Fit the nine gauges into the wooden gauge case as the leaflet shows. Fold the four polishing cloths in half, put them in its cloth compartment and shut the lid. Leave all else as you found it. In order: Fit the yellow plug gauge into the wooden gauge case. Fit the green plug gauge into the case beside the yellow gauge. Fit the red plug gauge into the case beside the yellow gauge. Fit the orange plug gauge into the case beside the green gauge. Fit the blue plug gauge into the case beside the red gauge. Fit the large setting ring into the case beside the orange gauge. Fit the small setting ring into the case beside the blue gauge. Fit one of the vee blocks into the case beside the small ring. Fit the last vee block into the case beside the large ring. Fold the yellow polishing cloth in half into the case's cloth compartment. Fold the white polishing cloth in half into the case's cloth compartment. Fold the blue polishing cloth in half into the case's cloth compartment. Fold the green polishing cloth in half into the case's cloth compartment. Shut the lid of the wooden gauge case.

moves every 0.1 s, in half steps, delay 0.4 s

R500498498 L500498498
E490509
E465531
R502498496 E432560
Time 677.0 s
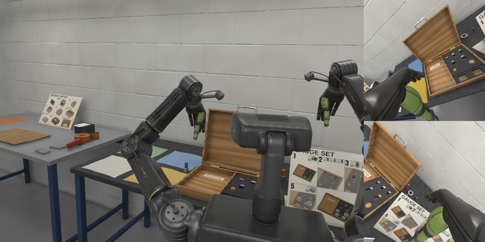C513 R641552506500600499529501596096t515488623i521606624m504606625r487607622l472604602e644554428 L520571513499600500471500404096t515512623i521394624m504394625r487393622l472396602e464578478

E404584
E390596
E397590
E422568
hold
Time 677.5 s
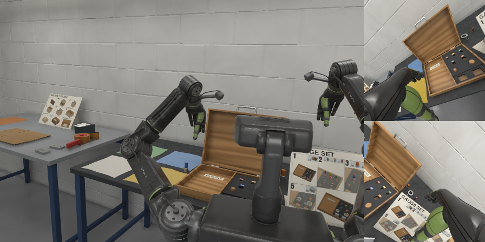C513 R641552506500600499529501596096t515488623i521606624m504606625r487607622l472604602e644554428 L520571513499600500471500404096t515512623i521394624m504394625r487393622l472396602e464578478

hold
hold
hold
hold
hold
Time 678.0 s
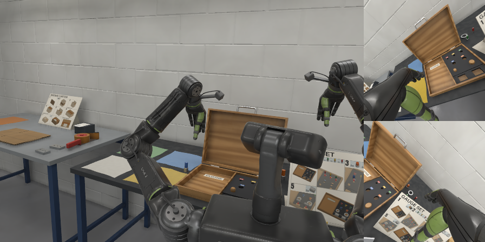C513 R641552506500600499529501596096t515488623i521606624m504606625r487607622l472604602e644554428 L520571513499600500471500404096t515512623i521394624m504394625r487393622l472396602e464578478

hold
E506500
E528500
E560500
E594500
E619500
E630500
E625500
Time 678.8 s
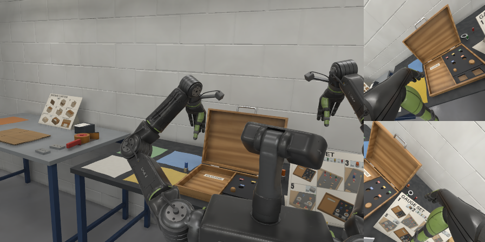C513 R641552506500600499529501596096t515488623i521606624m504606625r487607622l472604602e644554428 L520571513499600500471500404096t515512623i521394624m504394625r487393622l472396602e464578478

E605500
E572500
hold
hold
hold
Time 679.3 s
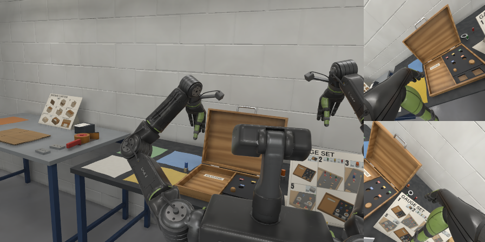C513 R641552506500600499529501596096t515488623i521606624m504606625r487607622l472604602e644554428 L520571513499600500471500404096t515512623i521394624m504394625r487393622l472396602e464578478

hold
hold
hold
hold
E491511
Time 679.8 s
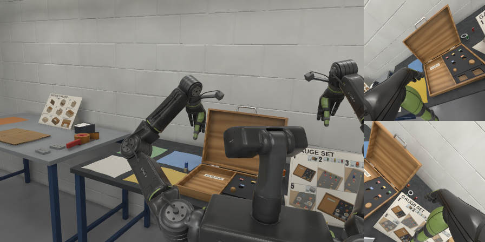C513 R641552506500600499529501596096t515488623i521606624m504606625r487607622l472604602e644554428 L520571513499600500471500404096t515512623i521394624m504394625r487393622l472396602e464578478

E471536
E445568
E425593
E418601
E430587
E454557
hold
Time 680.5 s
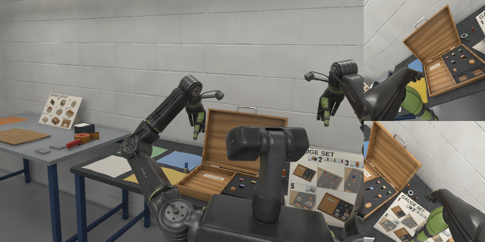C513 R641552506500600499529501596096t515488623i521606624m504606625r487607622l472604602e644554428 L520571513499600500471500404096t515512623i521394624m504394625r487393622l472396602e464578478

hold
hold
hold
hold
hold
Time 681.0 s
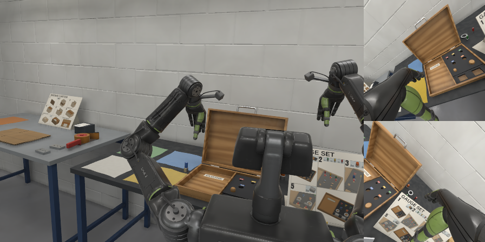C513 R641552506500600499529501596096t515488623i521606624m504606625r487607622l472604602e644554428 L520571513499600500471500404096t515512623i521394624m504394625r487393622l472396602e464578478

hold
R499494498 L501492498
R499484498e500486500 L501484498e500486500
R501474498e504474499 L501474496e498474501
R501464498e504466499 L501464496e498466501
R501458498e498462501 L501458498e500460500
R501448496e490454503 L501448498e504454501
R501444496e487452504 L499444498e506452500
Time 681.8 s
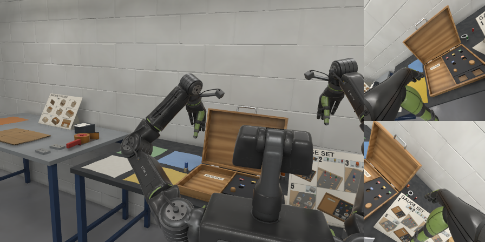C513 R641550506500600499529501596096t515488623i521606624m504606625r487607622l472604602e644553429 L520569513499600500471500404096t515512623i521394624m504394625r487393622l472396602e464577478

R499450498e492456502 L499450498e502456501
R499456498e500458500 L499458498e500458500
R501458498e504460499 L501458498e498460501
R501454498e498456501 L501452498e500456500
R501456496e500458500 L501454496e500458500
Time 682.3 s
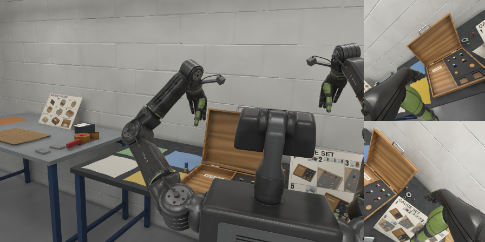C513 R641537506500600499529501596096t515488623i521606624m504606625r487607622l472604602e642542429 L520556513499600500471500404096t515512623i521394624m504394625r487393622l472396602e464565478

R501456496e500458500 L501456496e500458500
R501456496e498458501 L501456498e500458500
R501456498e498460501 L501456498e500460500
R501460498e502462501 L499460498e498462501
R501458498e502460501 L499458498e500460500
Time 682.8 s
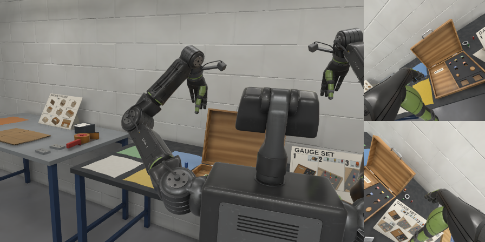C513 R641526506500600499529501596096t515488623i521606624m504606625r487607622l472604602e642530429 L520545513499600500471500404096t515512623i521394624m504394625r487393622l472396602e464553478

R501456496e500458500 L501456496e500458500
R499456496e498458501 L501456496e502458499
R501456496e498460501 L501456496e501460502
R501456498e499458502 L501454498e502458501
R501456498e501458502 L501456498e500458500
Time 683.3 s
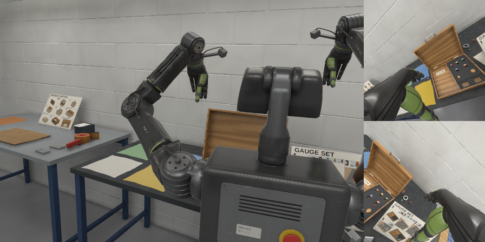C513 R642514506500600499529501596096t515488623i521606624m504606625r487607622l472604602e642519429 L520533513499600500471500404096t515512623i521394624m504394625r487393622l472396602e464542478

R499456498e501458502 L501456498e500458500
R501456496e501458502 L499456496e500458500
R501458496e502460499 L501456496e500460500
R501462496e506462500 L501462496e498462501
R501470496e512468498 L501472498e496470501
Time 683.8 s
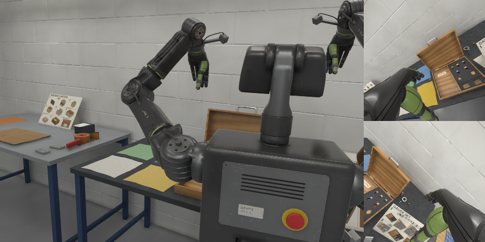C513 R641503506500600499529501596096t515488623i521606624m504606625r487607622l472604602e642507429 L520522513499600500471500404096t515512623i521394624m504394625r487393622l472396602e464530478

R501482496e508482500 L501482498e496482501
L501490498
hold
hold
hold
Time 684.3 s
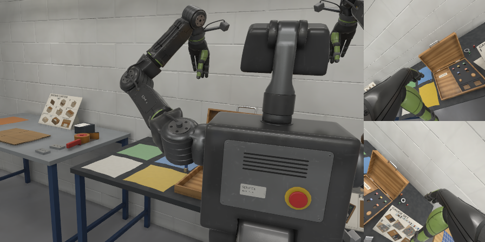C513 R641493506500600499529501596096t515488623i521606624m504606625r487607622l472604602e644496428 L520513513499600500471500404096t515512623i521394624m504394625r487393622l472396602e464520478

L501496496
hold
R499498498501500502500
R496500501503500503500
R489500505504500507500
R484502509506502513500
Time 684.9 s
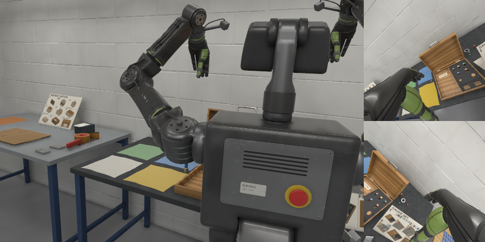C513 R641493506500600499529501596096t515488623i521606624m504606625r487607622l472604602e645496428 L520512513499600500471500404096t515512623i521394624m504394625r487393622l472396602e463519478

R478504511508502519500e506504500
R473504515508502525500e508504498
R465502515509504531500e508506500
R459504517509504535500e513510502
R453502518508506541500e515512502
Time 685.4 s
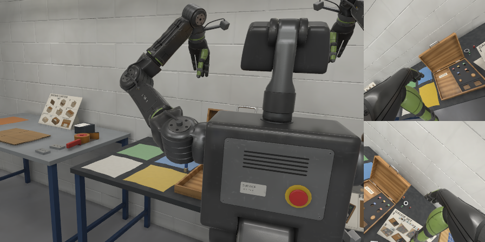C513 R638494508493600502530500596096t515488623i521606624m504606625r487607622l472604602e645496429 L520512513499600500471500404096t515512623i521394624m504394625r487393622l472396602e463519478

R449498518508506548500e515514502
R444498515504508553500e515516500
R441494512500508561500e516516499
R440488508498510568500e521518500
R441484506491512574500e523522499
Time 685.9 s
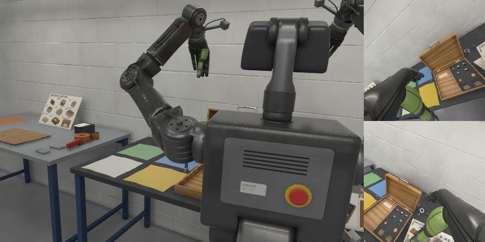C513 R626495514462592511533503594096t515488623i521606624m504606625r487607622l472604602e649498428 L520512513499600500471500404096t515512623i521394624m504394625r487393622l472396602e463519478

R444478502485512580500e523522499
R450474501478512586500e524522497
R460472498471514590500e526524496
R470468499462514593500e524524495
R481466500453512598500e524524495
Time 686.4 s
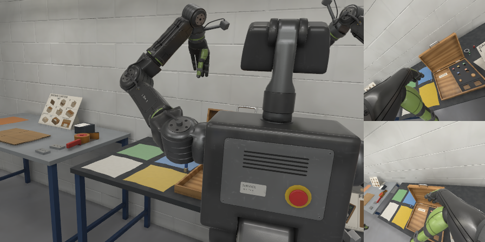C513 R608491518417554514533528590096t515488623i521606624m504606625r487607622l472604602e654503427 L520512513499600500471500404096t515512623i521394624m504394625r487393622l472396602e464519478

R495470504446512602500e525526494
R509478510440512604500e525528492
R526488515432510605500e524530490
R537500518426508606500e524530490
R544514522420506608500e524528489
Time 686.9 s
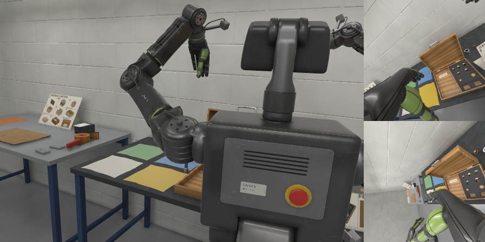C513 R598480519405477522498573568096t515488623i521606624m504606625r487607622l472604602e661509425 L520512513499600500471500404096t515512623i521394624m504394625r487393622l472396602e463519478

R552534526417504611500e524530489
R554552527413504612500
R554574527411504611500
R553590522411506611500
R548608514411508611500
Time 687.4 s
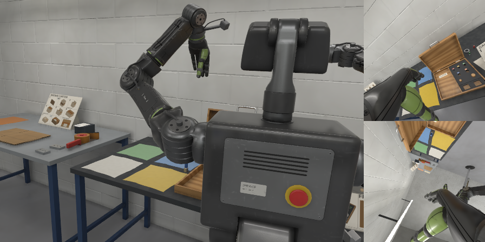C513 R609479526460435565426564518096t515488623i521606624m504606625r487607622l472604602e667516422 L520512513499600500471500404096t515512623i521394624m504394625r487393622l472396602e463519478

R541620504412510609500
R531630493413514606500
R522634483415520599500
R520628475425528577500e510514486
R522618468435534553500e506500486
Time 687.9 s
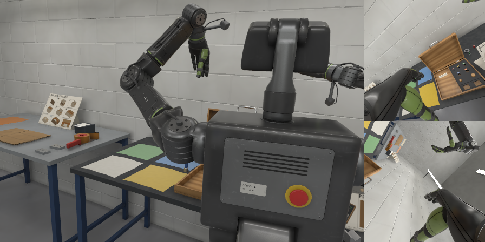C513 R625505534508497600405471507096t515488623i521606624m504606625r487607622l472604602e674524418 L520512513499600500471500404096t515512623i521394624m504394625r487393622l472396602e463519478

R524610461441538541500e507504488
R523604453446540535500e507510489
R522596447451542532500e505504490
R522590443456542528500
R521582439459540523500
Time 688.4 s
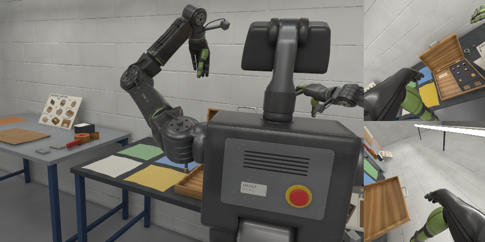C513 R631543528506568573453438562096t515488623i521606624m504606625r487607622l472604602e678529413 L520512513499600500471500404096t515512623i521394624m504394625r487393622l472396602e463519478

R518574436462540520500
R517564438467538516500
R515554441471536513500
R513548441474534510500
R515540445477530507500
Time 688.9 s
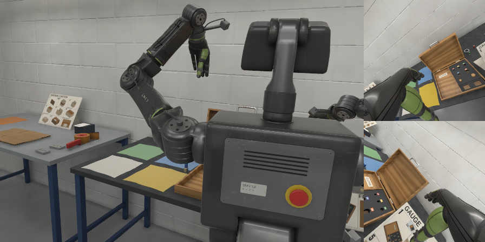C513 R637570512504593535498465594096t515488623i521606624m504606625r487607622l472604602e680532409 L520512513499600500471500404096t515512623i521394624m504394625r487393622l472396602e463519478

R512534450480526504500
R510526457484522503500
R508520464488520502500
R505514469490516501500
R505510475492510500500
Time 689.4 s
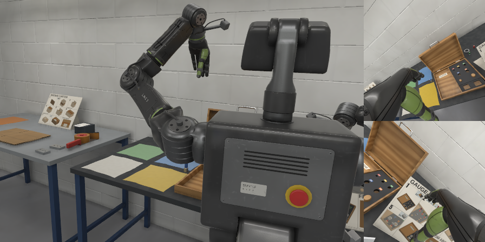C513 R641584496501599511531490595096t515488623i521606624m504606625r487607622l472604602e681534407 L520512513499600500471500404096t515512623i521394624m504394625r487393622l472396602e464519478

R504506484494506500500
hold
hold
hold
hold
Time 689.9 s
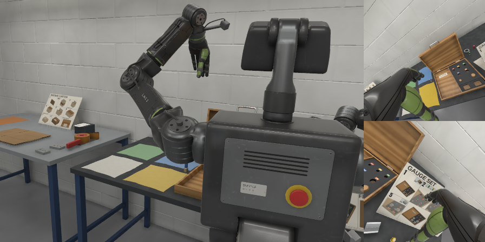C513 R643589487500600501544500590096t515488623i521606624m504606625r487607622l472604602e682535406 L520512513499600500471500404096t515512623i521394624m504394625r487393622l472396602e464519478

R499496498
R499494496
hold
hold
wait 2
Ri501500500r500492501l500498501
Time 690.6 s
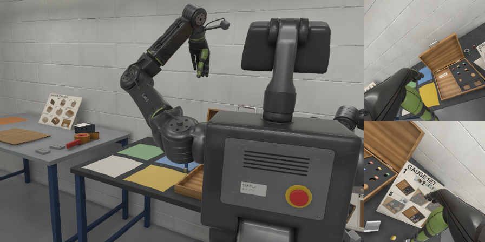C513 R643589487500600500545500589096t515488623i521606624m504606625r487607622l472604602e682535406 L520512513499600500471500404096t515512623i521394624m504394625r487393622l472396602e464519478

Ri502500500m501500500r500462496l502480507
Ri502500500m502500500r502437471l505449498
Rm502500500r502447450l507438471
Rr502474452l505459452
Rr501495473l502486464
Rl500500483
hold
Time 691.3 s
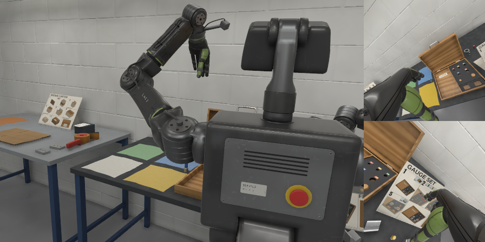C513 R643589487500600500545500589096t515488623i523606624m505606625r488553606l475566607e682535406 L520512513499600500471500404096t515512623i521394624m504394625r487393622l472396602e464519478

R498506494t500511501i501485501m500488500r500501498l501501496
R496520487t500512501r500501499
R494534479t500514501i500487500m500488500
R492546475t500512500i500489500m500488500
R491558469t500513500i500488500m500488500
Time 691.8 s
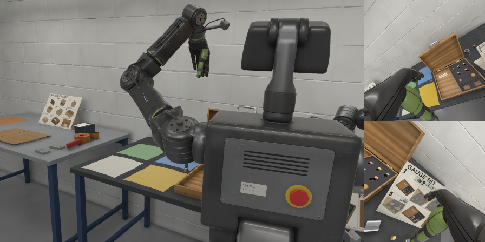C513 R643589487500600500545500589096t515488623i523605624m506606625r490539567l478538561e682535406 L520512513499600500471500404096t515512623i521394624m504394625r487393622l472396602e464519478

R489568464502502499500t500512500i500488500m500488500e506524492
R488572462t500511500i500495500m500489500e506526492
R489574464t500503500i500496500m500495500e503532497
R491572469t500502500m500496500e502528501
R494568479t500501500
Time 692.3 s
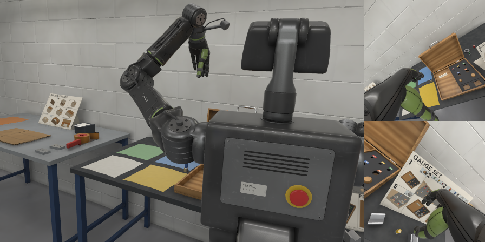C513 R641601481500600500545500589058t515510624i524581626m506584625r490540566l479539559e683540404 L520512513499600500471500404096t515512623i521394624m504394625r487393622l472396602e464519478

R496562489t501514498i499493499m500492498r500500498l500500498
R498554494t500505499i500497499m500497499r500500499l500499500
R498540499t500499500i500501500m500501500r500500501l500500501
R499530498r500500501l500500501
R499518498
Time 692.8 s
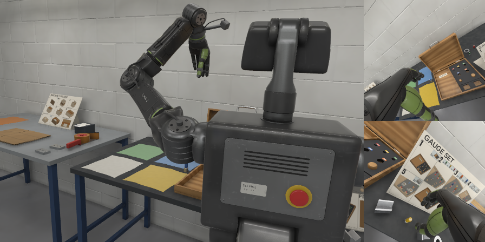C513 R639621473500600500546500589043t515517624i524575625m506576625r490540566l479539559e683547403 L520512513499600500471500404096t515512623i521394624m504394625r487393622l472396602e464519478

R499506498
hold
hold
R499498498
hold
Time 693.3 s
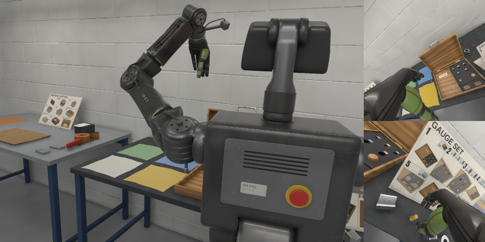C513 R639630473500600500546500589041t515519624i524575625m506575625r490540566l479539560e683552406 L520512513499600500471500404096t515512623i521394624m504394625r487393622l472396602e464519478

hold
R496516495t500505500i500495500m500496500
R496534493500498500500
R496544495m500496500
R499546496t500509498i500496499m500496499r500500499l500500499e494518514
R499540496t499500500i500499500m501500500r500500501l501500500
R499528498t500509498i499495499m500496499r500500499l500500499
R499514498t500497501i500502501m500501501r500500501l500500501
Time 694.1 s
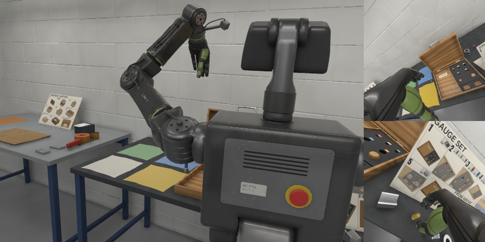C513 R639634472500600500545500589035t515522624i524571625m506572625r490540566l479539560e682555406 L520512513499600500471500404096t515512623i521394624m504394625r487393622l472396602e464519478

Rt500497501
hold
R499498498i500501500
Rt500505500i500494500m500495500
hold
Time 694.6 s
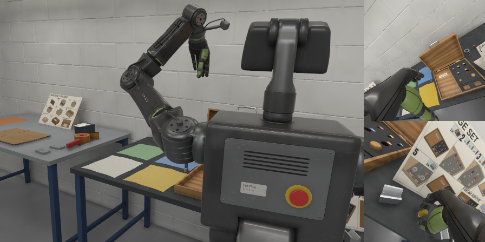C513 R639643472500600500545500589023t515529623i523567625m506568624r490540566l479539559e681559409 L520512513499600500471500404096t515512623i521394624m504394625r487393622l472396602e464519478

Rt500505500i500494500m500495500
Rt500504500i500494500m500495500
Rt500504500i500494500m500495500
Rt500504500i500494500m500495500
Rt500504500i500493500m500495500
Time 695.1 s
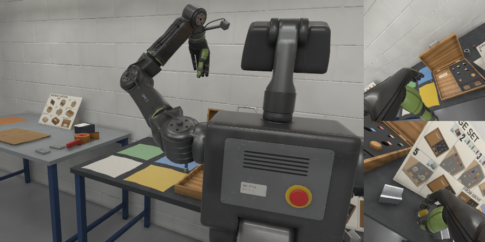C513 R639643472500600500545500589022t515529624i524565626m506566625r490540567l478539560e681559409 L520512513499600500471500404096t515512623i521394624m504394625r487393622l472396602e464519478

Rt500504500i500494500m500495500
Rt500505500i500493499m500494500
Rt500504499i499497499m500498499r500500499l501500499
Rt501511496i499495498m500496497r500500497l501500498
Rt502518493i498494497m499493496l501500497
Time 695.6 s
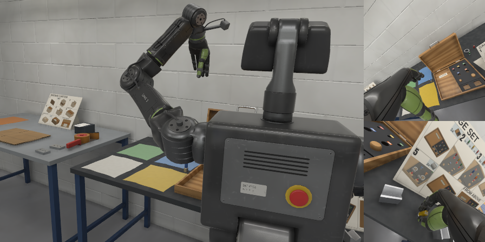C513 R639643472500600500545500589009t515534625i524556626m506559626r490540567l478539560e681559409 L520512513499600500471500404096t515512623i521394624m504394625r487393622l472396602e464519478

Ri498492497m499492496r500500497
Rt502516494i498491496m499490495r500500497l501500497
Rt501515495r500500497
Rr500500497l500500498
Ri498494498m501489495r500500497l500500498
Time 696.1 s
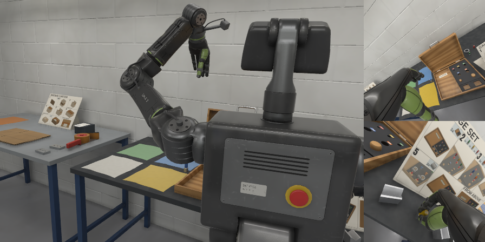C513 R639643472500600500545500589004t515537624i524553626m506558626r490540564l479539558e681559409 L520512513499600500471500404096t515512623i521394624m504394625r487393622l472396602e464519478

R499494498
R499480498m500489495r500501497l500501498
R500464500m499490496l500501498
R500448500
R499436498m500488495r499501499l500501499e507468488
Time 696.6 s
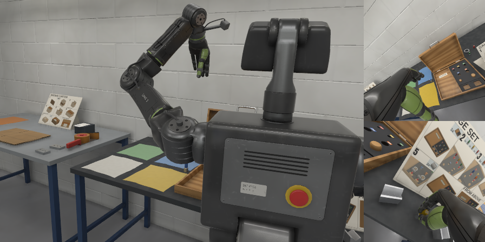C513 R639643472500600500545500589002t515537624i524551625m506558626r490540560l479539554e681559409 L520512513499600500471500404096t515512623i521394624m504394625r487393622l472396602e464519478

R494424502e506460492
R486420509e501462504
R465430523500504500500m499489494r500502499l500501499
R448448537500508500500
R437466547500510500500
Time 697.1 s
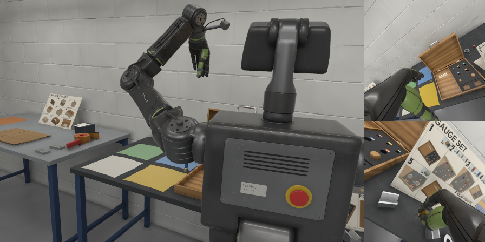C513 R638631472500600500545500589002t515538624i524551625m506559626r490541557l478541552e683554406 L520512513499600500471500404096t515512623i521394624m504394625r487393622l472396602e464519478

R432482550500512500500i498495498m500488494e453492594
R427490549500512500500e443498595
R427490549500510500500e437500588
R429492549500510500500e436504578
R431492548502510501500t501512495i499496498m499490495e432502571
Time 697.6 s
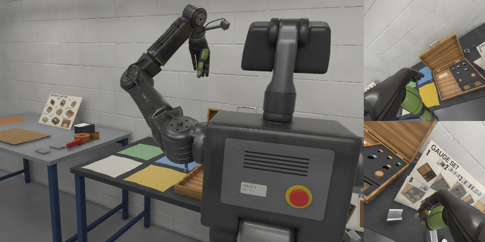C513 R627617481500600500550500586002t515538624i524551625m506558626r490543556l478542551e678547418 L520512513499600500471500404096t515512623i521394624m504394625r487393622l472396602e464519478

R431492548501510502500t500510497i499497499m499491496
R432488550502510499500
R436494545500510500500m499490495
R443494538500508500500
R453492531502506501500e445500532
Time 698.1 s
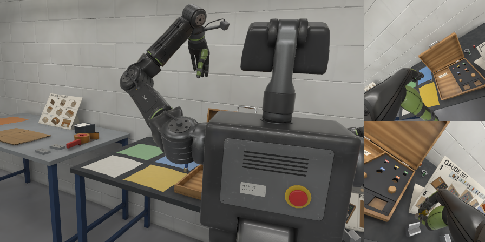C513 R608616495500600500559500581002t515537624i524551625m506559626r490543556l478542551e661547441 L520512513499600500471500404096t515512623i521394624m504394625r487393622l472396602e464519478

R462492526502506501500
R471494521
R479496513500504500500
R489496505
Rt500512496m500489495
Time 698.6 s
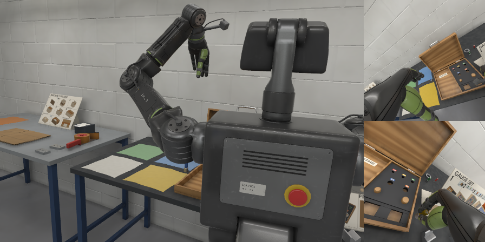C513 R592614507500600500565500576003t515537624i524552625m505558626r490543556l478542551e644549453 L520512513499600500471500404096t515512623i521394624m504394625r487393622l472396602e464519478

hold
hold
Ri498496498
Rt500513495m500489494
R504498499
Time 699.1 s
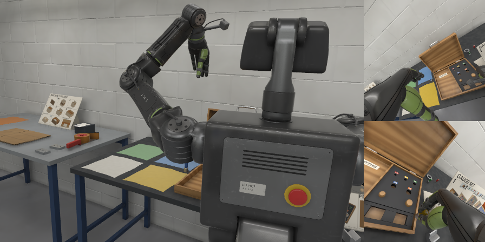C513 R588614510500600500567500574002t515537624i524552625m505558626r490543556l478542551e637549456 L520512513499600500471500404096t515512623i521394624m504394625r487393622l472396602e464519478

R506500498m500488494
hold
hold
hold
Re494482502 Le502500501
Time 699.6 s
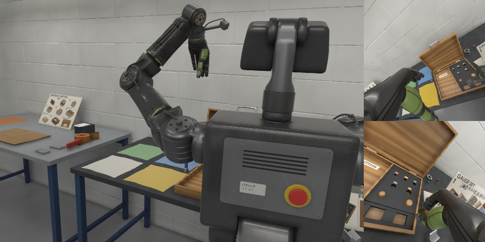C513 R588614510500600500567500574002t515537624i523552625m505558625r490543556l478542551e638549456 L520512513499600500471500404096t515512623i521394624m504394625r487393622l472396602e464519478

R499496498e487454504
Rt500514495e478436505
Rt500515495e473430502
Re469436501
Re464436498
Re460440498
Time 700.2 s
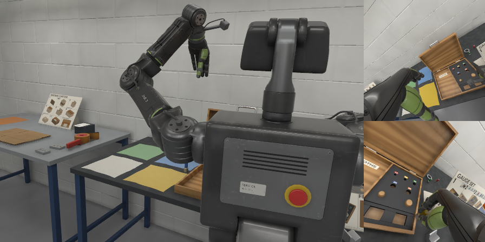C513 R588614510499600500567500574002t515537624i523552625m505558625r490543556l478542551e637545456 L520512513499600500471500404096t515512623i521394624m504394625r487393622l472396602e464519478

hold
Re489488499
R503498497
hold
hold
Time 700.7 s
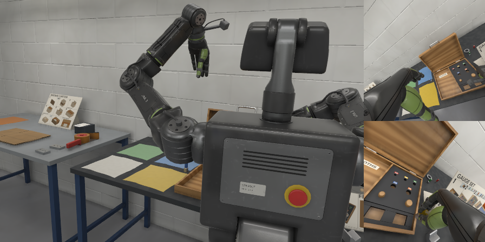C513 R588614510499600500567500574002t515538624i523552625m505558625r490543556l478542551e628527456 L520512513499600500471500404096t515512623i521394624m504394625r487393622l472396602e464519478

B501500501
B506497504
B515492510
B525486517
R509502504500500500500 B535481523
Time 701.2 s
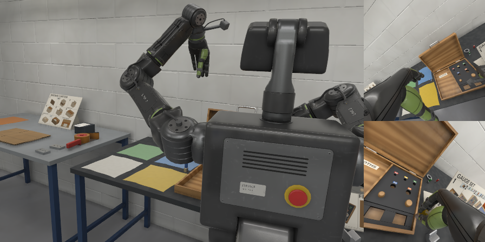C513 R589614510499600500567500574002t515538624i523552625m505558625r490543556l478542551e627525456 L520512513499600500471500404096t515512623i521394624m504394625r487393622l472396602e464519478

B542477528
B548475531
B551474533
B552474534
B550474534
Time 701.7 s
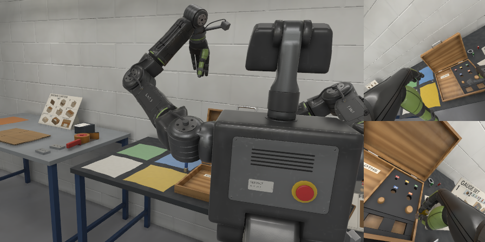C513 R590614519500600500563500577002t515538624i523552625m505558625r490543556l478542551e632526467 L522512518500600500475500403096t515512623i521394624m504394625r487393622l472396602e468519482

Rt499514495 B547476532
B541479528
B533482522
B525487516
B515492510
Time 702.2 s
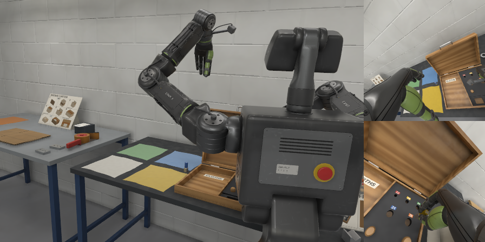C513 R595614546500600500553500585002t515538624i523552625m505558625r490543556l478542551e642525499 L527512537499600500487499401096t515512623i521394624m504394625r487393622l472396602e477519493

hold
R498496494
hold
hold
hold
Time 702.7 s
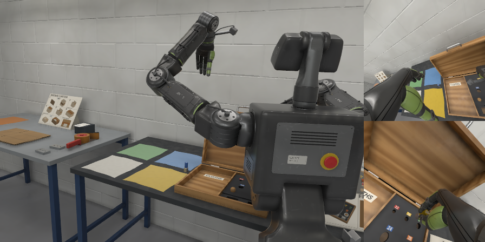C513 R596614563500600500547500588002t515537624i523552625m505558625r490543556l478542551e646525519 L529512549499600500495500400096t515512623i521394624m504394625r487393622l472396602e482519500

hold
hold
hold
hold
hold
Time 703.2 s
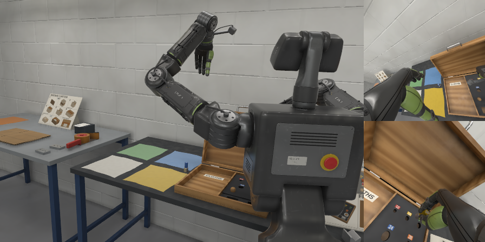C513 R595614562500600500547500588002t515537624i523552625m505558625r490543556l478542551e646525519 L528512547500600500495500400096t515512623i521394624m504394625r487393622l472396602e482519500

R502510498e504520506
R504526502e511542511
R504538502e511556513
R502544502502500500500e507560512
R502548500e504564510
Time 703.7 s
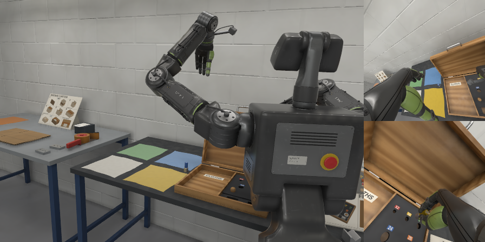C513 R595614562500600500547500588002t515537624i523552625m505558625r490543556l478542551e646525519 L528512548500600500495500400096t515512623i521394624m504394625r487393622l472396602e482519500

R502548498502500500500e504566508
R502544498e508558504
R502538498t498514494i499497499m500487493e506554502 Le502504502
R502528498e506544500
R502518500e502532500
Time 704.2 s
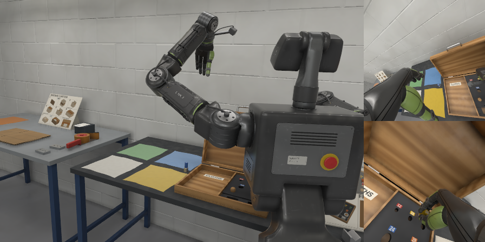C513 R596624563500600501547499588002t515537624i523552625m505558625r490543556l478542551e648539522 L528512548499600500495500400096t515512623i521394624m504394625r487393622l472396602e482519500

R502510498
hold
hold
hold
hold
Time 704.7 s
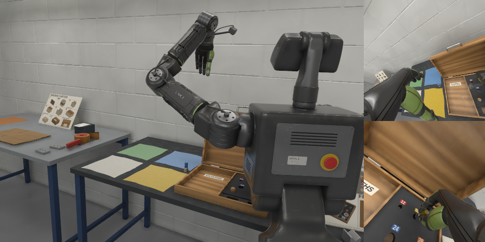C513 R596634563500600501547499588002t514537623i523552625m505558625r490543556l478542551e650552522 L528512548500600500495500400096t515512623i521394624m504394625r487393622l472396602e483519500

hold
R502500500
R502502500502500500500
R502504500504500500500
R502504498
R502506498502500500500
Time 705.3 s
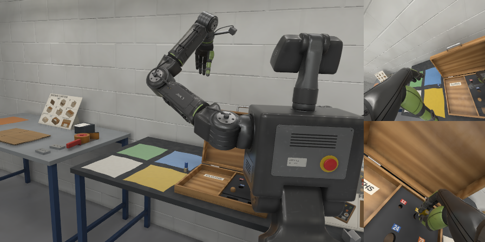C513 R596635563500600501547499588002t514537623i523552625m505558625r490543556l478542551e650552522 L528512548500600500495500400096t515512623i521394624m504394625r487393622l472396602e483520500

R502508500502500500500
R502508500
R502508498e502518498
R502508498e506524498
R504510498e504524498
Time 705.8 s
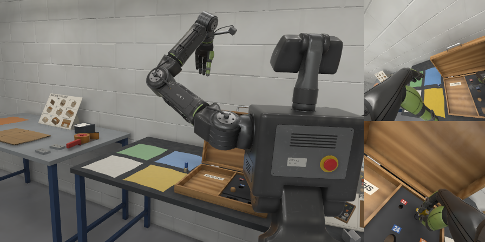C513 R596637563501600503547497588002t514537623i523552625m505558625r490543556l478542551e650554522 L528512548500600500495500400096t515512623i521394624m504394625r487393622l472396602e483520500

R504512496
R502506498
R500508498
R500508498
R502506498
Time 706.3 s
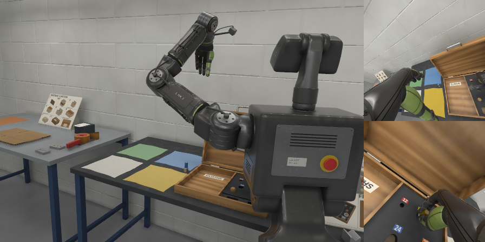C513 R596640563501600503547497588002t514537623i523552625m505558625r490543556l478542551e650558522 L528512548500600500495500400096t515512623i521394624m504394625r487393622l472396602e483520500

hold
hold
Rt499509497i500498499m500492496
Rt500501500i500499500m500499500
R502500498t500498500i500502500m500502500
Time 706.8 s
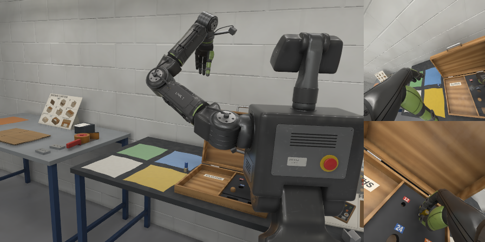C513 R596642563501600503547497588002t514537623i523552625m505558625r490543556l478542551e650560522 L528512548500600500495500400096t515512623i521394624m504394625r487393622l472396602e483519500

Rt500496500i500504500m500504500
Rt500492500i500512500m500507499r500499501l500499501
Rt501485500i501519500m501514499r500500503
Rt501490500i500516500m501509500r500499504l501498505
Ri500508500r500498507l501499503
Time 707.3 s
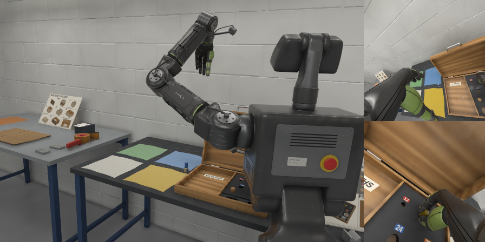C513 R596642563501600503547497588006t514535624i523552625m505560626r490543556l478542551e650560522 L528512548500600500495500400096t515512623i521394624m504394625r487393622l472396602e483519500

Rl501499506
Rm500499500r500499504
Rr500500502l500499504
Rr500500502l500500502
Rl500500501
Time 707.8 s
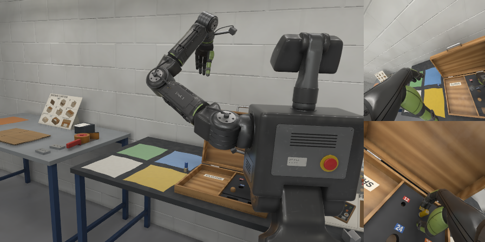C513 R596642563501600503547497588033t515523624i524571625m506572625r490541562l479540555e650560522 L528512548499600500495500400096t515512623i521394624m504394625r487393622l472396602e483519500

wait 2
R502480500
R502460500498500500500
R504442498496500500500
R506432496496500500500
R518422495496500500500e528450501
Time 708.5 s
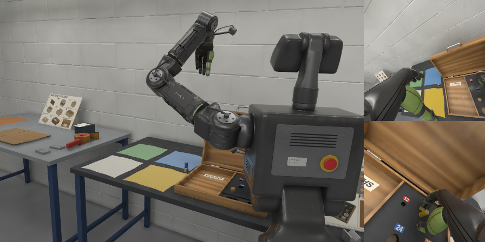C513 R596642563501600503547497588033t515523624i524571625m506571625r490540566l478539559e650560522 L528512548500600500495500400096t515512623i521394624m504394625r487393622l472396602e483519500

R534416492e542440494
R552420489498500500500e556444489 Le500498498
R561426487
R567428487
R567432485
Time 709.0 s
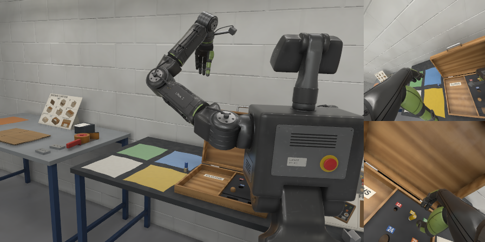C513 R598625563500600501547499588033t515523624i524571625m506571625r490540566l478539559e654551522 L528512548500600500495500400096t515512623i521394624m504394625r487393622l472396602e483520500

R567432485
R567436485500498500500e564460463 L502498498
R557450487500488500500
R545466488498478500500
R534482492498472500500
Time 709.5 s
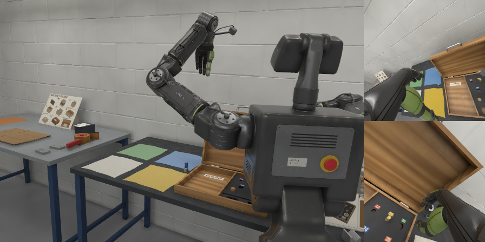C513 R615605560500600500547500589033t515523624i524571625m506571625r490540566l478539559e672538517 L528512548499600500495500400096t515512623i521394624m504394625r487393622l472396602e483519500

R526494495500470500500
R520500495500468500500
R516504495500466500500
R516504495500466500500
R516504495500468500500
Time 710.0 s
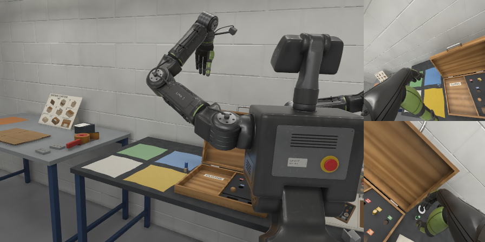C513 R627596557500600500531500595033t515523624i524571625m506571625r490540566l478539559e689532507 L529512548500600500495500400096t515512623i521394624m504394625r487393622l472396602e483519500

R516504495500468500500e527504475
R516504495500468500500
R516504495500468500500
R516506493500468500500
R516504495500468500500
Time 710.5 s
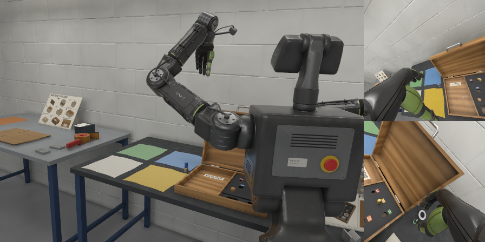C513 R631597557500600500500500600033t515523624i524571625m506571625r490540566l478539559e699535499 L529512548499600500495500400096t515512623i521394624m504394625r487393622l472396602e483519500

R516504495500468500500
R516504495498466500500
R516504493498466500500
R516504493500468500500
R516504493500468500500
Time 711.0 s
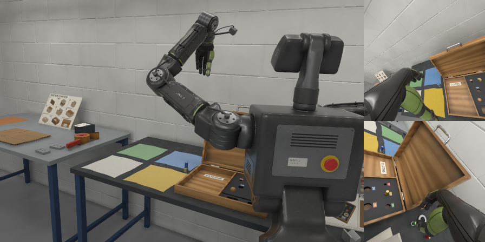C513 R635598556500600501470500595033t515523624i524571625m506571625r490540566l478539559e706537492 L529512548499600500495500400096t515512623i521394624m504394625r487393622l472396602e483519500

R516504495500466500500
R514502495500466502500e506506492
R514502495500466502500e506502492
R516504495500466500500e504508496
R516504495500468500500
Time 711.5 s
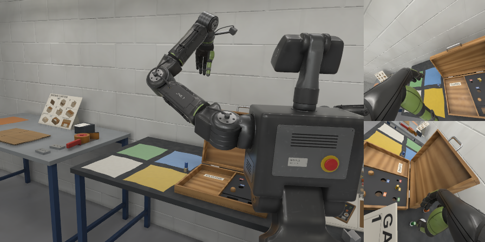C513 R640600555500600500443500582033t515523624i524571625m506571625r490540566l478539559e710539486 L529512548499600500495500400096t515512623i521394624m504394625r487393622l472396602e483519500

R514504493498468500500
R514504493500466500500
R514504493500466500500
R516504495500466500500
R514504497500468500500
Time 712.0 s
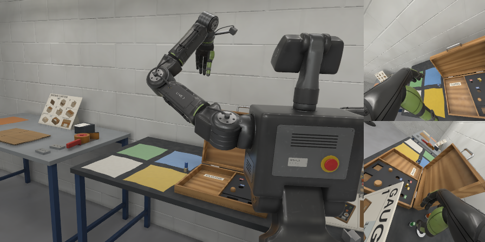C513 R644601554499600500421499561033t515523624i524571625m506571625r490540566l478539559e712541484 L529512548499600500495500400096t515512623i521394624m504394625r487393622l472396602e483519500

R512510499500472500500
R510516505500478500500
R507526516
R501534524500502498500
R499532522500506498500
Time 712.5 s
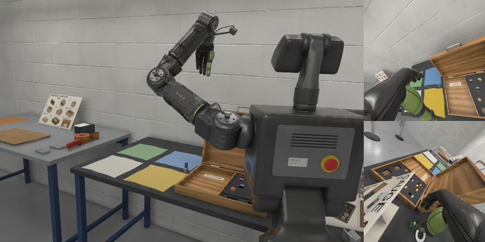C513 R648603553499600500406500534033t515523624i524571625m506571625r490540566l478539559e712546485 L529512548499600500495500400096t515512623i521394624m504394625r487393622l472396602e483519500

R499524518500504500500e491506516
R500512508e494502508
Re498500504
hold
hold
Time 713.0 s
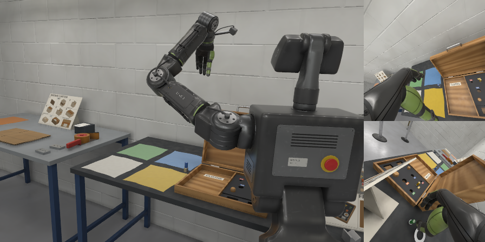C513 R649611559500600500404500530033t515523624i524571625m506571625r490540566l478539559e708550490 L529512548499600500495500400096t515512623i521394624m504394625r487393622l472396602e483519500

R500498498
hold
hold
R498498498
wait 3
Re498490504 Le502500500
Re494478506
R498496498e494470504
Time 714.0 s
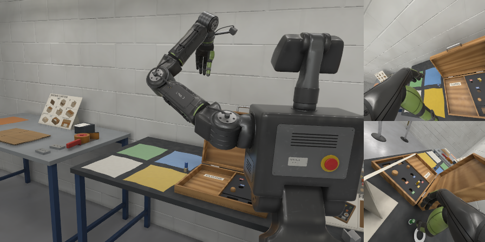C513 R649612560500600500405500530033t515523624i524571625m506571625r490540566l478539559e708550491 L529512548499600500495500400096t515512623i521394624m504394625r487393622l472396602e483519500

Re490464508
R500498498e490464506
Re488468509
Re490476506
hold
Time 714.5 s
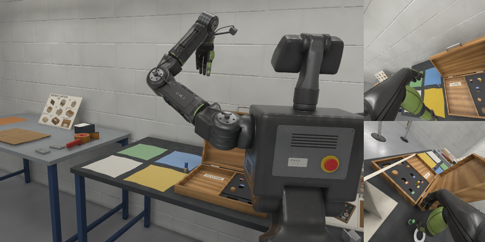C513 R649612560500600500405500530033t515523624i524571625m506571625r490540566l478539559e707546492 L529512548499600500495500400096t515512623i521394624m504394625r487393622l472396602e483519500

hold
hold
R500514502
R502532506502500500500
R503550512
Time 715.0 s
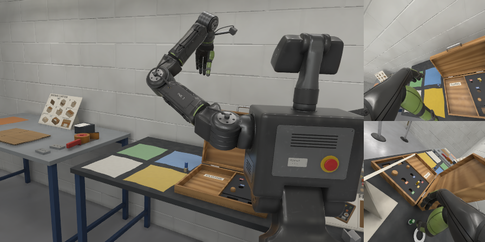C513 R649612560500600500405500530033t515523624i524571625m506571625r490540566l478539559e705538493 L529512548499600500495500400096t515512623i521394624m504394625r487393622l472396602e483519500

R503556514502502502500
R501554514
R501548512
R500536508502500500500
R502526504
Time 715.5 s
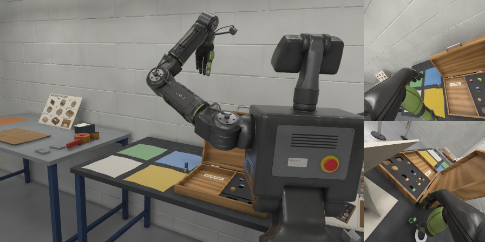C513 R649621562500600500405500530033t515523624i524571625m506571625r490540566l478539559e704543495 L529512548499600500495500400096t515512623i521394624m504394625r487393622l472396602e483519500

R500512502502500500500
hold
R500498498
hold
hold
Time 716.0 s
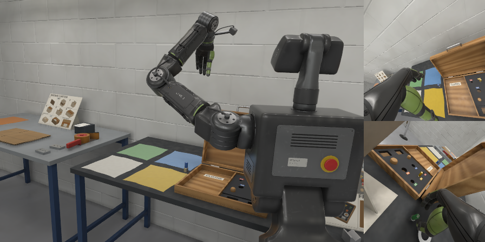C513 R649631565499600501405499531033t515523624i524571625m506571625r490540566l478539559e702551498 L529512548499600500495500400096t515512623i521394624m504394625r487393622l472396602e483519500

R502514498
R502528498e490514508
R500538498
R500538500
R500538496
R500522498
R500512496
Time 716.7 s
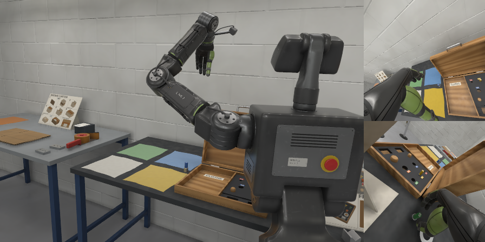C513 R650635565499600501405499531033t515523624i524571625m506571625r490540566l478539559e701553499 L529512548499600500495500400096t515512623i521394624m504394625r487393622l472396602e482519499

hold
hold
hold
Rt500503500i500497500m500495500
hold
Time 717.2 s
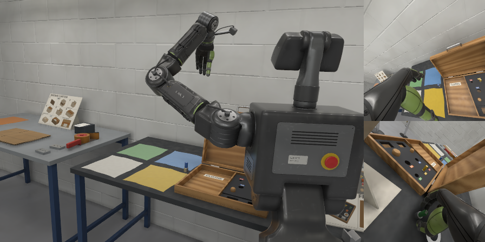C513 R650643565499600501405499531033t515523624i524571625m506571625r490540566l478539559e699558500 L529512548499600500495500400096t515512623i521394624m504394625r487393622l472396602e482519499

Ri500496500
Rt500502500i500497500m500495500
Rt500502500i500497500
Rt500503500i500497500m500495500
Ri500496500m500495500
Rt500503500m500495500
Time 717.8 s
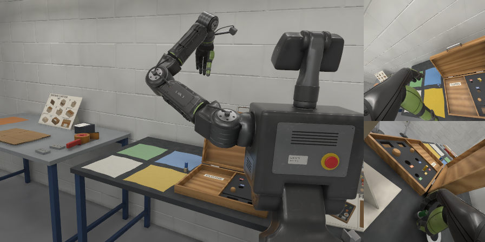C513 R650643565499600501405499531026t515525624i524567625m506566625r490540566l478539559e699558500 L529512548499600500495500400096t515512623i521394624m504394625r487393622l472396602e482519499

Rt500503501i500496501m500495500
Rt500497501i500496501m500495500
Ri500495500m500495500
Ri500493500m500495500
Ri500493500m500496500
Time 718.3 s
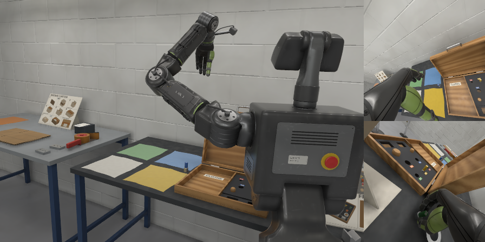C513 R650643565499600501405499531016t515529624i524562625m506558625r490540566l478539559e699558500 L529512548499600500495500400096t515512623i521394624m504394625r487393622l472396602e482519499

Ri500494500
Rt500508499i499497499m500498499
Rt501515497i499496497m500495497r500500498l500500498
Rt501519495i498494497m500493496r500500497l501500497
Ri498493497m499492496
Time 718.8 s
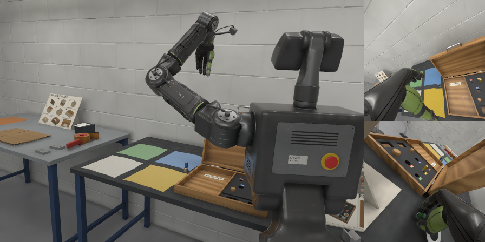C513 R650643565499600501405499531012t515526625i524554626m506551626r490540566l478539559e699558500 L529512548499600500495500400096t515512623i521394624m504394625r487393622l472396602e482519499

Ri498491497m499492496r500500497l501501497
Ri498490496m499491496r500500497
Rl500500498
Rt500514496m500494497r500500497l500500498
Rt500515496l500500498
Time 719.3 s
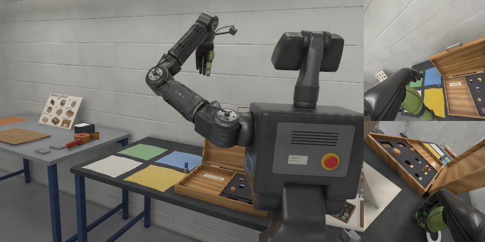C513 R650643565499600501405499531005t516532624i524553626m506550625r490540563l479539557e699558500 L529512548499600500495500400096t515512623i521394624m504394625r487393622l472396602e482519499

R500488498r500501497l500501498
R500470498l500501498
R500452500
R500436498i496490495r499501499l500501499e506458500
R500424494498500498500e510450498
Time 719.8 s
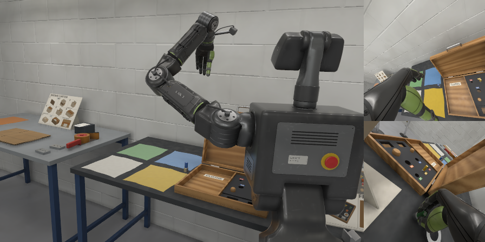C513 R650643565499600501405499531004t516532624i525552625m507549625r490540559l479540553e699558500 L529512548499600500495500400096t515512623i521394624m504394625r487393622l472396602e482519499

R500412490e511452489
R499410480r500501499e517450479
R496412468
R494418456
R492420454498504500500
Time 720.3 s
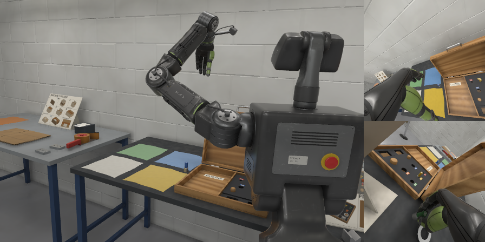C513 R650628564500600501405500531004t516532624i524553625m507549625r490542557l478542551e701549499 L529512548499600500495500400096t515512623i521394624m504394625r487393622l472396602e482519499

R490440462498512500500
R487462479500522500500
R486478491500530500500e505484488
R486488499500532498500e502488494
R484492503500532500500e498492500
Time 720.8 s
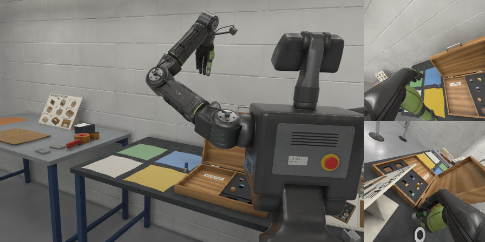C513 R648606555500600500406500533004t516532624i523553625m507549625r490542556l478542551e708537489 L529512548499600500495500400096t515512623i521394624m504394625r487393622l472396602e482519499

R484492501500532500500e498492500
R484490501500532500500e496490502
R484492501500532500500e494496506
R484492501502532500500e494498506
R484490503502534500500e492494508
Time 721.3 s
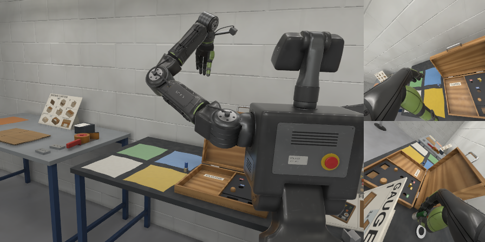C513 R644602554500600500418500558004t516532624i523553625m507549625r490542556l478542551e710532485 L529512548499600500495500400096t515512623i521394624m504394625r487393622l472396602e482519499

R484490503500534500500
R484492501500532500500
R484492501500532500500
R484492501502534500500
R482490501502534500500
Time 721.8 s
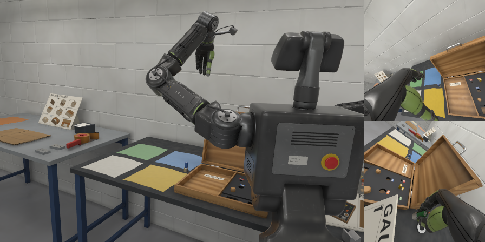C513 R640600555500600500439500579004t516532624i523553625m507549625r490542556l478542551e709530486 L529512548499600500495500400096t515512623i521394624m504394625r487393622l472396602e482519499

R484490503500532500500
R484492503500532500500
R484492501502532500500e473486525
R484492501502532500500e469484526
R484490501500532500500
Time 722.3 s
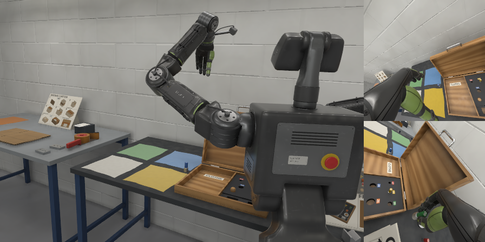C513 R636598556500600500465500594004t516532624i523553625m507549625r490542556l478542551e705527490 L529512548499600500495500400096t515512623i521394624m504394625r487393622l472396602e482519499

R484492501500532500500
R484490501502532500500
R484492501500532500500t499515495i498490496r500501499
R484492501500532500500
R484494501500532500500
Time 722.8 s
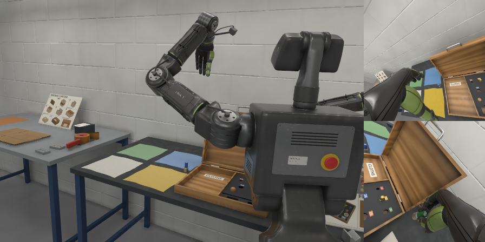C513 R631597557500600500495500600004t516532624i523553625m507549625r490542556l478542551e698524497 L529512548499600500495500400096t515512623i521394624m504394625r487393622l472396602e482519499

R484494501500532500500e457488526
R476502499500532500500e447490531
R462516498500532500500
R450534496500530500500
R442550495502528500500
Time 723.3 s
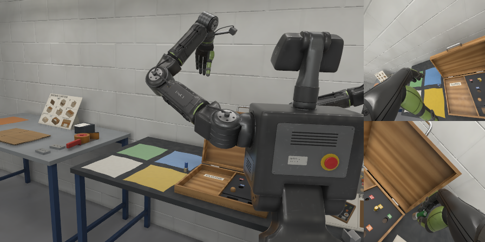C513 R627596558500600500525500597004t516532624i524553625m507549625r490543556l478542551e688522504 L529512548499600500495500400096t515512623i521394624m504394625r487393622l472396602e482519499

R446566495502520500500
R460578494500512500500e438548533
R480582493500506500500e455550524
R492576492e477556517
R500566492e498562510
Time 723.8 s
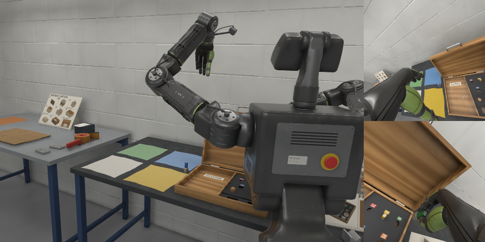C513 R615605557500600500551500586004t516532624i524553625m507549625r490543556l478542551e671525514 L528512548499600500495500400096t515512623i521394624m504394625r487393622l472396602e482519499

R502556494e498562508
R502546496e500540504
R502532498
R502524494
hold
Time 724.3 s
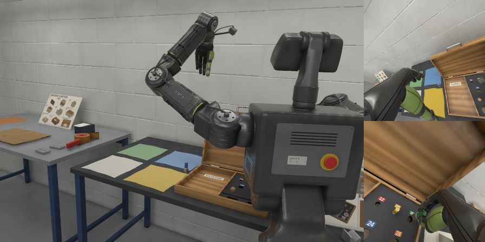C513 R610625556501600499554500584004t516532624i524553625m507549625r490543556l478542551e662539520 L529512548499600500495500400096t515512623i521394624m504394625r487393622l472396602e482519499

hold
hold
hold
hold
hold
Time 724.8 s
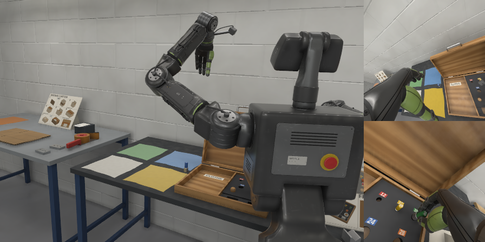C513 R610632556501600500554500584004t516532624i524553625m507549625r490543556l478542551e661546521 L528512548500600500495500400096t515512623i521394624m504394625r487393622l472396602e482519499

hold
hold
R504498498
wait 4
R502500498
R504502500
R504506500498500500500
R506506500
R506508500498500498500
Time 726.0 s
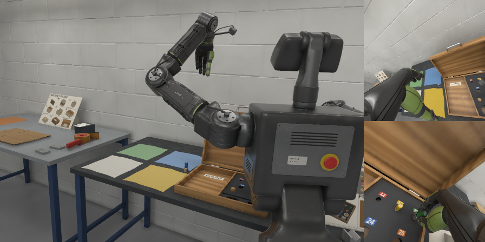C513 R610632556501600500554500584004t516532624i524553625m507549625r490543556l478542551e661546521 L528512548500600500495500400096t515512623i521394624m504394625r487393622l472396602e482519499

R506508500498500498500
R504508500
R504508500498500500500e506520500 Le500500502
R504508498e510526498
R504510498e508522498
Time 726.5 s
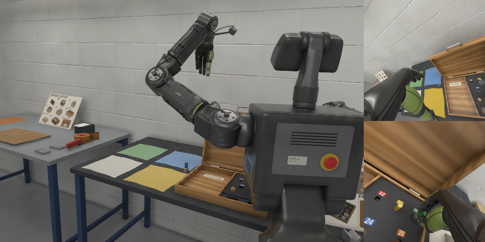C513 R611634556501600498554501584004t516532624i524553625m507549625r490543556l478542551e661547521 L528512548500600500495500400096t515512623i521394624m504394625r487393622l472396602e482519499

R504510498
R502508498
R502508498
R502510498
R502510498
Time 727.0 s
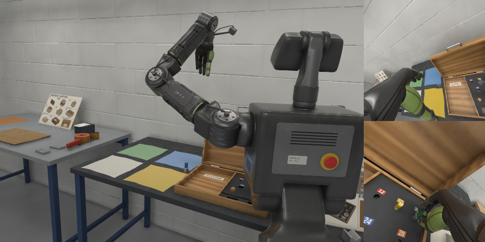C513 R612637556502600497554502584004t516532624i524553625m507549625r490543556l478542551e662552521 L528512548500600500495500400096t515512623i521394624m504394625r487393622l472396602e482519500

R502510498
R502508498
R500506498
hold
R502498498
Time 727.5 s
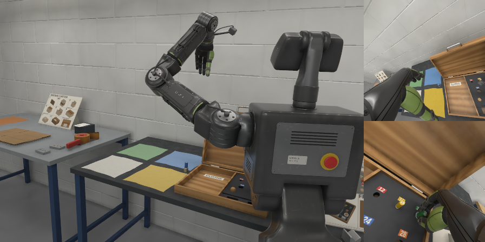C513 R612640556502600497554502584004t516532624i524553625m507549625r490543556l478542551e662554520 L528512548500600500495500400096t515512623i521394624m504394625r487393622l472396602e482519499

hold
hold
hold
hold
hold
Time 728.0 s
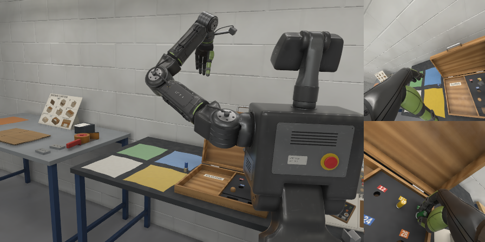C513 R612642556502600497554502584004t516532624i524553625m507549625r490543556l478542551e662555520 L528512548500600500495500400096t515512623i521394624m504394625r487393622l472396602e482519500

Ri497491497
Rt499507498i499496498m499497498
Rt500499500i500500499m500501500
Rt500497500i500502500m500503500
Rt500496500i500504500m501504500
Rt500489500i501514500m500517500r500498502l500499502
Rt499489500i499516500m500522500r500499504l501498503
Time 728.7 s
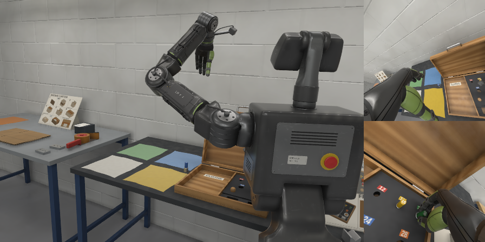C513 R612642556502600497554502584004t516532624i524553626m506549625r490543556l478542551e662555520 L528512548500600500495500400096t515512623i521394624m504394625r487393622l472396602e482519500

Rt499495500i499511500m500515500r500498507l501497504
Rt499502500m500506501l501499505
Rr500500504
Rr500500502l500500503
Rt500501500r500500502
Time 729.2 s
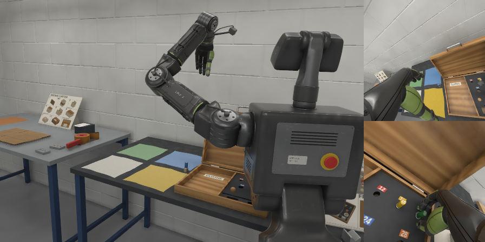C513 R612642556502600497554502584028t516522624i525566625m507564625r490542558l478541553e662555520 L528512548500600500495500400096t515512623i521394624m504394625r487393622l472396602e482519499

Rl500500502
Rr500500502
Rr500499501
hold
R502486498
R502470498
R502452498502502500500
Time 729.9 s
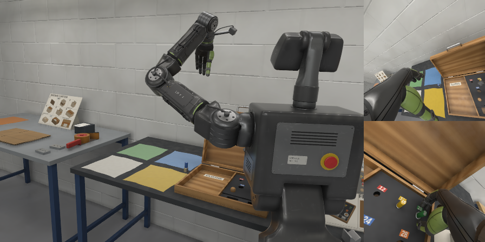C513 R612642556502600497554502584031t515524624i524570625m507570626r490541565l478539560e662555520 L528512548500600500495500400096t515512623i521394624m504394625r487393622l472396602e482519500

R504438498502502502500
R504424498504500502500e516454495 Le500500500
R506414498504500502500e520444493
R508408500502500502500e520446491
R514408501500498500500e527448487
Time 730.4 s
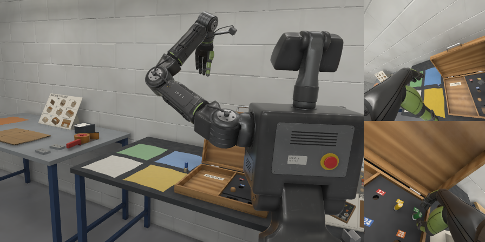C513 R612634556502600497555501584031t515524624i524570625m507570626r490540566l478539560e663552520 L528512548500600500495500400096t515512623i521394624m504394625r487393622l472396602e482519500

R522412505500494500500e531448482
R530420505500490500500e541454476
R530438503500482500500e545466474
R528464501500474500500e547480474
R528480499498470500500
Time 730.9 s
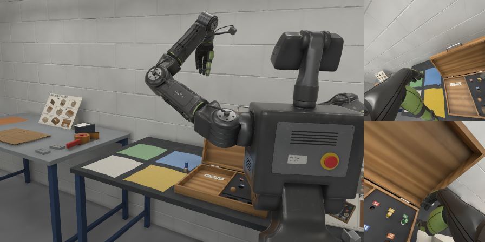C513 R614611557500600500553500585031t515524624i524570625m507570626r490540566l478539560e669538518 L528512548500600500495500400096t515512623i521394624m504394625r487393622l472396602e482518499

R528488499498468500500
R528492497500468500500
R528492497500468500500
R528492497500468500500
R528492497500470500500
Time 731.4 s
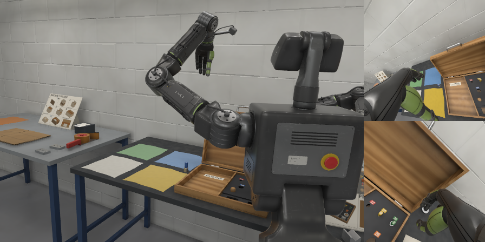C513 R621600558500600500534500594031t515524624i524570625m507570626r490540566l478539560e681530511 L529512548500600500495500400096t515512623i521394624m504394625r487393622l472396602e482519499

R526492497500470500500
R526492497500468500500e538500466
R528494497500468500500e538500464
R528494497500468502500
R530494497500468502500
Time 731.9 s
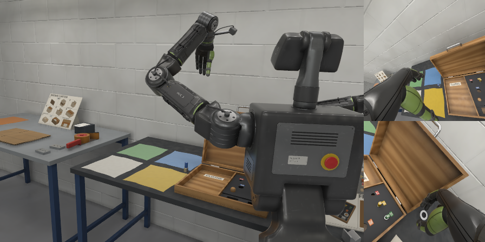C513 R628598558501600500505500600031t515524624i524570625m507570626r490540566l478539560e694531503 L529512548500600500495500400096t515512623i521394624m504394625r487393622l472396602e482519499

R532496498498470500500
R534502498498470500500
R534506496500468500500
R538508498500468500500
R540508498498468500500
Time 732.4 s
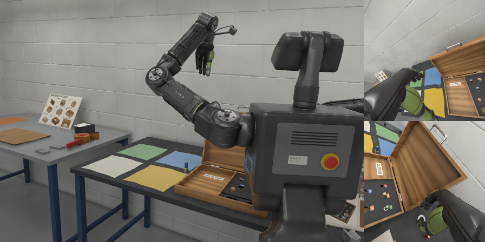C513 R636596557500600500475500597031t515524624i524570625m507570626r490540566l478539560e704532493 L529512548499600500495500400096t515512623i521394624m504394625r487393622l472396602e482519499

R540508498500468500500
R540510498500468500500
R540510498500466500500e509512488
R540510498500466500500
R540510500500468500500
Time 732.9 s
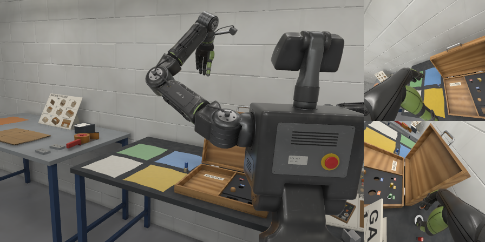C513 R646599557500600499448501586031t515524624i524570625m507570626r490540566l478539560e711536485 L529512548499600500495500400096t515512623i521394624m504394625r487393622l472396602e482519499

R540514500500468500500
R542520504500470500500
R545532512500476500500
R547546522500484500500
R548560530
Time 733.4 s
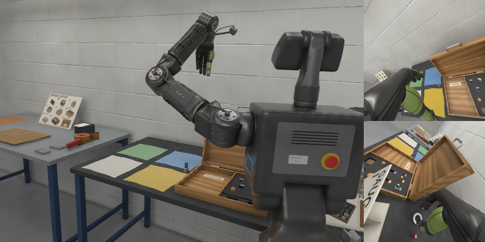C513 R657602558500600500425500567031t515524624i524570625m507570626r490540566l478539560e714540481 L529512548499600500495500400096t515512623i521394624m504394625r487393622l472396602e482518499

R544564530
R535562526e483528527
R523556517e485526523
R510550507e489526515
R502542500e491520512
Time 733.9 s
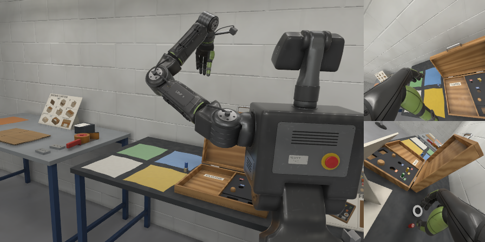C513 R670614564500600499416500555031t515524624i524570625m507570626r490540566l478539560e713547483 L529512548499600500495500400096t515512623i521394624m504394625r487393622l472396602e482518499

R500530498
R500520498
hold
R498498498
hold
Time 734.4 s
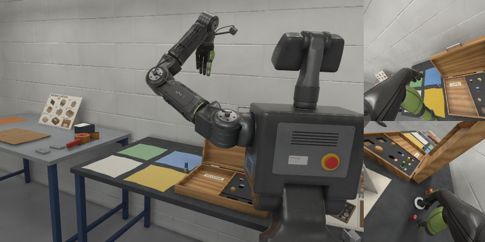C513 R674628567500600499416500555031t515524624i524570625m507570626r490540566l478539560e710554488 L529512548499600500495500400096t515512623i521394624m504394625r487393622l472396602e482519499

hold
hold
hold
R498496498
hold
hold
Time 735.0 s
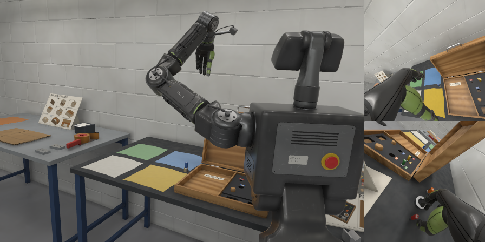C513 R674630567500600500416500555031t515524624i524570625m507570626r490540566l478539560e709555488 L529512548499600500495500400096t515512623i521394624m504394625r487393622l472396602e482519499

R498498498
Re496494506
Re495482510
Re493472512
Re493474512
Re491474514
R498498498500498500500e489476515 Le500498500
R500494500e487474515
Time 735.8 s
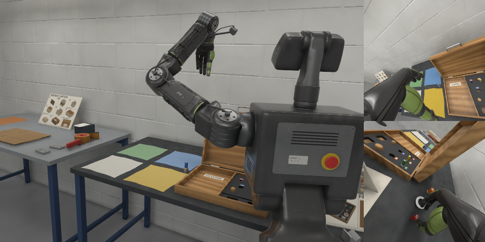C513 R674631567500600500416500555031t515524624i524570625m507570626r490540566l478539560e709553489 L529512548499600500495500400096t515512623i521394624m504394625r487393622l472396602e482519499

Re491486512
hold
hold
hold
hold
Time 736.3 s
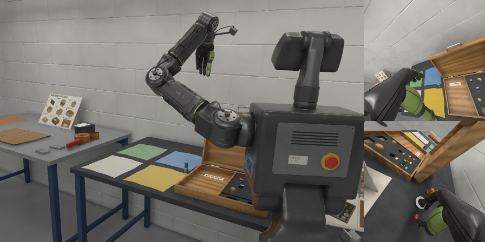C513 R674630567500600500416500554031t515524624i524570625m507570626r490540566l478539560e707546492 L529512548499600500495500400096t515512623i521394624m504394625r487393622l472396602e482519499

R500516496502500502500
R502534494504502502500e504536496 Le502500502
R504546492e504544494
R502546494e498544500
R500538498e494540504
R498528498
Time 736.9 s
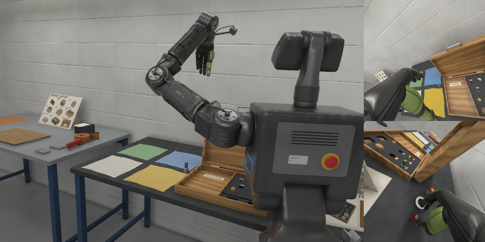C513 R674632567500600500416500554031t515524624i524570625m507570626r490540566l478539560e706546493 L529512548499600500495500400096t515512623i521394624m504394625r487393622l472396602e482518499

R498514498
hold
hold
hold
Rt500505500i500495500m500494500
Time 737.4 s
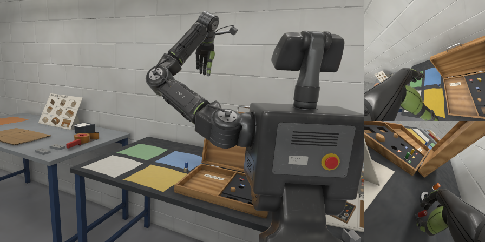C513 R675643567499600501416499555031t515524624i524570625m507570626r490540566l478539560e706557492 L529512548499600500495500400096t515512623i521394624m504394625r487393622l472396602e482518499

R500498498
Ri500495500m500494500
Rt500504500i500495500m500494500
Rt500504500i500495500m500494500
Rt500504500i500495500m500494500
Rt500504500i500495500m500494500
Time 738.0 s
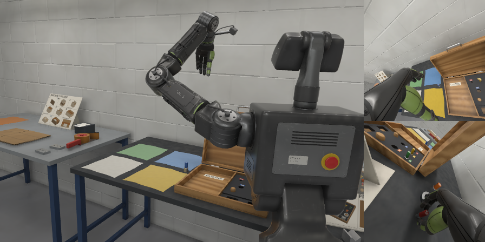C513 R674643567499600501416499555024t515527624i524566625m507566626r490540566l478539560e706557492 L529512548499600500495500400096t515512623i521394624m504394625r487393622l472396602e482518499

Rt500504500i500495500m500494500
Rt500499500i500495500m500499499
Rt500499500i500495500
Ri500494500
Rt500507499i499499499m499496499
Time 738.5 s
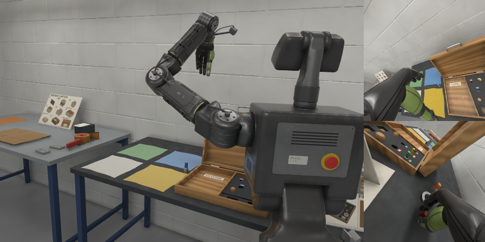C513 R674644567499600501416499555011t515532624i524559625m507558626r490540566l478539560e706557492 L529512548499600500495500400096t515512623i521394624m504394625r487393622l472396602e482518499

Rt501513496i498497498m499493498r500501498l500500498
Rt501515496i498497498m499493498r500500497l501500497
Rt501512496i499496498m500493497r500500497
R500488498i499495498m500492497r500500497l501501497
R500472498m500491496r500500497e506498496
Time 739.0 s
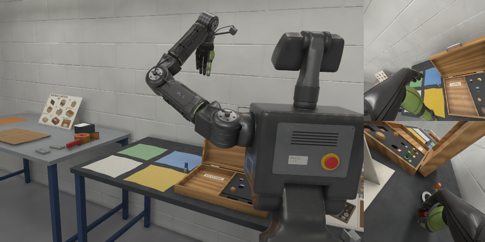C513 R674644567499600501416499555008t515532625i524552626m507557625r490540566l478539560e706557492 L529512548499600500495500400096t515512623i521394624m504394625r487393622l472396602e482518499

R500452498498498500500t500512496i499495498r500500497l500500498
R500436498r500500497l500500498
R496422496t500513496l500500498
R490414493498500498500r500501497l500501498
R481412485m499491496l500501498
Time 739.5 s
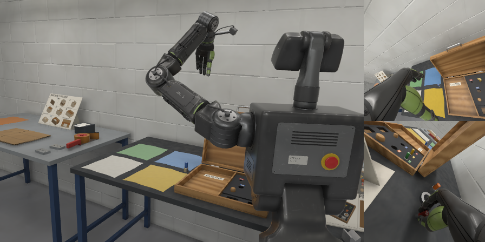C513 R674641567499600501416499555005t516534624i523553625m507556626r490540561l479540555e707556491 L529512548499600500495500400096t515512623i521394624m504394625r487393622l472396602e482518499

R471414477t500515495i499495498m499490495e511452479
R461420472r499501499l500501499e509452480
R450426468t500516495i499494498m499489495l500501499
R448438470500506500500r500502499
R451452478500518500500
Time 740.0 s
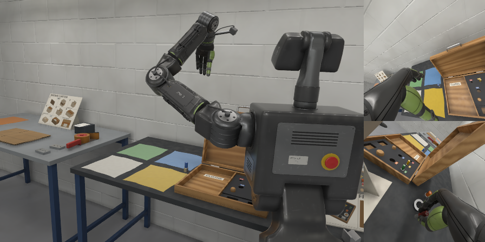C513 R672621565500600500416500554005t516534624i523553625m507556626r490541557l478541552e711547487 L529512548499600500495500400096t515512623i521394624m504394625r487393622l472396602e482518499

R455466486500526500500
R458476492500530500500e494484504
R458482496500532500500e494490506
R458484498500534500500e491490512
R458484496500534500500e489490515
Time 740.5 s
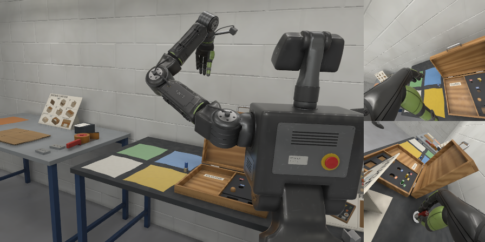C513 R660604558500600500419500559005t516534624i524553625m507556626r490543556l478542551e713536481 L529512548499600500495500400096t515512623i521394624m504394625r487393622l472396602e482518499

R458482496500532500500e485488519
R458484496502532500500
R458484498502532500500
R458486498500534500500
R458488498500534500500
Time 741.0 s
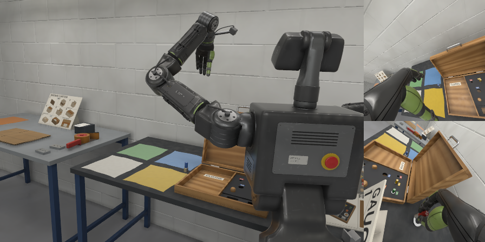C513 R649599557500600500440500580005t516534624i524552625m507556626r490543556l478542551e711532483 L529512548499600500495500400096t515512623i521394624m504394625r487393622l472396602e482518499

R458492498502532500500
R456496500502532500500
R456498500502532502500
R456500500500532502500e448486545
R456504500500532500500e440486547
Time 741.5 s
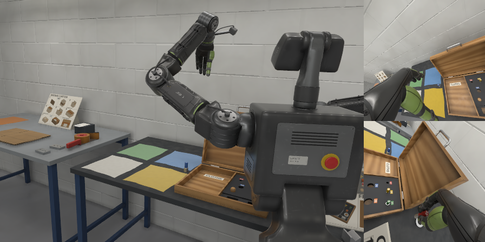C513 R637596557500600500466501594005t516534624i524552625m507556626r490543556l478542551e705527490 L529512548499600500495500400096t515512623i521394624m504394625r487393622l472396602e482518499

R456504502502532500500t499516494i499496498m498488494r499500500e440490545
R454506502502532500500
R454504502500532500500
R454508502500532500500
R450514506500532500500
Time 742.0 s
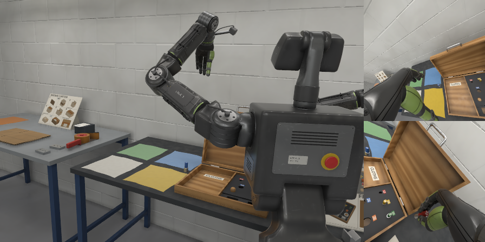C513 R625596558500600500495500600005t516534624i524552625m507556626r490543556l478542551e692523501 L529512548499600500495500400096t515512623i521394624m504394625r487393622l472396602e482518499

R441522513500526500500e418516540
R431532517500516500500e414522536
R425538522502510500500e413530532
R425540526502508502500e415538528
R427542526500506502500e417542522
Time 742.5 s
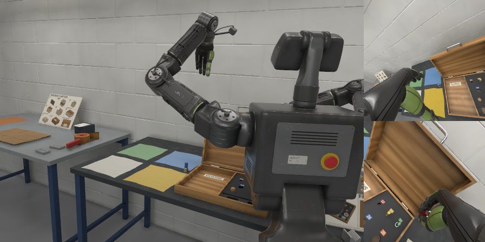C513 R613599559500600500525500597004t515535624i524552624m506556626r490543556l478542551e674524512 L529512548499600500495500400096t515512623i521394624m504394625r487393622l472396602e482518499

R431546525500506500500e417546516
R441550521502504500500e430556511
R459556514502504502500e458574508
R478560507e480582507
R494556502e492574502
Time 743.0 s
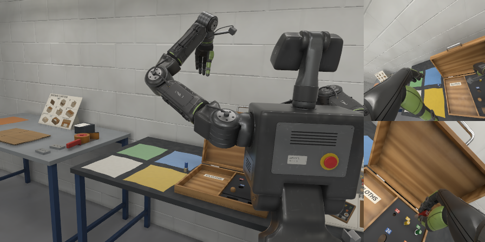C513 R592610566500600499536500593004t515535624i524552624m506556626r490543556l478542551e651532521 L528512548500600500495500400096t515512623i521394624m504394625r487393622l472396602e482518499

R502544500e496556500
R504536496e500544498
R502516498t498515495i499497499m499487493e500524498
Re500512498
hold
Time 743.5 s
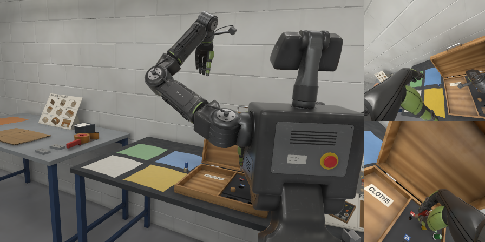C513 R582625571500600500539500592004t515535624i524552624m506556626r490543556l478542551e641550523 L528512548500600500495500400096t515512623i521394624m504394625r487393622l472396602e482518499

Rt498510497i499500500m500490495
hold
hold
Ri500499500
hold
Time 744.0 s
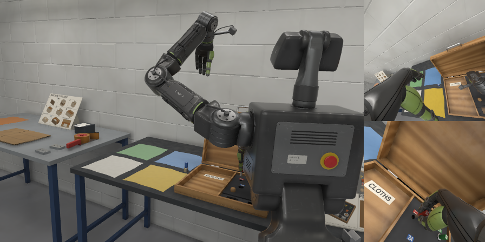C513 R582630570500600500538500592004t515535624i524552624m506556626r490543556l478542551e641556522 L528512548500600500495500400096t515512623i521394624m504394625r487393622l472396602e482518499

R502498498
R504498498
hold
hold
hold
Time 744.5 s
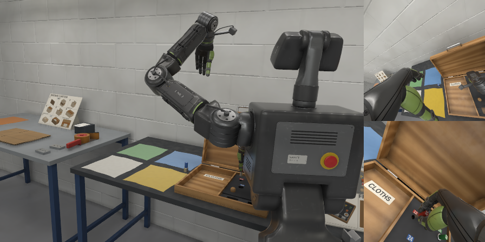C513 R582630570500600500538500592005t515534624i524553625m507556626r490543556l478542551e641556522 L528512548500600500495500400096t515512623i521394624m504394625r487393622l472396602e482518499

R502498498
R502502498e496512500
R502504498500500498500e498520498
R502506500e494520498
R502506500502500498500e498522496
R502508498e498522496
R502510500500500498500e496518496
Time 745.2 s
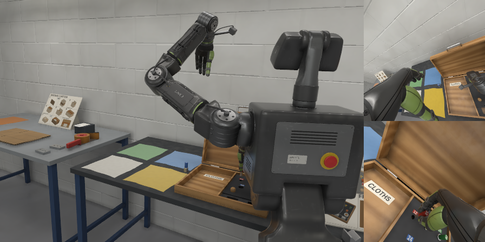C513 R583631570500600500538500592005t515534624i524553625m507556626r490543556l478542551e641557522 L528512548500600500495500400096t515512623i521394624m504394625r487393622l472396602e482518499

R502510500500500498500e494518496
R500510498502500498500e492518496
R502508500502500498500e494516496
R502508500e496518496
R502508498e496518496
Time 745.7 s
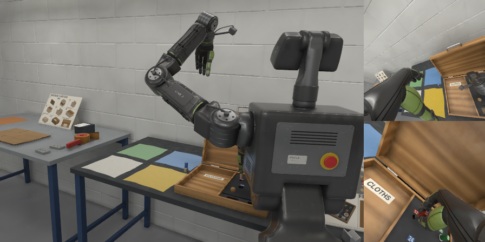C513 R583633571502600500538499592005t515534624i524553625m507556626r490543556l478542551e641562521 L528512548500600500495500400096t515512623i521394624m504394625r487393622l472396602e482518499

R502508498e496518496
R502508498e496518496
R502510496e496520496
R502508498e496518496
R502510498e498520494
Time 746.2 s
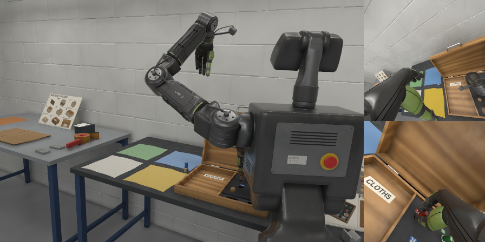C513 R583637571504600501538498592005t515534624i524553625m507556626r490543556l478542551e640566520 L528512548500600500495500400096t515512623i521394624m504394625r487393622l472396602e482518499

R502508498e498518494
R502510498t499512496m499489494e496516494
R502508498e498516494
R502506498e494516496
R504504498
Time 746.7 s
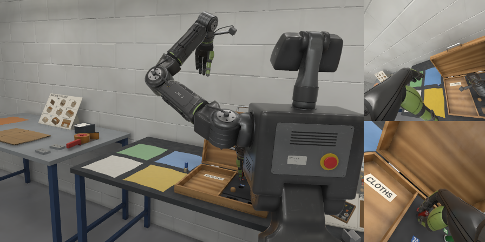C513 R583640571503600501538498592005t515534624i524553625m507556626r490543556l478542551e640571519 L528512548500600500495500400096t515512623i521394624m504394625r487393622l472396602e482518499

hold
hold
Rt499511497m498490495
Rt500505499m499495498
Rt500499500i500501500m501500500
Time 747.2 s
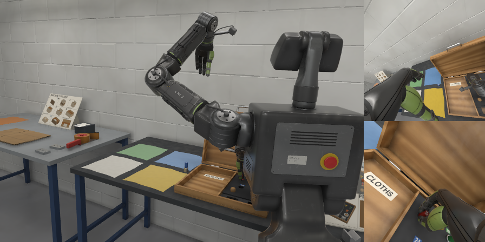C513 R583642571503600501538498592005t515534624i524553625m507556626r490543556l478542551e640575518 L528512548500600500495500400096t515512623i521394624m504394625r487393622l472396602e482518499

Rt500498500i500503500m501503500
Rt500496500i500505500m501504500
Rt500489499i501515500m500514499r500499502l500499502
Rt500485500i500519500m500518499r500499504l500499503
Rt500491500i500515500m499513500r501497505l501498506
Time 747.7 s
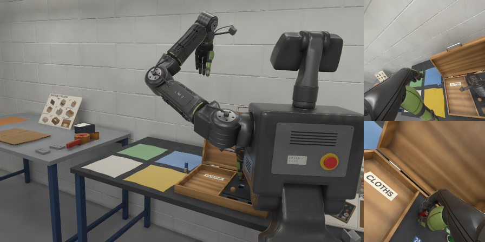C513 R583642571503600501538498592006t515533625i524553625m507556626r490543556l478542551e640575518 L528512548500600500495500400096t515512623i521394624m504394625r487393622l472396602e482518499

Rr500499506l501499504
Rr500500504l500500503
Rr500501503l500500502
Rr500500502
Rr500500502
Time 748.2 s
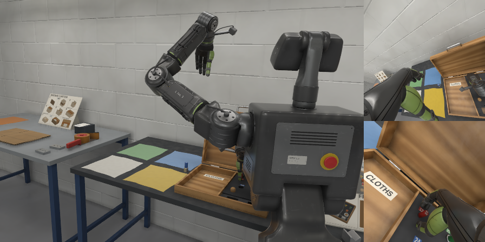C513 R583642571503600501538498592039t515519624i524572625m507574625r490541560l478541554e640575518 L528512548500600500495500400096t515512623i521394624m504394625r487393622l472396602e482518499

Rl500500501
Rr500500501
hold
R502486498l501499501
R502470498e500498502
R502450498
R502438496498500502500
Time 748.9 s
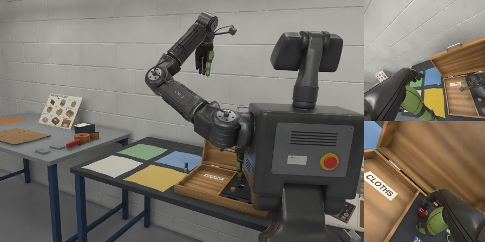C513 R583642571503600501538498592040t515519624i524574625m506575626r490541566l478540559e640575518 L528512548500600500495500400096t515512623i521394624m504394625r487393622l472396602e482518499

R504424498
R506414498498502502500
R516410493498500504500e525456511
R529412487e542454508
R547420480500498502500
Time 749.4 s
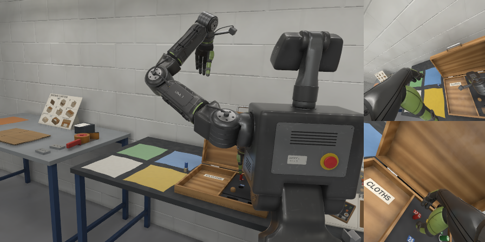C513 R583631571503600500538499592040t515519624i524574625m506575626r490541566l479539560e642572519 L528512548500600500495500400096t515512623i521394624m504394625r487393622l472396602e482518499

R561432473500496500500
R571444468498494500500
R577454468498492500500
R579460468498490500500e583476480
R581466470500488500500
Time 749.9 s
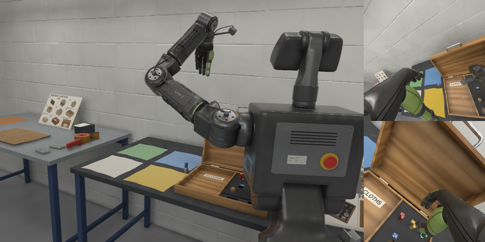C513 R590609568500600500537499593040t515519624i524574625m506575626r490541566l479539560e652561521 L528512548500600500495500400096t515512623i521394624m504394625r487393622l472396602e482518499

R573472474500482500500
R563478481498474500500
R553486487498470500500
R548492494500468500500
R546494496500468500500
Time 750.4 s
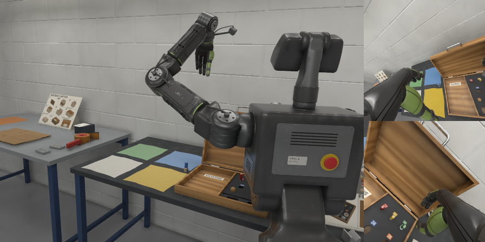C513 R610597560500600501528499596040t515519624i524574625m506575626r490541566l479539560e675555516 L528512548500600500495500400096t515512623i521394624m504394625r487393622l472396602e482519499

R548494494500468500500
R548494494498468500500
R546494496500468500500
R548498498500468500500
R550502500498468500500
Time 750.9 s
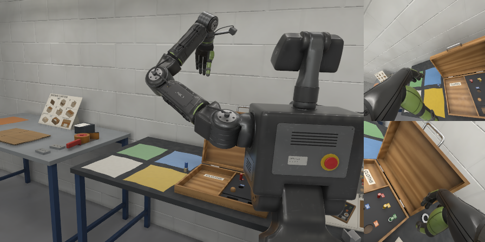C513 R624595558500600500500500600040t515519624i524574625m506575626r490541566l479539560e693554506 L529512548500600500495500400096t515512623i521394624m504394625r487393622l472396602e482519499

R552504503498468500500
R552508505500468500500
R554512507500468500500
R557514509500468502500
R559514511500468502500
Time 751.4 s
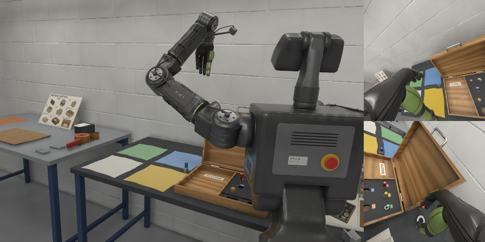C513 R637594558501600500470501595040t515519624i524574625m506575626r490541566l479539560e706554493 L529512548500600500495500400096t515512623i521394624m504394625r487393622l472396602e482519499

R557516513500468500500
R551522520500470500500
R546530530500472500500
R536536542500480500500
R525540551
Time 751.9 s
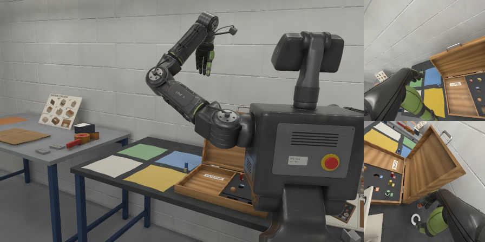C513 R652598561500600500443500582040t515519624i524574625m506575626r490541566l479539560e713556483 L529512548499600500495500400096t515512623i521394624m504394625r487393622l472396602e482519499

R514538549
R508532544
R506524534
R503518524
R503510514
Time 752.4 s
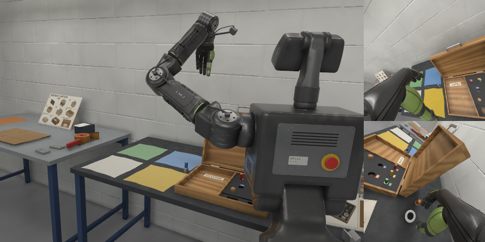C513 R662608572500600499430500572040t515519624i524574625m506575626r490541566l479539560e710560486 L529512548499600500495500400096t515512623i521394624m504394625r487393622l472396602e482519499

hold
hold
hold
hold
hold
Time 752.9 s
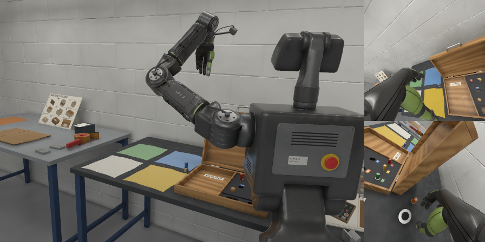C513 R664613580500600500430500572040t515519624i524574625m506575626r490541566l479539560e705563493 L529512548499600500495500400096t515512623i521394624m504394625r487393622l472396602e482519499

R498498498
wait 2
Re498492504
Re500482504
Re500470508
Re500466508
Re500466506
R500496498e498466506
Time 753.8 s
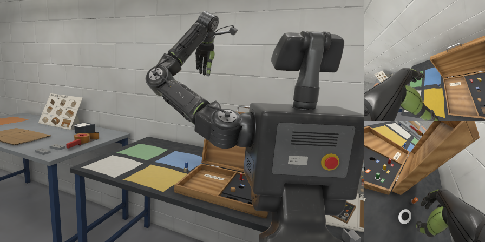C513 R663613579500600500430500572040t515519624i524574625m506575626r490541566l479539560e705563493 L529512548499600500495500400096t515512623i521394624m504394625r487393622l472396602e482518499

Re496464508
Re494464510
Re492466508 Le500500500
Re491466510
Re489468513
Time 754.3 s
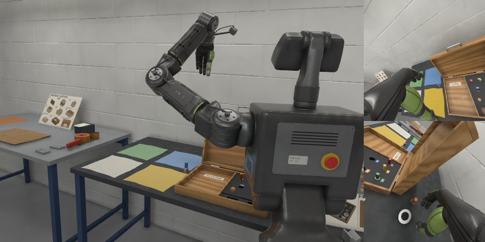C513 R663613579500600500431500572040t515519624i524574625m506575626r490541566l479539560e705554494 L529512548499600500495500400096t515512623i521394624m504394625r487393622l472396602e482518499

R500496498e489468511
R500496498e492478504
hold
hold
hold
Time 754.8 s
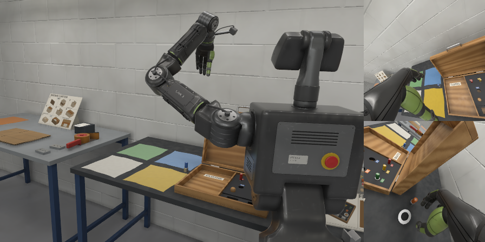C513 R663614580500600500431500572040t515519624i524574625m506575626r490541566l479539560e704544496 L529512548499600500495500400096t515512623i521394624m504394625r487393622l472396602e482518499

R494506504
R489512511
R483520515
R477524519502498498500
R473528523
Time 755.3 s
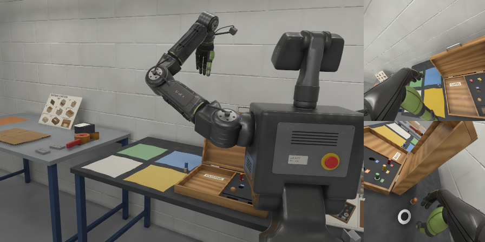C513 R663613580500600500431500572040t515519624i524574625m506575626r490541566l479539560e703541496 L529512548499600500495500400096t515512623i521394624m504394625r487393622l472396602e482518499

R471530525
R471534525
R469534526
R469530524
R471524517
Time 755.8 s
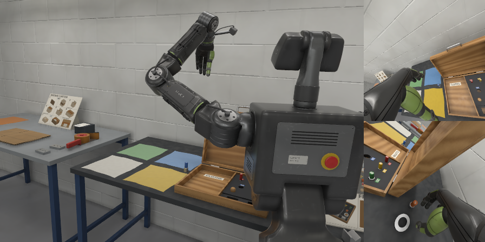C513 R658620586501600500430501571040t515519624i524574625m506575626r490541566l479539560e698545502 L529512548499600500495500400096t515512623i521394624m504394625r487393622l472396602e482518499

R473518511
R476514507
R480510505
R486508503e482502509
R492504498
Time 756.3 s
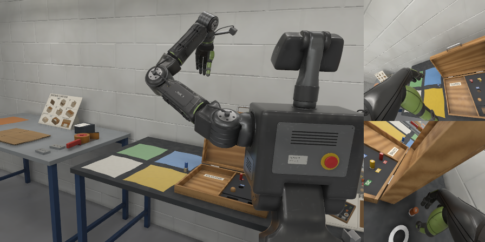C513 R650629592501600500430501571040t515519624i524574625m506575626r490541566l479539560e689553509 L529512548499600500495500400096t515512623i521394624m504394625r487393622l472396602e482518499

hold
hold
hold
hold
R502512498500500502500
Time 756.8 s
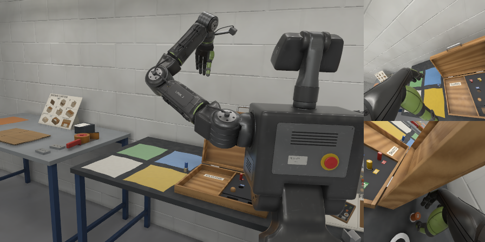C513 R646632593501600500430501571040t515519624i524574625m506575626r490541566l479539560e684554512 L529512548499600500495500400096t515512623i521394624m504394625r487393622l472396602e482518499

R502528498
R502538496500502502500
R500538496
R502534496
R500524498
R500510498500500500500
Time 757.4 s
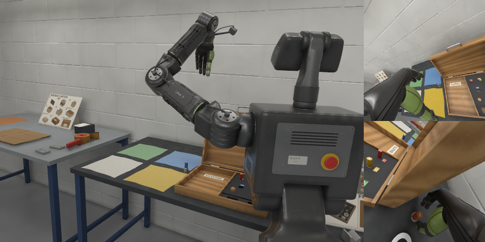C513 R646636594500600500430500572040t515519624i524574625m506575626r490541566l479539560e684557512 L529512548499600500495500400096t515512623i521394624m504394625r487393622l472396602e482518499

hold
hold
Rt500505500i500496500m500494500
hold
Rt500505500i500496500m500494499
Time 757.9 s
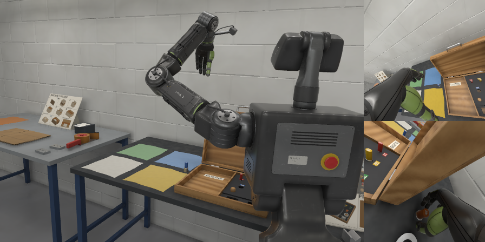C513 R646643593500600500431500572040t515519624i524574625m506575626r490541566l479539560e682563512 L529512548499600500495500400096t515512623i521394624m504394625r487393622l472396602e482518499

Rt500504500i500496500m500494499
Rt500504500i500496500m500495500
Rt500504500i500496500m500496500
Rt500504500i500496500m500496500
Rt500505500i500496500m500495500
Ri500496500m499500500
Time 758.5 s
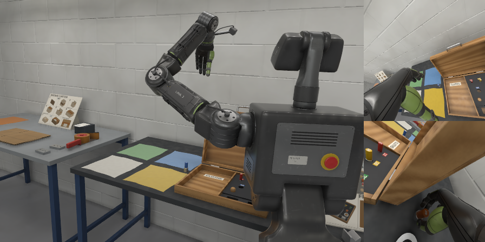C513 R646643593500600500431500572027t515526624i524569625m506566625r490541566l479539560e682563512 L529512548499600500495500400096t515512623i521394624m504394625r487393622l472396602e482518499

Rt500499500i500496500m500501500
Ri500496500
Rt500499500i500495500
Rt500503500i499500500m500499500
Rt501509498i499498499m500496498r500500499l500500499
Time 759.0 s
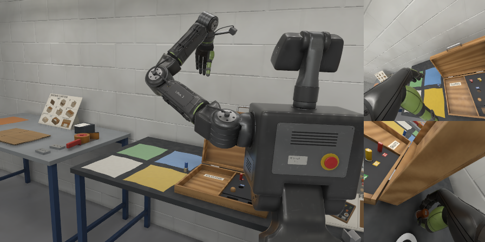C513 R646643593500600500431500572018t515530625i524563625m506564626r490541566l479539560e682563512 L529512548499600500495500400096t515512623i521394624m504394625r487393622l472396602e482518499

Rt501512497i499497498m500495498r500500497l500500497
Rt501512497i499494498m500494498l501500497
Rt501513496i499493498m500493497r500500497
Rt501513496m499492497r500500497l501501498
Rl500500498
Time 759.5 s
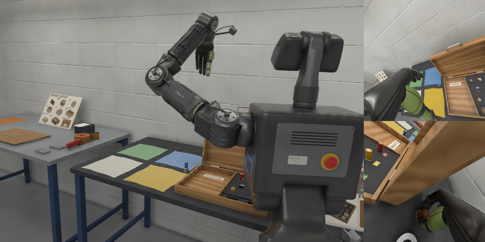C513 R646643593500600500431500572015t515531624i523561625m506563625r490541565l479539559e682563512 L529512548499600500495500400096t515512623i521394624m504394625r487393622l472396602e482518499

Rr500500497l500500498
Rt500513496l500500498
Rr500501497l500501498
hold
hold
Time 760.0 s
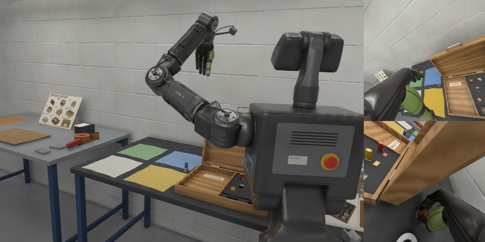C513 R646643593500600500431500572014t515532624i524560625m506563625r490540561l479539555e682563512 L529512548499600500495500400096t515512623i521394624m504394625r487393622l472396602e482518499

R502480498r500501498l500501498
R504460498
R510442496t501514496
R519434487t501513496r499501499l500501499e526452491
R535430472t501515495i499493498m500492497
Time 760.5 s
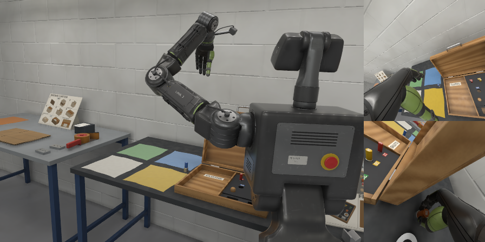C513 R646643593500600500431500572013t515532624i524559625m506563625r490541558l479540553e682563512 L529512548499600500495500400096t515512623i521394624m504394625r487393622l472396602e482518499

R548434460t501517494i499492497m500491496
R551438447t501519493i498491497m500490496
R545436444
R533434438m500489495e549450447
R519432433
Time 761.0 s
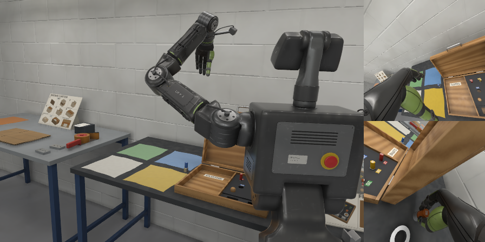C513 R652627590500600500431500572013t515533624i524559625m506563625r490543556l478542551e689552509 L529512548499600500495500400096t515512623i521394624m504394625r487393622l472396602e482518499

R505432432
R495436432498500498500
R479444439498508498500e526478457
R466452452500518500500e518488467
R454464466500526500500e505486486
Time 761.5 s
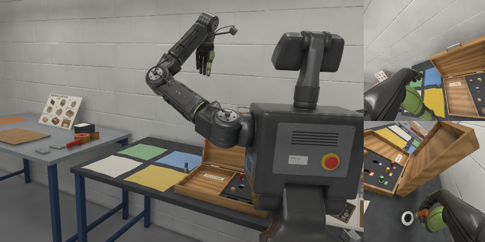C513 R661610574499600501431499572013t514533624i523559625m506563625r490543556l478542551e705539494 L529512548499600500495500400096t515512623i521394624m504394625r487393622l472396602e482518499

R445474477500530500500e492486506
R441478483500532500500e485480517
R439478485500534500500
R441480485500534500500
R443482485500534500500
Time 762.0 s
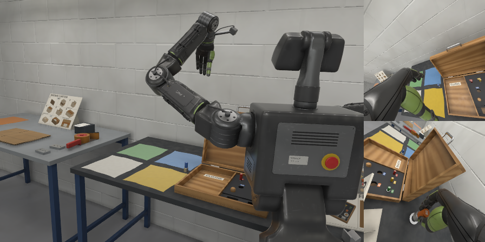C513 R653598561500600500441500581013t514533624i523559625m506563625r490543556l478542550e711532483 L529512548499600500495500400096t515512623i521394624m504394625r487393622l472396602e482518499

R445488487500534500500
R449494490500532500500
R454500494500532500500
R458504496502532502500
R458504496502532502500
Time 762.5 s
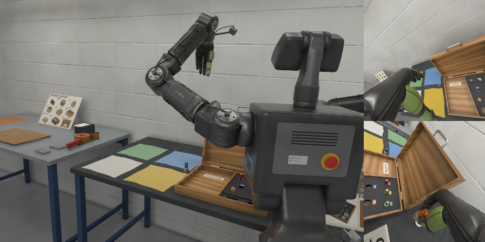C513 R637594557500600500469500595013t514533624i523559625m506563625r490543556l478542550e705526489 L529512548499600500495500400096t515512623i521394624m504394625r487393622l472396602e482518499

R458504496502534500500e444488543
R458506496500534500500e436488543
R458506496500532500500e438490539
R458504496500532500500
R460506496502532500500
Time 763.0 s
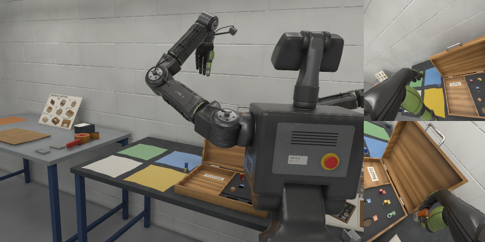C513 R625595556500600500498500600013t514533624i523559625m506563625r490543556l478542550e694523500 L529512548499600500495500400096t515512623i521394624m504394625r487393622l472396602e482518499

R459512490502532500500
R457522482500530500500
R454538468500522500500
R452554456500514500500e435528529
R456564452500510500500e437538527
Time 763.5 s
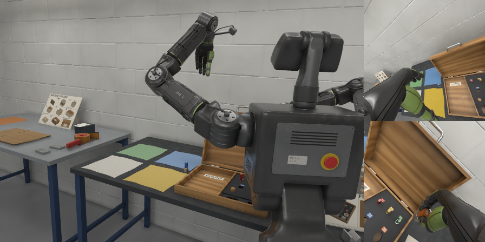C513 R614598556500600501529499596013t514533624i523559625m506563625r490543556l478542550e677521510 L528512548499600500495500400096t515512623i521394624m504394625r487393622l472396602e482518499

R462566454500508500500e443546523
R472568465500506502500e465568520
R483566479e481574515
R496560490e490570508
R502552496500500500500e498566504
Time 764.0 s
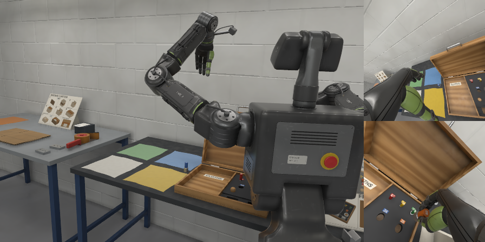C513 R601611546501600500544500590013t514533624i523559625m506563625r490543556l478542551e659528519 L528512548500600500495500400096t515512623i521394624m504394625r487393622l472396602e482518499

R502540496
R502526496
R502512498
hold
hold
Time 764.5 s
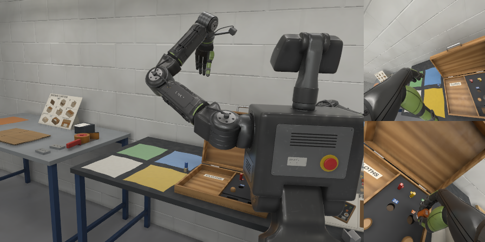C513 R598628543500600500547500589013t514533624i523559625m506563625r490543556l478542551e654546522 L529512548500600500495500400096t515512623i521394624m504394625r487393622l472396602e482519499

hold
hold
hold
R504498498
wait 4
R500500498
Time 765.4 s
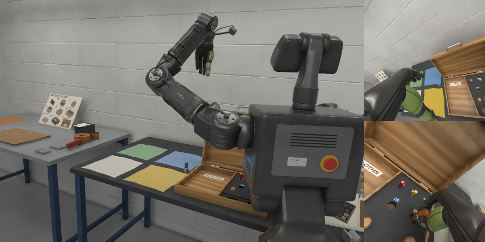C513 R598631543500600500546500589013t514533624i523559625m506563625r490543556l478542550e654549522 L528512548500600500495500400096t515512623i521394624m504394625r487393622l472396602e482519499

R500504496
R500506496
R500506496
R500506496502500502500e502514500
R500508496e504526498
R500508496e502528498
R500508498e500522498
R502512496
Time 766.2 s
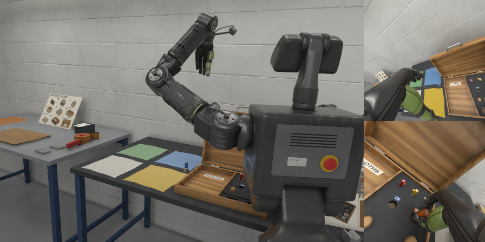C513 R598633542500600500546500589013t514533624i523559625m506563625r490543556l478542550e654551522 L528512548500600500495500400096t515512623i521394624m504394625r487393622l472396602e482519499

R502506498
R502510496
R502508498
R502508498
R502508498
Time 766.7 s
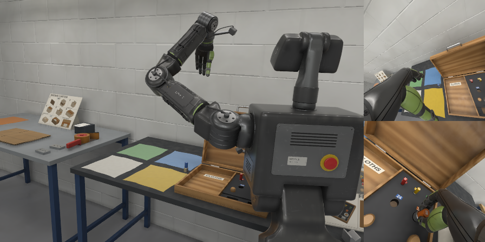C513 R597636542499600501546500589013t514533624i523559625m506563625r490543556l478542550e655556522 L528512548500600500495500400096t515512623i521394624m504394625r487393622l472396602e482519499

R502508498
R502510498
R502510498
R502508498
R502504498e502516498
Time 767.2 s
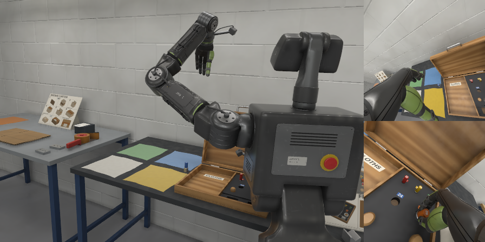C513 R597639542499600500546500589013t514533624i523559625m506563625r490543556l478542550e654558522 L528512548500600500495500400096t515512623i521394624m504394625r487393622l472396602e482518499

R502498498e500500500
hold
hold
R502498498
hold
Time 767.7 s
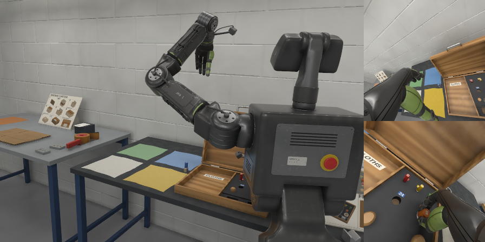C513 R597641542499600501546500589013t514533624i523559625m506563625r490543556l478542550e654561521 L528512548500600500495500400096t515512623i521394624m504394625r487393622l472396602e482519499

hold
Rt502516495i499493497m500490496
Rt501507498i499497499m500495498
Rt500499500i500501500m500501500
Rt500498500i500503500m500503500
Rt500496500i500504500m500504500
Rt500489500i500513500m500511500r500498502l500499501
Ri500512500m500509500r500498506l501498505
Rm500505500r500500505l500498504
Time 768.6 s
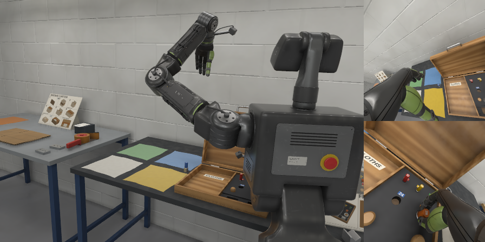C513 R597641542499600500546500589015t515532624i523559625m506563625r490543556l478542550e654560521 L528512548500600500495500400096t515512623i521394624m504394625r487393622l472396602e482518499

Rt501498500i500502500r500500504l501498504
Rl501499504
Rr500500502l501499504
Rr500500502l500500503
Rr500500502
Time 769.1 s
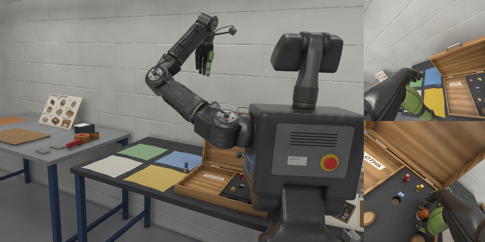C513 R597641542499600500546500589037t514521624i524573625m506574625r490541560l478540554e654560521 L528512548500600500495500400096t515512623i521394624m504394625r487393622l472396602e482518499

Rr500500502
Rr500500502
hold
Rr500499501
Li501500500r500513502l500503502
Li502500500m501500500r501546492l502524507
Li502500500m502500500r502561468l506556494
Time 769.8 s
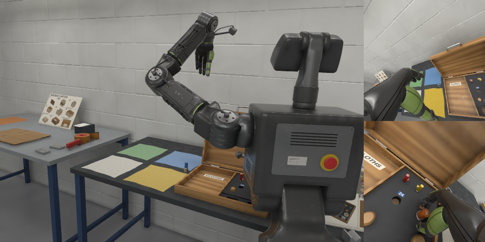C513 R597641542499600500546500589037t515520624i524573625m506574625r490541565l478539559e654560521 L528512548500600500495500400096t515512623i521394624m504394625r487393622l472396602e482518499

Lr502549450l507561465
Lr502521458l504538454
Ll501509465
Ll500500488
Lt500498501i501503501m500502500r500500494l501499495
R502486498 L502506502t500488501i501515501m500512500
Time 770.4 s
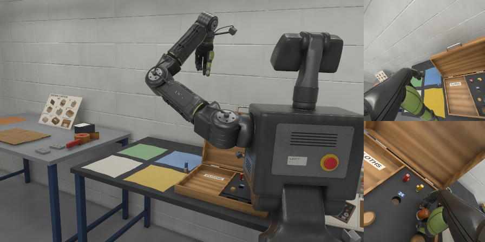C513 R597641542499600500546500589037t515520624i524573625m506574625r490540566l478539559e654560521 L528512548500600500495500400096t515512623i523394624m506394625r489456592l477452596e482518499

R502468498 L498518508t500489501e487504489
R502448498 L497530516t500487501i500511500m500512500e479508481
R502434498 L493538520500502500500t500488500i500510500m500512500e479510483
R504420500 L493548528t500488500i500512500m500512500e482520491
R506410504 L494556532502502500500t500489500i500511500m500512500
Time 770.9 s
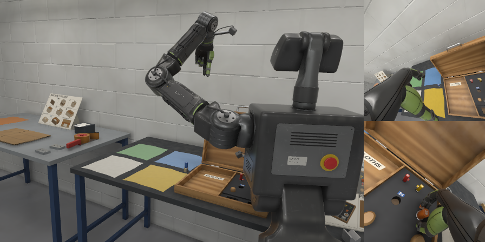C513 R597640542499600501546500589037t515520624i524573625m506574625r490540566l478539559e654559521 L528513548500600500495500400094t515508624i524400626m506398625r490460567l479461560e482519499

R519410515498500498500 L492560534502502500500t500489500m500512500
R531414526498496498500 L492560534500502500500i500505500m500505500
R544422538500494500500e549448484 L492560534500502500500t500498500i500504500m500504500
R552430543500492500500e559450477 L494560534t500498500
R556436545500490500500 L492558532t500496499i499503499m500504499l500500499
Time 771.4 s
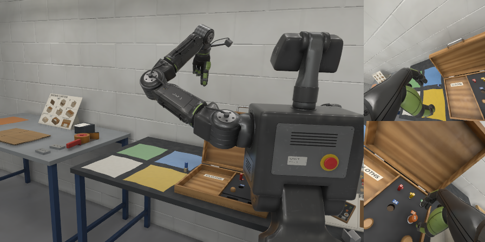C513 R598622542499600501546500589037t515521624i524573625m506574625r490540566l478539559e658548521 L526525555499600500494500400055t515489625i524420626m506418625r490460566l479461560e477523496

R556442541500488500500 L490560533500502500500t500499500i500501500m500501500l500499500
R552452529500482500500 L490558535t500499500
R547470516500474500500 L490560535502502500500i500499500
R542480506500468500500 L492560534502502500500
R540486498500466500500 L492560534l500501500
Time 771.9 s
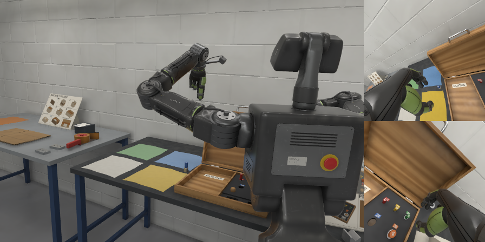C513 R609602553500600500541500591037t515521624i524573625m506574625r490540566l478539559e672535516 L523542565499600499492499400040t515481624i524426625m506426625r490460566l479461560e474532496

R540490496500468500500 L492560534500502500500
R540490496500468500500e550500461 L492560532
R538490496500466500500e548500460 L492560532502502500500
R538490496500466500500 L490560535502502500500
R542494498498468500500 L490560535
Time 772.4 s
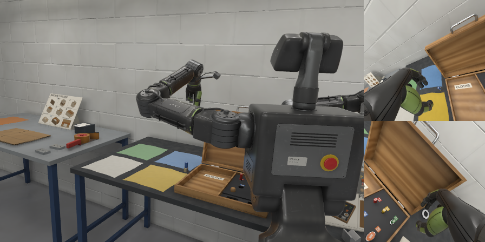C513 R621594557500600500517500599037t515521624i524573625m506574625r490540566l478539559e688533507 L520559576500600500490500400039t515480624i524426625m506426625r490460566l479461560e473540497

R546496500498468500500 L492558534500502500500
R554504503500468502500 L492560534
R560512507500466502500 L492560534502502500500
R569520511500466500500 L494560532
R573524512500466500500 L496562532
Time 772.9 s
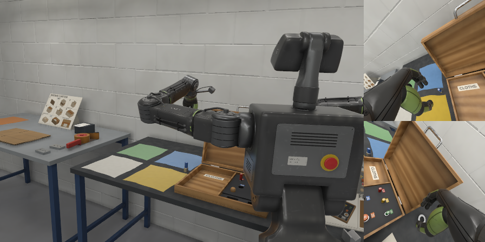C513 R631592557500600500486500599037t515521624i524573625m506574625r490540566l478539559e702534496 L517576585500600500488500401039t515480624i523426625m506426625r490460566l478461560e474546499

R571530515498466500500 L496562532e521520521
R565532521500466500500 L497562530e523518523
R552542529500474500500 L497562530
R536554542500484500500e485518527 L497564530
R517566551 L497564530
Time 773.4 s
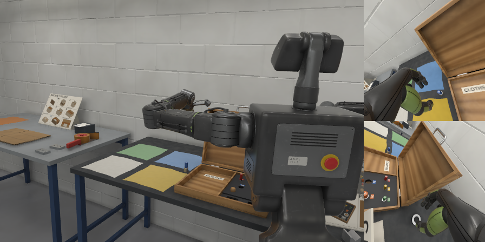C513 R648596560499600500457500590037t515521624i524573625m506574625r490540566l478539559e712540484 L515593595500600500487500401039t515480624i523426625m506426625r490460566l478461560e478553504

R501570556502496498500 L499564530
R494570550 L499562522
R494566540502500500500 L501556514
R497560522 L500548504
R498554508 L500542498
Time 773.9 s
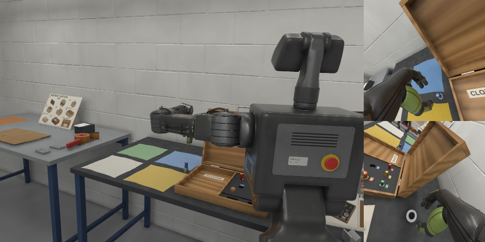C513 R660609570499600499440500580037t515521624i524573625m506574625r490540566l478539559e711546487 L515611604500600500487500401039t515480624i523426625m506426625r490460566l478461560e485559509

R498542500 L500532496
R498532498 L500524496
R500518498 L500514498
hold
hold
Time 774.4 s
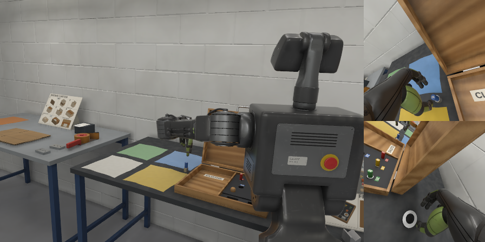C513 R659627580500600500440500580037t515521624i524573625m506574625r490540566l478539559e704556496 L514626608500600500487500401039t515480624i523426625m506426625r490460566l478461560e490567512

hold
hold
hold
R498498498e494494506 L500494496
L500494494
R498496498
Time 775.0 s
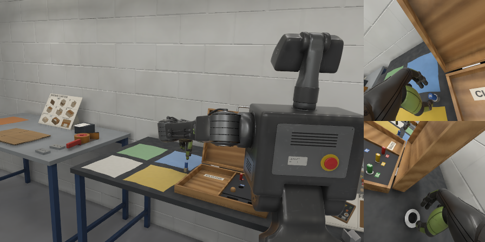C513 R659632580500600500440500580037t515521624i524573625m506574625r490540566l478539559e703558496 L514630608500600500487500401039t515480624i523426625m506426625r490460566l478461560e491568512

hold
hold
L500500498
L496514500500502498500
L494532500
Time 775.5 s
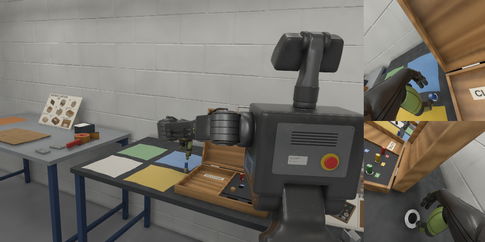C513 R659632580500600500440500580037t515521624i524573625m506574625r490540566l478539559e702557497 L514629608500600500487500401039t515480624i523426625m506426625r490460566l478461560e491568512

L494544498
L496546498500500500500
L498540498
L502530496
L502514496
hold
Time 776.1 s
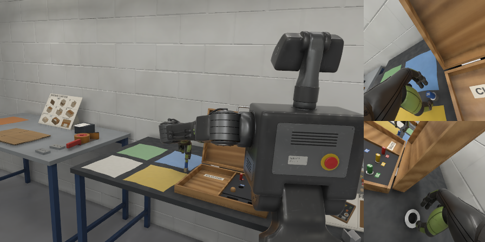C513 R659632580500600500440500580037t515521624i524573625m506574625r490540566l478539559e702557497 L513636608501600500486500401039t515480624i523426625m506426625r490460566l478461560e493571512

hold
Lt500495500i500504500m500505500
hold
Lt500495500i500504500m500505500
Lt500496500i500504500m501505500
Lt500496500i500504500m501505500
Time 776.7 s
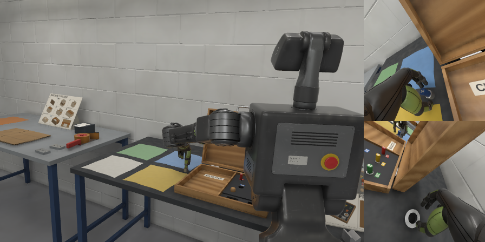C513 R659632580500600500440500580037t515521624i524573625m506574625r490540566l478539559e702557497 L513643609501600500486500401039t515480624i523426625m506426625r490460566l478461560e496575512

Lt500496500i500504500m500505500
Lt500495500i500504500m500505500
Lt500495500i500504500m500505500
Lt499496500i500504500m500506500
Lt499495500i500504500m500506500
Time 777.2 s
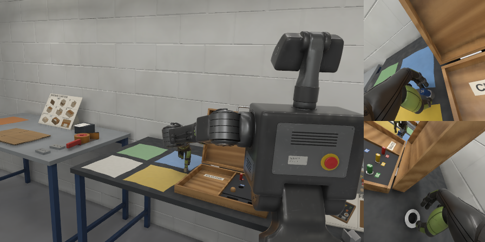C513 R659632580500600500440500580037t515521624i524573625m506574625r490540566l478539559e702557497 L513643609500600500486500401025t515473625i523433625m507434625r490460566l478461560e496575513

Lt500500499i500504500m500500499
Lt500500499i500504500
Li500505500
Li500505500
Li500505500
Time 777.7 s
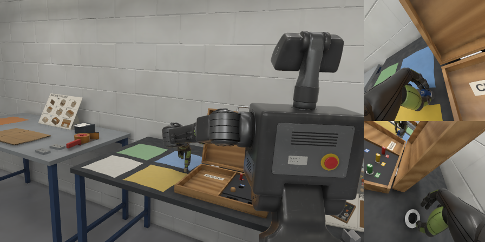C513 R659632580500600500440500580037t515521624i524573625m506574625r490540566l478539559e702557497 L513643609501600500486500401014t515468625i524439625m507440626r490460566l478461560e496575513

Lt500496499i500501499m500502499
Lt501490497i499502498m499504498r500499498l501499498
Lt501486496i499504498m499506498r500500497
Lt501486496i499505498m499507497r500500497l501499497
Lt501488497r500500497
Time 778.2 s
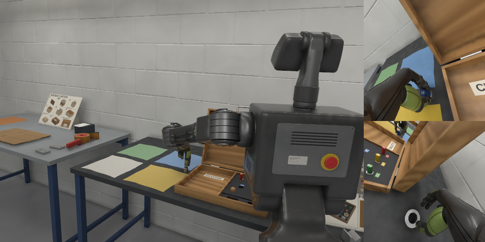C513 R659632580500600500440500580037t515521624i524573625m506574625r490540566l478539559e702557497 L513643609501600500486500401012t515469624i524444626m507439625r490460566l478461560e496575512

Li498505498m500509497r500500497l501500498
Lr500500497l500500498
Li499505498r500500497l500500498
hold
L500494498t500488496r500499497l500499498
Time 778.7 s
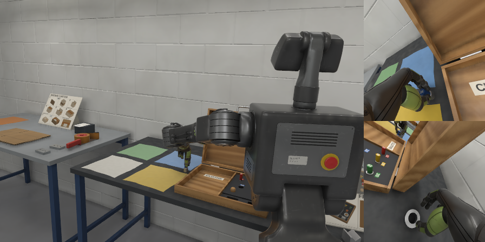C513 R659632580500600500440500580037t515521624i524573625m506574625r490540566l478539559e702557497 L513643609501600500486500401008t516465623i524445625m506439625r490460562l479460557e496575512

L500480498e498488504
L500460496e488478503
L500442496m500509496r500499499l500499498e484472501
L502428496500498500500t500487496
L509420490t500485495i498506498m500511495r500499499
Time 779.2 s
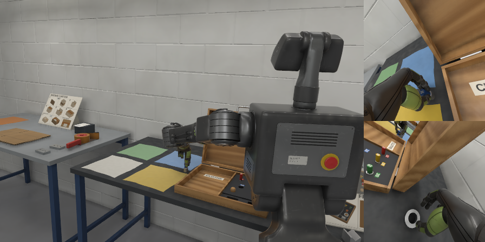C513 R659632580500600500440500580037t515521624i524573625m506574625r490540566l478539559e702557497 L513643609500600500486500401008t516466624i524446624m506439625r490460559l479460554e496575513

L519418481t500483494i498507498r499499499
L538434464500506500500t500482493m499512494r499499499
L556456449500514500500t501481493i498508497m499513494
L565478441500516500500r500499500
L569490439500514500500e485494489
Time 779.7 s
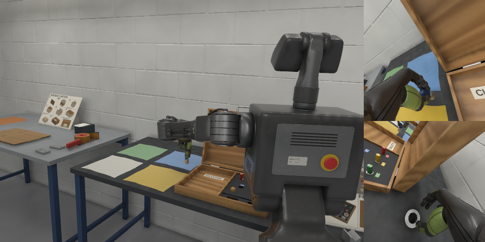C513 R659632580500600500440500580037t515521624i524573625m506574625r490540566l478539559e703557497 L514628608500600500487500401007t516465624i524446624m506439625r490458557l478458551e490567511

L571496436498514500500e492494494
L571496438498514500500
L569498437500514500500
L569496437500514500500
L569496437500512500500
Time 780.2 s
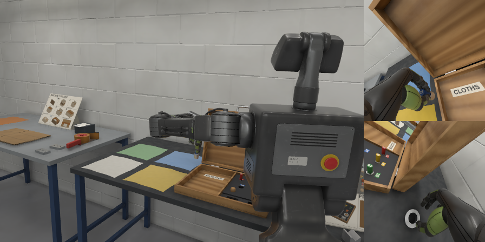C513 R659632580500600500440500580037t515521624i524573625m506574625r490540566l478539559e702557497 L528618595500600500477500403006t515465624i523447625m505439625r490457556l478458551e482563507

L571496438500512498500
L571496438498514500500
L569496439498514500500e517500515
L569496437500514500500t500482493i499506497m500514493
L569496437500514500500
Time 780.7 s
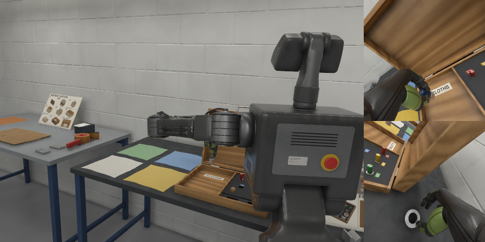C513 R659632580500600500440500580037t515521624i524573625m506574625r490540566l478539559e702557497 L547618579500600500465500406006t515465624i523447625m505439625r490457556l478458551e481563505

L569496437500514500500
L567500441500514500500
L554520451498510500500
L538538464498508498500
L519548481
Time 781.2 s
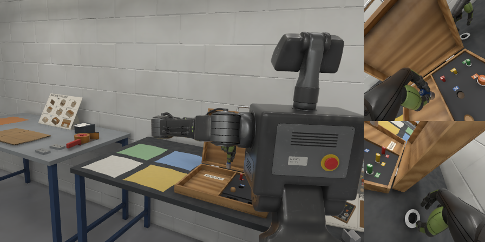C513 R659632580500600500440500580037t515521624i524573625m506574625r490540566l478539559e702557497 L566617562500600500453500411006t515465623i523447624m506439625r490457556l478458551e485565508

L504548492e508522498
L498538496i499505499e504514498
L498526498
L500514498
hold
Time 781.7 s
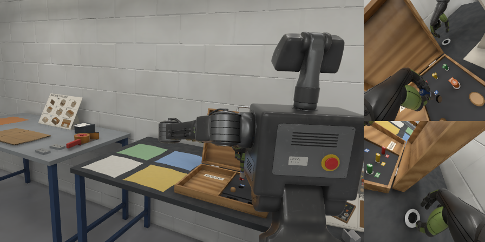C513 R659632580500600500440500580037t515521624i524573625m506574625r490540566l478539559e702557497 L579624552500600499446500416006t515465623i523447624m506439625r490457556l478458551e491571511

hold
hold
hold
hold
L496498500
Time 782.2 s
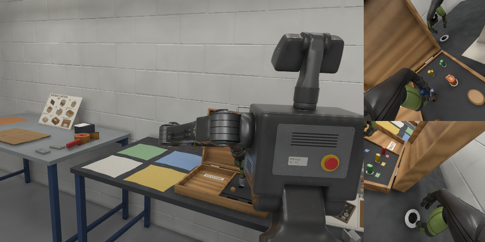C513 R659632580500600500440500580037t515521624i524573625m506574625r490540566l478539559e702558497 L579631551500600499446500416006t515465623i523447625m506439625r490457556l478458551e492574511

Lt499482494m500515493
hold
hold
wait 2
L498500498
L498502498
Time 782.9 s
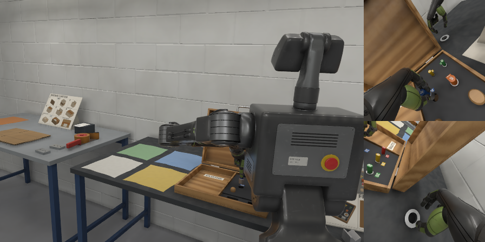C513 R659632580500600500440500580037t515521624i524573625m506574625r490540566l478539559e702558497 L579631552500600499446500416006t515465624i523448625m506439625r490457556l478458551e492574511

L498504496502500500500
L500506496
L500508496
L500508498
L500508496
L498508496502500500500
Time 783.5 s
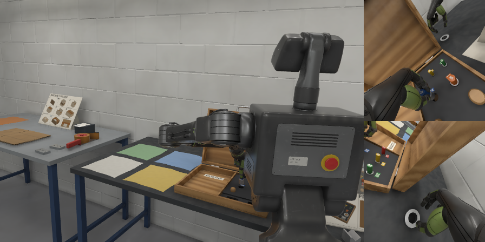C513 R659632580500600500440500580037t515521624i524573625m506574625r490540566l478539559e702558497 L579632552500600500446500416006t514465624i523448625m506439625r490457556l478458551e492574510

L498510496
L498510498
L500508498
L500508498
L500510498
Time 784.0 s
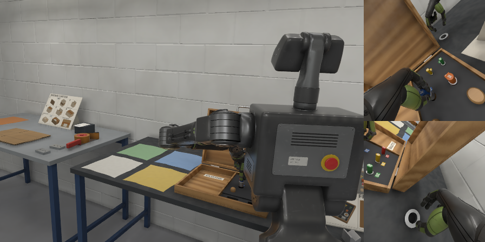C513 R659632580500600500440500580037t515521624i524573625m506574625r490540566l478539559e702558497 L579635551500600501446501416006t514465624i523448625m506439625r490457556l478458551e492576510

L498510498
L498508498
L498508498t501481493i499503499m499516492
L500508498
L500508498
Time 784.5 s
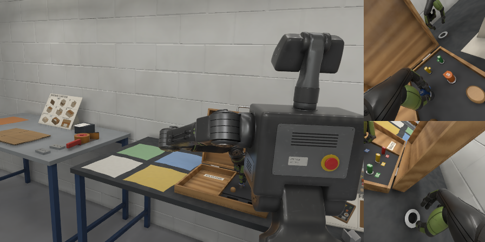C513 R659632580500600500440500580037t515521624i524573625m506574625r490540566l478539559e702558497 L579638551500600501446501416006t514465624i523448625m506439626r490457556l478458551e492578509

L500508498
L498504498
L498496498
hold
hold
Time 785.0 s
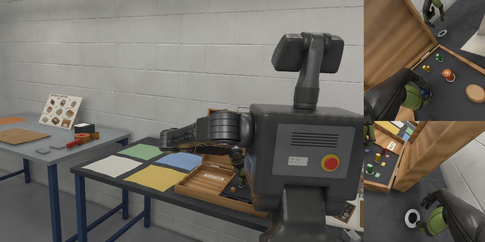C513 R659632580500600500440500580037t515521624i524573625m506574625r490540566l478539559e702558497 L579641551500600501446501416006t515465624i523448625m507439625r490457556l478458551e493579509

hold
hold
hold
L498498498t500489496i499502499m499510495
Lt500498500i500501500m500502500
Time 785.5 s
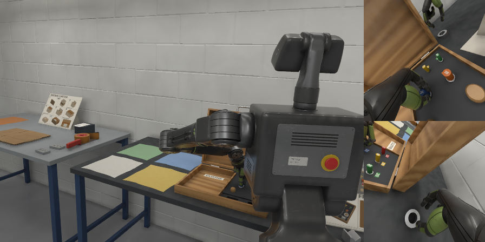C513 R659632580500600500440500580037t515521624i524573625m506574625r490540566l478539559e702558497 L579641551500600501446501416006t515465624i523448625m507439625r490457556l478458551e493580509

Lt500502500i500498500m500498500
Lt500504500i500496500m500496500
Lt500507500i501488500m500493499r500501501l500501501
Lt500512500i500483500m500488499r500500503l500500503
Lt500508500i500484500m500494500r500501504l500501503
L500498498i500492500r500503505l501502506
Li500498500r500502506l501501503
Ll500500503
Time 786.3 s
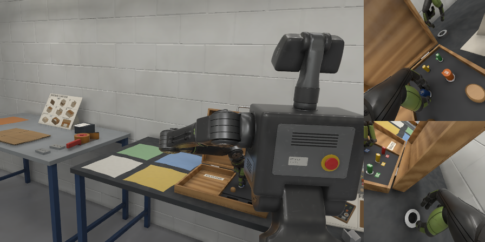C513 R659632580500600500440500580037t515521624i524573625m506574625r490540566l478539559e702558497 L579641551500600501446501416019t515471624i524440625m506433625r490458557l478459552e493579509

Lr500499503l500500502
Lr500500502
hold
Ll501500501
hold
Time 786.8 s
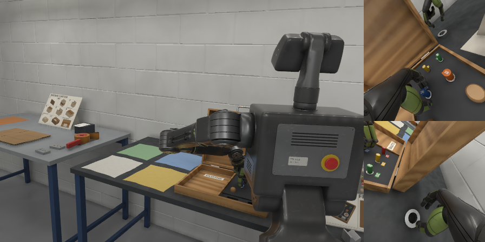C513 R659632580500600500440500580037t515521624i524573625m506574625r490540566l478539559e702558497 L579641551500600501446501416034t515478624i524429625m506429625r490460564l478460557e493580509

hold
L498482498l500501500
L498462498
L498444498
L496432498498500500500
L484422501498498500500
L468420504498496500500
L448430507498492500500e463450488
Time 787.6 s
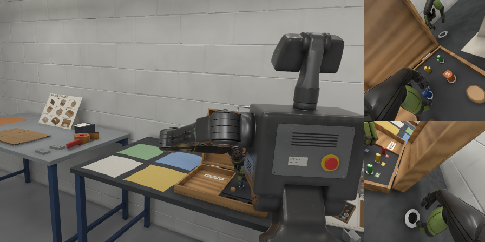C513 R659632580500600500440500580037t515521624i524573625m506574625r490540566l478539559e702558497 L579638551500600501446501416034t515478624i524429625m506429625r490460566l479461559e492578509

L432442509500488500500
L422452512500486500500
L418456512500486500500
L416456512500486500500
L418458512500486500500
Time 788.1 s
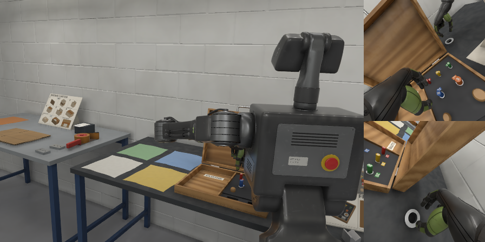C513 R659632580500600500440500580037t515521624i524573625m506574625r490540566l478539559e702558497 L572619552500600500449500414034t515478624i524429625m506429625r490460566l478461559e486567509

L426460510500488500500
L434464509500488500500
L442468509500490500500
L452476506498492502500
L464480504500494502500
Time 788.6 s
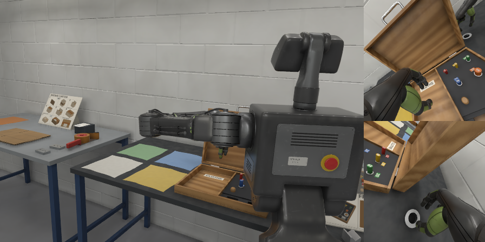C513 R659632580500600500440500580037t515521624i524573625m506574625r490540566l478539559e702558497 L551607556501600500461501408034t515478624i524429625m506429625r490460566l478461559e473559497

L474484503500496500500
L486490501
hold
hold
hold
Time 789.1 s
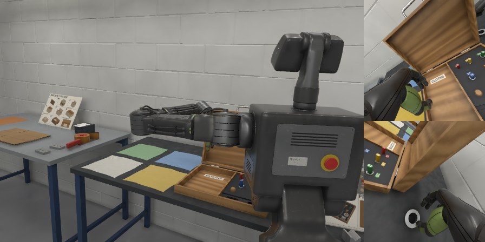C513 R659632580500600500440500580037t515521624i524573625m506574625r490540566l478539559e702558497 L537599558500600500469500405034t515478624i524429625m506429625r490460566l478461559e467556489

hold
hold
L502500496
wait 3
Re496492504
Re493480510
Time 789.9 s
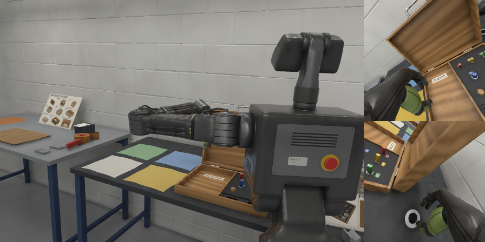C513 R659632580500600500440500580037t515521624i524573625m506574625r490540566l478539559e702558497 L535598558501600500469500405034t515478624i524429625m506429625r490460566l478461559e466555488

Re491470512
Re489468515
R498496498e489470513
Re487472513 Le502498504
Re487478513
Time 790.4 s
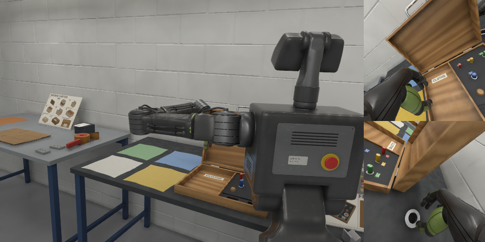C513 R659632580500600500440500580037t515521624i524573625m506574625r490540566l478539559e702555498 L535599558501600500469500405034t515478624i524429625m506429625r490460566l478461559e466555488

hold
hold
hold
hold
hold
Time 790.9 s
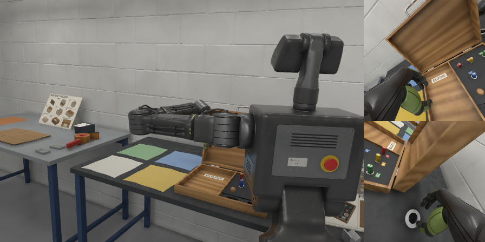C513 R659632580500600500440500580037t515521624i524573625m506574625r490540566l478539559e699548501 L535599558501600500469500405034t515478624i524429625m506429625r490460566l478461559e466555488

Rt500488500i500513500m500512500
R502502498t500482500i500518500m500517500
R502506498500502500500
R502508498
R500508498500504500500i500502500
R500510498
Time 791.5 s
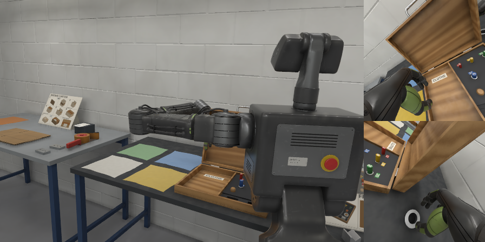C513 R659632580500600500440500580049t515515624i524579625m506580625r490540566l478539559e699547501 L535599558501600500469500405034t515478624i524429625m506429625r490460566l478461559e466555488

R500510498502502500500
R500508498502502500500
R500510496500504498500e500510502
R500510496e498512500
R500510498500502500500
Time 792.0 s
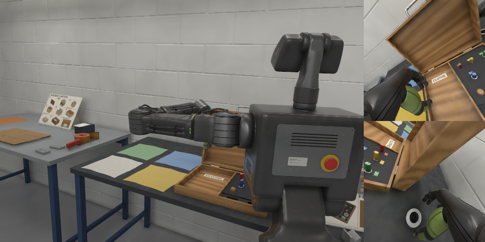C513 R659635580500600500442500581073t515502624i524591625m506590625r490540566l478539559e698548501 L535599558501600500469500405034t515478624i524429625m506429625r490460566l478461559e466555488

R502508500
R500510496
R500508496
R500508498
R500508498
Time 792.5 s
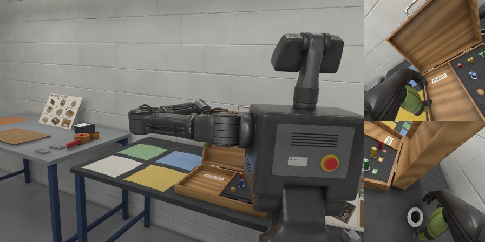C513 R659639580500600500444500583073t515502624i524591625m506590625r490540566l478539559e698550502 L535599558501600500469500405034t515478624i524429625m506429625r490460566l478461559e466555488

R500510498
R500510498
R500510498
R500508498
R500508496
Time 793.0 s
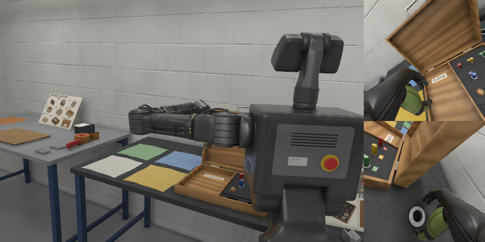C513 R659642580500600500444500583073t515502624i524591625m506590625r490540566l478539559e698553502 L535599558501600500469500405034t515478624i524429625m506429625r490460566l478461559e466555488

R500508498
R500510498
R500510498
R500510496
R500508498
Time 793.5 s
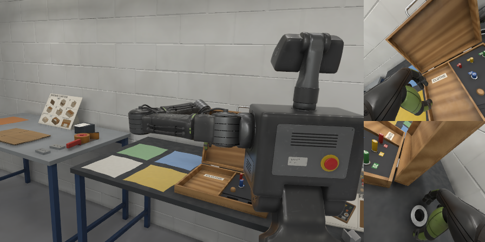C513 R659645580500600500444500583073t515502624i524591625m506590625r490540566l478539559e697555502 L535599558501600500469500405034t515478624i524429625m506429625r490460566l478461559e466555488

R500508498
R498506498
hold
R500498498
hold
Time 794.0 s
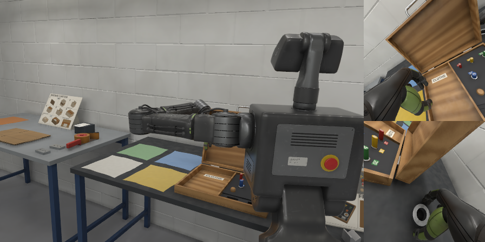C513 R659648580500600500444500583073t515502624i524591625m506590625r490540566l478539559e697558502 L535599558501600500469500405034t515478624i524429625m506429625r490460566l478461559e466555488

Rt500502500i500498500m500499500
Rt500506500i500494500m500495500
Rt500506500
Rt500506500i500494500m500495500
Rt500505500i500495500m500495500
Rt500505500i500495500m500495500
Rt500504500i500495500m500495500
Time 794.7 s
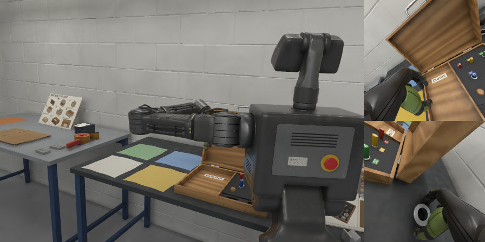C513 R659649580500600500444500583066t515506624i524587625m506588625r490540566l478539559e696558503 L535599558501600500469500405034t515478624i524429625m506429625r490460566l478461559e466555488

Rt500504500i500499500m501500500
Rt499500500m501500500
Rt500511499i500495500m500495499r500500499l501500499
Rt501522497i499489499m499488498r500500497l501500497
Rt502529494i499485498m499485496
Rm500486497r500500497
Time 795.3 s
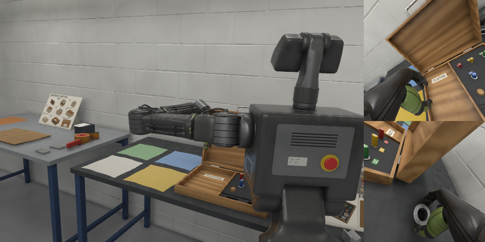C513 R659649580500600500444500583054t515512624i524581625m507582625r490540566l478539559e696558503 L535599558501600500469500405034t515478624i524429625m506429625r490460566l478461559e466555488

Rt503529493i499484497m500484496r500500497l501501498
Rl501501498
Rr500500497l501501498
Rr500501497l500500498
hold
R500488498i498484498m500485497r500501497l500500498
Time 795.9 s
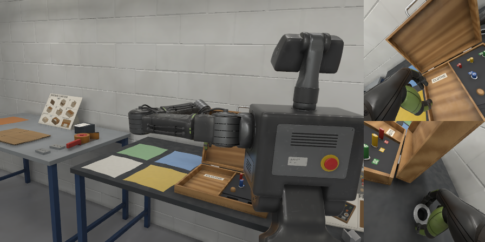C513 R659649580500600500444500583049t515515624i524579625m506580625r490540561l479540555e696558503 L535599558501600500469500405034t515478624i524429625m506429625r490460566l478461559e466555488

R500470498
R502452496t502528493i498484497m500484496r500501498l500501499
R502438496t501514496i499489498m500489498r500501499l500501499
R502424492t500508498i500491498m500491498r500501499l500501499
R500434490t498486507i501504503m500502504r500499510l500498508
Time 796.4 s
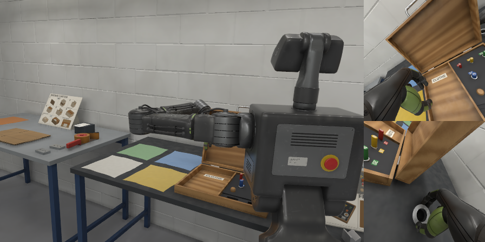C513 R659647580500600500444500583031t516527622i524573625m506573624r490541558l479540552e697558503 L535599558501600500469500405034t515478624i524429625m506429625r490460566l478461559e466555488

R502466494t498486507i501504503m500503504
Rt498490506i501503503m500502504
Rt499500502i501497501m500497501
R500498498t500504501i500495500m500496500
Rt500505500i500494500m500495500
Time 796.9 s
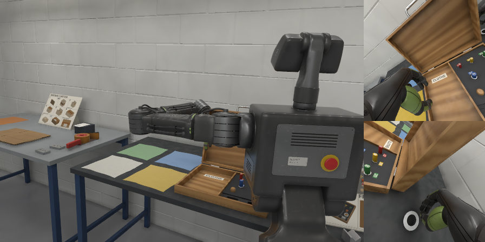C513 R659631579500600500444500583005t516541621i523561624m506561623r490540561l478539555e701548499 L535599558501600500469500405034t515478624i524429625m506429625r490460566l478461559e466555488

Rt500505500i500494500m500495500
Rt500497500i500503500m500504500
R500500498t500480500i500517500m500518500
R502502498t500468500i501528500m500527500
R502504496t500470500i500525500m500525500
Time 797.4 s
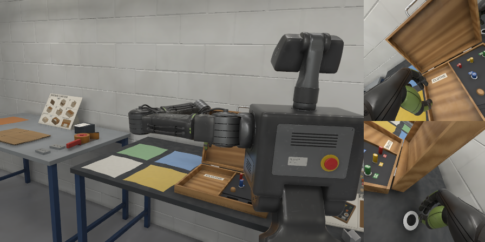C513 R659631579500600500444500583003t515539624i524557626m506557625r490541566l478539560e701547499 L535599558501600500469500405034t515478624i524429625m506429625r490460566l478461559e466555488

R502504496i500518499m500517499
R500506496i499509499
R502508496m500504500
R502510496
R502510496
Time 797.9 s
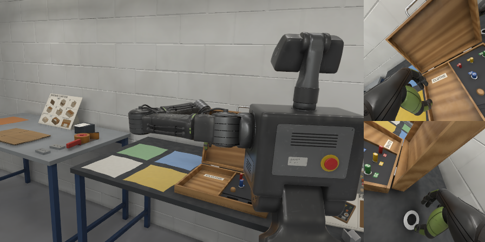C513 R660632579500600500444500583060t515509625i524584626m506584626r490541566l478539560e701548499 L535599558501600500469500405034t515478624i524429625m506429625r490460566l478461559e466555488

R500508496
R500508496
R500508496
R502508496
R502508496
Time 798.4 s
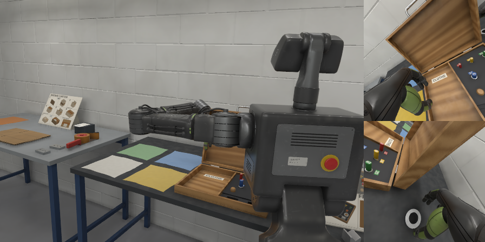C513 R660635578500600500444500583071t515504625i524590625m506590625r490541566l478539560e701550499 L535599558501600500469500405034t515478624i524429625m506429625r490460566l478461559e466555488

R500510496
R500510498
R500508498
R500508498
R500510498
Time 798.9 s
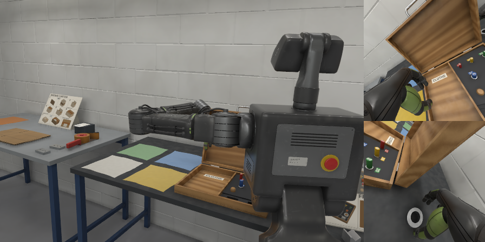C513 R661638578500600500444500583071t515504625i524590625m506590625r490541566l478539560e701551499 L535599558501600500469500405034t515478624i524429625m506429625r490460566l478461559e466555488

R500510498
R500508498
R500508498
R500508498
R498508498
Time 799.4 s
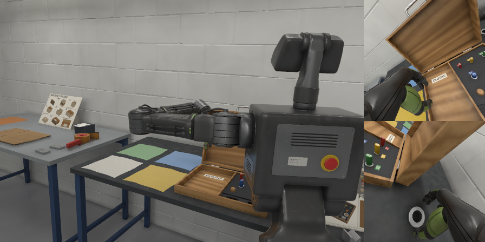C513 R661641578500600500444500583071t515504625i524590625m506590625r490541566l478539560e700554500 L535599558501600500469500405034t515478624i524429625m506429625r490460566l478461559e466555488

R498510496
R500510496
R502508498
R500508498
R500510498
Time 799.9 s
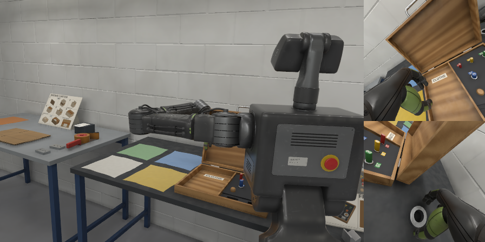C513 R660644578500600500444500583071t515504625i524590625m506590625r490541566l478539560e700556500 L535599558501600500469500405034t515478624i524429625m506429625r490460566l478461559e466555488

R500510498
R500508498
R500506498
R500506498
R500506496
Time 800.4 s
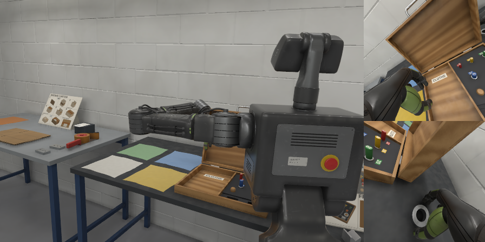C513 R661648578500600500444500583071t515504625i524590625m506590625r490541566l478539560e699558500 L535599558501600500469500405034t515478624i524429625m506429625r490460566l478461559e466555488

R500504496
hold
hold
hold
Rt500504500i500494500m500495500
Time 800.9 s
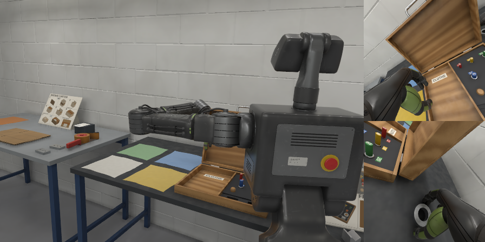C513 R661650577500600500444500583071t515504625i524590625m506590625r490541566l478539560e698560500 L535599558501600500469500405034t515478624i524429625m506429625r490460566l478461559e466555488

hold
Ri500494500m500495500
R500498498t500503500i500494500m500495500
Rt500503500i500495500m500495500
Rt500503500i500495500m500495500
Rt500503500i500495500m500495500
Rt500504500i500500501m500495500
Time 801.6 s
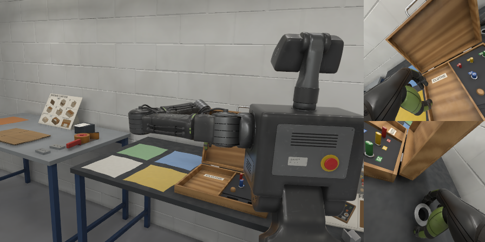C513 R661650577500600500444500583062t515508625i523584625m506585625r490541566l478539560e698560500 L535599558501600500469500405034t515478624i524429625m506429625r490460566l478461559e466555488

Rt500500499i500500501m500499500
Rt500509499i500496499m500496499r500500498l501500499
Rt501519497i499490498m500491497r500500497l501500497
R500498498t502526496i499487498m500487497
Rm500488497r500500497l501500497
Rt502527496i499485498m500486497r500500497l501501497
Rt502527495
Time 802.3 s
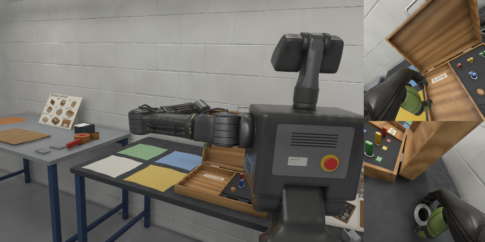C513 R661650578500600500444500583052t515512624i524578625m506579625r490541565l479539559e698560500 L535599558501600500469500405034t515478624i524429625m506429625r490460566l478461559e466555488

Rr500500497l500500498
Rl500500498
R500496498r499500497l500500498
R500494498
R500490498
R500484498r500501498l500501499e498486504
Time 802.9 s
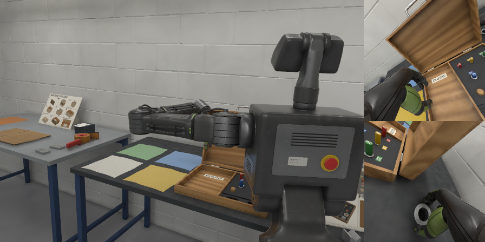C513 R661650578500600500444500583050t515513624i524577626m506578625r491540561l479540554e698560501 L535599558501600500469500405034t515478624i524429625m506429625r490460566l478461559e466555488

R500480498
R498476498
R500474496
R500470498t503527495r500502499l500501499
R500470498
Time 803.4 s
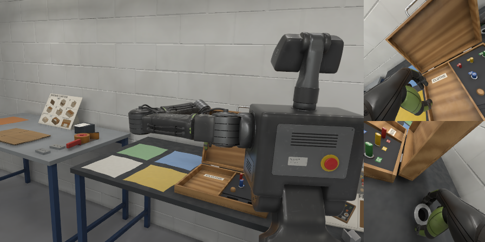C513 R661649578500600500444500583050t515513624i524577626m506578625r490540558l479540552e699559501 L535599558501600500469500405034t515478624i524429625m506429625r490460566l478461559e466555488

R500474498
R500480498
hold
hold
R500496498
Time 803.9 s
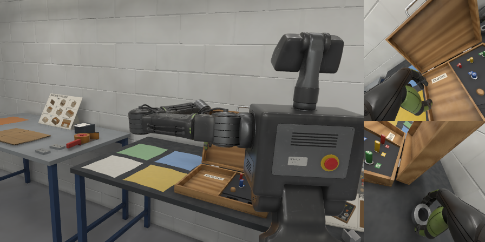C513 R660643578500600500444500583050t516513624i524577626m506578625r490543556l478541551e700554500 L535599558501600500469500405034t515478624i524429625m506429625r490460566l478461559e466555488

hold
R500488498
R500474498
R500458498
R500444494
R501432488
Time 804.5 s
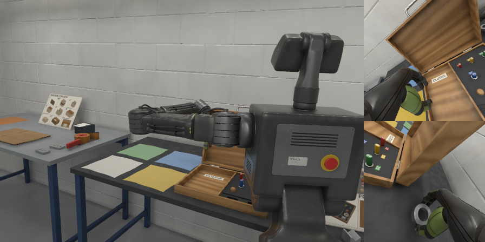C513 R661641578500600500444500583050t516512624i524577626m506578625r490543556l478542550e700553500 L535599558501600500469500405034t515478624i524429625m506429625r490460566l478461559e466555488

R501424480500496500500
R503422470500494500500
R502422462500492500500
R502424458500490500500
R502424460498490500500
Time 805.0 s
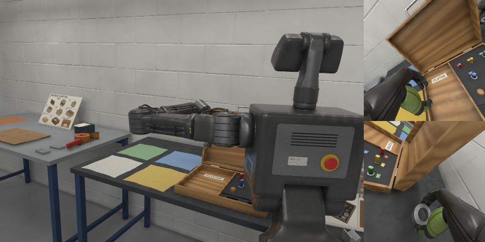C513 R661628576500600500443500582050t516512624i524577626m506578625r490543556l478542550e703546497 L535599558501600500469500405034t515478624i524429625m506429625r490460566l478461559e466555488

R496426462
R486432467500504500500
R479444473500514500500
R471456479500522500500
R465464486500528500500e494482502
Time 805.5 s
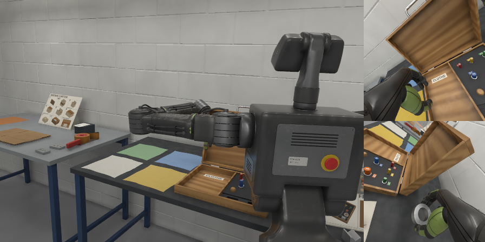C513 R661608566500600500437500578050t516512624i524577626m506578625r490543556l478542550e711539486 L535599558501600500469500405034t515478624i524429625m506429625r490460566l478461559e466555488

R463468488500530500500e490482508
R463468490500528500500e487478513
R463466490500528500500e483470515
R463466488500530500500
R463466488500530500500
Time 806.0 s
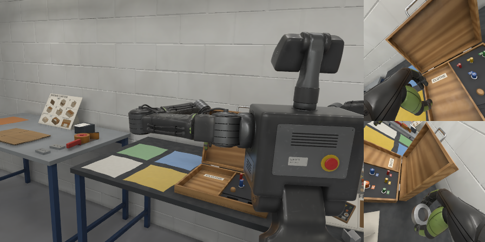C513 R654596561500600500452500587050t516512624i524577626m506578625r490543556l478542550e712532481 L535599558501600500469500405034t515478624i524429625m506429625r490460566l478461559e466555488

R463468488502528500500
R463468488502528500500t501527494
R463472490500528500500
R464480492500528500500
R464488496500530500500e458472532
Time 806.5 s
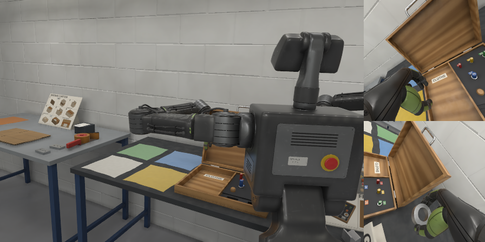C513 R644587558500600500476500597050t516512624i524577626m506578625r490543556l478542550e708525485 L535599558501600500469500405034t515478624i524429625m506429625r490460566l478461559e466555488

R464498500500530500500e452474536
R466506502500528500500e450482539
R466512504500528500500e452488538
R466514504500528500500e448494541
R466514504502528500500e446496539
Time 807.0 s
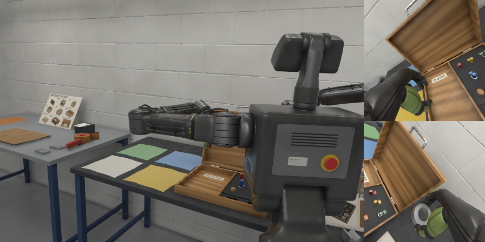C513 R634583557500600500503500600050t516513624i524577626m506578625r490543556l478542550e699518492 L535599558501600500469500405034t515478624i524429625m506429625r490460566l478461559e466555488

R466514504502528500500e444498537
R466514504500528500500e442500535
R466512506500528500500e442502533
R466514506502528500500e441506531
R466514504502528500500e441508529
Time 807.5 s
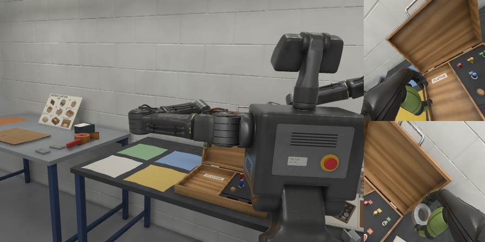C513 R625587558501600500529500596050t516513624i524577626m506578625r490543556l478542550e685515502 L535599558501600500469500405034t515478624i524429625m506429625r490460566l478461559e466555488

R468516504500528500500e441512527
R468522504500524502500e445516525
R466534504
R466542504500500500500
R468550504500488500500e481554525
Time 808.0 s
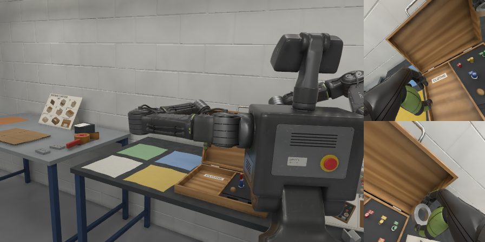C513 R615592560501600500554499584050t516513624i524577626m506578625r490543556l478542550e669516511 L535599558501600500469500405034t515478624i524429625m506429625r490460566l478461559e466555488

R474550503500482500500
R480544503500482500500
R482534501502486502500
R486526499502488502500
R492516498500492500500
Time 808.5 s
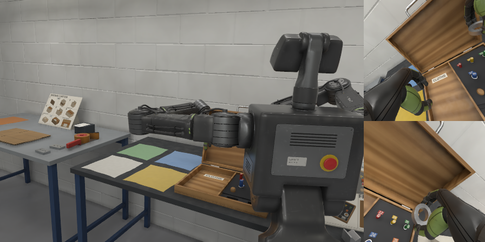C513 R606603562501600499556500583050t516513624i524577626m506578625r490543556l478542550e659524517 L535599558501600500469500405034t515478624i524429625m506429625r490460566l478461559e466555488

hold
hold
R502496498
hold
hold
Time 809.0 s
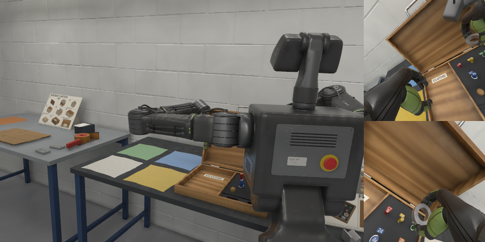C513 R602612563501600500547500588050t516513624i524577626m506578625r490543556l478542550e656531519 L535599558501600500469500405034t515478624i524429625m506429625r490460566l478461559e466555488

hold
R504498498
Rt501527495i498486497m500486495
hold
R502496498
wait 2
B497505494
B491514484
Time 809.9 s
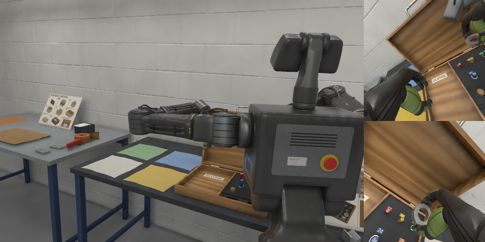C513 R602612563500600500547500588050t515512624i524577625m506577625r490543556l478542550e656531519 L535599558501600500469500405034t515478624i524429625m506429625r490460566l478461559e466555488

B484526471
B479536460
B474544451
B471550445
B469555440
B469556439
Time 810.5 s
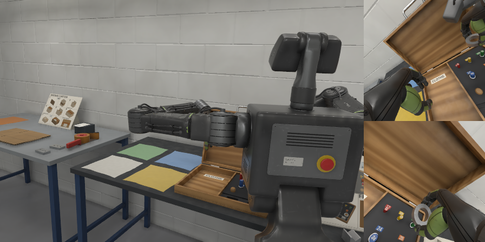C513 R603612560500600499551501586050t515512624i524577625m506577625r490543556l478542550e654531513 L536599558500600499465499406034t515478624i524429625m506429625r490460566l478461559e463555490

B470554440
B472550444
B475544451
B479536460
B485526471
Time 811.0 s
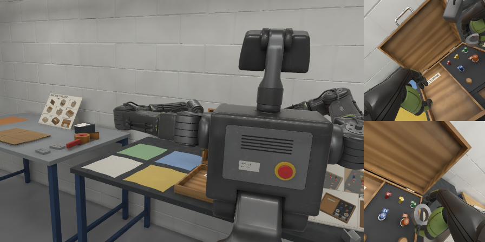C513 R599612541500600500568500574050t515512624i524577625m506577625r490543556l478542550e640531485 L532599553501600500446500416034t515478624i524429625m506429625r490460566l478461559e449555503

B491515483
hold
hold
hold
hold
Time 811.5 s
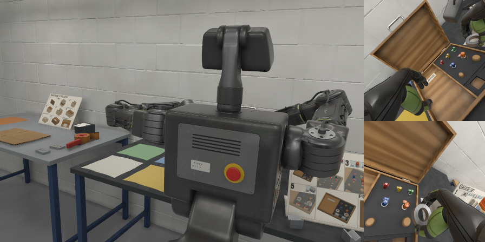C513 R593612527501600500579500561050t515512624i524577625m506577625r490543556l478542550e626531465 L530599551501600499433500426034t515478624i524429625m506429625r490460566l478461559e440555516

hold
hold
hold
hold
hold
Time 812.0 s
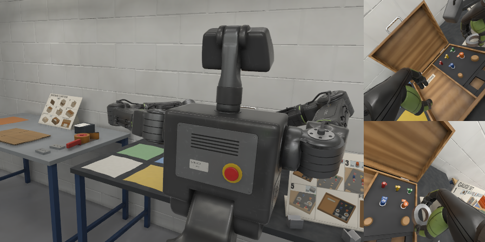C513 R594612527500600500580500560050t515512624i524577625m506577625r490543556l478542550e624531464 L531599551500600499432500427034t515478624i524429625m506429625r490460566l478461559e439555516

hold
R501512497e505526504
R501530497e509542504
R503546496e504546507
R505554497e501544506
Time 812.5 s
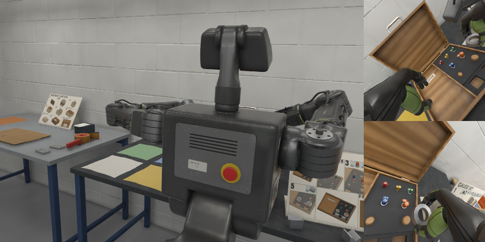C513 R593612527500600500580500561050t515512624i524577625m506577625r490543556l478542550e624531464 L530599551500600499432500427034t515478624i524429625m506429625r490460566l478461559e439555516

R504560498e505560504
R503562496e503566505
R504554498502500499500e497546506
R501546497
R500536496
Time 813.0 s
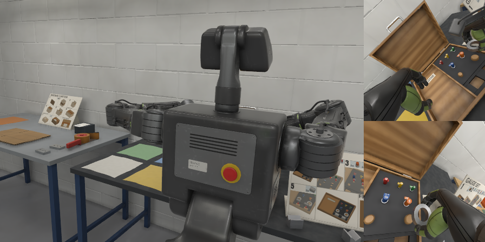C513 R594621527500600499580500560050t515512624i524577625m506577625r490543556l478542550e625540466 L530599551501600500432500426034t515478624i524429625m506429625r490460566l478461559e439555516

R501520497e501530497
R501512497e503524496
Re498508501
hold
hold
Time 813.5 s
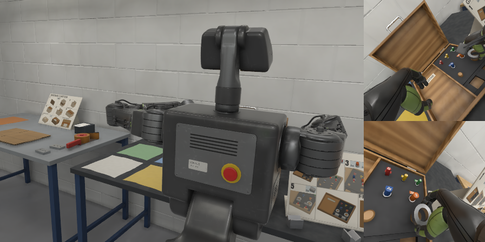C513 R594636527501600500580500561050t515512624i524577625m506577625r490543556l478542550e625552467 L530599551501600499432500426034t515478624i524429625m506429625r490460566l478461559e439555516

hold
hold
hold
R501498497
R501500497
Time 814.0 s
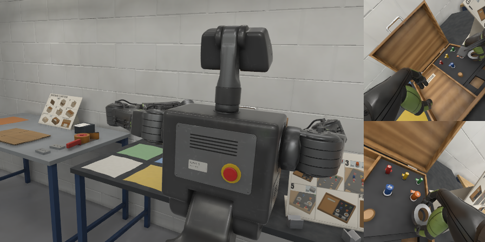C513 R594638527501600500580499561050t515512624i524577625m506577625r490543556l478542550e625555466 L530599551500600499432500426034t515478624i524429625m506429625r490460566l478461559e439555516

R498504496
R498506496
R501508497
R501508497t503528495i498487498m500487497
R501508497
R501508497
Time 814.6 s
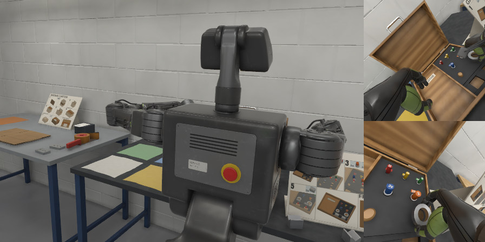C513 R594639527501600500580500561050t515512624i524577625m506577625r490543556l478542550e625555466 L530599551500600499432500426034t515478624i524429625m506429625r490460566l478461559e439555516

R501510497
R501508497
R501506497
R501506497
R500506496e499514498
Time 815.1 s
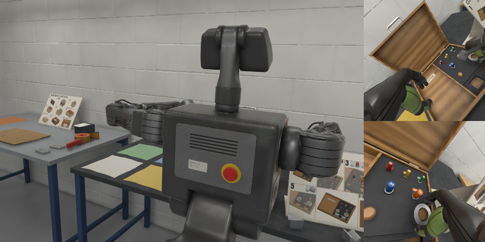C513 R594642527501600500580499561050t516513624i523577625m506578625r490543556l478542550e624558466 L530599551500600499432500426034t515478624i524429625m506429625r490460566l478461559e439555516

Re501514497
R501496497t501527495m500486496
hold
hold
hold
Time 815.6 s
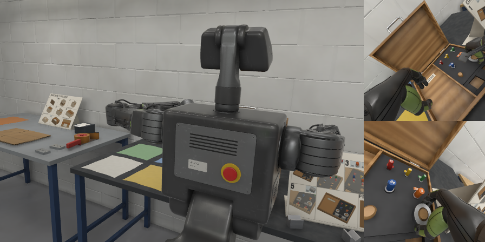C513 R594644527501600500580499561050t516513624i523578626m506578625r490543556l478542550e624560466 L530599551501600500432500427034t515478624i524429625m506429625r490460566l478461559e439555516

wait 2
R501498497500500500500t500523496i499488498m500488497
Rt500510499i500495499m500495499
Rt500499500i500501500m500501500
Rt500497500i500503500m500503500
Rt500496500i499505500m500504500
Rt500496500i500506500m500505500r500499504l501498502
Rt500498500i500504500l500498505
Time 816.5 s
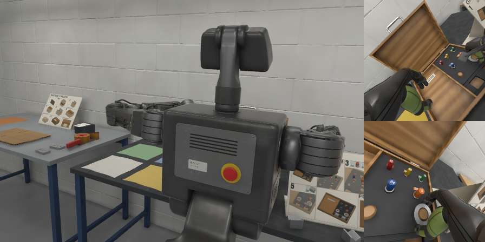C513 R594644527501600500580500561050t516512624i524578626m506578625r490543556l478542550e624560466 L530599551501600499432500426034t515478624i524429625m506429625r490460566l478461559e439555516

Rt499500500r500498507l500499504
Rt499501500l500499506
Rr500501503
Rt500501500r500500502l501500504
Rr500500502
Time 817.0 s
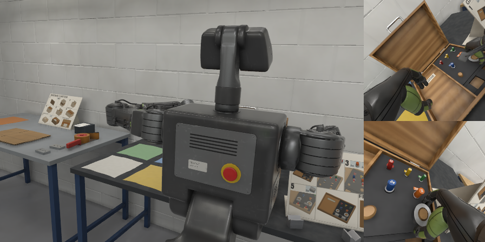C513 R594644527501600500580500561062t516507624i524584626m506584625r490542559l479540553e624560466 L530599551501600499432500426034t515478624i524429625m506429625r490460566l478461559e439555516

Rr500499502
hold
R501484497
R501468497e504478500
R500448496e508466498
R501438493e510458497
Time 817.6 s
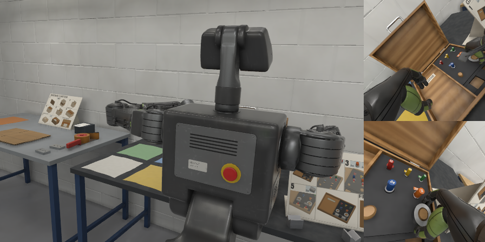C513 R594644527501600500580500561061t515509624i524585626m506585625r490541565l479539559e624560466 L530599551501600499432500426034t515478624i524429625m506429625r490460566l478461559e439555516

R505430479501500502500
R512434458499498503500
R518448436501496502500
R525472419500494500500
R526486412500494500500e549480452
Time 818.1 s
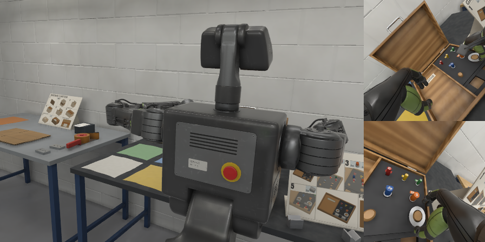C513 R594634527501600500580499561061t515509624i524585626m506585625r490541566l479539560e626553466 L530599551501600500432500427034t515478624i524429625m506429625r490460566l478461559e439554516

R525492410498494501500e543480453
R526492412497494499500e543488448
R529492413499494498500e545494440
R538494417500496500500e549496429
R551492426500496500500e549490418
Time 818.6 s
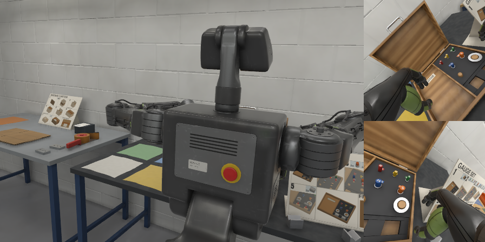C513 R599623509500600501577500564061t515509624i524585626m506585625r490541566l479539560e639545455 L530599551501600499432500427034t515478624i524429625m506429625r490460566l478461559e439555516

R567498438498494501500e546488406
R576502447498494501500
R580502454500494500500e541512377
R581502455499494498500e531530371
R582502455497494499500e519530368
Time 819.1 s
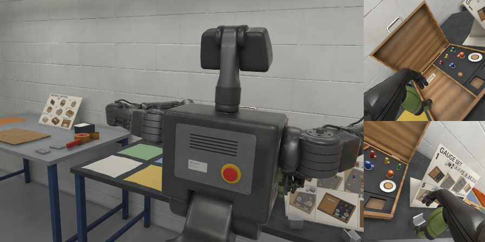C513 R608621487500600501574500567061t515509624i524585626m506585625r490541566l479539560e651542437 L530598551501600500432500426034t515478624i524429625m506429625r490460566l478461559e439555516

R583502456
R583500456500496500500
R581500457500494500500
R580502458500494500500
R579502456500494500500
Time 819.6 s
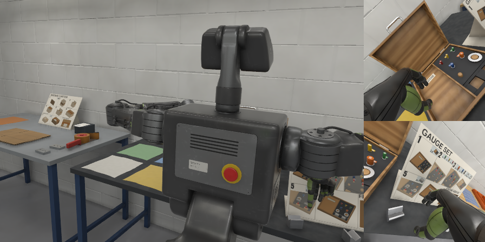C513 R629622475500600500570501572061t515509624i524585626m506585625r490541566l479539560e661546404 L530599551500600499432500427034t515478624i524429625m506429625r490460566l478461559e439555516

R581500455500494500500
R581500455500494500500
R579500456500494500500
R578502459500494500500
R569514464
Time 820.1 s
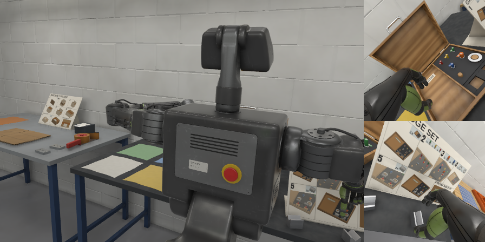C513 R651623464499600500566501575061t515509624i524585626m506585625r490541566l479539560e657550375 L530599550500600500432500426034t515478624i524429625m506429625r490460566l478461559e439555516

R554528469499496498500
R531540482
R510544493
R499538498
R497530499
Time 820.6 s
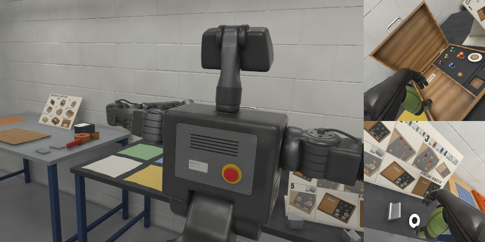C513 R673624453499600500562501578061t515509624i524585626m506585625r490541566l479539560e650552361 L530599550500600500432500426034t515478624i524429625m506429625r490460566l478461559e439555516

R497518499
hold
hold
hold
hold
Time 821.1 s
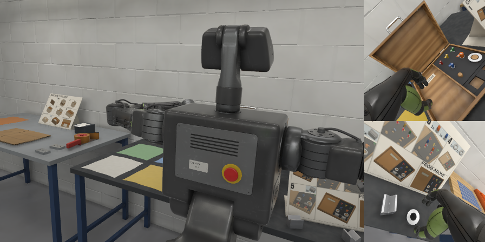C513 R677635451499600499561501579061t515509624i524585626m506585625r490541566l479539560e652552364 L530599551500600500432500427034t515478624i524429625m506429625r490460566l478461559e439555516

R497496499
R496496502
hold
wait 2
R499498498
R499500498
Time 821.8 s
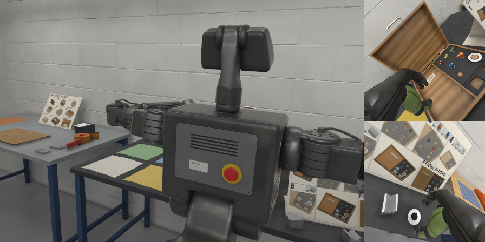C513 R677636451500600500561501579061t515509624i524585626m506585625r490541566l479539560e652552365 L530599550500600500432500426034t515478624i524429625m506429625r490460566l478461559e439555516

R497504499
R497506499502500499500
R497508499
R497510499
R497510499
R499508498
R500508500
R498508501
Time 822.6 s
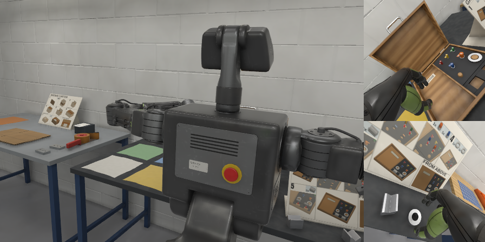C513 R677638451500600500561500579061t515509624i524585626m506585625r490541566l479539560e653552366 L530599550500600500432500426034t515478624i524429625m506429625r490460566l478461559e439555516

R497510499
R499510498
R499508498
R497508499
R497510499
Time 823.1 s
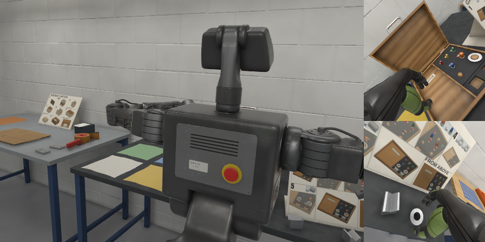C513 R677641451500600500561500579061t515509624i524585626m506585625r490541566l479539560e654552368 L530599550500600500432500426034t515478624i524429625m506429625r490460566l478461559e439555516

R497510499
R499508498
R499508498
R497508499502500499500
R498508501
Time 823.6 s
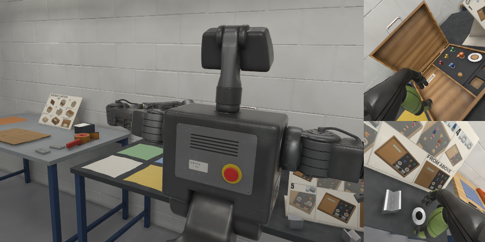C513 R677644451500600500561500579061t515509624i524585626m506585625r490541566l479539560e654553369 L530599550500600500432500426034t515478624i524429625m506429625r490460566l478461559e439555516

R500510500
R499510498
R497508499
R497508499
R499506498
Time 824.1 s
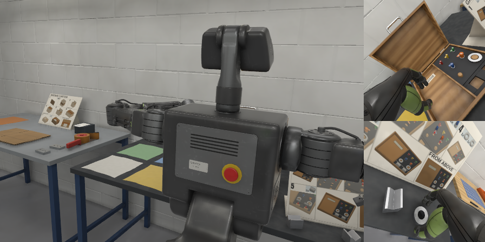C513 R677647451500600501561499579061t515509624i524585626m506585625r490541566l479539560e655553371 L530599550500600500432500426034t515478624i524429625m506429625r490460566l478461559e439555516

R499504498
hold
hold
hold
Rt500506500i500495500m500495500
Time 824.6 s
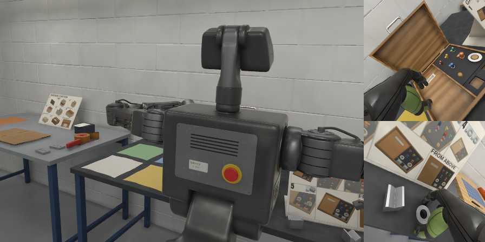C513 R677650451500600501561500579061t515509624i524585626m506585625r490541566l479539560e656553373 L530599550500600500432500426034t515478624i524429625m506429625r490460566l478461559e439555516

hold
Ri500495500m500495500
Rt500504500i500495500m500495500
Rt500504500i500495500m500495500
Rt500504500i500495500m500495500
Rt500504500i500494500m500495500
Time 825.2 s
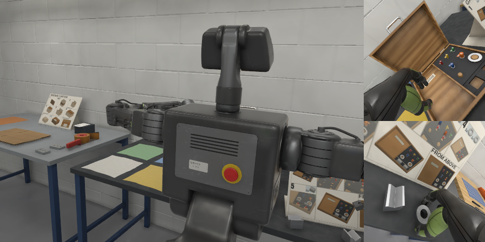C513 R677651451500600501561500579052t515513624i524580626m506580625r490541566l479539560e656554373 L530599550500600500432500426034t515478624i524429625m506429625r490460566l478461559e439555516

Rt500501500i500499500m500499500
Rt501510499i500495499m500495499r500500499l500500499
R497498499t501520496i499491498m500491497r500500497l500500497
Rt502526494i499488497m500488496
Rr500500497
Rt502526494i498486497m500486496r500500497l501501498
Rl501501498
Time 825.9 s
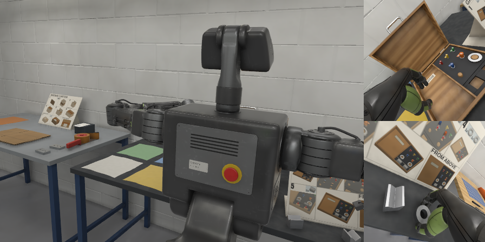C513 R677650451500600501561500579042t515517624i524574626m506575626r490541565l479540559e656553373 L530599550500600500432500426034t515478624i524429625m506429625r490460566l478461559e439555516

Rr500500497l501501498
Rl500500498
Rt503527493m500487496r499501497l500500498
R497488499
R497472499l500500498
R499454498
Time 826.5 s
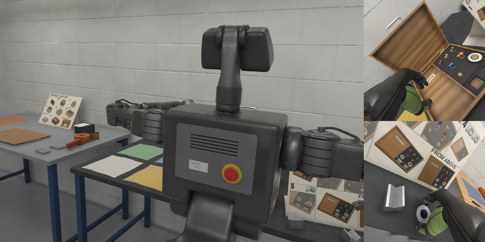C513 R677651451500600501561500579040t515518624i524573625m506574625r491541560l479541554e656554374 L530599550500600500432500426034t515478624i524429625m506429625r490460566l478461559e439555516

R499442498r500501499l500501498
R494430501
R488420504498500501500
R473428512498498501500r500501499
R451446523500496500500
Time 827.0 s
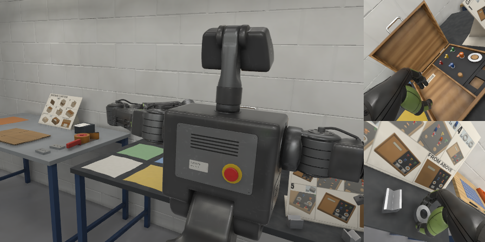C513 R677644451500600501561499579040t515519624i524573625m506574625r490541557l478541552e655553370 L531599550500600500432500427034t515478624i524429625m506429625r490460566l478461559e439555516

R434466533500494500500
R425482537500494500500
R423492538500494500500
R423494538500494500500
R422494536500496500500
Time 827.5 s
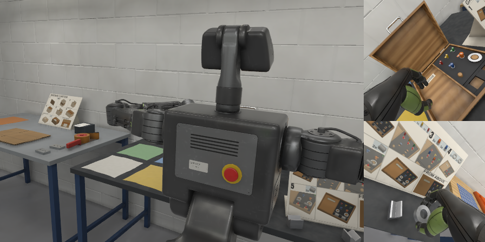C513 R670627455500600501560500580040t515519624i524573625m506574625r490543556l478542551e652552363 L530599550500600500432500426034t515478624i524429625m506429625r490460566l478461559e439555516

R422494536500496500500
R423494538500494500500
R423496538500494500500e519498578
R423494538500494500500
R422492536502494499500
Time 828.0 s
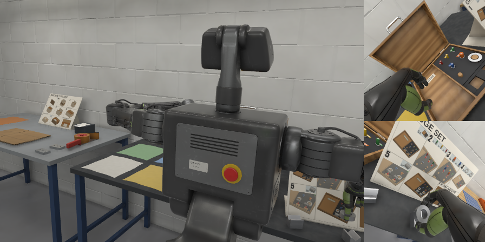C513 R649626465500600500556500583040t515519624i524573625m506574625r490543556l478542551e656552374 L530599551500600500432500427034t515478624i524429625m506429625r490460566l478461559e439555516

R420494537500494500500
R420494537500494500500
R422494536e492504601
R425496537501496502500e486504598
R425496542501494502500e480506596
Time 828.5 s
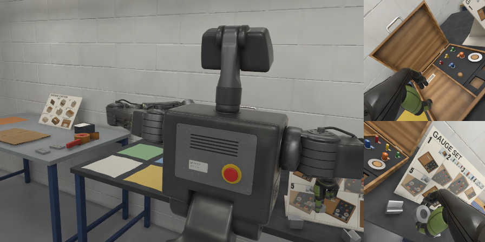C513 R628625476500600500551500586040t515519624i524573625m506574625r490543556l478542551e660552394 L530599551500600500432500426034t515478624i524429625m506429625r490460566l478461559e439555516

R428496544500494500500e473508595
R435494552502494499500e467506592
R440496558502492499500
R445498563500492500500
R448498564500494500500
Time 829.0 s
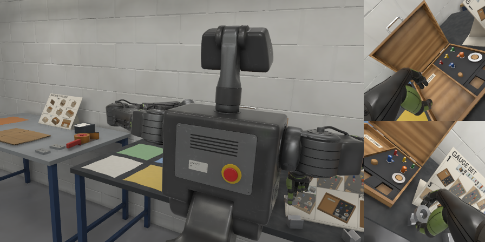C513 R608625487500600500547500588040t515519624i524573625m506574625r490543556l478542551e658554420 L530599551500600500432500426034t515478624i524429625m506429625r490460566l478461559e439555516

R448498565501494502500e456504566
R448498565501492502500e454500563
R451498566e452502559
R450498564502494499500e448504556
R450496564502492499500
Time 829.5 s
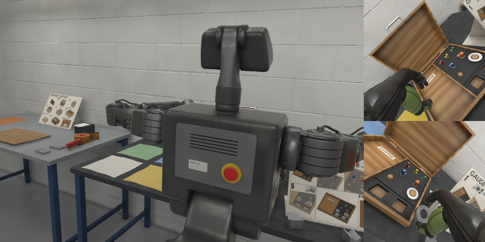C513 R593625504500600500542500591040t515519624i524573625m506574625r490543556l478542551e648556443 L530599551500600499432500426034t515478624i524429625m506429625r490460566l478461559e439555516

R450498564501492502500
R450498564501494502500
R452498564502494499500e441506542
R454504558502494499500e443508537
R462514552503494501500e450514529
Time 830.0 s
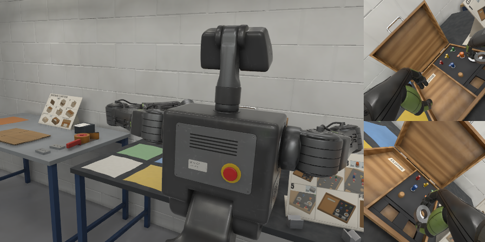C513 R579625522500600499535500593040t515519624i524573625m506574625r490543556l478542551e635557459 L530599551500600500432500426034t515478624i524429625m506429625r490460566l478461559e439555516

R475528534e459518521
R490536516e474520511
R499536503e486526503
R504530498
R504518498
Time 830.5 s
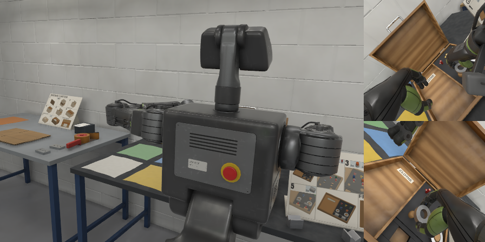C513 R567628539500600500530500595040t515519624i524573625m506574625r490543556l478542551e620559469 L530599551500600499432500426034t515478624i524429625m506429625r490460566l478461559e439554516

hold
hold
hold
hold
hold
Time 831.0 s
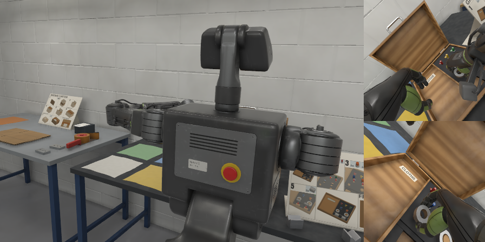C513 R566637541500600500530500595040t515519624i524573625m506574625r490543556l478542551e616565470 L530599551500600500432500427034t515478624i524429625m506429625r490460566l478461559e439555516

hold
R503498496
R503498494
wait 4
R499500498499500498500
R500502500
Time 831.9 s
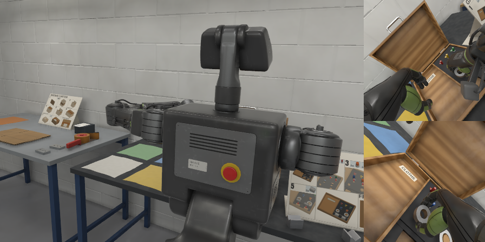C513 R567637540500600500530500595040t515519624i524573625m506574625r490543556l478542551e617565470 L530599551500600499432500426034t515478624i524429625m506429625r490460566l478461559e439555516

R502504499
R501506497
R501508497
R501508497
R501508497
R499508498
R499508498
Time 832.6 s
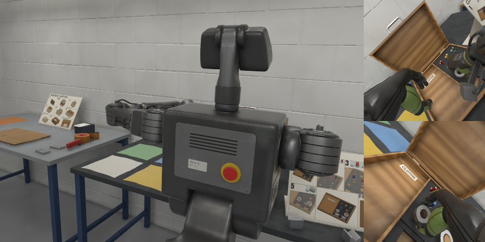C513 R567638540501600500530500595040t515519624i524573625m506574625r490543556l478542551e616566470 L530599551501600499432500426034t515478624i524429625m506429625r490460566l478461559e439555516

R501508497
R501508497
R501508497
R501506497
R501506497
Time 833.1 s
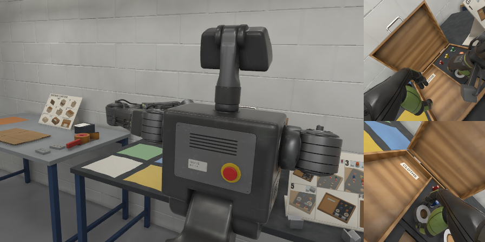C513 R567641540501600500530500595040t515519624i524573625m506574625r490543556l478542551e615568470 L530599551501600499432500427034t515478624i524429625m506429625r490460566l478461559e439555516

hold
R501496497
hold
hold
hold
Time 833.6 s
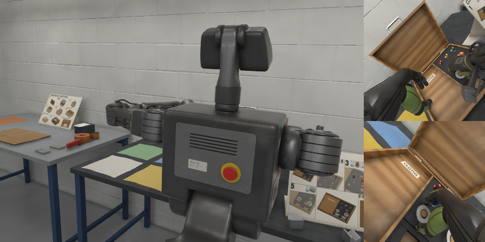C513 R567644541501600500530500595040t515519624i524573625m506574625r490543556l478542551e614570470 L530599551500600500432500426034t515478624i524429625m506429625r490460566l478461559e439555516

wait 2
R501498497t501524494i498488498m500489497
Rt500511498i499495499m500495499
Rt500499500i500501500m500501500
Rt500497500i500502500m500502500
Rt500496500i500504500m500504500
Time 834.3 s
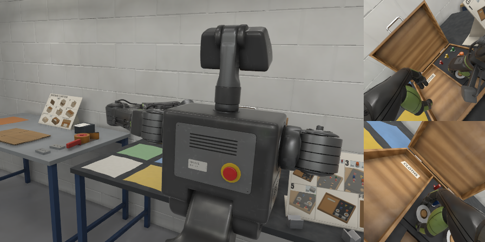C513 R567644541501600500530500595040t515519624i524574625m506574625r490543556l478542551e614569470 L530599551500600499432500427034t515478624i524429625m506429625r490460566l478461559e439555516

Rt500494500i500507500m500507500r500498502l500499501
Rm500505500r500498506l500498505
Rt500498500i500503500r500500505l500499504
Rr500499503l501498504
Rr500500502l501499504
Rr500500502l501499504
Rr500500502l500501503
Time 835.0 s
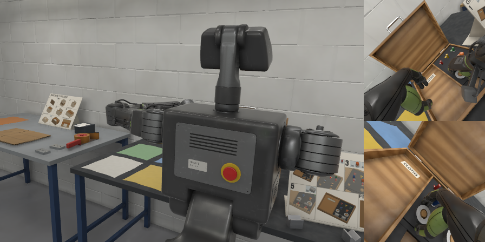C513 R567644541501600500530500595054t515512624i524581625m506581626r490541558l478540552e614570470 L530599551501600499432500426034t515478624i524429625m506429625r490460566l478461559e439555516

Rr500500502l500500502
Rt500498500i500502500m500502500r500500502l500500501
R501486497t500495500i500505500m500505500r500500502
R501468497
R503450496r500499501
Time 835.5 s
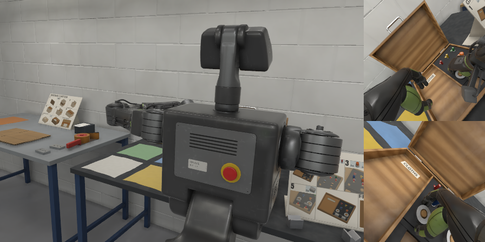C513 R567644541501600500530500595055t515512624i524582625m506582626r490541563l479539559e614570470 L530599551501600499432500426034t515478624i524429625m506429625r490460566l478461559e439555516

R502438495499500503500
R512434480e527460495
R527438461500498500500
R543456444500496500500
R550478431
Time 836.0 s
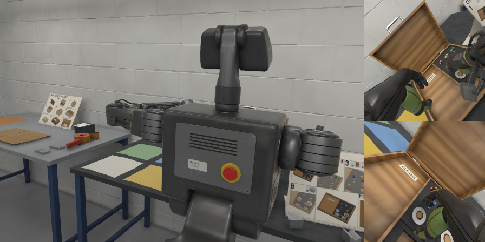C513 R567636540500600500530500595064t515507624i524586625m506586625r490540566l478539560e616567470 L530599551501600499432500426034t515478624i524429625m506429625r490460566l478461559e439555516

R553492425500496500500e566490450
R555496424e562486447
R556496426498496501500
R553496425
R553494425500496500500
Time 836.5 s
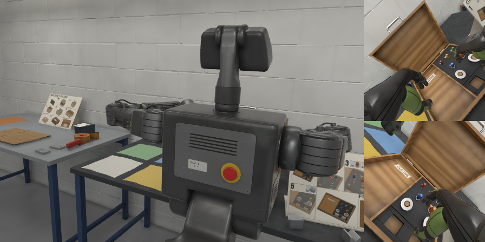C513 R576625527500600500528500596064t515507624i524586625m506586625r490540566l479539560e629559463 L530599551501600499432500427034t515478624i524429625m506429625r490460566l478461559e439555516

R553496425499496498500e552490427
R555496424e549486422
R554496426498496501500e544488416
R557496427e543488405
R560498430500496500500e536488400
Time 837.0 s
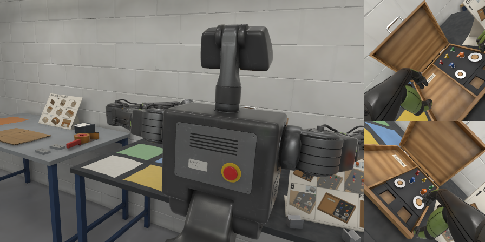C513 R590624507500600501525500597064t515507624i524586625m506586625r490540566l479539560e646556446 L530599551501600499432500426034t515478624i524429625m506429625r490460566l478461559e439554516

R569498437499494498500
R576498447497494499500
R580500454498494501500
R581500457500492500500
R582502459500492500500
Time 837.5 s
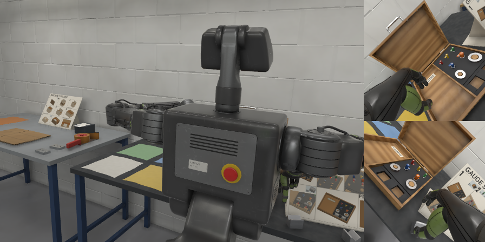C513 R606624488500600500521500598064t515507624i524586625m506586625r490540566l479539560e658553421 L530599551501600499432500426034t515478624i524429625m506429625r490460566l478461559e439555516

R583502461500494500500
R581500460498494501500
R581500460497492499500
R582500462500492500500
R581502460500492500500
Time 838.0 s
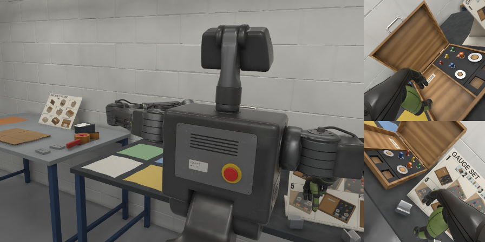C513 R628624477500600500515500599064t515507624i524586625m506586625r490540566l479539560e660551392 L530599550500600500432500427034t515478624i524429625m506429625r490460566l478461559e439555516

R575504463500494500500
R565510468499494498500
R543524478
R519538490500498500500
R504540495500498500500
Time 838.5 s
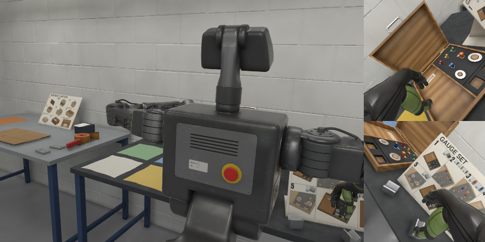C513 R650625467499600500509500600064t515507624i524586625m506586625r490540566l479539560e656551373 L530599550500600500432500426034t515478624i524429625m506429625r490460566l478461559e439555516

R499532498
R499518498
hold
hold
hold
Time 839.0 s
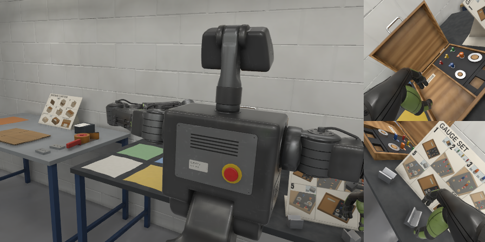C513 R658633463499600500506500600064t515507624i524586625m506586625r490540566l479539560e655552371 L530599551500600500432500426034t515478624i524429625m506429625r490460566l478461559e439555516

hold
hold
R496498502
R495498503
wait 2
R499498498
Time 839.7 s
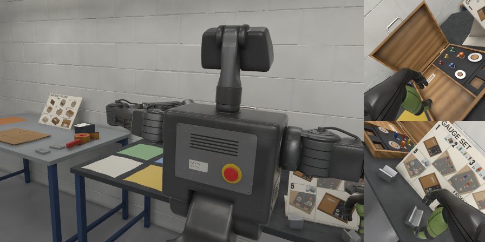C513 R658635463500600500506500600064t515507624i524586625m506586625r490540566l479539560e655552372 L530599551500600500432500426034t515478624i524429625m506429625r490460566l478461559e439555516

R499508498
R499520498
R500532500
R500538500
R500536500
R499530498
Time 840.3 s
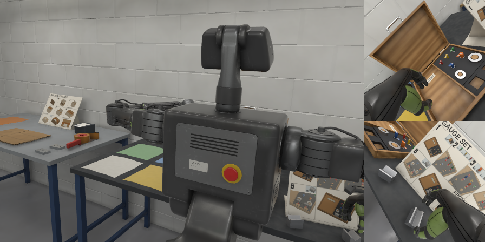C513 R658636463500600500506500600064t515507624i524586625m506586625r490540566l479539560e656552373 L530599550500600500432500426034t515478624i524429625m506429625r490460566l478461559e439555516

R497524499
R497516499
R499508498
R499500498
hold
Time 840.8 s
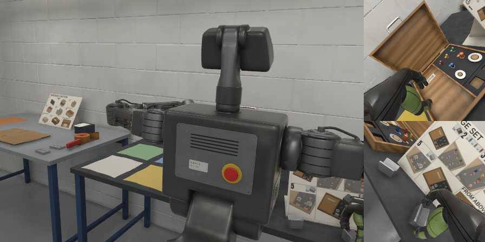C513 R658645464499600499506501600064t515507624i524586625m506586625r490540566l479539560e657554378 L530599551500600500432500426034t515478624i524429625m506429625r490460566l478461559e439555516

hold
Rt500506500i500495500m500495500
hold
Ri500495500m500495500
Rt500504500i500495500m500495500
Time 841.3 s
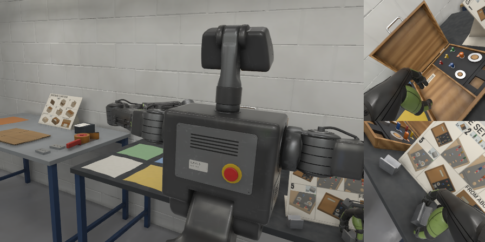C513 R658648463500600500506500600064t515507624i524586625m506586625r490540566l479539560e658554379 L530599550500600500432500427034t515478624i524429625m506429625r490460566l478461559e439555516

Rt500504500i500495500m500495500
Ri500495500m500495500
Rt500499500i500495500m500495500
Ri500495500m500498500
Rt500514498i499494499m500494498r500500499l500500499
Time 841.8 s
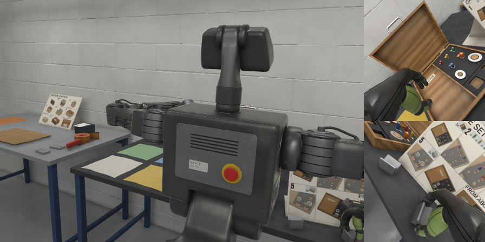C513 R658648463500600500506500600051t515513624i524579625m506579626r490540566l479539560e658554379 L530599551500600500432500426034t515478624i524429625m506429625r490460566l478461559e439555516

Rt502531494i499488498m500488496r500500497l501500497
Rt503542487i498482495m500482493
Rr500500497l501501497
Rt504541486i498479494m499480493r500500497l501501497
Rt504540487i498479495
Rr500500497l500500498
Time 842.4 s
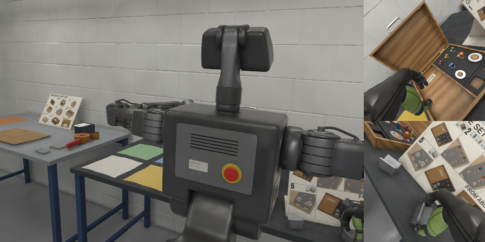C513 R658648463500600500506501600045t515515624i524575625m506575625r490540565l479539559e658554379 L530599551500600500432500426034t515478624i524429625m506429625r490460566l478461559e439555516

R498494501
R498484501r500501497l500500498
R500470500
R499454498
R495442498r499501499l500501499
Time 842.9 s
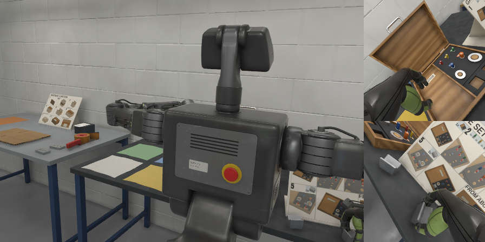C513 R658648463500600499506501600043t515516624i524575625m506575625r490540560l479540554e658554379 L530599550500600500432500426034t515478624i524429625m506429625r490460566l478461559e439555516

R494432501
R490430503502500499500
R478442509502494499500r500501499l500501499
R465456516500486500500
R452472521500480500500
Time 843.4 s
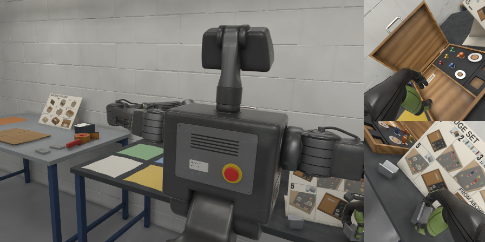C513 R658640463500600500506500600043t516516624i524575625m506575625r490541557l479540552e656553375 L531599550500600500432500427034t515478624i524429625m506429625r490460566l478461559e439555516

R443484525500478500500
R438492528500476500500e516494539
R438494528500476500500e514494544
R438492528500476500500e513494545
R439494525500476500500e513496545
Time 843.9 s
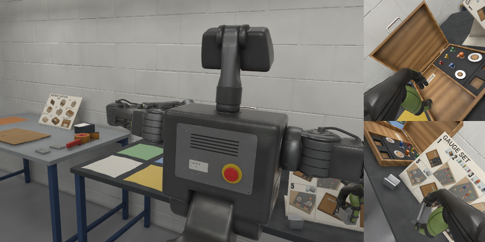C513 R651627467500600500497500600043t516516624i524575625m506575625r490542556l478542551e656552372 L530599550500600500432500426034t515478624i524429625m506429625r490460566l478461559e439555516

R437492526500476500500
R437494526500476500500
R438494528501476502500
R438494528501476502500
R438494528500478500500
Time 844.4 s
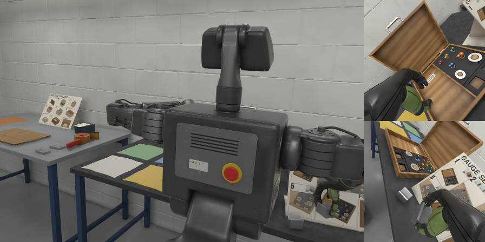C513 R635626474500600500475500597043t516516624i524575625m506575625r490542556l478542551e659550383 L530599551500600500432500427034t515478624i524429625m506429625r490460566l478461559e439554516

R440494527502478499500
R441494529502478499500e499496566
R440494532500478500500e494494571
R443494537500480500500e492496572
R443494539501482502500e488500572
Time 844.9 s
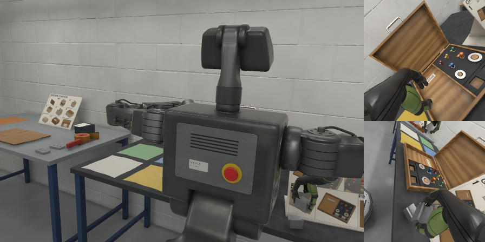C513 R619626482500600500454500589043t516516624i524575625m506575625r490542556l478542551e661550398 L530599551500600500432500426034t515478624i524429625m506429625r490460566l478461559e439555516

R443496539501484502500e484502572
R443496539500486500500e482500573
R444496540502486499500
R445496542502484499500
R444496540500484500500
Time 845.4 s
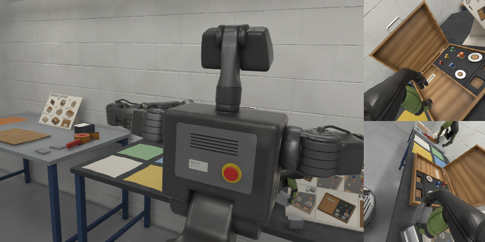C513 R603626492500600500438500578043t516516624i524575625m506575625r490542556l478542551e659549416 L530599551500600500432500426034t515478624i524429625m506429625r490460566l478461559e439555516

R444496540501484502500
R444496540501484502500
R446496540500484500500e462508561
R446494540502484499500e457506561
R446496540503484501500e458512554
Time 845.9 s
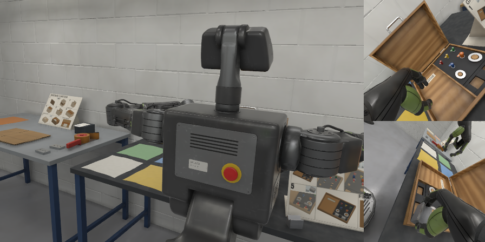C513 R588627503500600500427500568043t516516624i524575625m506575625r490542556l478542551e653551435 L530599551500600500432500426034t515478624i524429625m506429625r490460566l478461559e439555516

R446496540501484502500
R448496539500484500500
R452502534500486500500
R460508528501488502500
R476518515
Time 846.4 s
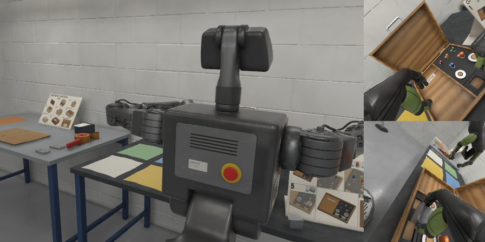C513 R574627515500600500417500556043t516516624i524575625m506575625r490542556l478542551e642554451 L530599551500600500432500426034t515478624i524429625m506429625r490460566l478461559e439554516

R491526505502498499500
R499524498
R501516497
R501508497e496506502
Re496500505
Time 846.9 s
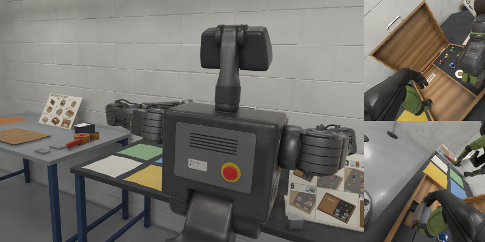C513 R562630524499600500411500546043t516516624i524575625m506575625r490542556l478542551e632560461 L530599551501600499432500426034t515478624i524429625m506429625r490460566l478461559e439554516

hold
hold
hold
hold
hold
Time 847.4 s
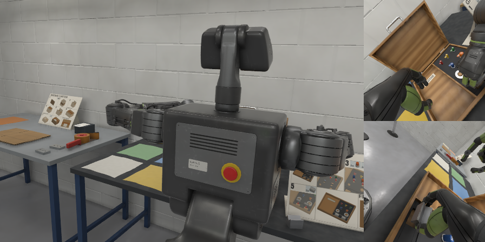C513 R562635525500600500411500546043t516516624i524575625m506575625r490542556l478542551e630563461 L530599551500600499432500427034t515478624i524429625m506429625r490460566l478461559e439555516

R502494495
R503494494
hold
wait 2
R501496497
R501498497
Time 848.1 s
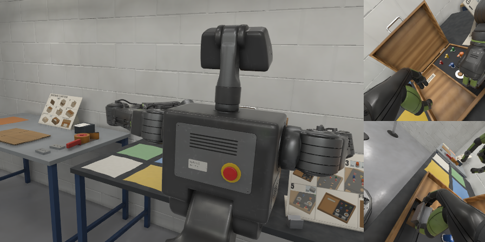C513 R562635524500600500411500546043t516516624i524575625m506575625r490542556l478542551e631562461 L530599551501600499432500426034t515478624i524429625m506429625r490460566l478461559e439555516

R501502497
R499504498
R499504498
R501506497t503540486m499481494r500501499
R501506497
R500506496499500498500
R500506496
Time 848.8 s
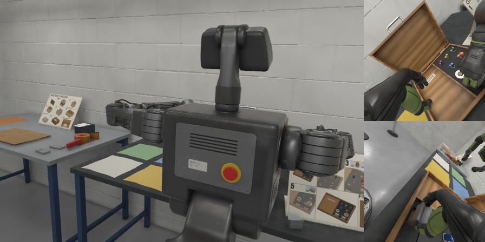C513 R562636524500600500411500546043t516516624i524575625m506575625r490542556l478542551e630563461 L530599551500600499432500426034t515478624i524429625m506429625r490460566l478461559e439555516

R501506497
R501506497
R499506498
R501506497
R501506497
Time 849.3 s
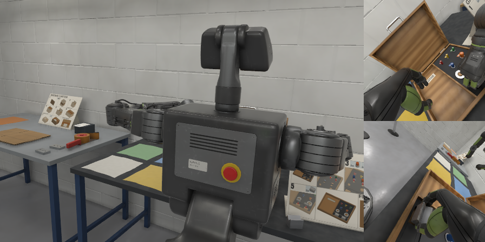C513 R562639524501600499411501546043t515517624i524575625m506576625r490543556l478542551e630565461 L530599551500600499432500426034t515478624i524429625m506429625r490460566l478461559e439555516

R501506497
R501506497
R501506497
R501506497e495506503
R501506497e495504503
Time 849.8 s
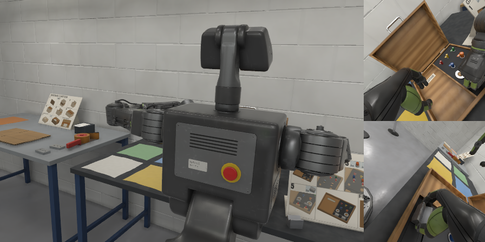C513 R562642524501600500411501546043t515517624i524575625m506576625r490543556l478542551e629567461 L530599551500600499432500426034t515478624i524429625m506429625r490460566l478461559e439555516

R501504497e495504503
R501494497
hold
hold
hold
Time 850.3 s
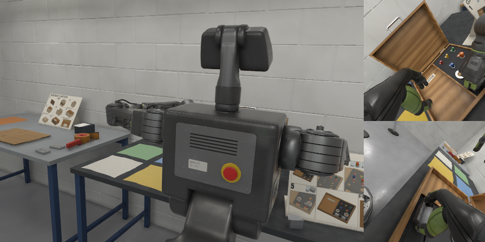C513 R562645524501600500411501546043t515517624i524575625m506575625r490543556l478542551e628569461 L530599551500600499432500426034t515478624i524429625m506429625r490460566l478461559e439554516

hold
hold
Rt502538488m500481494
R501498497t501519496i499490498m500491498
Rt500499500i500501500m499500500
Rt500498500i500503500m500502500
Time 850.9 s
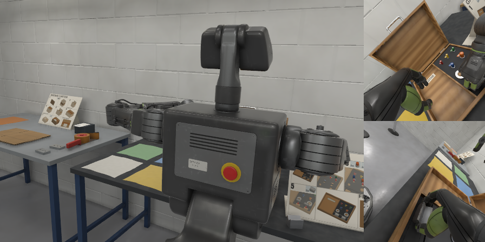C513 R562645524501600500411501546043t515517624i524575625m506575625r490543556l478542551e628569461 L530599551500600499432500427034t515478624i524429625m506429625r490460566l478461559e439554516

Rt500497500i500505500m500505500
Rt500493500i500508500m500509500r500498502l500499502
Ri500505500m500508500r500499503l500499503
Rt500498500i500502500m500504500r500498507l501497504
Rt500502500i500499500m501503500l501499505
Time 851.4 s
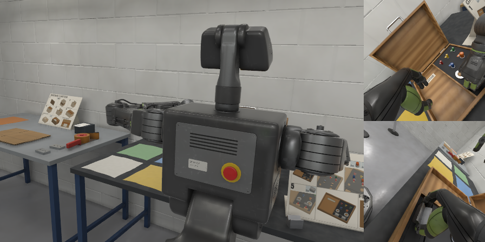C513 R562645524501600500411501546049t515514624i524578625m506577626r490543556l478542551e628569461 L530599551501600500432500426034t515478624i524429625m506429625r490460566l478461559e439554516

Rm501503500
Rr500500502l500500503
R498498496t500501500m501503500r500500502
Rm501504500r500500502l500500502
Rr500500502
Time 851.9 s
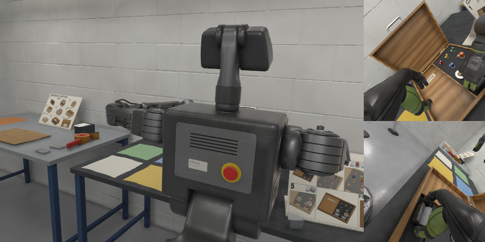C513 R563645524501600500411501546058t515510624i524583626m506583625r490540562l479539556e628569461 L530599551500600499432500427034t515478624i524429625m506429625r490460566l478461559e439554516

R498488496
R498472496m500504500
R501452497m500501500
R504440495m499497500
R518438486501496502500m499496500
R539446471501490502500
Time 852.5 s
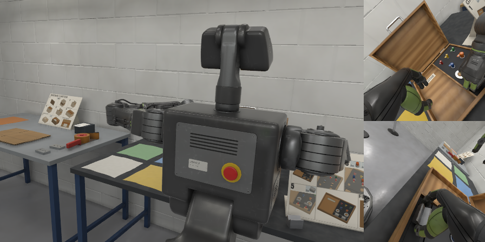C513 R562643524501600500411501546058t515511624i524582626m507586625r490540566l478539559e628568461 L530599551500600499432500427034t515478624i524429625m506429625r490460566l478461559e439554516

R558462456499486503500e547486460
R570482448498482501500e547494453
R573494446500480500500e546502446
R573496446500480500500
R573498446498482501500
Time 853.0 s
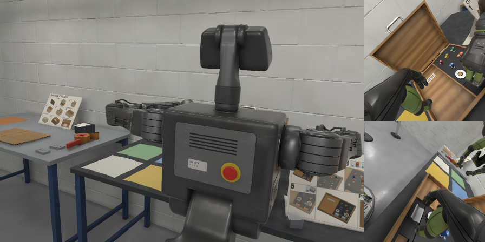C513 R568629520500600501409500542057t515511624i524582626m506583625r490540566l478539559e635561458 L530599551501600499432500426034t515478624i524429625m506429625r490460566l478461559e439554516

R573498446497482499500
R573498446497482499500
R573496446500482500500e528494447
R575498445500482500500
R573496446498482501500
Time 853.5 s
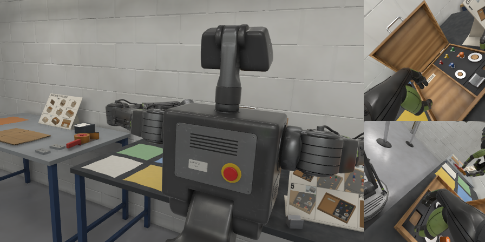C513 R587628506500600500403500526057t515511624i524582626m506583625r490540566l478539559e647561442 L530599551501600499432500426034t515478624i524429625m506429625r490460566l478461559e439555516

R568496449498482501500
R563498453499484498500
R549510465499488498500
R531524477498492501500e502504490
R514530488
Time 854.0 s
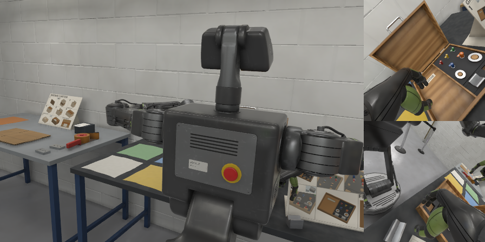C513 R607627492499600500400499509057t515511624i524582626m506583625r490540566l478539559e655561427 L530599551501600499432500426034t515478624i524429625m506429625r490460566l478461559e439555516

R504530495
R498520496
R499506498
hold
hold
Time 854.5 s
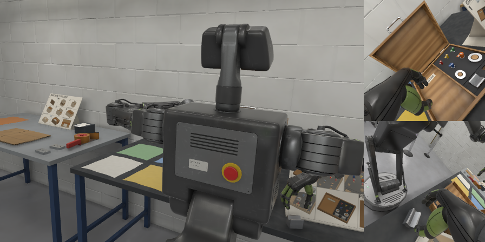C513 R617633485499600500400499501057t515511624i524582626m506583625r490540566l478539559e657562420 L530599551500600500432500427034t515478624i524429625m506429625r490460566l478461559e439554516

hold
R499498498
hold
R497498499
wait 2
R499500498t500499500i500502500m500501500
R499506498t500496500i500504500m500504500
R502516499
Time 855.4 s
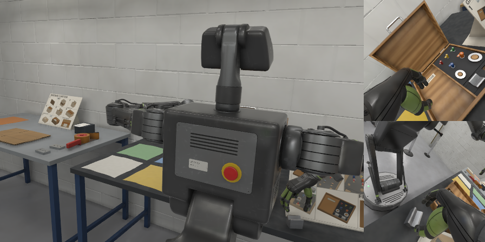C513 R616634485500600500400500501057t515511624i524582626m506583625r490540566l478539559e657563421 L530599551500600500432500426034t515478624i524429625m506429625r490460566l478461559e439554516

R502524499
R499528498
R499530498
R499532498
R499528498
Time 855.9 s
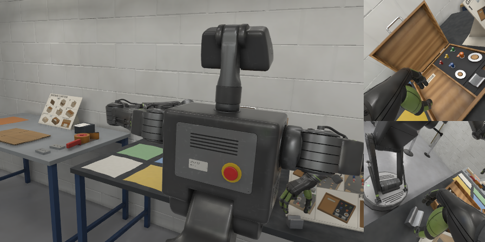C513 R617637486500600500400500501063t515508625i524586626m506586625r490540566l478539559e656564421 L530599551500600500432500426034t515478624i524429625m506429625r490460566l478461559e439554516

R501522497
R499516498
R499512498
R499506498
hold
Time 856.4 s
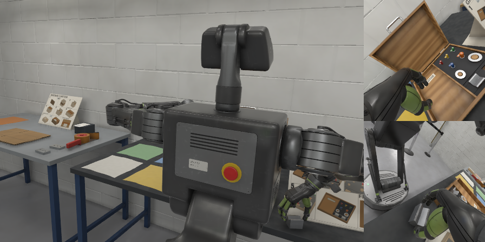C513 R617645486500600500400500501064t515507624i524586626m506587625r490540566l478539559e655568423 L530599551500600500432500426034t515478624i524429625m506429625r490460566l478461559e439554516

hold
Rt500505500i500496500m500495500
hold
Rt500505500i500495500m500495500
Rt500504500i500495500m500495500
Rt500504500i500495500m500495500
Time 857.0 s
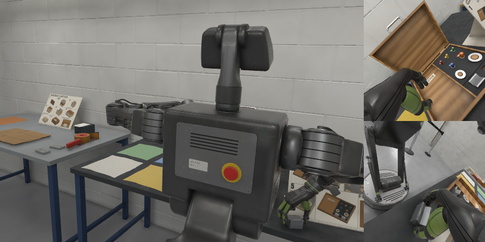C513 R616648486500600500400500501064t515507624i524586626m506586625r490540566l478539559e654570423 L530599551500600500432500426034t515478624i524429625m506429625r490460566l478461559e439554516

Rt500499500i500495500m500495500
Ri500495500m500495500
Ri500495500m500495500
Ri500494500m501500500
Rt501515498i499493498m500494498r500500499l501500499
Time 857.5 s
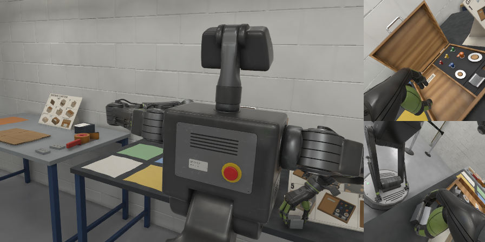C513 R617648486500600500400500501050t515513625i524578626m506578625r490540566l478539559e654570423 L530599551500600500432500426034t515478624i524429625m506429625r490460566l478461559e439554516

Rt502530494i498487497m500487496r500500497l501500497
Rt503541488i498481494m499482493
Rt503539489r500500497
R499496498t503540488i498478494m499480493r500500497l500500498
R499486498l500500498e503490501
R499474498r500500497l500501498e505484497
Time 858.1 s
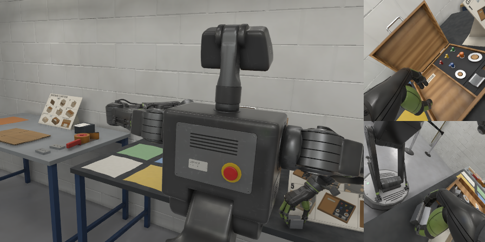C513 R616648486500600500400500501045t515514624i524574625m506574625r490540565l479539558e654570423 L530599551500600500432500426034t515478624i524429625m506429625r490460566l478461559e439554516

R500460500r500500497l500501498e507478496
R499448498
R499438498r500501498l500501498
R497436499502502499500
R487446509502506499500
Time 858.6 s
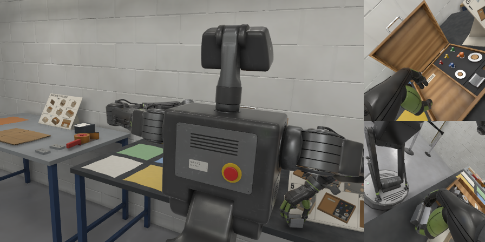C513 R617646486500600500400500501043t515514624i524573625m506573625r490540560l479540555e655569423 L530599551500600499432500426034t515478624i524429625m506429625r490460566l478461559e439555516

R476458519500510500500t504541487r499501499l500501499
R461474529500514500500
R455488535499518498500e491496530
R452494537500520500500r500501499l500500499e489496535
R452494537500520500500e487498536
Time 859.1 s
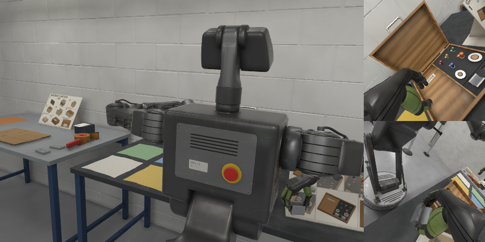C513 R616632486500600501400500503043t515514624i524573625m506573625r490541557l478541552e657562420 L530599551500600500432500427034t515478624i524429625m506429625r490460566l478461559e439555516

R452494537502520499500e486502537
R452492537502520499500e484500538
R453494536502518499500e484496538
R453494536503518501500e481494542
R453494536501520502500
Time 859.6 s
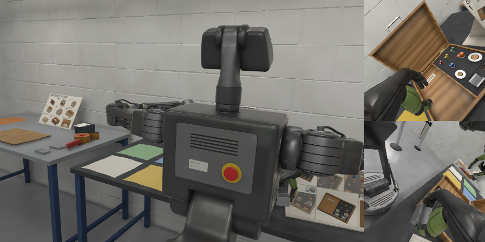C513 R604629496500600499402500519043t515515624i524573625m506573625r490542556l478542551e655561428 L530599551500600499432500426034t515478624i524429625m506429625r490460566l478461559e439555516

R455494535500520500500
R459496533502518499500
R465500528502516499500
R479510516
R489520506502504499500
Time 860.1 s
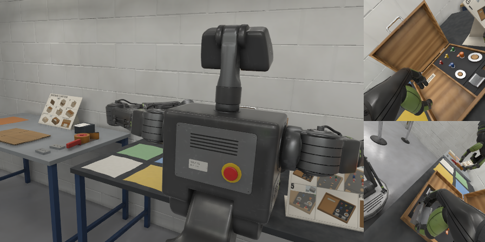C513 R591629507500600500407500536043t515515624i524573625m506573625r490542556l478542551e650561438 L530599551500600499432500426034t515478624i524429625m506429625r490460566l478461559e439554516

R497522499
R498516496
R501504497
hold
hold
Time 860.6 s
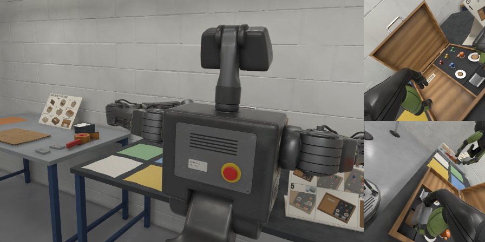C513 R584632513501600500412501547043t515515624i524573625m506573625r490542556l478542551e646562445 L530599551501600499432500426034t515478624i524429625m506429625r490460566l478461559e439554516

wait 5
R501496497
R501498497e500498500
R501502497499500503500e497500504
R499504498
R498506496
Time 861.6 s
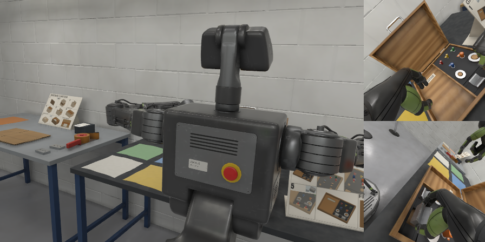C513 R583635513501600500412501547043t515515624i524573625m506573625r490542556l478542551e645563445 L530599551500600499432500426034t515478624i524429625m506429625r490460566l478461559e439554516

R499506498500498500500
R501506497
R499506498
R499506498498500501500
R500506500
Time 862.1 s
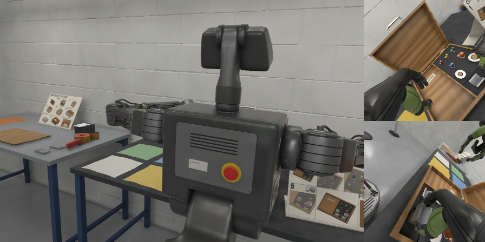C513 R583637513500600500412500547043t515515624i524573625m506573625r490542556l478542551e645564445 L530599551500600499432500426034t515478624i524429625m506429625r490460566l478461559e439554516

R500506500
R499506498501498502500
R500506496
R501506497500500500500
R501506497
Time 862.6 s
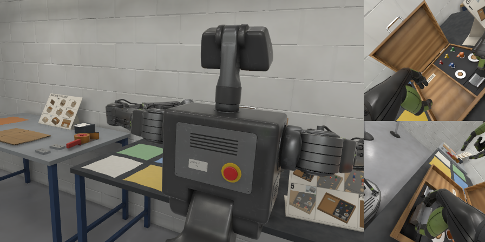C513 R583640514499600499411500546043t515515624i524573625m506573625r490542556l478542551e644566446 L530599551500600499432500426034t515478624i524429625m506429625r490460566l478461559e439554516

R501506497
R501508497
R500508496
R500506496
R501504497
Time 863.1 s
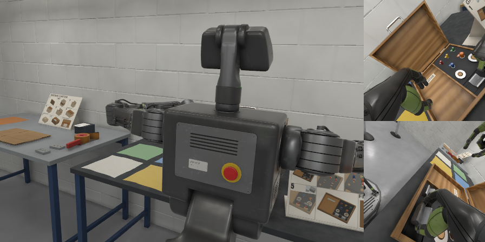C513 R583643514499600499411499546043t515515624i524573625m506573625r490542556l478542551e643568446 L530599551500600499432500426034t515478624i524429625m506429625r490460566l478461559e439554516

R501502497
R501494497
hold
hold
hold
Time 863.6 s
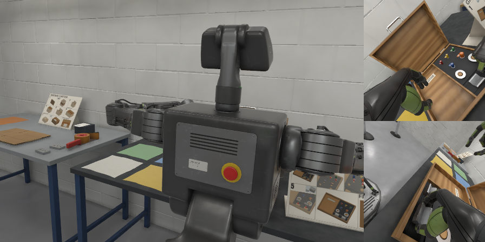C513 R583645514499600499411499546043t515514624i523573625m506573625r490542556l478542551e643570446 L530599551501600500432500427034t515478624i524429625m506429625r490460566l478461559e439554516

hold
hold
R501498497t501522496i499489498m500490497
Rt499500500i500499500m500499500
Rt500498500i500502500m500502500
Rt500496500i500504500m500504500
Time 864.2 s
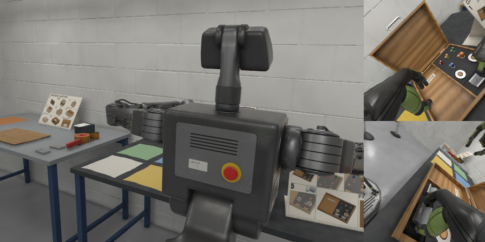C513 R583645514499600499411499546043t515515624i523573625m506573625r490542556l478542551e643570446 L530599551500600499432500426034t515478624i524429625m506429625r490460566l478461559e439554516

Rt501495499i500508500m500508500r500499502l500499501
Rt501497500m500508500r500497503l501497503
Rt500501500i500503500r500499506l500499504
Rm501503500r500499504l501499503
Rt500503500r500500503l501499505
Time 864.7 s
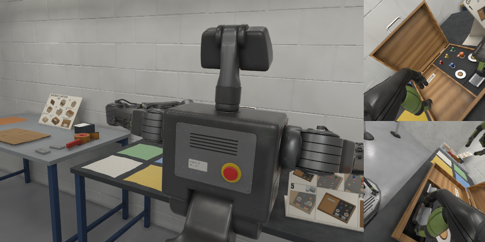C513 R583645514499600499411499546050t515511624i523577625m506576625r490542556l478542551e643570446 L530599551501600500432500426034t515478624i524429625m506429625r490460566l478461559e439554516

Rt500502500m501501501r500500502
Rr500500502l500500504
Rm500500501r500500502l500500502
Rr500500502
R498492496r500500502
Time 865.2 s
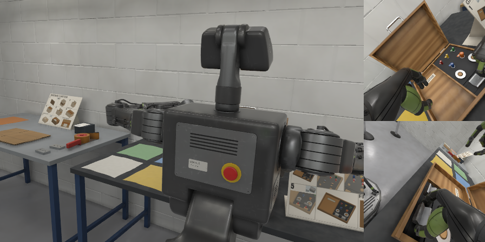C513 R583645514499600499411499546056t515511624i523581625m506583625r490540562l479539557e643570446 L530599551501600499432500426034t515478624i524429625m506429625r490460566l478461559e439554516

R500476496
R501458497m500499500r500500501
R502444499
R499438498m500498499
R501434497e509462500
R501438497
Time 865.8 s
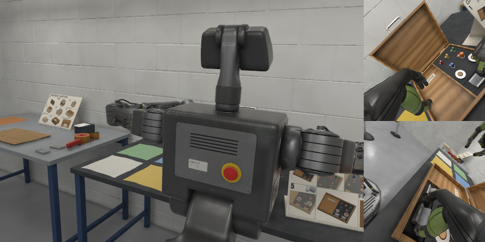C513 R583643513499600499411499546056t515511624i523581625m506583626r490540565l479539559e643569446 L530599551500600499432500426034t515478624i524429625m506429625r490460566l478461559e439554516

R501446497
R501458497
R501468497
R501478497
hold
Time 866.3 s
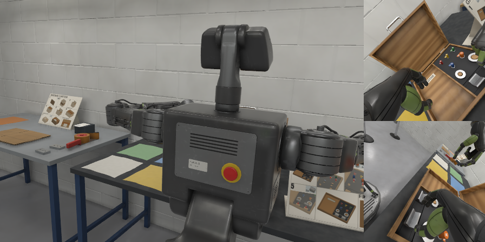C513 R583627514499600499411499546054t515512624i523581625m506581625r490540566l479539559e646560445 L530599551500600499432500426034t515478624i524429625m506429625r490460566l478461559e439555516

hold
hold
hold
hold
B500504498
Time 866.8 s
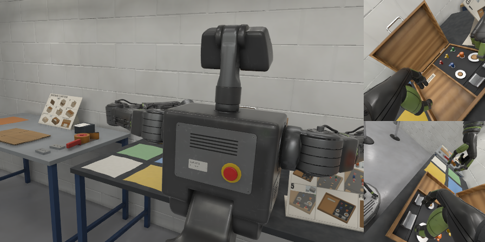C513 R583620514499600499411499546054t515512624i523581625m506581625r490540566l479539559e647557445 L530599551501600499432500426034t515478624i524429625m506429625r490460566l478461559e439555516

B501511496
B502518492
B502526489
B503533487
B504539484
B504545482
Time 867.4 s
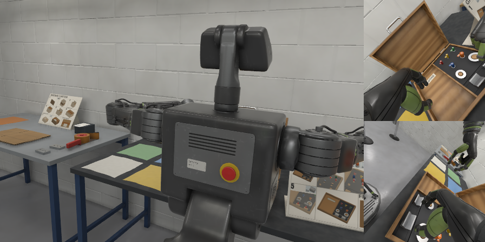C513 R582620514498600499411499546054t515512624i523581625m506581625r490540566l479539559e645557445 L530598552500600500432500427034t515478624i524429625m506429625r490460566l478461559e438555518

B505550479
B505554478
B506557476
B506560475
B506562475
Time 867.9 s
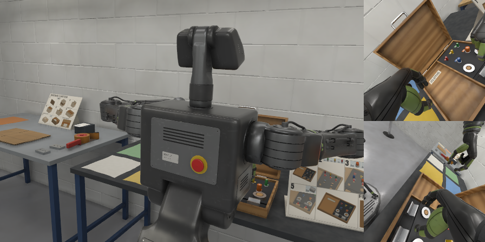C513 R570620523498600499414499551054t515512624i523581625m506581625r490540566l479539559e631557449 L520599563500600500427500431034t515478624i524429625m506429625r490460566l478461559e428555533

B506562475
B507562474
B507561475
B506558476
B505554477
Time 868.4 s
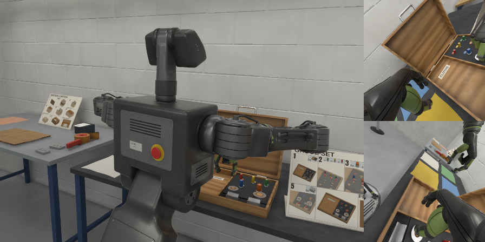C513 R553620537498600499419499559054t515512624i523581625m506581625r490540566l479539559e607557457 L507599582500600499421500438034t515478624i524429625m506429625r490460566l478461559e413555559

B505551479
B505546481
B504540483
B503534486
B502527489
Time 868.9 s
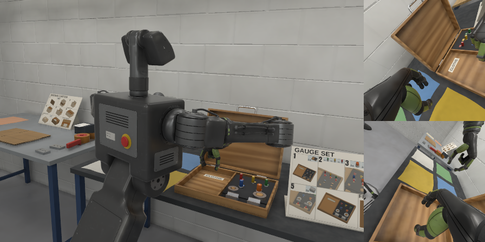C513 R538620552498600499425500566054t515512624i523581625m506581625r490540566l479539559e585557468 L496599601500600499416500446034t515478624i524429625m506429625r490460566l478461559e400555588

B502520492
B501512495
hold
hold
hold
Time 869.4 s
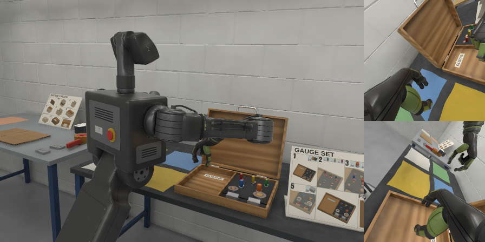C513 R529620562498600499429500570054t515512624i523581625m506581625r490540566l479539559e570557476 L490599613500600499413500450034t515478624i524429625m506429625r490460566l478461559e393555607

hold
hold
hold
hold
hold
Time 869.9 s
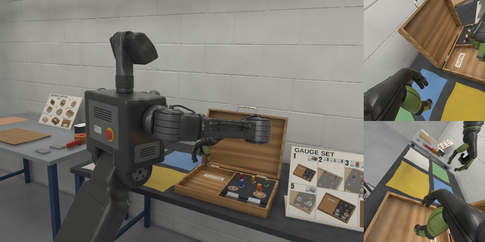C513 R529620562498600499429499571054t515512624i523581625m506581625r490540566l479539559e568557477 L490598614500600500413500451034t515478624i524429625m506429625r490460566l478461559e392554609

hold
R486500497500498500500t500499500i500502500m500502500 L500504494500506500500t500506500i500494500m500494500
R469500497500496500500 L497514494500512500500t500512500i500488500m500488500
R455502498500494500500 L494522494500518500500
R445502499501492499500 L496526493500522500500i500494500
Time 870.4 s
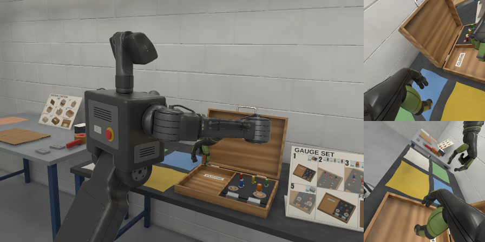C513 R529620563498600499429499571054t515512624i523581625m506581625r490540566l479539559e568557478 L490599614500600499413500451034t515478624i524429625m506429625r490460566l478461559e392555609

R435504501501492499500 L496532493501526499500
R428504499501490499500 L494536492501530499500
R425506499501490499500e485496538 L494536492500532500500
R425506499500490500500e483494540 L496536490500532500500
R425504499501490501500 L496538490500530500500
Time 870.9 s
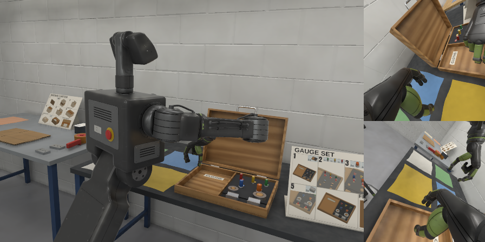C513 R518621563499600499426500567057t515511624i524583625m506583625r490540566l479539559e567557481 L489604613500600499407500464057t514489624i524417625m506417625r490460566l478461559e390556609

R426504498501490499500 L496538490500530500500
R425506499501490499500 L496536490501532499500
R424508501501490501500 L494536489501532499500
R426512503501490501500 L494536492501532501500
R431518505501490499500e462508550 L496538490501532501500
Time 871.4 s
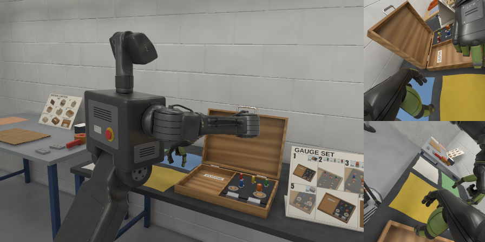C513 R498623564499600500420500560057t515511624i524583625m506583625r490540566l479539559e563556492 L487615612500600499400500493057t515490624i524417625m506417625r490460566l478461559e389559608

R432526509 L496538490500532500500
R435532512500496500500 L496538490500530500500
R439538513501496501500 L496536490501530499500
R445540516501496501500 L496538490501530499500
R456544513e461552520 L496542493500526500500e520516503
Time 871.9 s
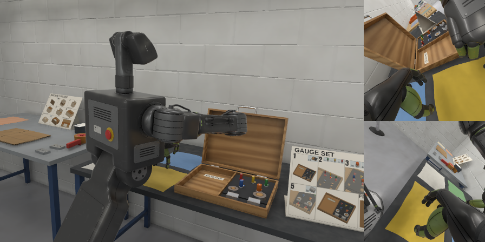C513 R478627565501600500414500552057t515511624i524583625m506583625r490540566l479539559e554558504 L486626610500600500403500523057t515490624i524417625m506417625r490460566l478461559e391562608

R470548507e470570502 L499548493500518500500
R487546502e480570489 L499550496501510501500
R497540497e486560486 L500548494
R500530497e490544487 L500538497
R500522497e490532490 L499528496
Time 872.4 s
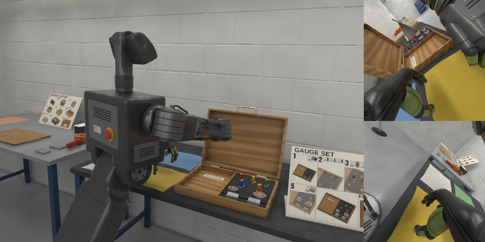C513 R464639570500600499413500550057t515511624i524583625m506583625r490540566l479539559e543567514 L485637609500600500412500547057t515490624i524417625m506417625r490460566l478461559e395567608

R500510497e494518494 L499512499
hold
L500498497
hold
R500498497
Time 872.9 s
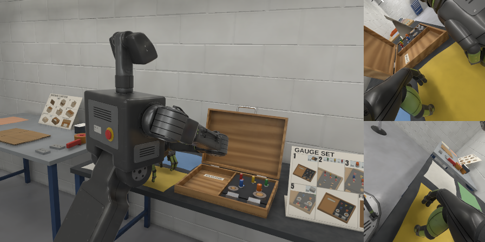C513 R463648570500600500413500550057t515511624i524583625m506583625r490540566l479539559e539582511 L485648608500600500413500550057t515490624i524417625m506417625r490460566l478461559e398572608

hold
L500496497
L501496496
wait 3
R500500497
R500502497 L500502497
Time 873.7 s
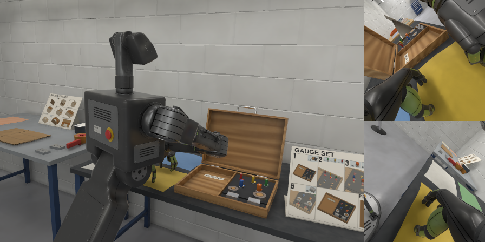C513 R463648570500600500413500550057t515511624i524583625m506583625r490540566l479539559e539583511 L485648608500600500413500549057t515490624i524417625m506417625r490460566l478461559e398572608

R500504497 L500506497
R500504497 L500506497
R500504497 L501506499
R500504497 L500506497
R499504499 L500506497
R499504499 L500506497
R500506497 L499506499
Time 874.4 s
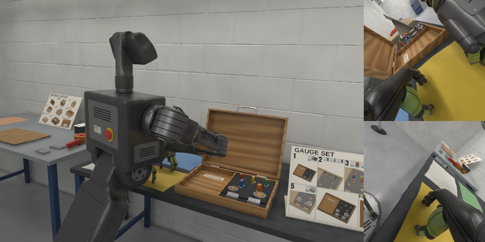C513 R463650570500600500413500550057t515511624i524583625m506583625r490540566l479539559e539583510 L485650608500600500413500550057t515490624i524417625m506417625r490460566l478461559e399573607

R500506497 L499508499
Rm500501501 Lt501499500
hold
Ri501501500
Ri501502500m500502501 Lm499499501
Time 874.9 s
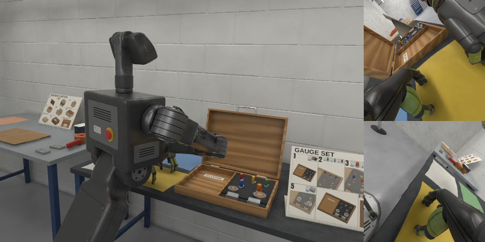C513 R463651570500600500413499550056t515511624i523582625m506582625r490540566l479539559e538584510 L485651608500600500413500550057t515490624i524417625m507417625r490460566l478461559e399574607

R501506496
Rt500506500i500495500m500496500 Lt500494500i500505500m499504500
Ri500495500
Rm500495500 Lm500505500
R501504496i500495500 L496506499t500499500i500505500
Rm500495500 Lm500505500
Rt500505500i500495500m500495500 L496506499i500505500m500500501
R504506496t500505500m500496500
Ri500495500m500495500 Li499505500m500498500
Rt500505500i500495500m500495500 Li499502500
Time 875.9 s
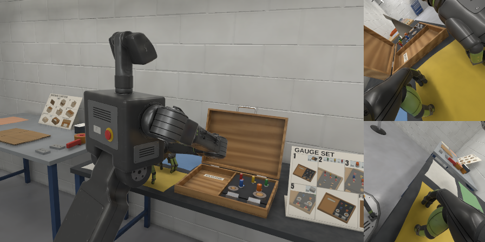C513 R463651570499600501413499550052t515513624i524580625m506579625r490540566l479539559e538584510 L486651608500600500413500550055t515490624i524420625m507420625r490460566l478461559e399574607

Ri499500500m500495500 Lt501483499i499508499m500508499r500500499l500499499
Rt500505500m500495500 L496508499t503466493i498516497m499516496r500500497l501499498
Rt500506500i500501500m500495500 Lt504454486i498523495m499522493l501499497
R503506497m500499500 L501506496500500500500t504457485i498520495m499518494r500500497
R504506496t500506500 Lt503476490i499518495m500514496r500500497l500500498
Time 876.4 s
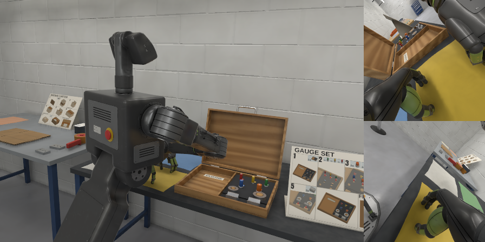C513 R463651570499600501413499550046t515515625i524578626m506573625r490540566l479539559e538584510 L486651608501600500413501550054t515490624i524421625m507421625r490460566l478461559e399574607

Rt500506500 Lt501488495i499515496m500511497r500500497l500500498
R501504496t500507500m500499500 L497504500t501486494i498516496m500512497r500500497l500500498
Lt501484492i497517494m499512496r500500497l501499498
Rt500508499 Lt501482491i497519494m499512496l500499498
Rt501511498i500496500m500495499 L496508499t501480490i497520493m499512495r500499498l500499498
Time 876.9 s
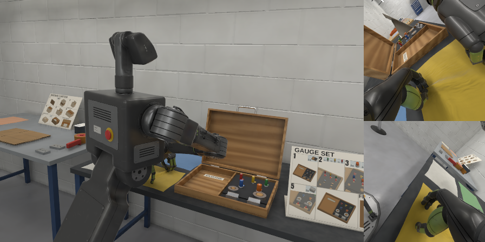C513 R463651570499600500413499550043t515518625i524579626m507573626r490540566l479539559e538584510 L486652608500600500413500549000t518452616i523440622m506441620r490460562l479460556e399574607

Rt503527492i499487498m499487496r500501498l500501498 Lt502479489i497521492m500510495r500499498l500499498
R503506497t504537484i498479495m499480492r500500497l501500497 L496508499t502478488i497521491m501510495
Rt504535483i498477494m499481492r500500497l501501497 Lt503478487i500522491m502509496r500499499
Rt503521489i499483495m500487495r500500497l501501497 L499506504
Rt498482508i501504502m500506504r500500503l500500503 Lt503478488i503523491r499499499
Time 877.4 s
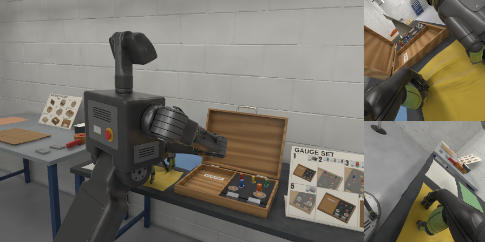C513 R463651570500600500413500550036t515525625i524579626m507573625r490540566l479539559e538584510 L486651608501600500413501549000t518452618i522441624m504451620r490460558l478459553e399574607

R503504497t500497503i500495500m500498501r500500501l500500502 Lt501478487i500524490m500507496r499499499
Rt501512494i498487496m499490497r500501499l500500499 Lt500477487i498524490m500507496r500498499
R501504496t504526485i498483494m499485494r500500497 Lt499476486i495525490m500508496
Ri498485495m499487495r500500497 Lt499475485m499508495
Rm500488495r500500497l500500498 Lt499474485i495526489m499509495
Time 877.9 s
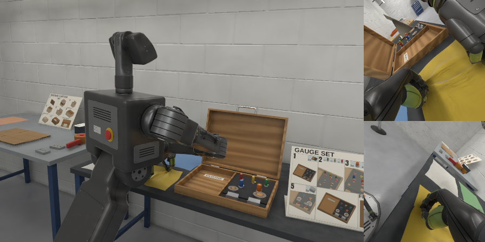C513 R463651570499600500413499550000t517552616i523563623m506557621r490540562l479540556e538584510 L486651608501600500413501549000t520451618i521441625m505455619r490459557l478458551e399574607

Rt504522487i498484494l500501498 Lt500473484i496526488
Ri497483494m500491496r500501497l500501498
Rt503520488m498491495l500501498 Li496527488m499508495
Rt503521488i496482493m498490495r500501498l500501498 Lt500472483m499508495
Ri497482492r499501498l500501498
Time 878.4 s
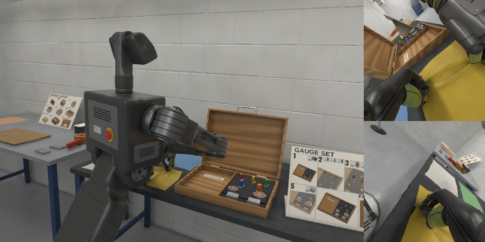C513 R463651570499600501413499550000t516554616i523560624m505550620r490541561l479540555e538584510 L486651608501600500413501549000t520451620i522442626m505457619r490457556l478458551e399574607

Rt502521487i498483493m498491496 Lt500471482i494528487m499508494
Rt502522486r499501499
Rt497489507i502500502m500504506r500498510l501497508 Lm499508495
Rt498488507i501499501
Rt499489506i500498501m502506506
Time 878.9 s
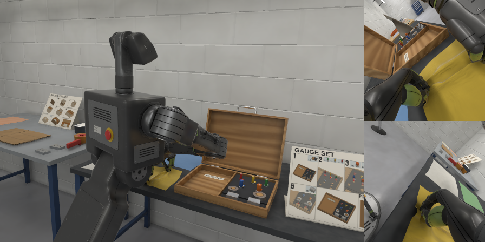C513 R463651570499600500413499550000t519554618i522557624m507547620r490542557l478542552e538584510 L486651608501600500413501549000t521451620i524442627m505459620r490457556l478458551e399574607

Rt498495503i500495500m501503504 Li493529487
Rt498495503
Ri499494500 Lt500471481
R497504494499498499500t497496502i499492499 L493504496t500470481
R499502493i499492498 L493502496
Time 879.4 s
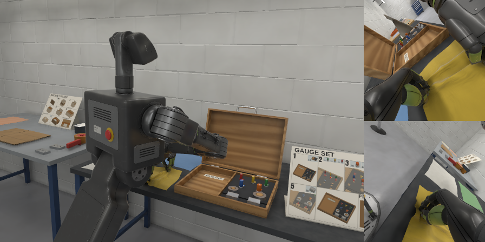C513 R463651570499600500413499550000t517552621i524557625m505544622r490540566l479539559e538584510 L486651608501600500413501549000t522451621i525442627m505460620r490457556l478458551e399574607

Rt499506497i497490496m500499500r500500499 Lm499507495
Rt501524488i494481492m499492495r500500497l500501498 Lt502478485i492530486
R499502493t503537477i491474488m498486490l501500497 Lt504480487i492525488
Rt504537477i492473487m498487490r500500497l501500497 Lm500502499
R500498497500500500500m498489492r500500497l501500498 L500498497500500500500
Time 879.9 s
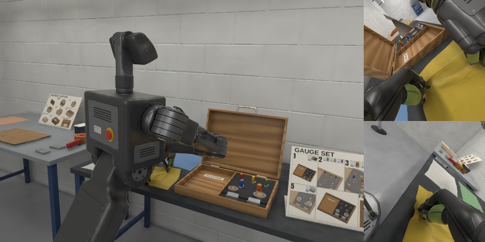C513 R463650570500600500413500549000t517549624i525555627m506542623r490540566l479539559e538584510 L485650608500600500413500549000t519444618i525442628m505464617r490457556l478458551e399574607

Rt505532479i492478489r500500497l500500498 Lt504480486m500503498
Rr500500497l500500498
Rr500501497l500500498
Rr500501497l500501498
Rl500501498
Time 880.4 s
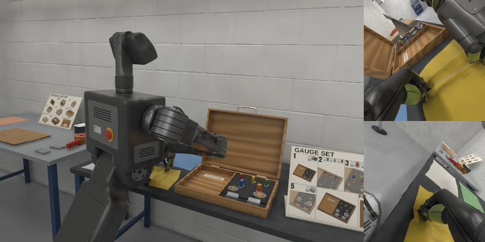C513 R463651570500600500413500549000t515555621i525549625m505539620r490540562l479539556e538584510 L485651608500600500413500549000t516442617i525450625m505465616r490457556l478458551e399574607

Rr500501498l500501498
hold
Rr500501499l500501499
Rr500501499l500501499
hold
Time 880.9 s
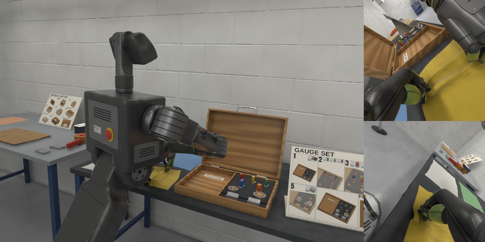C513 R463650570500600500413500549000t515555622i525550626m505539620r490541558l478540552e538584510 L485651608500600500413500549000t516441617i525451625m505465616r490457556l478458551e399574607

Rr499501499
hold
hold
Rr500501500
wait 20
R500492497 L500492497
R500488497 L500486497
R500484497 L501482499
R500480497 L500480497r499500500
R500478497 L500478497
R501480499t500490503i499500500m501510505 L500478497
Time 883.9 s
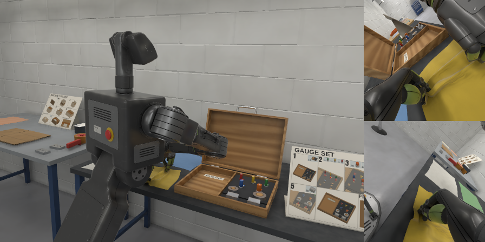C513 R463650570500600500413500549000t515555622i525550626m505539620r490543556l478542551e538584510 L485650608500600500413500549000t516441617i525451625m505465616r490457556l478458551e399574607

R500482497t500488503m501511505r500498504l501499504 L500482497
R500484497r500498506l501498506 L500484497
R500490497i499498499r500498507l501498506
Rt500501499i497493497m501506503
Rt501507497i497490496m500503502r500500501l500500501 Li493519490m499502498
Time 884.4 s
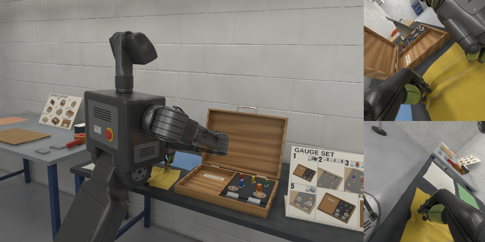C513 R463645570500600500413500549000t516553622i525552626m505540621r490543556l478542551e540581511 L485645608500600500413500549000t516441617i525451625m505465616r490457556l478458551e398572608

Rt502514493i496487495m500500499r500500498l500501499
Rt502516491i496487494m500499499r500500497l500501498
Rt502512494i496490495m500501500r500500497l501501498 Lm500502499
Rt502511495i495491496r500501498l501500498
Rt502514493i495490496m500499500
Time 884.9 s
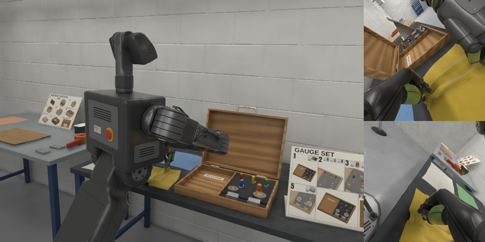C513 R463644570500600500413500549000t515553621i525550626m505540620r490541563l479539557e540581511 L485644608500600500413500549000t516441617i524451625m505465616r490457556l478458551e397571608

Rt503518489i495487494m500496498r500501499l500500499
Rt502512493i496489495m500499500
Rt501507497i496493497m500502502
Rt502515492i495490495m500497499
Rt503515491i496488494r500500499l500500499
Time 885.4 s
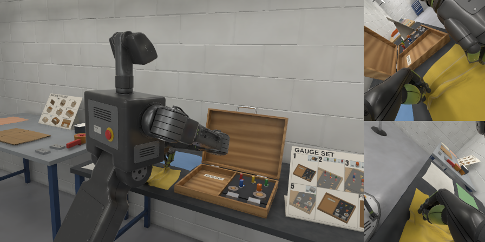C513 R463644570500600500413500549000t516555621i525550625m505541619r490542560l479540554e540581511 L485644608500600500413500549000t516441617i524451625m505465616r490457556l478458551e397571608

Rt503512493i496490495m500499499
Rt503513492m500498498
Rt503517489i495491495m500496497
Rt504520487i495487494m499494497r500500499l500501499
Rt504521487i495487494m499494497r500501499
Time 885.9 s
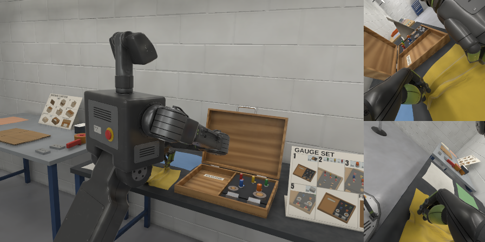C513 R463644570500600500413500549000t516557619i525546623m505541620r490542559l478540554e540581511 L485644608500600500413500549000t516441617i524451625m505465616r490457556l478458551e397571608

Rt503518489i494490495r500501499
Rt502510495i496492496m500499500l501500500
Rt501507496i497493497m500501501
Rt500505497i496496498m500501501r500499501l501499501
Rt501507496i497493497r500499502
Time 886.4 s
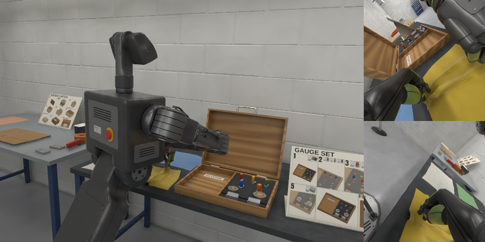C513 R463644570500600500413500549000t516557619i523547624m505540619r490542558l478541552e540581511 L485644608500600500413500549000t516441617i524451625m505465616r490457556l478458551e397571608

Rt502512493i496490495m500498499
Rt503515492i496489495m500497498r499500500
Rt504517490i496488494m500496497
Rt505519488i496486493m500495497r500501499l500501499
Rt505516490i497487494m500497498r500501499
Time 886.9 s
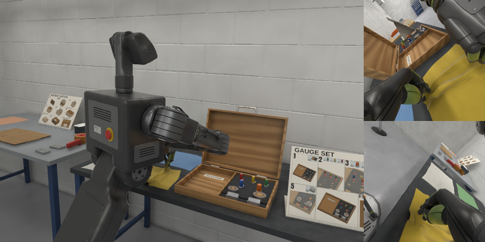C513 R463644570500600500413500549000t515557619i523547624m505540620r490542559l479540553e540581511 L485644608500600500413500549000t516441617i524451625m505465616r490457556l478458551e397571608

Rt504514492i496489495m500498499
Rt503512493i496491496
Rt502509495i495494497m500499500
Rt502508496m500499500l500500501
Rt502502498i498497498m500504501r500499501 Lt503489492i496513493m500496501r500500501l500500501
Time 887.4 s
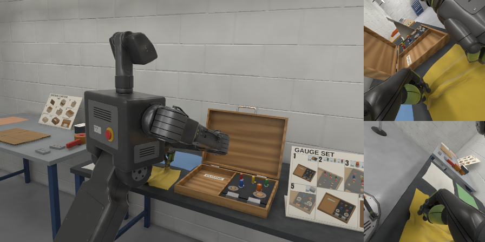C513 R463644570500600500413500549000t515559618i525546624m505540619r490542558l478541553e540581511 L485644608500600500413500549000t516441617i524451625m505465616r490457556l478458551e397571608

Rt501483504i501511502m501516504r500500502l500500502 Lt501512503i500495500m501485505r500501502l501501504
Rt501465506i502524502m501527505r500497504l501498504 Lt499535508i501480501m502467509r501503506l501502507
Ri501523502m501532507r500497504l500499503 Li499474502m503468509r500502505l500501504
Ri502520502m501530508r500498504 Lt498537509i499479501m502469508
Rt500463509i502520503l500500502 Lt498521502i498490499m500483502r500500502l500500502
Rt499462510i502520504r500500502 Li499497499r500500502l500500502
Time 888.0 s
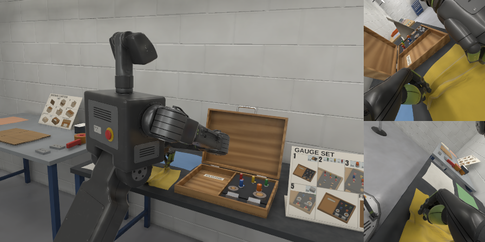C513 R463644570500600500413500549000t515558618i523548624m505541619r490542559l478541554e540581511 L485644608500600500413500549000t518441616i526450624m505462616r490457557l478459552e397571608

Ri502521504m501525510 Lr500500502
Rt499484502i499509501m501511503r500501501l501500501 Lt500501500r500500502l501500501
Rr500501501 Lr500500502
Ri499502500 Lr500500502l501501501
Rl500499501
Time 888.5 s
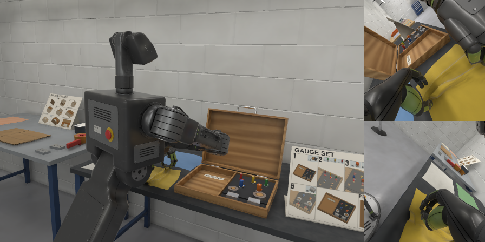C513 R463644570500600500413500549016t516534623i525567625m506564623r490539564l478540558e540581511 L485644608500600500413500549040t515480624i524426625m507425625r490460563l478460558e397571608

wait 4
Lt500505501i499494502m499507497
Lt500515502i496483502m499521485
Lt500524500i493478500m499530465
Lt501525498i493477497m500523458
Li495486497
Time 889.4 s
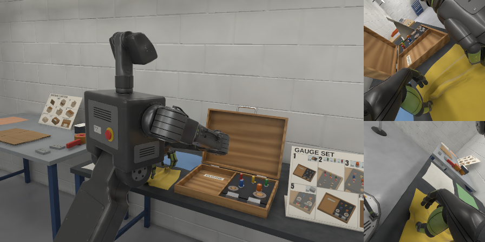C513 R463644570500600500413500549042t515518625i524575625m507575626r490540566l478539560e540581511 L485644608500600500413500549041t515482624i524425625m506425625r490460566l479461560e397571608

Lt500508498m501502484
Li499498499m501500493
hold
Lm500500499
Rt500496501i499506502m499494497
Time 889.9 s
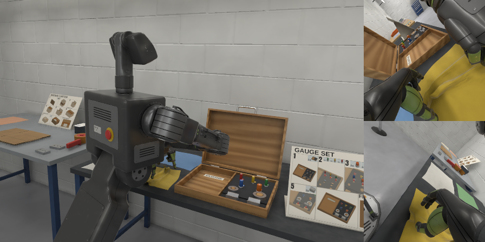C513 R463644570500600500413500549042t515518625i524575625m507575626r490540566l478539560e540581511 L485644608500600500413500549068t515510624i516396624m505456581r490460566l479461560e397571608

Rt500486502i496517502m498481484
Rt500476500i495525500m499471466
Rt500475497i494523496m501476459
Ri495514496m501488467
Rm501497486
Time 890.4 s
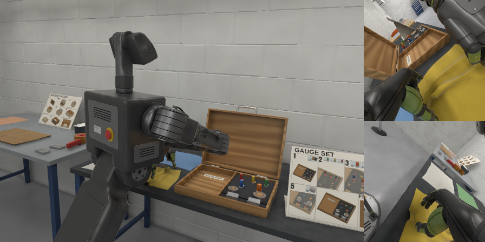C513 R463644570500600500413500549043t515517625i524577626m506574625r490540566l478539560e540581511 L485644608500600500413500549070t515512623i515397625m506457574r490460566l479461560e397571608

Rt501497499m500499494
Ri499500500m500500497
hold
hold
hold
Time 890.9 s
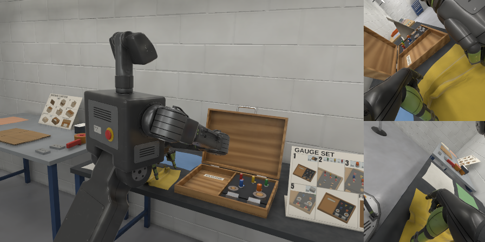C513 R463644570500600500413500549070t514489623i516606624m506543577r490540566l478539560e540581511 L485644608500600500413500549070t515512623i515397625m506457574r490460566l479461560e397571608

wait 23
Rt500510502i500490502 L499496499t500495502i499506501
R501498499500498500500t500518502i500482502 L499496499500498500500t500488502i499512501
R504498499i500484501 L499498499t500489501i500510500
R504498499500496500500t500511500i500488500 L497500497500496500500t500488500
R504500499t500502500i500496500 L497498497t500491499i500507499
R503500497500496500500t500518499i501481499m500500498r500500498l501501498 L497498497500496500500t500489500i500511500
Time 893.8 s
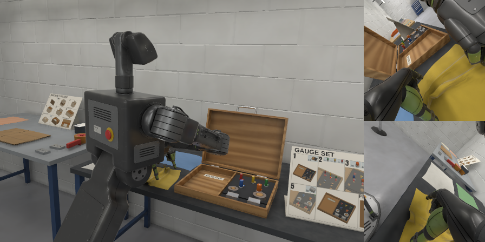C513 R463644570500600500413500549068t515490623i515603624m506543575r490540566l478539560e540581511 L485644608500600500413500549068t515511623i515399625m506457574r490460566l479461560e397571608

R504500496500496500500t500507500i500494500m500500499r500501500l501500500 L496498499500496500500t500488500i500511500
R506498497501496499500t501523497i502479497m500500498r500500498l500500498 L494498497501496501500t501489500i501509500m500500499r500500499l500500499
R507498499500496500500t500494500i500508500m500500501r500500501l500500501 L494498497501496501500t500498500i500503500m500499500r500501500l500500499
R504500499500494500500i499510500l500500501 L497498497501494499500i500502500m500499500r500500501l500501500
R504500499 L497500497t500486498i501515497m500500498r500500499l500500499
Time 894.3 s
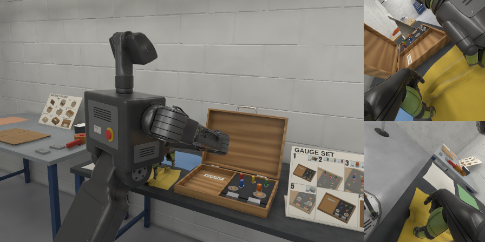C513 R464644570500600500411500546038t515509625i515582626m506543574r490540565l479539559e540581511 L485644608500600500412500547042t515493624i515416626m506457574r490460566l479461560e396571608

R504498499501496501500 L496498499500496500500t500498500i500499500m500501500r500499500l500500501
R506498497500496500500i500501500 L496498499500496500500
R506500497500496500500 L497498497500496500500r500500501
R504502499500496500500 L497500497500496500500
R504502499500496500500 L497500497500496500500
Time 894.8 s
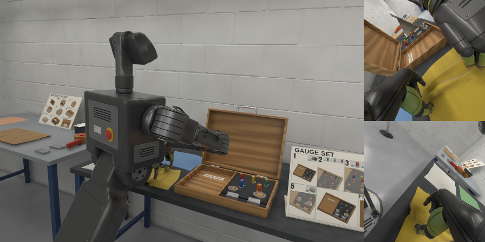C513 R466644570500600500410500543035t515512625i515582625m506543574r490540566l479539559e540581511 L483645608500600500410500543027t515484624i515427625m506456574r490460566l479461559e394570607

R503504497500496500500 L499504499500496500500
R501508496 L499508499
R500510497 L499508499
R500508497 L500506497
R500506497 L500506497
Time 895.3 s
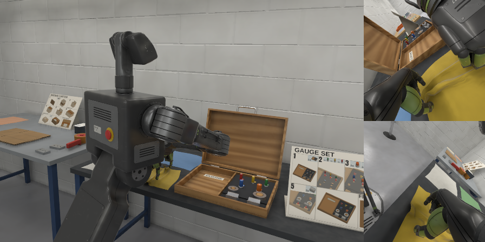C513 R467645571500600500408500539038t515510625i515583625m506543574r490540566l479539560e540581510 L483645608500600500408500539029t515484624i515422626m506457574r490460566l478461560e393570607

R501506499 L500506497
R500504497
L500500497
R500500497 L500500497
hold
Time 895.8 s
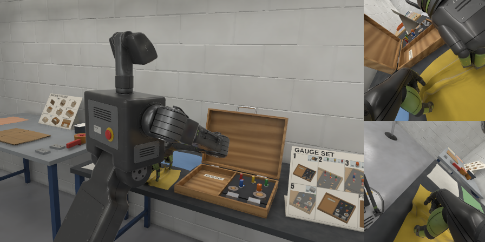C513 R467648571500600500408500538038t515510625i515583625m506543574r490540566l479539560e540583510 L482648609500600500408500538029t515484624i515422626m506457574r490460566l478461560e394571607

hold
hold
L500498497
R500502497 L500502497
R500504497 L500506497
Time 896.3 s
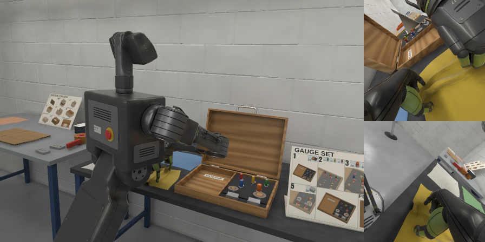C513 R467649571500600500408500538038t515510625i515583625m506543574r490540566l479539560e539583510 L482649609500600500408500538029t515484624i515422626m506457574r490460566l478461560e394572607

R500506497 L500506497
R500506497 L500506497
R500506497 L500506497
R500506497 L500506497
R500506497 L500508497
R500506497t500501500 L499510496
hold
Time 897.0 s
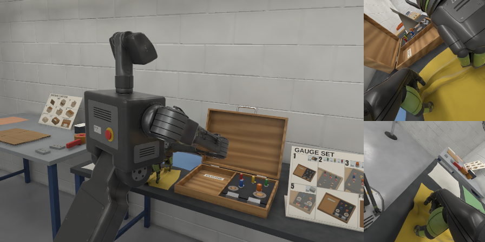C513 R467650571500600500408500538038t515510625i515583625m506543574r490540566l479539560e539584510 L482650609500600500408500538029t515484624i515422626m506457574r490460566l478461560e394573606

hold
Rt500502500i500501501
L497508497t500498500
hold
Rt500502500
Ri500502500 Li499498500
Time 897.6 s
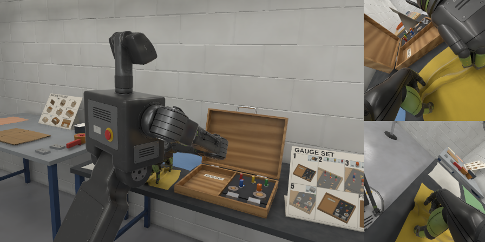C513 R467651571500600500408500538038t515509624i515582625m506543574r490540566l479539560e539585510 L483651609500600500408500538030t515485624i515423625m506457574r490460566l478461560e395573606

Lt500497500
hold
R503506497501500501500t500503500i500503500
L497508497501500501500i500498500
hold
Ri500499500 L499506499t501497500
R500504497
Rt500503500
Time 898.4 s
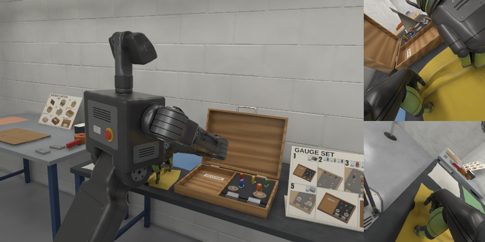C513 R467651571498600501408498539038t515510624i515584626m506543574r490540566l479539560e539585509 L482651608500600500408500538030t515485624i515422625m506457574r490460566l478461560e395573606

Rt500506500i500495500
Rt501513499i501488499m500500497r500500497l500500498 Lt500497500
Rt501520498i502482498l501500497
Rt501518498i501487498m500500497r500500497
Rt500514499m500500497r500500497l501501497
Ri499500500m500500497r500500497
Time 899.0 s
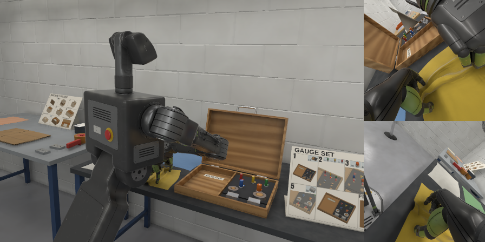C513 R467651571499600501408499539037t515510624i515583626m506543574r490540566l479539559e539585509 L482651609500600501408500538030t515484624i515422625m506457574r490460566l478461560e395573606

Rt500506500i499502501m500500497r500500497l500500498 Lt500496500
Rt501516497i501493499m500500497r500501498l500501498 Lt500488500i500510501
Rt503531491i503478493m500501498 Lt501484497i501515498m500499499r500500499l501500498
Rt504538487i504472489m500501498r500501498 L497508497t503468491i504531491m500500497r500500497l501500497
Rt502522493i502483494m500501498l500501498 Lt505459482i507544480m500500497
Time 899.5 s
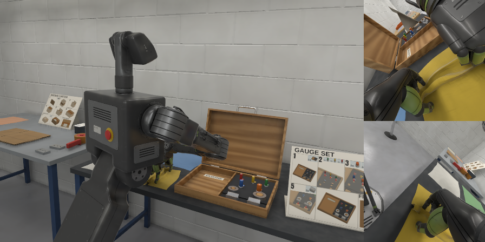C513 R468651570499600501408499539021t515519624i516568624m506543569r490540561l479540555e539585509 L483651609500600501408500538030t515485624i515422625m506457574r490460566l478461560e395573606

R500498497501500501500t501507499i501496500m500500497r500501498 L494506497t503468485i505535483m500500497r500500497l501500497
R500500497t500502500i500499501m500501498 L497502497t502479491i503522490m500500497r500500497
R500504497t500500501i500501501m500501498r499501498l500500499 L500504497t501484494i502517493m500500497r500500497l501500497
Rt499498502i499502502r499501499 L499506499t500490497i501512496m500500497r500500497
R500506497t499497502i499504502m500500501 L499508499t500495499i501507498m500500497r500500497l500500498
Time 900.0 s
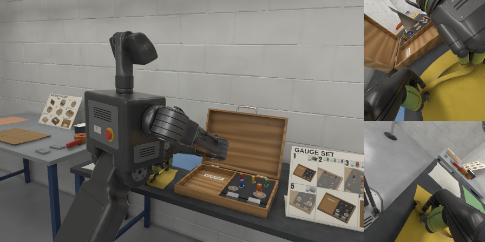C513 R467651571499600501408498539000t516540620i517555621m506544565r490541558l479541552e539585509 L483652609500600500408500538000t517459619i517445621m506457571r490460564l479461557e395573606

Rt500496502m500499502r500500501l501500501 Lt500498500i500503500m500500497l500500498
Rm500499503r500500503l501499502 Lt500500501i500500501m500500497r500499497l500499498
Rt499495502i499504502m500499504r500499504l501499503 Lt499502502i499498502
R503506497i499504502m500500504r500499504l500499503 L497508500t499503502i499497502m500499499r499498499l500499500
R503506497t499495502i499505502m500500504r500499503l500499503 L497508500t499504502i499496502m500499501r499498501l500499501
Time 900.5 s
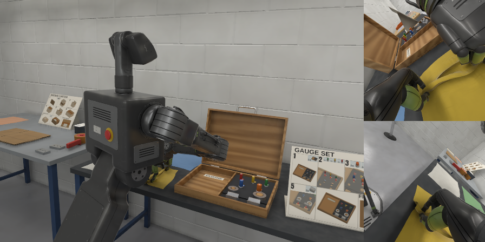C513 R467651571498600501408498539000t516540622i516556623m506545563r490542556l478542551e539586509 L483652608500600501408500538000t516460621i517445622m506457567r490460559l479461554e395573606

Ri499504502m500500503r500499502 L497508500m500500503r500499502l500500502
Rm500500503r500500502l501499502 Lm500500504r500500503l500500503
R503506497r500500502 L497506500t499505502i499495502m500500504r500501503
R503506497t499496502m500500502l500500502 Lm500500503r500501503l500501503
Lm500500503r500501503
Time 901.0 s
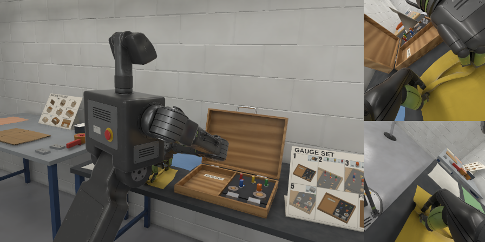C513 R467651571498600501408498538000t516540622i516556624m506544569r490541562l478540556e539586509 L483651608500600500408500538000t516461622i517445623m506456565r490458558l479459553e395573606

Ri499504501r500500501
Rt500497501m500500501 Lm500500502l501500501
Ri500503501 Lr500500501
Lm500500501
Rt500501500i500499500 Lt499501501i500499501
R503506497t500505498i501495498m500500497r500500498l501500498 Lt499497499i500503499m500500498r500500498l500500499
R503504497t500507497i501492497r500500497 L497506500t500494498i501506498m500500497r500500497l500500498
Rt500507498m500500497l501501498 Lm500500497
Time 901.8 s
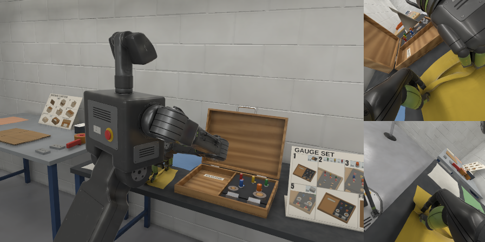C513 R467651571498600501408498539000t516540623i516557625m506544573r490541564l478540558e539586509 L483651608500600500408500538000t516461623i517445624m506456572r490460564l479461557e395573606

Rm500500497r500500497l501500498 L497504500t500494498m500500497r500500497l501499498
Rm500500497l500500498 Lm500500497l501499498
Rm500500497r500500497l500500498 Lm500500497r500500497l501499498
R500504497m500500497l500500498 Lm500500497l500500498
Rm500500497r500501497l500501498 Lm500500497r500499498l500500498
Rm500500497l500501498
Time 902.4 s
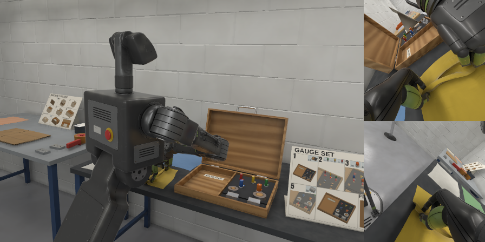C513 R467651571498600501408498539000t516541623i516556624m507544568r490541561l479540555e539586509 L483651608500600500408500538000t516460623i517445623m507456568r490460560l479460555e395573606

Rm500501498 Lm500499498r499499498l500499499
Rm500501498r500501499l500501499 Lr499499499l500499499
Rl500501499
R501502499 L497502500r500498499l500499499
R501498499r499501499 L497498500
R500492497 L497494500
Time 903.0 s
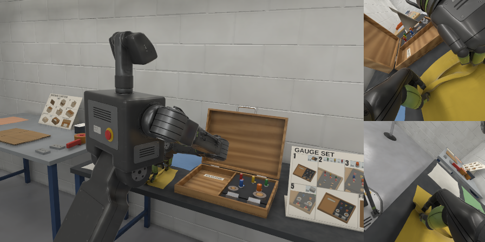C513 R467651571498600501408498539000t516541623i516556624m507545563r490542557l478541552e539585509 L483651608500600500408500538000t516460623i517445623m507455563r490459557l479459552e395573606

R500486497 L499486499
R500480497 L499480496500500500500
R500476497 L500476494
R500474497 L501472496
R500474497 L501470499
R500472497 L500470497
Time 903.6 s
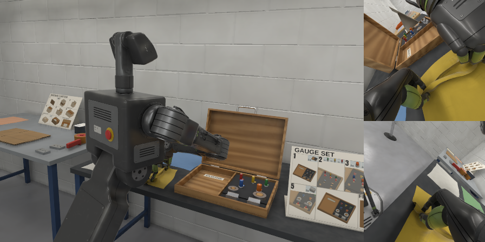C513 R467649571498600501408498538000t516541623i516556624m507545563r490543556l478542551e540585509 L482650609500600500408499538000t516460623i517445624m507455563r490457556l478458551e394573606

R500470497 L500470497
R500470497 L500470497
R500474497 L500474497
R500478497 L500478497
R500482497 L500482497
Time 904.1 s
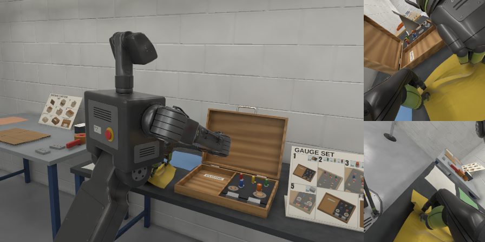C513 R467642571498600501408498538000t516541623i516556624m507545563r490543556l478542551e541582509 L482643608500600500408499538000t516460623i517445624m507455563r490457556l478458551e393570607

R500488497 L500486497
hold
hold
hold
hold
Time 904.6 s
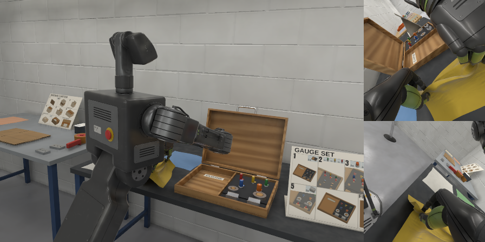C513 R467637571498600501408498538000t516541623i516556624m507545563r490543556l478542551e542579510 L482637608500600500408500538000t516460623i517446624m507455563r490457556l478458551e391568607

R500486497 L500486497
R500474497 L501474496
R500462497500502500500e506474508 L503460497500502500500
R500456497499502499500 L501452496
R500448497499502499500 L503444497500502500500
R501442496 L504438496500502500500
R507440496499502499500 L510436493500504500500e506478506
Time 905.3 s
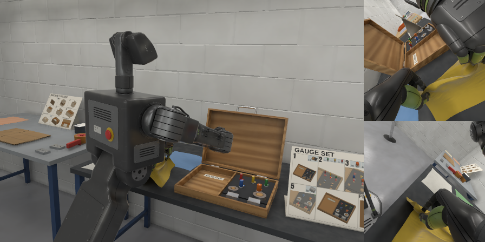C513 R467634571498600501408498538000t516541623i516556624m507545563r490543556l478542551e543577510 L482635608500600500408500538000t516460623i517446624m507455563r490457556l478458551e391567607

R514442494499504499500 L518440490e517480508
R527450490 L532452487500504500500
R541462487500504500500 L547464484
R551476483 L556478483500502500500
R556488483500502500500 L561488481500502500500
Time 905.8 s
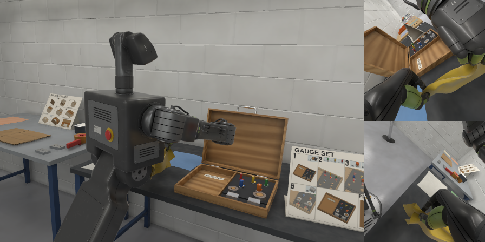C513 R468620570499600500408499540000t516541623i516556624m507545563r490543556l478542551e546569511 L484620608500600500409500541000t516460623i517446624m507455563r490457556l478458551e390562608

R556494483500502500500 L559494480500504500500
R556496483 L559496480
R556498483499502499500 L561496481
R556496483500504500500e525494463 L559496480500502500500
R556496483 L559496480
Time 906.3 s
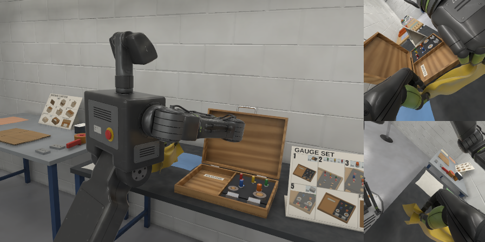C513 R479612568499600500410499543000t516541623i516556624m507545563r490543556l478542551e553564505 L496612604500600500410500543000t516460623i517446624m507455563r490457556l478458551e402562611

R559496483500502500500 L559496480501502499500e561498498
R559496483 L561494481501504499500e561496495
R556496483499502499500 L558494481
R552496484 L555496481
R548498485500502500500 L549496484500502500500
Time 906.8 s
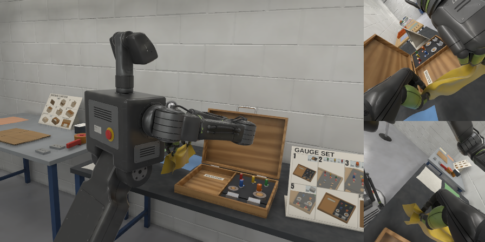C513 R495611564500600500411499545000t516541623i516556624m507545563r490543556l478542551e560563494 L513612600499600500411500545000t516460623i517446624m507455563r490457556l478458551e418563612

R538496487500502500500 L541496487
R531496488500502500500 L532496487
R524496493 L524496490
R517498494 L518496493
R507498496
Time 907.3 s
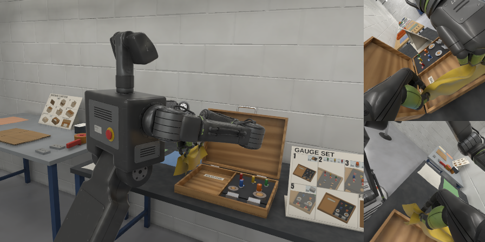C513 R510611560500600500412500547000t516541623i516556624m507545563r490543556l478542551e565564484 L528611596499600500412500547000t516460623i517446624m507455563r490457556l478458551e434563610

L503498497
R499498499 L499498499
hold
hold
hold
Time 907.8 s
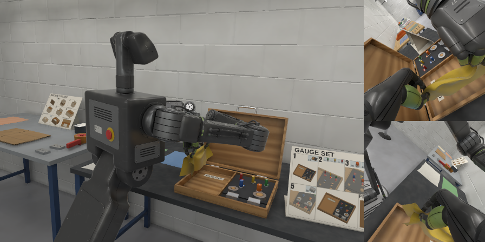C513 R516611558500600500412500547000t516541623i516556624m507545563r490543556l478542551e566564480 L535611594499600500412500547000t516460623i517446624m507455563r490457556l478458551e440563608

hold
L497500500
R499500499
hold
R499498499
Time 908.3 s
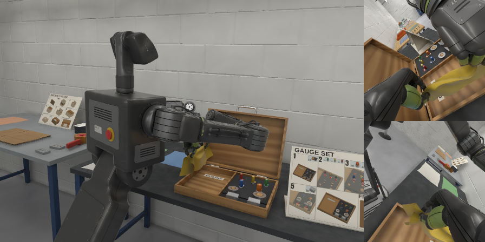C513 R516611558500600500412500547000t516541623i516556624m507545563r490543556l478542551e566564480 L535611594500600500412500547000t516460623i517446624m507455563r490457556l478458551e440563608

hold
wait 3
R499506499 L499504499
R500514497 L500512497
R501520496 L501520496501502499500
R503522497 L503524497
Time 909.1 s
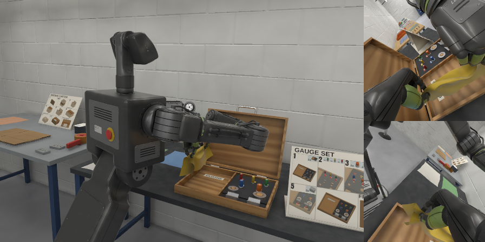C513 R516611558500600500412500548000t516541623i516556624m507545563r490543556l478542551e566564480 L535611594500600500412500547000t516460623i517446624m507455563r490457556l478458551e440563608

R503528497 L503528497
R504532496e499510499 L504530496
R507534493 L508532494e515510493
R511532491501502499500 L513530493
R514530489 L517526491
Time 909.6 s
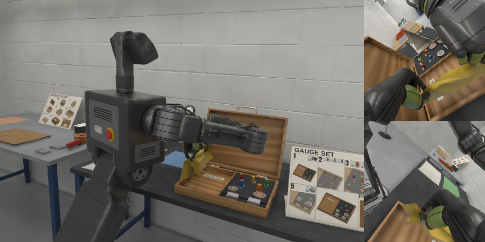C513 R517616558500600500412500548000t516541623i516556624m507545563r490543556l478542551e566566480 L535616594500600501412500548000t516460623i517446624m507455563r490457556l478458551e441566607

R518526487 L520526489
R520524486 L523524486
R521524484 L523522486
R521524484 L520522486
R521522487 L520524486
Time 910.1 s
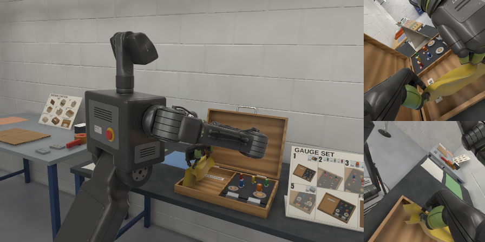C513 R520625556500600500412500548000t516541623i516556624m507545563r490543556l478542551e566569478 L539625593500600500412500548000t516460623i517446624m507455563r490457556l478458551e444569605

R521524487 L520524489
R521524487 L521524487
R521524487 L520524486
R521524487 L520524486
R521524487 L521522487
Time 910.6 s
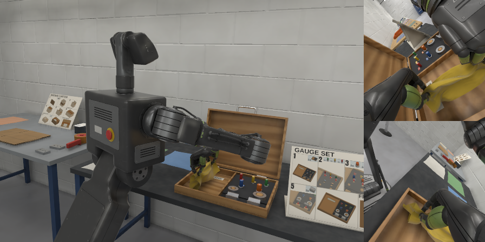C513 R526632553500600500412500548000t516541623i516556624m507545563r490543556l478542551e566573473 L545632590500600500412500548000t516460623i517445624m507455563r490457556l478458551e450573601

R521522487 L523520486
R523522486 L523520486
R523520486 L523520486
R521516487 L520518486
R518514487 L518514487
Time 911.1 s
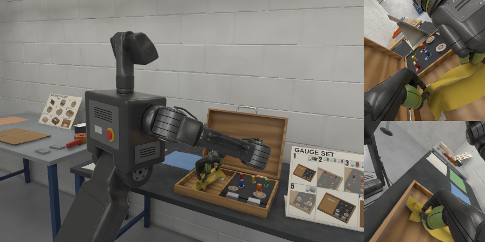C513 R532639550500600500413500548000t516541623i516556624m507545563r490543556l478542551e566576469 L551639587500600500412500548000t516460623i517446624m507455563r490457556l478458551e457577595

R515512490 L514512489
R513510493 L511510491
R508508494 L507508493
R507506496 L506504494499500499500
hold
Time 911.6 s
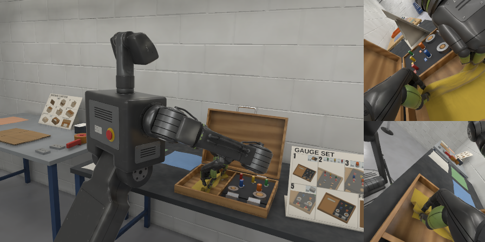C513 R538644546500600500412500548000t516541623i516556624m507545563r490543556l478542551e566578466 L558644583500600500412500548000t516460623i517445624m507455563r490457556l478458551e465579588

hold
hold
hold
hold
hold
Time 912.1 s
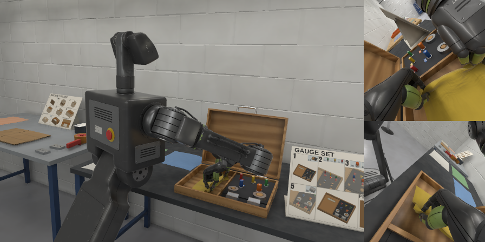C513 R541646545500600501413500548000t516541623i516556624m507545563r490543556l478542551e566579464 L560646582501600500412501548000t516460623i517446624m507455563r490457556l478458551e468580584

R496498501 L496496501
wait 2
L496498499
hold
Rt500505498i501494498m500500501r500500501 Lt500496499i501504499m500500501r500501501l500500501
Rt500496500i500502500m500500502r501498503l500500502 Lt499503500i499497500m500500502r500502503l501502504
Rt499487501i499510501m500499506r500499505l501497505 Lt499512501i499489501m500501506r500501505l501502506
Rt500484501i499513501m499499510r500499506l501497507 Lt499514502i498486502m500501506r500501505l501502507
Rr500499504
Rt500494501r500500502l500500504 Lr500500502l500501503
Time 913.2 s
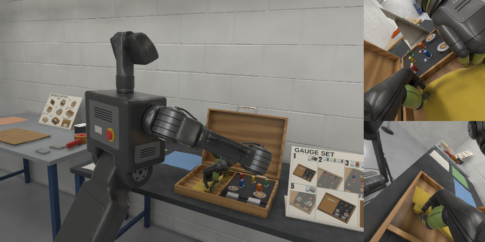C513 R541646545500600501412500548000t516541623i516556624m507545563r490543556l478542551e566579465 L560646582501600500412501548000t516461623i517445624m507455563r490457556l478458551e468580585

Rm500500502r500500502 Lt500502500m500500502r500500502
Rr500500502 Lr500500502
Rr500500502 Lm499500502r500500502
Lm499500502
Rr500499501 Lm500500502r500501501
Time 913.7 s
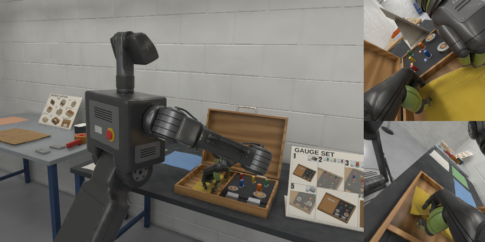C513 R541646545500600501412500548016t515525624i516568625m506544573r490541563l478539559e566579465 L560646582501600500412500548015t515474625i515431626m507456570r490459563l479461559e468580585

Lm500500502r500501501
Lm500500502
Lr500500501
hold
R497492500499500501500e503492506 L496490499
R496480499 L496480499
R497468500 L496468501
R497460500500498500500 L496458501e500474514
R490454501 L489452503
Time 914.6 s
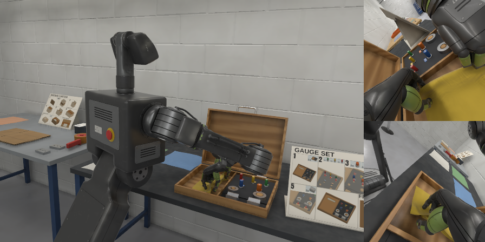C513 R541646545500600500412500548016t515525625i515569625m506544574r490540566l478539560e566579465 L560646582501600500412501548016t515475624i515431626m506456574r490459566l478461559e468580585

R479448502 L477448503
R468450505499500499500 L468450505500500503500
R460452506 L459452505
R458458506 L456458507500500500500
R460462506 L459462507
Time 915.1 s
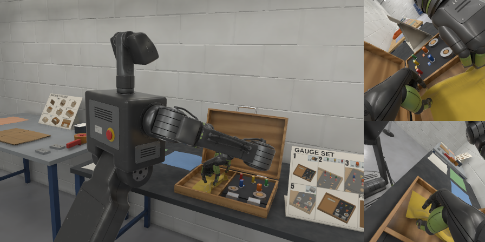C513 R539637545499600500412499548016t515525625i515569625m506544574r490540566l478539560e567575464 L559637582501600500412500548016t515475624i515431626m506456574r490459566l478461559e466575589

R465468505 L465466505
R472472503 L472472503
R477478503 L477478503
R482482502e501488510 L482482502
R487488502 L487488502
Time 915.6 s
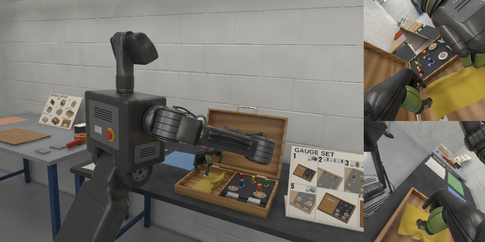C513 R529626547500600500412500547016t515525625i515569625m506544574r490540566l478539560e568570466 L549625584500600500412500548016t515475624i515431626m506456574r490459566l478461559e455570599

L493492499
hold
R499498499
hold
L499498499
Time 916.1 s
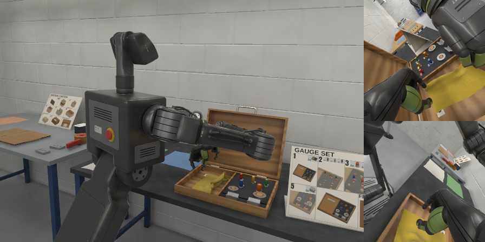C513 R525621548500600499412500547016t515525625i515569625m506544574r490540566l478539560e569568468 L544621585500600500412500548016t515475624i515431626m506456574r490459566l478461559e450568603

hold
L500498497
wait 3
R497506497500496500500t500497499i500503500 L500508503t500503500i500498500
R496514496500492500500 L501516507
R494522494500490500500t500498500 L504524510500498500500
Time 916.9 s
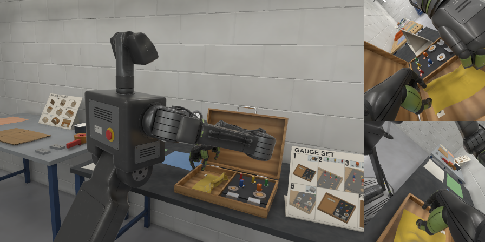C513 R525621548500600499412500547016t515525625i515569625m506544574r490540566l478539560e569568468 L544621585500600500412500548016t515475624i515431626m506456574r490459566l478461559e450568603

R496528493501486501500 L506530511
R494536492501482501500 L506538514500498500500
R494538492500482500500 L507542515e514518486
R494540492500482500500 L506546514e515518484
R494542492501482501500 L504546513501498499500
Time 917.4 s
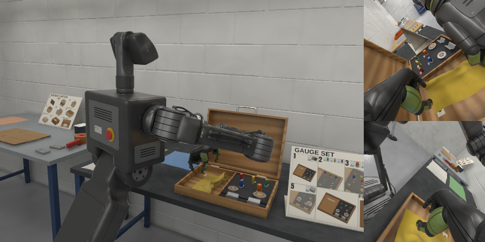C513 R524625547500600500409500542020t515522624i516571625m506544574r490540566l478539560e568569469 L546625586500600500412500547020t515478624i515429626m506456574r490459566l478461559e451570602

R494544494500488500500 L501542507
R496542496501494499500 L500538503
R497536497 L499532501
R499530499 L497528497
R499524499 L497520497
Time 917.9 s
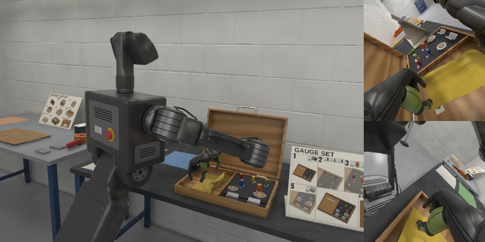C513 R523637545498600500404499526020t515522625i516572625m506544574r490540566l478539560e566575471 L548638590500600500411500546020t515478624i515429626m506456574r490459566l478461559e454575598

R499516499 L499514499
R497508500e500498506
hold
hold
hold
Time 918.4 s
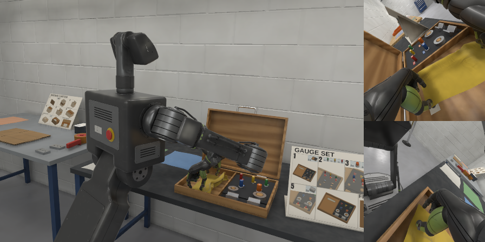C513 R523646545499600501403499525020t515522625i516572625m506544574r490540566l478539560e564580472 L548646591500600500411500546020t515478624i515429626m506456574r490459566l478461559e455580595

hold
hold
R501498499
hold
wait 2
L496500499
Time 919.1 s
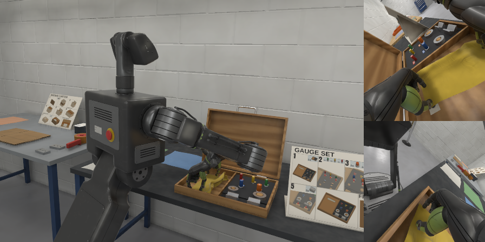C513 R523646545499600501403499525020t515522625i516572625m506544574r490540566l478539560e564580472 L548646591500600500411500546020t515478624i515429626m506456574r490459566l478461559e455580595

R499502499 L496504499
R499506499 L499508499
R497506500 L499508499
R497506500 L499506499
R496506499 L499506499
R497506497 L497506497
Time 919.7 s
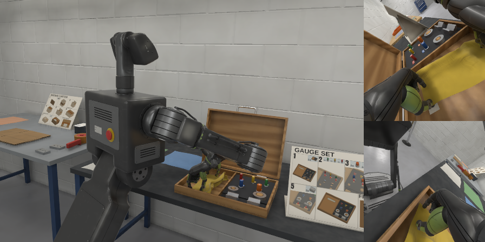C513 R524647545499600501403499525020t515522625i516572625m506544574r490540566l478539560e564580472 L548647591500600500411500546020t515478624i515429626m506456574r490459566l478461559e455581595

R499506499 L496510499
R499506499 L496512499499500501500i500498500
hold
hold
hold
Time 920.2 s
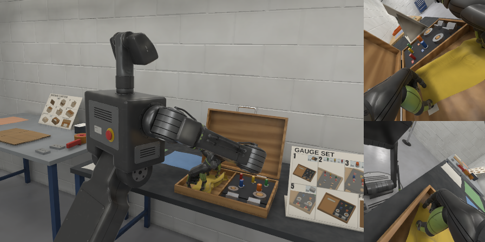C513 R524648545499600501403499525021t515522624i516572625m506544574r490540566l478539560e563581472 L548649591501600500411500546020t515478624i515430626m506456574r490459566l478461559e456582594

Lt500499500i499497500
hold
Rt500501500
L496510499
hold
Ri499500500
R499506499497500497500 L496510499501500501500t501499500i500497501
R499506499497500494500t500502500
Rt501502500 L496508499i499496501
R500504497t500501500 L496508499500500503500
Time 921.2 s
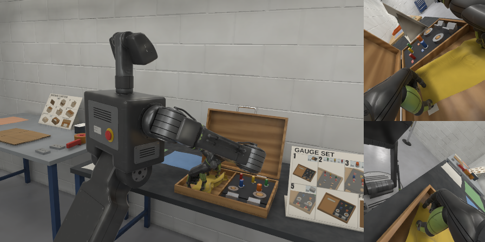C513 R524649545500600501403500525021t515522624i516572625m506544574r490540566l478539560e563581473 L548649591500600500411500546020t515478624i515429625m506456574r490459566l478461559e457582593

R500506497t500499500i499501501 L496510499
hold
L496510499
Li499495501
hold
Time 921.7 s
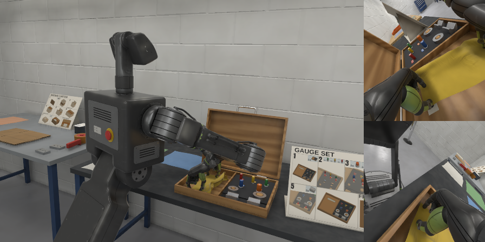C513 R523649545502600500403502525019t515523624i515571625m506544574r490540566l478539560e563581473 L548649591499600500411499546020t515478624i515429625m506456574r490459566l478461559e457582593

Ri500503501
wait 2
L496510499501500501500t500500501i500494501
R501506499500502500500i499504500
R500506497500500503500 L496510499500500500500i499494501
Lt499500500i499494501
R500504497 L496510499
hold
Ri499504500 Lt499501499i499495500
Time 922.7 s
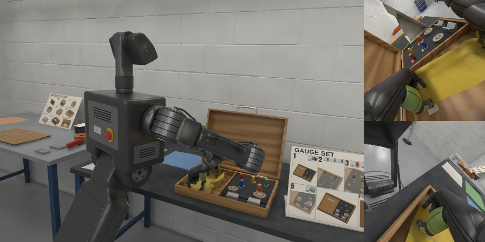C513 R523648545501600500403501525020t515522624i515570625m506544574r490540566l478539560e563581473 L548649591500600500411500546019t515477625i515429625m506456574r490459566l478461559e457582593

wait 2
Rt500512500i500490500 Lt500489500i501510500
R499504499 Li501511500
R499506499t500508500i501488500 Lt500488500i501511500
Rt502520494i503484495m500500499r500500499l501500499 Lt501492498i502512497
R496506499t504536486i506472487m500500497r500500497l501500497 Lt502478492i504528490m500500497r500500497l501499498
Rt505545478i507467480 Lt505465482i508540479
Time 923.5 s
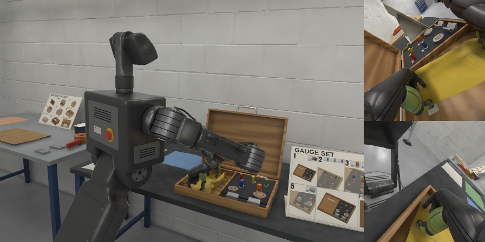C513 R523648545500600500403500525017t515524625i514570626m506544574r490540566l478539560e563581473 L548649591500600500411500546017t515476625i515430626m506456574r490459566l478461559e457582593

Rt504531483i505475485m500500497r500500497l501500497 Lt505468482i508535479m500500497r500500497l501500497
R497498500500500500500t499492503i498509504m500500503r500500503l500500502 L496496499500500500500t504471484i507530482m500500497r500500497l500500498
Rt501506498i500497500m500500502r500501502l500500502 Lm500500497l500500498
Rt503521490i503481491m500500499r500501499l500501500 Lt504471484i507532481m500500497r500500497l500500498
Rt505533481i507469480r500500497l500500497 Lt504470483i507533480m500500497r500500497l501499498
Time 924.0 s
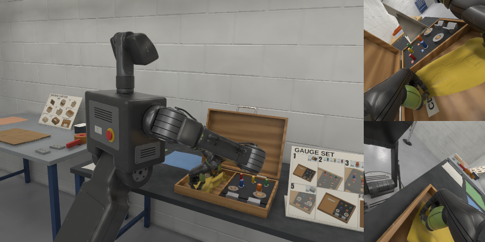C513 R524649545500600500403500525000t515542621i517550621m506544571r490540563l479539557e563581473 L549650590500600500411500546000t516459621i517446623m506456572r490459564l479460558e457582593

Rt505532482i506471481m500500497r500500497l501500497 Lm500500497l501499498
Rt505530483i505472482m500500497r500500497l501500498 L497500500i507533480m500500497r500499497l500499498
Rt505523489i504478488m500500497l501501498 Lt502476489i505527486m500500497l500500498
Rt504516494i502485493m500500497r500500497l500500498 Lt501483494i504521491m500500497r500499497l500500498
Rt504509497i501491497m500500497l500500498 Lt500490497i502514495m500500497l500499498
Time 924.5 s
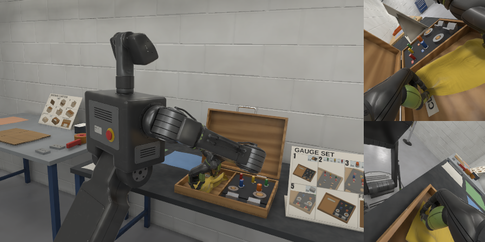C513 R524649545500600500403500525000t514543621i518551623m506544571r490540562l479540556e563581473 L549649590500600500411501546000t517458621i517445624m506456567r490460559l479460554e456582593

Rt503505499i500494498m500500497r500501497l500500498 Lt500493498i502511496m500499498r499499499
Rt502503499i498497499m500500497l500501498 Lt500496499i502508497r499498499
Rt502501500i499498500 Lt499498500i501506499
Rt501499500i499501500r499502500l500501500 Lt499499500i500505499m500500502r500500501l500500501
R499498499t501499501i499501501m500500502r499501502l500500501 L496500499t500494498i501509497
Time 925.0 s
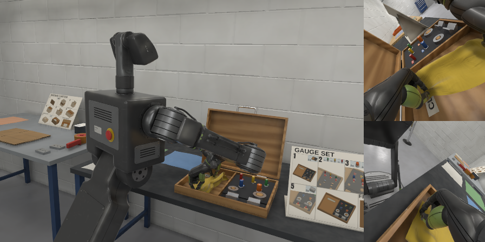C513 R524649545500600500403500525000t514543622i519552624m506544566r490540558l479540553e563581473 L549649590501600500411501546000t516458623i516445625m506456563r490458556l479459551e457582593

R499496499500502500500t501499501i499502501m500500504r500500503l500499503 L497498500t500491497i502511496m500500501r500500501
R499492499t501499501m500500504r500499504 L497494500r500499500
R497490500501502499500m500500504l501499503 L497492500m500500499
R497490500501502499500t501496500i500504500m500500503r500500503l500499502 L496492499
R499490499500502500500t500494500i499505500r500500502 L497492497r500500499l500500499
Rm500500502r500500502l500500502
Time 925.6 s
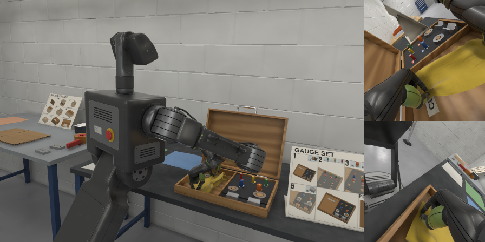C513 R524649545500600500403500525000t514540624i516554625m506544566r490542559l478541553e563581473 L549649590500600500411501546000t516460623i516446625m506455564r490458557l478458551e457582593

Rm500500502r500500502
Rm500500502r500500502l501500502
Rm500500502r500500502
Rm500500502l500500502
Rr500499501
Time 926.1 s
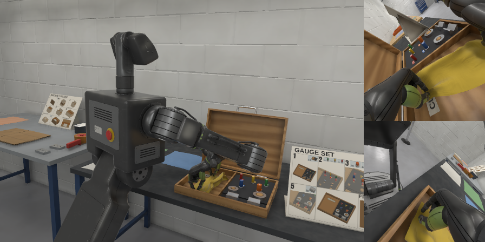C513 R524647545500600500404500527001t515535624i516558625m506544571r490541563l478539556e564580472 L548648590500600500411500546000t516460623i517446625m507455563r490457556l478458551e456582594

Rt500493500i499507500r500499501l500500501
Rt500481500i499519500
Rt500480500i499520500
Ri500514500
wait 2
R499498499500502500500
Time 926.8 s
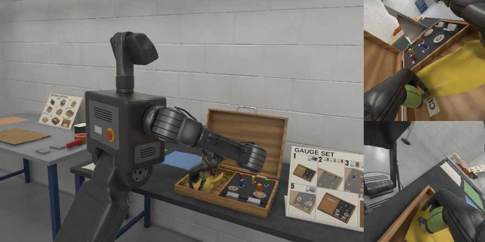C513 R524647545500600500404500527013t515527624i515566625m506544574r490540566l478539560e564580472 L549648590500600500411500546000t516460623i517446625m507455563r490457556l478458551e456582594

hold
hold
hold
R500496500
hold
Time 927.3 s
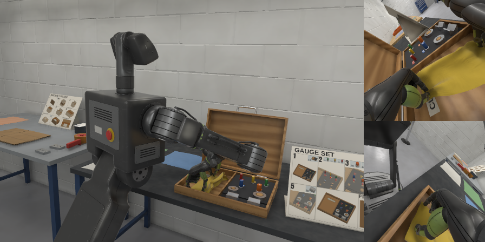C513 R524647545500600500404500527034t514513624i515580625m506544574r490540566l478539560e564580472 L549648590500600500411500546000t516460623i517446625m507455563r490457556l478458551e456582594

hold
R499498499500502500500
hold
hold
hold
hold
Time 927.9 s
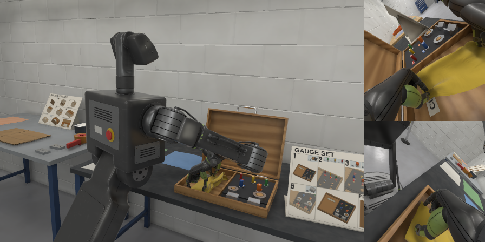C513 R524647545500600500404500528034t514513624i515580625m506544574r490540566l478539560e564580472 L549648590500600500411500546000t516460623i517446625m507455563r490457556l478458551e456582594

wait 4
R499500499
R499504499
R499506499
R497508500
R497508500
R499506499
R499506499
R499508499i500501500
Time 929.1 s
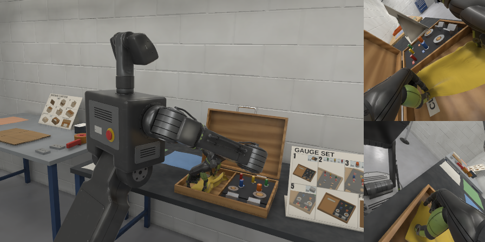C513 R524648545500600500404500528034t514513624i515580625m506544574r490540566l478539560e564581471 L549648590500600500411500546000t516460623i517446625m507455563r490457556l478458551e456582594

Rt501500501
R499506499
hold
hold
hold
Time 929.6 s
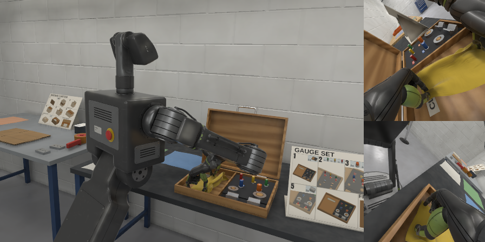C513 R524649545500600500404500529035t514512624i515580625m506544574r490540566l478539560e563581472 L548648590500600500411500546000t516460623i517446625m507455563r490457556l478458551e456582594

hold
R499506496500500500500
R497506497499500499500i499502501
hold
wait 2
Ri500503500
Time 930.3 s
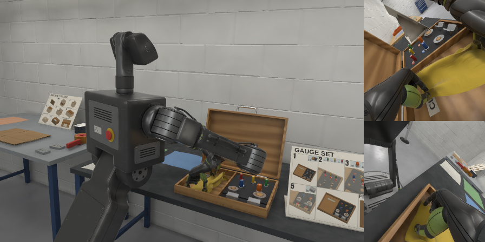C513 R524649545501600500404501529034t515513625i515580625m506544574r490540566l478539560e563581472 L548648590500600500411500546000t516460623i517446625m507455563r490457556l478458551e456582594

hold
Rt500500499
hold
Ri499503499
Ri499504499
hold
R499504499500500497500t500502500i500501500
Rt500506501i500495501
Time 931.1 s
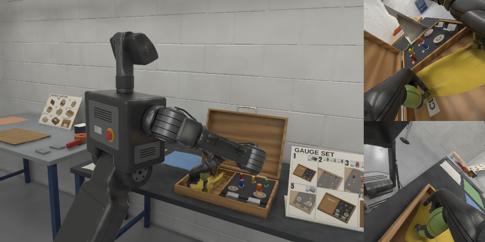C513 R524648545500600500404500529034t515513624i515580626m506544574r490540566l478539560e563581472 L549648590500600500411500546000t516460623i517446625m507455563r490457556l478458551e456582594

R499506499
hold
R500508497t500504500i500495500
Rt500505500i500495500
hold
hold
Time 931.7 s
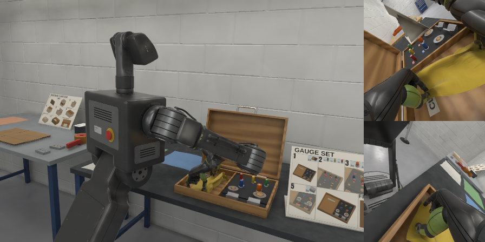C513 R524649545501600500404501528031t515516625i515579626m506544574r490540566l478539560e563581472 L548648590500600500411500546000t516460623i517446625m507455563r490457556l478458551e456582594

R500508497t500507500i500494500
hold
hold
Rt501502499i501493499
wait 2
Rt500504499i500497499
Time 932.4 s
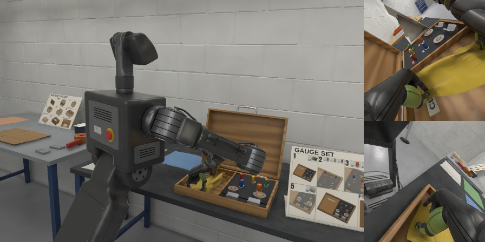C513 R524648545501600500404501528028t514518625i514579626m506544574r490540566l478539560e563581472 L548648590500600500411500546000t516460623i517446625m507455563r490457556l478458551e456582594

R503506497t501509499i501493499m500499498r500500498l501500498
Rt501510499m500500497r500500497
Ri501492500m500500497l501500497
Rm500500497r500500497
Ri501492499m500500497r500500497l500500498
Rt500503499i501492499m500500497r500500497l500500498
Ri501492499m500500497r500500497l500500498
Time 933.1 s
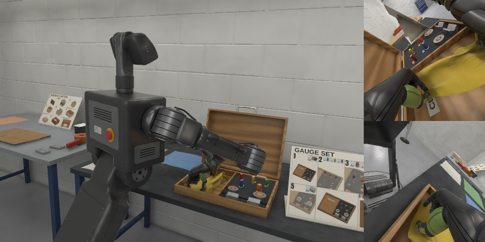C513 R524649545501600500404501528023t515522624i515577625m506544572r490540564l479539558e563581472 L548648590500600500411500546000t516460623i517446625m507455563r490457556l478458551e456582594

Rm500500497l500501498
Rm500500497r500501498
Rm500501498l500501498
R504506496
R504508496r499501499l500501499
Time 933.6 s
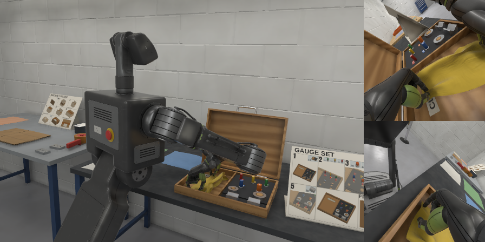C513 R523649545500600500404500528015t516529623i515575625m506544567r490540560l479539554e563581472 L548648590500600500411500546000t516460623i517446625m507455563r490457556l478458551e456582594

hold
Rr500501499
hold
hold
Rr500501500
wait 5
R504508496499500499500
R504508496500500503500
R504508496501500504500
R506506494501500504500
Rt499500501i500495500
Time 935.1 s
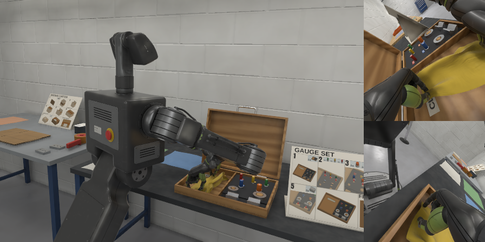C513 R523649545500600500404500529015t516529623i515575625m506545565r490543557l478541552e563581472 L548648590500600500411500546000t516460623i517446625m507455563r490457556l478458551e456582594

Rt500500501
hold
Rt500501501i500497500
R497506497i500497499
Rt500502500i500497499
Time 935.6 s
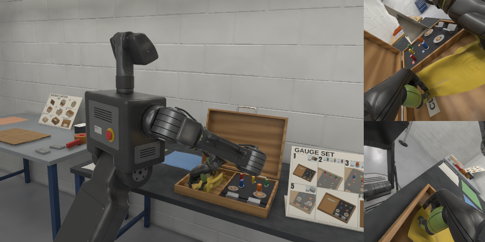C513 R524649545496600501404496529009t516532622i516567625m506545565r490543557l478541552e563583471 L549648590500600500411500546000t516460623i517446625m507455563r490457556l478458551e456582594

Rt500502500i500497499
Ri500498500
hold
Rt500502500
Ri500498500
Rt500505499i500496499m500500499r500500499
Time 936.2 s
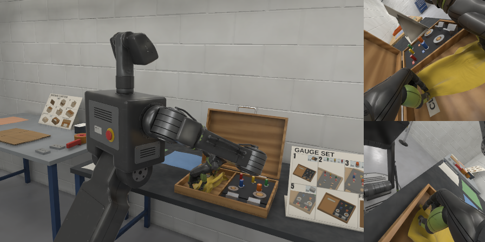C513 R525649545497600501404496529005t516534623i516563624m506545565r490543557l478541552e563582471 L549648590500600500411500546000t516460623i517446625m507455563r490457556l478458551e456582594

R496504499t500506499i501496499l500500499
Ri501496499m500500499
R494502497500500500500t500506499
Rr499501499
Ri500498500
Rt501505499
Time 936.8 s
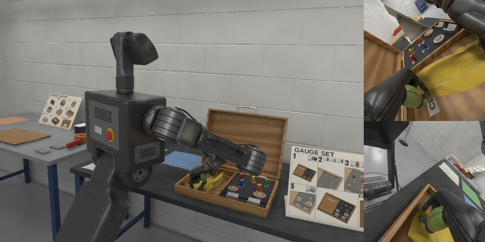C513 R525649545497600501404497529002t516535623i516559623m507545564r490542557l478541552e563582471 L549648590500600500411500546000t516460623i517446625m507455563r490457556l478458551e456582594

hold
Rt501505499i500498500
R496502499t500505499
Ri500498499
Rt500505499i500497499
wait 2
Rt500506498
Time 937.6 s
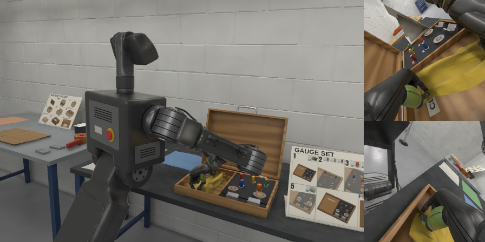C513 R524649545497600501404497529000t516539623i517555623m507545563r489543556l478541551e563582471 L549648590500600500411500546000t516460623i517446625m507455563r490457556l478458551e456582594

R496498499 L497492500
R496488499500502500500 L497482500
R497474500499504499500 L497472500
R497462500499506499500 L497462497
R497454500499506499500 L496454499
R496446501500506497500 L493448501
R494442503500506497500 L492442503
R493442501 L492440503
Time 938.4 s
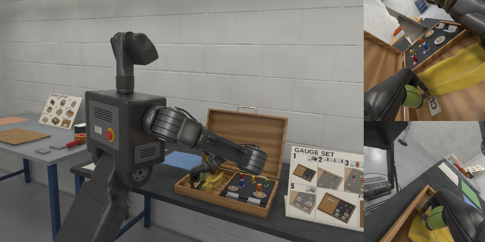C513 R524646545497600501405497530000t515541622i516556623m507545563r489543556l478541551e564581470 L548645591500600500411500546000t516460623i517446625m507455563r490457556l478458551e456580595

R492442503500504500500e509470506 L490442504
R490444504499506499500 L490444504
R490444504 L490444504e496468513
R490442504500504500500 L490444501
R490442504500504500500 L490442504
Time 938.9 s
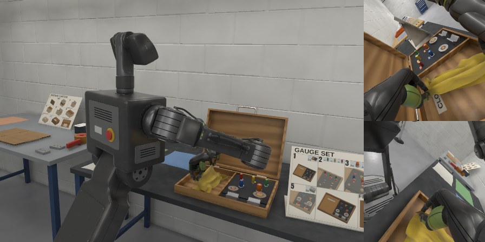C513 R523633545499600500406499535000t515541622i516556623m507545563r489543556l478541551e566575469 L547631591500600500411500546000t516460623i517446625m507455563r490457556l478458551e453574599

R490442501499504499500 L490442504
R492442503499504499500 L490442501
R490442504 L492442503
R489442503500502500500 L492444503
R490442501500502500500e504466507 L490442501501502501500
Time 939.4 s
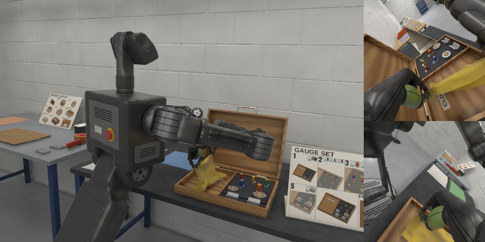C513 R521618547499600500408499539000t515541622i516556623m507545563r489543556l478541551e568568470 L545616592500600500411501546000t516460623i517446625m507455563r490457556l478458551e450566603

R492444503500502500500e503468508 L490444501
R492448503500502500500 L492448503500500500500
R492456503 L493456501
R493462501500502500500 L493464501e501478501
R494468500 L493470501
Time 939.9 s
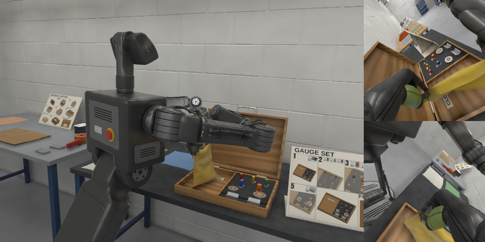C513 R519602548500600499409500541000t515541622i516556623m507545563r489543556l478541551e569560472 L543601593500600500411500546000t516460623i517446625m507455563r490457556l478458551e448560605

R496476499 L494476500
R496484499 L497482497
L499490499
hold
hold
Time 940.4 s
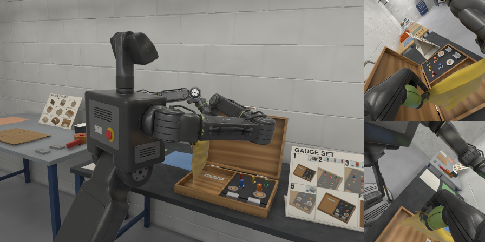C513 R518591549500600500410500543000t515541622i516556623m507545563r489543556l478541551e569554474 L542591595500600500411500546000t516460623i517446625m507455563r490457556l478458551e448554606

hold
hold
hold
R499498499
hold
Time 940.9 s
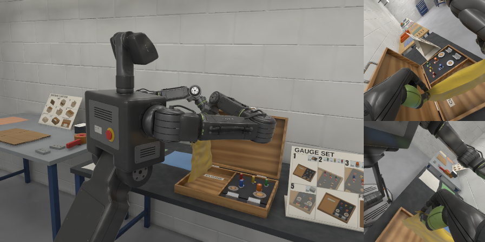C513 R517589549500600499410500543000t515541622i516556623m507545563r489543556l478541551e569554474 L542589595500600500411500546000t516460623i517446625m507455563r490457556l478458551e448553606

hold
hold
hold
hold
hold
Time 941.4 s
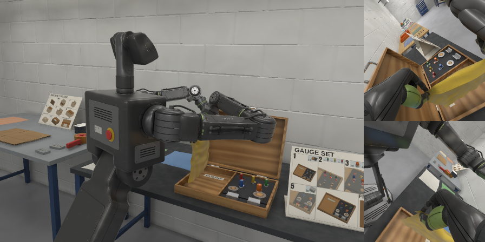C513 R517589549500600499410500543000t515541622i516556623m507545563r489543556l478541551e569554474 L542589594500600500411500546000t516460623i517446625m507455563r490457556l478458551e448553606

hold
hold
hold
hold
hold
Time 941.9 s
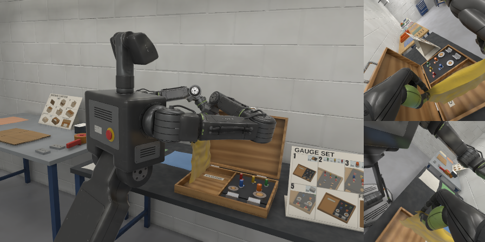C513 R517589549500600499410500543000t515541622i516556623m507545563r489543556l478541551e569554474 L542589594500600500411500546000t516460623i517446625m507455563r490457556l478458551e448553606

hold
hold
hold
R493502501 L492502500
R486508506 L486506503
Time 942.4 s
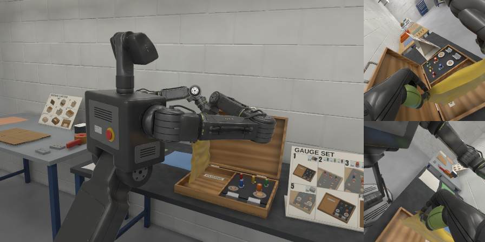C513 R517589549500600499410500543000t515541622i516556623m507545563r489543556l478541551e569554474 L542589595500600500411500546000t516460623i517446625m507455563r490457556l478458551e448553606

R480512509 L480512509
R476514510501502499500 L477514511
R475518509 L475520512
R477524509 L476524507
R494528500 L492528500
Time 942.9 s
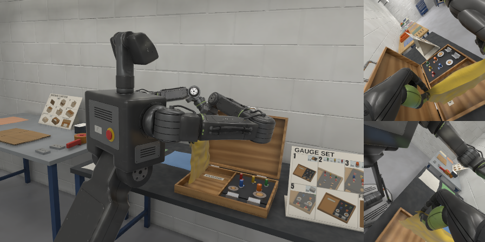C513 R516591550500600500410500543000t515541622i516556623m507545563r489543556l478541551e569554475 L540590595500600500411500546000t516460623i517446625m507455563r490457556l478458551e446553607

R514528491501500501500 L511528491
R524528484 L523530486
R528528483 L525526483
R525526483e504508479 L525526483
R524526484 L524526484
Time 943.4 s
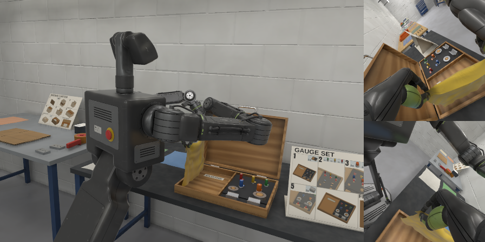C513 R512597552500600500410500543000t515541622i516556623m507545563r489543556l478541551e568557478 L536597597500600500411500546000t516460623i517446625m507455563r490457556l478458551e441557608

R524526487 L523526486
R524526487 L524526484e528508486
R524526484 L524528484e527510484
R524526484 L524526484e527508484
R523526486 L524526484e530514481
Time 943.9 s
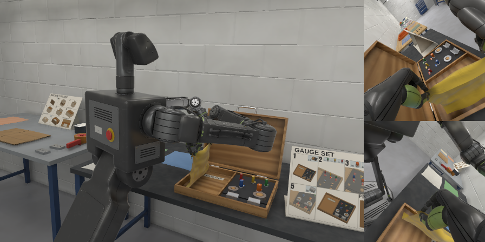C513 R519605548500600501410499543000t515541622i516556623m507545563r489543556l478541551e569561472 L543605594500600500411500546000t516460623i517446625m507455563r490457556l478458551e448561605

R523526486 L523526486e527514481
R524526487 L523526486
R525526486 L524526484
R523526486 L524526484
R523526486 L523526486
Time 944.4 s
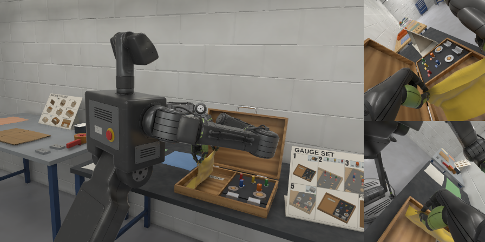C513 R526613544500600501410499543000t515541622i516556623m507545563r489543556l478541551e570564466 L550613590500600500411500546000t516460623i517446625m507455563r490457556l478458551e455564601

R523526486 L523526486
R523526486 L523526486
R523526486 L523526486
R524526487 L523524486
R520524489 L520522486
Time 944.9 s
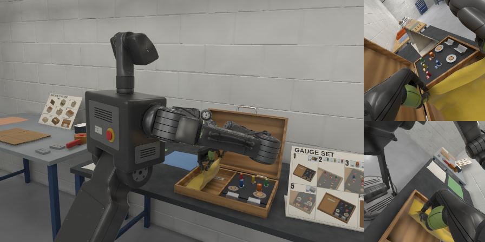C513 R533620540500600501410500543000t515541622i516556623m507545563r489543556l478541551e570567460 L557620586500600500411500546000t516460623i517446625m507455563r490457556l478458551e462567596

R517520489 L518522487
R515516490 L513518490
R511514491 L510514490
R508510494 L507510493
R506506497 L504506496
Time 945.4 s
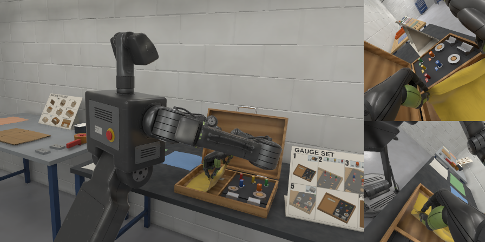C513 R540628537500600501410500543000t515541622i516556623m507545563r489543556l478541551e569570456 L564628582500600500411500546000t516460623i517446625m507455563r490457556l478458551e469571588

R501502499 L501502499
hold
L496496499
hold
hold
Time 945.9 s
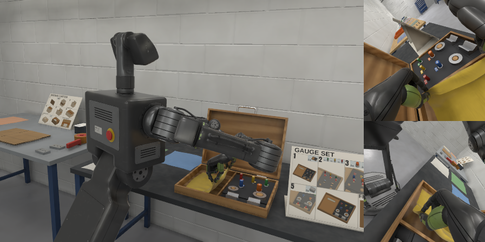C513 R543631535500600501410500543000t515541622i516556623m507545563r489543556l478541551e569572455 L567632581500600500411500546000t516460623i517446625m507455563r490457556l478458551e474572583

hold
hold
hold
L494496500
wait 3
R492498503e501494507 L489498503
R485498507 L483498506
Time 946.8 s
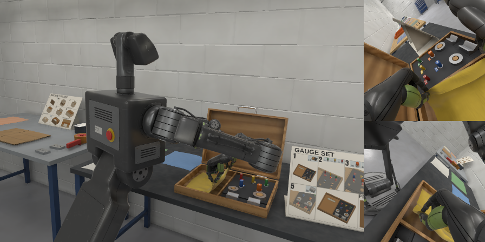C513 R543631535500600501410500543000t515541622i516556623m507545563r489543556l478541551e569572455 L567631581500600500411500546000t516460623i517446625m507455563r490457556l478458551e474572583

R479498510 L477498511
R473498513 L473496513
R469498514 L469498514
R468498516 L466500517
R468502516497500500500 L466502517
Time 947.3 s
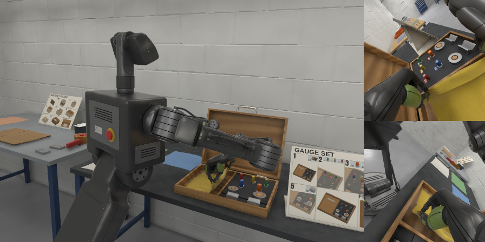C513 R542631536500600501410500544000t515541622i516556623m507545563r489543556l478541551e569571455 L566631582500600500411500546000t516460623i517446625m507455563r490457556l478458551e472572584

R468508516 L466504517e476502521
R468512516 L468510516e476502519
R469514514 L470512516
R470516513 L470516513
R472518514 L470518513
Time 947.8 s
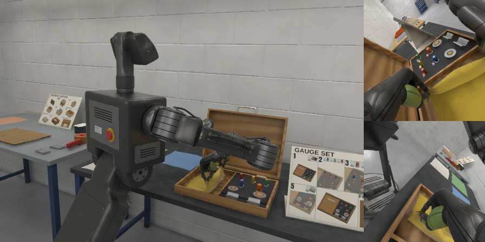C513 R535632540500600500410500543000t515541622i516556623m507545563r489543556l478541551e568572460 L558632586500600500411500546000t516460623i517446625m507455563r490457556l478458551e464574591

R473520513 L472522512
R475522512 L475522512
R477522509 L479522510
R482522507 L482520507
R484520504 L486518506
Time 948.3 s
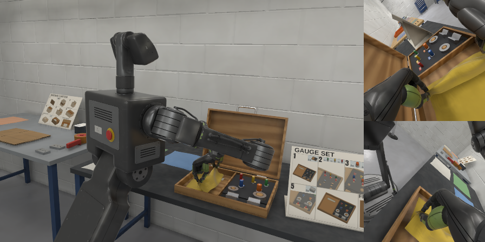C513 R527636544500600499410500543000t515541622i516556623m507545563r489543556l478541551e567576466 L551636590500600500411500546000t516460623i517446625m507455563r490457556l478458551e457576596

R487516504 L487516504
R492510503 L489512503
R493506501e500496508 L492506503
R494504500e500496506
R497500500
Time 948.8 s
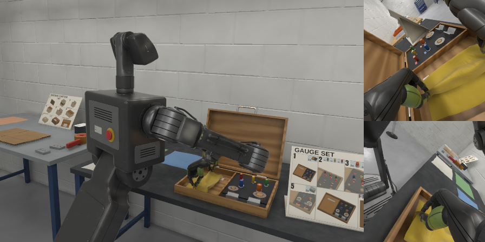C513 R522643547500600499410500543000t515541622i516556623m507545563r489543556l478541551e565580470 L546643593500600500411500546000t516460623i517446625m507455563r490457556l478458551e453579597

hold
hold
hold
hold
L499498499
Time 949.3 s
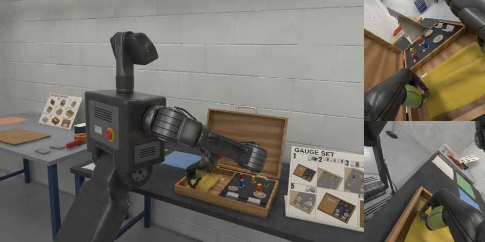C513 R521645547500600499410500543000t515541622i516556623m507545563r489543556l478541551e564580471 L544645593500600500411500546000t516460623i517446625m507455563r490457556l478458551e452580597

L500498497
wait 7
Rt500503499 Li501510496
Rt500498500i500501500m500500502r500498502l501500501 Lt500498499i500503498m500501503r500501502l501501503
Rt500491502i499507502m500499507r501496505l501498505 Lt500507501i499494500m500501504r500502507
Rt500487502i499509502m500499510r501498508 Lt500512501i499489500m500500507r500502506l500501505
Ri499508502r500499507l501498506 Lt500513501i499488501m500500505r500501507l500501504
Rm500500505 Lt499507500
Rl500500503 Li499497500m500500502r500501503
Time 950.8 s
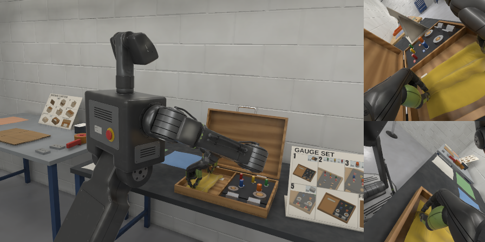C513 R521645547500600499410500543000t515541622i516556623m507545564r490543556l478541551e564580471 L545645593500600500411500546000t515460623i516446625m507455564r490457556l478459551e452581597

Rr500500501 Lm500500502r500500502l501500502
Lm500500502r500500501
Lm500500502
Ll500500501
hold
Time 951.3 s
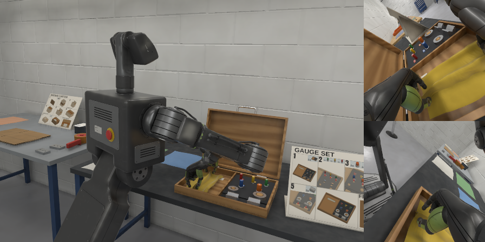C513 R521645547500600499410500543011t515528624i515566626m507543574r490540565l479539559e564580471 L545645593500600500411500546012t515472624i515434625m507456571r490460566l478460557e452581597

Lm499501501
R499496499t500492500i500508499 Lt500509500i500491500l500501501
R499492499501498499500t500488500i500512499 L497492497499500499500t500512500i500489500
R499486499500498497500 L497484497i500490500
R499480499499500496500 L497480500500500497500
R499478501 L497476497499500496500
R504478504499500496500 L500476492497500494500
R510478507497500492500 L504480484496500493500
R516484510497500492500 L507488479496500493500
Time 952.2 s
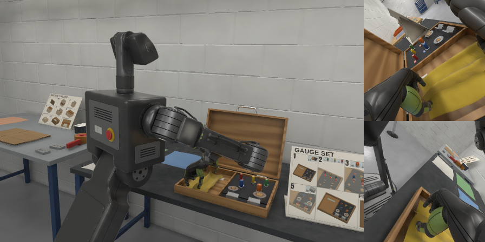C513 R521644547501600500410501543026t515518624i515576625m507543574r490540566l479539559e565579471 L545644593500600499411501546027t515483624i515424625m506457574r490460566l478461560e452580597

R520492511497500492500 L507494473496500493500
R523496514497500492500 L508496472496500490500
R521500513494500492500 L508500472497500492500
R517508508496500493500 L505508477497498494500e501508496
R511516506499500496500 L504514482496500496500e504508493
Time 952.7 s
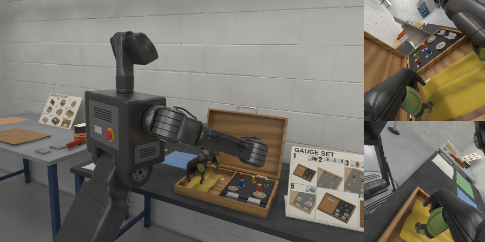C513 R523639549506600497410507543029t515516624i515578625m507543574r490540566l479539559e565575473 L546639590506600497412506546030t515484624i515422625m506457574r490460566l478461560e450580598

R504520501 L501518490
R500520500 L499520496
R499518499 L496518499
R497514500 L497514500
R497510500 L499510499
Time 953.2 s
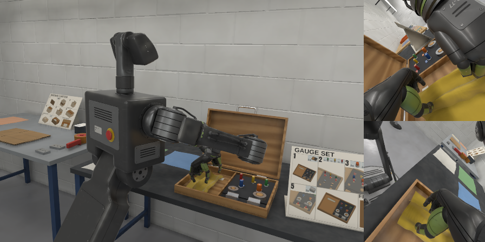C513 R529641552512599494410514542029t515516624i515578625m507543574r490540566l479539559e565575477 L548641584512599493412513546030t515484624i515422625m506457574r490460566l478461560e449583598

R499506499 L499506499
L499502499
R499500499
hold
hold
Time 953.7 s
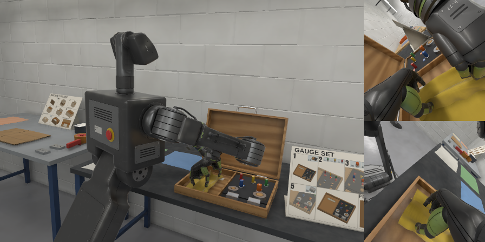C513 R529645552512599494410514542029t515516624i515578625m507543574r490540566l479539559e564577478 L548646584512599493412514546030t515484624i515422625m506457574r490460566l478461560e450585596

hold
L497498497
L497500497
R499500499 L499502499
hold
L499500499
hold
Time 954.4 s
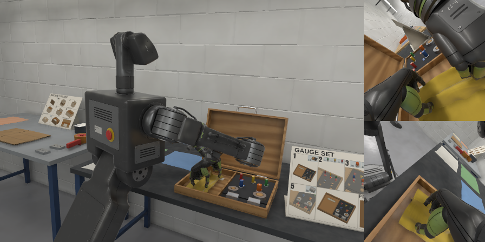C513 R529646552512599494410514542029t515516624i515578625m507543574r490540566l479539559e563577478 L548646584512599493412514546030t515484624i515422625m506457574r490460566l478461560e450586595

R494500500 L494502500
R490500501 L492502503
R489500503 L489500503
R489498503 L490500501
R492500503 L490502501
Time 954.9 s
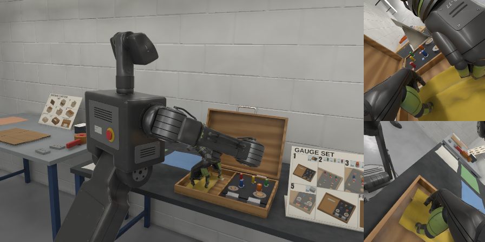C513 R529646552512599494410514542029t515516624i515578625m507543574r490540566l479539559e563578478 L548647584512599493412514546030t515484624i515422625m506457574r490460566l478461560e450586595

R492500503 L490502504
R492500503 L489502506t501501501
R492500503 L490502504
Lt500503501
R497498500
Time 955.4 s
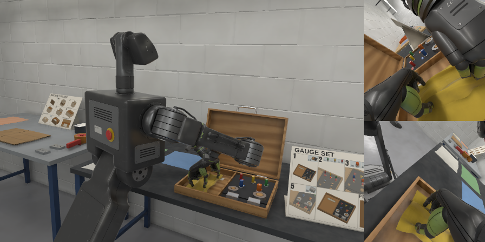C513 R527647553512599494410514542029t515516624i515578625m507543574r490540566l479539559e563578479 L547648584512599493412514546028t514483624i515422625m506457574r490460566l478461560e448587596

L496504499t500506500
hold
Lt500507500
R499492499500500497500 Lt500507501
R499486499499500496500 Lt500507501
R501482499497500494500 Lt500507501
R501480499497500494500
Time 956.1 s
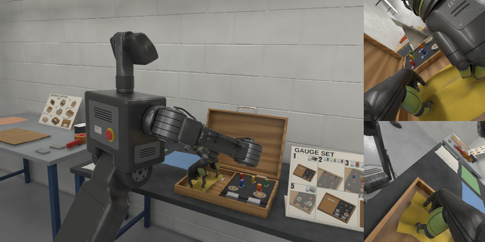C513 R526647554512599494410514542029t515516624i515578625m507543574r490540566l479539559e562578480 L546648585512599493412514546027t515481624i515422625m506457574r490460566l478461560e447587596

R504480493499500496500 Lt500507500
R507482487499500496500
R511492486
R510502487
R504512493
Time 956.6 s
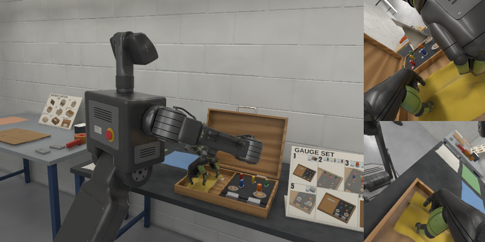C513 R526643553516598493411518542029t515516624i515578625m507543574r490540566l479539559e563576481 L546648585512599493412514546028t515483625i515422625m506457574r490460566l478461560e447587596

R500516497
R499516499
R497512500
R497508500
R497506500
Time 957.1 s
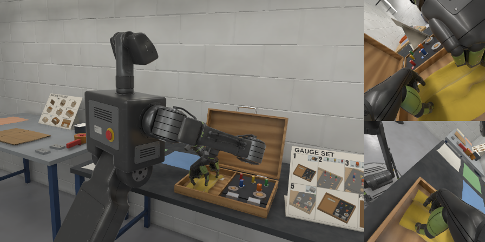C513 R529644551518598492411519542029t515516624i515578625m507543574r490540566l479539559e564575478 L546648585512599493412514546030t515485624i515422625m506457574r490460566l478461560e447587596

hold
hold
hold
hold
Lt500505501
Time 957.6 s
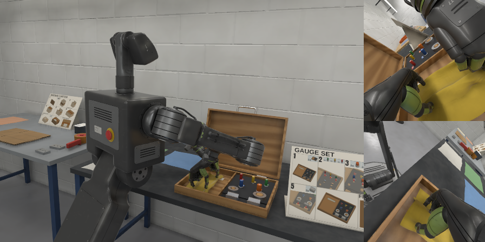C513 R529647551518598492411519542029t515516624i515578625m507543574r490540566l479539559e563577478 L546648585512599493412514546030t515485624i515422625m506457574r490460566l478461560e447587596

hold
hold
R500500500
Lt500505500
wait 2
R497498500i500500501
R493498501 L494504500t499504500
R489500503
R487500504 L496502499
R487500504i499502500 L494502500
R487502504 L490502501
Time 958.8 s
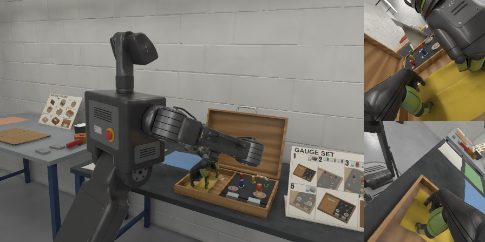C513 R529647551518598492411519542029t515516624i515578625m507543574r490540566l479539559e563577478 L546648585512599493412514546030t515484625i515422625m506457574r490460566l478461560e447586596

R487502504i499503500 L486502503t500504500
R487500504 L484504504
R487500504i500505500 L485504507
R487502504i500505500 L485504507
R489502503i500505500 L484504504t500504500
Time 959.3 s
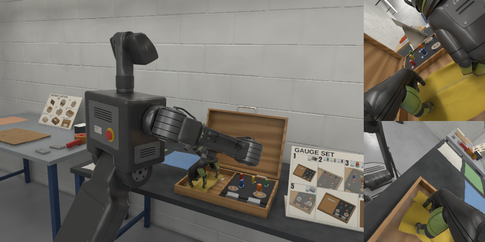C513 R526647552518598492411519542028t515516624i515575625m507543574r490540566l479539559e562578480 L545648586512599493412514546030t514485624i515422625m506457574r490460566l478461560e447586597

R489502503 L484504504
R487502504i500506500 L483504506
R486502506 L483504506t501504500
R487502504i500507501 L486504506
Lt501505501
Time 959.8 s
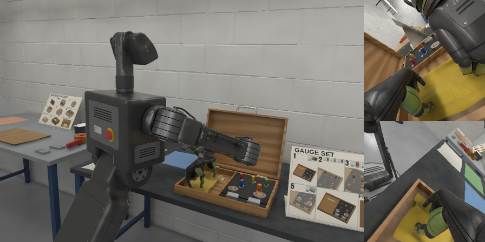C513 R523647553518598492411519542028t515516624i515575625m507543574r490540566l479539559e562578482 L542648587512599493412514546029t515484624i515422625m506457574r490460566l478461560e444587598

Ri500507501 L494504500
Lt500506501
hold
R499498499 L494502500
R499484499499500501500i500507500 L494488500501500501500
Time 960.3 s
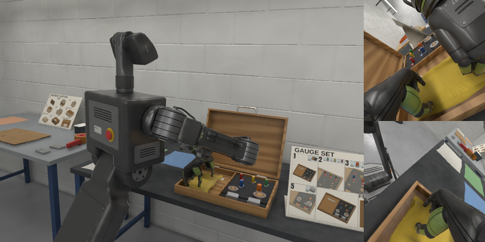C513 R521647555517598492411519542029t515516624i515576625m507543574r490540566l479539559e561579484 L540648588512599493412514546028t515483624i515422625m506457574r490460566l478461560e441587599

R500468497501500504500i500506500 L496472501
R500450497503500506500i500499500 L499456499501500501500t500501500
R494440500504502507500i500495500 L497446497503500503500t500497500
R482438504503502508500 L490438504504500504500t500496500
R465444513503502508500i500496500 L477440514504502507500
R444462523503504508500 L462456527503504506500
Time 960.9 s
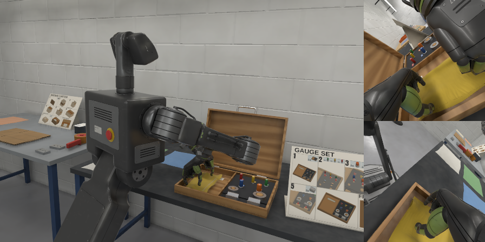C513 R521644555516598493411517542032t515516624i515583626m507543574r490540566l479539559e562578483 L539645589511599494412513546033t515488625i515422625m506457574r490460566l478461560e441585600

R432482529503508506500e483498540 L449476537501504504500e465480519
R428492530503508503500e479500544 L444488543501506504500e459486516
R427494529503506503500e475504545 L444492543501506501500e459490513
R427496529503506503500 L442496541501506501500
R428496527503506503500 L444494540501506504500
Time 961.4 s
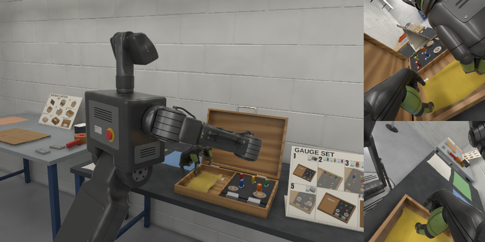C513 R514630558508600496411509545030t515516624i515578626m507543574r490540566l479539559e562574484 L535632592507600497412508547030t515485625i515422625m506457574r490460566l478461560e437578605

R428496527503506503500 L444494540501506504500
R430496529503508503500 L445494541501506504500
R430496529503508503500 L444494540503504503500
R430494526503506506500 L445494539503504503500
R435494523501506504500e464502537 L451496536501506504500
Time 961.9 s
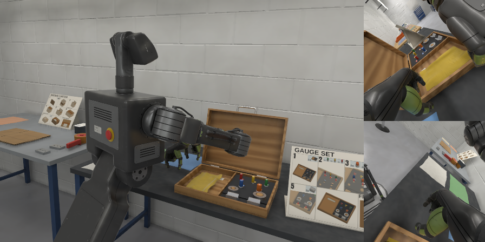C513 R494629567505600497414506550029t515516624i515577626m507543574r490540566l479539559e555575497 L519630604505600498415505552030t515485625i515422625m506457574r490460566l478461560e425575608

R445494522503506503500e466498534 L458494531
R455496517504504501500 L463494526501504501500
R462498513503502503500 L469496520501504501500
R470496510501502501500 L477496514
R479496507501502501500 L485496510
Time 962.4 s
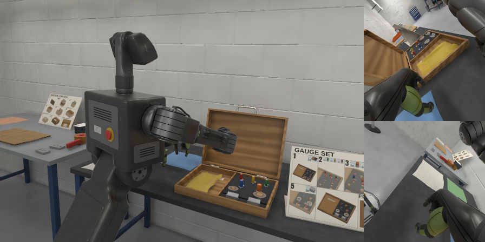C513 R475628575502600497417503556029t515516624i515577626m507543574r490540566l479539559e545577508 L504629615502600499417502556030t515485625i515422625m506457574r490460566l478461560e415573609

R489496500 L493498504501500501500
hold
hold
L500496497
hold
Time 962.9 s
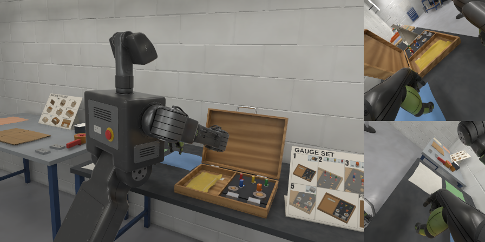C513 R465628579500600499418501558029t515516624i515577626m507543574r490540566l479539559e539577514 L497628621501600500419501558030t515485625i515422625m506457574r490460566l478461560e411572610

hold
hold
R501500496
hold
hold
hold
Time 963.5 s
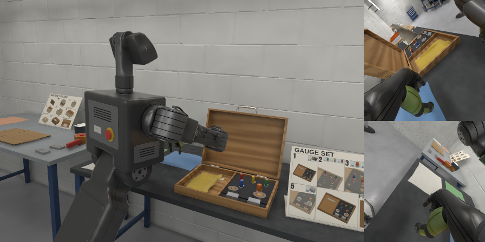C513 R465628579500600499418500558029t515516624i515577626m507543574r490540566l479539559e539577514 L497628621500600500419500558030t515485625i515422625m506457574r490460566l478461560e411572610

B500501500
B498506501
B495514504
B491523506
L492498500 B488531508
B485538510
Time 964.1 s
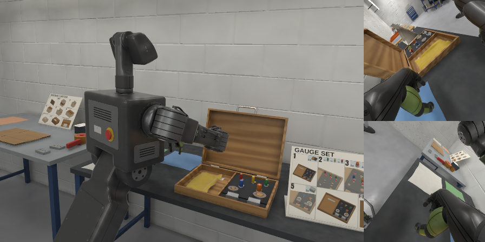C513 R465628579500600499418500558029t515516624i515577626m507543574r490540566l479539559e539578514 L496628622500600500418500558030t515485625i515422625m506457574r490460566l478461560e410572610

B483544512
B481550513
B479554514
B478555515
B478556515
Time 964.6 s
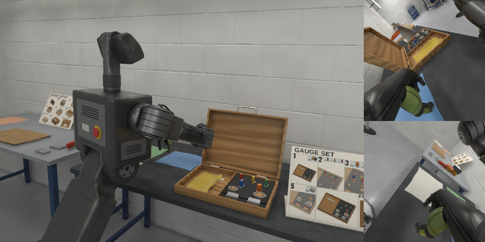C513 R447628586500600499417500555029t515516624i515577626m507543574r490540566l479539559e525578522 L477628630500600500417500556030t515485625i515422625m506457574r490460566l478461560e394572614

B478556515
B479554514
B480550514
B482546512
B484540511
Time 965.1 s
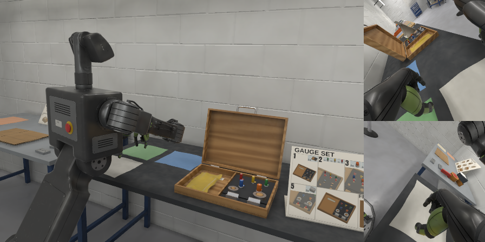C513 R412628599500600499414500551029t515516624i515577626m507543574r490540566l479539559e494578538 L440628644500600500414500551030t515485625i515422625m506457574r490460566l478461560e359572624

B487533509
B490526507
B494517504
B497508502
hold
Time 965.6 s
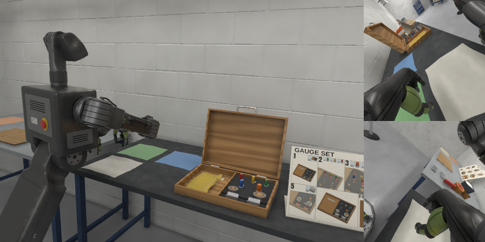C513 R382628608500600499412501547029t515516624i515577626m507543574r490540566l479539559e466578551 L408628654501600500412500547030t515485625i515422625m506457574r490460566l478461560e327572631

hold
hold
hold
hold
hold
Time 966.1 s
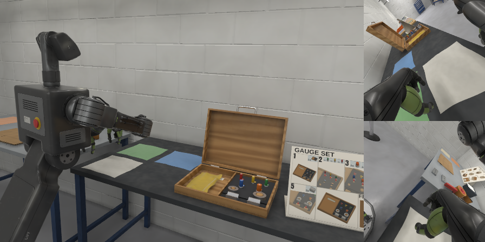C513 R376628610500600499411500546029t515516624i515577626m507543574r490540566l479539559e458578555 L401628656500600500411500546030t515485625i515422625m506457574r490460566l478461560e317572632

hold
hold
hold
R500510497 L500510497
R502524499 L502524496500502500500
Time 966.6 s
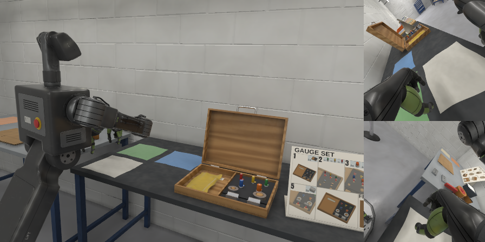C513 R375628610500600499411500546029t515516624i515577626m507543574r490540566l479539559e457578555 L400628656500600500411500546030t515485625i515422625m506457574r490460566l478461560e317572632

R502538499 L502538496
R502546499501500502500 L505544496500502500500
R502550499503498500500 L505548496500502500500
R503550500e487536487 L504550495501504502500
R502542499501500502500e483542485 L502544496
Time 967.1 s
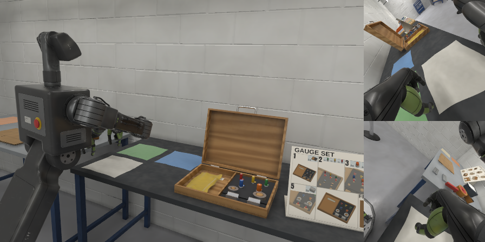C513 R376632610500600499411500546029t515516624i515577626m507543574r490540566l479539559e457579555 L401632656500600500412500547030t515485625i515422625m506457574r490460566l478461560e318573632

R499536496e486534485 L500536497500500500500
R500528497e490520493 L500526497
R500520497 L499520496
R500510497
L500500497
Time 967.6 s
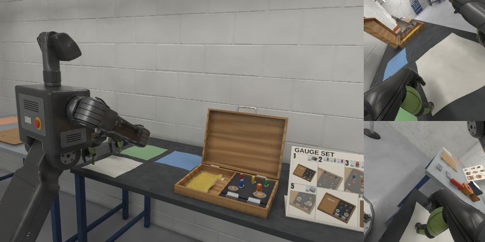C513 R376645610499600500411499545029t515516624i515577626m507543574r490540566l479539559e454588552 L401645656500600500413500548030t515485625i515422625m506457574r490460566l478461560e322579631

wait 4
L503496498
hold
hold
hold
R500498497 L500500497
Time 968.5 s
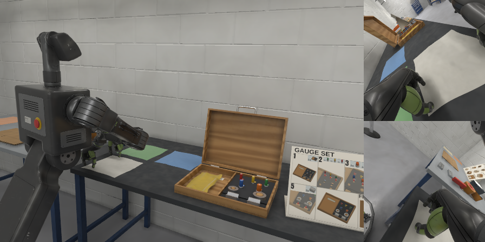C513 R376649610499600500411499545029t515516624i515577626m507543574r490540566l479539559e453591550 L401649656500600500412500548030t515485625i515422625m506457574r490460566l478461560e323581630

R500502497 L500504497
R500504497 L500506497
R500506497 L500506497
R500506497 L499508496
R500506497 L499508496
R500504497 L499512496
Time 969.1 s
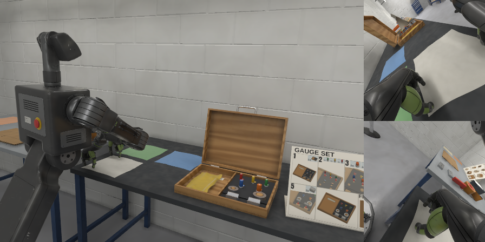C513 R376650610499600500411499545029t515516624i515577626m507543574r490540566l479539559e453591550 L402650656500600500412500548030t515485625i515422625m506457574r490460566l478461560e323582630

R500506497
L498510497t500498499
R500508497i500501500 Lt500496499i500503500
L498508497t500492499i500508499m501500498r500500498l501499498
Lt500487499i501512499m501500497r500500497
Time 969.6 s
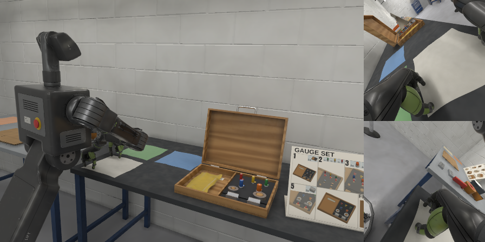C513 R376651610499600501411499545029t515516624i515577626m507543574r490540566l479539559e452592550 L402651656500600501412500548031t515486625i515422625m506457574r490460566l478461560e324582630

Ri500502500 Lm500500497l501499497
Rt500502501 Lt500491499i501506499m500500497r500500497
Lm500500497r500500497l500500498
Ri500503500 Lt500495500m500500497r500500497l500500498
Ri500501500 Lt500496500i499498501m500499498r500499498
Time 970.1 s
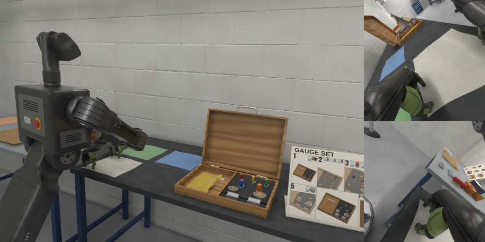C513 R376651610499600501411499545030t515515624i515577625m507543574r490540566l479539559e452592550 L402651656500600500412500548025t515483624i515428625m507457572r490460564l479460558e324583629

R503506498500500500500i500499500 Lt500497500i499497501m500499500r500499500
Rt501503500i500499500 L501508494501500502500m500500502l500500501
R502506496500500500500 Lm500500503r500500502l500500502
Ri500499500 Lt500497500r500500502
Lm500500502r500500502l500500502
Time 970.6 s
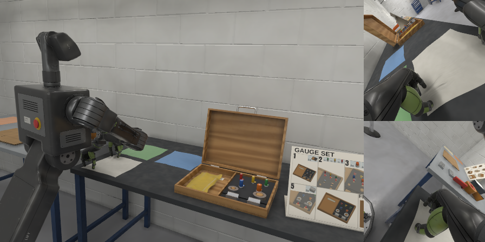C513 R376651610500600500411500545031t515515625i515579625m507543574r490540566l479539559e452592550 L402651656499600501412499548022t515481624i515432624m506456568r490459560l479460555e324582630

Rt501503499i500498500 Lm500500502
Lr500500501
Lt500498500
R503504498 Lr500500501
Rt500505500i500495500 Lt500494499i500500501
R503506498t500504500 Lt501489499i501504500m500500498r500500498l501500498
Rt500504500 Lt501488498i501506499m500500497
R503508498t500504500i500495500 L498508497t501491499i501506499m500500497r500500497l501500498
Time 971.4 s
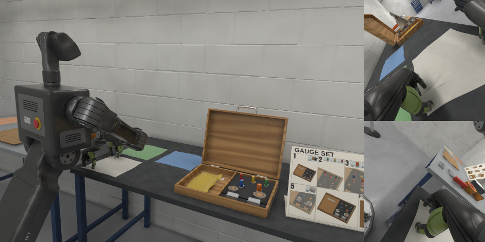C513 R376651610500600500411500545029t515517624i515579625m507543574r490540566l479539559e452592550 L402651656499600501412498548022t515481624i515432624m506456572r490459564l478460558e324582630

Lt500493499i500506499m500500497r499500497l500500498
R503506498t500505500i501499500 L493510498m500500497l500500498
Lt499496499i500506499m500500497r500500497l500500498
Li501506499m500500497r500499497l500499498
Rt499502500i500499500 L493510500501500504500t500497500i501506499m500500497l500499498
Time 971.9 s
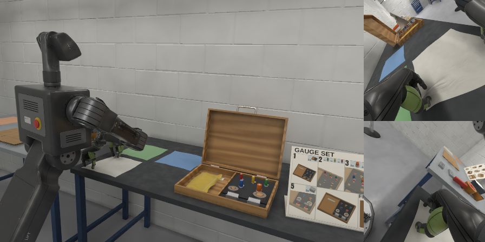C513 R376651610499600500411499545027t515518624i515578626m507543574r490540566l479539559e452592550 L403651656500600501412499548008t516470623i516436624m507456569r491459561l479460556e324582630

Rt499504499i500495499m500500499 Li501506499m500499498r500499498l500499498
Rt500509499i501490499m500500497r500501498l500500498 Li501506499m500499498r500499498
Rt500511498i501489499r500500497l501500497 Lt500498500i501507499m500499499l500499499
Rt500511498i501491499m500500497 Lr499499499
Rt500512498i500494499m500500497r500500497l501501497 Lt500498499i501508498
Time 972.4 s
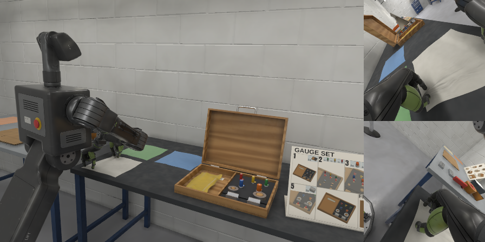C513 R376651610500600500411500546027t516519625i515579626m507543574r490540566l479539559e452592550 L403651655500600501412499548002t515465622i516438624m507456564r490459557l478459552e325583629

Rt500508499i500494499m500500497r500500497 L490512500500500500500t500498499i501508498
R502506496t500505499i500494499m500500497l500500498 Lr500499500
Rt500504499i501494499m500500497r500500497l500500498 Lt500499500
R505506496i501494499m500500497l500500498
R505508496t500502500m500500497r500501497l500501498
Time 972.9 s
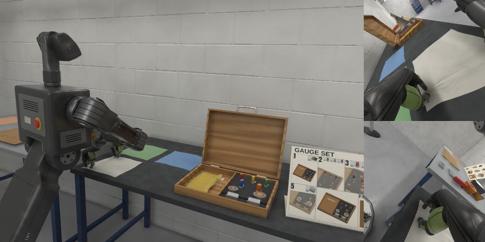C513 R376651610500600500411500545011t516530623i516568624m507543570r490540562l479540556e452592551 L403651655500600500412500548000t516462622i516439624m507455563r489457556l478458551e325583629

Ri501494499m500500497l500501498 Li501508498
R500498497500500500500t500502500i501494499m500501498 L500498497500500500500
Ri501494499m500501498r500501499l500501499
Rt500502500i500496500m500501499l500501499 Lt500499500
R500498497t500502500i500497500r499501499 L500496497t500498500i500503500
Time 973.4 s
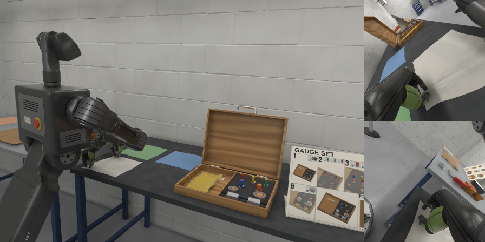C513 R375651611499600501411499545005t516535622i516566624m507544565r490541558l479540553e452592550 L403651655501600500412501548000t516461622i516439624m507455563r490457556l478458551e324583629

Rt500503500i500497500r499501499
Rt500503500i500496500
R500500497t500503500r500501499 L500500497t500496499i501504499
R500502497t500503499i500496499 L500504497
R500506497t500504499i501495498r500501500 L500508497
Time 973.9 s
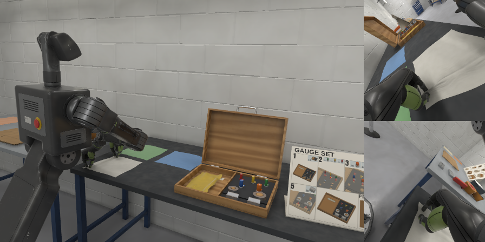C513 R375651611499600500411499545000t516537622i516560624m507545563r490542556l478542551e452592550 L403651655501600500412501548000t516461622i517446623m507455563r490457556l478458551e324583629

L500512497
R503506498i501495499 Li500504499
hold
Lt500495499
Rt500504499
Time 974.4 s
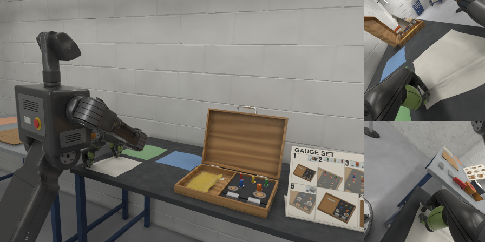C513 R375651611499600501411499545000t516539622i516558624m507545563r490543556l478542551e451592550 L403651655502600500412502548000t516461622i517447624m507455563r490457556l478458551e324583629

Rt500505499 Li501504499
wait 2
Ri500495499 L498510497i500505498
Lt499494498
Rt500505499
Ri501495498 L499508498
Rt500506498
Ri501494498
hold
R500506497
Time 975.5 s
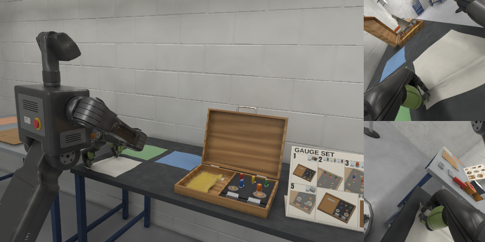C513 R375651611499600501411498545000t516539623i516557624m507545563r490543556l478542551e451592550 L403651655502600500412501548000t516461623i517447624m507455563r490457556l478458551e325583629

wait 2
R500502497 L500504497
R500498497 L499500498
R500494497 L499496498
R502490496 L500492497
R502486496i500498499 L500488497
R500488497 L499488496
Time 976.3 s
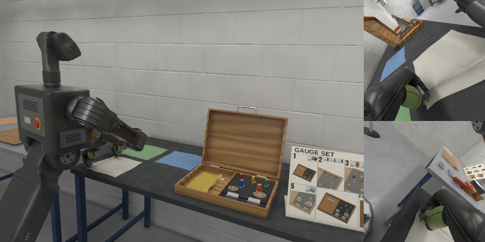C513 R375651611499600501411499546000t516541623i516556624m507545563r490543556l478542551e451592550 L403651655501600500412501548000t516462623i517447624m507455563r490457556l478458551e325583629

Rt499498502i499502502m499499512r500497510l501497509 L499492496
Ri499502502 L500496497
Ri500501502
Rt500502501i500497501
Rt500488501i499508500
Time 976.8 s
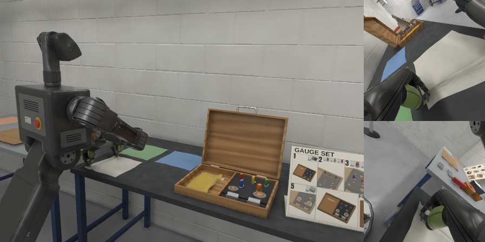C513 R375649611499600501411499545000t515543622i517555623m507545563r490543556l478542551e452591550 L403650655501600500412501548000t516462623i517447624m507455563r490457556l478458551e324582629

R500496497t500476500i499520499
R500494497t500471500i499526499
R502494496
R502494496
R502492496i500503500
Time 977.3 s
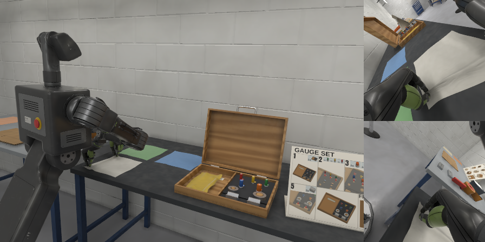C513 R375649611499600500411499545000t515540624i516556626m506544575r490540566l479539560e452591551 L403649655501600500412501548000t516462623i517447624m507455563r490457556l478458551e324582629

R502492496
R503492498
R505494496
R505496496
R506498495
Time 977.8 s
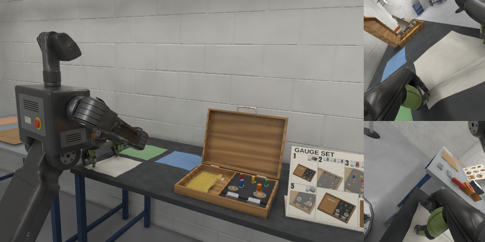C513 R375648611499600500411499545037t515511624i515582625m506544575r490540566l479539560e453591551 L403650655501600500412501548000t516462623i517447624m507455563r490457556l478458551e324582629

R508498497
hold
R505496496
hold
R502498496
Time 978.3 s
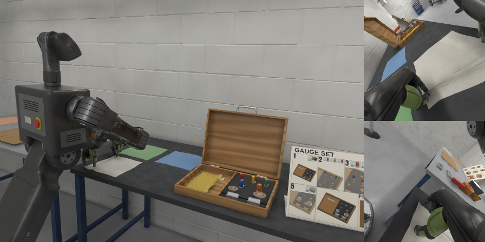C513 R376647610499600500411499545038t515510624i515583625m506544575r490540566l479539560e454591550 L403650655501600500412501548000t516462623i517447624m507455563r490457556l478458551e324582629

hold
R500498497
hold
hold
R500500497
R500504497
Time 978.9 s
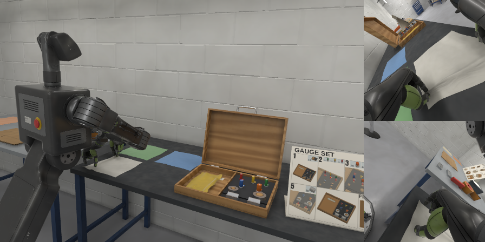C513 R378647610499600500411499545038t515510624i515583625m506544575r490540566l479539560e455591550 L403650655501600500412501548000t516462623i517447624m507455563r490457556l478458551e324582629

R500506497499498498500
R500506497
R500504497
R502504496
hold
R500500497
hold
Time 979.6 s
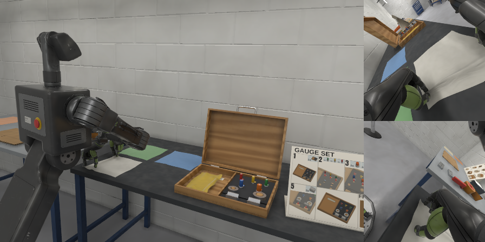C513 R378649610500600500411500545038t515510624i515583625m506544575r490540566l479539560e454591550 L403650655501600500412501548000t516462623i517447624m507455563r490457556l478458551e324582629

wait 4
R500500497
R500504497
R500508497
R500508497
R500506497
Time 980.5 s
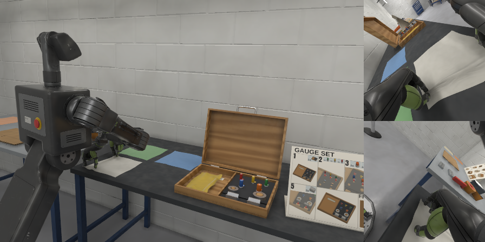C513 R378649610500600500411500545038t515510624i515583625m506544575r490540566l479539560e454591550 L403650655501600500412501548000t516462623i517447624m507455563r490457556l478458551e324582629

R502506496
R502508496
Rt501501500
hold
R502506496i500501500
hold
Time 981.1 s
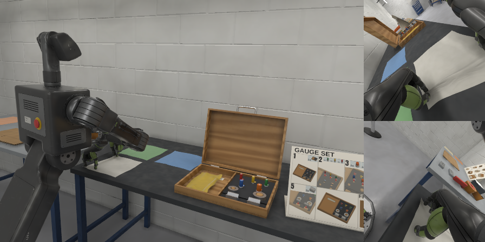C513 R378651610499600500411499545038t514510624i515582625m506544575r490540566l479539560e453592549 L403649655501600500412501548000t516462623i517447624m507455563r490457556l478458551e324582629

hold
R502508496t501512500i500489500
hold
Rt500503500i500492500
Rt501517498i502484498m500500498r500500499l500500499
R502510496t503534492i504469491m500500497r500500497l501500497
R504510495500500500500t504546485i506458484m500500497
R499508496501500502500t505546483i505468485m500500497r500500497l501501497
R499502498t503524490i502485494m500500497r500500497l501500497
R499502498t502517494i501492498m500500497
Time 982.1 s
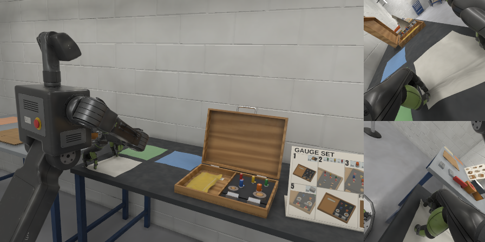C513 R377651610499600500410499545033t514513625i515577625m506544574r490540566l479539560e453592549 L403649655501600500412501548000t516462623i517447624m507455563r490457556l478458551e324582629

R499504498t501511498i500497501m500500497r500500497l500500498
R500506497t500506499i498501502m500500497r500501497l500500498
Rt500503500i498503502m501500497l500500498
Rt500502500i499503502m501500497r500501498l500501498
Rt499500501i499504502r500501499l500501499
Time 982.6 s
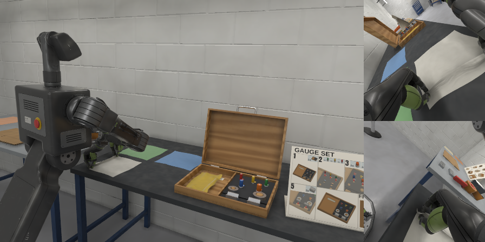C513 R378651610499600500411499545000t516536621i519550620m506544569r490540561l479539555e453592549 L403649655501600500412501548000t516462623i517447624m507455563r490457556l478458551e324582629

Rt499499501i499504502m500501500r500501500l500502500
Rt499498501i499504501m499500502r500501501l500501502
Ri499503501m499500503r500500503l500500503
Rt499498501m500499504r500499503
Rm500500504r500499504l501499503
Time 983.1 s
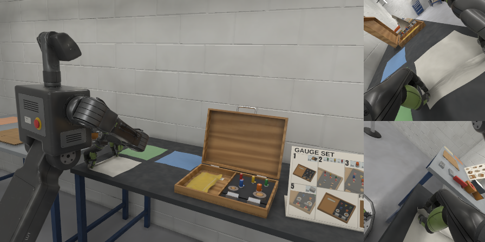C513 R378651610499600500411499545000t516536622i517554623m507544565r490541558l479540552e453592549 L403649655501600500412501548000t516462623i517447624m507455563r490457556l478458551e324583629

R502506496t499502500i500499500
R502504496t500507498i501494498m500500499r500501499l500500499
Rt500508498i501493498m500500497r500500497l500500498
R503502498r500500497
Rm500500497r500500497l501501498
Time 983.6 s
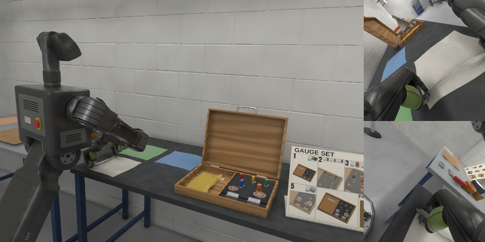C513 R378651610499600500411499545000t516535623i516557624m507543569r490541561l478540555e453592549 L403649655501600500412501548000t516462623i517447624m507455563r490457556l478458551e324583629

Rt500507498i500497499m500500497l501501498
R499502498m500500497r500501497l500501498
Rm500501498l500501498
Rm500501498r499501498
Rr499501499l500501499
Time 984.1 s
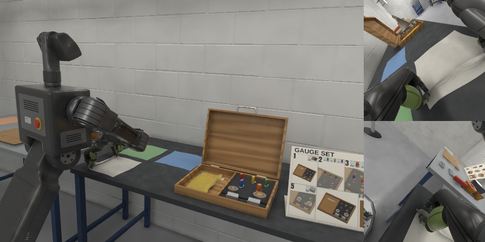C513 R378651610499600500411499545000t516537623i517552623m506544567r490541559l479540554e453592549 L403649655501600500412501548000t516462623i517447624m507455563r490457556l478458551e324582629

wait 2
R500488497 L500486497
R502474496 L502474496
R505460496 L504460495501500502500
R506450495500502500500 L507452492
R511442492 L511446492
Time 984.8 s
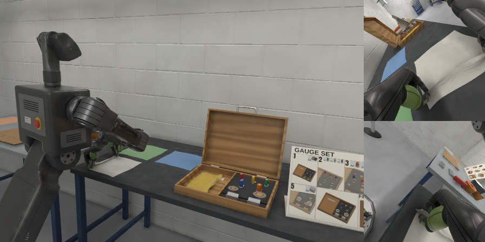C513 R378651610500600500411500545000t516537623i517552623m507545563r490543556l478542551e453592549 L403649655501600500412501548000t516462623i517447624m507455563r490457556l478458551e324582629

R520438487 L516442488
R526438485500498500500 L522442486500498503500
R529440483500496500500 L525444483500496503500
R534442482 L528444484500496500500
R535444480500498500500 L528442484e512476509
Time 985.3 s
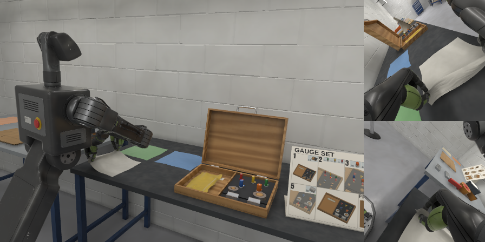C513 R380639609499600500411499545000t516538623i517552623m507545563r490543556l478542551e457588550 L405638654501600500412500548000t516462623i517447624m507455563r490457556l478458551e322579631

R533444480500498500500i500496499 L527444482500498500500e514474509
R533442480499496498500i501496499 L527444482500496500500
R534442482 L525444483500496500500
R534444482500498500500t501507498i501495498e530466487 L528444484500496500500
R535446480500496500500 L529446483
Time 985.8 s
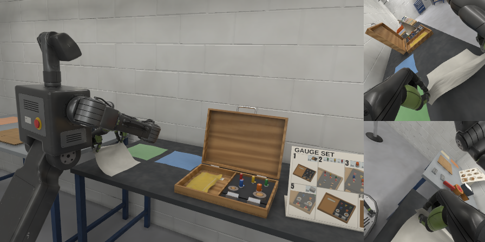C513 R388623605499600501410499543000t516538623i517552623m507545563r490543556l478542551e467581547 L412623651500600500411500546000t516461623i517447624m507455563r490457556l478458551e324573633

R540448480 L531446481500498500500
R543450480498496501500 L534448482500496500500
R544450479500496500500 L535450480500494500500
R546454478500496500500 L538452481500494500500
R547456476500496500500 L538452481500494500500
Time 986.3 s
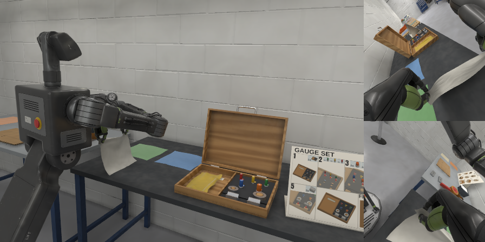C513 R398609600500600501409500541000t516538623i517552623m507545563r490543556l478542551e475572543 L419609647500600500410500543000t515461623i517447624m507455563r490457556l478458551e329567635

R547456476500496500500 L540454480500494500500
R547458476499496498500 L540454480502496499500
R544460479497496500500 L537458482502496499500
R539464482498496501500 L532462486500496500500t501494499e532474499
R532470486500496500500 L527468487500496500500
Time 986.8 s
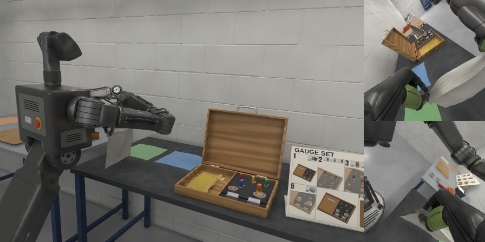C513 R410596595500600501407499538000t516538623i517552623m507545563r490543556l478542551e483566536 L429596642500600500407500538000t515461623i517447624m507455563r490457556l478458551e337562636

R525474486 L523472487500496500500
R520478490500498500500 L516480491t501494498i501506498
R514484492 L511484492
R508492494 L506490495502498499500
hold
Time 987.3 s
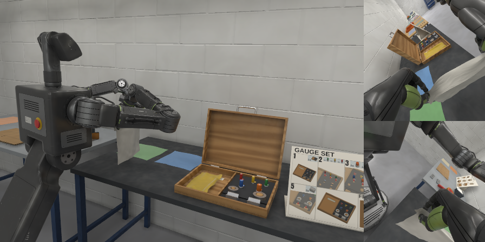C513 R421587590500600501406499534000t516538623i517552623m507545563r490543556l478542551e488562530 L439587639500600500406500534000t515461623i517447624m507455563r490457556l478458551e345556636

L499498498500500500500
hold
L498498497
hold
hold
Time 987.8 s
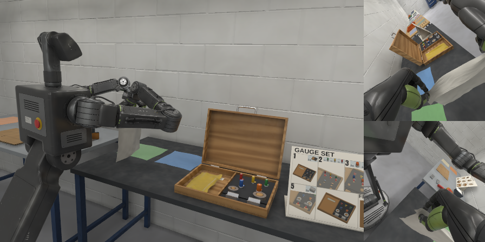C513 R424585589499600501406499534000t516538623i517552623m507545563r490543556l478542551e490561527 L441584638500600501406500533000t515461623i517447624m507455563r490457556l478458551e348554635

hold
L497500500
hold
hold
hold
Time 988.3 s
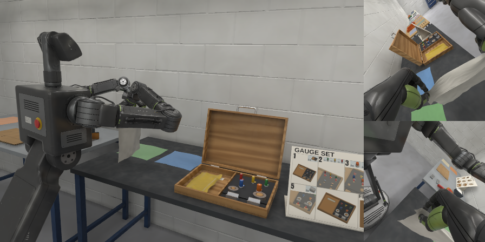C513 R424585589499600500406499534000t516538623i517552623m507545563r490543556l478542551e490561527 L441584638500600500406500533000t515461623i517447624m507455563r490457556l478458551e348554635

hold
hold
hold
hold
hold
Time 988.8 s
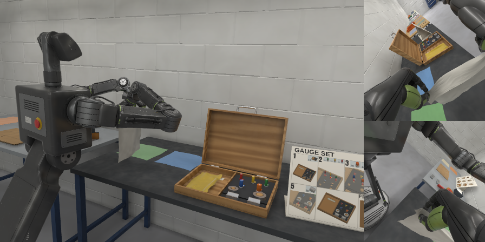C513 R424585589499600500406499534000t516538623i517552623m507545563r490543556l478542551e490561527 L441584638500600500406500533000t515461623i517447624m507455563r490457556l478458551e348554635

hold
hold
hold
hold
hold
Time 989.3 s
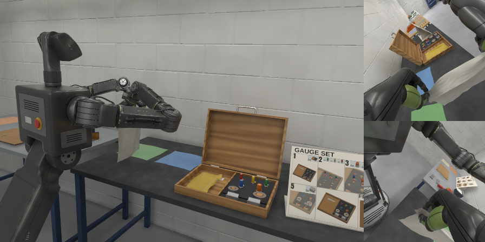C513 R424585589499600500406499534000t516538623i517552623m507545563r490543556l478542551e490561527 L441584638500600500406500533000t515461623i517447624m507455563r490457556l478458551e348554635

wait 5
B500499500
B502494498
B506485496
B510474493
B514464490
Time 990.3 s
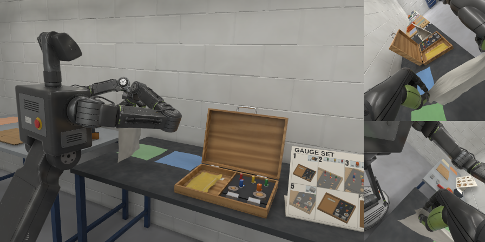C513 R424585589499600500406499534000t516538623i517552623m507545563r490543556l478542551e490561527 L441584638500600500406500533000t515461623i517447624m507455563r490457556l478458551e348554635

L511498491 B517455487
B519448486
B521443485
B522440484
B523438483
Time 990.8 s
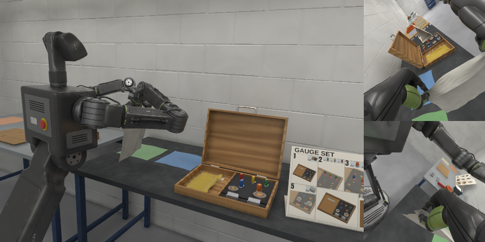C513 R435585585500600500406500535000t516538623i517552623m507545563r490543556l478542551e500561521 L453584634500600500406500535000t515461623i517447624m507455563r490457556l478458551e361554633

B523438483
B522441483
B520445484
B518450486
B516457489
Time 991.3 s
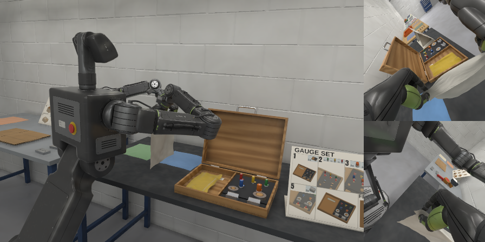C513 R471585571499600500409499541000t516538623i517552623m507545563r490543556l478542551e532561504 L492584618500600500409500540000t515461623i517447624m507455563r490457556l478458551e399554623

B513466491
B509475493
B505486496
hold
hold
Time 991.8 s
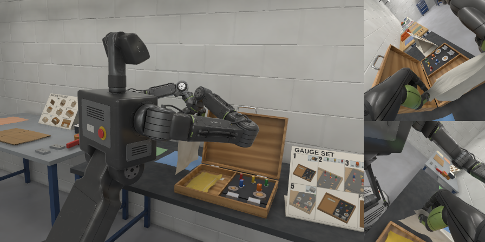C513 R503585555499600501411499546000t516538623i517552623m507545563r490543556l478542551e560561486 L527584601500600500411499545000t515461623i517447624m507455563r490457556l478458551e434554612

hold
hold
R507498496500500500500
R504498496
hold
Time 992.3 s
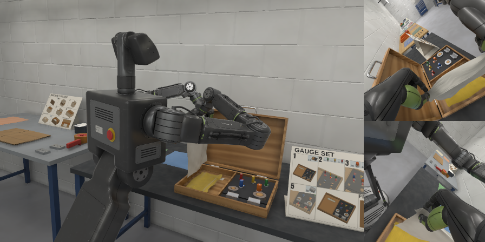C513 R510585552499600501412499547000t516538623i517552623m507545563r490543556l478542551e566561482 L534584598500600500412500547000t515461623i517447624m507455563r490457556l478458551e442554609

hold
hold
hold
hold
hold
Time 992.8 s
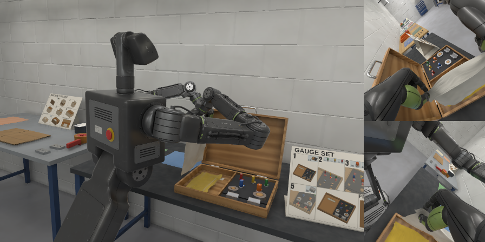C513 R511585552499600501412499547000t516538623i517552623m507545563r490543556l478542551e566561481 L535584597500600500412500547000t515461623i517447624m507455563r490457556l478458551e442554609

hold
hold
hold
hold
hold
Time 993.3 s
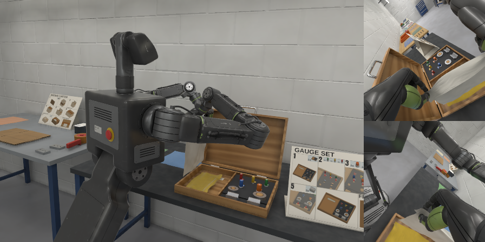C513 R510584552500600500412499547000t516538623i517552623m507545563r490543556l478542551e566561481 L534584598500600500412500547000t515461623i517447624m507455563r490457556l478458551e442554609

hold
hold
hold
hold
hold
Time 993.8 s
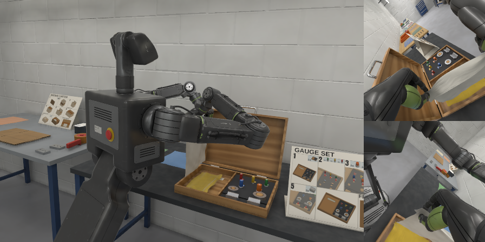C513 R510584552500600500412499547000t516538623i517552623m507545563r490543556l478542551e566561481 L534584598500600500412500547000t515461623i517447624m507455563r490457556l478458551e442554609

hold
hold
hold
hold
hold
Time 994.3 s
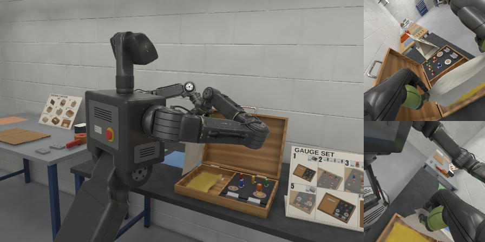C513 R510584552500600500412499547000t516538623i517552623m507545563r490543556l478542551e566561481 L534584598500600500412500547000t515461623i517447624m507455563r490457556l478458551e442554609

hold
hold
hold
hold
hold
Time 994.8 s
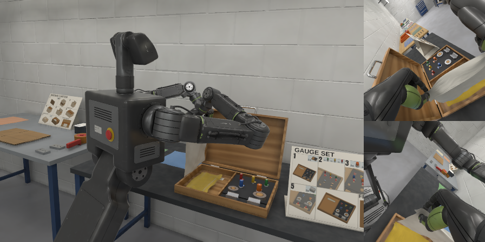C513 R510584552500600500412499547000t516538623i517552623m507545563r490543556l478542551e566561481 L534584598500600500412500547000t515461623i517447624m507455563r490457556l478458551e442554609

hold
hold
hold
hold
hold
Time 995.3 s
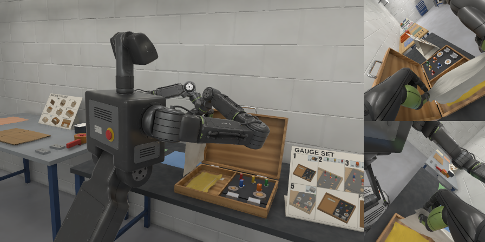C513 R510584552500600500412499547000t516538623i517552623m507545563r490543556l478542551e566561481 L534584598500600500412500547000t515461623i517447624m507455563r490457556l478458551e442554609

hold
hold
hold
hold
hold
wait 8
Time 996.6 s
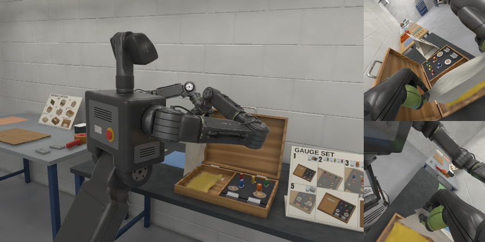C513 R510584552500600500412499547000t516538623i517552623m507545563r490543556l478542551e566561481 L534584598500600500412500547000t515461623i517447624m507455563r490457556l478458551e442554609

hold
hold
hold
hold
hold
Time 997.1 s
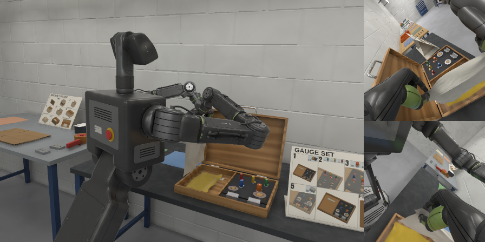C513 R510584552500600500412499547000t516538623i517552623m507545563r490543556l478542551e566561481 L534584598500600500412500547000t515461623i517447624m507455563r490457556l478458551e442554609

hold
hold
hold
hold
hold
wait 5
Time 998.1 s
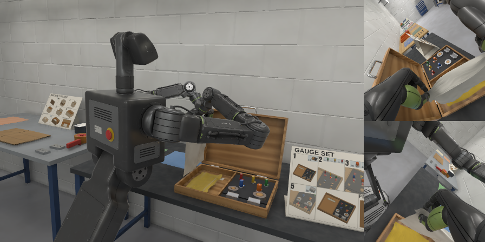C513 R510584552500600500412499547000t516538623i517552623m507545563r490543556l478542551e566561481 L534584598500600500412500547000t515461623i517447624m507455563r490457556l478458551e442554609

hold
hold
hold
hold
hold
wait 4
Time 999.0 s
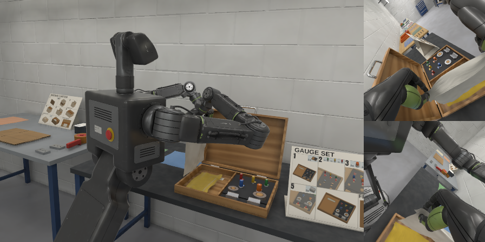C513 R510584552500600500412499547000t516538623i517552623m507545563r490543556l478542551e566561481 L534584598500600500412500547000t515461623i517447624m507455563r490457556l478458551e442554609

hold
hold
hold
hold
hold
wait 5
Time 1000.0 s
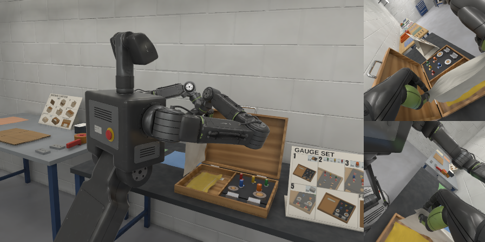C513 R510584552500600500412499547000t516538623i517552623m507545563r490543556l478542551e566561481 L534584598500600500412500547000t514461623i517447624m507455563r490457556l478458551e442554609

hold
hold
hold
hold
hold
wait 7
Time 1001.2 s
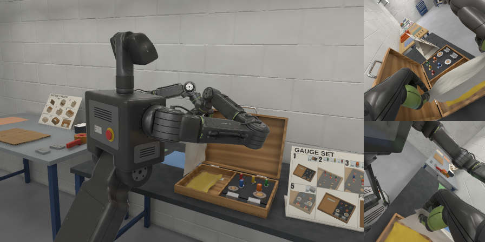C513 R510584552500600500412499547000t516538623i517552623m507545563r490543556l478542551e566561481 L534584598500600500412500547000t514461623i517447624m507455563r490457556l478458551e442554609

hold
hold
hold
hold
hold
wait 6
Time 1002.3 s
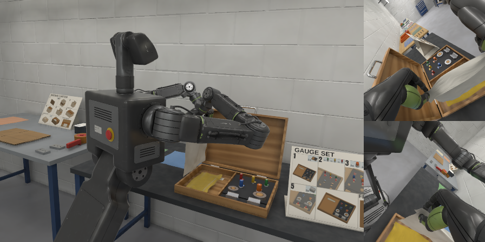C513 R510584552500600500412499547000t516538623i517552623m507545563r490543556l478542551e566561481 L534584598500600500412500547000t514461623i517447624m507455563r490457556l478458551e442554609

hold
hold
hold
hold
hold
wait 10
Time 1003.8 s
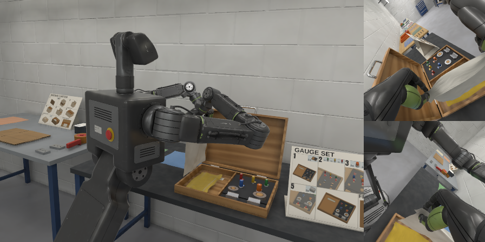C513 R510584552500600500412499547000t516538623i517552623m507545563r490543556l478542551e566561481 L534584598500600500412500547000t514461623i517447624m507455563r490457556l478458551e442554609

hold
hold
hold
hold
hold
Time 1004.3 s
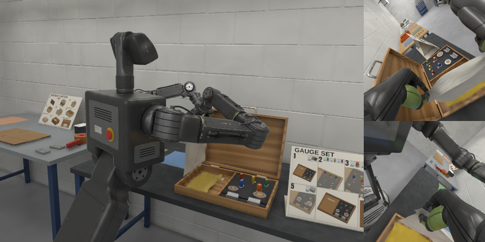C513 R510584552500600500412499547000t516538623i517552623m507545563r490543556l478542551e566561481 L534584598500600500412500547000t514461623i517447624m507455563r490457556l478458551e442554609

hold
hold
hold
hold
hold
hold
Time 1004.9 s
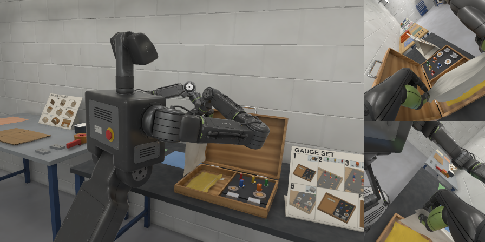C513 R510584552500600500412499547000t516538623i517552623m507545563r490543556l478542551e566561481 L534584598500600500412500547000t514461623i517447624m507455563r490457556l478458551e442554609

hold
hold
hold
hold
hold
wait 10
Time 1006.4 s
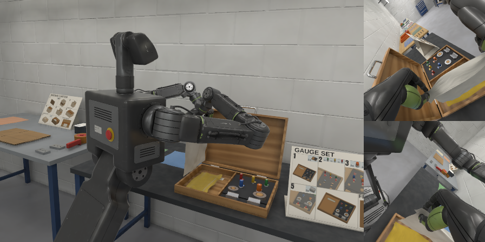C513 R510584552500600500412499547000t516538623i517552623m507545563r490543556l478542551e566561481 L534584598500600500412500547000t514461623i517447624m507455563r490457556l478458551e442554609

hold
hold
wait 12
R500506497 L500506497
R501516499 L500516497
R501524499 L501524499
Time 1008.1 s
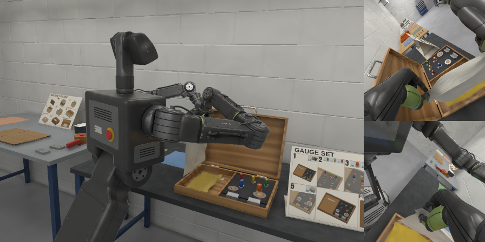C513 R510584552500600500412499547000t516538623i517552623m507545563r490543556l478542551e566561481 L534584598500600500412500547000t514461623i517447624m507455563r490457556l478458551e442554609

R501528499 L501528499
R501534499 L501534499
R501538499 L501538499
R506540497 L504538499
R510540496499498499500 L507540496
R514536491 L515536490
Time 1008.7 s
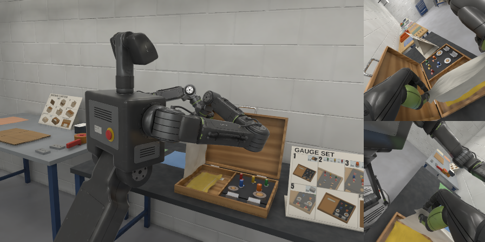C513 R511589552500600500412499547000t516538623i517552623m507545563r490543556l478542551e566564480 L535589598500600500412500547000t514461623i517447624m507455563r490457556l478458551e442557609

R521532487 L521532487
R524530484 L524528484
R525530483 L525528483
R527528484 L524530484
R525528486 L524528484
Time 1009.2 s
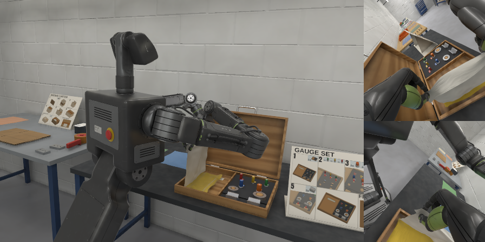C513 R513600551500600500411500546000t516538623i517552623m507545563r490543556l478542551e566569478 L537600597500600500412500547000t514461623i517447624m507455563r490457556l478458551e443562607

R525528486 L524528484
R524528484 L525528483e525510483
R524528484 L527528484e528504483
R524528484 L525526486e529508481
R525528486 L524526484
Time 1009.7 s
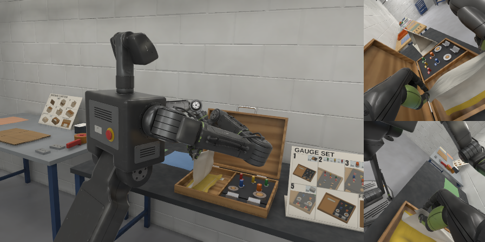C513 R520609547500600500411500546000t516538623i517552623m507545563r490543556l478542551e567573470 L544609593500600500412500547000t514461623i517447624m507455563r490457556l478458551e450566604

R525528486 L524528484
R525528486e501502479 L524528484
R524528484 L524528484
R524528484 L524528484
R524528484 L524528484
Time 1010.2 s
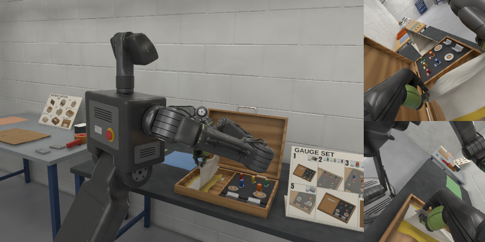C513 R528617544500600500411500546000t516538623i517552623m507545563r490543556l478542551e567576464 L552617589500600500412500547000t514461623i517447624m507455563r490457556l478458551e457569599

R525528486 L524528484
R524528487 L522528486
R521524487 L521526487
R520522488 L520522488
R515520490 L515516490
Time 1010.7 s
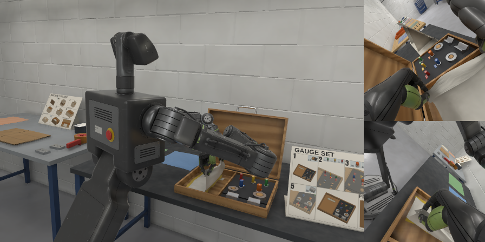C513 R535625540500600500411500546000t516538623i517552623m507545563r490543556l478542551e566578458 L559625586500600500412500547000t514461623i517447624m507455563r490457556l478458551e465572592

R511516491 L511514491
R508510494 L507512493
R506506497 L504508493
R503502497 Le511492491
R499500499
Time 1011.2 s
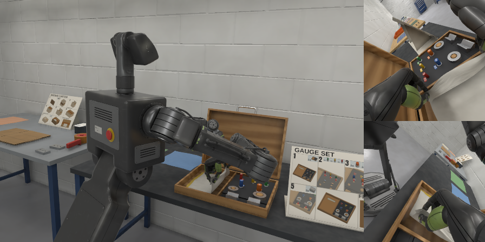C513 R541633536500600500411500546000t516538623i517552623m507545563r490543556l478542551e566580454 L566632582500600500412500547000t514461623i517447624m507455563r490457556l478458551e472574584

hold
hold
hold
hold
R496496501
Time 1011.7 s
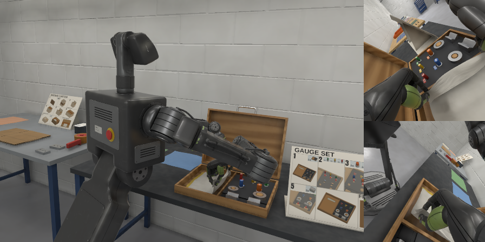C513 R543635535500600500411500546000t516538623i517552623m507545563r490543556l478542551e565580454 L567635581500600501412500547000t514461623i517447624m507455563r490457556l478458551e475574582

R494496503
L494496500
hold
hold
hold
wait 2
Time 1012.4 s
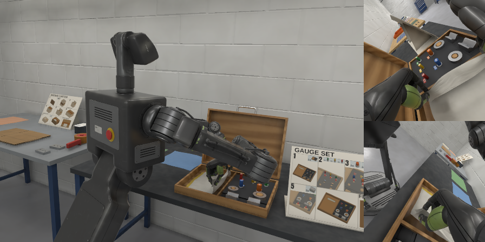C513 R543635536500600500411500546000t516538623i517552623m507545563r490543556l478542551e565580454 L567635581500600500412500547000t514461623i517447624m507455563r490457556l478458551e474574582

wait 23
R493498502501500501500 L493496502500500503500
R490498504503500506500 L487498504501498504500
R486498506504500507500 L485498507503498506500
R483500509503500508500 L482498510504500507500
R479500510504500510500 L478498512506500508500
R479500510504500510500 L475498512504500510500
R479500510506500511500 L476500510504500510500
R479500510506502511500 L477502509506500511500
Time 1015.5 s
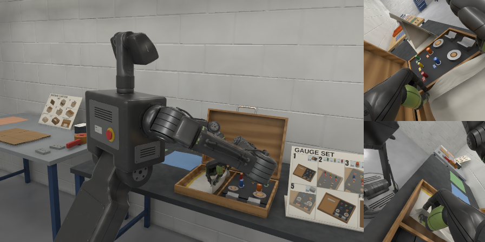C513 R541635537497600502411497546000t516538623i517552623m507545563r490543556l478542551e565581454 L566635582497600501411497546000t514461623i517447624m507455563r490457556l478458551e474573583

R480504509506502511500 L479502510506500511500
R482506507507500510500 L480502509506500511500
R482506507507500510500 L482504507506500511500
R483506509506500511500 L483506506506500511500
R483506509506500511500 L483506506504500510500
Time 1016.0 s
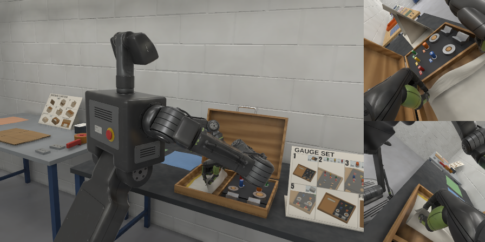C513 R536635540487599506413486546000t516538623i517552623m507545563r490543556l478542551e563585455 L560635586488599506412486546000t514461623i517447624m507455563r490457556l478458551e473572584

R482508507506500511500 L482506507506500511500
R482506507506500511500 L482506507507500510500
R485508504504500510500 L482508504506500508500
R487512504504500507500 L486512503504500507500
R489518503503500506500 L489518503503500506500
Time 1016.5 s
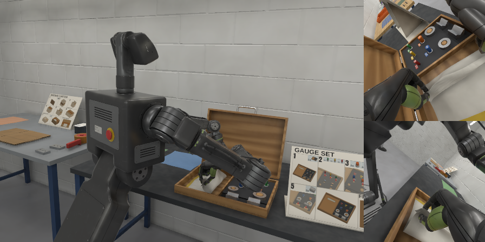C513 R532637542477597512415474545000t516538623i517552623m507545563r490543556l478542551e561589455 L556637588478597511414475545000t514461623i517447624m507455563r490457556l478458551e474571583

R492520503e496506507 L492518500
R496518501 L494518500
R497514500 L496512499
R496510499 L496508499
hold
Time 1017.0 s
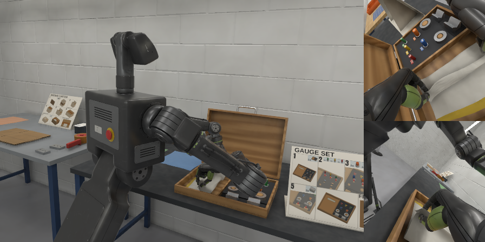C513 R528641544469594516417465544000t516538623i517552623m507545563r490543556l478542551e559593456 L552641590470594515416466543000t514461623i517447624m507455563r490457556l478458551e476571581

L496500499
hold
hold
hold
hold
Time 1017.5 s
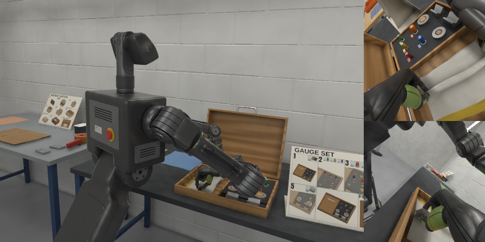C513 R528645544469594516417465544000t516538623i517552623m507545563r490543556l478542551e558594456 L552644590470594516416466543000t514461623i517447624m507455563r490457556l478458551e477573579

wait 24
Rt500503499i500499499m500500502r500500502l500499501 Lt501498499i500502499m500500502r500501502l500501501
Rt500496501i499506501m500498504r500498506l501498505 Lt501505501i499494501m500501507r500504504l501501503
Rt499491502i498512502m500499509r500498505 Lt501510501i499488501m500500507r500502508l501503506
Rt499490502i498512502m500499505r500498507l501498506 Lt500511501i498488501m499501508r500501505l501502507
Rt500493501m500500503l500499504 Lr500500503
Rm500500502r500500504 Lm500501504r500500502l500500502
Rm500499503l500500502 Li500499500m500500502r500500502l500500501
Rm500500502 Lr500500502
Rm499500502 Lr500500502
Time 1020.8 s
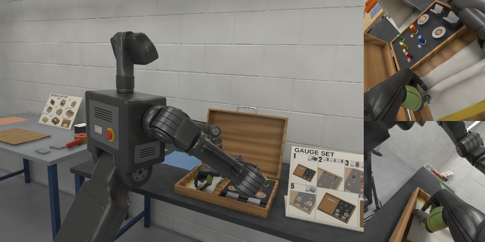C513 R528645544469594516417465544007t515531624i515563625m507543570r490540562l479540556e558594456 L552645590470594516416466543007t515469624i516437625m507456570r490460563l479461557e477573579

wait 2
R499496501499500496500t500490500i500510500m500501501 L496496499499500496500t500511500i500488500
R499496501496500490500t500488500i500512500 L496494499494500492500t500512500
R496494501494498486500i500510500 L493494499493500487500
R496492501493500485500 L493492499493500485500
R497490503490500482500 L493490499490500482500
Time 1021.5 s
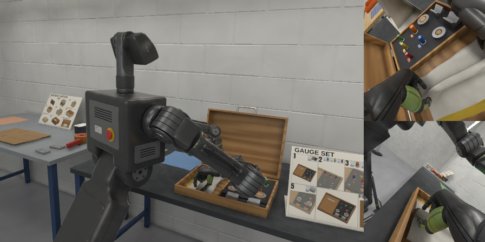C513 R528645544469594516417465544011t515528625i515566625m506543574r490540566l478539560e558594456 L552645590470594516416466543012t515473624i515434625m506456574r490460566l478461559e477573579

R497490503490500479500 L494490497488500480500
R497490503490500479500 L494490497490500479500e464512529
R497490503488500478500 L494490497490500479500e461510526
R497490503488500478500 L493492499488500478500
R496490504490500479500 L493492499488500478500
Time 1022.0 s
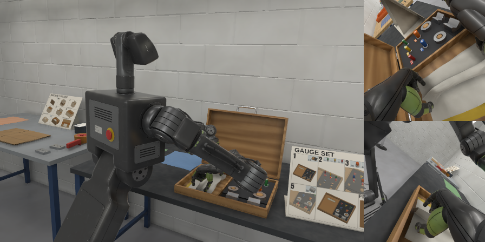C513 R528644544481598510414478545029t515516624i515578626m506544575r490540566l478539560e560590458 L552643589481598509413479545030t515484624i515422625m506456574r490460566l478461559e469576587

R497492503490500479500 L494492497490500482500
R497494500491500480500 L494494497491500483500
R497494500493500485500 L496494499493500485500
R497494500494498489500 L496494496493500487500
R499494501496500490500 L497494497494500492500
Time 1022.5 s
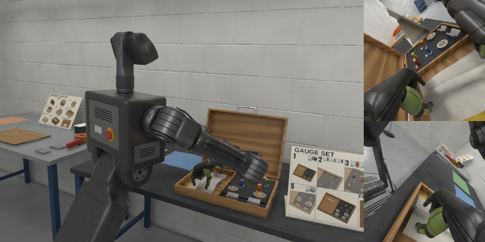C513 R529642545501600500411501547029t515516624i515578626m506544575r490540566l478539560e563585464 L552642588501600500411501546030t515484624i515422625m506456574r490460566l478461559e458580594

R497496500496500493500 L497496497496500493500
hold
hold
hold
hold
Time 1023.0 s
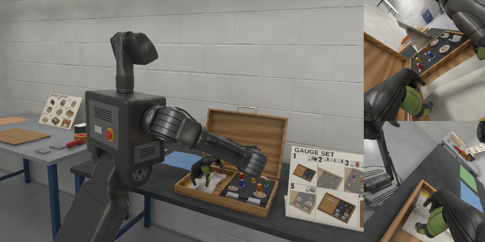C513 R529641545514599493413516546029t515516624i515578626m506544575r490540566l478539560e563583468 L552641588514599493412515546030t515484624i515422625m506456574r490460566l478461559e452584596

hold
R500498497 L499498499
hold
L499498499
hold
L499498499
R499500499
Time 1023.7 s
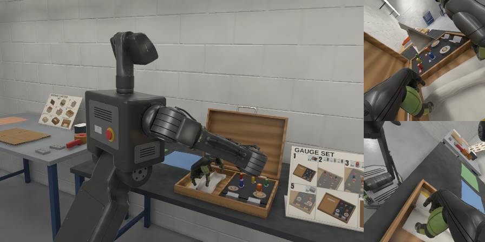C513 R529641545515598492413517545029t515516624i515578626m506544575r490540566l478539560e563582469 L552641588515599492413517546030t515484624i515422625m506456574r490460566l478461559e452585596

R500504497 L500502497
R504508496 L500508497
R508512494 L501512496
R508514494 L504514496
R507514493 L504514496
R507512493 L503510497
R506510494 L501508496
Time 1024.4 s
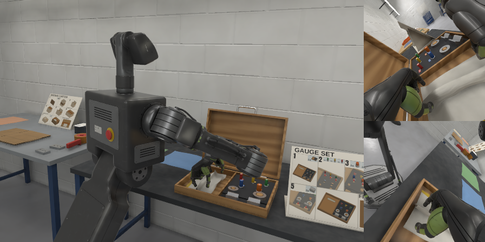C513 R530642544515598492413517545029t515516624i515578626m506544575r490540566l478539560e563583469 L552642587515599492413517546030t515484624i515422625m506456574r490460566l478461559e452585595

R503506497 L501506496
hold
hold
hold
hold
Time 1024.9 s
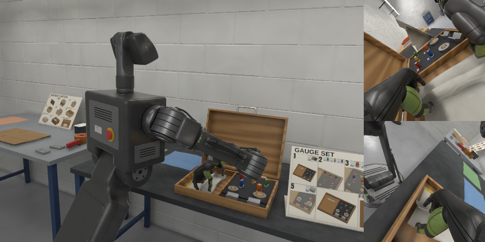C513 R532646543515599492413517545029t515516624i515578626m506544575r490540566l478539560e563584467 L554646586515599492413517546030t515484624i515422625m506456574r490460566l478461559e454587592

R499498499
R499500499 L497500500
hold
R499500499 L497502497
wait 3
L499498499
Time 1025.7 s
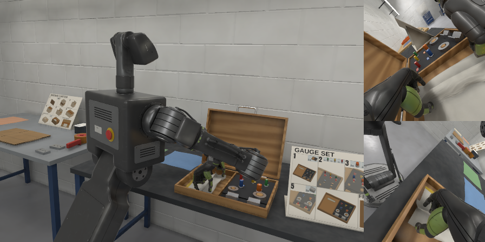C513 R532646543515599492413517545029t515516624i515578626m506544575r490540566l478539560e563584467 L554647587515599492413517546030t515484624i515422625m506456574r490460566l478461559e455588592

L499500499
R499500499 L499500499
L499502499
Ri500499500
Lt501499501
hold
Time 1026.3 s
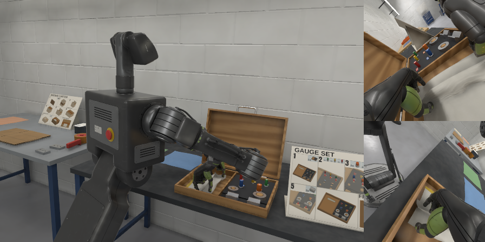C513 R532646543515599492413517545029t515516624i515578626m506544575r490540566l478539560e563584467 L554647587515599492413517546030t515485624i515422625m506456574r490460566l478461559e455588592

hold
R496500501 L496502499
R490500504 L490502502t500499500
R485500507 L485502504
R482500507i500501500 L483502506
R482500507i500502500 L483502506
R482500507i500503500 L483502506t500503500
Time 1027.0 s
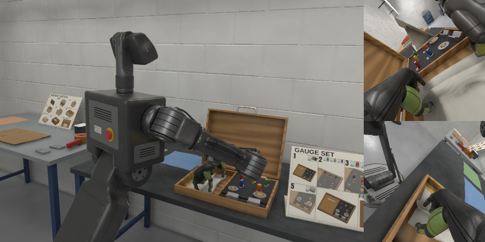C513 R532647543515599492413517545029t515516624i515577625m506544575r490540566l478539560e563584467 L554647587515599492413517546030t515484625i515422625m506456574r490460566l478461559e455588591

R486500506i500504500 L486502506t500504500
Lt500505500
Ri500504500 Lt500506500
Ri499504500 Lt500507500
Ri499504500
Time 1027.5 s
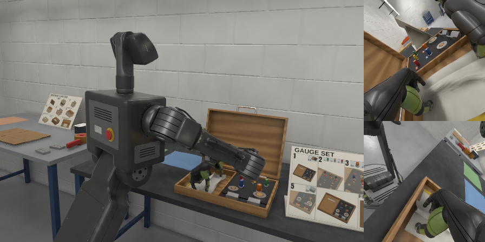C513 R528647545515599492413517545028t515516624i515575625m506544575r490540566l478539560e562585469 L551647588515599492413517546026t515480624i515422625m506456574r490460566l478461559e452588593

Ri499504500 Lt500507501
hold
Ri500504501
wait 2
R496500501 L493502502t500506500
R490500504 L489502506
R485500507 L485504507
R482500507 L483504509
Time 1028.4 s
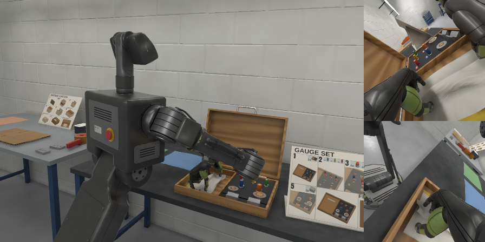C513 R528647545515599492413517545030t515516624i515578625m506544575r490540566l478539560e562586470 L551647588515599492413517546029t515484624i515422625m506456574r490460566l478461559e451588593

R483500506 L482502507
R483500506 L482504507
R485500507i500503500 L485504507
R485502507 L485504507
R486502506 L485504507
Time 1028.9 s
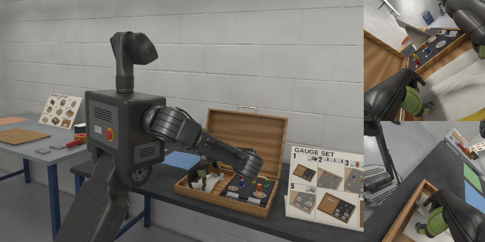C513 R525647547515599492413517545030t515516624i515578626m506544575r490540566l478539560e561586472 L548647589515599492413517546030t515484624i515422625m506456574r490460566l478461559e450589594

R483500506 L483504506t500504501
R485500504 L486504506
L490504504
hold
Lt500506500
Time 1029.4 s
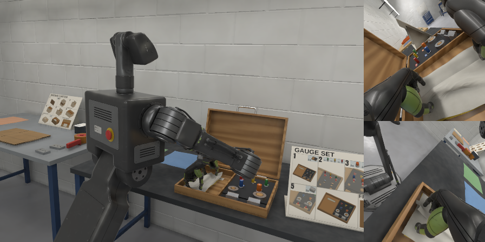C513 R522647548515599492413517545029t515516624i515577625m506544575r490540566l478539560e560587474 L545647591515599492413517546030t515485624i515422625m506456574r490460566l478461559e447589596

Lt500507500
hold
R499502499501500501500 L496506501503500503500
R501502499503502506500 L496506501504500507500
R501504499504502510500 L497506500504500510500t500507500
R501504499506500511500 L497508497506500511500
R503504497506500511500 L497508497506502511500
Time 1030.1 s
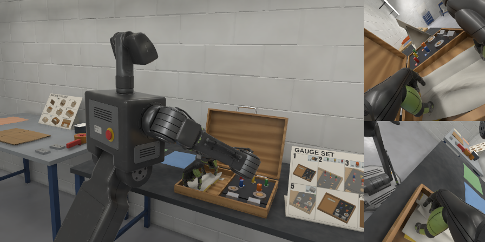C513 R520647549515599492412517545030t515516624i515578625m506544575r490540566l478539560e559587475 L545647591515599492413517546029t515483624i515422625m506456574r490460566l478461559e445589596

R501504496506500511500 L497506500506500511500
R500504497504500510500 L496506501506500511500
R499502499504500507500 L496506501506500508500
R499502499503500506500 L497504500503500506500t500503500
L496504501501500504500t500495500i500505500m500500499r500500499
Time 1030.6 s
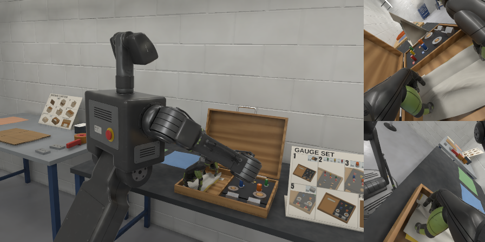C513 R521648549505600497412506547030t515516624i515578625m506544575r490540566l478539560e559589471 L545648591506600497412507547031t515485624i515422625m506456574r490460566l478461559e449586596

Lt501490499i501509499m500500497r500500497l501500497
R500500500500500500500 Lt501489499i501510499
Li501507499m500500497r500500497
Ri499501501 Lt500496500i500503500m500500497r500500497l501499498
Lm500500497l500500498
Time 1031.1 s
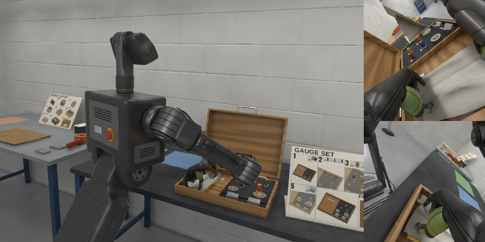C513 R520648549500600500412500547031t515516624i515579625m506544575r490540566l478539560e559590469 L545649591500600500412500547029t515485624i515424625m506456574r490460566l478461559e452584595

Li499500500m500500497r500499498l500499498
Ri500501500 Lt500499500m500500499l500499500
R499502499 Lm500500501r500499501l500500501
Ri500500499 L499504499t500500501i500499501m500500502r500500502l500500502
R501504499 Lm500500503l500501502
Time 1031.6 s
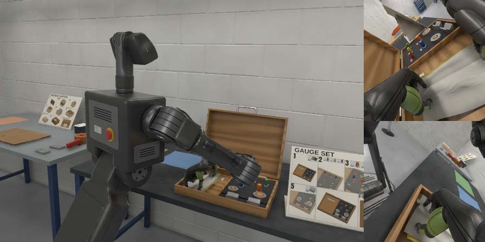C513 R520648549500600500412500547031t515516625i515579626m506544575r490540566l478539560e559590469 L544649592499600500412500547018t515477624i516431625m506456568r490460561l479460555e452584595

L497506500r500500502
Rt500501500 Lt500499500i499500500m500500502l501500501
hold
Ri500499500 Lm500500501r500500501l500500501
Lm500500501
Rt500502499
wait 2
Ri501498500
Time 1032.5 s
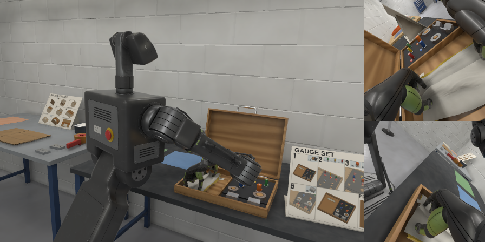C513 R520648549500600500412500547031t515515624i515579625m506544575r490540566l478539560e559591469 L544649592499600500412500547017t515477624i515432625m506457572r490459564l478461558e453584595

hold
Rt501500501
hold
R500504497t500500501
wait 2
Ll501500501
Ri500498501
L499506499501500501500
hold
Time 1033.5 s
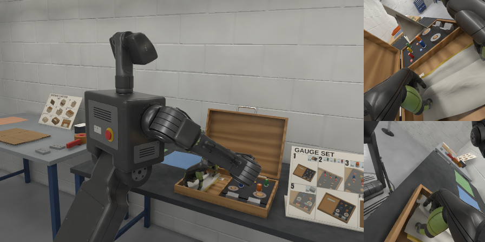C513 R520648549500600500412500547029t515516625i515578625m506544575r490540566l478539560e559591469 L544649592499600500412500547017t515477624i515432625m506457572r490459564l478461558e453584595

R503504497500500500500
hold
hold
Rt500499499i500499499 Lm500500501
R499504499t500488499i499510499 L494506500t500501500i500497501r500500501
R497502500t501486499i500512499 Lt500507500i500490501m500499502
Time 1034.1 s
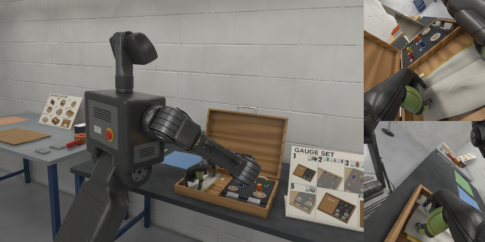C513 R520648549499600501412499547029t515516625i515578626m506544575r490540566l478539560e559591469 L545649592499600501412499547018t515477624i515432625m506457572r490459564l479461559e453584595

R494502500t501485500i500514500 L493506502t500513500i500485500r500501501l500500501
R493502502t500490500i500510500 L493506502t500515500i500484500
R493502502t500493500 L493506502t500513500i500484500r500500501
R496502501t500496500i500504500 L493506502t500511500i500488500
R497502500t500506500i500496500m500500499l500500499 L493506502t500508500i500490500
Rt501512500i501490500m500500497r500500497l501500498 L493506502t500506500
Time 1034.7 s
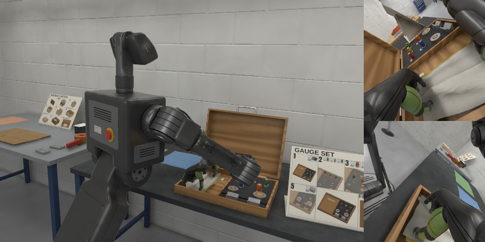C513 R519648549499600500412499547047t515504624i515590625m506544575r490540566l478539560e559591469 L544649592499600501412499547028t515484624i515424625m506456574r490460565l479461559e452584595

R499502499t501516500i501486500l501500497
Rt501514500i501487500m500500497r500500497 Lt500503500
Rt500511500m500500497r500500497l501500497 Lt501495500i500504500r500500499l500500499
Rm500500497r500500497 Lt501490500i500510500m500500497r500500497l500500497
Rm500500497r500500497l500500498 Lt501488500i501512500
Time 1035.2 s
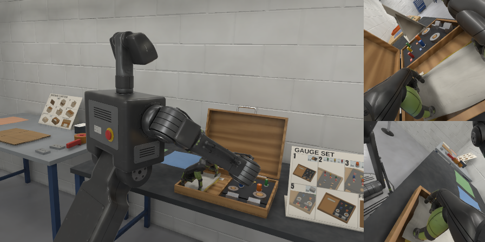C513 R518648550500600500412500547045t515506624i515588625m506544573r490540565l479539559e558591470 L543649592499600501412499547045t515494624i515412625m506456574r490460566l479461560e451584596

Rt501503500m500500497r500501498l500501498 Lt501488500m500500497r500500497
Ri500498500m500500499l500501499 Li500507500m500500497r500500497l501499498
Rm500500501r500501501l500501501 Lm500500497l501499498
Rt500502500m500500502r500500502l500500502 Lt500496500m500500497r500500497l500499498
Rm500500503r500500503 Lr500499498l500500498
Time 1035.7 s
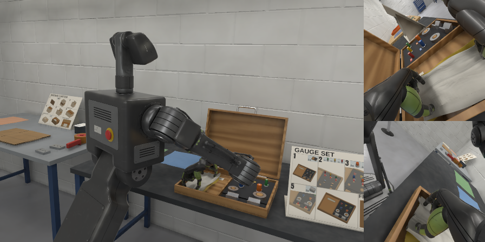C513 R518648550500600500412499547031t515516624i515580625m506544568r490540560l479539555e558591470 L543649592499600501412499547035t515488624i515419625m506456571r490460563l479461557e451584596

Rt500501500i500499500l500499502 Lt500498500i500502500r499499500l500501500
R503502497m500500502r500500502 Lm500500502r499500502l500501501
R506502497m500500502l500500502 L497506500l500500502
R507502496r500500501 L499506499m500500503r500500502l500500502
R508502494r500500501 L501504499r500500502
R510502493 Lt500498500m500501502l501500502
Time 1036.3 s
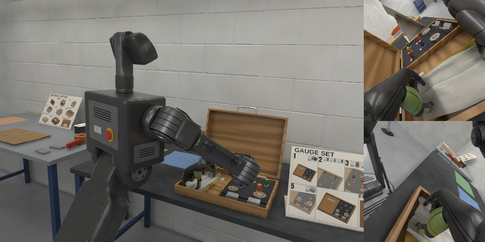C513 R518648550500600500412500547031t515516624i515580625m506544570r490541562l478540556e558591470 L543649592499600501412499547030t515484625i515422625m506456567r490459560l479460554e451584596

R510502493m500500501 L500504497r500500502
R510502493t500499500 L500504497
R510502493 L501504499m500500501
L501504499
Ll500501500
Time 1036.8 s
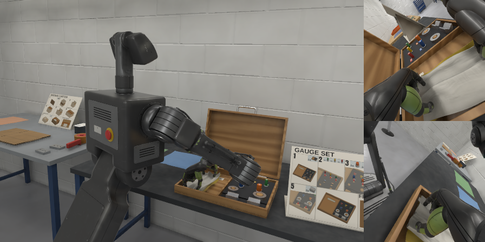C513 R520648549499600500412499547028t515518624i515580625m506544572r490541564l478540558e559591469 L544649592499600501412499547029t515484625i515423625m506456571r490459563l478460557e452584596

R503502497i500498500
hold
hold
R501500499499500496500 L497502500499500496500
R500498500496500490500t500499500 L494502500496500490500
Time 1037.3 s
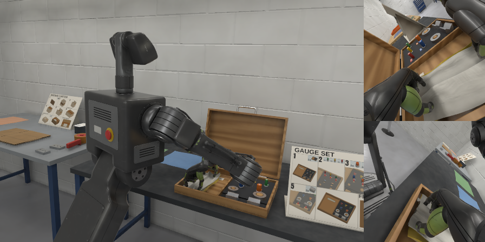C513 R521648549499600500412499547027t515519624i515580625m506544573r490541564l478540558e559591468 L544649592499600501412499547028t515484625i515425625m506457572r490459564l479461558e453584595

R497498500493500487500 L494500500493498487500
R496496501493500487500 L493500502493498487500
R496498501494500489500 L494500500494500489500
R497498500496500490500t500493500i500504500m500500501r500500502l500500501 L496500501496500490500t501504500i500495500m500500502r500500502l500500501
Rt500487500i500511500 L497502500t501510500i500491500
Ri499513500m500500501 Lt500511500
Ri499513500l501499501 Lt500512500i500495500
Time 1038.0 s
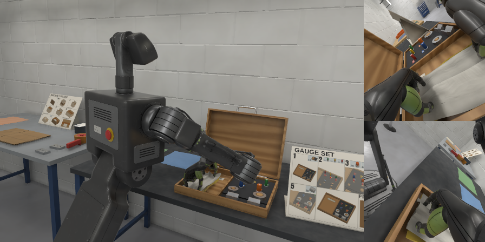C513 R521647549506600496412507547028t515518624i515579625m506544573r490541564l478540558e559589471 L544648592506600497411507546028t514484625i515424625m506457572r490459564l479461558e448587596

Ri500511499 Lt500511499
Ri500509499 Lt500510499
hold
hold
Ri500502500
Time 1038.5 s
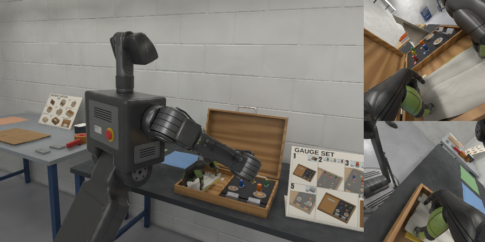C513 R521647549510599495412511547044t515506624i515586626m506544574r490541566l478539559e559588472 L544647592511599495412512546037t515489625i515415625m506457574r490459566l478461559e447588596

R496500501i501500500 L492504503
R493500502 L489502503t501505500
R492500503i500499500 L487502504
R492498503i500499500 L489504506t501503501
R492500503i500499500 L490502504
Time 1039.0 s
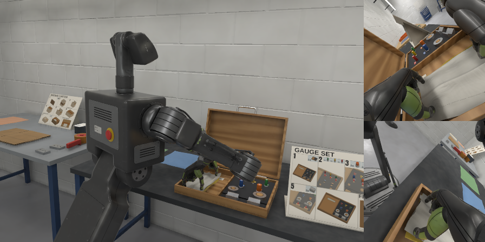C513 R521647549510599495412511546048t515505624i515593625m506544574r490541566l479539560e559588472 L544647592510599495412512546043t515494624i515415625m506457574r490459566l478461559e447588596

R492500503i500499500 L489502503t500502501
Lt500502500
Ri500500501 L494504500t500501500
Ri500500501 Lt500501499
Lt500501499
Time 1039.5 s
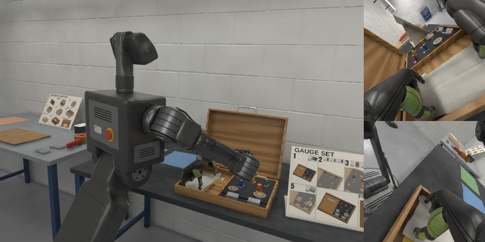C513 R519647550510599495412512546046t515505624i515589625m506544574r490541566l479539560e559589474 L542647593510599495412512546044t515495625i515415625m506457574r490459566l478461559e445588597

Lt500500499
R499498499 L497500500
R500490500 L497486497
R501480499i500501499 L497466494t500500501
R503466500i500500499 L497446492t500499501
R503458500 L496436490
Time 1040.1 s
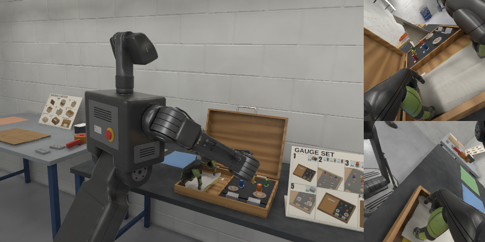C513 R518647550510599495412512546045t515505624i515588626m506544574r490541566l479539560e559589474 L542647593510599495412511546042t515494624i515415625m506457574r490459566l478461559e444588598

R504452501 L489444492499490501500
R506450503 L482458496499478501500t500499500
R510458507500506500500 L475476498499472501500
R513470510500514500500 L472488500499472501500
R516482513501518501500 L472492500499470501500e466488515
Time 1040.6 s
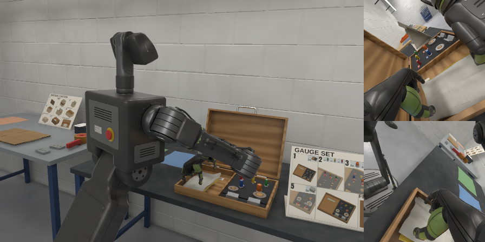C513 R519640550511599495412512546046t515505624i515588625m506544574r490541566l479539560e560586474 L541636592511599495411512545042t515493625i515415625m506457574r490459566l478461559e442584601

R517490514503518503500 L472494500499470504500
R519494512501518501500 L472494500499470504500
R517494514501518501500 L472494500499468501500
R517494514503518500500 L472494500499468501500
R517494514503518500500 L472494500500470503500
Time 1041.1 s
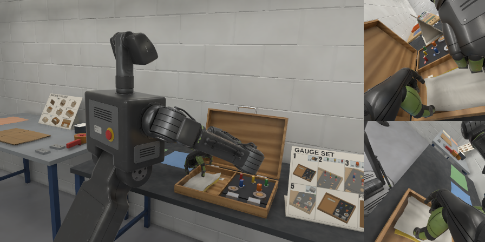C513 R523631553509599494417511555046t515505624i515588625m506544574r490541566l479539560e562582474 L534632592510599497403511520041t515492625i515415625m506457574r490459566l478461559e432580605

R517494514503518503500 L472494500499470504500
R517494514503520503500 L472494500497468503500
R517494514503520500500 L472494500500468503500
R517494514503518500500 L472494500500470503500
R517492514501518501500 L472494503500470503500
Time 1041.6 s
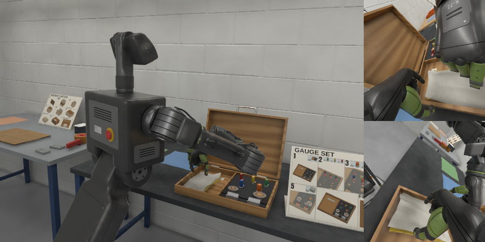C513 R528630557507600494428509568046t515505624i515588625m506544574r490541566l479539560e562582474 L526631593508600499401508492041t515492625i515415625m506457574r490459566l478461559e425581607

R517494514501518501500 L472494503500470503500
R517494514503518500500 L472494500500470503500
R517494514504518501500 L472494500499468501500e496502499
R517494514503518503500 L472494500497468503500
R517494514501518501500 L472494500499470504500
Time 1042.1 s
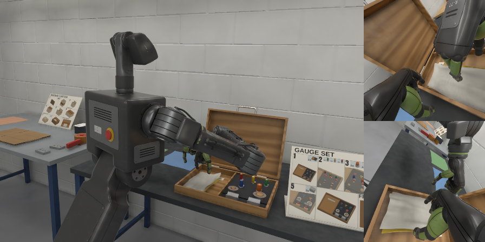C513 R533629562504600495441507580046t515505624i515588625m506544574r490541566l479539560e562582473 L519630594506600500407506463041t515492625i515415625m506457574r490459566l478461559e420583606

R517494514503518500500e503492503 L472494500500470503500
R517492514503518500500 L472494500500470503500
R519492512501518501500 L472494500499470504500
R516492513503518503500 L473496502499470504500
R516494513503518500500 L475496500500472503500
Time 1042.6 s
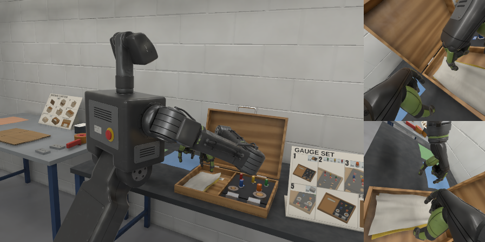C513 R538628566502600497455504589046t515505624i515588625m506544574r490541566l479539560e562582474 L511628594504600500422503438041t515492625i515415625m506457574r490459566l478461559e418585605

R514496511503516500500 L477494500500476503500
R513494510501514501500 L480494500500480503500
R510496507501510501500 L483496500500482503500
R506496506501508499500 L487496499500486503500
R503498503500506500500 L490496499500490500500
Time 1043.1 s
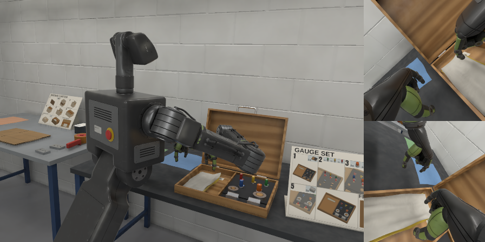C513 R542627570501600498471502596046t515505624i515588625m506544574r490541566l479539560e563581474 L504628595502600500442502419041t515492625i515415625m506457574r490459566l478461559e418587604

L493498499500494500500
R501498499
hold
hold
hold
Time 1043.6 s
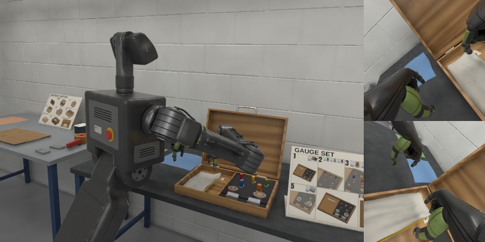C513 R545626572499600499478501598046t515505624i515588625m506544574r490541566l479539560e562581475 L501627595501600500453501412041t515492625i515415625m506457574r490459566l478461559e419588604

B499507500
B497518500
L496498501 B495531500
B494542501
B493550501
B492555501
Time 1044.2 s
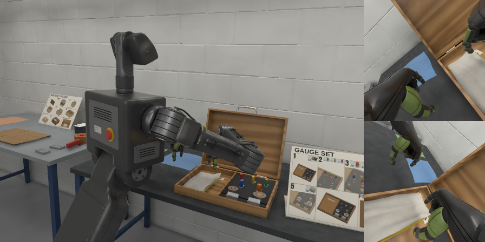C513 R544626573499600499478501598046t515505624i515588625m506544574r490541566l479539560e562581476 L500627596500600501454501411041t515492625i515415625m506457574r490459566l478461559e418588604

B492556501
B493553500
B493547500
B494538501
B496528501
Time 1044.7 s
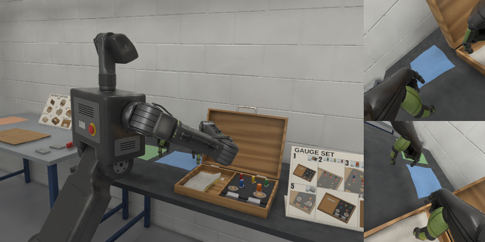C513 R522626589500600499478501598046t515505624i515588625m506544574r490541566l479539560e543581490 L478627612501600500454500411041t515492625i515415625m506457574r490459566l478461559e399588618

B498515500
hold
hold
hold
hold
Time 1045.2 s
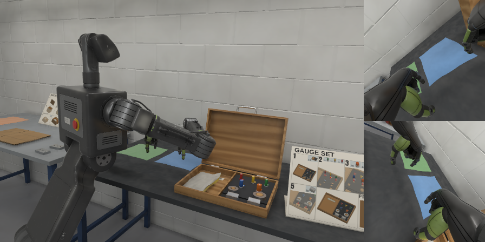C513 R505626602500600499478501598046t515505624i515588625m506544574r490541566l479539560e525581504 L461627625501600500454500411041t515492625i515415625m506457574r490459566l478461559e381588632

R492496503501500499500
hold
hold
hold
hold
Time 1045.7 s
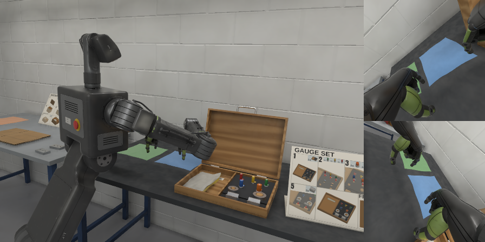C513 R506626602499600499478501598046t515505624i515588625m506544574r490541566l479539560e524581505 L462627625500600500454500411041t515492625i515415625m506457574r490459566l478461559e380588633

R503502506t500506500i500494500 L504502507t500490500i500511500
R506508517 L509506517
R507512527i500494500 L513510527t500496500i500501500
R510514532t500505500i500494500 L517512531t500496499i500504499m500500499r500500499
R515518537 L520514537t500498500i500502500m500499500r500501500
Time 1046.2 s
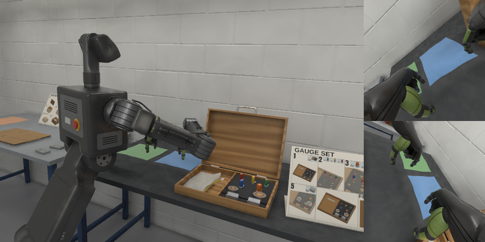C513 R506626602500600500478500598045t515505624i515588625m506544574r490541566l479539560e524581505 L462627625501600500454500411041t515492625i515415625m506457574r490459566l478461559e380588633

R516520541t500504500 L522516541t500497500
R517522542i500497500r500500499 L523518542t500497500i500504500r500500499
R517522542503502500500t501506500i501492500m500500498r500500498l500501498 L523520542t500500499i500501500r500499500
R517530537t500501500i500498500m500499500r500499500l500500499 L522524541t500499500
R516536530t500499500i500503500m500500501r500500501l500500501 L519530535500502500500t500501500i500498500r500500501
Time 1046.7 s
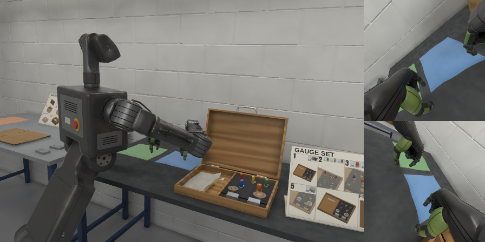C513 R509631611500600499478501598032t515514624i515578625m506544574r490541566l479539560e521582512 L466631634500600500454500411026t515482624i515425625m506456574r490460566l478461559e381588633

R513540518l500500501 L514536525i500499500m500501500e514504497
R510538510 L509538514
R507534504 L504532507
R504528501 L503528503
R503522500 L501522501
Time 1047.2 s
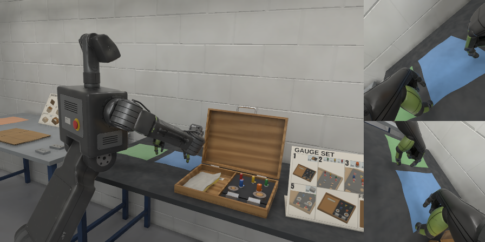C513 R514640621499600500479500598029t515516624i515576625m506543574r490540566l479539559e514584523 L472638645500600499453499412025t515481624i515426625m506456574r490460566l478461559e384589632

R503514500 L500516500
R500506500 L500508500
hold
hold
hold
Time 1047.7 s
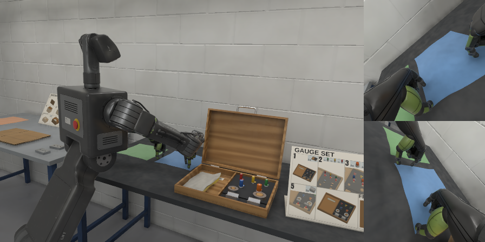C513 R516648623500600500479500598031t515515624i515578625m506544574r490540566l479539559e510587527 L473647647500600500453500412025t515481624i515425625m506457574r490460566l478461559e385591631

hold
hold
R501496496
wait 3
R499500499
R499504499
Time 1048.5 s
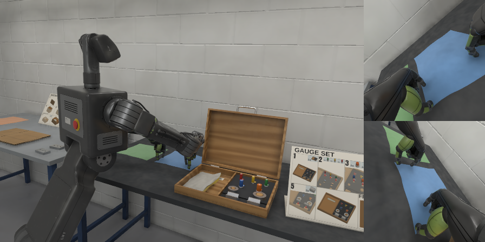C513 R517649623500600500479500598031t515515624i515578625m506544574r490540566l479539559e509588527 L474648648500600500453500412025t515481624i515425625m506457574r490460566l478461559e385592630

R499506496
R499506496
R499506496
R497506497
R499508496
hold
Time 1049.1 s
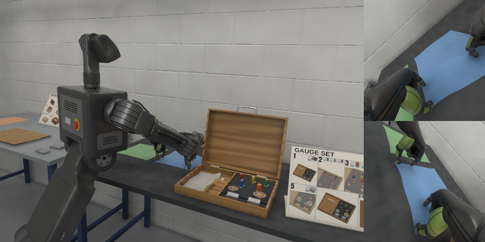C513 R517650623500600500479500598031t515515624i515578625m506544574r490540566l479539559e509588528 L473648648500600500453500412025t515481624i515425625m506457574r490460566l478461559e385592630

R499508496t501501501
hold
hold
Rt501502500
Ri499501501
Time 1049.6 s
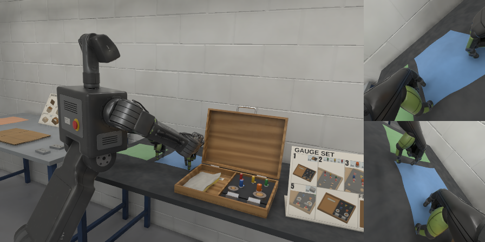C513 R517650623500600501479499598031t515514624i515578625m506544574r490540566l479539559e509588528 L473648647500600500453500412025t515481624i515425625m506457574r490460566l478461559e385592630

hold
Ri499502501
Rt500512500i500495500
R499512496i500494500
R499512496500500500500t500504500i500493500
Rt500501499i500492499
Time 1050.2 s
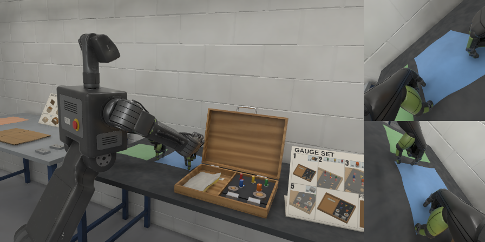C513 R517650623500600501479499598031t515514625i515577626m506544574r490541566l479539559e508588528 L473648647500600500453500412025t515481624i515425625m506457574r490460566l478461559e385592630

R499510496i500492499
Rt501520497i502482496m500500498r500500498l500500499
Rt503537490i505468489m500500497r500500497l500500497
Rt505548483i507459481m500500497l501500497
R497508497t505543482i505473485m500500497r500500497
Rt503521491i502486494m500500497r500500497l501501498
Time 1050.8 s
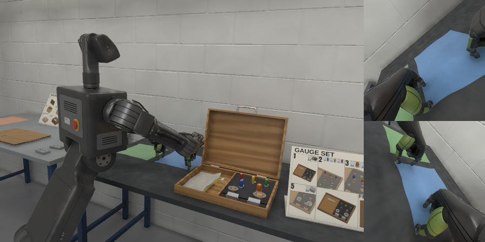C513 R516650624500600501479499598031t514513625i514574626m506544574r490540566l479539559e508588528 L473648648500600500453500412025t515481624i515425625m506457574r490460566l478461559e385592630

Rt503514495i501493498m500500497l501500498
R500502497t502508499i500497501m500500497r500500497l500500498
Rt502503500i499501502m500500497l500500498
Rt501501501i498502502m500500497r500500497l500500498
Rt501500501i499502502m500500497l500501498
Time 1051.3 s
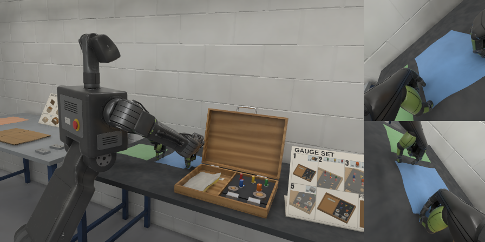C513 R516651623500600501479499598000t515540620i519547618m506544570r490540562l479540556e508589528 L474648647500600500453500412025t515481624i515425625m506457574r490460566l478461559e385592630

R500498497t501497502i499503502m500501498r499501498
R500496494t500488503i498514503m500500505r500500505l500499504
R500492494t500484503i498515502
R500488494t500483502i499513501
Rt500487501m500500502r500500502l500500502
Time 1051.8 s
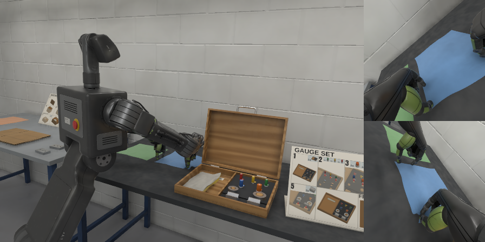C513 R516651623500600501479499598000t515539622i517551623m506544565r491540558l479540553e508588528 L473648648500600500453500412025t515481624i515425625m506457574r490460566l478461559e385592630

Rt500498500m500500502r500500502l500500502
Rt500504499m500500502
Rt500497499i500509500m500500502r500500502l500500502
Rt500495500m500500502
R499496499
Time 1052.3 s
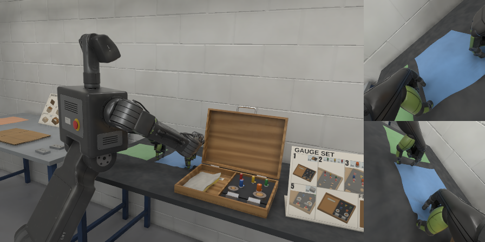C513 R517650623500600501479499598019t515522625i515567625m506544570r491540563l479539557e509588527 L474648648500600500453500412025t515481624i515425625m506457574r490460566l478461559e385592630

Rm500500501
R497494500m500500501
R497494500
R497494500
R500494500
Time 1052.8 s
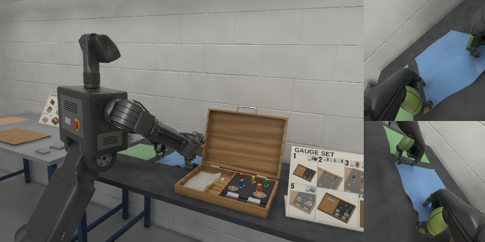C513 R516649623500600501479499598027t515518625i515576625m506544573r491540566l478539559e509588527 L474648648500600500453500412025t515481624i515425625m506457574r490460566l478461559e385592630

R499494501499500499500
R497494500
R497494500
R497494500
R497494500
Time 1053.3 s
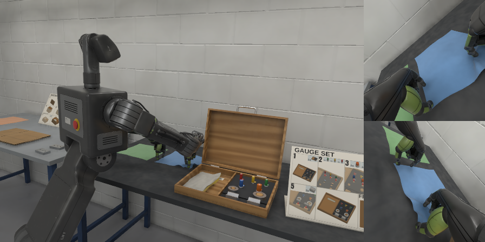C513 R516649624500600501479499598027t515518625i515577625m506544574r491540566l478539559e509588528 L473648648500600500453500412025t515481624i515425625m506457574r490460566l478461559e385592630

R497494500
R497494500
R499494499
R499494499
hold
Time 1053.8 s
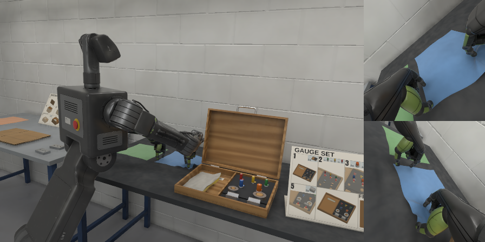C513 R516648625500600500479500598027t515518625i515577625m506544574r491540566l478539559e509587529 L473648648500600500453500412025t515481624i515425625m506457574r490460566l478461559e385592630

hold
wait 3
R500502500499500501500
R499506501
R499504501500498500500
R500504500
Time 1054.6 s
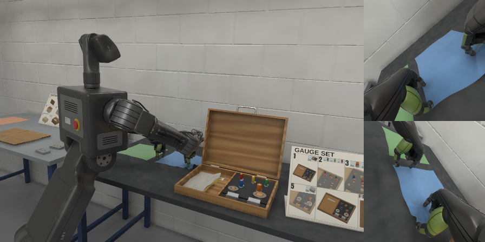C513 R516647625500600500479500598027t515518625i515577625m506544574r491540566l478539559e509587529 L474648648500600500453500412025t515481624i515425625m506457574r490460566l478461559e385592630

hold
R499498499
hold
hold
hold
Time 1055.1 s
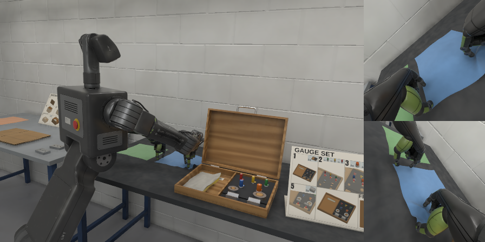C513 R516649626500600500478500598027t515518625i515577625m506544574r491540566l478539559e507587531 L473648648500600500453500412025t515481624i515425625m506457574r490460566l478461559e385592630

R499500496
R499504496
R499508496
R500506497
R500506497
R499506496
R499508496i499500501
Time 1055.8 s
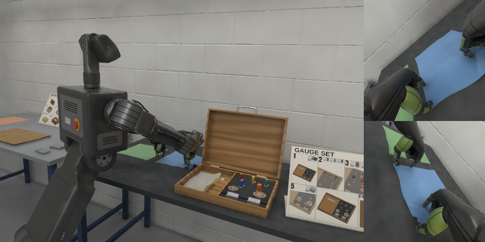C513 R516650626500600500478500598027t515518625i515577625m506544574r491540566l478539559e507587532 L473648648500600500453500412025t515481624i515425625m506457574r490460566l478461559e385592630

hold
Ri499501501
hold
Rt500501499
Ri499503500
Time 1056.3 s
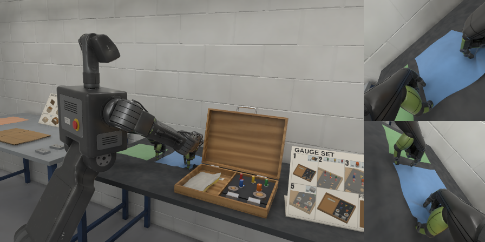C513 R516650627500600500478500598028t515517625i515575625m506544574r491540566l478539559e506587532 L473648647500600500453500412025t515481624i515425625m506457574r490460566l478461559e385592630

hold
Ri499504500
Rt500500501
R501508493
R501508493500500500500i500505501
Rt500499500
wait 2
Ri499504500
Rt499498500
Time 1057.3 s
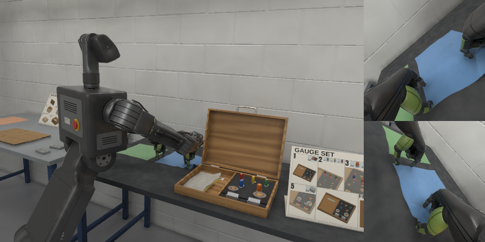C513 R516650627499600501478498598026t515518625i515576626m506544574r491540566l478539559e506587532 L473648647500600500453500412025t515481624i515425625m506457574r490460566l478461559e385592630

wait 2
Rt500505500i500496500
Rt500507499i501493499
R500510494t502523495i503477495m500500497r499500498l501500498
Rt503539487i505463486r500500497
R499510496t504544483i506464484m500500497l501501497
R499506499500500500500t503531486i503477488m500500497r500500497
R497504497t503521490i502484492m500500497r500500497l501500498
Rt503518492i502487494m500500497l500500498
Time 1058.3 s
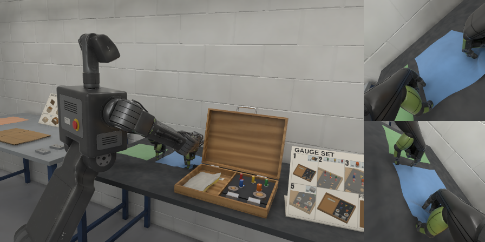C513 R516651626500600501478499598013t516524623i517561623m506544573r490540565l479539558e506587532 L473648647500600500453500412025t515481624i515425625m506457574r490460566l478461559e385592630

R500508497t502513496i501492498m500500497r500500497l500500498
Rt502507499i500497500m500500497l500500498
Rt501503500i499500501m500500497r500501497l500501498
Rt501501501i500501501m500500497l500501498
R500510494t500499502i499502502l500501498
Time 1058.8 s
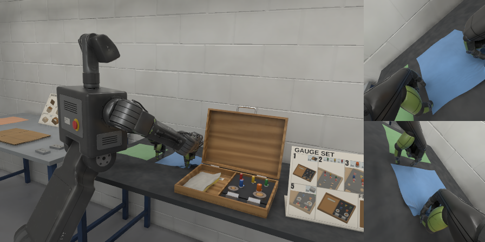C513 R516651626500600501478499598000t515541620i518550620m507544568r491540561l479540555e505588532 L473648647500600500453500412025t515481624i515425625m506457574r490460566l478461559e385592630

Rt500498502i499504502m500501499r499501499l500501499
Rt500497502m500500501r499501500l500500501
Rm500500503r499501502l500500502
Rt500496501i500503501m500499504r500500503l501499503
Ri499503501m500499504r500499504l501499503 Lt500502500i500497500
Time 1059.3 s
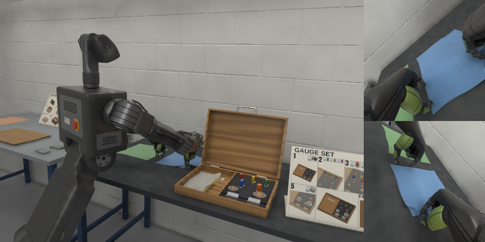C513 R516651627500600501478499598000t515540622i517553623m507544564r491541557l479541552e505587532 L473648647500600500453500412025t515481624i515425625m506457574r490460566l478461559e385592630

Rm500500504r500499503l501499503
Rt499495502i499504502r500500503 L501498496500502500500t500502500i500498500
Rm500500503r500500502l500500502
L501500496500504500500
Rr500500501 L503500497500504500500
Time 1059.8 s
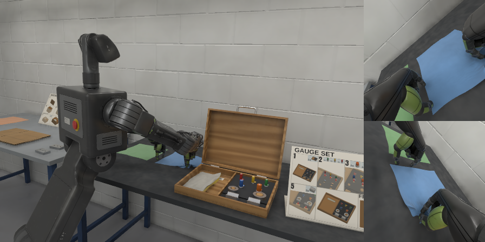C513 R516651627500600501478499598000t516540622i517554623m507543568r490541561l479540555e505587532 L473648647500600500453500412026t515482624i515424625m506457574r490460566l478461559e385592630

R501514493497500500500t499496501 L504500496500504500500
Rr500500501l500499501 L503500494500504500500
Rm499500501 L503500494500506500500
L503500494
L504500496500504500500
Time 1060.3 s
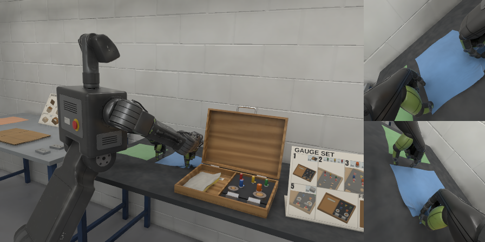C513 R516651627500600501478499598000t516540623i517553624m507543572r490541564l479540558e505587532 L474648647500600500451500413028t515483624i515423625m506457574r490460566l478461559e385592630

R500512492 L503500494500506500500
L503500494
L503500494500504500500
L503500494500504500500
L501500496501504501500
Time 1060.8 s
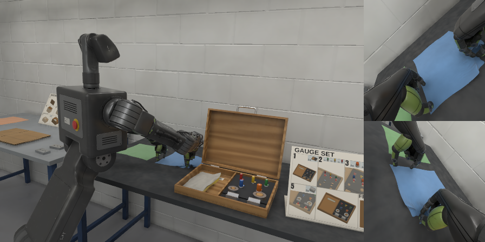C513 R516651627499600501478499598000t516539623i517553624m506543573r490541564l478539558e505587533 L475648646500600499447500415028t515483624i515423625m506457574r490460566l478461559e385592630

L501500496501504501500
L503500497500504500500
L503500497
L501498496500502500500
hold
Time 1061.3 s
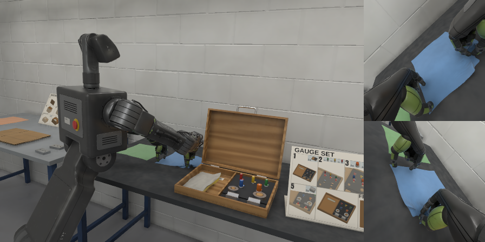C513 R516651627499600501478499598000t515539623i517553624m506543573r490541564l478539558e505587533 L475649645500600500443500418028t515483624i515423625m506457574r490460566l478461559e385592630

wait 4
L501500499
hold
hold
L501498499
hold
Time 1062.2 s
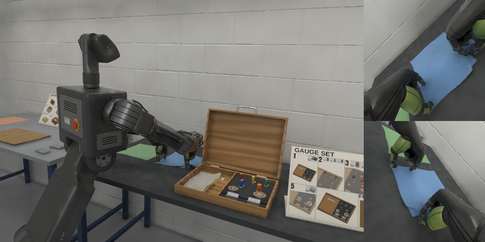C513 R516651627499600501478499598000t515539623i517553624m506543573r490541564l478539558e505587533 L476649644500600500442500419028t515483624i515423625m506457574r490460566l478461559e385592630

hold
L500500497
L500502497
L500504497
hold
L500502500
L500502500
L500502497
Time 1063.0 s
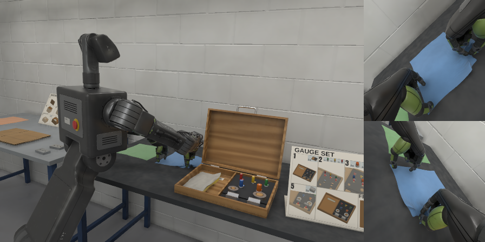C513 R516651627499600501478499598000t515539623i517553624m506543573r490541564l478539558e505587533 L476650644500600500442500419028t515483624i515423625m506457574r490460566l478461559e385592630

L500502497
hold
L501502499
hold
L500502497
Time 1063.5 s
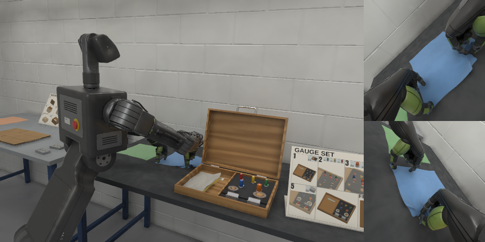C513 R516651627499600501478499598000t515539623i517553624m506543573r490541564l478539558e505587533 L476651644500600500442500419028t515483624i515423625m506457574r490460566l478461559e385593630

hold
Li500499500
hold
hold
L500504497501500499500
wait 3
Lt501500501
hold
hold
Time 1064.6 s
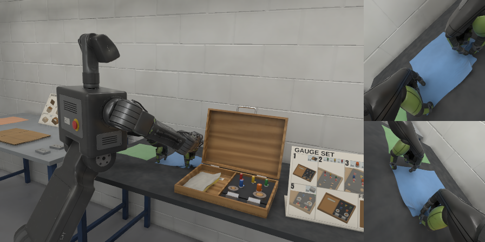C513 R516651627499600501478499598000t515539623i517553624m506543573r490541564l478539558e505587533 L476651644501600501442501419029t514484624i515423625m506457574r490460566l478461559e385593630

L499506499t502500500
L499506499499500501500
L499506499497500503500
L500504497
hold
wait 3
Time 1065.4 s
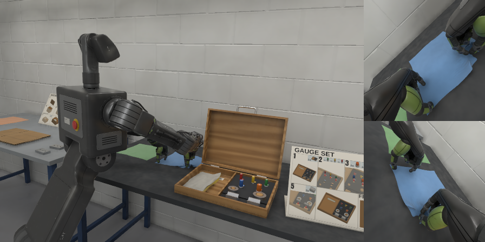C513 R516651627499600501478499598000t515539623i517553624m506543573r490541564l478539558e505587533 L476651645500600499442499419029t515484625i515423625m506457574r490460566l478461559e386593630

hold
Li500500501
L497506497
hold
L497506497t499500500
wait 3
R501514490503500500500
R501512490509500503500
R501512487511500503500 Li500500499
R501512487513500501500
R501512490510500501500
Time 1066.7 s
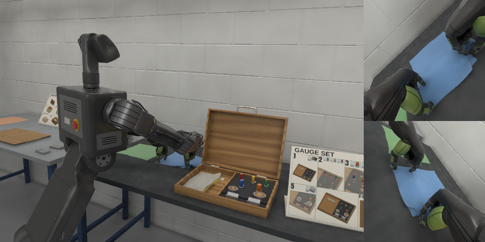C513 R516651627499600501478499598000t515539623i517553624m506543573r490541564l478539558e505587533 L476651644500600500442500419029t515484625i515423626m506457574r490460566l478461559e385593630

R501512490507500501500t500495502
R501512493504500501500 L499504499
hold
hold
R499512493 Li500500501
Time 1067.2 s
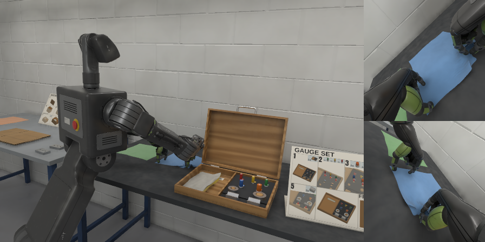C513 R516651626498599512479488597000t515541622i516556625m506544573r490541564l478539558e507591527 L476651644500600499442499419029t515483624i515422625m506457574r490460566l478461559e386593630

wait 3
R500508486
R501506479
R504506476
R503506475
R504504473t499494502i500499500
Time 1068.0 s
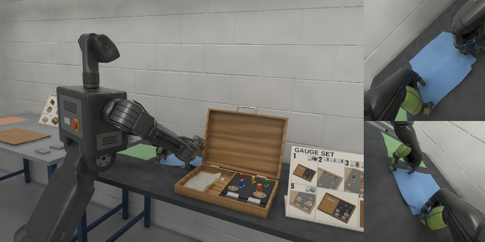C513 R516651626497599514479486597000t516541622i516557625m506544573r490541564l478539558e508592525 L476651645500600500442500419029t515484625i515423626m506457574r490460566l478461559e386593630

R503506475 Li501499500
R504506476
R503506475
R504506473t500486502i499509500m500500501r500500502l501500501 Li500499500
R500498497500500500500t500484502i499510499 L500498497500500500500
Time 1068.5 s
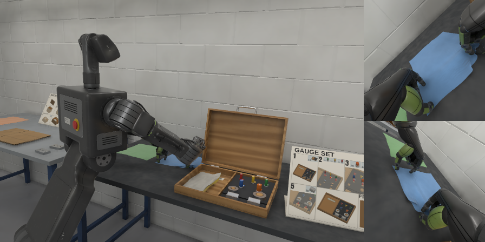C513 R516651622497599514479486597000t516542622i516559626m506544573r490541564l478539558e510593520 L476651645500600500442500419028t515484625i515424626m506457574r490460566l478461559e385593630

Rt500481502
Rt499483502i500501499 Li500499500
Rt499486502i500497500
Rt499488502
hold
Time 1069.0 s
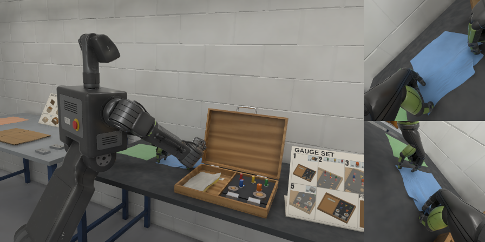C513 R517650618497599514479486597003t516536623i515566626m506544574r490541566l479539559e512594516 L476651645500600500442500419028t515484625i515423625m506457574r490460566l478461559e385593630

Rt499488501i500501500
R501502493t499478500i500511500 Li499499500
R501496493t499476499
R500490494t499478499
R500486497501502499500
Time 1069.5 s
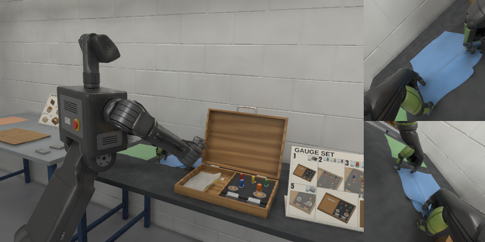C513 R517650619497599514479486597014t516526624i515566626m506543574r490541566l479539559e512594517 L476651645500600499442500419029t515484625i515423625m506457574r490460566l478461559e385593630

R500484503503504500500t500504501
R501488504504508501500t501513501
R500492506504510501500t501514501 Li500500501
R501496504504510499500
R500496506504508499500t500504500
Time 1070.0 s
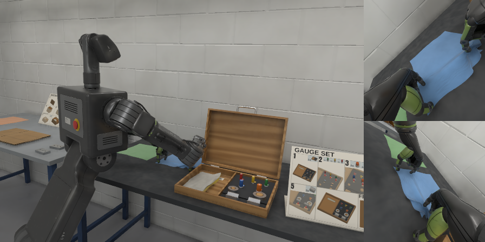C513 R517648619498599514480486597044t514501623i515577626m506544574r490541566l479539559e512593516 L476651645500600499442500419029t515484625i515423625m506457574r490460566l478461559e385593630

R500496506504508501500
R500494506504510501500
R501494507504510499500
R503496506504510499500 Li501499499
R500496506504510501500
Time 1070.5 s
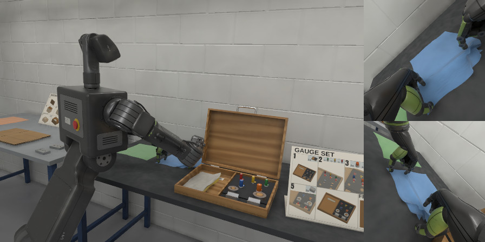C513 R517647621498598518487482598030t515516625i515578626m506544574r490541566l479539559e512594516 L476651645500600500442500419029t515484625i515423626m506457574r490460566l478461559e385593630

R500496506504510501500
R500496506504508499500
R501496504504508499500
R503494506506510500500
R501494507504510501500
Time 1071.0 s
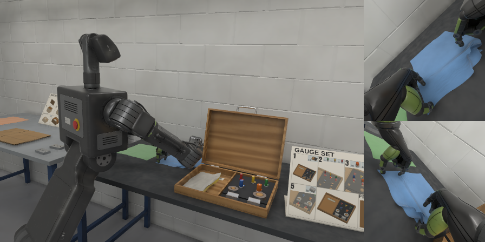C513 R518646624499598522497478598029t515516625i515578626m506544574r490541566l479539559e512595515 L476651645500600500442500419029t515484625i515423625m506457574r490460566l478461559e385593630

R500496506503508500500
R500496503503508500500
R499496501503506500500 Li499500500
R499496501503504500500
R500498500501504499500 Li499501500
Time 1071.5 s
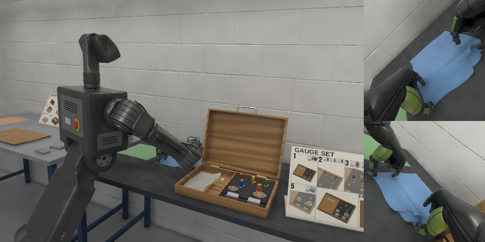C513 R519645626501597525505475597029t515516625i515578626m506544574r490541566l479539559e510596516 L476651645500600499442500419029t515484625i515422625m506457574r490460566l478461559e385593630

R500498500
Lt500499499
Li501500500
hold
Lt500501501i501500501
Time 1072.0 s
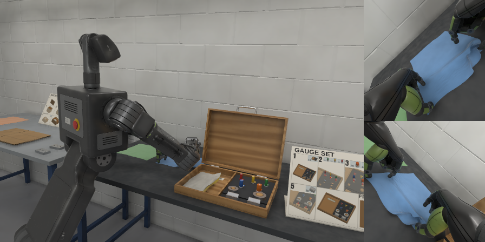C513 R519645627503596527509473596029t515516625i515578626m506544574r490541566l479539559e509598516 L476651645500600499442500419029t515484625i515423625m506457574r490460566l478461559e385593630

Lt500501501
hold
R500500500
R500506503501500501500
R499508504
R499508504
R499504504 Li500500499
R499500501
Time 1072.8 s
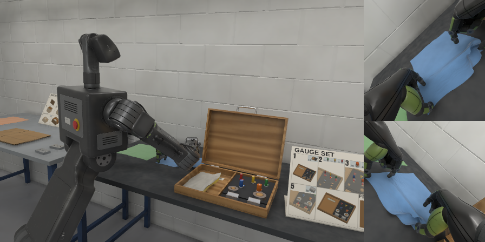C513 R519645627503596527509473596029t515516625i515578626m506544574r490541566l479539559e509598516 L476651645500600500442500419029t515484625i515423626m506457574r490460566l478461559e385593630

hold
hold
hold
hold
R497500497
R497502497
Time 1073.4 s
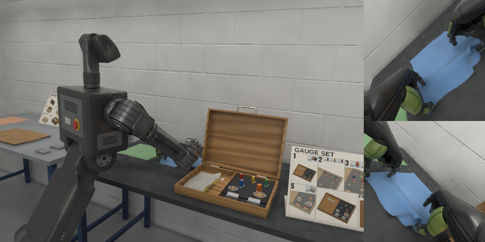C513 R519647629502596527509473596029t515516625i515578626m506544574r490541566l479539559e508598518 L476651645500600499442500419029t515484625i515423625m506457574r490460566l478461559e385593630

R499502499
R500500497 Lt501499499
R500500497
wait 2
Lt500501501
R499500493
R497500489 Li500500501
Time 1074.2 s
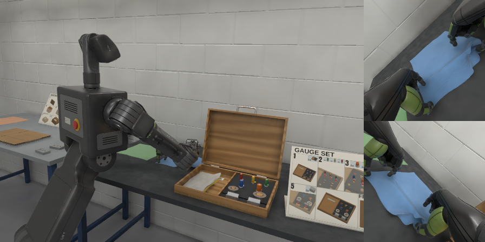C513 R519648629502596527509472596029t515516625i515578626m506544574r490541566l479539559e507598518 L476651645500600499442500419028t515483624i515423625m506457574r490460566l478461559e385593630

R498500484t499499500
R498500482t499497500
R498500479
R498500479
R497502477t500495500
R498502476
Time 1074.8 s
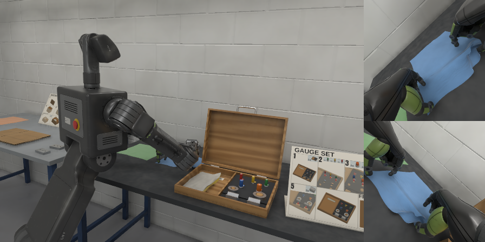C513 R519648627502596527509473596027t515518624i515578626m506544574r490541566l479539559e508599516 L476651645500600499442500419028t515484625i515423626m506457574r490460566l478461559e385593630

R498500476
R497502477t500494501 Li500499500
R497502477t500493501 Li500499499
R497502477
R497502477
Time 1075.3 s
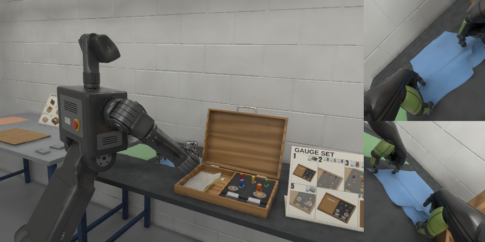C513 R519648622503596528509472596027t515519624i515578626m506544574r490541566l479539559e509601511 L476651645500600500442500419028t515484625i515423626m506457574r490460566l478461559e385593630

R498502479t500492500 Li499499500
R498502482 Li500500501
R498504487
R497504492 Lt499500499
Rt499492501
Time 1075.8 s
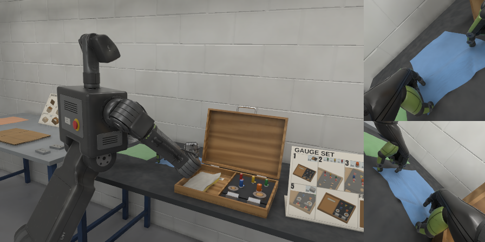C513 R518648617502596528509472596027t515518624i515578626m506544574r490541566l479539559e510602505 L476651645500600499442500419029t515484625i515423625m506457574r490460566l478461559e385593630

hold
Li500500499
R500498497
R500494497 Lt500500501
R499490496500502500500t500493500
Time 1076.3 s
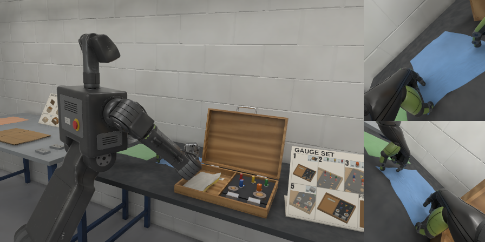C513 R518648615502596528509472596028t515517624i515578626m506544574r490541566l479539559e511602503 L476651645500600500442500419028t515484624i515423626m506457574r490460566l478461559e385593630

R499490499499504501500
R499492501496506501500t501503500 Lt501500500
R499496501493508501500t501506500
R497498503492508503500
R499498504493510504500
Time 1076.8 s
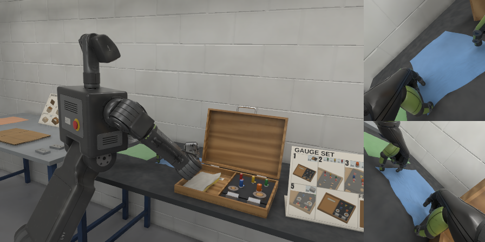C513 R518647614502596527510473596036t514510625i515578626m506544574r490541566l479539559e511602503 L476651645500600499442500419028t514483625i515423625m506457574r490460566l478461559e385593630

R500498503492510503500 Li500500501
R499498501492508503500
R499498501493508501500
R499498501493510501500
R497498503492510503500
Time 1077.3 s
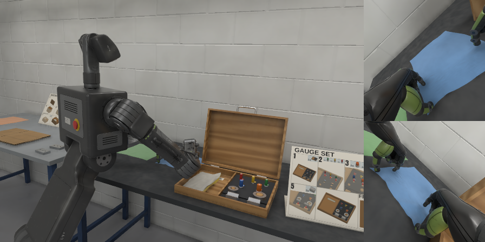C513 R518647615501598520519480596031t515515625i515578626m506544574r490541566l479539559e510602506 L476651645500600499442499419028t515484624i515423625m506457574r490460566l478461559e385593630

R500500503492510503500
R500500503492510503500
R499498501492508503500 Li500500499
R499498501492508503500
R499500501492508503500
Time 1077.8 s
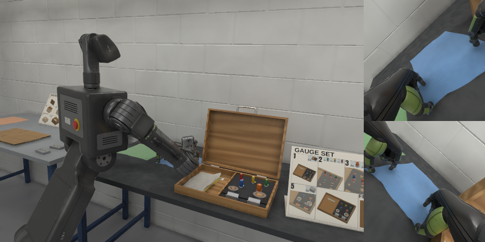C513 R518647616500599512527488595030t515515625i515578626m506544574r490541566l479539559e508602510 L476651645500600500442500419028t515484624i515423626m506457574r490460566l478461559e385593630

R499500501494508503500
R500500500496506501500
R497498500496506501500 Li500500501
R497498500496504501500
R500498500497502500500 Lt499500500
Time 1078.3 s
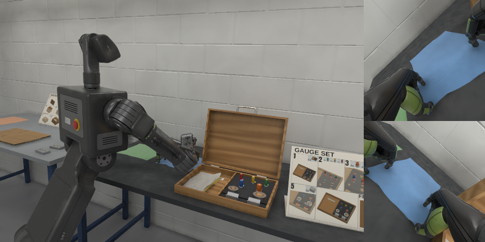C513 R517648616498600505535496594030t515515625i515578626m506544574r490541566l479539559e507601515 L476651645500600499442500419028t515484624i515423625m506457574r490460566l478461559e385593630

hold
hold
hold
R503498503
R504502507
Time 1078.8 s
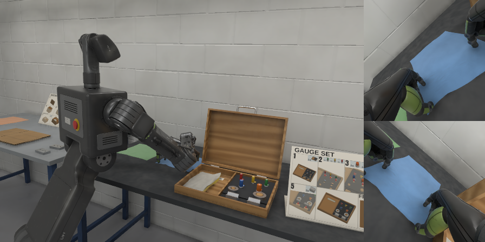C513 R517648617497600501539500592030t515515625i515578626m506544574r490541566l479539559e506600517 L476651645500600499442500419028t515484624i515423626m506457574r490460566l478461559e385593630

R501504507 Li500499499
R500506503
hold
hold
Lt501500500i500500501
hold
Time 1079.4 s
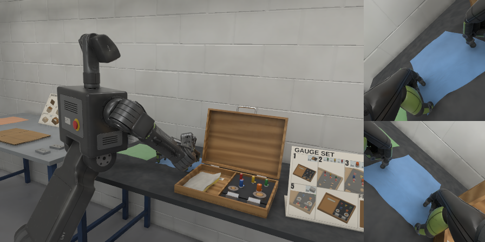C513 R518649618497600501539500592030t515515625i515578626m506544574r490541566l479539559e506600519 L476651645500600500442500419028t515484624i515423625m506457574r490460566l478461559e385593630

hold
R499502499
R499506499
R499508499
R499508496t500501500
R499510496499500501500t500502499
Ri500501500
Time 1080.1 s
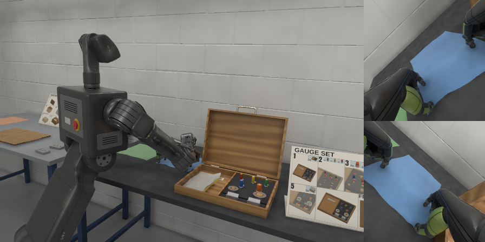C513 R518650618497600501539500592030t515515625i515578626m506544574r490541566l479539559e505600519 L476651645500600500442500419028t515484624i515423626m506457574r490460566l478461559e385593630

Li500500499
hold
Rt499500500
Ri500502500
R499508496 Lt499500500i500500501
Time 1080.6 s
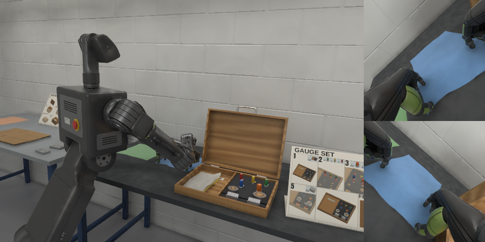C513 R518650619497600502539499592029t515516624i515577625m506544574r490541566l479539559e505600519 L476651645500600500442500419029t515484624i515423626m506457574r490460566l478461559e385593630

hold
Rt499506500i500496500
R499510496t500507500i501494500
Rt502523496i503478496m500500498r500500498l500501498
Rt503539488i505463488m500500497r500500497l500500497
R499512496t504543483i506460483m500500497
Rt504535484i505475487m500500497r500500497l501500497 Li500500499
Rt503525489i504482491m500500497r500500497
R500506497t502521492i503485494m500500497l501501498
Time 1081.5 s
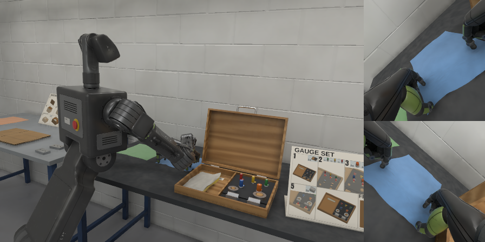C513 R518651619496600502539500592016t515523624i516565624m506543573r490541565l479539558e505600519 L476651645500600500442500419029t515484624i515423626m506457574r490460566l478461559e385593630

R500508497t502517494i502488496m500500497r500500497l500500498
Rt501511497i501494499m500500497l500500498 Li500500501
Rt501507499i501497500m500500497r500501497l500500498
Rt500504500i500499501m500500497r500501497l500501498
Rt500502500i499501501
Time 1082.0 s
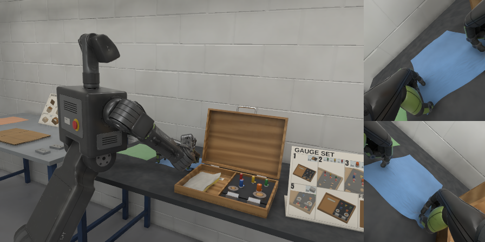C513 R518651619496600501539500592000t516538621i517552621m506544568r490541561l479540555e505600520 L476651645500600499442500419028t515484624i515423625m506457574r490460566l478461559e385593630

Rt500501501i499502502m500501499r499501499l500501499
Rt500500501i499503502m500501501r499501501l500501501
Rt500499501i500503501m500500502r500500502l500500502
Rm500499504r500500503l501499503 Li500500499
Rt500501500i500501500m500499504r500499503l501499503
R499510496t500505499i500496499
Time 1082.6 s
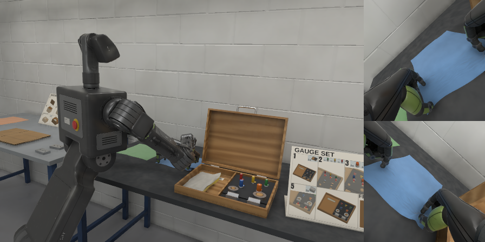C513 R518651619496600502539500592000t516538623i517554624m506544564r490542557l478541551e505600520 L476651644500600500442500419028t515484624i515423626m506457574r490460566l478461559e385593630

R499508496t500508498i501492498m500501499r500500499l500501499
R500506494m500500497r500501497 Li500500501
Rm500500497l500501498
R500504497t501508498i501494498m500500497r500501497l500501498 Lt501500500
Rl500501498
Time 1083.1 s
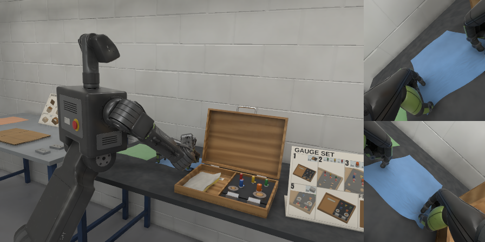C513 R518651619496600501539500592000t516538623i517554624m506543568r490541561l479540555e505600520 L476651645500600499442500419028t515484624i515423625m506457574r490460566l478461559e386593630

Rm500501498r500501498 Li500499500
hold
Rt500509497
Ri501493497
Rm500500499
L500502500
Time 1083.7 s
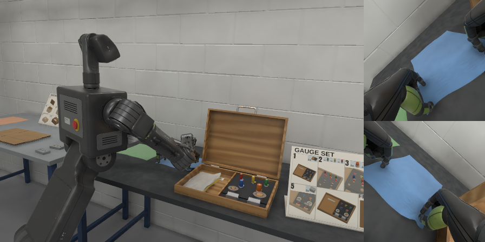C513 R518651619496600501539500592000t516539623i517553624m506545563r490543556l478542551e505600520 L476651645500600500442500419028t515484624i515423626m506457574r490460566l478461559e385593630

L500504500i500499499
L500506497
L500508497i500498500
L499508499
hold
Lt500499500
hold
hold
Li500498501
L499510499
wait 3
Lt501498500i500497500
hold
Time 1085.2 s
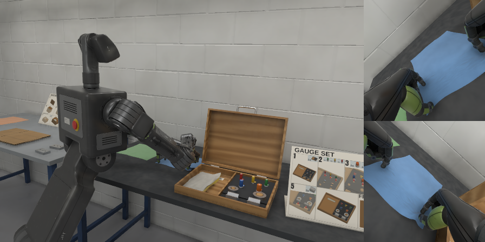C513 R518651619496600501539500592000t516539623i517553624m506545563r490543556l478542551e505600520 L476651645501600500442500419029t515485624i515424625m506457574r490460566l478461559e386593629

Lt501497500i500496500
hold
L499510499499500501500t500488500i500509500
Lt501484498i501515498m500500499r500500498l501500499
Lt503468491i504530491m500500497r500500497l501499498
Ri501493498 Lt505458482i507543481l501499497
Lt504467484i506535483m500500497r500500497
L496506496499500501500t502476489i504525488m500500497r500500497l500500498
L496510496t501480492i504523490m500500497r500500497l500500498
Lt501484494i503519492m500500497r500500497l500500498
Lt500489496i502515495m500500497r500500497l500499498
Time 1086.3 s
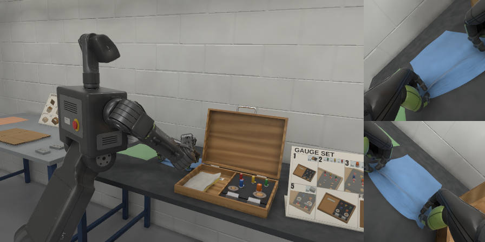C513 R518651619496600501539500592000t516539623i517553624m506545563r490543556l478542551e505600520 L477652645500600499442500419000t517460619i517444621m507457572r490460564l479460557e386593629

Ri501493497 L493512499t499494499i502509498m500500497l500499498
Lt498498500i501506499m500500497r500499497l500499498
Lt498499501i500503500m500500497l500499498
Lt498501501i500501501m500499498
Lt498502501i499499501m500499500r500498500
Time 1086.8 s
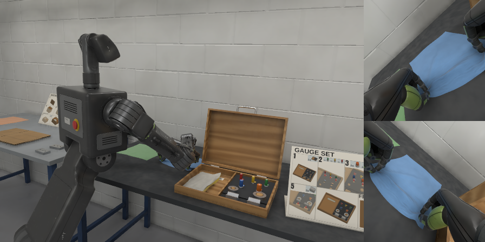C513 R518650619496600501539500592000t516539623i517553624m506545562r490543556l478542551e505600520 L477652645501600499442500419000t518459620i517445622m507457567r490460560l478460554e386593629

Lm500499502r500499501l501501501
L493514499t499498500i500502500m500500503r500500502l501501502
L493510499t499494498i501506498m500500501r500500501
Lm500500499r499499499l500499500
L493508499i501506498m500499498l500499499
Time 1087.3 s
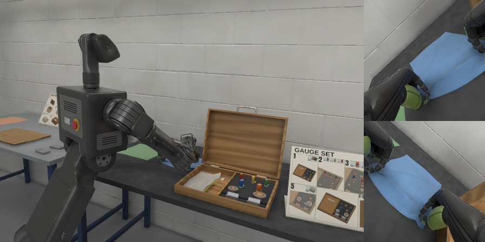C513 R518651619496600501539500592000t516539623i517553624m506545562r490543556l478542551e505600520 L477651645501600499442500419000t517462623i516445624m507456564r490458557l478458551e386593629

Lt499494498m500499498r500499498l500499498
L493506499
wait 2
R500500494 L493502499
R500494494 L493494499
R499484496 L494486497
R497476497 L496478496m500500499
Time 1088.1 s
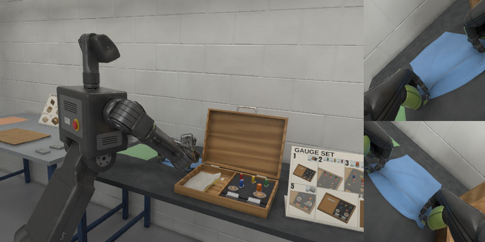C513 R518651619496600501539500592000t516539623i517553624m506545562r490543556l478542551e505600520 L477651645500600499442499419000t516462623i517445624m507455563r490457556l478458551e386593629

R497468497 L496470496
R496466496 L497468497i501506498
R496468496 L497468497
R497468497 L497468497
R497466497 L496466496
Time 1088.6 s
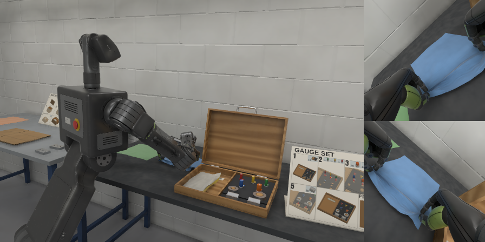C513 R518647618496600501539500592000t515539623i517553624m506545562r490543556l478542551e506600519 L476648644500600499442499419000t515460622i517446624m507455563r490457556l478458551e385592630

R499468496 L496468496
R499480496 L497480497
hold
hold
hold
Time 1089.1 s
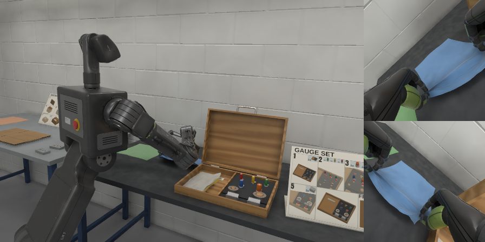C513 R517639618496600501539500592000t515539623i517553624m506545562r490543556l478542551e508598519 L475640644500600499442499419000t515460622i517446624m507455562r490457556l478458551e384590632

hold
hold
hold
hold
R499484499499498499500 L499482499
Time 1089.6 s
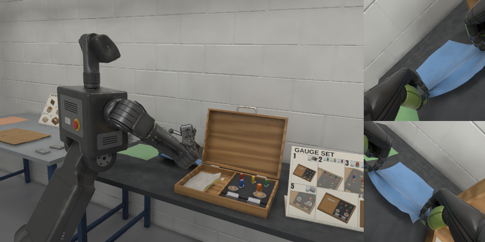C513 R517638618496600501539500592000t515539623i517553624m506545562r490543556l478542551e508597519 L475639644500600499442499419000t515460622i517446624m507455562r490457556l478458551e384589632

R497470500497496500500 L499466501499502501500
R496456501497494500500 L497450503497504503500
R494446503494490500500 L496442504496504504500e504468516
R492436503494488500500 L496430504496504504500
R493430504494488500500 L496424504496506504500
R493428504494488500500 L494420506496506504500
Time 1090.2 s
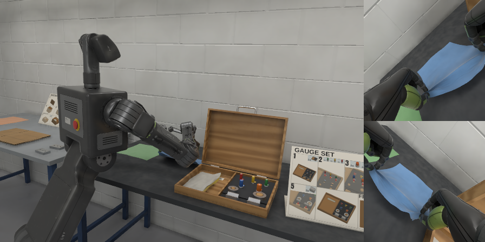C513 R517634618497600500537502593000t515539623i517553624m506545562r490543556l478542551e509596519 L475634644499600498441498419000t515460622i517446624m507455562r490457556l478458551e384588633

R492426503493488501500 L494418506496506504500
R492426503492488500500 L494418506496506504500
R490426502493486499500 L494420506494506506500
R482428502493486501500 L487424507494510506500
R473434499493488501500e502454527 L483432509496514504500e497462511
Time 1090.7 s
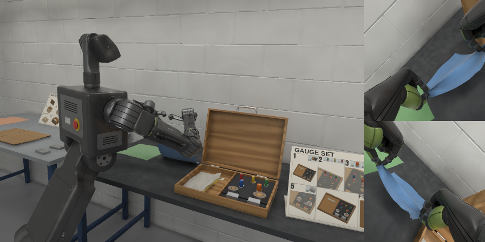C513 R515616619497600494527506596000t514540623i517553624m506545562r490543556l478542551e511587525 L473615646495600494438492422000t515460622i517446624m507455562r490457556l478458551e385579637

R463444495494498500500 L479448510497518503500
R453452491497508500500 L477464509499524501500
R445464488500518500500 L475478509500526500500
R439476485500522500500e494490511 L472484509501528499500
R433484485500524500500e500480508 L472488509500528500500
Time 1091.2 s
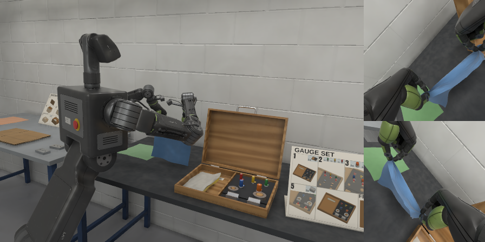C513 R510598620498599487516513598000t514540623i517553624m506545562r490543556l478542551e513576532 L470596649490599491431487429000t515460622i517446624m507455562r490457556l478458551e386569640

R432486484500524500500e504466510 L472488509500526500500
R432488481500522500500e502464513 L472490509500526500500
R433488482500522500500e499458516 L470490510500528500500
R432488484500522500500e493454521 L470490510500528500500
R432488484500522500500e490454521 L470490510500526500500
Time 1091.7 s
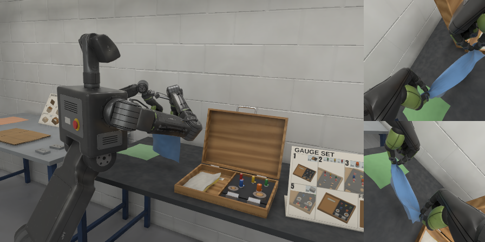C513 R493591617496599487533513593000t514540623i517553624m506545562r490543556l478542551e512571535 L463591652488599493415486448000t515460622i517446624m507455562r490457556l478458551e378566641

R438488484500520500500e485458524 L473490507500524500500
R443490484500518500500e482460524 L476490507500522500500
R452492486500514500500e482464521 L480492506500518500500
R460492489500512500500e486462517 L484492504500516500500
R470494490499510501500e486470514 L487494502500512500500t502494499e494500500
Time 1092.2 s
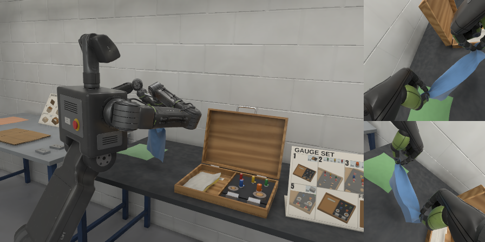C513 R475589613493599488551513585000t514540623i517553624m506545562r490543556l478542551e511560539 L455589656487599496405486471000t515460622i517446624m507455562r490457556l478458551e370565641

R477496492499508501500e489484511 L490496499500508500500
R489492494e494488506 Li501506498
Re499498501 L499500499500502500500i501507498
L500498497t502494498
hold
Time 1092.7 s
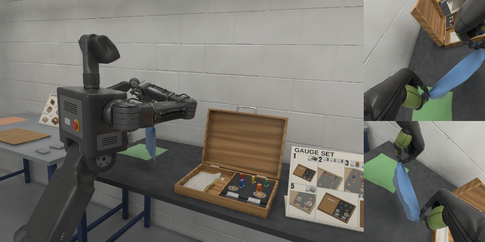C513 R464588611492599489561514578000t514540623i517553624m506545562r490543556l478542551e507551544 L450587657486599498402486486000t515460623i517446624m507455562r490457556l478458551e366564641

Li501508497
Lt501493498
L499496496
L499496496
hold
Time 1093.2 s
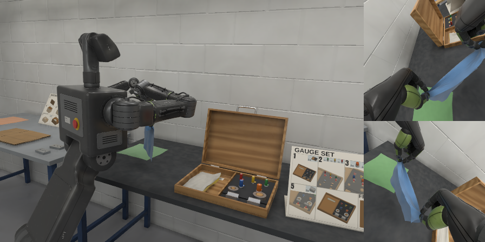C513 R463587611491599489562514577000t514540623i517553624m506545562r490543556l478542551e507549545 L450587658487599498402487487000t515460623i517446624m507455562r490457556l478458551e365563641

hold
hold
hold
hold
hold
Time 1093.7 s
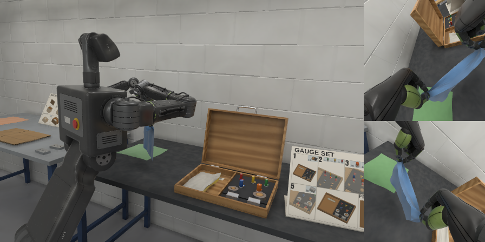C513 R463587611491599489562514577000t514540623i517553624m506545562r490543556l478542551e506549545 L450587657487599498402487487000t514460623i517447624m507455562r490457556l478458551e365563641

hold
hold
hold
Lt502492497
hold
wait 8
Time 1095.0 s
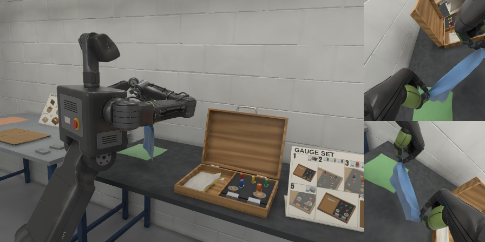C513 R463587611491599489562514577000t513540623i517552624m506545562r490543556l478542551e506549545 L450587657487599498402487487000t515460623i517447624m507455562r490457556l478458551e365563641

hold
hold
hold
hold
hold
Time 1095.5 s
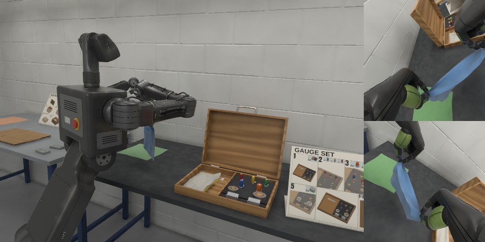C513 R463587611491599489562514577000t513540623i517552624m506545562r490543556l478542551e506549545 L450587657487599498402487487000t515460623i517447624m507455562r490457556l478458551e365563641

hold
hold
hold
hold
hold
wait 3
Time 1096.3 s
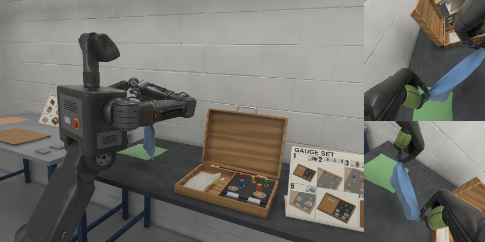C513 R463587611491599489562514577000t513540623i517552624m506545562r490543556l478542551e506549545 L450587657487599498402487487000t515460623i517447624m507455562r490457556l478458551e365563641

hold
hold
hold
hold
hold
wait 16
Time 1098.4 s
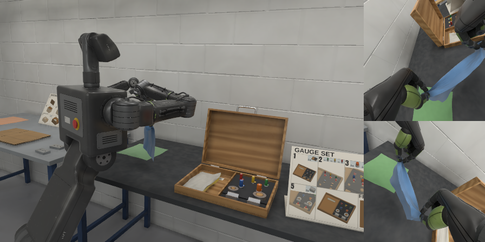C513 R463587611491599489562514577000t513540623i517552624m506545562r490543556l478542551e506549545 L450587657487599498402487487000t515460623i517446624m507455562r490457556l478458551e365563641

hold
hold
hold
hold
hold
hold
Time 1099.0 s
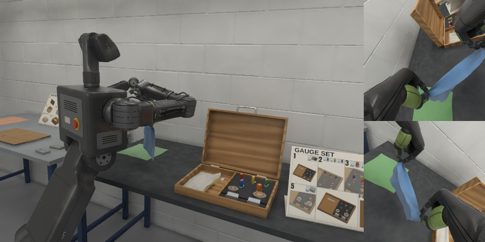C513 R463587611491599489562514577000t513540623i517552624m506545562r490543556l478542551e506549545 L450587657487599498402487487000t515460623i517446624m507455562r490457556l478458551e365563641

hold
hold
hold
hold
hold
hold
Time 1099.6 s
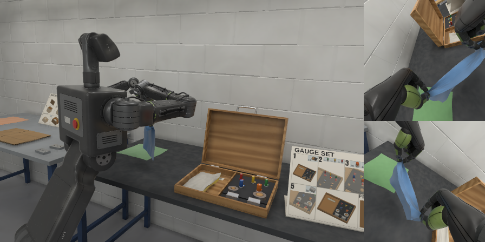C513 R463587611491599489562514577000t513540623i517552624m506545562r490543556l478542551e506549545 L450587657487599498402487487000t515460623i517446624m507455562r490457556l478458551e365563641

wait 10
B500500498
B500501491
B499503480
B499504468
B499505457
B499507448
B498508439
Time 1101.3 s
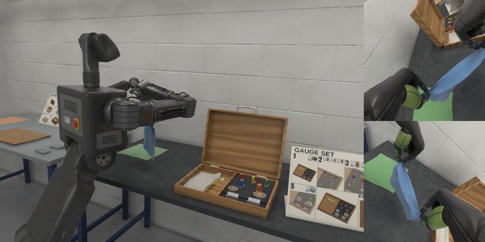C513 R464587610491599489563514576000t513540623i517552624m506545562r490543556l478542551e507549544 L451587657487599498402487488000t515460623i517446624m507455562r490457556l478458551e366563641

B498509432
B498510427
B498510423
B499510421
B499510422
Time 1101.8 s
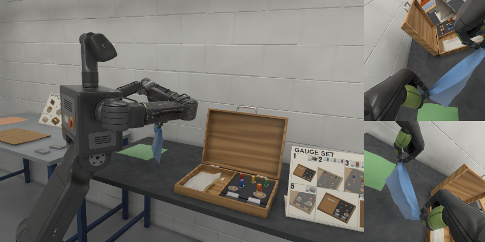C513 R476587601490599490575514565000t513540623i517552624m506545562r490543556l478542551e507549528 L472587650487599501401487505000t515460623i517447624m507455562r490457556l478458551e385563649

B498510425
B498509429
B498508435
B499507443
B499506452
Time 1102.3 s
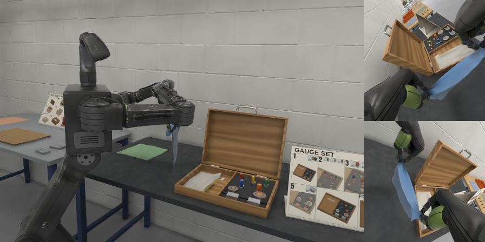C513 R493587582487599494590514541000t513540623i517552624m506545562r490543556l478542551e502549503 L502587630487599505407487533000t515460623i517447624m507455562r490457556l478458551e419563653

B499505462
B499504474
B499502486
hold
hold
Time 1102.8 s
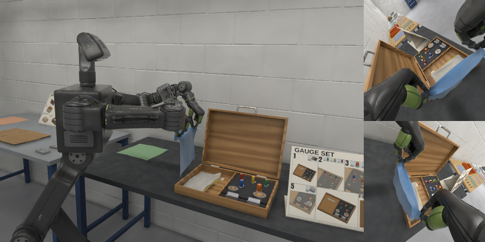C513 R502587563486599497597514519000t513540623i517552624m506545562r490543556l478542551e493549485 L522587607489599507417486554000t515460623i517447624m507455562r490457556l478458551e447563650

hold
hold
hold
hold
hold
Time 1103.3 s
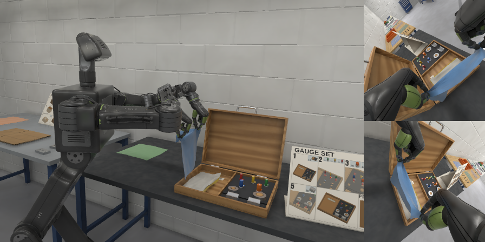C513 R503587559486599498598514514000t513540623i517552624m506545562r490543556l478542551e490549481 L526587602489599508420487558000t515460623i517447624m507455562r490457556l478458551e452563648

hold
hold
hold
hold
hold
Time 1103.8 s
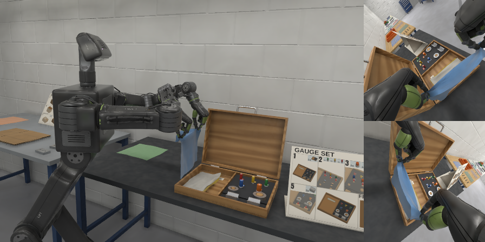C513 R503587559486599497598514514000t513540623i517552624m506545562r490543556l478542551e490549481 L526587602489599508420487558000t515460623i517447624m507455562r490457556l478458551e452563648

hold
hold
hold
hold
hold
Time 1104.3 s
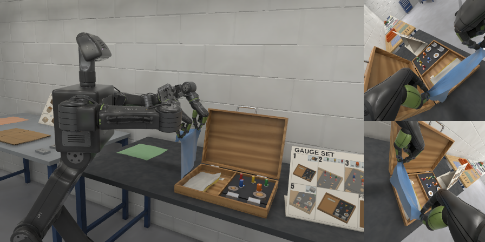C513 R503587559486599497598514514000t513540623i517552624m506545562r490543556l478542551e490549481 L526587602489599508419487558000t515460623i517447624m507455562r490457556l478458551e452563648

hold
hold
hold
hold
hold
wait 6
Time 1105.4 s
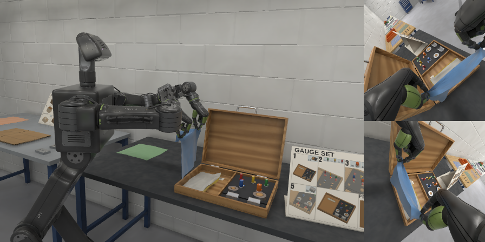C513 R503587559486599497598514514000t513540623i517552624m506545562r490543556l478542551e490549481 L526587602489599508419487558000t515460623i517447624m507455562r490457556l478458551e452563648

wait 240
R500498496500502500500 L500498496
R504500494500504500500e500488498 L504498494
R508500492500506500500e500482492 L508500494
R512500490502506498500e500484492 L510500492
R514504490502508500500e500496494 L512502492
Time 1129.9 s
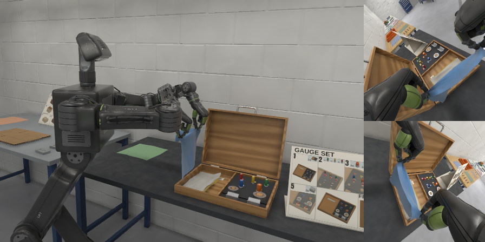C513 R503587559486599497598514514000t512540623i517552624m506545562r490543556l478542551e490549481 L526587602489599508419487558000t515460623i517447624m507455562r490457556l478458551e452563648

R514502490500508500500 L514500490
R512504490500508500500 L514502490
R510506490500510498500 L514504492
R508506492500510498500 L512508490
R506508494500510500500 L512510490
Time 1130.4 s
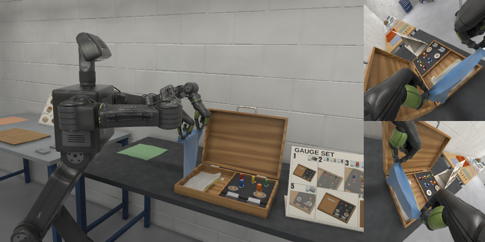C513 R507588557486599499599514508000t512540623i517552624m506545562r490543556l478542551e490546480 L529588601489599508419486558000t515460623i517447624m507455562r490457556l478458551e455564646

R504510494500510500500 L510512492
R502510494500508500500 L506512494
R502510494500508500500 L504512496
R500508496500508500500 L504512496
R500506496500506500500 L502510494
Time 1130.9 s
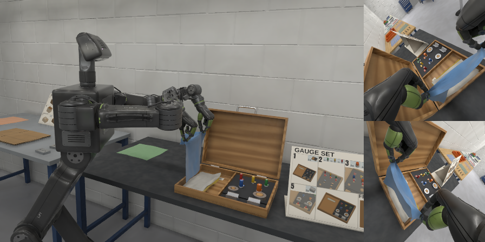C513 R510591556486599500599514499000t512540623i517552624m506545562r490543556l478542551e490547480 L533591599489599508420486558000t515460623i517447624m507455562r490457556l478458551e458564643

R500504496500504500500 L502508494
R500504496500504498500 L500506496
R500502496 L500504498
R498500498500502500500 L498500498
R498498498
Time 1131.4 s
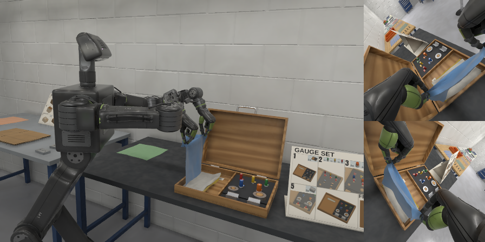C513 R511594555486599501599514492000t512540623i517552624m506545562r490543556l478542551e490549480 L535594598489599508419487558000t515460623i517447624m507455562r490457556l478458551e459566642

hold
hold
hold
hold
hold
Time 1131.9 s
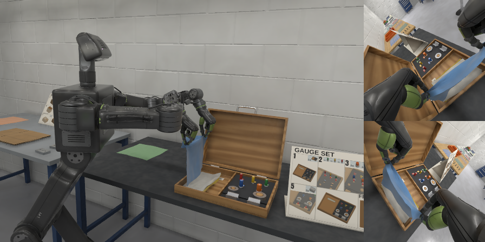C513 R511594555486599501599514490000t512540623i517552624m506545562r490543556l478542551e490549481 L535596598489599508420487558000t515460623i517447624m507455562r490457556l478458551e459567642

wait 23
R490506500 L498506498500500502500
R484512504502500500500 L496514498
R484514504 L496516498502498500500
R488510502 L496512498
R492506500 L498506498500500500500
L498500498
hold
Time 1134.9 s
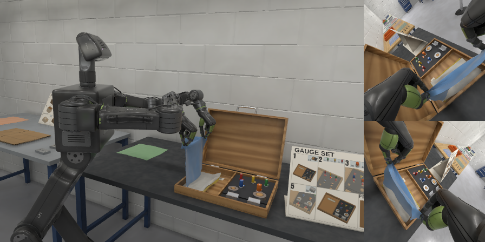C513 R509596556486599502599514490000t512540623i517552624m506545562r490543556l478542551e490550481 L535598598488599508420486558000t515460623i517447624m507455562r490457556l478458551e459567642

hold
hold
hold
hold
hold
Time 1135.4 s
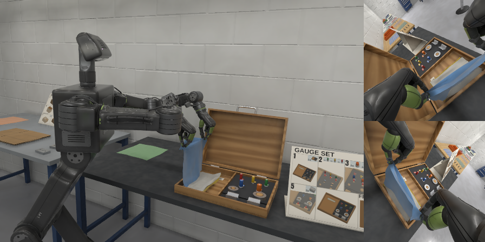C513 R508598556486599502599514490000t512540623i517552624m506545562r490543556l478542551e490551481 L535599598488599508419486557000t515460623i517447624m507455562r490457556l478458551e458568642

hold
R502504496 L502504496
R508510492500500498500 L506512494
R512518488 L510518490500500498500
R516522488500500498500 L512522490498500496500
R520526484500500496500 L516526488
R524528483 L518530486498500496500
R526530483500500496500 L522530485
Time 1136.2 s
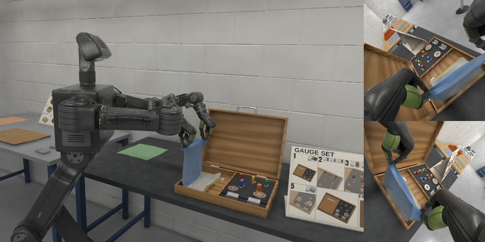C513 R509599556486599502599514490000t512540623i517552624m506545562r490543556l478542551e490552481 L536601597488599508419486557000t515460623i517447624m507455562r490457556l478458551e459569641

R526530483498500496500e500506492 L522528487498500496500
R526530483498500496500 L522528485498500496500
R526526483500500494500 L522528485498500496500
R526528483 L522528485498500496500
R526528483500500496500 L522528485498500496500
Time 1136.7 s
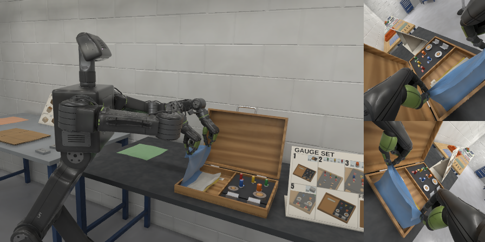C513 R516607553489599501599511491000t512540623i517552624m506545562r490543556l478542551e490556477 L541609594491599506419489558000t515460623i517447624m507455562r490457556l478458551e461572638

R526528483500500494500 L522528485498500496500
R526528483 L522528485498500496500
R526528483500500496500 L522528485498500496500
R526528483500500496500 L522528485498500496500
R526530483500500494500 L522528485498500496500
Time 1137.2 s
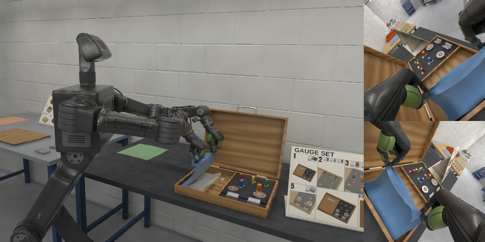C513 R524615548493600500599507490000t512540623i517552624m506545562r490543556l478542551e490559475 L548617591494600504419493558000t515460623i517447624m507455562r490457556l478458551e464577633

R526528483 L522526485498500496500
R524524485500500496500 L520524486498500496500
R520524484500500496500 L518522486498500496500
R516520486500500496500 L516518488
R514514488 L512514490
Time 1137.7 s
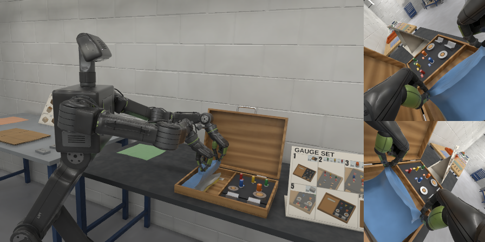C513 R532624544496600500599504491000t512540623i517552624m506545562r490543556l478542551e489563472 L555625587497600502419496558000t515460623i517447624m507455562r490457556l478458551e468580626

R510510492500500498500 L508510492500500496500
R506508494500500498500e500500504 L506506494
L502502496
R500498498
L496498498
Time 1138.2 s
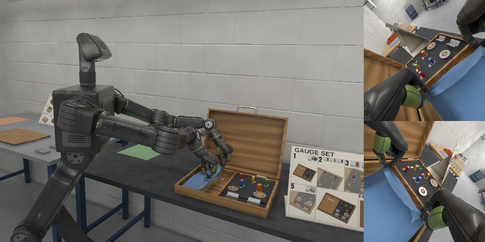C513 R538630541499600500600501491000t512540623i517552624m506545562r490543556l478542551e488567471 L561632584499600501419499558000t515460623i517447624m507455562r490457556l478458551e471582620

hold
hold
hold
hold
hold
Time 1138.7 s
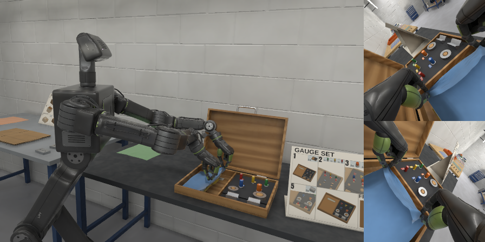C513 R539631540500600500600500491000t512540623i517552624m506545562r490543556l478542551e488567472 L562633584500600501419500558000t515460623i517447624m507455562r490457556l478458551e471582619

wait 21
R492498500502500502500 L494496502500500502500
R488498504502500504500 L488496504502500506500
R484498506504500506500 L484496506504498508500
R480498508506500508500 L480498508504500508500
R478500507506500510500 L476498509504500510500
R476500511506500512500 L474498509506500512500
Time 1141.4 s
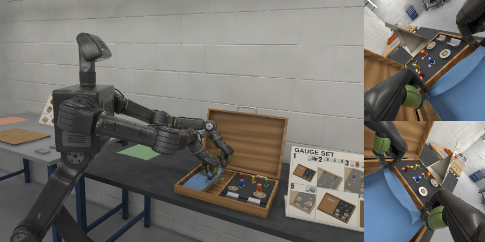C513 R538631541499600501600501491000t512540623i517552624m506545562r490543556l478542551e488567471 L561633584499600501419499558000t515460623i517447624m507455562r490457556l478458551e471582619

R474502511506500512500 L476498509508500512500e504486504
R474506509506500512500 L476502509506500512500
R476510509508500512500 L478506509506500512500
R478512509508500512500 L478510507508500514500
R478514509508500514500 L480510508508500512500
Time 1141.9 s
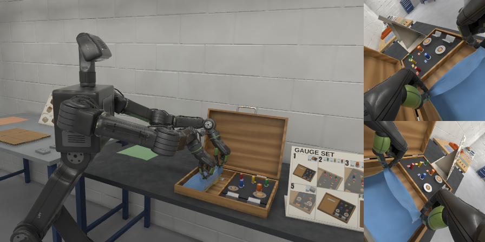C513 R533632544490599505599511491000t512540623i517552624m506545562r490543556l478542551e488568471 L556633587490599505419489558000t515460623i517447624m507455562r490457556l478458551e470581621

R478514509506500512500 L480510508506500512500
R476514509506500512500 L480510508506500512500
R476516507506500512500 L480510506506500512500
R482518506506500510500 L482514506506500510500
R488520504504500506500e496508504 L488518504504500506500
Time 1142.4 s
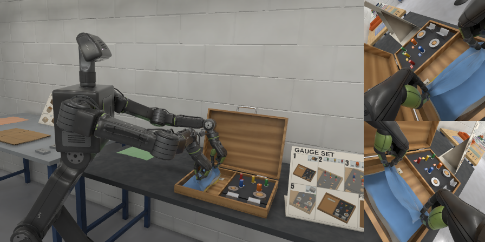C513 R527635547478597512597523492000t512540623i517552624m506545562r490543556l478542551e487571471 L550636590478597511421476557000t515460623i517446624m507455562r490457556l478458551e471580622

R492522502 L492520502
R494520500 L494520500502500502500
R496516498 L494516498
R498510498 L496510498
R498504498 L498504498500500498500
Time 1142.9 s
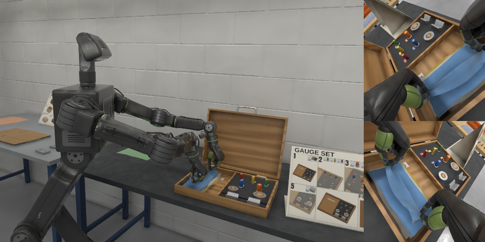C513 R522641550470594516595531493000t512540623i517552624m506545562r490543556l478542551e486574472 L546641592470594515424467555000t515460623i517446624m507455562r490457556l478458551e471580621

hold
hold
hold
hold
hold
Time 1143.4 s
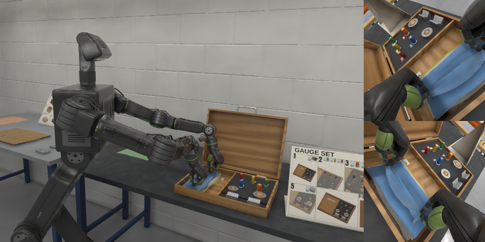C513 R522644550470594516595531493000t512540623i517552624m506545562r490543556l478542551e485576473 L545644592469594515424466555000t515460623i517446624m507455562r490457556l478458551e471581619

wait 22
Ri501494498 Lt501493498
Rt504503499i500499499m500500502r500499502l501499501 Lt500497499i500503499m500500502r500501501l500501501
Rt503494501i499508501m500499507r500498506l500499503 Lt500506501i499494501m499501507r500502504l500501503
Rt503488501i498514501m500500507r500498505l500498504 Lt500512501i499488501r500501506l501503506
Rt502487502i498514502m500499509r500499507l501498507 Lt500513501i499487501m500501509r500501505l501502507
Ri499508501 Li499492501
Rt500497500r500499503 Lt500503500i499497500r500500502
Rt500499500r500500502l500500501 Lr500500502l500500501
Rr500500501 Ll500500501
Lr500500502
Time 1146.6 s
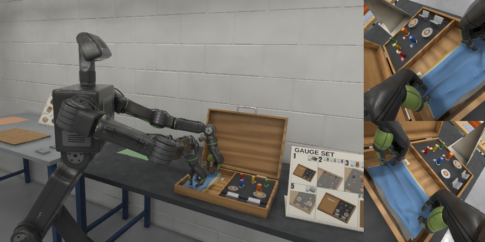C513 R522644550470594515595531493009t515530624i515564625m506544570r490541562l478540556e485576473 L545644592470594515424466555008t515470624i516436625m506456570r490459562l479461557e471581620

Lr500501501
Lr500501501
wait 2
R496498500498500496500t500489500i500511500 L496496498498500496500t500511500i500489500
R496496500496500492500 L496494498496500492500
R496494502494500488500t500491500 L496494498494500488500
R496494504492500486500 L496494498492500484500
R494492506492500482500 L496494498490500482500
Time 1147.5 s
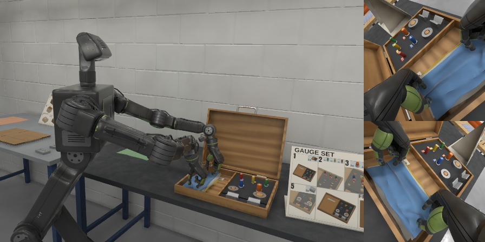C513 R522644550470594515595531493014t515526625i515567626m506543574r490540566l479539559e485576473 L545644592470594515424466555013t515473624i515433625m507456574r490460566l479461560e471581620

R496492504490500480500 L496492498488500480500
R496492504491500478500 L496490496488500480500
R494492506491500478500 L496492496490500480500
R494494506488500480500 L496492496491500478500
R496494506488500480500e501492528 L496494498489500478500
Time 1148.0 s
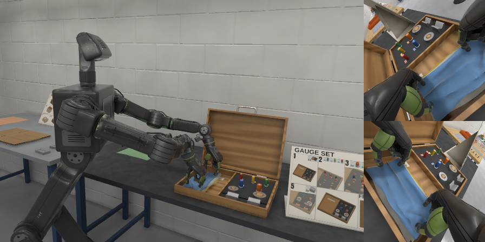C513 R521643551481598510598520491030t515516625i515578626m506543574r490540566l479539559e486576475 L546644592481598510421479557029t515484624i515423625m507456574r490460566l479461560e466584626

R496494504490500480500 L496494498488500482500
R494494504490500482500e494512520 L496494498490500484500
R494494502492500486500 L496494496492500484500
R496496502494500488500e492516512 L496496496494500488500
R498496502496500490500 L496496498496500490500
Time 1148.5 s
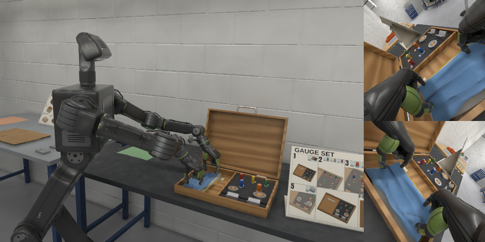C513 R521642552501600500600499490030t515516625i515578626m506543574r490540566l479539559e486574481 L546642591501600500419501558029t515484624i515422625m507456574r490460566l479461560e457588633

R496498500496500494500e494514508 L498496498496500492500
Re494514504
R498498498500500498500
hold
R498500498500500500500
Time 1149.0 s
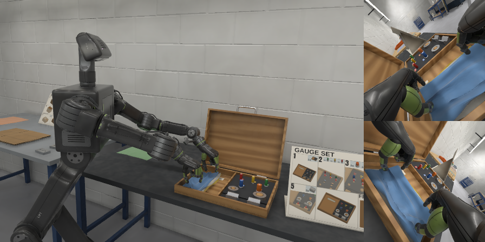C513 R521642553514599494599486491030t515516625i515578626m506543574r490540566l479539559e484577484 L546641590514599493420515558029t515484624i515422625m507456574r490460566l479461560e451590636

hold
hold
R498502498 L498504496
R500510496e494516502 L500510496
R502516496e490524502 L502516494
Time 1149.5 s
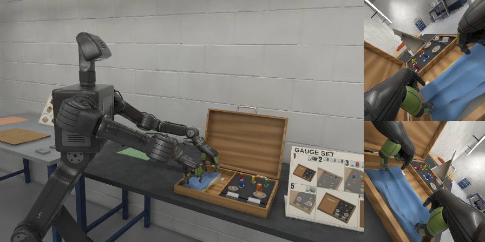C513 R521642553515599492598484491030t515516625i515578626m506543574r490540566l479539559e484579484 L546641590515598492420517558029t515484624i515422625m507456574r490460566l479461560e451590636

R502516496e490524502 L504516494
R500512498e490520502 L502512496
R500508496e492518504 L500508498
Re494510504
R498500498 L498500498
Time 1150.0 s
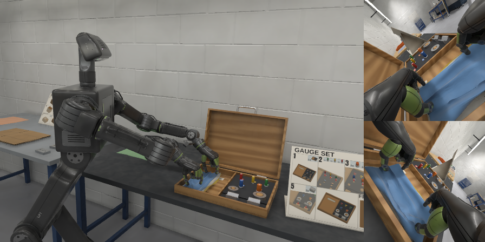C513 R522644553515599492598484491030t515516625i515578626m506543574r490540566l479539559e482582484 L547644590515599492420517558029t515484624i515422625m507456574r490460566l479461560e451591635

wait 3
R498498498
Lt500501501
L500496496
hold
L498498498
hold
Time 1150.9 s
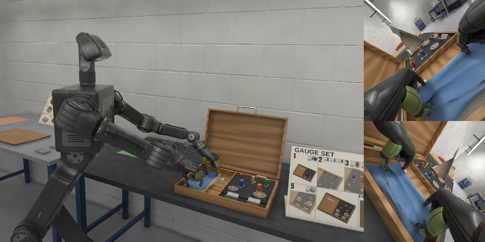C513 R522646553515599492598484491030t515516625i515578626m506543574r490540566l479539559e481585484 L547646590515598492420517558029t515484624i515422625m507456574r490460566l479461560e452592634

hold
Lt500499499
R498500498
L498500498
R498500498
L496498498
R498500498 L490498502
L488500504
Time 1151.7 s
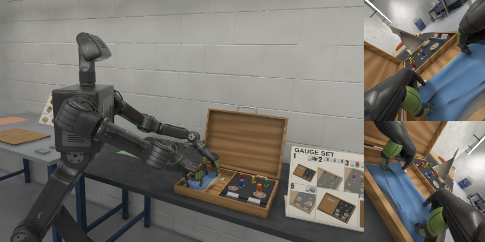C513 R522647553515599492598484491030t515516625i515578626m506543574r490540566l479539559e481585484 L547646590515599492420517558029t515484624i515422625m507456574r490460566l479461560e452592634

R498500498 L486500506
R496500500t500501500 L486498506
R494500500 L486498506t500502501
R492500502 L488500504
R492498502 L488498504
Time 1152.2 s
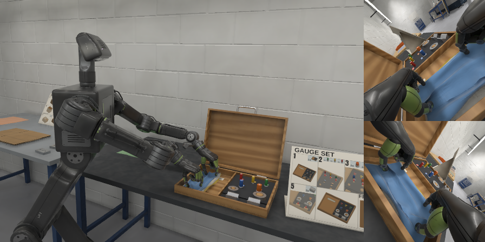C513 R522647553515599492598484491030t515516625i515578626m506543574r490540566l479539559e481585484 L546647590515598492420517558028t515483624i515422625m507456574r490460566l479461560e451592635

R492498502t501498500 L486498504t499504500
R492500502 L486500506
R490500502 L486500504t500504500
R490500502t501497500 L486498504t500505500
R492500502t501496500 L488498504
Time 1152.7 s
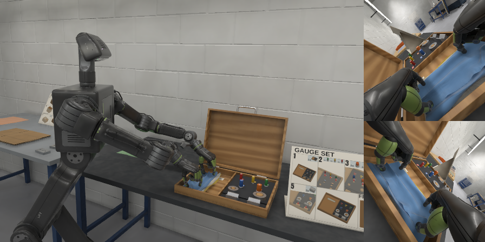C513 R521647553515599492598484491028t514518624i515578626m506543574r490540566l479539559e481586485 L543647592515598492420517558027t515482624i515422625m507456574r490460566l479461560e448592637

hold
Rt501495500
Lt500503501
hold
R498494498 L498496498
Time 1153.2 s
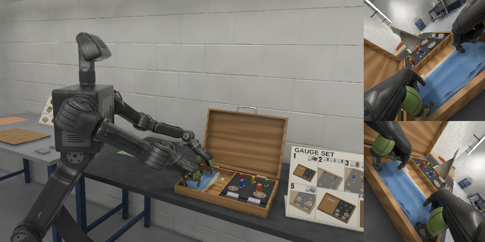C513 R519647554515599492598484491028t515518624i515578626m506543574r490540566l479539559e480586485 L540647593515598492420517558030t515484624i515422625m507456574r490460566l479461560e445592639

R498488498 L496490498t501503500
R500482498t501497501e496508498 L498480498
R500476498500502500500t500500501e496508498 L500474498500500500500t501501500
R500476496502502504500t500502500e500502496 L502474496502500504500t500498500
R502480492504500508500t499503500 L502480494506500508500t500497500
R504486490506500510500 L504486494506500510500
R506488492506502510500 L506488494506500512500
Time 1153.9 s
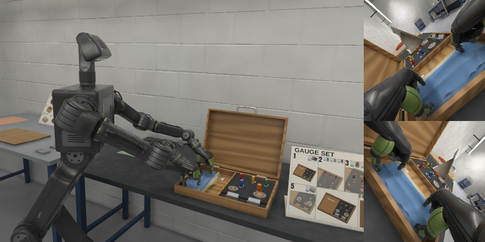C513 R519645554515599492598484491032t516513624i515578626m506543574r490540566l479539559e480587485 L540645593515599492420517558032t515487625i515422625m507456574r490460566l479461560e445591640

R506488494506502512500 L506488494506500512500
R504488492506502512500 L504488496506500512500
R502488492506502510500 L504488496506500512500
R502488494506500510500 L504488496508500510500
R504488492506500512500 L504490496508500510500
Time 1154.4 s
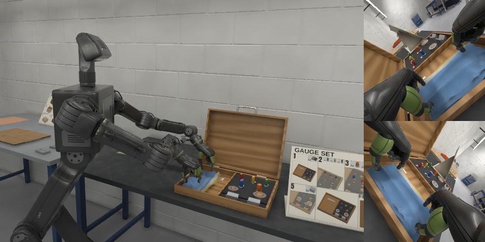C513 R520641553508600496599492490030t515516625i515578626m506543574r490540566l479539559e481586482 L541641593508600496419509558030t516485625i515422625m507456574r490460566l479461560e449589639

R504490490506502512500 L506488494506500512500
R504490492508502512500 L506488494506500512500
R504490494508502510500e506486492 L504490496506500510500
R502490492506500510500e508482492 L502490496506500510500
R502490492504500510500 L502488496506500510500
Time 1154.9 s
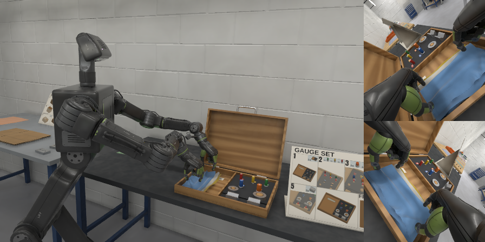C513 R521638552497600501599503489030t515516625i515578626m506543574r490540566l479539559e482585479 L542639593497600502419497558030t516485625i515422625m507456574r490460566l479461560e456586635

R502492492504502508500 L504490496506500508500
R502492494504502506500 L504492496506500506500
R502492496504500506500 L500494496504500506500
R500494496502500504500 L500494496502500504500
R498496496502500504500 L500494498502500502500
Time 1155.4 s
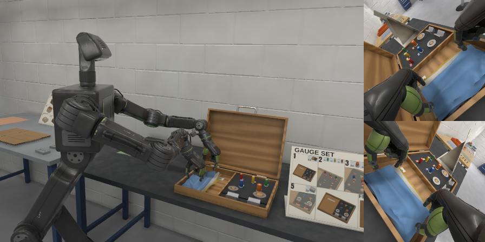C513 R522636551487599506598514488030t515516625i515578626m506543574r490540566l479539559e483582476 L544636592486599507420485558030t516484625i515422625m507456574r490460566l479461560e462583631

hold
hold
hold
R498500500498500496500t500505500i500495500 L496500498498502498500t499495500i500505500
R496502500498500494500 L494502500498502496500
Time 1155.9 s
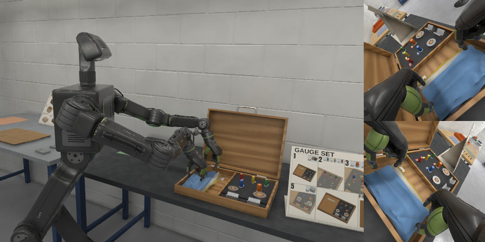C513 R523635550482598509597519488030t515516625i515578626m506543574r490540566l479539559e483582475 L544635592482598510420480557030t516484625i515422625m507456574r490460566l479461560e465582629

R494506502498498494500t500505500i500495500 L492504502496500494500t500495500i500505500
R492508502496498494500t500504499i500495499 L492506502496500492500t501495499i501504499
R492508502496498492500t501515497i502485497m500500498r500500498l500500498 L492510502496502492500t501485497i502515497m500500498r500499498l500499498
R492510502496498490500t500505499i500494499m499500500r500500499l501500500 L492510502494502490500t500495499i500505499m499500500r499500500l500500499
R492512502496498488500t500497501i499504501m500500501r500500501l500500501 L490510504494502490500t499503501i499496501r500500501l500500501
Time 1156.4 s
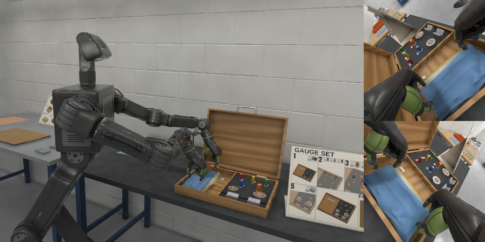C513 R522636550483598508598518487025t515519625i515574626m506543574r490540566l479539559e483582476 L544636592483598509421481558025t515481625i515426625m507456574r490460566l479461560e464582629

R492512504496498488500r500500501l500500501 L490510504494502490500l500500501
R492510502496500490500 L490510502494502490500t500505501m500500501
R494510502496500492500 L492508502496502492500i500499500
R494508502496498492500 L492508500496502494500
R494506500496498494500 L494506500496500494500
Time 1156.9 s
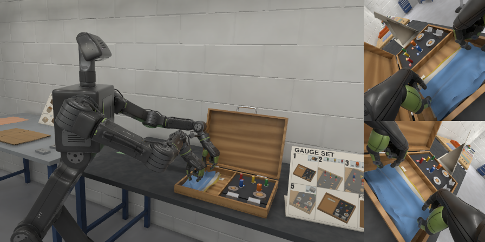C513 R521639551491600504599509489012t515527623i516566625m506543573r490540565l479539559e482584477 L543639593491599505420490560012t515473624i516434624m506456573r490460565l478461559e459585633

R494504500498498496500 L494504500498500494500
R496500500498500496500 L496500500
L496500500
hold
hold
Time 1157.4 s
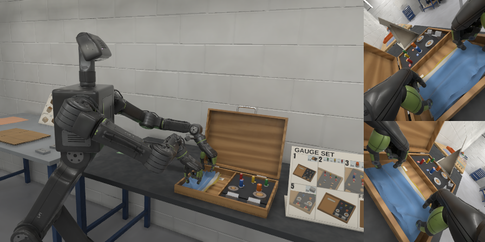C513 R520642552499600501599501490020t515522625i515572626m506543574r490540566l479539560e481586479 L541642594498600500421498561020t515478625i515429625m506456574r490460566l478461560e454588636

hold
hold
R498506498 L498504498
R498512498 L496510498
R498516498 L496514498
R498516498502498500500 L498514498
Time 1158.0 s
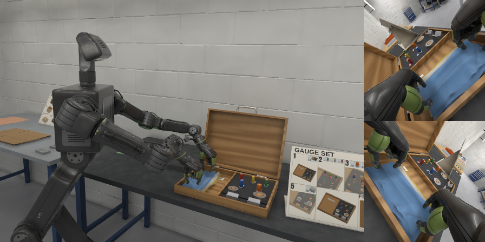C513 R520642552500600500599500490020t515522625i515572626m506543574r490540566l479539559e481586479 L541642594500600500421500561020t515478625i515429625m506456574r490460566l478461560e453588636

R498514498 L498512498
R498510496 L498508498498500498500
hold
L496498500500500500500
hold
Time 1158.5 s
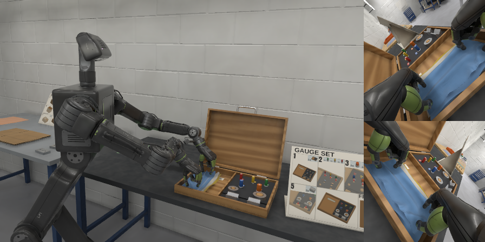C513 R520646552500600500600500491020t515522625i515572626m506543574r490540566l479539559e480588479 L541646594500600500421500561020t515478625i515429625m506456574r490460566l478461560e453589635

L498498498
R498498498
R498502498 L498500498
R498504498 L498502498
R498506500 L498506498
R498508498 L498506498
R498508498 L498508498
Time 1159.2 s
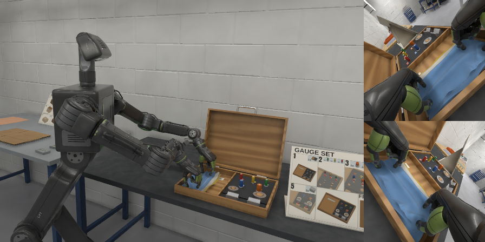C513 R520647552500600500600500491020t515522625i515572626m506543574r490540566l479539559e480588479 L541647594500600499421500561020t515478625i515429625m506456574r490460566l478461560e453590635

hold
L498508498
Rt501500500
hold
hold
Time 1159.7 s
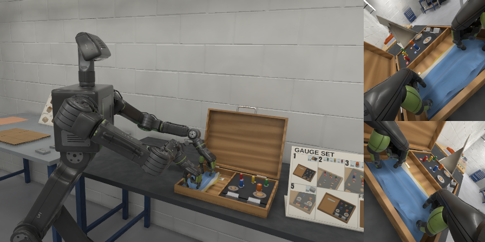C513 R520648552500600501600500491020t515522624i515572626m506543574r490540566l479539559e479589479 L541648594500600500421501561020t515478625i515429625m506456574r490460566l478461560e453590634

Ri500499500
hold
L496508498
Rt502500500 Lt499499499
hold
R498508496500500502500 L496508498502500502500
R498506496500500504500 Lt500499500
Ri501500499 L498508498t501493499i501506499m500500499r500500499l501500499
Rt502501500 Lt501486498i501513498m500500497r500500497l501500497
R496508498 Lt502482496i502517496
Rt501502500 Lt501487497i501513497m500500497r500500497
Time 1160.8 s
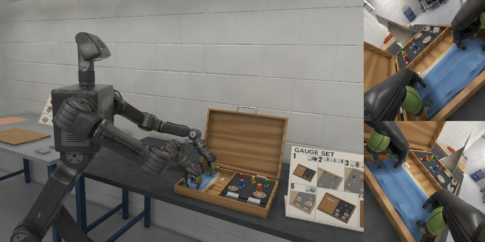C513 R520648552499600501600501491020t515522624i515571626m506543574r490540566l479539559e479589479 L541648594499600500421499561020t515478624i515429625m506456574r490460566l478461560e453590634

Rt501510499i501492499m500500498r500500499l500500499 Lt500495499i500505499m500500497r500500497l500500498
Rt502518496i502483497m500500497r500500497l501500497 Lt499502502i499498502m500500497l500500498
Rt502524493i502478494m500500497 Lt499505502i499496502m500500497r500500497l500500498
Rt501517495i501487496m500500497r500500497l501501497 Lt499504502m500500497l500499498
Rt500505500i500498500m500500497r500500497l501500498 L496504500502500502500r499499498
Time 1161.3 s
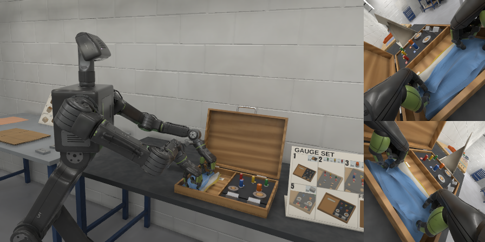C513 R520648552498600501600502491020t515522624i516571625m506543574r490540566l479539559e479589479 L541649594499600500421499561000t516462621i517444622m506456571r491460563l479461557e453590634

Rt499498502i499503502m500500497l500500498 Lt500504502i499495502m500499500r499499500l500499500
Rt499496502i499504502m500500497r500500497l500500498 Lt500505502m500500502r500499502l500500502
Rt499495502i499505502m500500497l500500498 Li499495502m500500503
Rt499495502r500501498l500501499 Lm500500503r500500503l501501502
R498506498t499494502i499505502m500501500r499502500 Lm500500503l501501502
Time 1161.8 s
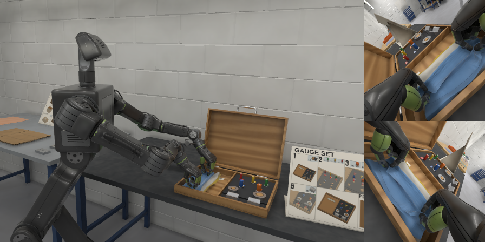C513 R520649552498600501600502491000t516539621i517555622m507544569r490540561l479539555e479589480 L541649594499600501421499561000t516463622i516443623m506456566r490459559l479460554e454590634

Rm500500502r499501501l500500501 L496508500
Rm500500503r500500502l500500502 Lm500500502r500500501
Rm500500503r500499503l500499503 Lr500500501l500500501
Rt499494502m500500503 Lr500500501
R496508496i499504502r500500502 Lm500500501
Rm500500502r500500502l501500501 Lr500500501
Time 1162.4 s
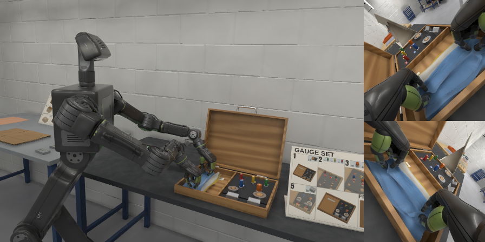C513 R520649552499600501600501491000t516538622i516558624m507544567r490541560l479540554e479589480 L541648594499600501421499561000t515465623i516442624m506456571r490459563l479461557e454590634

Rl501500501
Rt500496502
Rm499500501l500500501
hold
Rt500497501i500503501r500500501 Ll500500501
Ri500502501 Li499497501
R498508496t500501500i500498500 Lt500499500i500501500l501500500
Rt501506498i501494498m500500497r500500497l500501498 Lt501495499i501505499m500500497r500500497l500500497
R496506496t500508498i501492498l501500497 L496506500t501493498i501506498l501500497
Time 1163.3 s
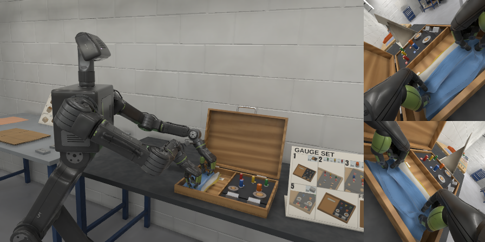C513 R520649552499600501600501491000t515537623i516558624m506544572r490540565l479539558e479589480 L541648594499600501421499561000t515465623i516442624m506456572r490459565l479461559e454590634

Ri501493498m500500497l501501498 Li501506498m500500497r500500497
R498504496m500500497r500500497l501501498 Lt500495499m500500497r500500497l501499498
Rt501507498i501494498m500500497l500500498 Lm500500497l500500498
Rm500500497r500500497l500500498 Lm500500497r500500497l500500498
Rm500500497r500501497l500500498 Li501505499m500500497r500499497l500500498
Rm500500497l500501498 Lm500500497l500499498
Rr500501498l500501498 Lt500495499m500500497
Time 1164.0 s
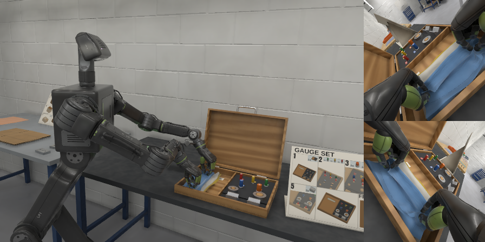C513 R520649552498600501600502491000t516539623i517554624m506544569r490541561l479540555e479589480 L541649594499600501421499561000t516461622i517445623m507456569r490459561l479460555e454590634

Rm500501498r500501498 Li501506498m500499498r499499498l500499499
Rl500501499 L496508500t500494498l500499499
Rr499501499 Li501507498
Lr500499499
hold
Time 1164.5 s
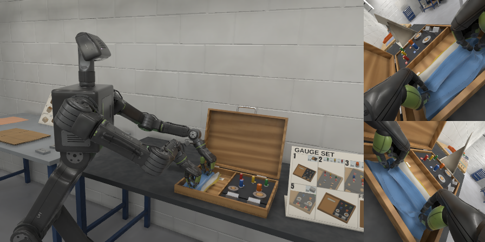C513 R520649552498600501600502491000t516539623i517554624m506544564r490541557l478541552e479589480 L541648594499600501421499561000t516461623i517445624m507456564r490459557l479459552e454590634

Rr500501500 Lt500493498
R498500496 L496502502
R500494496 L496496502
R500486494t500508498 L498488500
R498476494 L500478500
R498468494500502500500i501493498 L500468498t500493498
R500464496 L502464496500500502500
R502464496t501508497i501492497 L504462496
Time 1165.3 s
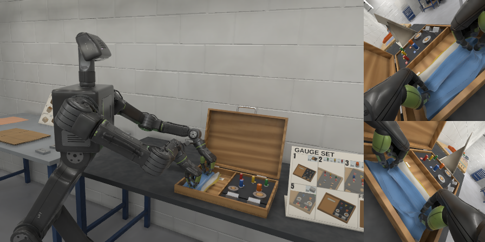C513 R520648552498600501600502491000t516539623i517554624m506545563r490543556l478542551e479589479 L541648594498600501421498561000t516461623i517446624m507455563r490457556l478458551e454590634

R504466496502500502500 L504464496502500502500i501508497
R504464494t501509497 L506464496502500502500
R504464494500500502500 L504464494
R504466496500500502500 L504464494502500502500
R504466496502500502500e510480496 L504466496
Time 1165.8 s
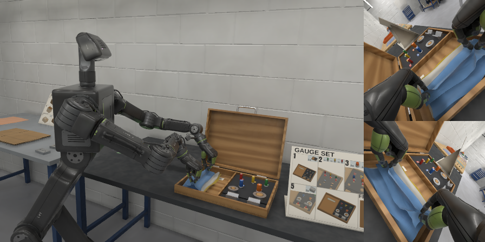C513 R521640551498600501599502490000t515540623i517554624m506545563r490543556l478542551e481586478 L542640594497600501421497561000t516460623i517445624m507455563r490457556l478458551e455587635

R502468496 L504468494500500502500
R502472494500500502500 L502472494500500502500
R500482496 L502480496
hold
hold
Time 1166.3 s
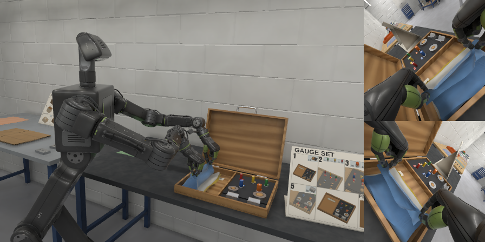C513 R522631550496600502599504490000t515540623i516554624m506545563r490543556l478542551e483582477 L544632593496600502421495561000t516460623i517446624m507455563r490457556l478458551e458584635

hold
hold
hold
hold
R498496498
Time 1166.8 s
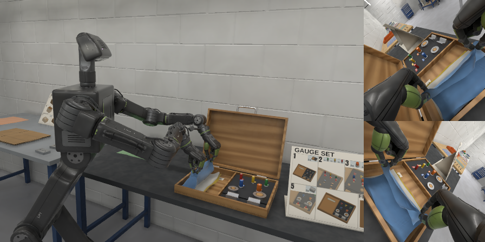C513 R523628550495600502599505490000t515540623i516554624m506545563r490543556l478542551e484580476 L544629593495600502421495561000t516460623i517446624m507455563r490457556l478458551e459583635

hold
hold
R496492500502500500500 L494490500
R492484502 L492482500502500500500
R490474502502500502500 L492474502502500502500
R488470504 L490468502
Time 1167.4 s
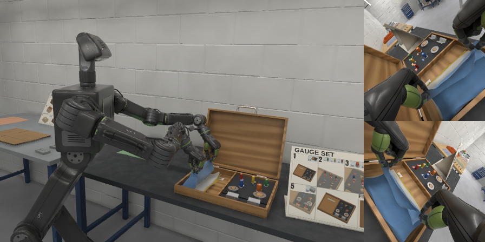C513 R523628550495600502599505490000t515540623i516554624m506545563r490543556l478542551e484580476 L544629593495600502421495561000t516460623i517446624m507455563r490457556l478458551e459583635

R488466504502500502500 L488464504502500502500
R486460506502500504500 L488460504502500504500
R486458504502500504500 L486458504502500504500
R486460506 L486458504502500504500
R484460506502498502500e506482506 L486458504
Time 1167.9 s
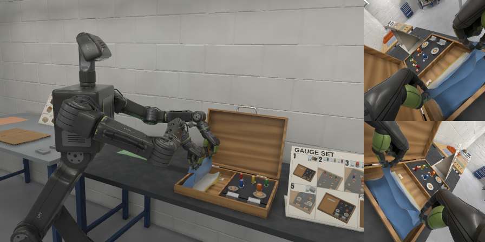C513 R521623551494600503599506490000t515540623i516554624m506545563r490543556l478542551e484579476 L543623593494600503421493561000t516460623i517446624m507455563r490457556l478458551e459581636

R484460506502498504500e508476506 L486460504502500502500
R484460506502500504500 L486460504502500504500
R484460506502500504500e508472506 L486458504502500504500
R484460506e510462504 L486458504
R484460506502500502500e512450504 L484458506502500502500
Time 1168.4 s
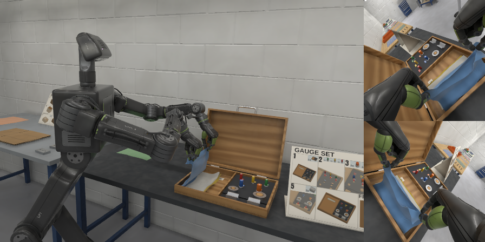C513 R517612553491599505599509491000t515540623i516554624m506545563r490543556l478542551e486575478 L539613595491599505421490561000t516460623i517446624m507455563r490457556l478458551e459576638

R482460506502500502500e510452504 L484460506
R482460506502500502500e508452504 L484460506502500502500
R484464506e506454506 L484464504502500504500
R486468506500500502500e504456504 L486468504
R488472504e504460504 L488472504
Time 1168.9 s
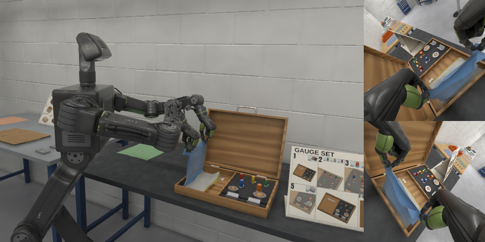C513 R513602555488599506599512491000t515540623i516554624m506545563r490543556l478542551e488566479 L536602597488599506421487560000t516460623i517446624m507455563r490457556l478458551e459572640

R490476502502500502500e502468502 L490476502e500492504
R490482500 L490482500e502488502
R494480500 L494480500500500500500
R494496498 L494496500
hold
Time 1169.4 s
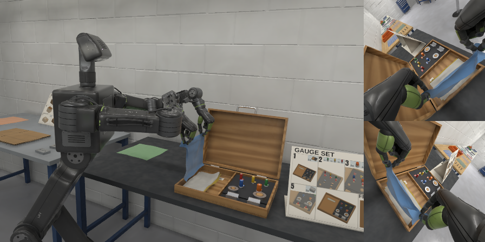C513 R510595557487599507599514491000t515540623i516554624m506545563r490543556l478542551e490553480 L532595599487599507422485560000t516460623i517446624m507455563r490457556l478458551e458568642

L498496498
hold
hold
R498498498
hold
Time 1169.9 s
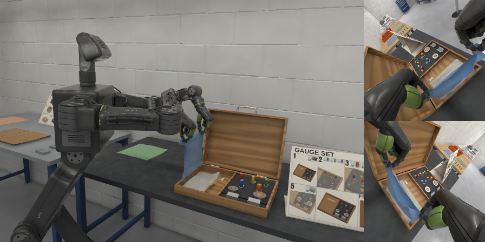C513 R508592558486599508599514491000t515540623i516554624m506545563r490543556l478542551e490551480 L531592599486599507422485560000t516460623i517446624m507455563r490457556l478458551e458567643

hold
hold
hold
hold
hold
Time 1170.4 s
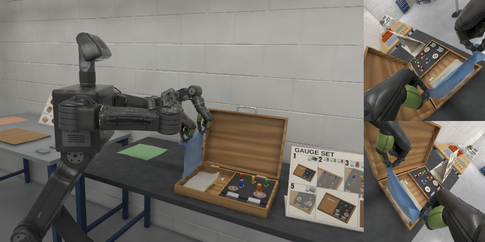C513 R508592558486599508599514491000t515540623i516554624m506545563r490543556l478542551e490551480 L531592599486599507422485560000t515460623i517446624m507455563r490457556l478458551e458567643

hold
hold
hold
hold
hold
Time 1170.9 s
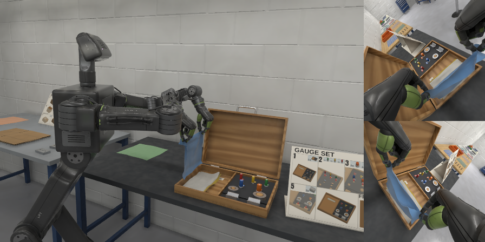C513 R508592558486599508599514491000t515540623i516554624m506545563r490543556l478542551e490551480 L531592599486599507422485560000t515460623i517446624m507455563r490457556l478458551e458567643

hold
hold
hold
hold
hold
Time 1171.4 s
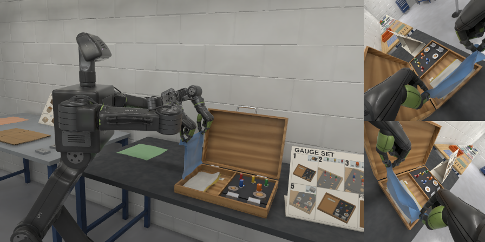C513 R508592558486599508599514491000t514540623i516554624m506545563r490543556l478542551e490551480 L531592599486599507422485560000t515460623i517446624m507455563r490457556l478458551e458567643

hold
hold
hold
hold
hold
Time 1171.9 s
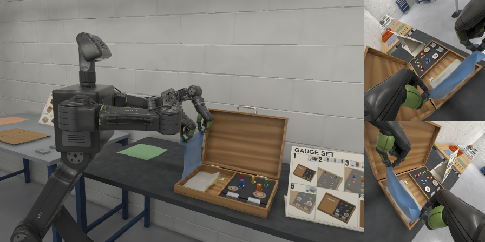C513 R508592558486599508599514491000t514540623i516554624m506545563r490543556l478542551e490551480 L531592599486599507422485560000t515460623i517446624m507455563r490457556l478458551e458567643

hold
hold
hold
hold
hold
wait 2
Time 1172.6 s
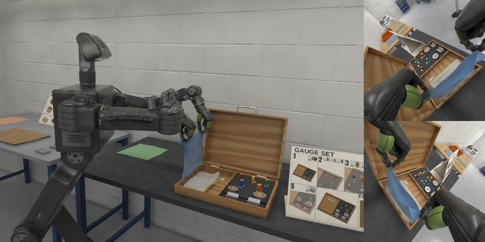C513 R508592558486599508599514491000t514540623i516554624m506545563r490543556l478542551e490551480 L531592599486599507422485560000t515460623i517446624m507455563r490457556l478458551e458567643

hold
hold
hold
hold
hold
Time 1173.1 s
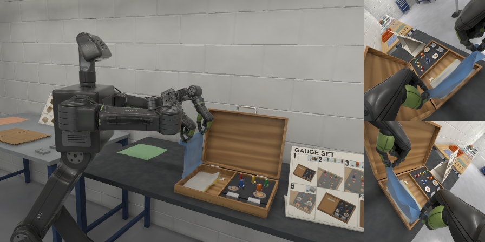C513 R508592558486599508599514491000t514540623i516554624m506545563r490543556l478542551e490551480 L531592599486599507422485560000t515460623i517446624m507455563r490457556l478458551e458567643

hold
hold
hold
hold
hold
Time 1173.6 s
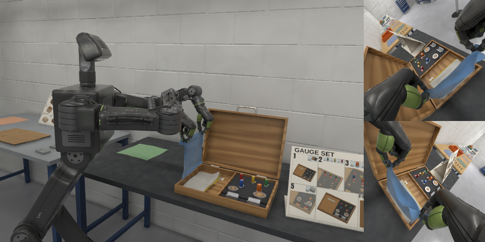C513 R508592558486599508599514491000t514540623i516554624m506545563r490543556l478542551e490551480 L531592599486599507422485560000t515460623i517446624m507455563r490457556l478458551e458567643

hold
hold
hold
hold
hold
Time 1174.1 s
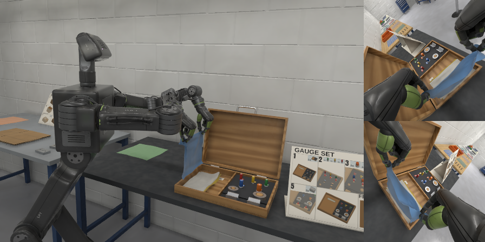C513 R508592558486599508599514491000t514540623i516554624m506545563r490543556l478542551e490551480 L531592599486599507422485560000t515460623i517446624m507455563r490457556l478458551e458567643

hold
hold
hold
hold
hold
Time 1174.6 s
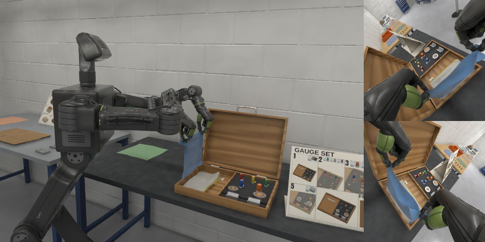C513 R508592558486599508599514491000t514540623i516554624m506545563r490543556l478542551e490551480 L531592599486599507422485560000t515460623i517446624m507455563r490457556l478458551e458567643

hold
hold
hold
hold
hold
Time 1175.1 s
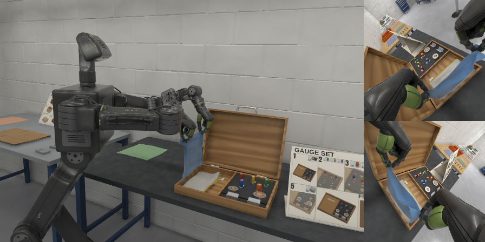C513 R508592558486599508599514491000t514540623i516554624m506545563r490543556l478542551e490551480 L531592599486599507422485560000t515460623i517446624m507455563r490457556l478458551e458567643

hold
hold
hold
hold
hold
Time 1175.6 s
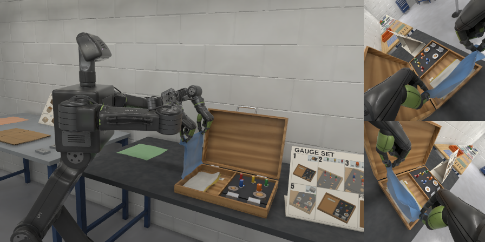C513 R508592558486599508599514491000t514540623i516554624m506545563r490543556l478542551e490551480 L531592599486599507422485560000t515460623i517446624m507455563r490457556l478458551e458567643

hold
hold
hold
hold
hold
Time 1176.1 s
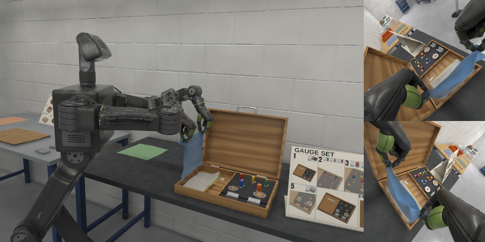C513 R508592558486599508599514491000t514540623i516554624m506545563r490543556l478542551e490551480 L531592599486599507422485560000t515460623i517446624m507455563r490457556l478458551e458567643

hold
hold
hold
hold
hold
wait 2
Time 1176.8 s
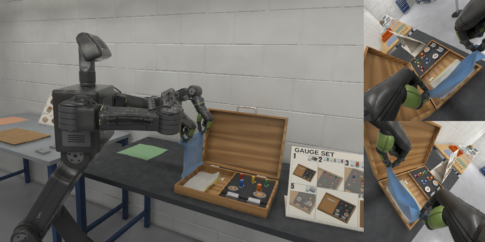C513 R508592558486599508599514491000t514540623i516554624m506545563r490543556l478542551e490551480 L531592599486599507422485560000t515460623i517446624m507455563r490457556l478458551e458567643

hold
R492496500e500492504 L492498500
R486496504e500486510 L486498504
R478496507e500484512 L480496508
R474496509e498480514 L476498509e492498508
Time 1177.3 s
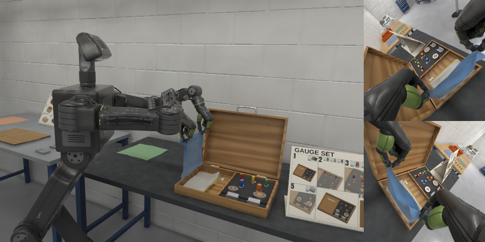C513 R508592558486599508599514491000t514540623i516554624m506545563r490543556l478542551e490551480 L531592599486599507422485560000t515460623i517446624m507455563r490457556l478458551e458567643

R472496511e498476516 L472498511t502493497e480502516
R468500513e498486518 L468500513
R468500513498500500500 L468500515
R470504513 L470506511
R476514509 L478516507
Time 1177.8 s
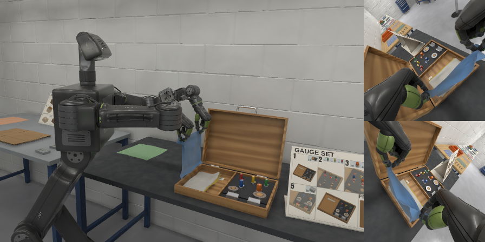C513 R505592560486599508599514491000t514540623i516554624m506545563r490543556l478542551e490547482 L528592601486599507422484560000t514460623i517446624m507455563r490457556l478458551e455566645

R486524504500500498500 L488526504500500498500
R500528496 L498530498
R510526490498500498500 L506528494500500498500
R520516484 L516520488498500498500
R526508483500500498500 L522512485
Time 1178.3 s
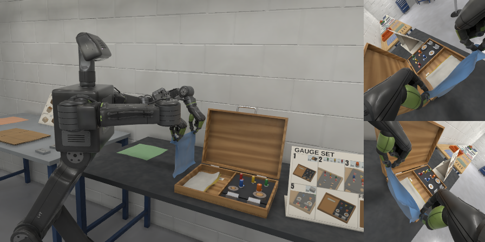C513 R497593564486599507599514491000t514540623i516554624m506545563r490543556l478542551e489546487 L521594604486599507422485560000t515461623i517446624m507455563r490457556l478458551e447567650

R528504481500500496500 L526506483500500498500
R528502481 L526502481500500496500
R528500483 L526502481
R528500483498500498500 L528502483500500496500
R528502483 L528504483
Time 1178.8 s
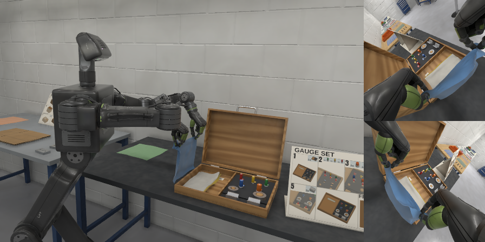C513 R501599561488599506599513491000t514540623i516554624m506545563r490543556l478542551e490549484 L524601603488599506421487560000t514460623i517446624m507455563r490457556l478458551e448570649

R526506483500500498500e502496488 L526506483498500498500
R526510483500500498500 L524508485498500498500t502493498
R526510483500500496500 L524512485
R524514483 L522514485500500496500
R522518485498500498500 L522516483
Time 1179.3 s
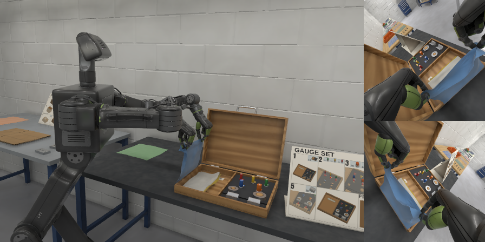C513 R510601557490599505599511491000t514540623i516554624m506545563r490543556l478542551e490549480 L532603599490599506421489561000t514460623i517446624m507455563r490457556l478458551e454572644

R522518485 L522518485
R522518485500500498500 L522518487498500498500
R522518485500500498500 L522518485
R522518485 L520518484500500498500
R522518485500500496500 L520516484500500496500
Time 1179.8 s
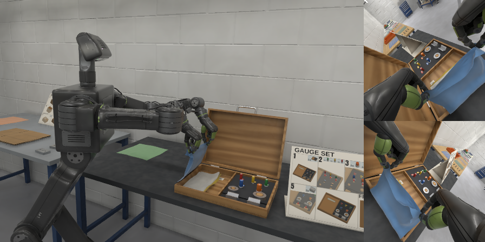C513 R517605553492600504599509491000t514540623i516554624m506545563r490543556l478542551e490551477 L539607595492600505421491561000t514460623i517446624m507455563r490457556l478458551e459574639

R522518485 L522518487
R522518485 L520518484
R522518485498502498500 L522516485500500498500
R520518486 L520516486
R518516488500500498500 L518516488500500498500
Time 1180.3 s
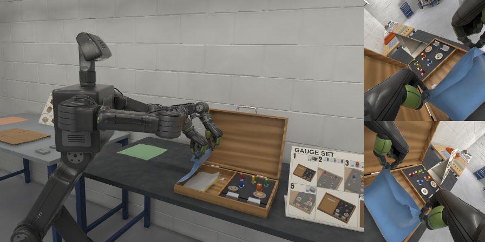C513 R524610549493600503599507491000t514540623i516554624m506545563r490543556l478542551e490554474 L546612591494600504421493561000t514460623i517446624m507455563r490457556l478458551e463576634

R516512488 L516512488
R512510490500500498500 L512508488498500498500
R506504492 L504504494
R500500496
hold
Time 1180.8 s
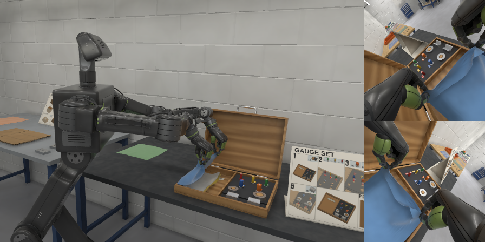C513 R530616546495600503599505490000t514540623i516554624m506545563r490543556l478542551e490556473 L552618588495600503421494561000t514460623i517446624m507455563r490457556l478458551e467578628

L498496498
hold
hold
hold
hold
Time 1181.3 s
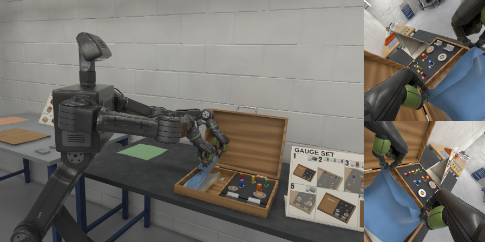C513 R532617545495600503599505490000t514540623i516554624m506545563r490543556l478542551e490557472 L554619587495600503421495561000t515460623i517446624m507455563r490457556l478458551e468578626

hold
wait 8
R500502496 L500502496
R504508496 L502508496
R508514494498500498500e500502506 L504514494500500498500
R510518492 L506518494
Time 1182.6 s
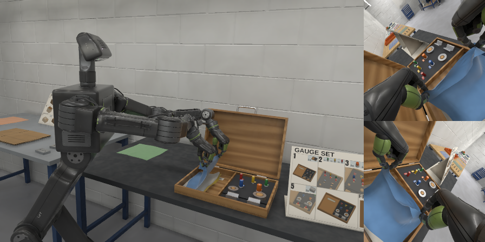C513 R532617545496600503599505490000t514540623i516554624m506545563r490543556l478542551e490557472 L554619587495600503421495561000t515460623i517446624m507455563r490457556l478458551e468578626

R512520492 L506522494498500498500
R512524490500500498500 L508524494498500496500
R512524492498500496500 L510524492
R514524492 L510524492500500496500
R514524490 L508526494498500496500
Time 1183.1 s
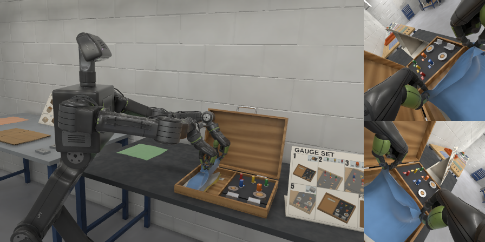C513 R535621544496600502599504490000t514540623i516554624m506545563r490543556l478542551e490558473 L556623586496600502421496561000t515460623i517446624m507455563r490457556l478458551e469580625

R512526490500500498500 L508526494
R510524492498498496500 L502520496500498500500
R508522494 L496512498502498502500
R498514500502500502500 L488506504504500504500
R488504506506502508500 L482500508506500508500
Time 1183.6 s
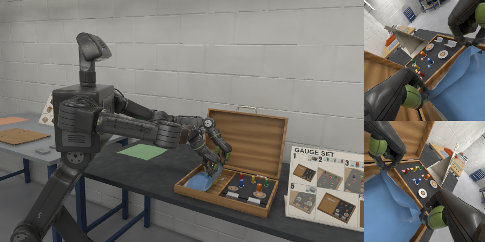C513 R539628542498600501599502490000t514540623i516554624m506545563r490543556l478542551e489562473 L559631585499600500421499561000t515460623i517446624m507455563r490457556l478458551e470583621

R482498508506500510500 L480498510506500510500
R480498508506500510500 L480496508506500510500
R480500508506500510500e500498502 L480498508506500510500e504488504
R480500508506500510500 L480498508506500510500
R480500508506500510500 L482502508504500508500
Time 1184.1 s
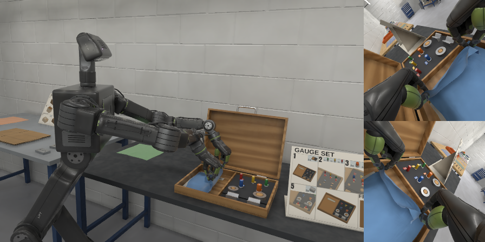C513 R539633543495600502599505490000t514540623i516554624m506545563r490543556l478542551e489565474 L557634586494600503421494560000t515460623i517446624m507455563r490457556l478458551e470583620

R480504508506500510500 L484504506504500508500
R482508506506500510500 L486504504506500510500
R484508506506500510500 L486504504506500510500
R484508506506500510500 L484506504506502510500
R482508506506500510500 L484506506506500510500
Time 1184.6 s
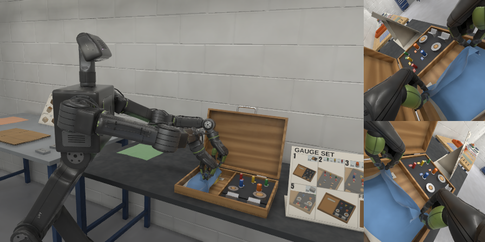C513 R534634545486599507598515491000t514540623i516554624m506545563r490543556l478542551e489566474 L553635589486599508422484560000t515460623i517446624m507455563r490457556l478458551e470581622

R482510506504500510500 L484504506504500508500
R484508506504500508500 L484504506504500508500
R482508508506500510500 L484506504506500510500
R484510506506500510500 L486508504506500510500
R488516502504500506500 L490514502
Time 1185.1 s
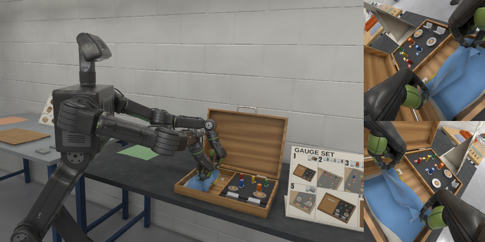C513 R530636548477597512597524492000t514540623i516554624m506545563r490543556l478542551e488568474 L549637591477596512424474559000t515460623i517446624m507455563r490457556l478458551e471581621

R492518500 L494518500502500502500
R496518500 L494518498
R498516498 L496514498
R498512498 L498510500
R496508498 L498506498
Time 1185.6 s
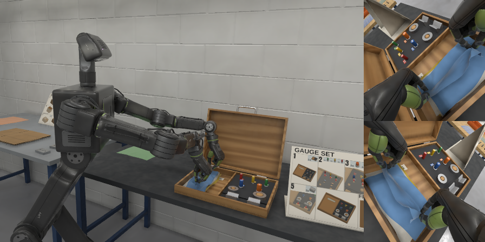C513 R526640550470594515595532493000t514540623i516554624m506545563r490543556l478542551e487571474 L546640592470594516426467558000t515460623i517446624m507455563r490457556l478458551e471581620

R496504498 L496502498
hold
hold
hold
hold
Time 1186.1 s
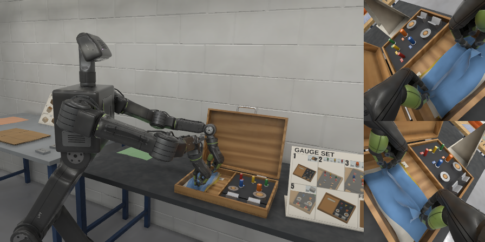C513 R526644550470594515595532493000t514540623i516554624m506545563r490543556l478542551e486574475 L545644592470594516426466558000t515460623i517446624m507455563r490457556l478458551e471582619

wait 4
Rt502507498i501493498 L498498498t501494498i500506498r500500501
Rt501499500i500501500m500500502r500499502l501498502 Lt501501500i500499500m500500502r500501502l501501503
Rt501490501i499510501m500499507r500498506l501498506 Lt501510501i499490501m500501507r500502506
Rt501486501i499513501m500499510r500498509l501498507 Lt501514501i499486501m499501510r500503507l501502507
Ri499512501m500499508 Lt500512501r500501507
Ri499506500m500500505r500499504l500499503 Lm500500505
Li499498500m500500502r500500502l500500502
Rl500500501 Lr500500501
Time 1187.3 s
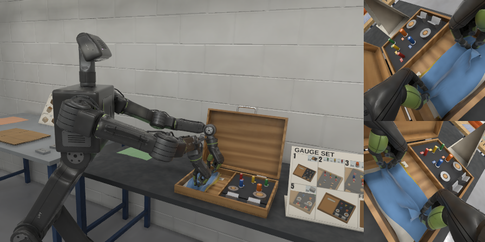C513 R526644550470594515595532493000t515538624i516557625m506544565r490542559l479540553e486574475 L545644593470594516426466558000t515463623i517444624m507456565r490459558l479459553e471582619

hold
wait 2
R498496500498498496500t500490500i500510500 L498496498498500496500t500509500i500490500
R498496504496496492500 L496494496496500492500
R496494506494494488500 L494494496494500488500t500508500
R494494508494494484500e504488512 L496494494492500484500
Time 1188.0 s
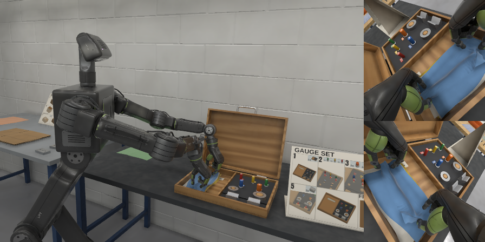C513 R526644550470594515595532493015t515526624i515568625m506544574r490540566l479539559e486574475 L545644593470594516426466558015t515475624i515432625m506456574r490460566l479461559e471582619

R494492510492494482500 L496492494490500482500
R494492512490492480500 L494492492488500480500
R494492512490490480500 L494492492488500480500
R494492510491490478500 L496492494488500480500
R494492510491492478500 L496492494488500480500
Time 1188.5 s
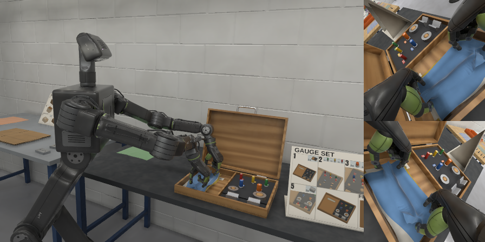C513 R526644551477597511597523495029t515516624i515578625m506544574r490540566l479539559e487572476 L545644592478597512423475559029t515484624i515422625m506456574r490460566l479461559e467584623

R494494510491492478500 L494494492489500478500
R494494510490492480500e496508518 L494494492490500480500
R494496508492494482500e492522512 L496494494490500484500
R494496508494494486500e492522510 L496494494492500486500
R496496506494494488500e494516512 L496496496494500488500
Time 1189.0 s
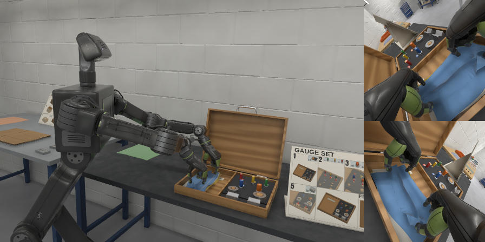C513 R525643554496600501600504502030t515516624i515578625m506544574r490540566l479539559e487571481 L545642590497600502421496561029t515484624i515422625m506456574r490460566l479461559e459589631

R496496504494496490500e494514508 L496496498494500490500
R496498502496498494500 L498496496496500492500
hold
R500496496500500498500
hold
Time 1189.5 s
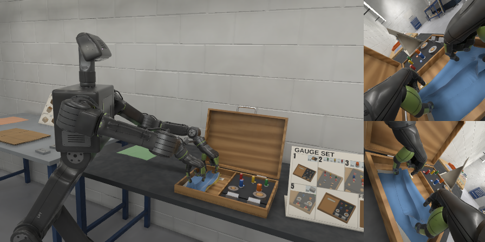C513 R525642556512599494599489509030t515516624i515578625m506544574r490540566l479539559e486574484 L545641588512599494422513561029t515484624i515422625m506456574r490460566l479461559e452592634

R498498498
Re496508500 L496498498
R498504498 L498504498
R500512496e492520500 L500512496
R500518496e490526500 L502516494
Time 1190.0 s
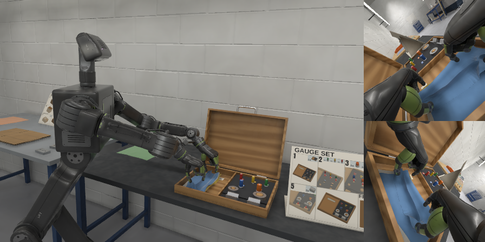C513 R525642557515599492598486510030t515516624i515578625m506544574r490540566l479539559e485575484 L546641588515598492422517560029t515484624i515422625m506456574r490460566l479461559e451592635

R500516496e490526500 L502516494
R500512496e490522500 L500514494
R500510496e492518502 L500510496
Re494512502
hold
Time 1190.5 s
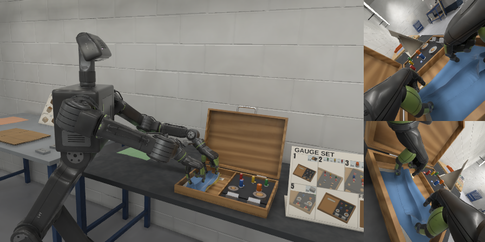C513 R525644557515599492598486510030t515516624i515578625m506544574r490540566l479539559e484579484 L546644588515599492422517561029t515484624i515422625m506456574r490460566l479461559e451593634

hold
hold
hold
R498500498
R498502498
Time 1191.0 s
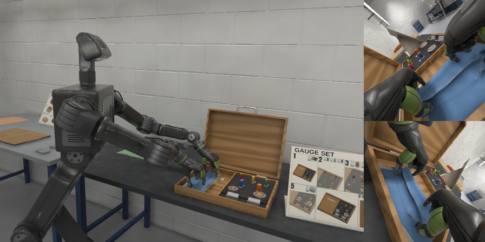C513 R525647556515599492598486510030t515516624i515578625m506544574r490540566l479539559e482583484 L547646587515599492422517561029t515484624i515422625m506456574r490460566l479461559e452594632

R498502498 L498498498
L498500498
R496502498 L494500498
R494500494 L490498502
R490500492 L488498504
R488500490 L486498504
R488498492 L486498504
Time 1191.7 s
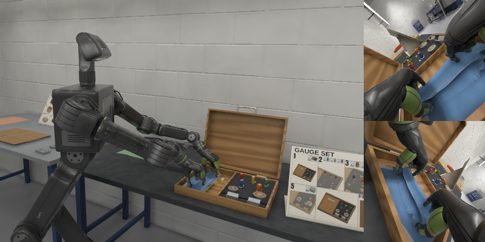C513 R525647556515599492598486510030t515516624i515578625m506544574r490540566l479539559e482583484 L546647587515598492422517561029t515484624i515422625m506456574r490460566l479461559e452594632

R488498490t499497500 L486500506t500501501
R488500492 L486498504
R490500492 L486498504t500502501
R490500492 L486500504t500503500
R488500490t499496501 L486500504t500504500
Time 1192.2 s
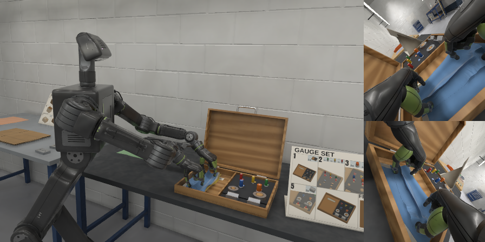C513 R523647555515599492598486510028t516518624i515578625m506544574r490540566l479539559e482584482 L544647588515599492422517561029t515483624i515422625m506456574r490460566l479461559e449594634

R488498490 L486498504
R488500492 L486498504t500505500
R490500492t499496500 L486498504
R490500490t499496500 L486500506
R490500492 L490500504
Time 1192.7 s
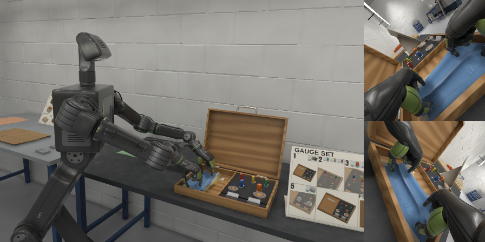C513 R521647553515599492598486510028t515517624i515578625m506544574r490540566l479539559e482584480 L540647590515599492422517561028t515482624i515422625m506456574r490460566l479461559e446594637

hold
Lt499504500
hold
hold
hold
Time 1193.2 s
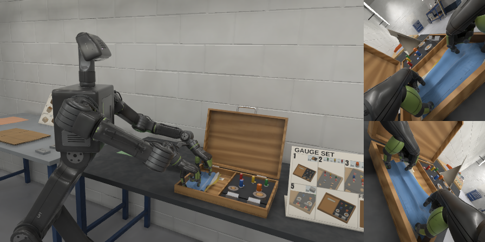C513 R519647552515599492598486510030t515515625i515578625m506544574r490540566l479539559e482585478 L538647591515599492422517561030t515484624i515422625m506456574r490460566l479461559e444593639

R498492498 L498492500
R498484498 L498484500
R500476498t499499500 L498476498
R500472496502500502500t500502500 L500472498500498500500
R502476494504502506500 L502474498502498504500t500498500
R504480494506502510500 L506480498504500510500t500497500
R504484494506502512500 L508484496506500512500
R504484494506502512500 L508482498506498510500
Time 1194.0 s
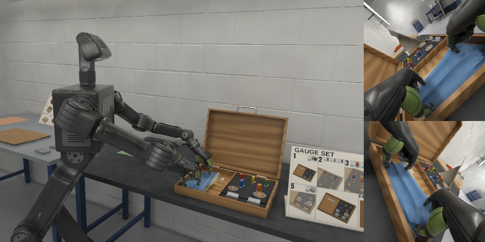C513 R519644552515599492598486510032t514513625i515578625m506544574r490540566l479539559e482584478 L538644591515599492422517560033t515487624i515422625m506456574r490460566l479461559e444592640

R504484494506502512500 L506482500506498510500
R504484494506502512500 L506484500506498510500
R504484494506502510500 L508484498506498510500
R504484494508502510500 L508484498506500512500
R504484492508502512500e506488490 L506484500506500512500
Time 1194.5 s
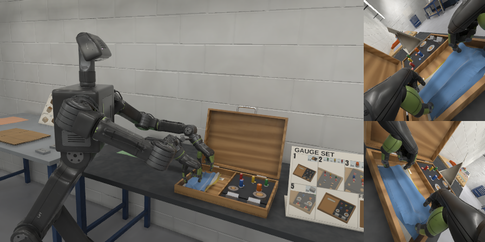C513 R520640551506600496600494508031t514515625i515578625m506544574r490540566l479539559e483582475 L539640592508600496420509560030t515485624i515422625m506456574r490460566l479461559e448590638

R504484492506502512500 L506484500506498510500
R502486494506502510500 L506484500506498508500
R502486496506502510500 L506484498506498508500
R502488496504500508500 L504488498504500508500
R502490494504500506500 L504490498504500506500
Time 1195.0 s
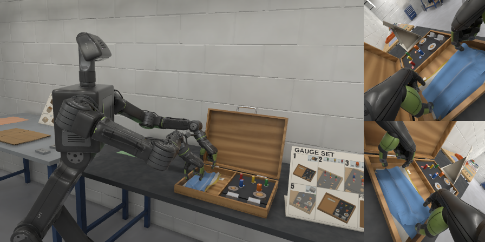C513 R521636550495600502600505506031t515515625i515578625m506544574r490540566l479539559e484580471 L541636592497600501419497559030t515485624i515422625m506456574r490460566l479461559e455587635

R500492494504502506500 L502492500504500504500
L500492498502500504500
R498496498
hold
hold
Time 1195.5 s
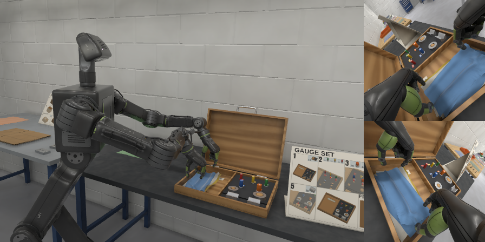C513 R522633549487599507599513505031t515515625i515578625m506544574r490540566l479539559e485578469 L543633593489599505419488558030t515485624i515422625m506456574r490460566l479461559e460585633

R498504500500500498500t501505500i500495500
R498510502498500496500
R496516506496500492500t500505500i500495500
R494520508494500490500t500504499i500496500
R494522508494500490500t501517496i502484497m500500498r500501498l500500498
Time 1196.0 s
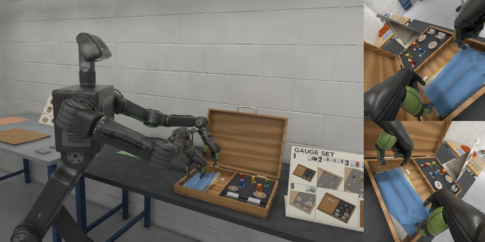C513 R522632549485599508599515505031t515515625i515578625m506544574r490540566l479539559e485578469 L543633593487599506419486558030t515485624i515422625m506456574r490460566l479461559e461584632

R496522506494500490500t501508499i501493499m500500499r500501500l501500500
R496520504494500492500t500497501i500503501m500500501r500500501l500500501
R496516504496500492500i498509502m500500501
R496512504498500494500i499506501
R498508502498500496500
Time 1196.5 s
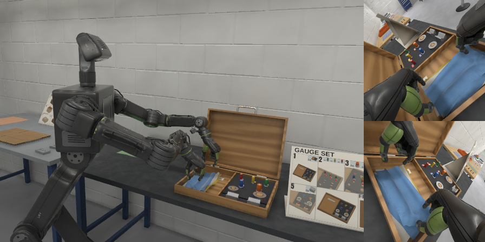C513 R522637551492600504600508504016t515525624i516568625m506544574r490540565l479539559e484580472 L543633593488599506419486558030t515485624i515422625m506456574r490460566l479461559e461584632

hold
hold
hold
R498504498
R498512500
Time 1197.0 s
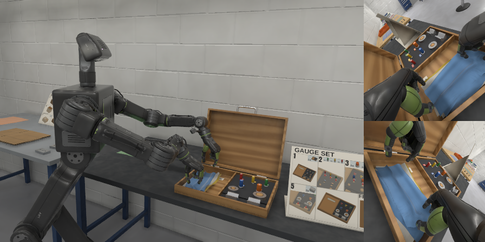C513 R521642552498600500600502504020t515522625i515571626m506544574r490540566l478539560e483583476 L543633593488599506419486558030t515485624i515422625m506456574r490460566l479461559e461584632

R496516500
R496516500
R498512500500500498500
R498508500e500498506
R498504498
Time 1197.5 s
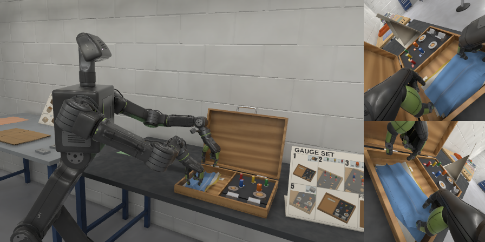C513 R521644552498600500600502504021t515522625i515571626m506544574r490540566l478539560e483583476 L543633593488599506419486558030t515485624i515422625m506456574r490460566l479461559e461584632

hold
L498498498
hold
hold
R498500498
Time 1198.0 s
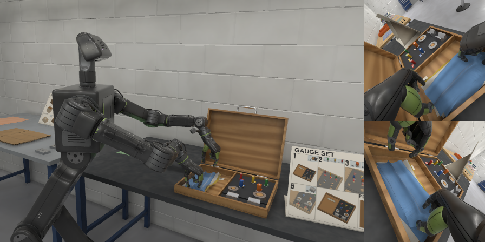C513 R521647552498600500600502504021t515522625i515571626m506544574r490540566l478539560e482584477 L543633593488599506419486558030t515485624i515422625m506456574r490460566l479461559e461584632

R498504498
R498508498
R498508498
R498508498t500501500
hold
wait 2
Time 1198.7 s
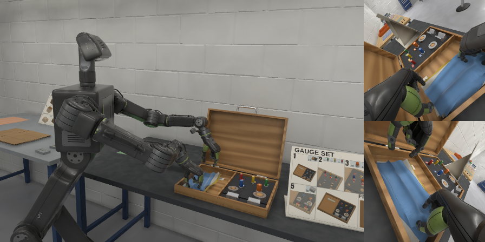C513 R521648552499600500600501504021t515521625i515571625m506544574r490540566l478539560e482585477 L543632593488599506419486558030t515485624i515422625m506456574r490460566l479461559e461584632

Ri499500500
Rt501502500
hold
Rt502502500
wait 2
R498508496500500500500
R498506496500500502500t502503500
hold
Ri501500500
Rt503503499
R496508496
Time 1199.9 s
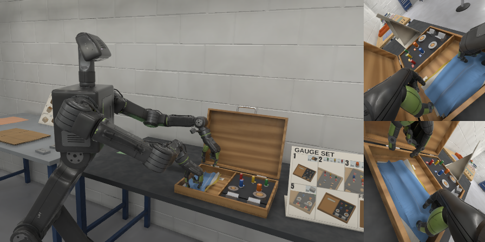C513 R521648553498600500600502505021t514521624i515571625m506544574r490540566l478539560e482585477 L543633593488599506419486558030t515485624i515422625m506456574r490460566l479461559e461584632

Ri500501500
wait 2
Rt501501500
Rt500509500i500490500
R498508496500500502500t501514498i502485497m500500499r500500498l501500498
R498510496t502530490i504470489m500500497r500500497
Rt504540481i507462480l501500497
Rt504531484i506473485m500500497r500500497l501500497
R498506496m500500497r500500497
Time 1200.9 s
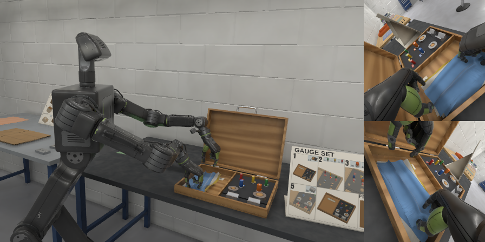C513 R521648553497600500600502505015t516526624i515569626m506544574r490540566l478539560e482585477 L543633593488599506419486558030t515485624i515422625m506456574r490460566l479461559e461584632

Rt503529484i505474485m500500497r500500497l500500498
R496508496t503529485i505474485m500500497r500500497l500500498
Rt503525488i505477488m500500497l500500498
Rt502520492i503481492m500500497r500501497l500501498
Rt501516495i502485495m500500497l500501498
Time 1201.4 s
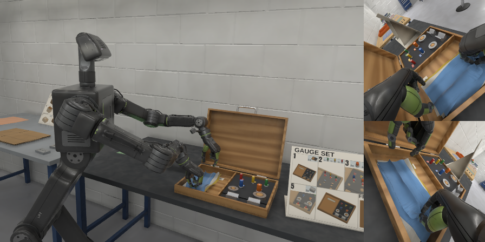C513 R521649553497600501600503505000t517540621i517553621m506544569r490540562l479539556e482585477 L543633593488599506419486558030t515485624i515422625m506456574r490460566l479461559e461584632

Rt501511497i502490497m500500497r500501498l500501498
Rt500508498i501493498r500501498
Rt500505499i501496499m500501498l500501499
Rt499503500i500498500r499501499
Rt500505499i501496499r499502499
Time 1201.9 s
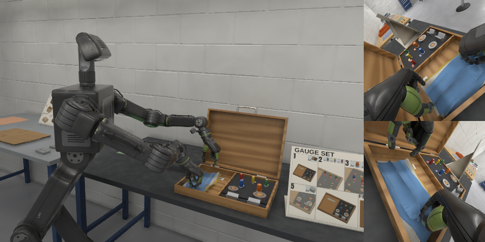C513 R521649553497600501600503505000t516539622i517553623m507544565r490541558l479540552e481585477 L543633593488599506419486558030t515485624i515422625m506456574r490460566l479461559e461584632

R496508496t500506498i501495498
Ri501494498
R498506496t500506498
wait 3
R498496496500500502500
R496494494498500504500
R496490494498502504500t500507498
R498482496498502506500
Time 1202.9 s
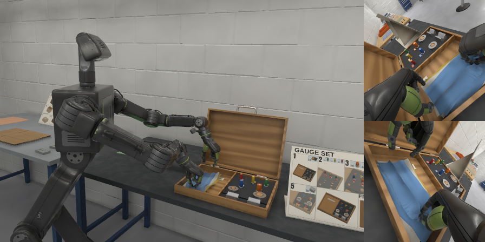C513 R521649553497600501600503505000t516539623i517554624m507545563r490543556l478541551e482585477 L543633593488599506419486558030t515485624i515422625m506456574r490460566l479461559e461584632

R498478498500500506500
R498480498500500508500
R496484496500500508500
R496488496500500508500i501493498
R496490496500500510500
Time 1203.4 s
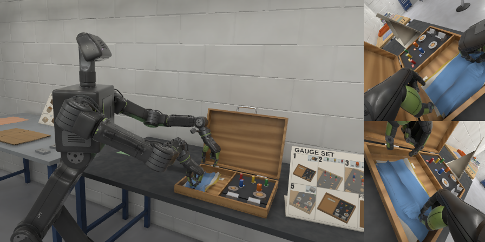C513 R521646552492600499600508504000t516539623i517554624m507545563r490543556l478541551e482584477 L543633593488599506419486558030t515485624i515422625m506456574r490460566l479461559e461584632

R496492498500500510500
R496490498500500508500t500508498
R496490496500500508500
R496490496500500508500
R498492496500500508500t500509497i501492497
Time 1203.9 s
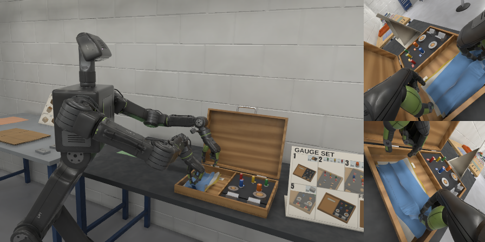C513 R521643552484599499599516504000t516539623i517554624m507545563r490543556l478541551e483582477 L543633593488599506419486558030t515485624i515422625m506456574r490460566l479461559e461584632

R496492498500500508500
R496490498500500508500
R496490498500500510500
R496490498500500510500
R496492498500500508500
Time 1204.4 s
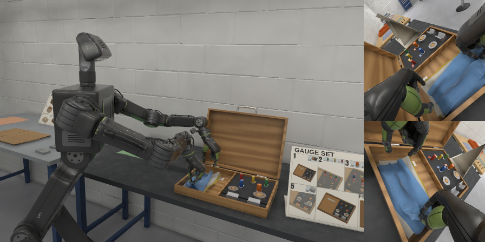C513 R520641551477597499597523504000t516539624i517554624m507545563r490543556l478541551e483581477 L543633593488599506419486558030t515485624i515422625m506456574r490460566l479461559e461584632

R496492496500500508500
R496492496500500508500
R496492498500500508500
R496492498500500506500
R496494498500500504500
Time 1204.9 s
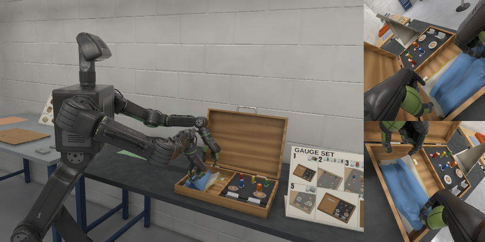C513 R519639551469595498595531504000t516539624i516554624m507545562r490543556l478541551e484580478 L543633593488599506419486558030t515485624i515422625m506456574r490460566l479461559e461584632

R498496496500500504500
R498496496
R498496498
hold
hold
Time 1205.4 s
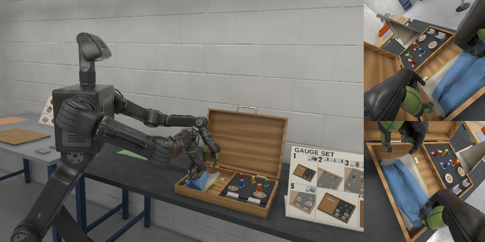C513 R518638551463593498593537504000t515540623i516554624m507545562r490543556l478541551e484579479 L543633593488599506419486558030t515485624i515422625m506456574r490460566l479461559e461584632

hold
hold
hold
hold
hold
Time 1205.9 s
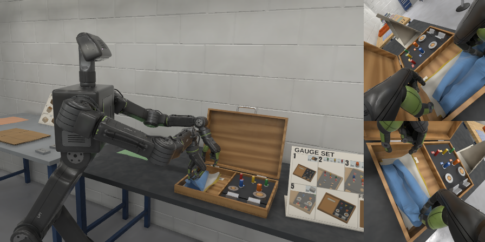C513 R518638551462593498593538504000t515540623i516554624m507545562r490543556l478541551e484579479 L543633593488599506419486558030t515485624i515422625m506456574r490460566l479461559e461584632

hold
hold
hold
hold
hold
Lt500499500i500501500
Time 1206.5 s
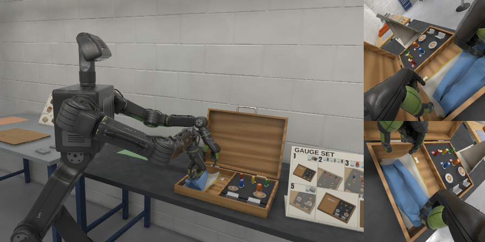C513 R518638551462593498593538504000t515540623i516554624m507545562r490543556l478541551e484579479 L543633593488599506419486558030t515485624i515422625m506456574r490460566l479461559e461584632

Lt500489500i500511500
Lt501489499i501511499m500500499r500500499l500500499
Lt500496500i500504500m500501500r500500501l500501500
Lt500497500i500503500m500500501l500500501
Lt501493499i501507499m501500500r500499500l501500500
Lt502476493i503524492m500500497r500500497l500499498
Lt500494499i500506499m500500499r500500499l500500499
Lt501486496i502513496m500500498r500500498l500500498
Lt499513504i498486505m500500502r500500502l500500501
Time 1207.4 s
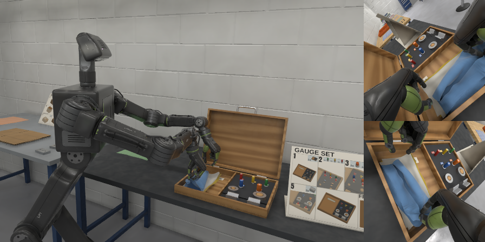C513 R518638551462593498593538504000t515540623i516554624m507545562r490543556l478541551e484579479 L543633593488599506419486558018t515476624i515430625m506457574r490460566l479461560e461584632

Li498488503
hold
hold
hold
hold
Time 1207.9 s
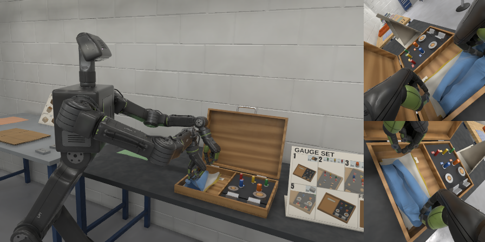C513 R518638551462593498593538504000t515540623i516554624m507545562r490543556l478541551e484579479 L543633593488599506419486558000t516461621i517446622m507457572r490460564l479461558e461584632

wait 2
R498496498502500498500 L496500498502500502500
R498496498502500496500 L492502498502500504500
R498496496504498494500 L490504496504500504500
R496496498506498494500 L488508496504502506500
R498496498508500492500e502496484 L486510494504502508500
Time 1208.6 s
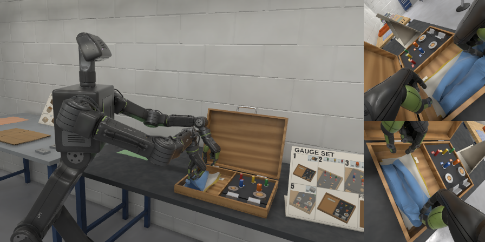C513 R518638551462593498593538504000t515540623i516554624m507545562r490543556l478541551e484579479 L543633593488599506419486558014t515474625i515433625m506457574r490460566l478461559e461584632

R498496498508500490500 L484510496506502510500
R498496498508498490500 L484510496506502510500
R498496498508498490500 L484510494506502510500
R498496496508498492500 L484510494506502510500
R498496498506498492500 L486508496504502508500
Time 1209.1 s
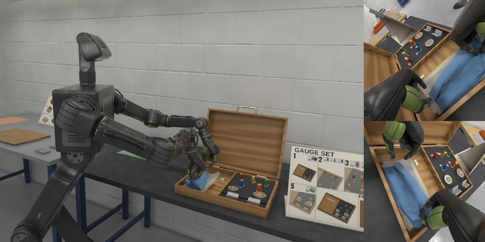C513 R518637551467594502594533506000t515540623i516554624m507545562r490543556l478541551e484579476 L541635592482598509421480558014t515474625i515433625m506457574r490460566l478461559e462584631

R498496498506500494500 L488506496504502506500
R498496500506500494500 L490506496504500506500
R498498498 L492504498502500504500
R498498496502500496500 L494502498502500504500
hold
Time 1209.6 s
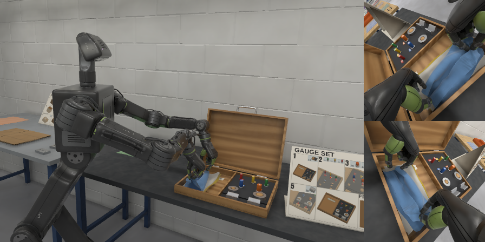C513 R519637551475597508597524509000t515540623i516554624m507545562r490543556l478541551e484580471 L537638592474595514424471558014t515474625i515433625m506457574r490460566l478461559e463584629

hold
L496496498
hold
hold
L498498498
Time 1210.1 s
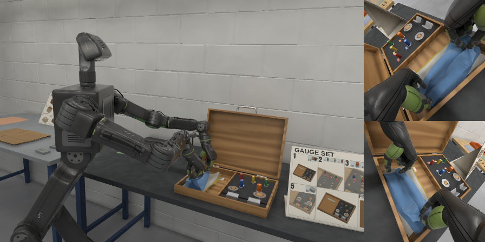C513 R519637551479597511597520510000t515540623i516554624m507545562r490543556l478541551e483581469 L535640592470594516426466558014t515474625i515433625m506457574r490460566l478461559e464584628

hold
hold
L498498498
L498506498
L498514498500502500500
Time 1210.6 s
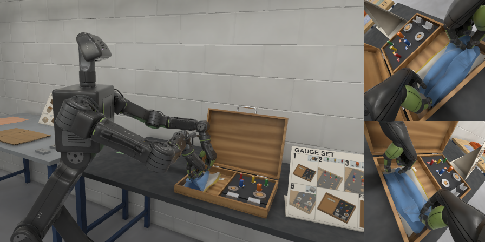C513 R519637551479597511597520510000t515540623i516554624m507545562r490543556l478541551e483581469 L535640592470594516426466558014t515474625i515433625m506457574r490460566l478461559e464584628

L500520496
L500520496
L500516498
L498512498
L498506498
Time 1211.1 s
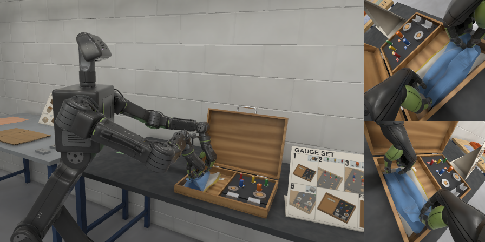C513 R519637551479597511597520510000t515540623i516554624m507545562r490543556l478541551e483581469 L535642591470594516426466558014t515474625i515433625m506457574r490460566l478461559e464585627

hold
hold
hold
hold
hold
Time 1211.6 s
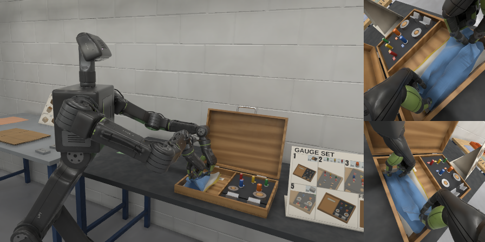C513 R519637551479597511597520510000t515540623i516554624m507545562r490543556l478541551e483581469 L536646591469594516426466558014t515474625i515433625m506457574r490460566l478461559e464587626

hold
L498498498
hold
L502500496
L508500494
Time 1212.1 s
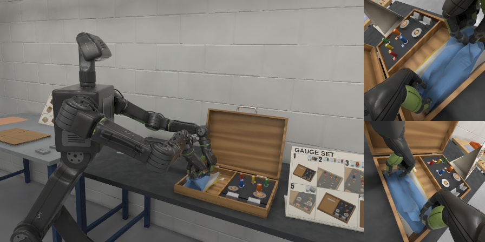C513 R519637551479597511597520510000t515540623i516554624m507545562r490543556l478541551e483581469 L536646591470594516426466558014t515474625i515433625m506457574r490460566l478461559e464587626

L510500494
L510500494
L510500492i500498501
L510500492
L512500494i499496501
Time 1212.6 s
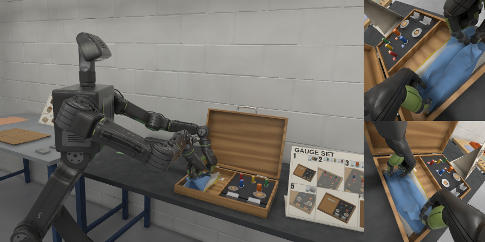C513 R519637551479597511597520510000t515540623i516554624m507545562r490543556l478541551e483581469 L537646591470594516426466558013t515474625i515434625m506457574r490460566l478461559e465587625

L512500494
L510500494i499494501
L510498494i499494501
L510498494i499493501
L510500494
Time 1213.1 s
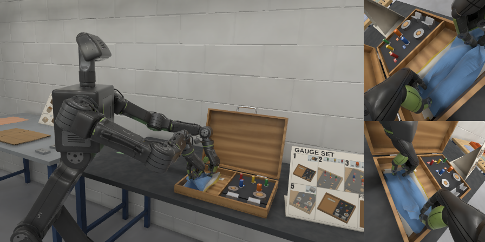C513 R519637551479597511597520510000t514540623i516554624m507545562r490543556l478541551e483581469 L540647590470594516426466558012t515474625i516436625m506457574r490460566l478461559e468586621

L510500494i498493501
L508498494
L504498496i498492502
Li499492501
Li499492501
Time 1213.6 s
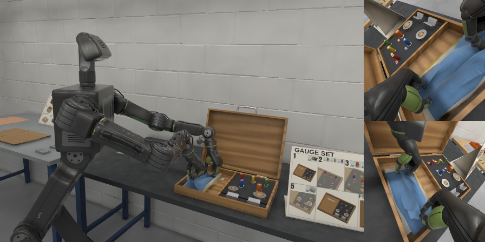C513 R519637551479597511597520510000t514540623i516554624m507545562r490543556l478541551e483581469 L544647589470594516426466558013t515474625i516435625m506457574r490460566l478461559e470585617

L498500498500500500500
hold
hold
hold
hold
hold
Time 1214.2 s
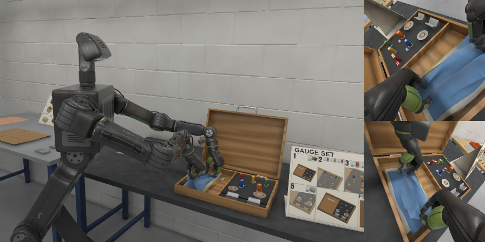C513 R519637551479597511597520510000t514540623i516554624m507545562r490543556l478541551e483581469 L545646588470594516426467559014t515474625i515433625m506457574r490460566l478461559e472584616

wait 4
Li499492501
hold
hold
L498492498
L498488500
L496484500500500498500
L494480500i499499500
L492484502498498494500i500504500
L492490502496498492500i501506499
L490496502494498490500i501506499
L492498502494498490500
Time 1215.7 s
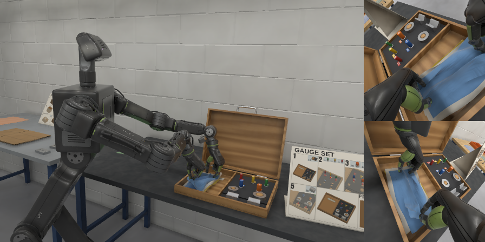C513 R519637551478597511597520510000t514540623i516554624m507545562r490543556l478541551e483581469 L545645588470594516426467559017t515474625i514426626m506457574r490460566l478461559e471584617

L492498502496496490500
L490498502496496490500
L490498502496498490500
L490498502494498490500
L492498502494498490500
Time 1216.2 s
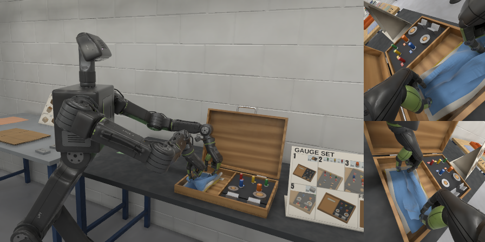C513 R519637551479597511597520510000t514540623i516554624m507545562r490543556l478541551e483581469 L544643589477597512423475558014t515474625i515432625m506457574r490460566l478461559e467586623

L492498502494498490500
L492498502496498490500
L490498502496498490500
L492498502496498492500
L492498502496498492500
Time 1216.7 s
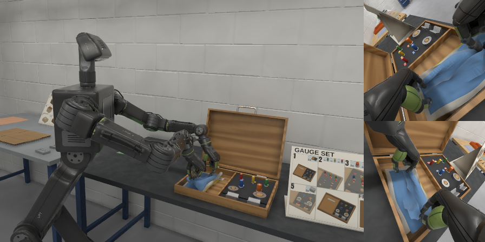C513 R519637551479597511597520510000t514540623i516554624m507545562r490543556l478541551e483581469 L542643589486599507420484557014t515474625i515432625m506457574r490460566l478461559e461588628

L492498502496498492500
L494498500498498494500
L496498498498498496500
L496498500
L496498500500500498500
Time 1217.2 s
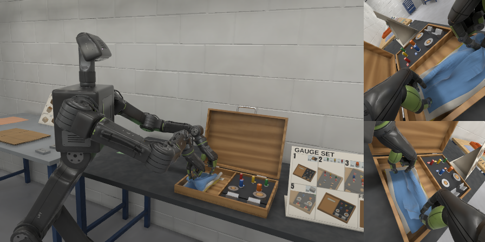C513 R519637551479597511597520510000t514540623i516554624m507545562r490543556l478541551e483581469 L541643590495600503418494556014t515474625i515432625m506457574r490460566l478461559e455590632

hold
hold
hold
hold
hold
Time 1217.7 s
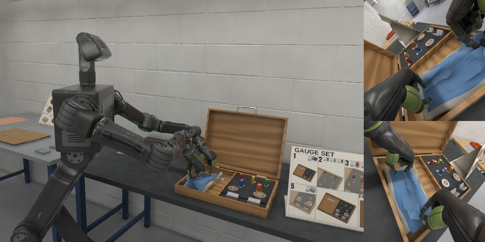C513 R519637551479597511597520510000t514540623i516554624m507545562r490543556l478541551e483581469 L540644590498600502417498555014t515474625i515432625m506457574r490460566l478461559e453591634

hold
L498504498
L498512498498500500500
L496516498
L496512498
hold
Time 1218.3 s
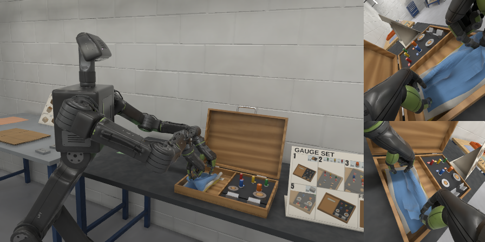C513 R519637551479597511597520510000t514540623i516554624m507545562r490543556l478541551e483581469 L540644590498600502417498555014t515474625i515432625m506457574r490460566l478461559e453591634

hold
hold
hold
hold
hold
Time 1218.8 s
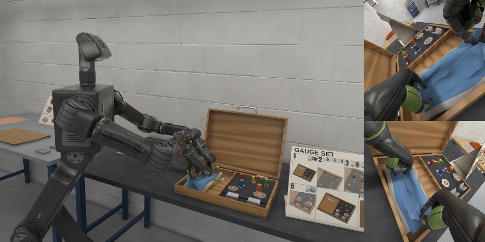C513 R519637551479597511597520510000t514540623i516554624m507545562r490543556l478541551e483581469 L540647590498600501417498555014t515474625i515432625m506457574r490460566l478461559e453592633

hold
L498500498
L498504498
L498506498
L498506498
L498506498
L498508498
hold
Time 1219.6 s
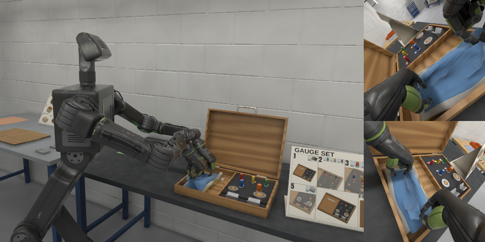C513 R519637551479597511597520510000t514540623i516554624m507545562r490543556l478541551e483581469 L540648590498600501417498555014t515474625i515432625m506457574r490460566l478461559e452593633

hold
Lt500498499
hold
hold
hold
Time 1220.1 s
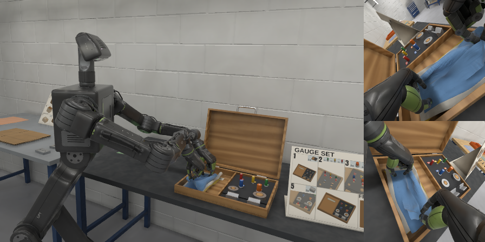C513 R519637551479597511597520510000t514540623i516554624m507545562r490543556l478541551e483581469 L540648590499600500417499555015t515475625i515433625m506457574r490460566l478461559e453593633

Lt500493499i500505499m500500499r500500499
Lt501487497i502511497m500500497r500500497l500500497
Lt501483496i502515496l501500497
L494506500t501489497i501511497m500500497r500500497
Lt501496500i500502500m500500497r500500497l501499498
Lt500501501i499498501m500500497r500500497l500500498
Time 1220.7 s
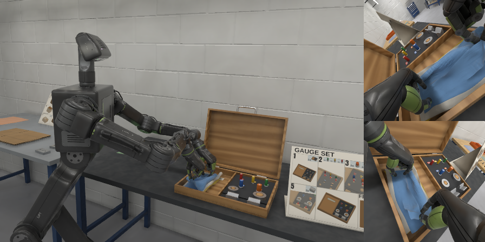C513 R519637551479597511597520510000t514540623i516554624m507545562r490543556l478541551e483581469 L541648590499600500417499555011t515473624i515435625m507457573r490460566l478461559e453593632

Lt500503502i499497502m500500497r500500497l500500498
Li499497502m500500497r500499497l500500498
Lm500499498r500499499l500499499
Lm500499500l500499500
Lm500500502r500500502l500500502
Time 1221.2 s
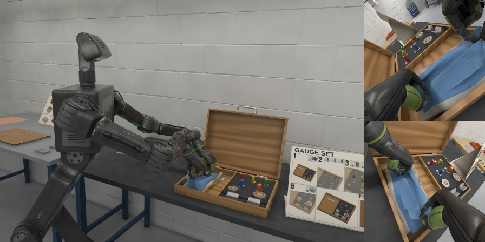C513 R519637551479597511597520510000t514540623i516554624m507545562r490543556l478541551e483581469 L540649590499600500417499555000t515462622i516444623m507457569r490460561l479460555e453593633

Lt500503501m500500503
Lt500504501i499496501m500500503r500500503l500501502
Lm500500503l500501502
Lt500503501i499497501r500500502
Lt500499500i500502500
Lt501494499i501506499m500500497r499499498l501499498
Lt501494498i501506498r499500497
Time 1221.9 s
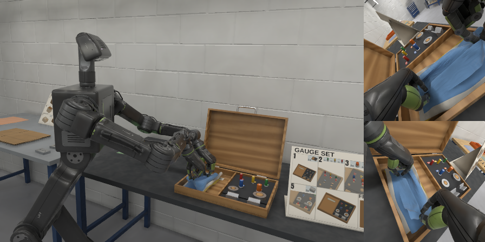C513 R519637551479597511597520510000t514540623i516554624m507545562r490543556l478541551e483581469 L540648590499600500417499555000t515463623i516444624m507456570r490459562l478460556e453593633

Lt501493498i501506498r500500497l501499498
Lt501493498i501506498m500500497r500499497l500499498
Lr500499497l500500498
Lm500500497l500500498
L496506500m500500497r500499497l500499498
Ll500499498
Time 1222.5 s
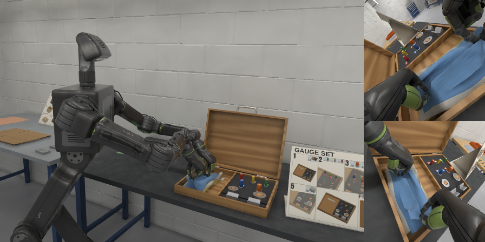C513 R519637551479597511597520510000t514540623i516554624m507545562r490543556l478541551e483581469 L540649590499600500417499555000t515462623i517446624m507456568r490459560l479460555e453593633

Lm500499498
hold
hold
R500498498500500498500 L498500498502500502500
R500496498498500498500 L500492498
R502496496498502496500 L502484498502500504500
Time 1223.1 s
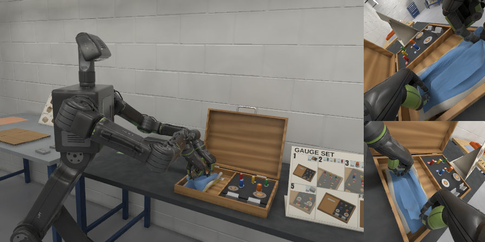C513 R519637551479597511597520510000t514540623i516554624m507545562r490543556l478541551e483581469 L540648590499600500417499555000t515462623i517446624m507455563r490457556l478458551e452593633

R502494494496504494500 L502476498502502504500i501506498
R502492492496506494500 L504470498502502504500t500494498i501506498
R504490494496506494500 L506466496502502502500
R506488492496504494500 L508466496502502502500
R508484490496504494500 L510468496502500502500
R510480490496506494500 L512468498
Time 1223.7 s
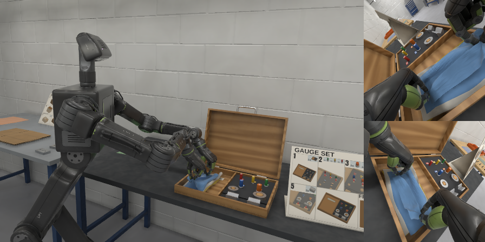C513 R520636551481598510598518508000t514540623i516554624m507545562r490543556l478541551e484581469 L541646590496600502417496556000t516461623i517446624m507455563r490457556l478458551e454592632

R510478490496506494500 L512468498
R510480488496504492500 L512468498
R512480488496504492500 L512468496
R514484486494506494500 L514470494502500502500
R516486486496504494500 L516472494
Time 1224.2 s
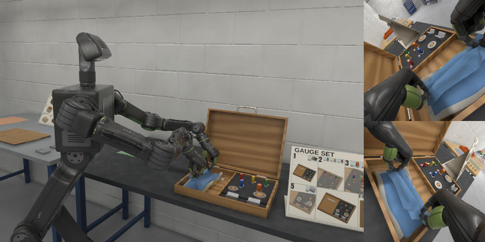C513 R522633549487599507599513503000t514540623i516554624m507545562r490543556l478541551e484579470 L544638590494600503418493556000t516461623i517446624m507455563r490457556l478458551e458588631

R518490486498502496500 L520478492500500500500
R520494486498500496500 L524484491498500498500
R520496486498500496500 L526490487498500496500
R520498484498500496500 L526494487498500494500
R522500485498500496500 L524498487
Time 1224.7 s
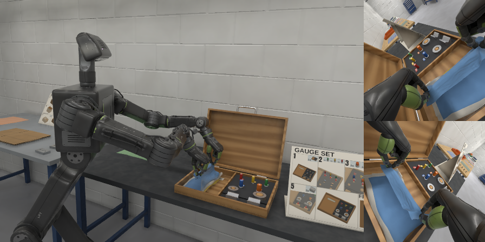C513 R527629546494600503600506498000t514540623i516554624m507545562r490543556l478541551e485576470 L548631589493600504418492556000t516461623i517446624m507455563r490457556l478458551e462585629

R522500487498500496500 L526498487500500496500i501506498
R518500488 L524498487500500496500
R516500488500500498500 L520500488498500496500
R514500488500500496500e502494498 L516498490498500496500
R510498490 L514498490
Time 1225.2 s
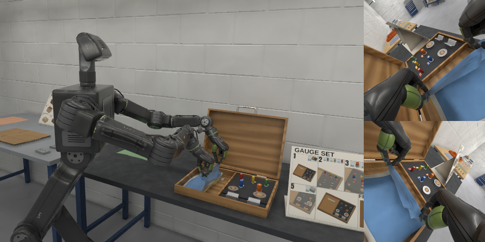C513 R533629542497600501600503498000t514540623i516554624m507545562r490543556l478541551e486575469 L556629587496600502417495556000t515460623i517446624m507455563r490457556l478458551e467584624

R508498494498500498500 L510498492500500498500
R506498494 L506498494500500498500
hold
hold
hold
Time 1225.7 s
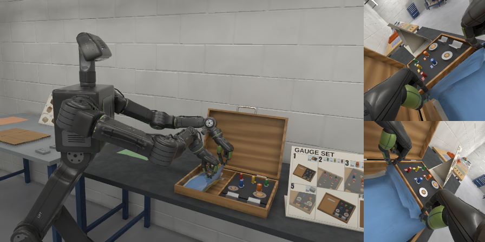C513 R538629540500600501600500498000t514540623i516554624m507545562r490543556l478541551e486574468 L562629584499600501417498556000t515461623i517446624m507455563r490457556l478458551e471583618

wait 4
R494500500502500502500 L494498500500500502500
R492500500502500504500 L490498502502500502500
R488500500504500504500 L490498502504500504500
R486500502504500506500 L488498502504500506500t501493498
R484502504504500508500 L486498502504500508500
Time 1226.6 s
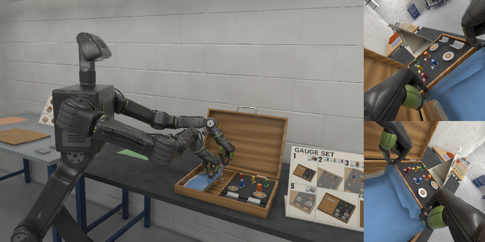C513 R539629539500600500600500498000t514540623i516554624m507545562r490543556l478541551e486574468 L563629584499600500417499556000t515461623i517446624m507455563r490457556l478458551e472582617

R484504504506500510500 L484498504504500508500i501507498
R482504504506500510500 L484498504504500508500
R482502502506502508500 L484498504504500508500
R482502504506502508500 L484500504504500508500t501492498i501507497
R482504504506500510500 L484502504506502508500
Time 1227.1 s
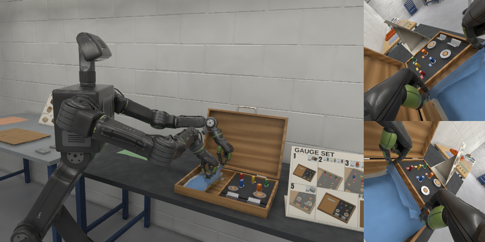C513 R536630541494600503600506498000t514540623i516554624m507545562r490543556l478541551e486575468 L560630585493600503418493556000t515460623i517446624m507455563r490457556l478458551e472582618

R484506502504500510500 L484502504506502508500
R484508502504500510500 L484504502504500508500i501508497
R484508502506500510500 L484506502504500508500
R484508502506500510500 L484508504504500508500
R486508502506500508500 L484508504504500508500
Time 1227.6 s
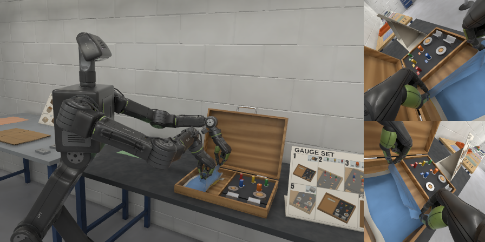C513 R531632543485598508599515498000t514540623i516554624m507545562r490543556l478541551e485577467 L556631587486599507419484556000t515460623i517446624m507455563r490457556l478458551e472581618

R484508502506500508500 L484510504506500508500
R484510502504500510500 L484510502506500508500
R484510502504500510500 L484508502504500508500
R486510502506500508500 L484510504504500508500
R486508502506500508500 L484510504504500508500
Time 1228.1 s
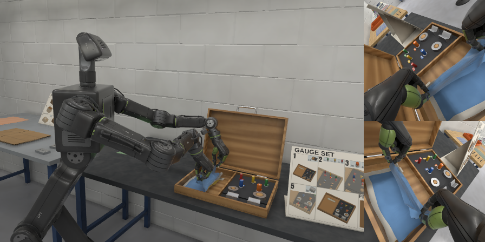C513 R527634544476596513597524499000t514540623i516554624m507545562r490543556l478541551e484579467 L552633588478597511420476556000t515460623i517446624m507455563r490457556l478458551e472581618

R486508502504500508500 L486508502504500506500
R486508502504500508500e500500502 L488508502504500506500
R488506502504500508500 L488508502504500506500
R492504500504500506500 L490504500504500504500
R492504500 L492502500
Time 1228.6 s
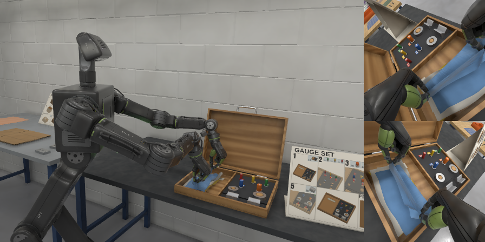C513 R524637545468593517595532500000t514540623i516554624m507545562r490543556l478541551e483582467 L548636589471595514422468554000t515460623i517446624m507455563r490457556l478458551e472581617

R494502498502500502500 L492500500502500502500
hold
hold
hold
hold
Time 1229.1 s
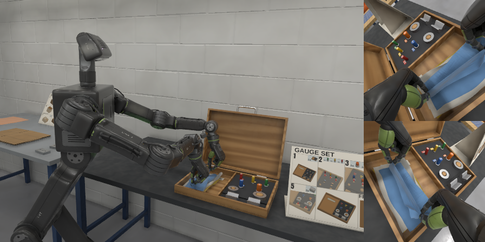C513 R521639546463591519593537501000t514540623i516554624m507545562r490543556l478541551e482582467 L546639590468593517424464553000t515460623i517446624m507455563r490457556l478458551e472582617

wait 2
R500494498500500498500 L502496496500500498500
R504492496498500496500 L508492494498500496500
R508490492496500494500 L512490492496500494500
R512490492496500492500 L514488492496500492500
R514488492496500492500 L516488492496500490500
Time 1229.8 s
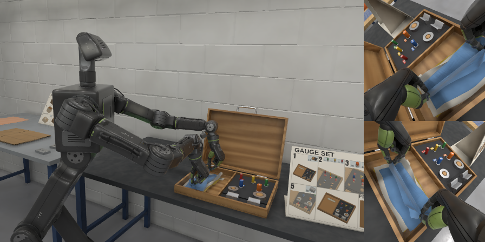C513 R521639546463591520593538501000t514540623i516554624m507545562r490543556l478541551e482583467 L546639590467593517424463553000t515460623i517446624m507455563r490457556l478458551e472582617

R514488490496500492500 L518486490494500490500
R516488490494500490500 L520486488494500490500
R516486490494500490500 L520486488494500490500
R516486490494500490500 L520488488496500488500
R516490488494500490500 L520488488496500488500
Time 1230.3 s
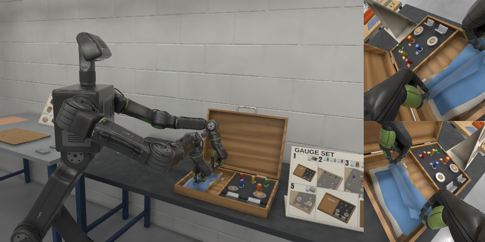C513 R525637544468593517595532500000t514540623i516554624m507545562r490543556l478541551e483581467 L550637588473595514422470555000t515460623i517446624m507455563r490457556l478458551e473581616

R518492488494498490500 L520492488494500490500
R520492488496498490500 L522496489494500490500
R522494489496500490500 L524500487494500488500
R522498487494502490500 L526504485494500488500
R520498488494500490500 L522506487496500490500
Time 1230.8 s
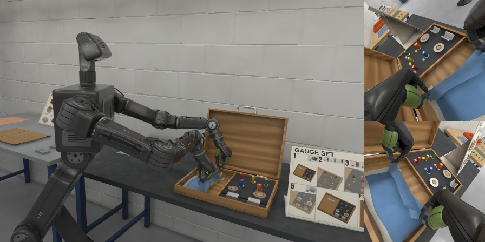C513 R530635542477597512597523498000t514540623i516554624m507545562r490543556l478541551e484579467 L557634585483598509419481556000t515460623i517446624m507455563r490457556l478458551e474581614

R518498488496500490500 L520504486496500492500
R514498490498500492500 L516502490496500492500
R510498492498500494500 L512502490498500494500
R508498492498500496500 L508502492498500494500
R506498494498500496500 L506500494
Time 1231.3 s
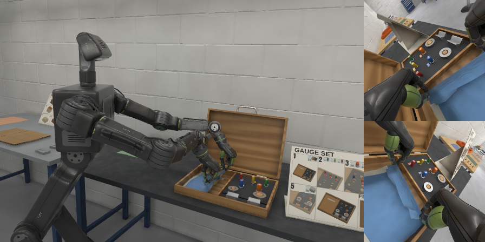C513 R537634539486599507599514498000t514540623i516554624m507545562r490543556l478541551e485577467 L564636582492600504418491557000t515460623i517446624m507455563r490457556l478458551e476581610

hold
hold
hold
hold
hold
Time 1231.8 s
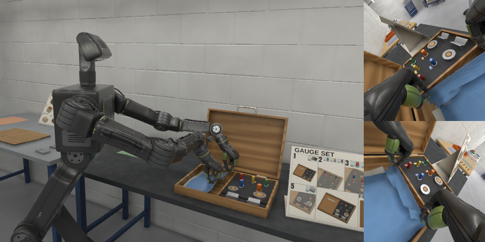C513 R541635538491599505600509498000t514540623i516554624m507545562r490543556l478541551e485577467 L568637580496600502418496557000t515460623i517446624m507455563r490457556l478458551e477581606

R498498498
hold
hold
R494498500500500502500 L494496500
R492500500502500504500 L492496502502500502500
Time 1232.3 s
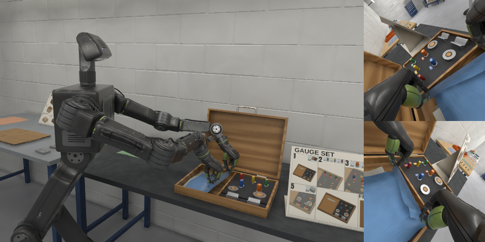C513 R541635538491599505600509497000t514540623i516554624m507545562r490543556l478541551e485577467 L568637580496600502418496557000t515460623i517446624m507455563r490457556l478458551e477581606

R490500502502500504500 L488498504504500506500
R490500502504500504500 L488498502504500506500
R486500504504500506500 L484498504504500508500
R486502502504500508500 L482498506506500510500
R484502504504500508500 L482498506506500508500
R484500504504500508500 L482498506506500508500
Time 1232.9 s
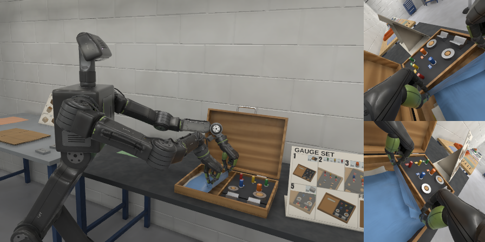C513 R539635538488599506599512498000t514540623i516554624m507545562r490543556l478541551e485577468 L567637581494600503418493557000t515460623i517446624m507455563r490457556l478458551e477581606

R484500504506500508500e502498500 L482500508506500510500
R484502504506500508500 L484498506504500510500
R484502504504500508500 L482498506504500510500
R482502504504500508500 L480498506506500508500
R480502506504500508500 L478498507506500508500
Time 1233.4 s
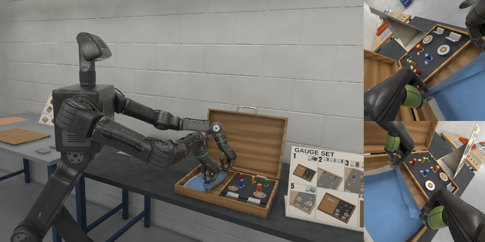C513 R535636540481598510598519498000t514540623i516554624m507545562r490543556l478541551e484579467 L563637583486599508419483556000t515460623i517446624m507455563r490457556l478458551e477580607

R480502506504500508500 L476498509506500510500
R476504507504500508500 L476498509506500510500e502490506
R476504507504500508500 L476498507506500508500
R476504507504500508500 L474498509504500508500
R476504507504500508500 L472500509504500510500
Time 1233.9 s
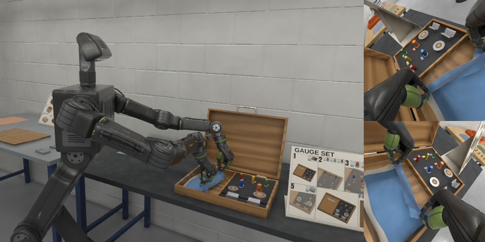C513 R531637542474595514596527499000t514540623i516554624m507545562r490543556l478541551e484579467 L558638585477596512421474555000t515460623i517446624m507455563r490457556l478458551e477579608

R476504505504500506500 L474500507504500510500
R478502505504500506500 L478498507506500508500
R482502504504500506500 L480498506504500506500
R484502504 L484498504502500506500
R488500502502500502500 L486498504502500504500
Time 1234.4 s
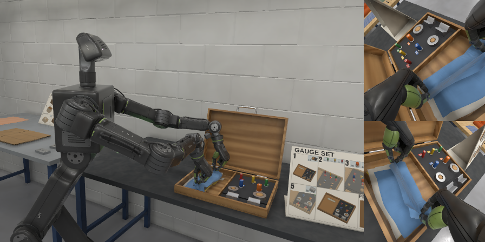C513 R525639545467593517594534500000t514540623i516554624m507545562r490543556l478541551e483581467 L551638588468593517423465554000t515460623i517446624m507455563r490457556l478458551e476579611

R490500502502500502500 L490498502502500502500
L494498500502500502500
L496498498
hold
hold
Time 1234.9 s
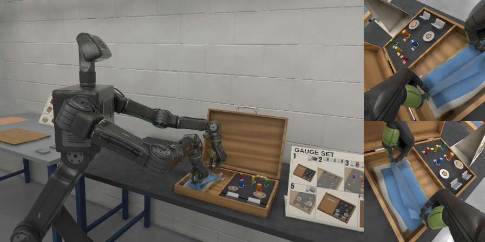C513 R521639546463591519593537501000t514540623i516554624m507545562r490543556l478541551e482583467 L547638590464591519425459553000t515460623i517446624m507455563r490457556l478458551e475579613

hold
hold
hold
hold
hold
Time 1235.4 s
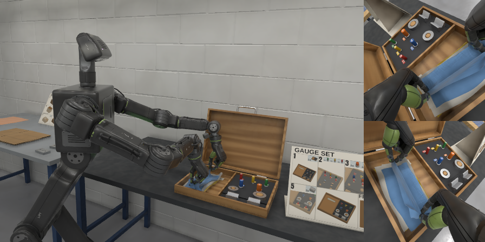C513 R521640546463591520593538501000t514540623i516554624m507545562r490543556l478541551e482583467 L547639590463591520426458552000t515460623i517446624m507455563r490457556l478458551e475579613

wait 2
R496498500 L494496502
R492498502 L492496504
R488498504 L490496504
R488498504 L488496506
R486498504 L486496508
R484498506 L484494508
R484500506500498502500 L484494508
R486500506 L486496508
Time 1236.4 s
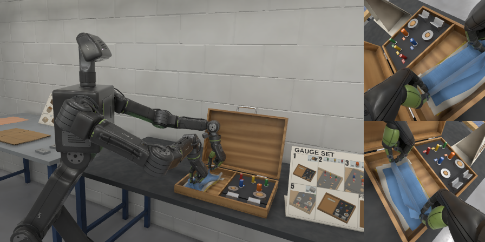C513 R520639547463591520593538501000t514540623i516554624m507545562r490543556l478541551e482584467 L546638590463591520426458553000t515460623i517446624m507455563r490457556l478458551e475580615

R488504506 L492502506
R490508504 L498508504
R496512500 L502512502
R502512498 L504512500
R506510498e502496506 L506512500
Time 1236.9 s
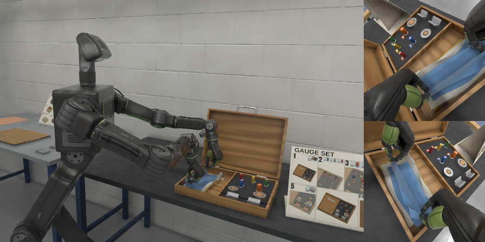C513 R516640549462590519592539502000t514540623i516554624m507545562r490543556l478541551e482584468 L542638593463591520426458553000t515460623i517446624m507455563r490457556l478458551e472581619

R508510498 L508510500t500492497
R510508498 L508508500500500500500
R508506496 L504508500
R506504498 L502508498
R506504498 L502506498
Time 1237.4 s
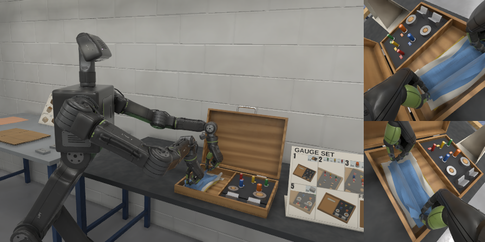C513 R516643550462590519592539502000t514540623i516554624m507545562r490543556l478541551e481585469 L543642594463591520426458552000t516460623i517446624m507455563r490457556l478458551e472582617

R504502498 L502502498
R502500498 L502500498
hold
R500498498
hold
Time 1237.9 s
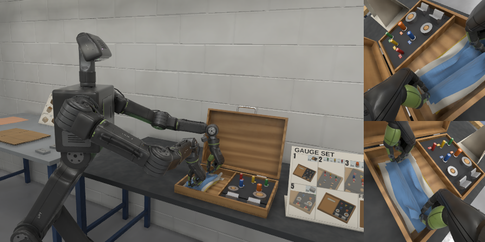C513 R519645550462590519592539502000t514540623i516554624m507545562r490543556l478541551e481585471 L545645594462591519426458553000t516460623i517446624m507455563r490457556l478458551e474582614

hold
R500494496500500496500 L500492496500500498500
R502488494498500494500 L502488494498500496500
R506482492498500494500 L504482492496500494500
R506480490496500494500 L506478490496500492500
R508476488496502492500 L508476488496500490500
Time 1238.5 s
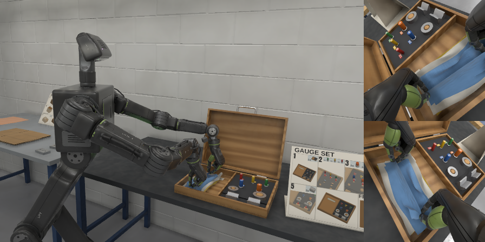C513 R519646550462590519592538502000t514540623i517554624m507545562r490543556l478541551e481585471 L546645594463591519426458553000t516460623i517446624m507455563r490457556l478458551e474582613

R510476488496502490500 L510476488494500490500
R514476488496500490500 L514478486494500490500
R516480486494500490500 L516482484494500490500
R518484484494500490500 L518486482494500490500
R518488486494500490500 L520492482494500488500
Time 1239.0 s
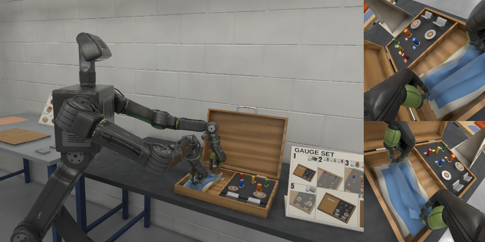C513 R522641548468593517595532500000t514540623i517554624m507545562r490543556l478541551e482583470 L548640591469594516423465554000t516460623i517446624m507455563r490457556l478458551e473582615

R520490486494500490500 L522494485494500488500
R522492485496500490500 L522496485494500490500
R524494485496500490500 L522494485496500490500
R524494483494500490500 L522494483496500488500
R524492485494500490500 L522494485494498488500
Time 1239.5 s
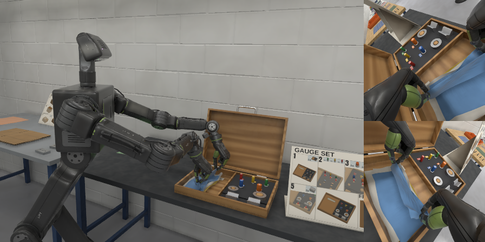C513 R528637545477597512597523498000t514540623i517554624m507545562r490543556l478541551e484581469 L555637587479597511420476556000t516460623i517446624m507455563r490457556l478458551e474581615

R524492485496500490500 L522496485494500488500
R520494486496500490500 L520496484494500490500
R518494486496500490500e504490500 L518496486496500490500
R516496488496500492500 L514496488498500492500
R514496490496500494500 L512496490496500494500
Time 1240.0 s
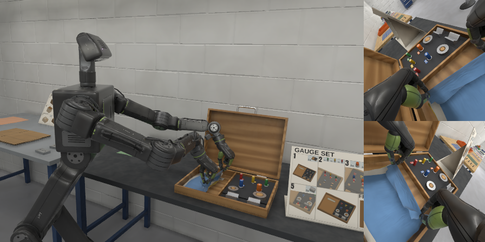C513 R535636541486599507599514498000t514540623i517554624m507545562r490543556l478541551e484579468 L562637584488599506418487556000t516460623i517446624m507455563r490457556l478458551e475581611

R508496492498500496500 L508496492496500494500
R506496494498500496500 L504496494
L500496496
hold
hold
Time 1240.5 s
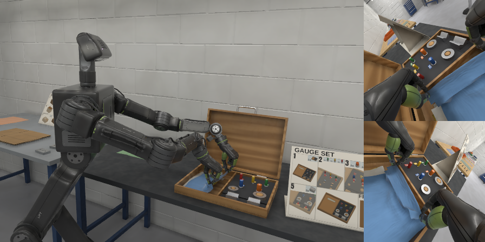C513 R540636538493600504600507497000t514540623i517554624m507545562r490543556l478541551e485577468 L567637581495600502418495557000t516460623i517446624m507455563r490457556l478458551e477581607

hold
hold
hold
hold
hold
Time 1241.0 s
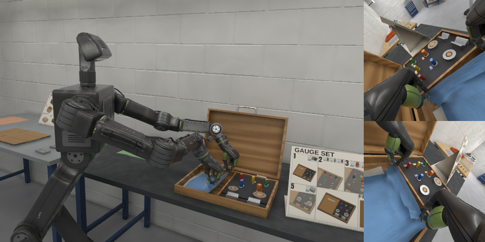C513 R541635538494600503600506497000t514540623i517554624m507545562r490543556l478541551e485577468 L568637580497600502418496557000t516460623i517447624m507455563r490457556l478458551e477581606

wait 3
R496498498502500502500 L494496500
R494498500502500504500 L492498500502500502500
R492500502504500504500 L490498502504500506500
R490500502504500506500 L488496502504500508500
R488502500504500508500 L486498502504500508500
R488502502504500508500 L484500504506500508500
R488502504504500508500 L484498504506500508500
R488502504506500510500 L484498504506500510500
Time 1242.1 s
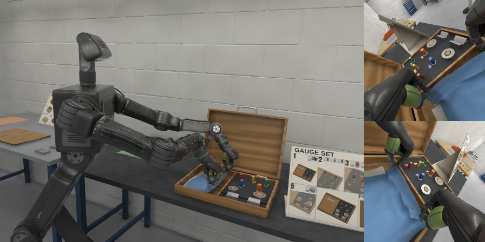C513 R540636538492600505600508497000t514540623i517554624m507545562r490543556l478541551e485577468 L567637581494600503418493557000t516460623i517447624m507455563r490457556l478458551e477581606

R486502504506500510500 L484500504506500510500
R488502502504500508500 L484498504506500510500
R488500502504500508500 L484498504504500510500
R486500504506500508500 L482498506504500508500
R484502504506500508500 L480500506506500510500
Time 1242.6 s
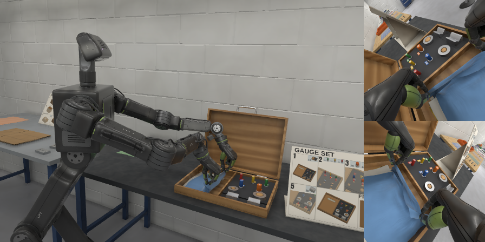C513 R537637540483598509598517498000t514540623i517554624m507545562r490543556l478541551e484578468 L563637582485599508419483556000t516460623i517447624m507455563r490457556l478458551e478579606

R484502504504500510500 L482500506506500510500
R484502504504500510500 L482498506506500510500
R484502506506500508500 L480498508506500508500
R482502506506500508500 L478498505506500508500
R482500506504500508500 L478498505506500510500
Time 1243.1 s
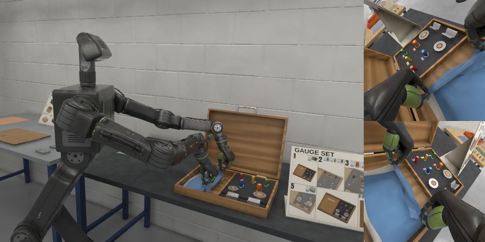C513 R533638541475596513597525499000t514540623i516554624m507545562r490543556l478541551e484579467 L559638584476596512421473555000t516460623i517447624m507455563r490457556l478458551e479578605

R484500506504500508500 L480498506504500510500
R486500504504500508500 L482498504504500508500
R486500504504500506500 L484498504504500506500
R488500504504500504500 L486498504504500506500
R490500502502500504500 L490498502
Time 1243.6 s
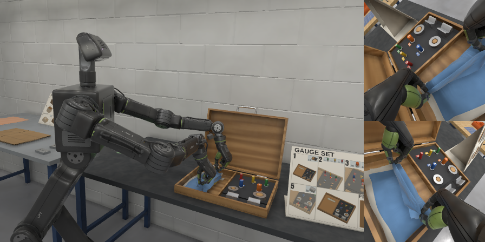C513 R529639543468593517594533500000t514540623i516554624m507545562r490543556l478541551e483581467 L554638586468593517424464553000t516460623i517447624m507455563r490457556l478458551e479578606

R492498500502500504500 L492496500
L492496500500500502500
hold
R498498498
hold
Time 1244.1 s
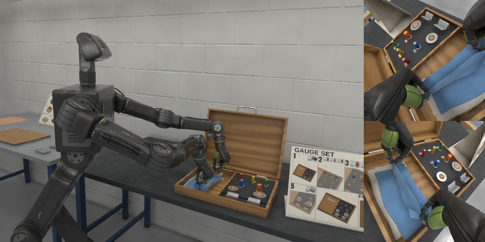C513 R526639544463591519593538501000t514540623i516554624m507545562r490543556l478541551e483582468 L552639588463591519425459552000t516460623i517447624m507455563r490457556l478458551e479577606

hold
hold
R498500498 L498500498500500498500
R500502498500498498500 L498502498
R502502498 L498504500500502496500
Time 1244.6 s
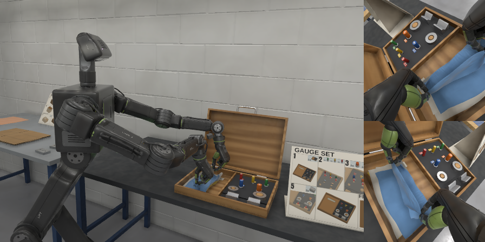C513 R526639544462590520592538501000t514540623i516554624m507545562r490543556l478541551e483582468 L551638588462591519426458552000t516460623i517447624m507455563r490457556l478458551e479577606

R502502496 L500506498
R502504496 L502508496498500496500
R504506496 L504508494498500496500
R504506496 L504510496498500496500
R504504496e504494504 L504510494498500494500
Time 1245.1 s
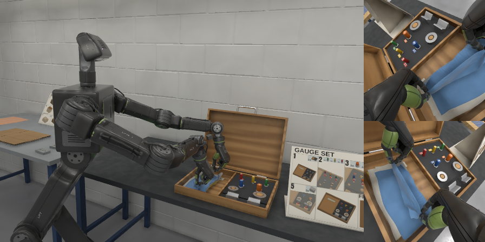C513 R527640544463591519593538502000t514540623i516554624m507545562r490543556l478541551e483582468 L552640588464591520426460553000t516460623i517447624m507455563r490457556l478458551e479578606

R504504496 L504510496
R504504496 L502508498498500496500
R500504496 L502504496498500496500
R500502496 L500504496
L500502496500500498500
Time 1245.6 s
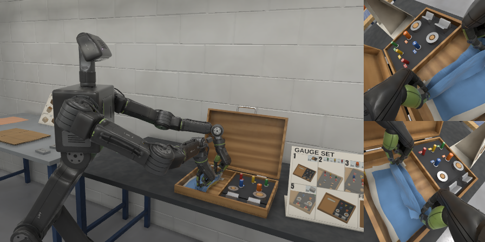C513 R528642544463591520593538502000t514540623i516554624m507545562r490543556l478541551e483582468 L554643587468593518424463554000t516460623i517447624m507455563r490457556l478458551e479579605

R500500498 L500500496
L498500498500500498500
hold
hold
hold
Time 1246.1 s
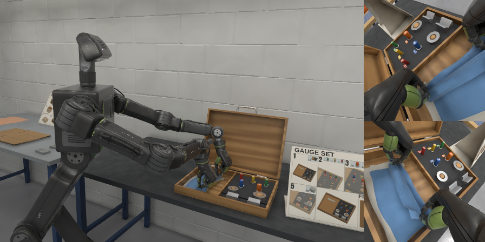C513 R529643543463591520593538502000t514540623i516554624m507545562r490543556l478541551e483582468 L555645586470594517423466554000t516460623i517447624m507455563r490457556l478458551e479579603

hold
hold
L494494498
hold
hold
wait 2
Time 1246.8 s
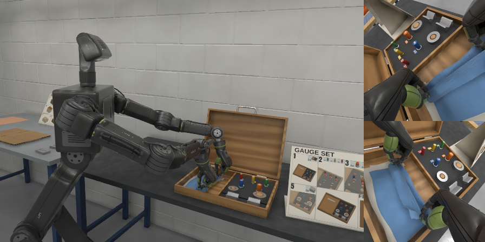C513 R529643543463591520593538502000t514540623i516554624m507545562r490543556l478541551e483582468 L556645586470594517423466554000t516460623i517447624m507455563r490457556l478458551e479580603

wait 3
R498498498 L498496498
R500498498 L498498498498500498500
R500498496 L500498498
R500498496 L500498498498500498500
R500498496 L502496494498500496500
R500498496498502500500 L502498496498498496500
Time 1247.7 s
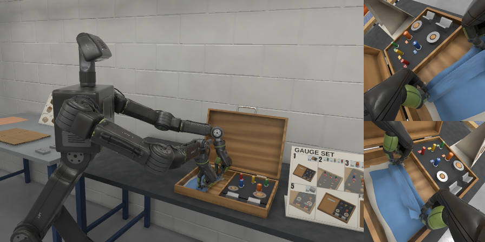C513 R529643543463591520593538502000t514540623i516554624m507545562r490543556l478541551e483582468 L555645586470594517423466554000t516460623i517447624m507455563r490457556l478458551e479580603

R500498498 L500498498498498498500
R500498498500500500500 L498498496498500498500
L498496496498500498500
L498496498
R498498498
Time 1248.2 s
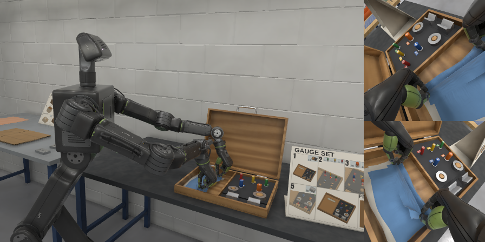C513 R530643542463591519593538501000t514540623i516554624m507545562r490543556l478541551e483582468 L557645585473595515422469554000t516460623i517447624m507455563r490457556l478458551e479580603

hold
hold
hold
R494498500 L492498500
R490498502500500502500 L490498504502500502500
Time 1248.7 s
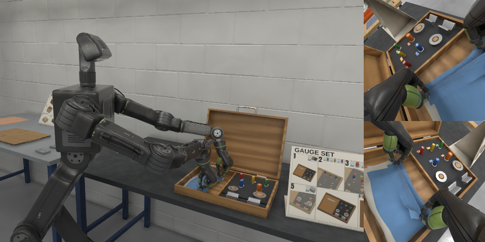C513 R531644542463591519593538501000t514540623i516554624m507545562r490543556l478541551e483582469 L557645585473595513422471555000t516460623i517447624m507455563r490457556l478458551e479580602

R486498504 L486498506
R486498506502500502500 L484496506504500504500
R484500504502500502500 L480498508504500506500
R484498504502500502500 L482496506504500506500
R486498504502500502500 L484498506
R488498504 L486498504502502502500e502494504
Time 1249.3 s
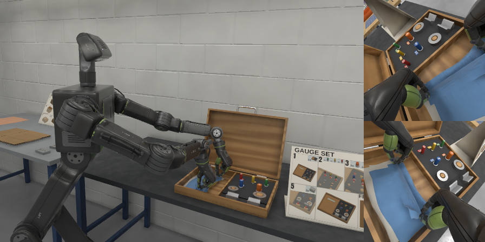C513 R529644543462590519592539501000t514540623i516554624m507545562r490543556l478541551e483583469 L556646586472595514422469554000t516460623i517447624m507455563r490457556l478458551e478581604

R488498502500500502500 L488498504502502504500e502490500
R490498502 L492494502
hold
hold
hold
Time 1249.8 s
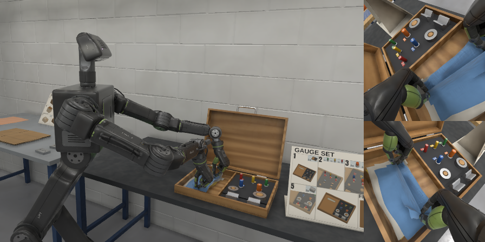C513 R526644545460589521592540502000t514540623i517554624m507545562r490543556l478541551e482584468 L552646588468593517424464554000t516460623i517447624m507455563r490457556l478458551e477581607

R494498500 L492498500
R490498502 L488498502
R488498502502500500500 L484496506
R486498504 L484496506500498500500
R484498504 L482496508
R484498504 L482498506
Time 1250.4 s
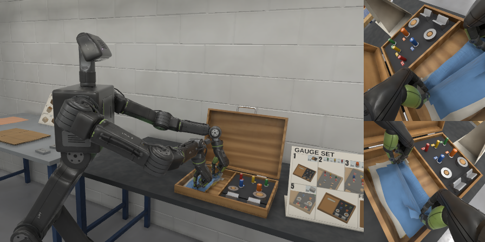C513 R524644545460589521591541501000t514540623i517554624m507545562r490543556l478541551e482584469 L551646588467593517424463554000t516460623i517447624m507455563r490457556l478458551e477581608

R486498502 L484498506
R488498502 L488496504
R490498502 L490496504502500500500
R490498500 L490498504
hold
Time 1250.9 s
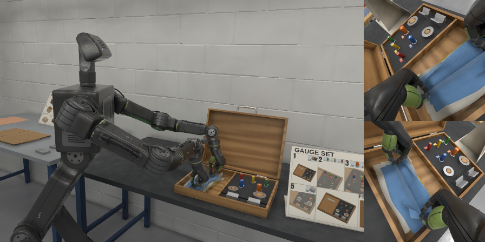C513 R521644547460589521591541502000t514540623i517554624m507545562r490543556l478541551e482585468 L547646590467593517424463553000t516460623i517447624m507455563r490457556l478458551e473583613

hold
hold
hold
hold
R500498500
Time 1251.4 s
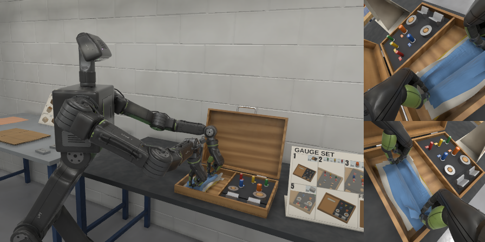C513 R519644547460589521591541502000t514540623i516554624m507545562r490543556l478541551e481585468 L545646591467593518424463553000t516460623i517447624m507455563r490457556l478458551e472584616

R502502500
R504502502
R504504502 L498496498
R504502502
R504502500
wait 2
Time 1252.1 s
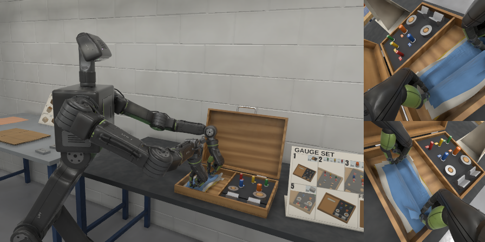C513 R520645548459589521591541502000t514540623i517554624m507545562r490543556l478541551e481585469 L545646591467593518424463553000t516460623i517446624m507455563r490457556l478458551e472584616

hold
R498494498t502506498i501494498m500500501r500500501 L498494498t500494498i501506498m500500501l500500501
R498490498t502499500i500500499m500501503r500499502l500499501 L498492498t500501500i500499500m499500502r500501502l501502502
Rt501492501i499508501m500500507r500498505l501498506 Lt499509501i499492501m499500506r500502505l501502504
Rt501489501i498510501m500499507r500498508l500498505 Lt499511501i498489501m500501506r500502509l501502507
Ri498510501 Lt499510501m500501505
Ri499505500m500500503r500499505l500500502 Li499495500m500500503
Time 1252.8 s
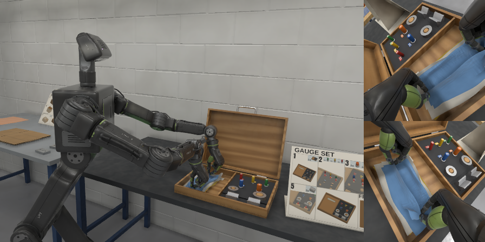C513 R521645548459589521591541502000t514540623i516554624m507545563r490543556l478541551e481586470 L545645591467593518424463553000t516460623i517446624m507455563r490457556l478458551e472584616

Ri500502500m499500502r500500502 Lt500502500m500500502r500500502l500500502
Rm499500502l501500502 Lm500500502
Lm500500502
R498496500498498496500t500488500i500512500m500500502l501500502 L496496498500500498500t500512500i500488500m500500502
R498494502496498492500t500487500i500513500 L496494500498500494500t500513500i500487500
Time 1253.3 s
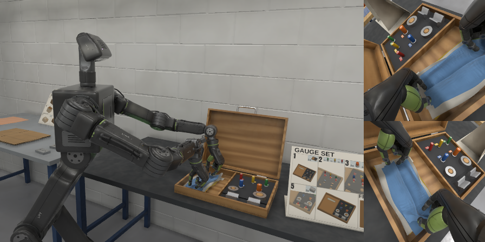C513 R521645548460589521591541502010t515529624i515565625m507544571r490540565l478539557e481585470 L546645591467593518424463553010t515471624i515436625m506456570r490460565l479461559e472584616

R496494506496498490500m500499501 L496494502496500490500m500501501
R496494508494498486500 L498494502496498486500
R496494508490496482500 L498492500494498484500
R498492510488496480500 L498492500492500482500
R498492512489496478500 L498492502492500480500
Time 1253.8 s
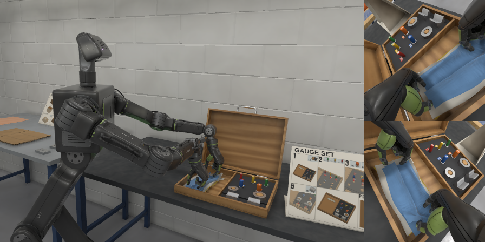C513 R521644549463591519593538502027t515518624i515576625m506544574r490540566l479539559e482585470 L545645592470594517423465553026t515482624i515424625m507456573r490460566l479461560e471584617

R496492512491496476500 L498492504495498478500
R496494512491496476500e504490518 L498492504495498478500
R496492512489496478500 L496492502493500478500
R498492510489496478500 L496492502492500480500
R496494510489496478500 L498494502494498480500
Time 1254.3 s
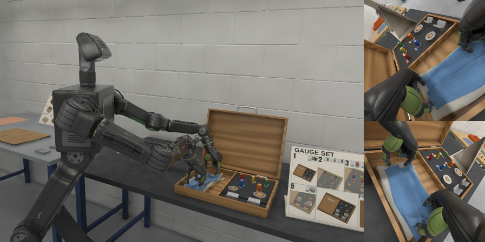C513 R521643552479597510598521503030t515516624i515578625m506543574r490540566l479539560e482584473 L546644592486598511418482554029t515484624i515422625m507457574r490460566l479461560e464587625

R496494510491496478500 L500494502494498480500
R496494510490496480500 L498496502494500482500
R496496508492496484500 L498494502494500484500
R498496506492498486500 L496494500496500486500
R498496506494498488500 L496496500496498488500
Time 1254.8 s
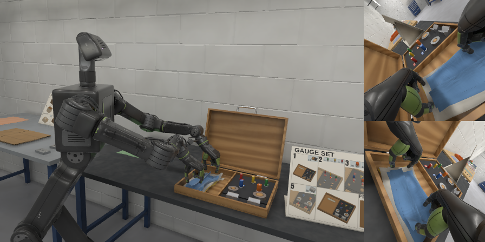C513 R522642555500600499600500505030t515516624i515578625m506543574r490540566l479539560e483582478 L547642593505600506416501554029t515484624i515422625m507457574r490460566l479461560e456590632

R498496504496498490500 L498496498496500492500
R498498500498500494500e496510506 L498496500498500494500
hold
R496498498 L498498498
hold
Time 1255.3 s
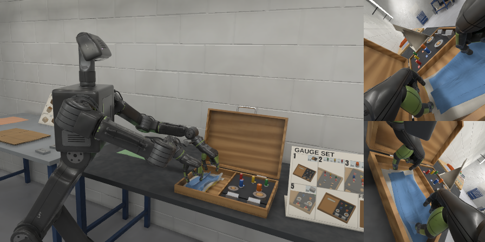C513 R522642557514599493599487509030t515516624i515578625m506543574r490540566l479539560e482582483 L547642593518598501417515553029t515484624i515422625m507457574r490460566l479461560e450593635

hold
hold
hold
L498498498
L500498498
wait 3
R500504498 L498504496
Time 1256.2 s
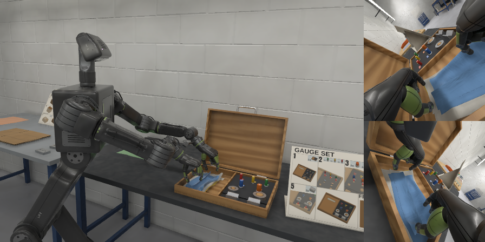C513 R522642557515598492599485508030t515516624i515578625m506543574r490540566l479539560e482583483 L547642594520598501417517553029t515484624i515422625m507457574r490460566l479461560e449593636

R500512496e490518502 L500510496
R500518496e486524502 L502516494502500500500
R502518496e488522502 L502516494
R502514496e490520502 L500514494
R500510498e490518502 L500510498
Re494510502
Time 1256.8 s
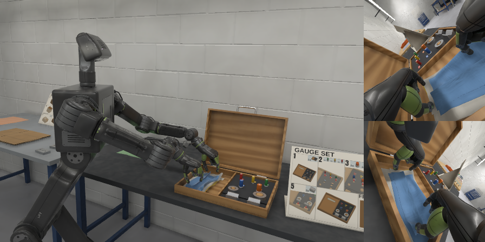C513 R522643557515598492599485508030t515516624i515578625m506543574r490540566l479539560e481585483 L548643593520598501417517553029t515484624i515422625m507457574r490460566l479461560e449594635

hold
hold
hold
R498500498 L498498498
hold
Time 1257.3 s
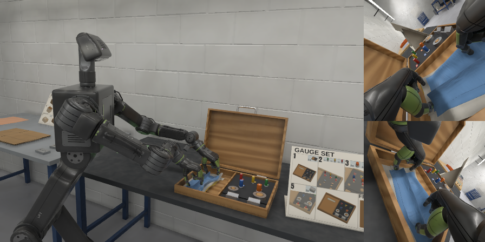C513 R523647557515598492599485509030t515516624i515578625m506543574r490540566l479539560e478590483 L548647593520598501417516553029t515484624i515422625m507457574r490460566l479461560e450595633

L498500498
hold
R496500496t501500500 L496498500
R494498492 L492498502
R492498490 L490498504
R492500490t500498501 L488498504
R492500490 L488498504
R492500490 L488498502t500501501
R492500490t499497500 L488498502
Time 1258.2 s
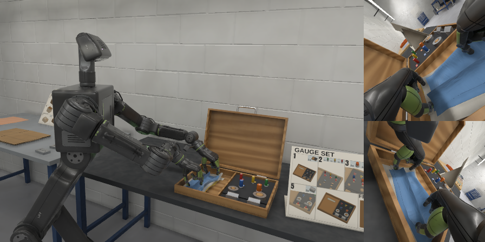C513 R522647556515598492599485509029t515517624i515578625m506543574r490540566l479539560e478590483 L548647593520598501417516553029t515484624i515422625m507457574r490460566l479461560e449595634

R492500490 L488498504
R492500490t498496500 L488498504
R492500490 L488498504
R492500490 Lt501503500
Rt498497500 L496498500
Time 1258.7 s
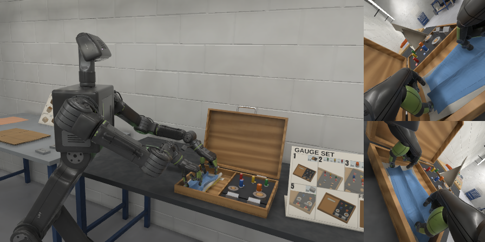C513 R521647554516598492599485508028t516518625i515578625m506543574r490540566l479539560e478591480 L545647594520598501417516553028t515483625i515422625m507457574r490460566l479461560e447595635

Rt498497500
hold
hold
R498492498 L498490498
R498484498 L496484498t500502499
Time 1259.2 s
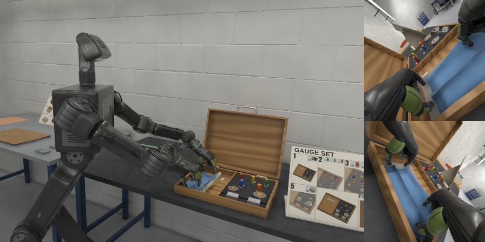C513 R519647552515598492599485508029t515516625i515578625m506543574r490540566l479539560e478591478 L543647595520598501417516553029t515484625i515422625m507457574r490460566l479461560e445595637

R498476498 L496476498500500500500
R498472498500498502500t501501500 L496470498500498502500t499499500
R500474496502498506500t501502500 L494470496500496506500
R500476494506496508500 L490474494500496508500
R502476492506496510500 L486476492502494510500
R502476490506496512500 L486476494502492510500
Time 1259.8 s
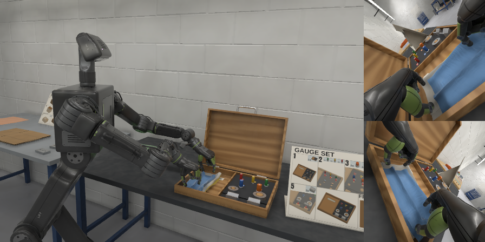C513 R519644552515599492599485509032t514514625i515578625m506543574r490540566l479539560e479590478 L543644595520598501417516553031t515486624i515422625m507457574r490460566l479461560e445594638

R500478492506496512500 L486476494502492510500
R500478492506496510500e508484484 L486476496502494510500
R500478494506496510500 L486478496502494512500
R500478492506496510500 L484478494500494512500
R500478492506496512500 L484476492500494510500
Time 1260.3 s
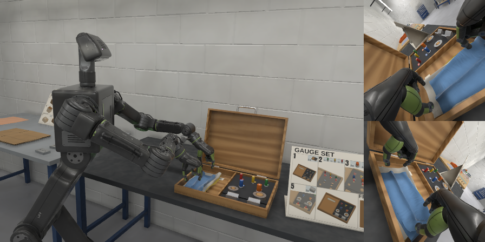C513 R520638551506600497599494512030t515515625i515578625m506543574r490540566l479539560e480587474 L540638594511599503413509548030t515484625i515422625m507457574r490460566l479461560e446592639

R500478492506496512500 L486476494502494510500
R500478492506496510500 L488478494502494510500
R500480492506496508500 L488482494500494510500
R500484494504496508500 L488484496500496508500
R500486494504498506500 L492484496500496506500
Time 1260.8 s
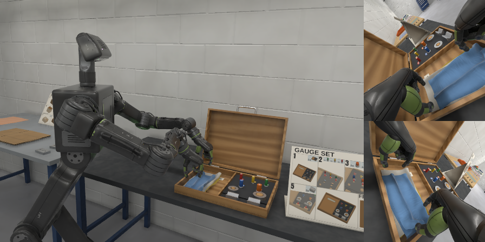C513 R520632550496600502599504515030t515515625i515578625m506543574r490540566l479539560e482584470 L536632593501600504410499543030t515484625i515422625m507457574r490460566l479461560e448589639

R500488496502500504500 L494488496
R498492496502498504500 L494492496500498504500
L494494498
hold
hold
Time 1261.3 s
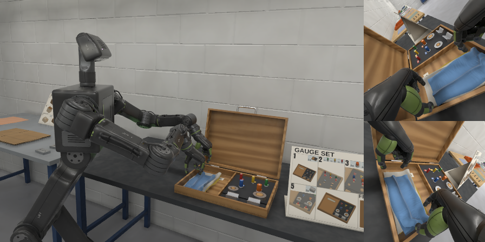C513 R520628549489599506598510518030t515515625i515578625m506543574r490540566l479539560e483582467 L534628593494600504408493539030t515484625i515422625m507457574r490460566l479461560e450587639

hold
B500500502
B500500509
B500500519
B500500529
B500500538
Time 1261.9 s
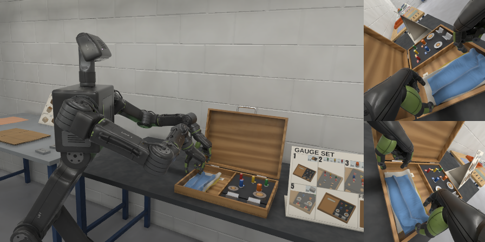C513 R520628548488599506598511519030t515515625i515578625m506543574r490540566l479539560e483582466 L533627592492600504408491538030t515484625i515422625m507457574r490460566l479461560e451587639

B500500546
L498498498 B500500554
B500500561
B500500568
B500500573
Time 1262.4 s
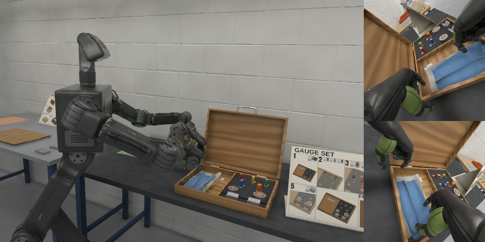C513 R518628560487599505595511529030t515515625i515578625m506543574r490540566l479539560e488582473 L526627605492600503405491529030t515484625i515422625m507457574r490460566l479461560e441587643

B500500577
B500500579
B500500580
B500500581
B500500580
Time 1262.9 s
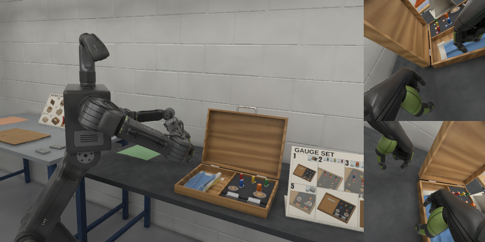C513 R506628588486599501585511551030t515515625i515578625m506543574r490540566l479539560e498582495 L503628634491600501400491504030t515484625i515422625m507457574r490460566l479461560e413587649

B500500578
B500500574
B500500570
B500500564
B500500557
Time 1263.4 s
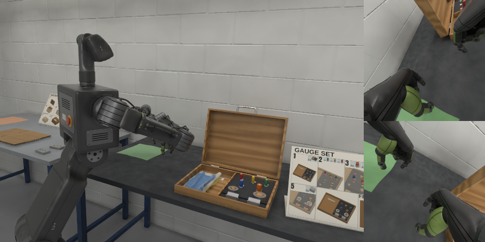C513 R483628618486599497566511574030t515515625i515578625m506543574r490540566l479539560e504582526 L467628660491600498404491475030t515484625i515422625m507457574r490460566l479461560e377587648

B500500550
B500500542
B500500532
B500500523
B500500513
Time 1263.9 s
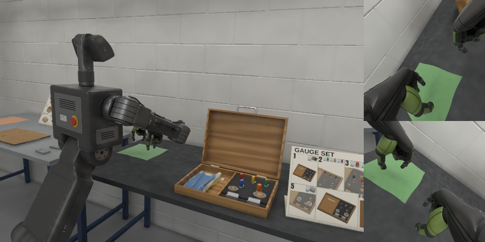C513 R459628635488599494546511588030t515515625i515578625m506543574r490540566l479539560e501582553 L433628673492600496413491452030t515484625i515422625m507457574r490460566l479461560e347587638

hold
hold
R501502502t501504500i500497500 L497500499500498500500t500496500i500503500 B500500500
R501506506502498499500t501505500i500495500 L493504500502494499500t500495500i500505500
R500510512502498496500t500505500 L488510503502492499500t500495500
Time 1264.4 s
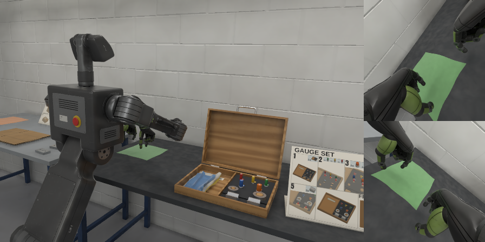C513 R449628640488599493538511592030t515515625i515578625m506543574r490540566l479539560e497582564 L419628675493600495418491444030t515484625i515422625m507457574r490460566l479461560e335587632

R502512515504498495500t500501500i500499500 L486512504502490499500t500496499i500503500
R503514520504498495500t501511498i501490498m500500499r500500499l500500499 L483514506503488498500t501483496i502515497m500500498r500500498l500500498
R504516521504498495500t500501500i500498500m500500501r500500501l500499500 L483516506502486496500t501493499i501506499m499500500r500500499l500500499
R504516521504498495500t501511498i501490499m500500499r500500499l500500499 L483516506502486496500t501485497i502515497m500500498r500500497l500499498
R505516523504498495500t499496501i499503501m500500501r500500501l500500501 L483516506503486498500t500509502i499492502m500500502r500500501l500500501
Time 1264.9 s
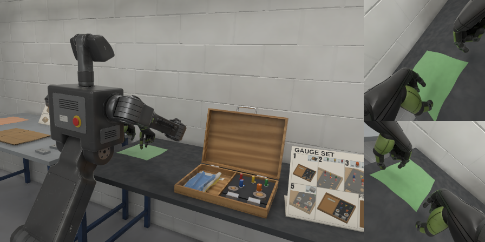C513 R449630643490599494537510593023t515520625i515574625m506543574r490540566l479539560e496582564 L418629676493600496420492440023t515480625i515427625m507457574r490460566l479461560e334588631

R503518524504498495500 L483516506503486498500t499510502
R504518521504498495500t499494501 L483516506503488498500
R504518521504496495500 L483516506502488496500
R504518521504496495500 L483516506502486496500
R503520517504498495500 L483518506503486498500
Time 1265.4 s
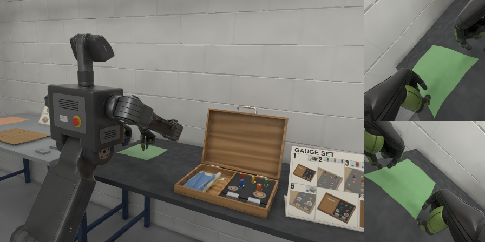C513 R450635650494600497535505593015t516526624i516568625m506543574r490540566l478539559e493583567 L413634679496600498428496431009t516470623i516435624m506457573r490460565l478461559e330589628

R501522513504498495500 L484520505503486498500
R503524508 L489522505502490499500
R502524503 L494526501
R500520500 L499526498
R501516497 L500522496
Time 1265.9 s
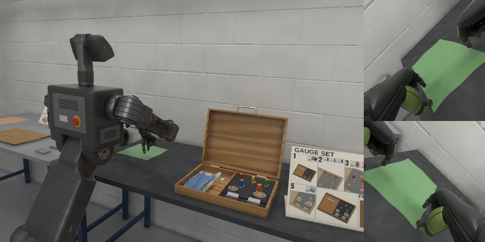C513 R451641656499600499533501594020t515522625i515571625m506543574r490540566l478539560e488585569 L408640681499600500437499422020t515478625i516428626m506457575r490460566l478461559e327591625

R501512497 L500516496
R500508496 L501510497
L502504499
hold
hold
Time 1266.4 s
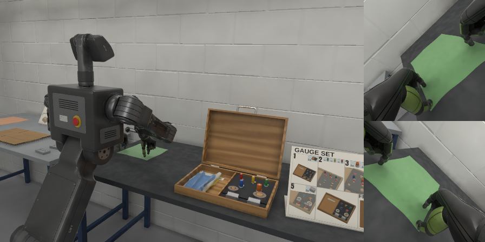C513 R452647657500600500532500595020t515522625i515571625m506543574r490540566l478539560e485587569 L407647682500600500440500420020t515478625i516428626m506457575r490460566l478461559e327594624

hold
R502504499 L501500497
R503508501 L502504499
R503508501 L502506499
R500506500 L502504499
L501502497
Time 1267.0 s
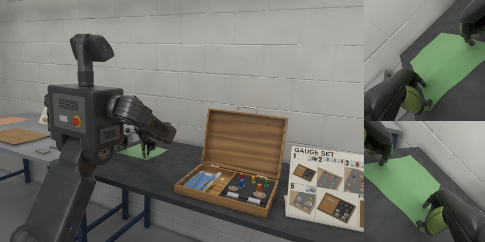C513 R451648657500600500532500595020t515522625i515571625m506543574r490540566l478539560e485588569 L407648682500600500440500420020t515478625i516428626m506457575r490460566l478461559e327594623

R501500497
hold
hold
hold
L501498497
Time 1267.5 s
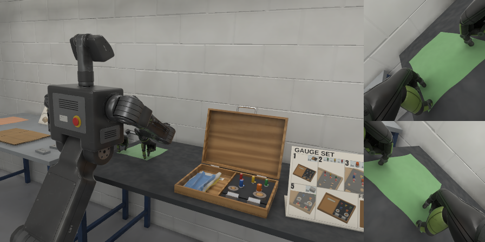C513 R452650658500600500532500595020t515522625i515571625m506543574r490540566l478539560e484589569 L407650682500600500440500420020t515478625i516428626m506457575r490460566l478461559e328595623

R501500497 L501500497
R501504497 L501502497
R500508496 L501504497
R500508496 L501504497
R500510496 L501504497
hold
Ri500501500 L501506497i499500500
R501508497t501499500
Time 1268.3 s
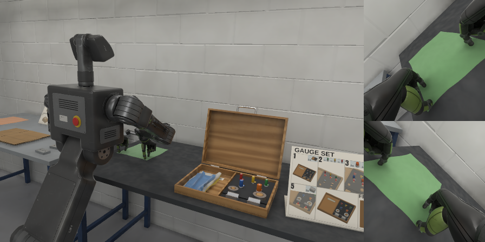C513 R452651658500600500532500595020t515522624i515571625m506543574r490540566l478539560e483589569 L407651682500600500440500420020t515478625i516428626m506457575r490460566l478461559e328595623

L501506497500498500500t501500500
hold
hold
Li500499500
Ri500501501 L501506497498500501500t502499500
R500508496497500499500 L501506497498500504500
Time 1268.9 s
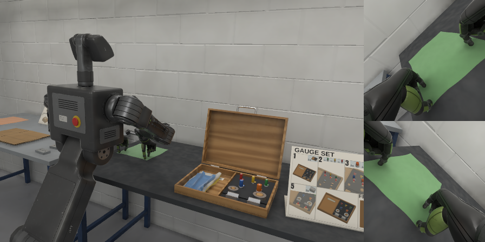C513 R452651658500600500533500595021t515522624i515572625m506543574r490540566l478539560e483589569 L407651682500600500440500420021t514479624i515429625m506457575r490460566l478461559e328596623

hold
R500508496498500501500 L498506497498500501500
Ri500502500 L498506497i500498500
hold
hold
Rt501500500 Li499498501
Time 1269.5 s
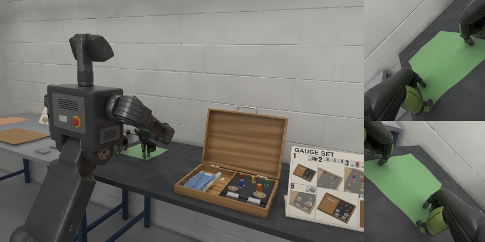C513 R452651658500600500533500595021t515521624i515571625m506543574r490540566l478539560e483589569 L408651682499600499440499420020t515479624i515429625m506457575r490460566l478461559e329596623

Ri500502501
hold
Rt500506500i500496500 Lt500494500i500504501
Rt500511500i500495500 Lt500493499i501507499
R500510496i500494500 L498508497t501476493i503523493m500500497r500500498l501500498
Rt500501500 L498510497t503463485i506538483r500500497
R501512494t500500499i501492499 Lt504465483i507537481m500500497l501499497
R501498497500500500500i501492499 L502494499502500499500t503476487i504523487m500500497r500500497l501500497
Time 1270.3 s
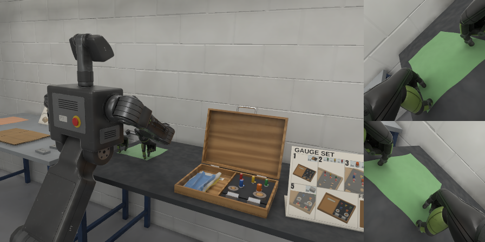C513 R452651658500600500533500595019t515523624i515571626m506543574r490540566l478539560e483589569 L408650682500600499440499420017t516475624i515430626m506457574r490460566l478461559e329596623

Rt500505499i501495499 Lt503476487i504524487m500500497r500500497l501500498
Rt501507499i501496499m500500498r500500498l501500498 Lt504475487i505525486m500500497r500500497l500500498
Rm500500497r500500497l501500497 Lt505474486i505526485m500500497r500500497l500500498
Rm500500497 Lt505472484i506528483m500500497l500500498
Rt501512497i501489497m500500497r500500497l500501498 Lt500511504i498489504m500500503r499499505l500500502
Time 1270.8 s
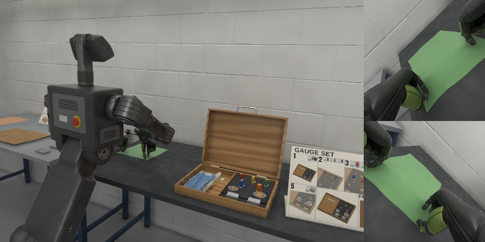C513 R452651658500600500533500595014t515524624i515565625m506543574r490540566l478539560e483589569 L407652682500600499440499420000t516457619i518448621m506457570r490460562l479461556e329596623

Rt499498501i499502501m501500500r500500499l500501500 Li498486504r499500507
Rt500505499i500495499m500500503r500500502l500500502 Li497484504r499499505
Rt499495502i499505502r500500503l500499503 Lt500507502i498485504m500500502r500500502l500500502
Rl500500502 L502500499t500511501i498481502m500500502r500500501
R500494500t499492501i499508501l500500501 L500498500t500523500i498469500m500500502l500500502
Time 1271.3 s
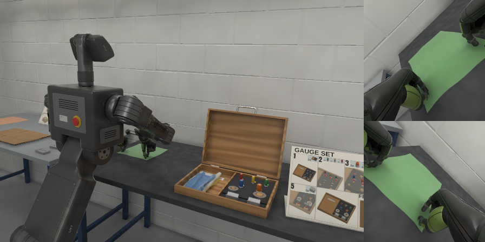C513 R452651658500600500533500595000t516535622i516558623m506543570r490540563l479540557e483589569 L407651682500600499440499420000t515460622i517448623m507457569r490460562l479461555e328596623

R502490499t500488500i500512500r500500501 L502496499i499469499m500500502
R502488499500502500500t500486500i500515500 L502492499t500510500i499475498m500500502l500500502
R503488498 L503488498t500501500i500493499
R502490499500502500500t500494500 L503486498t500497500i501510500l501500501
R503494498500504500500 L504488500498500501500t500498500i501514501
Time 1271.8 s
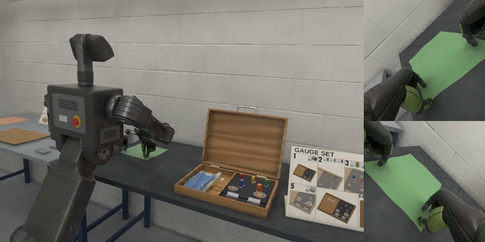C513 R452650658500600500533500595010t515529624i515564625m506543574r490540566l478539559e483589569 L407650682500600500440499420026t515480624i514422626m507457573r490460566l478461558e328596623

R502496499 L504492500i501512501
R502498499500502500500 L504494500
R502498499500502500500
hold
L501498497
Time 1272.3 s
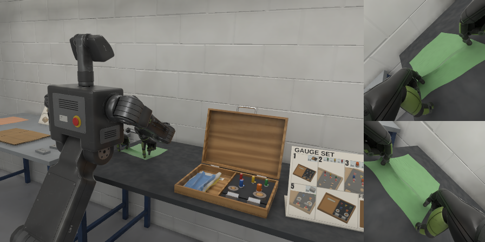C513 R452648658500600500535500594029t515517624i515578625m506543574r490540566l478539560e483588570 L408648683499600499440498420032t515485624i515419625m507457574r490460566l479461560e329595624

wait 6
L501496497502500499500
L501496497503500498500
L500494500505500497500
L501494502505500497500
L501492502505500497500
L501492502507500496500
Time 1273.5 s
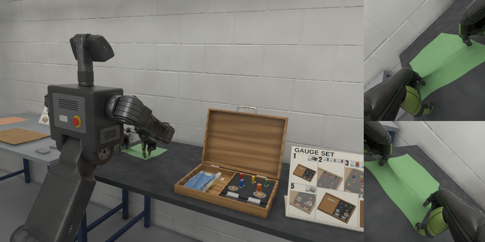C513 R452648658500600499536501593029t515516624i515578625m506543574r490540566l478539560e483588570 L409648683499600499440499420030t515484624i515422625m507457574r490460566l479461560e329595624

L501492502508500495500
L502494499508500495500
L502494499508500495500
L501492502507500496500
L499492503506500494500
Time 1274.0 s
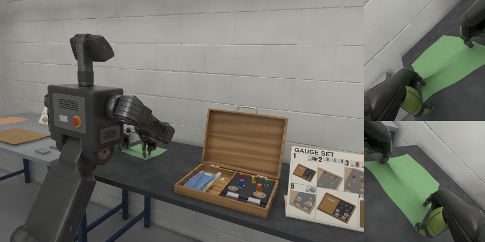C513 R452648658500600499536501593029t515516624i515578625m506543574r490540566l478539560e483588570 L409647684503600504440505420030t515484624i515422625m507457574r490460566l479461560e328595623

L501494502506500494500
L501494502508500495500
L501492502508500495500
L500494500507500496500
L501494502507500496500
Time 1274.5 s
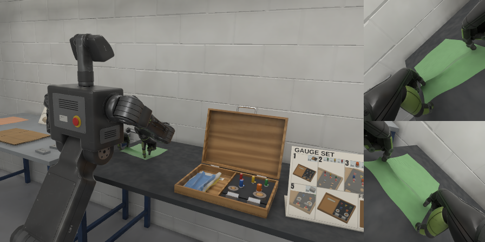C513 R452648658500600499536501593029t515516624i515578625m506543574r490540566l478539560e483588570 L409646685508599510440513421030t515484624i515422625m507457574r490460566l479461560e326596621

L505496508505500497500
L507498515503500498500
L508502516
L507504515
L504506507
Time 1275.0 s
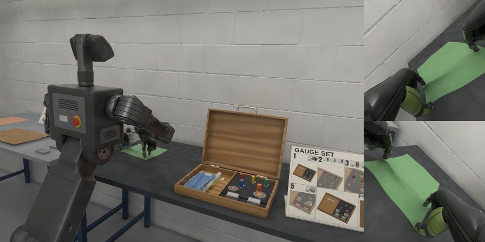C513 R452648658500600499536501593029t515516624i515578625m506543574r490540566l478539560e483588570 L410645687512598517441521422030t515484624i515422625m507457574r490460566l479461560e324597620

L501508502
L499508498
L501506497
hold
L501500497
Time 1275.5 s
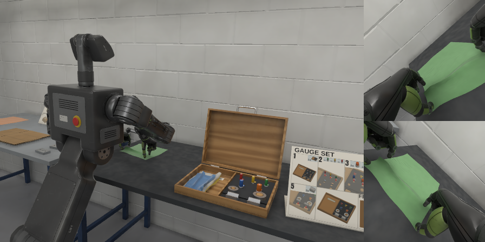C513 R452648658500600499536501593029t515516624i515578625m506543574r490540566l478539560e483588570 L411646691513597518441522422030t515484624i515422625m507457574r490460566l479461560e327598621

hold
hold
hold
hold
L501498497
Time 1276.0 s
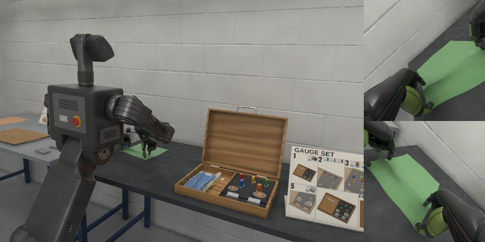C513 R452648658500600499536501593029t515516624i515578625m506543574r490540566l478539560e483588570 L411648691513597518441523422030t515484624i515422625m507457574r490460566l479461560e328598620

L501500497
L500500496
L499498491
L496496486
L495498484
L493500485
L495498484
L495498484
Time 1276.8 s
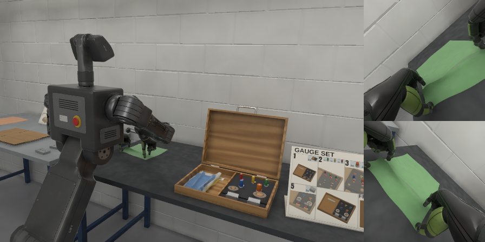C513 R452648658500600499536501593029t515516624i515578625m506543574r490540566l478539560e483588570 L411649690513597518441523422030t515484624i515422625m507457574r490460566l479461560e327599620

L495500484
L497500483
L497500483
L495500484
L495500484
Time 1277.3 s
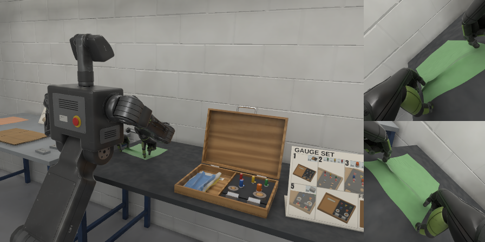C513 R452648658500600499536501593029t515516624i515578625m506543574r490540566l478539560e483588570 L409649687513597518441523422029t515484624i515422625m507457574r490460566l479461560e325599618

L495500484t500503501
L497498488
Lt501505501
hold
Lt501505500
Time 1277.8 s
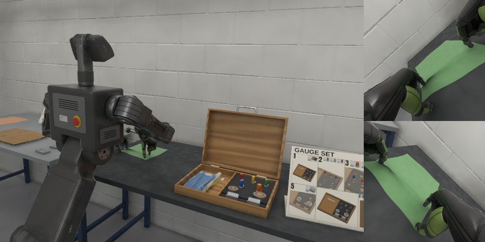C513 R452648658500600499536501593029t515516624i515578625m506543574r490540566l478539560e483588570 L408649683513597518441523422027t515481624i515422625m507457574r490460566l479461560e322599616

L501496497
L501494497t500506500
L502490499
L502484503t500501500
L504482507t500498500
L508486514t500497500
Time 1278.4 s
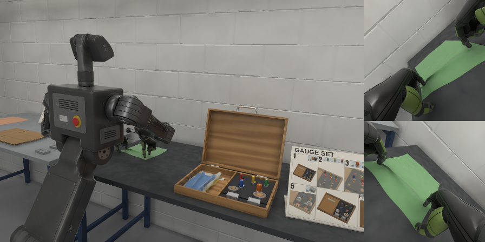C513 R452648658500600499536501593029t515516624i515578625m506543574r490540566l478539560e483588570 L408649682513597518441522422030t516485625i515422625m507457574r490460566l479461560e322599616

L511492521t500497500
L511496526
L512496523
L510496520
L508500516
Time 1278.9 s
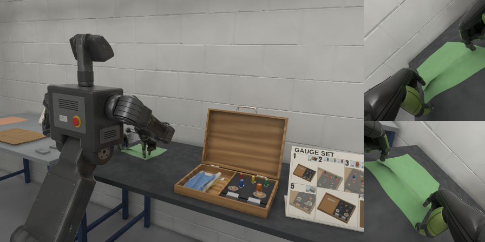C513 R452648658500600499536501593029t515516624i515578625m506543574r490540566l478539560e483588570 L409646685513597518441522422031t515486625i515422625m507457574r490460566l479461560e322598617

L505504511
L502510503
L502510499
L501508497
hold
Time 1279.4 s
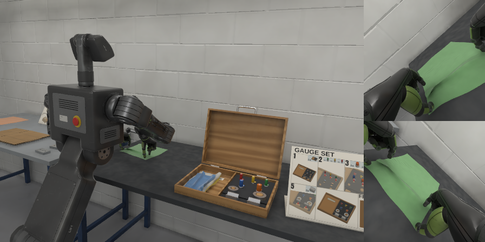C513 R452648658500600499536501593029t515516624i515578625m506543574r490540566l478539560e483588570 L411646691513597518441522422030t515484625i515422625m507457574r490460566l479461560e327598620

hold
hold
L501500497
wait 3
L501500497t499500500
hold
hold
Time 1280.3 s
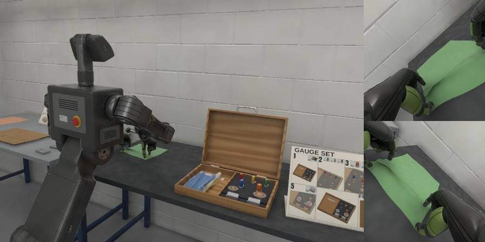C513 R452648658500600499536501593029t515516624i515578625m506543574r490540566l478539560e483588570 L411649692513597518441522422029t515484625i515422625m507457574r490460566l479461560e329599620

L499500494
L498500489t500501499
L496500486
L495500484
L494500483
L495500484t501504501
L495500484
L495500484t501506501
L494500483
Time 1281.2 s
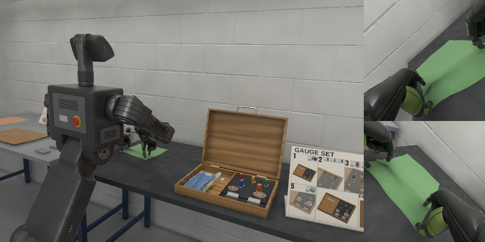C513 R452648658500600499536501593029t515516624i515578625m506543574r490540566l478539560e483588570 L411649689513597518441522422027t514482623i515422625m507457574r490460566l479461560e327599619

L494500483t501507501
L495500484
L495502484t500507501
L496502486t500507501
L498502489
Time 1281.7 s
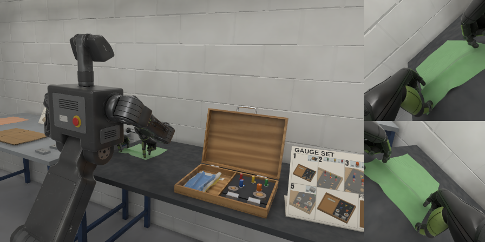C513 R452648658500600499536501593029t515516624i515578625m506543574r490540566l478539560e483588570 L409649686513597518441523422027t515481624i515422625m507457574r490460566l479461560e324600617

Lt501508501
Lt501509501
hold
L500500496t501509500
L500498496t501509500
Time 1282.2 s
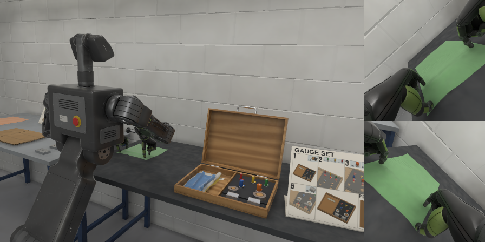C513 R452648658500600499536501593029t515516624i515578625m506543574r490540566l478539560e483588570 L408649683513597518441523422027t515482624i515422625m507457574r490460566l479461560e323600616

L500494496497500499500t501509500
L501492497496500500500
R499498498 L502494499497500502500t500504500
R500498500 L503496498496500505500t500497500
L503498498496500505500t500493500
R502498499500502500500 L503498501495500503500
R499498498 L502498499493500504500t499496499
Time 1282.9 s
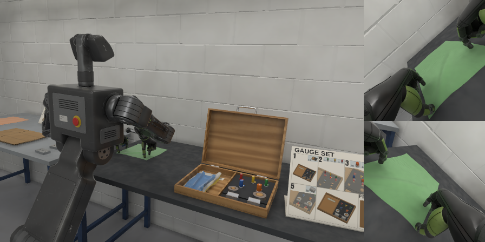C513 R452648658500600499536501593029t515516624i515578625m506543574r490540566l478539560e483588570 L408648683513598516441521422036t516491625i515422625m507457574r490460566l479461560e322599617

R499498498 L502498499493500504500
R499498498 L503498498493500504500
Re499492506 L503498498494500506500
R499498498 L503498498494500506500
R500496500501502502500e500488507 L503500498493500504500
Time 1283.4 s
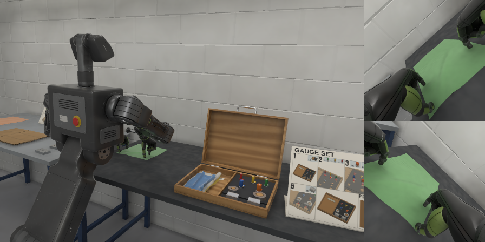C513 R452649659500600499537501593029t515516624i515578625m506543574r490540566l478539560e482588570 L408649683509599511441515421030t516485625i515422625m507457574r490460566l479461560e324598619

R499498498e498490508 L503500498493500504500
L502498499496500505500
R501498497 L502498499496500505500
R502498499 L501500497495500503500
R501500497 L502498499495500503500
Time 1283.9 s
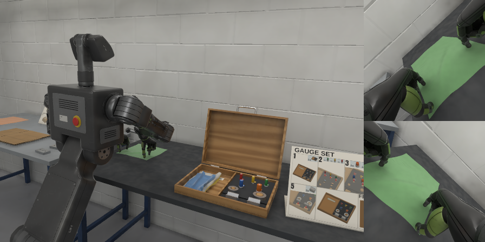C513 R452649659499600499537501593029t515516624i515578625m506543574r490540566l478539560e482586571 L409649683505600505440507420030t515485624i515422625m507457574r490460566l479461560e327597621

L502498499495500503500
hold
R501498497 L501500497499500503500
hold
hold
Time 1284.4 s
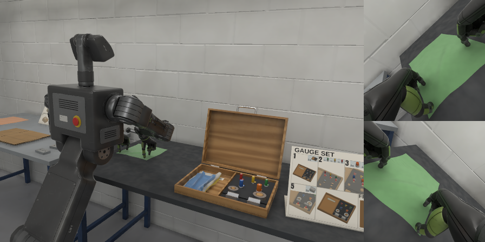C513 R452649659499600499537501593029t515516624i515578625m506543574r490540566l478539560e482586571 L409650683501600500440501420030t515485624i515422625m507457574r490460566l479461560e329597623

hold
R501502497 L501500497
R501508497 L501504497
R501512497 L501508497
R501510497 L501508497
R501510497 L500508496498500501500
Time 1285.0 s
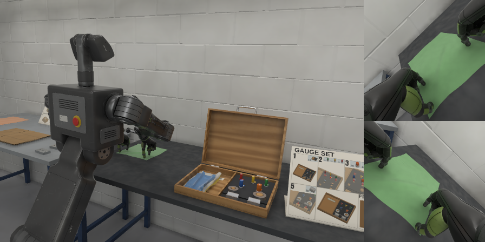C513 R452649659499600499537501593029t515516624i515578625m506543574r490540566l478539560e482586571 L409650683499600499440499420030t515485624i515422625m507457574r490460566l479461560e330597623

Li500499500
hold
hold
L500508496
Ri500502500
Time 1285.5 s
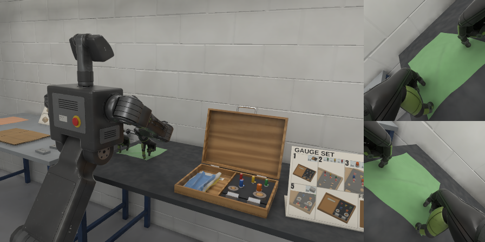C513 R452651660499600500537500593029t515516624i515577625m506543574r490540566l478539560e481587571 L409651683500600499440500420029t515485624i515423625m507457574r490460566l479461560e331597623

Rt501501500 Li500498501
Ri500502501
Ri500502501
hold
Rt501501501
R501510494499500498500i500503501
L500510496500500500500
R501510494502500499500t502500500i501503500 Li501497500
R502510496i501503500 L498508497
R502508496
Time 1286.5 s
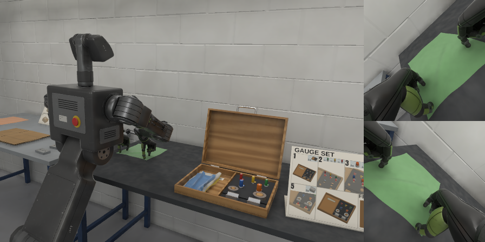C513 R452651660499600501537500593029t514516625i515577625m506543574r490540566l478539560e481587572 L409651683500600500440500420029t515485624i515423625m507457574r490460566l479461560e331597623

Ri500499499
Lt500499501
Li500496501
Ri499499500
L500508496
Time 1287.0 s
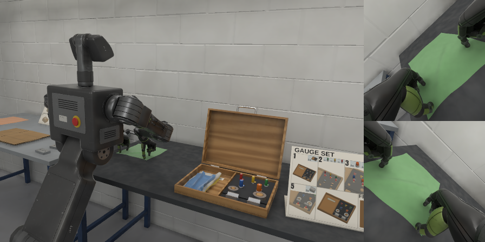C513 R452651660500600501537499593030t515516624i516579626m506543574r490540566l478539560e481587571 L409651683501600500440501420029t515485624i515423625m507457574r490460566l479461560e331597623

hold
R501508497500502500500
R501508497497502502500 L500508496
R501508497497500502500 Li500497500
hold
Rt502500500 L500506496
R501510494i501501501
hold
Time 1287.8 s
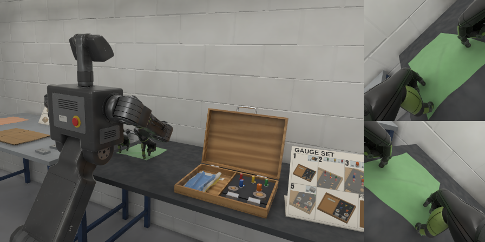C513 R452651660499600500538501593029t515516624i515577625m506543574r490540566l478539560e481587572 L409651683501600500440500420029t515484625i515422626m507457574r490460566l479461560e331597623

hold
Rt500512500i500490500 Lt500501500
Rt501516497i502485497m500500499r500500499l501500499 Lt500501499
Rt502532491i504468490m500500497r500500497l501500497
R501512494t504542483i507456481m500500497
Ri506467484m500500497r500500497l501500497 Li500498500
R501506494497500499500t503525488i504478489m500500497r500500497l501500498
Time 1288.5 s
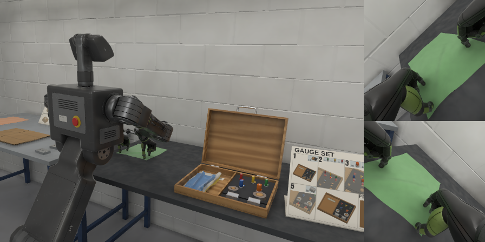C513 R452651660499600500537500593026t515519625i514576626m506543574r490540566l478539560e481587572 L409651683500600500440500420029t515483625i515422626m507457574r490460566l479461560e331597623

R501508494t502522490i503480491m500500497l501500498
Rt501518493i502483494m500500497r500500497l500500498 Lt500500501
R503510493t500512496i501488496m500500497l500500498
Rt499507499i498493499m500500497r500501497l500500498 Li500498500
Rt498503500i495497500m500500497r500501497l500501498
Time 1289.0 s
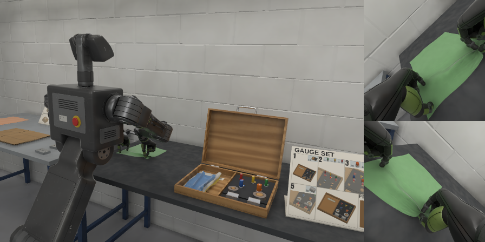C513 R451652660499600499537501593000t517539620i517554621m506543569r490540562l479539556e480587572 L409651683501600500440501420029t515484624i515422625m507457574r490460566l479461560e330597623

Rt500501501i499499501m500501498
Rt500500501i499500501r500501498l500501499
Rt500498501i499502501r499502500l500501500 Li500499500
Rm500500502r499501501l500501501 Lt501501500
Rt500497501i499503501m500500503r500500503l500500502
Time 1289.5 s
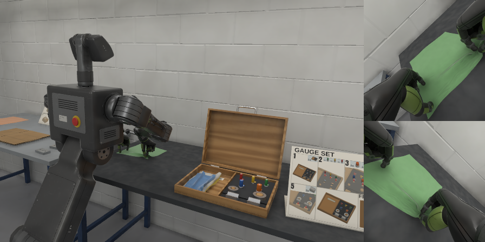C513 R451651660499600499537501593000t515539622i517553623m506543564r490541558l479540552e480587572 L409651683501600500440500420029t515484625i515421625m507457574r490460566l479461560e331597623

Rt500496502i499504502m500500504r500499503l501499503 Li499500500
Rm500500504r500499503l501499503 Li500500501
Rt500495502i499505502m500500504r500499503 Lt501501500i500500501
Ri499504501m500500503r500500503l500499502 L498508497
Rt500496501m500500503r500500502 L498510497498500501500
Rr500500502l500500502 Li500499499
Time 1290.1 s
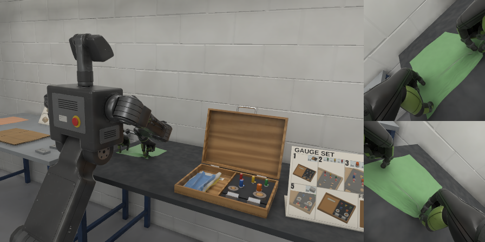C513 R451651660499600499537501593000t515539622i517554623m506544566r490541559l478541554e480587572 L409651683500600500440500420029t515484624i515421625m507457574r490460566l479461560e331597623

Ri499504502
hold
Rm500500501 L500510496
Rt500496501 L500510496499500503500
hold
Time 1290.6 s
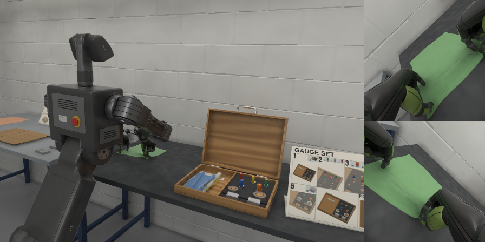C513 R451651660499600499537501593000t515539623i517554623m506544572r490541563l479539557e480587572 L409651683501600500440501420029t515484624i515422626m507457574r490460566l479461560e331597623

Li500500501
hold
Lt500495500i500505500
Rr500500501 Lt500498500i500503500
L498512497t501482497i502517497m500500498r500500498l500500499
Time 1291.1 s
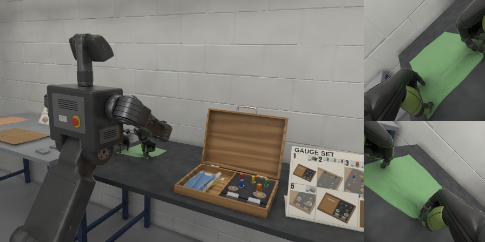C513 R451651660499600500537501593000t515538623i517553624m507544573r490541564l479540558e480587572 L410651683500600500440500420030t515485624i515422625m507457574r490460566l479461560e331597623

Lt503466491i505532491m500500497r500500497l500500497
L497514495t505456484i507542483m500500497
L498510497498500501500t504463485i505532485m500500497r500500497l501500497
L499506498498500501500i503520490m500500497r500500497
Lt503476490i503519492m500500497l501499498
Lt503479491i503517493m500500497r500500497l500499498
L497510499t502485495i502512496m500500497l500500498
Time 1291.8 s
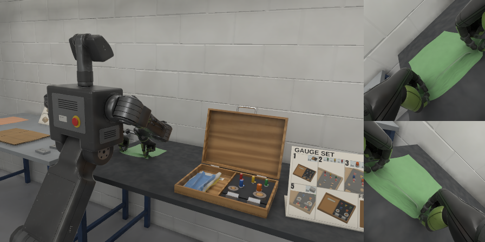C513 R451651660499600500537501593000t515538623i517553624m507544573r490541565l479540558e480587572 L409652683500600499440499420000t516462620i518448619m507457571r490460563l479461557e331598623

Lt501491498i500507499m500500497r500499497l500500498
Lt501494499i500503500m500500497r500499497l500499498
Lt500497500i499501501m500500497l500499498
Lt500498501i500499501m500499498r500499499
Lt500500501i499498501m500499500r500498500
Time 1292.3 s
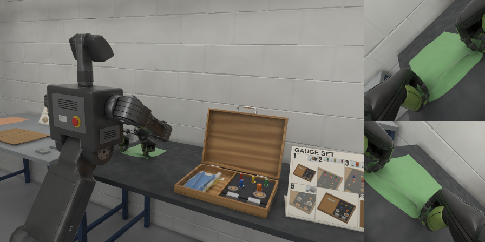C513 R451651660499600500537501593000t515538623i517554624m507544573r490541565l479540558e480587572 L410651683500600499440499420000t516462621i518447622m507457566r490460559l479460554e331597623

Rt500498501i499503501 Lt500499501m500499502r500499501l501500501
R507512493t501503500i500498500m500500499r500500499 L496510498t500495499i500503499
R507510493t501507498i501494498m500500497r500500497l500500498 L496508498t501494498i501505498m499500500r500499500
Rt501508498i501493498 L496506498r500499499l500499499
Rm500500497r500500497l501501498 Lt501494498m500500498
R507508493m500500497r500500497l501501498 L496504498r499500499
Rt501509497i501493497m500500497l501501498 Lt500494498
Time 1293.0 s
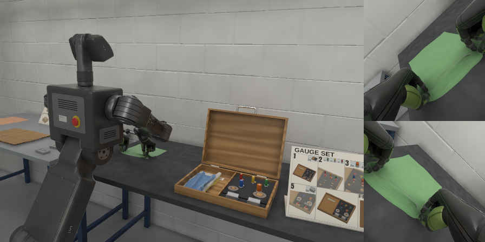C513 R451651660499600500537501593000t515538623i517554624m507544572r490541565l479540558e480587572 L410651683500600499440499420000t516461623i517446623m507455565r490458558l479459552e331597623

R507506493m500500497r500500497l500500498 Lr500500499
Rm500500497l500500498
Rm500500497r500501497l500500498
Rm500500497l500501498
Rm500501498
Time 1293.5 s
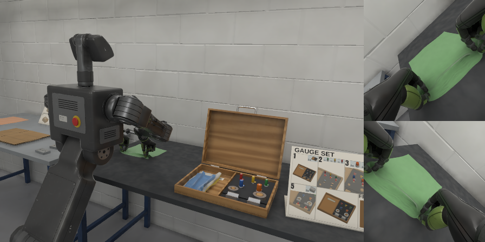C513 R451651660499600499537501593000t515539623i517553624m507544568r490541560l479541555e480587572 L410651683500600498440499420000t516461623i517446623m507455563r490457557l478458551e331597623

Rr500501499l500501499
L496502498
R506500494r499501499 L496498498
R506494494r499501499 L497492499
R506486494 L497484499
R504478495 L499476498
R501470497 L501470497
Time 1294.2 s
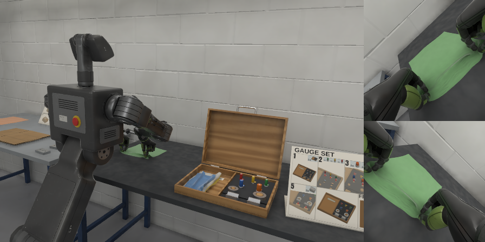C513 R451651660499600499537501593000t515539623i517553624m507545563r490542556l478542551e480587572 L410651683500600498440499420000t516461623i517446623m507455563r490457556l478458551e331597623

R499466498 L501466497
R501466497 L501466497
R501468497 L501468497
R501468497 L501468497
R501470497 L501468497
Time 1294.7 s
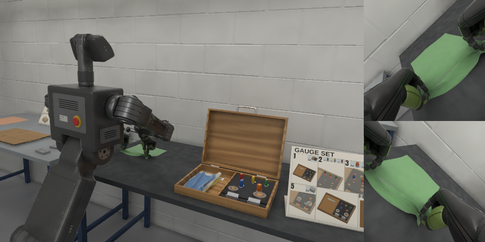C513 R452647659499600498537502593000t515539623i517553624m507545563r490543556l478542551e482585572 L409647683499600498440498420000t516461622i517446623m507455563r490457556l478458551e330596624

R501480497 L501478497
hold
hold
hold
hold
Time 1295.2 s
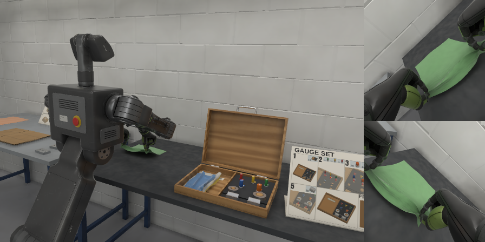C513 R452639659499600498537502593000t515539623i517553624m507545563r490543556l478542551e484582572 L409639683500600498440498420000t515461622i517446623m507455563r490457556l478458551e329593625

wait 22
R500484496498500501500 L499484498
R500468496 L499470498498502501500
R499454494498500504500e509476506 L500454500497504502500
R497446495498498504500e510470508 L500446500497504502500
R497436495497498502500 L500436500495504503500
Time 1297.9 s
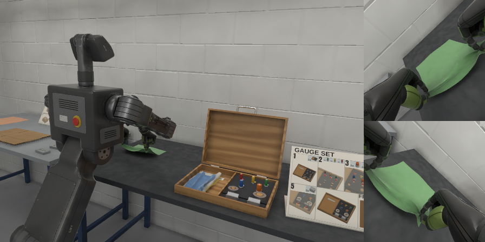C513 R452638659499600498537502593000t515539623i517553624m507545563r490543556l478542551e484582572 L409638683499600498440498420000t515461622i517446623m507455563r490457556l478458551e329593626

R496430493495498503500 L498430501495504503500
R497426492493498504500 L498424501495504503500
R497426492495498503500 L500426500495504503500
R495426492496498505500 L500426500495506503500
R494428490496498505500e502462511 L497426499495506503500
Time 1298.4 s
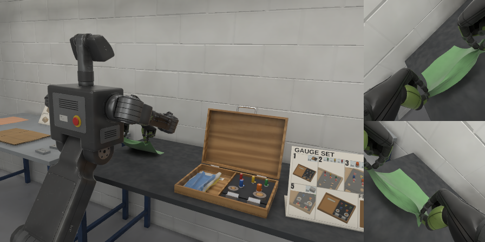C513 R451625659497600495536505593000t515539623i517553624m507545563r490543556l478542551e487576574 L409625684497600495438494422000t515461622i517446623m507455563r490457556l478458551e330588629

R488430484493498504500e499458513 L494428494494506506500
R481434474493500504500 L493432488494508506500
R472442463497510502500 L493442485497516502500
R468452456498520501500 L489454483498522501500
R462462451499522503500 L487466480498524501500
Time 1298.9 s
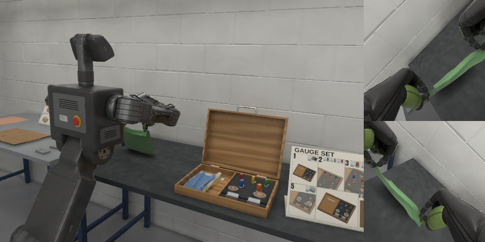C513 R449605657493599491534511593000t515539623i517553624m507545563r490543556l478542551e489567576 L408605684494599491434489425000t515461622i517446623m507455563r490457556l478458551e333581634

R458470448499522503500e491480508 L486472478498524501500
R457476447498522501500e492460510 L487476475499524503500
R459478445498522501500e494450509 L488478472499524503500
R463480448498520501500e493452507 L489480474498522501500
R466482453498518501500e490450506 L488480477498520501500e494494499
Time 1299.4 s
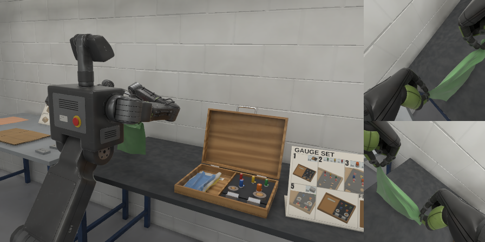C513 R441593646489599490546514588000t515539623i517553624m507545563r490543556l478542551e488561577 L405593680490599489423485438000t515461622i517446623m507455563r490457556l478458551e333575637

R470486460498514501500e489452505 L490484480498518501500e493492500
R474488466498512501500e490462504 L492488484498514501500
R481488474498510501500e488468503 L494488487500510500500
R487492480498506501500e494478501 L496490490500508500500
R493496485e494488501 L497496492
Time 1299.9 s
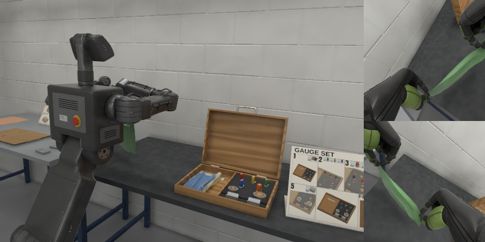C513 R430588633486599491561515577000t515540623i517553624m507545563r490543556l478542551e487549579 L401588674486599491412483455000t515461622i517446623m507455563r490457556l478458551e330572636

Re500494500
hold
hold
hold
R501498497
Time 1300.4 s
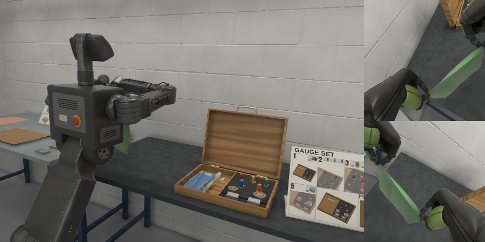C513 R426586628485598491566517573000t515539623i517553624m507545563r490543556l478542551e485541580 L400586672485599491409483462000t515461622i517446623m507455563r490457556l478458551e329571636

hold
hold
hold
hold
hold
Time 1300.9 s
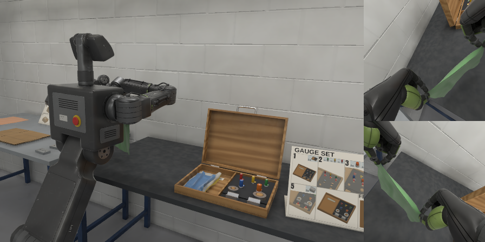C513 R426586629485598491566517573000t515539623i517553624m507545563r490543556l478542551e485542580 L400586672485599491409483462000t515461622i517446623m507455563r490457556l478458551e328571636

hold
hold
hold
hold
B500500498
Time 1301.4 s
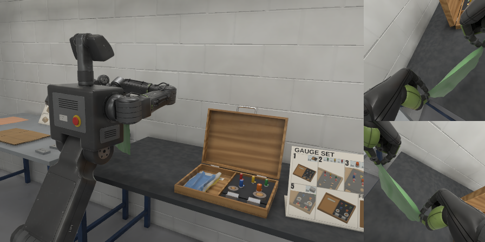C513 R426586629485598491566517573000t515539623i517553624m507545563r490543556l478542551e485542580 L400586672485599491409483462000t515461622i517446623m507455563r490457556l478458551e328571636

B500500492
B500500483
B500501474
B500501465
B500501456
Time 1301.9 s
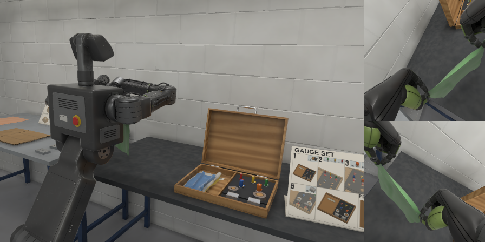C513 R426586628485598491566517573000t515539623i517553624m507545563r490543556l478542551e485542580 L400586672485599491409483463000t515461622i517446623m507455563r490457556l478458551e329571636

B500501448
B500501441
B500502435
B499502430
B499502425
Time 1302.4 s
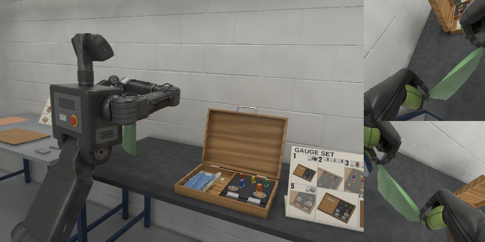C513 R438586625484598493575517564000t515539623i517553624m507545563r490543556l478542551e489542570 L418586671484599493405483474000t515461622i517446623m507455563r490457556l478458551e341571644

B500501422
B500502420
B500502418
B500502418
B500502420
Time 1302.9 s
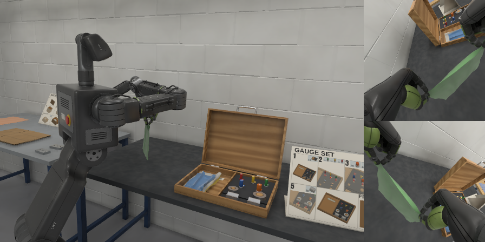C513 R461586612483598497589517543000t515539623i517553624m507545563r490543556l478542551e496542547 L453586662483599497401483500000t515461622i517446623m507455563r490457556l478458551e370571655

B500502423
B500501426
B500501430
B500502435
B500502441
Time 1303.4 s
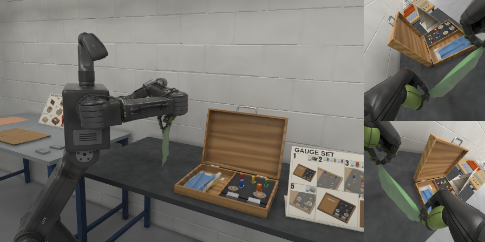C513 R482586590482598502598517514000t516539623i517553624m507545563r490543556l478542551e496542518 L490586640483598503406483529000t515461622i517446623m507455563r490457556l478458551e409571659

B500501449
B500501457
B500501465
B499500474
B499500484
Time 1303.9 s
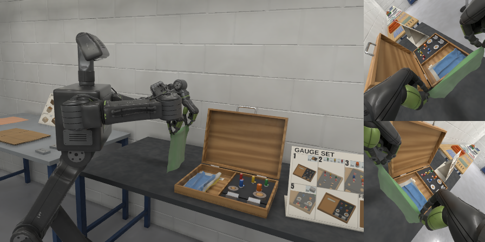C513 R494586568484598507598517490000t516539623i517553624m507545563r490543556l478542551e490542494 L514586615484598507416483552000t515461622i517446623m507455563r490457556l478458551e441571652

B500500493
hold
hold
hold
hold
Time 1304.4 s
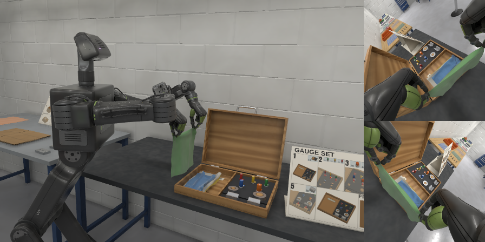C513 R497586558484598508596517480000t516539623i517553624m507545563r490543556l478542551e484542483 L522586603485598509422483560000t515461622i517446623m507455563r490457556l478458551e455571647

hold
hold
hold
hold
hold
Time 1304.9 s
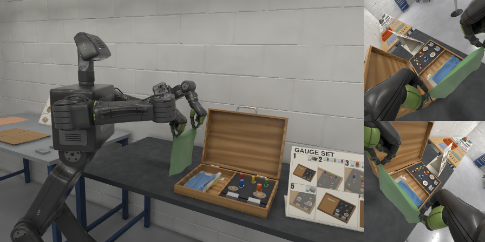C513 R497586558484598508596517480000t516539623i517553624m507545563r490543556l478542551e484542483 L522586603485598508422483560000t515461622i517446623m507455563r490457556l478458551e455571646

hold
hold
hold
hold
hold
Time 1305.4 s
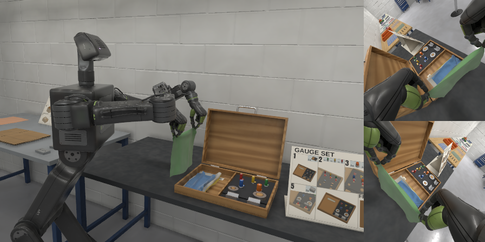C513 R497586558484598508596517480000t516539623i517553624m507545563r490543556l478542551e485542483 L522586603485599508422483560000t515461622i517446623m507455563r490457556l478458551e455571646

hold
hold
hold
hold
hold
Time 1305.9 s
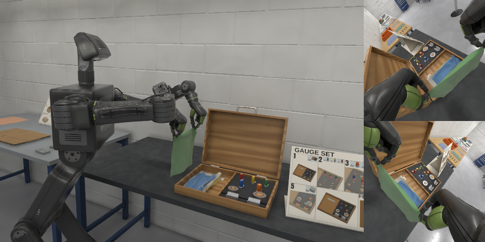C513 R497586558484598508596517480000t516539623i517553624m507545563r490543556l478542551e485542483 L522586603485599508422483560000t515461622i517446623m507455563r490457556l478458551e455571646

hold
hold
L498498498
R498504500 L498502500
R498512500e498490506 L498508502500498500500
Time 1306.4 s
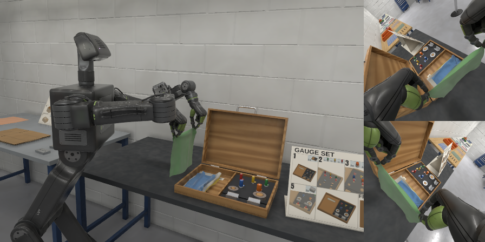C513 R497586558484598508596517480000t516539623i517553624m507545563r490543556l478542551e485542483 L522586603485599508422483560000t515461622i517446623m507455563r490457556l478458551e455571646

R500518502500500498500e498488506 L498514504500498498500
R502520502e498492508 L500518504500498498500
R500524502500502498500 L504520502500496496500
R502530502 L510522498
R506530500498500498500 L518514491498498496500
R510528498498500498500 L524508487
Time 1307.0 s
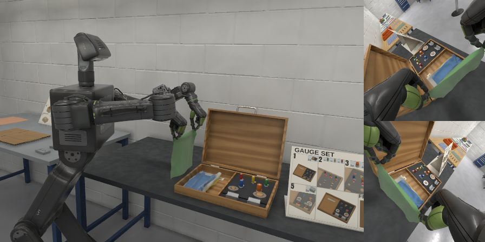C513 R498589559485599508597516480000t516539623i517553624m507545563r490543556l478542551e484540484 L522589604485599508421484559000t515461622i517446623m507455563r490457556l478458551e454572647

R516520491 L524506485498500496500
R522512485500500496500 L523504483
R527506483e502512492 L523504483500500496500
R527506483498500496500e502516492 L523502483500500496500
R525506483498500496500 L521506483498500496500
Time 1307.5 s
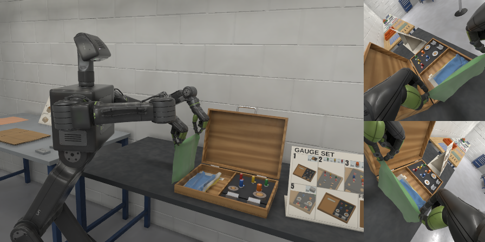C513 R500598560486599507597515479000t516539623i517553624m507545563r490543556l478542551e484543485 L527594602488599507420486558000t515461622i517446623m507455563r490457556l478458551e454574646

R525506483 L522508487
R525508483498500496500 L520512485
R525508483 L520512485500500498500
R523512483 L520514485
R523516483500500498500 L520514487500500496500
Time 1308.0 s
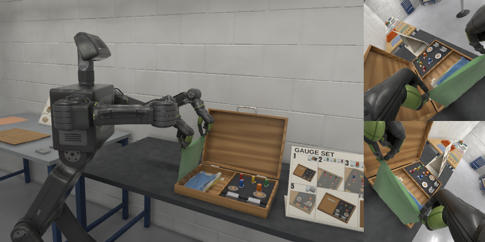C513 R508600556489599506597512479000t516539623i517553624m507545563r490543556l478542551e485546482 L534596599491599505419489558000t515460622i517446623m507455563r490457556l478458551e459575642

R523518483500500496500 L520514487
R522518485 L518516487498500498500
R522518485 L520514487
R522518485498502498500 L518516485500500498500
R522516485 L518514485
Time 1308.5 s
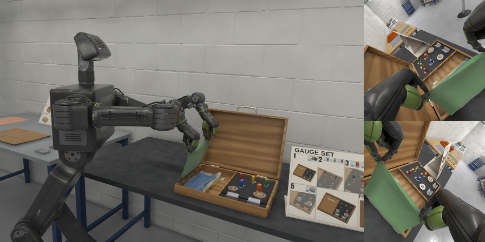C513 R515604552491600504597509479000t516539623i517553624m507545563r490543556l478542551e485548479 L540600595492600505419491558000t515461622i517446623m507455563r490457556l478458551e462577637

R522516485500500498500 L520516487500500498500
R522518485 L520514487
R522518485500500498500 L518514485500500498500
R522518485500500496500e500504498 L518514485498500496500
R522518485 L518516487
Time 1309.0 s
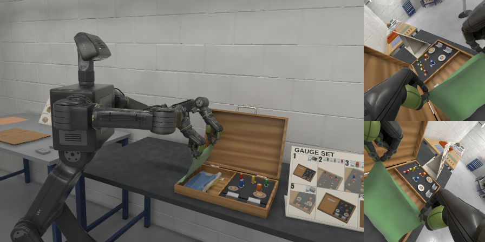C513 R522609548493600503597508478000t516539623i517553624m507545563r490543556l478542551e485551477 L546605592493600504419492558000t515461622i517446623m507455563r490457556l478458551e465579633

R520514487500500498500 L516514489
R516512487498500498500 L514510490
R512510490 L512508490500500498500
R510508492 L508506492
L504502496
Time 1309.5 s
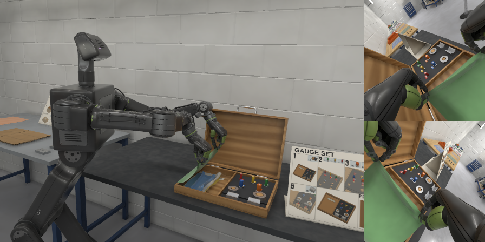C513 R528615545495600503597506478000t516539623i517553624m507545563r490543556l478542551e485553475 L552610589495600503419494558000t515461622i517446623m507455563r490457556l478458551e468580629

R500500496
R498498498
hold
hold
hold
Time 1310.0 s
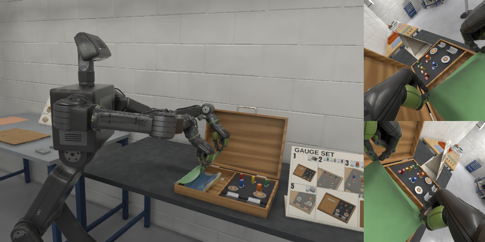C513 R532617543495600502597505478000t516539623i517553624m507545563r490543556l478542551e485555475 L555612588495600503419495558000t515461622i517446623m507455563r490457556l478458551e470581626

hold
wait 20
R500502496 L500502496
R502506496 L504506494
R506508494500500498500 L506510494
R508510494 L508512494500500498500
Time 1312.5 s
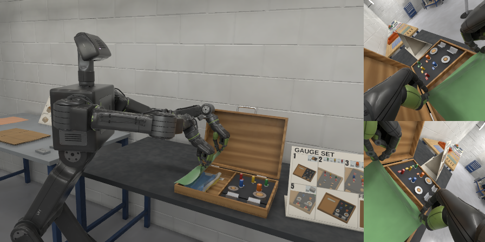C513 R532618543495600502597505478000t516539623i517553624m507545563r490543556l478542551e485555475 L555612588495600503419495558000t515461622i517446623m507455563r490457556l478458551e470581626

R508514492 L510514492
R510516492500500498500 L510516492500500498500
R510516492 L512518490
R510516492500500498500 L512520490498500498500
R510514492498500498500 L512518490
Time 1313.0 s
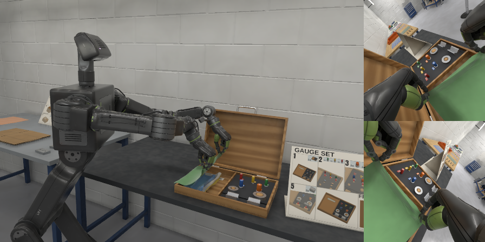C513 R533620542496600502597504478000t516539623i517553624m507545563r490543556l478542551e485556475 L557615587496600502419495558000t515461622i517446623m507455563r490457556l478458551e471581624

R512514492 L510516492500500498500
R512514492500500498500 L512516492500498496500
R512516490500500496500 L514516490
R512514490 L514516488500500498500
R514510490500500498500 L516512487500500498500
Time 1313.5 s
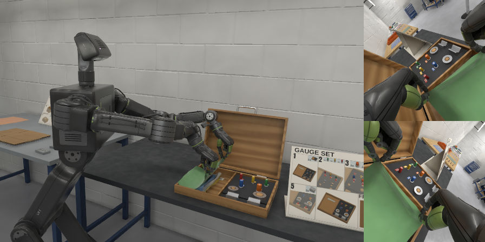C513 R537625540497600501598503478000t516539623i517553624m507545563r490543556l478542551e485559475 L561621585497600501419497559000t515461622i517446623m507455563r490457556l478458551e472583620

R514506490 L516510487
R512506492500500498500 L514506490500500498500
R510504492 L510506492
R508504494 L508504494500500498500
R506502494 L506502494
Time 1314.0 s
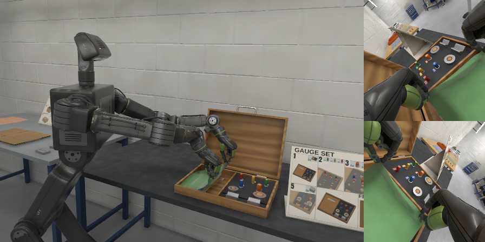C513 R541629538499600501598501478000t516539623i517553624m507545563r490543556l478542551e484561476 L566626582499600501419499558000t515461622i517446623m507455563r490457556l478458551e474583615

R504500496500500498500 L504500494
hold
R498498498
hold
hold
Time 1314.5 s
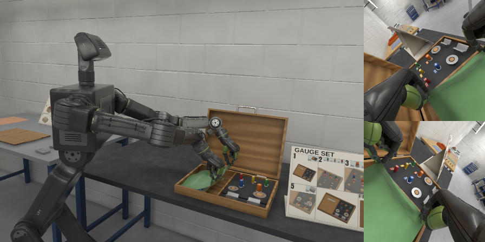C513 R544631537500600501598500478000t516539623i517553624m507545563r490543556l478542551e484563476 L569628581500600500419500558000t515461622i517446623m507455563r490457556l478458551e477582611

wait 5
R502492496e502490506 L502492496
R506486492498500502500e502488506 L506488494498500500500
R508486492 L506486492
R504490494 L502490494
R502492496 L500490496
hold
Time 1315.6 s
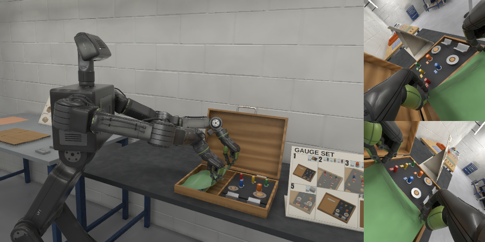C513 R545631536500600500598500478000t516539623i517553624m507545563r490543556l478542551e484562476 L570628580500600501419500558000t515461622i517446623m507455563r490457556l478458551e477581610

hold
hold
hold
hold
hold
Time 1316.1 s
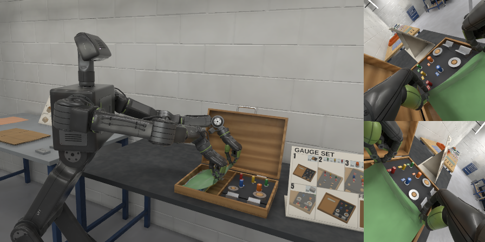C513 R546629535499600499598500478000t516539623i517553624m507545563r490543556l478542551e484561476 L571626579500600500419500558000t515461622i517446623m507455563r490457556l478458551e479580608

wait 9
R494502500502500500500 L494502498
R492508500502500502500 L492508500502500502500
R492512500502500504500 L490514502
R490514502504500506500 L490516500502500504500
R488516504504500506500 L488520502504500504500
R486516504504500506500 L486520502504500506500
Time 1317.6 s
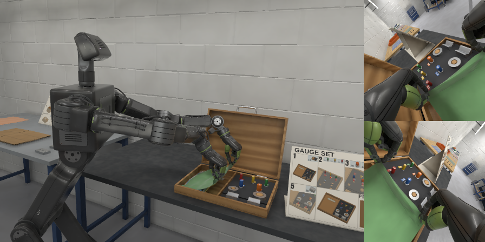C513 R546629536499600500598500478000t516539623i517553624m507545563r490543556l478542551e484561476 L571626579500600500419500558000t515461622i517446623m507455563r490457556l478458551e479580609

R486512504506500508500 L484520505504500506500
R486508502506500508500 L482516505504500508500
R486504502504500508500 L482510507504500508500
R486500504504500508500 L482504507504500508500
R486498504504500510500 L482502507506500510500
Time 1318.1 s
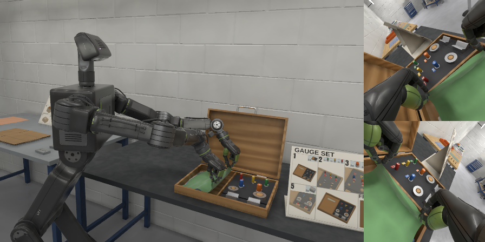C513 R544634537494600503597506478000t516539623i517553624m507545563r490543556l478542551e484564476 L569632581496600502419495558000t515461622i517446623m507455563r490457556l478458551e478581608

R486498504504500510500 L482500507506500510500
R484500505504500508500 L482498505504500508500
R484500505504500508500 L480500507504500508500
R486498504504500508500 L480500507504500510500
R486498504504500508500 L482500505504502510500
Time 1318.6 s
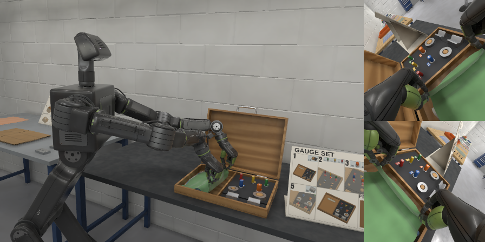C513 R540635539486599507597515479000t516539623i517553624m507545563r490543556l478542551e483565476 L564635583488599507419486558000t515461622i517446623m507455563r490457556l478458551e478582608

R484500505506500510500 L480498505506502510500
R484500505506500510500 L480498507506500508500
R484498505504500508500 L480498509504500508500
R482498505504500508500e500498502 L478498507504500510500
R482498507504500508500 L478498507504500510500
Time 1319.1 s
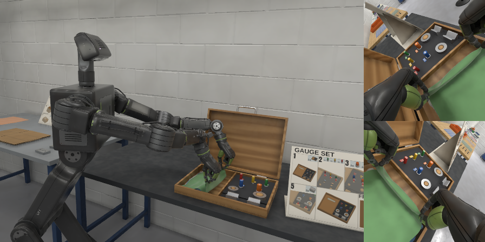C513 R537635541479597511595523479000t515540623i517553624m507545563r490543556l478542551e483566476 L560636585480597510421477557000t515461622i517446623m507455563r490457556l478458551e478581609

R484496505504500508500 L480496507504500508500
R484498505504500508500 L480498507504500508500
R486498502504500508500 L480498507504500508500
R488498502504500506500 L484498507504500506500
R490498502502500504500 L486498504504500506500
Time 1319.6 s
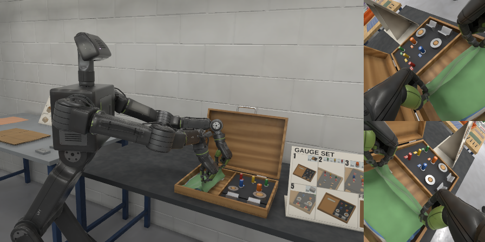C513 R533635543471594516593532480000t515540623i517553624m507545563r490543556l478542551e483566475 L555636588472595515424468556000t515461622i517446623m507455563r490457556l478458551e478581610

R492498502502500504500 L490498502
R492498500 L492496500502500504500
hold
L496496496500500500500
hold
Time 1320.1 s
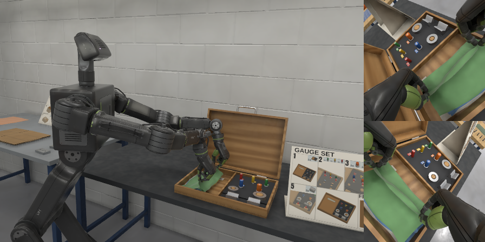C513 R529635544465592519591538482000t515540623i517553624m507545563r490543556l478542551e483567475 L551636590466592518426461555000t515461622i517446623m507455563r490457556l478458551e477581611

hold
hold
R496498500 L494498500
R492498502500500502500 L492498502502500502500
R486498504 L492500502
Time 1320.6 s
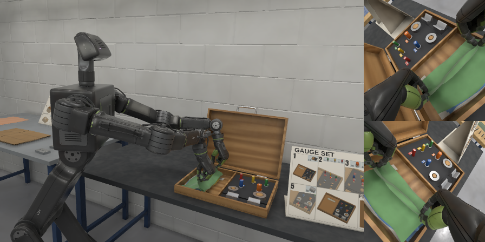C513 R529636545464591519590539482000t515540623i517553624m507545563r490543556l478542551e483567475 L550636590464591519426460554000t515461622i517446623m507455563r490457556l478458551e477580611

R486498504 L494502500
R486502504502498502500 L494506498500500502500
R486504504 L496508498
R494508500 L500510496
R502512496 L504510496500500498500
R508512492498500498500 L506506494500500496500
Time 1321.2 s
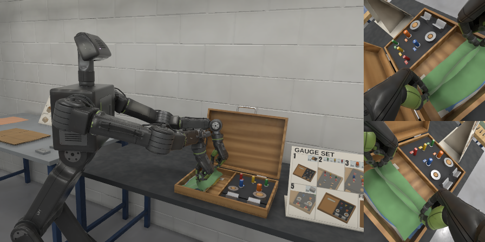C513 R527636546463591519590540482000t515540623i517553624m507545563r490543556l478542551e483568475 L549637591463591520427459554000t515461622i517446623m507455563r490457556l478458551e477581611

R512508490498500496500 L506502492500500496500
R512504492498500496500 L508502492498500496500
R512504492498500496500 L508502492498500496500
R514504490498500494500 L508502494498500496500
R514504490 L508502492498500496500
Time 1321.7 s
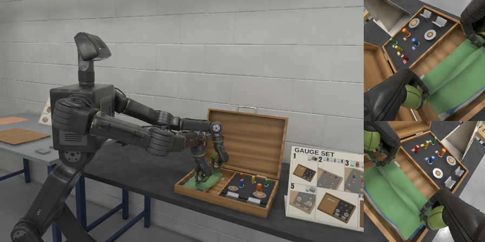C513 R527639546463591519590540483000t515540623i517553624m507545563r490543556l478542551e482569476 L550640591463591519427459554000t515461622i517446623m507455563r490457556l478458551e478581609

R512504490500500496500 L508502492498500496500
R512504490500500496500 L508502492500500496500
R512504490498502496500 L506502494500500496500
R510502492 L504502494498500496500
R508502494500500498500 L504500494
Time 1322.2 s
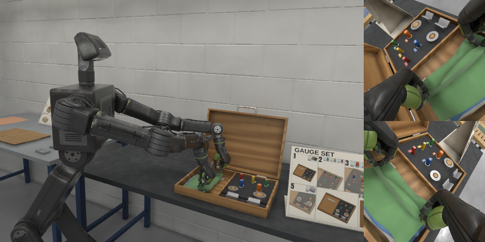C513 R531641544466593517591537482000t515540623i517553624m507545563r490543556l478542551e482570477 L553641589466592518425462555000t515461622i517446623m507455563r490457556l478458551e479580606

R506502494500500498500 L502500494500500498500
R504500494498500498500 L500498494
R504498494 L498498496500500498500
hold
R498498498
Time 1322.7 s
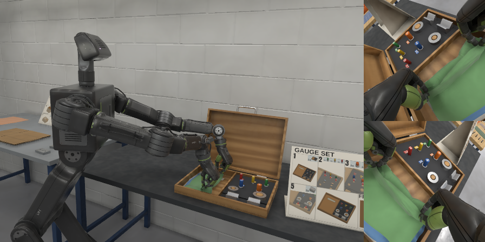C513 R534642542469593517592534481000t515540623i517553624m507545563r490543556l478542551e482571477 L556643588469594516424465555000t515461622i517446623m507455563r490457556l478458551e480579603

hold
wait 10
R496498500502500500500 L492496498
R494498500502500502500 L490496500
R490498500 L490498502500500502500
R490498502502500504500 L490498502
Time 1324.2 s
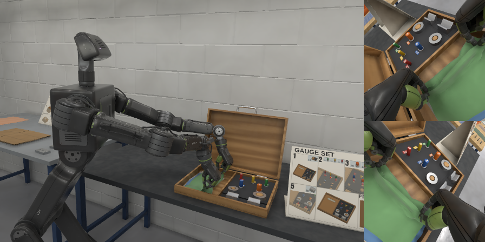C513 R536643541469594516592533481000t515540623i517553624m507545563r490543556l478542551e482571478 L557643587470594516424466556000t515461622i517446623m507455563r490457556l478458551e481579603

R490498502504500504500 L488496500502500502500
R488498502504500506500 L486496502
R488500502502500506500e500496506 L486496502502500504500
R488500502502500506500 L486498504
R488498504504500504500 L488496502502500502500
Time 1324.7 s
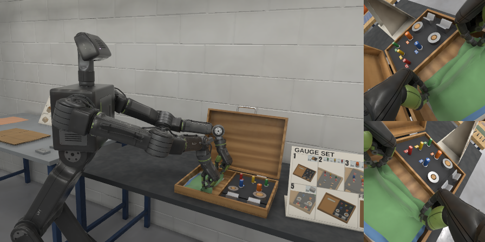C513 R534643542467593517591536481000t515540623i517553624m507545563r490543556l478542551e482571478 L556643588469594516424465556000t515461622i517446623m507455563r490457556l478458551e480580604

R488498502504500504500 L486498502502500504500
R490498502502500506500 L486498502
R490498500502500506500 L488498502
R490498502 L490496502500500502500
R492498500502500502500 L492496500
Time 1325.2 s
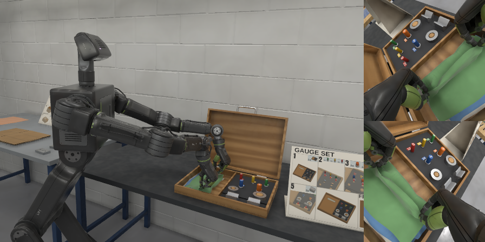C513 R531643543463591520590541483000t515540623i517553624m507545563r490543556l478542551e482571478 L553643589466592518425462555000t515461622i517446623m507455563r490457556l478458551e479581606

R492498500502500502500 L494496500502500502500
R494498498502500502500
L494496498
R498498498
hold
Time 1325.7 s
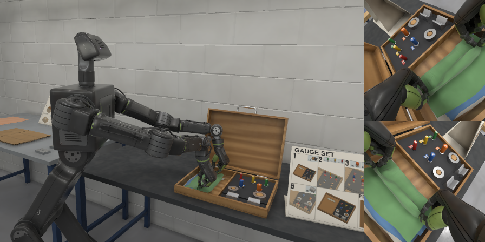C513 R530643544459589522588544483000t515540623i517553624m507545563r490543556l478542551e482572478 L551643590464592518426460555000t515461622i517446623m507455563r490457556l478458551e478582608

hold
hold
hold
L498496498
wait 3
R498494498 L498494498
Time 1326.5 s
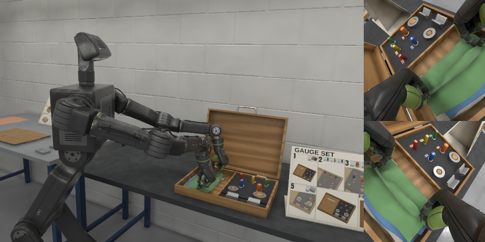C513 R529643544459588522588545484000t515540623i517553624m507545563r490543556l478542551e482572477 L550643590464591519426460554000t515461622i517446623m507455563r490457556l478458551e478582608

R498488498498500498500 L498490496
R500484498 L500486496
R500482496498500496500 L500484498
R500478496 L500482496
R498476496498500496500 L500480496502500502500
R496476498498500496500 L500478496
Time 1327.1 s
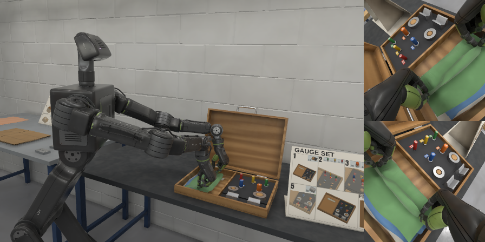C513 R529642544459589522588545483000t515540623i517553624m507545563r490543556l478542551e482571477 L551643590464591519427460554000t515461622i517446623m507455563r490457556l478458551e478582608

R494478500 L498478496
R488486504 L492484500
R482492507 L484490507500498502500
R478496509500500502500 L480496509502498504500e496498514
R478498509 L480496507
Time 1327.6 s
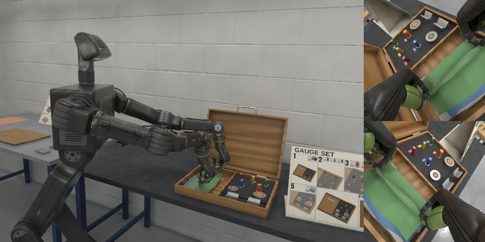C513 R530637544462590520589541482000t515540623i517553624m507545563r490543556l478542551e483568476 L552638589463591520427459554000t515461622i517446623m507455563r490457556l478458551e479579607

R478498509502500502500 L482494505500500502500
R478498507502500502500 L480496507500500502500
R480500507502500502500 L482498507
R484504505 L482500507502500502500
R492510500 L488506502
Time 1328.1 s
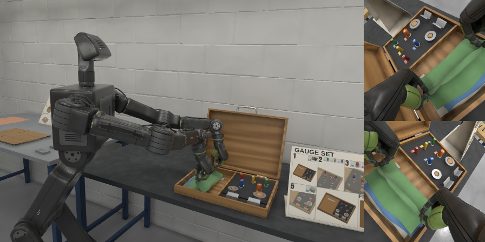C513 R526636546461590520589542482000t515540623i517553624m507545563r490543556l478542551e483568476 L549637591462590520427457553000t515461622i517446623m507455563r490457556l478458551e478580611

R502512496 L496512498
R512510492498500498500 L504512494
R514508490498500496500 L508508492498500498500
R514508490 L510506490498502496500
R514508490500500496500 L510506492498500494500
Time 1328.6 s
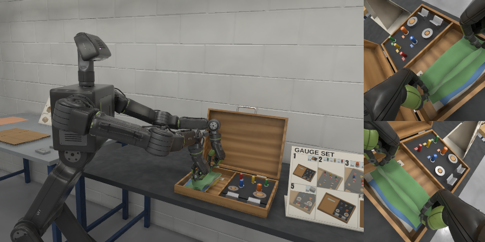C513 R522637548460589521589543483000t515540623i517553624m507545563r490543556l478542551e482569475 L545637593460589521428455553000t515461622i517446623m507455563r490457556l478458551e475582615

R514506490498500496500e500496508 L510504492
R512504490 L508504492500500496500
R512502494500500498500 L508502492
R508502494500500498500 L504502496500500498500
R506500494 L504500496498500498500
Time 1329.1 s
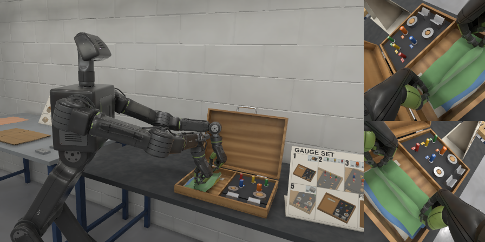C513 R526640546462590520589541482000t515540623i517553624m507545563r490543556l478542551e482571476 L548641591462590520427458554000t515461622i517446623m507455563r490457556l478458551e476582612

R504500494 L502500496
hold
hold
L496496498
hold
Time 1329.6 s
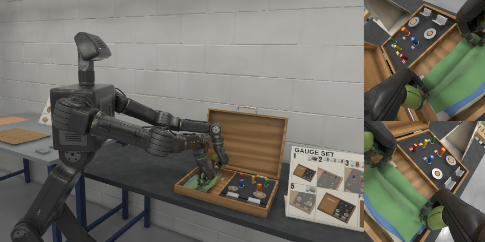C513 R529642544464591519590540482000t515540623i517553624m507545563r490543556l478542551e482570477 L551642590464591519426460554000t515461622i517446623m507455563r490457556l478458551e478581609

hold
R498498498500500498500
R500498496
R502498496498500496500 L498496498500500498500
R502498496498500496500 L498496496
R502498498498500496500 L498498496500500498500
R504498496498500494500 L498498496498500498500
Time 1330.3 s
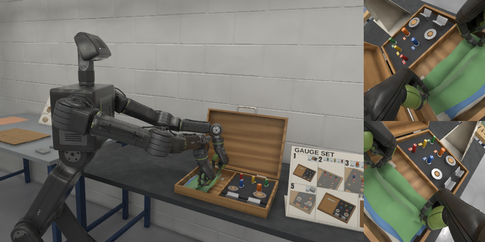C513 R530642544464591519590539482000t515540623i517553624m507545563r490543556l478542551e482570477 L551642590464591519426460554000t515461622i517446623m507455563r490457556l478458551e478581608

R504498496498500494500 L500498498498500496500
R504498494498500494500
R504498496498500496500 L498496498500500498500
R504498496498500496500 L500496496498500498500
R504500496498500494500 L500496496498500496500
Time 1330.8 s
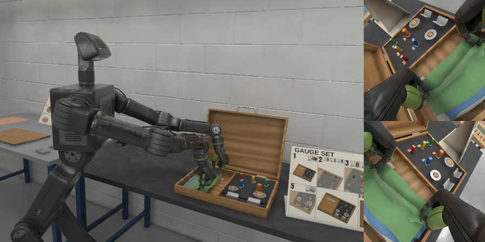C513 R531642544468593517592535481000t515540623i517553624m507545563r490543556l478542551e482570477 L551642590465592518426461554000t515461622i517446623m507455563r490457556l478458551e478582609

R504500494498500494500
R502498494498500496500 L498498498500500498500
R502498496498500496500 L498498498500500498500
R502498496498500496500
R502498496498500496500 L498496498500500498500
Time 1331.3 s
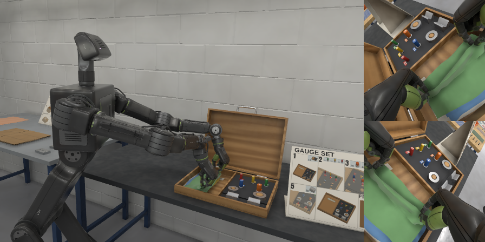C513 R533642543472595515593531481000t515540623i517553624m507545563r490543556l478542551e482570478 L552642589468593516425464555000t515461622i517446623m507455563r490457556l478458551e477582610

hold
R500498498500500498500
hold
hold
hold
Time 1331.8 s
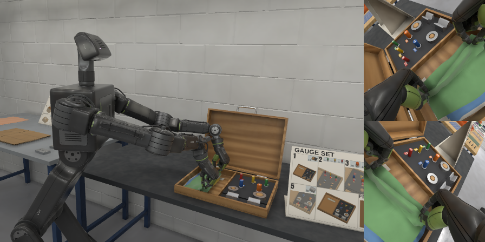C513 R534643542475596513594527480000t515540623i517553624m507545563r490543556l478542551e482570478 L552643589469594516424466555000t515461622i517446623m507455563r490457556l478458551e477583610

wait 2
R498498498502500502500
hold
R498496498502500504500 L496496498500500502500
R496496498504500506500
R496496498504500508500 L498496496502500504500
R498496496504500508500 L496494498
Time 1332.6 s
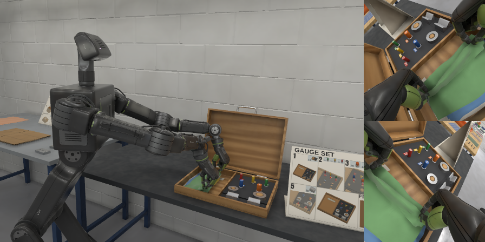C513 R535643542475596513594527480000t515540623i517553624m507545563r490543556l478542551e482570478 L552643589469594516424466555000t515461622i517446623m507455563r490457556l478458551e477583610

R496496498504500508500 L496494498502502504500
R496496498504500508500 L496496500502500504500
R496496498504500510500 L496494496502500504500
R498496496504500510500 L496494498502500504500
R496496498504500508500 L496494498502500502500
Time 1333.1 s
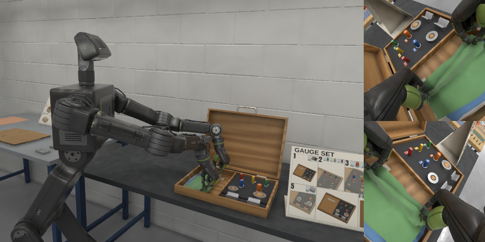C513 R534642542470594516593533481000t515540623i517553624m507545563r490543556l478542551e482570478 L552642589467593517425463555000t515461622i517446623m507455563r490457556l478458551e478582609

R496496498504500508500 L496496498502500502500
R496496498504500508500 L496496498504500504500
R498496498506500508500 L496494498502500504500
R498496498506500508500 L496494498502500504500
R496496498504500508500 L496494498502500504500
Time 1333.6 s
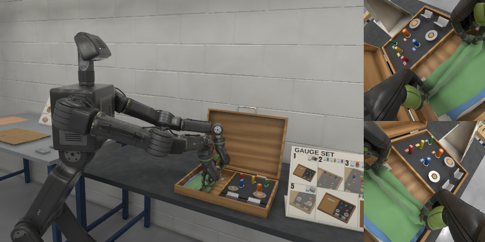C513 R534642542462591520590541482000t515540623i517553624m507545563r490543556l478542551e482571478 L552642589464591519426460554000t515461622i517446623m507455563r490457556l478458551e479580606

R496496498504500508500 L496494498502500504500
R496496498504500508500 L494496500502500504500
R496496498504500508500
R496496498504500510500 L494494496502500502500
R498496496504500510500 L494494498504500504500
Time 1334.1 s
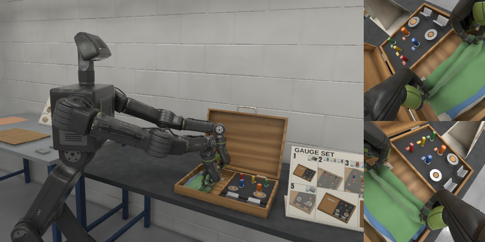C513 R534641542456586523586548484000t515540623i517553624m507545563r490543556l478542551e482572479 L552641589460590520428456554000t515461622i517446623m507455563r490457556l478458551e481577603

R496496498504500508500
R496496498504500506500 L494496498502502504500
R496496498504500506500
R496498496502500506500 L494494496502500502500
R496498498502500506500 L492494498
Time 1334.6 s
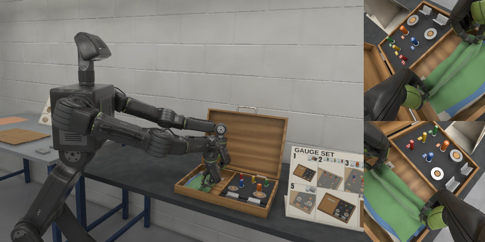C513 R533641542449581527582556486000t515540623i517553624m507545563r490543556l478542551e481572482 L552641590457588522429453553000t515461622i517446623m507455563r490457556l478458551e483575599

L492494498500500502500
R496496498502500502500 L492496500500500502500
hold
L492496496
hold
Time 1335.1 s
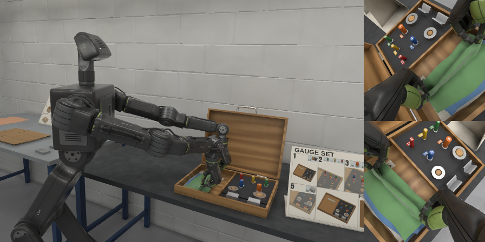C513 R533641542444577529578561488000t515540623i517553624m507545563r490543556l478542551e481572484 L552640589456586524431450552000t515461622i517446623m507455563r490457556l478458551e485572595

hold
hold
hold
hold
R496496496
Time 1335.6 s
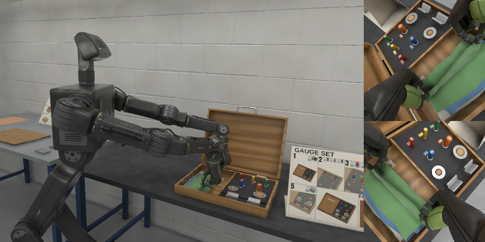C513 R533640542443577530578562489000t515540623i517553624m507545563r490543556l478542551e481573484 L552640590455586524431450552000t515461622i517446623m507455563r490457556l478458551e486569591

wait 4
R494494498 L490494498e495514518
R494492500500500502500 L490492498e489524530
R494488500 L486490500500500498500e489526538
R490486502502500502500 L486488500e489520532
R488486502 L486490502e491512524
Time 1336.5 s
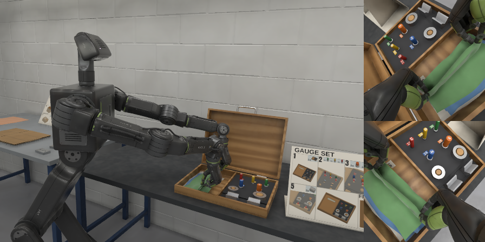C513 R533640542443577530578562489000t515540623i517553624m507545563r490543556l478542551e481573484 L552640590455586523431450552000t515461622i517446623m507455563r490457556l478458551e486569591

R482492505 L482494503e491514520
R482494505 L484492505
R482496505 L484494505
R482498505e502496498 L484496505
R480498507 L484496505
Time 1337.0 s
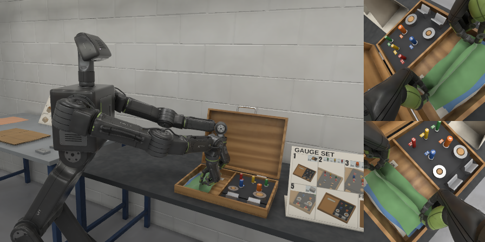C513 R531638544442576530577563489000t515540623i517553624m507545563r490543556l478542551e481572483 L550639590455586524431450552000t515461622i517446623m507455563r490457556l478458551e483575601

R482496507 L484498503
R484498505 L486498502
R488498502 L490496502
R488498502 L492496502
R490496502 L492496500
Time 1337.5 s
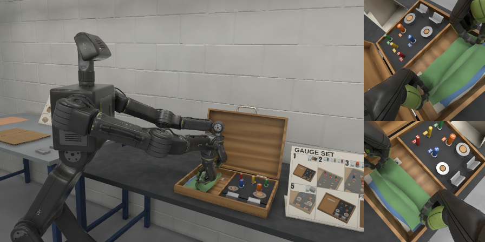C513 R527638546442575530577563489000t515540623i517553624m507545563r490543556l478542551e482572480 L547639592456586524431450552000t515461622i517446623m507455563r490457556l478458551e480579608

R492496500 L492498500
hold
hold
R498498498
hold
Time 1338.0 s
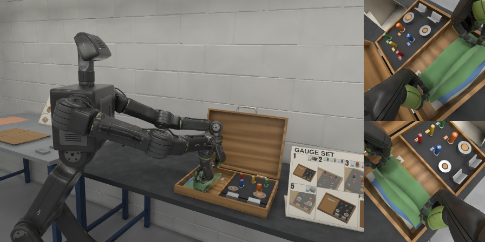C513 R524638547442575530577563489000t515540623i517553624m507545563r490543556l478542551e482572478 L545639593455586524431450552000t515461622i517446623m507455563r490457556l478458551e478580610

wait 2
R496492498500500502500 L496494500500498498500
R498486498502500504500 L494494500
R500482498504500504500 L492494502
R500482498502500504500 L492492502
R500486496502500504500
R498488498 L494496500
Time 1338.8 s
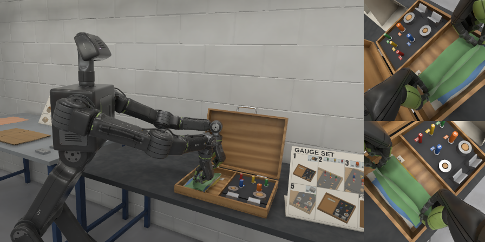C513 R524637547441575531576564489000t515540623i517553624m507545563r490543556l478542551e482572478 L545638593456587523430451552000t515461622i517446623m507455563r490457556l478458551e477580611

hold
hold
hold
hold
L498496498
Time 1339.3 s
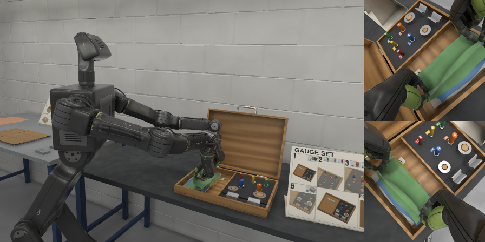C513 R524634547439572532574567491000t515540623i517553624m507545563r490543556l478542551e482571479 L544638594456587523430451552000t515461622i517446623m507455563r490457556l478458551e476581613

R496498498 L496496498
R494498500 L494496500
R490498500500500502500 L492498502
R488498502 L492498502
R486498502 L490498500
R486500502 L488496502
R486502502 L488498502
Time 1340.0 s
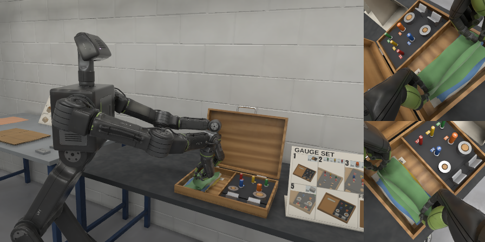C513 R524634547439572532574567491000t515540623i517553624m507545563r490543556l478542551e482571479 L543637594456587523430451552000t515461622i517446623m507455563r490457556l478458551e476581613

R488504502 L490500502
R492506500 L490502502
R498510498 L494504500
R502510496 L498504498
R502508496500500498500 L500504498500502498500
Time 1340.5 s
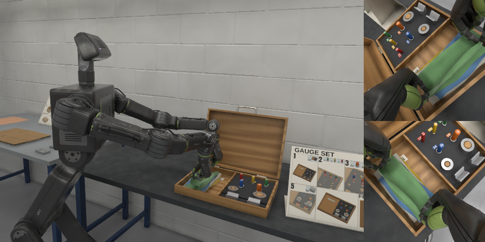C513 R521634549438572532573567490000t515540623i517553624m507545563r490543556l478542551e482572478 L541638595456587523430451552000t515461622i517446623m507455563r490457556l478458551e475582616

R504504496500500496500 L498504496
R504502494498500494500 L498502496500500496500
R504502494498502494500 L500500498498500496500
R504502494498500494500 L500500498498500496500
R504504494498500496500 L500502498
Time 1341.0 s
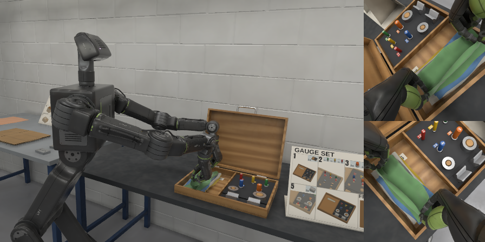C513 R522637548439572532574567490000t515540623i517553624m507545563r490543556l478542551e481573478 L541640595457587523430451553000t515461622i517446623m507455563r490457556l478458551e474583616

R504502496498500496500 L500502498498498496500
R502502496498500496500
R502502496498500494500 L498500498
R502500494 L498500496500500498500
R502500494498500498500 L500500496500502496500
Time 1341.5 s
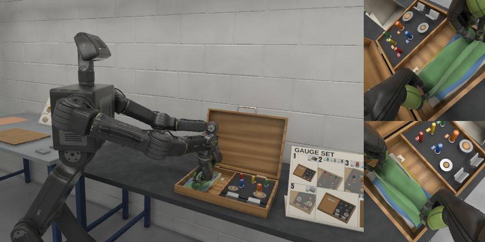C513 R523639547442575531577563489000t515540623i517553624m507545563r490543556l478542551e481573478 L542641595459588522429454553000t515461622i517446623m507455563r490457556l478458551e473584617

R502500496498500498500
R500500498 L498498498498500498500
R498498498500500498500
hold
hold
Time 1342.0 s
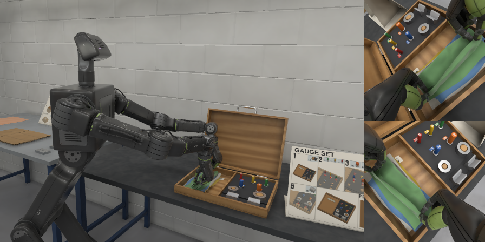C513 R525640547444578529579561488000t515540623i517553624m507545563r490543556l478542551e481573478 L542642595461590521428456554000t515461622i517446623m507455563r490457556l478458551e472585618

hold
R498498498500500498500
hold
R500498496498500496500 L498498498500500498500
R500498496498500494500 L500498498500500496500
R500500496498500494500 L500498498498500496500
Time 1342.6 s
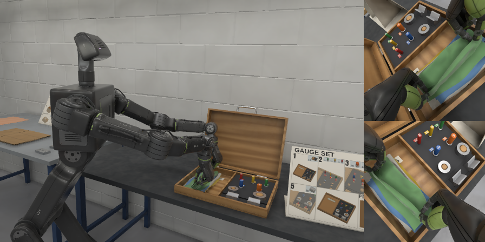C513 R525640547445579529579560488000t515540623i517553624m507545563r490543556l478542551e481573478 L542642595462590520427457554000t515461622i517446623m507455563r490457556l478458551e472585618

R500500496498500494500 L498498498498500496500
R500498496496500494500 L498498498498500496500
R500498496496500494500 L500498496498500496500
R500498498498500494500 L500498496498500496500
R500500496498500494500 L500498498498500496500
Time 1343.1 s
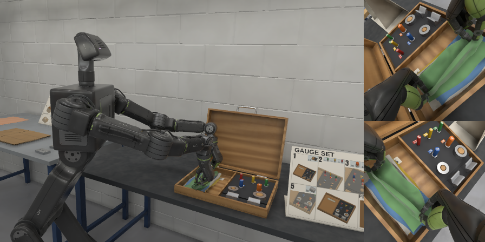C513 R526640546449581527582556486000t515540623i517553624m507545563r490543556l478542551e481573478 L543642594464591519427459554000t515461622i517446623m507455563r490457556l478458551e471586618

R500500496496500494500 L500498498498500496500
R500498496496500494500
R500498498498500494500 L498498498500498496500
R502500496498500492500 L498498498498498496500
R500500496498500492500e504490502 L498498496498500496500
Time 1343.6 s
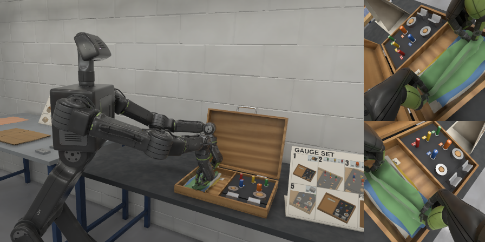C513 R526641546453585525585551485000t515540623i517553624m507545563r490543556l478542551e482572477 L543642594467593518425463555000t515461622i517446623m507455563r490457556l478458551e470587620

R500498496498500494500e502490500 L500498496498500496500
R500498496496500494500 L500498498498500496500
R500500498496500494500 L500498498498500496500
R500498498498500494500 L500498498500500496500
R500498496498500494500 L498498496500500496500
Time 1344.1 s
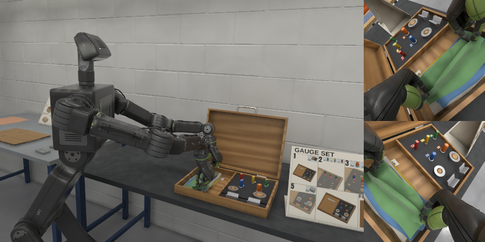C513 R527641545458588522588545484000t515540623i517553624m507545563r490543556l478542551e482571477 L544643594470594516424466555000t515461622i517446623m507455563r490457556l478458551e469588621

R500498496498500494500 L498498496498500496500
R500498498498500492500 L498498498498500496500
R500498498496500492500 L500498498498500496500
R500498498496500494500 L500496498498500496500
R498498498498500494500 L500496498498500496500
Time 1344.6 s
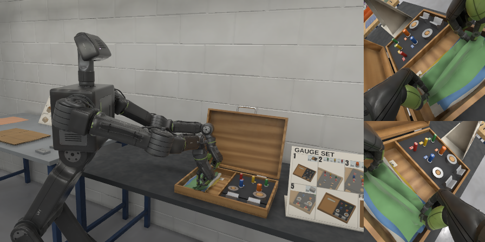C513 R528642545463591519590540482000t515540623i517553624m507545563r490543556l478542551e482570477 L544643593473595515423470556000t515461622i517446623m507455563r490457556l478458551e468589622

R500498496498500494500 L498498498498500496500
R500498496498500494500 L498498498498500496500
R500498498496500494500 L500498498498500496500
R500498496496500494500 L500498498500500496500
R498498496498500494500 L498498498500500496500
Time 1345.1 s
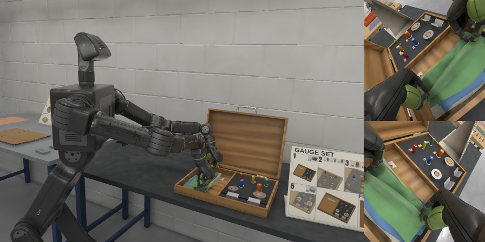C513 R529642544469593517592534481000t515540623i517553624m507545563r490543556l478542551e482570477 L545643593476596512422474556000t515461622i517446623m507455563r490457556l478458551e467589623

R500498496498500492500 L498498496498500496500
R500498498498500492500 L500498496498500496500
R498498498496500494500 L500498498498500496500
R498500498496500494500 L500498498498500496500
R500498498498500494500 L498498498498500496500
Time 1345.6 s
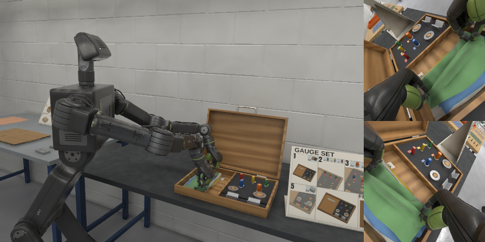C513 R530642544474595514594529480000t515540623i517553624m507545563r490543556l478542551e482570477 L545644593480597511421477557000t515461622i517446623m507455563r490457556l478458551e465590624

R500498496498500494500
L498496498500500498500
R500498496498500496500 L500496498500500498500
L500498498500500498500
L498498498498500498500
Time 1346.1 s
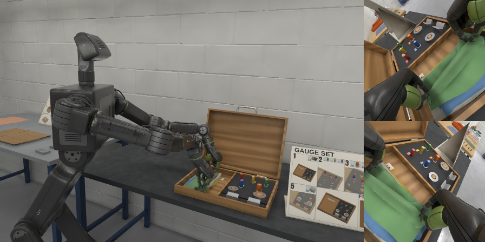C513 R530643544479597511595523479000t515540623i517553624m507545563r490543556l478542551e482569477 L546644593483598509420481557000t515461622i517446623m507455563r490457556l478458551e464591624

hold
hold
hold
R498500498500500498500t501506498i501494498m500500501r500500501 Lt501495499i500504499
R496500498498500496500t500501500i500499500m500501503r500499504l500499501 L498498498500500498500t501500500i500500501m500500502r500501502l500500502
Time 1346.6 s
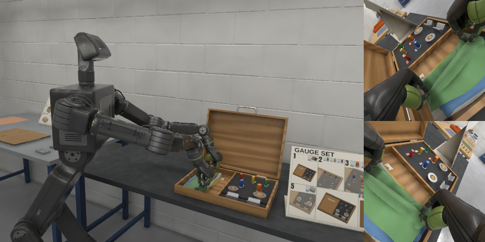C513 R531643543481598510596520479000t515540623i517553624m507545563r490543556l478542551e482569477 L546644592484598508420483557000t515461622i517446623m507455563r490457556l478458551e464592625

R496500498498500496500t500495501i499506501m500497507r500498508l501498504 L498498498500500496500t500505502i499495502m500501507r500502507l501503505
R498498500498500496500t500493501i499507501m500498509r500499506l501498505 Lt500507502i499493502r500502509l501503507
R498498500498500496500t500493501i499507501 L498498500498500496500
R496500500498500494500t500496501m499501505r500500502 L498498498498500496500m500500502r500500504l500500504
R496500498498500494500r500500502l500500502 L496500498498500496500m499500502l500500502
R496500498498500494500 L498498498498500494500
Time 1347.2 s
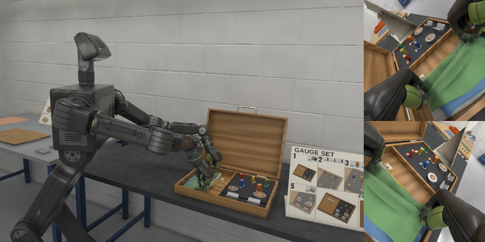C513 R531643543483598509596518479000t515539623i516555625m507545566r490541560l478541553e482569477 L546644592486599508420484557000t515462623i517445624m507456566r490459559l478459553e463592625

R496500498498500494500t500501500r500500502l500500502 L498498498498500494500m500500502
R496500500498500494500r500499501 L496498498498500496500m500500502
R496500500498500496500 L496500498498500496500m500500502
R498500500498500494500l500499501 L498498500498500496500m500500502
R498500498498500494500 L498498500498500496500
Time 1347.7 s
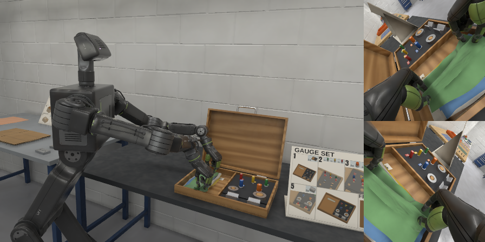C513 R530644543488599506597513478006t515532625i516561625m506544575r490541565l478540557e482569478 L546644592489599506419488558004t515468625i516439626m506456571r490460566l479461560e461593626

R496500498498500494500 L498498498498500496500
R496500498498500496500l501500500 L496500498498500496500
R496500500498500496500 L498498498500500496500
R498498500498500496500 L498498498500500496500
R498498498498500496500 L498498498
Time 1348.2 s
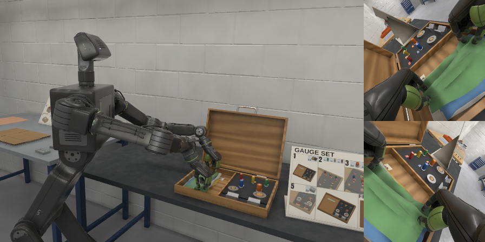C513 R530644544493600504597508478005t515533625i516561626m506544575r490540566l478539559e482570479 L546645592493600504419492558005t515468625i516439626m506457574r490460566l479461560e459594627

L498498500498500498500
R498498498498500498500
hold
hold
hold
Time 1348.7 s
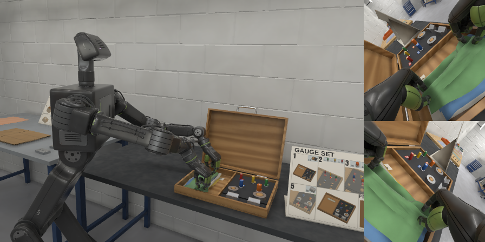C513 R530645544496600502597504478005t515533625i516561626m506544575r490540566l479539559e482570480 L546645592496600503419495558005t515468625i516439626m506457574r490460566l479461560e458595628

hold
R498498498
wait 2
L496498496500500498500
R498500498500500498500
Re496514500 L498498500500500498500
R498500500500500498500 L498498500498500496500
R498500498500500496500 L498500498
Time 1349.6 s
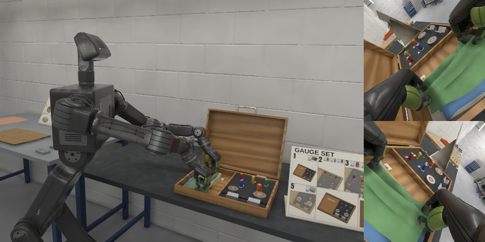C513 R530645544497600501598503478005t515533625i516561626m506544575r490540566l479539559e482570480 L546645592497600502419496558005t515468625i516439626m506457574r490460566l479461560e458595628

R496502498 L498500498498500496500
R496502498498500496500 L498500498
R496502500 L496500498498500496500
Re496512506 L498500498
R498500498500500498500 L498500498500500496500
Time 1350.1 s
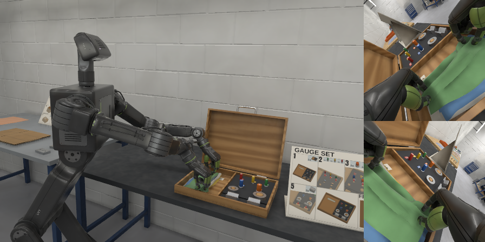C513 R530646544500600501598500478005t515533625i516561626m506544575r490540566l479539559e482572480 L546646592499600501419499558005t515468625i516439626m506457574r490460566l479461560e456596629

R498500496500500496500e494518500
R496500498e494520500 L498498498498500498500
R496500498500500498500e496512502 L498498500498500498500
R498500498e498506504
hold
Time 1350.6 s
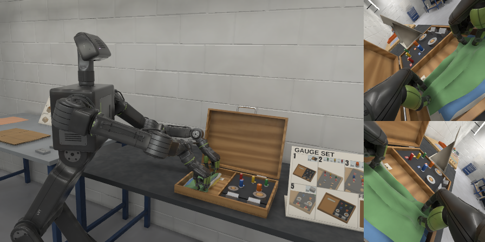C513 R530647544502600499598498478005t515533625i516561626m506544575r490540566l479539559e481574481 L546646592503600499419502558005t515468625i516439626m506457574r490460566l479461560e455597629

hold
hold
Rt500488500i500511500 L498498496t500511500i499489500
R496498500t500486500i500514500 L500498496t500514500i499486500
Rt500486500 L502498496
R496498500t500490500i499507500
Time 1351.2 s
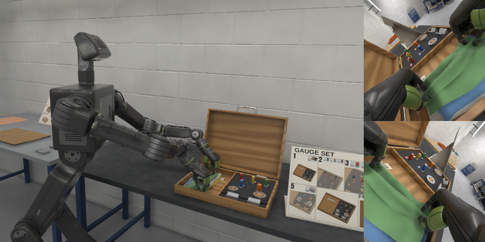C513 R530647544503600499598497478005t515533625i516561626m506544575r490540566l479539559e480577480 L547647592503600498419504558005t515468625i516439626m506457574r490460566l479461560e454597630

R496498500i499502500 L500496496
Rt500495500e496512504 L502496496
R496498500t500497499
R496498500e494514502 L500498496
Rt500500499e496512504 L500498496
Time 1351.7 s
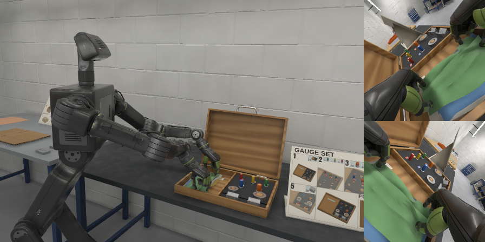C513 R530647544503600499598497478027t515518625i515575626m506544575r490540566l479539559e480577480 L547647592503600498419504558025t515481625i515425626m506456574r490460566l479461560e455597629

R496498500t500505500i500494499m500500499
Rt501513499i501487498m500500497r500500498l500500498 L500496498
Rt501520497i502481496r500500497 L500496498
R498498498t501515498i502486497m500500497l501500497
Rt500507499i500495499m500500497r500500497
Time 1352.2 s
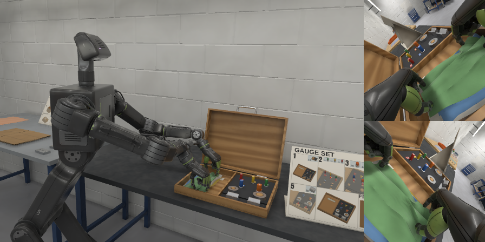C513 R529647545503600499598497478029t515515623i515575626m506544575r490540566l479539559e479579480 L548647591503600498419504558025t515482625i515425626m506456574r490460566l479461560e456597628

Rt499499501i499501501m500500497r500500497l501501498
Rt499497502i499503502m500500497l500500498
Rt499496502i499503502m500500497r500500497l500500498
Rt500498501r500501498l500501499
Ri500500501m501500500r500502500l500501500
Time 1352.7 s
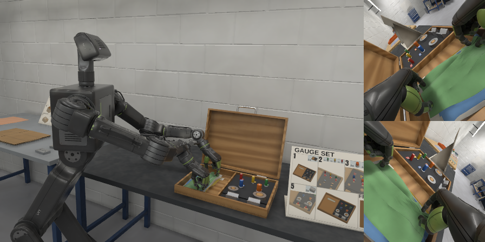C513 R529647545503600499598497478002t516534622i517558622m506544570r490540562l479539556e479579480 L548647591503600498419504558025t515482625i515425626m506456574r490460566l479461560e456597628

Rm500500502r500501501l500500501
Rm500500503r500500502l500499502 Lt500509500i500491500
Rm500500503r500500503l500499502 Lt500514500i500485500
R498496498m500500503l501500502
Rr500500502l501500502
Rt500500501
Rm500500501
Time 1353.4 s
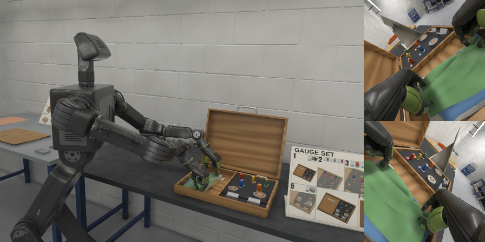C513 R529647545503600499598497478007t515530624i516561625m506544569r490541561l478540555e479579480 L548647591503600498419504558028t515483625i515424626m506456574r490460566l479461560e456597628

Rr500500501l500500501
hold
Rt500501500m500500501
hold
R498496498
Ri500499500
R498496498
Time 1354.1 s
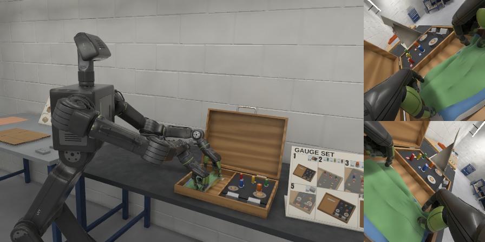C513 R529647545503600499598497478006t515531624i516561625m507544573r490541564l479539558e479579480 L548647591503600498419504558047t515496625i515410626m506456574r490460566l479461560e456597628

R498496498 L500498498
hold
R498496498
L498496498
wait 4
R498494498 L498494498
R498490498 L498488498
R498484498 L498484498
R498482498 L498482498
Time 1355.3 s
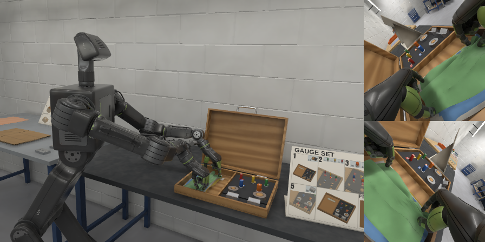C513 R529646545503600499598497478006t515531624i516560625m507544573r490541564l479539558e479579480 L548647591503600498419504558047t515496625i515410626m506456574r490460566l479461560e456597628

R498480498t500496500i499506500m500500502r500499501l500500501 L496480498
R498480498t500487500i499515500 L498478498
R498486498t500488500r500500501 L498484498
Rr500500501
hold
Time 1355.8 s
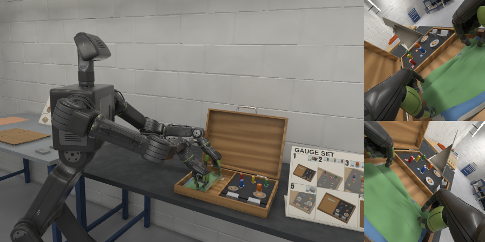C513 R529643545503600499598497478006t515531624i516560625m507544573r490541565l479539558e479578480 L548644591503600498419504558047t515496625i515410626m506456574r490460566l479461560e456596629

hold
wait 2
R498492498500496502500t500489500i500511500 L494492498t500514499i500487499
R500488498502492506500t500477500i500523500 L490486496502500502500t501516498i501484498e502490508
R502486496502488508500t500473499i500528498 L486480494502500504500
R502484494502486510500t500479498 L484478493502500504500
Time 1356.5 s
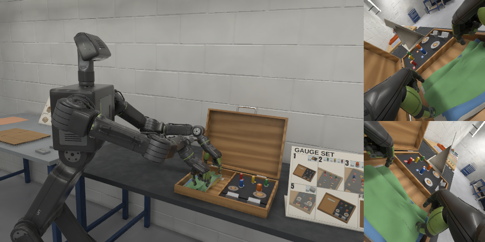C513 R529641545503600499598497478026t515518624i515575625m507544575r490540566l479539559e480577479 L548642591503600498419504558047t515496625i515410626m506456574r490460566l479461560e456595629

R504482494504484514500t500490498 L476482489502500504500t500502500
R506480494506480514500 L470484489502500504500
R504484494504478512500 L468490487502500504500
R502490492504476508500 L466494487
R502494490504476506500 L466494487502500502500
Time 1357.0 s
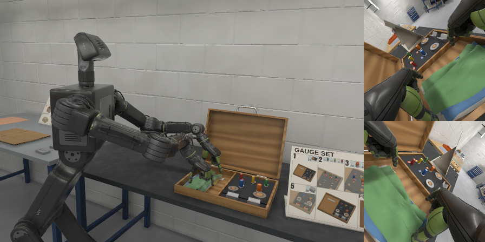C513 R530639545498600500599502486067t515491624i515603624m507544575r490540566l479539559e481575476 L546639590501600500419501558070t515511623i516395624m506456574r490460566l479461560e456594631

R500496488504476504500e501490476 L465494485502500504500
R500496490504476504500 L465494485
R502496488504474504500 L465496485500500504500
R502496488504474506500 L469496483
R502496488504476506500 L471498479502500502500
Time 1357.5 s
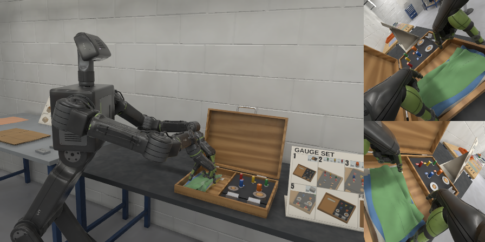C513 R531636543488599503599512507071t515488623i515605623m507544575r490540566l479539559e481573470 L537637588499600501419498558071t515512623i516395624m506456574r490460566l479461560e452594635

R500496490504476504500 L471498475
R500496490504476504500 L475498471
R500496490504476506500 L477498471
R500496488504474506500 L477500469
R498498490504474504500 L477500469
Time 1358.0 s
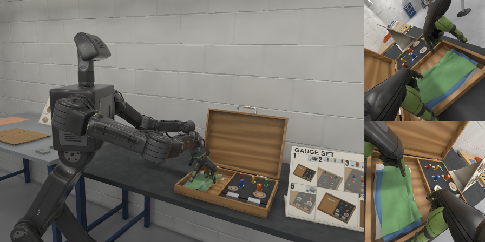C513 R531635541483598503594516530071t515488623i515605623m507544575r490540566l479539559e481571465 L529636583496600502419495558071t515512623i516395624m506456574r490460566l479461560e449595637

R496500490504476504500 L477500469500498500500
R492500492504476504500 L479498471
R488500492504474504500 L479498471
R486502492506474502500 L477500471
R486502494506476502500 L477500469
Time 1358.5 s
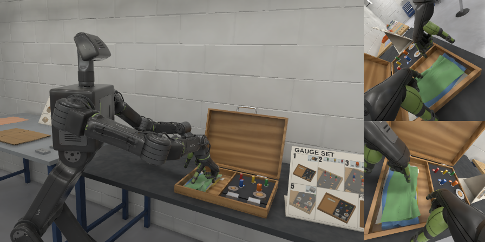C513 R532635538478598501583518552071t515488623i515605623m507544575r490540566l479539559e480572462 L523637576496600503419495558071t515512623i516395624m506456574r490460566l479461560e448597636

R486502494504478502500e500502500 L479500471
R488500494502480502500 L481500475
R492500494502482502500 L483498481
R492500496504484502500 L485498482
R492500496502488502500 L489500484500498500500
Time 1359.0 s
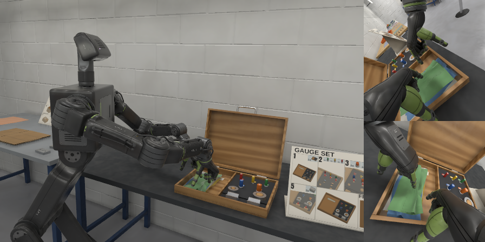C513 R529636537476597500569517571071t515488623i515605623m507544575r490540566l479539559e479574460 L518637568496600503418495557071t515512623i516395624m506456574r490460566l479461560e447600634

R494498496502492502500 L492500488
R496498498 L494498494
hold
hold
hold
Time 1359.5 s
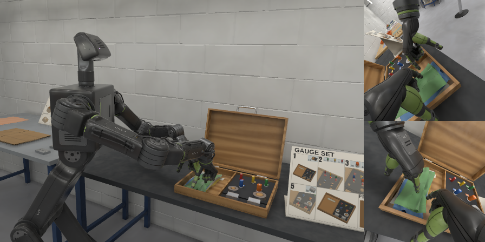C513 R527636536474597498556516581071t515488623i515605623m507544575r490540566l479539559e479574460 L514637563496600503418495557071t515512623i516395624m506456574r490460566l479461560e447602631

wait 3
L500498500
hold
hold
L498498498
hold
hold
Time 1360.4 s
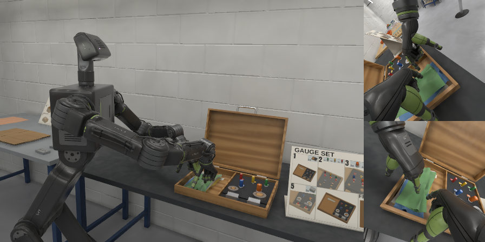C513 R527636536474596498555516582071t515488623i515605623m507544575r490540566l479539559e479575460 L514638563496600503418495556071t515512623i516395624m506456574r490460566l479461560e447602631

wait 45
R496504494 L496506496
R494510492 L494512494
R492512490 L494516492500502500500
R492512490 L494516492
R494512490498500500500 L494514494
R494508492 L494510494
R496502494
R498500496 L498500498
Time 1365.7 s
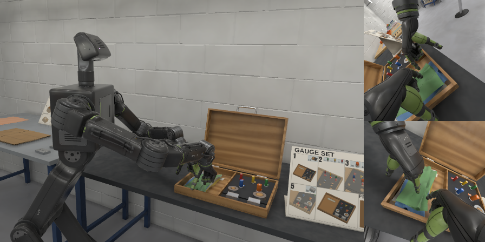C513 R526638535474596498555516582071t515488623i515605623m507544575r490540566l479539559e478576459 L513640562495600503418495557071t515512623i516395624m506456574r490460566l479461560e446603631

hold
hold
hold
hold
hold
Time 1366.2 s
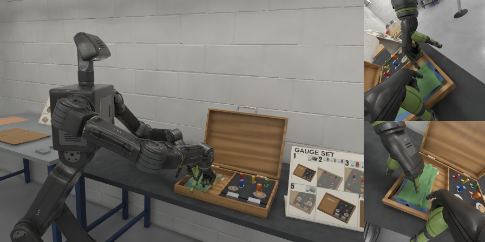C513 R525641533474596498555517582071t515488623i515605623m507544575r490540566l479539559e478577458 L512643561495600503418495557071t515512623i516395624m506456574r490460566l479461560e445604630

R498502500 L498502498
R498508500 L498506498
R498512498 L498510500
R498514498502500500500 L498510500
R498510500 L498508498
R498506500 L498504498
R498502500
L498500500500498500500
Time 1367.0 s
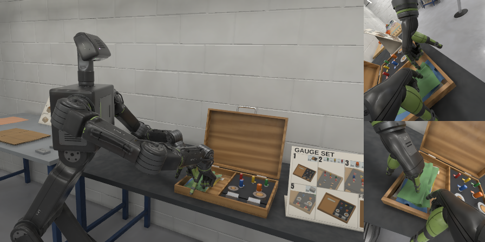C513 R526643533474596498555517582071t515488623i515605623m507544575r490540566l479539559e477578458 L512645561495600503418495557071t515512623i516395624m506456574r490460566l479461560e445604630

hold
hold
hold
hold
hold
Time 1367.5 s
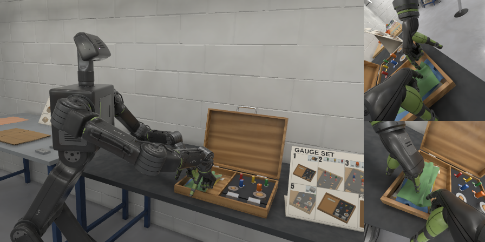C513 R526645533474596498555516582071t515488623i515605623m507544575r490540566l479539559e477579459 L512646561495600502418495557071t515512623i516395624m506456574r490460566l479461560e444605630

Ri501501500
hold
Ri501500500
Ri500498500
hold
Ri499500500
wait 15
R498502498
R496506498 L498500498
R496504498 L498502498500502500500
hold
Ri501501500
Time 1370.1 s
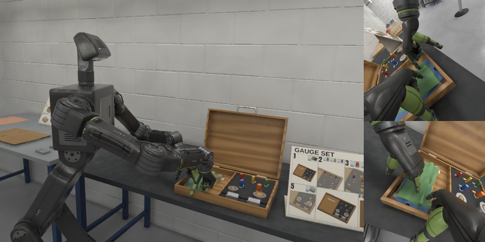C513 R526645533474596498555516582071t515488623i515605624m507544575r490540566l479539559e477579459 L512646561495600502418495557071t515512623i516395624m506456574r490460566l479461560e444605630

hold
hold
hold
Ri500499500
hold
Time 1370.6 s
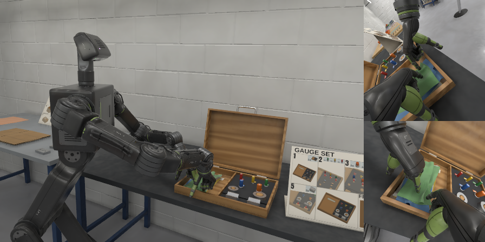C513 R525646533474596498555516582072t515488623i515606623m507544575r490540566l479539559e477580459 L512647561495600502418495557071t515512623i516394624m506456574r490460566l479461560e444605630

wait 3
Ri500498500
Ri500497501
Ri500496501
Ri500496501
Ri500495501
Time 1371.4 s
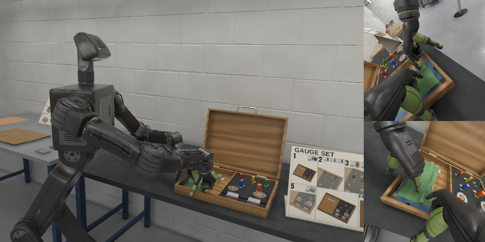C513 R525646533474596498555516582071t515488623i516606623m507544575r490540566l479539559e477580459 L512647561495600502418495557071t515512623i516394624m506456574r490460566l479461560e444605630

Ri499495501
Ri499495502
Ri500495502
Ri500495501
hold
Ri500498500
hold
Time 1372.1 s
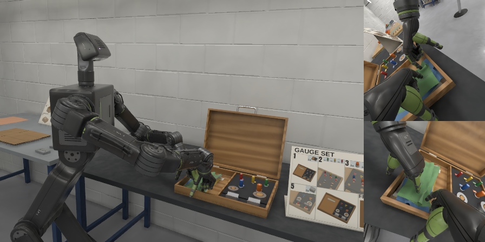C513 R525646533474596498555516582068t515488623i515599625m507544575r490540566l479539559e477580459 L512647561495600502418495557071t515512623i516394624m506456574r490460566l479461560e444605630

hold
Ri501500500
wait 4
Ri500499500
hold
Ri500498501
hold
hold
hold
Ri500499500
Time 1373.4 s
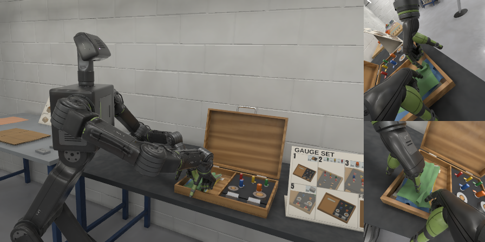C513 R525646533474596498555516582067t515488623i516596626m507544575r490540566l479539559e477580459 L512647561495600502418495557071t515512623i516394624m506456574r490460566l479461560e444605630

Ri500500499
Ri499501499
Ri499502499
Ri500501500
hold
Ri500499501
hold
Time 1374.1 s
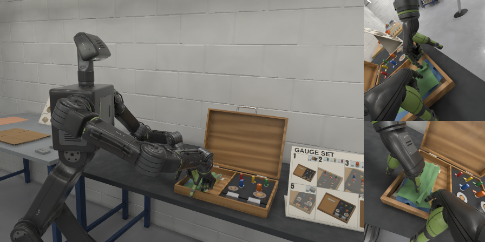C513 R525646533474596498555516582067t515488623i516595626m507544575r490540566l479539559e477580459 L512647561495600502418495557071t515512623i516394624m506456574r490460566l479461560e444605630

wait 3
Ri500501499
Ri500502499
Ri500503499
hold
Ri501501500
hold
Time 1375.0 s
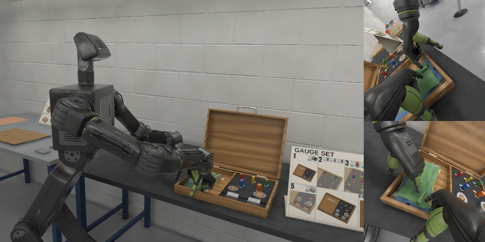C513 R525646533474596498555516582067t515488623i515596626m507544575r490540566l479539559e477580459 L512647561495600502418495557071t515512623i516394624m506456574r490460566l479461560e444605630

hold
hold
hold
Ri500499500
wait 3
Ri499499500
hold
Ri500498501
Ri500498501
hold
hold
R500498498 L498498500500498500500
R500498498498502498500 L498500500
R502498496i501500500 L496500502
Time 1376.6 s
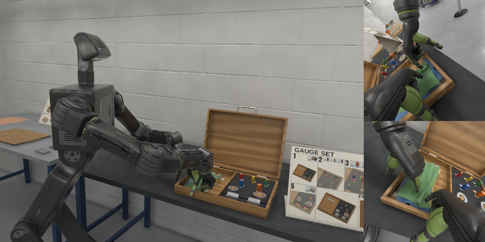C513 R525646533474596498555516582067t515488623i515596626m507544575r490540566l479539559e477580459 L512647561495600502418495557071t515512623i516394624m506456574r490460566l479461560e444605630

R502498496500500500500i500501500 L492500502
R504498496 L490498502
R504498496i499501499 L490498502i499500500
R504498496i500502499 L490498502
R504498496 L490498502
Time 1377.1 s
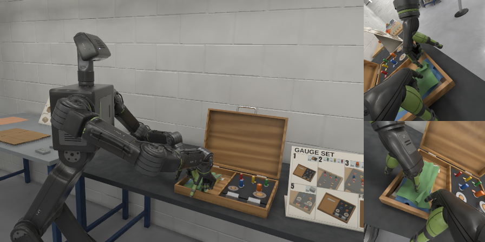C513 R526646533474597498556516581067t515488623i516596626m507544575r490540566l479539559e477579459 L512647561495600502418495557071t515512623i516394624m506456574r490460566l479461560e444605630

R504498496 L490498504
R504498496 L492498504i500501501
R502498496 L492498502
R502498496i499506499 L492498500
Ri499507498 L494498500
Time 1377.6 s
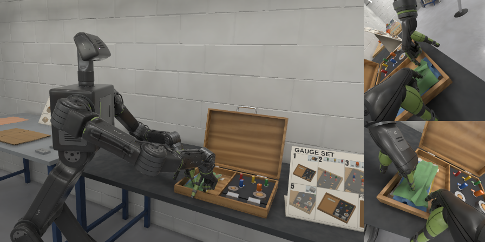C513 R528646532474597498555517582068t515488623i516598625m507544575r490540566l479539559e477580460 L510647562495600502418495557072t515512623i515394623m506456574r490460566l479461560e442605631

R500498498
hold
hold
Li501501500
hold
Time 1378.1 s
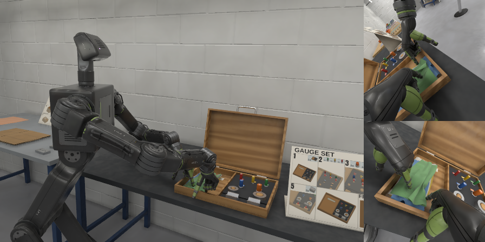C513 R529646532474597498555517582071t515488623i515603624m507544575r490540566l479539559e477580460 L508647563495600502418495557071t515512623i515394623m506456574r490460566l479461560e441604633

hold
Li500502501
Li500504501
Li500505502
Li500505502
Li500505501
Li500502500
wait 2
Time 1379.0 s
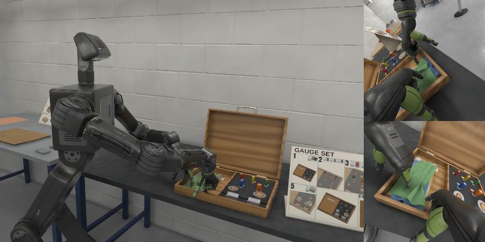C513 R529646532474597498555517582069t515488623i515601625m507544575r490540566l479539559e477580460 L508647563495600502418495557069t515512623i516398624m506456574r490460566l479461560e441604633

Li500495499
Li500494499
hold
hold
hold
hold
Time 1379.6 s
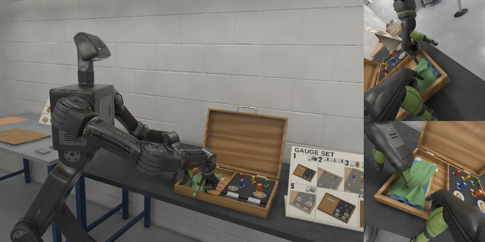C513 R529646532474597498555517582069t515488623i515601625m507544575r490540566l479539559e477580460 L508647563495600502418495557069t515512623i515400625m506456574r490460566l479461560e441604633

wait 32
R498488498t500506501i500498500
R498480498t500517501i500489500
R500472498t500516501
R500466496t500513500
R500460498i500499499e506476492
R500458498i500499500
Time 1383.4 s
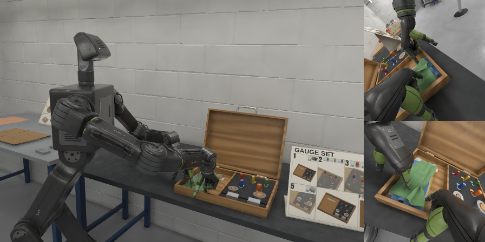C513 R529644532474597498555516582064t515491624i515598626m507544575r490540566l479539559e477579460 L508647563495600502418495557071t515512623i515395624m506456574r490460566l479461560e441604633

R498472498t500510500i500491500m500500499r500500499
Rt500501500i500496500r499500500
Rt500507500i500492500r500500499
Rt500496500i500502500r500500501
Rt500503500i500495500m500500501
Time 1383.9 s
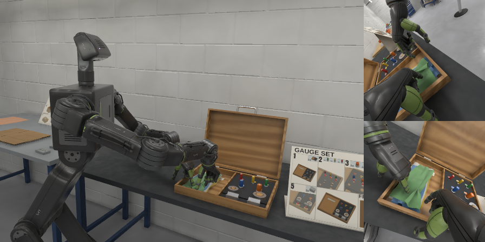C513 R529635532474597498555516582043t515508624i515589625m507544575r490540566l479539559e479574458 L508647563495600502418495557071t515512623i515395624m506456574r490460566l479461560e441604633

R498498502t500503500i500495500
R498498504i500495500
R498498506500498498500t500504500i500495500
R498498508500496498500t500504500i500495500
R500500510i500495500
R500500510502496498500t500504500i500495500
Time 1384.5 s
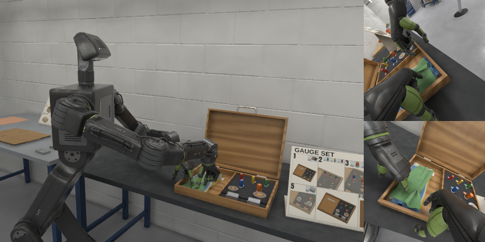C513 R529635532474597498555517582033t515513624i515580625m507544574r490540566l479539559e479574458 L508647563495600502418495557071t515512623i515395624m506456574r490460566l479461560e441604633

R498498512502496498500t500504500i500495500
R498498510t500504500i500495500
R498498510500496500500t500504500i500495500
R500500512502496498500t500504500i500495500
R500500512502496498500t500504500i500495500
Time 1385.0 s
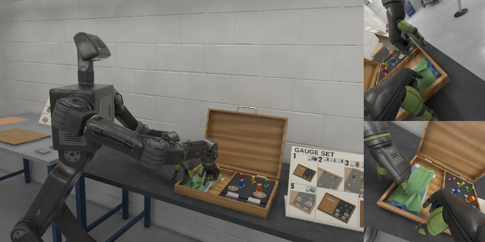C513 R530636534475597498553516583024t515519624i515572625m507544575r490540567l479539559e479574460 L508647563495600502418495557071t515512623i515395624m506456574r490460566l479461560e441604633

R498500510500496498500t500504500i500495500
R498498512500496498500t500504500i501494500
R498498512502496498500t500504500i501494500
R500498510t500504500i501494500
R498500510500496498500t499504500i500494500
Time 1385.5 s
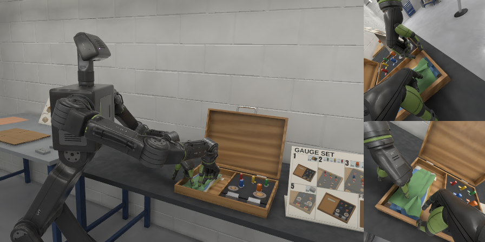C513 R530636538476597498551514585014t515525624i515565626m507544575r490540567l479539559e480575464 L508647563495600502418495557071t515512623i515395624m506456574r490460566l479461560e441604633

R498498512500496498500t499504500i500494500
R498498510500496498500t500505500i501494499
R500498508t500505500
R500498508502496500500t500505500
R498498508t500505500
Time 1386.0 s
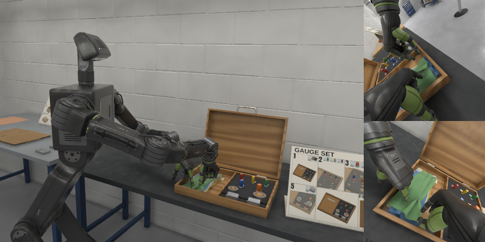C513 R531636541478597497548513587004t515531624i516556626m507544575r490540567l479539559e480575467 L508647563495600502418495557071t515512623i515395624m506456574r490460566l479461560e441604633

R498500506500498498500t500505500
R498498504t500506500
R498498502t500505498i500497499m500500499r500500499
Rt502513495i502487495m500500497r500500497l500500499
Rt503522490i504477490l501500497
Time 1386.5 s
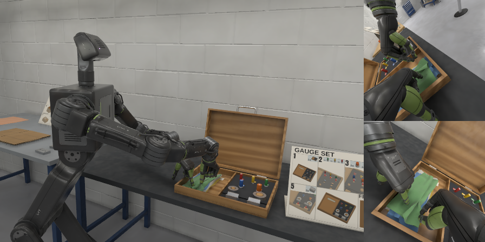C513 R531637544478598497545513588000t515537625i517551625m507544575r490540567l479539559e480576470 L508647563495600502418495557071t515512623i515395624m506456574r490460566l479461560e441604633

Rt504528487i506472486m500500497r500500497
Rt504527487i505473486m500500497r500500497l501501497
Rm500500497r500500497
R496502498502500500500t505528487m500500497r500500497l500500498
R494510498i505474486m500500497r500500497l500500498
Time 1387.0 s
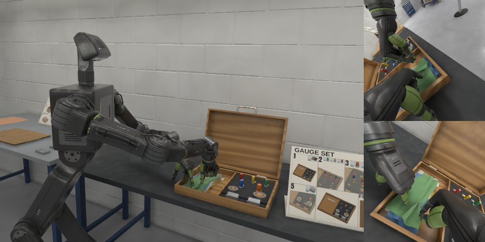C513 R531637545479598497545512589000t515541624i517550625m507544572r490540564l479539558e480576471 L508647563495600502418495557071t515512623i515395624m506456574r490460566l479461560e441604633

R492516498m500500497l500500498
R492520500500498500500t506526488i505475487m500500497r500501497l500501498
R492524500m500500497l500501498
R494524500m500501498
R496520498t506524489i505476488m500501498r499501499l500501499
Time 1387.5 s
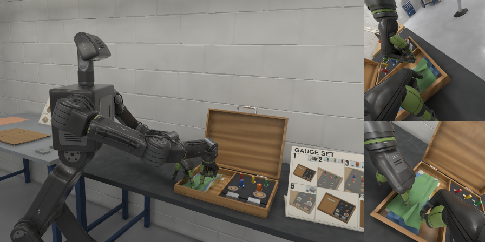C513 R531638545479598498545512589000t512542624i517549625m507544568r490540560l479540554e480576471 L508647563495600502418495557071t515512623i515395624m506456574r490460566l479461560e441604633

R496516498i505477488m500501499r499502499
R498512498t506523490i505477489
R498508498t506527487i506473485
hold
Rt506528487i506473485
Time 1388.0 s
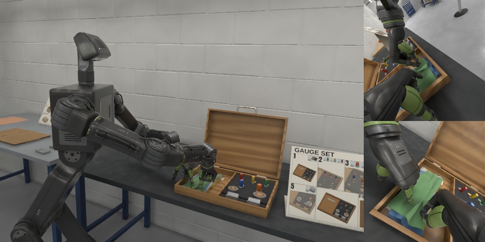C513 R530644545479598497544512589000t512542624i517549625m507545564r490541557l478541552e479580473 L508647563495600502418495557071t515512623i515395624m506456574r490460566l479461560e441604633

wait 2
R498498498
R498500498
R498502498r500501499
R498504498
R498504498
R496504500
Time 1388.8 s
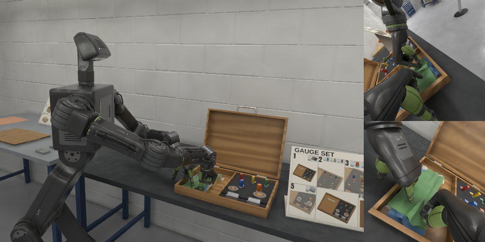C513 R530647545479598497544512589000t511542624i517548625m507545563r490542556l478542551e478581473 L508647563495600502418495557071t515512623i515395624m506456574r490460566l479461560e441604633

hold
hold
hold
R498502498
hold
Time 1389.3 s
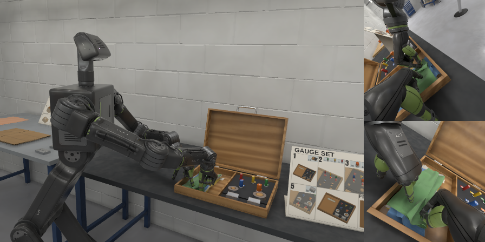C513 R530648545479598497544512589000t511542624i517548625m507545563r490543556l478542551e478581474 L508647563495600502418495557071t515512623i515395624m506456574r490460566l479461560e441604633

hold
L498498500
L496500500
hold
R496502498 L496500500
L494500500
L494498500
L492498502
L492498502
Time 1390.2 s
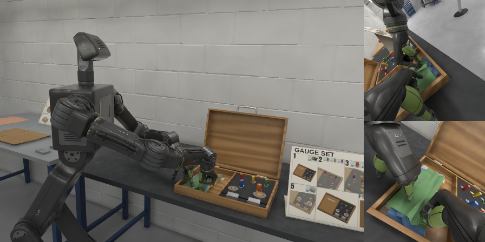C513 R530648545479598497544512589000t511542624i517548625m507545563r490543556l478542551e478581474 L508647563495600502418495557071t515512623i515395624m506456574r490460566l479461560e441604633

L492498502
L492498502
L492498502
L492498502
L492498502
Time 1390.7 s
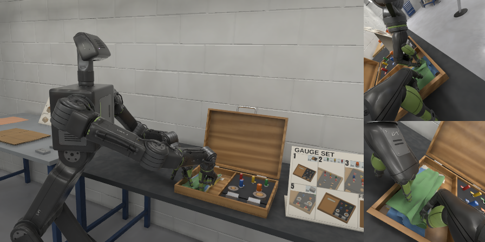C513 R530648545479598497544512589000t511542624i517548625m507545563r490543556l478542551e478581474 L507647564495600502418495557071t515512623i515394624m506456574r490460566l479461560e439604634

L494498502
L496498500
hold
hold
hold
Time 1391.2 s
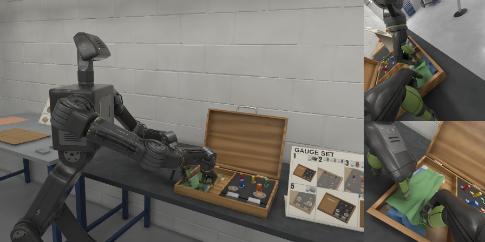C513 R530648545479598497544512589000t511542624i517548625m507545563r490543556l478542551e478581474 L505647565495600502418495557071t515512623i515394624m506456574r490460566l479461560e438604635

hold
L498494498500500498500
L498490498
L498484500500500498500
L500482498498500498500
L504484494498500498500
L508486492500500498500
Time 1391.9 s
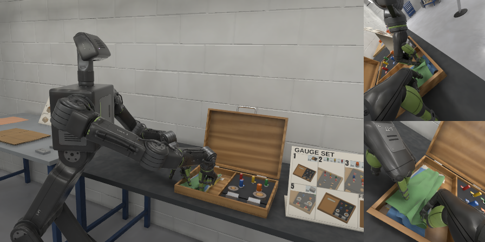C513 R530648545479598497544512589000t511542624i517548625m507545563r490543556l478542551e478581474 L505647565496600502418496557071t515512623i515395624m506456574r490460566l479461560e438604635

L514490488
L514498486
L512504488
L508508492
L504510496500500498500
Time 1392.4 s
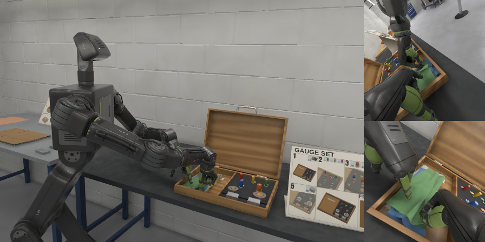C513 R530648545479598497544512589000t511542624i517548625m507545563r490543556l478542551e478581474 L506643564498600501418497557071t515512623i515395624m506456574r490460566l479461560e439603635

L498510498
L498508498
L498506498
hold
hold
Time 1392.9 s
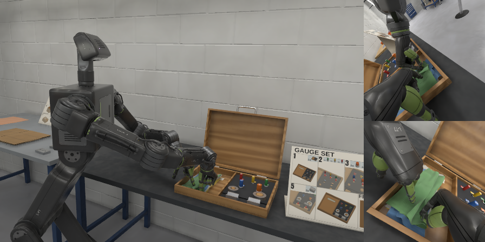C513 R530648545479598497544512589000t511542624i517548625m507545563r490543556l478542551e478581474 L509646562498600501418498557071t515512623i515395624m506456574r490460566l479461560e441604633

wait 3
L500500500
L500502500
L498502498
L498502498
L498502498
L498504498
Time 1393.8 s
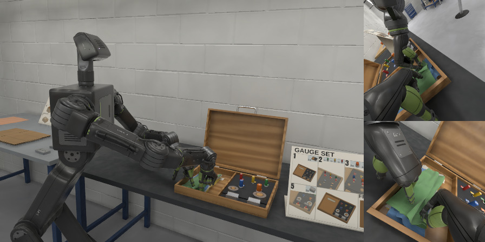C513 R530648545479598497544512589000t511542624i517548625m507545563r490543556l478542551e478581474 L509647562498600501418498557071t515512623i515395624m506456574r490460566l479461560e440605632

hold
hold
L498500498i500499500
hold
hold
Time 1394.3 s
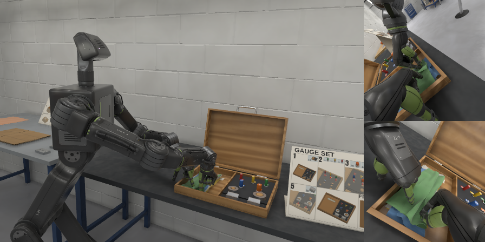C513 R530648545479598497544512589000t511542624i517548625m507545563r490543556l478542551e478581474 L509648562498600501418498557071t515512623i515395624m506456574r490460566l479461560e440605632

hold
hold
R496504498
hold
R496502498
hold
Li500498499
hold
Lm499504494r500502493l500501495
L498500500m499502492
Lm499502492r500502494
Lm500501494
Lm500501497
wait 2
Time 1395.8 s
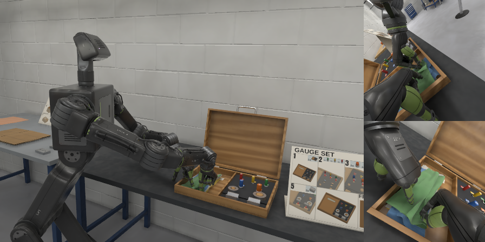C513 R530648545479598497544512589000t511542624i517548625m507545563r490543556l478542551e478582474 L509648562499600501418498557069t515512623i515396624m506459570r490461561l479462556e440605632

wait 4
L496498500502500502500
L494498500
L494498500502500504500
L492498502
L492498502502500504500
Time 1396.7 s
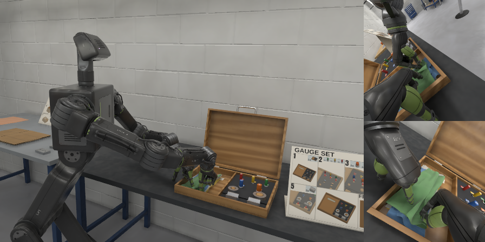C513 R530648545479598497544512589000t511542624i517548625m507545563r490543556l478542551e478582474 L509648562498600501418498557069t515512623i515395624m505460564r491462559l479462555e439605632

L490498502
L490498502502500504500
L492498502
L492498502502502504500
L492498502
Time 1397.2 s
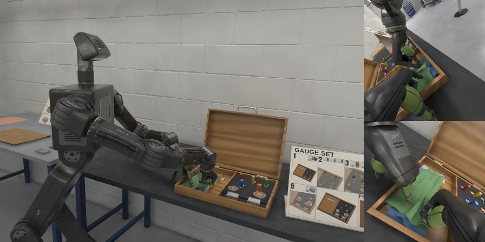C513 R530648545479598497544512589000t511542624i517548625m507545563r490543556l478542551e478582474 L507648563496600502418495557070t515512623i515394624m505460564r491462559l479462555e440605633

L492498502502500504500
hold
hold
hold
hold
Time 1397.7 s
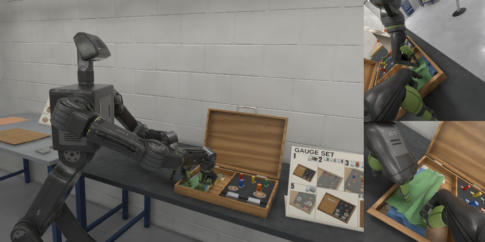C513 R530648545479598497544512589000t511542624i517548625m507545563r490543556l478542551e478582474 L505648564494600503418493557070t515512623i515394624m505460564r491462559l479462555e440604634

hold
L496500500
L494500500
L494500500
L492500500
L492498502502500502500
L490498502
L490498500502500502500
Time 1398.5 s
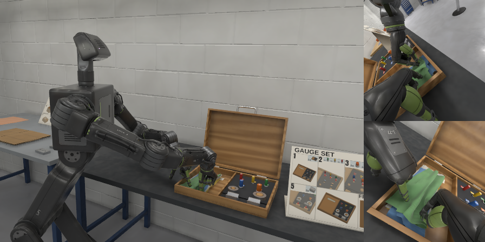C513 R530648545479598497544512589000t511542624i517548625m507545563r490543556l478542551e478582474 L505647564493600504418492557070t515512623i515394624m505460564r491462559l479462555e439604634

L490500500
L492500502
L492500502500500504500
L490500502
L490500502502500502500
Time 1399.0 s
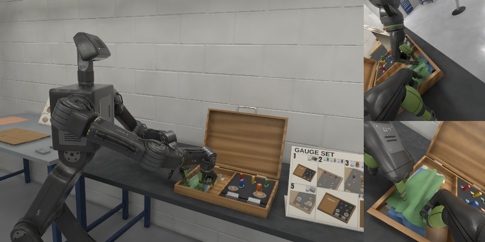C513 R530648545479598497544512589000t510542624i517548625m507545563r490543556l478542551e478582474 L503647565492600504418491557070t515512623i515394624m505460564r491462559l479462555e439604635

L490500502
L490500502502500502500
hold
hold
hold
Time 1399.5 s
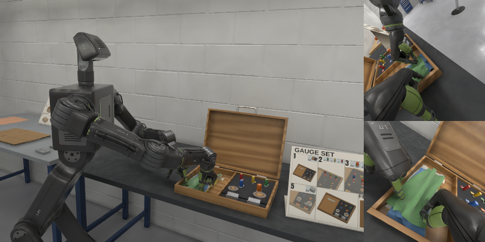C513 R530648545479598497544512589000t511542624i517548625m507545563r490543556l478542551e478582474 L501647566491599504418490557070t515512623i515394623m505460564r491462559l479462555e438603636

hold
E506492
E522471
E539448
E548436
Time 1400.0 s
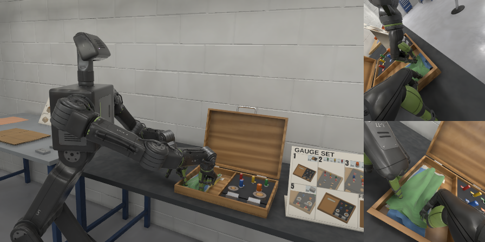C513 R530648545479598497544512589000t511542624i517548625m507545563r490543556l478542551e478582474 L500647566491599505418489556070t515512623i515394623m505460564r491462559l479462555e437603636

E540447
hold
hold
hold
hold
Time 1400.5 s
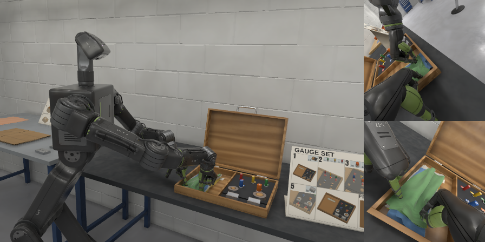C513 R530648545479598497544512589000t511542624i517548625m507545563r490543556l478542551e478582474 L500647566491599505418489556070t515512623i515394623m505460564r491462559l479462555e437603636

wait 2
R498500498 L498498500
R498490498 L498486498
R496476497 L498472498
R498460498 L500458498
R498450498 L501450496
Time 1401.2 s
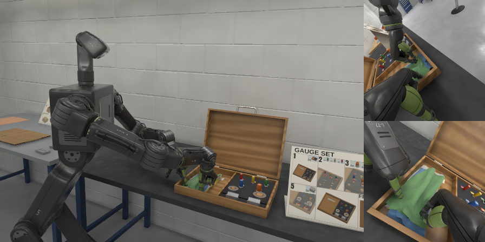C513 R530648545479598497544512589000t511542624i517548625m507545563r490543556l478542551e478582474 L500647566491599505418489556070t515512623i515394623m505460564r491462559l479462555e437603636

R498452498 L499452496
R496460497 L498458498
R496468497i505475486 L500468500
R498476498 L500476498
R498484498 L498486498
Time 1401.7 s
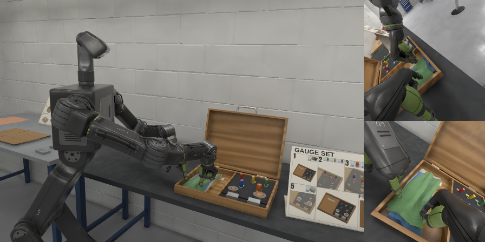C513 R530640545479598497544512589000t510542624i517548625m507545563r490543556l478542551e479579472 L500638566490599505418489556069t515512623i515396624m505460564r491462559l479462555e440601637

hold
hold
hold
B501499503
B504496512
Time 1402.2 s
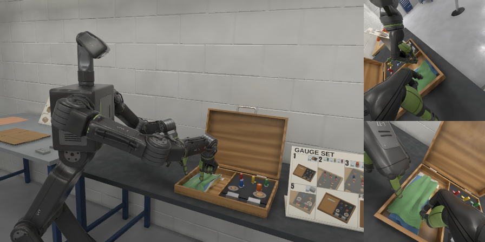C513 R530634545479598497544512589000t510543623i518548625m507545563r490543556l478542551e480575470 L500632566490599505418489556069t515512623i515396624m505460564r491462559l479462555e442599637

B507491526
B511486539
B515483550
B519480560
B521477568
B522475573
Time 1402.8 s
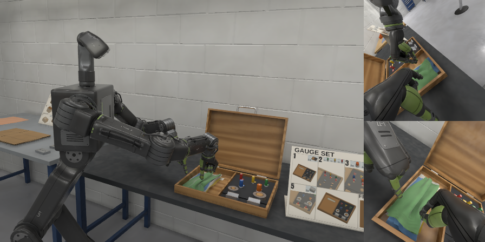C513 R531633550479598496539512591000t510543623i518548625m507545563r490543556l478542551e484575471 L500632569490599505415489552069t515512623i515396624m505460564r491462559l479462555e440599637

B523475575
B523476575
B522476572
B520478566
B518480558
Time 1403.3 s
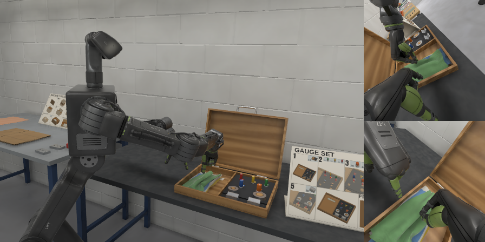C513 R534634570481598491516512598000t510543623i518548625m507545563r490543556l478542551e506575481 L499632581489599502405489530069t515512623i515396624m505460564r491462559l479462555e425599633

B514484548
B511488537
B507492524
L497498500 B503496511
hold
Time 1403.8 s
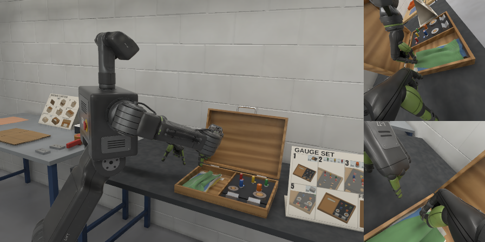C513 R531634590483598487491512599000t510543623i518548625m507545563r490543556l478542551e527575499 L495632593489599499401489506069t515512623i515396624m505460564r491462559l479462555e409599624

hold
R503498494500504500500 L506498494500502500500 B500500500
R508498489500508500500 L514500492501506499500
R517500483503512500500 L523500489501510499500
R517500480503516500500 L527500487501512499500
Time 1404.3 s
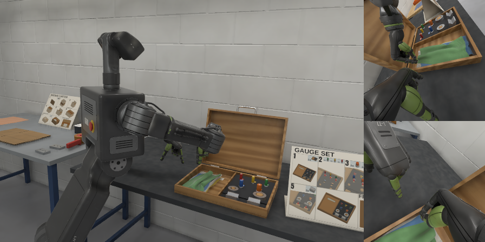C513 R529633595484598486485512598000t510543623i518548625m507545563r490543556l478542551e532575505 L493632596489599499401489500069t515512623i515396624m505460564r491462559l479462555e405599621

R520498477501520499500 L528500486501512499500
R520498475501520499500 L531500483503514497500
R523498475503520500500 L534500483503514497500
R523500475503522500500 L535500484503514497500
R523500475501522499500 L534500483501516499500
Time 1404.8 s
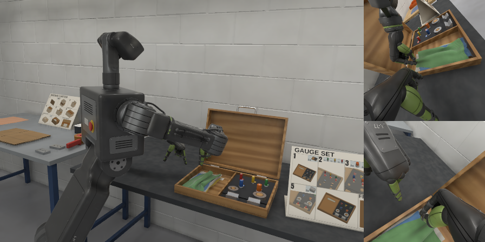C513 R533634592483598488496511599000t510543623i518548625m507545563r490543556l478542551e534576501 L499633594489599500401489507069t515512623i515396624m505460564r491462559l479462555e409600620

R523500475501522499500 L534500486501516499500
R523500475501522499500 L534504492500514497500
R521502476500520500500 L535508496500514497500
R518506479500520500500 L535510501499514499500
R517510480499522501500e504498484 L535510504499514499500
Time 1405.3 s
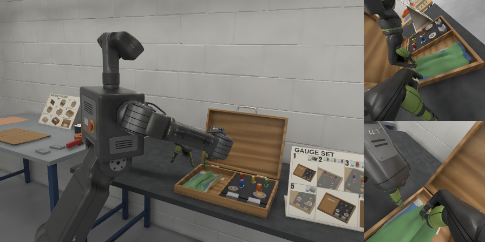C513 R539634586482598494516509598000t510543623i518548625m507545563r490543556l478542551e538576492 L508634590491600503403491521069t515512623i515396624m505460564r491462559l479462555e419601619

R514512483497520503500 L530512504500514500500
R513512484497516500500 L524514501500512500500
R507520487497512500500 L513518501
R503522492 L504520499
R500522497500502500500 L499518499
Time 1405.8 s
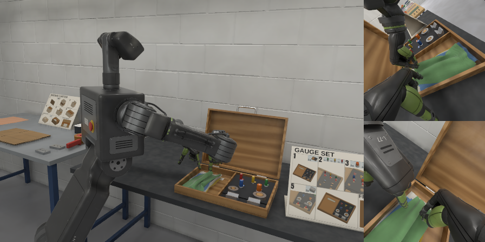C513 R545636581480598497535510593000t510543623i518548625m507545563r490543556l478542551e540576485 L518637590493600504406492534069t515512623i515396624m505460564r491462559l479462555e427601617

R499518499 L499512499
L499506499
R499500499
R499498499
hold
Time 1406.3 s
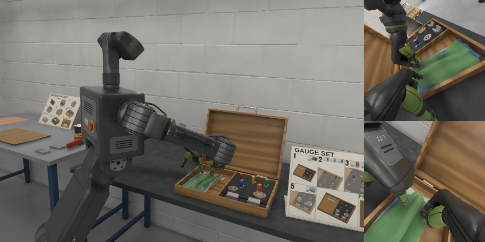C513 R546642579479598497542511590000t510543623i518548625m507545563r490543556l478542551e539578484 L521642591493600504408492537069t515512623i515396624m505460564r491462559l479462555e430601615

hold
hold
hold
R497498500
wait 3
R499502499 L499502499
R499506499 L499508499
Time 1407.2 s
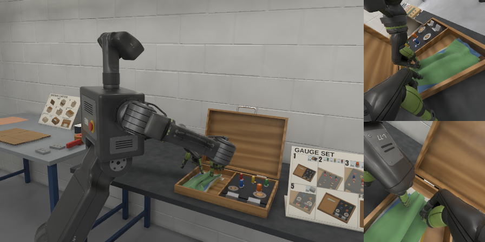C513 R546643579480598497541511590000t510543623i518548625m507545563r490543556l478542551e539579484 L521642591493600504408492537069t515512623i515396624m505460564r491462559l479462555e430602615

R499510499 L499510499
R499510499i505474485 L499510499
R496510499 L499510499
R496508499 L499510499
R499506499 L499506499
R499506499 L499504499
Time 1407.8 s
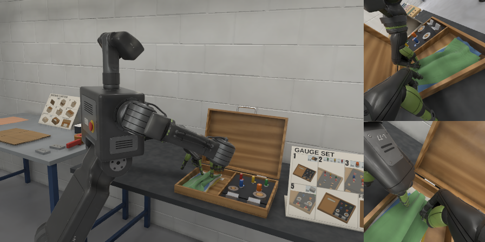C513 R546645579480598497542511590000t510543623i518548625m507545563r490543556l478542551e538580484 L521644591493600504408492537069t515512623i515396624m505460564r491462559l479462555e430602614

R499504499 L499504499
hold
L499500499
hold
hold
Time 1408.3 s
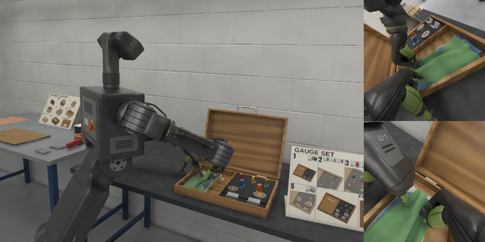C513 R546647579479598497541511590000t510543623i518547624m507545563r490543556l478542551e538581485 L521647591493600504408492537069t515512623i515396624m505460564r491462559l479462555e429603614

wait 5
R499500499
L497500500
R500500497 L497502500
hold
R504500496 L497500500500500500500
R506500494
R506500494 L497500500
R506500494 L497500500
R507500493
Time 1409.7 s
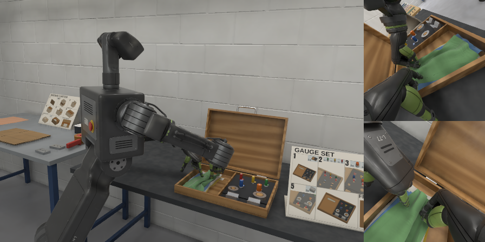C513 R546647579480598497542511590000t510543623i518547624m507545563r490543556l478542551e538581485 L521647591493600504408492537069t515512623i515396624m505460564r491462559l479462555e429603614

R508500494 L497500500
R508500494
R507500493 L497500500
R508500492 L494500500
R507498493
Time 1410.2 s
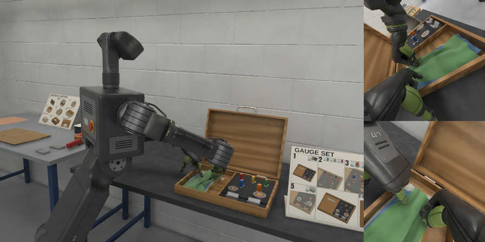C513 R548648578480598497542511590000t510543623i518548624m507545563r490543556l478542551e538581484 L520647591493600504408493537069t515512623i515395624m505460564r491462559l479462555e429603614

R504500496
hold
hold
R499498499
hold
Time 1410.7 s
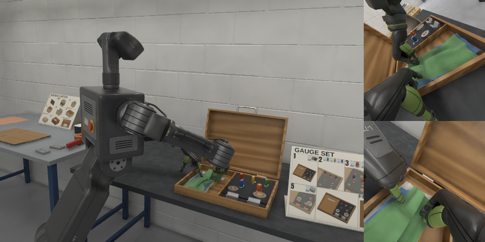C513 R550648577480598497542511590000t510543623i518547624m507545563r490543556l478542551e538581483 L520648591493600504408493537070t515512623i515394624m505460564r491462559l479462555e428603614

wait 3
R499500499i505475486
hold
R500500497 L499502499
R503500497
R504500496
R504500496
R504500496
R506500494
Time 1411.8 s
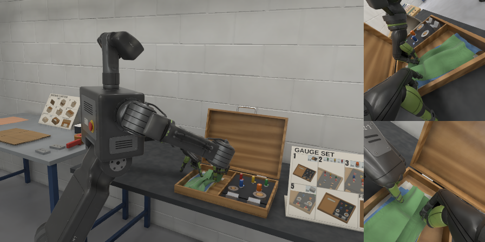C513 R550648577480598497542511590000t510543623i518547624m507545563r490543556l478542551e538581483 L520648591493600503408493537070t515512623i515394624m505460564r491462559l479462555e428603614

R506500494
R504500496
R503498497
R503498497
Rt509520491
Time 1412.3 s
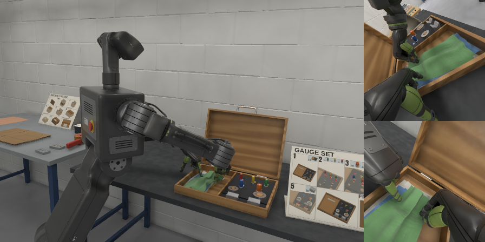C513 R552648576480598497542511590000t509543623i517547624m507545563r490543556l478542551e538581483 L520648591494600503408493537070t515512623i515394624m505460564r491462559l479462555e428603614

Ri503486491
hold
hold
R499488499 L497492500
R499480499 L497482500
R499472499 L500474500
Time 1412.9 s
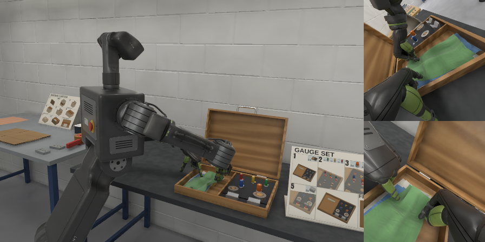C513 R553648576480598497542511590000t509552620i519537620m507546563r490543556l478542551e538581483 L520648591494600503408493537069t515512623i515395624m505460564r491462559l479462555e428603614

R496472499 L500470497
R499474499e507484501 L500472497
R499480499 L499480499
L499488499
Rt506491504i497514505m500499501r500499502l501499501
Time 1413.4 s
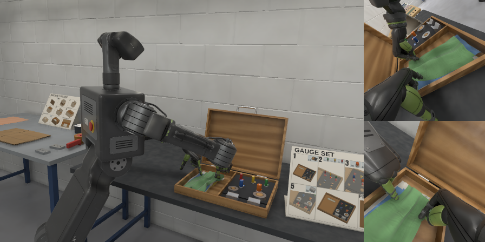C513 R553644576480598497542511590000t509552620i519537620m507546563r490543556l478542551e539580482 L520644592493600504408492537069t515512623i515396624m505460564r491462559l479462555e428602615

Rm500498505r500498505l501498504
Rt509520490i503486491m500498506r500498506l501498505
R497496497t510520491i503485492m500500502r500500502l501500502 L499496499i500498499m501497510r500499505l500499504
R497486497t508506497i500499499m500500502r500500501l500500501 L496484499
R497474497t506477504i497527507m500501504r500500502l500500502 L494468500
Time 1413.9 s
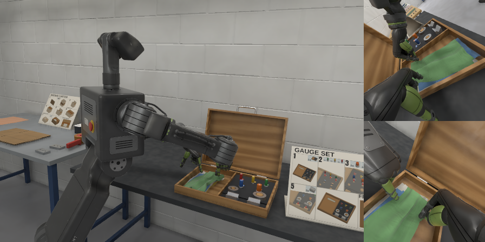C513 R553641576480598497542511590000t508550621i519539621m507545564r490542557l478541552e540578481 L520641591493600504408492537069t515512623i515396624m505460564r491462559l479462555e429601616

R497462497t504463505i496542506m500499508r500499505l500500502 L486454503l501500502
R499454496t503458504i495546505l500500502 L477448508501496499500m500499501r500499501
R501444493506502497500t506469502i498532501l500500502 L458454520501488499500r500499501l500500501
R504440487510502496500r500500501 L441464531499480499500r500499501
R507438484514502494500 L432472537499476499500r499499501
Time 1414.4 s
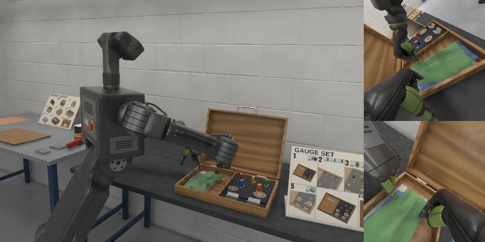C513 R553638575480598497542511590000t508548620i519542620m507545569r490541562l479540556e540577481 L519637592493600504408492537069t515512623i515399625m506457574r491461564l478461558e429600616

R508440483517504492500l500499501 L431474538501476499500
R511440483518504490500e507480459 L432474540501478499500r500500501
R511442483517504492500 L434476538501478499500
R510446484516502493500l501500500 L439478535500478500500
R508452486514502494500 L443480531500482500500
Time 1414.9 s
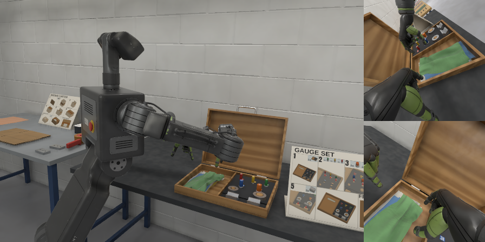C513 R554623573484598506543502590042t515508625i515585625m507544574r490540566l478540559e543572474 L505627599494600503403494523069t515512623i515399625m506456575r490460565l478461560e417597622

R510456487513502496500 L452482525500484500500
R506464489510502496500 L462484521501486499500
R503472492507502496500 L470488516501490499500
R503480492506502497500 L477490511500494500500
R501490496504500499500 L486494506
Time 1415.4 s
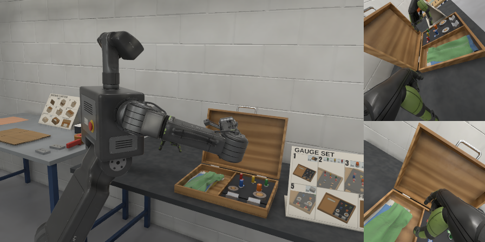C513 R558609570491597521546485588042t515508625i515585625m507544574r490540566l479539559e544568463 L489621609495600503400495504069t515512623i515399625m506456575r490460566l478461560e397590627

hold
R499498499
hold
hold
Rt500498500i501503501m499500504
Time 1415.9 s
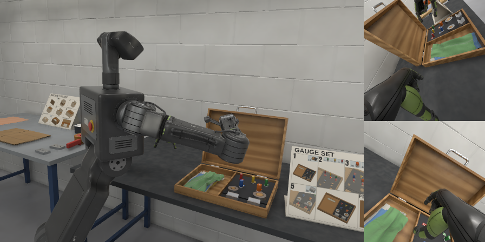C513 R559604569494596526546479586042t515508625i515585625m507544574r490540566l479539559e544567459 L483619612496600502400496497069t515512623i515399625m506456575r490460566l478461560e389584628

Rt500492500i503510501m499505522
Rt500485500i506516500m498528544
Rt500483499i506515499m499551544
Rt500488498i506510498m500554527
Ri503504499m503534507
Rm502517500
hold
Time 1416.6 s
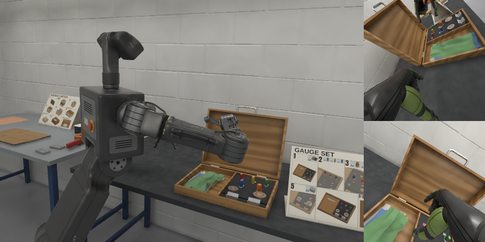C513 R559604569494596526546479586058t515499625i518596626m505549599r490540566l479539559e544567459 L483619612496600503400496497069t515512623i515399625m506456575r490460566l478461560e389584628

R499496499t500505501i500494501m500494500
R503488500501500499500t500512501i500488501m500489500
R508476503504500499500t500515501i500487501m500489500
R511464506506500497500t500513501i500489500m500489500
R514456508507500496500t500512500i500489500m500488500
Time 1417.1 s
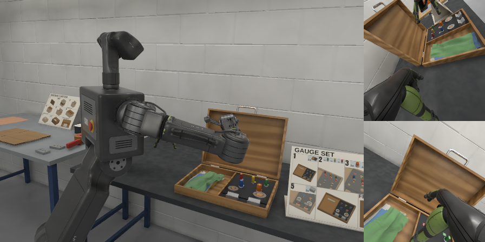C513 R559604569494596526546479586096t515488623i523606624m506605626r490540566l479539559e544567459 L483619612496600503400496497069t515512623i515399625m506456575r490460566l478461560e389584628

R517448511507500496500t500512500i500490500m500488500
R518442513507500496500t500511500i500490500m500488500
R520440511508500494500t500510500i500489500m500488500e506476511
R520440511510500496500t500509500i500488500m500488500e506474511
R520440511510500496500t500509500i500494500m500494500
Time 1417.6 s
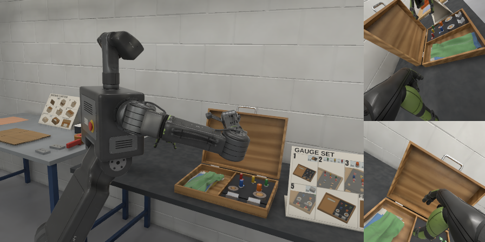C513 R561597570496595530546475586067t515506625i523587626m506588626r490540566l479539559e544565460 L483619612496600503400496497069t515512623i515399625m506456575r490460566l478461560e389584628

R520438511508500494500t500503500i500495500m500496500
R521440513508500494500
R520440514510500496500t500505499i500495499m500496499r500500499
R520442514510500496500t500502500i500499500m500500499r500500501
R521440516508500494500i500501500m500501500r500500501
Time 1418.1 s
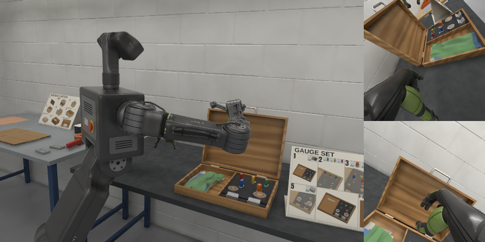C513 R567581575500593537544467583034t515521625i523571626m506570626r490540566l479539559e546559462 L483619612496600503400496497069t515512623i515399625m506456575r490460566l478461560e389585628

R523442520507500496500
R523446523507500496500
R523450528506500497500
R524452533506500497500
R525452534506500497500
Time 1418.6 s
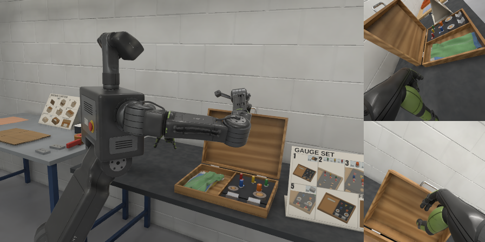C513 R574565579504590544542458580028t515525625i523568626m506568625r490540566l479539559e546554467 L483619612496600503400496497069t515512623i515399625m506456575r490460566l478461560e389585628

R525454534506502497500
R524454535
R525458537504500499500
R524470538504500499500
R524486538503500497500
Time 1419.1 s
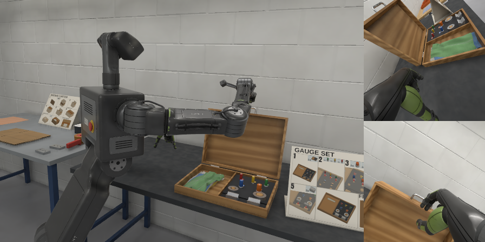C513 R581552588506587549541453578029t515525625i523569626m506569625r490540567l479539559e546549478 L483619612496600503400496497069t515512623i515399625m506456575r490460566l478461560e389585628

R518500533
R514508525
R511508520
R507506513
R503502506
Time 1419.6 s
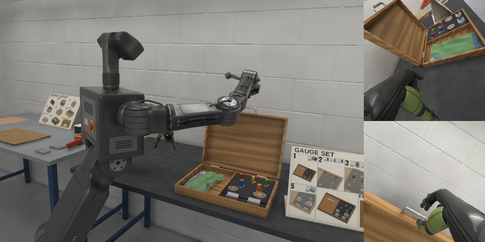C513 R588544599507586551541451577029t515525625i523569626m506569625r490540567l479539559e542543494 L483619612496600503400496497069t515512623i515399625m506456575r490460566l478461560e389585628

hold
hold
hold
hold
hold
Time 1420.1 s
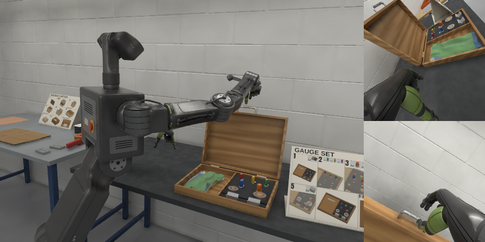C513 R591546605508585551541450577029t515525625i523569626m506569625r490540567l479539559e538542502 L483619612496600503400496497069t515512623i515399625m506456575r490460566l478461560e389585628

hold
R497498494
hold
R499498493
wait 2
R499502499
R499508501
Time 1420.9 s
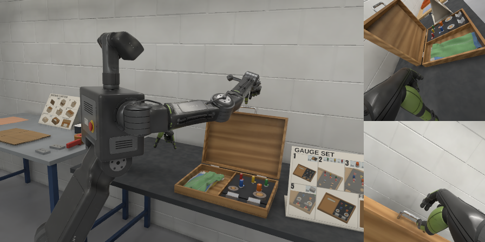C513 R591546605508585552541450577029t515525625i523569626m506569625r490540567l479539559e539542502 L483619612496600503400496497069t515512623i515399625m506456575r490460566l478461560e389585628

R501514504
R503516506
R503520508
R501524510
R501524510
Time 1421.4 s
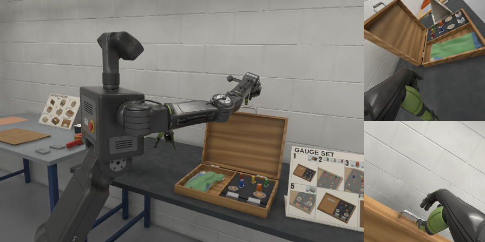C513 R591547605508585552541450577029t515525625i523569626m506569625r490540567l479539559e538542502 L483619612496600503400496497069t515512623i515399625m506456575r490460566l478461560e389585628

R501520507
R499516507
R499512504
R499508501
R497506500
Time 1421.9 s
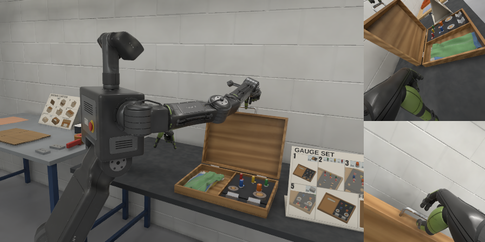C513 R593553609508585552541450577029t515525625i523569626m506569625r490540567l479539559e536544507 L483619612496600503400496497069t515512623i515399625m506456575r490460566l478461560e389585628

hold
hold
R499498496
hold
hold
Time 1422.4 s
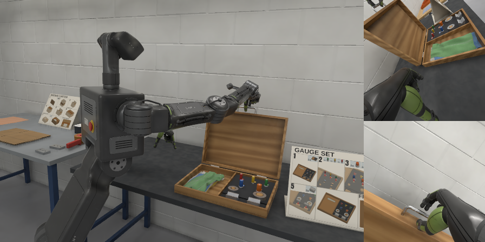C513 R593557611508585552541450576029t515525625i523569626m506569625r490540567l479539559e535545510 L483619612496600503400496497069t515512623i515399625m506456575r490460566l478461560e389585628

hold
hold
hold
R496496493
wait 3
Rt500506500i500494500m500495500
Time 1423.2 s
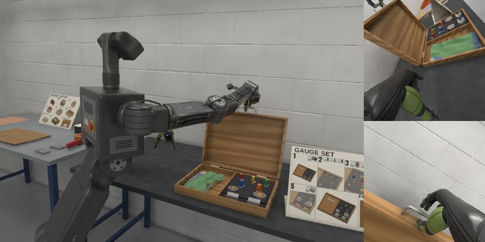C513 R593557611508585552541450576029t515525625i523569626m506569625r490540567l479539559e534545510 L483619612496600503400496497069t515512623i515399625m506456575r490460566l478461560e389585628

hold
Rt500506500i500494500m500495500
Rt500505500i500494500m500495500
Rt500505500i500494500m500495500
Rt500505500i500494500m500495500
Rt500505500i500493500m500494500
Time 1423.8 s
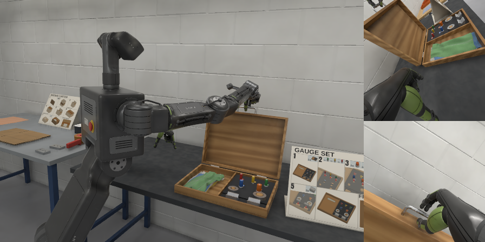C513 R593557611508585552541450576021t515529625i523565626m506566625r490540567l479539559e535545510 L483619612496600503400496497069t515512623i515399625m506456575r490460566l478461560e389585628

Rt500505500i500498500m500495500
Rt500502500i500497499m500499500
Rt500509497i499493497m500497498r500500499l500500499
Rt501516494i498489496m500493496r500500497l500500497
Rt502521491i497487495m499490495
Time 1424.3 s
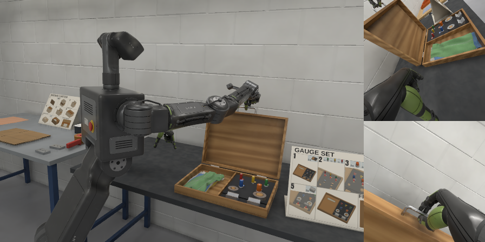C513 R593557611508585552541450576008t515535625i524558627m506558626r490540567l479539559e535545510 L483619612496600503400496497069t515512623i515399625m506456575r490460566l478461560e389585628

Rr500500497
Ri497486495m499490495r500500497l501501498
Rr500500497l501501498
Rr500500497l501501498
Rr500500497l500500498
hold
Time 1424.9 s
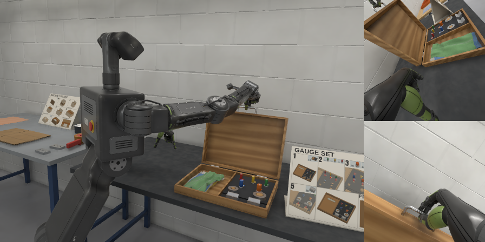C513 R593557611508585552541450576004t515537624i524557626m506557625r490540563l479539557e535545510 L483619612496600502400496497069t515512623i515399625m506456575r490460566l478461560e389585628

Rt502521492r500501497l500500498
R496496490
R493494484
R489492477r499501499l500501499e517504466
R484490470
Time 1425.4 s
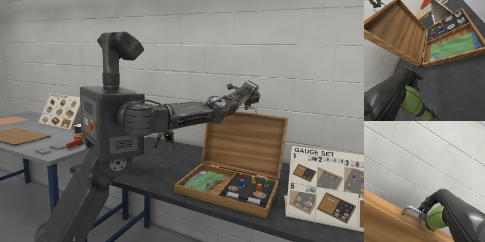C513 R593557611508585552541450576004t515537624i524556626m506556625r490540559l479540553e535545510 L483619612496600502400496497069t515512623i515399625m506456575r490460566l478461560e389585628

R482490465
R482490462503500500500t503521492m499491496r500501499l500501499
R480492460
R480492458
R480494458
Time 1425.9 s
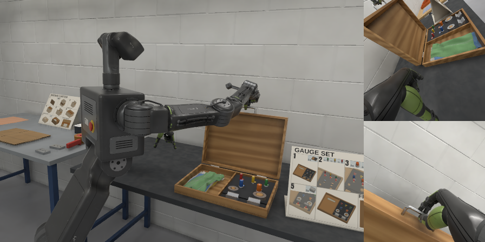C513 R591556607508585552541450576004t515537624i524556626m506556625r490542557l478541552e539547502 L483619612496600502400496497069t515512623i515399625m506456575r490460566l478461560e389585628

R480494458
R480496460
R480496460501500499500
R480498460
R482498459
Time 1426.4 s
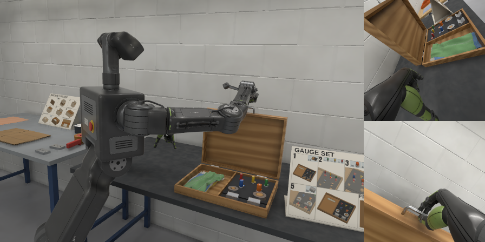C513 R586554597508585553541449576004t515537625i524556626m506556625r490542556l478542551e544549488 L483619612496600502400496497069t515512623i515399625m506456575r490460566l478461560e389585628

R482500459
R480500460
R480500460
R480500460
R482502462501500499500e500500463
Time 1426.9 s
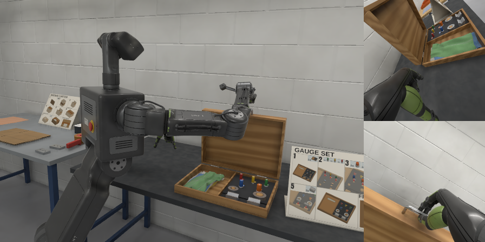C513 R580555588509584553540448575004t516536625i524556626m506556625r490542556l478542551e546552476 L483619612496600502400496497069t515512623i515399625m506456575r490460566l478461560e389585628

R484502465
R486500469
R487500473
R489500477
R492498483
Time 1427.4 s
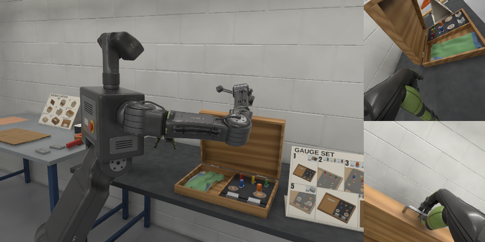C513 R575556578509584554540447575004t516536625i524555626m506555625r490542556l478542551e546553465 L483619612496600502400496497069t515512623i515399625m506456575r490460566l478461560e389585628

R496496487
R497496492
Rt501522492m500493497r500501500
R499494496
hold
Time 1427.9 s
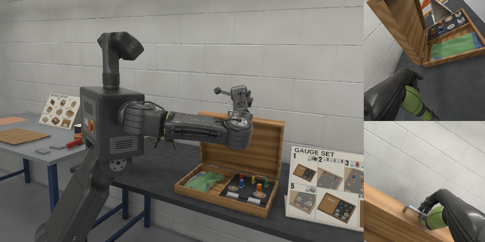C513 R573558573509584554540447575004t516536625i524555626m506555625r490542556l478542551e546554458 L483619612496600503400496497069t515512623i515399625m506456575r490460566l478461560e389585628

R497496492
R493498484
R489502475
R484504467503498500500
R482508462
R479510456
R477512455
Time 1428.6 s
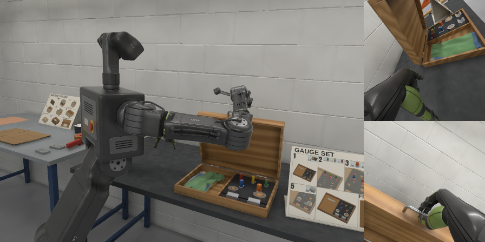C513 R572558572509584554540448575004t516536625i524555626m506555625r490543556l478542551e546555456 L483619612496600502400496497069t515512623i515399625m506456575r490460566l478461560e389585628

R477514455
R477516455501500499500
R479518456
R479518456
R479520456
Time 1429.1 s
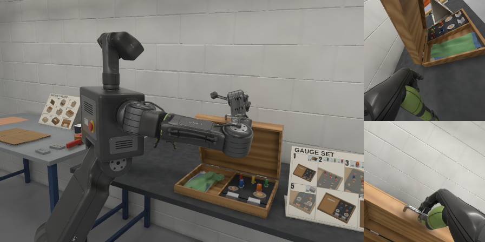C513 R567562563509583555539447575004t516536625i524555626m506555625r490543556l478542551e543557446 L483619612496600502400496497069t515512623i515399625m506456575r490460566l478461560e389585628

R480520458
R480522458501500499500
R479524459
R479524459
R480526460
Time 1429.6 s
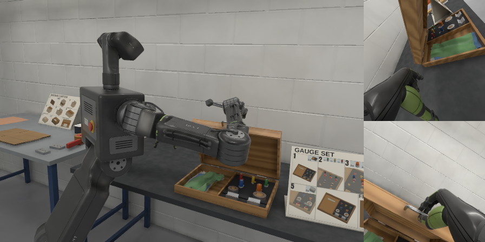C513 R562568552509583555539446574003t516537625i524555626m506555625r490543556l478542551e538559434 L483619612496600502400496497069t515512623i515399625m506456575r490460566l478461560e389585628

R482526462
R482528462503500500500
R482528462
R482528465
R484526470
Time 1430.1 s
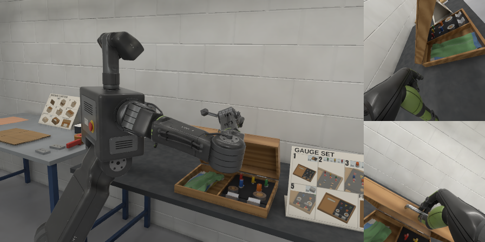C513 R556576543510582556539445574002t516537625i524555626m506555625r490543556l478542551e532560423 L483619612496600502400496497069t515512623i515399625m506456575r490460566l478461560e389585628

R487522473
R489516477
R492510483t500520491i497487495m500495497
hold
hold
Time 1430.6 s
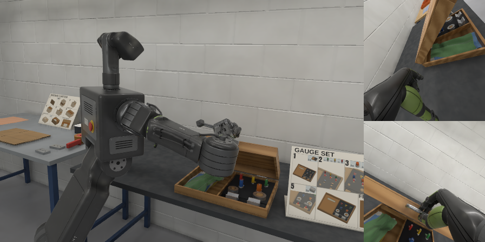C513 R552585535510582557539444573001t516538625i524555626m506554625r490543556l478542551e525559415 L483619612496600502400496497069t515512623i515399625m506456575r490460566l478461560e389585628

hold
R496498490501500499500t500517493i496488495m500496498
R492504486t500516494
R490508482t499515494i497489495
R490510479t500514495i498489496m499497499
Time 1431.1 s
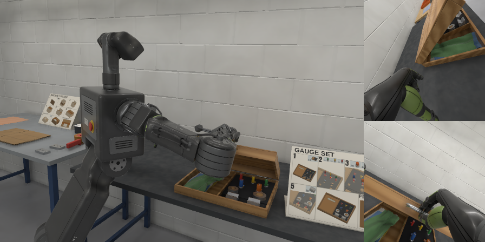C513 R551588532510582557539444573001t516539624i525555626m506555625r490543556l478542551e523559412 L483619612496600503400496497069t515512623i515399625m506456575r490460566l478461560e389585628

R487516476500500497500
R486520475t500513495i498489496
R489522475
R489524475
R487524476503500500500
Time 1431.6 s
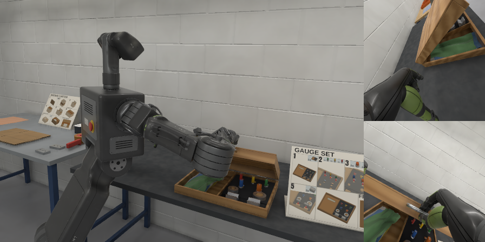C513 R550591530510581557539444573001t516539624i524556626m507555625r490543556l478542551e521558410 L483619612496600502400496497069t515512623i515399625m506456575r490460566l478461560e389585628

R489524477t500512496
R490526476
R490526476500502500500
R490526479
R492526480501500499500e489506492
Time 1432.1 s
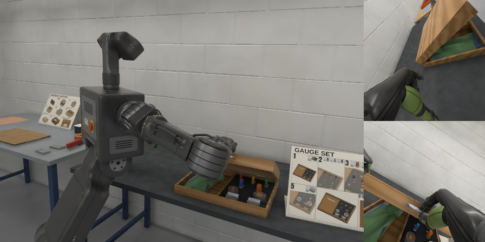C513 R547598526511581558538443573002t515539624i524556626m506556626r490543556l478542551e518558407 L483619612496600502400496497069t515512623i515399625m506456575r490460566l478461560e389585628

R492528480
R492528480
R493528482
R493528482
R493530482
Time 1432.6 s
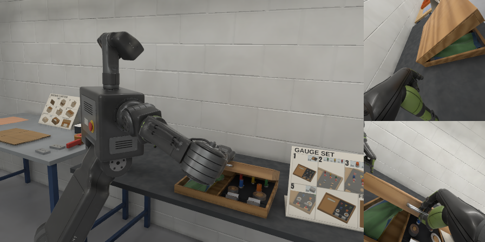C513 R545607522511581558538443572002t515538624i524556626m506556626r490543556l478542551e515561405 L483619612496600502400496497069t515512623i515399625m506456575r490460566l478461560e389585628

R494530483500502500500
R494530483
R494530486
R494532486
R494530486503500500500
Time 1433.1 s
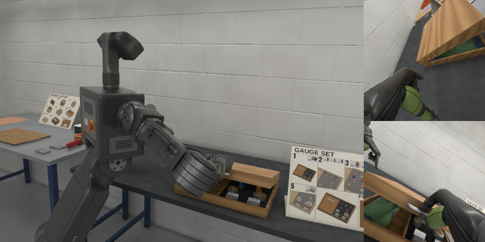C513 R543616519511581558538442573003t515538624i524556626m506556626r490543556l478542551e510568404 L483619612496600502400496497069t515512623i515399625m506456575r490460566l478461560e389585628

R496532487
R496530487
R496524490
R496522490
R497518492t502513495
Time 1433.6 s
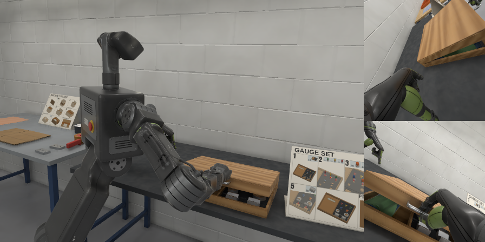C513 R542624516512580559538441572003t515538624i524556626m506556626r490543556l478542551e503578403 L483619612496600503400496497069t515512623i515399625m506456575r490460566l478461560e389585628

R497512492
R497504494
R497502494
hold
hold
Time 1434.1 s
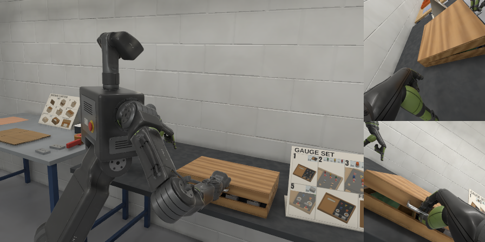C513 R542631515512580559538441571003t514538624i524556626m506556626r490543556l478542551e497585404 L483619612496600503400496497069t515512623i515399625m506456575r490460566l478461560e389585628

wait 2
R497500494
R497502494
R497504494
R497504494t503512496m500495497
R497504494
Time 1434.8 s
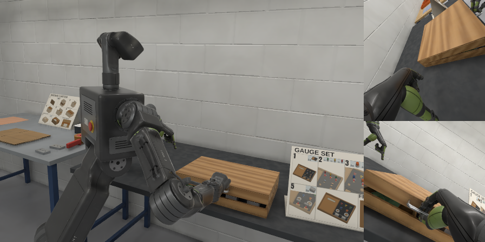C513 R542632515512580559538441571002t515539624i524556626m506556626r490543556l478542551e497586405 L483619612496600503400496497069t515512623i515399625m506456575r490460566l478461560e389585628

R497504494
R497504494
R497502494
R497502494
R497504494
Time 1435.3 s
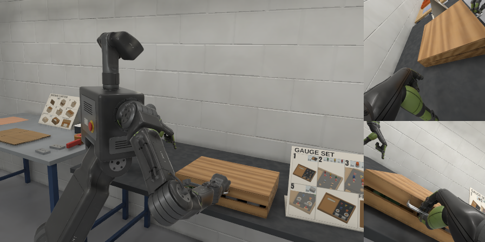C513 R542634515512580559538441571002t515539624i524556626m506556625r490543556l478542551e496588405 L483619612496600503400496497069t515512623i515399625m506456575r490460566l478461560e389585628

hold
R497500494
R497500494
R497502494
hold
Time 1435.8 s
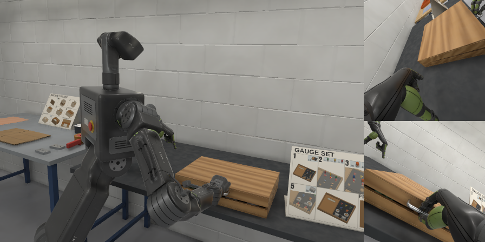C513 R542636515512580559538441571002t516539624i524556626m506556625r490543556l478542551e495589405 L483619612496600503400496497069t515512623i515399625m506456575r490460566l478461560e389585628

R497500494
R497500494
R497500494
R497500494
R497502494
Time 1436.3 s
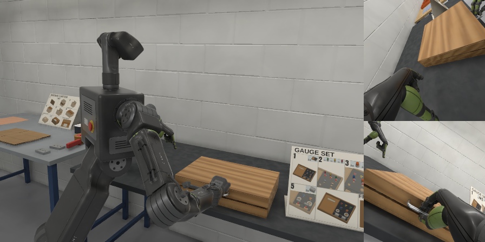C513 R542636515512580559538441571002t516539624i524556626m506556625r490543556l478542551e495590406 L483619612496600503400496497069t515512623i515399625m506456575r490460566l478461560e389585628

hold
R497500494
R497500494
R497502494
hold
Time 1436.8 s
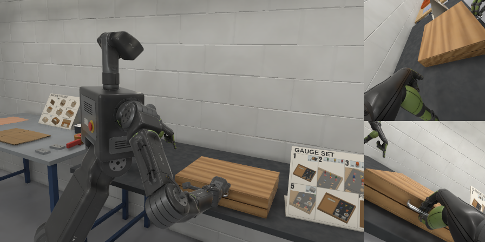C513 R542637515512580559538441571002t516539624i524556626m506556625r490543556l478542551e494590406 L483619612496600503400496497069t515512623i515399625m506456575r490460566l478461560e389585628

R497500494
R497500494
R497502494
hold
hold
hold
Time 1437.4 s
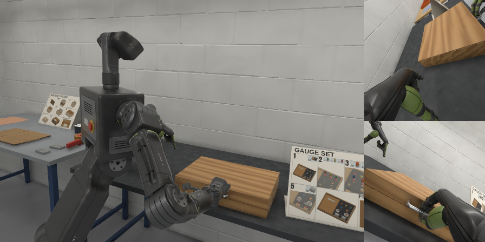C513 R542638515512580559538441571002t516539624i524556626m506556625r490543556l478542551e494591406 L483619612496600503400496497069t515512623i515399625m506456575r490460566l478461560e389585628

R499498499500500500500
Rt501510496i497488495m500496498
hold
hold
Rt501507498i499493498m500498499
Rt500501500i500499500m499500500
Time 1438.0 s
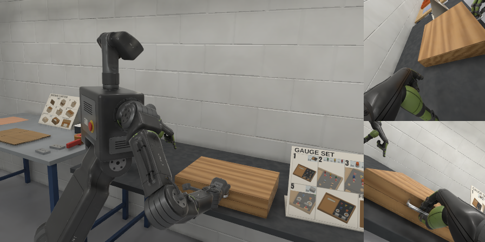C513 R542638515512579559537441571001t516539624i524555626m506555625r490543556l478542551e494591406 L483619612496600503400496497069t515512623i515399625m506456575r490460566l478461560e389585628

Rt500498500i500502500m500502500
Rt500497500i500504500m500504500
Rt500494500i500508500m500506500r500499501l500499501
Ri500507499m500506500r500500503
Ri500503499m500503500r500498506l501498505
Rr500499504l501499503
Ri500499500r500497504l501499506
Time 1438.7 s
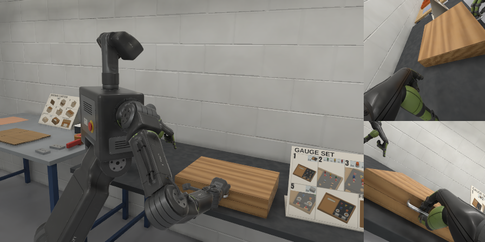C513 R542638515512579559538441571006t516537624i524558626m507558625r490543556l478542551e494591406 L483619612496600503400496497069t515512623i515399625m506456575r490460566l478461560e389585628

Ri500499500r500498503
Rt499500500r500499503l500499504
Rr500500502l500500502
Rr500500502l500500501
Rr500501502
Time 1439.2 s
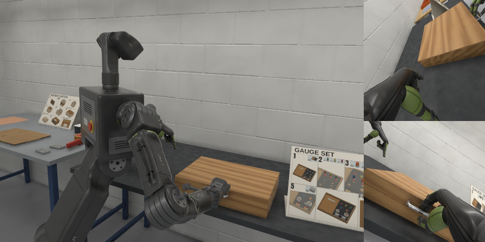C513 R542638515512579559538441571016t516532624i524563625m507562625r490541562l479540555e494591406 L483619612496600503400496497069t515512623i515399625m506456575r490460566l478461560e389585628

hold
R500498503
R501500504m500500501
R501500501
L500498500
hold
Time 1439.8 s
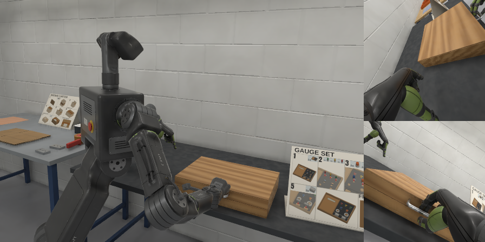C513 R542638515512579560538441571016t515531624i524562625m507562625r490540566l479539559e494591406 L483619612496600503400496497069t515512623i515399625m506456575r490460566l478461560e389585628

hold
R499496499m499502501
R496494493m499503501
R496488487
R496484484m500500499
R494478483
R493476482
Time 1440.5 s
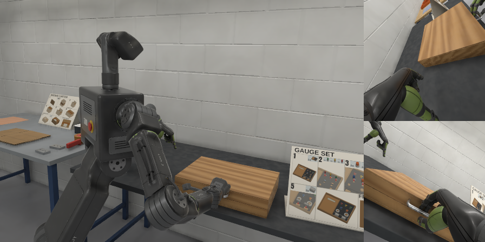C513 R542638515512579560538441571015t515531624i524562625m506561626r490540566l479539559e494591406 L483619612496600503400496497069t515512623i515399625m506456575r490460566l478461560e389585628

R496480484
hold
hold
hold
R500494497t500492500i500507500m501508500
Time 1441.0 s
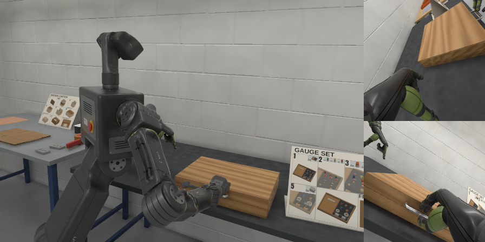C513 R541634511512580559538441571016t515531624i524562625m506562625r490540566l478539559e492587403 L483619612496600503400496497069t515512623i515399625m506456575r490460566l478461560e389585628

R500490494t500480500i500519500m501520500
R497484492t500470500i500530500m500529500
R499482490t500465499i500531500m500535500
R503480486t500474498i500522499m500525500
R508480483
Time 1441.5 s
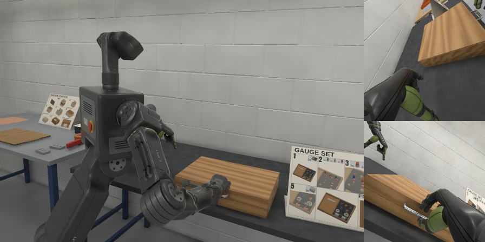C513 R541632510512579560538441571024t515528624i524566625m506567625r490540566l478539559e492586402 L483619612496600503400496497069t515512623i515399625m506456575r490460566l478461560e389585628

R511482480i500506499
R513482482503498500500i500504499
R513482482m500501500
R513482482
R513482482501500501500
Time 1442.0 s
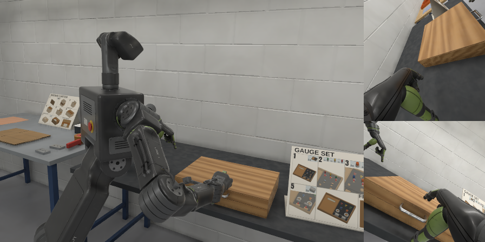C513 R542627506512579560537441571096t515489623i524602625m507605626r490540566l479539559e491581400 L483619612496600503400496497069t515512623i515399625m506456575r490460566l478461560e389585628

R511482483
R513482482503500500500
R513484482503498500500
R513484482503498500500
R511482483
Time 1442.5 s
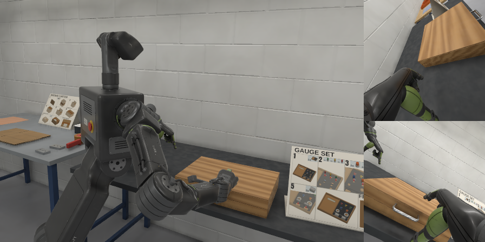C513 R546623501511578561537440571096t515488623i524603625m507606626r490540566l479539559e490579398 L483619612496600503400496497069t515512623i515399625m506456575r490460566l478461560e389585628

R513482482503500500500
R513482482
R513482482501498501500
R511482483501498501500
R511482483503500500500
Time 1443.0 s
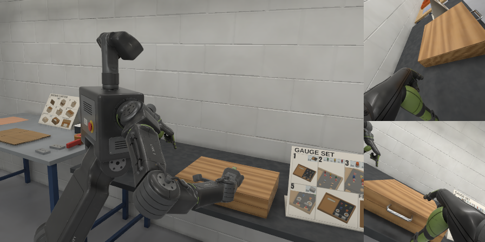C513 R549618497510577563536438570096t515488623i524603625m507606626r490540566l479539559e488577397 L483619612496600503400496497069t515512623i515399625m506456575r490460566l478461560e389585628

R511482483503500500500
R511484483e494504500
R510484484501498501500e497502500
R508486489
R506490492
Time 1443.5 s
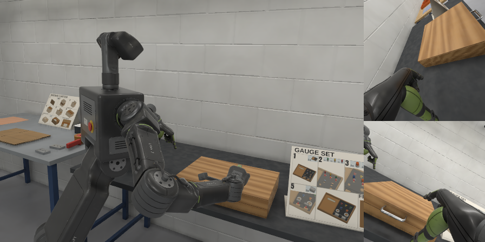C513 R553614492509576565536437569096t515488623i524603625m507606626r490540566l479539559e487576396 L483619612496600503400496497069t515512623i515399625m506456575r490460566l478461560e389585628

R504492493501500499500
R503492494
hold
hold
R500498500
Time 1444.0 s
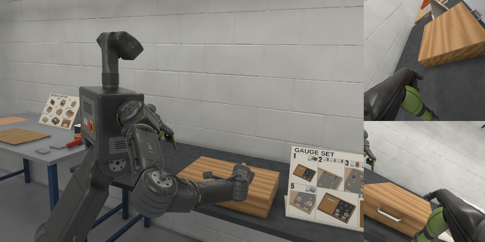C513 R555611488508575566536437568096t515488623i524603625m507606626r490540566l479539559e487576396 L483619612496600503400496497069t515512623i515399625m506456575r490460566l478461560e389585628

hold
hold
hold
hold
hold
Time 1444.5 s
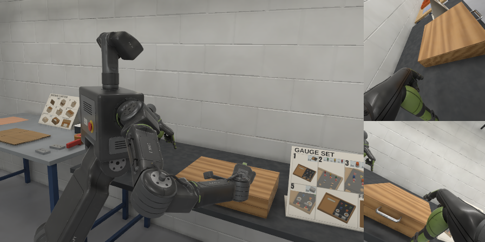C513 R556610488508575566536436568096t515488623i524603625m507606626r490540566l479539559e486576396 L483619612496600503400496497069t515512623i515399625m506456575r490460566l478461560e389585628

hold
hold
hold
hold
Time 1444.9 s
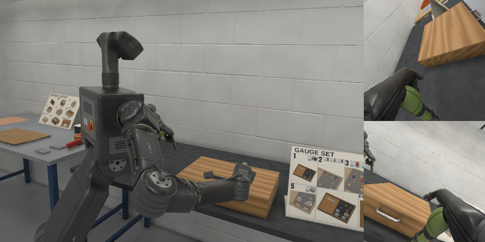C513 R556610488508575566536436568096t515488623i524603625m507606626r490540566l479539559e487576396 L483619612496600503400496497069t515512623i515399625m506456575r490460566l478461560e389585628

hold
hold
hold
hold
hold
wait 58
done
